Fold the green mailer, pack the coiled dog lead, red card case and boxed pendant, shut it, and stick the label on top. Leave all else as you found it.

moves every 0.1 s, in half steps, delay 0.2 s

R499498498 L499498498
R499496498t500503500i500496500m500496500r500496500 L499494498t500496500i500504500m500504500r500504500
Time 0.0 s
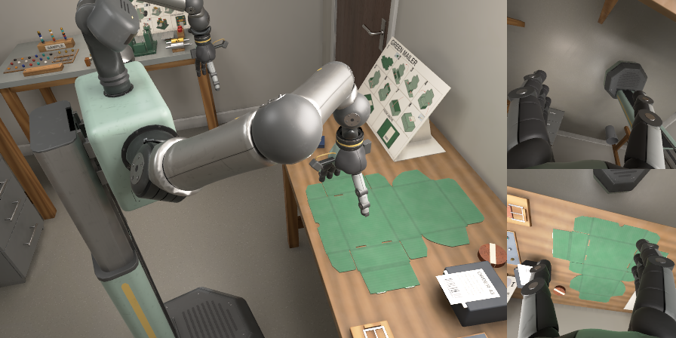C540 R540675429501600500459500591126t500425645i523574647m500574647r477574647e502582367 L440681604499600500542500409126t500576645i523426647m500426647r477426647e375577581

R499492498t500507500i500493500m500493500r500493500 L499490498t500492500i500508500m500508500r500508500
R499490498t500510500i500490500m500490500r500490500 L499490498t500490500i500510500m500510500r500510500
Rt500511500i500490500m500490500r500490500 Lt500489500i500510500m500510500r500510500
Rt500509499i500490499m500490499r500490499 Lt500491500i500510500m500510500r500510500
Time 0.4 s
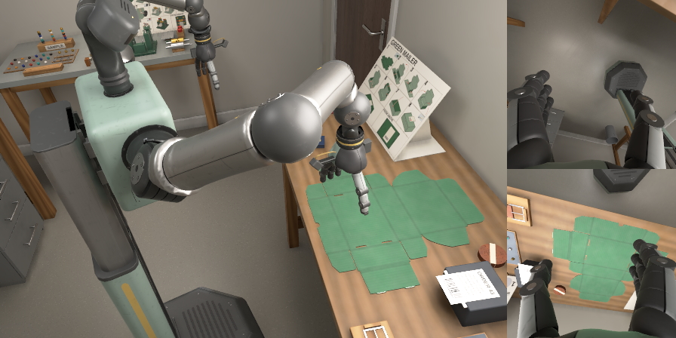C540 R540673429501600500459500591117t500431646i523566647m500566647r477566647e502581368 L441679604499600500542500409117t500569645i523434647m500434647r477434647e375576580

Rt500507499i500490499m500490499r500490499 Lt500492500i500511500m500511500r500511500
Rt500506500i500489500m500489500r500489500 Lt500494500i500511500m500511500r500511500
Rt500506500i500489500m500489500r500489500 Lt500494500i500511500m500511500r500511500
Rt500507500i500489500m500489500r500489500 L496498498t500494500i500511500m500511500r500511500
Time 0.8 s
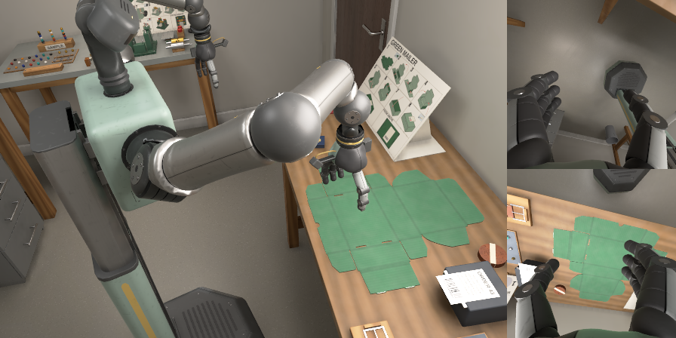C540 R540673429501600500459500591093t500441645i523552647m500552647r477552647e502581368 L441679604499600500542500409093t500558646i523448647m500448647r477448647e375576580

R495498496t500508500i500488500m500488500r500488500 L495496496t500493499i500511500m500511500r500511500
Rt500509500i500488500m500488500r500488500 Lt500491499i500512500m500512500r500512500
Rt500510500i500488500m500488500r500488500 Lt500490500i500512500m500512500r500512500
Rt500510500i500488500m500488500r500488500 Lt500490500i500512500m500512500r500512500
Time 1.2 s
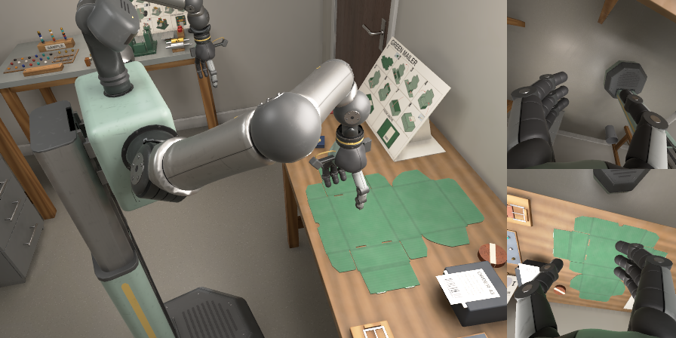C540 R540673429501600500459500591074t500448645i523540647m500540647r477540647e502581367 L440679604499600500542500409075t500552645i523459647m500459647r477459647e375576580

Rt500510500i500495500m500495500r500495500 Lt500490500i500505500m500505500r500505500
Rt500510500i500495500m500495500r500495500 Lt500490500i500505500m500505500r500505500
Rt500510500i500497500m500497500r500497500 Lt500490500i500504500m500504500r500504500
Rt500511500 Lt500489500
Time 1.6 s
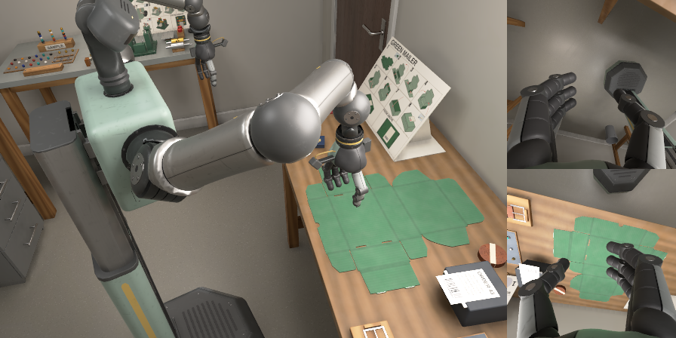C540 R540673429501600500459500591054t500458645i523531647m500531647r477531647e502581367 L440679604499600500542500409055t500541645i523469647m500469647r477469647e375576580

R498496497t500503499i500498500m500498500r500498500 L498496497t500497499
R498486497t500512498i500493499m500493499r500493499e501488502 L498486497t500488497i500507498m500507498r500507498e504488502
R498472497t500502500i500499500m500499500r500499500e502472503 L499470498t500498500i500500499m500500499r500500499e504472502
R499456498t500503500i500499500m500499500r500499500e502460503 L499456498t500498500i500501500m500501500r500501500e504458499
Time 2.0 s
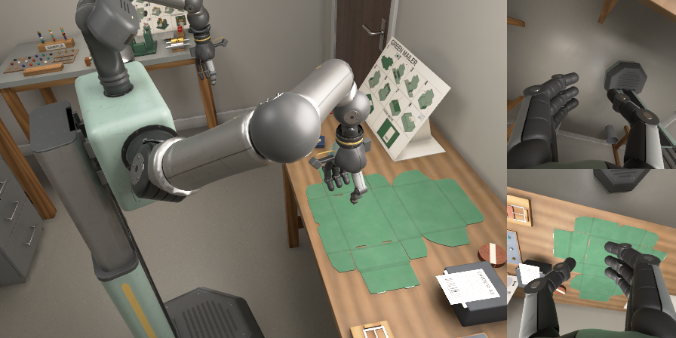C540 R540671429500600500459500591039t500469645i523526646m500526646r477526646e502580367 L440677604499600500542500409038t500531644i523475646m500475646r477475646e375575580

R499446498i500503500m500503500r500503500e500454503 L498446497t500500501i500497501m500497501r500497501e503454498
R499448498t500501500i500502500m500502500r500502500e500454503 L498448497e503454498
R498456497e501458504 L497456500e504458499
R499460498e502460503 L497460500e506462501
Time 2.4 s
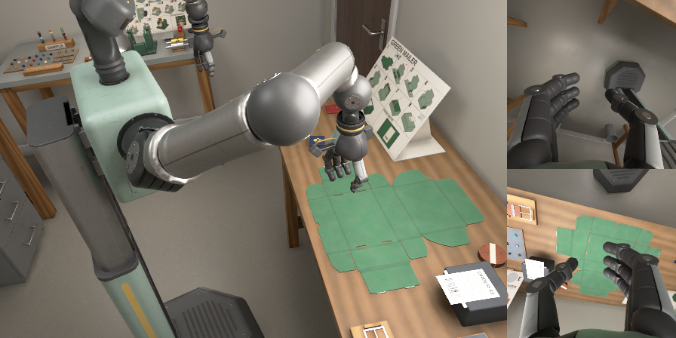C540 R540661429501600500459500591039t500470645i523527646m500527646r477527646e501571367 L440668604500600500542500409039t500530645i523473647m500473647r477473647e375566579

R499460498e502460503 L499458498e504460502
R499460498e502460503 L499460498e504460502
R498462497e502460503 L498460497e504460502
R496470498e505464504 L498468497e506464505
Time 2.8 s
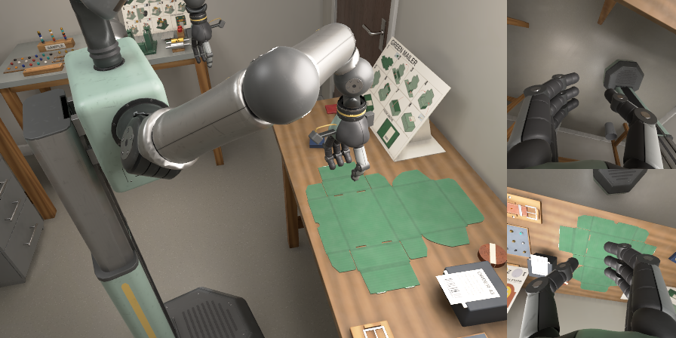C540 R540652429500600500459500591039t500470645i523527646m500527646r477527646e501562367 L440658604499600500542500409039t500530645i523473647m500473647r477473647e375557580

R497482500e507478503 L499482498e506478505
R499494498
hold
hold
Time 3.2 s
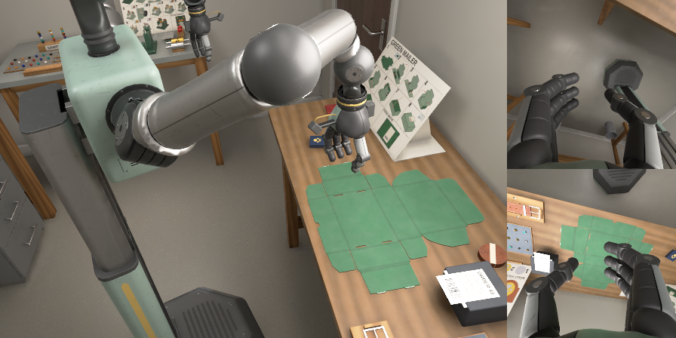C540 R540649429501600500459500591039t500470645i523527646m500527646r477527646e502557367 L440655604499600500542500409039t500530645i523473647m500473647r477473647e375552580

hold
hold
B500498493
B501495477
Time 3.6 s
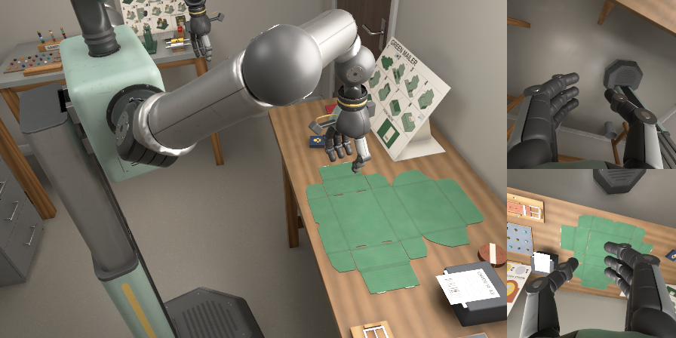C540 R540649429501600500459500591039t500470645i523527646m500527646r477527646e502557367 L440655604499600500542500409039t500530645i523473647m500473647r477473647e375552580

B502492460
L501496492 B502489446
B502487439
B502487438
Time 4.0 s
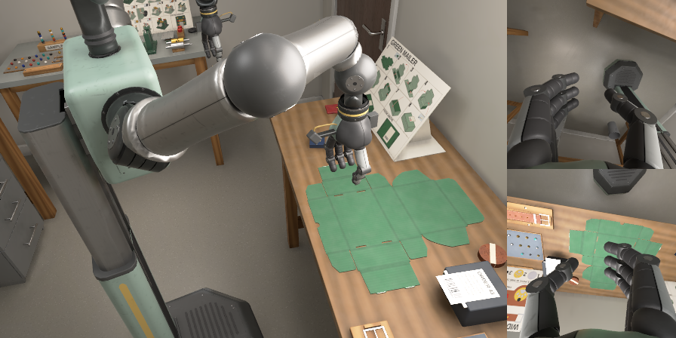C540 R538649408500600500471500596039t500470645i523527646m500527646r477527646e494557354 L462655594499600500529500404039t500530645i523473647m500473647r477473647e391552579

B502488443
B502491454
B501494470
B500498487
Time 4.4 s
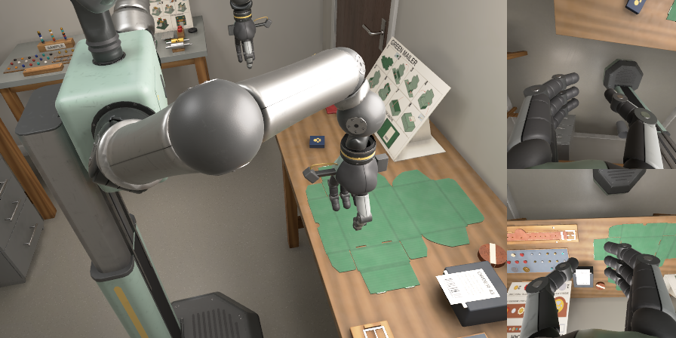C540 R532649381501600500486500599039t500470645i523527646m500527646r477527646e479557335 L486655577499600500514501401039t500530645i523473647m500473647r477473647e415552575

hold
hold
hold
hold
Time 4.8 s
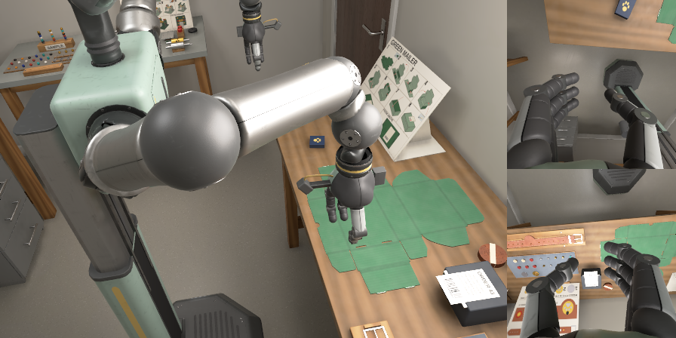C540 R531649381501600500488500599039t500470645i523527646m500527646r477527646e477557333 L488655577499600500513500401039t500530645i523473647m500473647r477473647e418552574

hold
hold
hold
L497498500
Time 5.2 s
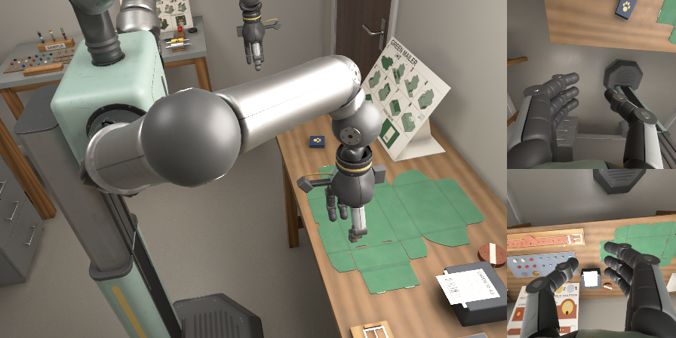C540 R531649381500600500488500599039t500470645i523527646m500527646r477527646e477557333 L488655577499600500513500401039t500530645i523473647m500473647r477473647e418552574

hold
hold
L498500501500498500500
L498500504499492498500
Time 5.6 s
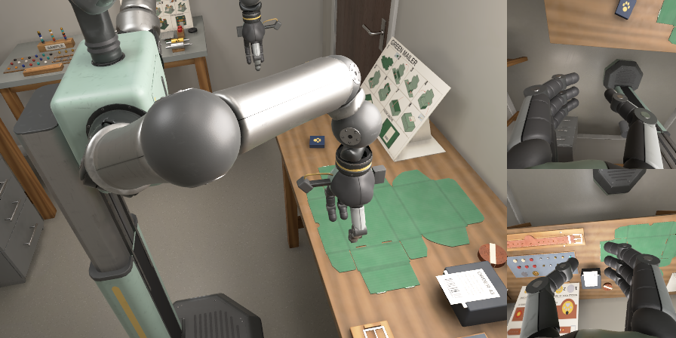C540 R531649381501600500488500599039t500470645i523527646m500527646r477527646e477557333 L488655577499600500513500401039t500530645i523473647m500473647r477473647e418552574

L500502510496484495500
L502504516496476491500
L504508522495468489500
L506514525493460490500
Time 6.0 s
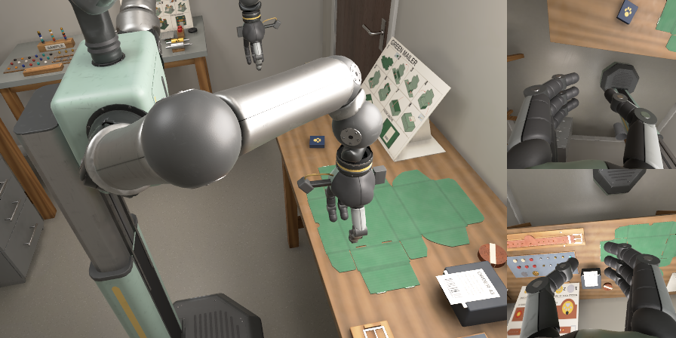C540 R531649381500600500488500599039t500470645i523527646m500527646r477527646e477557333 L488656579503600498524497403039t500530645i523473647m500473647r477473647e416555576

L508518529490454490500
L509522530486448488500
L511530532483442487500
L513538528480436490500
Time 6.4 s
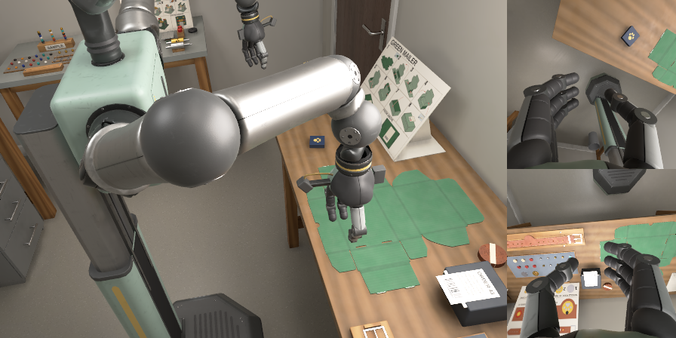C540 R531649381501600500488500599039t500470645i523527646m500527646r477527646e477557333 L491660586513599493555487417039t500530645i523473647m500473647r477473647e410564581

L516546526477432492500e483582532
L520554520473430493500e485592531
L525562511471428494500e491596526
L533568501469428498500e502596520
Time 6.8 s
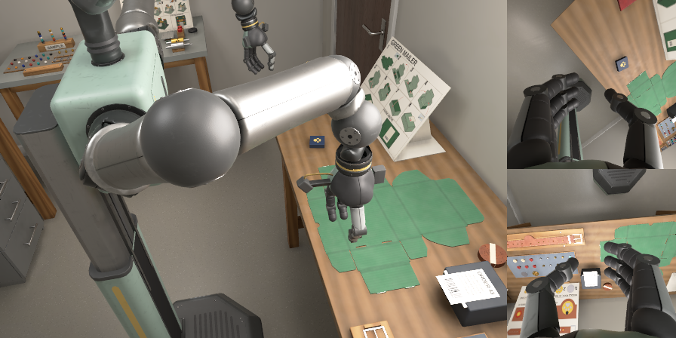C540 R531649381501600500488500599039t500470645i523527646m500527646r477527646e477557333 L495670592525596485586471458039t500530645i523473647m500473647r477473647e406581588

L542574490464428501500e514602517
L550578477462430502500e527606510
L558580461461432508500e537604503
L568580444461432511500
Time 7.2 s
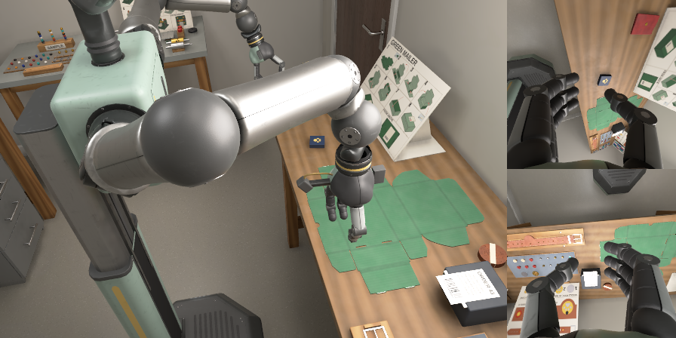C540 R531649381501600500488500599039t500470645i523527646m500527646r477527646e477557333 L504686591536590477593467516039t500530645i523473647m500473647r477473647e408602591

L577574432461436514500
L579570421462440515500e570588481
L585560409464444519500e580574474
L588550400467448519500e585564468
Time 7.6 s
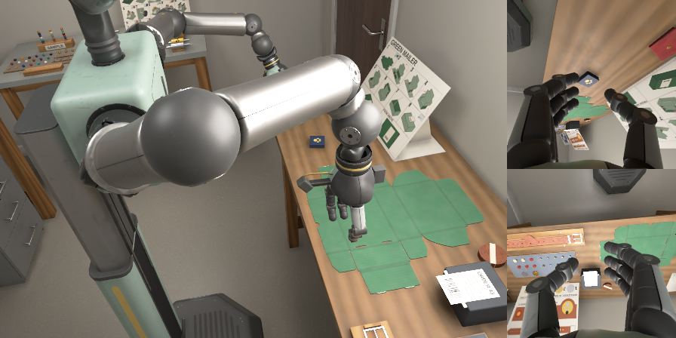C540 R531649381501600500488500599039t500470645i523527646m500527646r477527646e477557333 L521703577540586468575489565039t500530645i523473647m500473647r477473647e421623589

L589542391470452519500e592558461
L587528391474456521500e593544455
L584520388476460522500e597532450
L580510388480462520500e593522448
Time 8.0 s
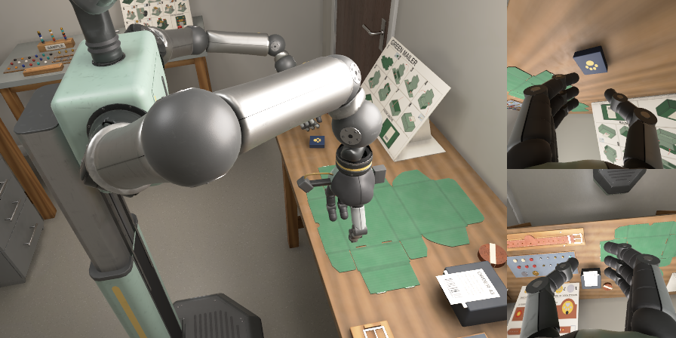C540 R531649381501600500488500599039t500470645i523527646m500527646r477527646e477557333 L541713555540583462546518587039t500530645i523473647m500473647r477473647e440635581

L574502395486466518500e589512446
L570494398487470517500e585504444
L564488404491472514500e578496444
L554484414494474512500e570492447
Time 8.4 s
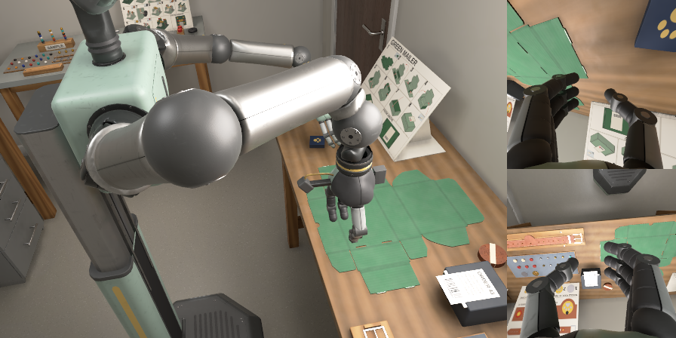C540 R531649381501600500488500599039t500470645i523527646m500527646r477527646e477557333 L558715532538584461519535592039t500530645i523473647m500473647r477473647e459638570

L548482423495476511500e561488448
L543480432496478508500e558486451
L535480443496482505500e546486457
L528482453498486504500e539486462
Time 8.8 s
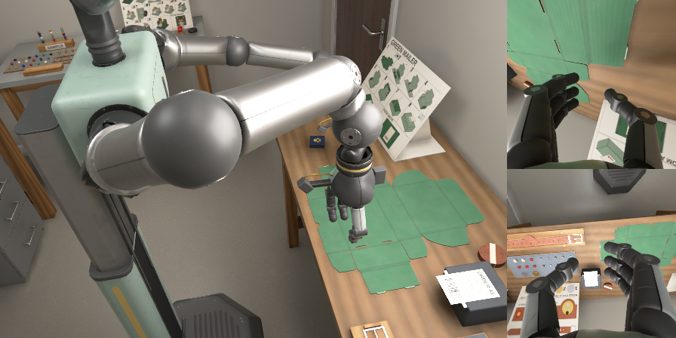C540 R531649380501600500488500599039t500470645i523527646m500527646r477527646e476557332 L570712516538585464499540592039t500530645i523473647m500473647r477473647e472636560

L521486465500488503500e531488468
L516486474500490503500e523492474
L507492483e516494481
L503494493500498500500
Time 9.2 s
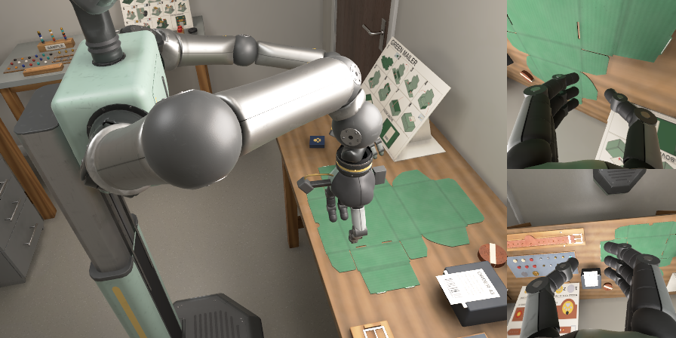C540 R531649380500600500488500599039t500470645i523527646m500527646r477527646e477557332 L576709507538586466488541591039t500530645i523473647m500473647r477473647e479633554

hold
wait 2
L497498500
hold
R499498496500502500500
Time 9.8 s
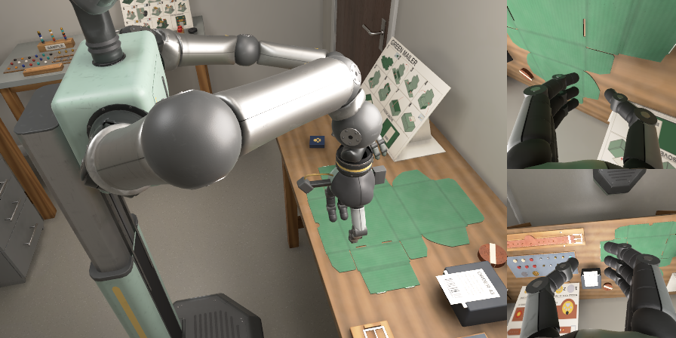C540 R531649380501600500488500599039t500470645i523527646m500527646r477527646e476557332 L576709506539586466488541591039t500530645i523473647m500473647r477473647e479633553

R499498488502504499500
R500498480503508498500
R505498472505510496500
R506500464508514497500e483510480
R506502457508516497500e477512475
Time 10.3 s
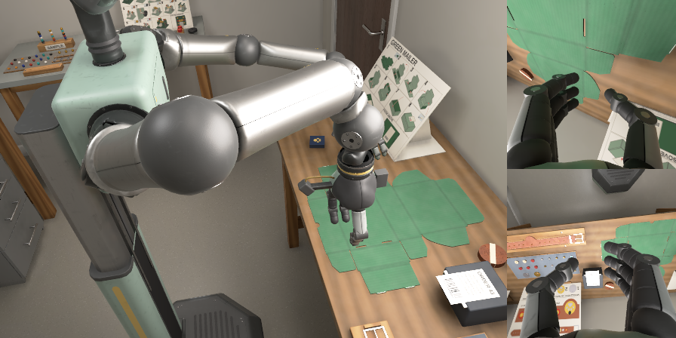C540 R532649377502600502493498600039t500470645i523527646m500527646r477527646e474559329 L576709506539586466488541591039t500530645i523473647m500473647r477473647e479633553

R504504450508518497500e475518469
R505506445509520496500e472526464
R504512440512522496500e466530460
R500518438515524497500e462538458
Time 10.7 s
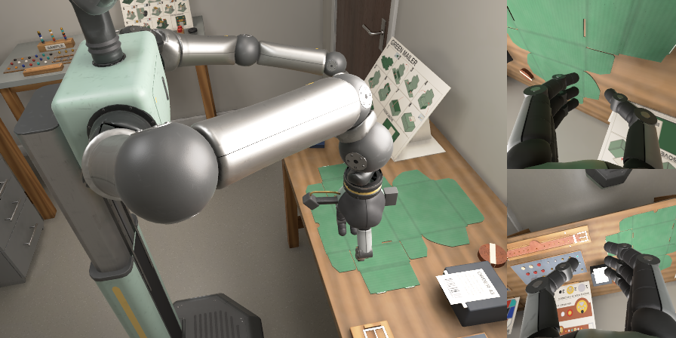C540 R534650366505599509506491599039t500470645i523527646m500527646r477527646e468563322 L577709506539586466488541591039t500530645i523473647m500473647r477473647e479633553

R496524439516526496500e461544459
R493534439518528497500e461552459
R490542445519526499500e462560461
R488552452522526499500e464570464
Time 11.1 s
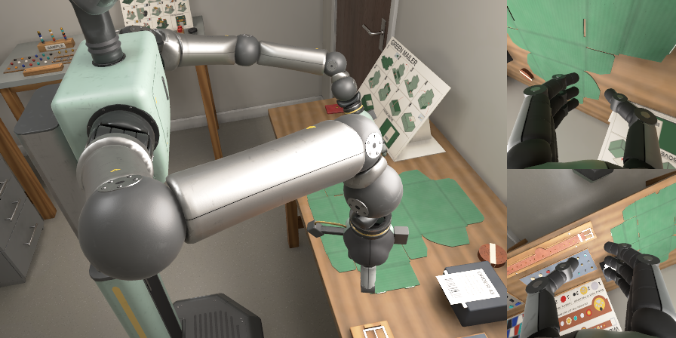C540 R535655354509598519522480595039t500470645i523527646m500527646r477527646e458573311 L576709506539586466488541591039t500530645i523473647m500473647r477473647e479633553

R486562463523526501500e464576467
R485572476523524501500e469580473
R484580492524522502500e477590482
R484588509528520505500
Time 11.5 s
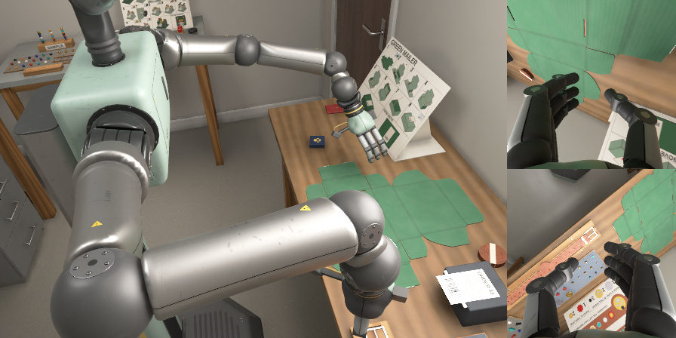C540 R533667345514593533540464584039t500470645i523527646m500527646r477527646e449591304 L576709506539586467488541591039t500530645i523473647m500473647r477473647e480633553

R483596527529518506500e485600496
R488596545526514506500e494600505
R504586554523508501500e508600514
R526574550515504494500e521592522
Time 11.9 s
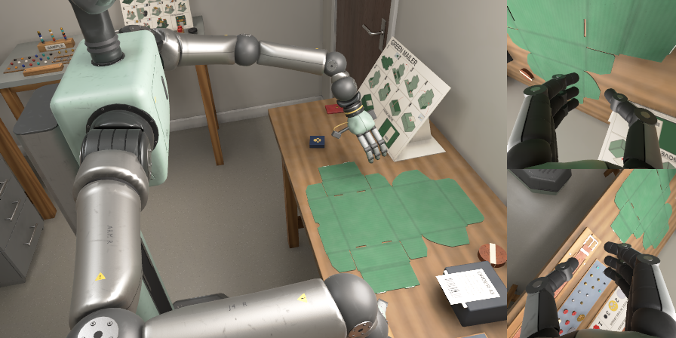C540 R531688348516585550553450569039t500470645i523527646m500527646r477527646e446614302 L576709506539586467488541591039t500530645i523473647m500473647r477473647e480633553

R542564544509500489500e531582527
R551554550506498488500e542572531
R553550560503494488500e551566537
R553544567501492487500e556556541
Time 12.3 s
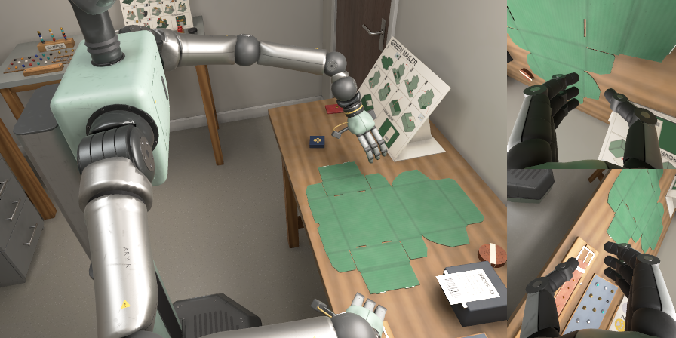C540 R539705360521578559551440561039t500470645i523527646m500527646r477527646e452631308 L576709506539586467488541591039t500530645i523473647m500473647r477473647e480633553

R554538575499490488500e563548546
R556532581496486488500e569538551
R557524582493484487500e570528553
R555518583491484487500e573518553
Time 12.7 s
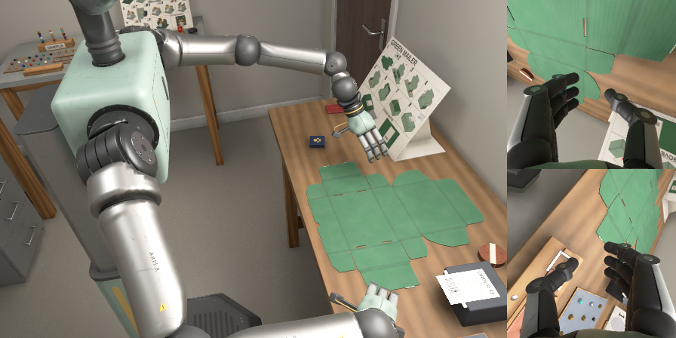C540 R550714374522576561542436564039t500470645i523527646m500527646r477527646e465641317 L577709506539586467488541591039t500530645i523473647m500473647r477473647e479633553

R553510580489484485500e570510553
R552502576489482485500e570502556
R550498573488482487500e568496557
R548492567485482486500e564488555
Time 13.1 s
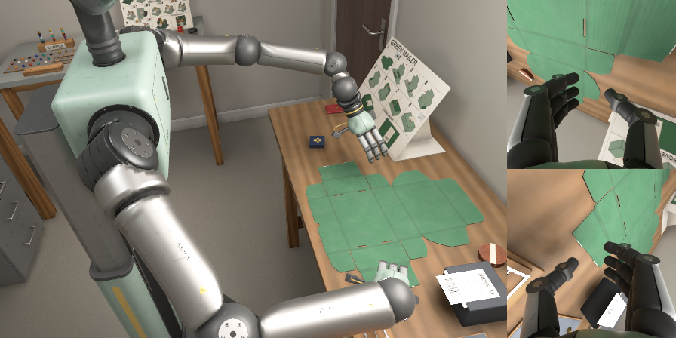C540 R563718392522578559527437573039t500470645i523527646m500527646r477527646e479644329 L577709506539586467488541591039t500530645i523473647m500473647r477473647e479633553

R547486562484484484500e561484554
R546484553484484484500e552480551
R541482547484486484500e551478550
R538480539485486486500e543476546
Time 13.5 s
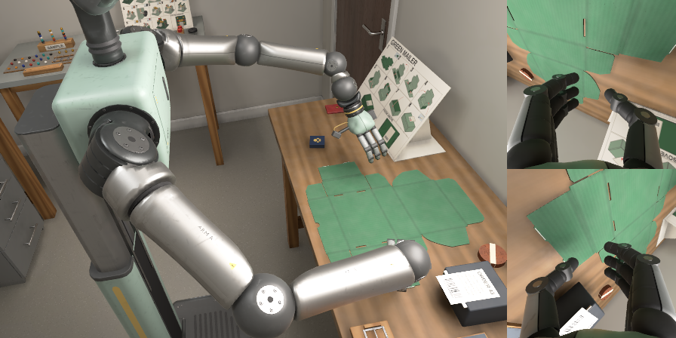C540 R574716406522581554510443582039t500470645i523527646m500527646r477527646e491640339 L577709506539586467488541591039t500530645i523473647m500473647r477473647e479633553

R533478533486488488500e542476544
R530478528487490489500e532478538
R526480523489492488500e529480533
R520484518491494491500
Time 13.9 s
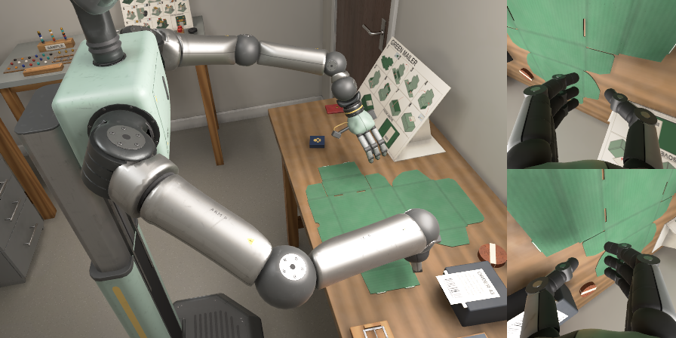C540 R583712414525584547496452588039t500470645i523527646m500527646r477527646e499635347 L577709506539586467488541591039t500530645i523473647m500473647r477473647e479633553

R514484512493494493500
R509488509494496495500
R505492504
hold
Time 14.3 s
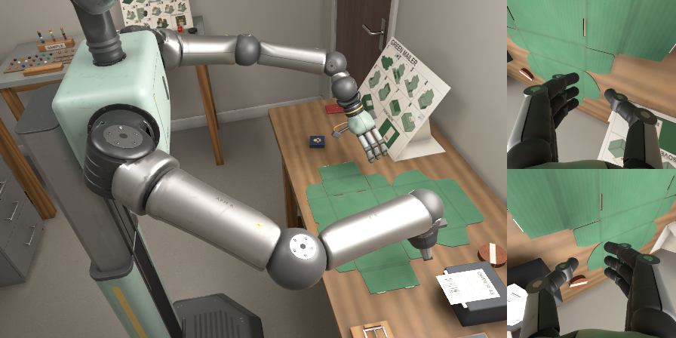C540 R587709417528586543489458590039t500470645i523527646m500527646r477527646e502633351 L577709506539586466488541591039t500530645i523473647m500473647r477473647e479633553

hold
hold
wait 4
R496520501 L496522501
R495544504500498500500 L493544500
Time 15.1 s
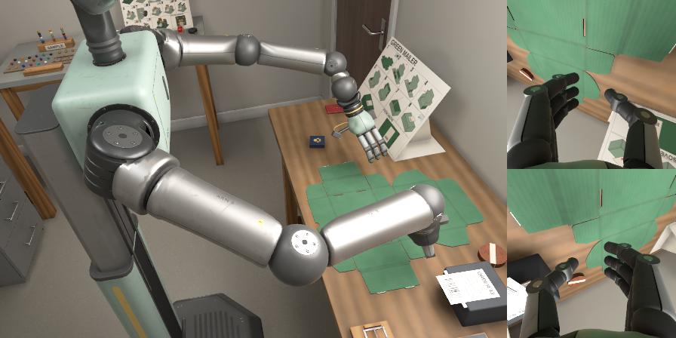C540 R588709417529586542489459591039t500470645i523527646m500527646r477527646e502632351 L576709506539586466488541591039t500530645i523473647m500473647r477473647e479633553

R494560505 L491560501
R494560502 L492560503
R491550501499500498500 L491552501
R493538500 L490538500
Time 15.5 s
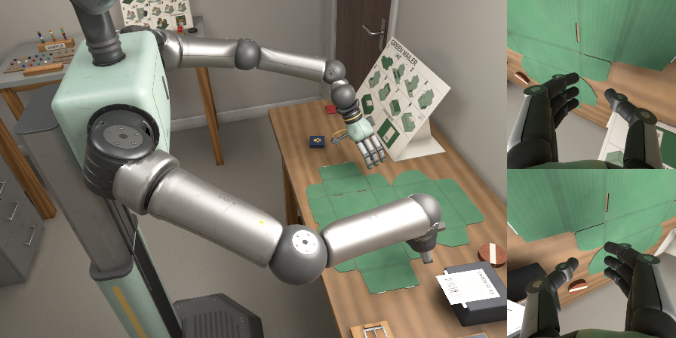C540 R588719418528586543488459590039t500470645i523527646m500527646r477527646e502637355 L576719507538586467488541591039t500530645i523473647m500473647r477473647e479638550

R494520499 L493518500500498497500
L496504501
R496498501
hold
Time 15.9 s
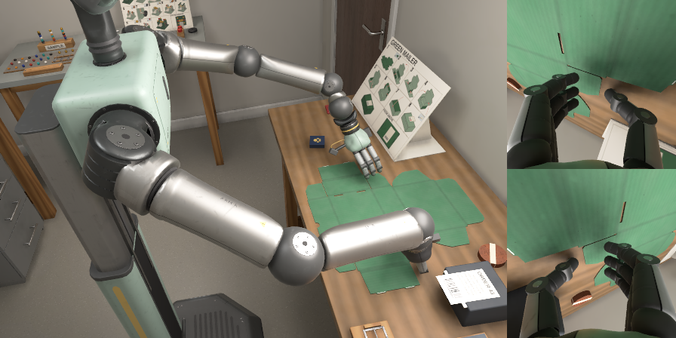C540 R587726418529586542488460591039t500470645i523527646m500527646r477527646e502640356 L575726507540586467488541591039t500530645i523473647m500473647r477473647e478641550

hold
R496498501 L497500500
R496500501 L494502499
R494502505 L492504499
R491504511 L490502500
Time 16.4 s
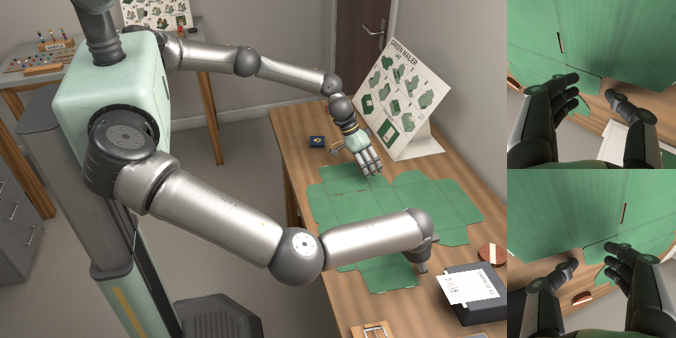C540 R587726418529586542488460591039t500470645i523527646m500527646r477527646e501640356 L575726507540586467488541591039t500530645i523473647m500473647r477473647e478641550

R486504518 L487502499
R481504518 L482504498
R469504515 L470504499
R456502507 L456504500
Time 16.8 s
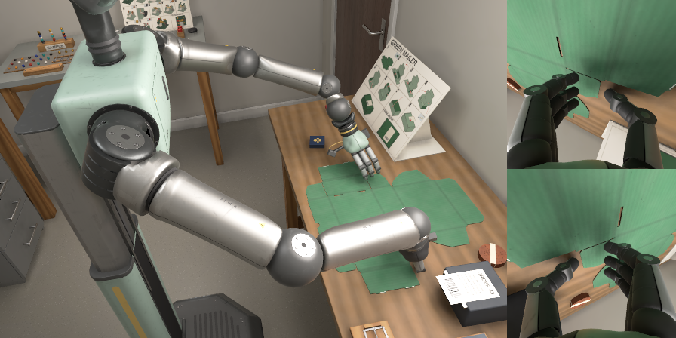C540 R585727421529586542487460591038t500471644i523527646m500527646r477527646e501641356 L573727506540586467488540591038t500529645i523473647m500473647r477473647e476642551

R441502500 L442504502
R434502501t500498501 L434502501t500503501
R432502502 L432502502t500504501
R432502502t500497501 L434504501498502501500
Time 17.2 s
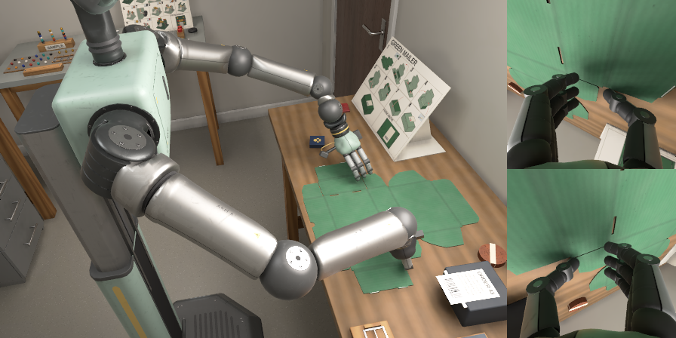C540 R574727422529586542487460591037t500472644i523527646m500527646r477527646e495643348 L562727506540586467488540591037t500527644i523473647m500473647r477473647e468643559

R432504502 L434504501t500504501
R432504502 L432504502t500504501
R431504500t500497501 L432504502t500505501
R434504501 L434504501
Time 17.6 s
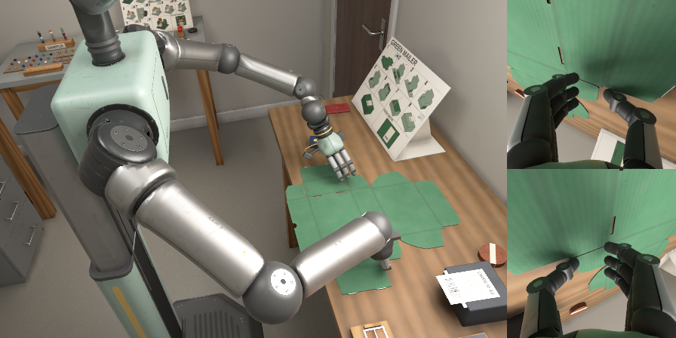C540 R562727423529586542487460591038t500472645i523527646m500527646r477527646e489645340 L550727506540586467489540591037t500528644i523473647m500473647r477473647e459644567

R441504500 L441506500
R453504499 L454506501t500505501
R473506500t500497501 L471506501t500506501
Rt500496501
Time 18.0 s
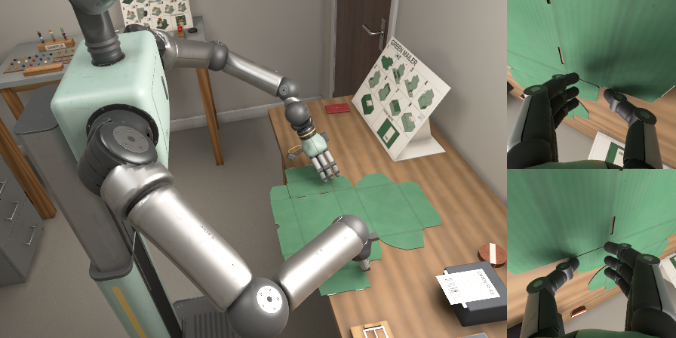C540 R550727423529586542487460591038t500471645i523527646m500527646r477527646e484645334 L538727507540586467489540591037t500528644i523473647m500473647r477473647e451643572

R494506499
Lt500506502
R493502497 L496502501
R494484492 L498484501t500507502
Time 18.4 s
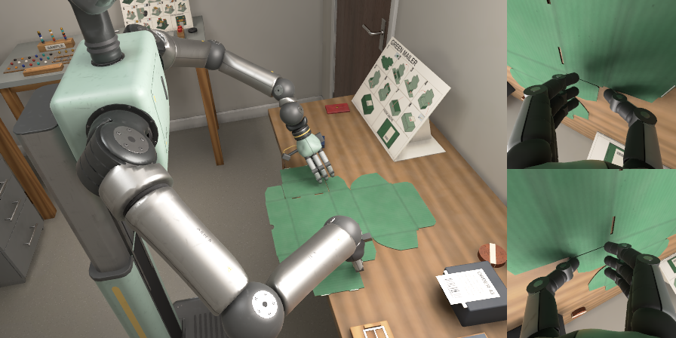C540 R548727423529586542487460591038t500471645i523527646m500527646r477527646e483645334 L536727507539586467489540591038t500528644i523473647m500473647r477473647e450643573

R494462485501504502500 L503464500498502501500
R484444482505508504500t500499500 L512452489500516497500t500502500
R464446484507512507500t500502499 L519454474504532492500t500497499
R443464496511518512500 L525470460506550488500t500496499
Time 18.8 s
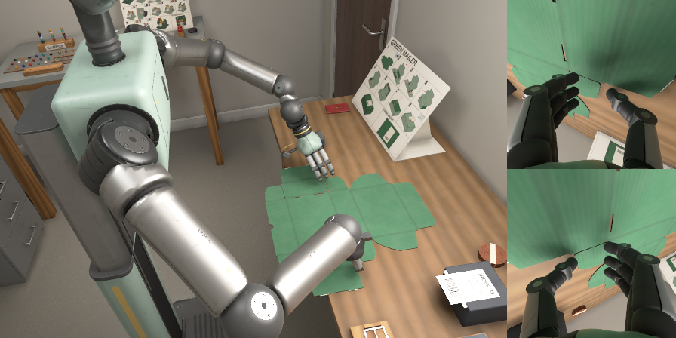C540 R547722421529586542489459591041t500468646i523527646m500527646r477527646e482642330 L537722507538586466491541591043t500534646i523473647m500473647r477473647e452641573

R425484509513522515500 L531486451509564486500t500496499
R407494518517526517500 L535496443513570483500
R389496523521532519500 L537498439513574481500
R375498528521538519500e452504471 L534500438512576482500
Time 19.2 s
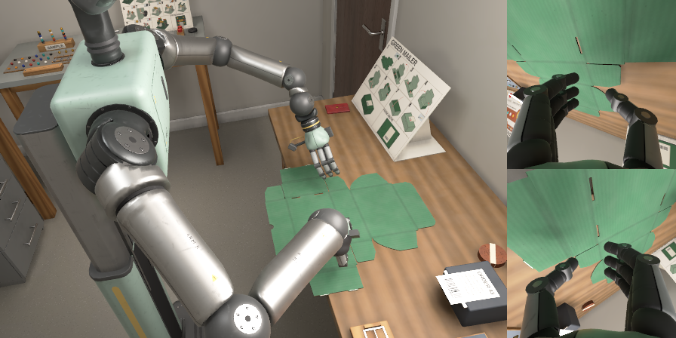C540 R534715421528585545506451587039t500470645i523527646m500527646r477527646e475641323 L543717497531585457531534589040t500531645i523473647m500473647r477473647e463639567

R375500536520540518500 L531498441512574482500
R386508547520542510500 L529498447510566483500
R403514557517544503500 L524498455508558484500
R421514554512538496500 L521500465508546487500
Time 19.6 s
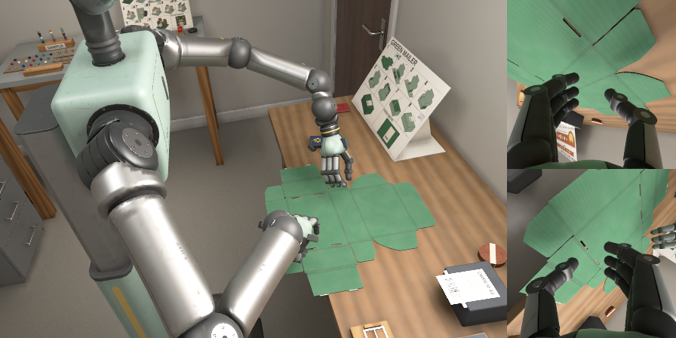C540 R506716429532580550540440570039t500470645i523527646m500527646r477527646e464645319 L551717483515586451581518556039t500530645i523473647m500473647r477473647e478635553

R442512542506530495500 L516500474507536490500
R457512533504524495500e437572533 L509500479505528494500
R465514533505522494500e421582547 L509502479505526494500
R465534530505522494500e408588561 L512510476504528492500
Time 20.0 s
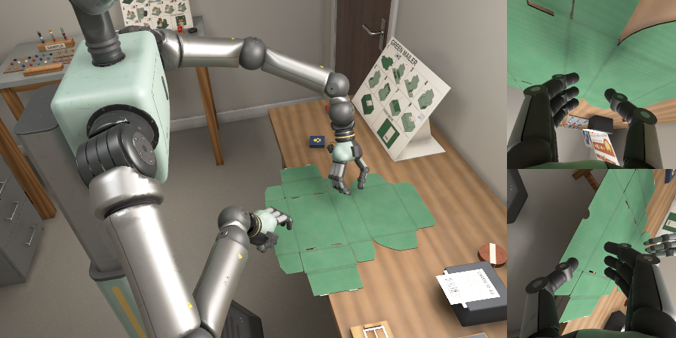C540 R493718438544577547553436555039t500470645i523527646m500527646r477527646e452660324 L555718477508587451594510533039t500530645i523473647m500473647r477473647e487631541

R467558526504520492500e416578568 L514518475504530492500
R477562516503514490500e448546547 L508524484504522495500
R492556506 L503526493
R498536501 L500528500
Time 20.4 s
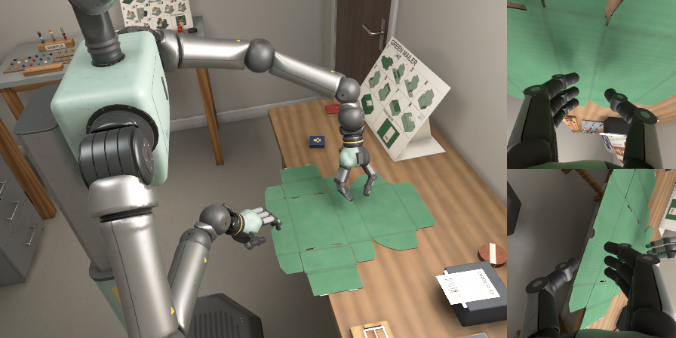C540 R486729444554573542559432543039t500470645i523527646m500527646r477527646e436674336 L558722471502588453599504511039t500530645i523473647m500473647r477473647e492630529

R500514503500500497500 L497528500
R498500501 L496524501
L496520501
L496520501
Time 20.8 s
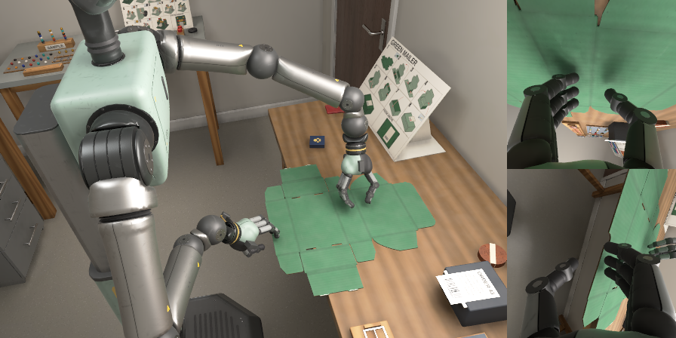C540 R486733444555572542558430543039t500470645i523527646m500527646r477527646e435675337 L559727471501588453599504511039t500530645i523472646m500473647r477473647e493632526

hold
Li500498502
Li500497503
hold
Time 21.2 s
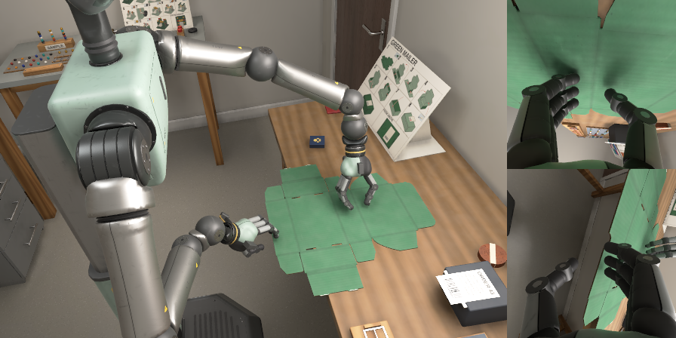C540 R485733444555572542558430543039t500470645i523527646m500527646r477527646e435675337 L558727471501589453599505511039t500530645i523474645m500473647r477473647e493632524

Li500498504
R500498503 L497516502499500496500
R502500503 Li500497504
L497518502
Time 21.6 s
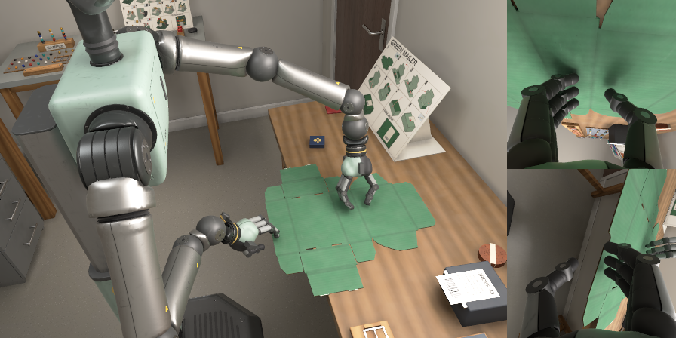C540 R486733444555572542558430543039t500470645i523527646m500527646r477527646e435675337 L559727471501589454599505511039t500530645i523473645m500473647r477473647e493632524

hold
hold
R517502503503500498500
R533504505505500494500
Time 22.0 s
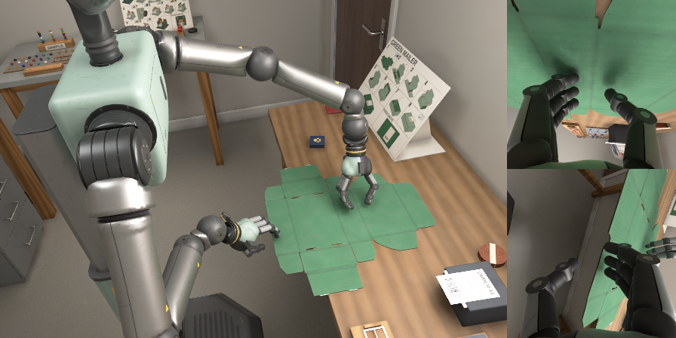C540 R486733444556572542558430543039t500470645i523527646m500527646r477527646e435675337 L559727471501589454599505511039t500530645i523473646m500473647r477473647e493632524

R548502505504502492500 Li500496504
R551496505505500494500
R548484505
R540472504502500499500
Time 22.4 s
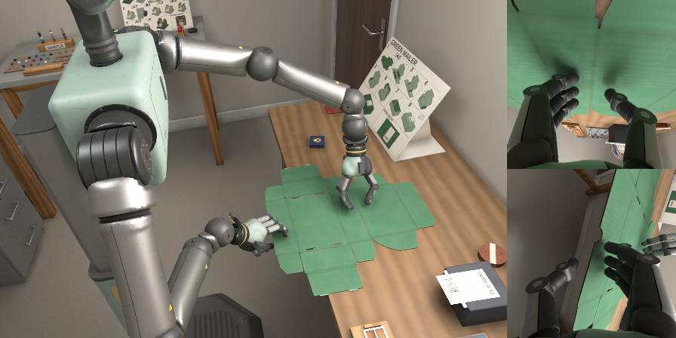C540 R497733445559567545554426540039t500470645i523527646m500527646r477527646e439675337 L559727471501589454599505511039t500530645i523473647m500473647r477473647e493632524

R521452505 Li500496503
R510432503
R508420501e520488490
R516414501e529488492
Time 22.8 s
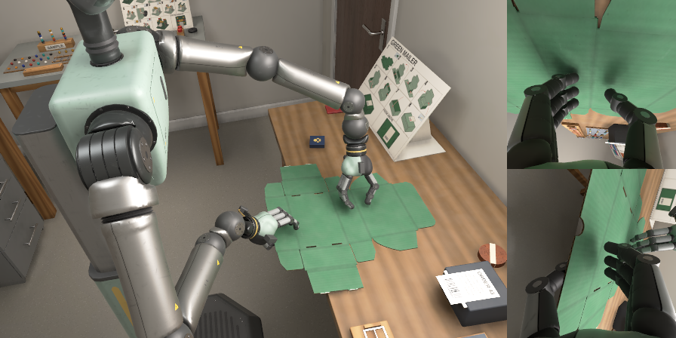C540 R501724446559567545554426539039t500470645i523527646m500527646r477527646e442673336 L559727471501589454599505511039t500530645i523472647m500473647r477473647e493632524

R528412505e535488494 Li500495502
R536414506t500501500e544484496
R536428506e550478494
R533446505e543482498
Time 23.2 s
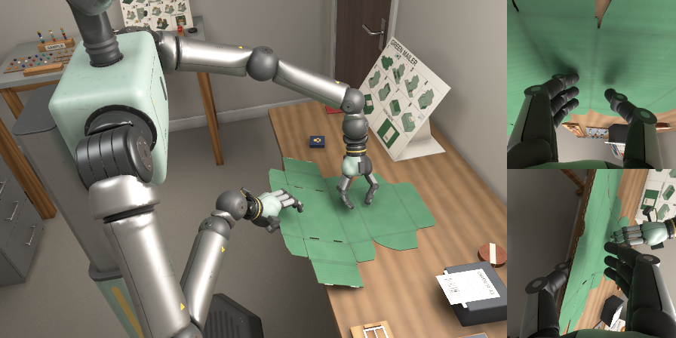C540 R507703447560567545554425539041t500469645i523527646m500527646r477527646e450670334 L559727471501589454599505511039t500530645i523472646m500473647r477473647e493632524

R532454507t500503500
R533458505e532504521
R536464506t500504499e547500531
R541468505t500504499e565494535
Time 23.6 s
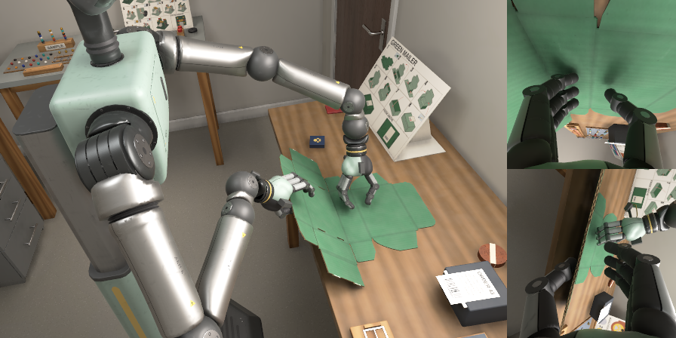C540 R515693448560566545554425539041t500469645i523527646m500527646r477527646e458668336 L559727471501589454599505511039t500530645i523472646m500473647r477473647e493632524

R548468505t500504499e575486539
R561466506t500504499e576482544
R572466507e567480545
R570472509
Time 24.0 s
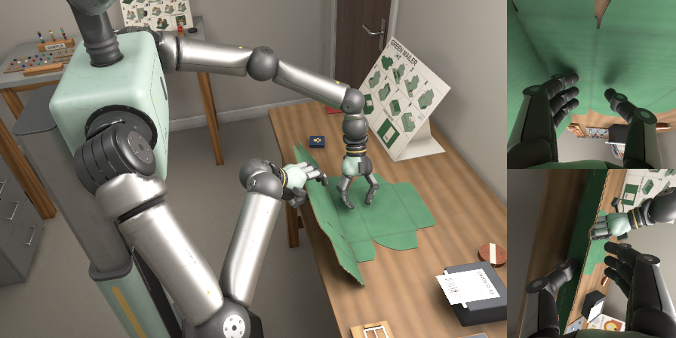C540 R525686449560566545553425539039t500470645i523527646m500527646r477527646e472666343 L559727471501589454599505511039t500530645i523472646m500473647r477473647e493632524

R563480509 L494520502
R552486507 Li500496503
R538492505
R522496504t500502500
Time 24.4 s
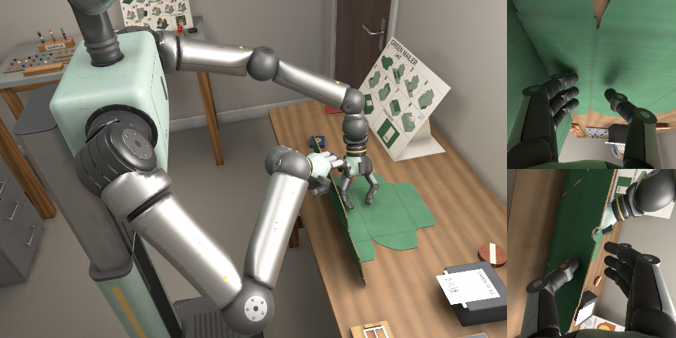C540 R539681450559567545554425539038t500471645i523527646m500527646r477527646e481663349 L559727471501589454599505511039t500530645i523472646m500473647r477473647e493632524

hold
R484500499
R460506496t500501500
R438516496
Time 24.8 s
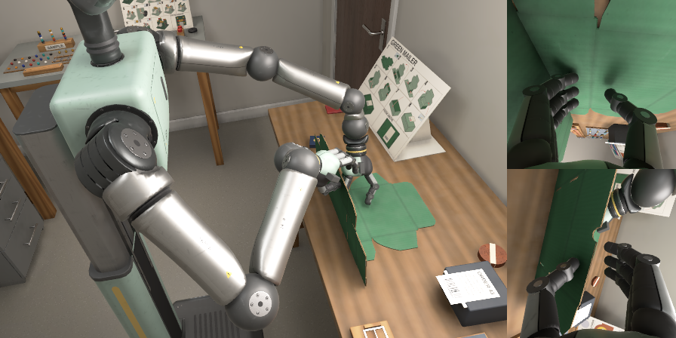C540 R539681450559567545554425539037t500472645i523527646m500527646r477527646e481662349 L559727471501589454599505511039t500530645i523472646m500473647r477473647e493632524

R424524493
R434528494
R448526496t500499500
R456526497e461504469
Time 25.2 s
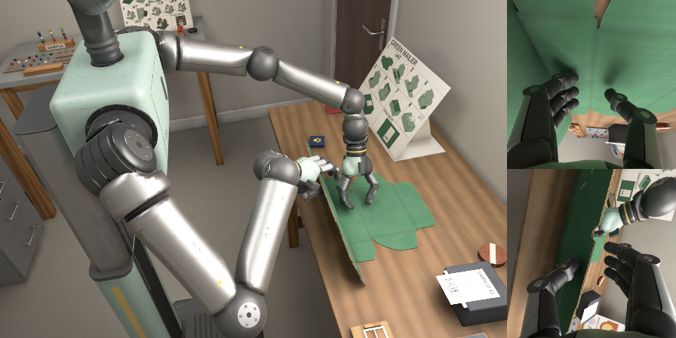C540 R526686449560567545554425539037t500472645i523527646m500527646r477527646e473666345 L559727471501589454599505511039t500530645i523472646m500473647r477473647e493632524

R457528499e458502466
R459532498e443506465
R459534498t500499500e441504466
R460536496e458494469
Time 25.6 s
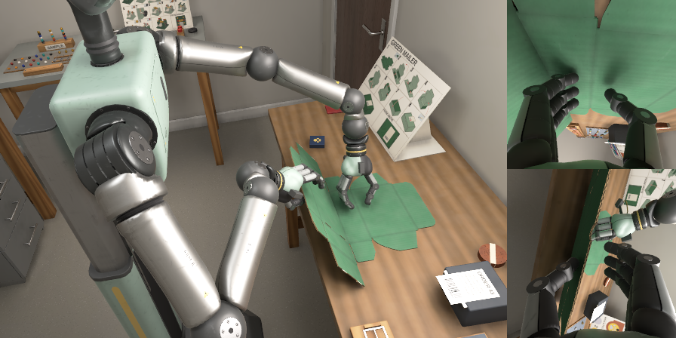C540 R515693448559567545554426539038t500471645i523527646m500527646r477527646e463667338 L559727471501589454599505511039t500530645i523472646m500473647r477473647e493632524

R463540497
R465546496
R476538495
R492518496
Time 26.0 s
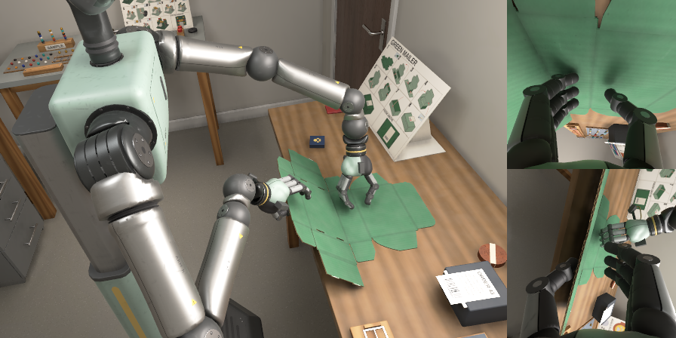C540 R507703447559567545554426540039t500471645i523527646m500527646r477527646e455667333 L559727471501589454599505511039t500530645i523472646m500473647r477473647e493632524

hold
hold
R498502504 L496516501i500496503m500501500r500501500
R491520501 L496500501t500496500i500503501m500504500r500504500
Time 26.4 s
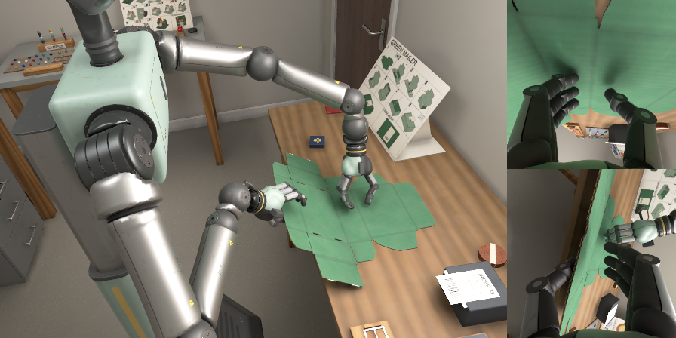C540 R507704446559567545554426539039t500471645i523527646m500527646r477527646e454667333 L559727471501589454599505511039t500530645i523472646m500473647r477473647e493632524

R483542500 L496480501499498498500t500495500i500505500m500505500r500505500
R474564499 L490462500498488501500t500495500i500507499m500505500r500505500
R469578498e477514509 L481452501496476505500t500495500i500507499m500505500r500505500
R470584499e483514510 L471462504497460512500t500495500i500506500m500505500r500505500e478500558
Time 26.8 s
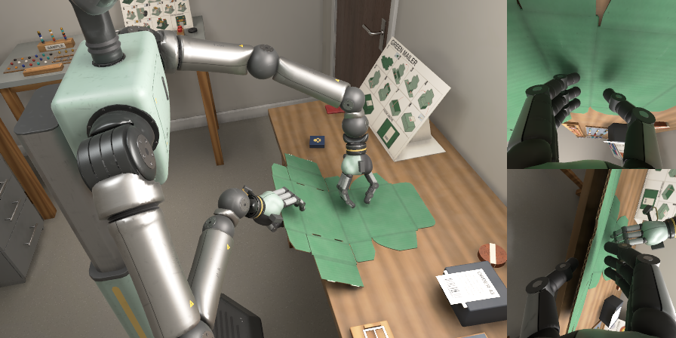C540 R503715446559567545554426539039t500471645i523528646m500527646r477527646e450670334 L558722471502589454598506517030t500525645i523477647m500478647r477478647e492631529

R477584499 L464478504497444520500t500495500i500505500m500505500r500505500
R484572499 L458486503498428524500t500495500i500505500m500505500r500505500
R489552498 L454488501497420527500t500495500i500505500m500505500r500505500
R493528500 L451486501497416530500t500495500i500505500m500505500r500505500
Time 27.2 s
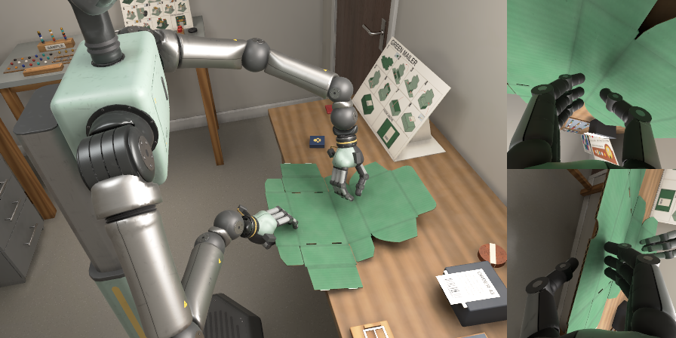C540 R499732446559567545554426539039t500470645i523528646m500527646r477527646e446673336 L550717472510589455579520558019t500520645i523483647m500483647r477483647e486633543

R494510499 L452486502497416530500t500495500i500505500m500505500r500505500
L455488503497422527500t500495500i500505500m500505500r500505500
L456492500498430524500t500495500i500505500m500505500r500505500
L456506500498444518500t500495500i500505500m500505500r500505500
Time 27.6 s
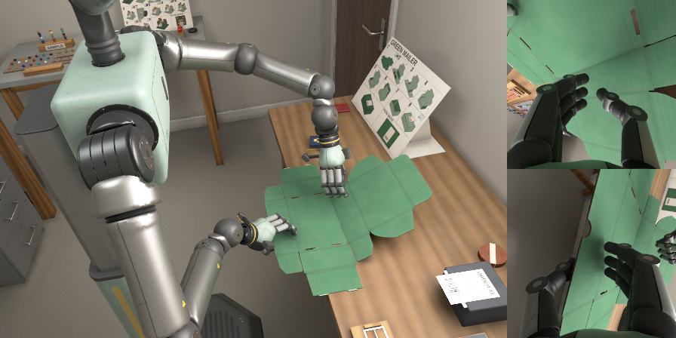C540 R499734446559567545554426539039t500470645i523528646m500527646r477527646e445673337 L542715472516590460534533588010t500516645i523488647m500488647r477488647e478640550

L456522497499464513500t500495500i500505500m500506500r500506500
L459536498499482508500t500495500i500505500m500505500r500505500e483518507
L466540497t500495500
L473538497t500497499i500502499m500503499r500502499
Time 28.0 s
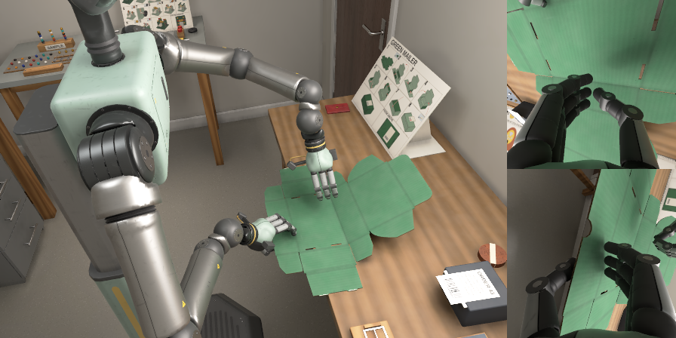C540 R499734446559567545554426539039t500471645i523528646m500527646r477527646e445673337 L532720472517592465502535594000t500510645i523495647m500494647r477495647e474644552

L479532498t500487493i500507496m500509496r500508496
L487528499t500491496i500505498m500506497r500505498
L493526500t500497499i500501500m500504499r500501500
L497526500
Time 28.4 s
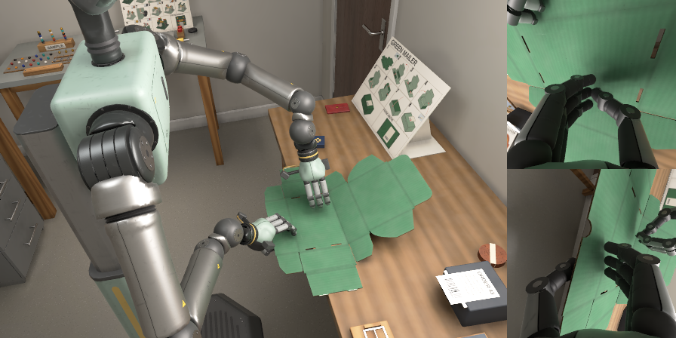C540 R499734446559567545554426539039t500471645i523528646m500527646r477527646e445673337 L528726471517592465502535593000t500507644i523500644m500494647r477500645e471648553

L497524500t500499499m500504498
L497528500t500494497i500501500m500507497r500501499
L497536500t500483490i500507497m500514493r500508496
R503500500 L498538501t500473483i500513495m500520491r500514493
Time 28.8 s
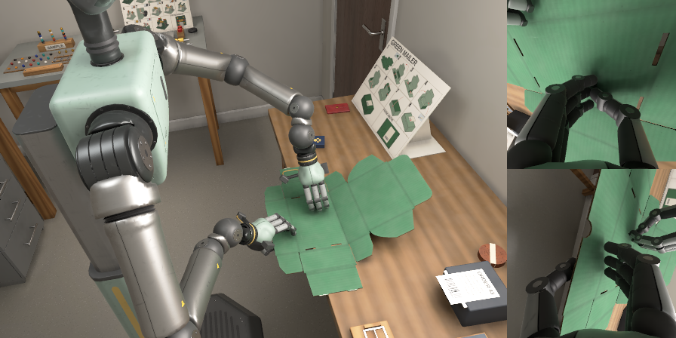C540 R498734446559567545554426539039t500471645i523528646m500527646r477527646e445673337 L528729471518592464502536593000t500506643i523499643m500493647r477499645e470649552

Lt500474483m500521490
hold
L495532514r500502499
Lt500482487i500507500m500524488
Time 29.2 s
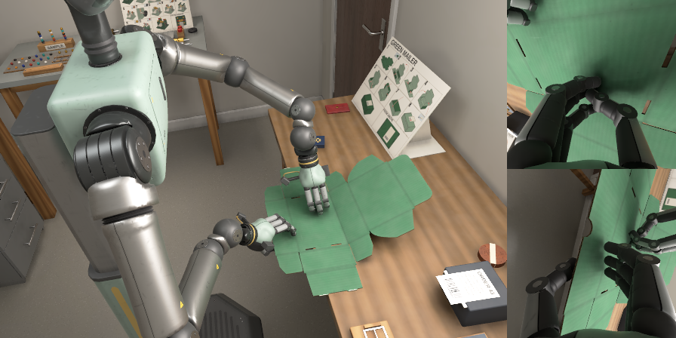C540 R499734445559567545554425539039t500470645i523528646m500527646r477527646e445673337 L529730469516592463502537593000t500497640i523504639m500490649r477511639e471650551

hold
R501500504 Lm500525488
hold
Lt500486489i500506501m500523489r500499500
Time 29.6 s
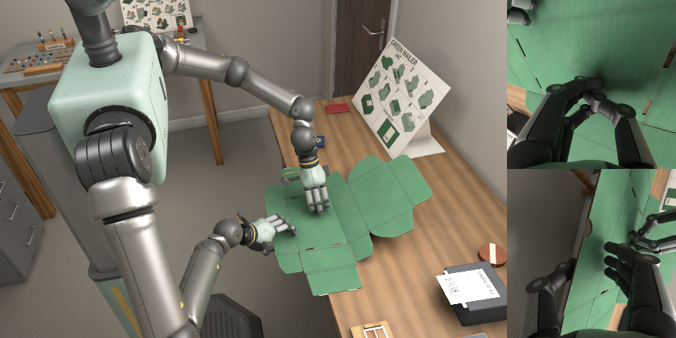C540 R499734446559567545554425539039t500470645i523528646m500527646r477527646e445674337 L529730469516592463501537593000t500496639i523505639m500489649r477512639e471650551

Lt500491493i500503502m500520491r500496502
Lt500497497i500500504m500516494r500493504
Lt500502499i500497505m500512495r500491504
R501488504 Lt500507502i500495506m500508497r500490505
R496466505 Lt500509503i500494507m500506498r500492504
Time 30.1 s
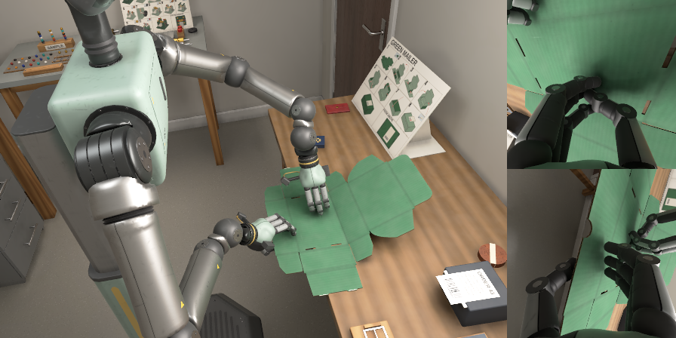C540 R499734446559567545554425539039t500471645i523528646m500527646r477527646e445674337 L529730470516592464501537593000t500499640i523503639m500489649r477506642e471650551

R499444506
R511432505497500502500 Li500496506
R529430506496500505500e535486497 Lt500493497i500501504m500511496r500504498
R547438511494500509500t500503500 Lt500482489i500507501m500518492r500511494
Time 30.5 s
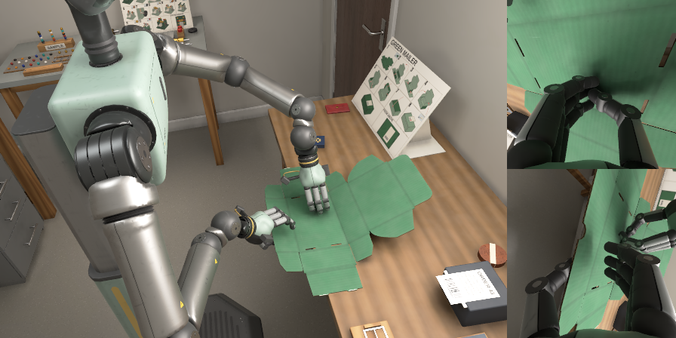C540 R500722447559568544555427540042t500467645i523528646m500527646r477527646e446673336 L529730470516592463502537593000t500504641i523502640m500491649r477498646e471650551

R560456511493500510500t500506499 Lt500476484i500510499m500521489r500514492
R563474512493500507500t500509499 Lt500479486m500521489
R557492508495500506500t500510498 Lt500482488m500522489r500505497
R551504505495500506500t500512498 Lr500501500
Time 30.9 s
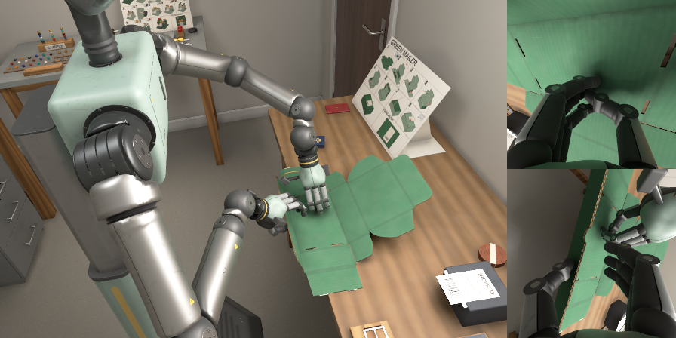C540 R509715448555573541559431543045t500464646i523528646m500527646r477527646e455671337 L529730470516592463502537593000t500497638i523504639m500490649r477511639e471650551

R545512504496502505500t500511498
R541518505496502505500t500511498 Lt500484489m500525488
R531516505 Lt500485489m500524489
R518510504 Lt500489492i500505501m500521491r500498501
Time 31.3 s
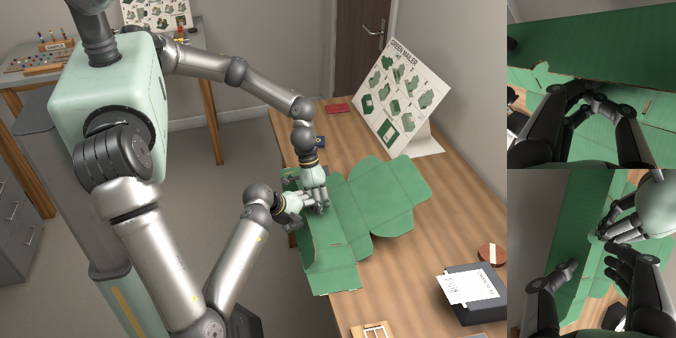C540 R519717449552576539562435544037t500473644i523528646m500527646r477527646e457674343 L529730469516592463501537593000t500496638i523504639m500489649r477511639e471650551

R503502500 Lt500495496i500502503m500517493r500495503
R486492501502500496500t500503500 Lt500500499i500499504m500513495r500492504
R464486499504498495500t500501500 Lt500506502i500496506m500509497r500490505
R440486496505498494500t500499501 Lt500510504i500494507m500506499r500490505
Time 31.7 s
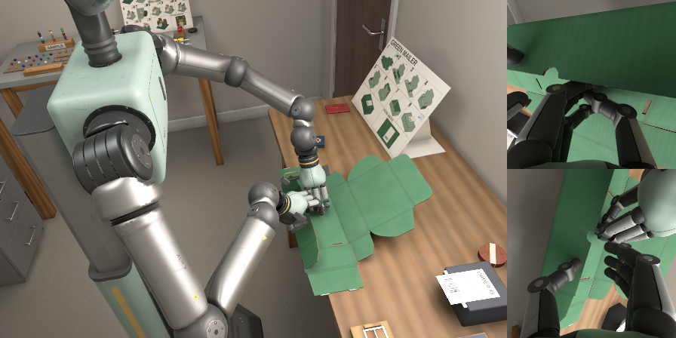C540 R517716449553575539561434544033t500476644i523528646m500527646r477527646e457674343 L529730470516592463501537593000t500499639i523503639m500490649r477506642e471650551

R434490484507492493500t500497501e486462443 Lt500509503
R443496465506478491500t500496501e484442423 Lm500505498
R456500453509462491500t500496501e485420410 Lt500498499i500498505m500508496r500501499
R465502444510450493500e489400407 Lt500486493i500504502m500514493r500508496
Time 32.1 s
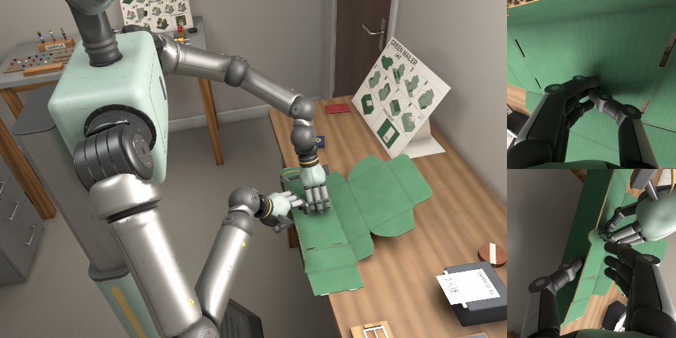C540 R506713445553571546554430546035t500475644i523528646m500527646r477527646e454666331 L529730470516592463502537593000t500505641i523502640m500491649r477498646e471649551

R472502441510448493500t500497500e494398420 Lt500476485i500509499m500519490r500514492
R477502445508450494500t500498500 Lt500476485i500510498m500520490
R486514446512452499500 Lt500480487i500509499
R503532439519452506500 Lr500502499
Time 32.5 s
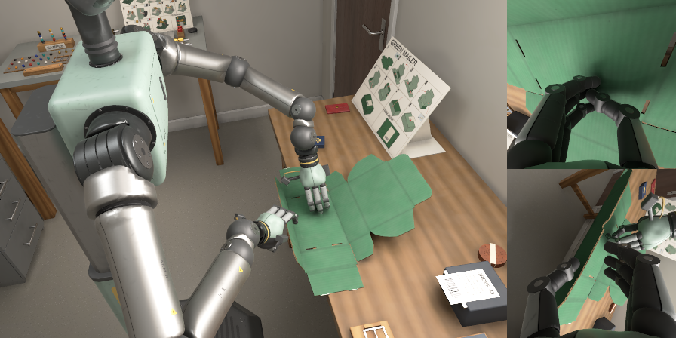C540 R499714433536565567531424557038t500471645i523528646m500527646r477527646e452646314 L529730470516592463502537593000t500498638i523504639m500490648r477509640e471650551

R513540436523456511500
R513536446520464510500 Lt500484489m500524489
R509524464515476507500
R504510485 Lt500488492i500504502m500521491r500498502
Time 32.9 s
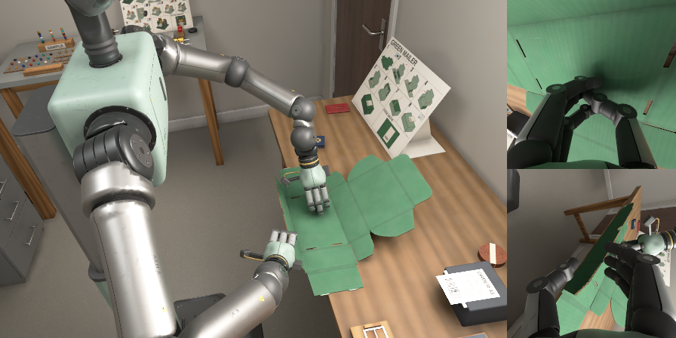C540 R500720420509555583517417553039t500471645i523528646m500527646r477527646e453639311 L529730469516592463501537593000t500496638i523505638m500489649r477511639e471650551

R500502500501496502500 Lt500493495i500501503m500518492r500495503
Lt500499499i500499505m500514495r500493505
Lt500505501i500496506m500510496r500491504
R514496505 Lt500510503i500494507m500506498r500490504
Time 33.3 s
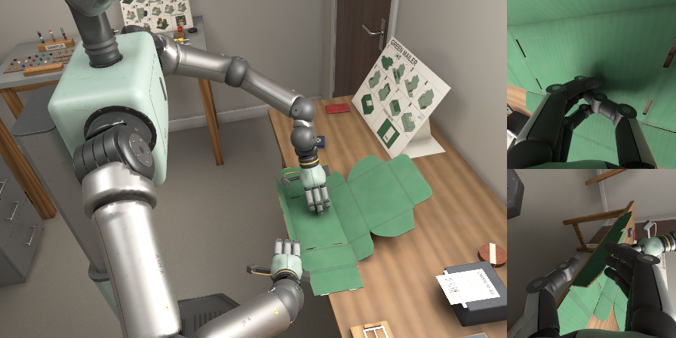C540 R500722418504552585515415551039t500471645i523528646m500527646r477527646e454639312 L529730470516592464501537593000t500498639i523504639m500489649r477506642e471650551

R538488515499496496500
R558480525499492491500
R565478535499490488500 Lt500499500i500497506m500507498r500500501
R559482544498490484500 Lt500488494i500503503m500513494r500507497
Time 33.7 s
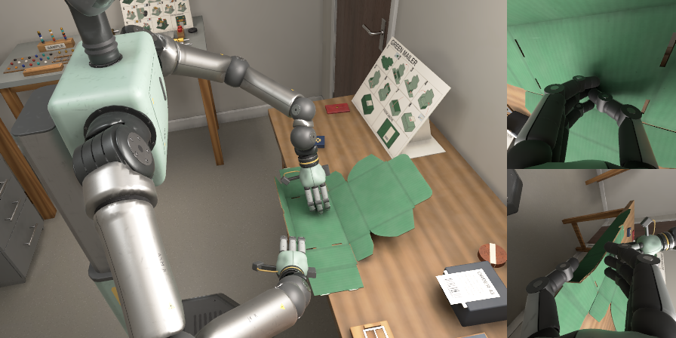C540 R507719421503552585511415552039t500471645i523528646m500527646r477527646e458641314 L529730470516592464502537593000t500505641i523502640m500491648r477498645e471650551

R551488557499488481500 Lt500478486i500508500m500520490r500514493
R532496568500490483500 Lt500477485i500509499m500521489r500513492
R514502574499494488500 Lt500481487r500508495
R494506566 Lt500483489m500522489r500503499
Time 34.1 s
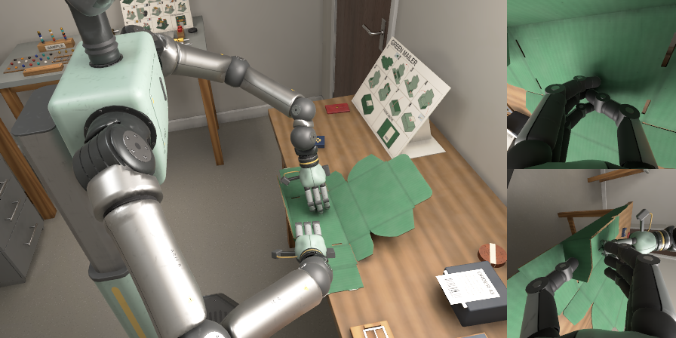C540 R518717432503552585496415552039t500470645i523528646m500527646r477527646e467647322 L529730470516592463502537593000t500498638i523504639m500491648r477509640e471650551

R483506552 Lm500523489
R477508536 Lm500524489r500500501
R474510529t500501500 Lt500484489
R472512523e495506504 Lt500488492i500505502m500521491r500498501
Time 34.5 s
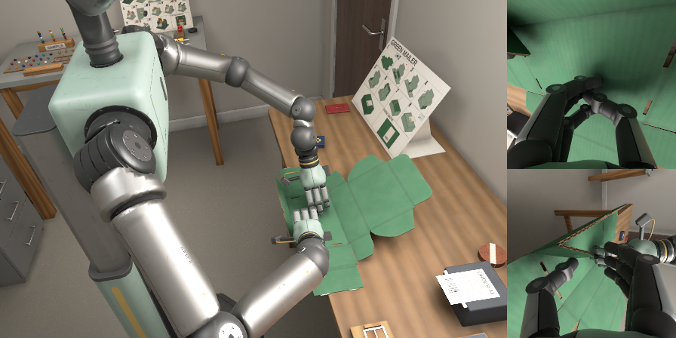C540 R515718443503552585494415553039t500470645i523528646m500527646r477527646e469653327 L529730469516592463501537593000t500496638i523505639m500489648r477512639e471650551

R471512518 Lt500494496i500502504m500518493r500495503
R478510514 Lt500499499i500499505m500514495r500492504
R487506509 Lt500505502i500496506m500510497r500491505
R503498498 Lt500510504i500494507m500506498r500490505
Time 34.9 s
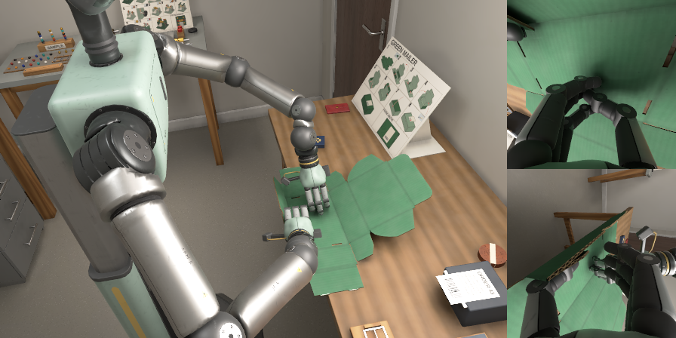C540 R510720446503552585494415552038t500471645i523528646m500527646r477527646e468654328 L529730470516592464501537593000t500497639i523504639m500489649r477508641e471649551

R522492482 Lt500509503r500493503
R542484460500496497500
R558480434500490490500
R571482417499484486500t500499500 Lt500494497i500500504m500510496r500504498
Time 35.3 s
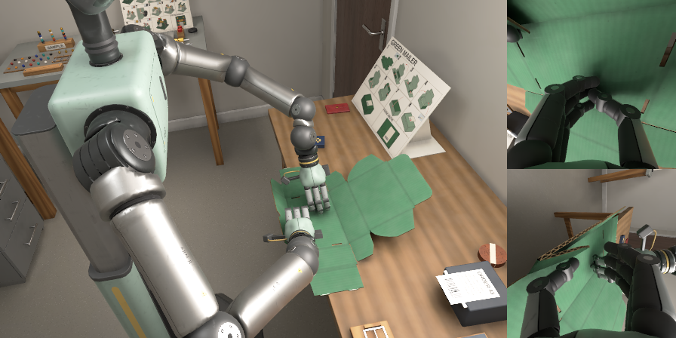C540 R514719442502552585493415552038t500471645i523528646m500527646r477527646e468652326 L529730470516592464502537593000t500505641i523502640m500491648r477499646e471649551

R582490412501482484500 Lt500483490i500506501m500516492r500511494
R591498415504486485500 Lt500476484i500510498m500521489r500514492
R603506424505490486500 Lt500478486i500509499
R603516445507490483500 Lr500505497
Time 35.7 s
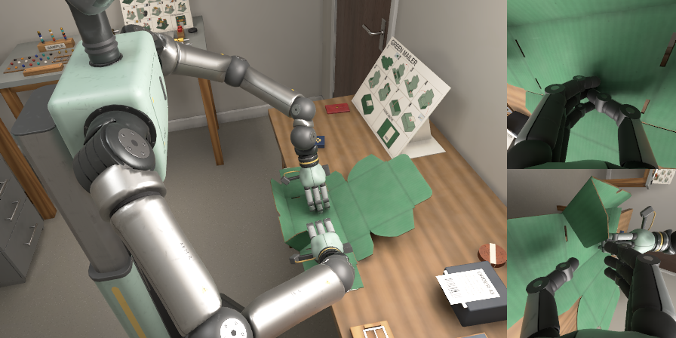C540 R534717421499550586476416549039t500471645i523528646m500527646r477527646e474645325 L529730470516592463502537593000t500498638i523504639m500491648r477509640e471649551

R597528474511484475500e579496569 Lt500483489r500501500
R587536494512480469500e586494588
R573532502511482470500e575500594 Lm500524489
R548526505508486477500e550506583 Lt500485489
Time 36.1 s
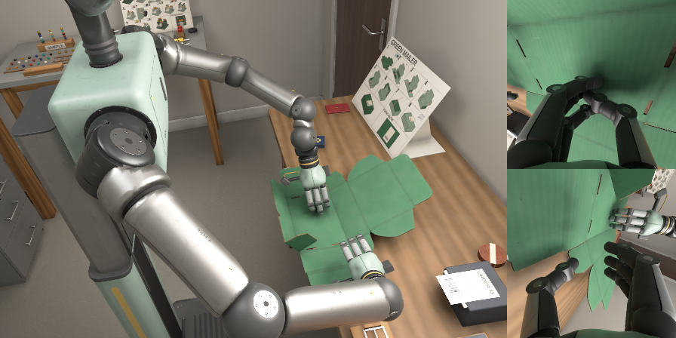C540 R554722415496543590454419536039t500471645i523528646m500527646r477527646e489644339 L529730469516592463501537593000t500496638i523505638m500489649r477511639e471650551

R525514504e526506550 Lt500490492i500504502m500520491r500497501
R508504501499500496500e507504517 Lt500495496i500501504m500517493r500495503
Re500502503 Lt500501499i500498505m500513495r500492504
Lt500506502i500496506m500509497r500491505
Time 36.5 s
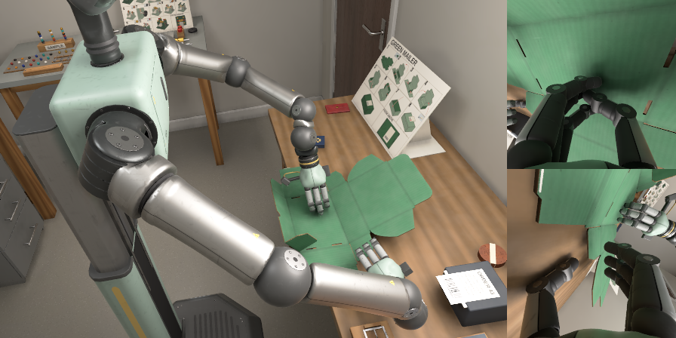C540 R559725416495540591446422532039t500471645i523528646m500527646r477527646e496645351 L529730469516592464501537593000t500497638i523504639m500489649r477509640e471650551

R500500503500500500500 Lt500510504i500493507m500506499r500490505
Li500494507m500505499r500493503
hold
Lt500497499i500498505m500509496r500502499
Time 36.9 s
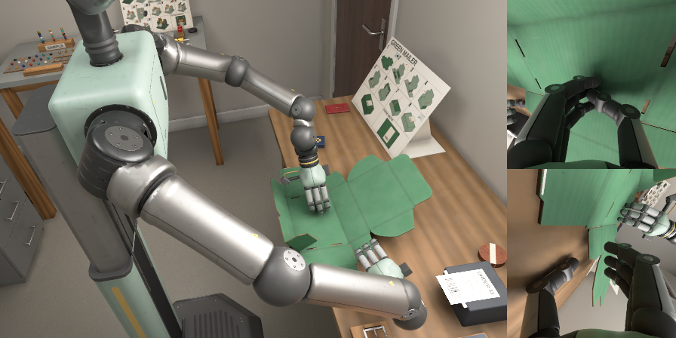C540 R559725416495540591446422532039t500471645i523528646m500527646r477527646e496645351 L529730470516592463502537593000t500504641i523502640m500490649r477498646e471649551

Lt500486492i500504502m500516493r500509496
R498500501 Lt500476484i500509499m500522489r500515492
hold
Lt500481487i500509499m500521489r500507496
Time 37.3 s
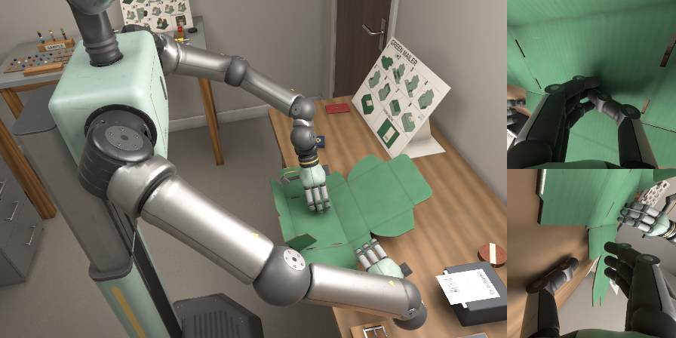C540 R559725415495540591446422532039t500471645i523528646m500527646r477527646e496645351 L529730470516592463502537593000t500498638i523503639m500491648r477508641e471649551

Lt500483489m500523489r500502499
Li500507500
hold
R497498520 Lt500484489
R492498547 Lt500489493i500504502m500521491r500497502
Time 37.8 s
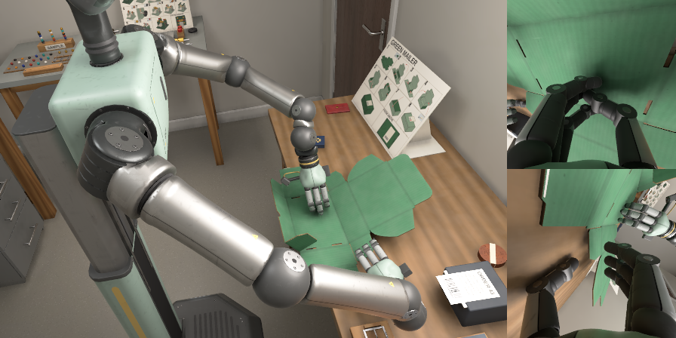C540 R559725415495540591446422532039t500471645i523528646m500527646r477527646e496645350 L529730469516592463502537593000t500496638i523505639m500489649r477512638e471649551

R480488558496504505500 Lt500495496i500501504m500517493r500494504
R469470547493506510500 Lt500500499i500498505m500513495r500491505
R457456536487510517500 Lt500506502i500496506m500510497r500490505
R446452541485512523500 Lt500510503i500494507m500506498r500490504
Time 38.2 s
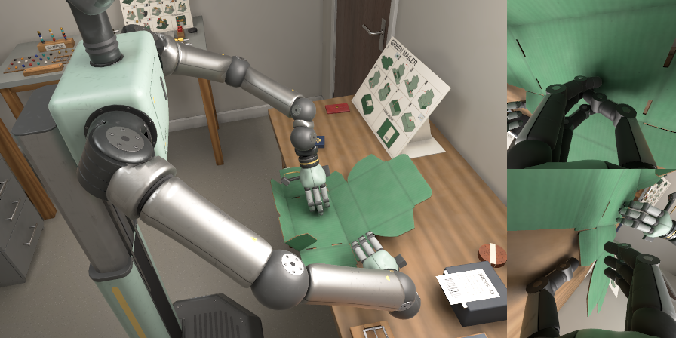C540 R555722425496543590450421535039t500470645i523528646m500527646r477527646e493645345 L529730470516592463501537593000t500498639i523504639m500489649r477507642e471649551

R444460555485514528500
R455474572488516528500
R472492577492512523500t500502500 Lt500497499i500497506m500509497r500502500
R490506569497506512500 Lt500486492i500503502m500515493r500509496
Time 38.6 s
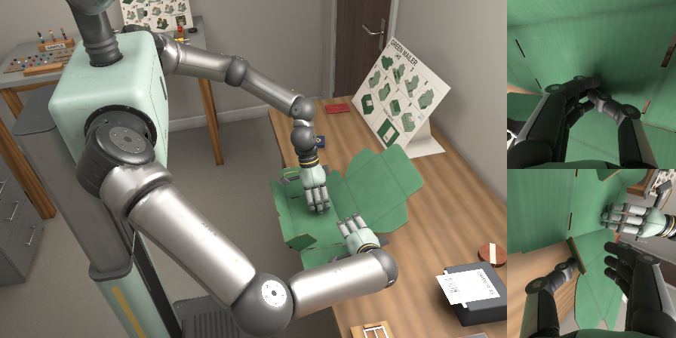C540 R545715434497551586467418547040t500469645i523528646m500527646r477527646e487645337 L529730470516592464502537593000t500505641i523503639m500491649r477498645e471649551

R503518555499504506500 Lt500476484i500509499m500521489r500515492
R509526540500502503500 Lt500477485
R511528529t500501500 Lt500481488r500507496
R513528525 Lr500502499
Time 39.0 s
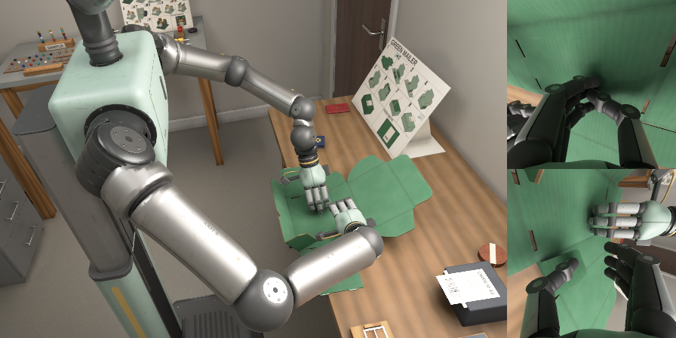C540 R543716447497553585477417551039t500471645i523528646m500527646r477527646e489649344 L529730470516592463502537593000t500499638i523503639m500491648r477508641e471649551

R510520517 Lm500523489
Lm500524489r500499501
R498494494 Lt500484489
R491480477t500498500 Lt500489493i500504502m500521491r500497502
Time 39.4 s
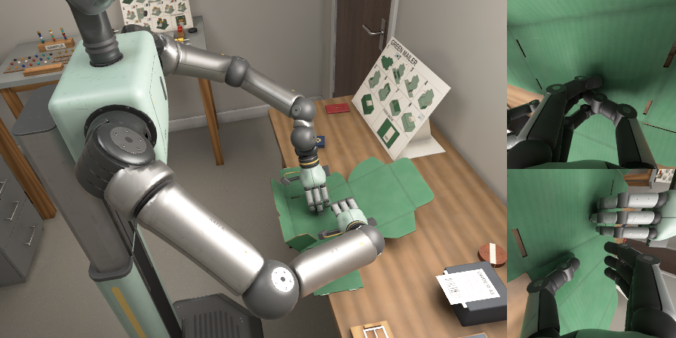C540 R545721451496553585477417551037t500473645i523528646m500527646r477527646e491651349 L529730469516592463501537593000t500496638i523505639m500489649r477512638e471649551

R482470458 Lt500495496i500501503m500517493r500494503
R475466444t500497501e476474439 Lt500500499i500498505m500513495r500492504
R463476435498502501500e467472433 Lt500506502i500496506m500510497r500491505
R450494427498504504500t500499500 Lt500510504i500494507m500506498r500491505
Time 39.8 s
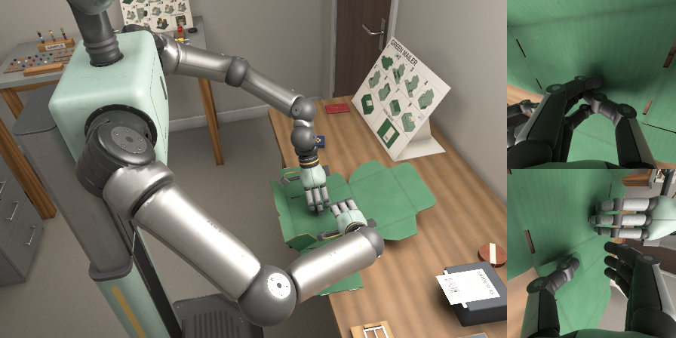C540 R543717444497553585477417551038t500472645i523528646m500527646r477527646e487647339 L529730470516592464501537593000t500497639i523504639m500489649r477508641e471650551

R453500411488504511500
R470492396472504520500
R475492387469504522500 Lt500498499i500498505m500509497r500501499
R466504391477502516500 Lt500486492i500504502m500515493r500508495
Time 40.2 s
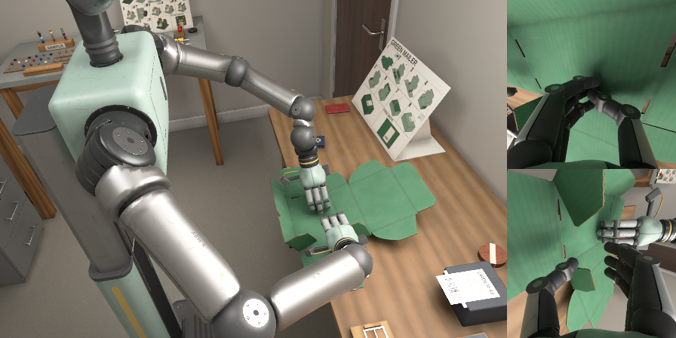C540 R533715425496559581483420557039t500470645i523528646m500527646r477527646e479639326 L529730470516592464502537593000t500504641i523502640m500491649r477499646e471650551

R456514398487500509500 Lt500476484i500509499m500521489r500514492
R452520406 Lt500478485m500521489
R456520426 Lt500481487m500522489r500507496
R468514449 Lt500484489r500502499
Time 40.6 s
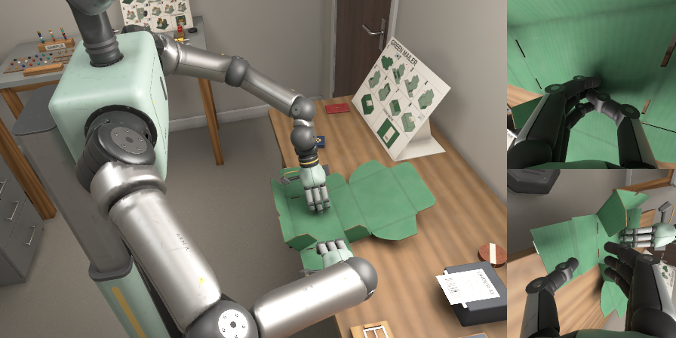C540 R525716401492569572492428569039t500470645i523528646m500527646r477527646e470632316 L529730470516592463502537593000t500498638i523504639m500490648r477508641e471650551

R483508473 Lt500484489
R494502492 Lt500484490m500524489
hold
Lt500489493i500504502m500521491r500497502
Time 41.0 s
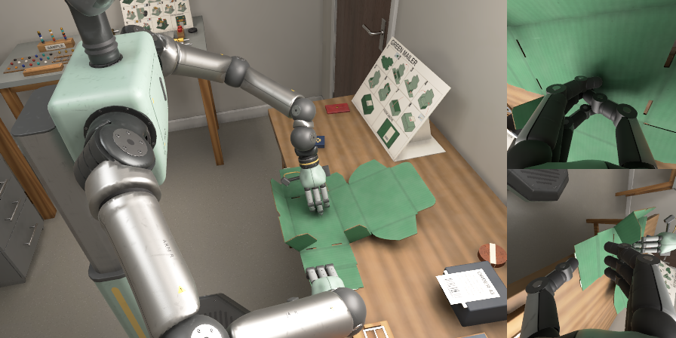C540 R520719391491569572492428569039t500470645i523528646m500527646r477527646e466630313 L529730469516592464502537593000t500496638i523505638m500489648r477512638e471650551

Lt500495496i500501504m500517493r500494504
Lt500501499i500498505m500514495r500492505
Lt500506502i500495507m500510497r500491505
R501500504 Lt500510503i500493507m500506498r500491504
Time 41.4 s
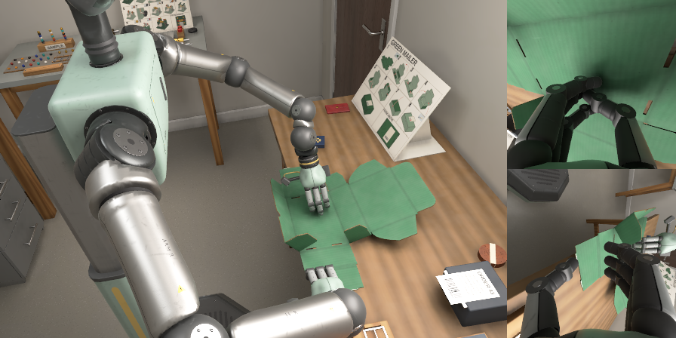C540 R520719391491569572492428569039t500470645i523528646m500527646r477527646e466630313 L529730470516592464501537593000t500498639i523504639m500489649r477507642e471650551

R501500504 Li500494507
hold
Lt500498498i500498505m500509496r500501499
Lt500486492i500504502m500515493r500508496
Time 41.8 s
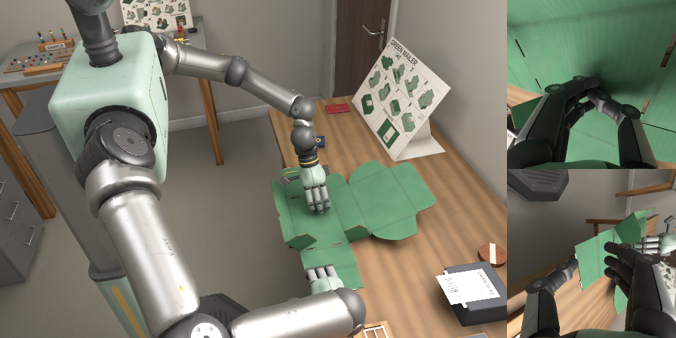C540 R520719391491569572492428569039t500470645i523528646m500527646r477527646e466630313 L529730470516592464502537593000t500505641i523502640m500490649r477499645e471649551

R500504503 Lt500476484i500509499m500521489r500514492
R499524506501500502500 Lt500477486m500520490
R497546510503500500500 Lm500521490r500507496
R496554518504500499500 Lt500483489r500502499
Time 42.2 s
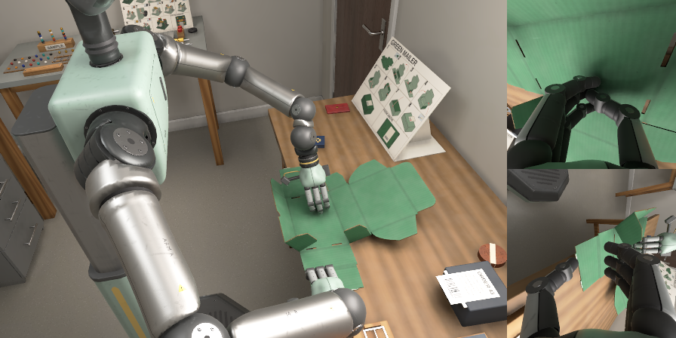C540 R519723391491568572492427568039t500470645i523528646m500527646r477527646e467631314 L529730470516592463502537593000t500497638i523504639m500490648r477511639e471650551

R493550525503500500500
R493532542503500500500 Lm500524489r500500501
R494508553 Lt500484489
R495488551e508500504 Lt500489493i500504502m500521491r500497502
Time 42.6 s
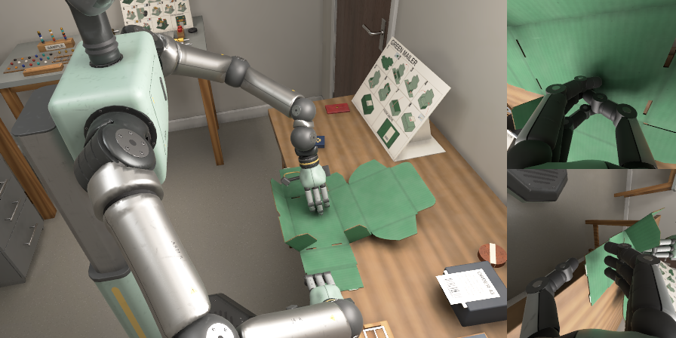C540 R518731396490567574492425566039t500470645i523528646m500527646r477527646e469638318 L529730469516592464502537593000t500496638i523505638m500489649r477512638e471650551

R496472540 Lt500495496i500501504m500517493r500494503
R501460526 Lt500500499i500498505m500513495r500492504
R511458522 Lt500506502i500496507m500510497r500491505
R526468523t500501500 Lt500510503i500494507m500506498r500491504
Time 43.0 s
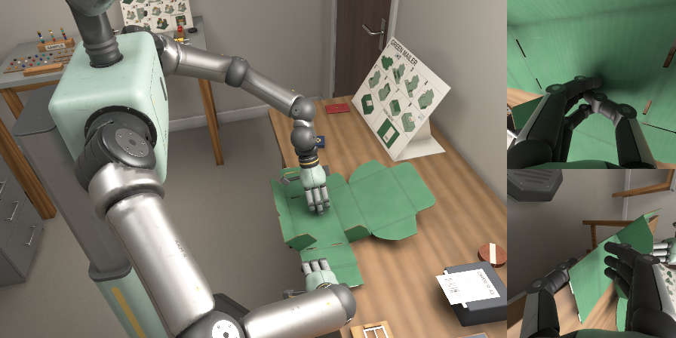C540 R518726405491567574492425566039t500470645i523528646m500527646r477527646e470637318 L529730470516592464501537593000t500498639i523504639m500489649r477507641e471650551

R543478528 Lt500508503i500494507r500493503
R549474534 Lt500506502
R541466537 Lr500498501
R524450540 Lt500491496i500501504m500511496r500506498
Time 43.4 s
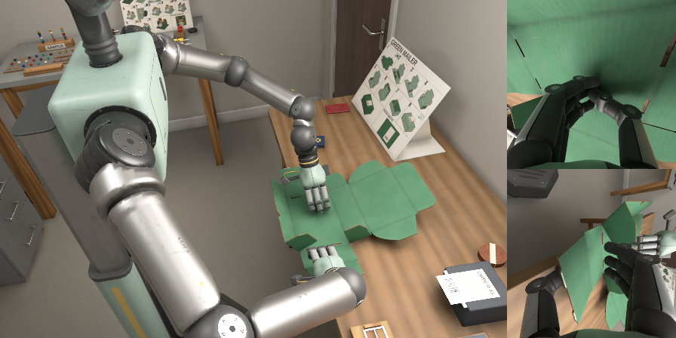C540 R525720410491566574492425566040t500470645i523528646m500527646r477527646e475637321 L529730470516592464502537593000t500505641i523502640m500491648r477498645e471650551

R507442544t500502500 Lt500480489i500507501m500518492r500512494
R498444548 Lt500476484i500509499m500521489r500514492
R495450558 Lt500479486r500510494
R494460563t500503500 Lt500482488m500522489r500504497
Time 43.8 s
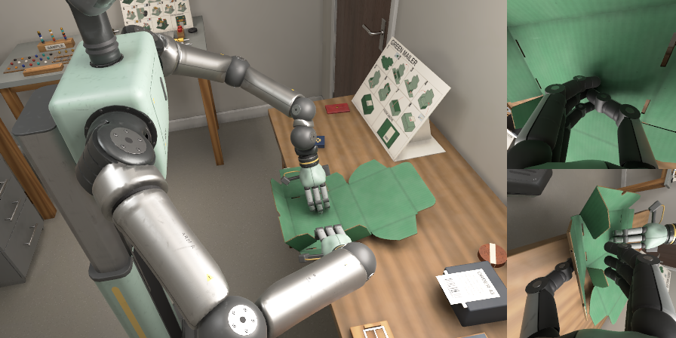C540 R528709419491567574492425566040t500469645i523528646m500527646r477527646e478635323 L529730470516592463502537593000t500499639i523504639m500491648r477508641e471650551

R492470567 Lr500501500
R492482565 Lt500484489
R494490553t500503499 Lt500484489m500524488
R497494530 Lt500487491i500505501m500522490r500499501
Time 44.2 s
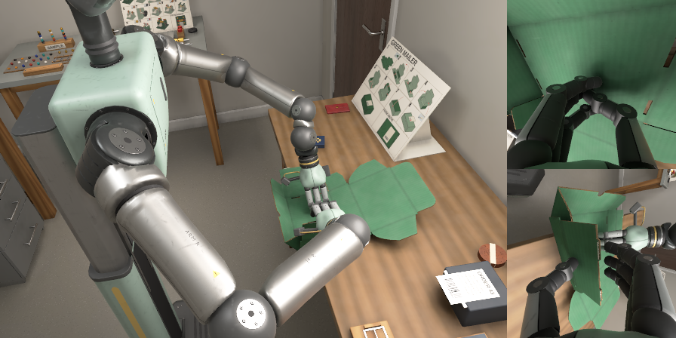C540 R526702432491567574492425566039t500470645i523528646m500527646r477527646e482637327 L529730469516592463501537593000t500496638i523505639m500489649r477512639e471650551

Lt500492494i500503503m500519492r500496502
Lt500498498i500500504m500515494r500493504
Rt500501500 Lt500503501i500497506m500511496r500491505
Lt500509503i500494507m500507498r500490505
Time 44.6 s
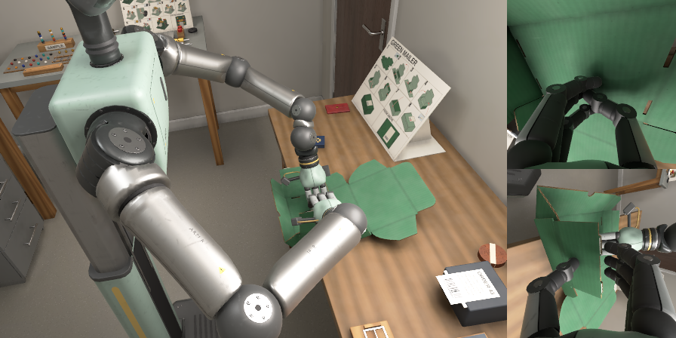C540 R526702436491566574492425566038t500472645i523528646m500527646r477527646e483638329 L529730469516592464501537593000t500497639i523505639m500489649r477509641e471650551

L500500503500500500500t500509503i500493507m500505498r500492503
Rt500501500 Li500494507r500495502
R500500503t500499500 Lt500505502m500504499
Rt500499500
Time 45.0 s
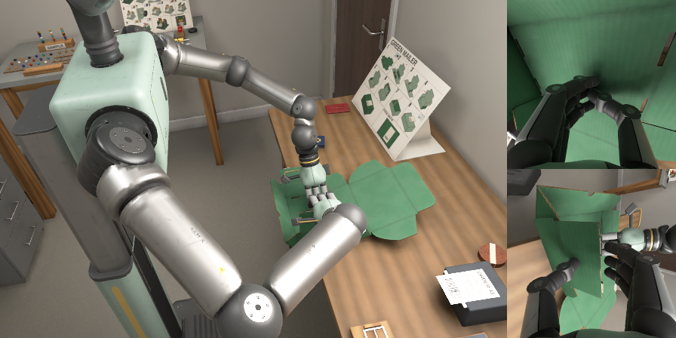C540 R526702436490567574493425566037t500472645i523528646m500527646r477527646e483638328 L529729470515592464501537593000t500505641i523501643m500492648r477499645e472649551

hold
L498498501500500500500
Lt500500501
Rt500499500
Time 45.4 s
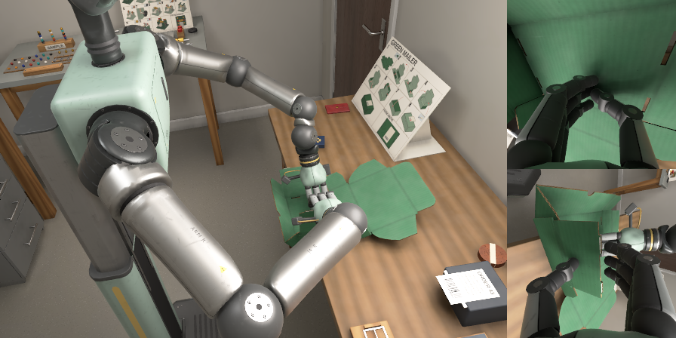C540 R526702436491567574492425566038t500471645i523528646m500527646r477527646e483638328 L529729470515592464501537593000t500508642i523499645m500493648r477498646e472649551

Lt500499500m500503499
hold
L498498501500500500500
hold
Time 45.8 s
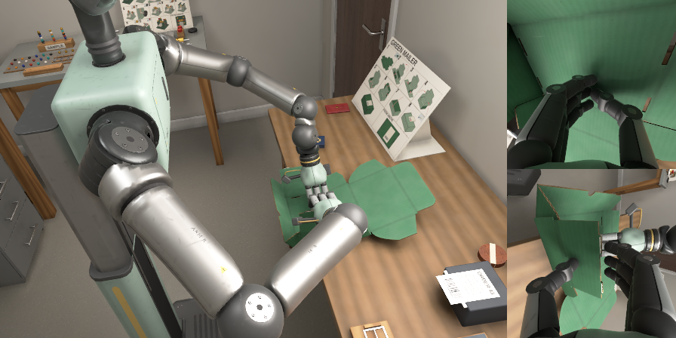C540 R526702436491567574492425566039t500471645i523528646m500527646r477527646e483638328 L529729470515592464501537593000t500507643i523499645m500493648r477498646e472649551

hold
hold
R502486486497500500500 Lt500499500
R509470471492500499500i500496500m500496500r500496500 Lt500503501i500496501m500500499r500496501
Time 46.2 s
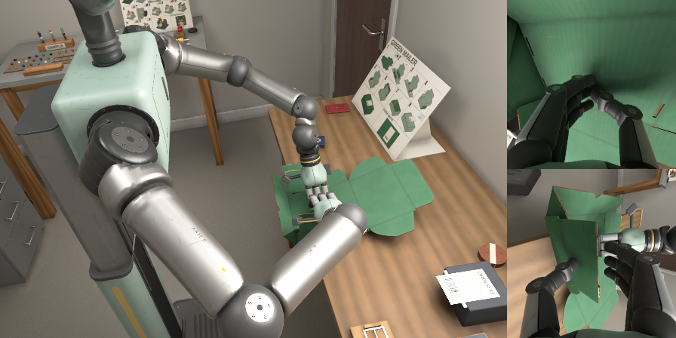C540 R526702436490567574493425566039t500470645i523528646m500527646r477527646e483638328 L529729470515592464501537593000t500507643i523498646m500493648r477498646e472649551

R509452471489500498500i500493500m500493500r500493500 Lt500512502i500486502m500490500r500486502
R504444482483500497500i500490500m500490500r500490500 Lt500521501i500482500m500485499r500482500
R499452506478504494500i500489500m500489500r500489500 Lt500521501i500479500m500480499r500479500
R495466531476506490500t500501500i500499500m500499500r500499500 Lt500521501i500485499r500484499
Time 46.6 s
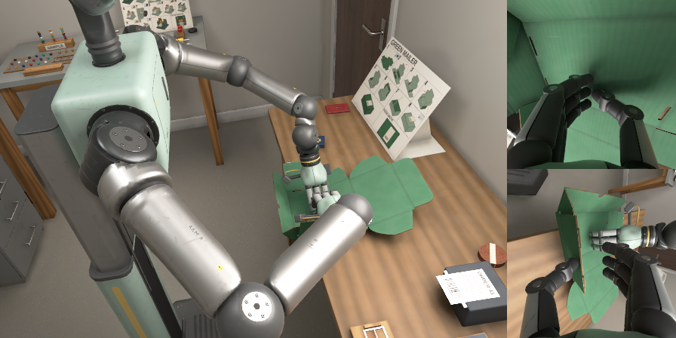C540 R528693430492573568492431572034t500470645i523522646m500522646r477522646e484632326 L529729470515592463501537593009t500513643i523488647m500486648r477488647e472649551

R493492549475508486500t500508498i500499499m500499499r500499499 Lt500518502i500490500r500490500
R496518557476508483500t500510498i500500499m500500499r500500499 Lt500517503
R499550560478508484500t500501500i500496500m500496500r500496500 L493504510504500495500t500517503
R504572561478508484500t500501501i500497501m500497501r500497501 L490498517503500493500t500517503
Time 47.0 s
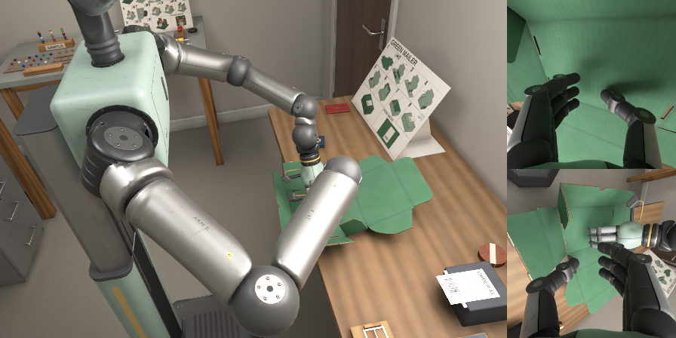C540 R528691438503584555490446584025t500475644i523518646m500518646r477518646e492631334 L529728469515592463501537593034t500524642i523473647m500472647r477473646e472649551

R505582551481506487500t500503502i500497501m500497501r500497501 L485470528496498498500t500516503
R504580539486504491500t500508501i500496500m500496500r500496500 L481442538487496502500t500514503
R501580526490504493500t500511500i500496500m500496500r500496500e509532543 L474438556474490504500t500499501
R500578517494502495500t500509497i500494498m500494498r500494498 L461452575465486506500t500492500
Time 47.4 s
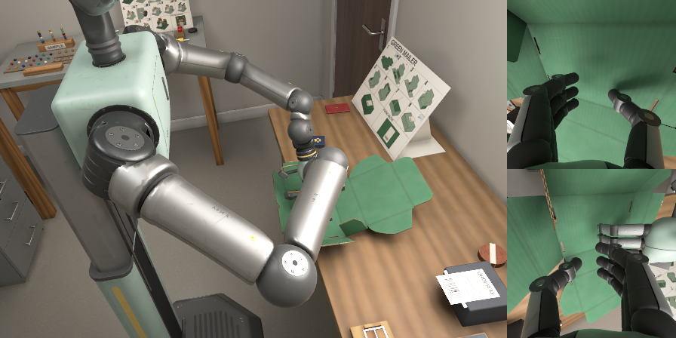C540 R530708449513590542489459590018t500478645i523514647m500514647r477514647e498639348 L527721475518590461500540592050t500539645i523472647m500472647r477473646e467646558

R497568510496500498500t500520490i500487495m500487495r500487495 L452460594457484506500t500490499
R497554502499500498500t500501500i500500501m500500501r500500501 L443466603451484508500
R499540498t500499501i500502501m500502501r500502501 L427484594453484507500t500496499
R499530498t500500501i500502501m500500501r500502501 L414502579457486506500
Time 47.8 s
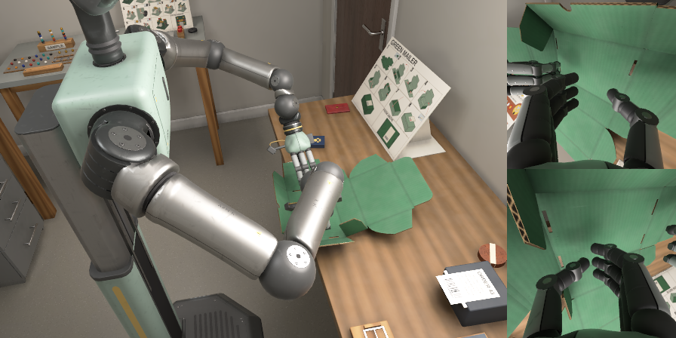C540 R530724452515591539489462592000t500491641i523507645m500508645r477507645e497645353 L515711496520573435486568572042t500531645i523472647m500472647r477473646e443641578

R499524498t500497503i500503501m500503501r500503501 L413516553466492505500
R498524497t500501500i500499500m500499500r500499500 L420526533474494504500t500499500
R500524497t500509496i500495498m500495498r500495498 L431536503479494505500e463492507
R498528497t500496503i500502501m500502501r500502501 L443544482483492507500e480508500
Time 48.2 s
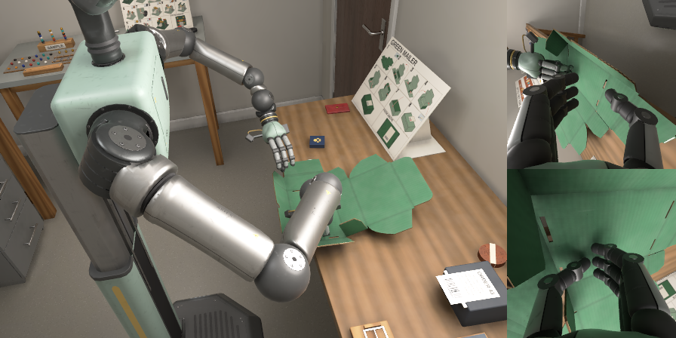C540 R530729452516591539489462592001t500490643i523509646m500509646r477509646e496648354 L500713505523559423481581556041t500530645i523472647m500472647r477473646e422633586

Rt500493505m500503501r500503501 L462540468487494509500
R497524492i500505503 L475532466491496509500
Rt500489506m500501500 L490518475
Rt500487506i500505504
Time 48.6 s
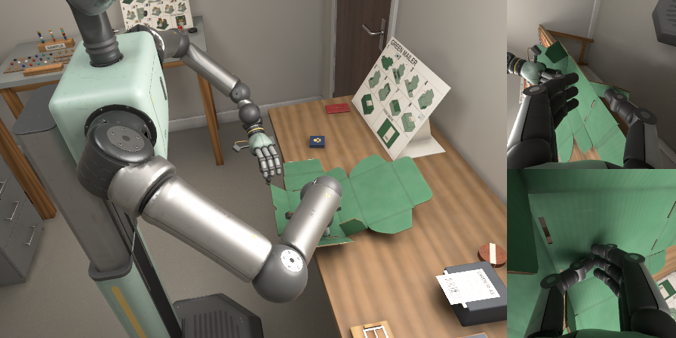C540 R530729452515590540489461591000t500495641i523509644m500511647r477510646e496648354 L490721500523552418474585547040t500529645i523472647m500472647r477473646e419636585

Rt500485506i500505504
Rt500483507
Rt500481507i500506505
Rt500480507i500507505
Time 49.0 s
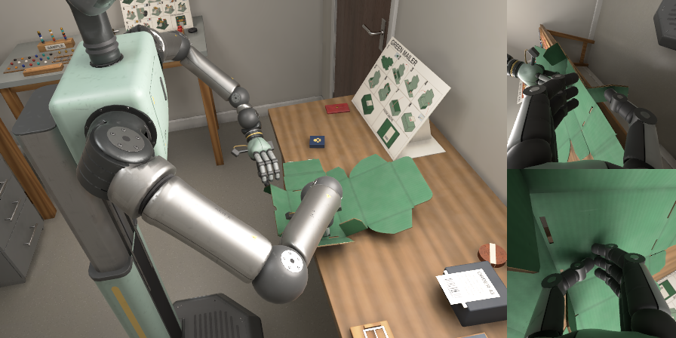C540 R530729452515590540489461591000t500495642i523509645m500511647r477511647e496648354 L490722499523552418473585546040t500529645i523472647m500472647r477473646e420637585

Rt500478507i500508505 L502500499
Rt500477507i500509505 L504500499
Rt500476508i500510505
Rt500475508i500511505
Rt500474508i500512506
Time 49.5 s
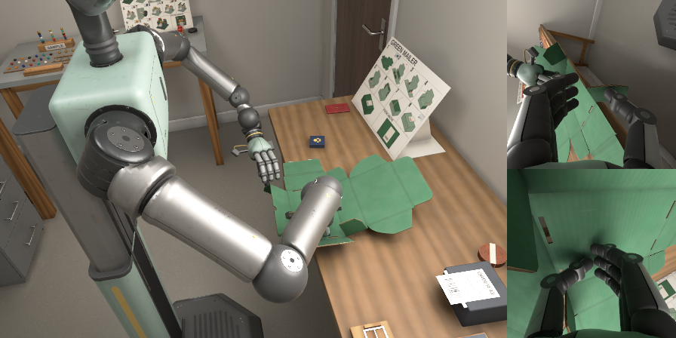C540 R530729452515590541489461591000t500493642i523507645m500511647r477511647e496648354 L490722499523552418473584546040t500529645i523472647m500472647r477473646e420638585

Rt500473508i500513505
Rt500472508
R496526491t500471508 Lt500501501 B501503499
R495526486t500470508 B501506498
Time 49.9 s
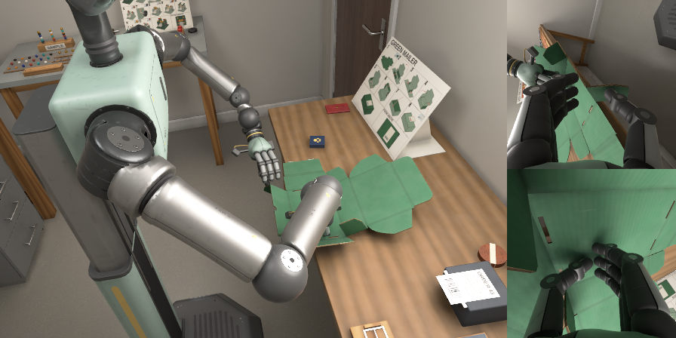C540 R530729452515590540489461591001t500493642i523515649m500511647r477511647e496648354 L490722499523552418473584546040t500529645i523472647m500472647r477473646e420638585

R496526484497500500500t500469508i500496498 B502508496
R494526482497498500500t500468508i500492497 B502510496
R494526477t500468508i500492497 B503512495
R494526475497498502500t500468508i500495498 B503514494
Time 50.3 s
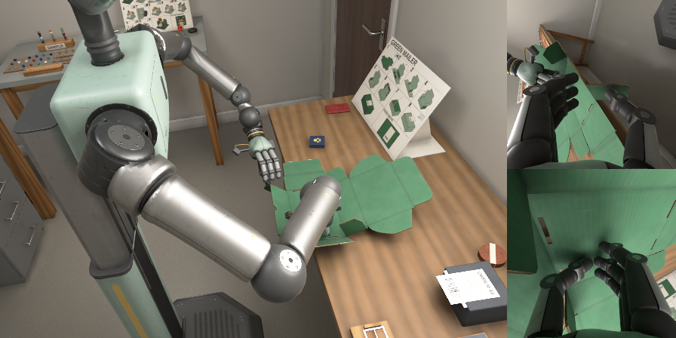C540 R530729452516590540489461592001t500493642i523518649m500511647r477511647e494648354 L491722501522552418474585547040t500530645i523472647m500472647r477473646e421638588

R493526473497498502500t500468508 B504514494
R493526473498498501500t500467508 Lt500500499 B504514494
R493528473498498501500 B503514495
R496528474 L500500497 B502513495
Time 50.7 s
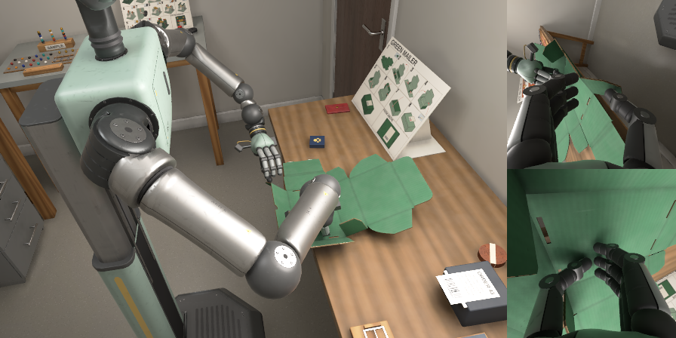C540 R530729453516590540489461592002t500491642i523512647m500511647r477511647e492647356 L493722507521552417475585547041t500530646i523472647m500472647r477473646e425638594

R494528477497498500500t500467508 B502511495
R493528480 B502509496
R494528482 B502506498
hold
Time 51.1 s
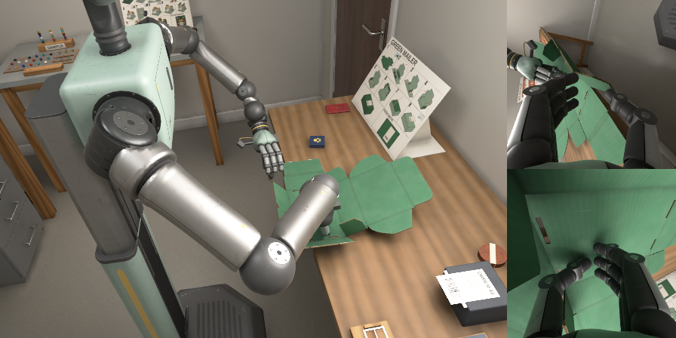C540 R530729453517590540489462592003t500491642i523512647m500511647r477511647e490647357 L494723510520552417475585547040t500530645i523472647m500472647r477473646e427638598

Rt500467508
hold
hold
hold
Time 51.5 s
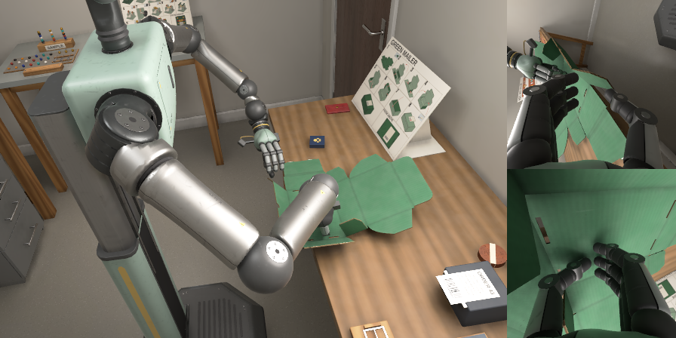C540 R530729453517590540489462592003t500491642i523512647m500511647r477511647e490646357 L495722511520552417475585547040t500530645i523472647m500472647r477473646e428638599

R500500500500500497500 L486506505
R499502498501500492500 L471514508502502499500
R500510493500500490500t500470506 L463518492
R495516489499500491500t500476504 L463516472
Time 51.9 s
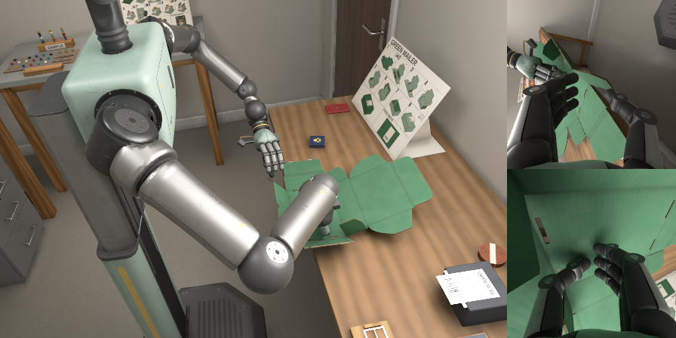C540 R530727454518590540488461591010t500483646i523512647m500511647r477511647e490646356 L493724512519552417475584548040t500530645i523472647m500472647r477473646e426637599

R496518488t500478504 L474510464
Rt500480504 L491502464
Rt500481504 L508492463
Rt500483504 L521484465
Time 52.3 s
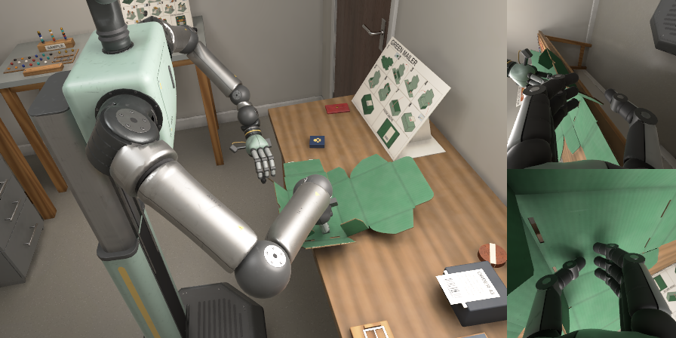C540 R530727454523588541486462591012t500482646i523512647m500511647r477511647e488647355 L486726507519553417476584548040t500530645i523472647m500472647r477473646e425639599

Rt500484504 L534474485
Rt500485503 L542468504500500497500
Rt500486503 L552466507501504494500
Rt500486503 L562466497502508489500t500499500
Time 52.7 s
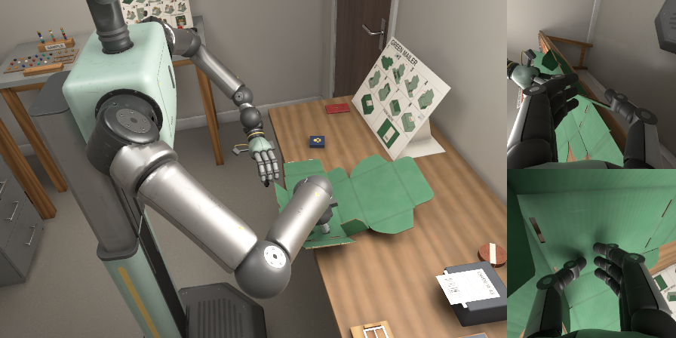C540 R530727454523588541486462591010t500484646i523512647m500511647r477511647e488647355 L492722502519553417476584548041t500530645i523472647m500472647r477473646e428640598

Rt500487504 L566472475504510482500
Rt500487504 L563478454505512479500
Rt500488504 L549488438506510484500
L532496425503508488500
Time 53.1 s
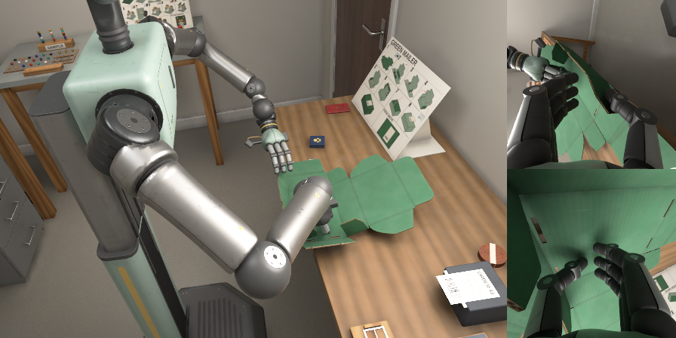C540 R531728453523589540486462591008t500485645i523512647m500511647r477511647e488647355 L505716500520552417488585551041t500530645i523472647m500472647r477473646e436643595

Rt500488504 L511504430
Rt500489503 L492510441
L478516456
Rt500489503 L475518469t500499501
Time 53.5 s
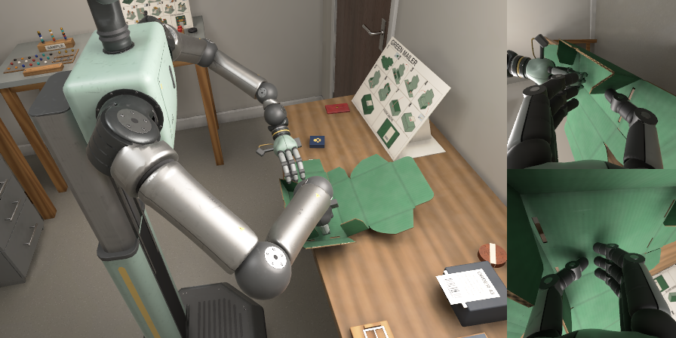C540 R531728453523589540486462591007t500486645i523512647m500511647r477511647e488647355 L511716485519553417497585553040t500530645i523472647m500472647r477473646e443651589

L475518476
Rt500489504 L478516479
L486510488
Rt500490504 Lt500501500
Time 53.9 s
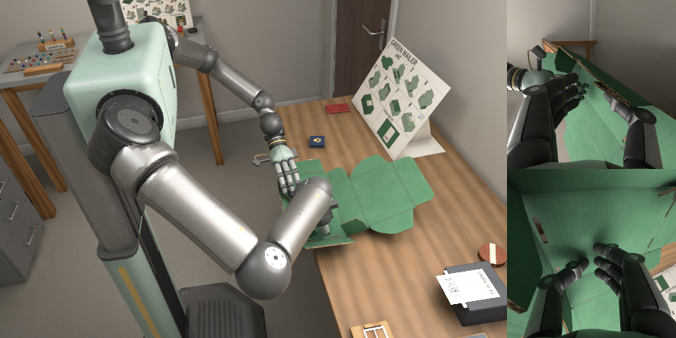C540 R531728453523589540486462592006t500487644i523512647m500511647r477511647e488647355 L506720479520552417497585553038t500528645i523472647m500472647r477473646e441654587

hold
L497500500t500503500
L505494511e509488506
L517486527t500503500
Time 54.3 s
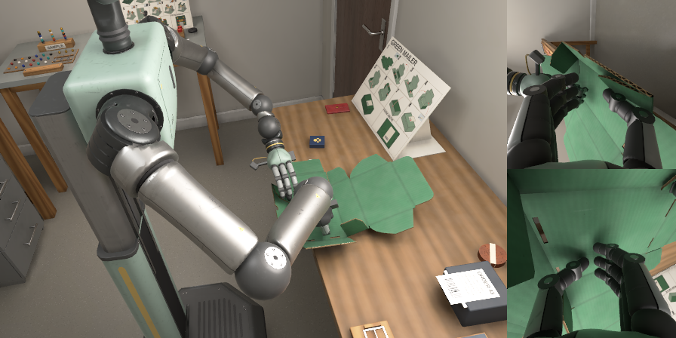C540 R531728453523589540486462592006t500487644i523512647m500511647r477511647e488647355 L506721479520553417497585553037t500527645i523472647m500472647r477473646e441654587

L533476550500504497500t500503500
L542474568501508494500
L551486581502514489500t500501500
L557498590503520483500
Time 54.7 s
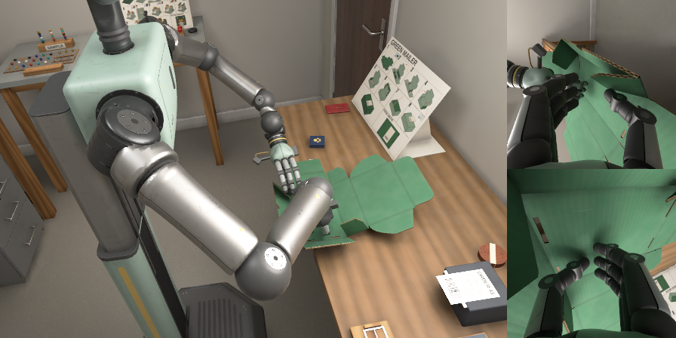C540 R531728453523589540486462592006t500488644i523512647m500511647r477511647e488647355 L512716489518552417500585553041t500530645i523472647m500472647r477473646e443648590

L566504588501516484500t500499500
Rt500490503 L574506582499508488500
L581510575497508485500
L584516562496510481500
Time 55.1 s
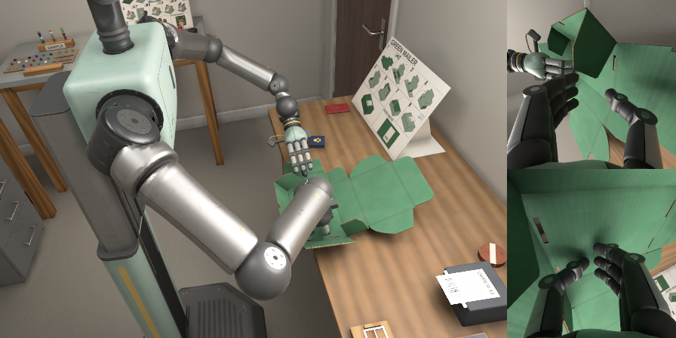C540 R531728453523589540486462592006t500488645i523512647m500511647r477511647e488647355 L526717508515551415515584553041t500530645i523472647m500472647r477473646e450644589

L585528540494516475500
L582536518492520469500
Rt500491504 L565532505493518470500e592500419
L544522503498514477500e567498432
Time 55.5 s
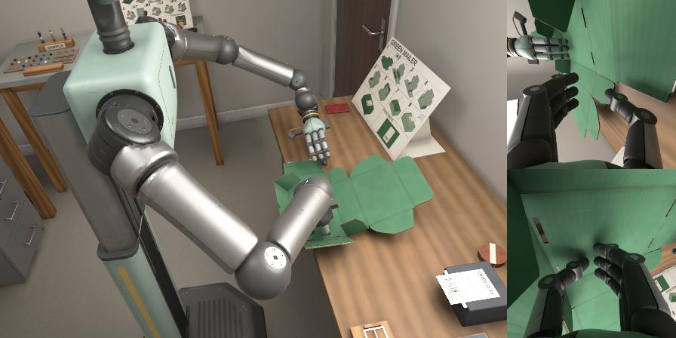C540 R531728453523589540487462592006t500487644i523512647m500511647r477511647e488647355 L542721518514544412532582547040t500530645i523472647m500472647r477473646e468645577

L520510503501506487500e535502460
L504502499
hold
hold
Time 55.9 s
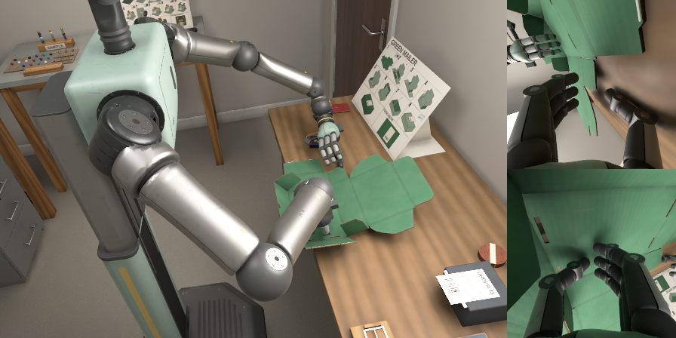C540 R531728453523589540486462592005t500488644i523512647m500511647r477511647e488647355 L550725519513540409547578541040t500529645i523472647m500472647r477473646e477645568

hold
Rt500490503
L496500498
Lt500501500
hold
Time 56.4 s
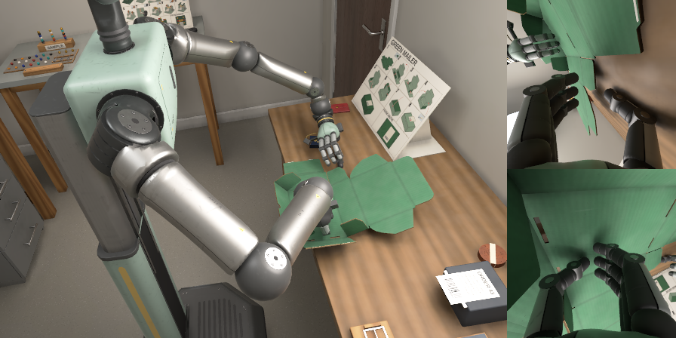C540 R531728453523589540486462592005t500488644i523512647m500511647r477511647e488647355 L550725519513541410547578542039t500529645i523472647m500472647r477473646e476645569

hold
R494514499496500501500 L498498470
R496520501490500500500 L497496441501498502500t500502500
R496524501488500501500 L484482437503494508500
R496526501488500501500t500488504 L471466452506492515500t500501500
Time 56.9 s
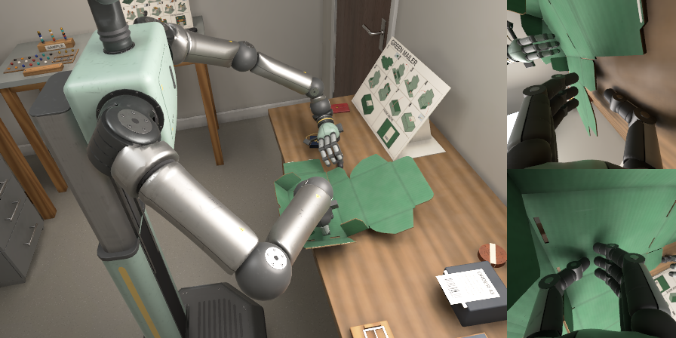C540 R531728453524590537486465593004t500489643i523512647m500511647r477511647e489647356 L550725512513541410546578542040t500529645i523472647m500472647r477473646e475646569

L461454456509488523500
R494526499t500487505 L460452448510486527500t500499500
L467462433508484529500t500498500
L479478419506486525500t500497500
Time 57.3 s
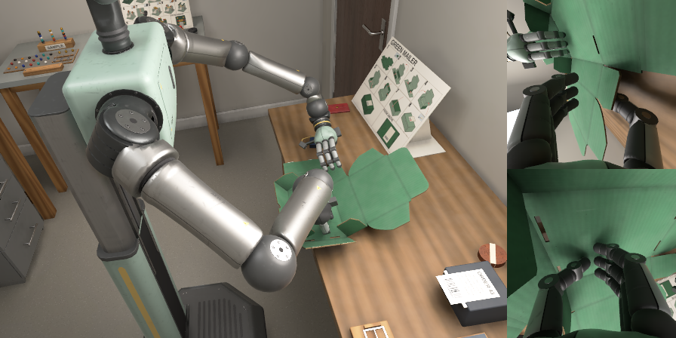C540 R531729453524591533487470594004t500489643i523512646m500511647r477511647e491647359 L543718503514548413533580550042t500532645i523472647m500472647r477473646e465647579

L493498426501490519500t500496500
Rt500487506 L507512441500494510500
Ri500499501 L512522459
L514526468
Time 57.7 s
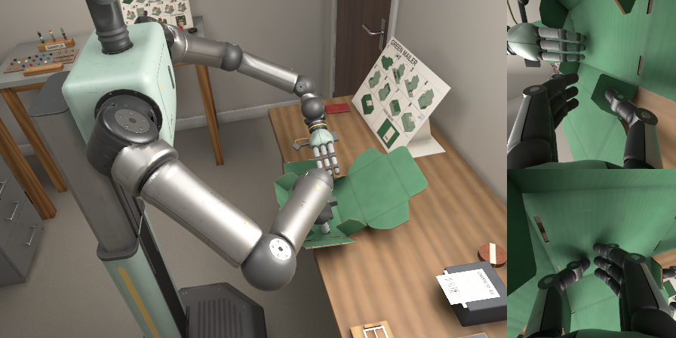C540 R531729453524591533487469594004t500489643i523512646m500511647r477511647e491647359 L540715488514553416514583555040t500530645i523472647m500472647r477473646e466650575

Rt500486506 L514528478
L513526483
Rt500485506 L509516491
L502504499t500502500
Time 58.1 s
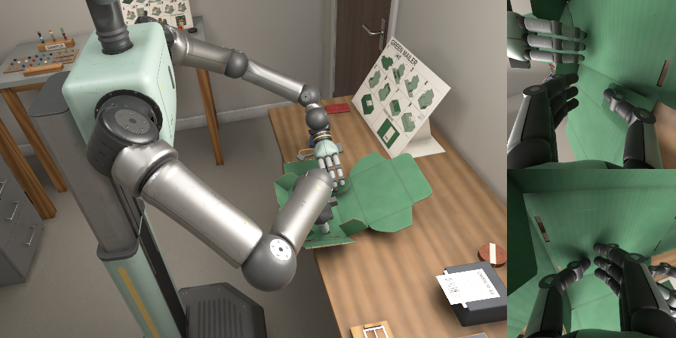C540 R531728453524591533487470594004t500489644i523512647m500511647r477511647e491647359 L543721482514553416513583555038t500528645i523472647m500472647r477473646e470653569

L492488513e496488515
L488474531t500503500
Rt500484506 L485464551498500501500t500503501
Ri500498500 L486466562
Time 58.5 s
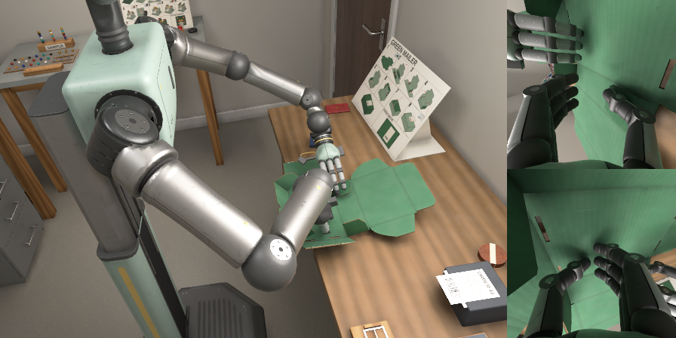C540 R531728453524591533487469594004t500490644i523512647m500511647r477511647e491647359 L542720483514553417513583555038t500528645i523472647m500472647r477473646e468651572

L497484578498498501500
L514502588497496500500
Ri500498500 L540518587494496502500t500499500
Rt500483505 L563524578491498501500
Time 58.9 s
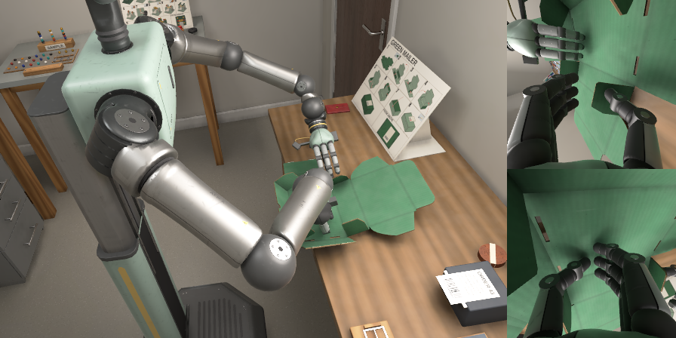C540 R531728453524591533487470594004t500489644i523512647m500511647r477511647e491647359 L541715498515552416512583554041t500530645i523472647m500472647r477473646e464647580

L579526554493498500500e577484439
Ri500498500 L584526538494496502500e588480420
L573518526496496501500e577486415
L557512521497498500500e558496416
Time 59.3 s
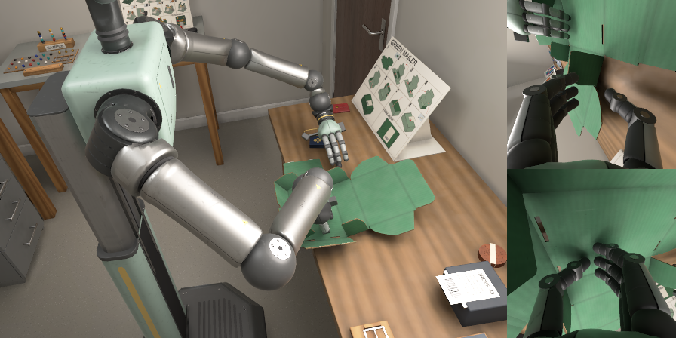C540 R531728453524591533487470594005t500489644i523511647m500511647r477511647e491647359 L554720513516547413511586549040t500530645i523472647m500472647r477473646e478644568

L530508511e532502445
Rt500484506 L510502503e511502477
Le501502494
hold
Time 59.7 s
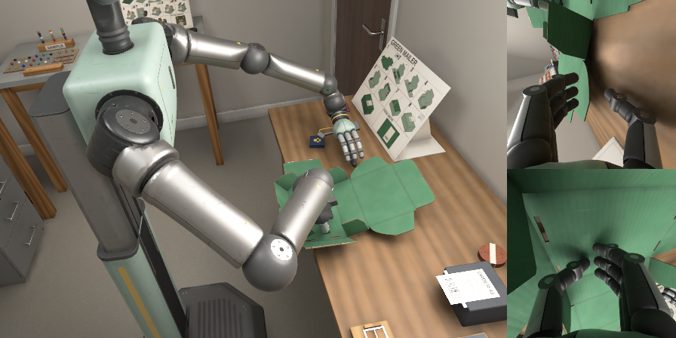C540 R531728453524591533487470594005t500489644i523511647m500511647r477511647e491647359 L564722516517545412510588547040t500529645i523472647m500472647r477473646e486643556

hold
Ri500499500 L500500500
hold
L500500500
L501500502
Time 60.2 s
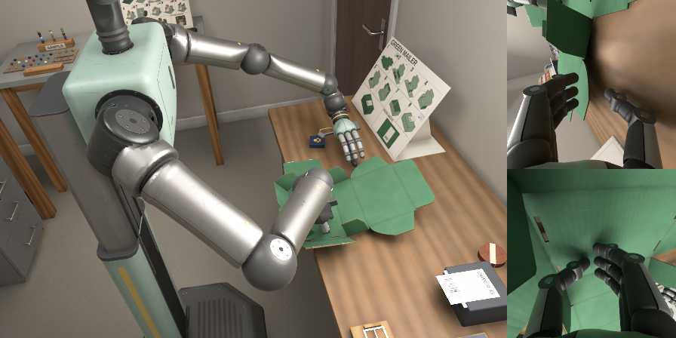C540 R531728453524591533487470594005t500489644i523511647m500511647r477511647e491647359 L564722517517545413510588547040t500529645i523472647m500472647r477473646e486643556

hold
Rt500483506
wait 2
R496524498i500499500 L500500483
R496520498 L503500466
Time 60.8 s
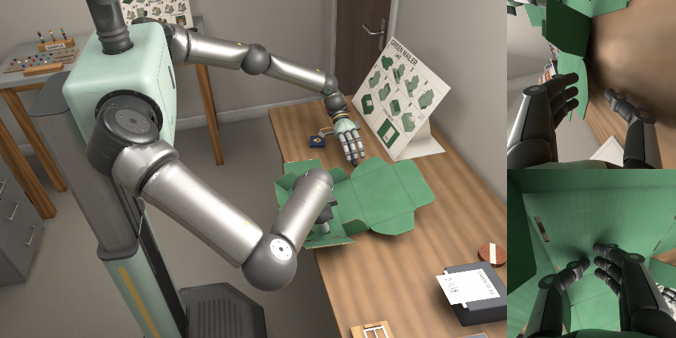C540 R531728453524591533487470594005t500489644i523511647m500511647r477511647e491647359 L564722517517545413510588547040t500529645i523472647m500472647r477473646e487643556

R496514498 L504500458
R496508498 L504500455
R496502501i500501500 L503498453
R496498508t500485505i500501500 L501498453499502498500
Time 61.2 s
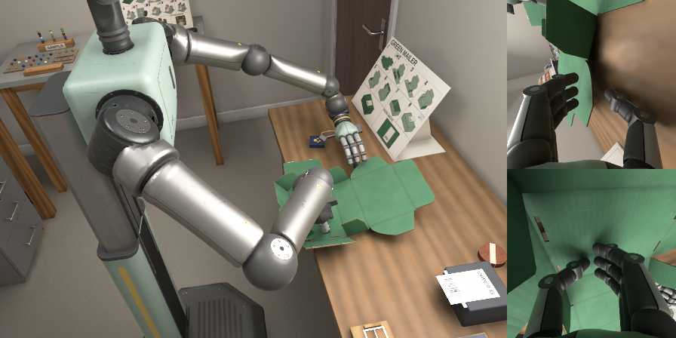C540 R531728453524592532486470594006t500487645i523510647m500511647r477511647e491647359 L566723509517545413510588547040t500529645i523472647m500472647r477473646e487644555

R497500520 L501498457
R498504531t500490503 L500498463
R498516528t500494501 L500498480
R497528520t500498501 L497498492502500499500
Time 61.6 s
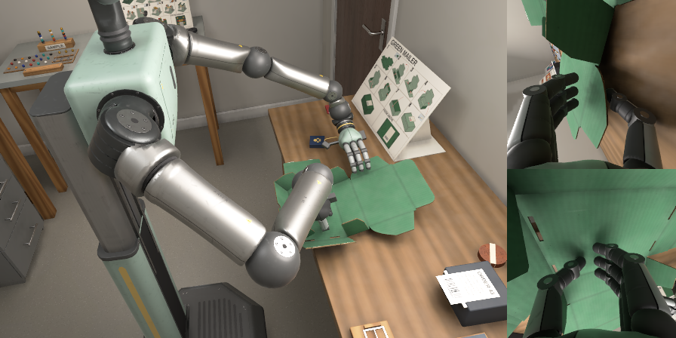C540 R530726457524592532487470595015t500478648i523511647m500511647r477511647e493647363 L567722500517545412511588547040t500529645i523472647m500472647r477473646e487645553

R495536511t500500501 L489482498504506492500
R492538506t500499501 L479464495506514484500
R491536504t500497502 L467448495507524473500
R491532504t500494503 L454446494509532464500
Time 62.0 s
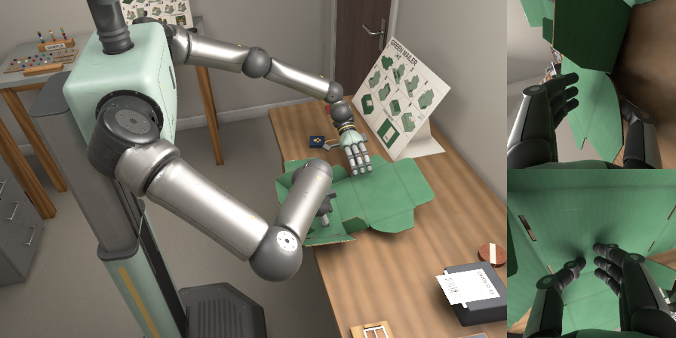C540 R531728459525592531487471595008t500486645i523511647m500511647r477511647e494648365 L565720498516546413516586548040t500529645i523472647m500472647r477473646e485643558

L445448495508536457500t500500499
L440454496508540457500
Rt500492504 L437462498508538460500
L438468496506536461500
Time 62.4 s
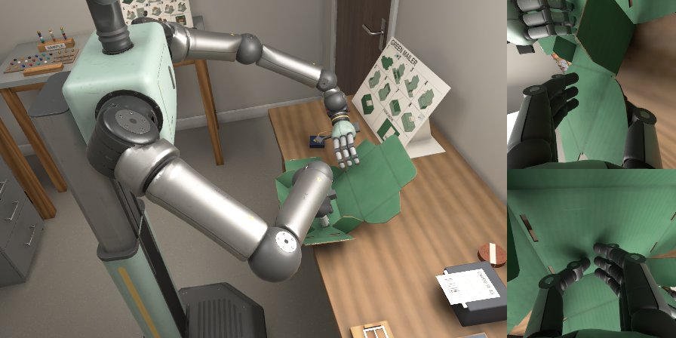C540 R532728459525592532487471595004t500489644i523512646m500511647r477511647e494649365 L553708497508550414554571546041t500531645i523472647m500472647r477473646e478636573

Rt500491504 L439480494504534465500t500497500
Ri500499501 L443490496505532469500
Rt500490504 L450498496502524476500
L458500493500516480500t500495499
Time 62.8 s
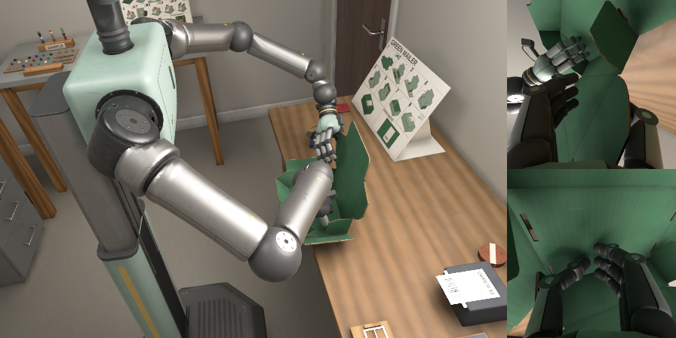C540 R532728459525591532487470595004t500489644i523512646m500511647r477511647e493649365 L540704496501553415580551532043t500532645i523472647m500472647r477473646e473630581

L474502494500510490500t500494499
Ri500499501 L488502494t500492499
Rt500490505 Lt500491498
Ri500500501 Lt500490498
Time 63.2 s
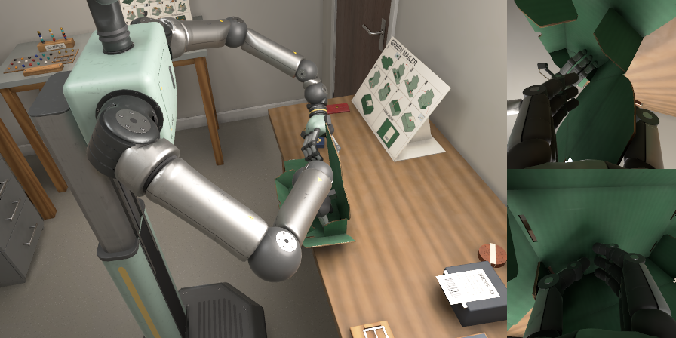C540 R531728459524591532487470595005t500489644i523511646m500511647r477511647e494649365 L535703496500553415587542526045t500534645i523472647m500472647r477473646e471629583

Lt500489498
Lt500488498
Lt500488498
Rt500489505 Lt500487498
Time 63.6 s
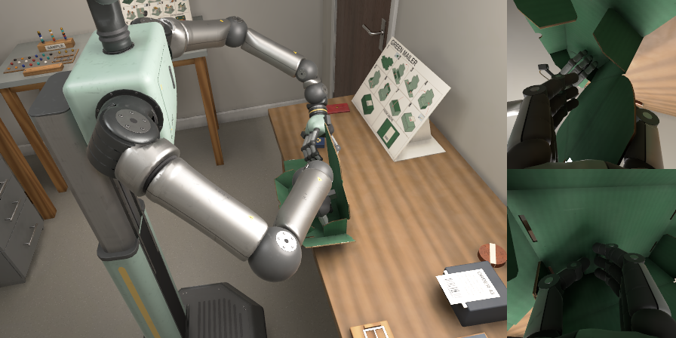C540 R531728459524592532487470595005t500489644i523511646m500511647r477511647e494649365 L535704496500553415587542526044t500534645i523472647m500472647r477473646e471629583

Lt500487498
Ri500501501 Lt500486497
hold
Lt500486497
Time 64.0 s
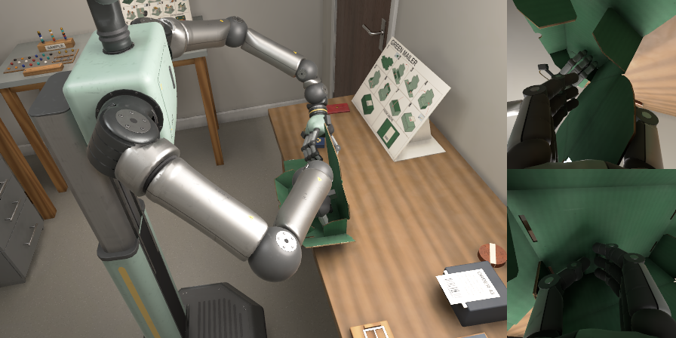C540 R531728459524592532487470595004t500489644i523511647m500511647r477511647e494649365 L535704496500553415587542526043t500532645i523472647m500472647r477473646e471629583

hold
Rt500488505 L498502494499500506500
L520502498497490517500t500487497
L547506503495478531500
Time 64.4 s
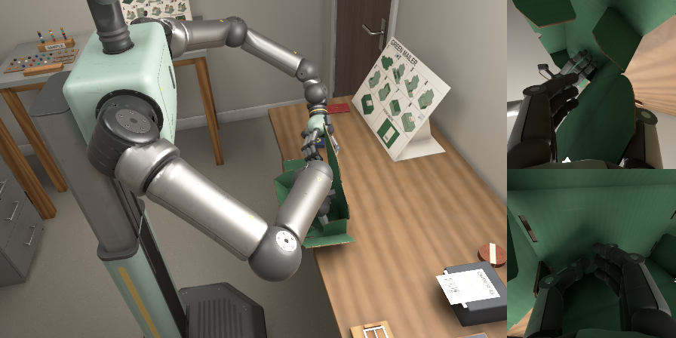C540 R531728459524592532487470595004t500489644i523511647m500511647r477511647e494649365 L535704496500553415587542526041t500530645i523472647m500472647r477473646e471630583

L572516515494466543500
L584526524493458552500t500494498
Rt500487505 L575530529492460547500t500498499
Ri500501501 L560528536494468539500t500501500
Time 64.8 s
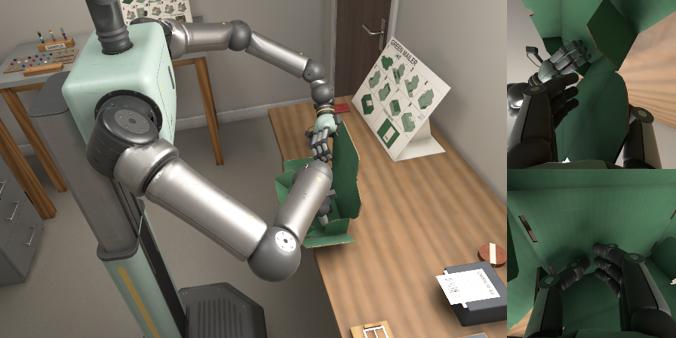C540 R531728459524591532486470594004t500489644i523511647m500511647r477511647e494649365 L549706499505550414564565541030t500520643i523472647m500472647r477473646e477634576

L539526551495476528500t500503501
L521522564495480521500t500505501
Rt500486505 L504518564497480527500t500507502
L493512555496476540500t500507501
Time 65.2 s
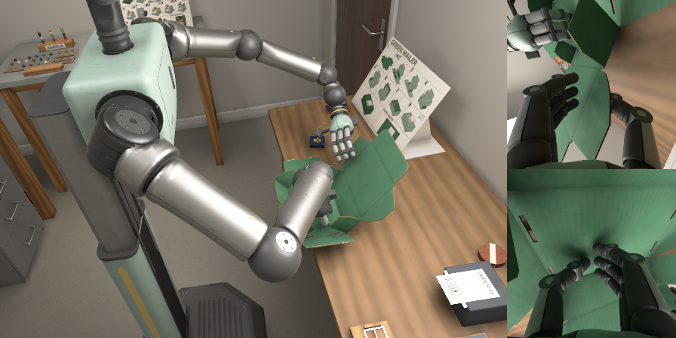C540 R531728459524591533486470594004t500489644i523511647m500511647r477511647e493649365 L558711508510548413540578548032t500521643i523472647m500472647r477473646e481637569

L476506539496470557500t500506501
Ri500502501 L460504524496466570500
L454500511497464574500
L453500507496464577500
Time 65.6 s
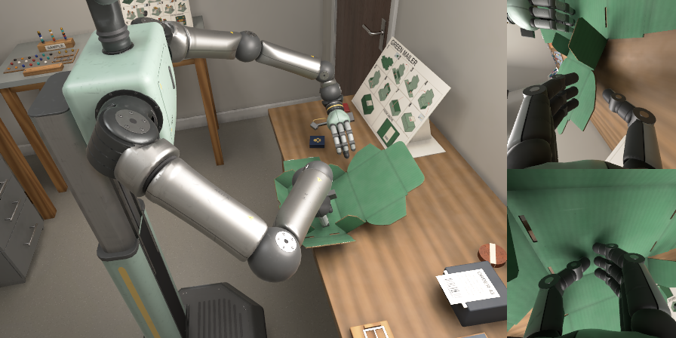C540 R531728459524591532486470594005t500489644i523511647m500511647r477511647e493649365 L555713518510549413501587549038t500528644i523472647m500472647r477473646e479638571

Rt500486506 L460500502495466582500
Rt500485506 L467504502494468588500
L479506498495474582500e551488444
L489508495495480572500e564480424
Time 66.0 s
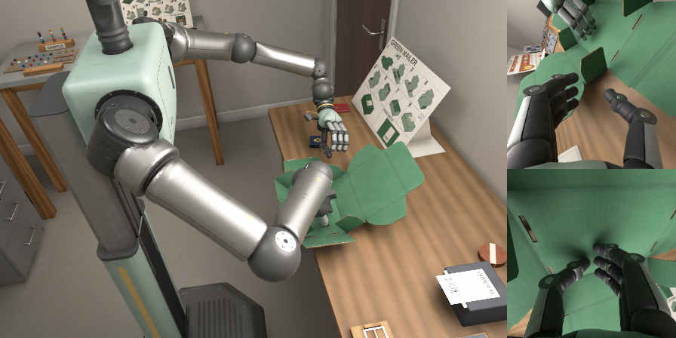C540 R531728459525591532486470595004t500489644i523511646m500511647r477511647e493649365 L545713519504549413440570538040t500529645i523472647m500472647r477473646e478640571

L498506497496482567500e558482424
Ri500502501 L499508498497480571500e541496431
L496510498496480577500e524518431
L496510498493482572500e512536437
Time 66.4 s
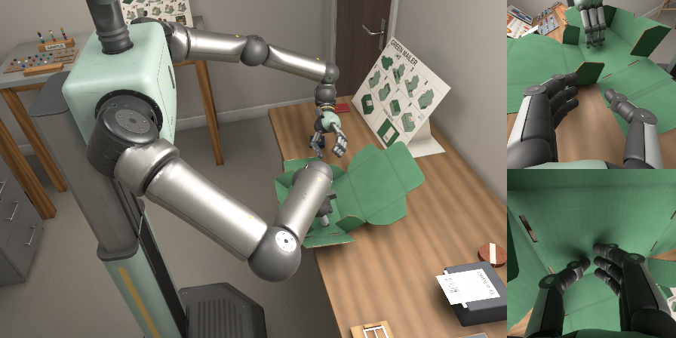C540 R531728459524591532486470594004t500489644i523511647m500511647r477511647e494649365 L543715519492544411406527522040t500529645i523472647m500472647r477473646e489638556

L496510498492484565500e496540461
Rt500484505 L493510497495486551500e490532483
L494506499497490537500e490522493
L497504500498494521500
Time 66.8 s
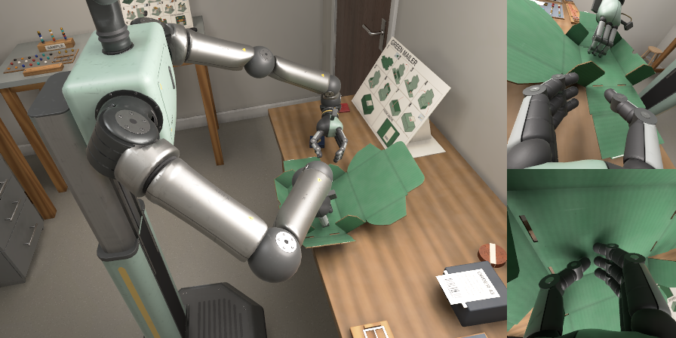C540 R531728459524591532486470594004t500489644i523511647m500511647r477511647e493649365 L542717518482532407404474509040t500529645i523472647m500472647r477473646e490644547

Rt500484506
Rt500484506
hold
hold
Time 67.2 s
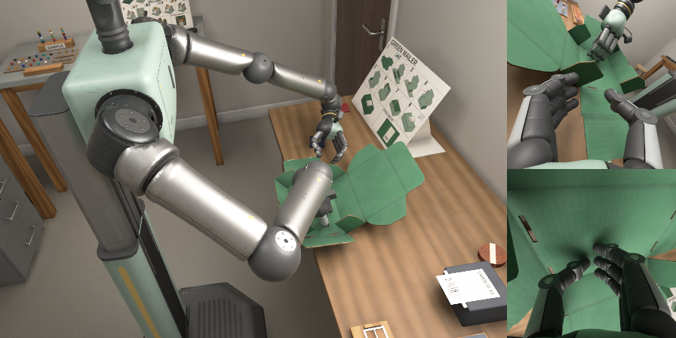C540 R531728459524591532486470594005t500489644i523511646m500511647r477511647e493649365 L541717518482529406406466508040t500529645i523472647m500472647r477473646e489646547

Lt500508502i500492502m500493501r500492502
Rt500483506 Lt500531502i500469502m500470502r500472502
Lt500556493i500444493m500444493r500451496
Lt500561483i500443486m500443486r500443487
Ri500502502 Lt500548479i500459483m500459483r500456484
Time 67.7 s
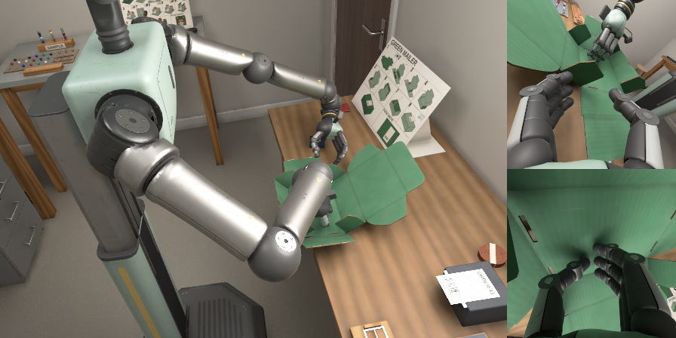C540 R531728459524591532486470594005t500489644i523511646m500511647r477511647e493649365 L541717518482529406406466507112t500563646i523433647m500433648r477438648e489646547

Lt500529482i500474484m500474484r500471484
Lt500514489r500484489
Lt500507494
Ri500503502
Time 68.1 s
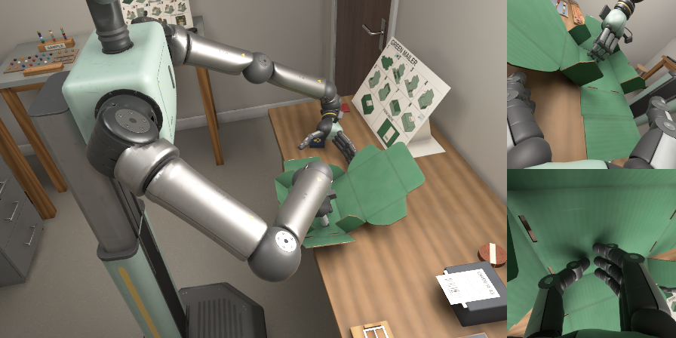C540 R531728459524591532486470594005t500488644i523511647m500511647r477511647e493648365 L541717518482529406406466507126t500597630i523401631m500401631r477402632e489646547

hold
L496500495t500502498e501494509
Ri500504501 L493500487e501488519
L495500472e501484519
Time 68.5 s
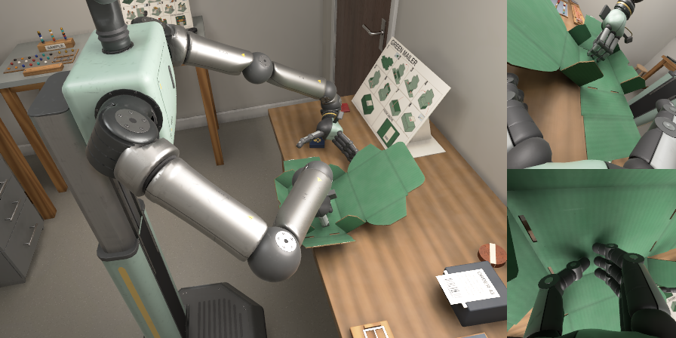C540 R531728459524591533486470594005t500488644i523511647m500511647r477511647e493649365 L541718518482529406406466507126t500602625i523399629m500399629r477398629e489646548

L498500457
L494500447
L486502443500500497500
L471504449500502493500
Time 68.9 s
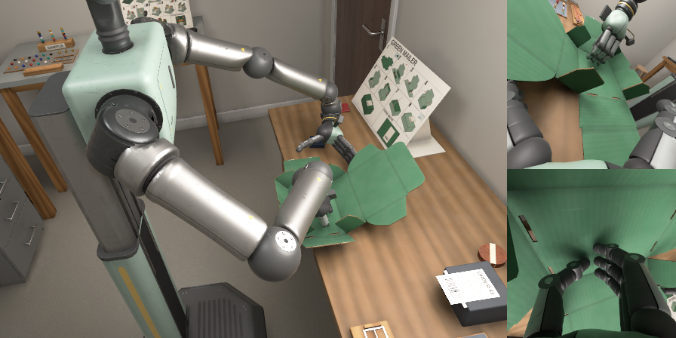C540 R531728459525591532486470595005t500489644i523512647m500511647r477511647e493649365 L540718509482529406406466507126t500602625i523399629m500399629r477398629e489643551

L456508460500504490500i500498499
L445512478499508486500
L440516496499510478500i500499499
L445522503500510473500
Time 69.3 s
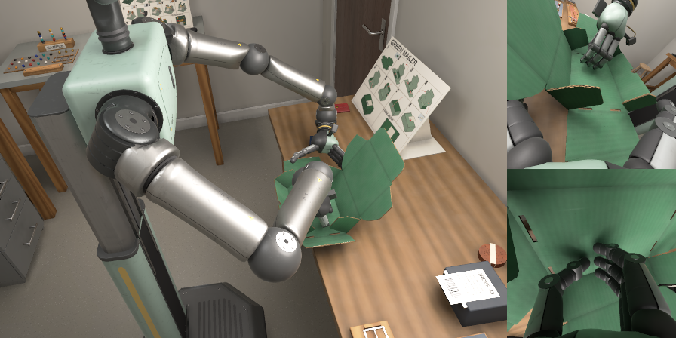C540 R531728459525591532486470595005t500489644i523512647m500511647r477511647e493649365 L532720501482530406404473510126t500602625i523396627m500399629r477398629e484644560

L449526505501510470500i500501501
L459524505501508470500i500501501
L466524500502504472500
L473516490500494480500i500503502
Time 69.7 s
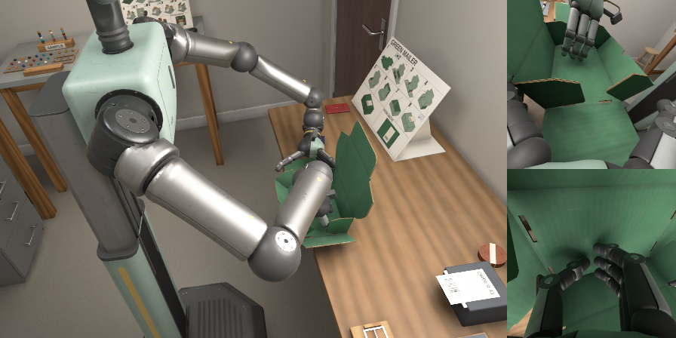C540 R531728459525591532486470595005t500489644i523512646m500511647r477511647e493649365 L522725501483535408401494516126t500602625i523395626m500399629r477398629e474646571

L482506478500484490500i500504503
L492498471502478499500
L494494467503478500500
Ri500502502 L494494475502486499500i500503502
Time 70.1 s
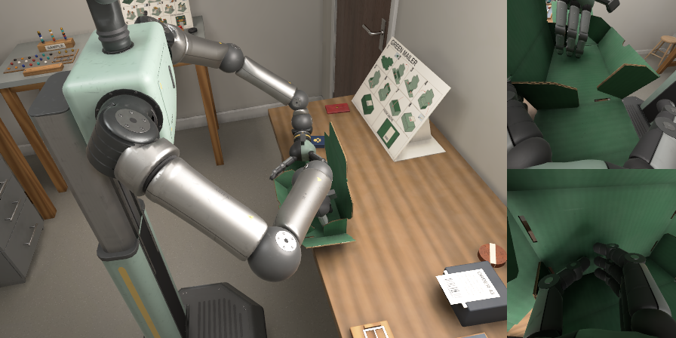C540 R531728459524592532486471595005t500489644i523512646m500511647r477511647e493649365 L519726498499537407400503502126t500602625i523397628m500399629r477398629e461651579

hold
L497498485499502498500i500503502
hold
Lt500499501m500501501r500501501
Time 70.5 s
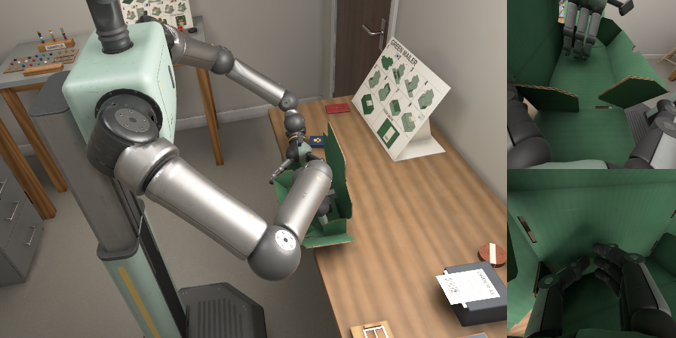C540 R531728460524592532486470595005t500488644i523511647m500511647r477511647e494649365 L519726497504537407400503496126t500602625i523398629m500399629r477398629e455653581

L501496487501498504500t500496504i500501500m500505503r500505503
L507494485501492512500t500495505i500500501m500506504r500506504
Ri500503501 L511494487501490514500i500499499m500505503r500505503
Rt500484506 L514494492501492512500t500500499m500505503r500506503
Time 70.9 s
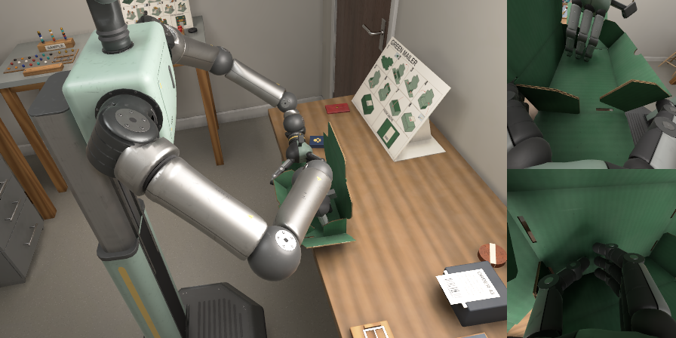C540 R531728460524591532486470595005t500488644i523511647m500511647r477511647e494649365 L520725496508537408400498491126t500600628i523397628m500403632r477403632e454653581

L515496494500496507500t500497502i500504504m500501501r500501501
Rt500484506i500503501 L514498495t500496503i500502502m500501501r500500501
Lt500495504r500499500
Lt500496503i500504503
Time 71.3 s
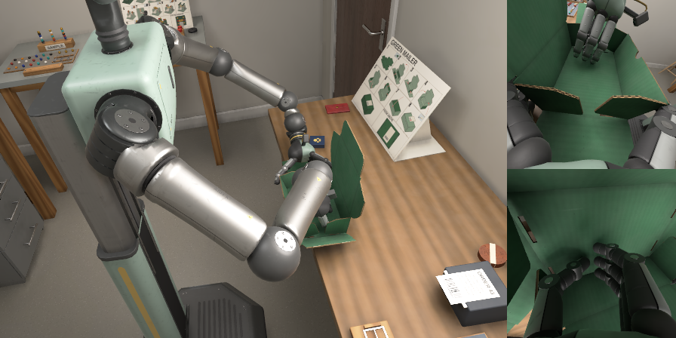C540 R531728459524591532486470595005t500489644i523512647m500511647r477511647e493649365 L523724496509538408401493488126t500598629i523397628m500405634r477405633e454654581

Li500504503
Lt500499501i500504503
R493528500t500483506i500503501m500501500r500501500 L502500496
R492514503502500503500t500479505i500507501m500504500r500505500
R494492505505500506500t500474504i500512501m500508500r500508500
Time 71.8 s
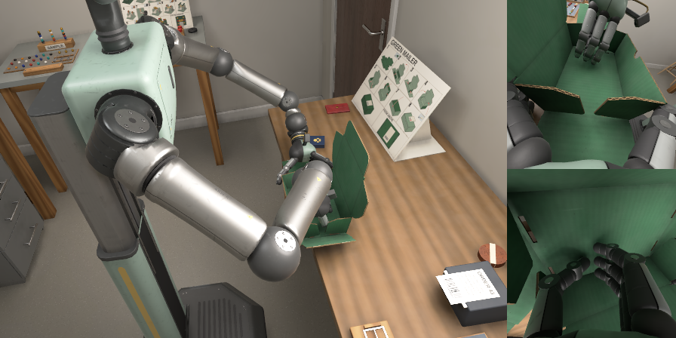C540 R531728459524591532486470595005t500489644i523512647m500511647r477511647e493649365 L523724496509537408401493488126t500597630i523399629m500405634r477405634e455654580

R493456507507502510500t500470503i500511500m500510500r500511500
R494420505510504510500t500471500i500508499m500511500r500511500e515464487 Lm500501500r500501500
R489392495515502511500t500493498 Lt500498501
R483384483518500514500t500508498 Lt500497502
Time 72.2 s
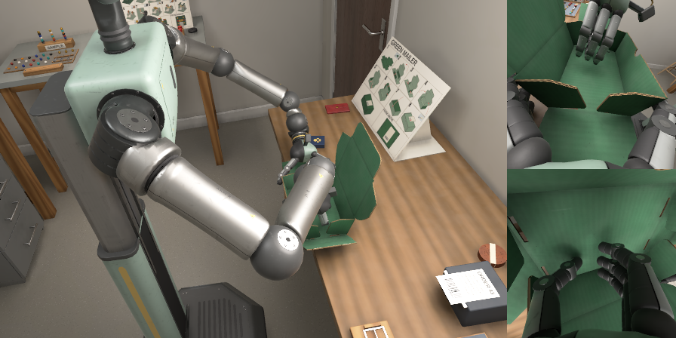C540 R531722461520591535489466594035t500467648i523522647m500519647r477519647e495645364 L524724496509537408401493488126t500597630i523400630m500405634r477405634e455654581

R481390470521496515500t500513498 Lt500496503i500502501m500501501r500501501
R481400460521494515500t500511499 Lt500496503m500502501
R488420439522494514500 Lt500495504i500502502m500503502r500502502
R496444419524494512500 Lt500495504i500503502m500503502r500503502
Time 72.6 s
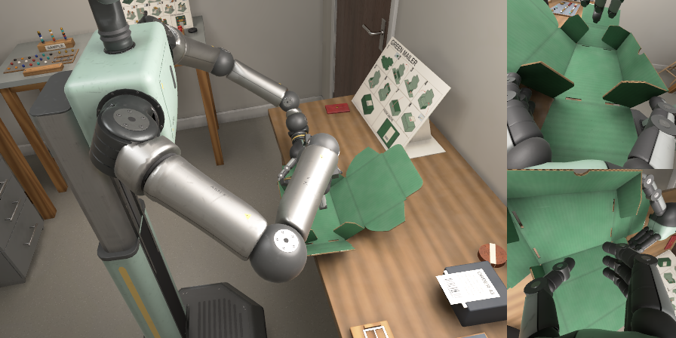C540 R526696456510587549492452587038t500470645i523525647m500525647r477525647e493636352 L523724495509537408401493488126t500593632i523402631m500407635r477407635e455654581

R504470399524492512500 Lt500495504i500504503m500503502r500504502
R510488387523492511500 Lt500494504i500505503m500504502r500504502
R512504380524494510500 Lt500492504i500506503m500505502r500505502
R513514385525498507500 Lt500493504i500506503m500504502
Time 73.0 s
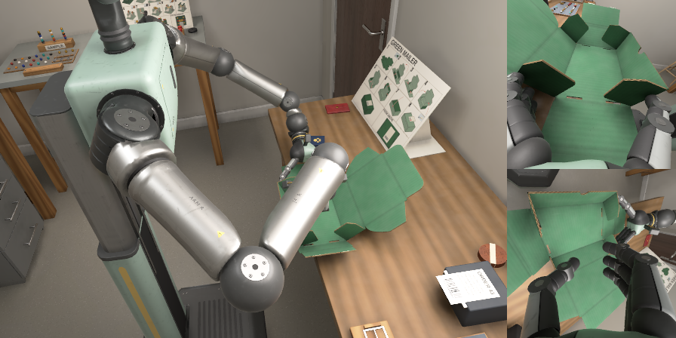C540 R527688439501579561493439579035t500472645i523525647m500525647r477525647e478629335 L523724495509538408401493488126t500589636i523404633m500410636r477410637e455654580

R506534402520502500500e446482463 Lr500503501
R502554420516506496500e453492472 Lt500500501m500499500r500499500
R498554442513508493500 Lt500504498m500498499r500498499
R496542464508508494500 Lt500506497m500497498r500497498
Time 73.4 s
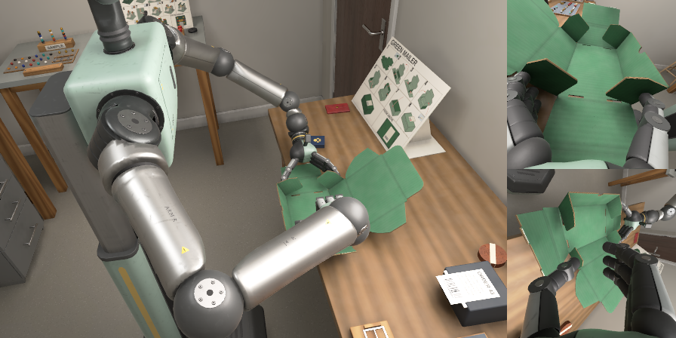C540 R530695414499567575494426567035t500473645i523525647m500525647r477525647e465626326 L524724495509538408401493488126t500583640i523410636m500414638r477414638e455654580

R496524481 Lt500507496m500498499r500498499
R498510494 Lt500508495i500498499m500496498r500496498
Lm500496498r500497498
hold
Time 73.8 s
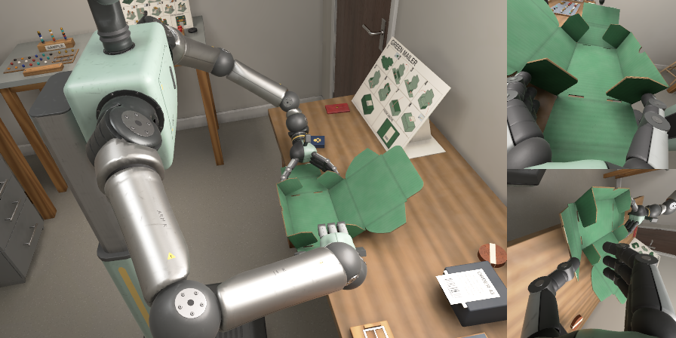C540 R529701409503564577494423564035t500473645i523525647m500525647r477525647e461627324 L523724495509538408401493488126t500588637i523410636m500412637r477411637e455654580

Li500499499m500499499r500499499
R498500504
R498504521494500499500
R498510546488502497500
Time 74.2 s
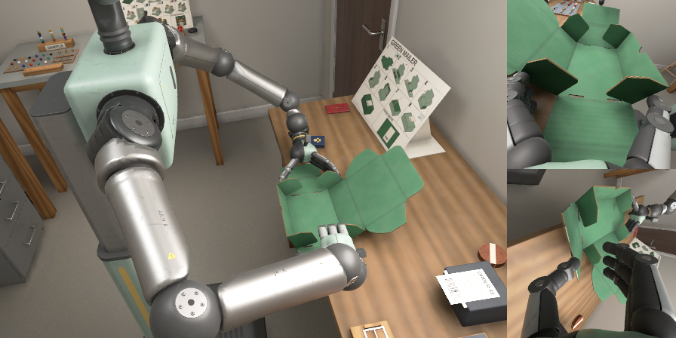C540 R530701409503564577495423564035t500473645i523525647m500525647r477525647e461627324 L524724495509538408401493488126t500593634i523408635m500409635r477409635e455654580

R498518576481502494500
R494528608475502493500t500499500
R497536626473504493500
R500530620470504492500
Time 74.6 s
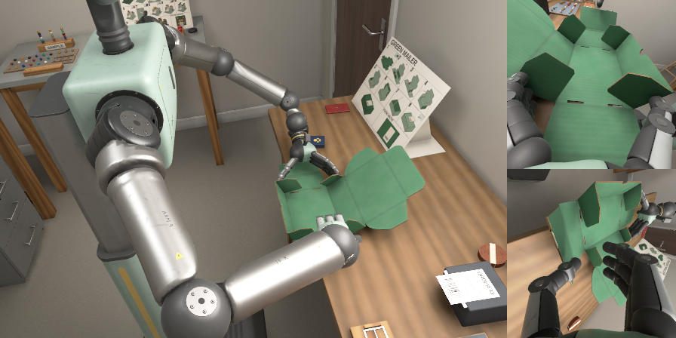C540 R530706427508575566493435576034t500474645i523525647m500525647r477525647e468632329 L523724495508538408401493488126t500594633i523408635m500408635r477409635e455654580

R498526617470504492500
R497522608471504491500e583534595
R494516591477504492500
R495504572482502496500
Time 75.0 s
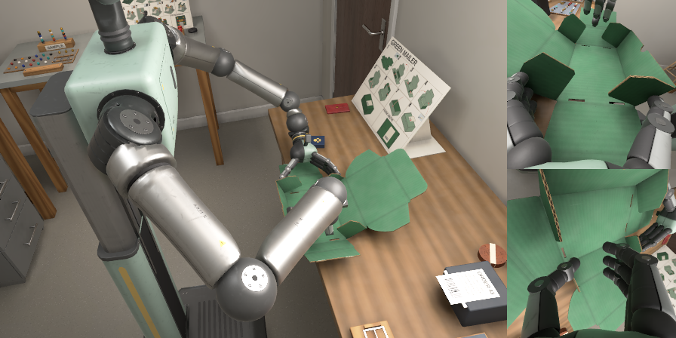C540 R530712451514587548492453588034t500473645i523525647m500525647r477525647e485642347 L524724495509538408401493488126t500594633i523408635m500408635r477409635e455654581

R490478544
R487450519501498504500
R483432490510496507500
R484422467517494510500
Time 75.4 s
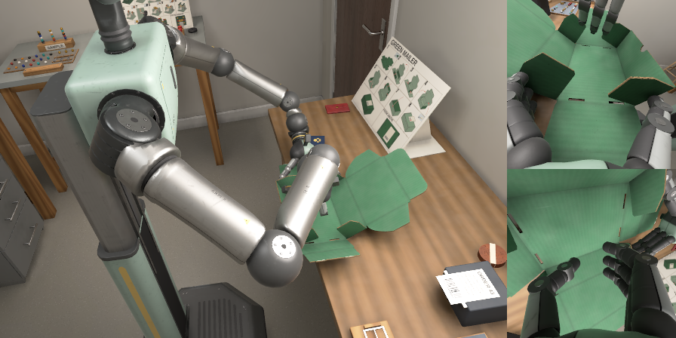C540 R528708460514589544492457590034t500473645i523525647m500525647r477525647e494642358 L524724496509537408401493488126t500594633i523408635m500408635r477409635e455654581

R487428441519494513500
R493438419522494514500
R504466399524492512500
R510488384525492511500 Li500501501
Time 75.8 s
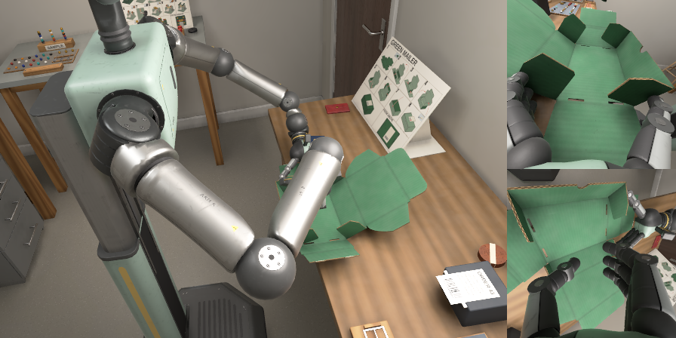C540 R526692449505583555493445583034t500473645i523525647m500525647r477525647e486635344 L523724495509537408401493488126t500594633i523408635m500408635r477409635e454654581

R514502379526494509500e429470435
R512514383525498507500e439472450
R508536398521502502500
R503556419516506496500
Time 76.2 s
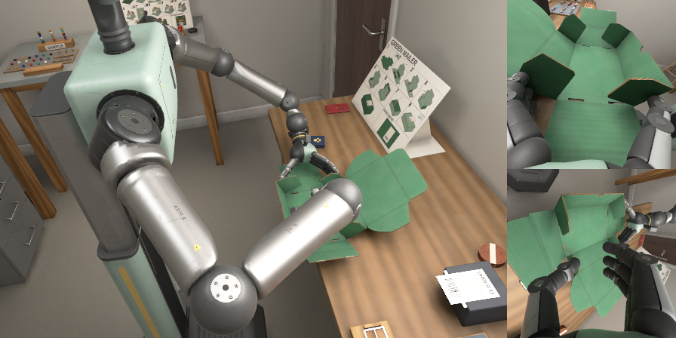C540 R529692423497572570494430571034t500473645i523525647m500525647r477525647e471629329 L524724495509538408401493488126t500594633i523408635m500408635r477409635e455654580

R498554442513508493500
R496542464508508494500
R497522482 Li500501500
R496506495500502497500
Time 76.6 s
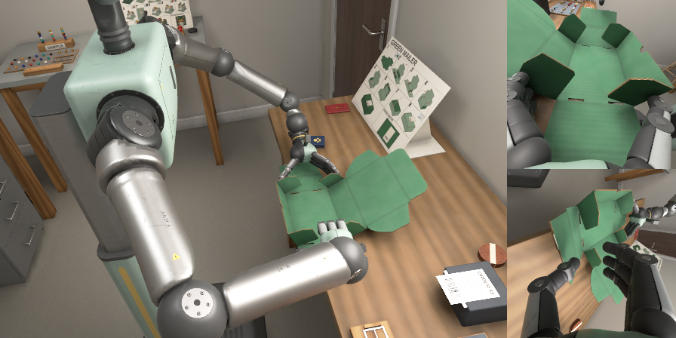C540 R529703410503564577494423564034t500473645i523525647m500525647r477525647e462629325 L524724495509538408401493488126t500594633i523408635m500408635r477409635e455654580

hold
hold
R498498501
hold
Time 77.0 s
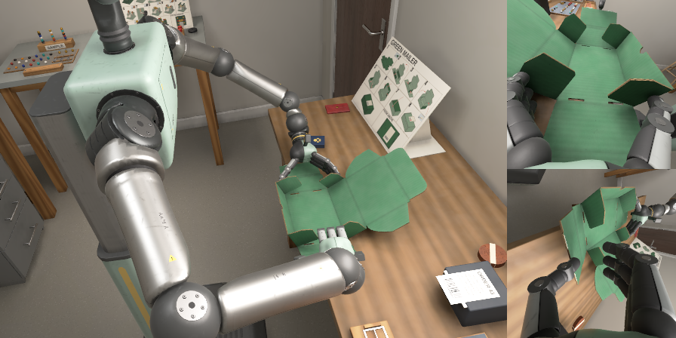C540 R529704409504564577494423564034t500473645i523525647m500525647r477525647e461629324 L524724495509538408401493488126t500594633i523409635m500408635r477409635e455654580

Li500499500
R497498500
hold
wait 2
R494480516495496504500t500503500i500497500m500496500r500497500 L497496510t500495504i500503502m500504503r500503503
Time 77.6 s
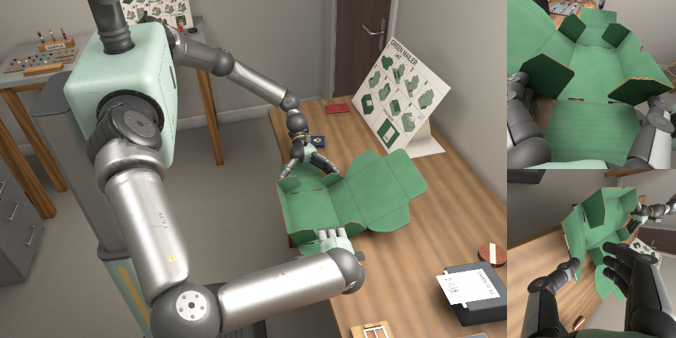C540 R529704409504564577494423564034t500473645i523525647m500525647r477525647e461629324 L524724495509538408401493488126t500594633i523408635m500408635r477409635e455654580

R494462536490490507500t500507500i500493500m500493500r500493500 L497494520i500504503r500504503
R495450565484490504500t500510500i500490500m500490500r500490500 L496494532t500496503m500504503
R495452590477492502500t500511500i500488500m500489500r500489500 L496494540t500496502m500501500r500502501
R496462611471500494500t500504499i500498499m500497499r500498499 L497494544t500499501i500502502m500501501r500501501
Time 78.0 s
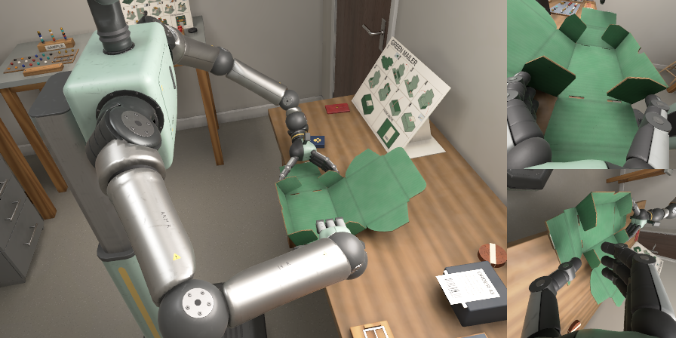C540 R528697416498569572493428569024t500478645i523520647m500520647r477520647e466629327 L523724499509538408401493488126t500590636i523411637m500412637r477412638e454653582

R496478618468506486500t500514494i500493497m500492497r500493497 L499492543498502501500i500502501
R497502616468508483500t500501500i500498500m500497500r500498500 L506490540499504506500
R498528603469508485500t500502501i500497501r500497501e583530588 L519490533497506510500
R498558576476508488500e560534580 L532492524496508515500
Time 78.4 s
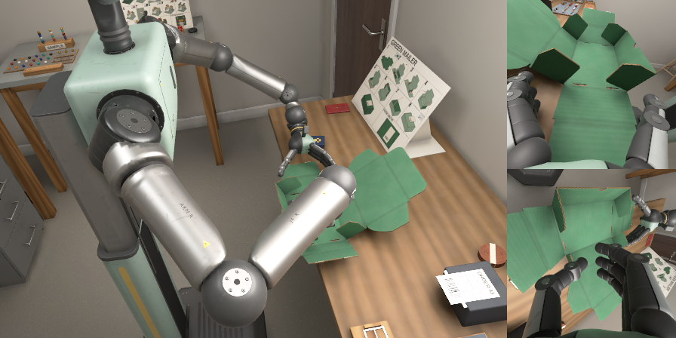C540 R528693440506583555490446583005t500488642i523512645m500512645r477513645e482634340 L524722508507537407401491489126t500589637i523413639m500412638r477413638e455650584

R500580552482506488500t500509497i500496498m500495498r500496498e537536565 L540490518496510518500
R499590533486504491500t500499501i500499500m500499500r500499500e517542552 L542488514497510520500
R498586521490502493500t500502499i500498499m500498499r500498499 L545486514497510520500
R494578512494502495500t500508496i500495498m500495498r500495498 L545486514496510518500
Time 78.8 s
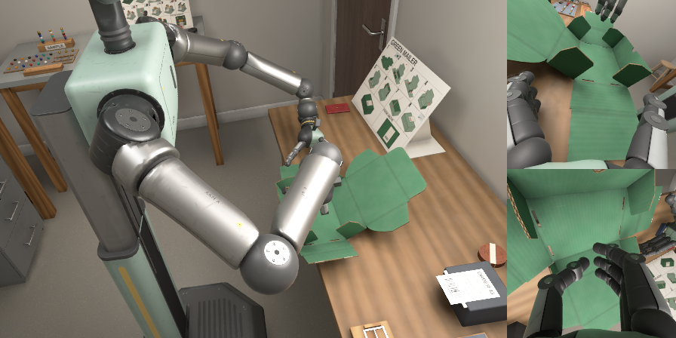C540 R529712454515590540490461591002t500490643i523510646m500510646r477511646e491641355 L533721514495533406403476497126t500589637i523413639m500413638r477413639e471646574

R494568502t500499501i500501501m500501501r500501501 L541486512498508514500
R496550498t500497502m500503501 L529488509500506510500
R497534500r500503502 L515490507497506507500
R497526500500500500500 L504494502
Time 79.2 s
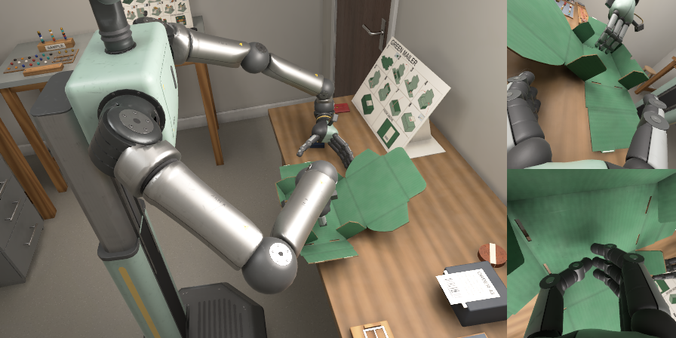C540 R529725455517591539490463592003t500490644i523510646m500510646r477511646e490648358 L541718517487530405406467502126t500589637i523413639m500413638r477413639e487643555

R497526500
R499526498
R497526500t500497501
R496522501t500494503
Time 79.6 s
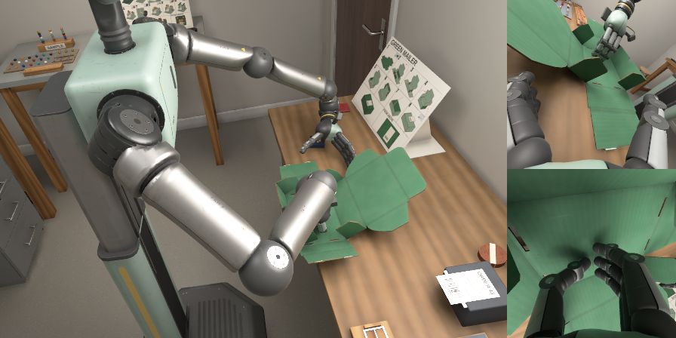C540 R529729455517591539490462592001t500493642i523511646m500511646r477511647e488650359 L541718517486529405406466504126t500589637i523413639m500413638r477413639e488644552

Rt500491504
Rt500490505
Rt500488506
Rt500487506i500499501
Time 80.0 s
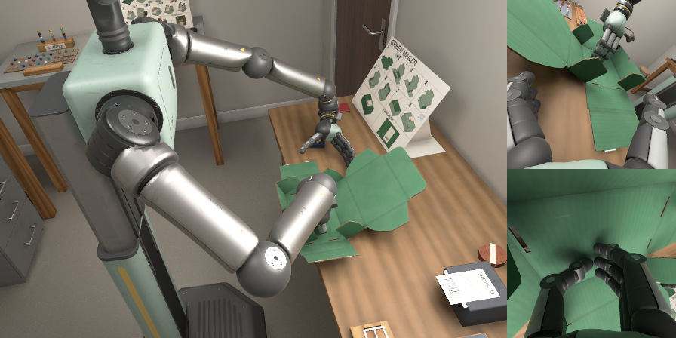C540 R529729455517590539490462592000t500494641i523512646m500511646r477511647e488651359 L541718517486529405406466504126t500589637i523413639m500413638r477413639e488644551

Rt500486506
Rt500484507 L498496501
Rt500483507
Rt500482507
Rt500480507
Rt500479508
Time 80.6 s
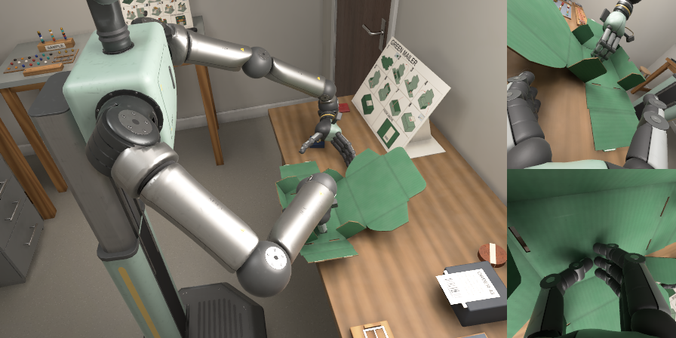C540 R529729455517590539490462592001t500492642i523511647m500511646r477511647e488651359 L541718517486529405406466504126t500589637i523413639m500413638r477413639e488644552

Rt500478508
R494522499t500477508 L502498489501500502500
Rt500476508 L507498468
Rt500475508 L510496449501498502500
Rt500474508 L507498438
Ri500501500 L494500437500500500500
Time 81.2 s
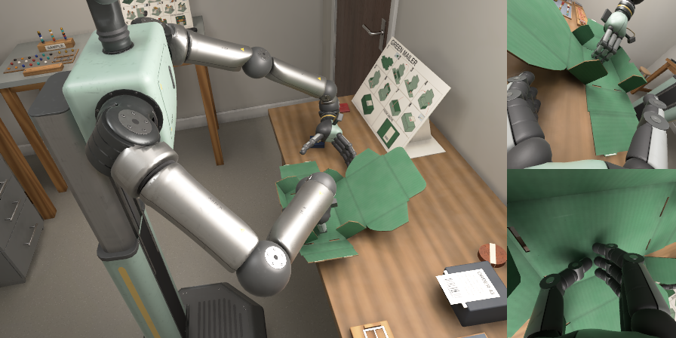C540 R529729455517590539490462592001t500492643i523510647m500511646r477511647e488651359 L542718511486529405406465503126t500589637i523413639m500413638r477413639e489643550

Rt500473508 L478502442498502497500
L463504455500504493500
Rt500472508 L451506469499506488500
Rt500472508 L444510484500508483500
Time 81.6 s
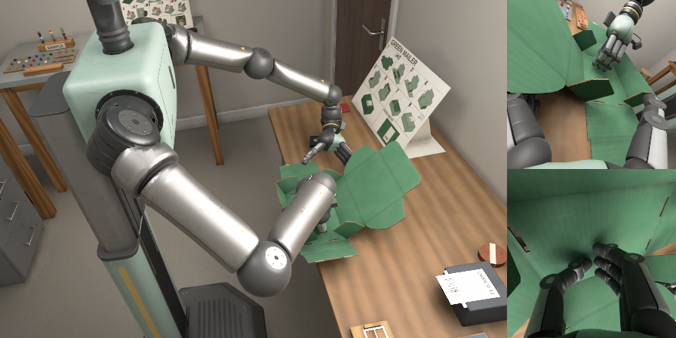C540 R529729455517590539490462592002t500492643i523511647m500511646r477511647e488651359 L539718499486529405406467504126t500589637i523413638m500413638r477413639e487644552

Rt500471508 L439516494500508476500i500499500
L444518501501508470500
L452522502503508466500
Rt500471507 L463524500503506463500i500502501
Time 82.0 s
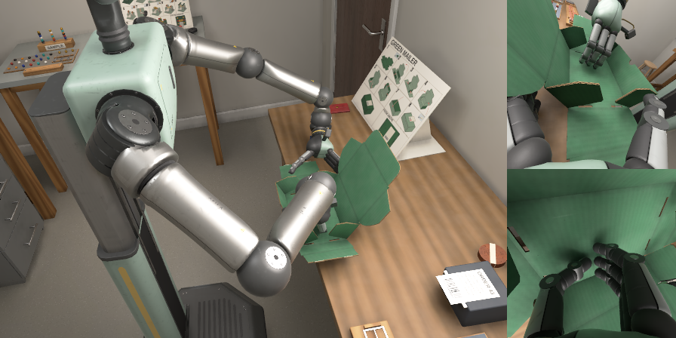C540 R529729455518590539490462592003t500491643i523511647m500511646r477511647e488651359 L527722497486532406402485509126t500589637i523411637m500413638r477413639e475650566

L469526495503502466500
Rt500471507 L476520488501492474500i500504502
L484514477498480484500i500505503
L492506471498472494500i500506504
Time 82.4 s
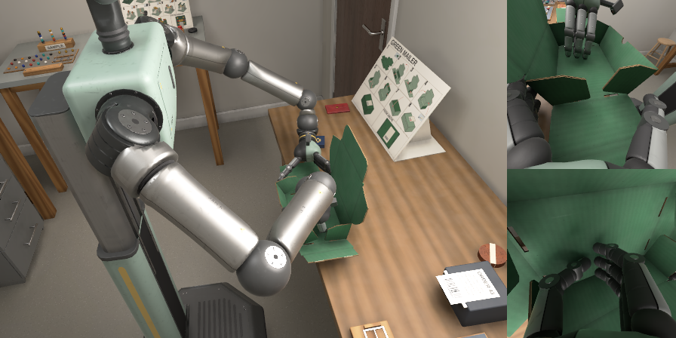C540 R529729456517590539490462592004t500490643i523511647m500511646r477511647e488651359 L521727496495537407401508509126t500589637i523409636m500413638r477413639e463654574

L493500470497468502500i500507505
L497494472494474509500i500508505
L501488477490486517500i500509505
L506484478488494521500t500499500i500510505
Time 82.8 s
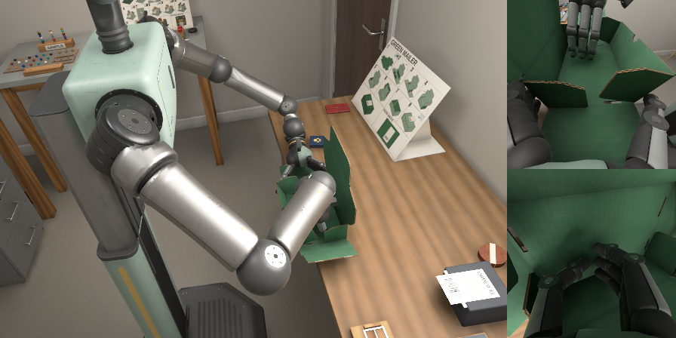C540 R529729456518590539490462592004t500489643i523511647m500511646r477511647e489651359 L520727492513536407401510490126t500589637i523408636m500412638r477413639e448661578

L510484480488498521500
L507488483492502516500i500508504
L503496488497502510500t500498501i500507504
Rt500473507 L499500491
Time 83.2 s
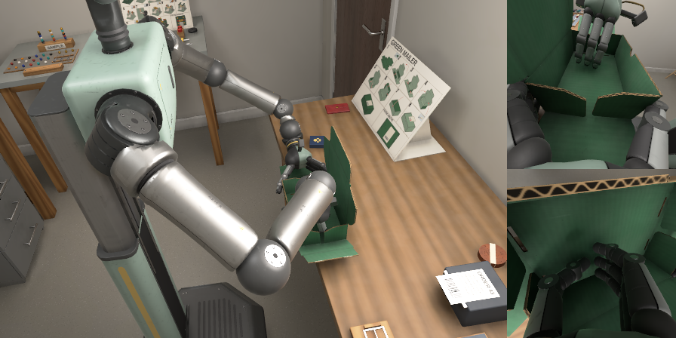C540 R529729456518590539490462592004t500489643i523511647m500511646r477511647e489651359 L521724489513530405401495485126t500590636i523413638m500412638r477413639e449662576

Lt500497502
hold
Li500505503
Lt500497502
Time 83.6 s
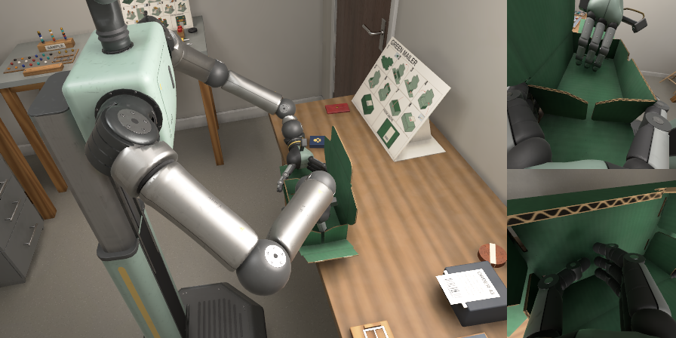C540 R529729456518590539490462592004t500489643i523511647m500511646r477511647e489651359 L521724489512530405401494485126t500590636i523414639m500412638r477413639e449662576

L500500493t500499500i500502501m500498498r500498498
L504500495t500500499i500501501
Rt500474507 Lr500498498
Lt500501499i500501500
Li500501501
Li500504502m500501501r500501501
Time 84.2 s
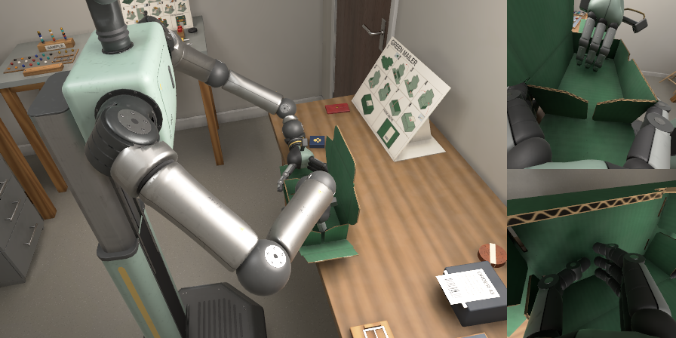C540 R529729456518590539490462592004t500489643i523511647m500511646r477511647e489651359 L522724489512530405401494485126t500590635i523412638m500411637r477411637e450662576

Lt500498502m500502502r500502502
Lm500502501
R496516495t500470506i500504500m500503500r500504500
R498496497t500466505i500507500m500507500r500507500 Lt500497502i500505503m500502501r500502501
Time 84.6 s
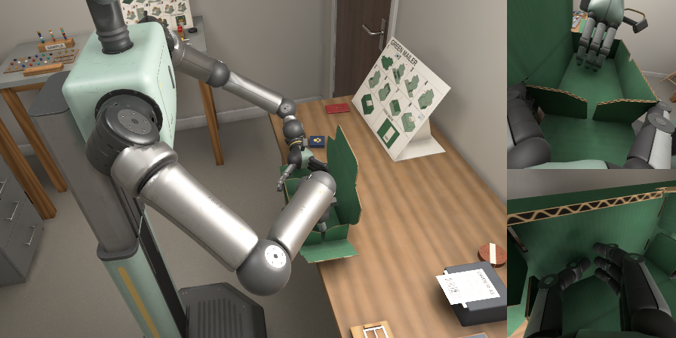C540 R529729456518590539490462592005t500489643i523511647m500512646r477511647e489651359 L522724489512530405401493486126t500591635i523412637m500412638r477412638e450662576

R496464495t500461504i500510500m500510500r500510500
R495428494501498502500t500462501i500511500m500511500r500511500 L499500496r500502501
R490398490508496504500t500485498e512454476
R485386479514496509500t500511498e502446459 Lt500499501i500502502
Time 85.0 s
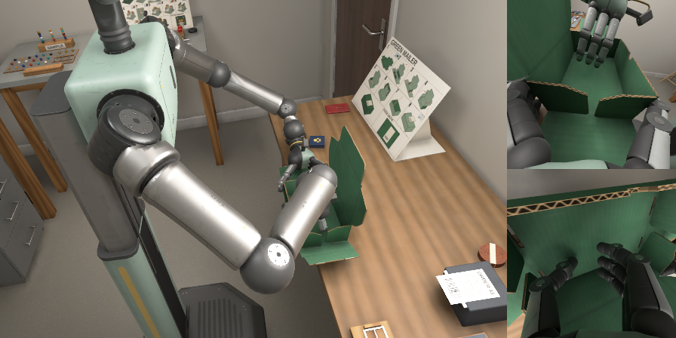C540 R529721456516591539490462592045t500457648i523520647m500520646r477520647e490648358 L522724489511530405401493486126t500590635i523413638m500414638r477414639e450662576

R481392467518496512500t500520498e489446447 Lr500499499
R480404455519494513500t500518498m500501500e474454440 Lt500501500i500502501m500499500
R489424437522492514500t500511499 Li500502501
R499456417522492514500t500506499
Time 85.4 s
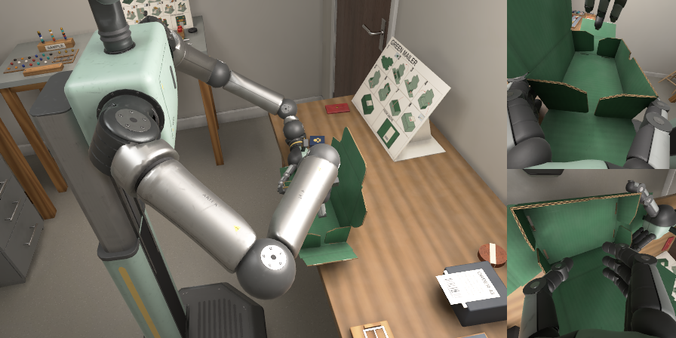C540 R525698449509586550490451587039t500467646i523525647m500525646r477525647e488636347 L522724489511530405401493486126t500591635i523413639m500414639r477414639e450662576

R508482398524494512500 Lt500499500r500499500
R513498387524494512500 Lm500500499
R514512382523494508500
R514526386524498505500 Li500501501m500499499
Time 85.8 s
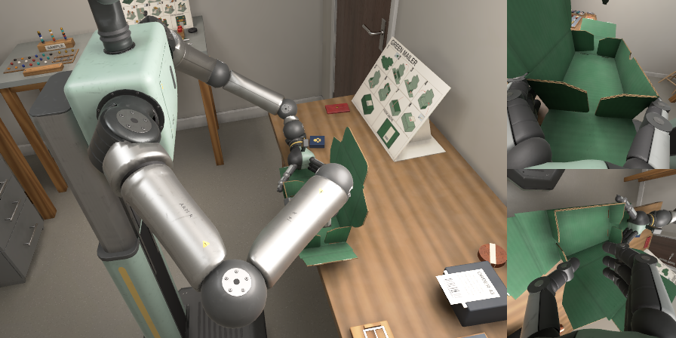C540 R527692426497575566492434575034t500473645i523525647m500525646r477525647e474630332 L522724488512530405401493486126t500592634i523413638m500413638r477412638e450662576

R510544397518502502500
R504560416515506497500
R500562438511508495500
R497548458508508494500
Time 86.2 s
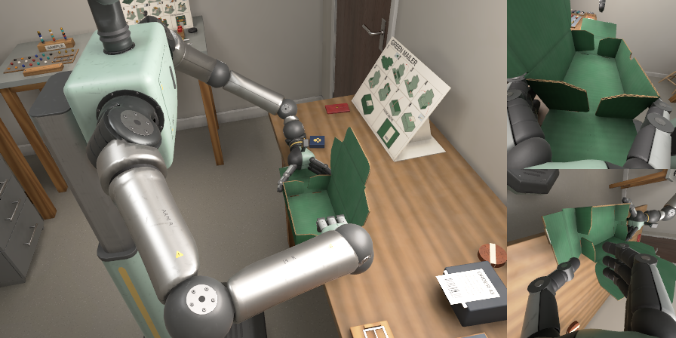C540 R529701407497567574493426566034t500473645i523525647m500525646r477525647e464628326 L522724488512530405401493486126t500592634i523411638m500412637r477412638e450662576

R497528475
R499512491500502497500
R498502501
hold
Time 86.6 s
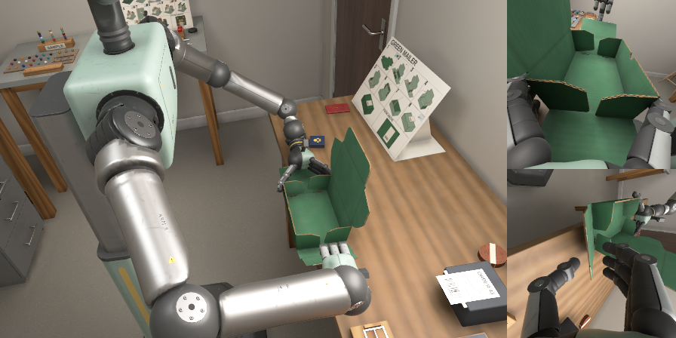C540 R529708400502564577493423564034t500473645i523525647m500525646r477525647e461629325 L522724488512530405401493486126t500592634i523411638m500412637r477412638e450662576

hold
R491512511503502500500
R486524525508502501500
R486520542516500501500
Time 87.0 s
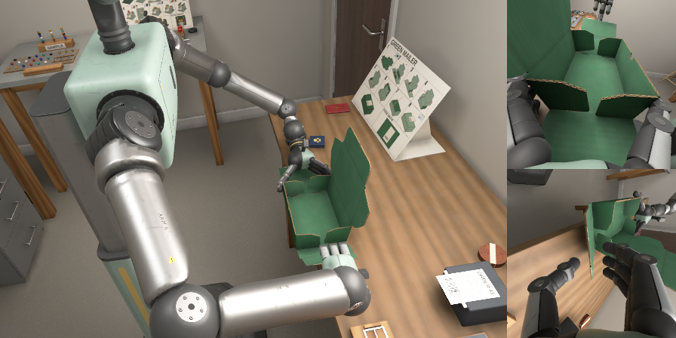C540 R529709401503563577493423563034t500473645i523525647m500525646r477525647e460630325 L522724488511530405401493486126t500592634i523411638m500412637r477412638e450662576

R491506553520500500500
R495486548521500502500
R495468538521500502500
R495460533521500502500e498502501
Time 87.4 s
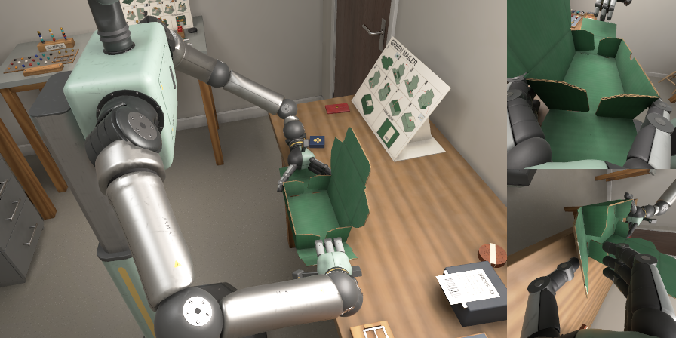C540 R527711411502552585494415552034t500473645i523525647m500525646r477525647e461635327 L522724488511530405401493486126t500592634i523411638m500412637r477412638e450662576

R493462535523500501500e501504502
R495462538534500503500
R495468541545500504500
R493476542552502504500
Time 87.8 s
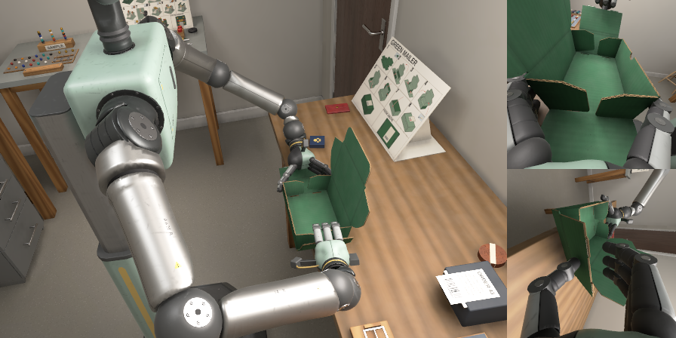C540 R526702419501535594496406535034t500473645i523525647m500525646r477525647e460637327 L522724488511530405401493486126t500592634i523411638m500412637r477412638e450662576

R494484539553502506500
R495492533548500505500
R497498527538500502500
R494500516523500501500
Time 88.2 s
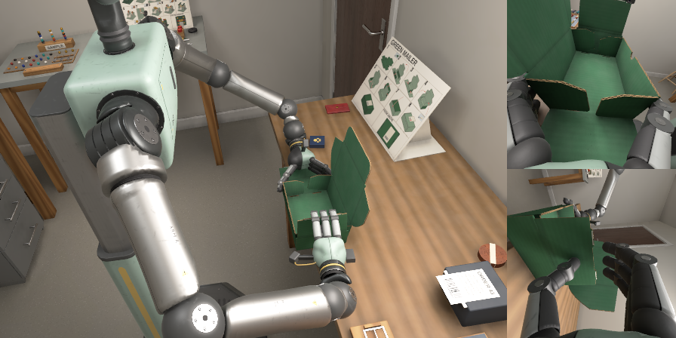C540 R526698427500498600500400498034t500473645i523525647m500525646r477525647e460650334 L522724488511530405401493486126t500592634i523411638m500412637r477412638e450662576

R495500506
hold
Rt500501500
R497502500 Lt500496503i500503502m500501501r500501501
R498512497503502500500 Lt500487508i500509504m500507504r500506503
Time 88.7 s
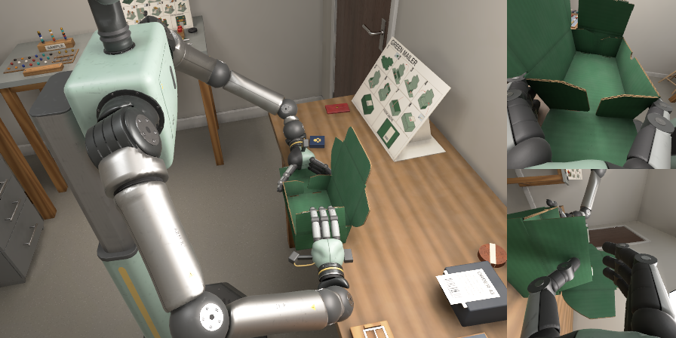C540 R525698429500488599501401488034t500473645i523525647m500525646r477525647e460654337 L522724489511530405401493486126t500592634i523411638m500412637r477412638e450662576

R497526492 Lt500475512i500515507m500513506r500513506
R494534492492500499500 Lt500470512i500518508m500515507r500515506
R496536495479500498500 Lt500473510i500516507m500512505r500512505
R499536498472500498500t500499500 Lt500475508i500513505m500514506r500515506
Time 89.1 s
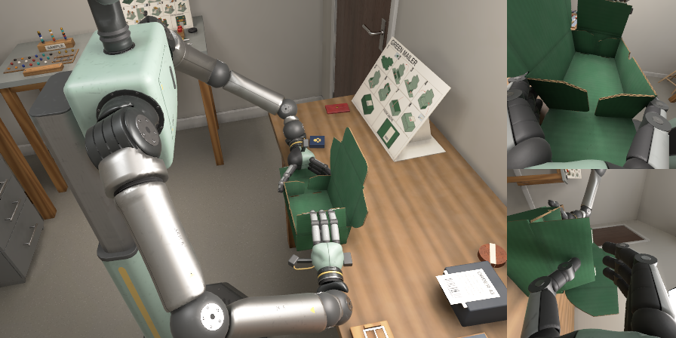C540 R525703427501489599501401489033t500474645i523525647m500525646r477525647e461655338 L522724488511530405401493486126t500580641i523421642m500420642r477420642e450662576

R496536505472500498500 Lt500478508
R497528512470500497500 Lt500485506i500506503m500509504r500512505
R496518518470500497500 Lt500493504i500501502m500505503r500508504
R494508526460506496500 Lt500498502i500497500m500502502r500506503
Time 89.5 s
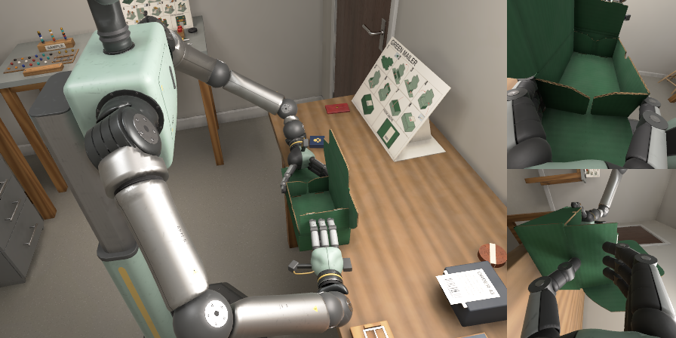C540 R525710428501507600499400507033t500474645i523525647m500525646r477525647e462651336 L522724489511530405401493486126t500579641i523423644m500422643r477420642e450662576

R493500532448510493500t500498501 Lt500501500i500497499m500502501r500505502
R492496533440512489500 Lt500501499i500498499m500501501r500504502
R492498530436512487500t500497501i500498500 Lt500501499r500502501
R493502527435512485500 Lt500501499m500501500r500501501
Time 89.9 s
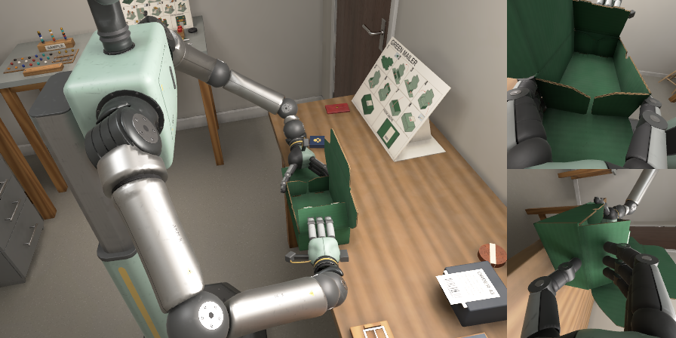C540 R524713432507539592496408539033t500474644i523527647m500525646r477525647e461643331 L522724489512530405401493486126t500583640i523419643m500420643r477420643e450662576

R493504525433514482500 Lm500501500
R494506522433512479500 Lt500501499m500500499r500501500
R492508520435510478500e567520553 Lt500501500m500499500r500501500
R493512517435506475500 Lt500499501i500502501m500501501
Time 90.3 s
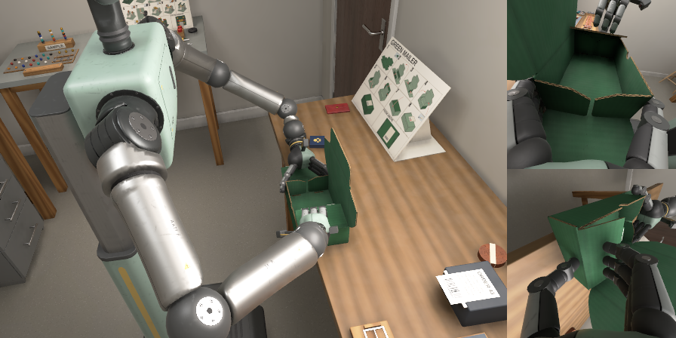C540 R524714436522575562492438578035t500472645i523525647m500525646r477525647e467642333 L522724489512530405401493486126t500585639i523418642m500419642r477419643e450662576

R493516515437500474500t500501500i500498500 Lt500495503i500504502m500503502r500503501
R493518510441494476500t500502500 Lt500492504i500505502m500505502r500504502
R493518507446490477500e587520617 Lt500495503i500504502m500504502r500503502
R494516509458490483500t500503500e582500606 Lt500497502m500503501
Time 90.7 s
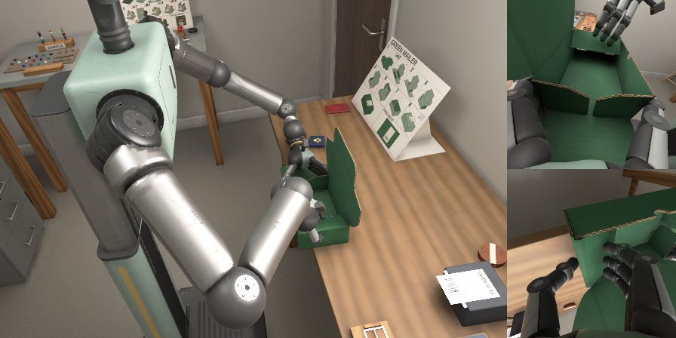C540 R523717438538590523487480597036t500471645i523526647m500525646r477525647e483648350 L522724489512530405401493486126t500586638i523417641m500419642r477420642e450662576

R496514508470494489500i500497499e586458596 Lt500497502i500502501r500503502
R495514506474496491500t500504499e595418601 Lt500498501i500501501m500502501
R497516500475496493500t500506499e584410607 Lt500499501m500501501r500502501
R496522498475496496500t500507499e563430608 Lr500501500
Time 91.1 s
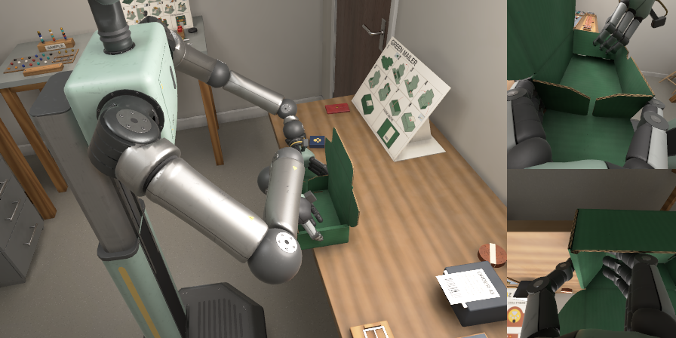C540 R522720439549587500480511597038t500469646i523525646m500525646r477525647e501640370 L522724489512530405401493486126t500586638i523418642m500420642r477420643e450662576

R496524498479496495500t500505499i500499500r500499500e538460591 Lt500499501m500501500
R493520497485494493500t500507498i500498500m500498499r500497499e519482560 Lm500501500r500500499
R493516497t500509497i500497500m500496499r500496499e507496534 Lm500500499
Lt500496502
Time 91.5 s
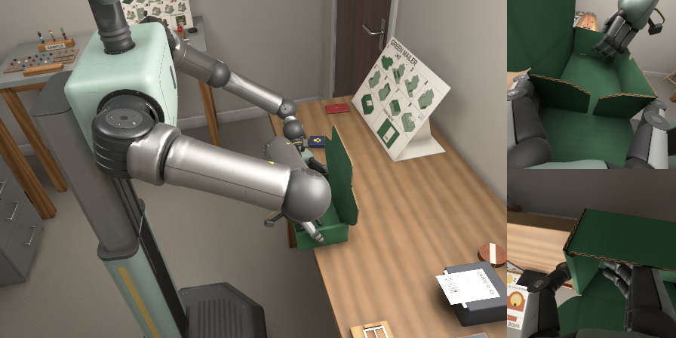C540 R523723439551585490479524595037t500470646i523524646m500525646r477525647e510629387 L522724489511529405401494486126t500590636i523416641m500419642r477419642e450662576

R492508499t500507498i500498500m500498500
Rt500505499i500499500 Lt500494504m500501502r500502502
Rt500503499i500501500m500501500r500501500 Lt500490506i500504502m500503502r500503502
R494506499t500512497i500495499m500497499r500497499 Lt500480510i500508504m500508504r500508504
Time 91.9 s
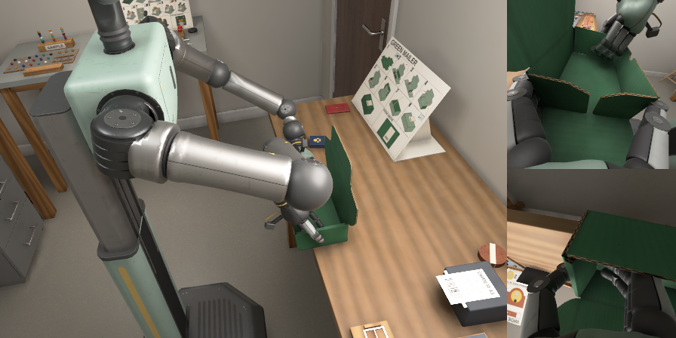C540 R523724438552585489478526594031t500472645i523523646m500522646r477521646e510629389 L522724489511530405401494486126t500590636i523416641m500418641r477418641e450662576

R497506500t500523492i500489497m500491498r500491498e503494510 Lt500471512i500513505m500513505r500514505
R498506497t500532486i500484495m500486496r500486496e504488512 Lt500475511i500511504m500511504r500513505
R496506498i500485495r500488496e504488512 Lt500479509i500507503m500509504
R493506500499496498500t500530487i500486496m500490497r500489497e504488516 Lt500480509m500509504r500514506
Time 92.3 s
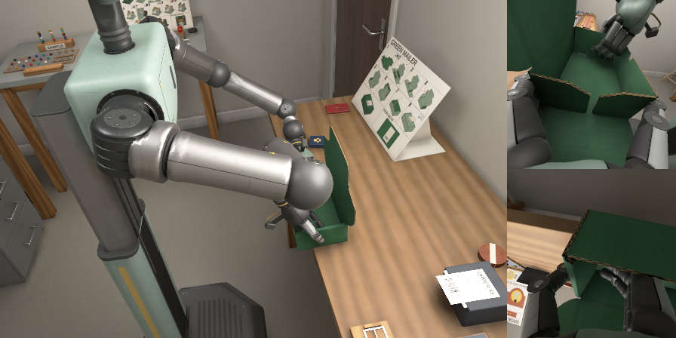C540 R523724438552585488479526594024t500476644i523520645m500517645r477517645e511627389 L521724489511530405401494486126t500585639i523421643m500420643r477419642e450662576

R491506504498496497500i500489497m500493498r500493498e505494524 Lt500478509m500510504r500515506
R492504506i500490497m500494499r500495499e505490524 Lr500516506
R492504506499494498500i500488496e504490516 Lt500480509i500503502m500509504r500515506
R492506503502494499500m500494498r500498500e502492506 Lt500482508i500502501m500508503r500514505
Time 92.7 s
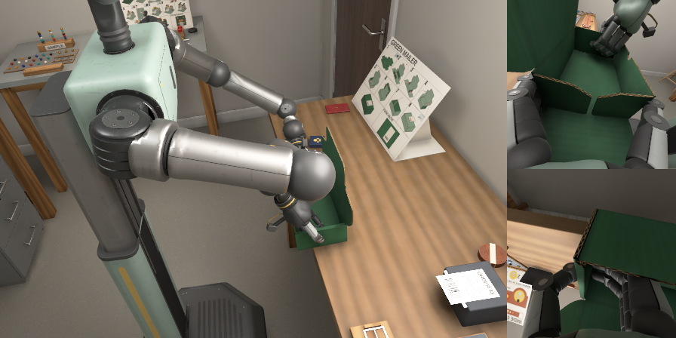C540 R524725436552584486480528594005t500484642i523513643m500508642r477504641e512623392 L521724489511530405401494486126t500585639i523422643m500421643r477420643e450662576

R491506501504496499500e500498490 Lt500484507i500501500m500507503
R491506501510496500500m500494497e496504464 Lt500487506i500500499m500506502r500512505
R493504500516494501500t500524488i500486495m500491496r500497499e487506441 Lt500489505i500498499m500504502r500511504
R492502499520496500500 Lt500490505
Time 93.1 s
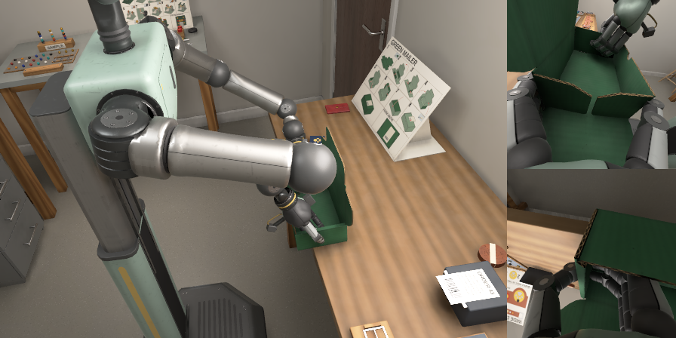C540 R524724436552585488479526594005t500485642i523513644m500507643r477503641e512622389 L521724489511530405401493486126t500585639i523421643m500421643r477420642e450662576

R493502497523496501500 Lt500484507i500501501m500507503r500514506
R493500497526496501500t500523490i500487496m500490496r500495498 Lt500482508i500513506m500509504r500515506
R492500499528498502500m500489495r500494497e465492404 Lr500516506
R493498497524498502500i500486495m500488494r500491496e462500416 Li500510504
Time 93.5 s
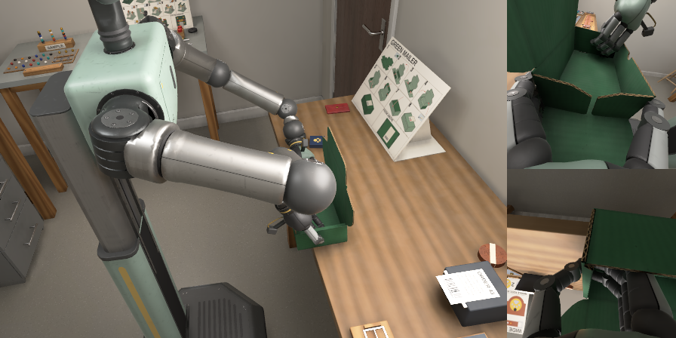C540 R524724435551586504478509597004t500487642i523512644m500508643r477505642e508620372 L522724489511530405401493486126t500584639i523421643m500421643r477420643e450662576

R494498499514498502500m500486494r500489495e470510445 Lt500485507i500504502m500506502
R495502504503498500500 Lt500489506i500501501m500503502r500512505
R495502506492498499500t500522489m500485492r500487493 Lt500493504i500499500m500501500r500510504
R495502506490500500500 Lt500495503m500500499r500508503
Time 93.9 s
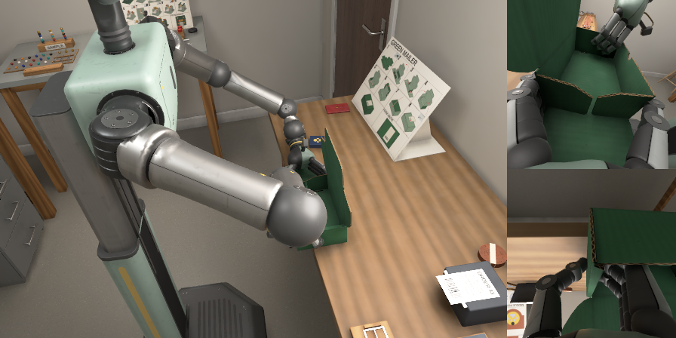C540 R524724435551585512478499597003t500487642i523511645m500508644r477506643e503621361 L522724489511530405401493486126t500585639i523424645m500422644r477420643e450662576

R496502505 Lt500497502i500500499m500499499r500505502
R497502502498500501500 Lt500497501i500499499m500498499r500503501
hold
Lt500495503i500501501m500501501r500504502
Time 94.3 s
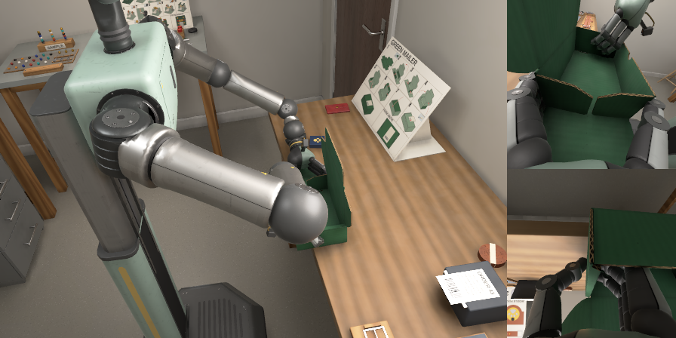C540 R524724435551586508478504597003t500487643i523511645m500508644r477505643e505622365 L522724489511530405401492486126t500587638i523422644m500421643r477420643e450662576

Lt500491505i500504502m500504502r500507503
L500496500t500496502i500502501m500502501r500503501
Rt500522490i500487495m500485492r500488493 L500496503t500500499i500500499m500499500r500499500
L497496510t500501499i500499499m500498499r500499499
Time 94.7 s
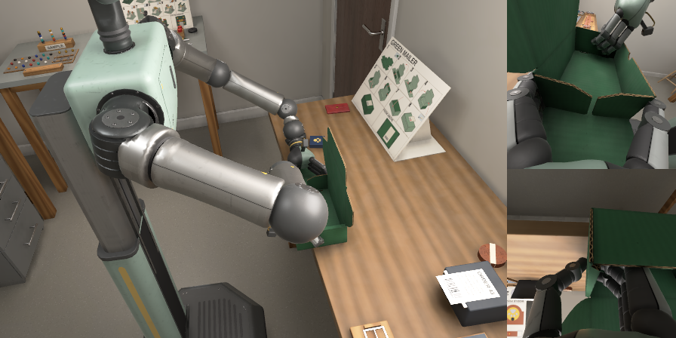C540 R524724435551586508477505597003t500487643i523511645m500508643r477505643e505622365 L522724489511530405401493486126t500586638i523421644m500421643r477420643e450662576

L494498519502500499500t500502499i500498499r500499499
R496502501 L488498531506500501500t500502499i500498499m500498498r500499499
Rm500484491r500487492 L481496546508500501500t500505496i500492495m500493495r500492495
L483496542507500500500t500505497i500491494m500492495r500492495
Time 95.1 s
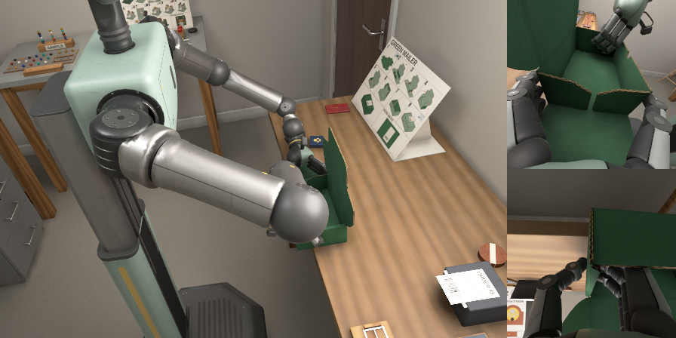C540 R524724435551586508477505597003t500487643i523511645m500508644r477505643e505622365 L520724494511532406401493486126t500588637i523419642m500418642r477418642e449660578

L491498519t500504498
Lt500501500
Ri500488496r500486492 Li500498499m500498499
Rt500521490r500486491 Lm500499499
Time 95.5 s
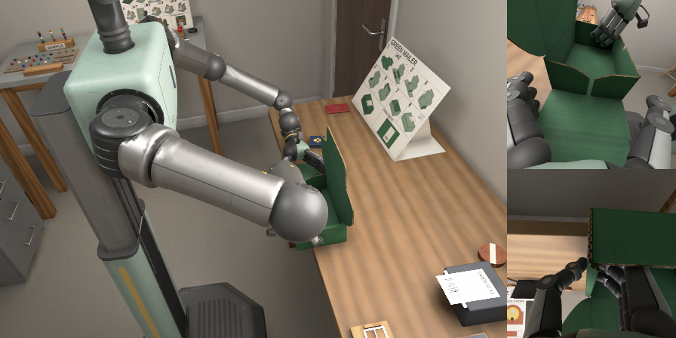C540 R524724435551586508477505597003t500487643i523511645m500508643r477505642e505622365 L519724498511534407401493486126t500592634i523411637m500411637r477411637e446658581

L497498500
L493498500501500502500t500498502i500502502m500503503r500502502
Rt500521491m500483490 L484494504502500503500t500494504i500506504m500507505r500506504
L471488508502500503500t500491506i500509506m500510507r500509506
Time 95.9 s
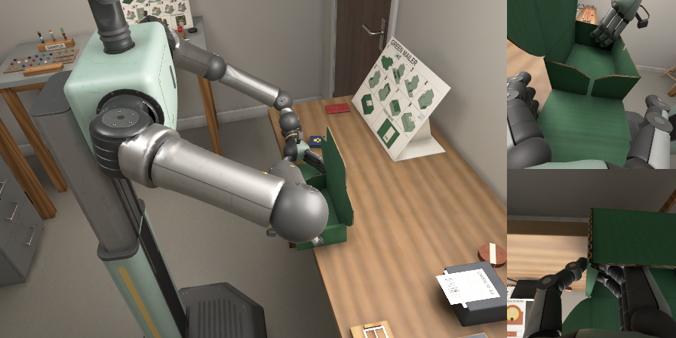C540 R524724435551586508477505597003t500487643i523511645m500508643r477504642e505622365 L518723499511535407401493486126t500591635i523411637m500411638r477411638e446658582

L459478512504500502500t500489507i500511507m500512507r500511507
L452470512505502494500t500488508i500512507m500512506r500512507
L466462507508506477500t500488505i500512504m500512503r500512504
Ri500489496r500485491 L480456500509510461500t500488503i500512502m500512501r500512502
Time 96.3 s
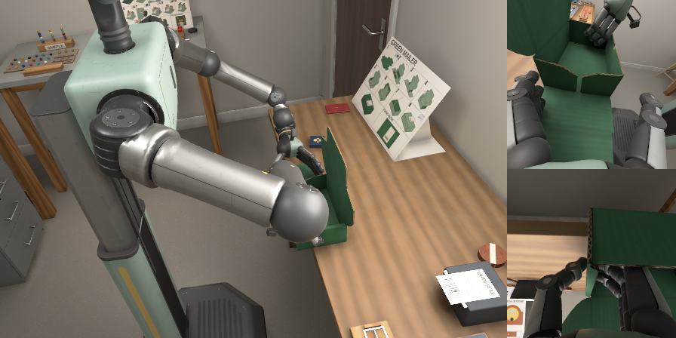C540 R524724435551586508477505597003t500486643i523511645m500508643r477504642e505622365 L511719501511538408401494486126t500582642i523421644m500423645r477422644e439654587

L491452494510512449500t500489501i500511501m500510500r500510501
L496450491511512443500t500496500i500510500m500509500r500510500
L497448490511514440500t500499500i500510500m500510500r500510500
Rt500520491m500482489r500484490 L500448490511514440500t500497500i500510500m500511500r500511500
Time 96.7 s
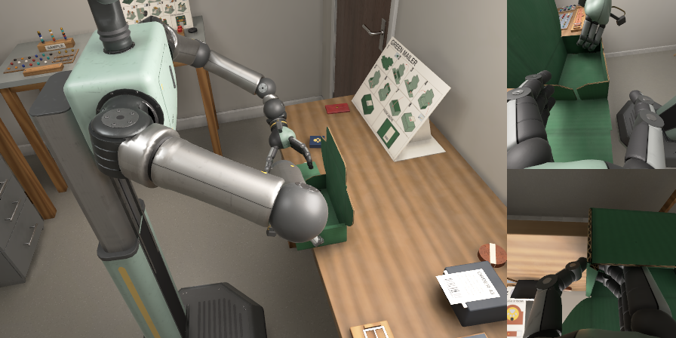C540 R524724435551586508477505597003t500487644i523511645m500508643r477504642e505622365 L508710500517540410404529495114t500569645i523436647m500437646r477436647e433647593

L501450487510512439500t500493500i500511500m500511500r500511500
L502452482508512440500t500490500i500511500m500511500r500511500e491476514
L505456472508512440500t500489500i500512500m500512500r500512500
L512462462508512440500t500489499i500512500m500512500r500512500
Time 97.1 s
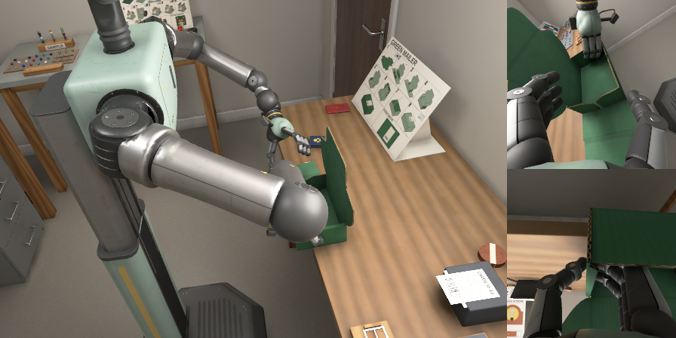C540 R524724436551586508477505597003t500486644i523511645m500507643r477504642e505622365 L509699497526538411427568508096t500564645i523449646m500450646r477449647e429642597

L518474443505510442500t500490499i500505500m500505500r500505500
L526482427504510443500t500490499i500505500m500505500r500505500
L529488417504510443500t500489500i500504500r500503500
Ri500490496m500482488r500483489 L535492411502510442500t500488500
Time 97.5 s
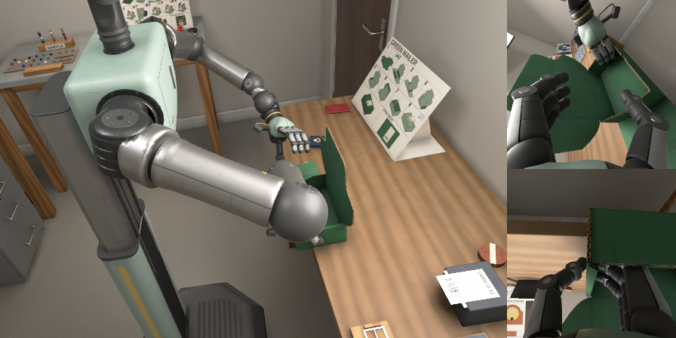C540 R524724436551586508477505597003t500486644i523511645m500507643r477504642e505622365 L513693486533529410465592517075t500552645i523458646m500459646r477459647e431647594

L536494410502508444500t500496500m500503500r500503500
L535494408501508450500t500486499i500509499m500509499r500509499
L532500408502506462500t500499500i500501500m500500501r500501500
L532506408501504474500t500499500m500499500
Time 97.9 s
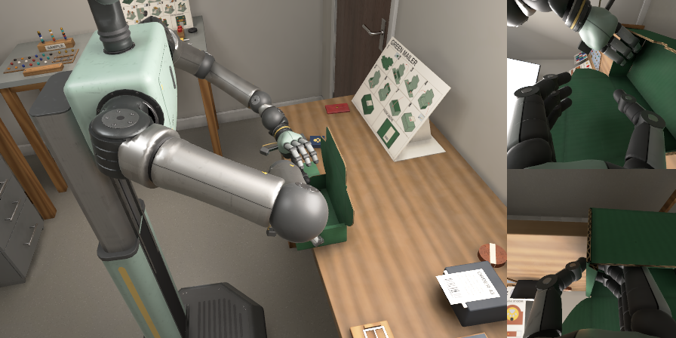C540 R524724436551586508477505597003t500486644i523511645m500507643r477504642e505622365 L523691464536515408510598519057t500540645i523465646m500466646r477465646e440660582

L532510411501502487500t500501500i500496500m500496500
L531512416
Rm500481488r500483488 L523512426502500499500r500499500
L518510440i500499500m500499500r500499500
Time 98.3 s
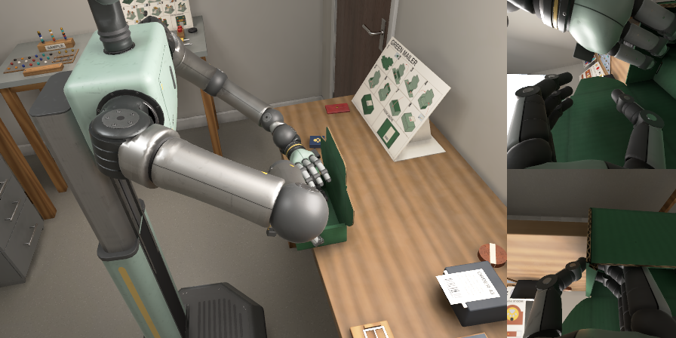C540 R524724435551586508477505597003t500486644i523511645m500507643r477504642e505622365 L530694446536512407518596519060t500541645i523462646m500462646r477463647e451669567

L516510457e528508463
L511512467
L509518474
L506522478
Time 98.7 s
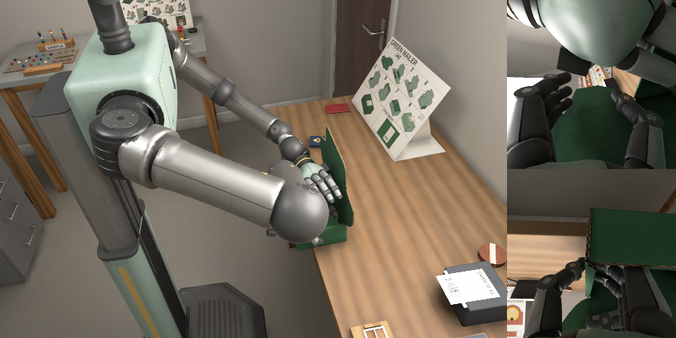C540 R524724435551586508477505597003t500486644i523511645m500507643r477504642e505622365 L533697437536512408519596520061t500541645i523462646m500462646r477462647e456672558

L504522485
Rt500521491i500491497r500483488 L501522492
L498520497
L498518501
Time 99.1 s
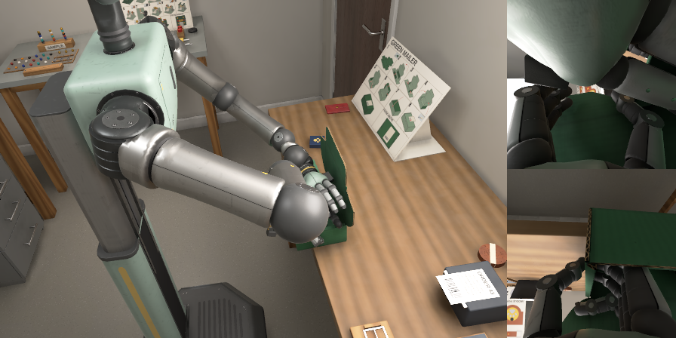C540 R524724435551586508477505597003t500486644i523511645m500507643r477504641e505622365 L535702434536512408518596520061t500541645i523462646m500462646r477462647e458674554

L497518502
L494520502
L493522500t500504501
L493524500t500507501
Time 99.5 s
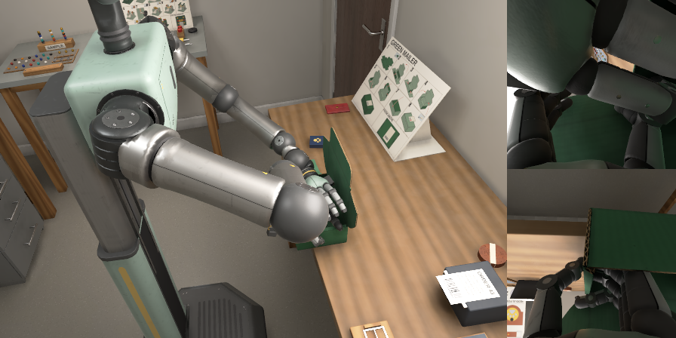C540 R524724435550586508477505597003t500485644i523510645m500506642r477503641e505622365 L535705434537512408519596520054t500534644i523462646m500462646r477462647e457675553

L492522499t500510501
Lt500514501
Rt500523489i500492497m500482488 Lt500517501
Lt500519501
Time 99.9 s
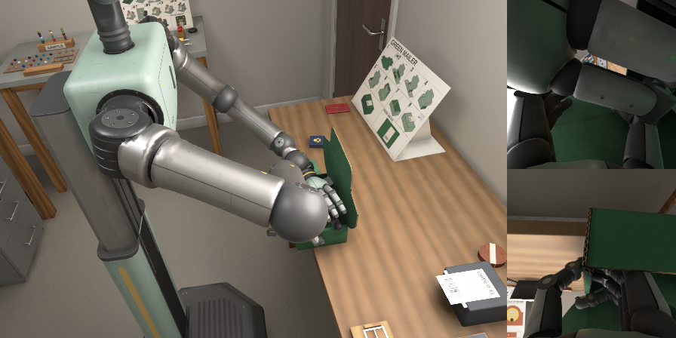C540 R524724435550586508477505597003t500485644i523510645m500506642r477503640e505622365 L535705434537512408520596520050t500530644i523462646m500462646r477462647e457675553

Lt500521501
Lt500523501
R496502501 Lt500524500
L493520500t500525500
Lt500526499
Lt500527499
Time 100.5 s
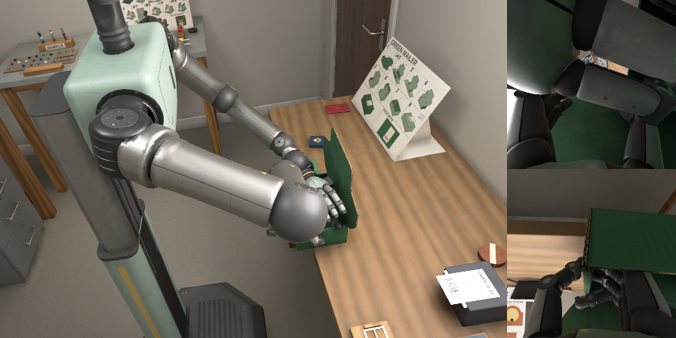C540 R524724435550586508477505597003t500485644i523510645m500506642r477503640e505622365 L535705434537511408520596520053t500533644i523462646m500462646r477462647e457675553

Lt500528499
Rt500520492i500495499m500484490r500486491 Lt500528498
R496504501t500515494i500498500m500488493r500490494 Lt500529498
Rt500510496i500501501m500493497r500496498 Lt500529498
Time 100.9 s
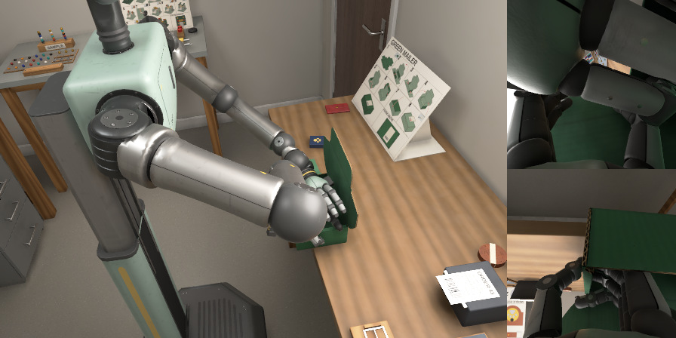C540 R524724435550586508477505597003t500485644i523510646m500506642r477503640e505622365 L535704434537511408520596520056t500536645i523462646m500462646r477462647e458675553

Rt500508497i500502501m500496499r500499500 Lt500529498
Rt500506498m500498500r500500501 Lt500529497
Rt500504498m500499500r500501501 Lt500529497
R497504502t500503499i500500499m500499500r500501501
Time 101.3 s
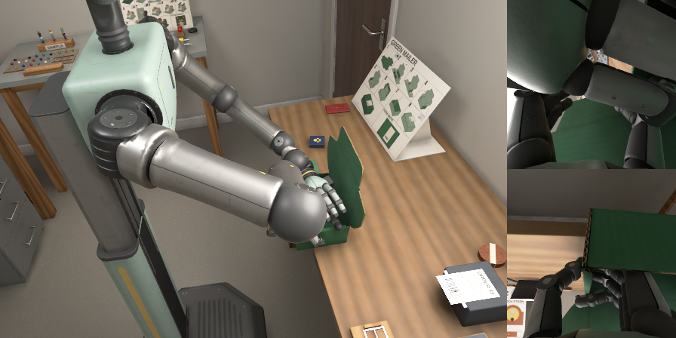C540 R524724435551586507477505597005t500485645i523513647m500508643r477504642e505622365 L535704434537511408520596520058t500538645i523462646m500462646r477462647e458675553

Rt500503499m500499500r500502501 Lt500528497
Rt500505499i500497499r500501501
Rt500504499r500504503 L496532501
L496538501t500528496
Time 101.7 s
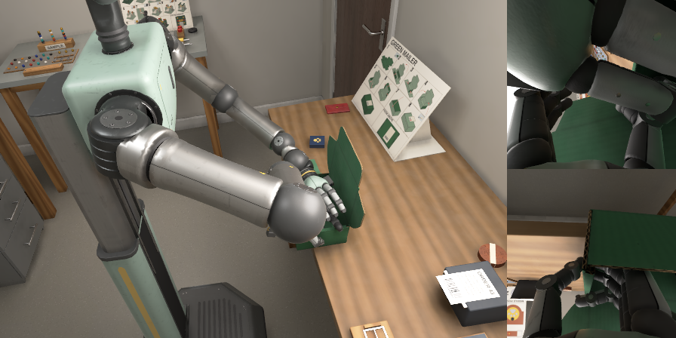C540 R524724435551586508477505597006t500484645i523513646m500508644r477506643e505623365 L535704434537511408520596520059t500539645i523462646m500462646r477462647e458674553

Ri500499500 L494542502
Rm500499500 Lt500529496
Rr500501500 Lt500531497
R498502501i500499499 Lt500532497
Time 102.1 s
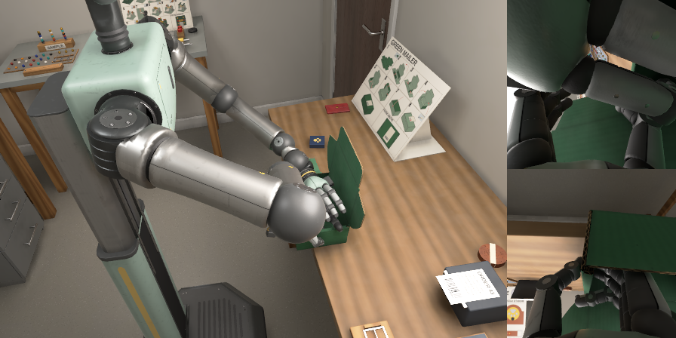C540 R524724435551586508477505597007t500484645i523512646m500508644r477509646e505623365 L535704434537511408521596520057t500537644i523462646m500462646r477462647e458675552

hold
Lt500533497
Lt500534497
hold
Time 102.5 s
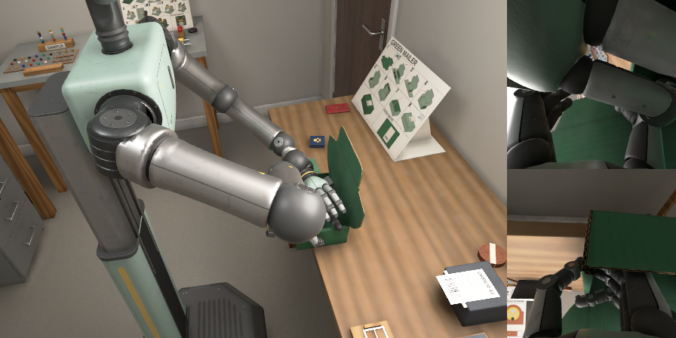C540 R524724435551586508477505597007t500484645i523512646m500508644r477510645e505623365 L535704434537511408521596520057t500537644i523462646m500462646r477462647e458675552

Lt500534496
Rt500508497i500497499m500497499r500498499 L495536504t500511501i500502501m500502501r500502500
Rt500519492i500491497m500491496r500493497 L494520502t500498501i500506501m500506501r500506500
Rt500529484i500486494m500486493r500487494 L496498501499502506500t500493500i500509500m500509500r500509500
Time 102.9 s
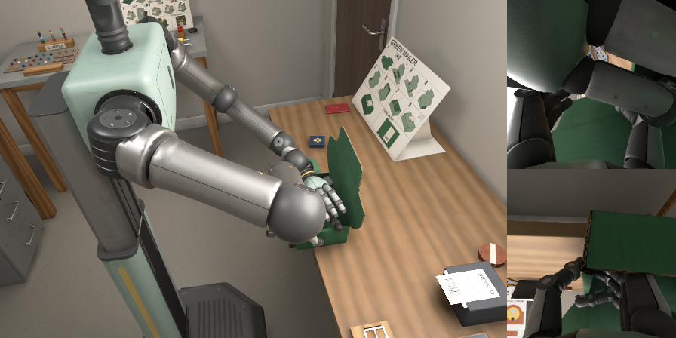C540 R524724435551586508477505597006t500484645i523512646m500508644r477510645e505623365 L535704434537511408521596520057t500537645i523462646m500462646r477462647e458675552

Rt500528484i500485493m500484492 L493472497i500511500m500511500r500511500
Ri500484493m500483492r500490496 L491454504496502501500t500495500i500506500m500506500r500505500
Rm500482491 L486460525497502500500t500495500i500505500m500505500r500505500
R496500501500498500500t500526485 L479470547t500495499m500503499r500503499
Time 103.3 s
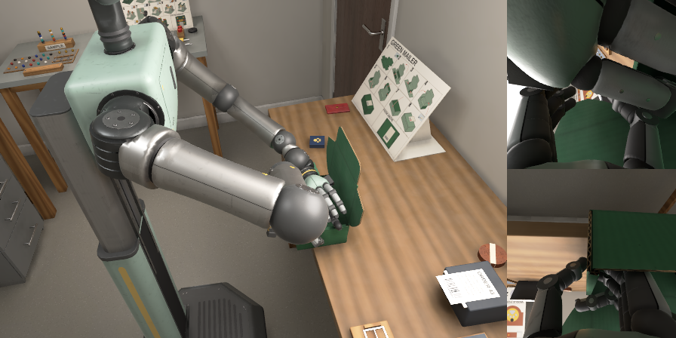C540 R524725435551586508477505597003t500487644i523511646m500508644r477506644e505623365 L535701434536513407518596520043t500532645i523471647m500471647r477471647e457674555

R498500501500492500500r500489495 L471474573t500499500i500501500m500501500r500501500
R503500500500488500500 L467476591t500498500i500501500m500501500r500501500e463464578
L460478602501502502500t500491498i500505499m500505499r500505499
L459480608505504506500t500499500i500501500m500501500r500501500
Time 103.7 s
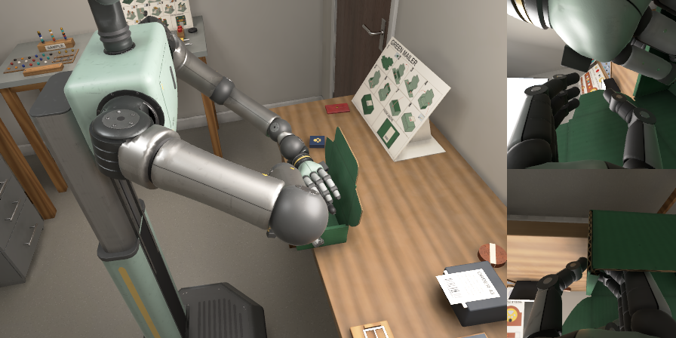C540 R524725435550586510473504596003t500487644i523511646m500508644r477505644e504621363 L529694449535512407519596520036t500528645i523474647m500474647r477474646e451668568

L457488612509508513500
L457496612513512518500
Rt500526486m500481490 L459502611516514523500
L458508609520514525500m500499500
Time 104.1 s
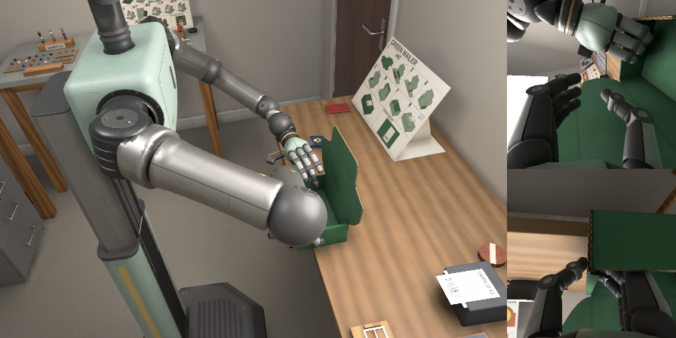C540 R524725435550586511472504596003t500487644i523511646m500508644r477505644e504621363 L519691473529522407511596526032t500526644i523475647m500476647r477475646e442654586

L459512611523514525500
L461518607524512522500
L464532605526508516500
L466546601528504512500
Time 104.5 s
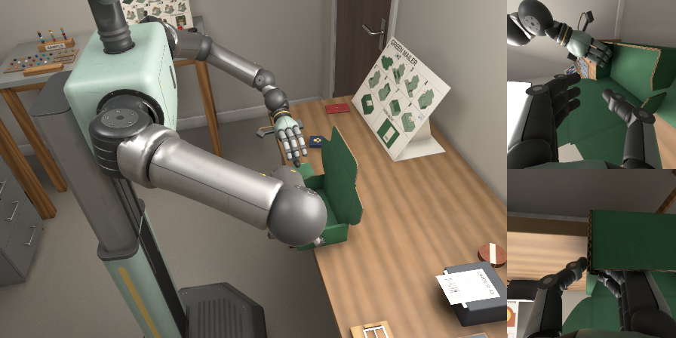C540 R524725435550586511472504596003t500487644i523511646m500508644r477505644e504621363 L510694497515540410497591540034t500526645i523475647m500475647r477475646e436639597

Rm500480489 L470556598530502508500
L472562591531502505500
L478568575527502503500
L483568559521500502500
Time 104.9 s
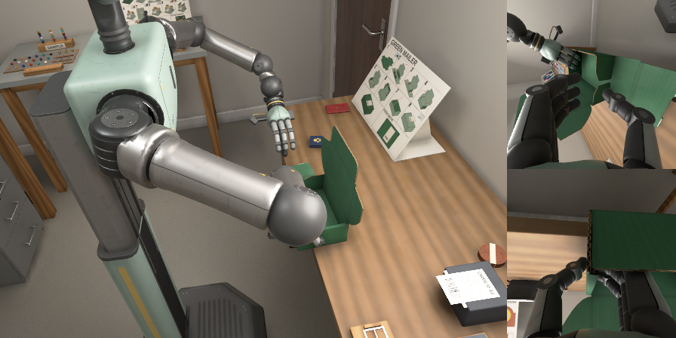C540 R524725435550586511472504596003t500487644i523511646m500508644r477505644e504621363 L504704516511557419492582557034t500526645i523475647m500475647r477475646e432630601

L488556538517500503500
Rt500525487i500485494m500480488 L492538523511500502500
L496516508
L498504501503500500500
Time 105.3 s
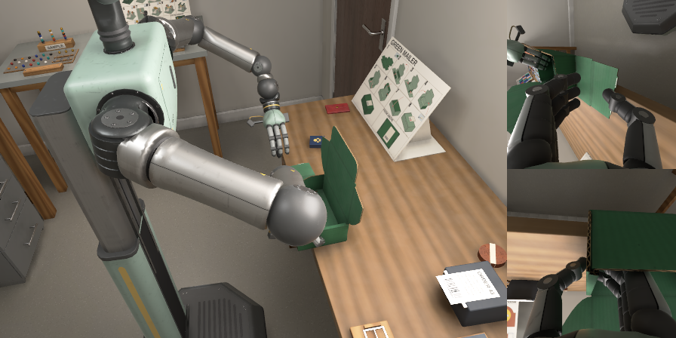C540 R524725436550586511472504596003t500487644i523511646m500508644r477505644e504621363 L501718528510568427491573568034t500527645i523475647m500475647r477475646e432631601

L499500498
hold
hold
hold
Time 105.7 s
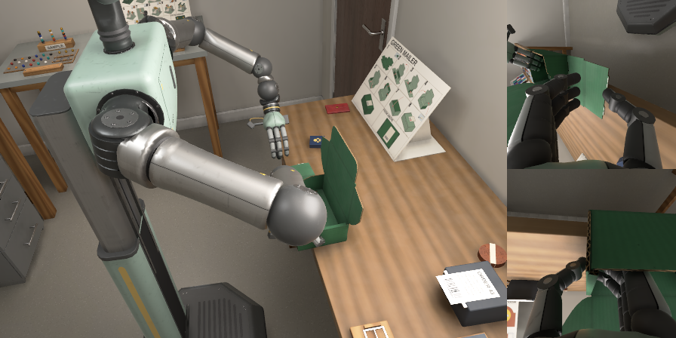C540 R524725436550586511472504596003t500487644i523511646m500508643r477505644e504621363 L501719529509569429491572569034t500527645i523475647m500475647r477475646e432632600

Rm500479487 L498498497
L499498496
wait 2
Rt500523489i500487495m500481489r500491496
Rt500511496i500494498m500491495r500496498
Rt500499500i500500501m500500501r500500501
Ri500501500m500501500r500501500
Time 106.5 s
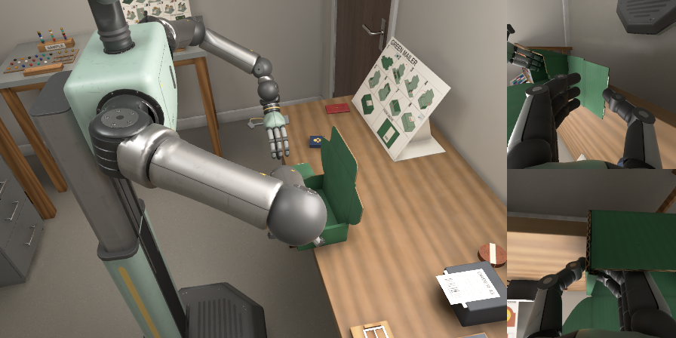C540 R524725436550586511472504596003t500486644i523511646m500508643r477505644e504621363 L501719528509569429491572569034t500527645i523475647m500475647r477475646e432632600

hold
Rt500500499i500501499m500501499r500501499
Rt500499500i500502500m500502500r500502500
Rt500494500i500507500m500507501r500508501
Rt500489500i500511500m500513502r500514502
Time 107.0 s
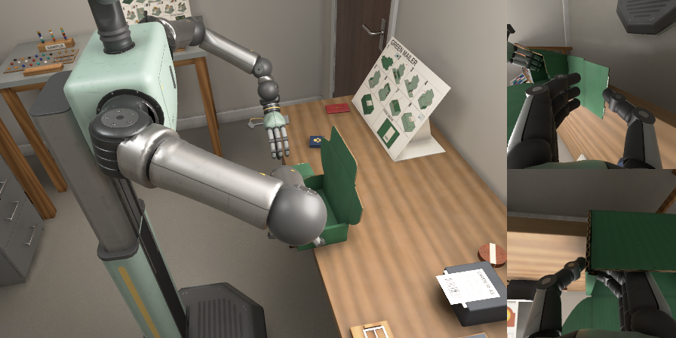C540 R524725436550586511472504596009t500484644i523513646m500511644r477508644e504621363 L501719528509569429491572569034t500527645i523475647m500475647r477475646e432632600

Rt500486500i500513500m500515502r500517502
Rt500487500i500513500m500515501r500517501
Rt500492500m500510501
hold
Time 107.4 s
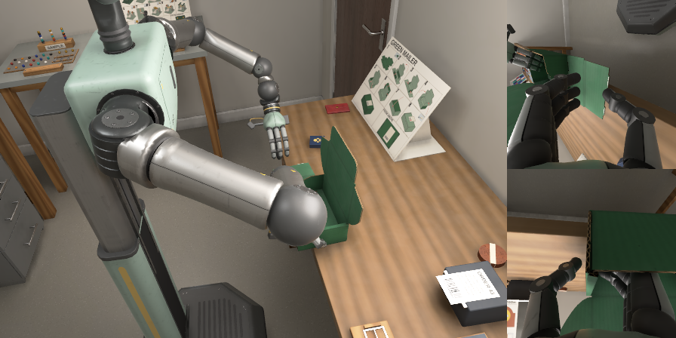C540 R524725435550586511472504596038t500470645i523527646m500526646r477526646e504621363 L501719528509569429491572569034t500527645i523475647m500475647r477475646e432632600

hold
hold
R497498500
R497500502
R495500504
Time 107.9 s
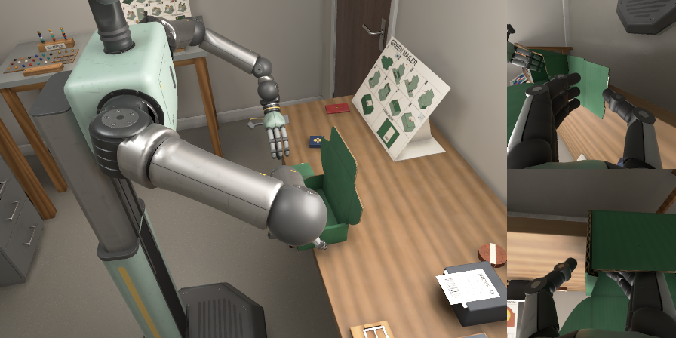C540 R524725436550586511472504596044t500468645i523531646m500530646r477530646e504621363 L501719528509569429491572569034t500527645i523475647m500475647r477475646e432632600

R497500502
R502500503501502504500
R508500504503506510500
R512498506502510513500
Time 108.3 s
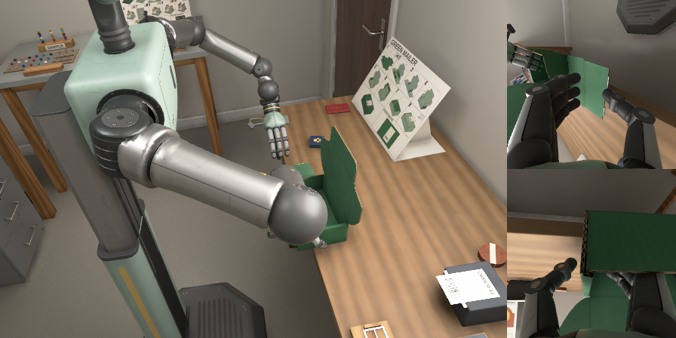C540 R524725437549586511472504596044t500468645i523531646m500530646r477530646e504622364 L501719528509569429491572569034t500527645i523475647m500475647r477475646e432632600

R515498507503510515500
R516500508503510515500
R515500507503508515500
R507500507503506510500
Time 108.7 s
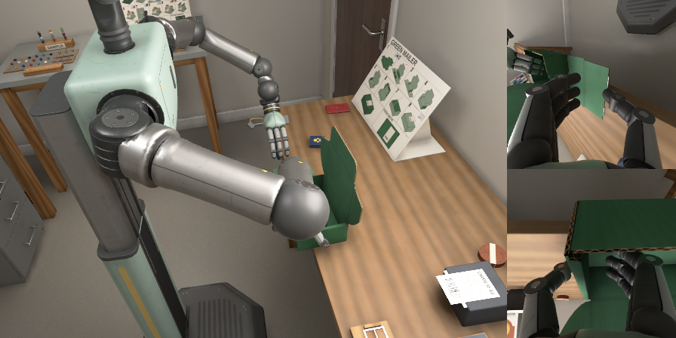C540 R527725438540591509479499598044t500468645i523531646m500530646r477530646e505621366 L501719528509569429491572569034t500527645i523475647m500475647r477475646e432632600

R501500504
R498506504 L496498498
R497514502
R497520502
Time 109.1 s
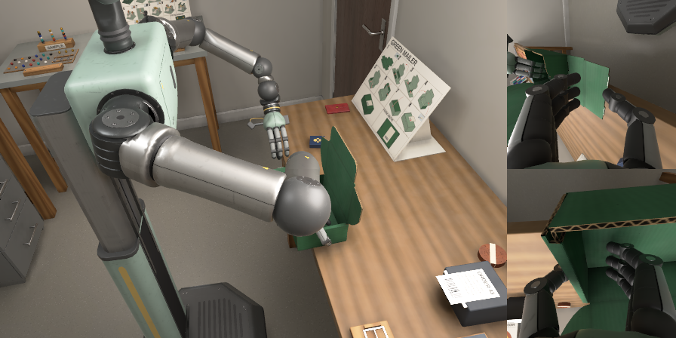C540 R529726440536593509482497598044t500468645i523531646m500530646r477530646e506621368 L501719528509569429491572569034t500527645i523475647m500475647r477475646e432632600

R498520501
R498522497500500500500
R496520495t500502500
Rt500507499i500500503m500497500r500498500
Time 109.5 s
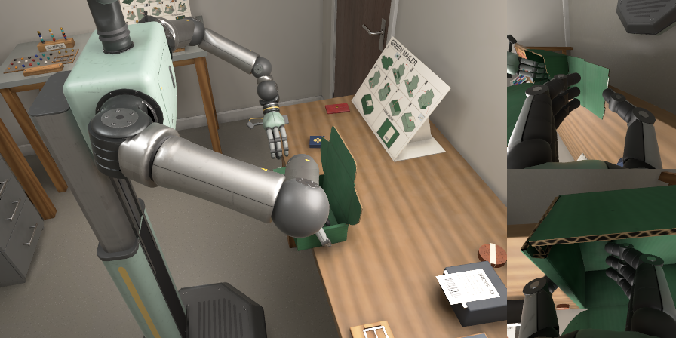C540 R529728441536593511482496598046t500466645i523528644m500530646r477530646e506623368 L500719528509569429491572569034t500527645i523475647m500475647r477475646e432632600

R496518495t500512497i500498502m500495499r500495499
Rt500515497i500497502m500493499r500494499
Rt500513497m500496499 L496514495499498498500
Rt500511498i500497502r500498500 L491536494497496500500
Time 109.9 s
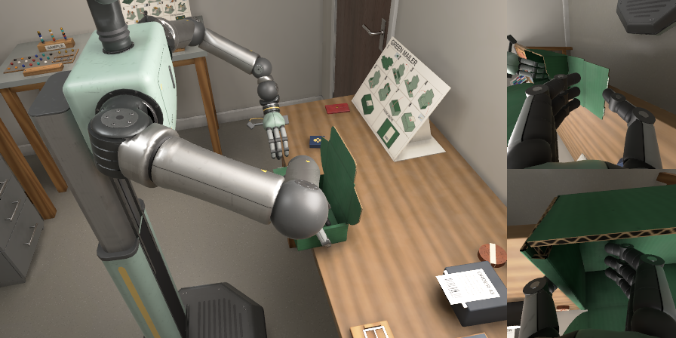C540 R529728441536593511482495598039t500468644i523529643m500525646r477526645e506623367 L501720528510569428491572569034t500527645i523475647m500475647r477475646e432632600

Rt500507499i500498503m500501501r500501501 L489550491497494500500
Rt500505500i500499503m500503501r500503501 L489554488497494500500
Rt500504500i500500503r500503501 L496540474497496500500e509524489
Rt500503500i500501503m500503500r500503500 L504518458497498500500
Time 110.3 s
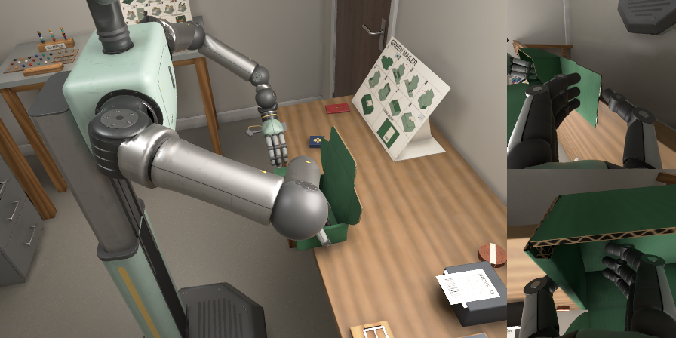C540 R529728441536593511482495598040t500467645i523529643m500525646r477526646e506623367 L499729527512568427489574567034t500527645i523475647m500475647r477475646e432637599

Rt500503500 L507498448
Rt500502499i500502503m500502500r500502500 L506486454
L506470464
Rt500504499 L505458479
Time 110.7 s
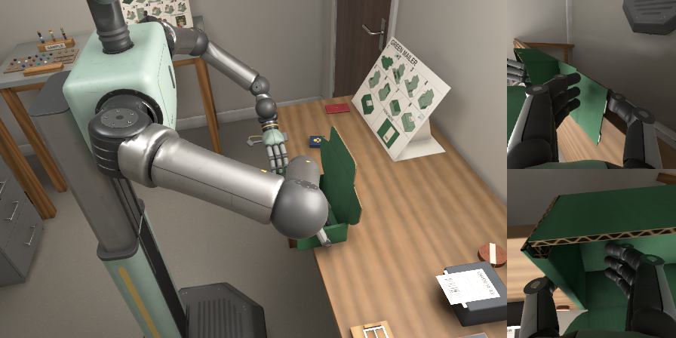C540 R529728441536593511482495598044t500466645i523528643m500528646r477529646e506623367 L500730516513567427488575566034t500527645i523475647m500475647r477475646e434640597

Rt500507499i500500503m500499500r500499500 L515460487
Rt500510499i500499503m500497500r500497500 L532470487
Rt500512498i500498502m500496499r500496499 L543472481
Rt500510498 L546468479499500498500
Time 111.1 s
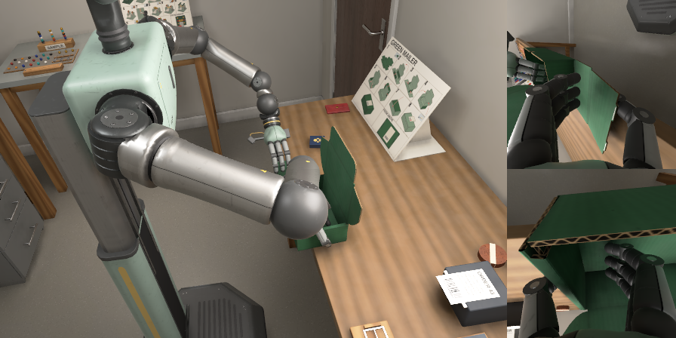C540 R529728441536593511482495598042t500467645i523528644m500527646r477528646e506623367 L505722513513567427488574566035t500527645i523475647m500475647r477475646e436639597

Rt500507499i500499503m500499500r500499500 L536456479486500498500
Rt500505499i500500503m500502501r500502501 L521444485469500495500
Rt500504500i500501503m500503501r500503501 L508438484457500492500t500498500
Rt500503500 L504438478450498492500
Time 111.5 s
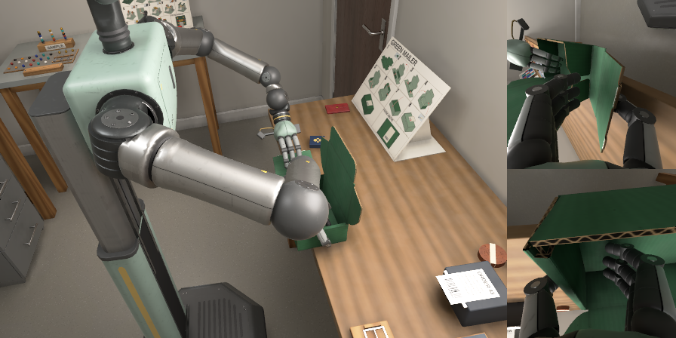C540 R529728441535593511482495598041t500467645i523528644m500526646r477527646e506623367 L512712509515555418490584554036t500528645i523475647m500475647r477475646e439640596

Rt500502500m500502500r500502500 L505444469447498491500
Ri500502503m500502500 L506452461449500490500t500497500
L506466461453492489500
L506482464456480490500
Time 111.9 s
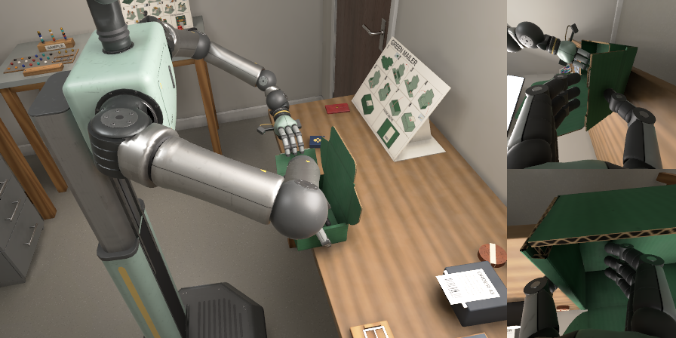C540 R529728441536593511482495598044t500466645i523528644m500528646r477529646e506623367 L513701504517524404496597523035t500528645i523475647m500475647r477475646e435645594

Rt500505499i500501503m500499500r500499500 L502492469460482492500
Rt500507499m500498500 L503498473464490494500
L503502480473496497500
Rt500506499m500499500 L502502489
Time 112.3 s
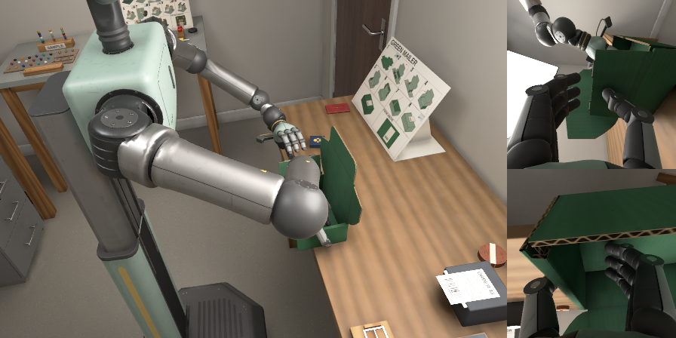C540 R529728441536593511482495598044t500466645i523528644m500528646r477528646e506623367 L514698497528493404501600493033t500526645i523475647m500475647r477475646e430657588

Rt500505499 L501500494497500500500
Rt500504499m500501500r500501500
Rt500503500i500502503 Lt500500499
Rm500502500 L498510501499500498500t500501499
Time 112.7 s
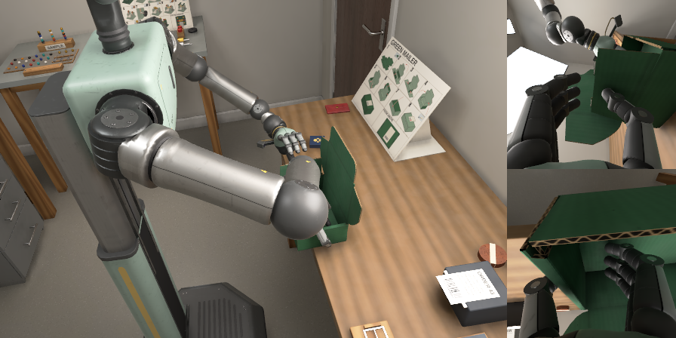C540 R529728441536593511482495598043t500466645i523528644m500527646r477528646e506623367 L514698496528488405502599488033t500525645i523475647m500475647r477475646e430659586

Rm500501500 L498522504
Rt500505499i500501503 L498532504506502501500t500502500
Rm500499500r500499500 L498538504518502504500e516486508
L500540500525500504500t500502501e515478514
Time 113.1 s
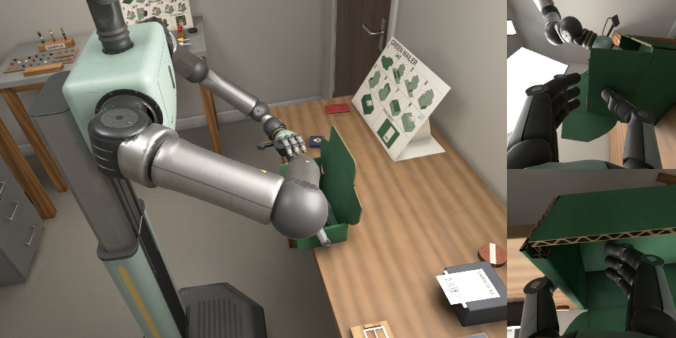C540 R529728441536593511482495598044t500466645i523528644m500528646r477529646e506623367 L514702497527489404502599489033t500525644i523475647m500475647r477475646e431660585

L501538494528500505500t500502501
L499530488528500505500t500502501
L500520483528500505500
Rt500504499r500501500 L502510476538496505500t500499500
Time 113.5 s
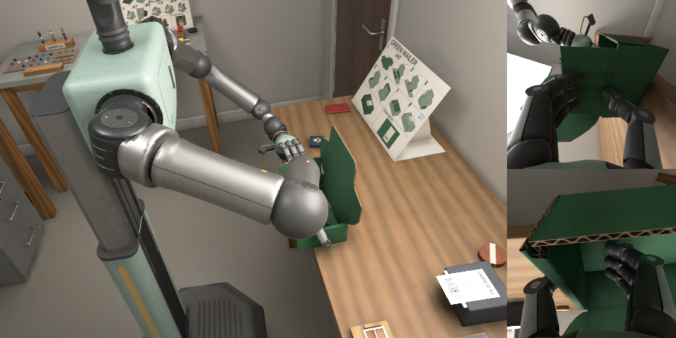C540 R529728441536593511482495598043t500466645i523528644m500528646r477528646e506623367 L514711497527508404499600508035t500527645i523475647m500475647r477475646e434656587

L503502470549490507500t500499500
L502498469558488505500
Rt500506499r500499500 L502498469562488504500
Rt500509499i500501503m500499500r500498500 L502502469566488502500t500502501i500502500
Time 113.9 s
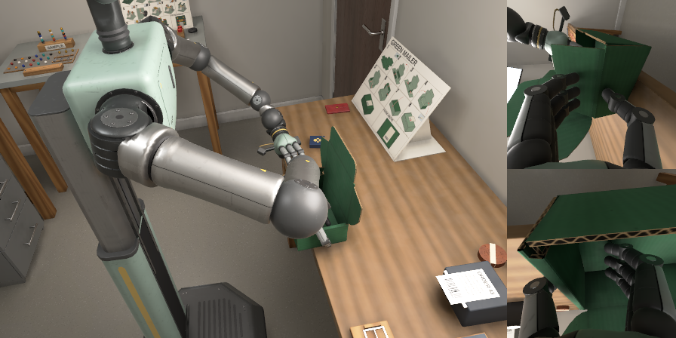C540 R529728441536593511482495598045t500465645i523527644m500528646r477529646e506623367 L515713493532541414493591541033t500526644i523473647m500475647r477475646e435650591

Rt500511498i500500502m500498499r500497499 L502504472569488500500i500502500
Rt500510498 L500504473570488499500
Rt500508499i500500503m500499500r500499500 L500508476569490497500
Rt500505500i500501503m500501501r500502501 L499510478567494494500
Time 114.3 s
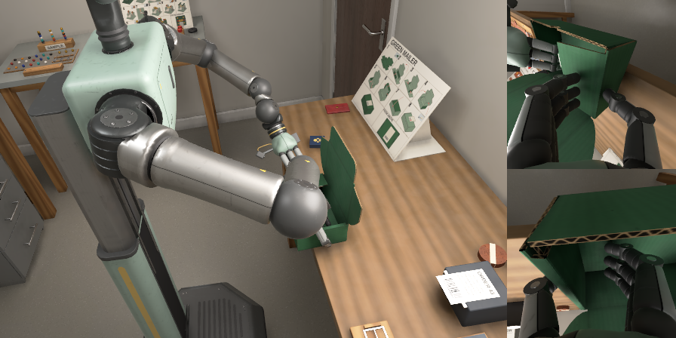C540 R529728441536593511482495598041t500467645i523528643m500526646r477526646e506623367 L515714489538577448486560579035t500528645i523475646m500475647r477475646e446650587

Rt500504500m500502501 L499512478566498489500e633520384
Rt500503499i500501503r500502500 L502512482556502489500e628500383
Rt500503499i500502503m500502500r500502500 L502508482541506492500t500497499e615466400
Rt500502499 L499510486534506495500e621420408
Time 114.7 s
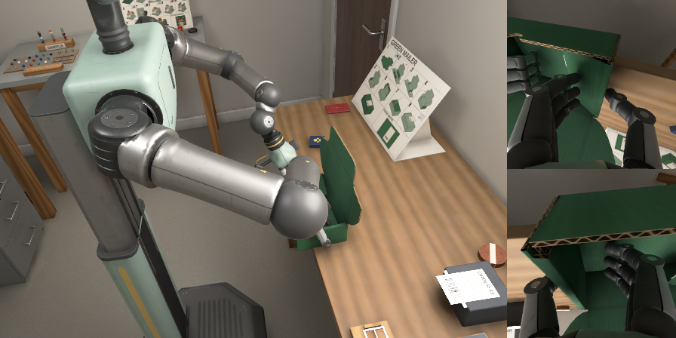C540 R529728441536593511482495598043t500466645i523528644m500527646r477528646e506623367 L515717486543589487487520597038t500531646i523475647m500475647r477475646e471654568

Rt500503500 L499512491532506497500m500501500r500501500e625384400
Rt500506499i500501503m500499500r500499500 L499518496536506499500t500488497i500503499m500504499r500503499e613372369
Rt500509499i500500503m500497500r500497500 L500524497540508498500t500481495i500506498m500507498r500507498e589382340
Rt500511498i500499502m500496499 L502524499536506499500t500477493i500510498m500509498r500509498e552420354
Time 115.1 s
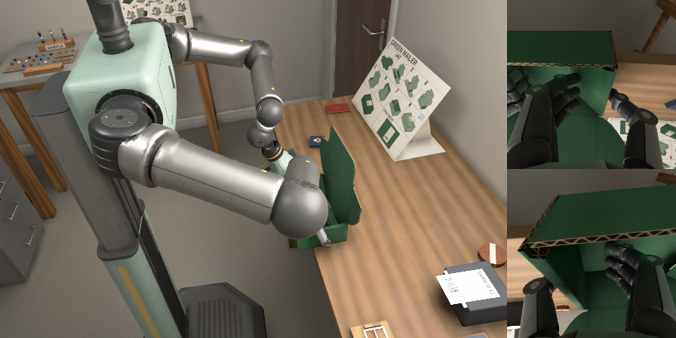C540 R529728441536593511482495598045t500466645i523528643m500529646r477529646e506623367 L514720485546589507492496600038t500532645i523475646m500476646r477476646e496632546

Rt500510498 L500522497527504500500t500480494i500508498e523460388
Rt500507499i500499503m500500499 L500520493517504500500t500485496i500505500m500502500r500502500e508486425
Rt500505499i500500503m500502500r500501500 L499518491509504499500t500491498i500500501m500498501r500498501e502496452
Rt500504500r500502500 L499516491504502499500t500494499i500500501m500495501r500495501
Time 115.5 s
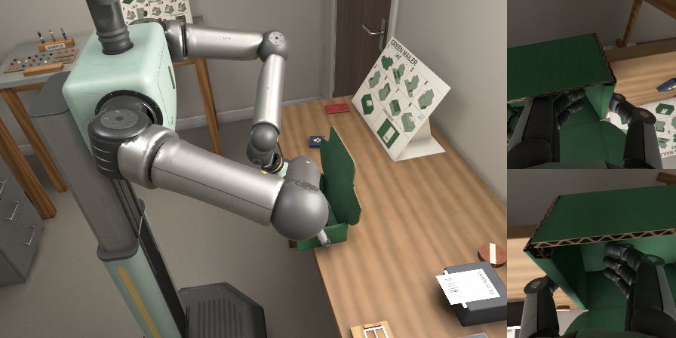C540 R529728441536593511482495598040t500467645i523528644m500526646r477526646e506623367 L515723487548584524496474597026t500527644i523479645m500483645r477483645e503620522

Rt500503500i500501503m500502501 Lt500495499i500499500m500495501r500495501
Rt500503500m500502501r500502500 Lt500496500m500496501r500495501
Rt500503499i500502503 Lt500496500i500499500m500497501
Rt500502499 Lt500497499
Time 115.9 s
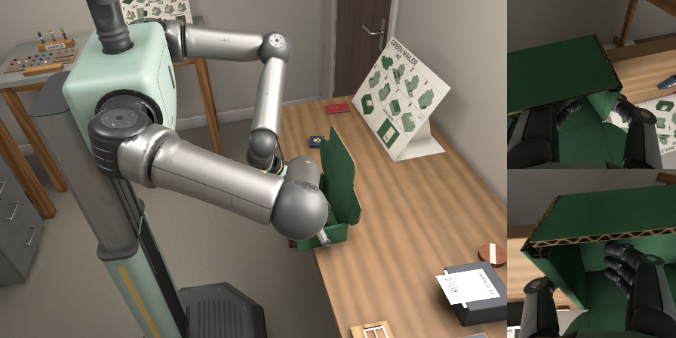C540 R529728441536593511482495598044t500466645i523528644m500528646r477528646e506623367 L515724486548584525496474596032t500529645i523478646m500479646r477479646e503620520

Rr500501500 Lt500496499
Rt500504499i500501503 Lt500493499
Rt500507499i500500503m500498500r500499500 L495506496t500483495i500505498m500505498r500506498e501498487
Rt500509499i500499503r500497500 L493506497t500472489i500511496m500512496r500512496e502492482
Rm500497499 L494506499t500466485i500516495m500515495r500515495e500494483
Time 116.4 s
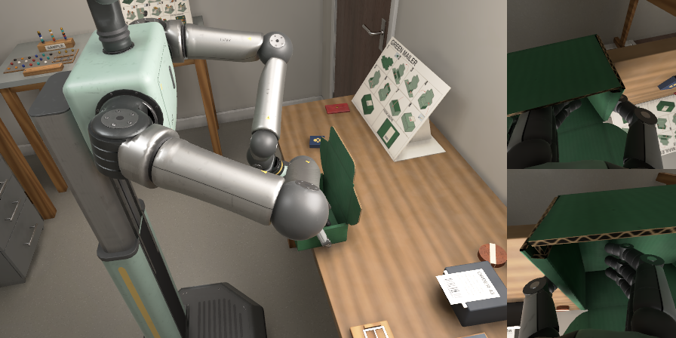C540 R529728441536593511482495598044t500466645i523528644m500528647r477529646e506623367 L515724486548584525496474596035t500530645i523477646m500477646r477477646e503620519

Rt500508499m500499500r500499500 L494506499e501490484
Rt500505499i500500503 L494508499503502500500t500468486i500520494m500507498r500507498e500490476
Rt500504499i500501502m500502500r500502500 L493508497506502501500i500521494m500508498e502490472
Rt500503500i500501503 L493506497t500472487e500494476
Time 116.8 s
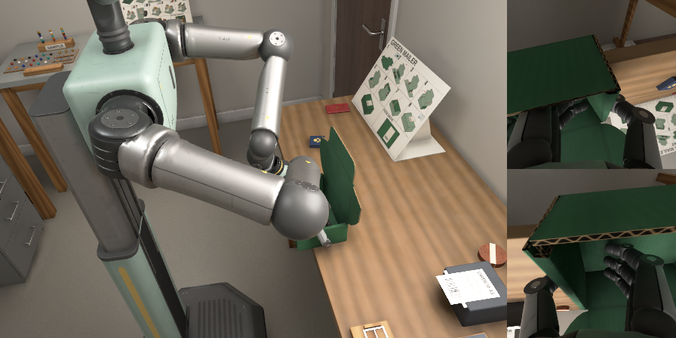C540 R529728441536593511482495598041t500467645i523528644m500526646r477527646e506623367 L515725488548584525496474596018t500523644i523477645m500487643r477492641e504616517

Ri500502503 L493506497t500472487i500520494m500509497r500503500e500492480
Rt500503500r500501500 L494504495497502500500t500473487m500508497r500503500e501494494
Rt500504499i500502503 L493504490492502499500t500475488i500513496m500506498r500504500e500498507
Rt500505499i500501503 L493502493487502499500t500475488i500514495m500506498
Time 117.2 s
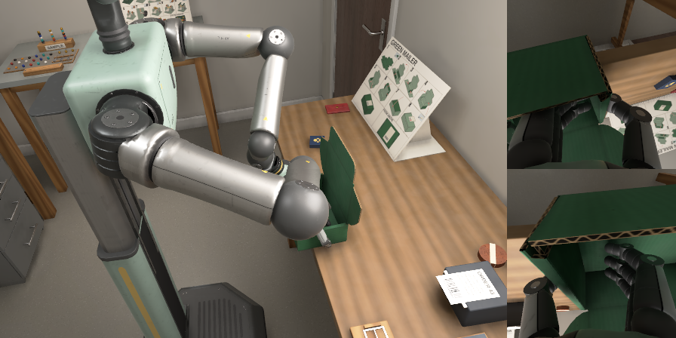C540 R529728441535593511482495598044t500466645i523528644m500528646r477528646e506623367 L515725489548584526496473596005t500516642i523487644m500493642r477495641e504614515

Rt500506499m500499500r500499500 L494502495484502499500m500507498r500503499
Rt500507499 L494502495480500500500t500475488i500516494m500509497r500503499e497502554
L494500495476500498500t500476488m500510496e495506572
L493500497473502497500m500511496r500504499e485512589
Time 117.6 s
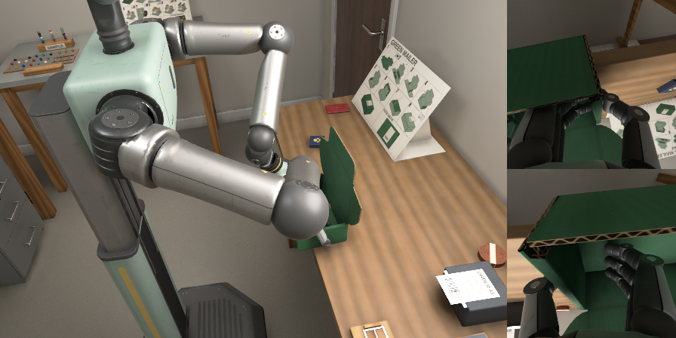C540 R529728441536593511482495598043t500466645i523528644m500528646r477528646e506623367 L515725490550585517496483598004t500514642i523487645m500492643r477497641e504613524

Rt500506499 L493500497473502497500m500511495r500505498e478520602
Rt500504499i500501503m500501500r500501500 L495500496480500500500t500476488i500515494m500512495r500507497e481516583
Ri500502503 L495500496490500500500m500513494r500509496e487514547
Rt500503499 L495502494501502502500
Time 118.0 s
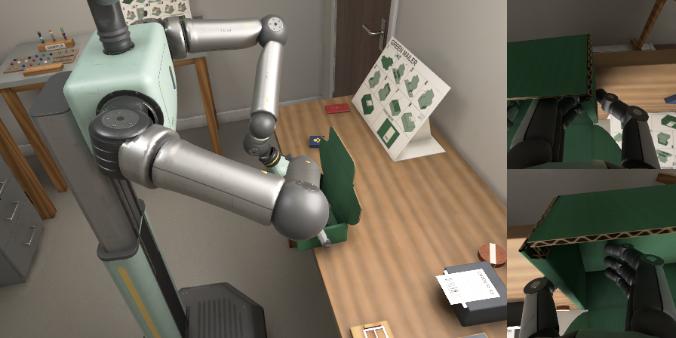C540 R529728441535593511482495598043t500466645i523528644m500527646r477528646e506623367 L515724490552585503496499600004t500513642i523489645m500492644r477495643e501615542

Rt500504499i500502503 L496502491510500503500t500477489r500511495
Rt500506499i500501503m500499500r500499500 L496502491510500503500
Rt500508499i500500503m500498500r500498500
Rt500509499
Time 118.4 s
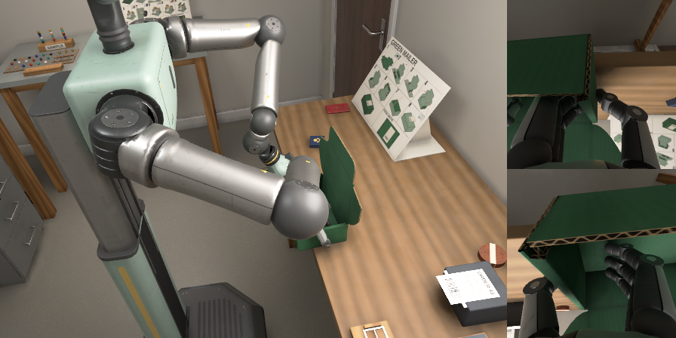C540 R529728441535593511482495598044t500466645i523528644m500528646r477529646e506623367 L515724490552585505496496600004t500513642i523488645m500492644r477495643e501617540

Rt500508499
R498516497t500507499
R498500497t500504499i500502503m500503500r500503500
R495478496t500498500i500507503m500508501r500507501e507484507
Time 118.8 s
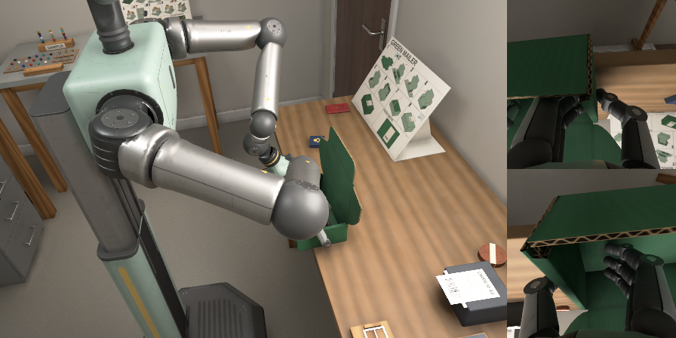C540 R529728441535593511482495598041t500467645i523528644m500526646r477527646e506623367 L515724490552585506496495600004t500513643i523488645m500492644r477496643e501617540

R489452498t500493500i500509501m500511500r500511500e508470504
R480432500500500497500t500492500i500508500m500510500e504460495 L495502496m500514493r500510494
R474424501510498500500t500493500i500505500m500506500
R472424505521494502500t500497500
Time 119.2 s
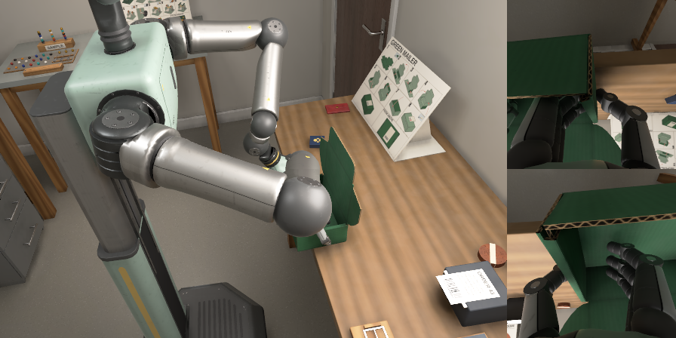C540 R527721440536593511482496598052t500464645i523535646m500534647r477534647e506617366 L515724489552585506496495600004t500513643i523488645m500492644r477495643e501617539

R472432513539488506500
R475442523559482510500
R481446528571480510500 Lt500478489m500515492r500511494
R487448534577482511500
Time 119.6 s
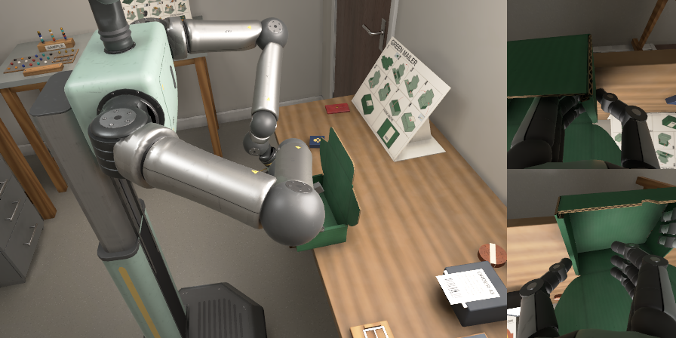C540 R521706443531589533477474594060t500460645i523538646m500538647r477538646e494614345 L515724489552585506496496600003t500513643i523488645m500492644r477495643e501617539

R495456541581484510500e430530447
R502464548581488510500e459542478
R509476560579492510500e491568511
R513488572577494511500e515586538
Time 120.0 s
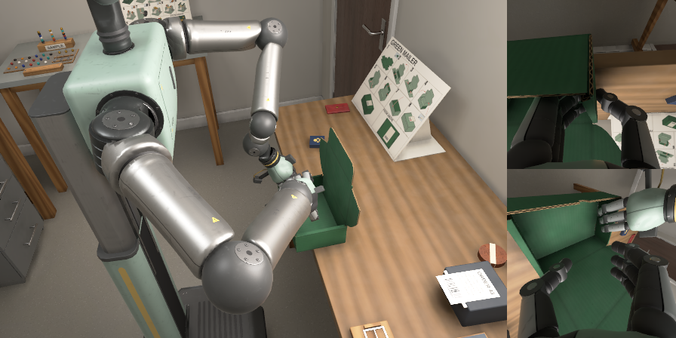C540 R519695452517559579471426561060t500460645i523538647m500538647r477538646e478621332 L514724489552585506496495600003t500513643i523488645m500492644r477495643e501618540

R513502594561496510500
R515512610537500508500
R512516612518500502500
R510518599
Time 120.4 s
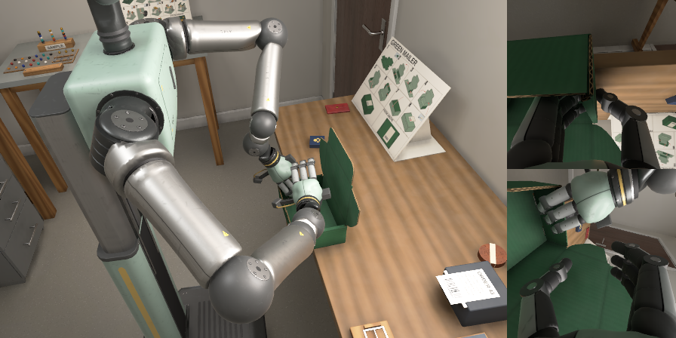C540 R522692469510517598476405519060t500460645i523538647m500538647r477538646e484639344 L514724489551586506496495600003t500513643i523488645m500492644r477495642e501618540

R506518577e530532562
R504514554500502500500e522522548 Lt500479490r500512493
R502522538e514522539
R501530529
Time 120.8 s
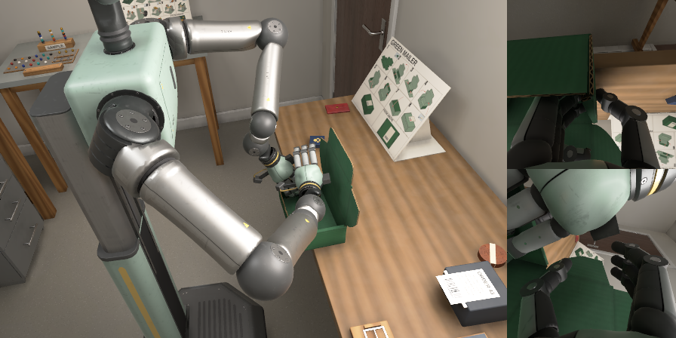C540 R524696488510512599477404514060t500460645i523538647m500538647r477538646e490647358 L514724489552586506497496600003t500513643i523488645m500492644r477495643e501618539

R498530518
R498526511
R498522504 Lm500516491
R499522498
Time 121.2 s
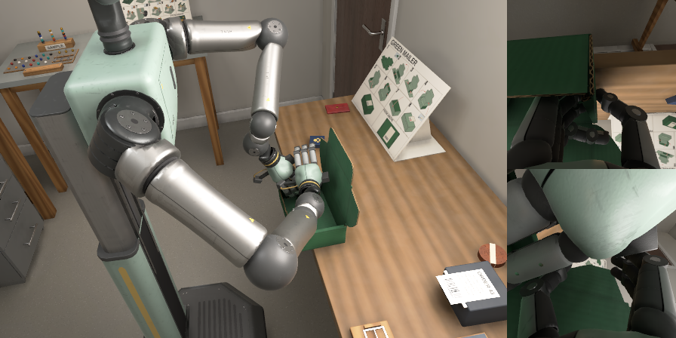C540 R524702494511512599477404514060t500460645i523538647m500538647r477538646e491651363 L514724489552586506497496600003t500513643i523488645m500492644r477495642e501618539

R498524497
R498528497t500495500
R497526500t500490501
Rt500486501
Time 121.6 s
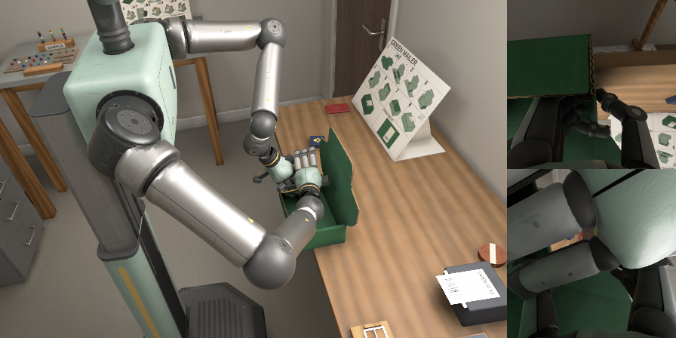C540 R524704494511512599476404514051t500469644i523538647m500538647r477538646e490653364 L514724489552585506496495600004t500513643i523488645m500492644r477495642e501618539

Rt500482501
Rt500479501
Rt500477501
Rt500475501
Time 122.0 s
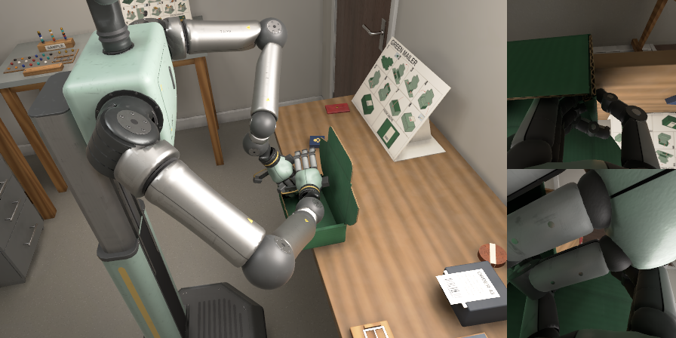C540 R525705494511512599476404514048t500472644i523538647m500538647r477538646e490653364 L514724489552585506496495600004t500513643i523488645m500492644r477495642e501618540

Rt500473500 Lt500481492i500513495m500514492r500510494
R496520498t500472499 Lt500486495i500510496m500511493r500508495
Rt500471499 L497504500t500491497i500507497m500508495r500505497
Rt500471498 Lt500494499i500504499m500506497r500502499
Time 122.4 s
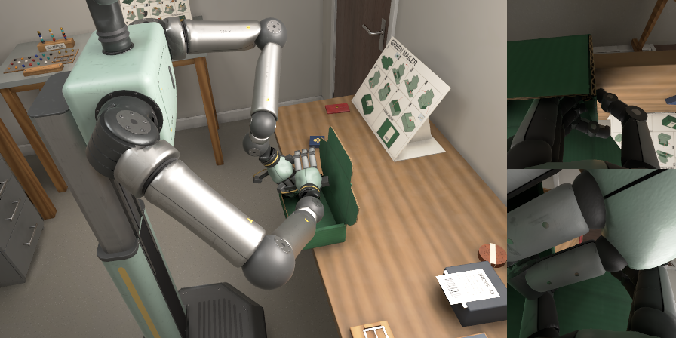C540 R524704494511512599476404514052t500468644i523538647m500538647r477538646e490652364 L514724489552585506496495600004t500514643i523488645m500492644r477495642e501618540

Rt500471498 Lt500496499i500502499m500503498r500501499
Rt500471498 Lt500497499i500501500m500503499r500500499
Rt500471498 Lt500497499m500502499r500499500
Rt500471497 Lt500498499i500501500m500501500r500499501
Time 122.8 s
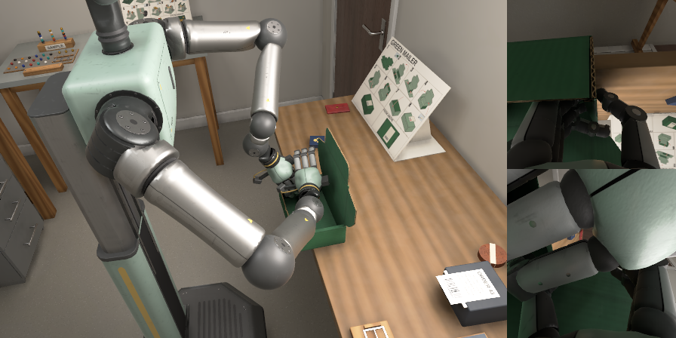C540 R524704494511512599476404514057t500464644i523538647m500538647r477538646e490652364 L514725489551586506496495600006t500515644i523488646m500491643r477494642e501618539

Rt500471497 Lt500497499i500502500m500502500
Rt500483499i500499500m500499500r500499500 Li500504499m500504499r500497503
R496516495t500500501i500495500m500495500r500496500 Lt500487495i500509496m500509496r500502500
R494500492t500504500r500495500 Lt500477488i500514493m500514493r500508497
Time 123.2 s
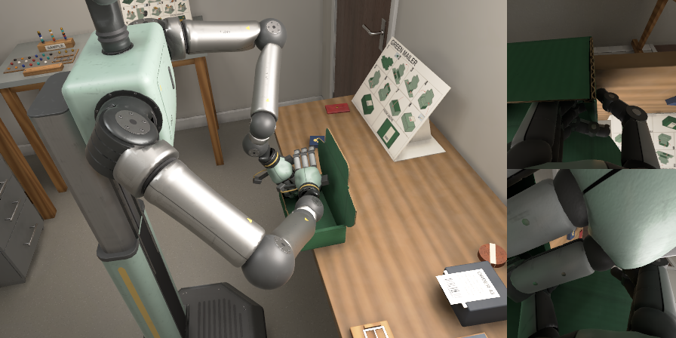C540 R524704494511512599475404514059t500461645i523538647m500538647r477538646e491652364 L514725489551586506496495600007t500515644i523487646m500491644r477493643e501618539

R492480486t500505500i500495500m500495500r500495500 Lt500473485i500516493m500516492r500511495
R491460484t500505500i500495500m500495500r500495500 Li500516493m500517492r500510496
R493460473503502500500t500505500i500495500m500495500r500495500e499472471
R498472457t500505500i500495500m500495500r500495500e491474464 L498498501
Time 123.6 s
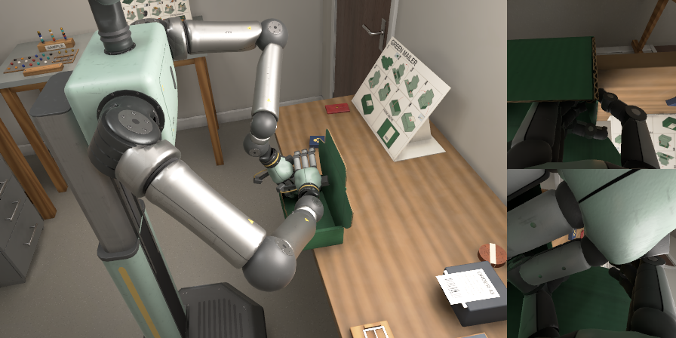C540 R524701492511513599477404515050t500465645i523533647m500533647r477533646e490650360 L514725489551586506496496600003t500513643i523489645m500492643r477494644e501618539

R506478437500504500500t500505500i500495500m500495500r500495500e481474452 L508498501500502500500
R510478421500506500500t500505500i500495500m500495500r500495500e471470442 L522498504500506500500
R510476414500508500500t500505500i500495500m500495500r500495500e467466440 L530500503502508499500t500475487r500509496e492498530
R508476415500508500500t500505500i500495500m500495500r500495500e465466444 L532500504502508499500t500481491i500511496m500514494r500506497e488508541
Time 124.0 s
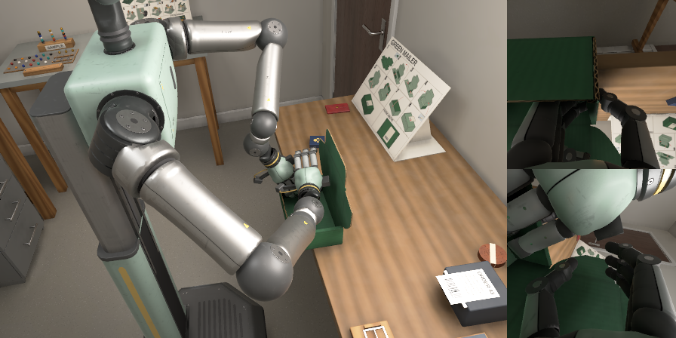C540 R525695478514512598478404516038t500471645i523527647m500527647r477527646e486643349 L517725489551586504498496600003t500513643i523490645m500492643r477494644e501617541

R507480431502506499500t500505500i500495500m500495500r500495500 L531498505500508500500t500483493i500509497m500512495r500505498e487504537
R506486454502504499500t500505500i500495500m500495500r500495500 L529498506500508500500t500482492
R504494478t500505500i500495500m500495500r500495500 L518500504t500482492m500512494
Rt500505500i500495500m500495500r500495500 L505500504
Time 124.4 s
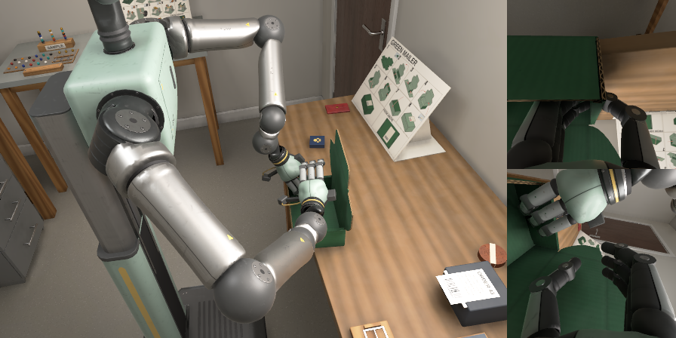C540 R527691463519512597478404516027t500476645i523521647m500521647r477521646e479637339 L524725490552586502505495600004t500514644i523491645m500492644r477493644e499617548

Rt500505500i500495500m500495500r500495500
R497498502t500505500i500495500m500495500r500495500 Lm500513494
Rt500505500i500495500m500495500r500495500
Rt500505500i500495500m500495500r500495500
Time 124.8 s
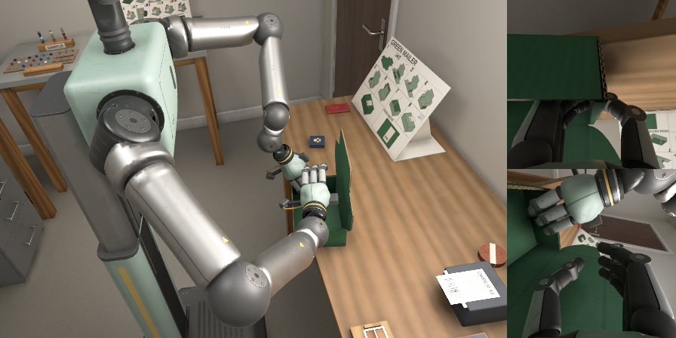C540 R527690462519512597478404516016t500482645i523515647m500516647r477516646e479637338 L525725490552586501505495600004t500514644i523491645m500492644r477493644e498617549

Rt500505500i500495500m500494500r500495500
Rt500505500i500495500m500494500r500495500 L496502505
Rt500505500i500495500m500494500r500495500
Rt500505500i500495500m500495500r500495500 Lt500481491i500509496m500514493r500506497
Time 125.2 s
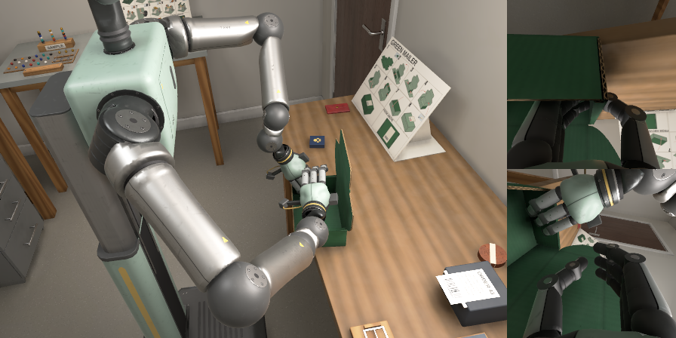C540 R527690462519512597478404516006t500487645i523511647m500510647r477511647e478637338 L525725490552586501505495600004t500514644i523491645m500492644r477493644e498617549

Rt500505500i500495500r500495500 Lt500478489i500511495m500515492r500508496
Rt500504498i500498499m500497499r500498499 Lt500475486i500513494m500517491r500510495
Rt500515493i500492497m500490496r500492497 Lt500474486 B501500500
Rt500518491i500491496m500489495r500491496 Lt500473485i500514493m500518490r500511495 B507500500
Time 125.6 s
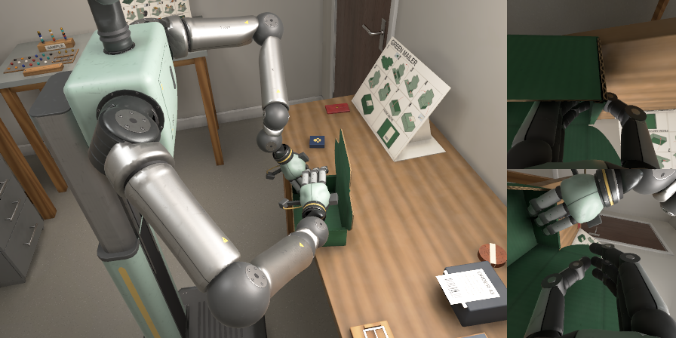C540 R527690462519512597478404516000t500491645i523505647m500506647r477505647e478637338 L525725490552585501505495600003t500514644i523491645m500493643r477493644e498617549

Rt500510496i500496499m500492497r500496499 Li500514494 B517500500
Rt500501499i500502501m500495498r500503501 Lt500476488i500512495m500517492r500509497 B527500500
Rt500499500m500495498r500505502 Lt500481491i500509496m500515493r500507497 B536500500
Rm500496498 Lt500482492i500509497m500514494r500506498 B544500501
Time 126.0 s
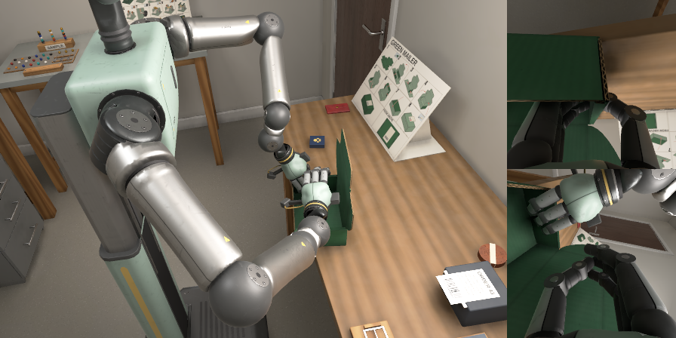C540 R531690462519512597478404516000t500496644i523499644m500508648r477499644e485637339 L528725491552585501505495600003t500514644i523491645m500493643r477493644e505617550

Ri500502501 B548500501
Lt500479490i500510496m500516492r500508497 B550500500
Lt500476487i500512494m500517491r500509496 B548500500
Lt500473485i500513494m500518490r500511495 B544500500
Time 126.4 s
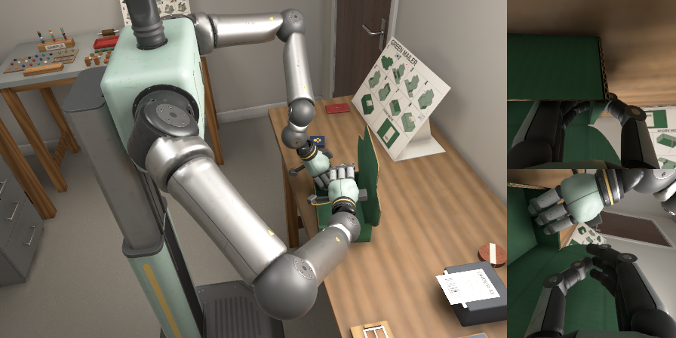C540 R552691464519512597478404516000t500493644i523502646m500507647r477503646e505637341 L549725493552586501505495600004t500514644i523491645m500493643r477493644e525617552

R496498501 B537500500
B528500500
B519500500
hold
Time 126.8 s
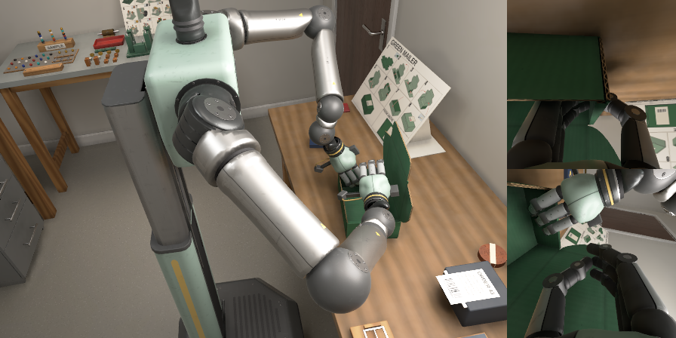C540 R571691466519512597478404516000t500493644i523502646m500507647r477503646e522637342 L568725494552586501505495600003t500514644i523492645m500493643r477493644e541617553

hold
hold
R496500481494498502500 L490498500500494500500 B501500500
R500508456486496505500 L489498498500488500500t500475487i500512495r500509496
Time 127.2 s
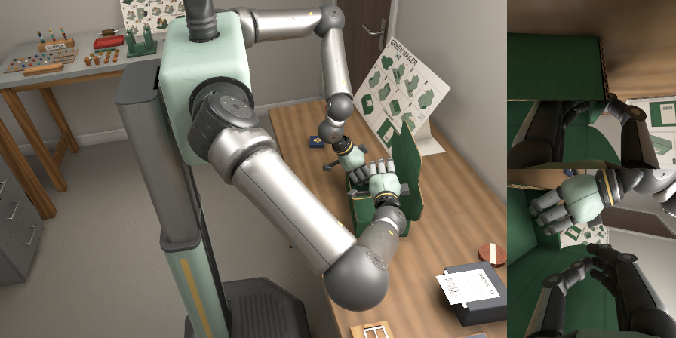C540 R572690466519512597478404516000t500493644i523502646m500507647r477503646e523637342 L569725494552585501505495600003t500514644i523491645m500493643r477494644e543617553

R501514426477494509500 L486498498500486500500t500478489i500510495m500516491r500507497
R493516404471490514500 L483498497500486500500t500482492i500508497m500514493r500505498
R491516391466488515500 L479498498499486498500t500479490i500509496m500516492r500507497
R498516388466488515500 L482498498499488498500t500480490m500515492
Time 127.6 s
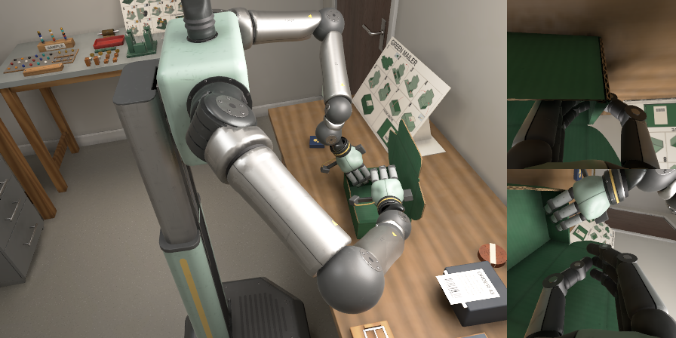C540 R572694451514528595483406530000t500493644i523502646m500507647r477503646e519627335 L567725494551586506495495600003t500514644i523492645m500493643r477493644e544620549

R522518390464486516500e504450492 L490498500t500481492i500508497m500514493r500506498
R547518397466486517500e533460511
R565518409468486518500e554466530 L500500503500498500500
R565516426474486516500
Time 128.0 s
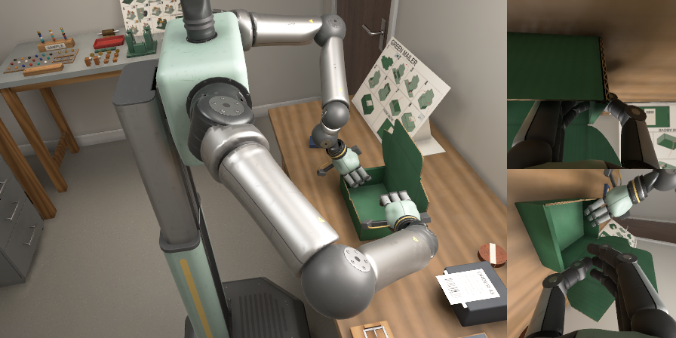C540 R575698429503549587489414549000t500493644i523502646m500507647r477503646e518617332 L565725494551585509490496599004t500514644i523491645m500493643r477493645e545622547

R554508444481490511500 L498498501
R535506463486492508500
R517500483491496504500 Lt500478489i500510495m500516491r500508496
R505498496 Lt500481491i500508496m500515492r500507497
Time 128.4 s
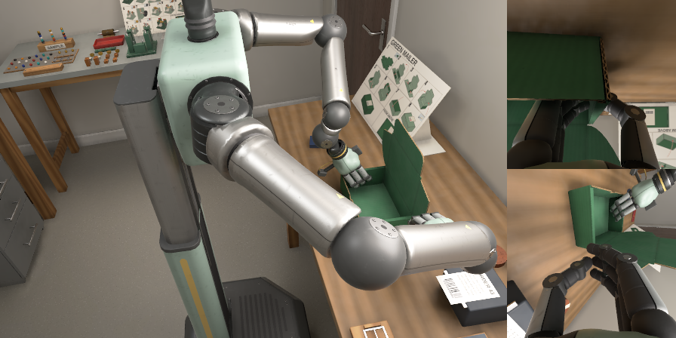C540 R588701414491562578493422562000t500493644i523502646m500507647r477503646e529613339 L565725494551585509489495599004t500514645i523491646m500493644r477493645e545622547

hold
hold
hold
hold
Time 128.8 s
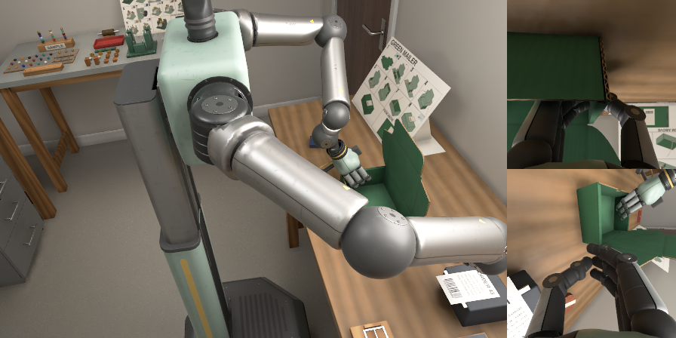C540 R589701412489564576493423564000t500493644i523502646m500507647r477503646e530612340 L565725494551585509489495599004t500514645i523491645m500493643r477493645e545622547

R497498502
R495498504
hold
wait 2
Lt500490496i500504498m500508496r500503499
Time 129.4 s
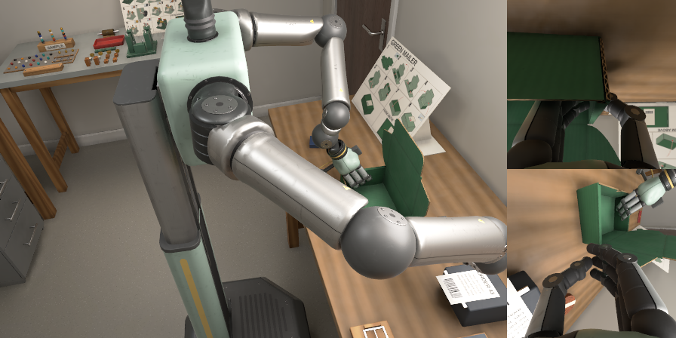C540 R589701412489564576493423564000t500493644i523502646m500507647r477503646e530612340 L565725494551585509489495599007t500516645i523490646m500491644r477492645e545622547

Lt500499500i500501500m500501500r500501500
Lt500501500i500499500m500499500r500499500
hold
Lt500501500i500499500m500499500r500499500
Li500499500r500499500
Lt500505499i500495500m500495500r500494500
Lt500509499i500490500m500487501r500489500
Lt500512499i500486501m500483502r500485501
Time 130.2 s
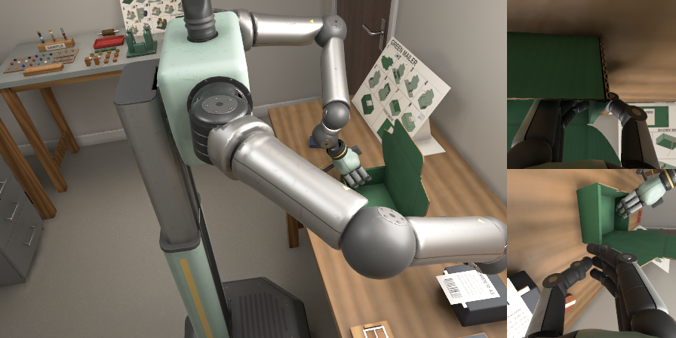C540 R589701412489564576493423564000t500493644i523502646m500507647r477503646e530612340 L565725494551585509489496599010t500517645i523489646m500490644r477490645e545622547

Lt500512500i500485501m500484502r500484501
Li500488500m500489501r500488501
Li500493500m500494501
hold
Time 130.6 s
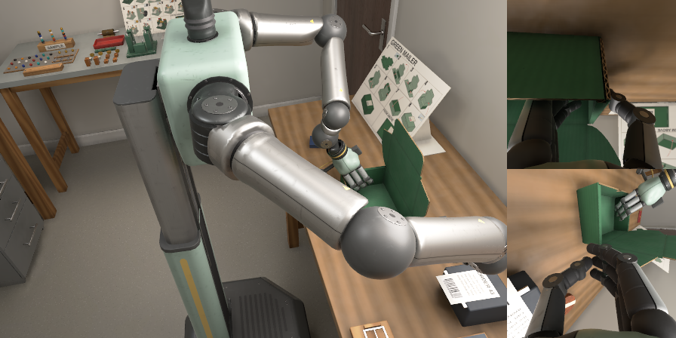C540 R589701412489564576493423564000t500493644i523502646m500507647r477503646e530612340 L565725494551585509489496599039t500529645i523473647m500472646r477473646e545622547

hold
Lt500501500r500499500
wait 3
L498500501500500503500
L500500497496500508500
L504500492493500510500
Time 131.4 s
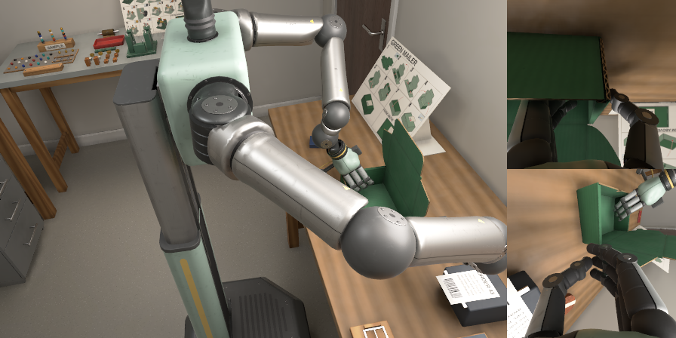C540 R589701412489564576493423564000t500493644i523502646m500507647r477503646e530612340 L565725494551585509489495599044t500532645i523470646m500470647r477470646e545622547

L504502492493502510500
L504502495494502512500
L505502494494500512500
L504502492493500510500
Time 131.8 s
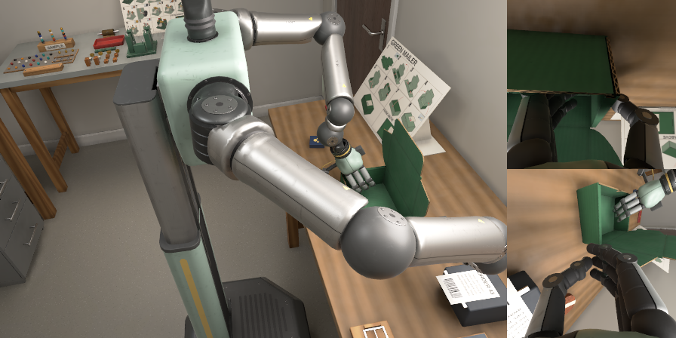C540 R589701413489564576493423564000t500493644i523502646m500507647r477503646e530612340 L566726492543590505490500600044t500532645i523470646m500470647r477470646e544620551

L503504493494500509500
L500508497496500505500
L498512501
L497514502
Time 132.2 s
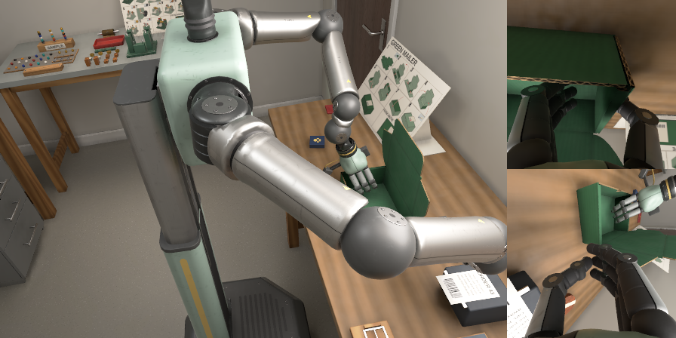C540 R589701412489564576493423564000t500493644i523502646m500507647r477503646e530612340 L567727490538593501490503599044t500532645i523470646m500470647r477470646e543621553

L497516502
L497518502
Li500498502
Li500497503
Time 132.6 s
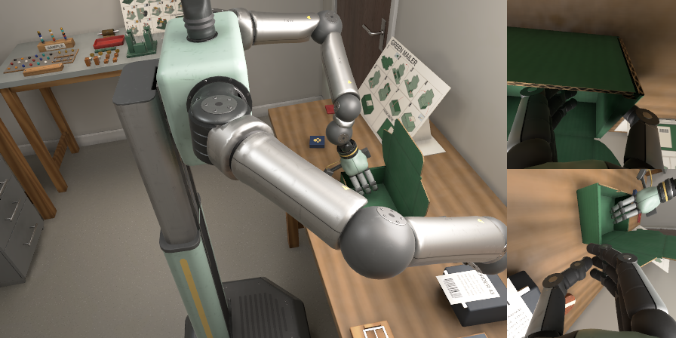C540 R589701412489564576493423564000t500493644i523502646m500507647r477503646e530612340 L568728490538593500490504599045t500533645i523472645m500470647r477470646e543622553

L495516506i500496504
Lt500498500i500495504
R517500507500498500500
R552504517500498503500 Lt500497500i500494504
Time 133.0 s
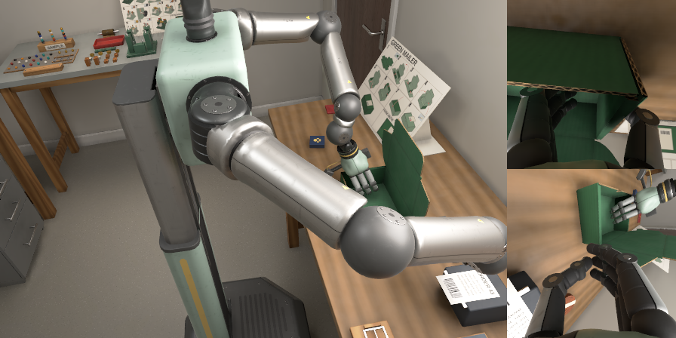C540 R589701412489564576493423564000t500493644i523502646m500507647r477503646e530612340 L568728490538593499490505599046t500533645i523472645m500470647r477470646e542622554

R571508527500496503500 Li500493504
R568508533500496503500
R545504542 Lt500497500i500492505
R517500554t500501499 Lt500497500i500492505
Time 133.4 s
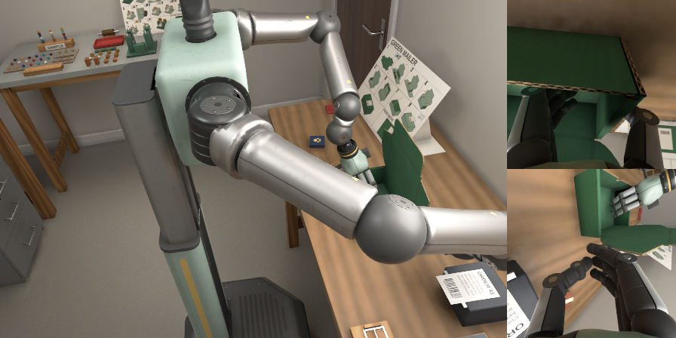C540 R600703416486564576493423564000t500493644i523502646m500507647r477503646e542615353 L568728490537593499490505599046t500533645i523472645m500470647r477470646e542621554

R494498556 Lt500497500i500491505
R478498545499502498500
R464496528500504497500 Li500490504
R448494513500504497500t500502499
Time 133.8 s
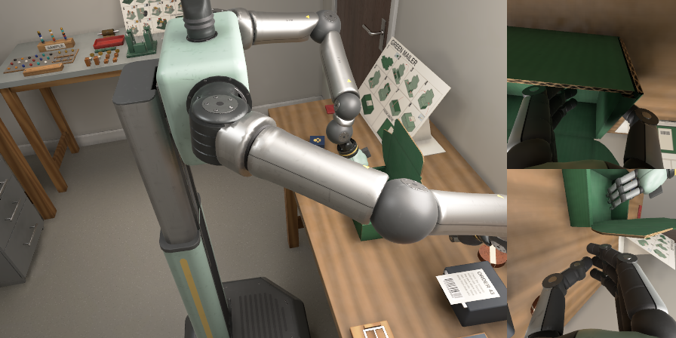C540 R602703427486564575493423564000t500493644i523502646m500507647r477503646e544617356 L567728490537593498490506599045t500533645i523472646m500470647r477470646e542621554

R436492507499506496500e456494446 Li500489504
R431492507501506494500e451492446 Lt500497499e506506481
R429490514503506493500 L499518506506500498500i500488504
R430488523503508493500 Lt500499500
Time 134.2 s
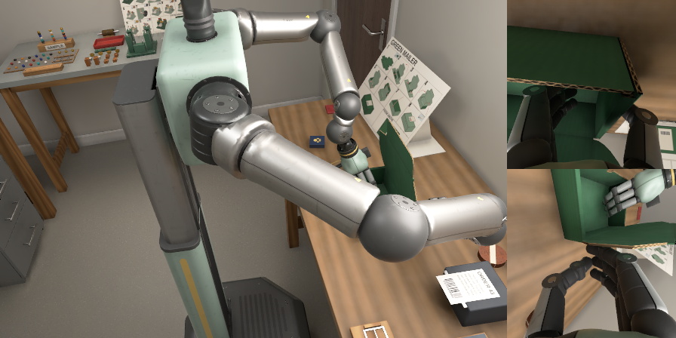C540 R590702430492565576493424564000t500493644i523500645m500507647r477503646e534616344 L567728489537593498491506599044t500531645i523471646m500470647r477470646e542621554

R435488532500510493500 Lt500501500i500489503
R439486542501510492500 Lt500502500
R455484554501510492500
R477486568503510493500 Li500487504
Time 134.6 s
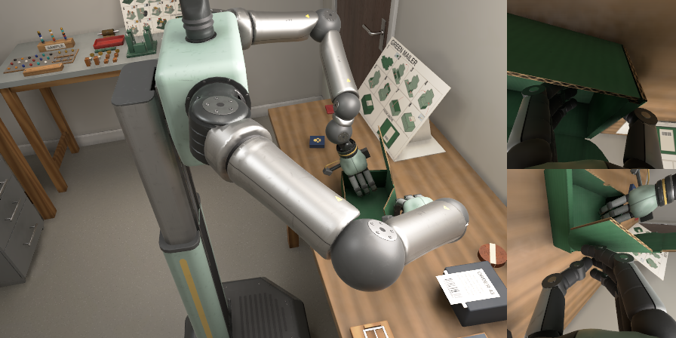C540 R576700434501565576493424564000t500493644i523490640m500507647r477503646e524616335 L566728489536593498492506599043t500531645i523472646m500470647r477470646e542620554

R499492570501508494500 Li500484504
R518498556501506494500 L501518504i500486503
R527500535 Lt500498500i500487503
R530500521m500496499e528500522
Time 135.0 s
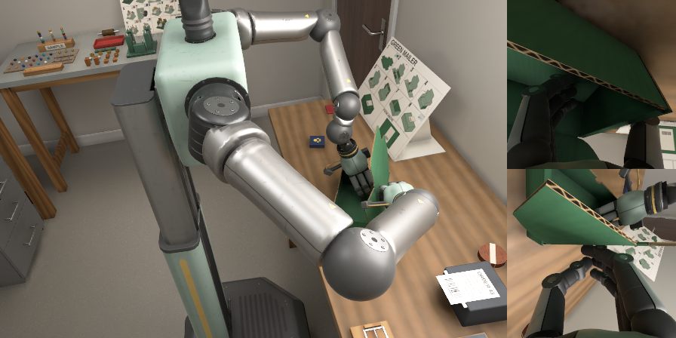C540 R575697445508564577493424564000t500493644i523498644m500507647r477503646e526618338 L567728490537593498491506599046t500533645i523469647m500470647r477470646e542620554

R533500515500502500500 Li500490503
R535500514
R525500511 Li500490503
hold
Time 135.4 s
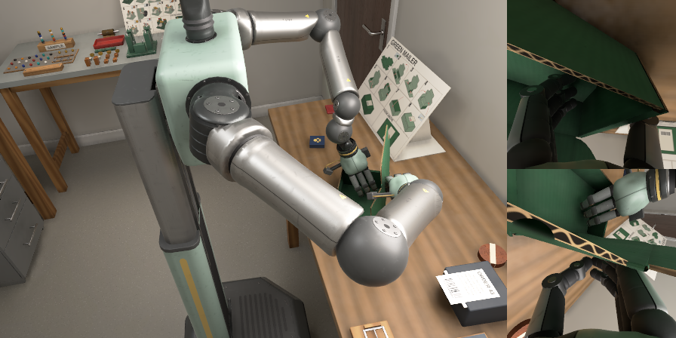C540 R582697450509563577493423564000t500493644i523502646m500507648r477503646e531619342 L567728490537593498491506599045t500532645i523468647m500470647r477470646e542621554

R503500500
Li500490503
hold
Li500491503
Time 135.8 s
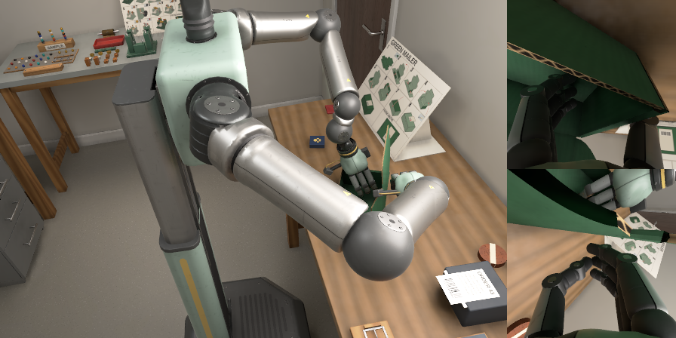C540 R584698451510563577493423564000t500493644i523502646m500507648r477503646e532619343 L567728490537593498491506599045t500532645i523468647m500470647r477470646e542621554

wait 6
Li500492504
hold
R487498499
R466498497 Li500491503
R443498489 Lt500498500i500491503
R425496478
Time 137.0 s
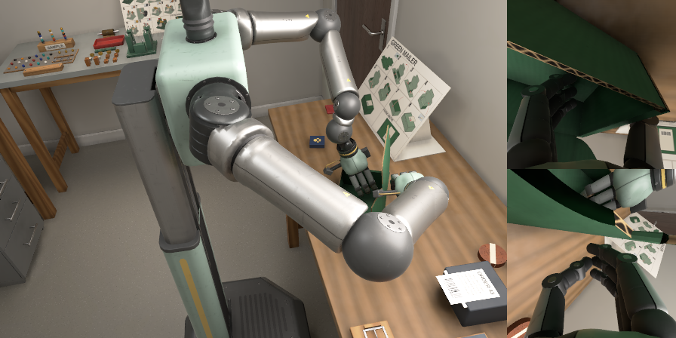C540 R582697450510563577493423564000t500493644i523502646m500507648r477503646e530619341 L567728490537593498491506599045t500533645i523469647m500470647r477470646e542620554

R422494470 Lt500498499
R429494470e453484465
R450496479e466490477 Lt500498499
R473502493e486496491
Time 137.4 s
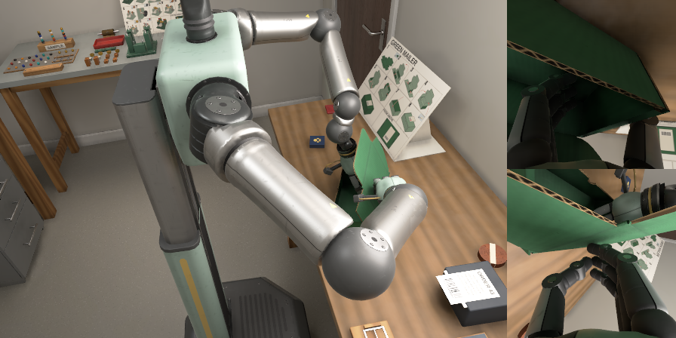C540 R566696444511563577493423564000t500493644i523504647m500507648r477503646e520617333 L567728490536593498491506599045t500532645i523469647m500470647r477470646e542620554

Li500493503
hold
hold
hold
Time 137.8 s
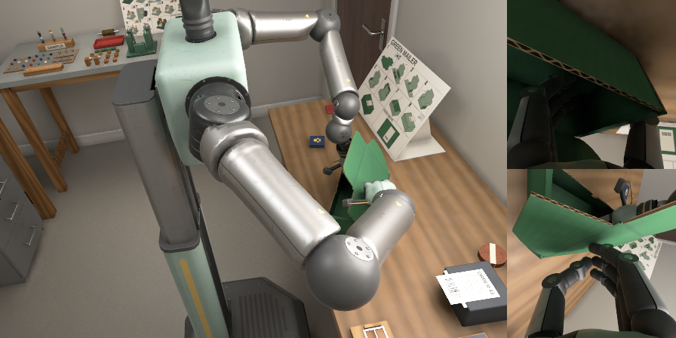C540 R564696443511563577494423564000t500493644i523505647m500507648r477503646e517616331 L566728489536593497492506599044t500532645i523468647m500470647r477470646e542620554

hold
R510504493 L505516506t500500501i500500501m500503500r500502500
R526502481 L505512506i500505500m500505500r500504500
R543500471 L505502506m500505500
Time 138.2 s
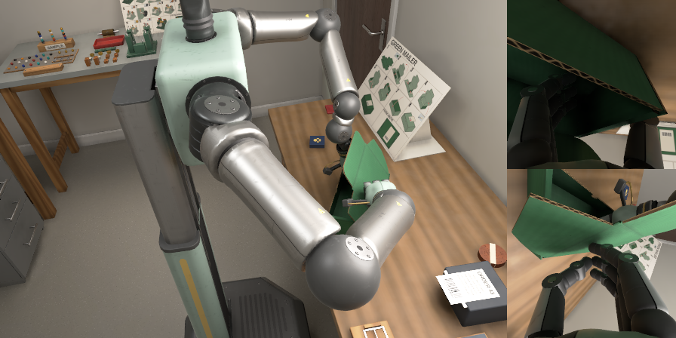C540 R564696443510563577494423564000t500493644i523505647m500507648r477503646e518616331 L566728489536593497492506599044t500532645i523468647m500470647r477470646e542620554

R551500465 L503490508m500505500r500504500
R548502458500496503500 L499486508503498498500i500505500m500505500r500504501
R539504452499494506500 L494486509i500505500m500505500r500504501
R537508439497490507500 L494490509499500498500t500500499i500505500m500505500r500505500
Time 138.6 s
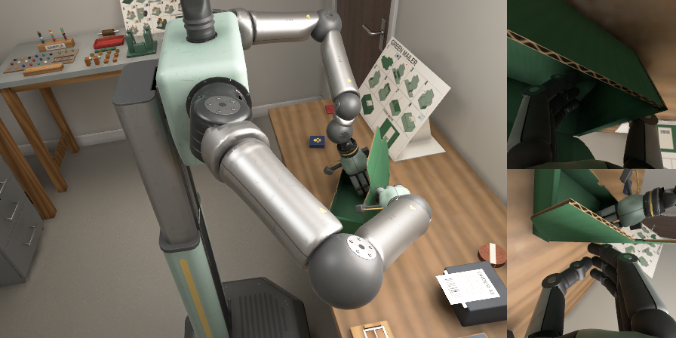C540 R575697434508563577494423564000t500493644i523503646m500507648r477503646e518615332 L567726490537593499491504599038t500532645i523473647m500476647r477475646e543620554

R536512427499488508500 L493494507i500505500m500505500r500506500
R538514423498486511500 L494496509497500500500i500505500m500505500r500506500
R539516425499486513500e545492532 L496494508t500501500i500505500m500505500r500505500
R532512442500490510500e542490531 L497494507497500500500i500505500m500505500r500506500
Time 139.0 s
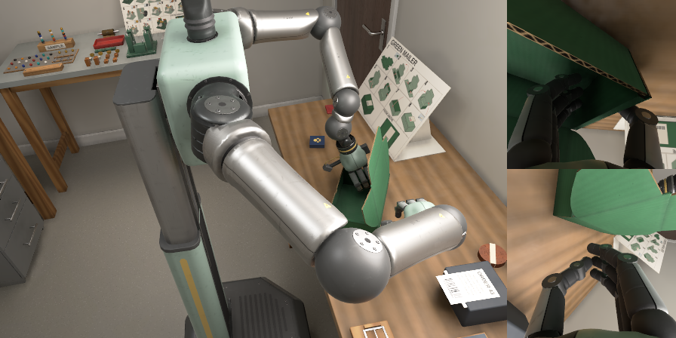C540 R582699421499564577493423564000t500493644i523503646m500507648r477503646e522614334 L566725492537593499491505599033t500532645i523478647m500481647r477480647e542619557

R521508460499492506500 L497496507i500505500m500505500r500506499
R508504480 L495498506i500505500m500505500r500506500
Li500505500m500505500r500506500
Li500505500m500505500r500505500
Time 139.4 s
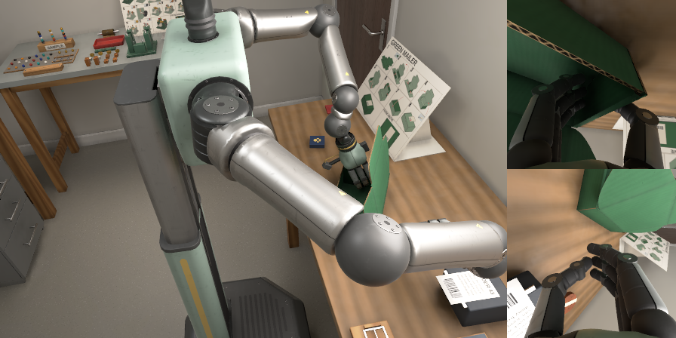C540 R589701409489564576493423563000t500492644i523503646m500507648r477503646e529613339 L566724493537593497491507599028t500532645i523483647m500487647r477486647e541618559

Li500505500m500505500r500506500
Li500505500m500506500r500506499
Li500505500r500505499
Li500505500r500500499
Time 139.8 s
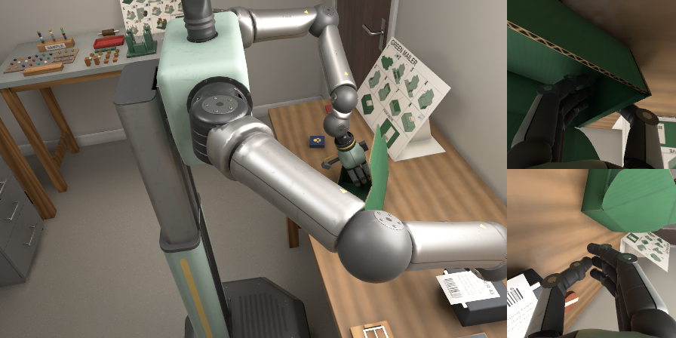C540 R588701409489564576493423564000t500492644i523503646m500507648r477503646e529613339 L566724493538593497491507599022t500533645i523490647m500493647r477492647e541618559

Lt500494499i500503499m500503499r500503499
Lt500484496i500506496m500507496r500508496
Lt500479494i500508495m500509495r500511495
Lt500481494i500507496m500509496r500512495
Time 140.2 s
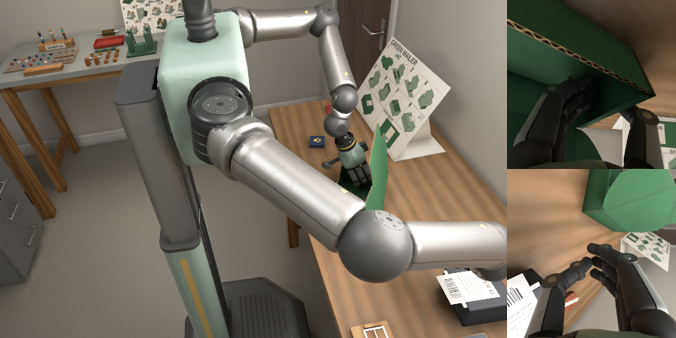C540 R589701409489564576493423564000t500492644i523503646m500507648r477503646e529613339 L566724493537593497491507599017t500531645i523494646m500497646r477493646e541618559

Lt500484494i500506497m500508496r500513494
Lt500486495i500506498m500511494r500509496
Lt500483494i500509497m500515493r500511496
Lt500482494i500509497
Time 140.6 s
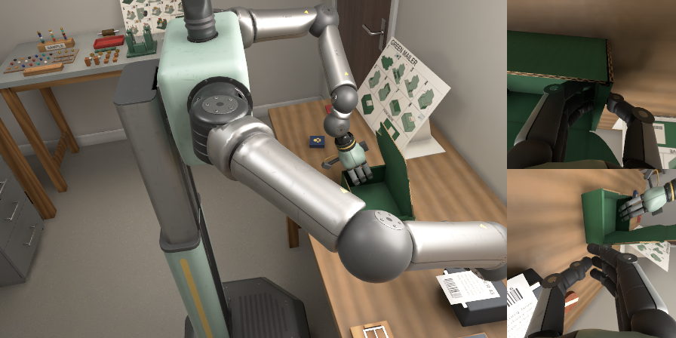C540 R589701409489564576493423564000t500492644i523503646m500507648r477503646e529613339 L566724493537593497491507599004t500522643i523500643m500501645r477500645e541618559

Lt500481493i500509496m500515493r500511495
Lt500479492i500510496r500511495
Lt500478491i500510495m500516492r500512495
Lt500477491i500511495
Lt500476490i500511494m500517491r500512494
Lm500517490
Lt500475489i500512494r500512493
Lt500474489i500512493m500517490
hold
Lt500473488i500513493m500518489r500513493
Lt500479492i500510495m500514492r500510495
Lt500493498i500503499m500505498r500503499
Lt500501500i500499500m500499500r500499500
hold
Li500499500m500499500
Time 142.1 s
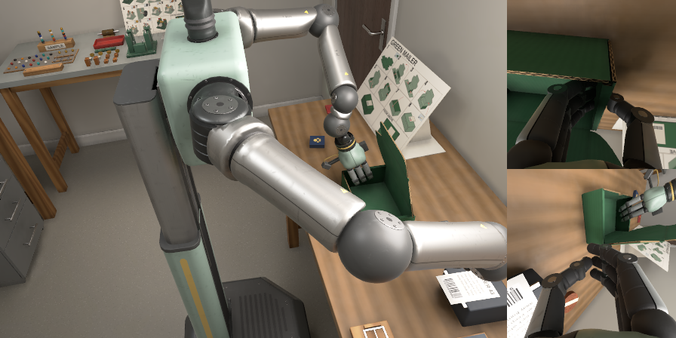C540 R589701409489564576493423564000t500492644i523503646m500507648r477503646e529613339 L566724493538593497491507599006t500525644i523500645m500501646r477500646e541618559

Lt500500499i500499500r500499500
Lt500502500i500497500m500497500r500497500
Lt500508501i500490501m500490500r500490500
Lt500514501i500482501m500481499r500483500
Lt500515501i500477502m500482500r500482501
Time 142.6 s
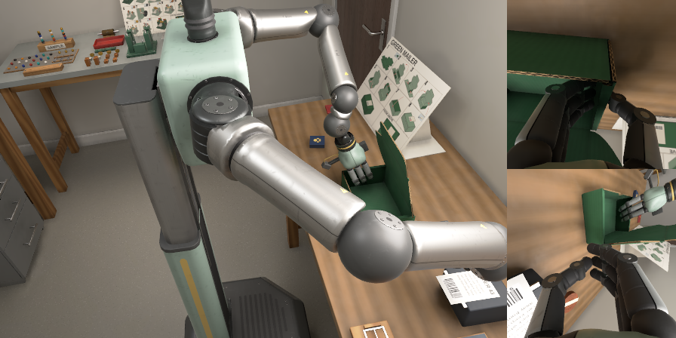C540 R589701409489564576493423564000t500492644i523503646m500507648r477503646e529613339 L566724493537593497491507599012t500527644i523497645m500497646r477497646e541618559

Lt500512501i500479502m500480501r500480501
Lt500507500i500486501m500484501r500484501
Lt500502500i500492500r500489500
hold
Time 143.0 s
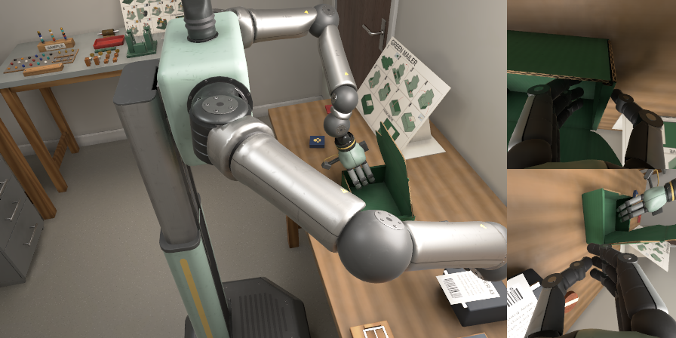C540 R589701409489564576493423564000t500492644i523503646m500507648r477503646e529613339 L566724493537593497491507599051t500542645i523472647m500473646r477473647e541618559

Lt500498500m500498500
Lt500497500
Lt500497500
Lt500497500
Lt500497500
Lt500496500
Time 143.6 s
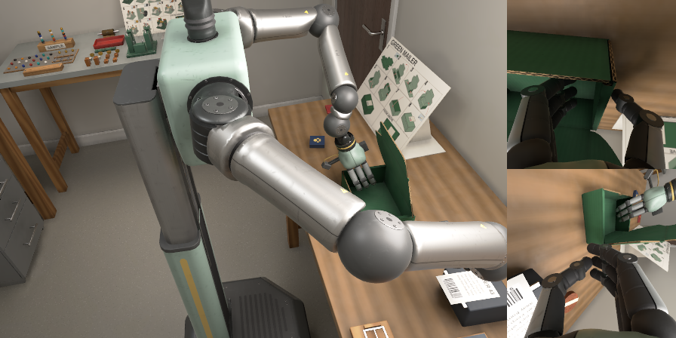C540 R589701409489564576493423564000t500492644i523503646m500507648r477503646e529613339 L566724493537593497491507599051t500538645i523470647m500470647r477470647e541618559

Lt500496500
Lt500496500
Lt500496500
Rt500503499
L500500503
L506502501500498500500
L513502498502498499500t500499500
L516502496503500500500
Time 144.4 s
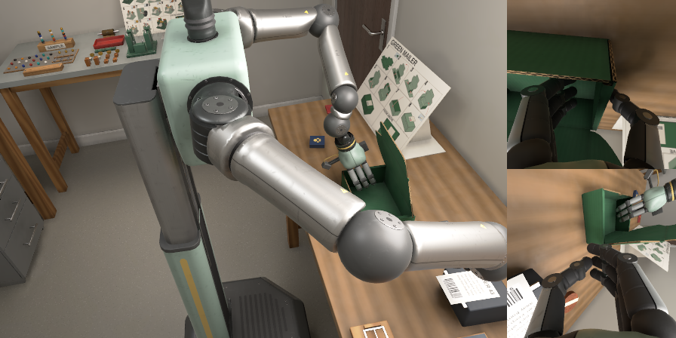C540 R589701409489564576493423564000t500493644i523503646m500507648r477503646e529613339 L566724493537593497491507599046t500533645i523470647m500470647r477470647e541618558

Rt500502499 L518504497503500500500
L518504497503498500500
L516504498
R504498505498498501500 L509508499502500499500
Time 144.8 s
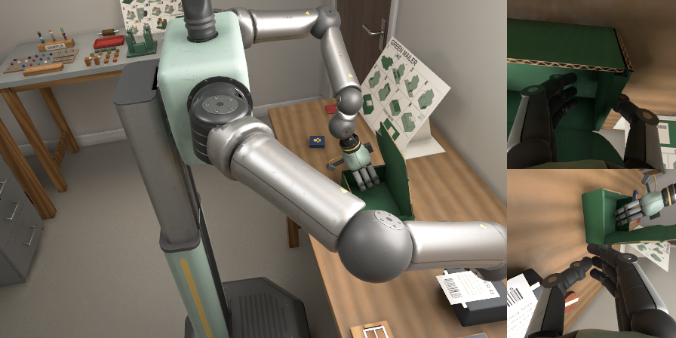C540 R589701409489564576493423564000t500493644i523503646m500507648r477503646e529613339 L571726492537593500489504599045t500533645i523470647m500470647r477470647e542619555

R513500511 L501512502e503504490
R522502514500498503500 L500516503
R527506517500496503500 L500516503
R534506520500494503500 L498520504
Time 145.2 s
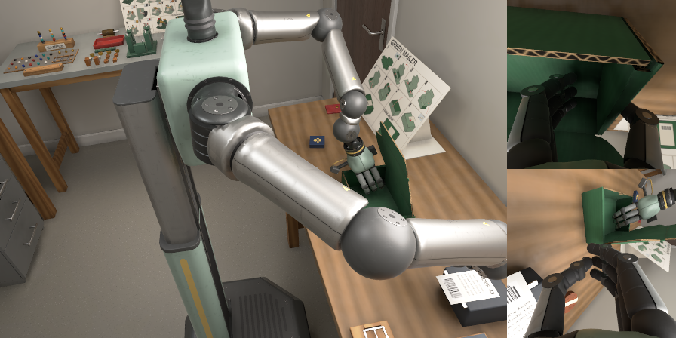C540 R591702410487564576493423564000t500493644i523503646m500507648r477503646e532613342 L572728492537593500490504599045t500533645i523470646m500470647r477470647e543620554

R541508522500494503500 L499526506501500502500i500498502
R546508523498496504500 L500528507501500512500t500498500
R544508523499496506500 L503528510502502523500i500496504
R538506522500496503500 L504530509504502529500t500494499i500498503m500502500r500503500
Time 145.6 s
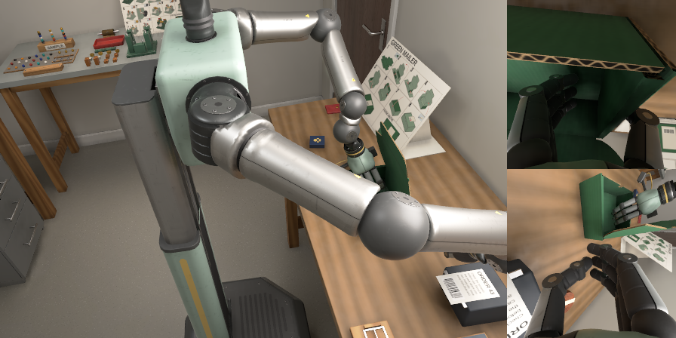C540 R600704415483564575493423564000t500493644i523503646m500507648r477503646e542615354 L573729491534594498489506599047t500534645i523472643m500470647r477470647e542620555

R531504519500496503500 L504530509504502529500t500490498i500501503m500505499r500505499
R522504514 L504530509504500529500t500488497i500502503m500506499r500506499
R517502510498498501500 L503528508503500525500t500489498m500504499r500503499
L499528506504500512500t500492499
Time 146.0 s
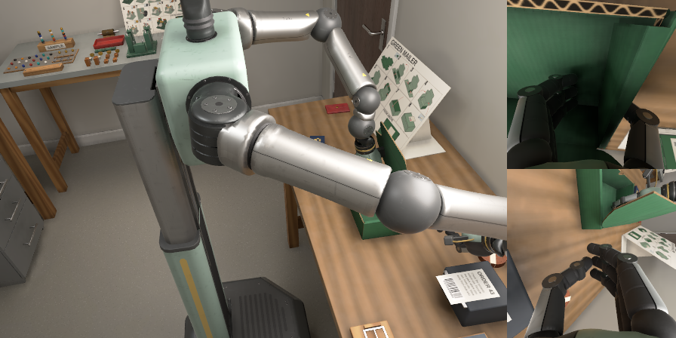C540 R606705418479563574493423564000t500493644i523503646m500507648r477503646e549617365 L574730491514599496490506599042t500533645i523470643m500472646r477473646e543620553

L498526504504500502500t500495500i500502502m500501501
L496526505t500496500m500500501r500498501
Lt500497500i500501502
Lt500498500i500500502m500499501r500497501
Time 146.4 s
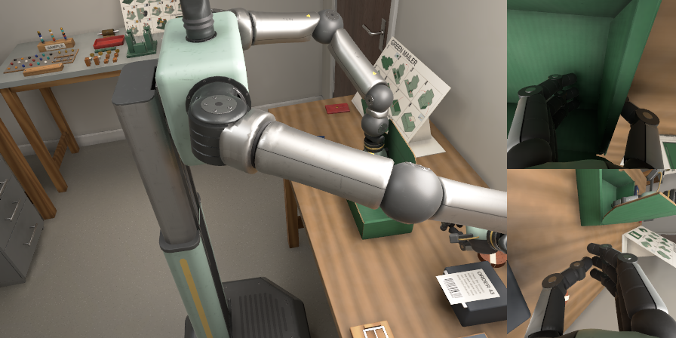C540 R608705419478564574493424564000t500493644i523503646m500507648r477503646e550618367 L575730492505600495489505599041t500532644i523470644m500473645r477475646e544620551

hold
R502500503 Lt500499500m500498501
hold
hold
Lt500497500m500499501
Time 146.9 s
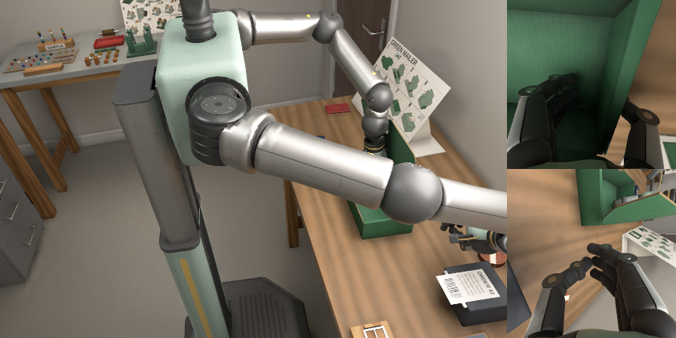C540 R608705419478564574493424564000t500493644i523503646m500507648r477503646e550618368 L575730492505600495489505599041t500532644i523470644m500473645r477473646e544620551

Li500501502r500500499
hold
R492498513500504497500 Lt500496500
R476492535501508494500 Lm500500501
R464488546501512492500 Lt500495500r500501501
R464486546500512490500 Lt500494500i500502502
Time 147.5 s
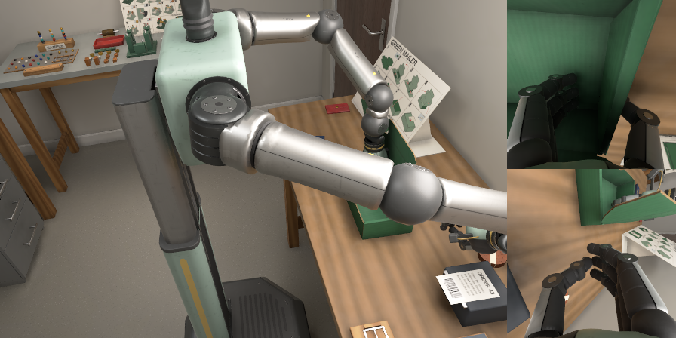C540 R606705422482564575493423564000t500493644i523503646m500507648r477503646e547618362 L575730492505600495489505599041t500532644i523470644m500473645r477473645e544620551

R463490534501510492500
R458496523501508494500 Lt500495500
R452500515501506494500 Lt500496500i500501502m500499501r500499500
R450502509501506494500 Lt500497500i500500502
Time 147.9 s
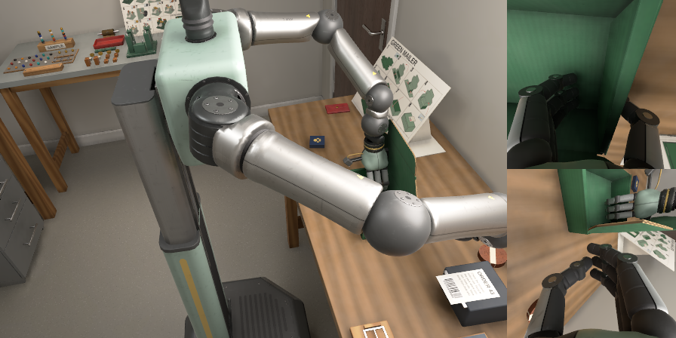C540 R598703429491564576493424564000t500493644i523503646m500507648r477503646e538619349 L574730492505600495489505599041t500532644i523470644m500473645r477474646e544620551

R450504509502506496500 Lt500498500
R449506512502506496500e465500469 Lt500499500m500498501r500499500
R448506517501506494500 Lr500499500
R451504521501506494500 Li500499502
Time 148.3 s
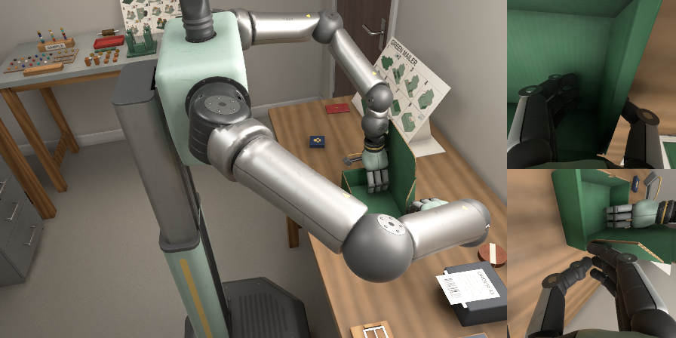C540 R587704431498564577494423564000t500493644i523502646m500507648r477503646e529620341 L575730492505600495489505599041t500532644i523470644m500473645r477473646e544620551

R454504521501506494500
R459502522501508494500 Lt500497500i500500502m500498501
R472500520499506496500
R488500511m500498499 Lm500499501
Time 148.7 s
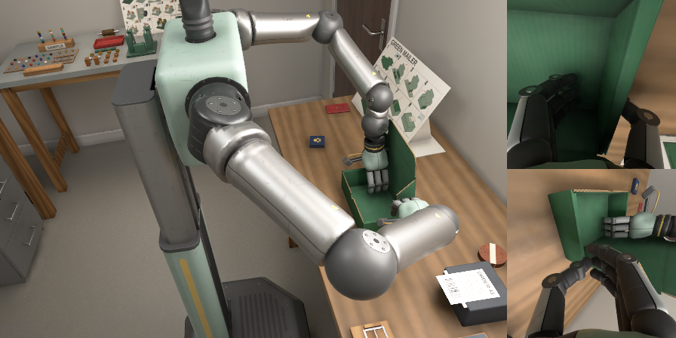C540 R578705434504564577493423564000t500492644i523502646m500506647r477503646e523621335 L575730491505600495489505599041t500532644i523471644m500474645r477472646e544620551

hold
R500500503500500500500t500502499
hold
hold
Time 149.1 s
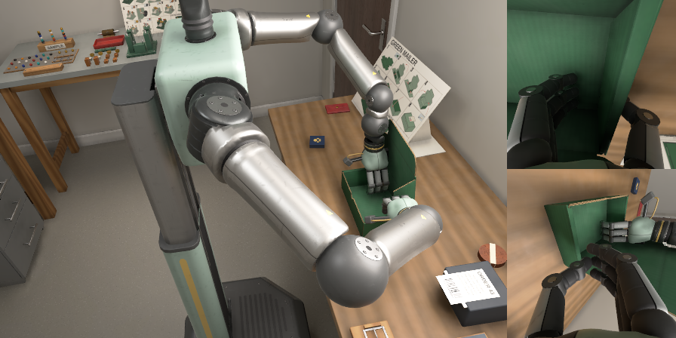C540 R575705436506564577494424564000t500492644i523502646m500506647r477503646e522621335 L575730491505600495489505599041t500532644i523471644m500474645r477472646e544620551

hold
R502500503
R502502503
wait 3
R491500519500502497500
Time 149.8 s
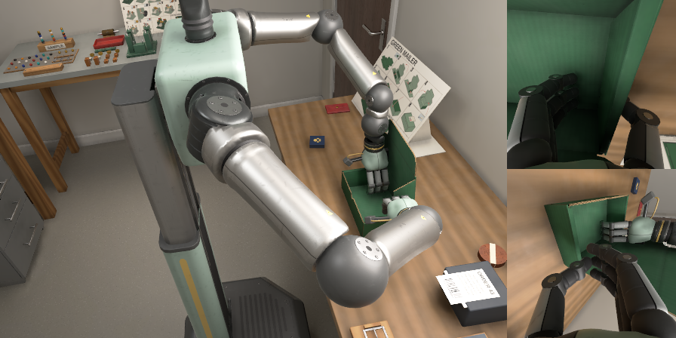C540 R575705436506564577493423564000t500492644i523502646m500507647r477503646e522621335 L575730491505600495489505599041t500532644i523471644m500474645r477472646e544620551

R486500535501506494500
R493498545499506496500
R502496548500504497500
R514496544
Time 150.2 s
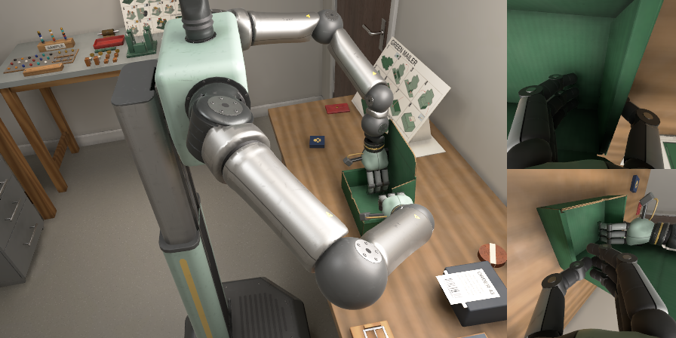C540 R573705441510563577493423564000t500492644i523502646m500507647r477502645e522623336 L575730491505600495489505599041t500532644i523471644m500474645r477472646e544620551

R523498535
R528498525498498501500
R532498517498496504500r500502501
R533498515498496504500
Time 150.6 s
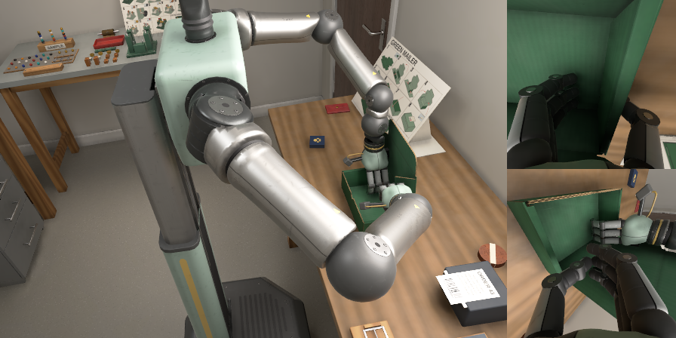C540 R578704449510563577493423564000t500492644i523502646m500507647r477502645e527625340 L575730491505600495489505599041t500532644i523471644m500474645r477472646e544620551

R534500513500496503500e531494527
R531500512500494503500e528494525
R530498511498496504500e525498524 Le504508485
R519500509500498503500
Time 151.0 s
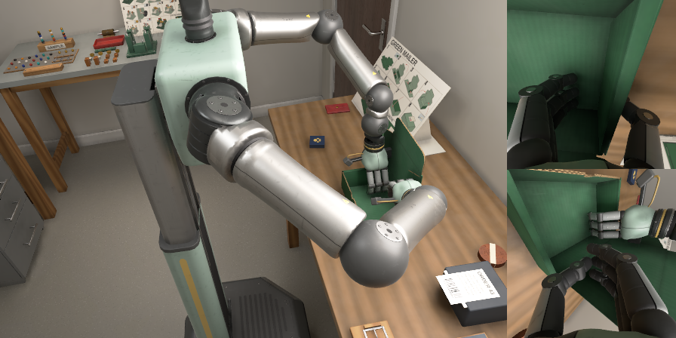C540 R584704451506563577493423564000t500492644i523502646m500507647r477501645e533624345 L575730491505600495489505599041t500532644i523471644m500474645r477472646e544620551

hold
R502500503
hold
hold
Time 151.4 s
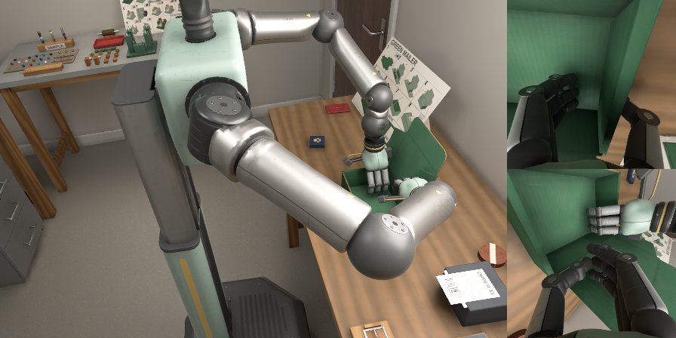C540 R586704452505564577493423564000t500492644i523502646m500507647r477501644e535624347 L575730491505600495489505599041t500532644i523471644m500474645r477472646e544619550

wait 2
R505500504
R507500503
hold
R500500503m500497498
R478496501499502498500t500503499
R452494495500504497500m500496499
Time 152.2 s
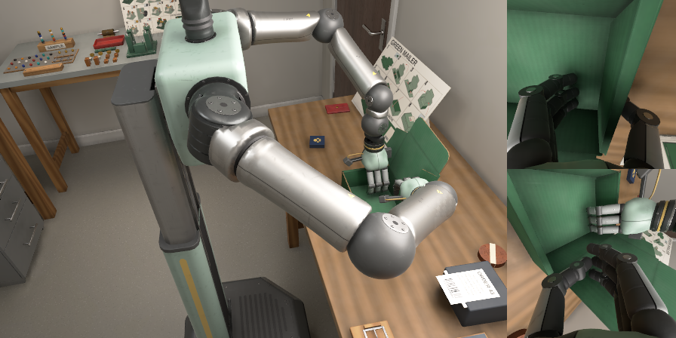C540 R587704452505564577493423564000t500492644i523502646m500507647r477501645e535624347 L575730491505600495489505599041t500532644i523471644m500474645r477472646e544619550

R426488482500506497500
R413484471500506497500m500496499
R420480471500504497500 Lt500496500r500501500
R437484474
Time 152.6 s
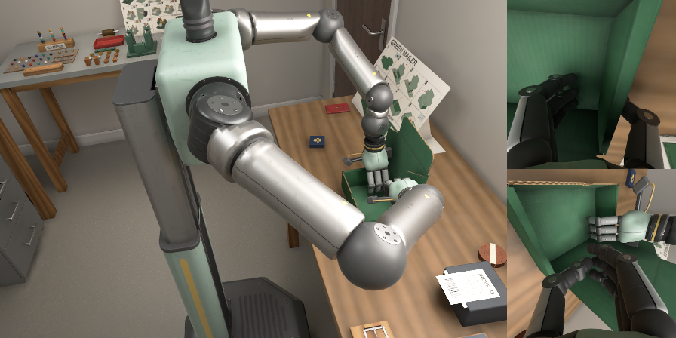C540 R575702449508564577494423564000t500493644i523502646m500507648r477502645e525623338 L575730491505600495489505599041t500532644i523471644m500474645r477472646e544619550

R468490486e476484480
R489498498
hold
R500500503500500500500 Lt500497500
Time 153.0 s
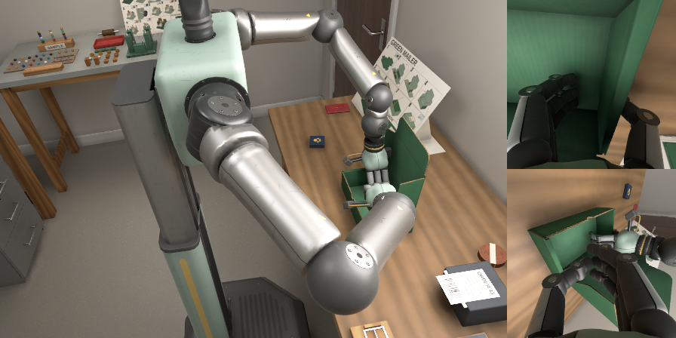C540 R564699444510563577494423564000t500493644i523502646m500507648r477503646e518620332 L575730492505600495489505599041t500532644i523470644m500473645r477473646e544619550

Lm500499501r500499500
Rt500502499
R500500500497500500500i500501500m500497498r500501500 L496524505
R497498485487498499500t500490502i500513503m500509501r500513503 L496506505
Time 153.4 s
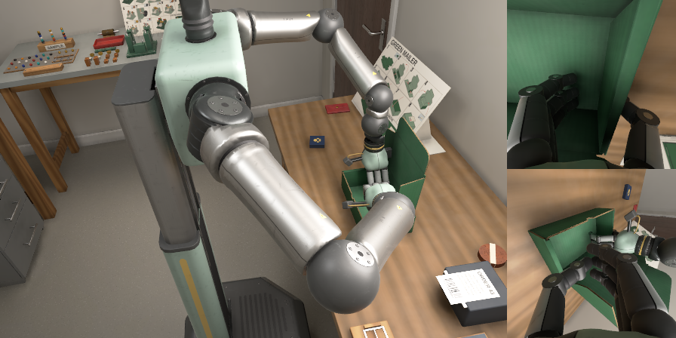C540 R564699444510563577494423564000t500493644i523502646m500507648r477503646e518620332 L575730492505600495489505599041t500532644i523470644m500473645r477473646e544619550

R489494468477498499500t500468504i500530504m500529503r500532504 L494486505504502495500
R483490448466498500500t500455501i500543501m500544500r500545501 L484464502504500482500
R472488434456496500500t500461500m500535499 L474444499505500469500t500501500i500500501m500497500r500498500
R462492426457496499500t500473497i500524498m500524497r500524497 L466432497504500460500
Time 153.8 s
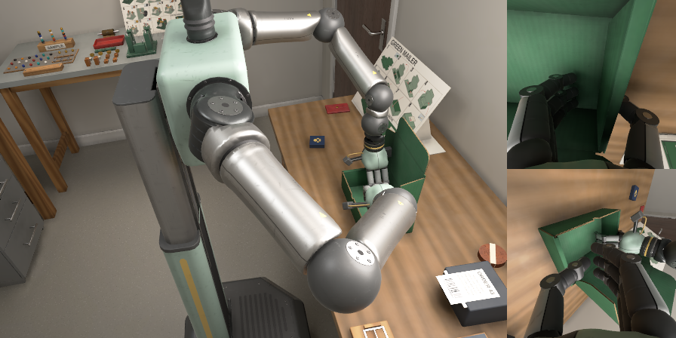C540 R563699437510574566493434575041t500471648i523527650m500530650r477529650e516616331 L574727492510599497489504599040t500530644i523470646m500472646r477472646e544617553

R464500437470498499500i500515498r500512498 L469440498503500466500t500502501r500498500
R481504467487498502500m500506498 L484470499503500483500
L498494501
Rt500499500i500502499 L504502502500500500500
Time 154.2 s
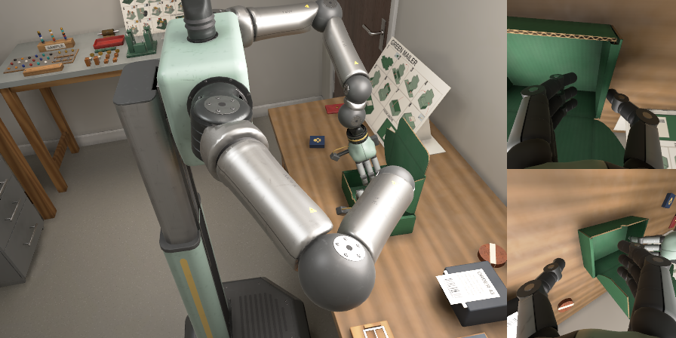C540 R557698424509587549491452587088t500446645i523551648m500552648r477552647e513612328 L569715491531595499490504599044t500532645i523470647m500470646r477470646e543612556

Rr500501500
hold
hold
hold
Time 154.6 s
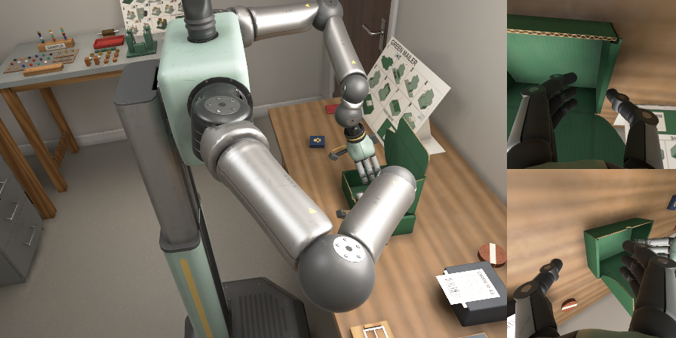C540 R557698424508587549491452587092t500444645i523554647m500554646r477554647e514612329 L570716491531595499490504599045t500532645i523470647m500469646r477470646e543612556

hold
hold
R496498495497500500500 L497494502499500496500
R489500481491500501500 L494484502501500492500
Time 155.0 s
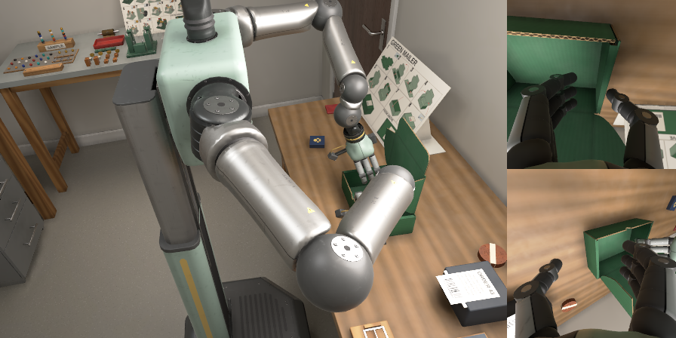C540 R557698424508587549491452587092t500444645i523554647m500554646r477554647e514612329 L569716491531595500490504599045t500532645i523470647m500469646r477470646e543612556

R469504451480500502500 L491464501500500490500
R454510422470498502500 L490448500500500490500
R448512414468498503500 L487446507
R452512423471498504500 L485456513
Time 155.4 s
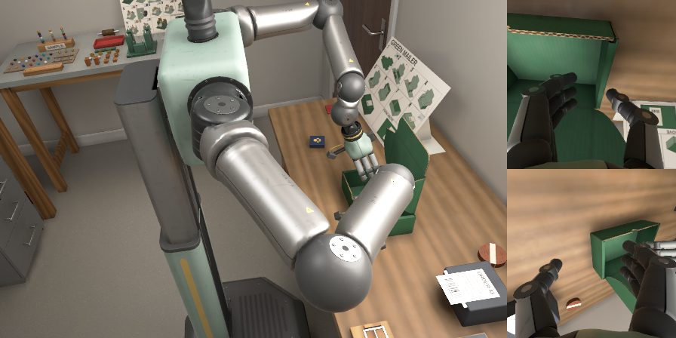C540 R552700413507593536491464593092t500444645i523554647m500554646r477554647e510611327 L568709491537593500491504599045t500532645i523470647m500469646r477470646e543608556

R465510441480498502500 L473474531498500504500
R476506460488500501500 L459490549494500509500e471488563
R486502483494500502500 L439498573491502514500
L424500589488502521500
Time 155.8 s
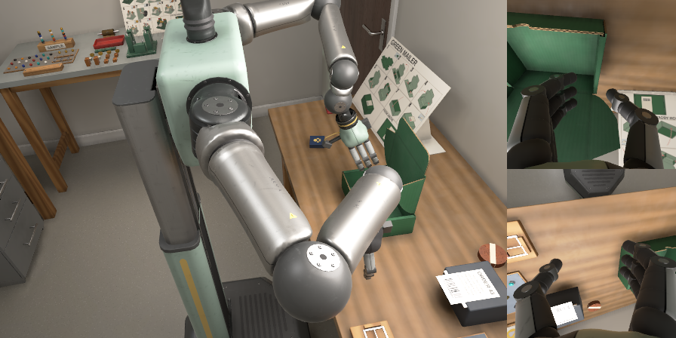C540 R544702399505597522491478597092t500444645i523554647m500554646r477554647e504610324 L563702497535594498490505599045t500532645i523470647m500469646r477470646e539604564

R497498502 L417502597485504523500
L415502598483504524500
L417500594485504523500
L424500582486502522500e374498581
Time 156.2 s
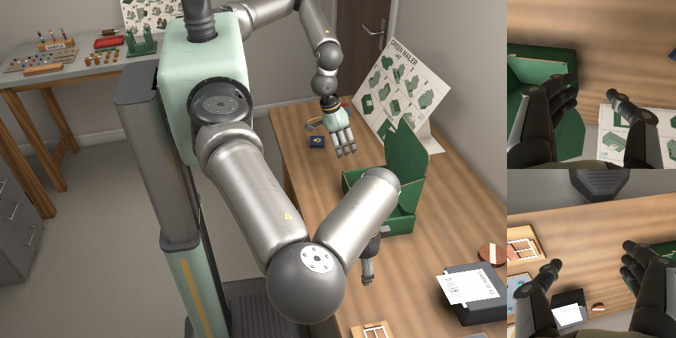C540 R544702399505598521491479597092t500444645i523554647m500554646r477554647e503610324 L545702516520597487491515599045t500532645i523470647m500469646r477470646e516605592

L441500565492502516500
L462500542
R500500500 L481500521500500503500
hold
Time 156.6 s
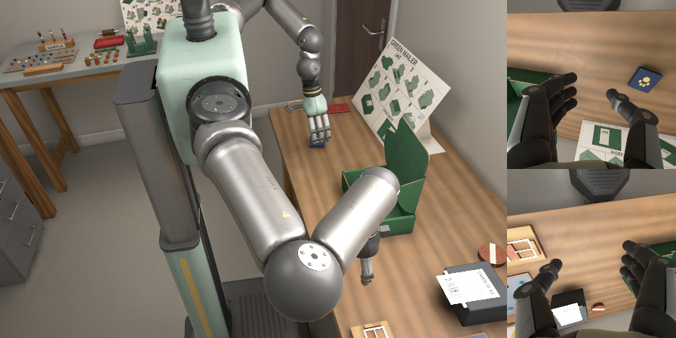C540 R543702399505598521491479597092t500444645i523554647m500554646r477554647e503609324 L532702530509597480491521597045t500532645i523470647m500469646r477470646e493605604

L498500501
hold
hold
L497498500
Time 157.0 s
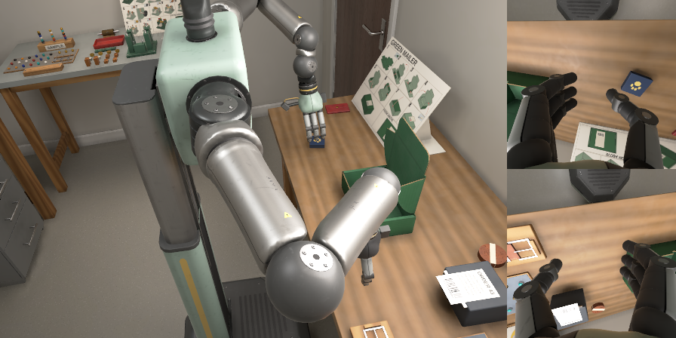C540 R544702399505598521491479597092t500444645i523554647m500554646r477554647e504609324 L531703531509597480491521597045t500532645i523470647m500469646r477470646e491606605

R496498498
R496498498
hold
R497498500
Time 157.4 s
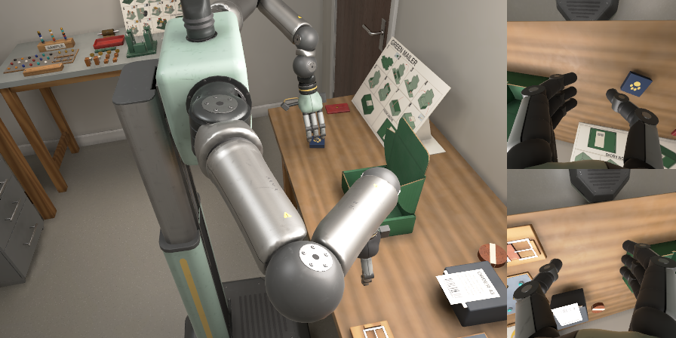C540 R543702398505598521491479597092t500444645i523554647m500554646r477554647e503609324 L531702531509598480491521597045t500532645i523470647m500469646r477470646e492605605

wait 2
B503500500
B513500500
B526500500
B536500500
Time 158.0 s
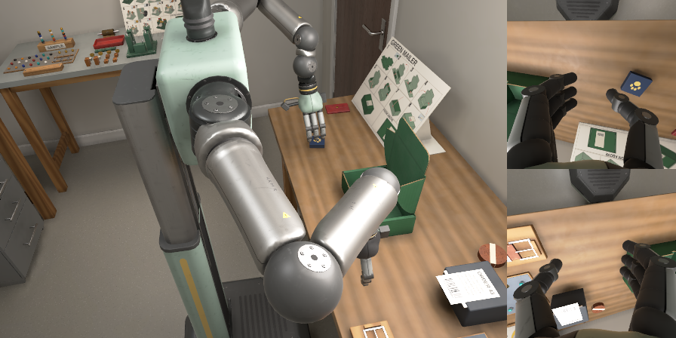C540 R544702398505598521491479597092t500444645i523554647m500554646r477554647e505609324 L532702531509597480491521597045t500532645i523470647m500469646r477470646e494605605

B540500500
B535500500
B523500500
hold
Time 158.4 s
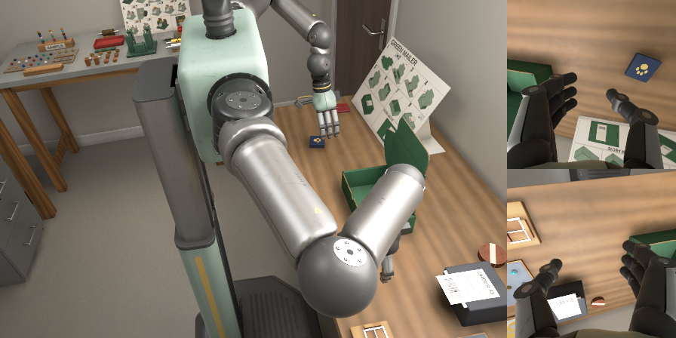C540 R560702400504598521491479597092t500444645i523554647m500554646r477554647e521609325 L548703532509598480491521597045t500532645i523470647m500469646r477470646e510605606

hold
hold
hold
hold
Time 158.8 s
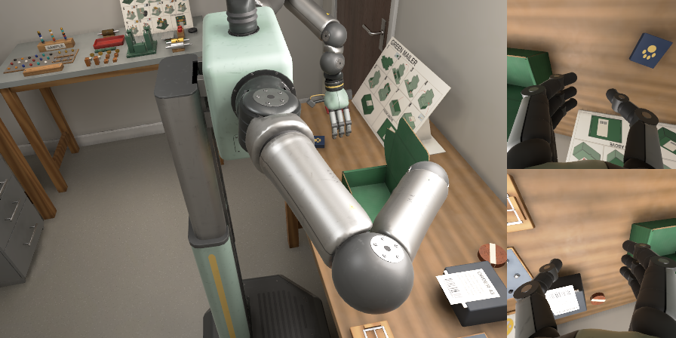C540 R562702400505598521491479597092t500444645i523554647m500554646r477554647e522609325 L550702532509597480491521597045t500532645i523470647m500469646r477470646e511605607

hold
hold
hold
hold
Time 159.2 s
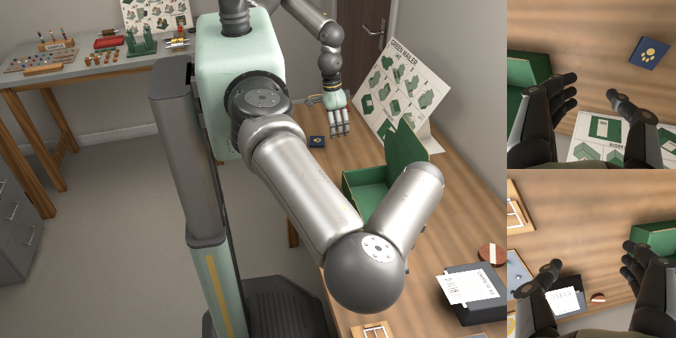C540 R564702400504598521491479597092t500444645i523554647m500554646r477554647e523609326 L552703533508598480491521597045t500532645i523470647m500469646r477470646e512605606

hold
R518500504t500498500i500502500m500502500r500503500
R544502510t500497500i500504500m500503500r500504500
R571502516496500501500t500497500m500503500
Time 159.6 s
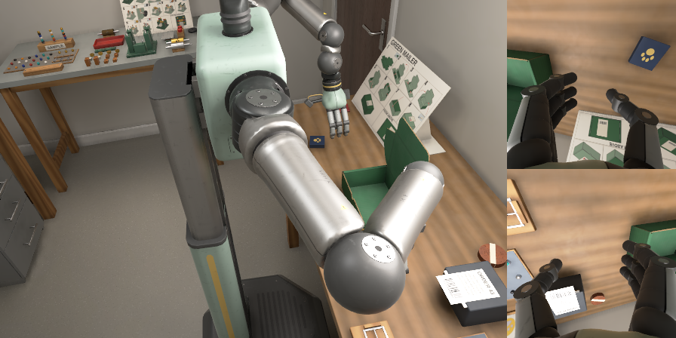C540 R564702400505598521491479597093t500444645i523554647m500554646r477554647e524609326 L551702533509598480491521597045t500532645i523470647m500469646r477470646e511605607

R588500520494500502500i500502500
R604500524491500501500
R606502524490500503500m500501500e600496566
R609502525490500503500
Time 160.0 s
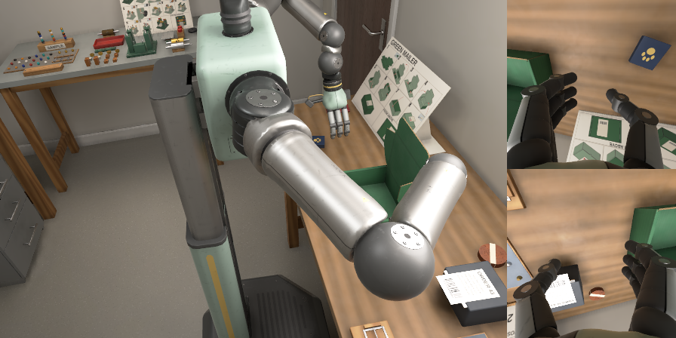C540 R583703404503598517491483598098t500441645i523557647m500557646r477557647e540611334 L551703533509598480491521597045t500532645i523470647m500469646r477470646e512605607

R612500525488498501500
R610504527488498501500
R609506525488500501500e580492598
R610506522488500501500e575478608
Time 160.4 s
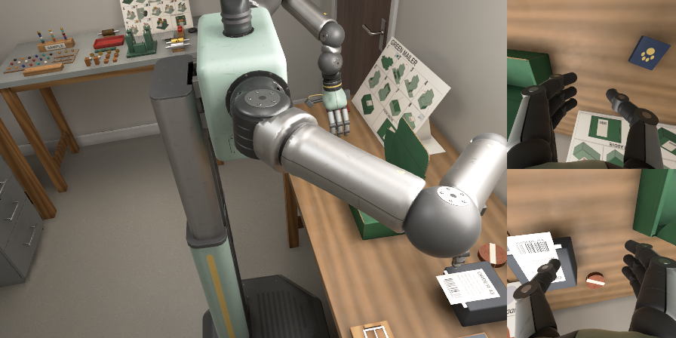C540 R607703410501600509490491599098t500441645i523557647m500558646r477557647e560610352 L551702533509598480491521597045t500532645i523470647m500469646r477470646e511606607

R604504518490500500500e563486608
R588504516e548500594
R567508511496500498500
R542522504
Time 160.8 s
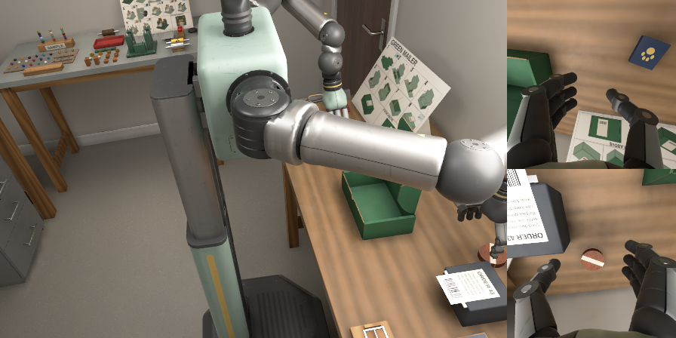C540 R630705415499600503490497599098t500441645i523557647m500558646r477557647e573608374 L551703533509598480491521597045t500532645i523470647m500469646r477470646e511605607

R520540500
R506546498
R500540497
R499522498
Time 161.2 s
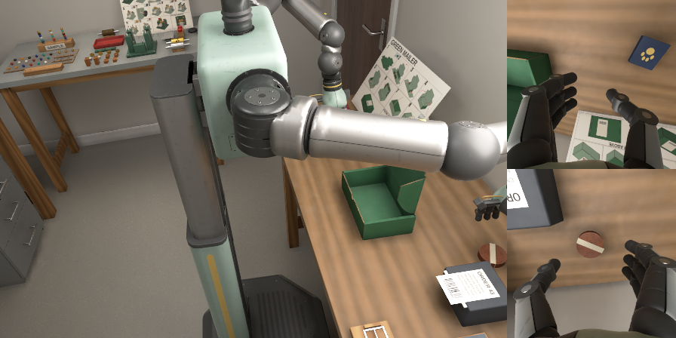C540 R636711416500600502490498600098t500441645i523557647m500558646r477557647e576612383 L551703533509597480491521597045t500532645i523470647m500469646r477470646e511605607

R497506500
R496498501500500500500
hold
hold
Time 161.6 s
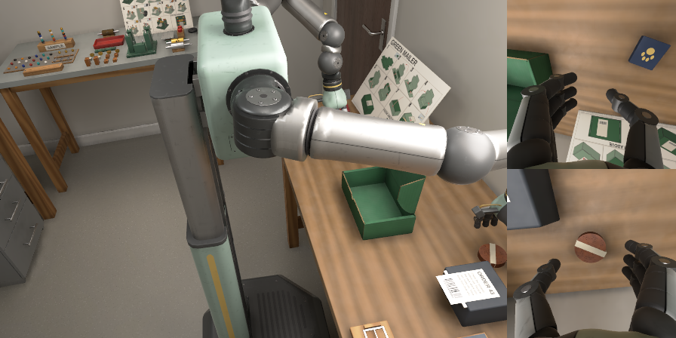C540 R637715416500600502490498600098t500441645i523557647m500558646r477557647e576614383 L551702533509597480491521597045t500532645i523470647m500469646r477470646e511605607

hold
hold
R498498497
hold
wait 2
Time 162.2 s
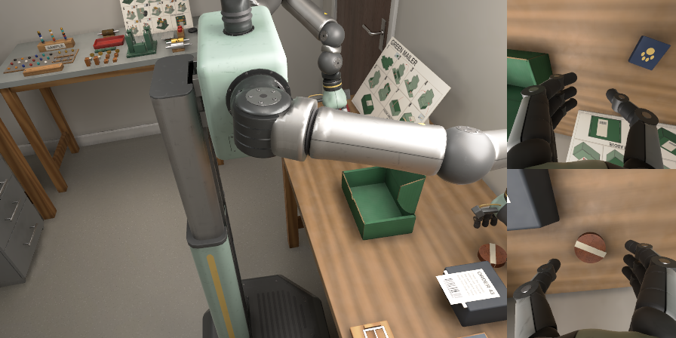C540 R637715415500600502490498600098t500441645i523557647m500558646r477557647e576614383 L551703533509597480491521597045t500532645i523470647m500469646r477470646e511605607

R499532498t500503500i500496500m500496500r500498500
R500562497t500505500i500495500m500495500r500496500
R498566497i500495500m500495500
R499548498i500495500m500495500r500496500
R496526498t500502500i500495500m500495500r500496500
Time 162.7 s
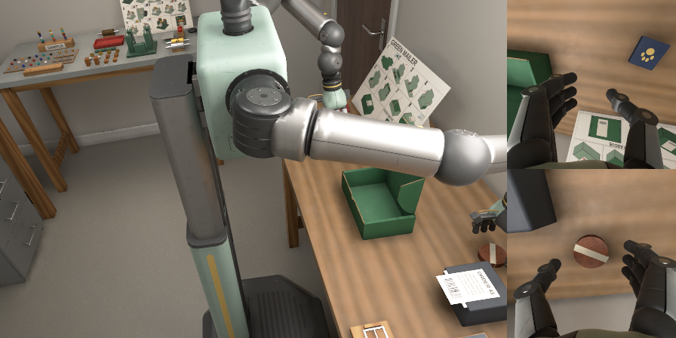C540 R637725415500600502490498600091t500445645i523553647m500553646r477555647e576620388 L551703533509598480491521597045t500532645i523470647m500469646r477470646e511605607

R496508498t500502500i500495500m500495500r500496500
Rt500503500i500495500m500494500r500496500
Rt500503500i500495500m500495500r500496500
Rt500504500i500495500m500495500r500496500
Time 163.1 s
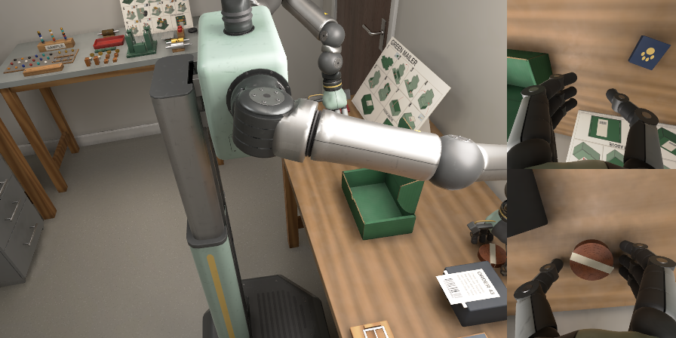C540 R637729415500600502490498600083t500446645i523548646m500548646r477550647e576623389 L551702533509597480491521597045t500532645i523470647m500469646r477470646e511605607

Rt500504500i500495500m500495500r500496500
Rt500504500i500495500m500495500r500495500
Rt500504500i500495500m500495500r500495500
Rt500504500i500495500m500495500r500495500
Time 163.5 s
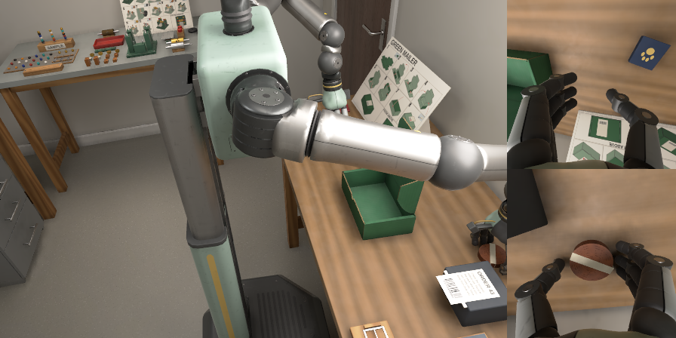C540 R637729415500600502490498600075t500450645i523543646m500543646r477546647e576623389 L551703533509597480491521597045t500532645i523470647m500469646r477470646e511605607

Rt500504500i500495500m500495500r500495500
Rt500504500i500495500m500495500r500495500
Rt500504500i500495500m500495500r500495500
Rt500505500i500495500m500495500r500495500
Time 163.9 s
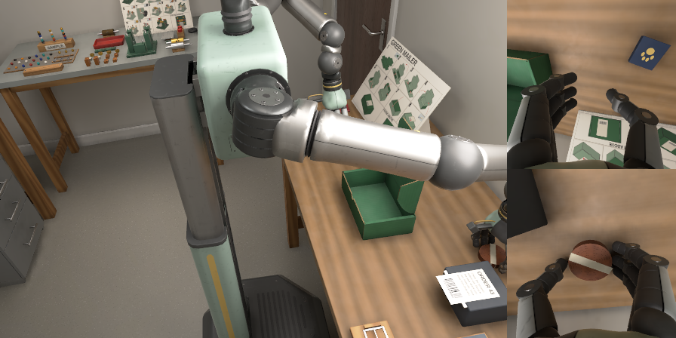C540 R637729415500600502490498600065t500454645i523537647m500537646r477540647e576623389 L551702533509597480491521597045t500532645i523470647m500469646r477470646e511605607

Rt500499500i500495500m500501500r500495500
Rt500499500i500495500m500501500r500495500
Ri500495500r500495500
Ri500495500r500495500
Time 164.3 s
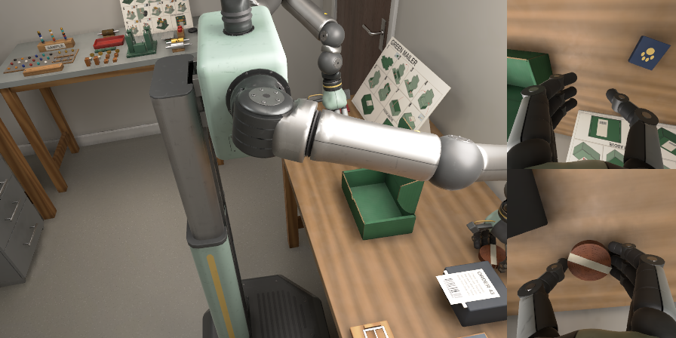C540 R637729415500600502490498600064t500455645i523532647m500537647r477535647e576623389 L551703533509597480491521597045t500532645i523470647m500469646r477470646e511605607

Ri500495500r500499500
Ri500495500
Rt500502500i500499500m500499500r500498500
Rt500509500i500497499m500496500r500495499
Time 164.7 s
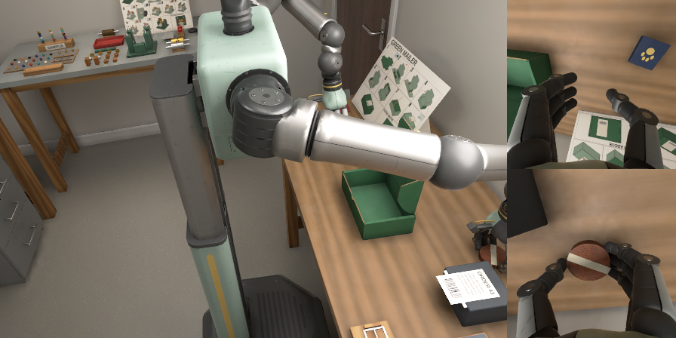C540 R637729415500600502490498600066t500453645i523527647m500537647r477533647e576623389 L551703533509597480491521597045t500532645i523470647m500469646r477470646e511605607

Rt500515498i500495498m500493499r500492498
Rt500517498i500493498m500492499r500491498
Rt500517498i500491498m500492499r500490498 L498498501t500501500i500499500m500499500r500498500
R497480500i500490498 L503500518t500504500i500495500m500495500r500495500
R497458500 L506500540t500508500i500492500m500492500r500492500
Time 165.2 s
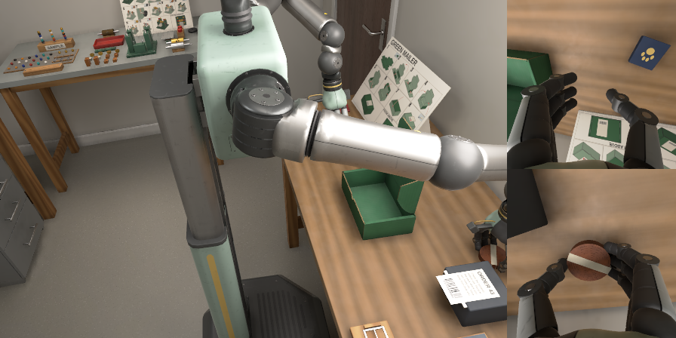C540 R637729415500600502490498600061t500456645i523527646m500535646r477532647e576623389 L551702533509598480491521597045t500532645i523470647m500469646r477470646e511605607

R499434498m500492499 L512502568504502502500t500511500i500489500m500489500r500489500
R496416498 L515504590507502503500t500512500i500488500m500489500r500488500
R489414498 L520504604510504503500t500513500i500488500m500488500r500488500
R476424498e494454467 L522504610510504503500t500512499i500489499m500489500r500489500
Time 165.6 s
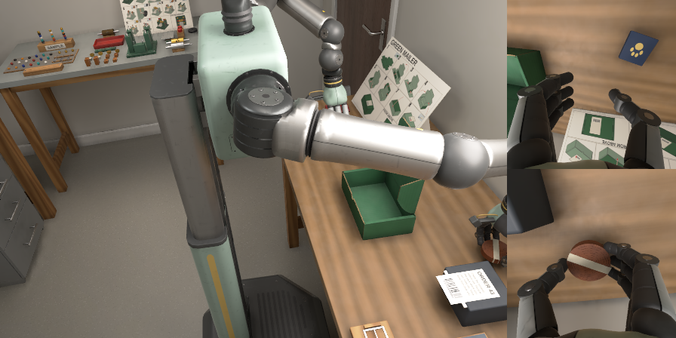C540 R637719415500600502490498600061t500456645i523527646m500535647r477532647e576615384 L553703544508598481492519598061t500540645i523461647m500461646r477461647e502605609

R453438497e489452454 L526504615511504505500r500493500
R426456497e480454441 L524504616511504505500t500505500m500496500
R403468496e469464433 L523502614512504503500
R385468494e463462431 L523504614512504503500
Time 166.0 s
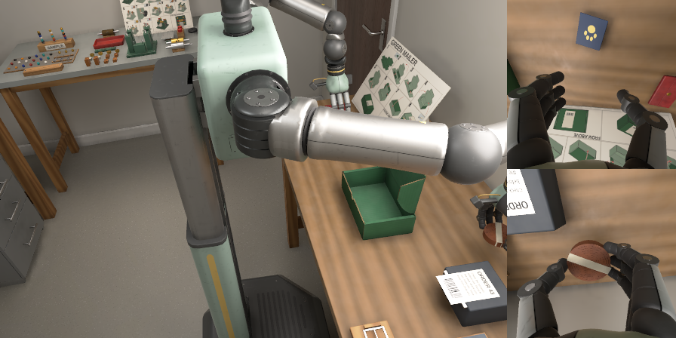C540 R628703415500600501490499600061t500456645i523527646m500535647r477532647e572605372 L559705572504599488495512599085t500552645i523449646m500449647r477449647e496606611

R378468494e460470435 L523504611512506503500
R377470497e461478442 L521504608511506505500
R377472500e463470452 L519504595510502503500
R377476504e469474463 L515506576
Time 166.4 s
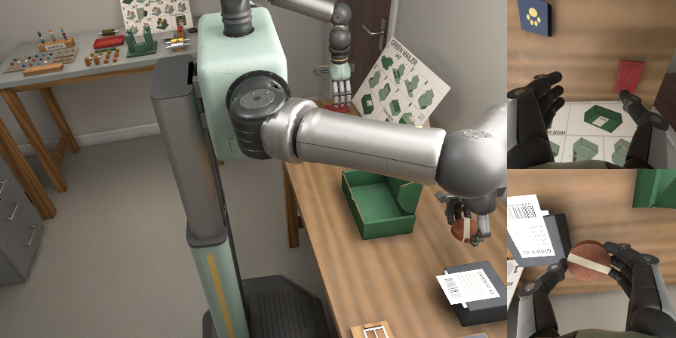C540 R605697414501600502490498600061t500456645i523527646m500535647r477532647e563598356 L563706594501600494498506600087t500553645i523448646m500449647r477449647e498605610

R377478517e480484480 L512518551504500499500
R382482531500498503500 L505534528
R397492555 L501542512
R408502578 L498542501
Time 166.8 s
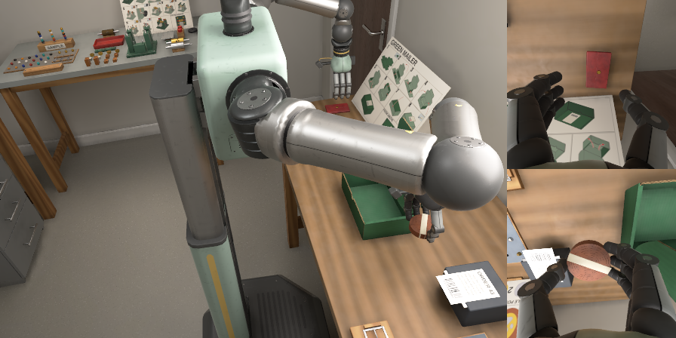C540 R579692417501600502490498600061t500456645i523527646m500535647r477532647e559594351 L567709609500600498499502600087t500554645i523448646m500449647r477449647e501606609

R437512597e566506603 L499528498
R465520612e570510625
R494524615e558520626
R516526614e545522621 Le504494499
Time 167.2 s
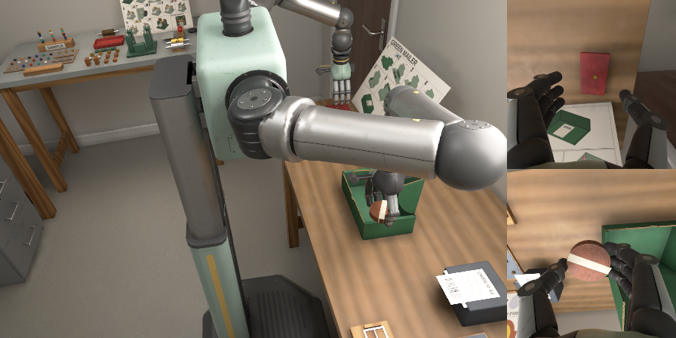C540 R562694438500600501490499599061t500456645i523527646m500535647r477532647e571595371 L567717611500600498499502600087t500554645i523448646m500449647r477449647e503607609

R532526600
R542526586
R535540559
R523556535
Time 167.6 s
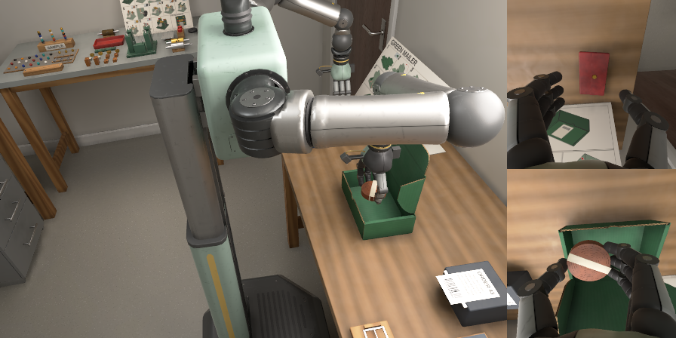C540 R567700459499600501490499599061t500456645i523527646m500535647r477532647e579600394 L567717611500600498499502600087t500554645i523448646m500449647r477449647e504607609

R511570515
R502578503
R499574498
R498564497
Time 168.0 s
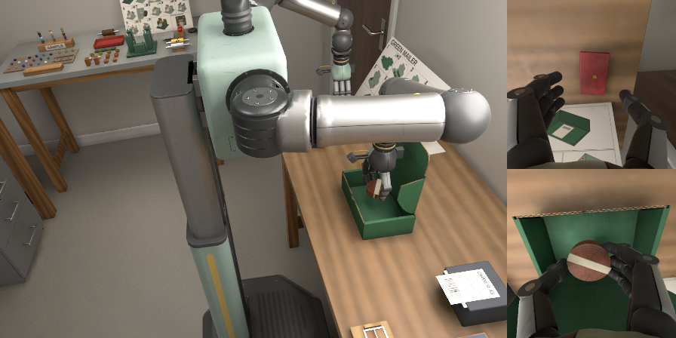C540 R571715467499600501490499599061t500456645i523527646m500535647r477532647e579610401 L567717610500600498499502600087t500554645i523448646m500449647r477449647e503607609

R498546497
R499528498
R499518498
R498514497
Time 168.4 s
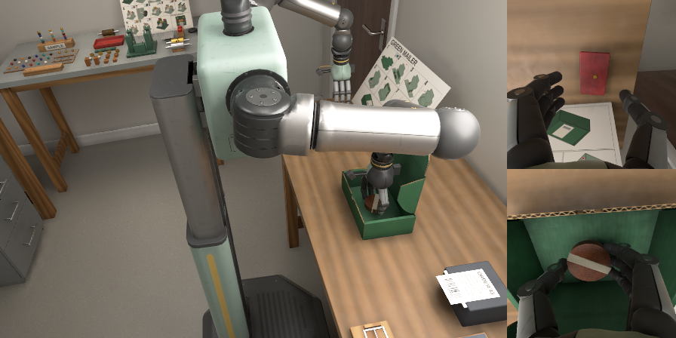C540 R571726467499600501490499599061t500456645i523527646m500535647r477532647e579618402 L567717610500600498499502600087t500554645i523448646m500449647r477449647e503607609

hold
R497500500502498499500
hold
hold
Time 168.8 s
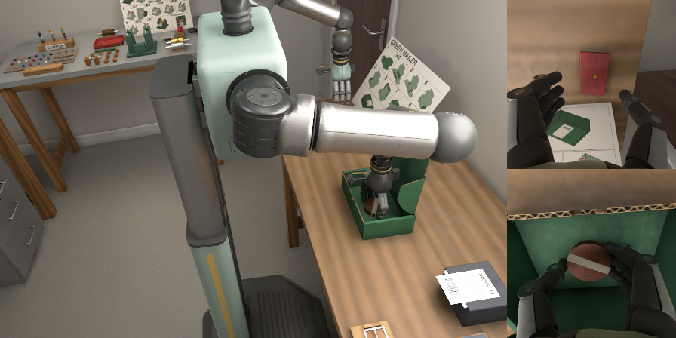C540 R571728467500600502489498599061t500456645i523527646m500535647r477532647e578619402 L567717610500600498499502600087t500554645i523448646m500449647r477449647e503607609

R498498497
hold
L499496496
R499498496 L500494493
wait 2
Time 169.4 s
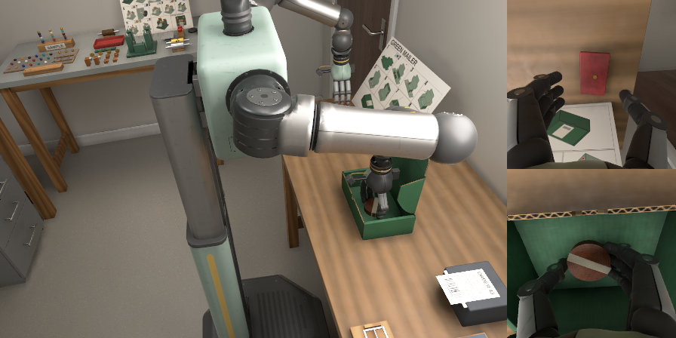C540 R571728467500600502489498599061t500456645i523527646m500535647r477532647e578619402 L567717610500600498499502600087t500554645i523448646m500449647r477449647e504607609

Rt500515498i500491498 L496504498t500498500i500501500
Rt500507499i500496499m500496499r500495499 L487530499500498500500t500495500i500505500m500504500r500504500
Rt500499500i500500501m500501500r500500501 L481558501500494500500t500494500i500506501m500505500r500505500
Ri500501500r500501500 L486562501t500496500i500506501m500505500r500505500
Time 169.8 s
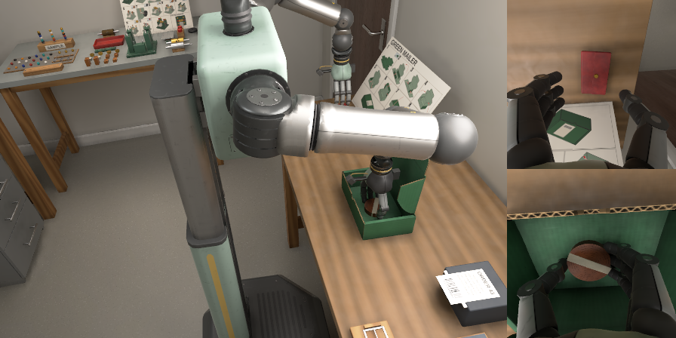C540 R572728466500600502489498599061t500456645i523527646m500535647r477532647e578619402 L567718610500600498498502600086t500553645i523449646m500449647r477449647e504607609

R499494498i500501500m500501500r500501500 L493548497i500505500m500505500r500505500
R499476498t500499500i500501499m500501500r500501499 L498526497t500498500i500505500m500505500r500505500
R498456497i500502500m500502500r500502500 Li500505500m500505500r500505500
R498440497t500495500i500506500m500506500r500506500 Lt500497500i500505500m500505500r500505500
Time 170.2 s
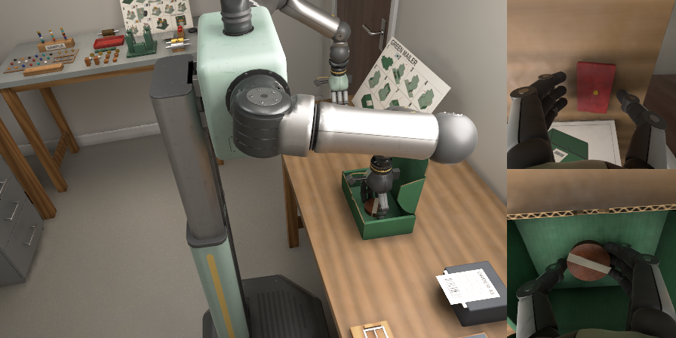C540 R572727466500600502489498599065t500454645i523528647m500536647r477533647e579618401 L564730610500600498496502600076t500549645i523456647m500454647r477455647e507611608

R499434498t500491500i500513500m500510500r500513500 Lt500496500i500505500m500505500r500505500
R499436498t500489500i500518500m500512500r500515500 Lt500496500i500505500m500505500r500505500
R498438497t500492500i500517500m500510500r500512500 Lt500496500i500505500m500505500r500505500
R495444489t500497500m500506500 L499500498t500495500i500505500m500505500r500505500
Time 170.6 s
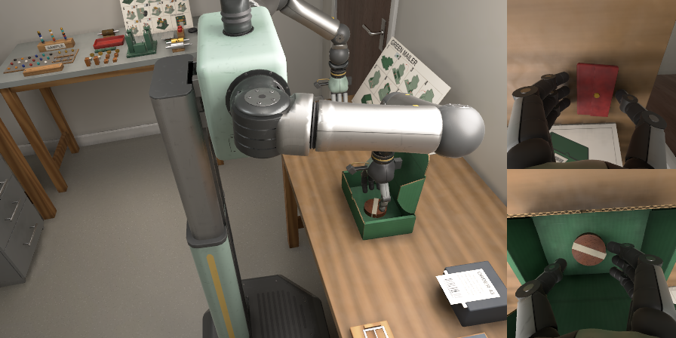C540 R571715466500600502489498599077t500448645i523536647m500543647r477541647e579610399 L564730610500600498496502600069t500546645i523459647m500460647r477459646e507611608

R490454480 Lt500495500i500505500m500505500r500505500
R481472460500502500500t500502500e496480461 Lt500495500i500505500m500505500r500505500
R475488434503502498500t500503500e488486432 Lt500495500i500505500m500505500r500505500
R468496407508502497500t500503500 Lt500495500i500505500m500505500r500505500
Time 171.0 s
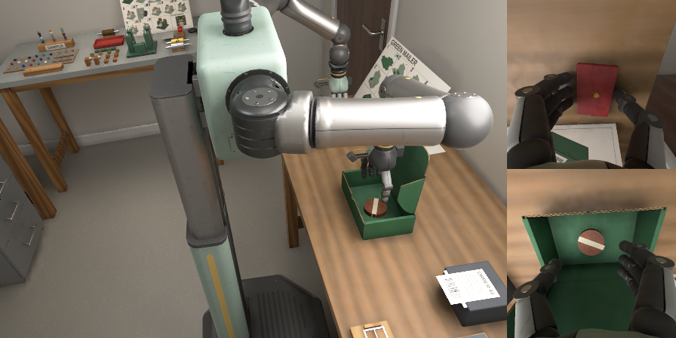C540 R570704464500600502489498599089t500444645i523550647m500551647r477550647e579604393 L564730610500600498496502600061t500543645i523463647m500464647r477464647e507611608

R467496386510500497500 Lt500495500i500505500m500505500r500505500
R473496374512500499500t500502500 Lt500499500i500505500m500501500r500505500
R484494371513502498500 Li500505500r500501500
R490496374513502498500e379500343 Li500501500m500499500r500499500
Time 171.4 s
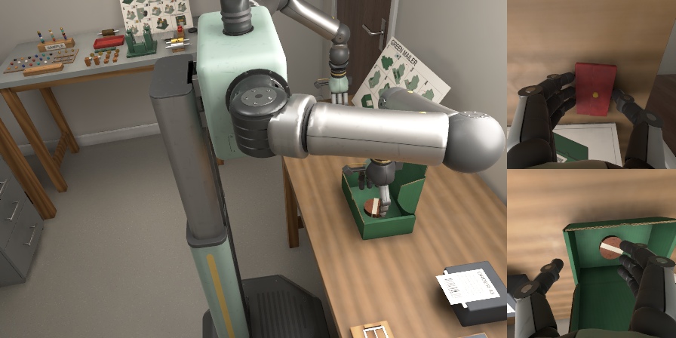C540 R564703443502600508490492599086t500446645i523550647m500551647r477550647e569604364 L565730610500600498496502600055t500541645i523467647m500468647r477468647e507611608

R493500374512502496500e361498358 Lt500493499i500502499m500503499r500502499
R494500379510502497500e349506379 Lt500487498i500505499m500506499r500506499
R492498390509502499500e354512410 Lt500482497i500508499m500509499r500509499
R494498413506502498500e390506446 Li500508499
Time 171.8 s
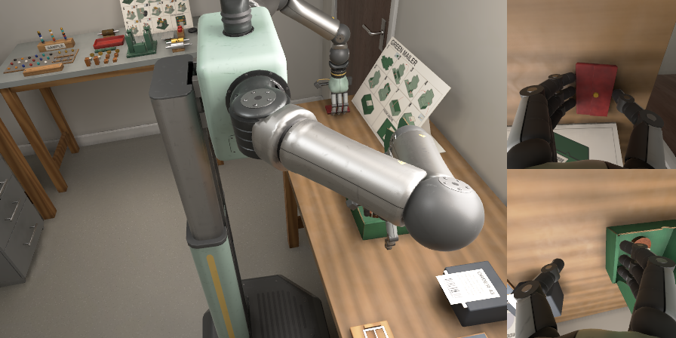C540 R563702415504598518491483598085t500447645i523550647m500551647r477550647e539605333 L565730610500600498496502600055t500541645i523468646m500468646r477468646e507611608

R495498442e434500474 Li500509499m500509499r500509499
R499500471e470502489
Lm500509498r500509498
hold
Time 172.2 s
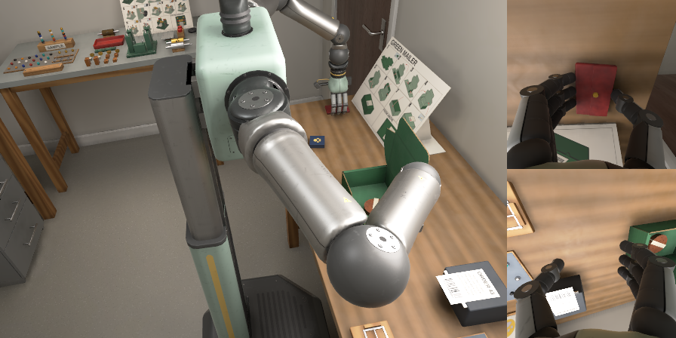C540 R562702399506597522491479597085t500447645i523550647m500551647r477550647e521606325 L564730610500600498496502600053t500539645i523469647m500469647r477469647e507611608

R498498501
hold
R497498500
hold
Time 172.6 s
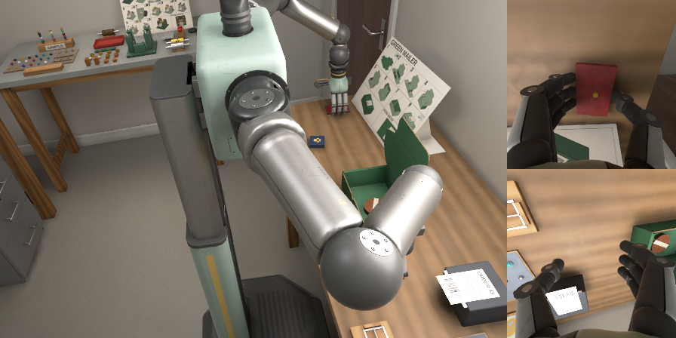C540 R562702399505598521492479597085t500447645i523550647m500551647r477550647e521606325 L564730610500600498496502600053t500539645i523469647m500469647r477469646e507611608

R498498501
hold
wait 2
L498480501
L498456501
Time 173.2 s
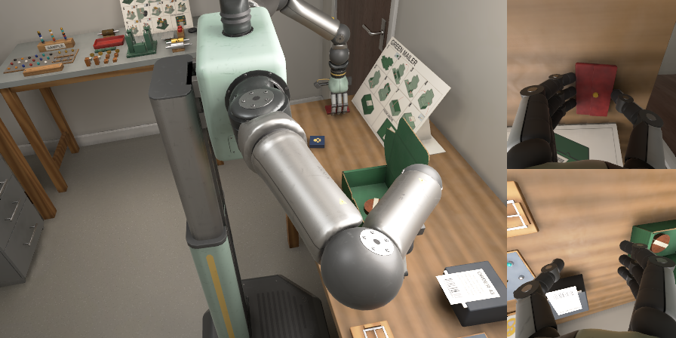C540 R562702399505598521492479597085t500447645i523550647m500551647r477550647e522606325 L564730610500600498496502600053t500539645i523469647m500469647r477469646e507611608

L500430500
L498416497
L498416487
R497500500 L497428472
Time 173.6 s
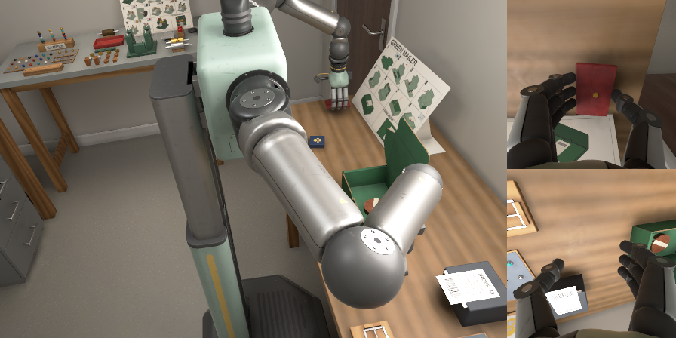C540 R562702399505598521492479597085t500447645i523550647m500551647r477550647e521606325 L565717610501600498496502600053t500539645i523469647m500469647r477469646e501608610

L500452448
L501476423e513490498
L500490397e526492496
L500494380e537494493
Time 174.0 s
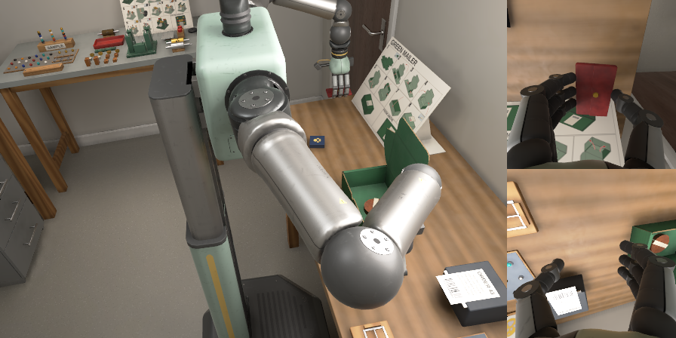C540 R562702399505598521492479597085t500447645i523550647m500551647r477550647e522606325 L564707602501600498496502600053t500539645i523469647m500469647r477469646e499605610

L498496374e548496488
L498494374e559494482
L500494374e570496477
L499494372e578498471
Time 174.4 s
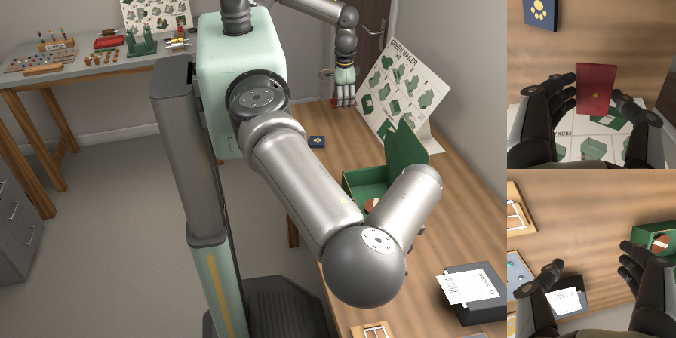C540 R562702399505598521492479597085t500447645i523550647m500551647r477550647e522606325 L565706573500600499496501600053t500539645i523469647m500469646r477469646e509604608

L499494372499500498500e584496462
L499494372
L498496371
L498494374
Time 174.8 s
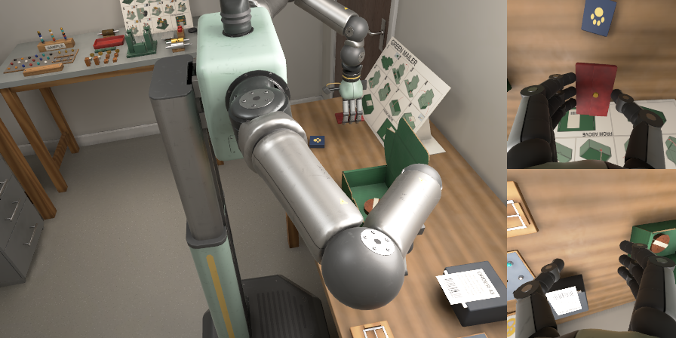C540 R562702399505598521492479597085t500447645i523550647m500551647r477550647e522606325 L566705549500600499496501600053t500539645i523469647m500469646r477469646e527603599

L498492374e593502421
L499492375497500500500e587500412
L497494372e587484395
L498494374e580480386
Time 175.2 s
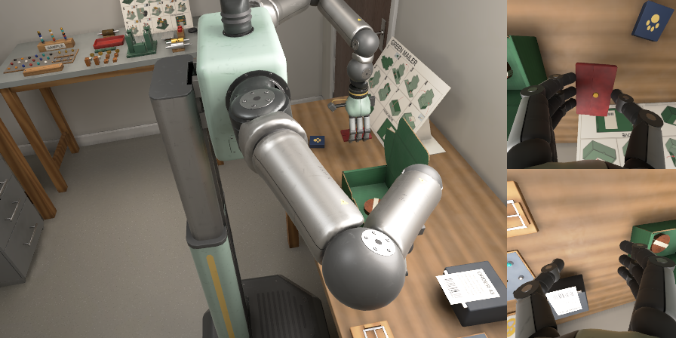C540 R562702399505598521492479597085t500447645i523550647m500551647r477550647e522606325 L566703518500600499496501600053t500539645i523469647m500469646r477469646e548604582

L500494377e567488385
L500496377
L507498379499502498500
L514500386
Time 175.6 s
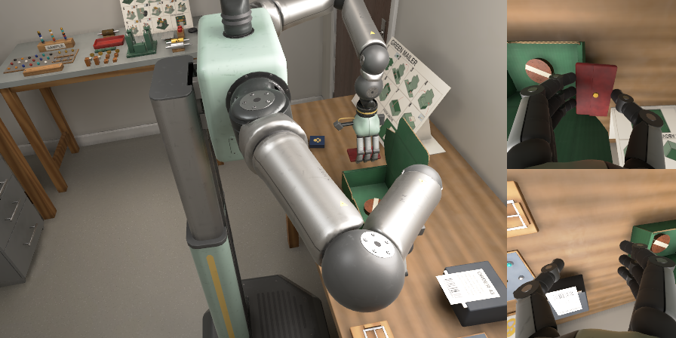C540 R562702399505598521492479597085t500447645i523550647m500551647r477550647e521606325 L567703493500600499496501600053t500539645i523469647m500469646r477469646e563602557

L515508405
L513520429
L508544457e507528448
L504562482e502536472
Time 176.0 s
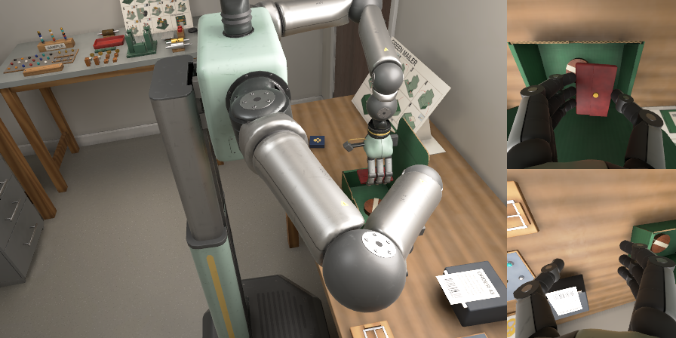C540 R562702398505598521492479597085t500447645i523550647m500551647r477550647e522606325 L570704470500600499497501600053t500539645i523469647m500469646r477469646e569605536

L501568494e499544481
L500562500
L497548502
L497528502e497528502
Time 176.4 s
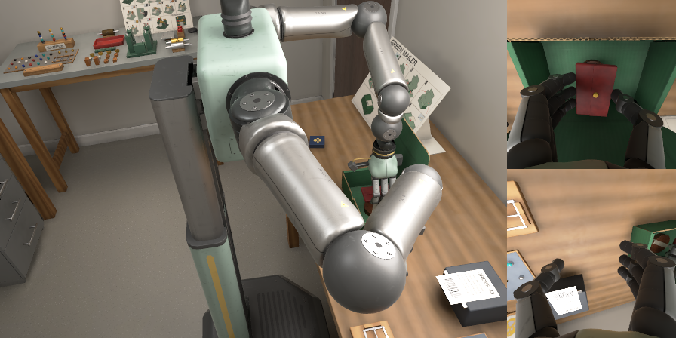C540 R562702399505598521492479597085t500447645i523550647m500551647r477550647e522606325 L572719466500600499497501600053t500539645i523469647m500469646r477469646e569614531

L497516502e497524502
L498512501
L498506501
L497502502
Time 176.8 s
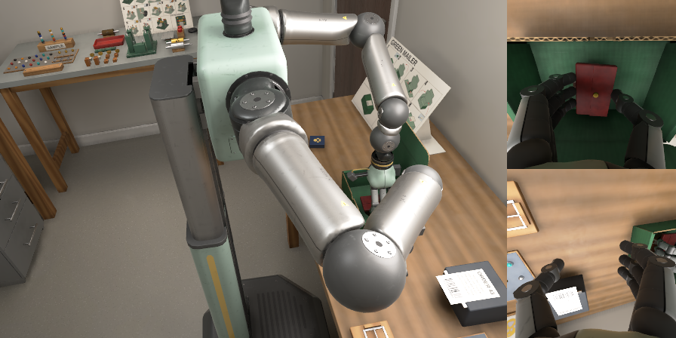C540 R562702399505598521492479597085t500447645i523550647m500551647r477550647e522606325 L572724466500600499497501600053t500539645i523469647m500469646r477469646e568619531

hold
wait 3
L498498504
hold
L498498504
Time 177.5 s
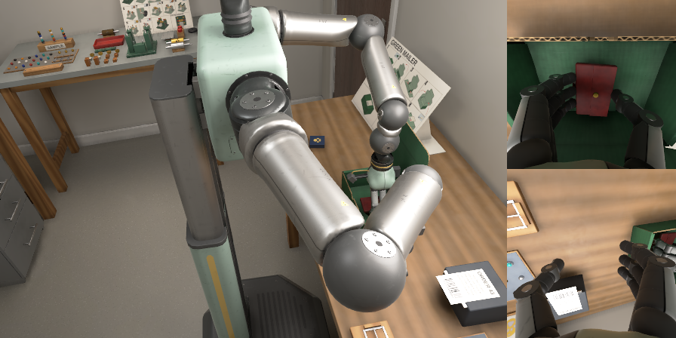C540 R562702399505598521492479597085t500447645i523550647m500551647r477550647e522606325 L572725466500600499497502600053t500539645i523469647m500469646r477469646e568619531

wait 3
Lt500492499i500504499m500504499r500504499
Lt500501500i500501500m500501500r500501500
Li500499500m500499500r500499500
hold
Lt500500499i500498500m500499500r500499500
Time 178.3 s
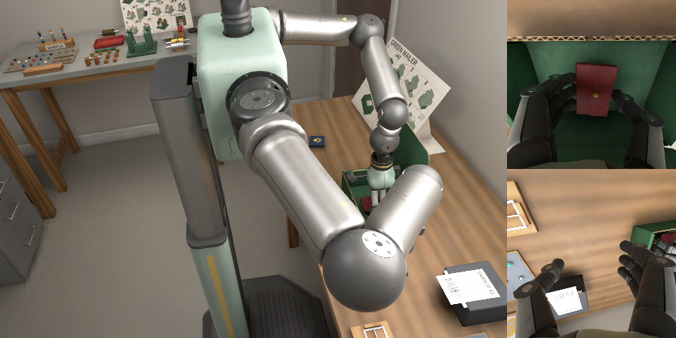C540 R562702399505598521492479597085t500447645i523550647m500551647r477550647e522606325 L572725466500600498497502600055t500542645i523468647m500469647r477469647e568619531

Lt500501500m500498500r500498500
Lt500504500i500495500m500494500r500494500
Lt500508500i500489500m500488500r500488500
Lt500510500i500486500m500486500r500486500
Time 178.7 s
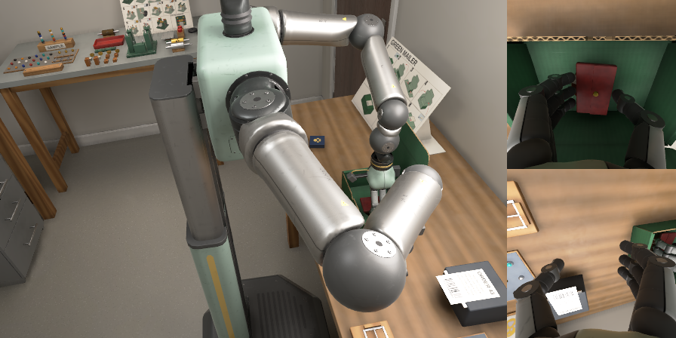C540 R562702399505598521492479597085t500447645i523550647m500551647r477550647e522606325 L572725466500600498497502600058t500542645i523466647m500466647r477466647e568619531

Lt500512500i500486500m500486500r500486500
Li500490500r500490500
Lt500505500
Lt500501500
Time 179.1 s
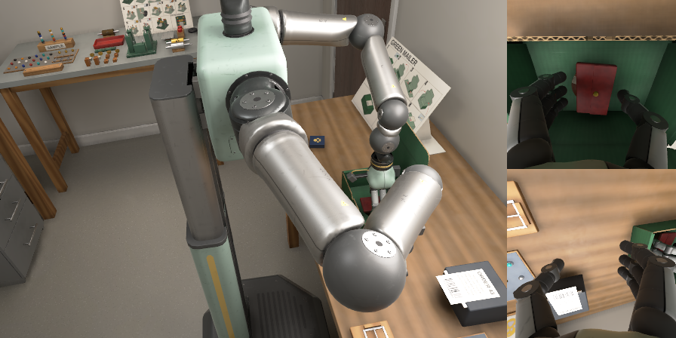C540 R562702399505598521492479597085t500447645i523550647m500551647r477550647e522606325 L572725466500600499497502600086t500554645i523450647m500450647r477450647e568619531

Lt500499500
Lm500499500
Lt500499500
L497488502
L497468502
L500450503
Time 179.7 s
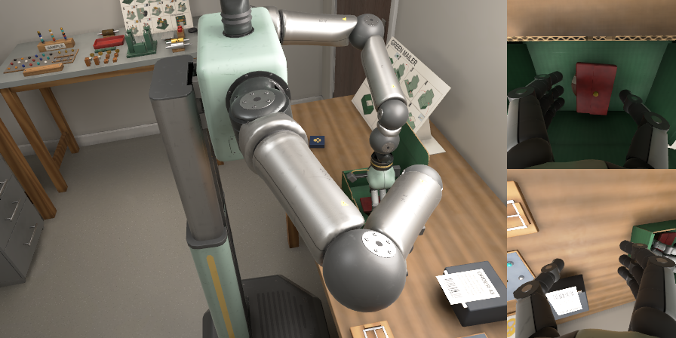C540 R562702399505598521492479597085t500447645i523550647m500551647r477550647e522606325 L571723466500600498497502600087t500553645i523449647m500449647r477449647e568618531

L500440503
L498436504
L495438506e504442502
L493448517e503434510
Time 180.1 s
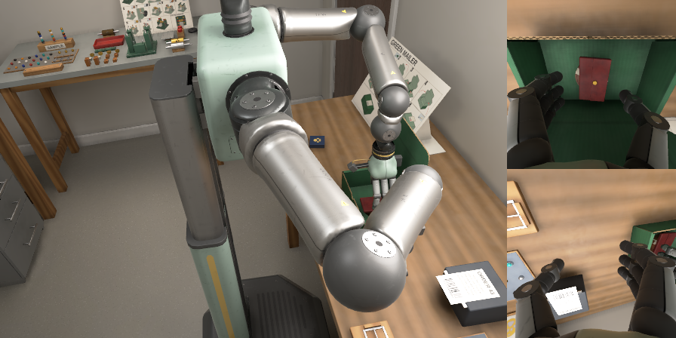C540 R562702399505598521492479597085t500447645i523550647m500551647r477550647e522606325 L572712466500600498497502600087t500553645i523449647m500449647r477449647e569612534

L487464534e497456527
L478480558
L471494583500504500500
L466500601500506500500
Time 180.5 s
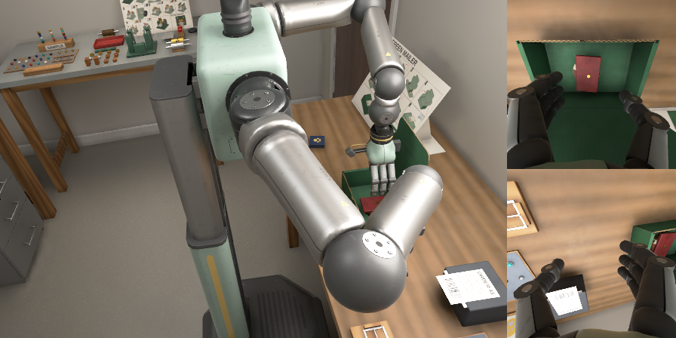C540 R562702398505597522492479597085t500447645i523550647m500551647r477550647e522606325 L569704473501600498497502600087t500553645i523449647m500449647r477449647e568602540

L461500610501506502500
L457502615501508502500e458490606
L459502614500508500500
L459500614500508500500
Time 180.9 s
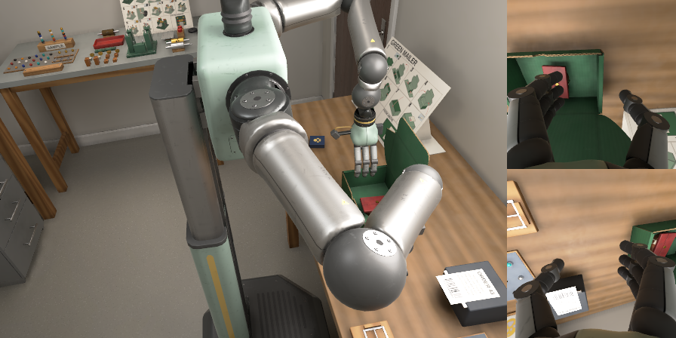C540 R562702399505598521492479597085t500447645i523550647m500551647r477550647e522606325 L560704499500600498503502600087t500553645i523449647m500449647r477449647e561600562

L458502616501508502500
L456502618501508502500
L456502618501508502500
L458502616501508502500
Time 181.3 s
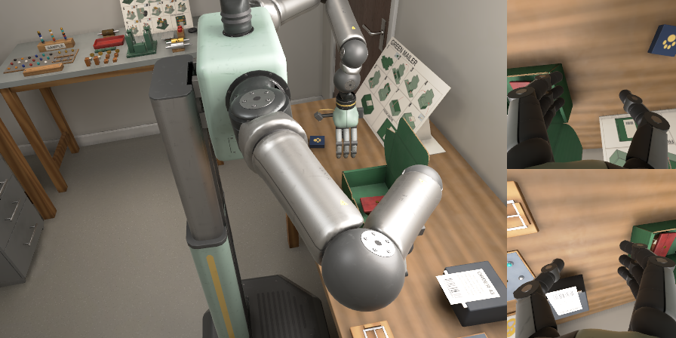C540 R562702399505598522492479597085t500447645i523550647m500551647r477550647e521606325 L552704521500600498508502600087t500553645i523449647m500449647r477449647e543601587

L459502614501508502500
L462502604502506499500
L465502589502504499500
L475512568
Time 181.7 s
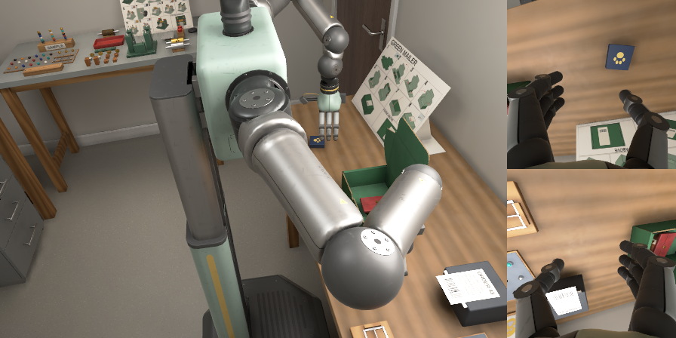C540 R562702399505598521492479597085t500447645i523550647m500551647r477550647e521606325 L542705547500600498514502599087t500553645i523449647m500449647r477449647e515603605

L484528543
L492540523
L497544510
L498534501
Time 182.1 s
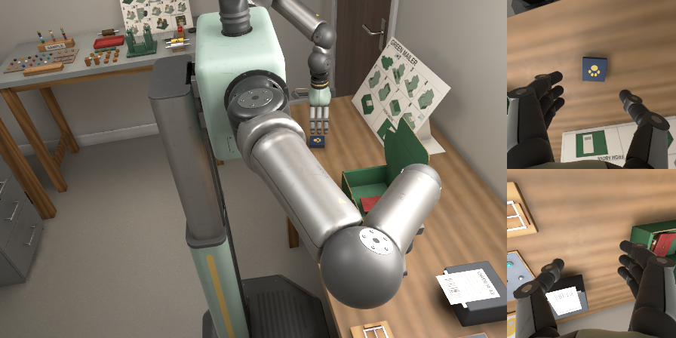C540 R562702399505598521492479597085t500447645i523550647m500551647r477550647e522606325 L539711555500600498514502599087t500553645i523449647m500449647r477449647e502606609

L497514500
hold
hold
L497500500500502500500
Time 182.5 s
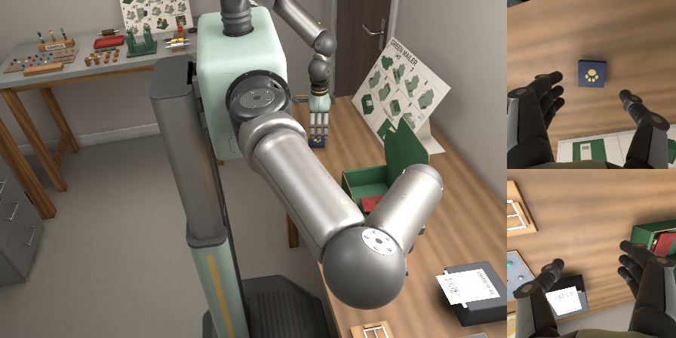C540 R562702399505598521492479597085t500447645i523550647m500551647r477550647e522606325 L539715555500600498514502599087t500553645i523449647m500449647r477449647e503607609

hold
L499498498500500500500
L499498498
hold
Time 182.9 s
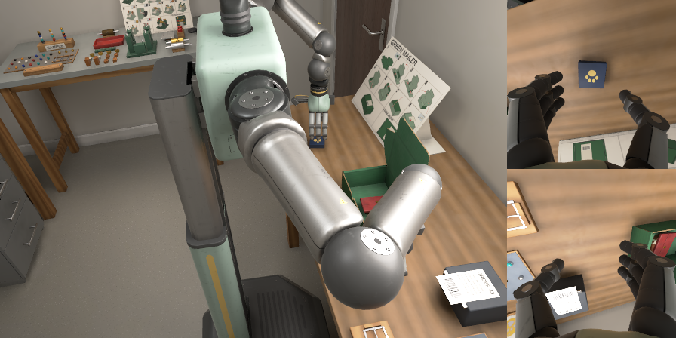C540 R562702399505598521492479597085t500447645i523550647m500551647r477550647e522606325 L539715555500600498515502599087t500553645i523449647m500449647r477449647e503607609

hold
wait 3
L490532497500498500500t500496500i500502500m500503500r500503500e506518498
L482562496500496500500t500495500i500504500m500505500r500505500e508534497
L483564497500496500500t500495500e509534496
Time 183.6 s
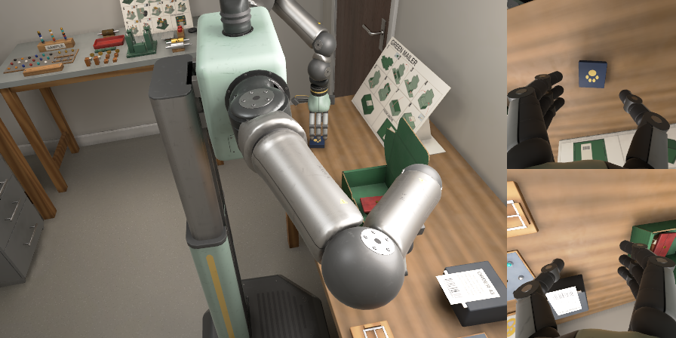C540 R562702399505598521492479597085t500447645i523550647m500551647r477550647e522606325 L539716555500600498515502599087t500553645i523449647m500449647r477449647e504609609

L493550500i500504500m500505500r500505500e514520495
L497530500t500498500i500504500m500505500r500505500e511514495
Lt500498500i500504500m500505500r500505500e504502499
Lt500497500i500504500m500505500r500505500
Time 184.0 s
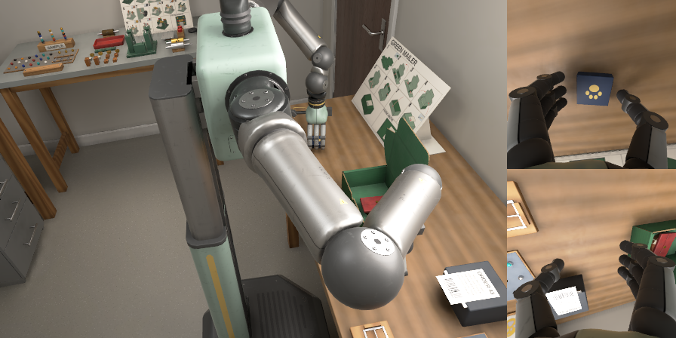C540 R562702399505598521492479597085t500447645i523550647m500551647r477550647e522606325 L537729555499600499512501599076t500549645i523454647m500455647r477455647e506614608

Lt500496500i500505500m500505500r500505500
Lt500496500i500505500m500505500r500505500
Lt500496500i500505500m500505500r500505500
Lt500495500i500505500m500505500r500505500
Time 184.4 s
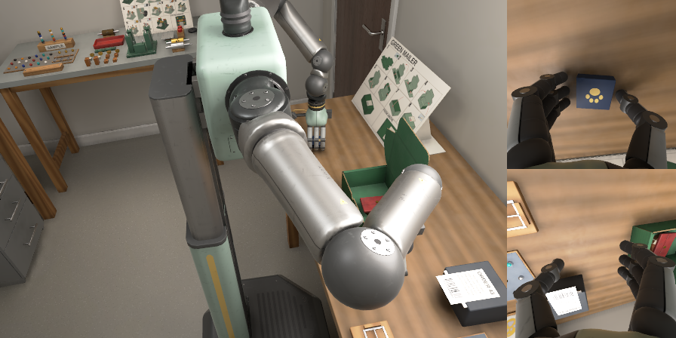C540 R562702399505598521492479597085t500447645i523550647m500551647r477550647e522606325 L537729555500600498512502599067t500546645i523459647m500461647r477460647e506614608

Lt500495500i500505500m500505500r500505500
Lt500495500i500505500m500505500r500505500
Lt500495500i500505500m500505500r500505500
Lt500495500i500505500m500505500r500505500
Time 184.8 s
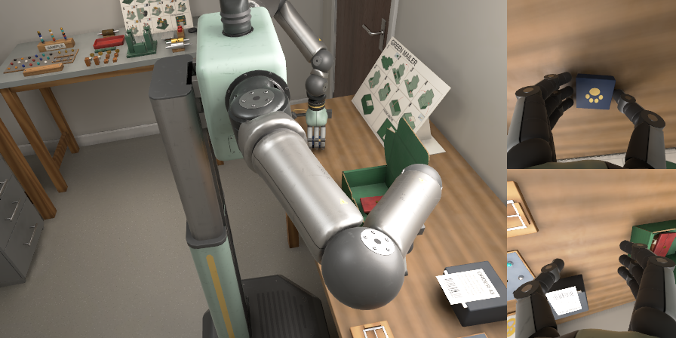C540 R562702399505598521492479597085t500447645i523550647m500551647r477550647e522606325 L537729555500600498512502599058t500541645i523463647m500465647r477465647e506614608

Lt500499500i500505500m500505500r500505500
Li500506500m500500499r500501500
Li500501500m500501500
Lt500492499i500502499m500503499r500503499
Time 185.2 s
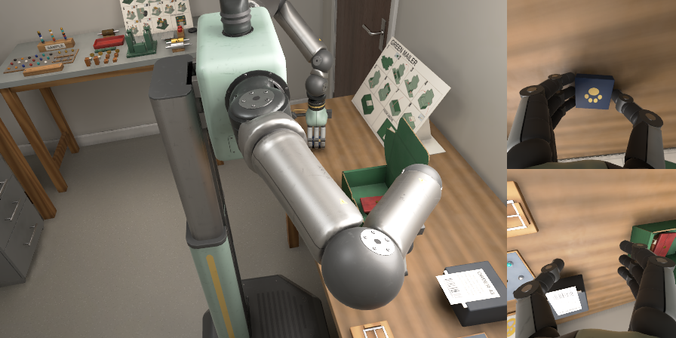C540 R562702399505598521492479597085t500447645i523550647m500551647r477550647e522606325 L537729555500600498512502599053t500540645i523469647m500469647r477469647e506614608

Lt500486498i500504499m500507499r500506499
Lt500482497i500508498m500509498r500509498
hold
L497496500i500509498m500510498r500510498
L497478500
L500456500r500509498
L500436500
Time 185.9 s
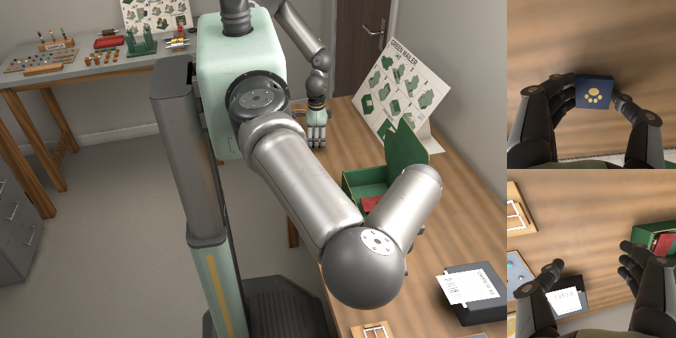C540 R562702399505598521492479597085t500447645i523550647m500551647r477550647e522606325 L536728555500600498512502599050t500538645i523469647m500470646r477470647e505613608

L497424500
L499426496
L503436490
L510452473
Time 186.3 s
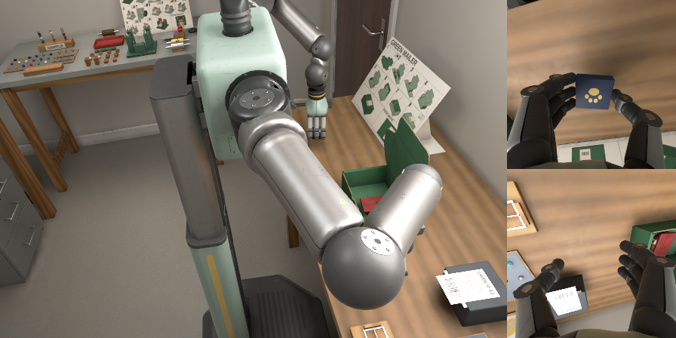C540 R562702399505598521492479597085t500447645i523550647m500551647r477550647e522606325 L537714555500600498512502599050t500538645i523469647m500470646r477470647e500609610

L518468450
L530482422e612492464
L538490402500498500500e637492443
L541494386e645496425
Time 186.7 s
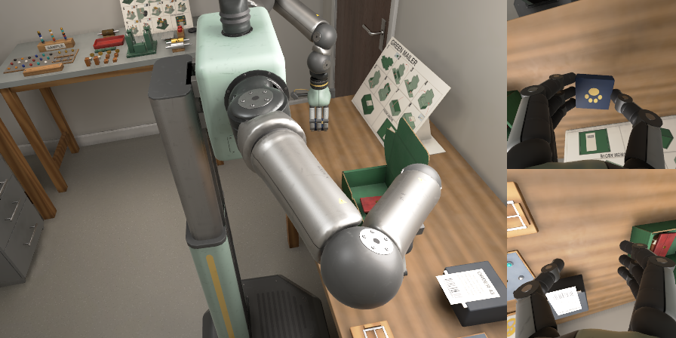C540 R562702399505598521492479597085t500447645i523550647m500551647r477550647e522606325 L541705544500600498512502599050t500538645i523469647m500470646r477470647e513607606

L540494380499498498500e638494408
L541492379499498498500e633480390
L541492379499498498500e616478380
L542494381498498501500e594488381
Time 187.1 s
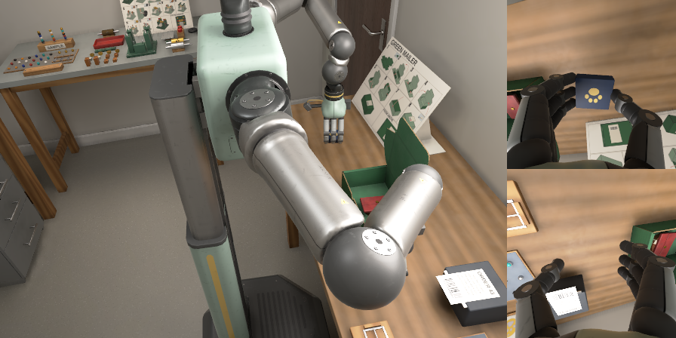C540 R562702399505598521492479597085t500447645i523550647m500551647r477550647e522606325 L549704522500600499511501599050t500538645i523469647m500470646r477470647e544604586

L543492378498496501500e577496381
L541494382e564478377
L540494385499498498500e550478378
L541492389e537490390
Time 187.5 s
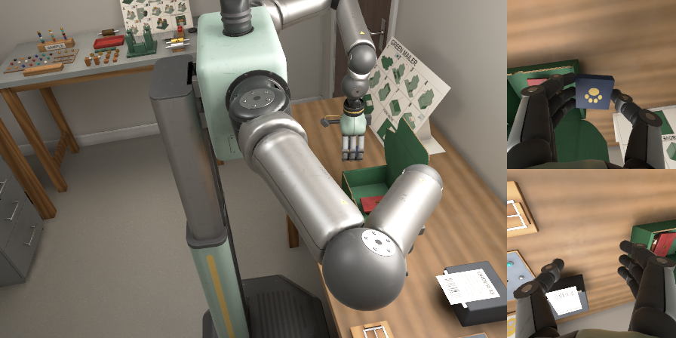C540 R562702399505598521492479597085t500447645i523550647m500551647r477550647e521606325 L561703493499600499508501600050t500538645i523469647m500470646r477470647e562601559

L536496395e526506402
L529502420e516510422
L521514440e511516443
L511534467e509526464
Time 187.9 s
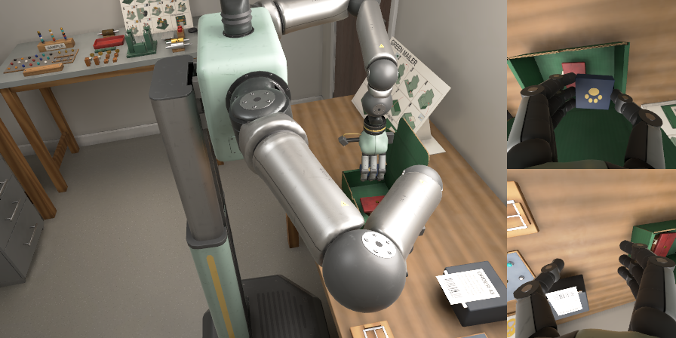C540 R562702399505598521492479597085t500447645i523550647m500551647r477550647e522606325 L569702472499600499508501600050t500538645i523469647m500470646r477470647e568601537

L502552486e502536476
L499560498e501540484
L498556501e498548494
L500542503e497542500
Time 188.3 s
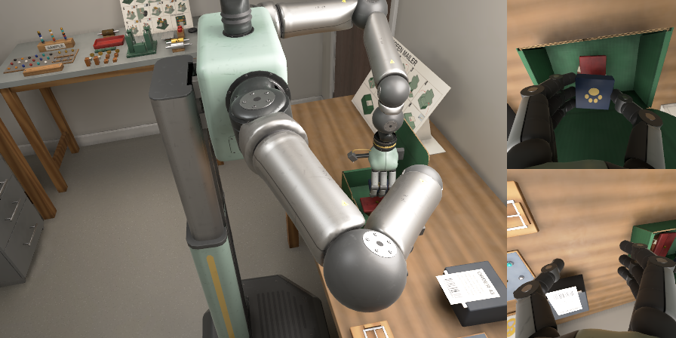C540 R562702399505598521492479597085t500447645i523550647m500551647r477550647e521607325 L571711466499600499508501600050t500538645i523469647m500470646r477470647e569608531

L498530504
L497518502
L497512500
L498506501
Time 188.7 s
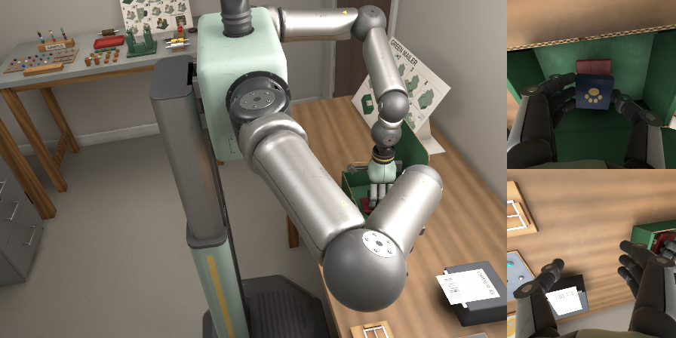C540 R562702399505598521492479597085t500447645i523550647m500551647r477550647e522606325 L572720466499600499508501600050t500538645i523469647m500470646r477470647e569614531

hold
hold
L497498502
hold
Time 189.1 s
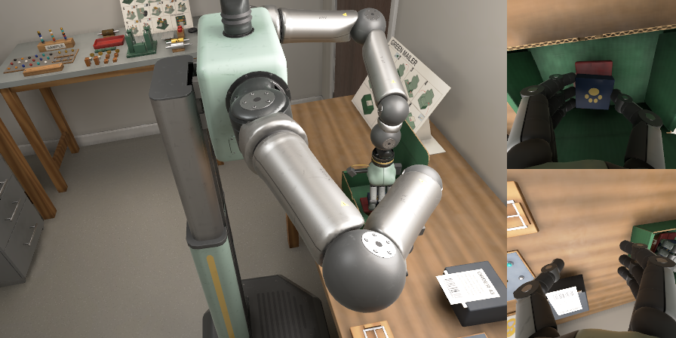C540 R562702399505598521492479597085t500447645i523550647m500551647r477550647e522606325 L572721466500600498508502600050t500538645i523469647m500470646r477470647e569615531

hold
hold
L497498502
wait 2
Rt500502500i500499500m500498500r500499500 Lt500488498i500506499m500507499r500507499
Rt500505500i500495500m500495500r500496500 Lt500496500i500502500m500502500r500502500
Lt500501500i500499500m500499500r500499500
Rt500504500i500495500m500495500r500496500
Rt500503500i500495500m500495500r500496500 Li500499500m500499500r500499500
Ri500495500m500495500r500496500 Lt500501500i500499500m500499500r500499500
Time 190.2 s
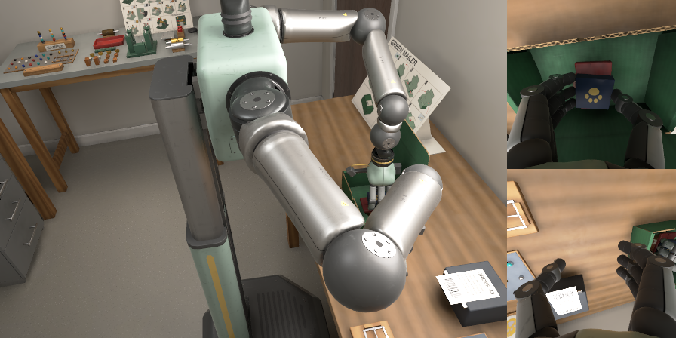C540 R562702399505598521492479597078t500451645i523546647m500547647r477547647e522606325 L571721466500600498508502600053t500539645i523468647m500468647r477469647e569615531

Rt500503500i500495500m500495500r500496500 Lt500503500i500497500m500497500r500497500
Rt500503500i500495500m500495500r500495500 Lt500507500i500492500m500491500r500492500
Rt500504500i500495500m500495500r500495500 Lt500509500i500488500m500488500r500488500
Rt500505500i500495500m500495500r500495500 Lt500506500
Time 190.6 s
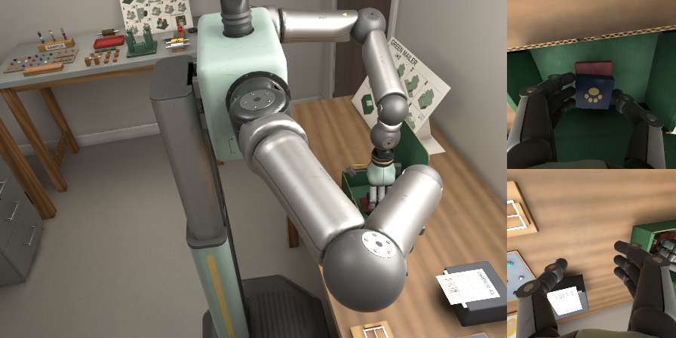C540 R562702399505598521492479597069t500454645i523540647m500541647r477542647e522606325 L571721466500600498508502600059t500542645i523465647m500465647r477465647e569615531

Rt500505500i500495500m500495500r500495500 Lt500502500i500494500
Rt500505500i500495500m500495500r500495500 Lt500499500
Rt500505500i500495500m500495500r500495500
Rt500505500i500495500m500495500r500495500
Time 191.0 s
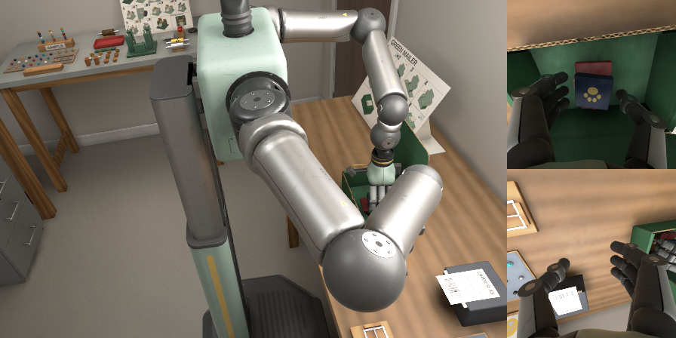C540 R562702399505598521492479597059t500459645i523535647m500535647r477537647e522606325 L571721466500600498508502600074t500547645i523456647m500456647r477456647e569615531

Rt500505500i500495500m500495500r500495500
Rt500505500i500495500m500495500r500494500
Rt500505500i500495500m500495500r500494500
Rt500505500i500494500m500495500r500494500
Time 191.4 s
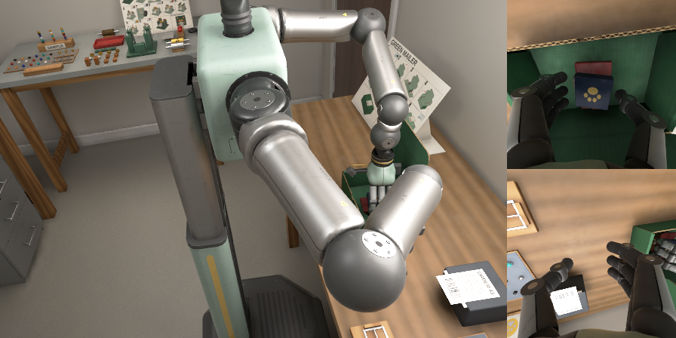C540 R562702399505598521492479597049t500463645i523530647m500530647r477532647e522606325 L571721466500600498508502600073t500547645i523456647m500456647r477456647e569615531

Rt500505500i500494500m500495500r500494500
Rt500505500i500494500m500495500r500494500
Rt500505500i500494500m500495500r500494500
Rt500505500i500494500m500495500r500494500
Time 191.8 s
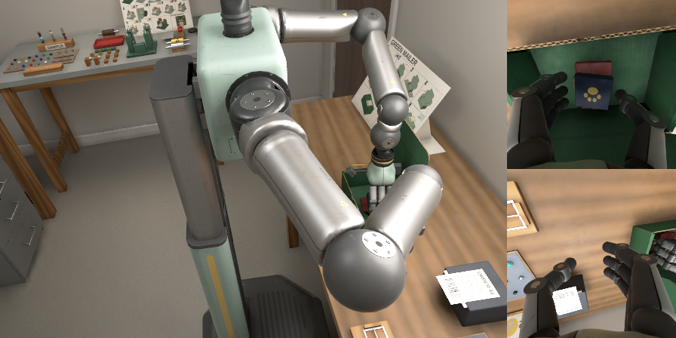C540 R562702399505598521492479597038t500468645i523523647m500525647r477525647e522606325 L571721466500600498508502600073t500547645i523456647m500456647r477456647e569615531

Rt500505500i500494500m500495500r500494500
Rt500505500i500494500m500495500r500494500
Rt500505500i500494500m500495500r500494500
Rt500505500i500494500m500495500r500494500
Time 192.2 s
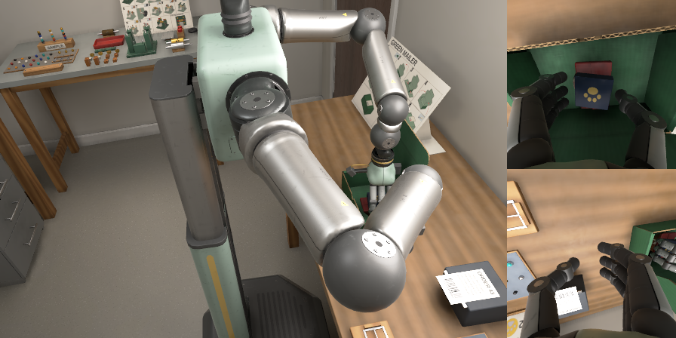C540 R562702399505598521492479597027t500473645i523517647m500519647r477518647e522606325 L571721466500600498508502600073t500547645i523456647m500456647r477456647e569615531

Rt500505500i500495500m500495500r500494500
Rt500505500m500495500
Rt500505500m500495500
Rt500505500
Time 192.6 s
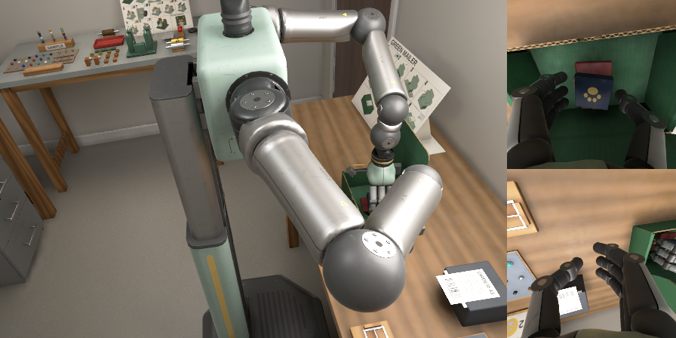C540 R562702399505598521492479597017t500479645i523510647m500513647r477511647e522606325 L571721466500600498508502600073t500547645i523456647m500456647r477456647e569615531

Rt500505500
Rt500505500
Rt500505500
Rt500502499i500499499m500499499r500499499
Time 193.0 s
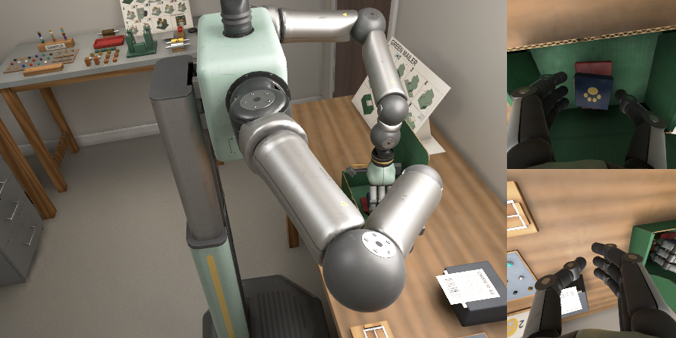C540 R562702399505598521492479597007t500484645i523509647m500509647r477510647e522606325 L571721466500600498508502600073t500547645i523456647m500456647r477456647e569615531

Rt500506497i500496498m500497498r500496498
Rt500502500i500500499m500501500r500500499
Ri500501501m500501501 L497494502
Ri500502501r500502501 L498480504
L500462503
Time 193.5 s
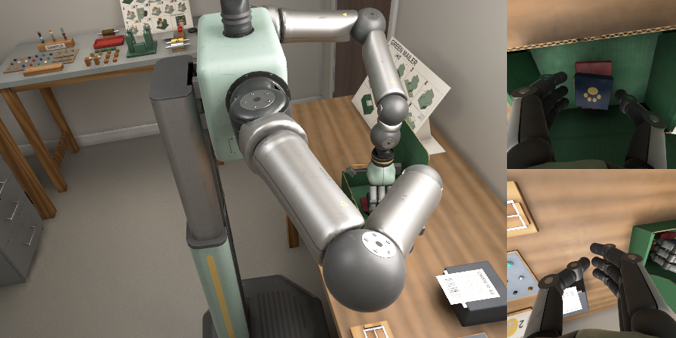C540 R562702399505598521492479597001t500489644i523508646m500509646r477508646e522606325 L571721466500600499508502600073t500547645i523456647m500456647r477456647e569614531

L498450501
L497444502500498500500
L497440502
L498444501
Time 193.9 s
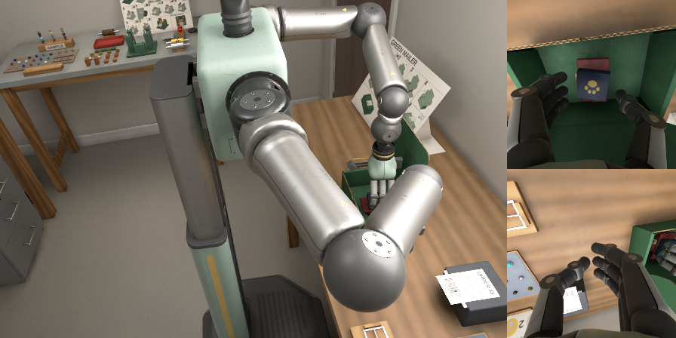C540 R562702399505598521492479597002t500489645i523509647m500509647r477510647e522606325 L571713466500600498508502600073t500547645i523456647m500456647r477456647e569609533

L498464501
hold
hold
R498498501
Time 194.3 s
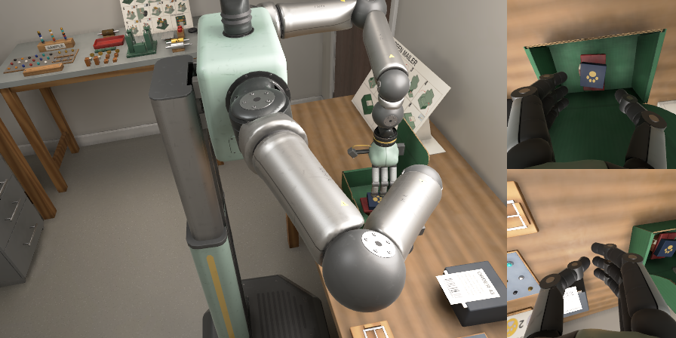C540 R562702399505598521492479597002t500489645i523509647m500509647r477510647e522606325 L571703466500600498507502600073t500547645i523456647m500456647r477456647e569604534

L497498502
hold
R497498502
R498498504
R498498504
hold
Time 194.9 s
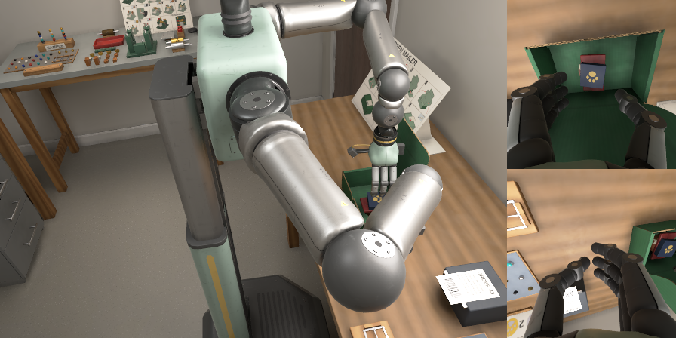C540 R562702399505598521492479597002t500489645i523509647m500509647r477510647e522606325 L571703466500600498507502600073t500547645i523456647m500456647r477456647e569604534

hold
B496499500
B485496501
B470492502
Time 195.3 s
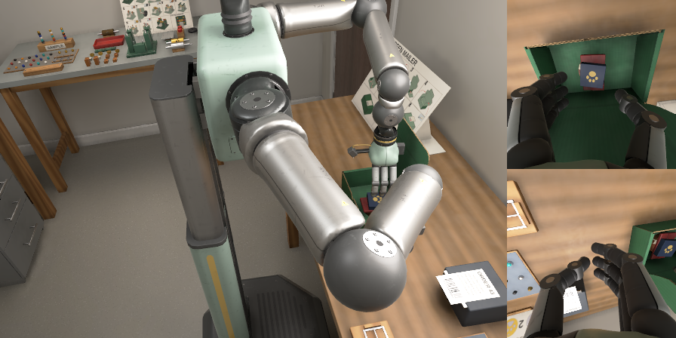C540 R562702399505598521492479597002t500489645i523509647m500509647r477510647e521606325 L571704466499600498507502600073t500547645i523456647m500456647r477456647e569604534

B457488502
B451487502
B452487503
B460489502
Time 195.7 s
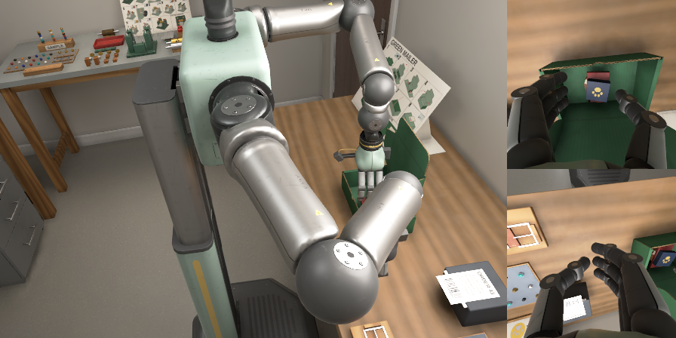C540 R546702393505598521491479597002t500489645i523509647m500509647r477510647e505606319 L555703461500600498507502600073t500547645i523456647m500456647r477456647e552604528

B474493501
B490497501
hold
hold
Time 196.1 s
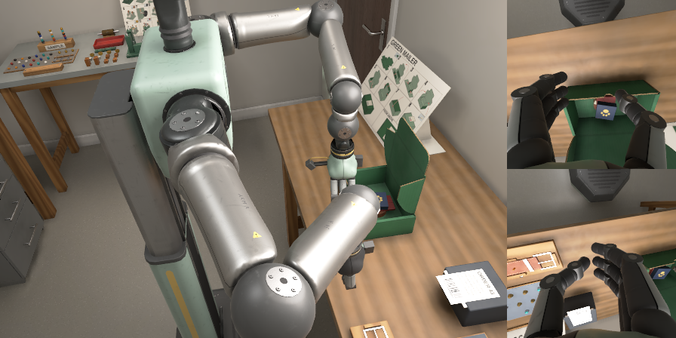C540 R534702389506597522490479597002t500489645i523509647m500509647r477510647e496606315 L542703457500600499506501600073t500547645i523456647m500456647r477456647e540604525

hold
hold
hold
hold
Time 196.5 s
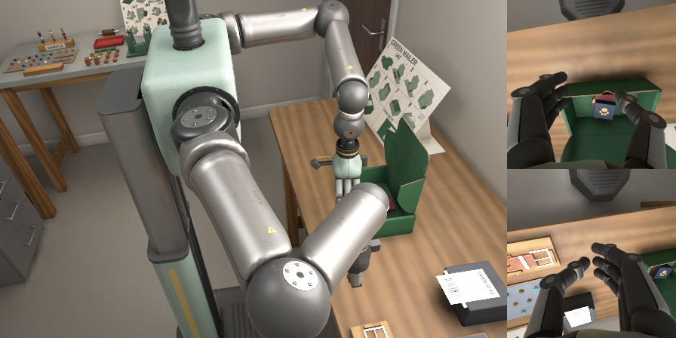C540 R536702390505598521490479597002t500489645i523509647m500509647r477510647e496606315 L544704457499600498506502600073t500547645i523456647m500456647r477456647e541604525

hold
hold
hold
R515498531498500497500t500498500i500502500m500502500r500502500 L508498529497500500500t500498500i500502500m500502500r500502500
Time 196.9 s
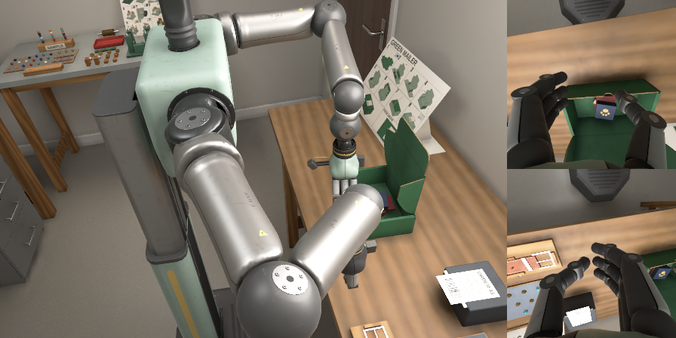C540 R535702389505598522490479597002t500489645i523509647m500509647r477510647e496606315 L543703457500600498506502600073t500547645i523456647m500456647r477456647e540604525

R533498563497500492500t500495500i500506500m500506500r500505500 L518496556493500500500t500495500i500505500m500505500r500505500
R548496591494502485500t500491500i500509500m500509500r500509500 L531496581481496501500
R557496607492502479500t500489500i500511500m500511500r500511500 L538498598470494502500t500495500i500505500m500505500r500505500
R561498612491502474500t500488500i500512500m500512500r500512500e628492600 L540500607461494501500t500495500i500505500m500505500r500505500
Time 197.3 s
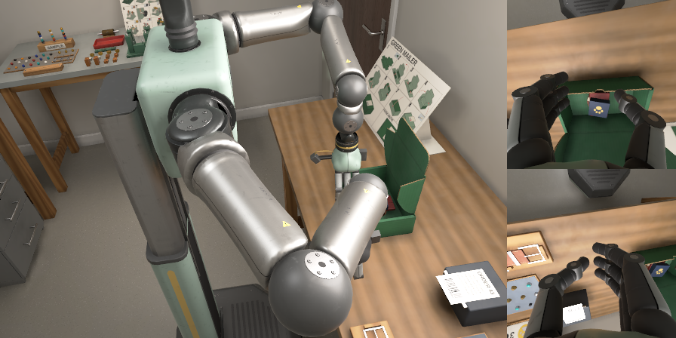C540 R542702400511598519490482598010t500485645i523514647m500514647r477514647e511605323 L548703466500600492505508600067t500543645i523459647m500459647r477459647e537605539

R559500610492502471500t500487500i500512500m500512500r500512500 L539500605458494500500t500495500i500505500m500505500r500505500
R554500606492502471500t500489500i500510500m500510500r500510500 L535498600460492502500t500495500i500505500m500505500r500505500e406520627
R550506604491502474500 L537498599461492501500t500495500i500505500m500505500r500505500e410518601
R553510595492502476500 L537500596461494501500t500495500i500505500m500505500r500505500e417516577
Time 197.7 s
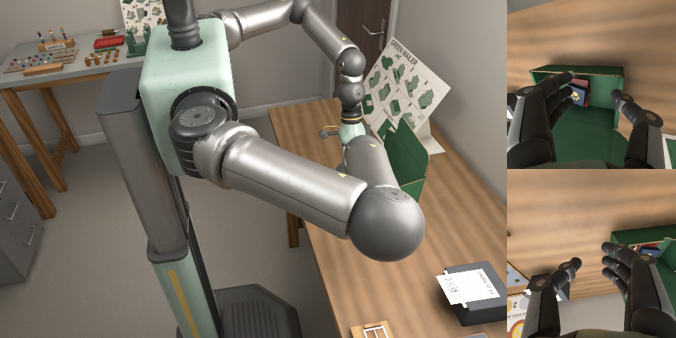C540 R557703427532594512489492599040t500471645i523528647m500528647r477528647e537605348 L558703491500591460499540591055t500538645i523465647m500465647r477465647e519609572

R554514582493502480500 L540502597460494502500t500495500i500505500m500505500r500505500
R549526558496500488500 L545502596458492500500t500495500i500506500m500505500r500505500
R543540533 L545504591461492501500t500495500i500506500m500505500r500506500
R538552512 L549500578468494501500t500495500i500506500m500505500r500506500
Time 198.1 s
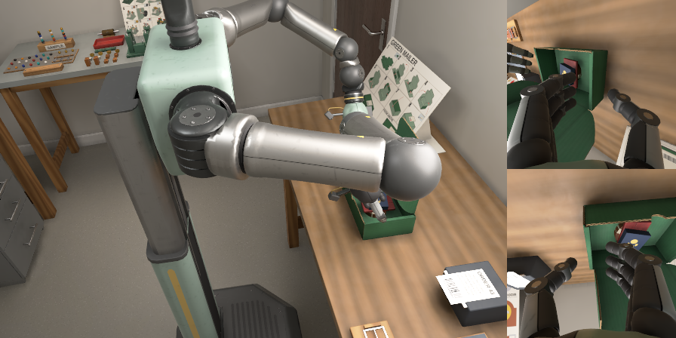C540 R569707444543590507489497599044t500468645i523530647m500530647r477530647e549608372 L567703513503575434495566575045t500533645i523471647m500470647r477471647e503613586

R533560501 L548500559476496500500t500495500i500506500m500505500r500506500
R528560497e499532506 L540500538486498501500t500495500i500506500m500505500r500506500
R522554499 L529498526t500495500i500506500m500505500r500506500
R513540501 L514498512t500495500i500506500m500505500r500506500
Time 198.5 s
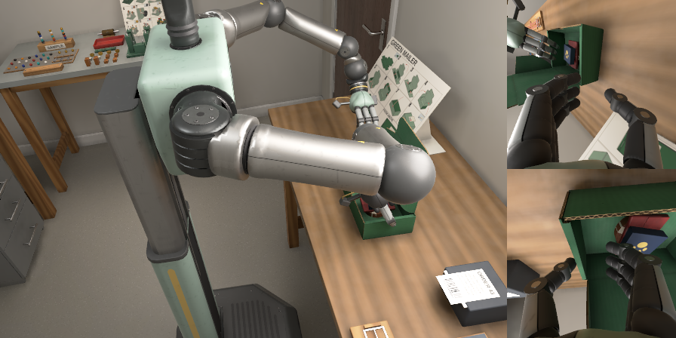C540 R576720445543590507489497599045t500467645i523530647m500530647r477530647e549615375 L577703525505564423493577564034t500528645i523478647m500476647r477478647e503617585

R504530499 L502498503t500495500i500506500m500505500r500506500
R499524498 Lt500495500i500506500m500505500r500506500
R498524497 Lt500495500i500506500m500505500r500506500
R499524498t500501500 Lt500495500i500506500m500505500r500506500
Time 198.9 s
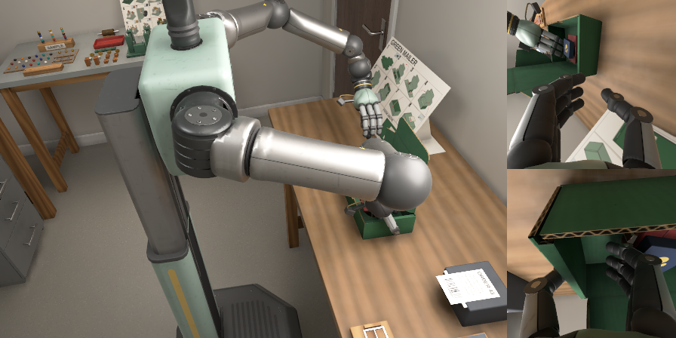C540 R578727445543590508489497599045t500467645i523530646m500530647r477530647e549620376 L578703526505564423493577564023t500522645i523485647m500482647r477484647e505617584

R496528495i500501501 Lt500495500i500506500m500505500r500506500
R497528492 Lt500495500i500506500m500505500r500506500
Rt500503500i500503504 Lt500495500i500506500m500505500r500506500
R497526492i500504505 Lt500495500i500506500m500505500r500506500
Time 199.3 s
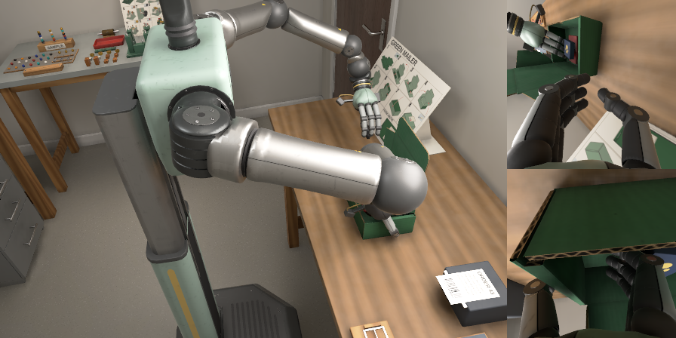C540 R578728446543590510489494599046t500466645i523528643m500530647r477530647e548621375 L577703526505564424493577564012t500517645i523491647m500487647r477491647e505617584

Rt500504499 Lt500495500m500505500
Rt500505499i500505506 Lt500495500i500502499m500506500
Ri500506506 Lt500495500m500505500r500501499
Rt500505499 L502498496t500495500
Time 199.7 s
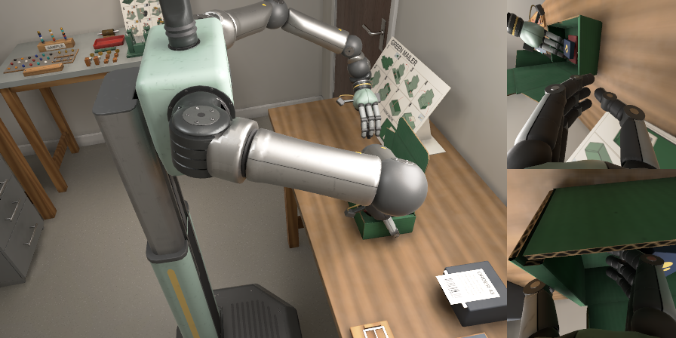C540 R578728446542590510489494599046t500466645i523528644m500530647r477530647e548621374 L577703526505564424493577564002t500512645i523496647m500492647r477496647e505617583

Rt500506499i500507506 L504500495t500495500
Ri500508506 Lt500494497i500503499m500504498r500503499
Rt500507499 Lt500487493i500507497m500509496r500507497
Ri500509506 L500498497t500494497i500503499m500506498r500503499
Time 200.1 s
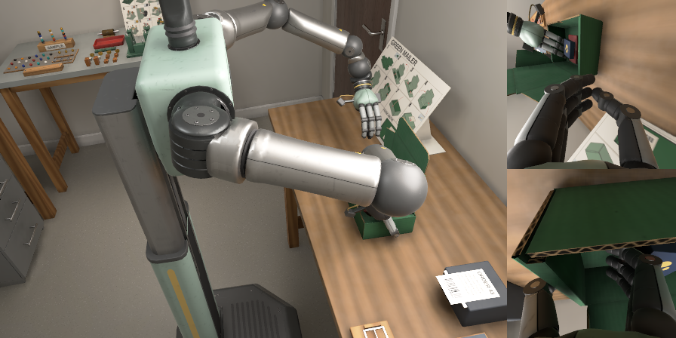C540 R578727446542590511489493599046t500466645i523528645m500530647r477530647e548621374 L578703526505564424493577564000t500508645i523497646m500494647r477497646e506617583

Rt500507499i500510506 Lt500499499i500499500m500504498r500499500
Rt500507499 L515500497
Rt500508499i500511506 L550500494500502503500i500498501m500504498
L576502489500504503500
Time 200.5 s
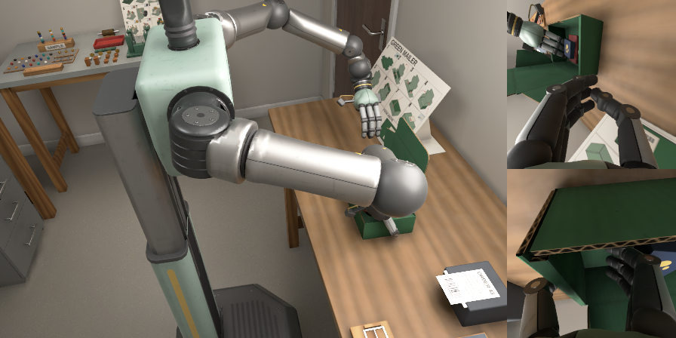C540 R578727446542590511489493599045t500467645i523528646m500530647r477530647e548621374 L580703525505564423493577564000t500508644i523498645m500494647r477498645e506618582

Ri500512506 L583502485501504502500m500503499
Rt500508498i500513505 L565502478501504502500
L541500461
R496530495i500513505 L515500449
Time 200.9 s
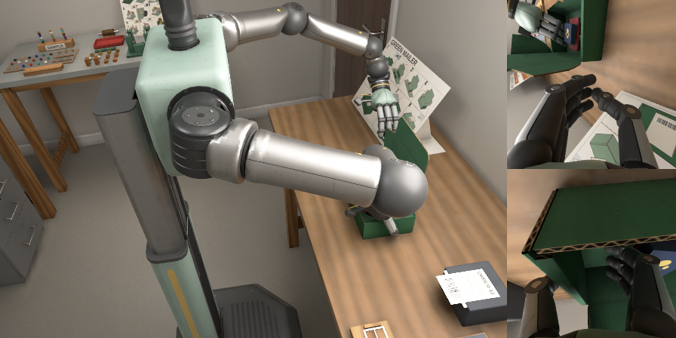C540 R578727445541590512488493599044t500468645i523529646m500530647r477530647e548621373 L595704521501564423494577564000t500508644i523498646m500494647r477498646e522619566

Ri500513505 L496500446
Ri500513505 L479502454500498497500
Ri500514505 L461502469499494496500e460504554
L446500480499492496500
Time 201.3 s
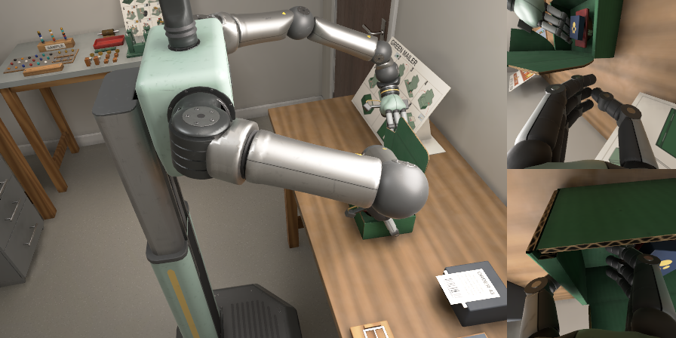C540 R578727445542590512488493599044t500468645i523529646m500530647r477530647e548621373 L595704511502564423494576564000t500508644i523498646m500494647r477498646e522620566

L437500481500490493500
Ri500515504 L435502475500490493500
Rt500506499 L433504469500492493500
L441502466500492493500m500504499
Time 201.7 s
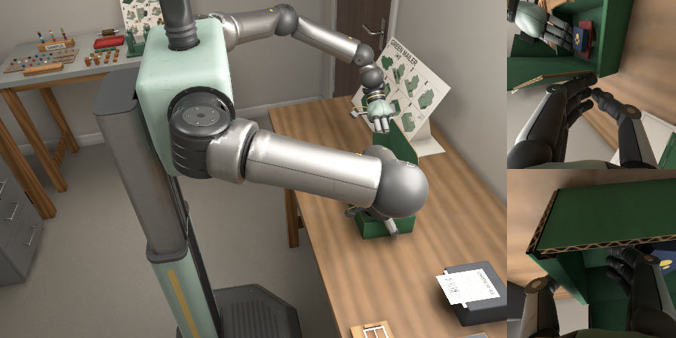C540 R578727445542590511488493599044t500468645i523529647m500530647r477530647e548621373 L582704507510564424493576564000t500508644i523499645m500494647r477498646e508622580

Ri500516504 L452502468500492493500
L469502473500492493500
Rt500505499 L487502485m500503499
L496502495m500502499
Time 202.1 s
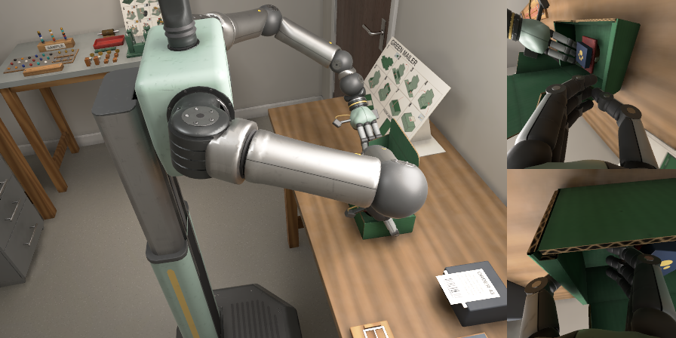C540 R578727445542590511488493599043t500469645i523530646m500530647r477530647e548621373 L572704500519564426493576564000t500509644i523498646m500495647r477498646e499624586

Ri500516504 Lt500498499
hold
Rt500504499 L499500491
L495498469500498497500e505500496
Ri500517504 L498496450500496497500e513504491
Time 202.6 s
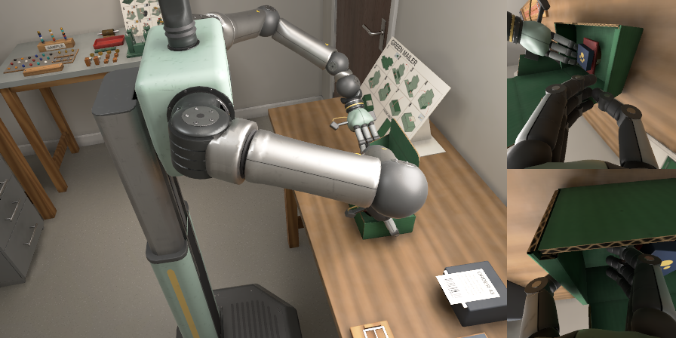C540 R578727445542590511488493599043t500469645i523530646m500530647r477530647e548621373 L572704498520564426493577564000t500509644i523498646m500495647r477498646e499624586

L514496448500496497500e526506481
Rt500504499 L530498456500498497500e531508475
L539500472500498497500r500497502
L540500484
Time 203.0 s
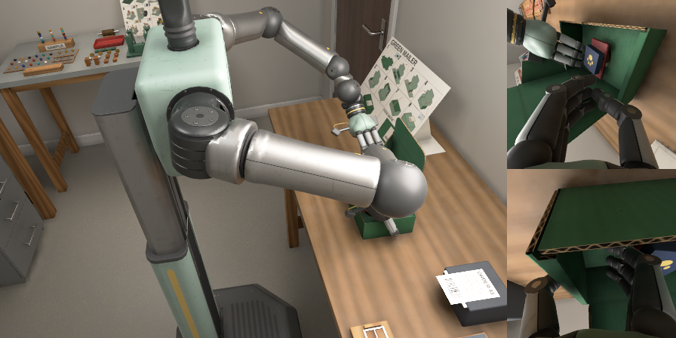C540 R578727445542590511488493599044t500469645i523530646m500530647r477530647e548621373 L574704490522564426494577564000t500509644i523498646m500494647r477501644e503626583

Ri500517504 L539500492
Rt500503499 L541500495500498497500
Ri500518504 L539500496
L530500498
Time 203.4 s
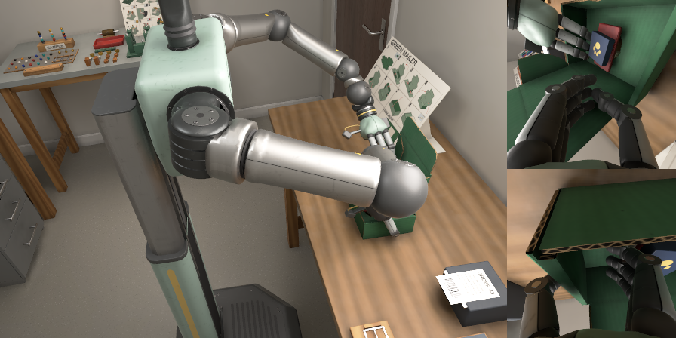C540 R578727445542590511489493599042t500470644i523532647m500530647r477530647e548621374 L584704487524563426494577564000t500509644i523498646m500494647r477500645e508627579

Ri500515504 L518498497
Rt500501500
Ri500514504
hold
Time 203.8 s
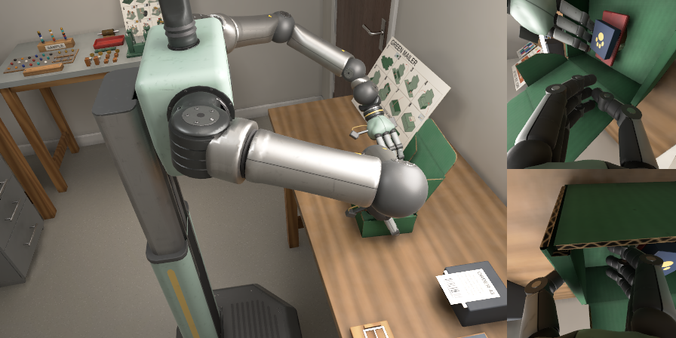C540 R578727445543590511489493599042t500470644i523532647m500530647r477530647e548621374 L586704487524563427494577564000t500509644i523498646m500494647r477501645e510627577

Rt500501500
Rt500500501i500513504
hold
hold
Rt500500499
Ri500513504 L504500499t500497499m500503498
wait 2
Ri500512503 L481498501500502500500m500504499
L460496502500506500500m500504499
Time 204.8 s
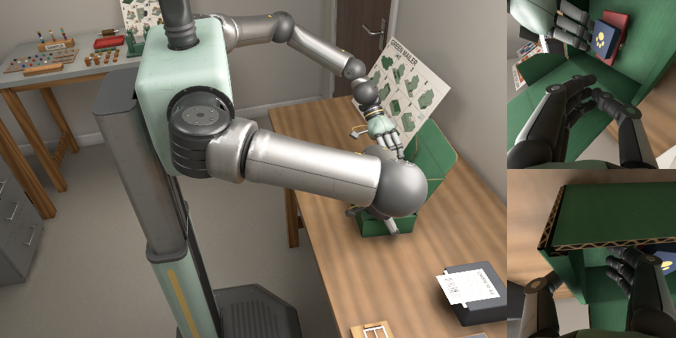C540 R578727446543590511489493599044t500468644i523531647m500530647r477530647e548621374 L586704487524563427494577564000t500508644i523498646m500494647r477501645e510627577

Rt500500501 L447494506501506502500
L444490508500506503500
L443486514498504501500
Ri500511504 L443480516502504499500e460482534
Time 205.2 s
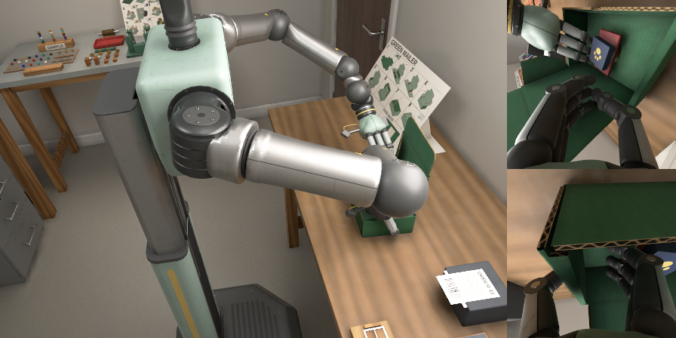C540 R578727446542590511489493599044t500468645i523532646m500530647r477530647e548621374 L576702488521564426496576564000t500508644i523498646m500494647r477499645e505626582

L444464515510510500500e479462525
L453448507518520502500t500498499m500503499
L471428491532538504500
L490414480543554506500
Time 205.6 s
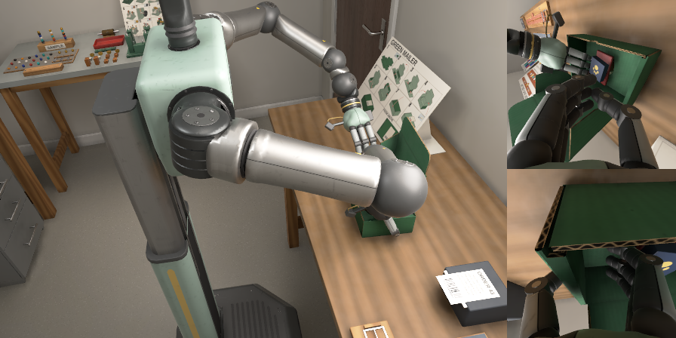C540 R578727446543590511489493599045t500468645i523531646m500530647r477530647e548621374 L564695491516568429501572569000t500508644i523498646m500494647r477498646e499619587

Rt500501499i500511504 L507404473551562503500
L513406466552566500500m500504498
L522410462547572491500e600374354
L533418457540574484500e573364344
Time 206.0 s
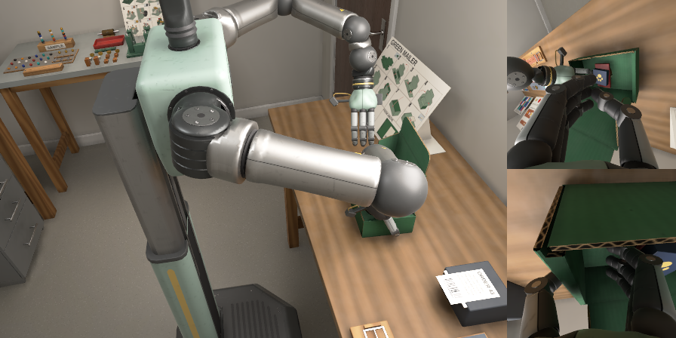C540 R578727446542590511489493599044t500468645i523531646m500530647r477530647e548621374 L564674485487590459540542581000t500508644i523498646m500494647r477498646e520599570

Ri500511505 L543426457534574478500m500504499e543368344
L553434457530576476500e520382343
L570452460524574475500m500503499e509416351
Ri500510504 L589468463520572476500
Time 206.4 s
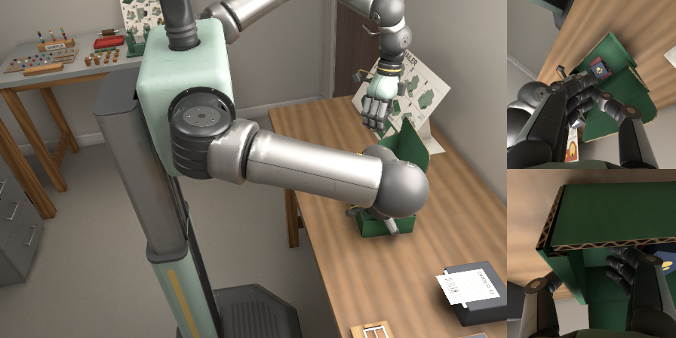C540 R578727446542590511489493599044t500468645i523531647m500530647r477530647e548621374 L572661478487598486579519558000t500508644i523498646m500494647r477498646e530571539

L603492472513562483500
L605510481505550489500
L586514490501536492500
L560510494501524494500m500504498
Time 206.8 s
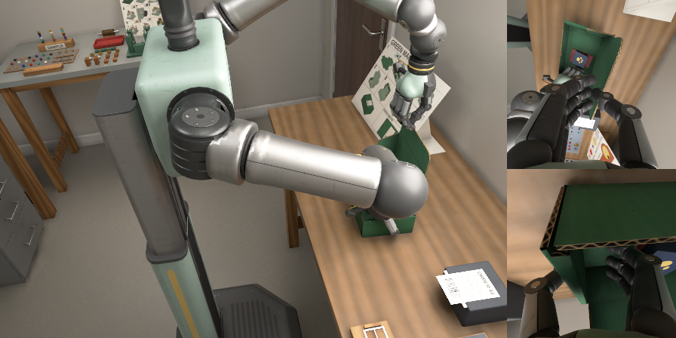C540 R578727445543590512489492599044t500468644i523532647m500530647r477530647e548621374 L593658471497600499599503517000t500508644i523498646m500494647r477498646e533567511

Ri500509504 L529506499499512496500
Ri500509503
Lm500503499
Ri500508503 L500500503
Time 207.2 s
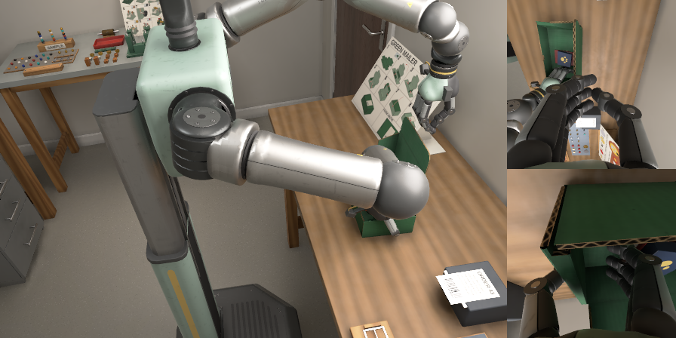C540 R578727446542590512489492599044t500468644i523532647m500530647r477530647e548621374 L601659470500600500600500505000t500508644i523498646m500494647r477498646e534571504

L496500501
Rt500500501 L477500499
L459502498
L463508500
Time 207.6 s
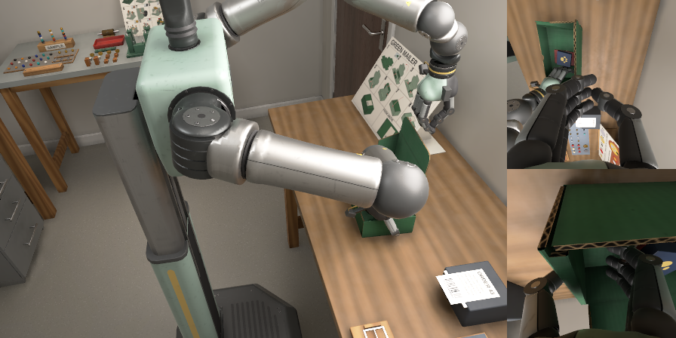C540 R578727446542590512489492599044t500468645i523532647m500530647r477530647e548621374 L598659470500600500600500506000t500508644i523498646m500494647r477498646e533570506

L477516502
Ri500507504 L491520501
L498518501501502502500
L501514502
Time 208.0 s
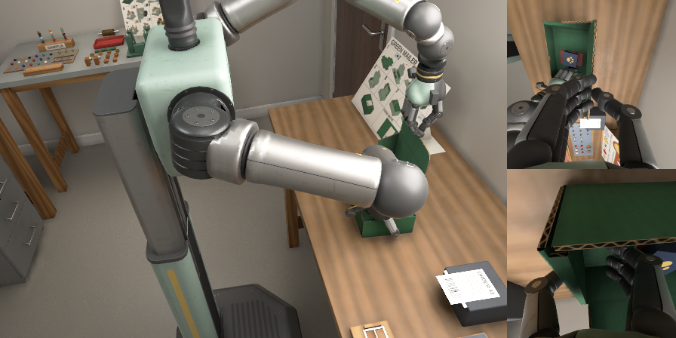C540 R578727446543590511489493599044t500468645i523531647m500530647r477530647e548621374 L593662470500600500600500506000t500508644i523498646m500494647r477498646e533569511

Rt500500499i500507503 L498512501
hold
L498506501t500493497i500502499m500506497r500498501
Lt500481490i500509496m500513494r500504498
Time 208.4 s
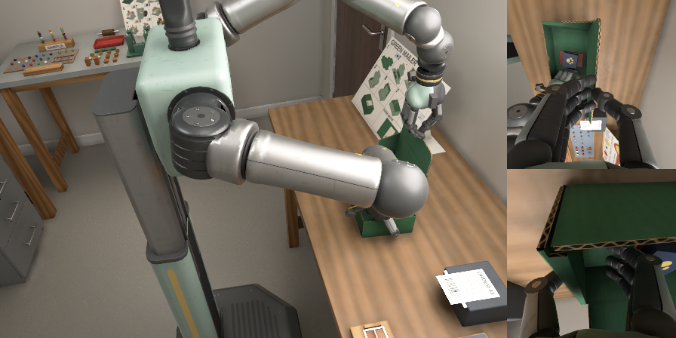C540 R578727446543590511489493599044t500468645i523531646m500530647r477530647e548621374 L594663470500600500600500505000t500508644i523498646m500494647r477502644e533570511

Ri500507504 Lt500472482i500514493m500519491r500510495
Lt500472482i500514493m500520490r500513494
Lt500474482
Lr500505499
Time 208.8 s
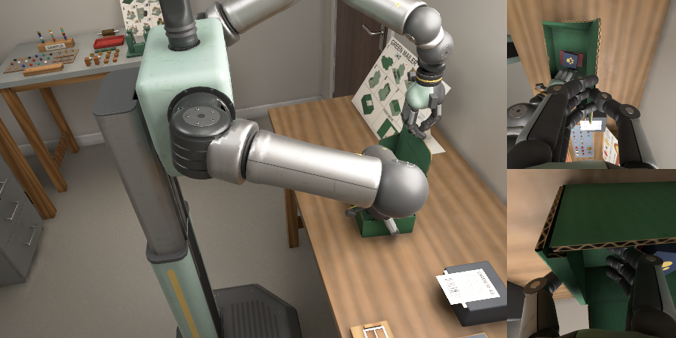C540 R578727446543590511489493599045t500467645i523531646m500530647r477530647e548621374 L594663470500600500600500505000t500505643i523500645m500493647r477509640e534570511

Ri500506504 Lr500501500
L497504502
L485508503
L474512504497502500500
L466516505
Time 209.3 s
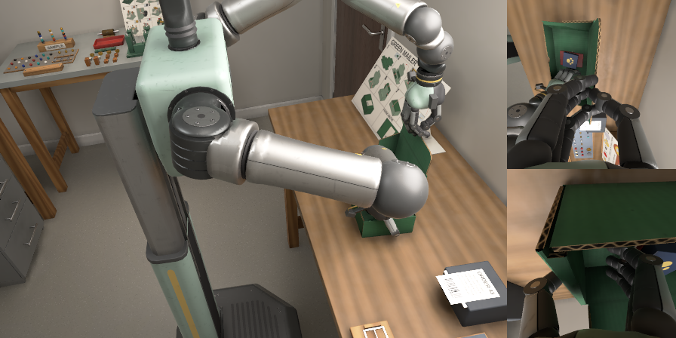C540 R578727446543590511489492599045t500467645i523531646m500530647r477530647e548621374 L592663469500600501600500506000t500504643i523500645m500493647r477514638e533569512

L464522504
Ri500505504 L461530504
L461538504t500475483
L464548504
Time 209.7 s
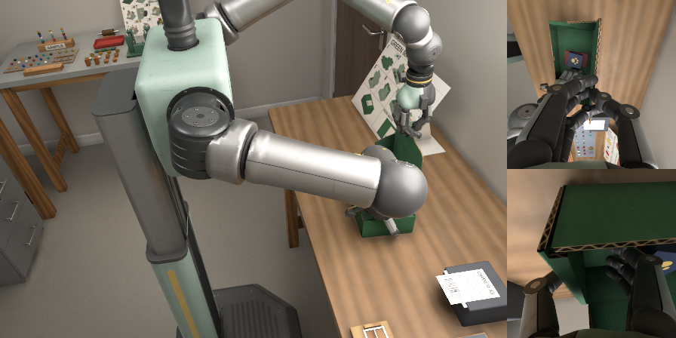C540 R578727446543590511489493599045t500468645i523531646m500530647r477530647e548621374 L586663469502600500600498506000t500504642i523500645m500493647r477514638e532567518

L469558505
L479558505t500477485
L484546504t500478486m500521490r500499501
L488528504i500515492r500497501
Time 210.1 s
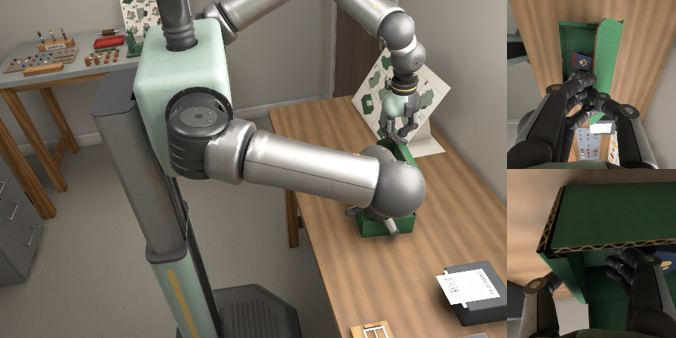C540 R578727446543590511489492599045t500467645i523531647m500530647r477530647e548621374 L578670469501600500600499506000t500502641i523498646m500492648r477514638e534571522

Rt500501501 L495510504498502501500t500482488i500504498r500499501
L500504503t500487492i500500501m500521491r500495504
Lt500491495i500498502m500519492r500494505
Ri500505503 Lt500495497i500496503m500518493r500492506
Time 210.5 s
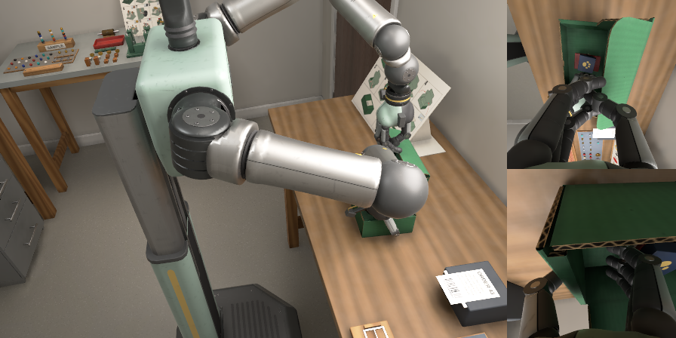C540 R578727446543590512489492599045t500467645i523531647m500530647r477530647e548621374 L577674469500600499600500505000t500497640i523511639m500489649r477515637e534572523

Rt500501500 Lt500498498i500495503m500516494r500491505
Lt500500499i500494503m500513495r500490505
Lt500505502i500493503m500509496r500489505
Lt500505501m500507497
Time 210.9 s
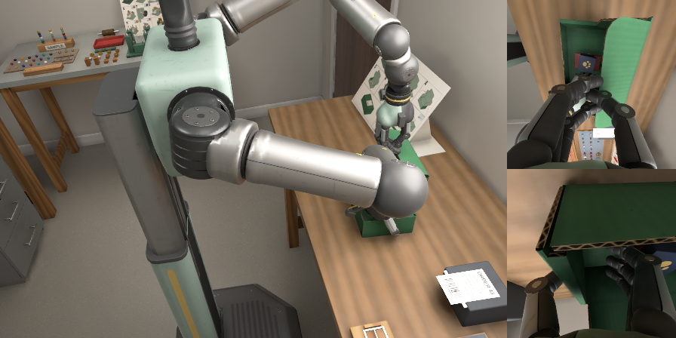C540 R578727446543590511489493599044t500468645i523531647m500530647r477530647e548621374 L577674469500600499600500505000t500501642i523506643m500490649r477510641e534572523

Rt500501499 Lt500503500i500498501m500509496r500494503
Lt500501500m500510496
Lt500500501r500497502
L502502503i500498500m500508496r500494502
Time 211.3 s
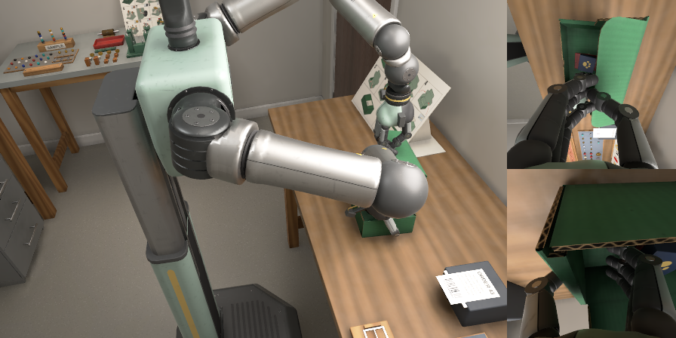C540 R578727446543590511489493599044t500468645i523531646m500530647r477530647e548621374 L577674469500600499600500505000t500502642i523500645m500491649r477505643e534572523

L520490503t500505502i500493501m500503497r500489503
L542476504t500517503i500487501m500491498r500483503
L548474505502498499500t500528503i500475501m500486498r500471503
L542480504500498497500i500480501m500481499
L537486503501500494500t500518501i500481500r500479501
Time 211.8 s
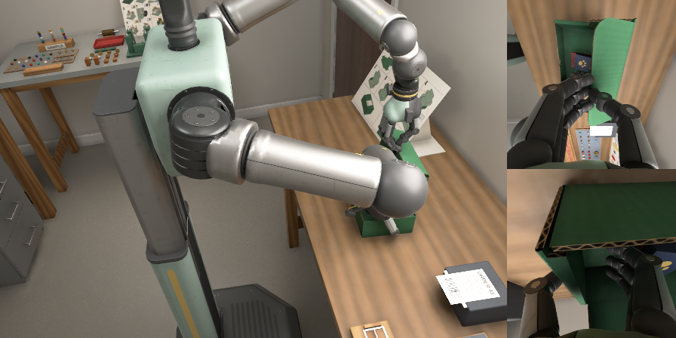C540 R578727446543590511489493599044t500468645i523531646m500530647r477530647e548621374 L583670469500600499600500505010t500513644i523488646m500485647r477491645e534571520

L535488504501502492500i500484499m500490499r500480500
L530494503501500492500i500488499m500494499r500483499
L525498504500500493500i500495500r500487500
L520498503500500493500i500503501m500502500
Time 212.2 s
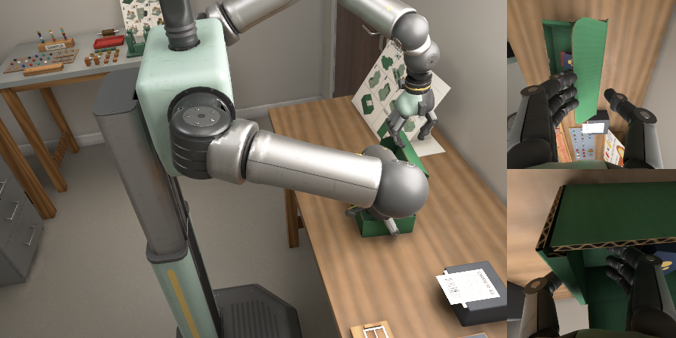C540 R578727446543590511489492599044t500468645i523531646m500530647r477530647e548621374 L591668470505600500600495505046t500530645i523466646m500466647r477468646e534571517

L517500503i500506501m500505500r500495501
Rt500502500 L517500503i500507500m500507500r500496501
L517502503i500506500m500506500r500503501
Ri500504504 L514502502i500505500r500507501
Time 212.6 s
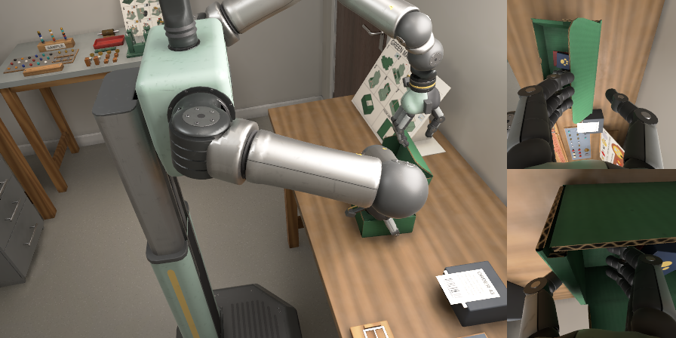C540 R578727446543590511489493599044t500468645i523531646m500530647r477530647e548621374 L595667470508600500600492506045t500531645i523469647m500469646r477461646e534571516

L511502502m500503500r500508500
Rt500501500
hold
hold
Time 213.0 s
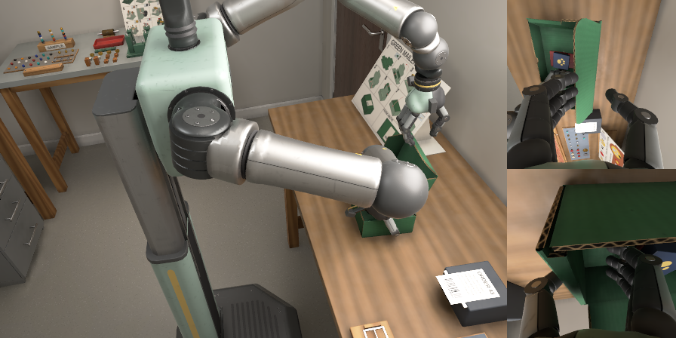C540 R578727446543590512489492599044t500468645i523531646m500530647r477530647e548621374 L597667470508600500600492505042t500531645i523472647m500472646r477469647e535572514

L501496502499500498500r500501500
Ri500504503 L501490502i500499500m500499500
L500488500
L498492501m500498500
Li500499500
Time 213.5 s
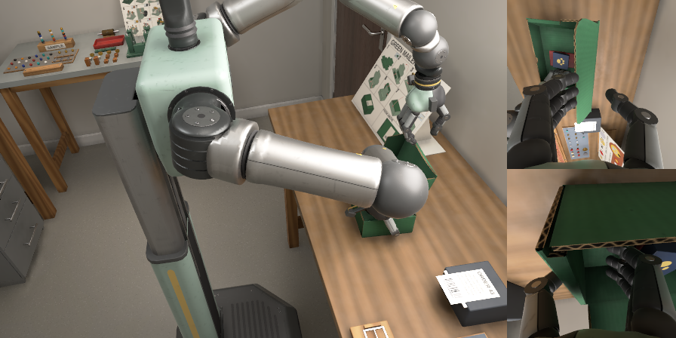C540 R578727446543590511489492599044t500468645i523531646m500530647r477530647e548621374 L597665470508600500600492505042t500531645i523472647m500472646r477470646e534571515

L501498502
Li500499500
hold
hold
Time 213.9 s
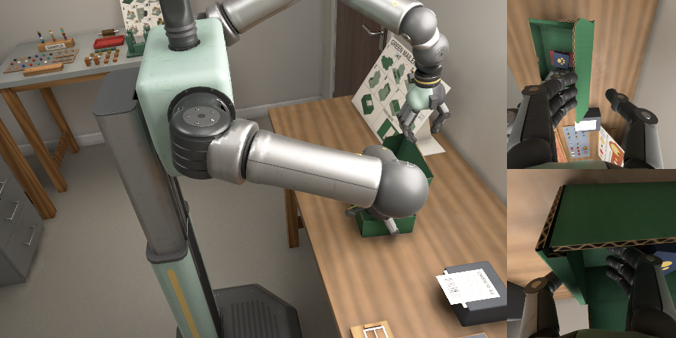C540 R578727446543590511489493599044t500468645i523531646m500530647r477530647e548621374 L597664470508600500600492505043t500531645i523471647m500470646r477470646e534570515

hold
L500502503
Ri500503504 L498504504
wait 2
L502502503
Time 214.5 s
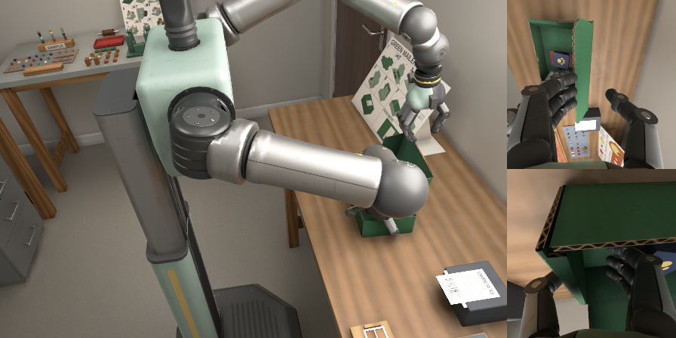C540 R578727446543590511489492599044t500468645i523531646m500530647r477530647e548621374 L596664470508600500600492505043t500531645i523470646m500470646r477470646e534570515

hold
L500498503
L498488501
L504484502
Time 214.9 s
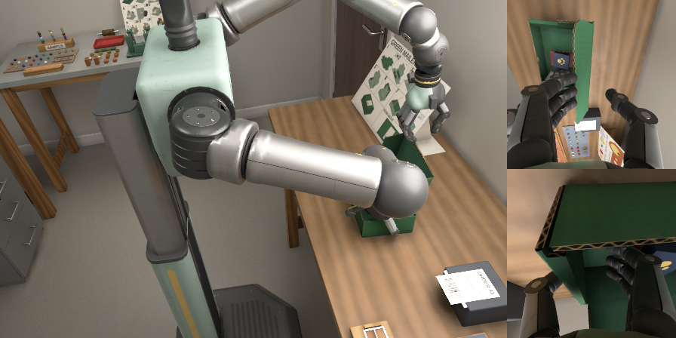C540 R578727446543590512489492599044t500468645i523531646m500530647r477530647e548621374 L596664471508600500600492505043t500531645i523470646m500470646r477470646e534570515

L513488501
L513496501
L508500501
hold
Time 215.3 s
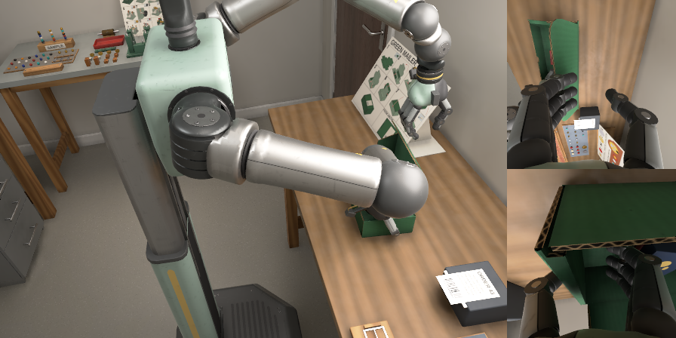C540 R578727446543590512489492599044t500468645i523531647m500530647r477530647e548621374 L598662471508600500600492505043t500531645i523470647m500470646r477470646e534570514

hold
hold
Ri500504503 L493510500502500499500
Rt500502500 L487520499e500502500
L484524499
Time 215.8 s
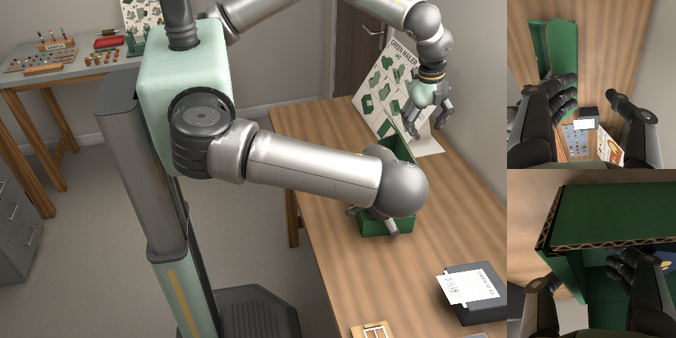C540 R578727446542590512489492599044t500468645i523531647m500530647r477530647e548621374 L598662471509600500599491505043t500531645i523470647m500470646r477470646e534570514

L484524499
L480526500500500507500
L478526501501500514500
L480524500500500517500
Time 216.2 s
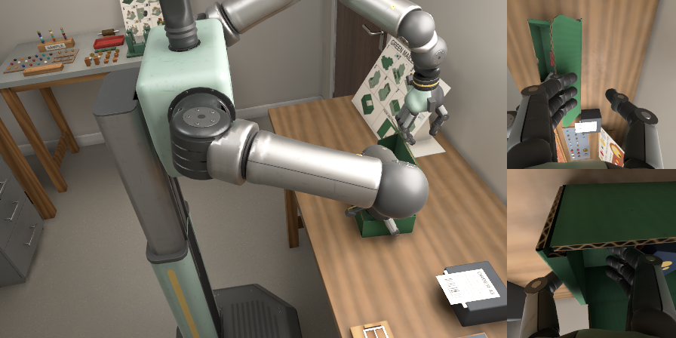C540 R578727446543590511489492599044t500468645i523531646m500530647r477530647e548621374 L595667470508600501600492505043t500531645i523470647m500470646r477470646e534571515

L483524500498500518500
L484526499497500517500
L486528501499500516500
Ri500503504 L486528501500500517500
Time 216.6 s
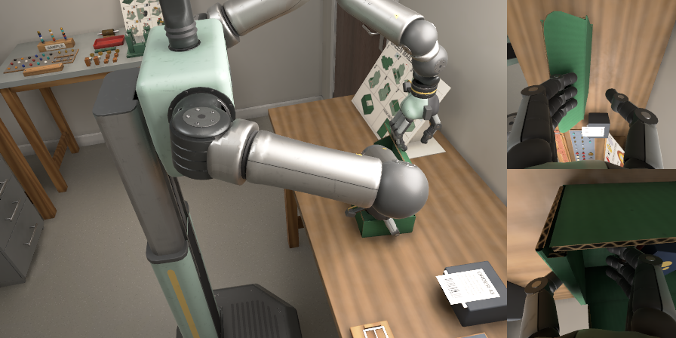C540 R578727446543590511489493599044t500468645i523531646m500530647r477530647e548621374 L591672470496600500600504505043t500531645i523470647m500470646r477471646e536576511

L486530501500500517500
Rt500501499 L488532501500500517500r500499501
L488534501500500517500m500499501
L488536501500500517500r500498501
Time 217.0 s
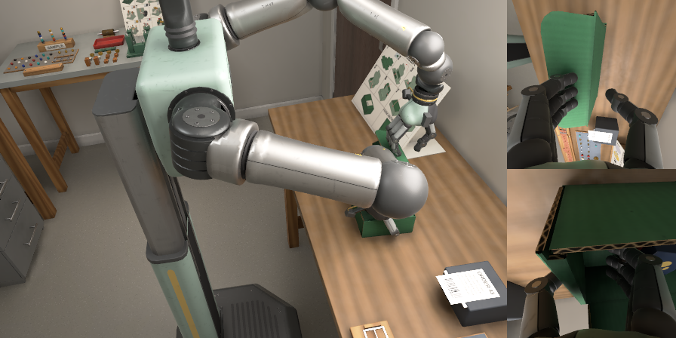C540 R578727446543589512489492599044t500468645i523531646m500530647r477530647e548621374 L587677470483599499598517505042t500531645i523471646m500471646r477471646e537581505

L491532501501500514500
L496522501501500509500r500496502
L498512501r500498502
Lm500501500r500499501
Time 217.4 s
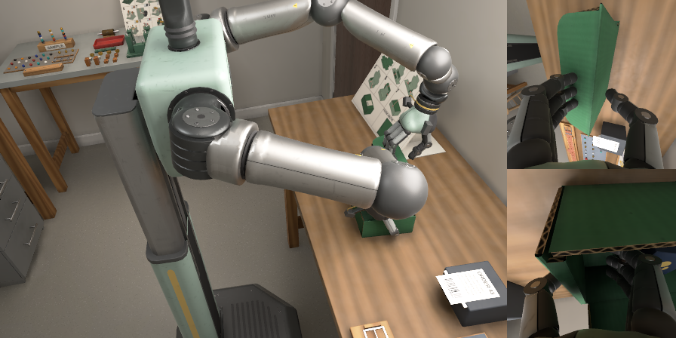C540 R578727446544589512489492599044t500468645i523531646m500530647r477530647e548621374 L585683470470596498595530505044t500531645i523470646m500470647r477469647e538588498

hold
R493526493490500500500t500500501i500499502m500498500r500498500
R489510491490504500500i500495501m500494500r500495500 Lr500501499
R480490490490508500500t500499500i500495500e507494520 Lm500501499
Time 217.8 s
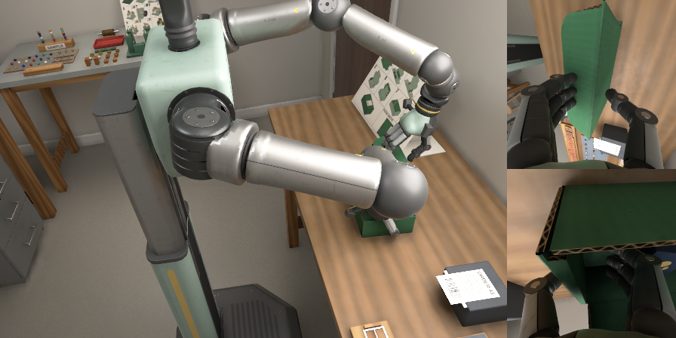C540 R578727446544589512489492599044t500468644i523531647m500530647r477530647e548621374 L585683470470595499595530505044t500531645i523470646m500470647r477468648e538588498

R466466487491506501500i500493499m500494500r500495500e507480513 Lr500502499
R458442486i500493499m500494500r500495500e503470500 Li500501500m500502499
R455432488i500494500m500494500r500495500e503466493 Lr500503500
R460434492i500495500m500494500r500495500e502466499 Lm500502500
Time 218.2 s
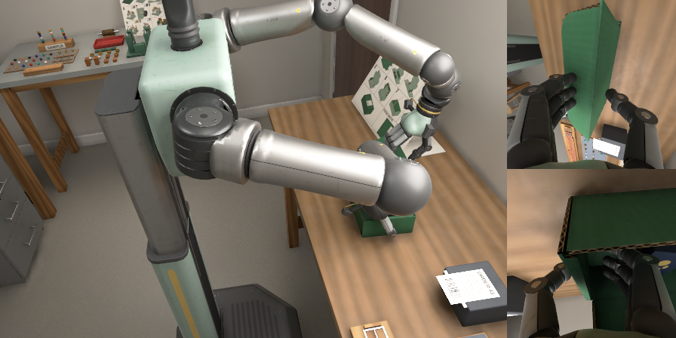C540 R574722443543590507494496600039t500467645i523526647m500524647r477525647e548618374 L586684470470595499595530505044t500531645i523469646m500469646r477468647e538588498

R472450495499502498500i500495500m500494500r500495500e504472499 Lr500503500
R482466498500502500500i500495500m500494500r500495500
R487478499505500504500i500495500m500494500r500495500 Lm500502501
R490482497510496507500i500495500m500494500r500495500 Li500501501
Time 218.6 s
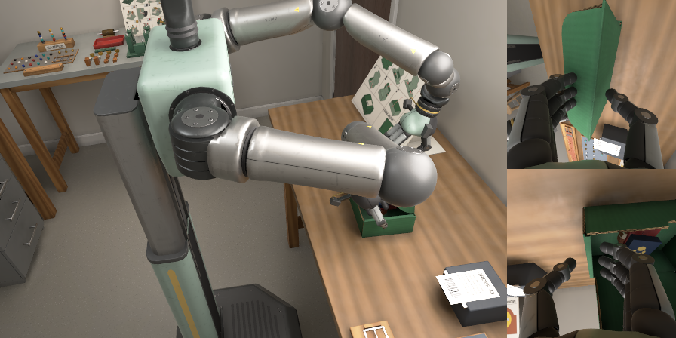C540 R566709441544590506494496600031t500467645i523519647m500516647r477519647e549612373 L585684470470595499595530505043t500531645i523470646m500470646r477469647e538588498

R494488495521494512500i500495500m500495500r500495500 Lr500503499
R497494492534492517500i500495500r500495500 Lr500503499
R499500488549488524500i500495500r500495500 Li500501500m500502500r500503499
R502500486561484530500t500506499i500497499m500496498r500497499
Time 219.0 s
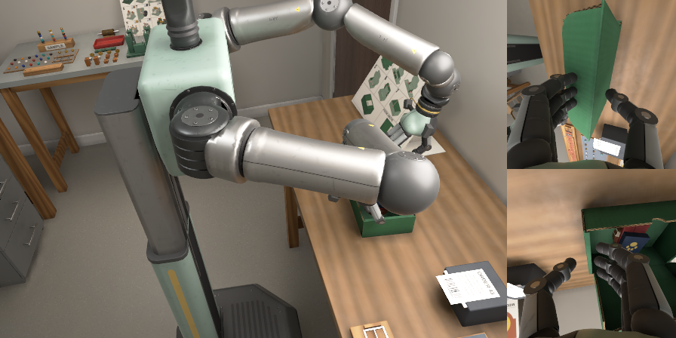C540 R564707441535591521492480598025t500467645i523514647m500510647r477513647e542612356 L586684470470595499595530505043t500531645i523470647m500470647r477470646e538588498

R507500485567484531500t500520495i500491496m500490496r500492496e409528398
R509500486569484531500t500502500i500498500m500501500r500499500e429530433 Li500501499
R509504489563486529500t500501501m500503501e459530468
R509508491552488524500t500499502
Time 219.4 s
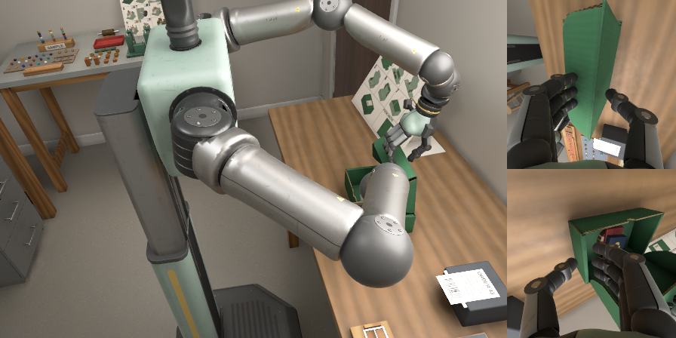C540 R565707438510577563492437577009t500477643i523507645m500504645r477507645e524618334 L585684469470595499595530505043t500531645i523471647m500471647r477471646e538588499

R509514496536490516500
R510518500523494508500t500503500 Lm500501499r500501500
R508522504512498503500t500504500
R504524505t500504500 Li500499500r500501501
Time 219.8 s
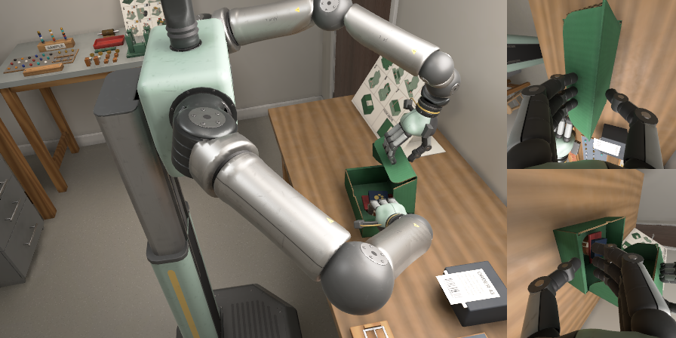C540 R567709437496556583496417556015t500476644i523509647m500509646r477509646e523624334 L586684469470595499595530505043t500531645i523471646m500471647r477471646e538588499

R501524504
R498524501t500504500 Lr500501501
R498524501t500504500
R497522502 Lr500501500
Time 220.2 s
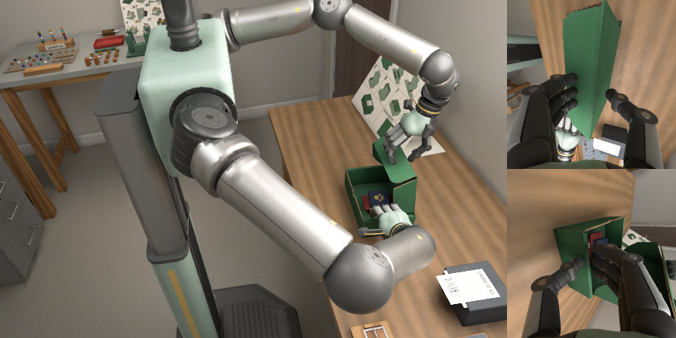C540 R568715438496554584497416554011t500480644i523509647m500509646r477509646e524628336 L586684469470595499595530505043t500531645i523470646m500471646r477470647e538588499

R496516501498500501500t500504501 Lm500500501
R497514502t500504501m500499500r500499500
Rt500504500i500498499
Rt500505500
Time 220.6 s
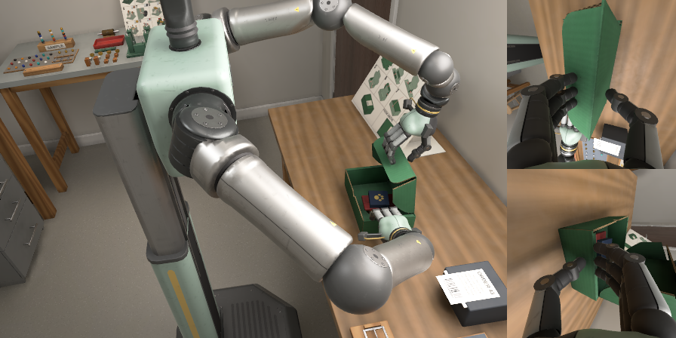C540 R568716437495553584496415553011t500483645i523513647m500512647r477512647e524629337 L585684469470595499595530505043t500531645i523470646m500471647r477470647e538588499

R497510502t500504498i500495498m500496498r500495498
R497504502t500502499i500496499m500497499r500497499 Lm500501500
R497498502t500498500i500499499m500500499r500499499 Lr500502499
R496498498t500496501i500502500m500502500r500502500
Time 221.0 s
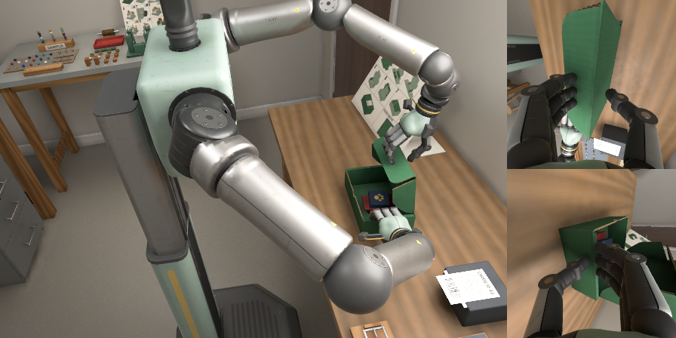C540 R568716438495554584497416553006t500488644i523513647m500512647r477512647e524629337 L585684469470595499595530505043t500531645i523470646m500470647r477470647e538588498

R496500495t500496501
R498506497i500502500r500502500
R497510500 L497500502m500501499r500503500
R497510502r500500499
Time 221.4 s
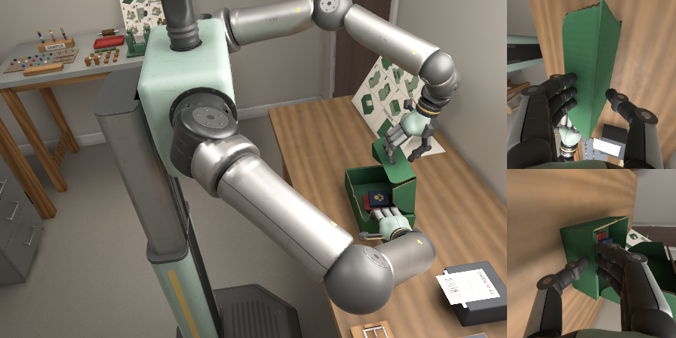C540 R568717437495554584497416554013t500485645i523516647m500515647r477516647e524628336 L586684470470595499595530505043t500531645i523470646m500470647r477470646e538588499

R497508502 L495504504499500496500
Ri500497499 L481510504501500484500
Rm500497499r500497499 L465512503502502472500
R497506502i500496499m500496499r500496499 L461508501501502464500
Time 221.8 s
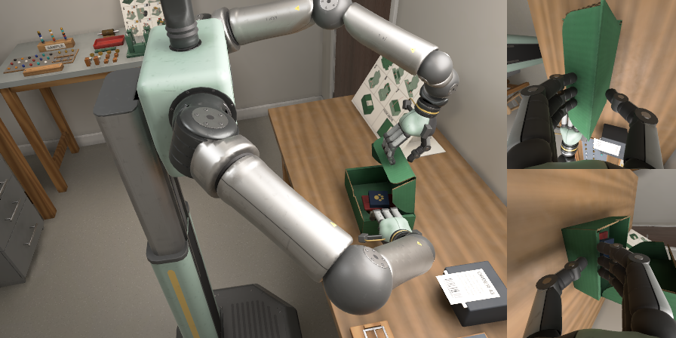C540 R568717437495554584497416554015t500484645i523517647m500517647r477518647e524629337 L584685469474597499596526505043t500531645i523470646m500470646r477470646e538586504

Ri500495499 L460510499500500466500m500500501
Rm500495499r500495499 L462514498500500466500
Ri500495499 L463518497501500467500r500501500
Ri500495499m500495499r500495499 L464520499501500467500
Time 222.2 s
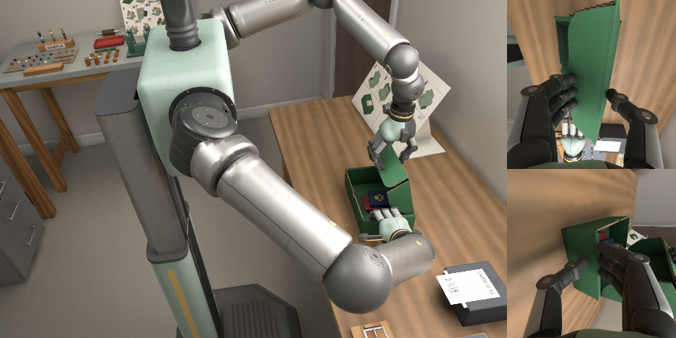C540 R568717437495554584497416554014t500484645i523517647m500516647r477517647e524629337 L575688469503600501600497505044t500532645i523470646m500470647r477471646e537581522

Ri500494499r500495499 L466522500501500470500
Rm500495499r500494499 L466526500501500470500
Ri500494498m500494499 L466528500502500469500
Ri500494498 L468530501501500467500
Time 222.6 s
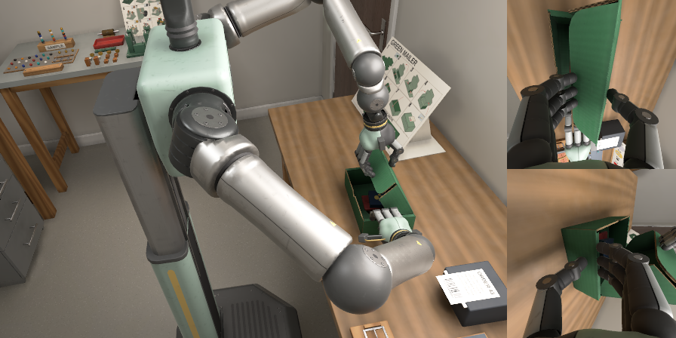C540 R568717437495554584497416553014t500484645i523516647m500516647r477516647e524629337 L568693468526597502596474505044t500532645i523470646m500470647r477471646e537581526

Ri500494498 L471532501501502467500t500498500r500500501
Rr500496499 L470538499502502472500t500497499m500501500
Ri500494498 L468544501502500472500t500487498i500503500m500503500r500502500
L468548501502500472500t500473495i500509499m500509498r500509498
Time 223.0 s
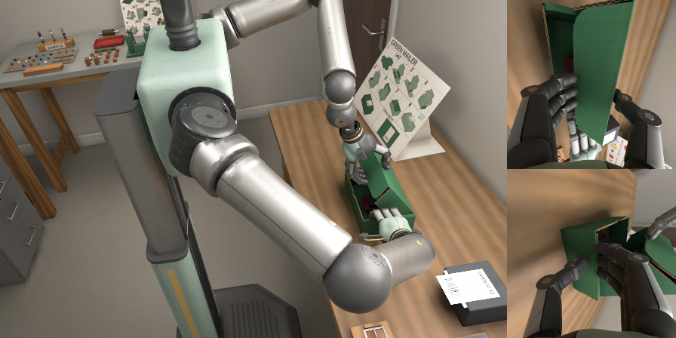C540 R568717437495554584497416554013t500484645i523515647m500515647r477513646e524629337 L564697468549587503587451505057t500545645i523470646m500470647r477471647e538584521

Rr500498500 L468552501503502473500t500457490i500515497m500515496r500515496
L480542500503502470500t500462487i500516496m500516495r500516495
Rm500494498 L482540498501502474500t500470490i500511497m500509498r500507498
Ri500495499r500495498 L489530498501502487500t500476494i500504500m500501501r500498501
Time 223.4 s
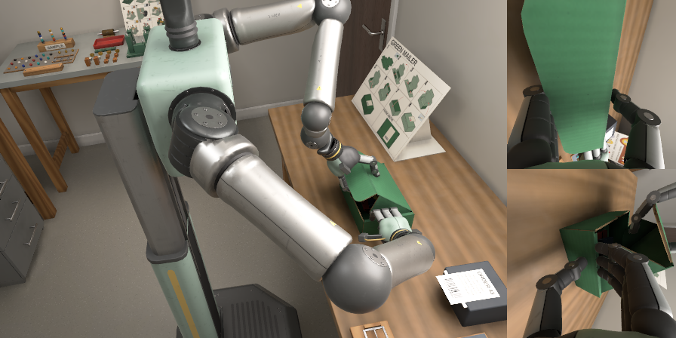C540 R568717437495554584496416553013t500484645i523514646m500515647r477516647e524629337 L560705468568573504573432504037t500535645i523478644m500481644r477482644e540596505

L494518499502502499500t500482496i500498501m500495502r500492502
Lt500487498i500496502m500494502r500492502
Rr500495498 Lt500490498i500497501
Li500501501r500498501
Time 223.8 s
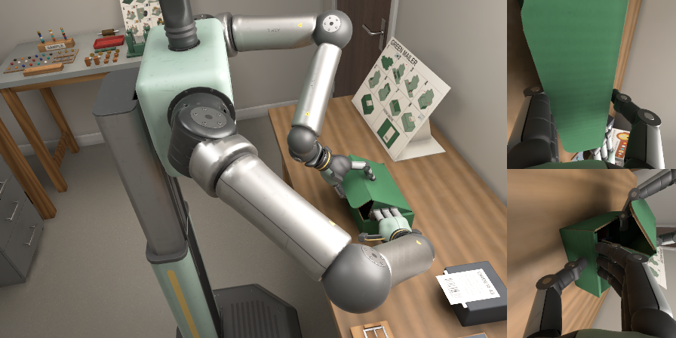C540 R568717437495553584496416553013t500484645i523514646m500515647r477515647e524629337 L559708468572569504569428504044t500536645i523472646m500474646r477475646e539602498

L500504500501500504500t500486498i500505500m500504500r500503500
Lt500484497i500507499m500506499r500505499
Rr500494498 L497500500t500481496i500509499m500507499r500506499
L489488498501498502500i500507499m500505499r500503499e496484484
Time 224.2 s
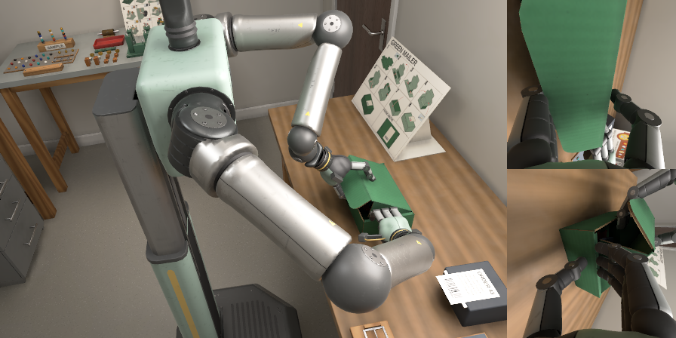C540 R568717437495553584496415553013t500484645i523514646m500515647r477515647e524629337 L559708468572569504569428504044t500536645i523472646m500474646r477475646e539602498

L479474495503494500500t500483497i500504500m500503500r500501500e488474457
L471464494502492499500t500486497i500501500m500501500r500499500e483466446
Ri500496500m500494498 L467462495502490499500t500491498i500501500r500501500e479458444
L464462499501492502500t500496500m500501501e479452454
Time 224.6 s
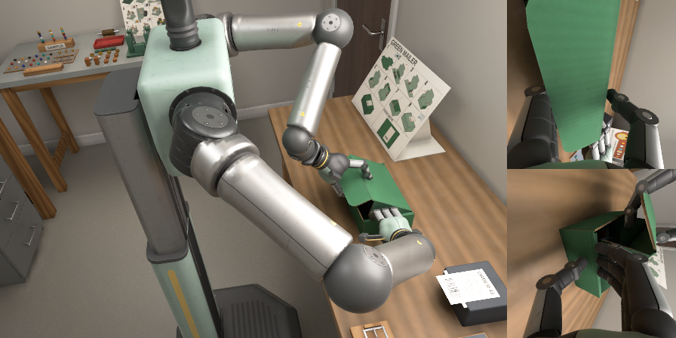C540 R568717437495553584497415553013t500484645i523515646m500515647r477515647e524629337 L556703467572569506568427507032t500527644i523476645m500477646r477477645e537597490

L464460499500496507500t500499501i500500501r500501501e480444472
Ri500495499 L468452501499498513500t500506502i500496501m500495501r500495501e487426507
R497506500 L479442505500498520500t500509502i500494501m500493500r500492501e489406543
R497502500 L495446506500498520500t500509501m500493500e492412560
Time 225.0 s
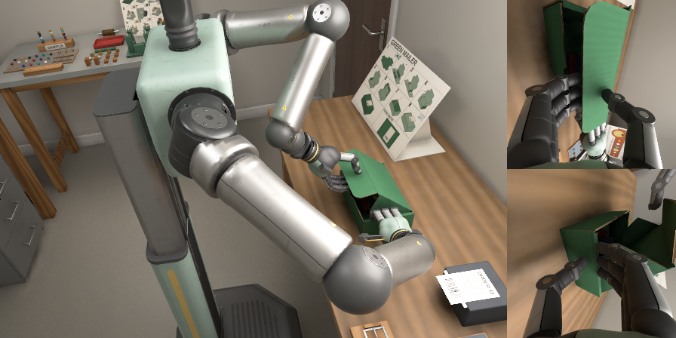C540 R568717437495553584496415553013t500484645i523515647m500515647r477515646e524629337 L547692466567573508573432509033t500527644i523475646m500476647r477476646e533584484

L502470503t500504500e496454540
Lt500501500i500498500e501490514
Rr500496499 Lt500499500
R497498500500500500500
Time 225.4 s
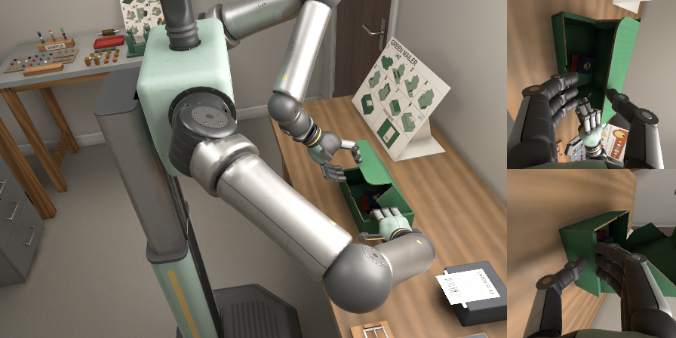C540 R568716437495554584497416554011t500484645i523513647m500513646r477513646e524629337 L548687466562578508577437510044t500532645i523471646m500471647r477470646e532573491

R498498501r500497499
Ri500497498m500497499r500498500
Ri500498498m500499499r500500501
Ri500499499
Rm500501500r500501501 L497498502
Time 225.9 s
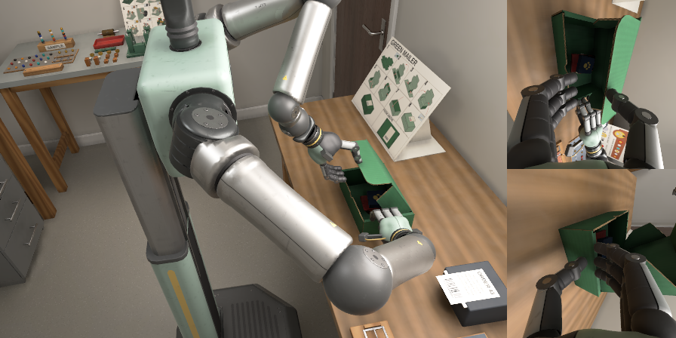C540 R568716437495553584497415553009t500484645i523512646m500511645r477512646e524629336 L548687466562578508577437510044t500532645i523470646m500470647r477470646e532573491

R497498502i500501500r500501500 L502478503499500508500
R496492501497500500500m500501501r500502500 L512454503498500521500
R498490501497494500500i500501500m500502501r500502500 L533440508497500530500
R504494499497488500500i500502501m500502501 L554438510495500533500
R504500499498490501500m500502501 L561458510495500528500
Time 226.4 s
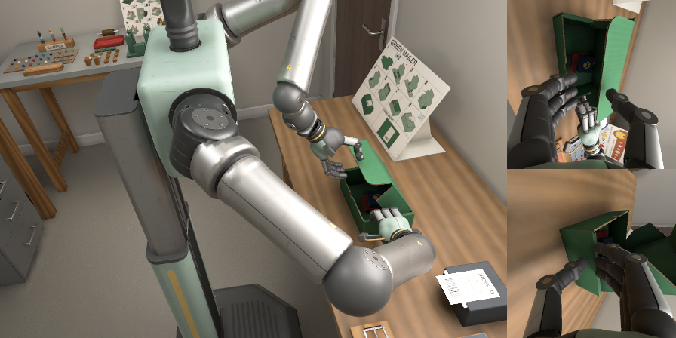C540 R568715436495554584496416554010t500484645i523513646m500512646r477513646e524628336 L550681466554584508583446510043t500532645i523470646m500470647r477470646e531566509

R502506499r500501500 L557480508497502520500
R496512495 L532494504498502511500
R495514494
R496512495
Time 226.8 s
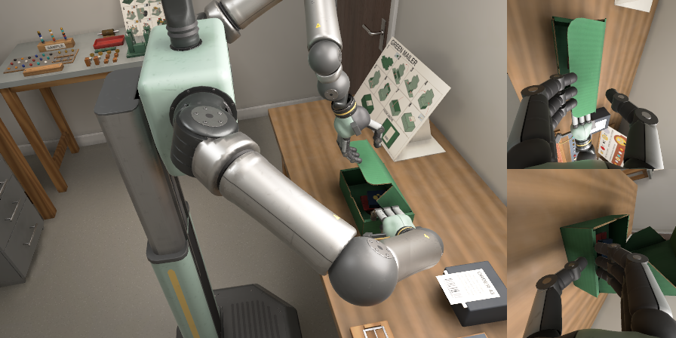C540 R569717436490555583494416554013t500484645i523514647m500515647r477515647e526628338 L562674468537593504592463511043t500532645i523470646m500470647r477470646e530564524

R496514498m500498499 L497500502
R497512500r500496499
Ri500495499m500495498r500495499
Rm500494498r500494499
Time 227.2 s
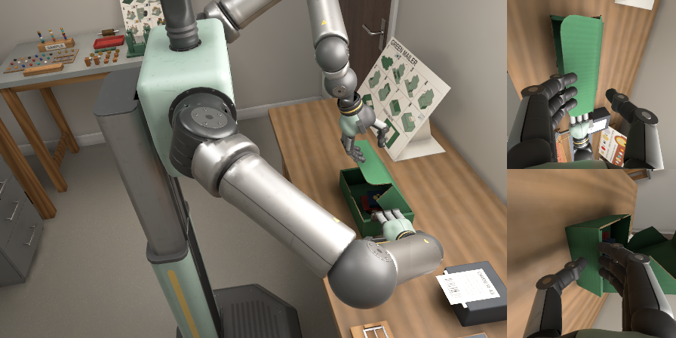C540 R569718435490554584493416554017t500484645i523519648m500519648r477519647e526629339 L562673468537593504592463511043t500532645i523470646m500470647r477470646e530565524

Ri500493498m500493498r500493498
Ri500492498m500492498r500492498
Ri500491497m500491497r500491498
Ri500491497m500491497r500491498
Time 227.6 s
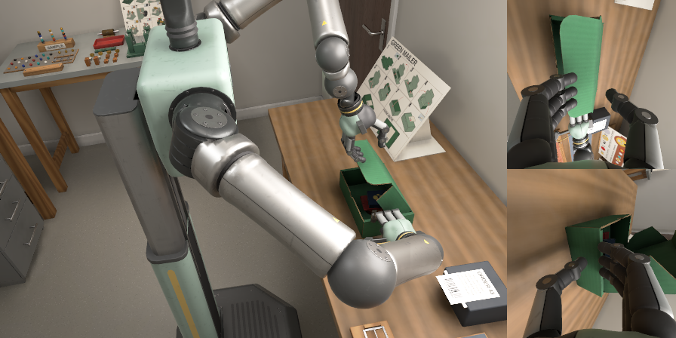C540 R569718435490554584493416553016t500484645i523519648m500519648r477519647e526629339 L562674468537593504592463511043t500532645i523470646m500470647r477470646e531565524

Ri500491497m500490497r500490497 L498498504
Ri500491497
Ri500490497m500490497r500490497 L498498501
L498498501
Ri500490497m500490497r500490497
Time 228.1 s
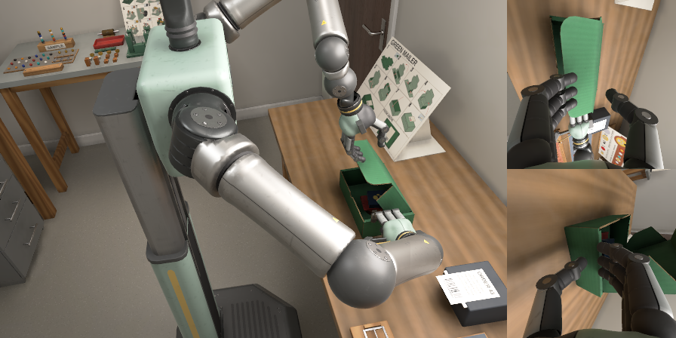C540 R569717435490553584493415553014t500484645i523516647m500516647r477516647e526629339 L562673468537593504592463511043t500532645i523470646m500470647r477470646e530565524

R496514498m500490497r500490497 L501502502e499498496
R496516498i500490497m500490497r500490497 L507512503501498502500
R496518498m500490497r500490497 L511520505501498504500
Ri500490497 L512522503499500506500
Ri500489496 L507526503
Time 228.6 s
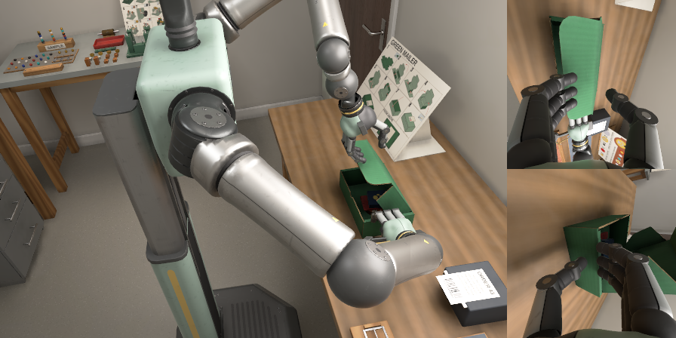C540 R569717435490553584493415553014t500484645i523516647m500516647r477516647e526629339 L563676468536593505593464512043t500532645i523470646m500470647r477470646e531566523

Rm500489496r500489496 L494532502498500504500
L486536501499500506500
L487534499499500506500
Ri500488496m500489496r500489496 L493532500499500506500
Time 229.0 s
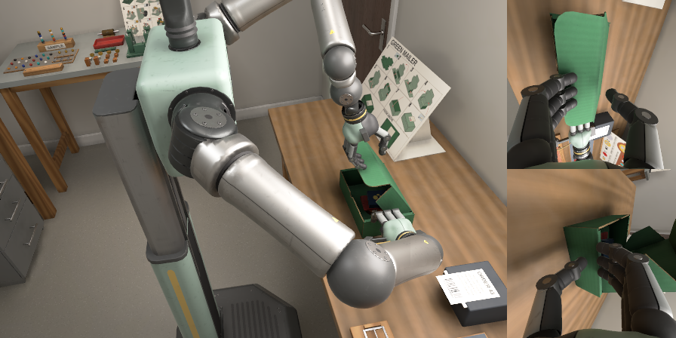C540 R569717436490553584493415552014t500484645i523516647m500516647r477516647e526629339 L563682468532595504594468512043t500532645i523470646m500470647r477470646e533571524

L498528501499500506500
Rm500488496r500488496 L504526502499500506500
L507524503499500506500
L510522503499500506500
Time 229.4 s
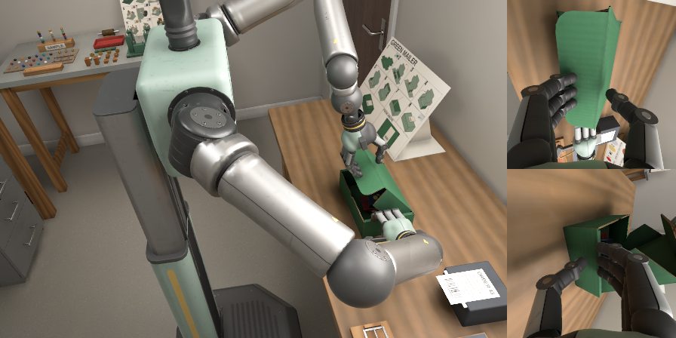C540 R569717436490553584493415552013t500484645i523515647m500515647r477515647e526629339 L562690468527596503595472512044t500532645i523470646m500470647r477470646e535575523

Ri500488496 L511522505499500506500
L512522503
L510522503i500501500m500501500e504510492
L504522502501500494500r500501500
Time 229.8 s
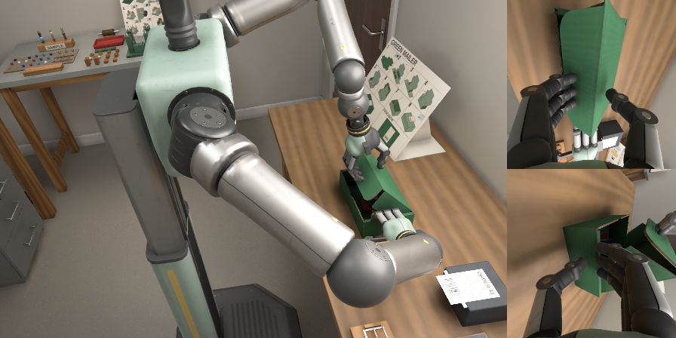C540 R569717436490553584493415552013t500484645i523515647m500515647r477515647e526629339 L564694468524597503596476512044t500532645i523469646m500469647r477470646e537579524

L493522500501500484500
L486522501502500479500i500502500
Rm500488496 L493512500501502484500m500502500
L498504501
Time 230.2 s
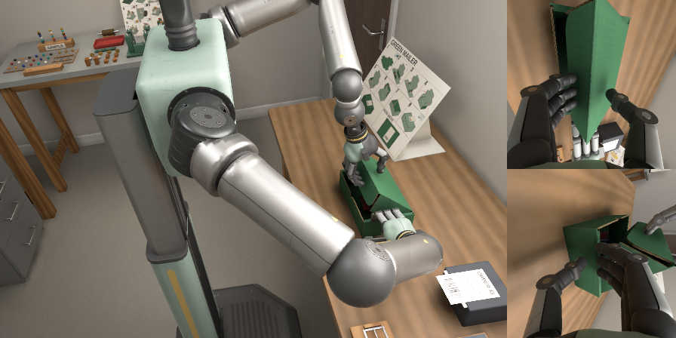C540 R569717436490553584493415552013t500484645i523515647m500515647r477515647e526629339 L563698468532595504594467512044t500532645i523469646m500470647r477470646e538581520

Ri500488495
Lr500501500
L498506501499498496500
L490514500501498484500
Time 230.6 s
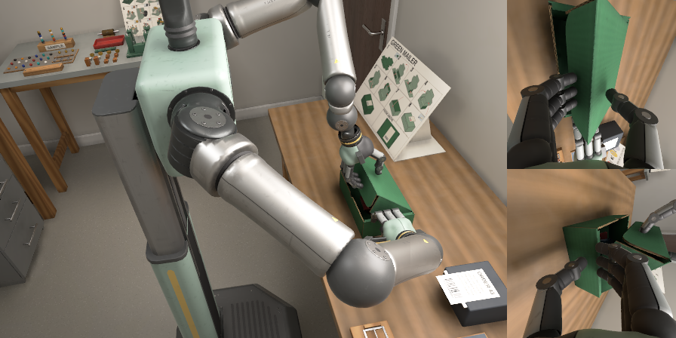C540 R569717436490553584493415552012t500484645i523515647m500515647r477515647e526629339 L562699468535594504593465511044t500532645i523470646m500470647r477470646e538582519

L484524499504500475500
L483528497503500470500
L485530496502500469500e509552447
Ri500488496 L486528498502500472500e508564453
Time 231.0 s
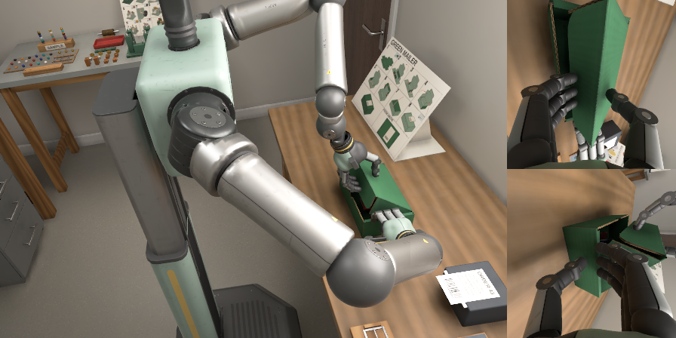C540 R569717436490553584493415552012t500484645i523515646m500515647r477514647e526629339 L560703468548587507587451511043t500532645i523470646m500471647r477470646e539586511

L489524498501500477500i500501501e502552452
L496512498501500487500e499528468
hold
hold
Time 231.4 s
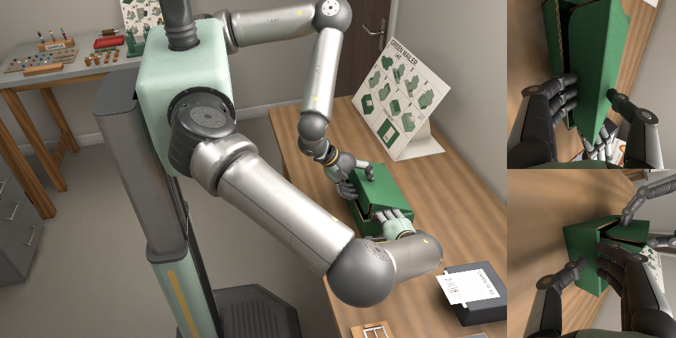C540 R569717436490553584493415552012t500484645i523515647m500515647r477515647e526629339 L558707468561579508578438510044t500532645i523470647m500471647r477470646e540596502

Rr500489496
L500502500498502504500t500498499i500502499
L498502501499502516500
L498504504497500527500
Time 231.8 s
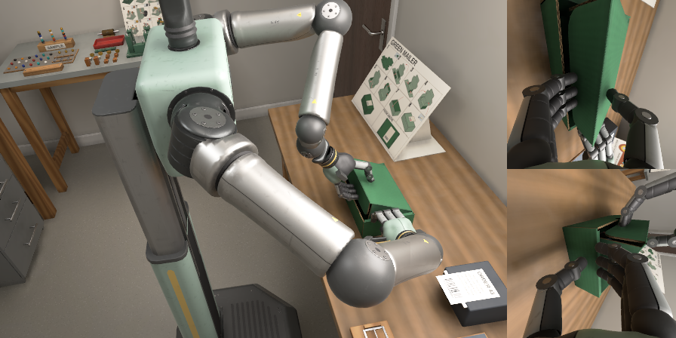C540 R569717436490553584493415552012t500484645i523515647m500515647r477515647e526629339 L558707468560580508579440510044t500532645i523470647m500471647r477470646e540596503

L498504504495500531500
L497504502496500532500m500501500
L494504502497500534500t500497500
L490506500496500532500i500499500m500499500
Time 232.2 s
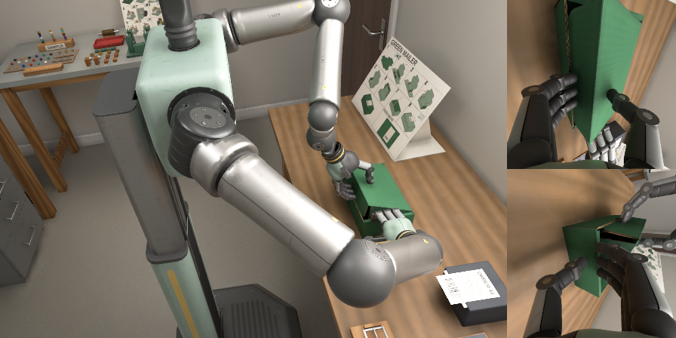C540 R569717436490553584493415552012t500484645i523515647m500515647r477514647e526629339 L557708468543590506589456511044t500532644i523471647m500471647r477470647e540593515

L487506499495500531500i500499500m500499500
L486508501497500530500
L488512501497500527500
L490514500498500524500t500497500e500510507
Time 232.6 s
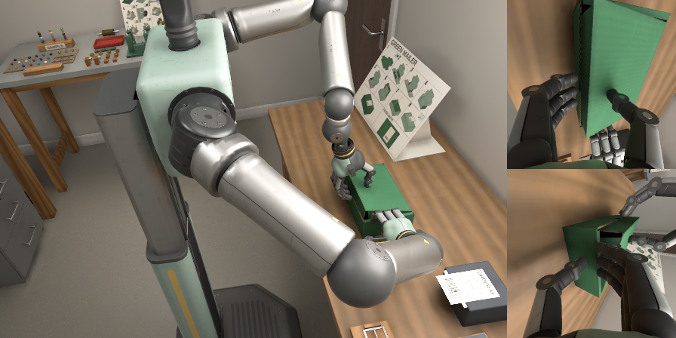C540 R569717436490553584493415552012t500484645i523515647m500515647r477514647e526629339 L554710467522598503597478512044t500532645i523471646m500470647r477471647e540593522

L493514500497500520500t500497500
R495512494 L496514501497500512500t500497500
R494494492 L496518501
R493474483m500489497 L496516501500500503500
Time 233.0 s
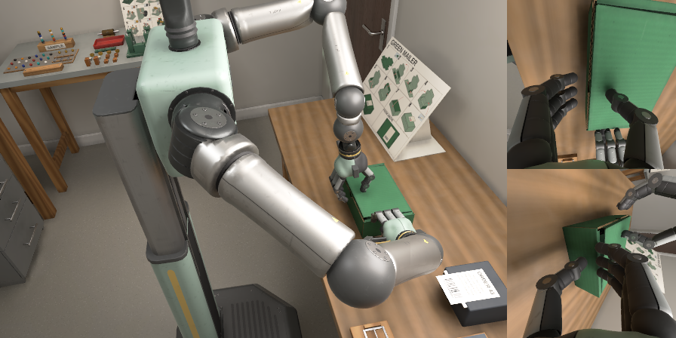C540 R569717436490553584493415553012t500484645i523514647m500514647r477514647e526629339 L552712467508600500599492513043t500531645i523471646m500470647r477471647e540595524

R497452468i500498499m500498499r500497499 L496508501
R501446457i500508503m500507503r500507503
R502454459i500510503m500510503r500509503 Lt500500501
R503466470
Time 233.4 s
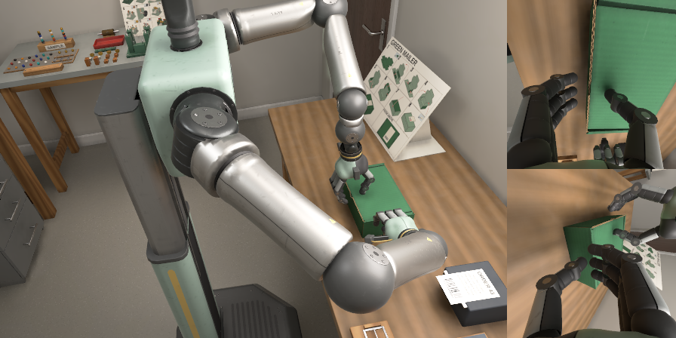C540 R569709429490555583494416554005t500484645i523507644m500507644r477507644e522623333 L552714467508600501599492513042t500530645i523471646m500470647r477471647e540597524

R502482486500498500500i500504501r500504501
Lt500499500
Lt500500501
Lt500500501
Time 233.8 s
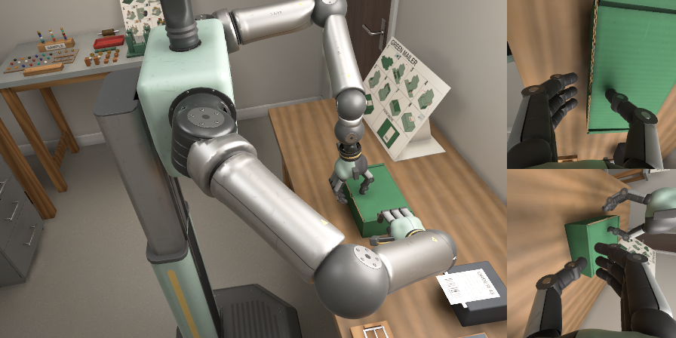C540 R569704425490555583493416554012t500484645i523514646m500514646r477514646e520620331 L552714467508600500599492513043t500531645i523471646m500470647r477471647e540597524

hold
Rt500499500i500501500m500501500r500501500 Lt500498500i500501500m500501500r500501500
R499498496502510499500t500495500i500505500m500505500r500505500 L498488501t500495500i500504500m500505500r500504500
R502496486505522496500t500492500i500508500m500508500r500508500e468504476 L497464502t500492500i500508500m500508500r500508500
R505494472508536494500e446504463 L492440516500500500500t500494500i500510500m500511500r500510500
R506492464513550493500r500505500e426506455 L482428533500498497500t500494500i500505500m500505500r500505500
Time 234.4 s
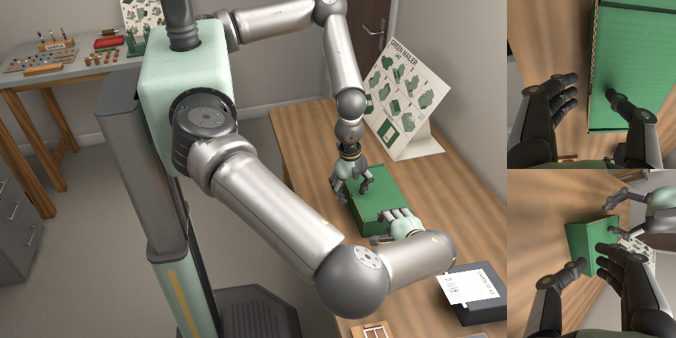C540 R570704423496554584497416553019t500481645i523518646m500518647r477518646e516621328 L552711467507600500599493513035t500527645i523474646m500474647r477474647e540594525

R508490457516562491500e420508457 L473434559502496496500t500495500i500505500m500505500r500505500
R514490451519572489500 L468446579501496494500t500493498i500502499m500503499r500503499
R517490448519576489500 L461454597501494494500t500499500i500501500m500501500r500501500
R519488447519578489500 L457452608501492494500t500497499i500501500m500501500r500501500e452454594
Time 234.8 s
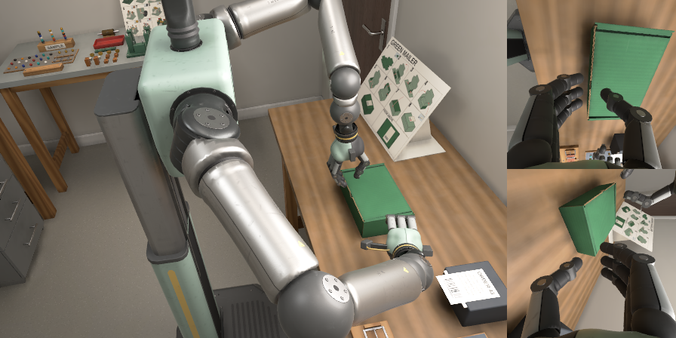C540 R574703414536543583513410542028t500476645i523522646m500522647r477522646e500621318 L547697478510599501598490514022t500521645i523481646m500481647r477481646e535583537

R516488454517570490500 L457454605503494493500t500490497i500505499m500505499r500505499
R514492458516562491500 L458456599503494493500t500500501i500501500m500501500r500501500
R509496469511548492500 L466464579502496496500t500502501
R506498478508534494500 L475476555500496497500
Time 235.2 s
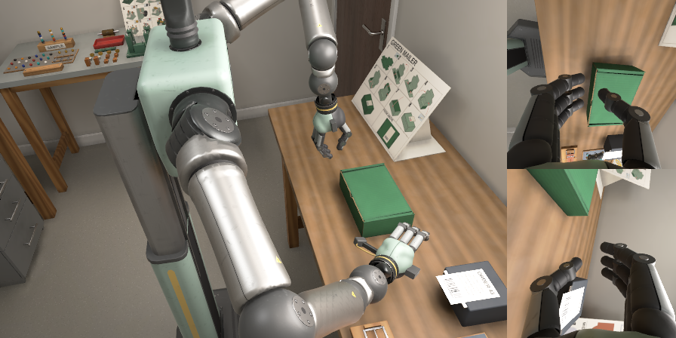C540 R579700403576530558523405520028t500476645i523522646m500522647r477523646e493625317 L538687500516599502597484519013t500515643i523484646m500484646r477484646e523575558

R502498489505520496500 L485486531
Lt500501500
hold
L500500500502500499500
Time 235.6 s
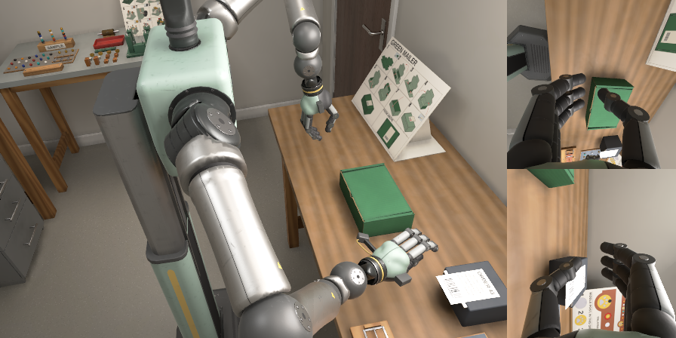C540 R580700399585527546523404513028t500476645i523522646m500522647r477523646e493629318 L535683508517599503596483521019t500519645i523482646m500483646r477483646e516573567

hold
hold
hold
hold
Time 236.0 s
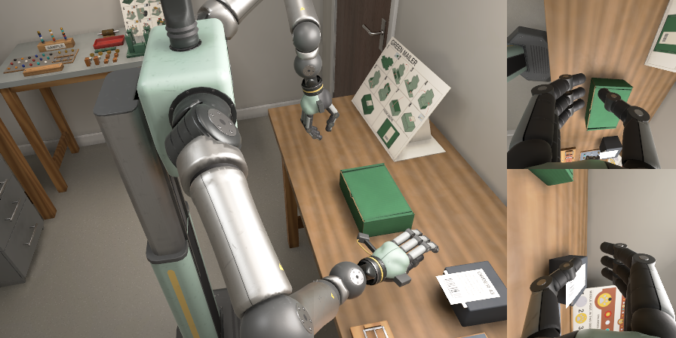C540 R580700399585526546523404512028t500476645i523522646m500522647r477523646e493629318 L535683507517598503596482521019t500519645i523482646m500483646r477483646e516573566

B499498500
B493488502
B486474506
B480462508
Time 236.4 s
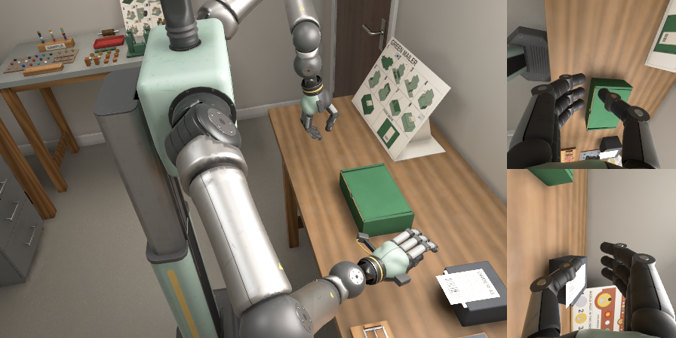C540 R580700399585527546523404513028t500476645i523522646m500522647r477523646e492629316 L535684507517598503596483521019t500519645i523482646m500483646r477483646e515573564

B477457508
B479461507
B484471506
B493486504
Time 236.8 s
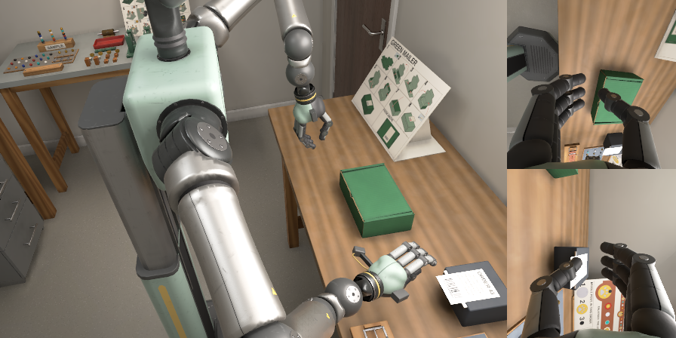C540 R573700384584526548523403513028t500476645i523522646m500522647r477523646e488629299 L526683491517598504596482523019t500519645i523482646m500483646r477483646e505573548

R507498520
hold
hold
hold
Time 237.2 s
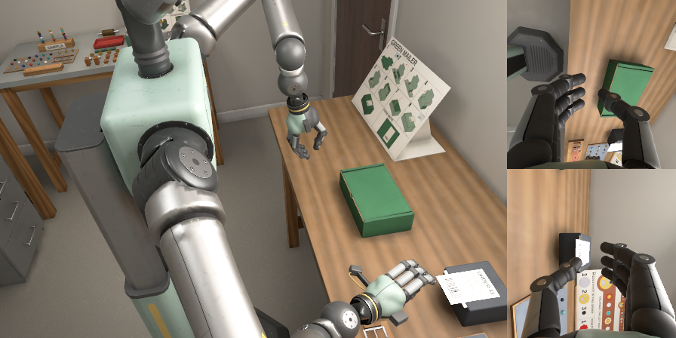C540 R573700381583527549523404514028t500476645i523522646m500522647r477523646e489630296 L524684488517598504595483524019t500519645i523482646m500483646r477483646e502574546

hold
hold
hold
hold
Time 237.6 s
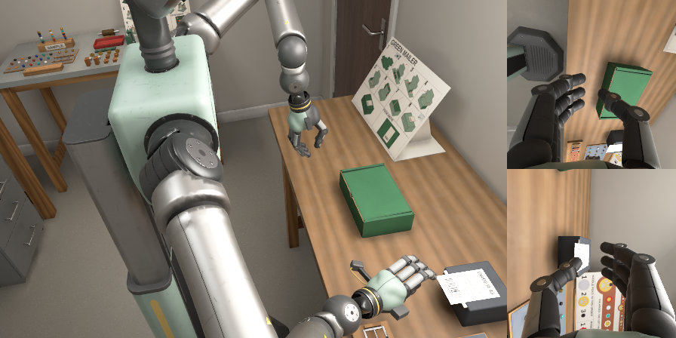C540 R572700380583526549523403513028t500476645i523522646m500522647r477523646e488629296 L523683487517598504595482524019t500519645i523482646m500483646r477483646e503573545

hold
R510516503
R520536500500498500500
R526546501
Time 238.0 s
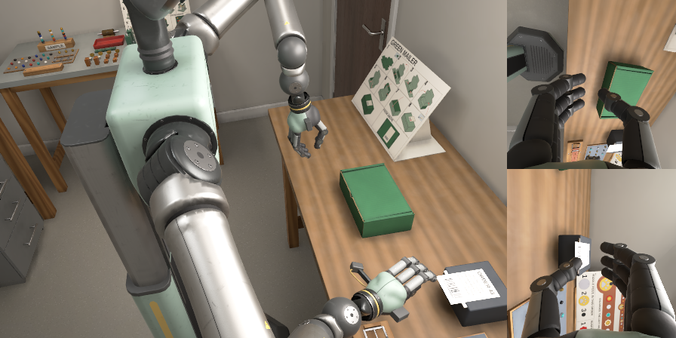C540 R573700380583526549523404513028t500476645i523522646m500522647r477523646e489630297 L524684487517598504595483524019t500519645i523482646m500483646r477483646e503573545

R528544502500498500500
R527538503
R524528505
R524518505
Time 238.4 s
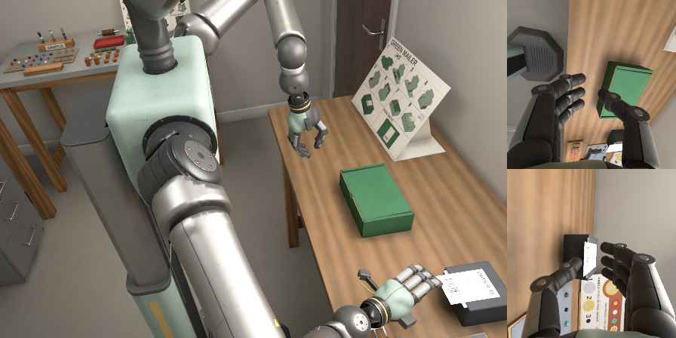C540 R580711380582526550522403513028t500476645i523522646m500522647r477523646e493637301 L524683487517598504595482524019t500519645i523482646m500483646r477483646e503573545

R528512505500500500500
R530506503
R528502505
R517500503
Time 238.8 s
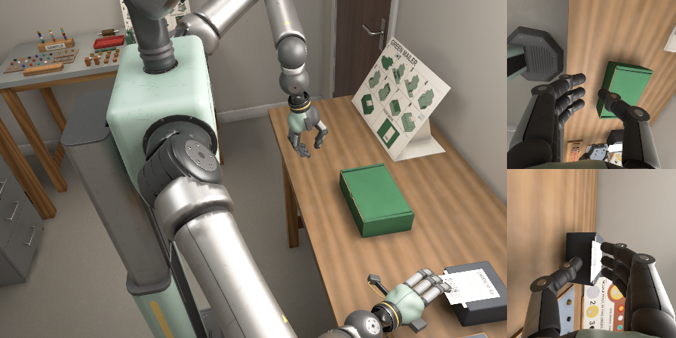C540 R585714381582526550522403514028t500476645i523522646m500522647r477523646e496640304 L524683487517598504595482524019t500519645i523482646m500483646r477483646e503573545

hold
hold
hold
hold
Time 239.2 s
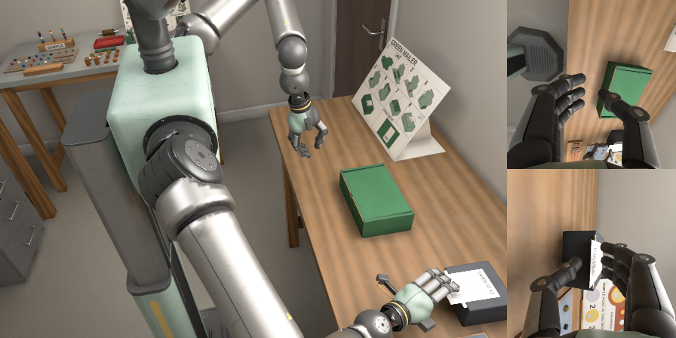C540 R589715382582526550522403513028t500476645i523522646m500522647r477523646e497640305 L524684487517598504595482524019t500519645i523482646m500483646r477483646e503573545

hold
hold
R497498500
hold
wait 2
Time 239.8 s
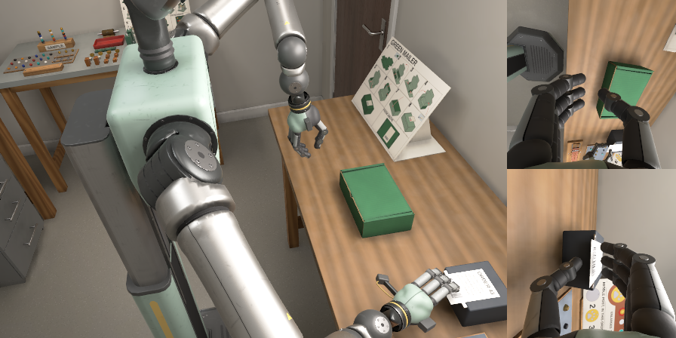C540 R588715381582526550522403514028t500476645i523522646m500522647r477523646e497640305 L524683487517598504595482524019t500519645i523482646m500483646r477483646e503573545

Rt500504500i500497500m500497500r500497500
Rt500505500i500496500m500495500r500495500
Rt500505500i500496500m500495500
R498498501t500505500i500496500m500495500r500495500
Rt500505500i500496500m500495500r500495500
Rt500505500i500496500m500495500r500495500
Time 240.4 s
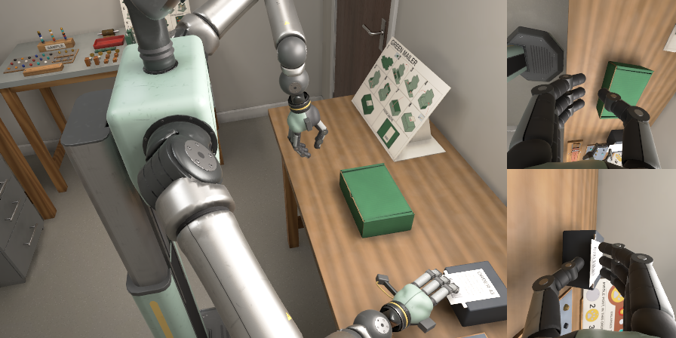C540 R588715381582526550522403514018t500481645i523518646m500517647r477518646e497640305 L524684487517598504595482524019t500519645i523482646m500483646r477483646e503573545

Rt500505500i500496500m500495500r500495500
Rt500505500i500496500m500495500r500495500
Rt500505500i500496500m500495500r500495500
Rt500505500i500496500m500495500r500495500
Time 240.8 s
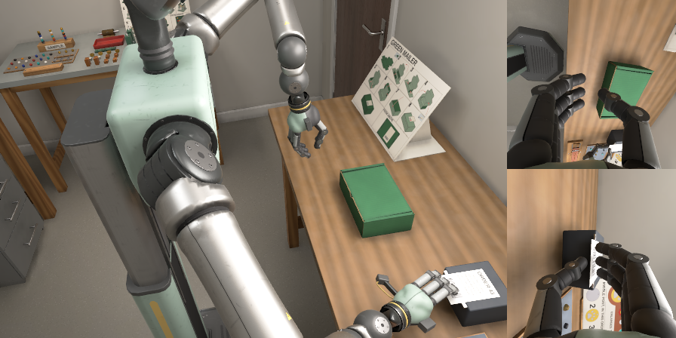C540 R589715381582526550522403514007t500486645i523513646m500512647r477512647e497640305 L524684487517598504595482524019t500519645i523482646m500483646r477483646e503573545

Rt500505500i500495500m500495500r500495500
Rt500505500i500495500m500495500r500495500
Rt500502500i500495500m500499500
Ri500501500m500498499r500499499
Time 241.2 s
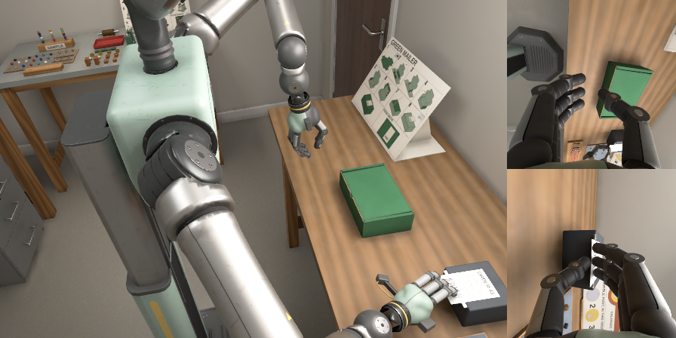C540 R589715381582526550522403514000t500491645i523509646m500508647r477508647e497640305 L524683487517598504595482524019t500519645i523482646m500483646r477483646e503573545

Rt500506497i500499499m500496498r500497498
Rt500511495i500497498m500493497r500494497
Rt500513493i500495498m500492497r500493497
R498498501
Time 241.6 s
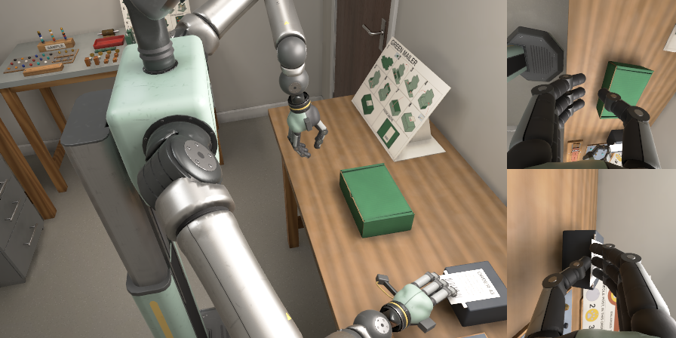C540 R589715381582526550522403514000t500492645i523506646m500507647r477507647e497640305 L524684487517598504595482524019t500519645i523482646m500483646r477483646e503573545

Ri500497499m500491496r500492497
hold
hold
Ri500496498
Rt500511495
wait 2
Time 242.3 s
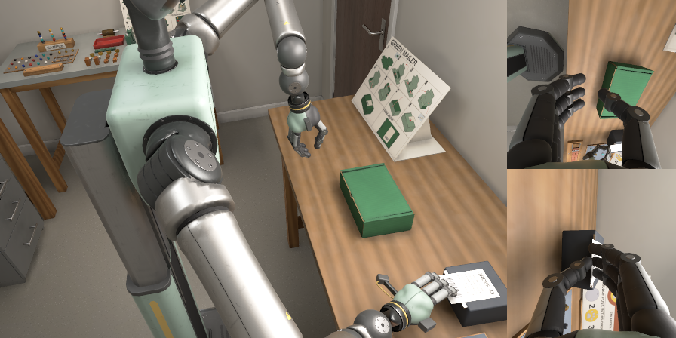C540 R589714381583526550522403514000t500493644i523505645m500507647r477506647e497640305 L524684487517598504595482524019t500519645i523482646m500483646r477483646e503573545

R484490499
R470482499
R457478499
R459470495i500499500m500489496r500495498e487476482
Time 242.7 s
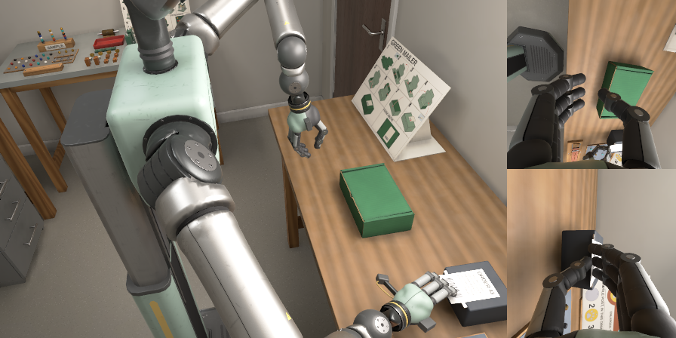C540 R586713382582526550522404514000t500494644i523502644m500507647r477505646e496639304 L524684487517598504596483524019t500519645i523482646m500483646r477483646e503573545

R466468497
R473464500m500488495r500499500
R474464499
R473462500
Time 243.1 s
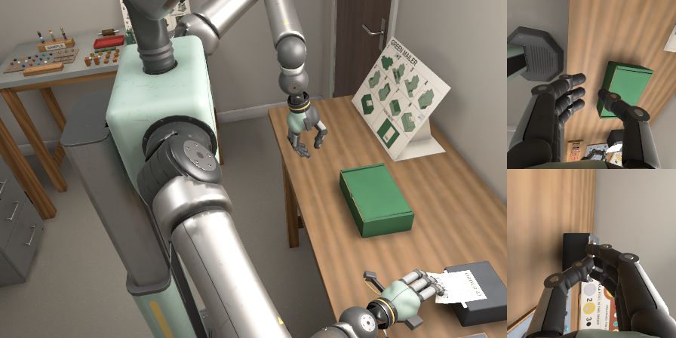C540 R579707380583526550523404514000t500495644i523502644m500507647r477502645e492634299 L523683487517598504595482524019t500519645i523482646m500483646r477483646e503573545

R465454510
R459452525
R460460544498502501500t500505498i500501501m500489495r500501500
R465470565t500501500i500503502m500492497r500502501
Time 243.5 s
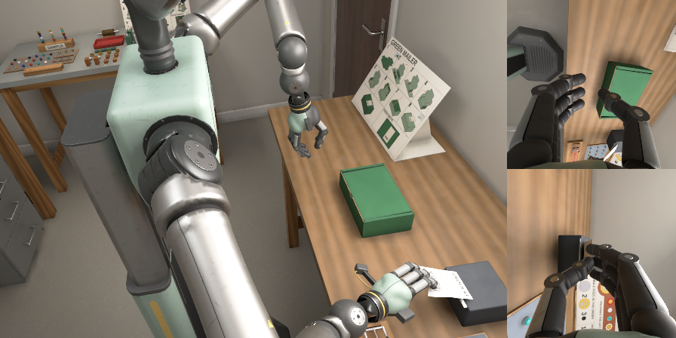C540 R573699381582526550523404514000t500496644i523502644m500507647r477502645e488629296 L524684487517598504595483524019t500519645i523482646m500483646r477483646e503573545

R468476585498504504500
R465480599498506504500t500502499m500496499r500499500e541552537
R461480607498506504500t500505497m500498499e550570555
R460480612498506504500t500505498e549584568
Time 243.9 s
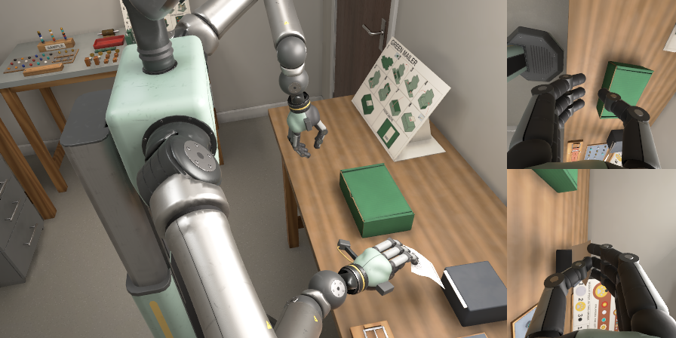C540 R565693396583529547525404514000t500494645i523504646m500503646r477504646e492635300 L524683487517598504595482524019t500519645i523482646m500483646r477483646e503573545

R460482605496506505500t500505498e540592580
R465482595m500497499e530588587
R471484575498504504500e522574578
R482490550e512552561
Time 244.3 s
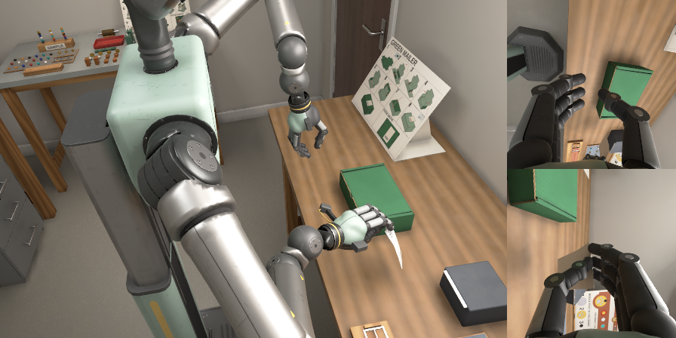C540 R557689419584533544529406515000t500495644i523504646m500505646r477502646e501654317 L524684487517598504595482524019t500519645i523482646m500483646r477483646e503573545

R489496525e506526533
hold
hold
Rt500503498i500499499m500495498
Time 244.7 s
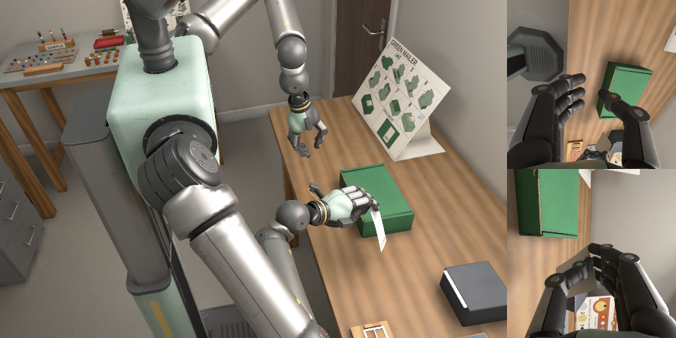C540 R554688429584535542531406516000t500496644i523504646m500506647r477502646e502661325 L524684487517598504595482524019t500519645i523482646m500483646r477483646e503573545

R497498500
Ri500499500
R503492508503496498500 L510498503500502500500
R512482523511486495500t500503499 L527500507501504502500
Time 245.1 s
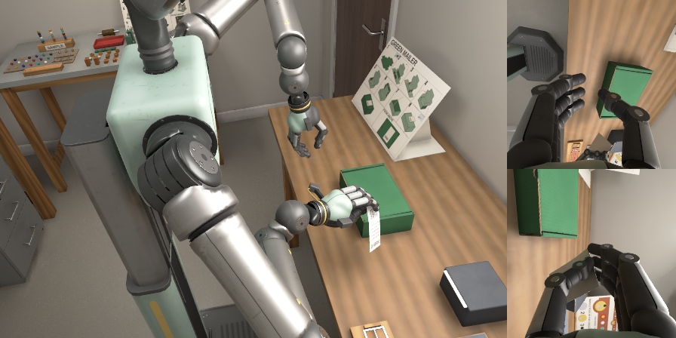C540 R554688429584535542531406515000t500496643i523503645m500506647r477502646e502661325 L524684487517598504595482524019t500519645i523482646m500483646r477483646e503573545

R519478533515476494500 L554502513501504504500
R522478538519472496500t500504499r500499500 L581502520499508506500
R522482541521470495500t500505498m500493497r500498499 L602502525497510507500e506510498
R523488545521468495500t500506497i500499499 L611504528499510508500e518508484
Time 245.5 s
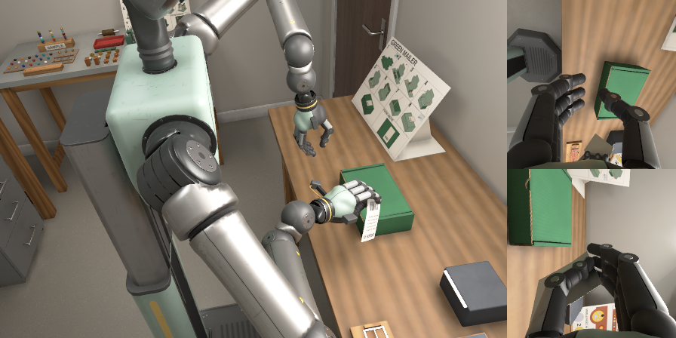C540 R557684434579528554526404511000t500497643i523503646m500506647r477502646e506653320 L532684489515599504597484521019t500519645i523482646m500483646r477482646e503575546

R524496544521468495500t500507497i500498499m500492497r500497499 L614506521499508508500e534512465
R524502544521468495500t500508496m500491496 L613510510499506508500e547518449
R524506544523468494500t500506497m500491496 L613514500499504508500e556534437
R526506543523468494500t500504498m500491496r500501500 L606516493500502510500e557546432
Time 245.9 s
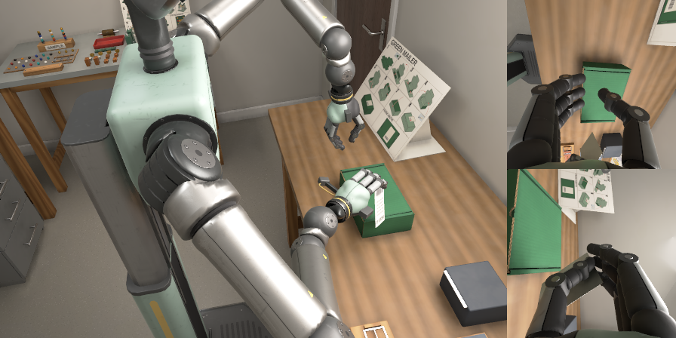C540 R563682444566515574521402501000t500498643i523502645m500508648r477500645e511647320 L557685495508600501599492514019t500519645i523482646m500483646r477482646e509578540

R526508546523468494500t500503499i500501501m500491497 L586516492499500508500
R526508546523468494500t500504498i500501500m500490496r500501500 L563510494499500506500
R522510544520470493500t500505498i500499500 L536504499
R519508540517474493500t500504498i500500499 L513500501
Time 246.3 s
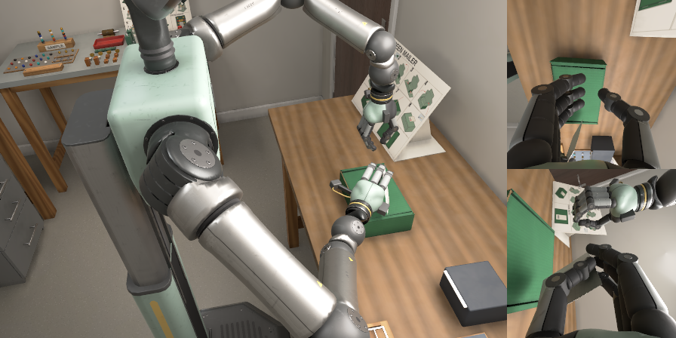C540 R569684456544496590517402487000t500498643i523502645m500510649r477500645e516650328 L580690494500600500599500513019t500519645i523482646m500483646r477482646e520585526

R512504531512482496500t500505498
hold
Rt500504498i500501501m500490496
Rt500498500i500503502m500493497r500503501
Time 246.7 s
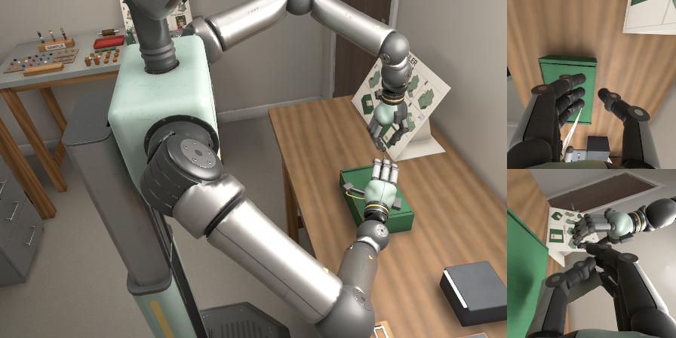C540 R572685462531487594516403481000t500498643i523502644m500510649r477500645e519653336 L582690494500600500599500513019t500519645i523482646m500483646r477482646e521586525

R499500498m500494498
Rm500494497 L497498500
Rr500501501
L496498498
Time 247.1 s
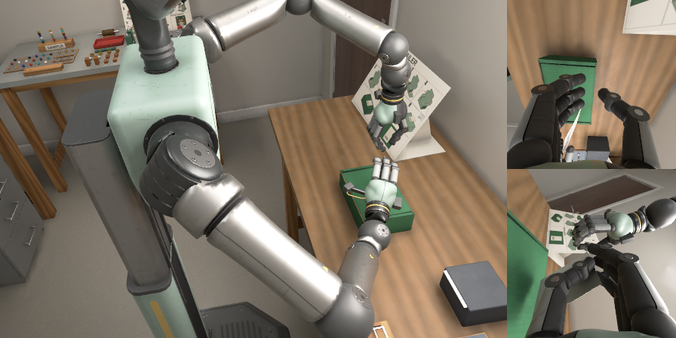C540 R572685462532487594516403481000t500496644i523504646m500509649r477502645e519654336 L582690494501600500599499513019t500519645i523482646m500483646r477482646e521586525

hold
hold
hold
hold
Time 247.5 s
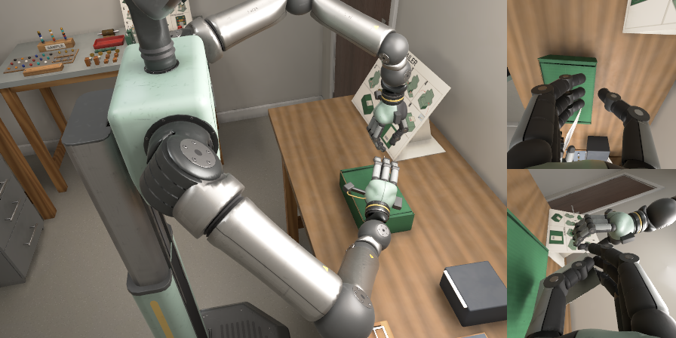C540 R572685462532487594516403481000t500495643i523504646m500509648r477503646e519654336 L581690494501600500599499513019t500519645i523482646m500483646r477482646e521586525

Rm500495498
R501498502500494500500
R508500504500484500500
R513502508500478500500e524488527
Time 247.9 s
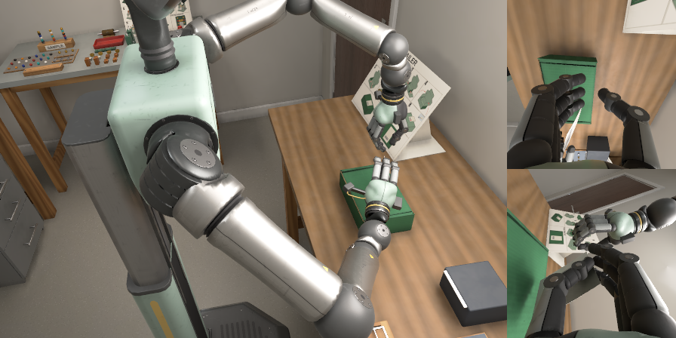C540 R573685462529487595517403481000t500495643i523504646m500509648r477503646e520653336 L581690494501600500599499513019t500519645i523482646m500483646r477482646e521586525

R517506510500478500500
R519506509500480500500
R514508509500482500500m500496498
R507510507500488500500t500500499
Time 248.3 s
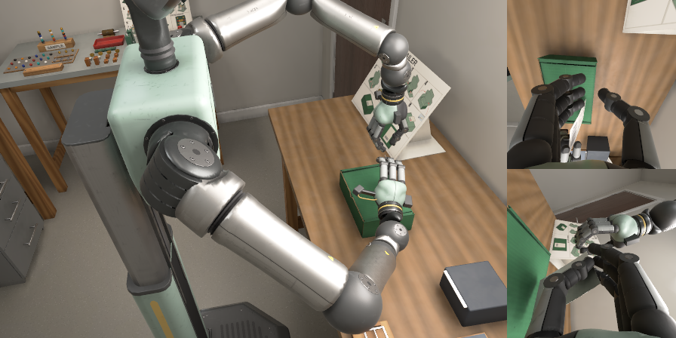C540 R576687464515487598520403484000t500495643i523504646m500509648r477503646e524652342 L582690494500600500599500513019t500519645i523482646m500483646r477482646e521586525

R500508503
R497506500
Rm500495498
hold
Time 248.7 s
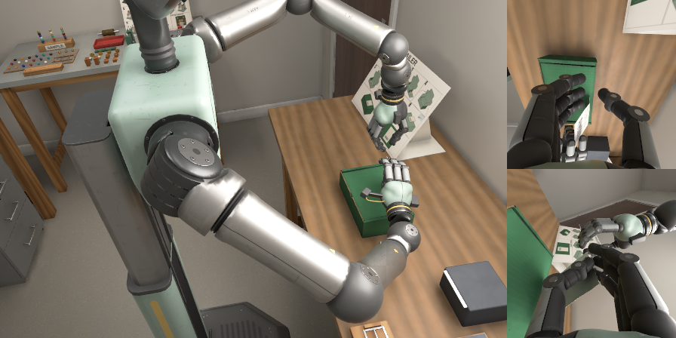C540 R577689465510487599521403485000t500495643i523504646m500509648r477503646e525653345 L581690494501600500599499513019t500519645i523482646m500483646r477482646e521586525

hold
R491500491
R483502483
R473508480
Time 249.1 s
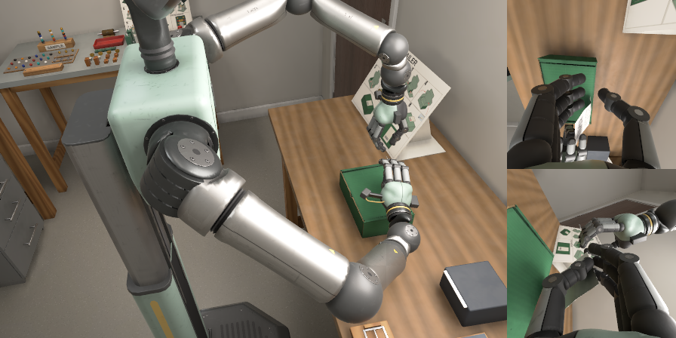C540 R577689464510487599521403485000t500495643i523504646m500508648r477503646e525653345 L582690494501600500599500513019t500519645i523482646m500483646r477482646e521586525

R468510479
R464514484
R463516490500500503500m500496499
R464520494497500507500
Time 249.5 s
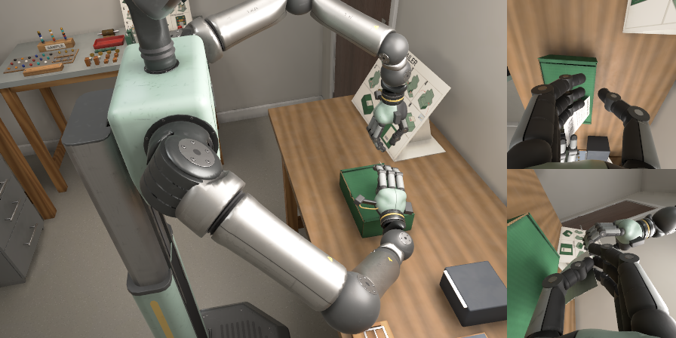C540 R571692460510487599521403485000t500495643i523504646m500508648r477503646e522653340 L581690493501600500599499513019t500519645i523482646m500483646r477482646e521586525

R463524497496498508500
R465528496496498508500e494506499
R470526497499500508500e494508502
R482518498499500506500
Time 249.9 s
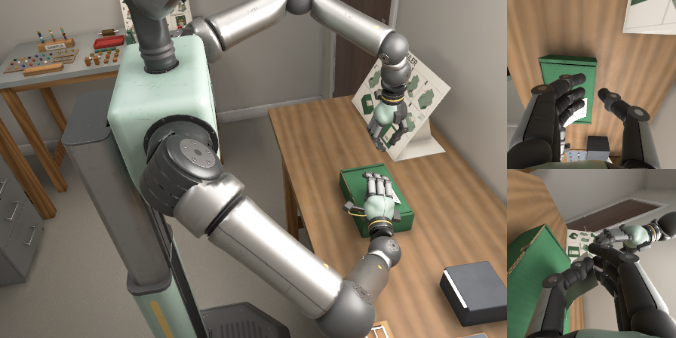C540 R563698459510490599527404488000t500495643i523504646m500508648r477503646e520654338 L581690494500600500599500513019t500519645i523482646m500483646r477482646e521586525

R488510501498500504500
R494502499m500496498
hold
hold
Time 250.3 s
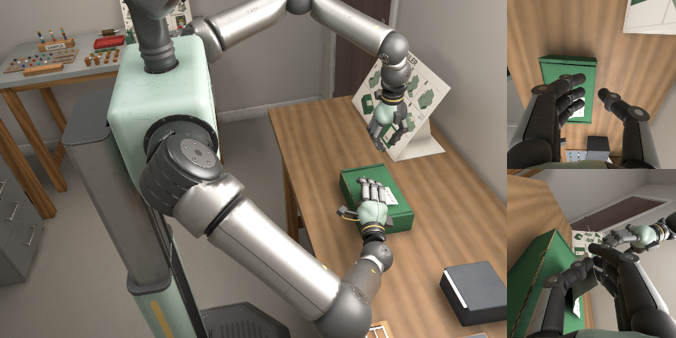C540 R561700458511491599529405488000t500495643i523504646m500508648r477503646e519655337 L581690494500600500599500513019t500519645i523482646m500483646r477482646e521586525

hold
R508484504501500494500
R517472507503500490500
R527464510505500489500
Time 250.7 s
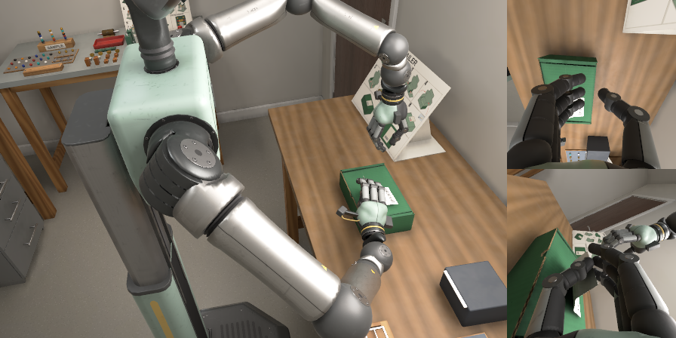C540 R561699459511491599528405488000t500494643i523504646m500508648r477503646e519655337 L581690494501600500599500513019t500519645i523482646m500483646r477482646e521586525

R531462512503500490500m500497498
R535462514503500493500
R536464516502500496500
R534472517500500497500
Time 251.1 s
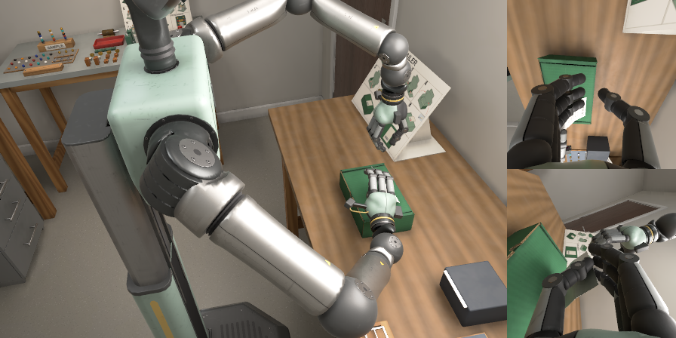C540 R570691462510487599521403485000t500495643i523504646m500508648r477503646e522653340 L582690494501600500599500513019t500519645i523482646m500483646r477482646e521586525

R532476517
R525486514m500496499
R517496510
R509504506
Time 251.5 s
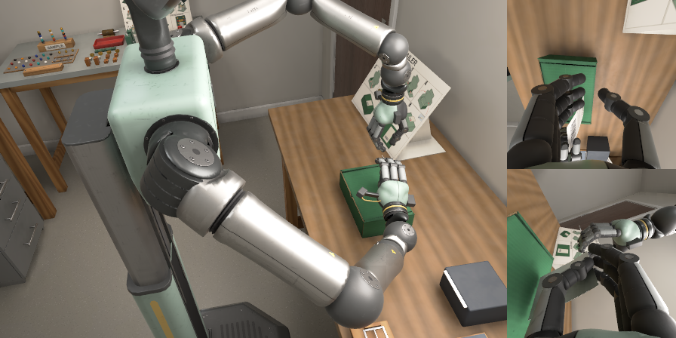C540 R576687465509487599520403485000t500495643i523505646m500509648r477503646e525652344 L581690494501600500599500513019t500519645i523482646m500483646r477482646e521586525

R503506500
R498506501
R497506500
hold
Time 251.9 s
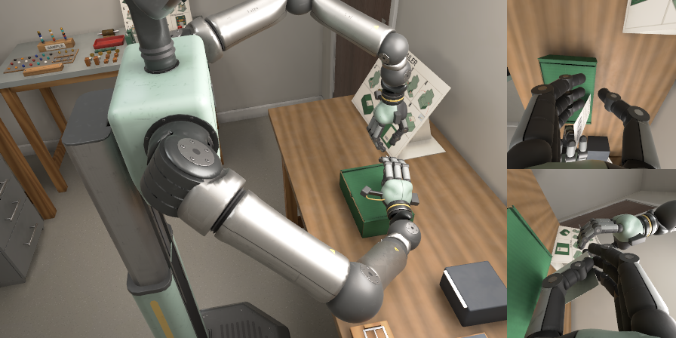C540 R577688466509487599520403485000t500495643i523505646m500508648r477503646e525653346 L581690494501600500599499513019t500519645i523482646m500483646r477482646e521586525

hold
R498498501
hold
hold
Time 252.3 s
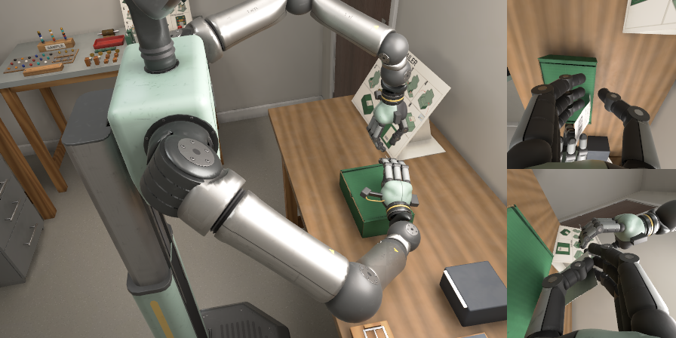C540 R577689466510487599520403485000t500495643i523505646m500508648r477503646e525653346 L581690494501600500599499513019t500519645i523482646m500483646r477482646e521586525

R489500495
R479504491
R472508488e497502492
R469510488
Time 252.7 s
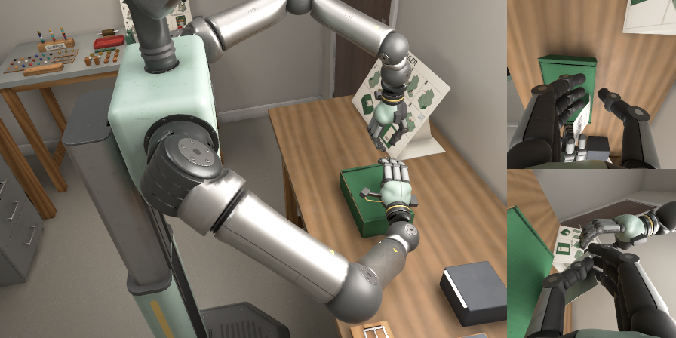C540 R575690464510487599520403485000t500495643i523505646m500508648r477503646e524653345 L581690494500600500599500513019t500519645i523482646m500483646r477482646e521586525

R469514491501500502500
R469518495500500503500
R470522497497500507500
R472524495496500508500
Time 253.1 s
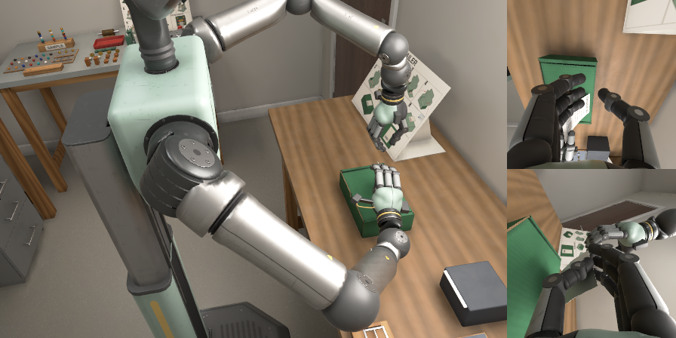C540 R569693463510487599521403485000t500495643i523505646m500508648r477503646e522654342 L581690494501600500599500513019t500519645i523482646m500483646r477482646e521586525

R473526497496500508500
R479526498497500507500
R486518498499500506500m500495499
R492508499
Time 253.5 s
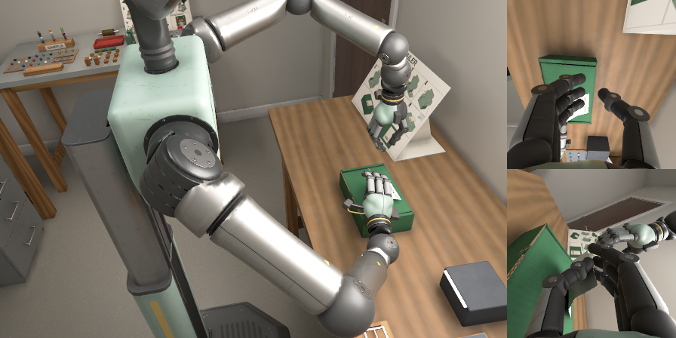C540 R564699462511490599527405488000t500495643i523505646m500508648r477503646e520656341 L581690494501600500599500513019t500519645i523482646m500483646r477482646e521586525

R496504501498500501500t500501500m500495498
Rm500496498
Rt500501500
hold
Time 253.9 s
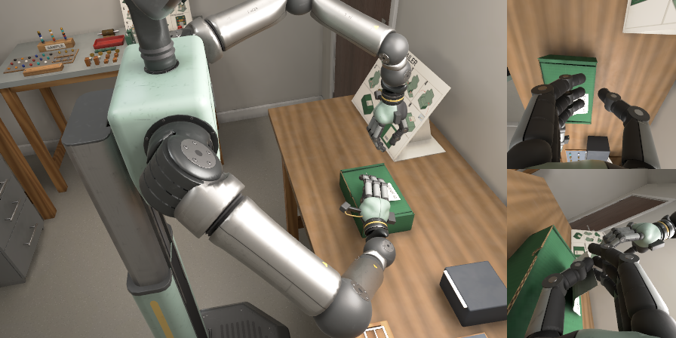C540 R564700462511491599529405488000t500494643i523505646m500508648r477503646e520656341 L581690494501600500599500513019t500519645i523482646m500483646r477482646e521586525

L497500500501500502500
L502514486501500504500
R499498498 L505530469499500506500
L510544456499500508500
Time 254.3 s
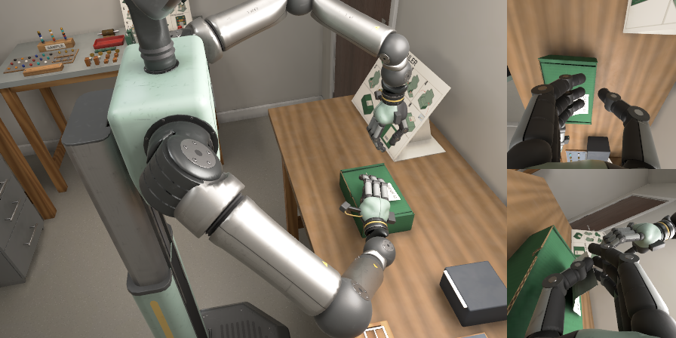C540 R563700462511491599529405488000t500494643i523505646m500508648r477503646e520656341 L582692492498600500599502513019t500519645i523482646m500483646r477482646e522587522

R499498498 L511550447497500510500
L511546443499500508500
L507538445499500506500
L504528443500500503500
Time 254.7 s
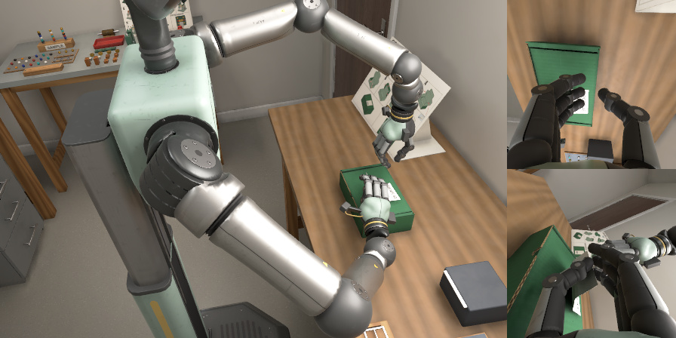C540 R564700462511491599529405488000t500494643i523505646m500508648r477503646e520656341 L585701482492600499599508513019t500519645i523482646m500483646r477482646e527596509

L502524444
L501520453500500500500
Rt500501500 L498522467
L498522484500500500500
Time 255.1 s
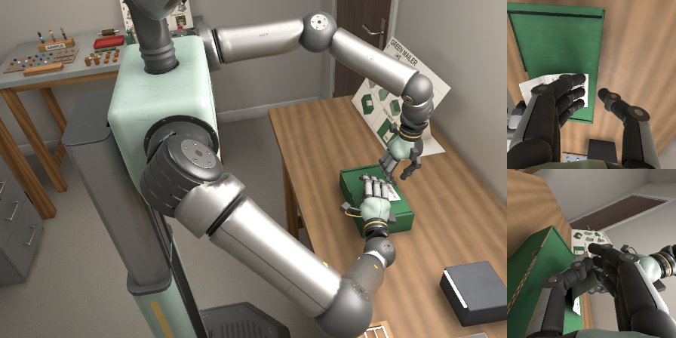C540 R564700462511491599529405488000t500494643i523505646m500508648r477503646e520656340 L586707470490599499599510513019t500519645i523482646m500483646r477482646e529603496

L496524495e498534480
L496522501
L495522504
L497512502
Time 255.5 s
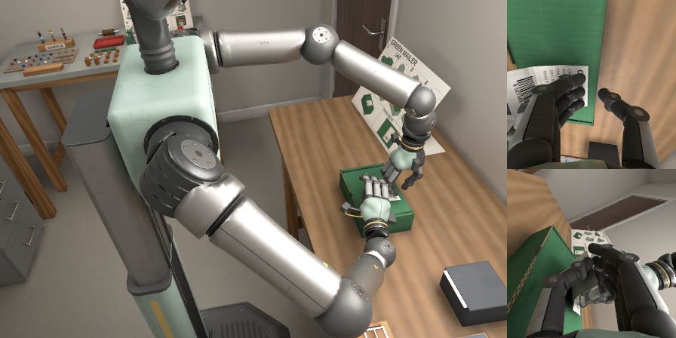C540 R564700462511491599529405488000t500494643i523505646m500508648r477503646e520656341 L586713468489599499599511513019t500519645i523482646m500483646r477482646e530608493

Lr500500501
hold
Li500499501m500499501
R497498502 Lr500499501
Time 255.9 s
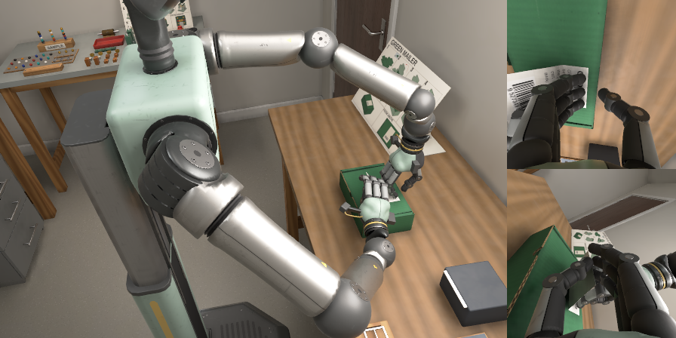C540 R564700462511491599529405488000t500494644i523505646m500508648r477503646e520656341 L586713468489599498599511513019t500519645i523483646m500483646r477483646e529609492

R486496501500500503500t500497500i500503500m500500499r500504500
R474494499499500506500t500489501i500509501m500508499r500511501 Li500499501m500499501
R468490496499498506500t500485500i500513500m500513499r500515500 Lr500499501
R462488495498498504500t500488500e502484482
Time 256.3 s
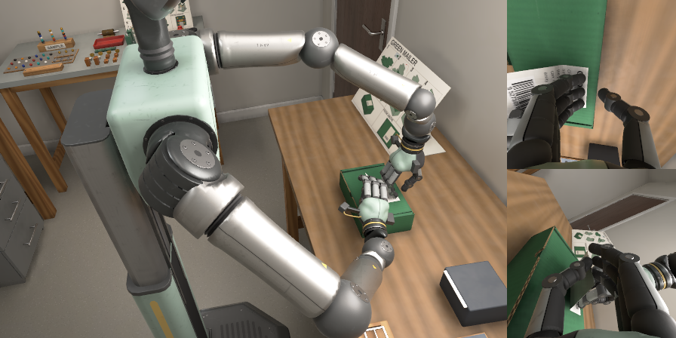C540 R561700461511492599531406489006t500487645i523509646m500511647r477508647e519656339 L587713468489599498599511513019t500519645i523482646m500482646r477482646e529609492

R465490486492498503500t500493500i500507500m500507500r500508500 Lm500499501r500500501
R469488478484494502500 Li500499501
R488492462469488495500
R509496451455482486500t500501500
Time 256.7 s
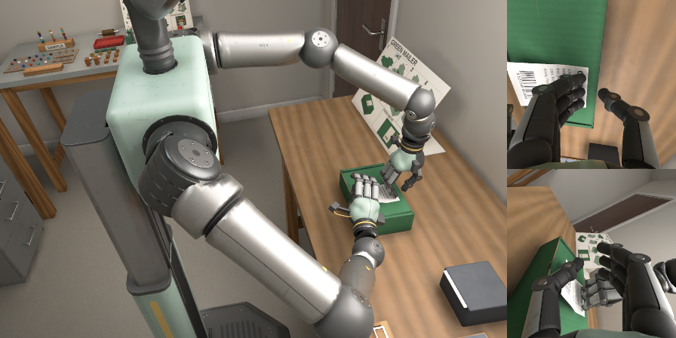C540 R554698458509498600533406495023t500478645i523518646m500520647r477518646e520650332 L586713468489599498599511513019t500519645i523483646m500483646r477482646e529609492

R528502443444474476500m500499499 Lr500499501
R537508439433470472500 Lr500499502
R544514444434472474500m500499500e548382519 Li500498501
R547522452438474476500e550398543
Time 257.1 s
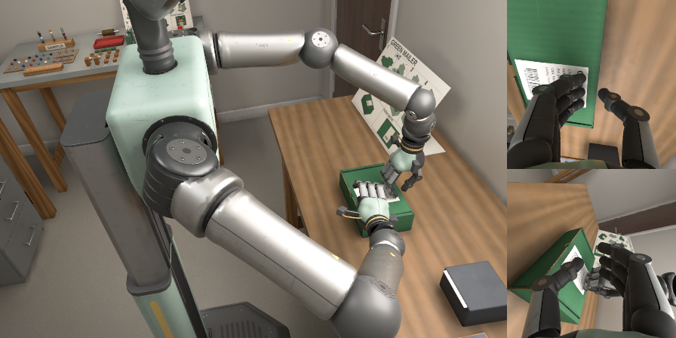C540 R558700446496536593515408537022t500479645i523518646m500519646r477519646e527627326 L586713468489599498599511513019t500519645i523483647m500482646r477482646e529609492

R543530464446478480500 Lm500498501
R536536474456482483500
R521540492470488489500
R509542506485494496500
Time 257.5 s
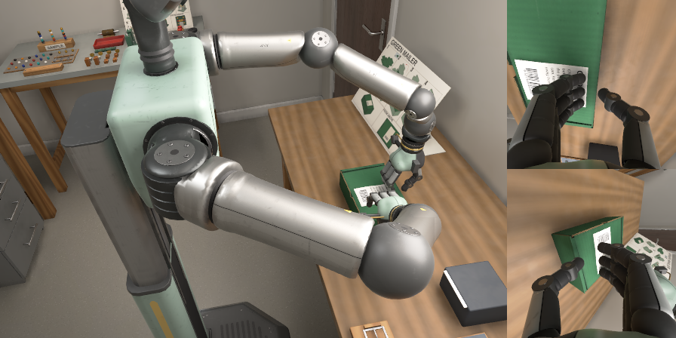C540 R568708436491572569492430571021t500479645i523518646m500519647r477519646e535611335 L587713468489599498599511513019t500519645i523482647m500482647r477482647e530609492

R500538507
R499530506499500498500
R500526503
R498522501
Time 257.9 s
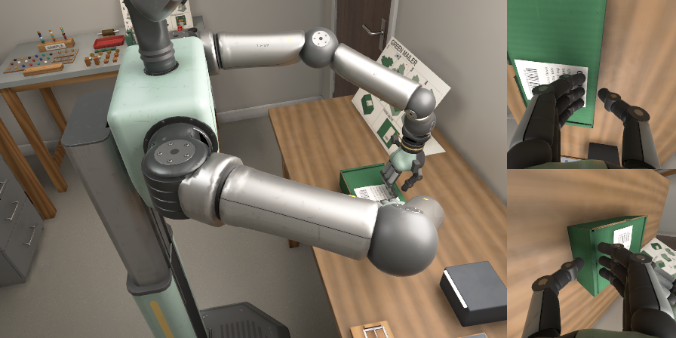C540 R569715437491574566490433574021t500479645i523518646m500519647r477519646e538613341 L587713468489599498599511513019t500519645i523482647m500482647r477482647e530609492

R498514501
Lr500499501
R498512501m500497499r500498500
Rr500497500
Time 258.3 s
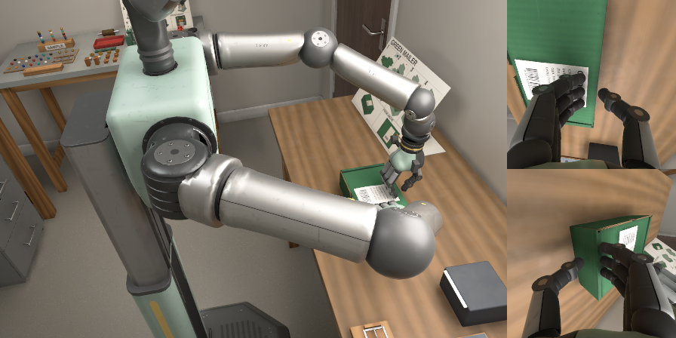C540 R569717437491574567490432573024t500479645i523520647m500521647r477521647e538615341 L586713468490599498599511513019t500519645i523482647m500482647r477483647e529609492

Ri500497500m500496499 L497512502500500497500
L492510503504500485500
Ri500496500m500495499r500496499 L489508505505500469500r500498501
Rr500495499 L485508506504500465500r500498501
Ri500495500 L477510506504500468500
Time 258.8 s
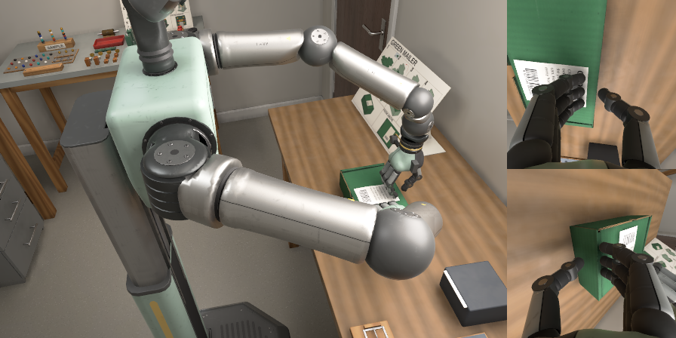C540 R569717437491573567490432573023t500479645i523521647m500521647r477521647e538615341 L586712468497600500599503513019t500519645i523482647m500482647r477483646e529606502

Rm500494499 L469512505503500480500
Rr500495500 L461512504501500492500i500496501r500495502
Ri500495500 L456512500m500494502r500493502
L453512499i500494501m500493502r500492502
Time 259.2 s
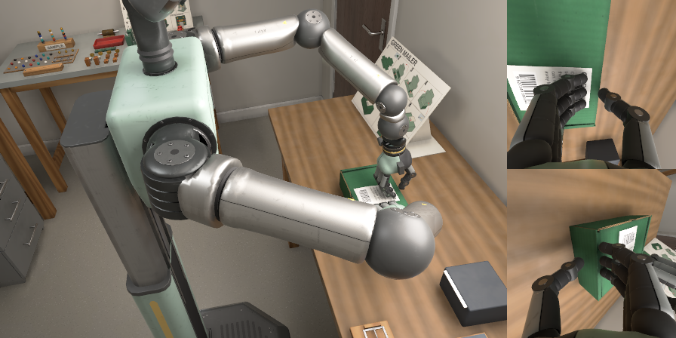C540 R569717438491573567490432573022t500479645i523520647m500520646r477520647e538615341 L582712468516599502598484513016t500519645i523485646m500486646r477486645e527604513

Rm500494499r500495499 L453512499i500493502m500492503r500491503
L453512499500500500500i500493502m500491503r500491503
Ri500495499 L453512499i500492503m500490503r500490503
L453512499m500489503r500489503
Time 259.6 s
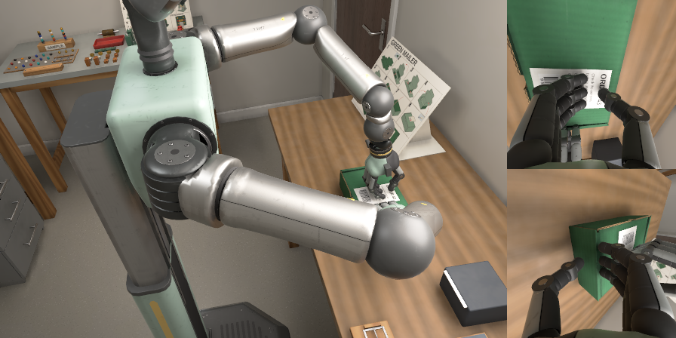C540 R569716438491573567490432573022t500479645i523519647m500519647r477519647e538615341 L574712467517599502598483513015t500519645i523485645m500486645r477486645e525603517

L454512498i500492503m500489503r500489503
L455512496
L467512485
L484512474m500491503r500491503
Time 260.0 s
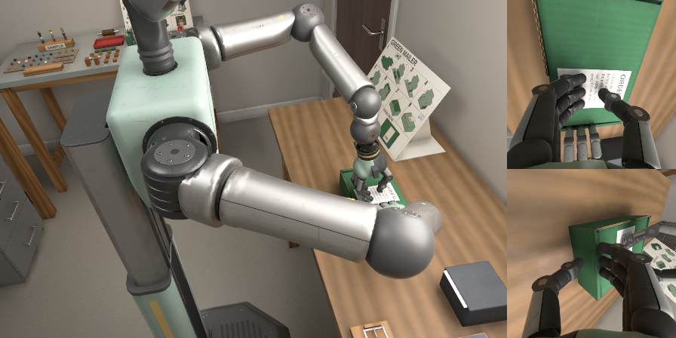C540 R569716438491573567490432573021t500479645i523518647m500519647r477519647e538615341 L565712466517598502598483513019t500519645i523483646m500483646r477483646e525603520

L504512475500500500500i500493502
Rr500496499 L523512484
L534512493
Ri500497500 L542514500r500496502
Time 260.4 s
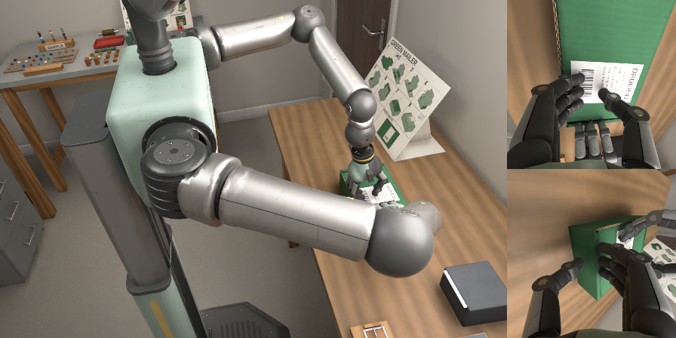C540 R569716438491573567489432573021t500479645i523518646m500518647r477518647e538615341 L564712462517599502598483513022t500519645i523479647m500479647r477479647e526603516

L545514504i500501500m500499501r500499501
L546514509m500502500r500503501
Ri500497499r500497499 L546514509502500496500i500505499m500505500r500505500
L544512510i500505499m500506500r500506500
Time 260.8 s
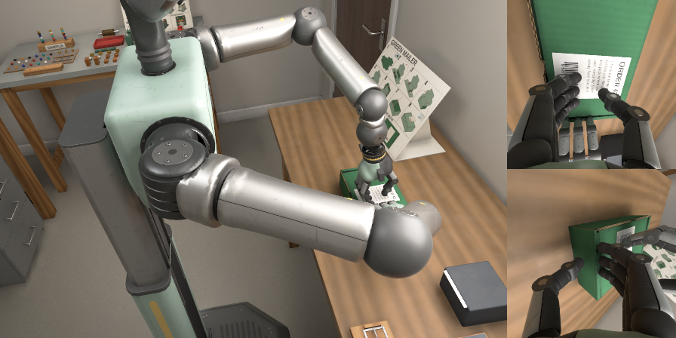C540 R569716438491573567490432573021t500479645i523518647m500518647r477518647e538615341 L573711462516599501598484513028t500519645i523477648m500474648r477474648e527604513

Rm500496499 L544512510i500504499m500507500r500507500
L543510511m500506499r500506500
L539510514m500505499r500505499
L531510519
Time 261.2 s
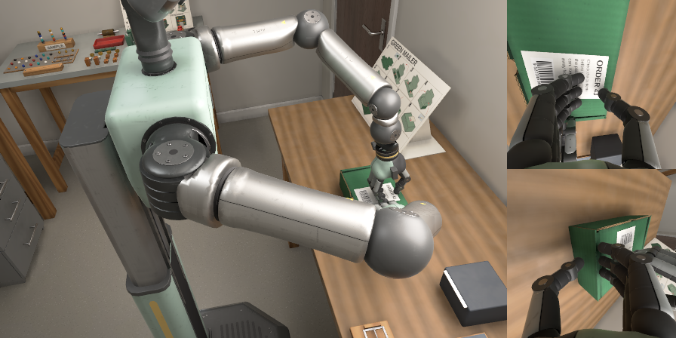C540 R569716438491573567490432573022t500479645i523519646m500519647r477519646e538615341 L582712463516599501598484513021t500519645i523481647m500481647r477481647e528605510

L514510527m500502500r500502500
Ri500496500 L493510532
Rm500495499 L477510526
L468510513m500498501r500497501
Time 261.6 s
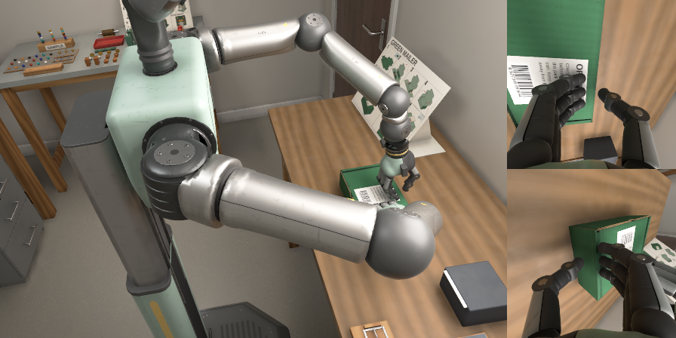C540 R569716438491573567490432573022t500479645i523519646m500519647r477519646e538615341 L586712466517599502598483513017t500519645i523483646m500485646r477485646e527605511

L475510503m500496501
L487508502i500495501m500494501r500494502
Rr500496500 Li500494502m500493502r500492502
Rm500494500 Li500493502m500492502r500491502
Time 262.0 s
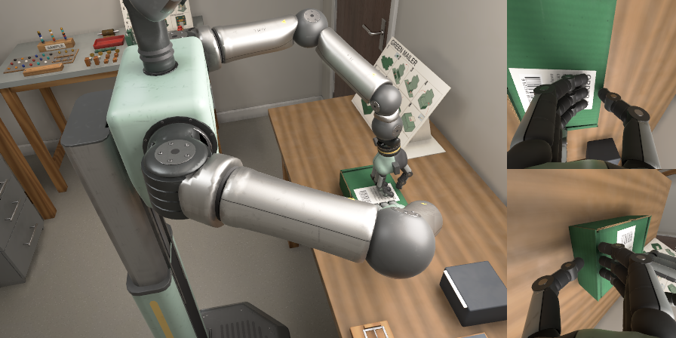C540 R569716438491573567490432573022t500479645i523519647m500519647r477519646e538615341 L582712468518598502597482513014t500519645i523486645m500487645r477488645e526605514

R497510500t500498501i500499500m500497500r500498500 L494504502t500501500i500492502m500491502r500489502
R499492498t500494500i500503500m500501499r500503499 L494488502t500505500i500487502m500487502r500485502
R496470495t500491500i500508500m500506499r500508499e499472496 L495468504t500508500i500483502m500483502r500481502
R487452489t500489500i500513500m500512499r500513500 L493450507500498500500t500511500i500487500m500486500r500485500
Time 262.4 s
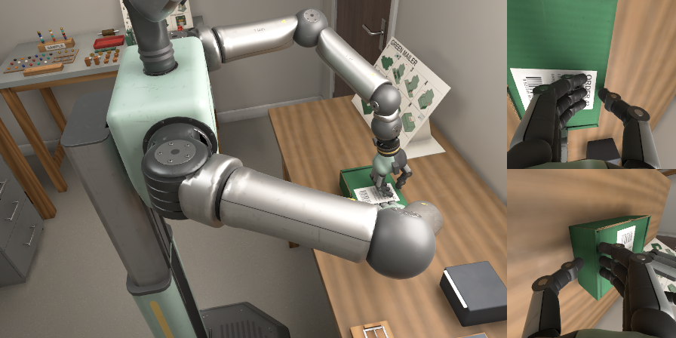C540 R569716438491574567490432573022t500479645i523519647m500519647r477519647e538614341 L581712468518598502598482513019t500520645i523482646m500483646r477483646e526604515

R474442477t500489500i500513500m500514500r500513500 L482442513t500512500i500492499r500492499
R455436458m500511500e470478435 L468450523500496500500t500511500i500495499m500495499r500496499
R447428444r500505500 L457460533501494502500t500507500i500498500r500499500
R443432438 L450470543500492503500m500499500
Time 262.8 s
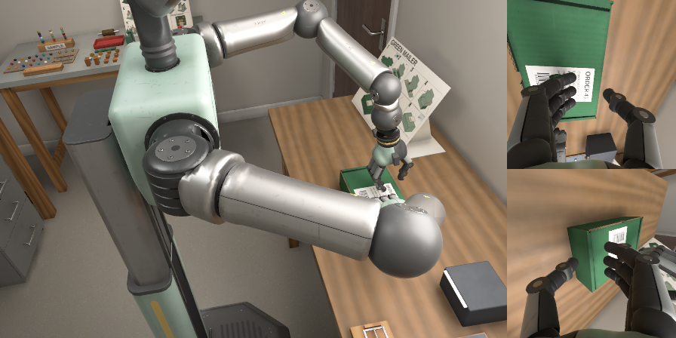C540 R566706434491574566490433574044t500468645i523531647m500530646r477531646e534607331 L579702470517598502597483514046t500531645i523467647m500467647r477466647e524597520

R445434441 L444474553500490503500
R456450456 L434474565500486503500e464478566
R468464469 L421468574500484503500
R482480486 L414466579500486503500
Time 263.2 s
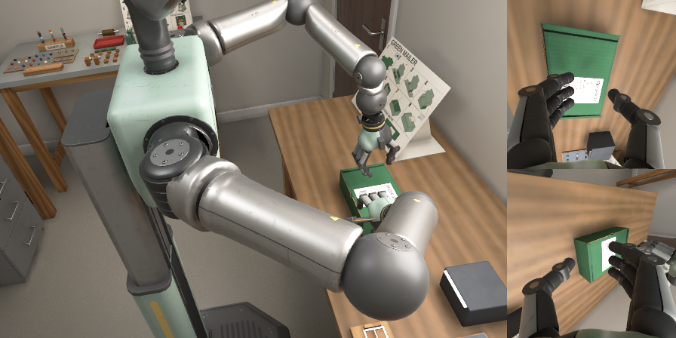C540 R554692420492574567490433574052t500465645i523534647m500534646r477534646e522600315 L568696480516599503597484521052t500535645i523466647m500465647r477465647e517592534

L416466578500486503500
L422468573500486503500
R498500501 L431472565500488503500
R497500500 L445478550500490503500
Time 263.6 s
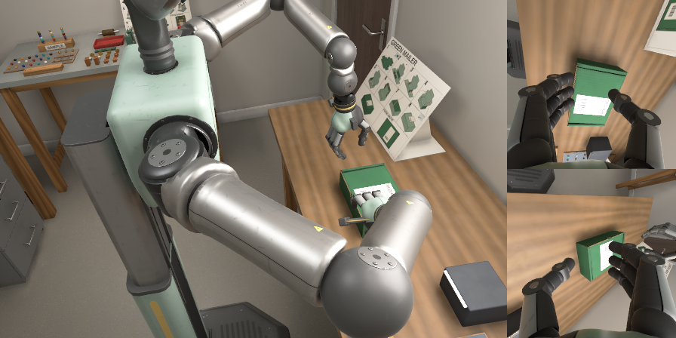C540 R551688418492574566490433574052t500465645i523534647m500534646r477534646e519599313 L550688496514599504594485531052t500536645i523466647m500465647r477465647e503588551

L462486532500492503500e468488523
L479492515e487492507
L494496505
L497500500501500502500
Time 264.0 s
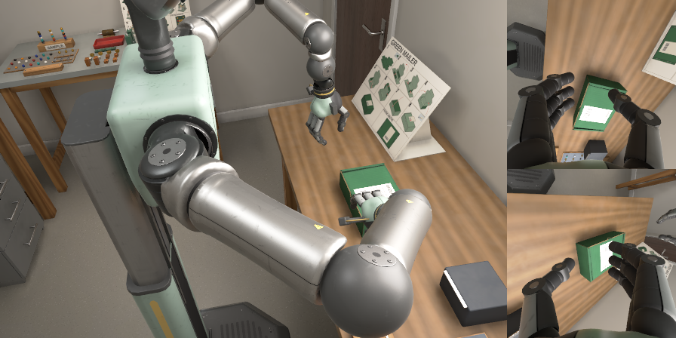C540 R551688418491574566490433574052t500465645i523534647m500534646r477534646e519599313 L539684505513599505592486538052t500536645i523466647m500465647r477466647e494586559

hold
hold
hold
hold
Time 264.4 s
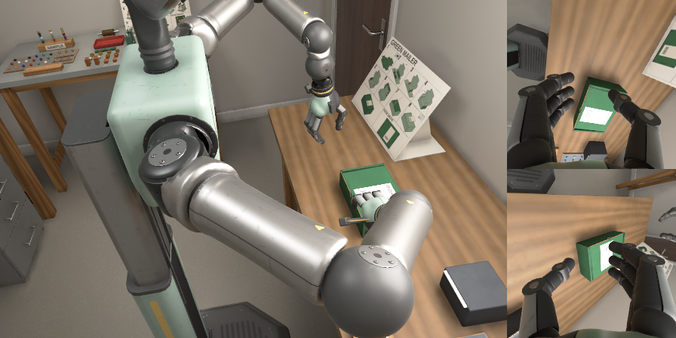C540 R551689418491574566490433574052t500465645i523534647m500534646r477534646e519599313 L539684506512599505592487538052t500536645i523466647m500465647r477466647e494587559

hold
hold
hold
hold
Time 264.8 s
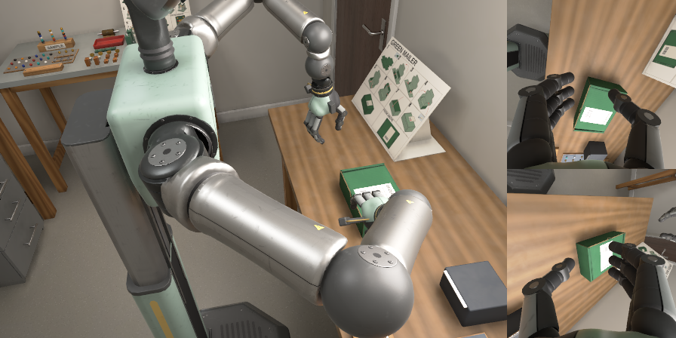C540 R551689418491574566490433574052t500465645i523534647m500534646r477534646e519599313 L539684506512599505592487538052t500536645i523466647m500465647r477466647e494587559

hold
hold
hold
hold
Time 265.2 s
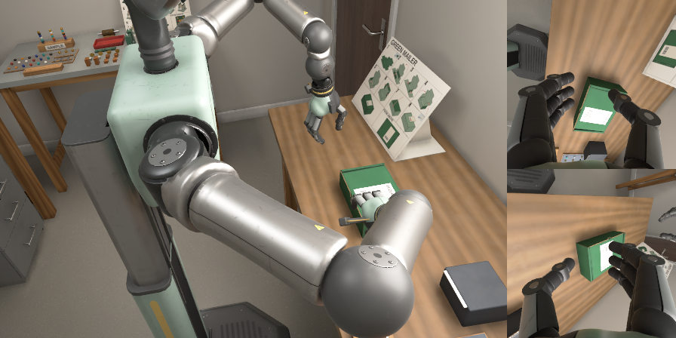C540 R551689418491574566490433574052t500465645i523534647m500534646r477534646e519599313 L539684506512599505592487538052t500536645i523466647m500465647r477466647e494587559

done
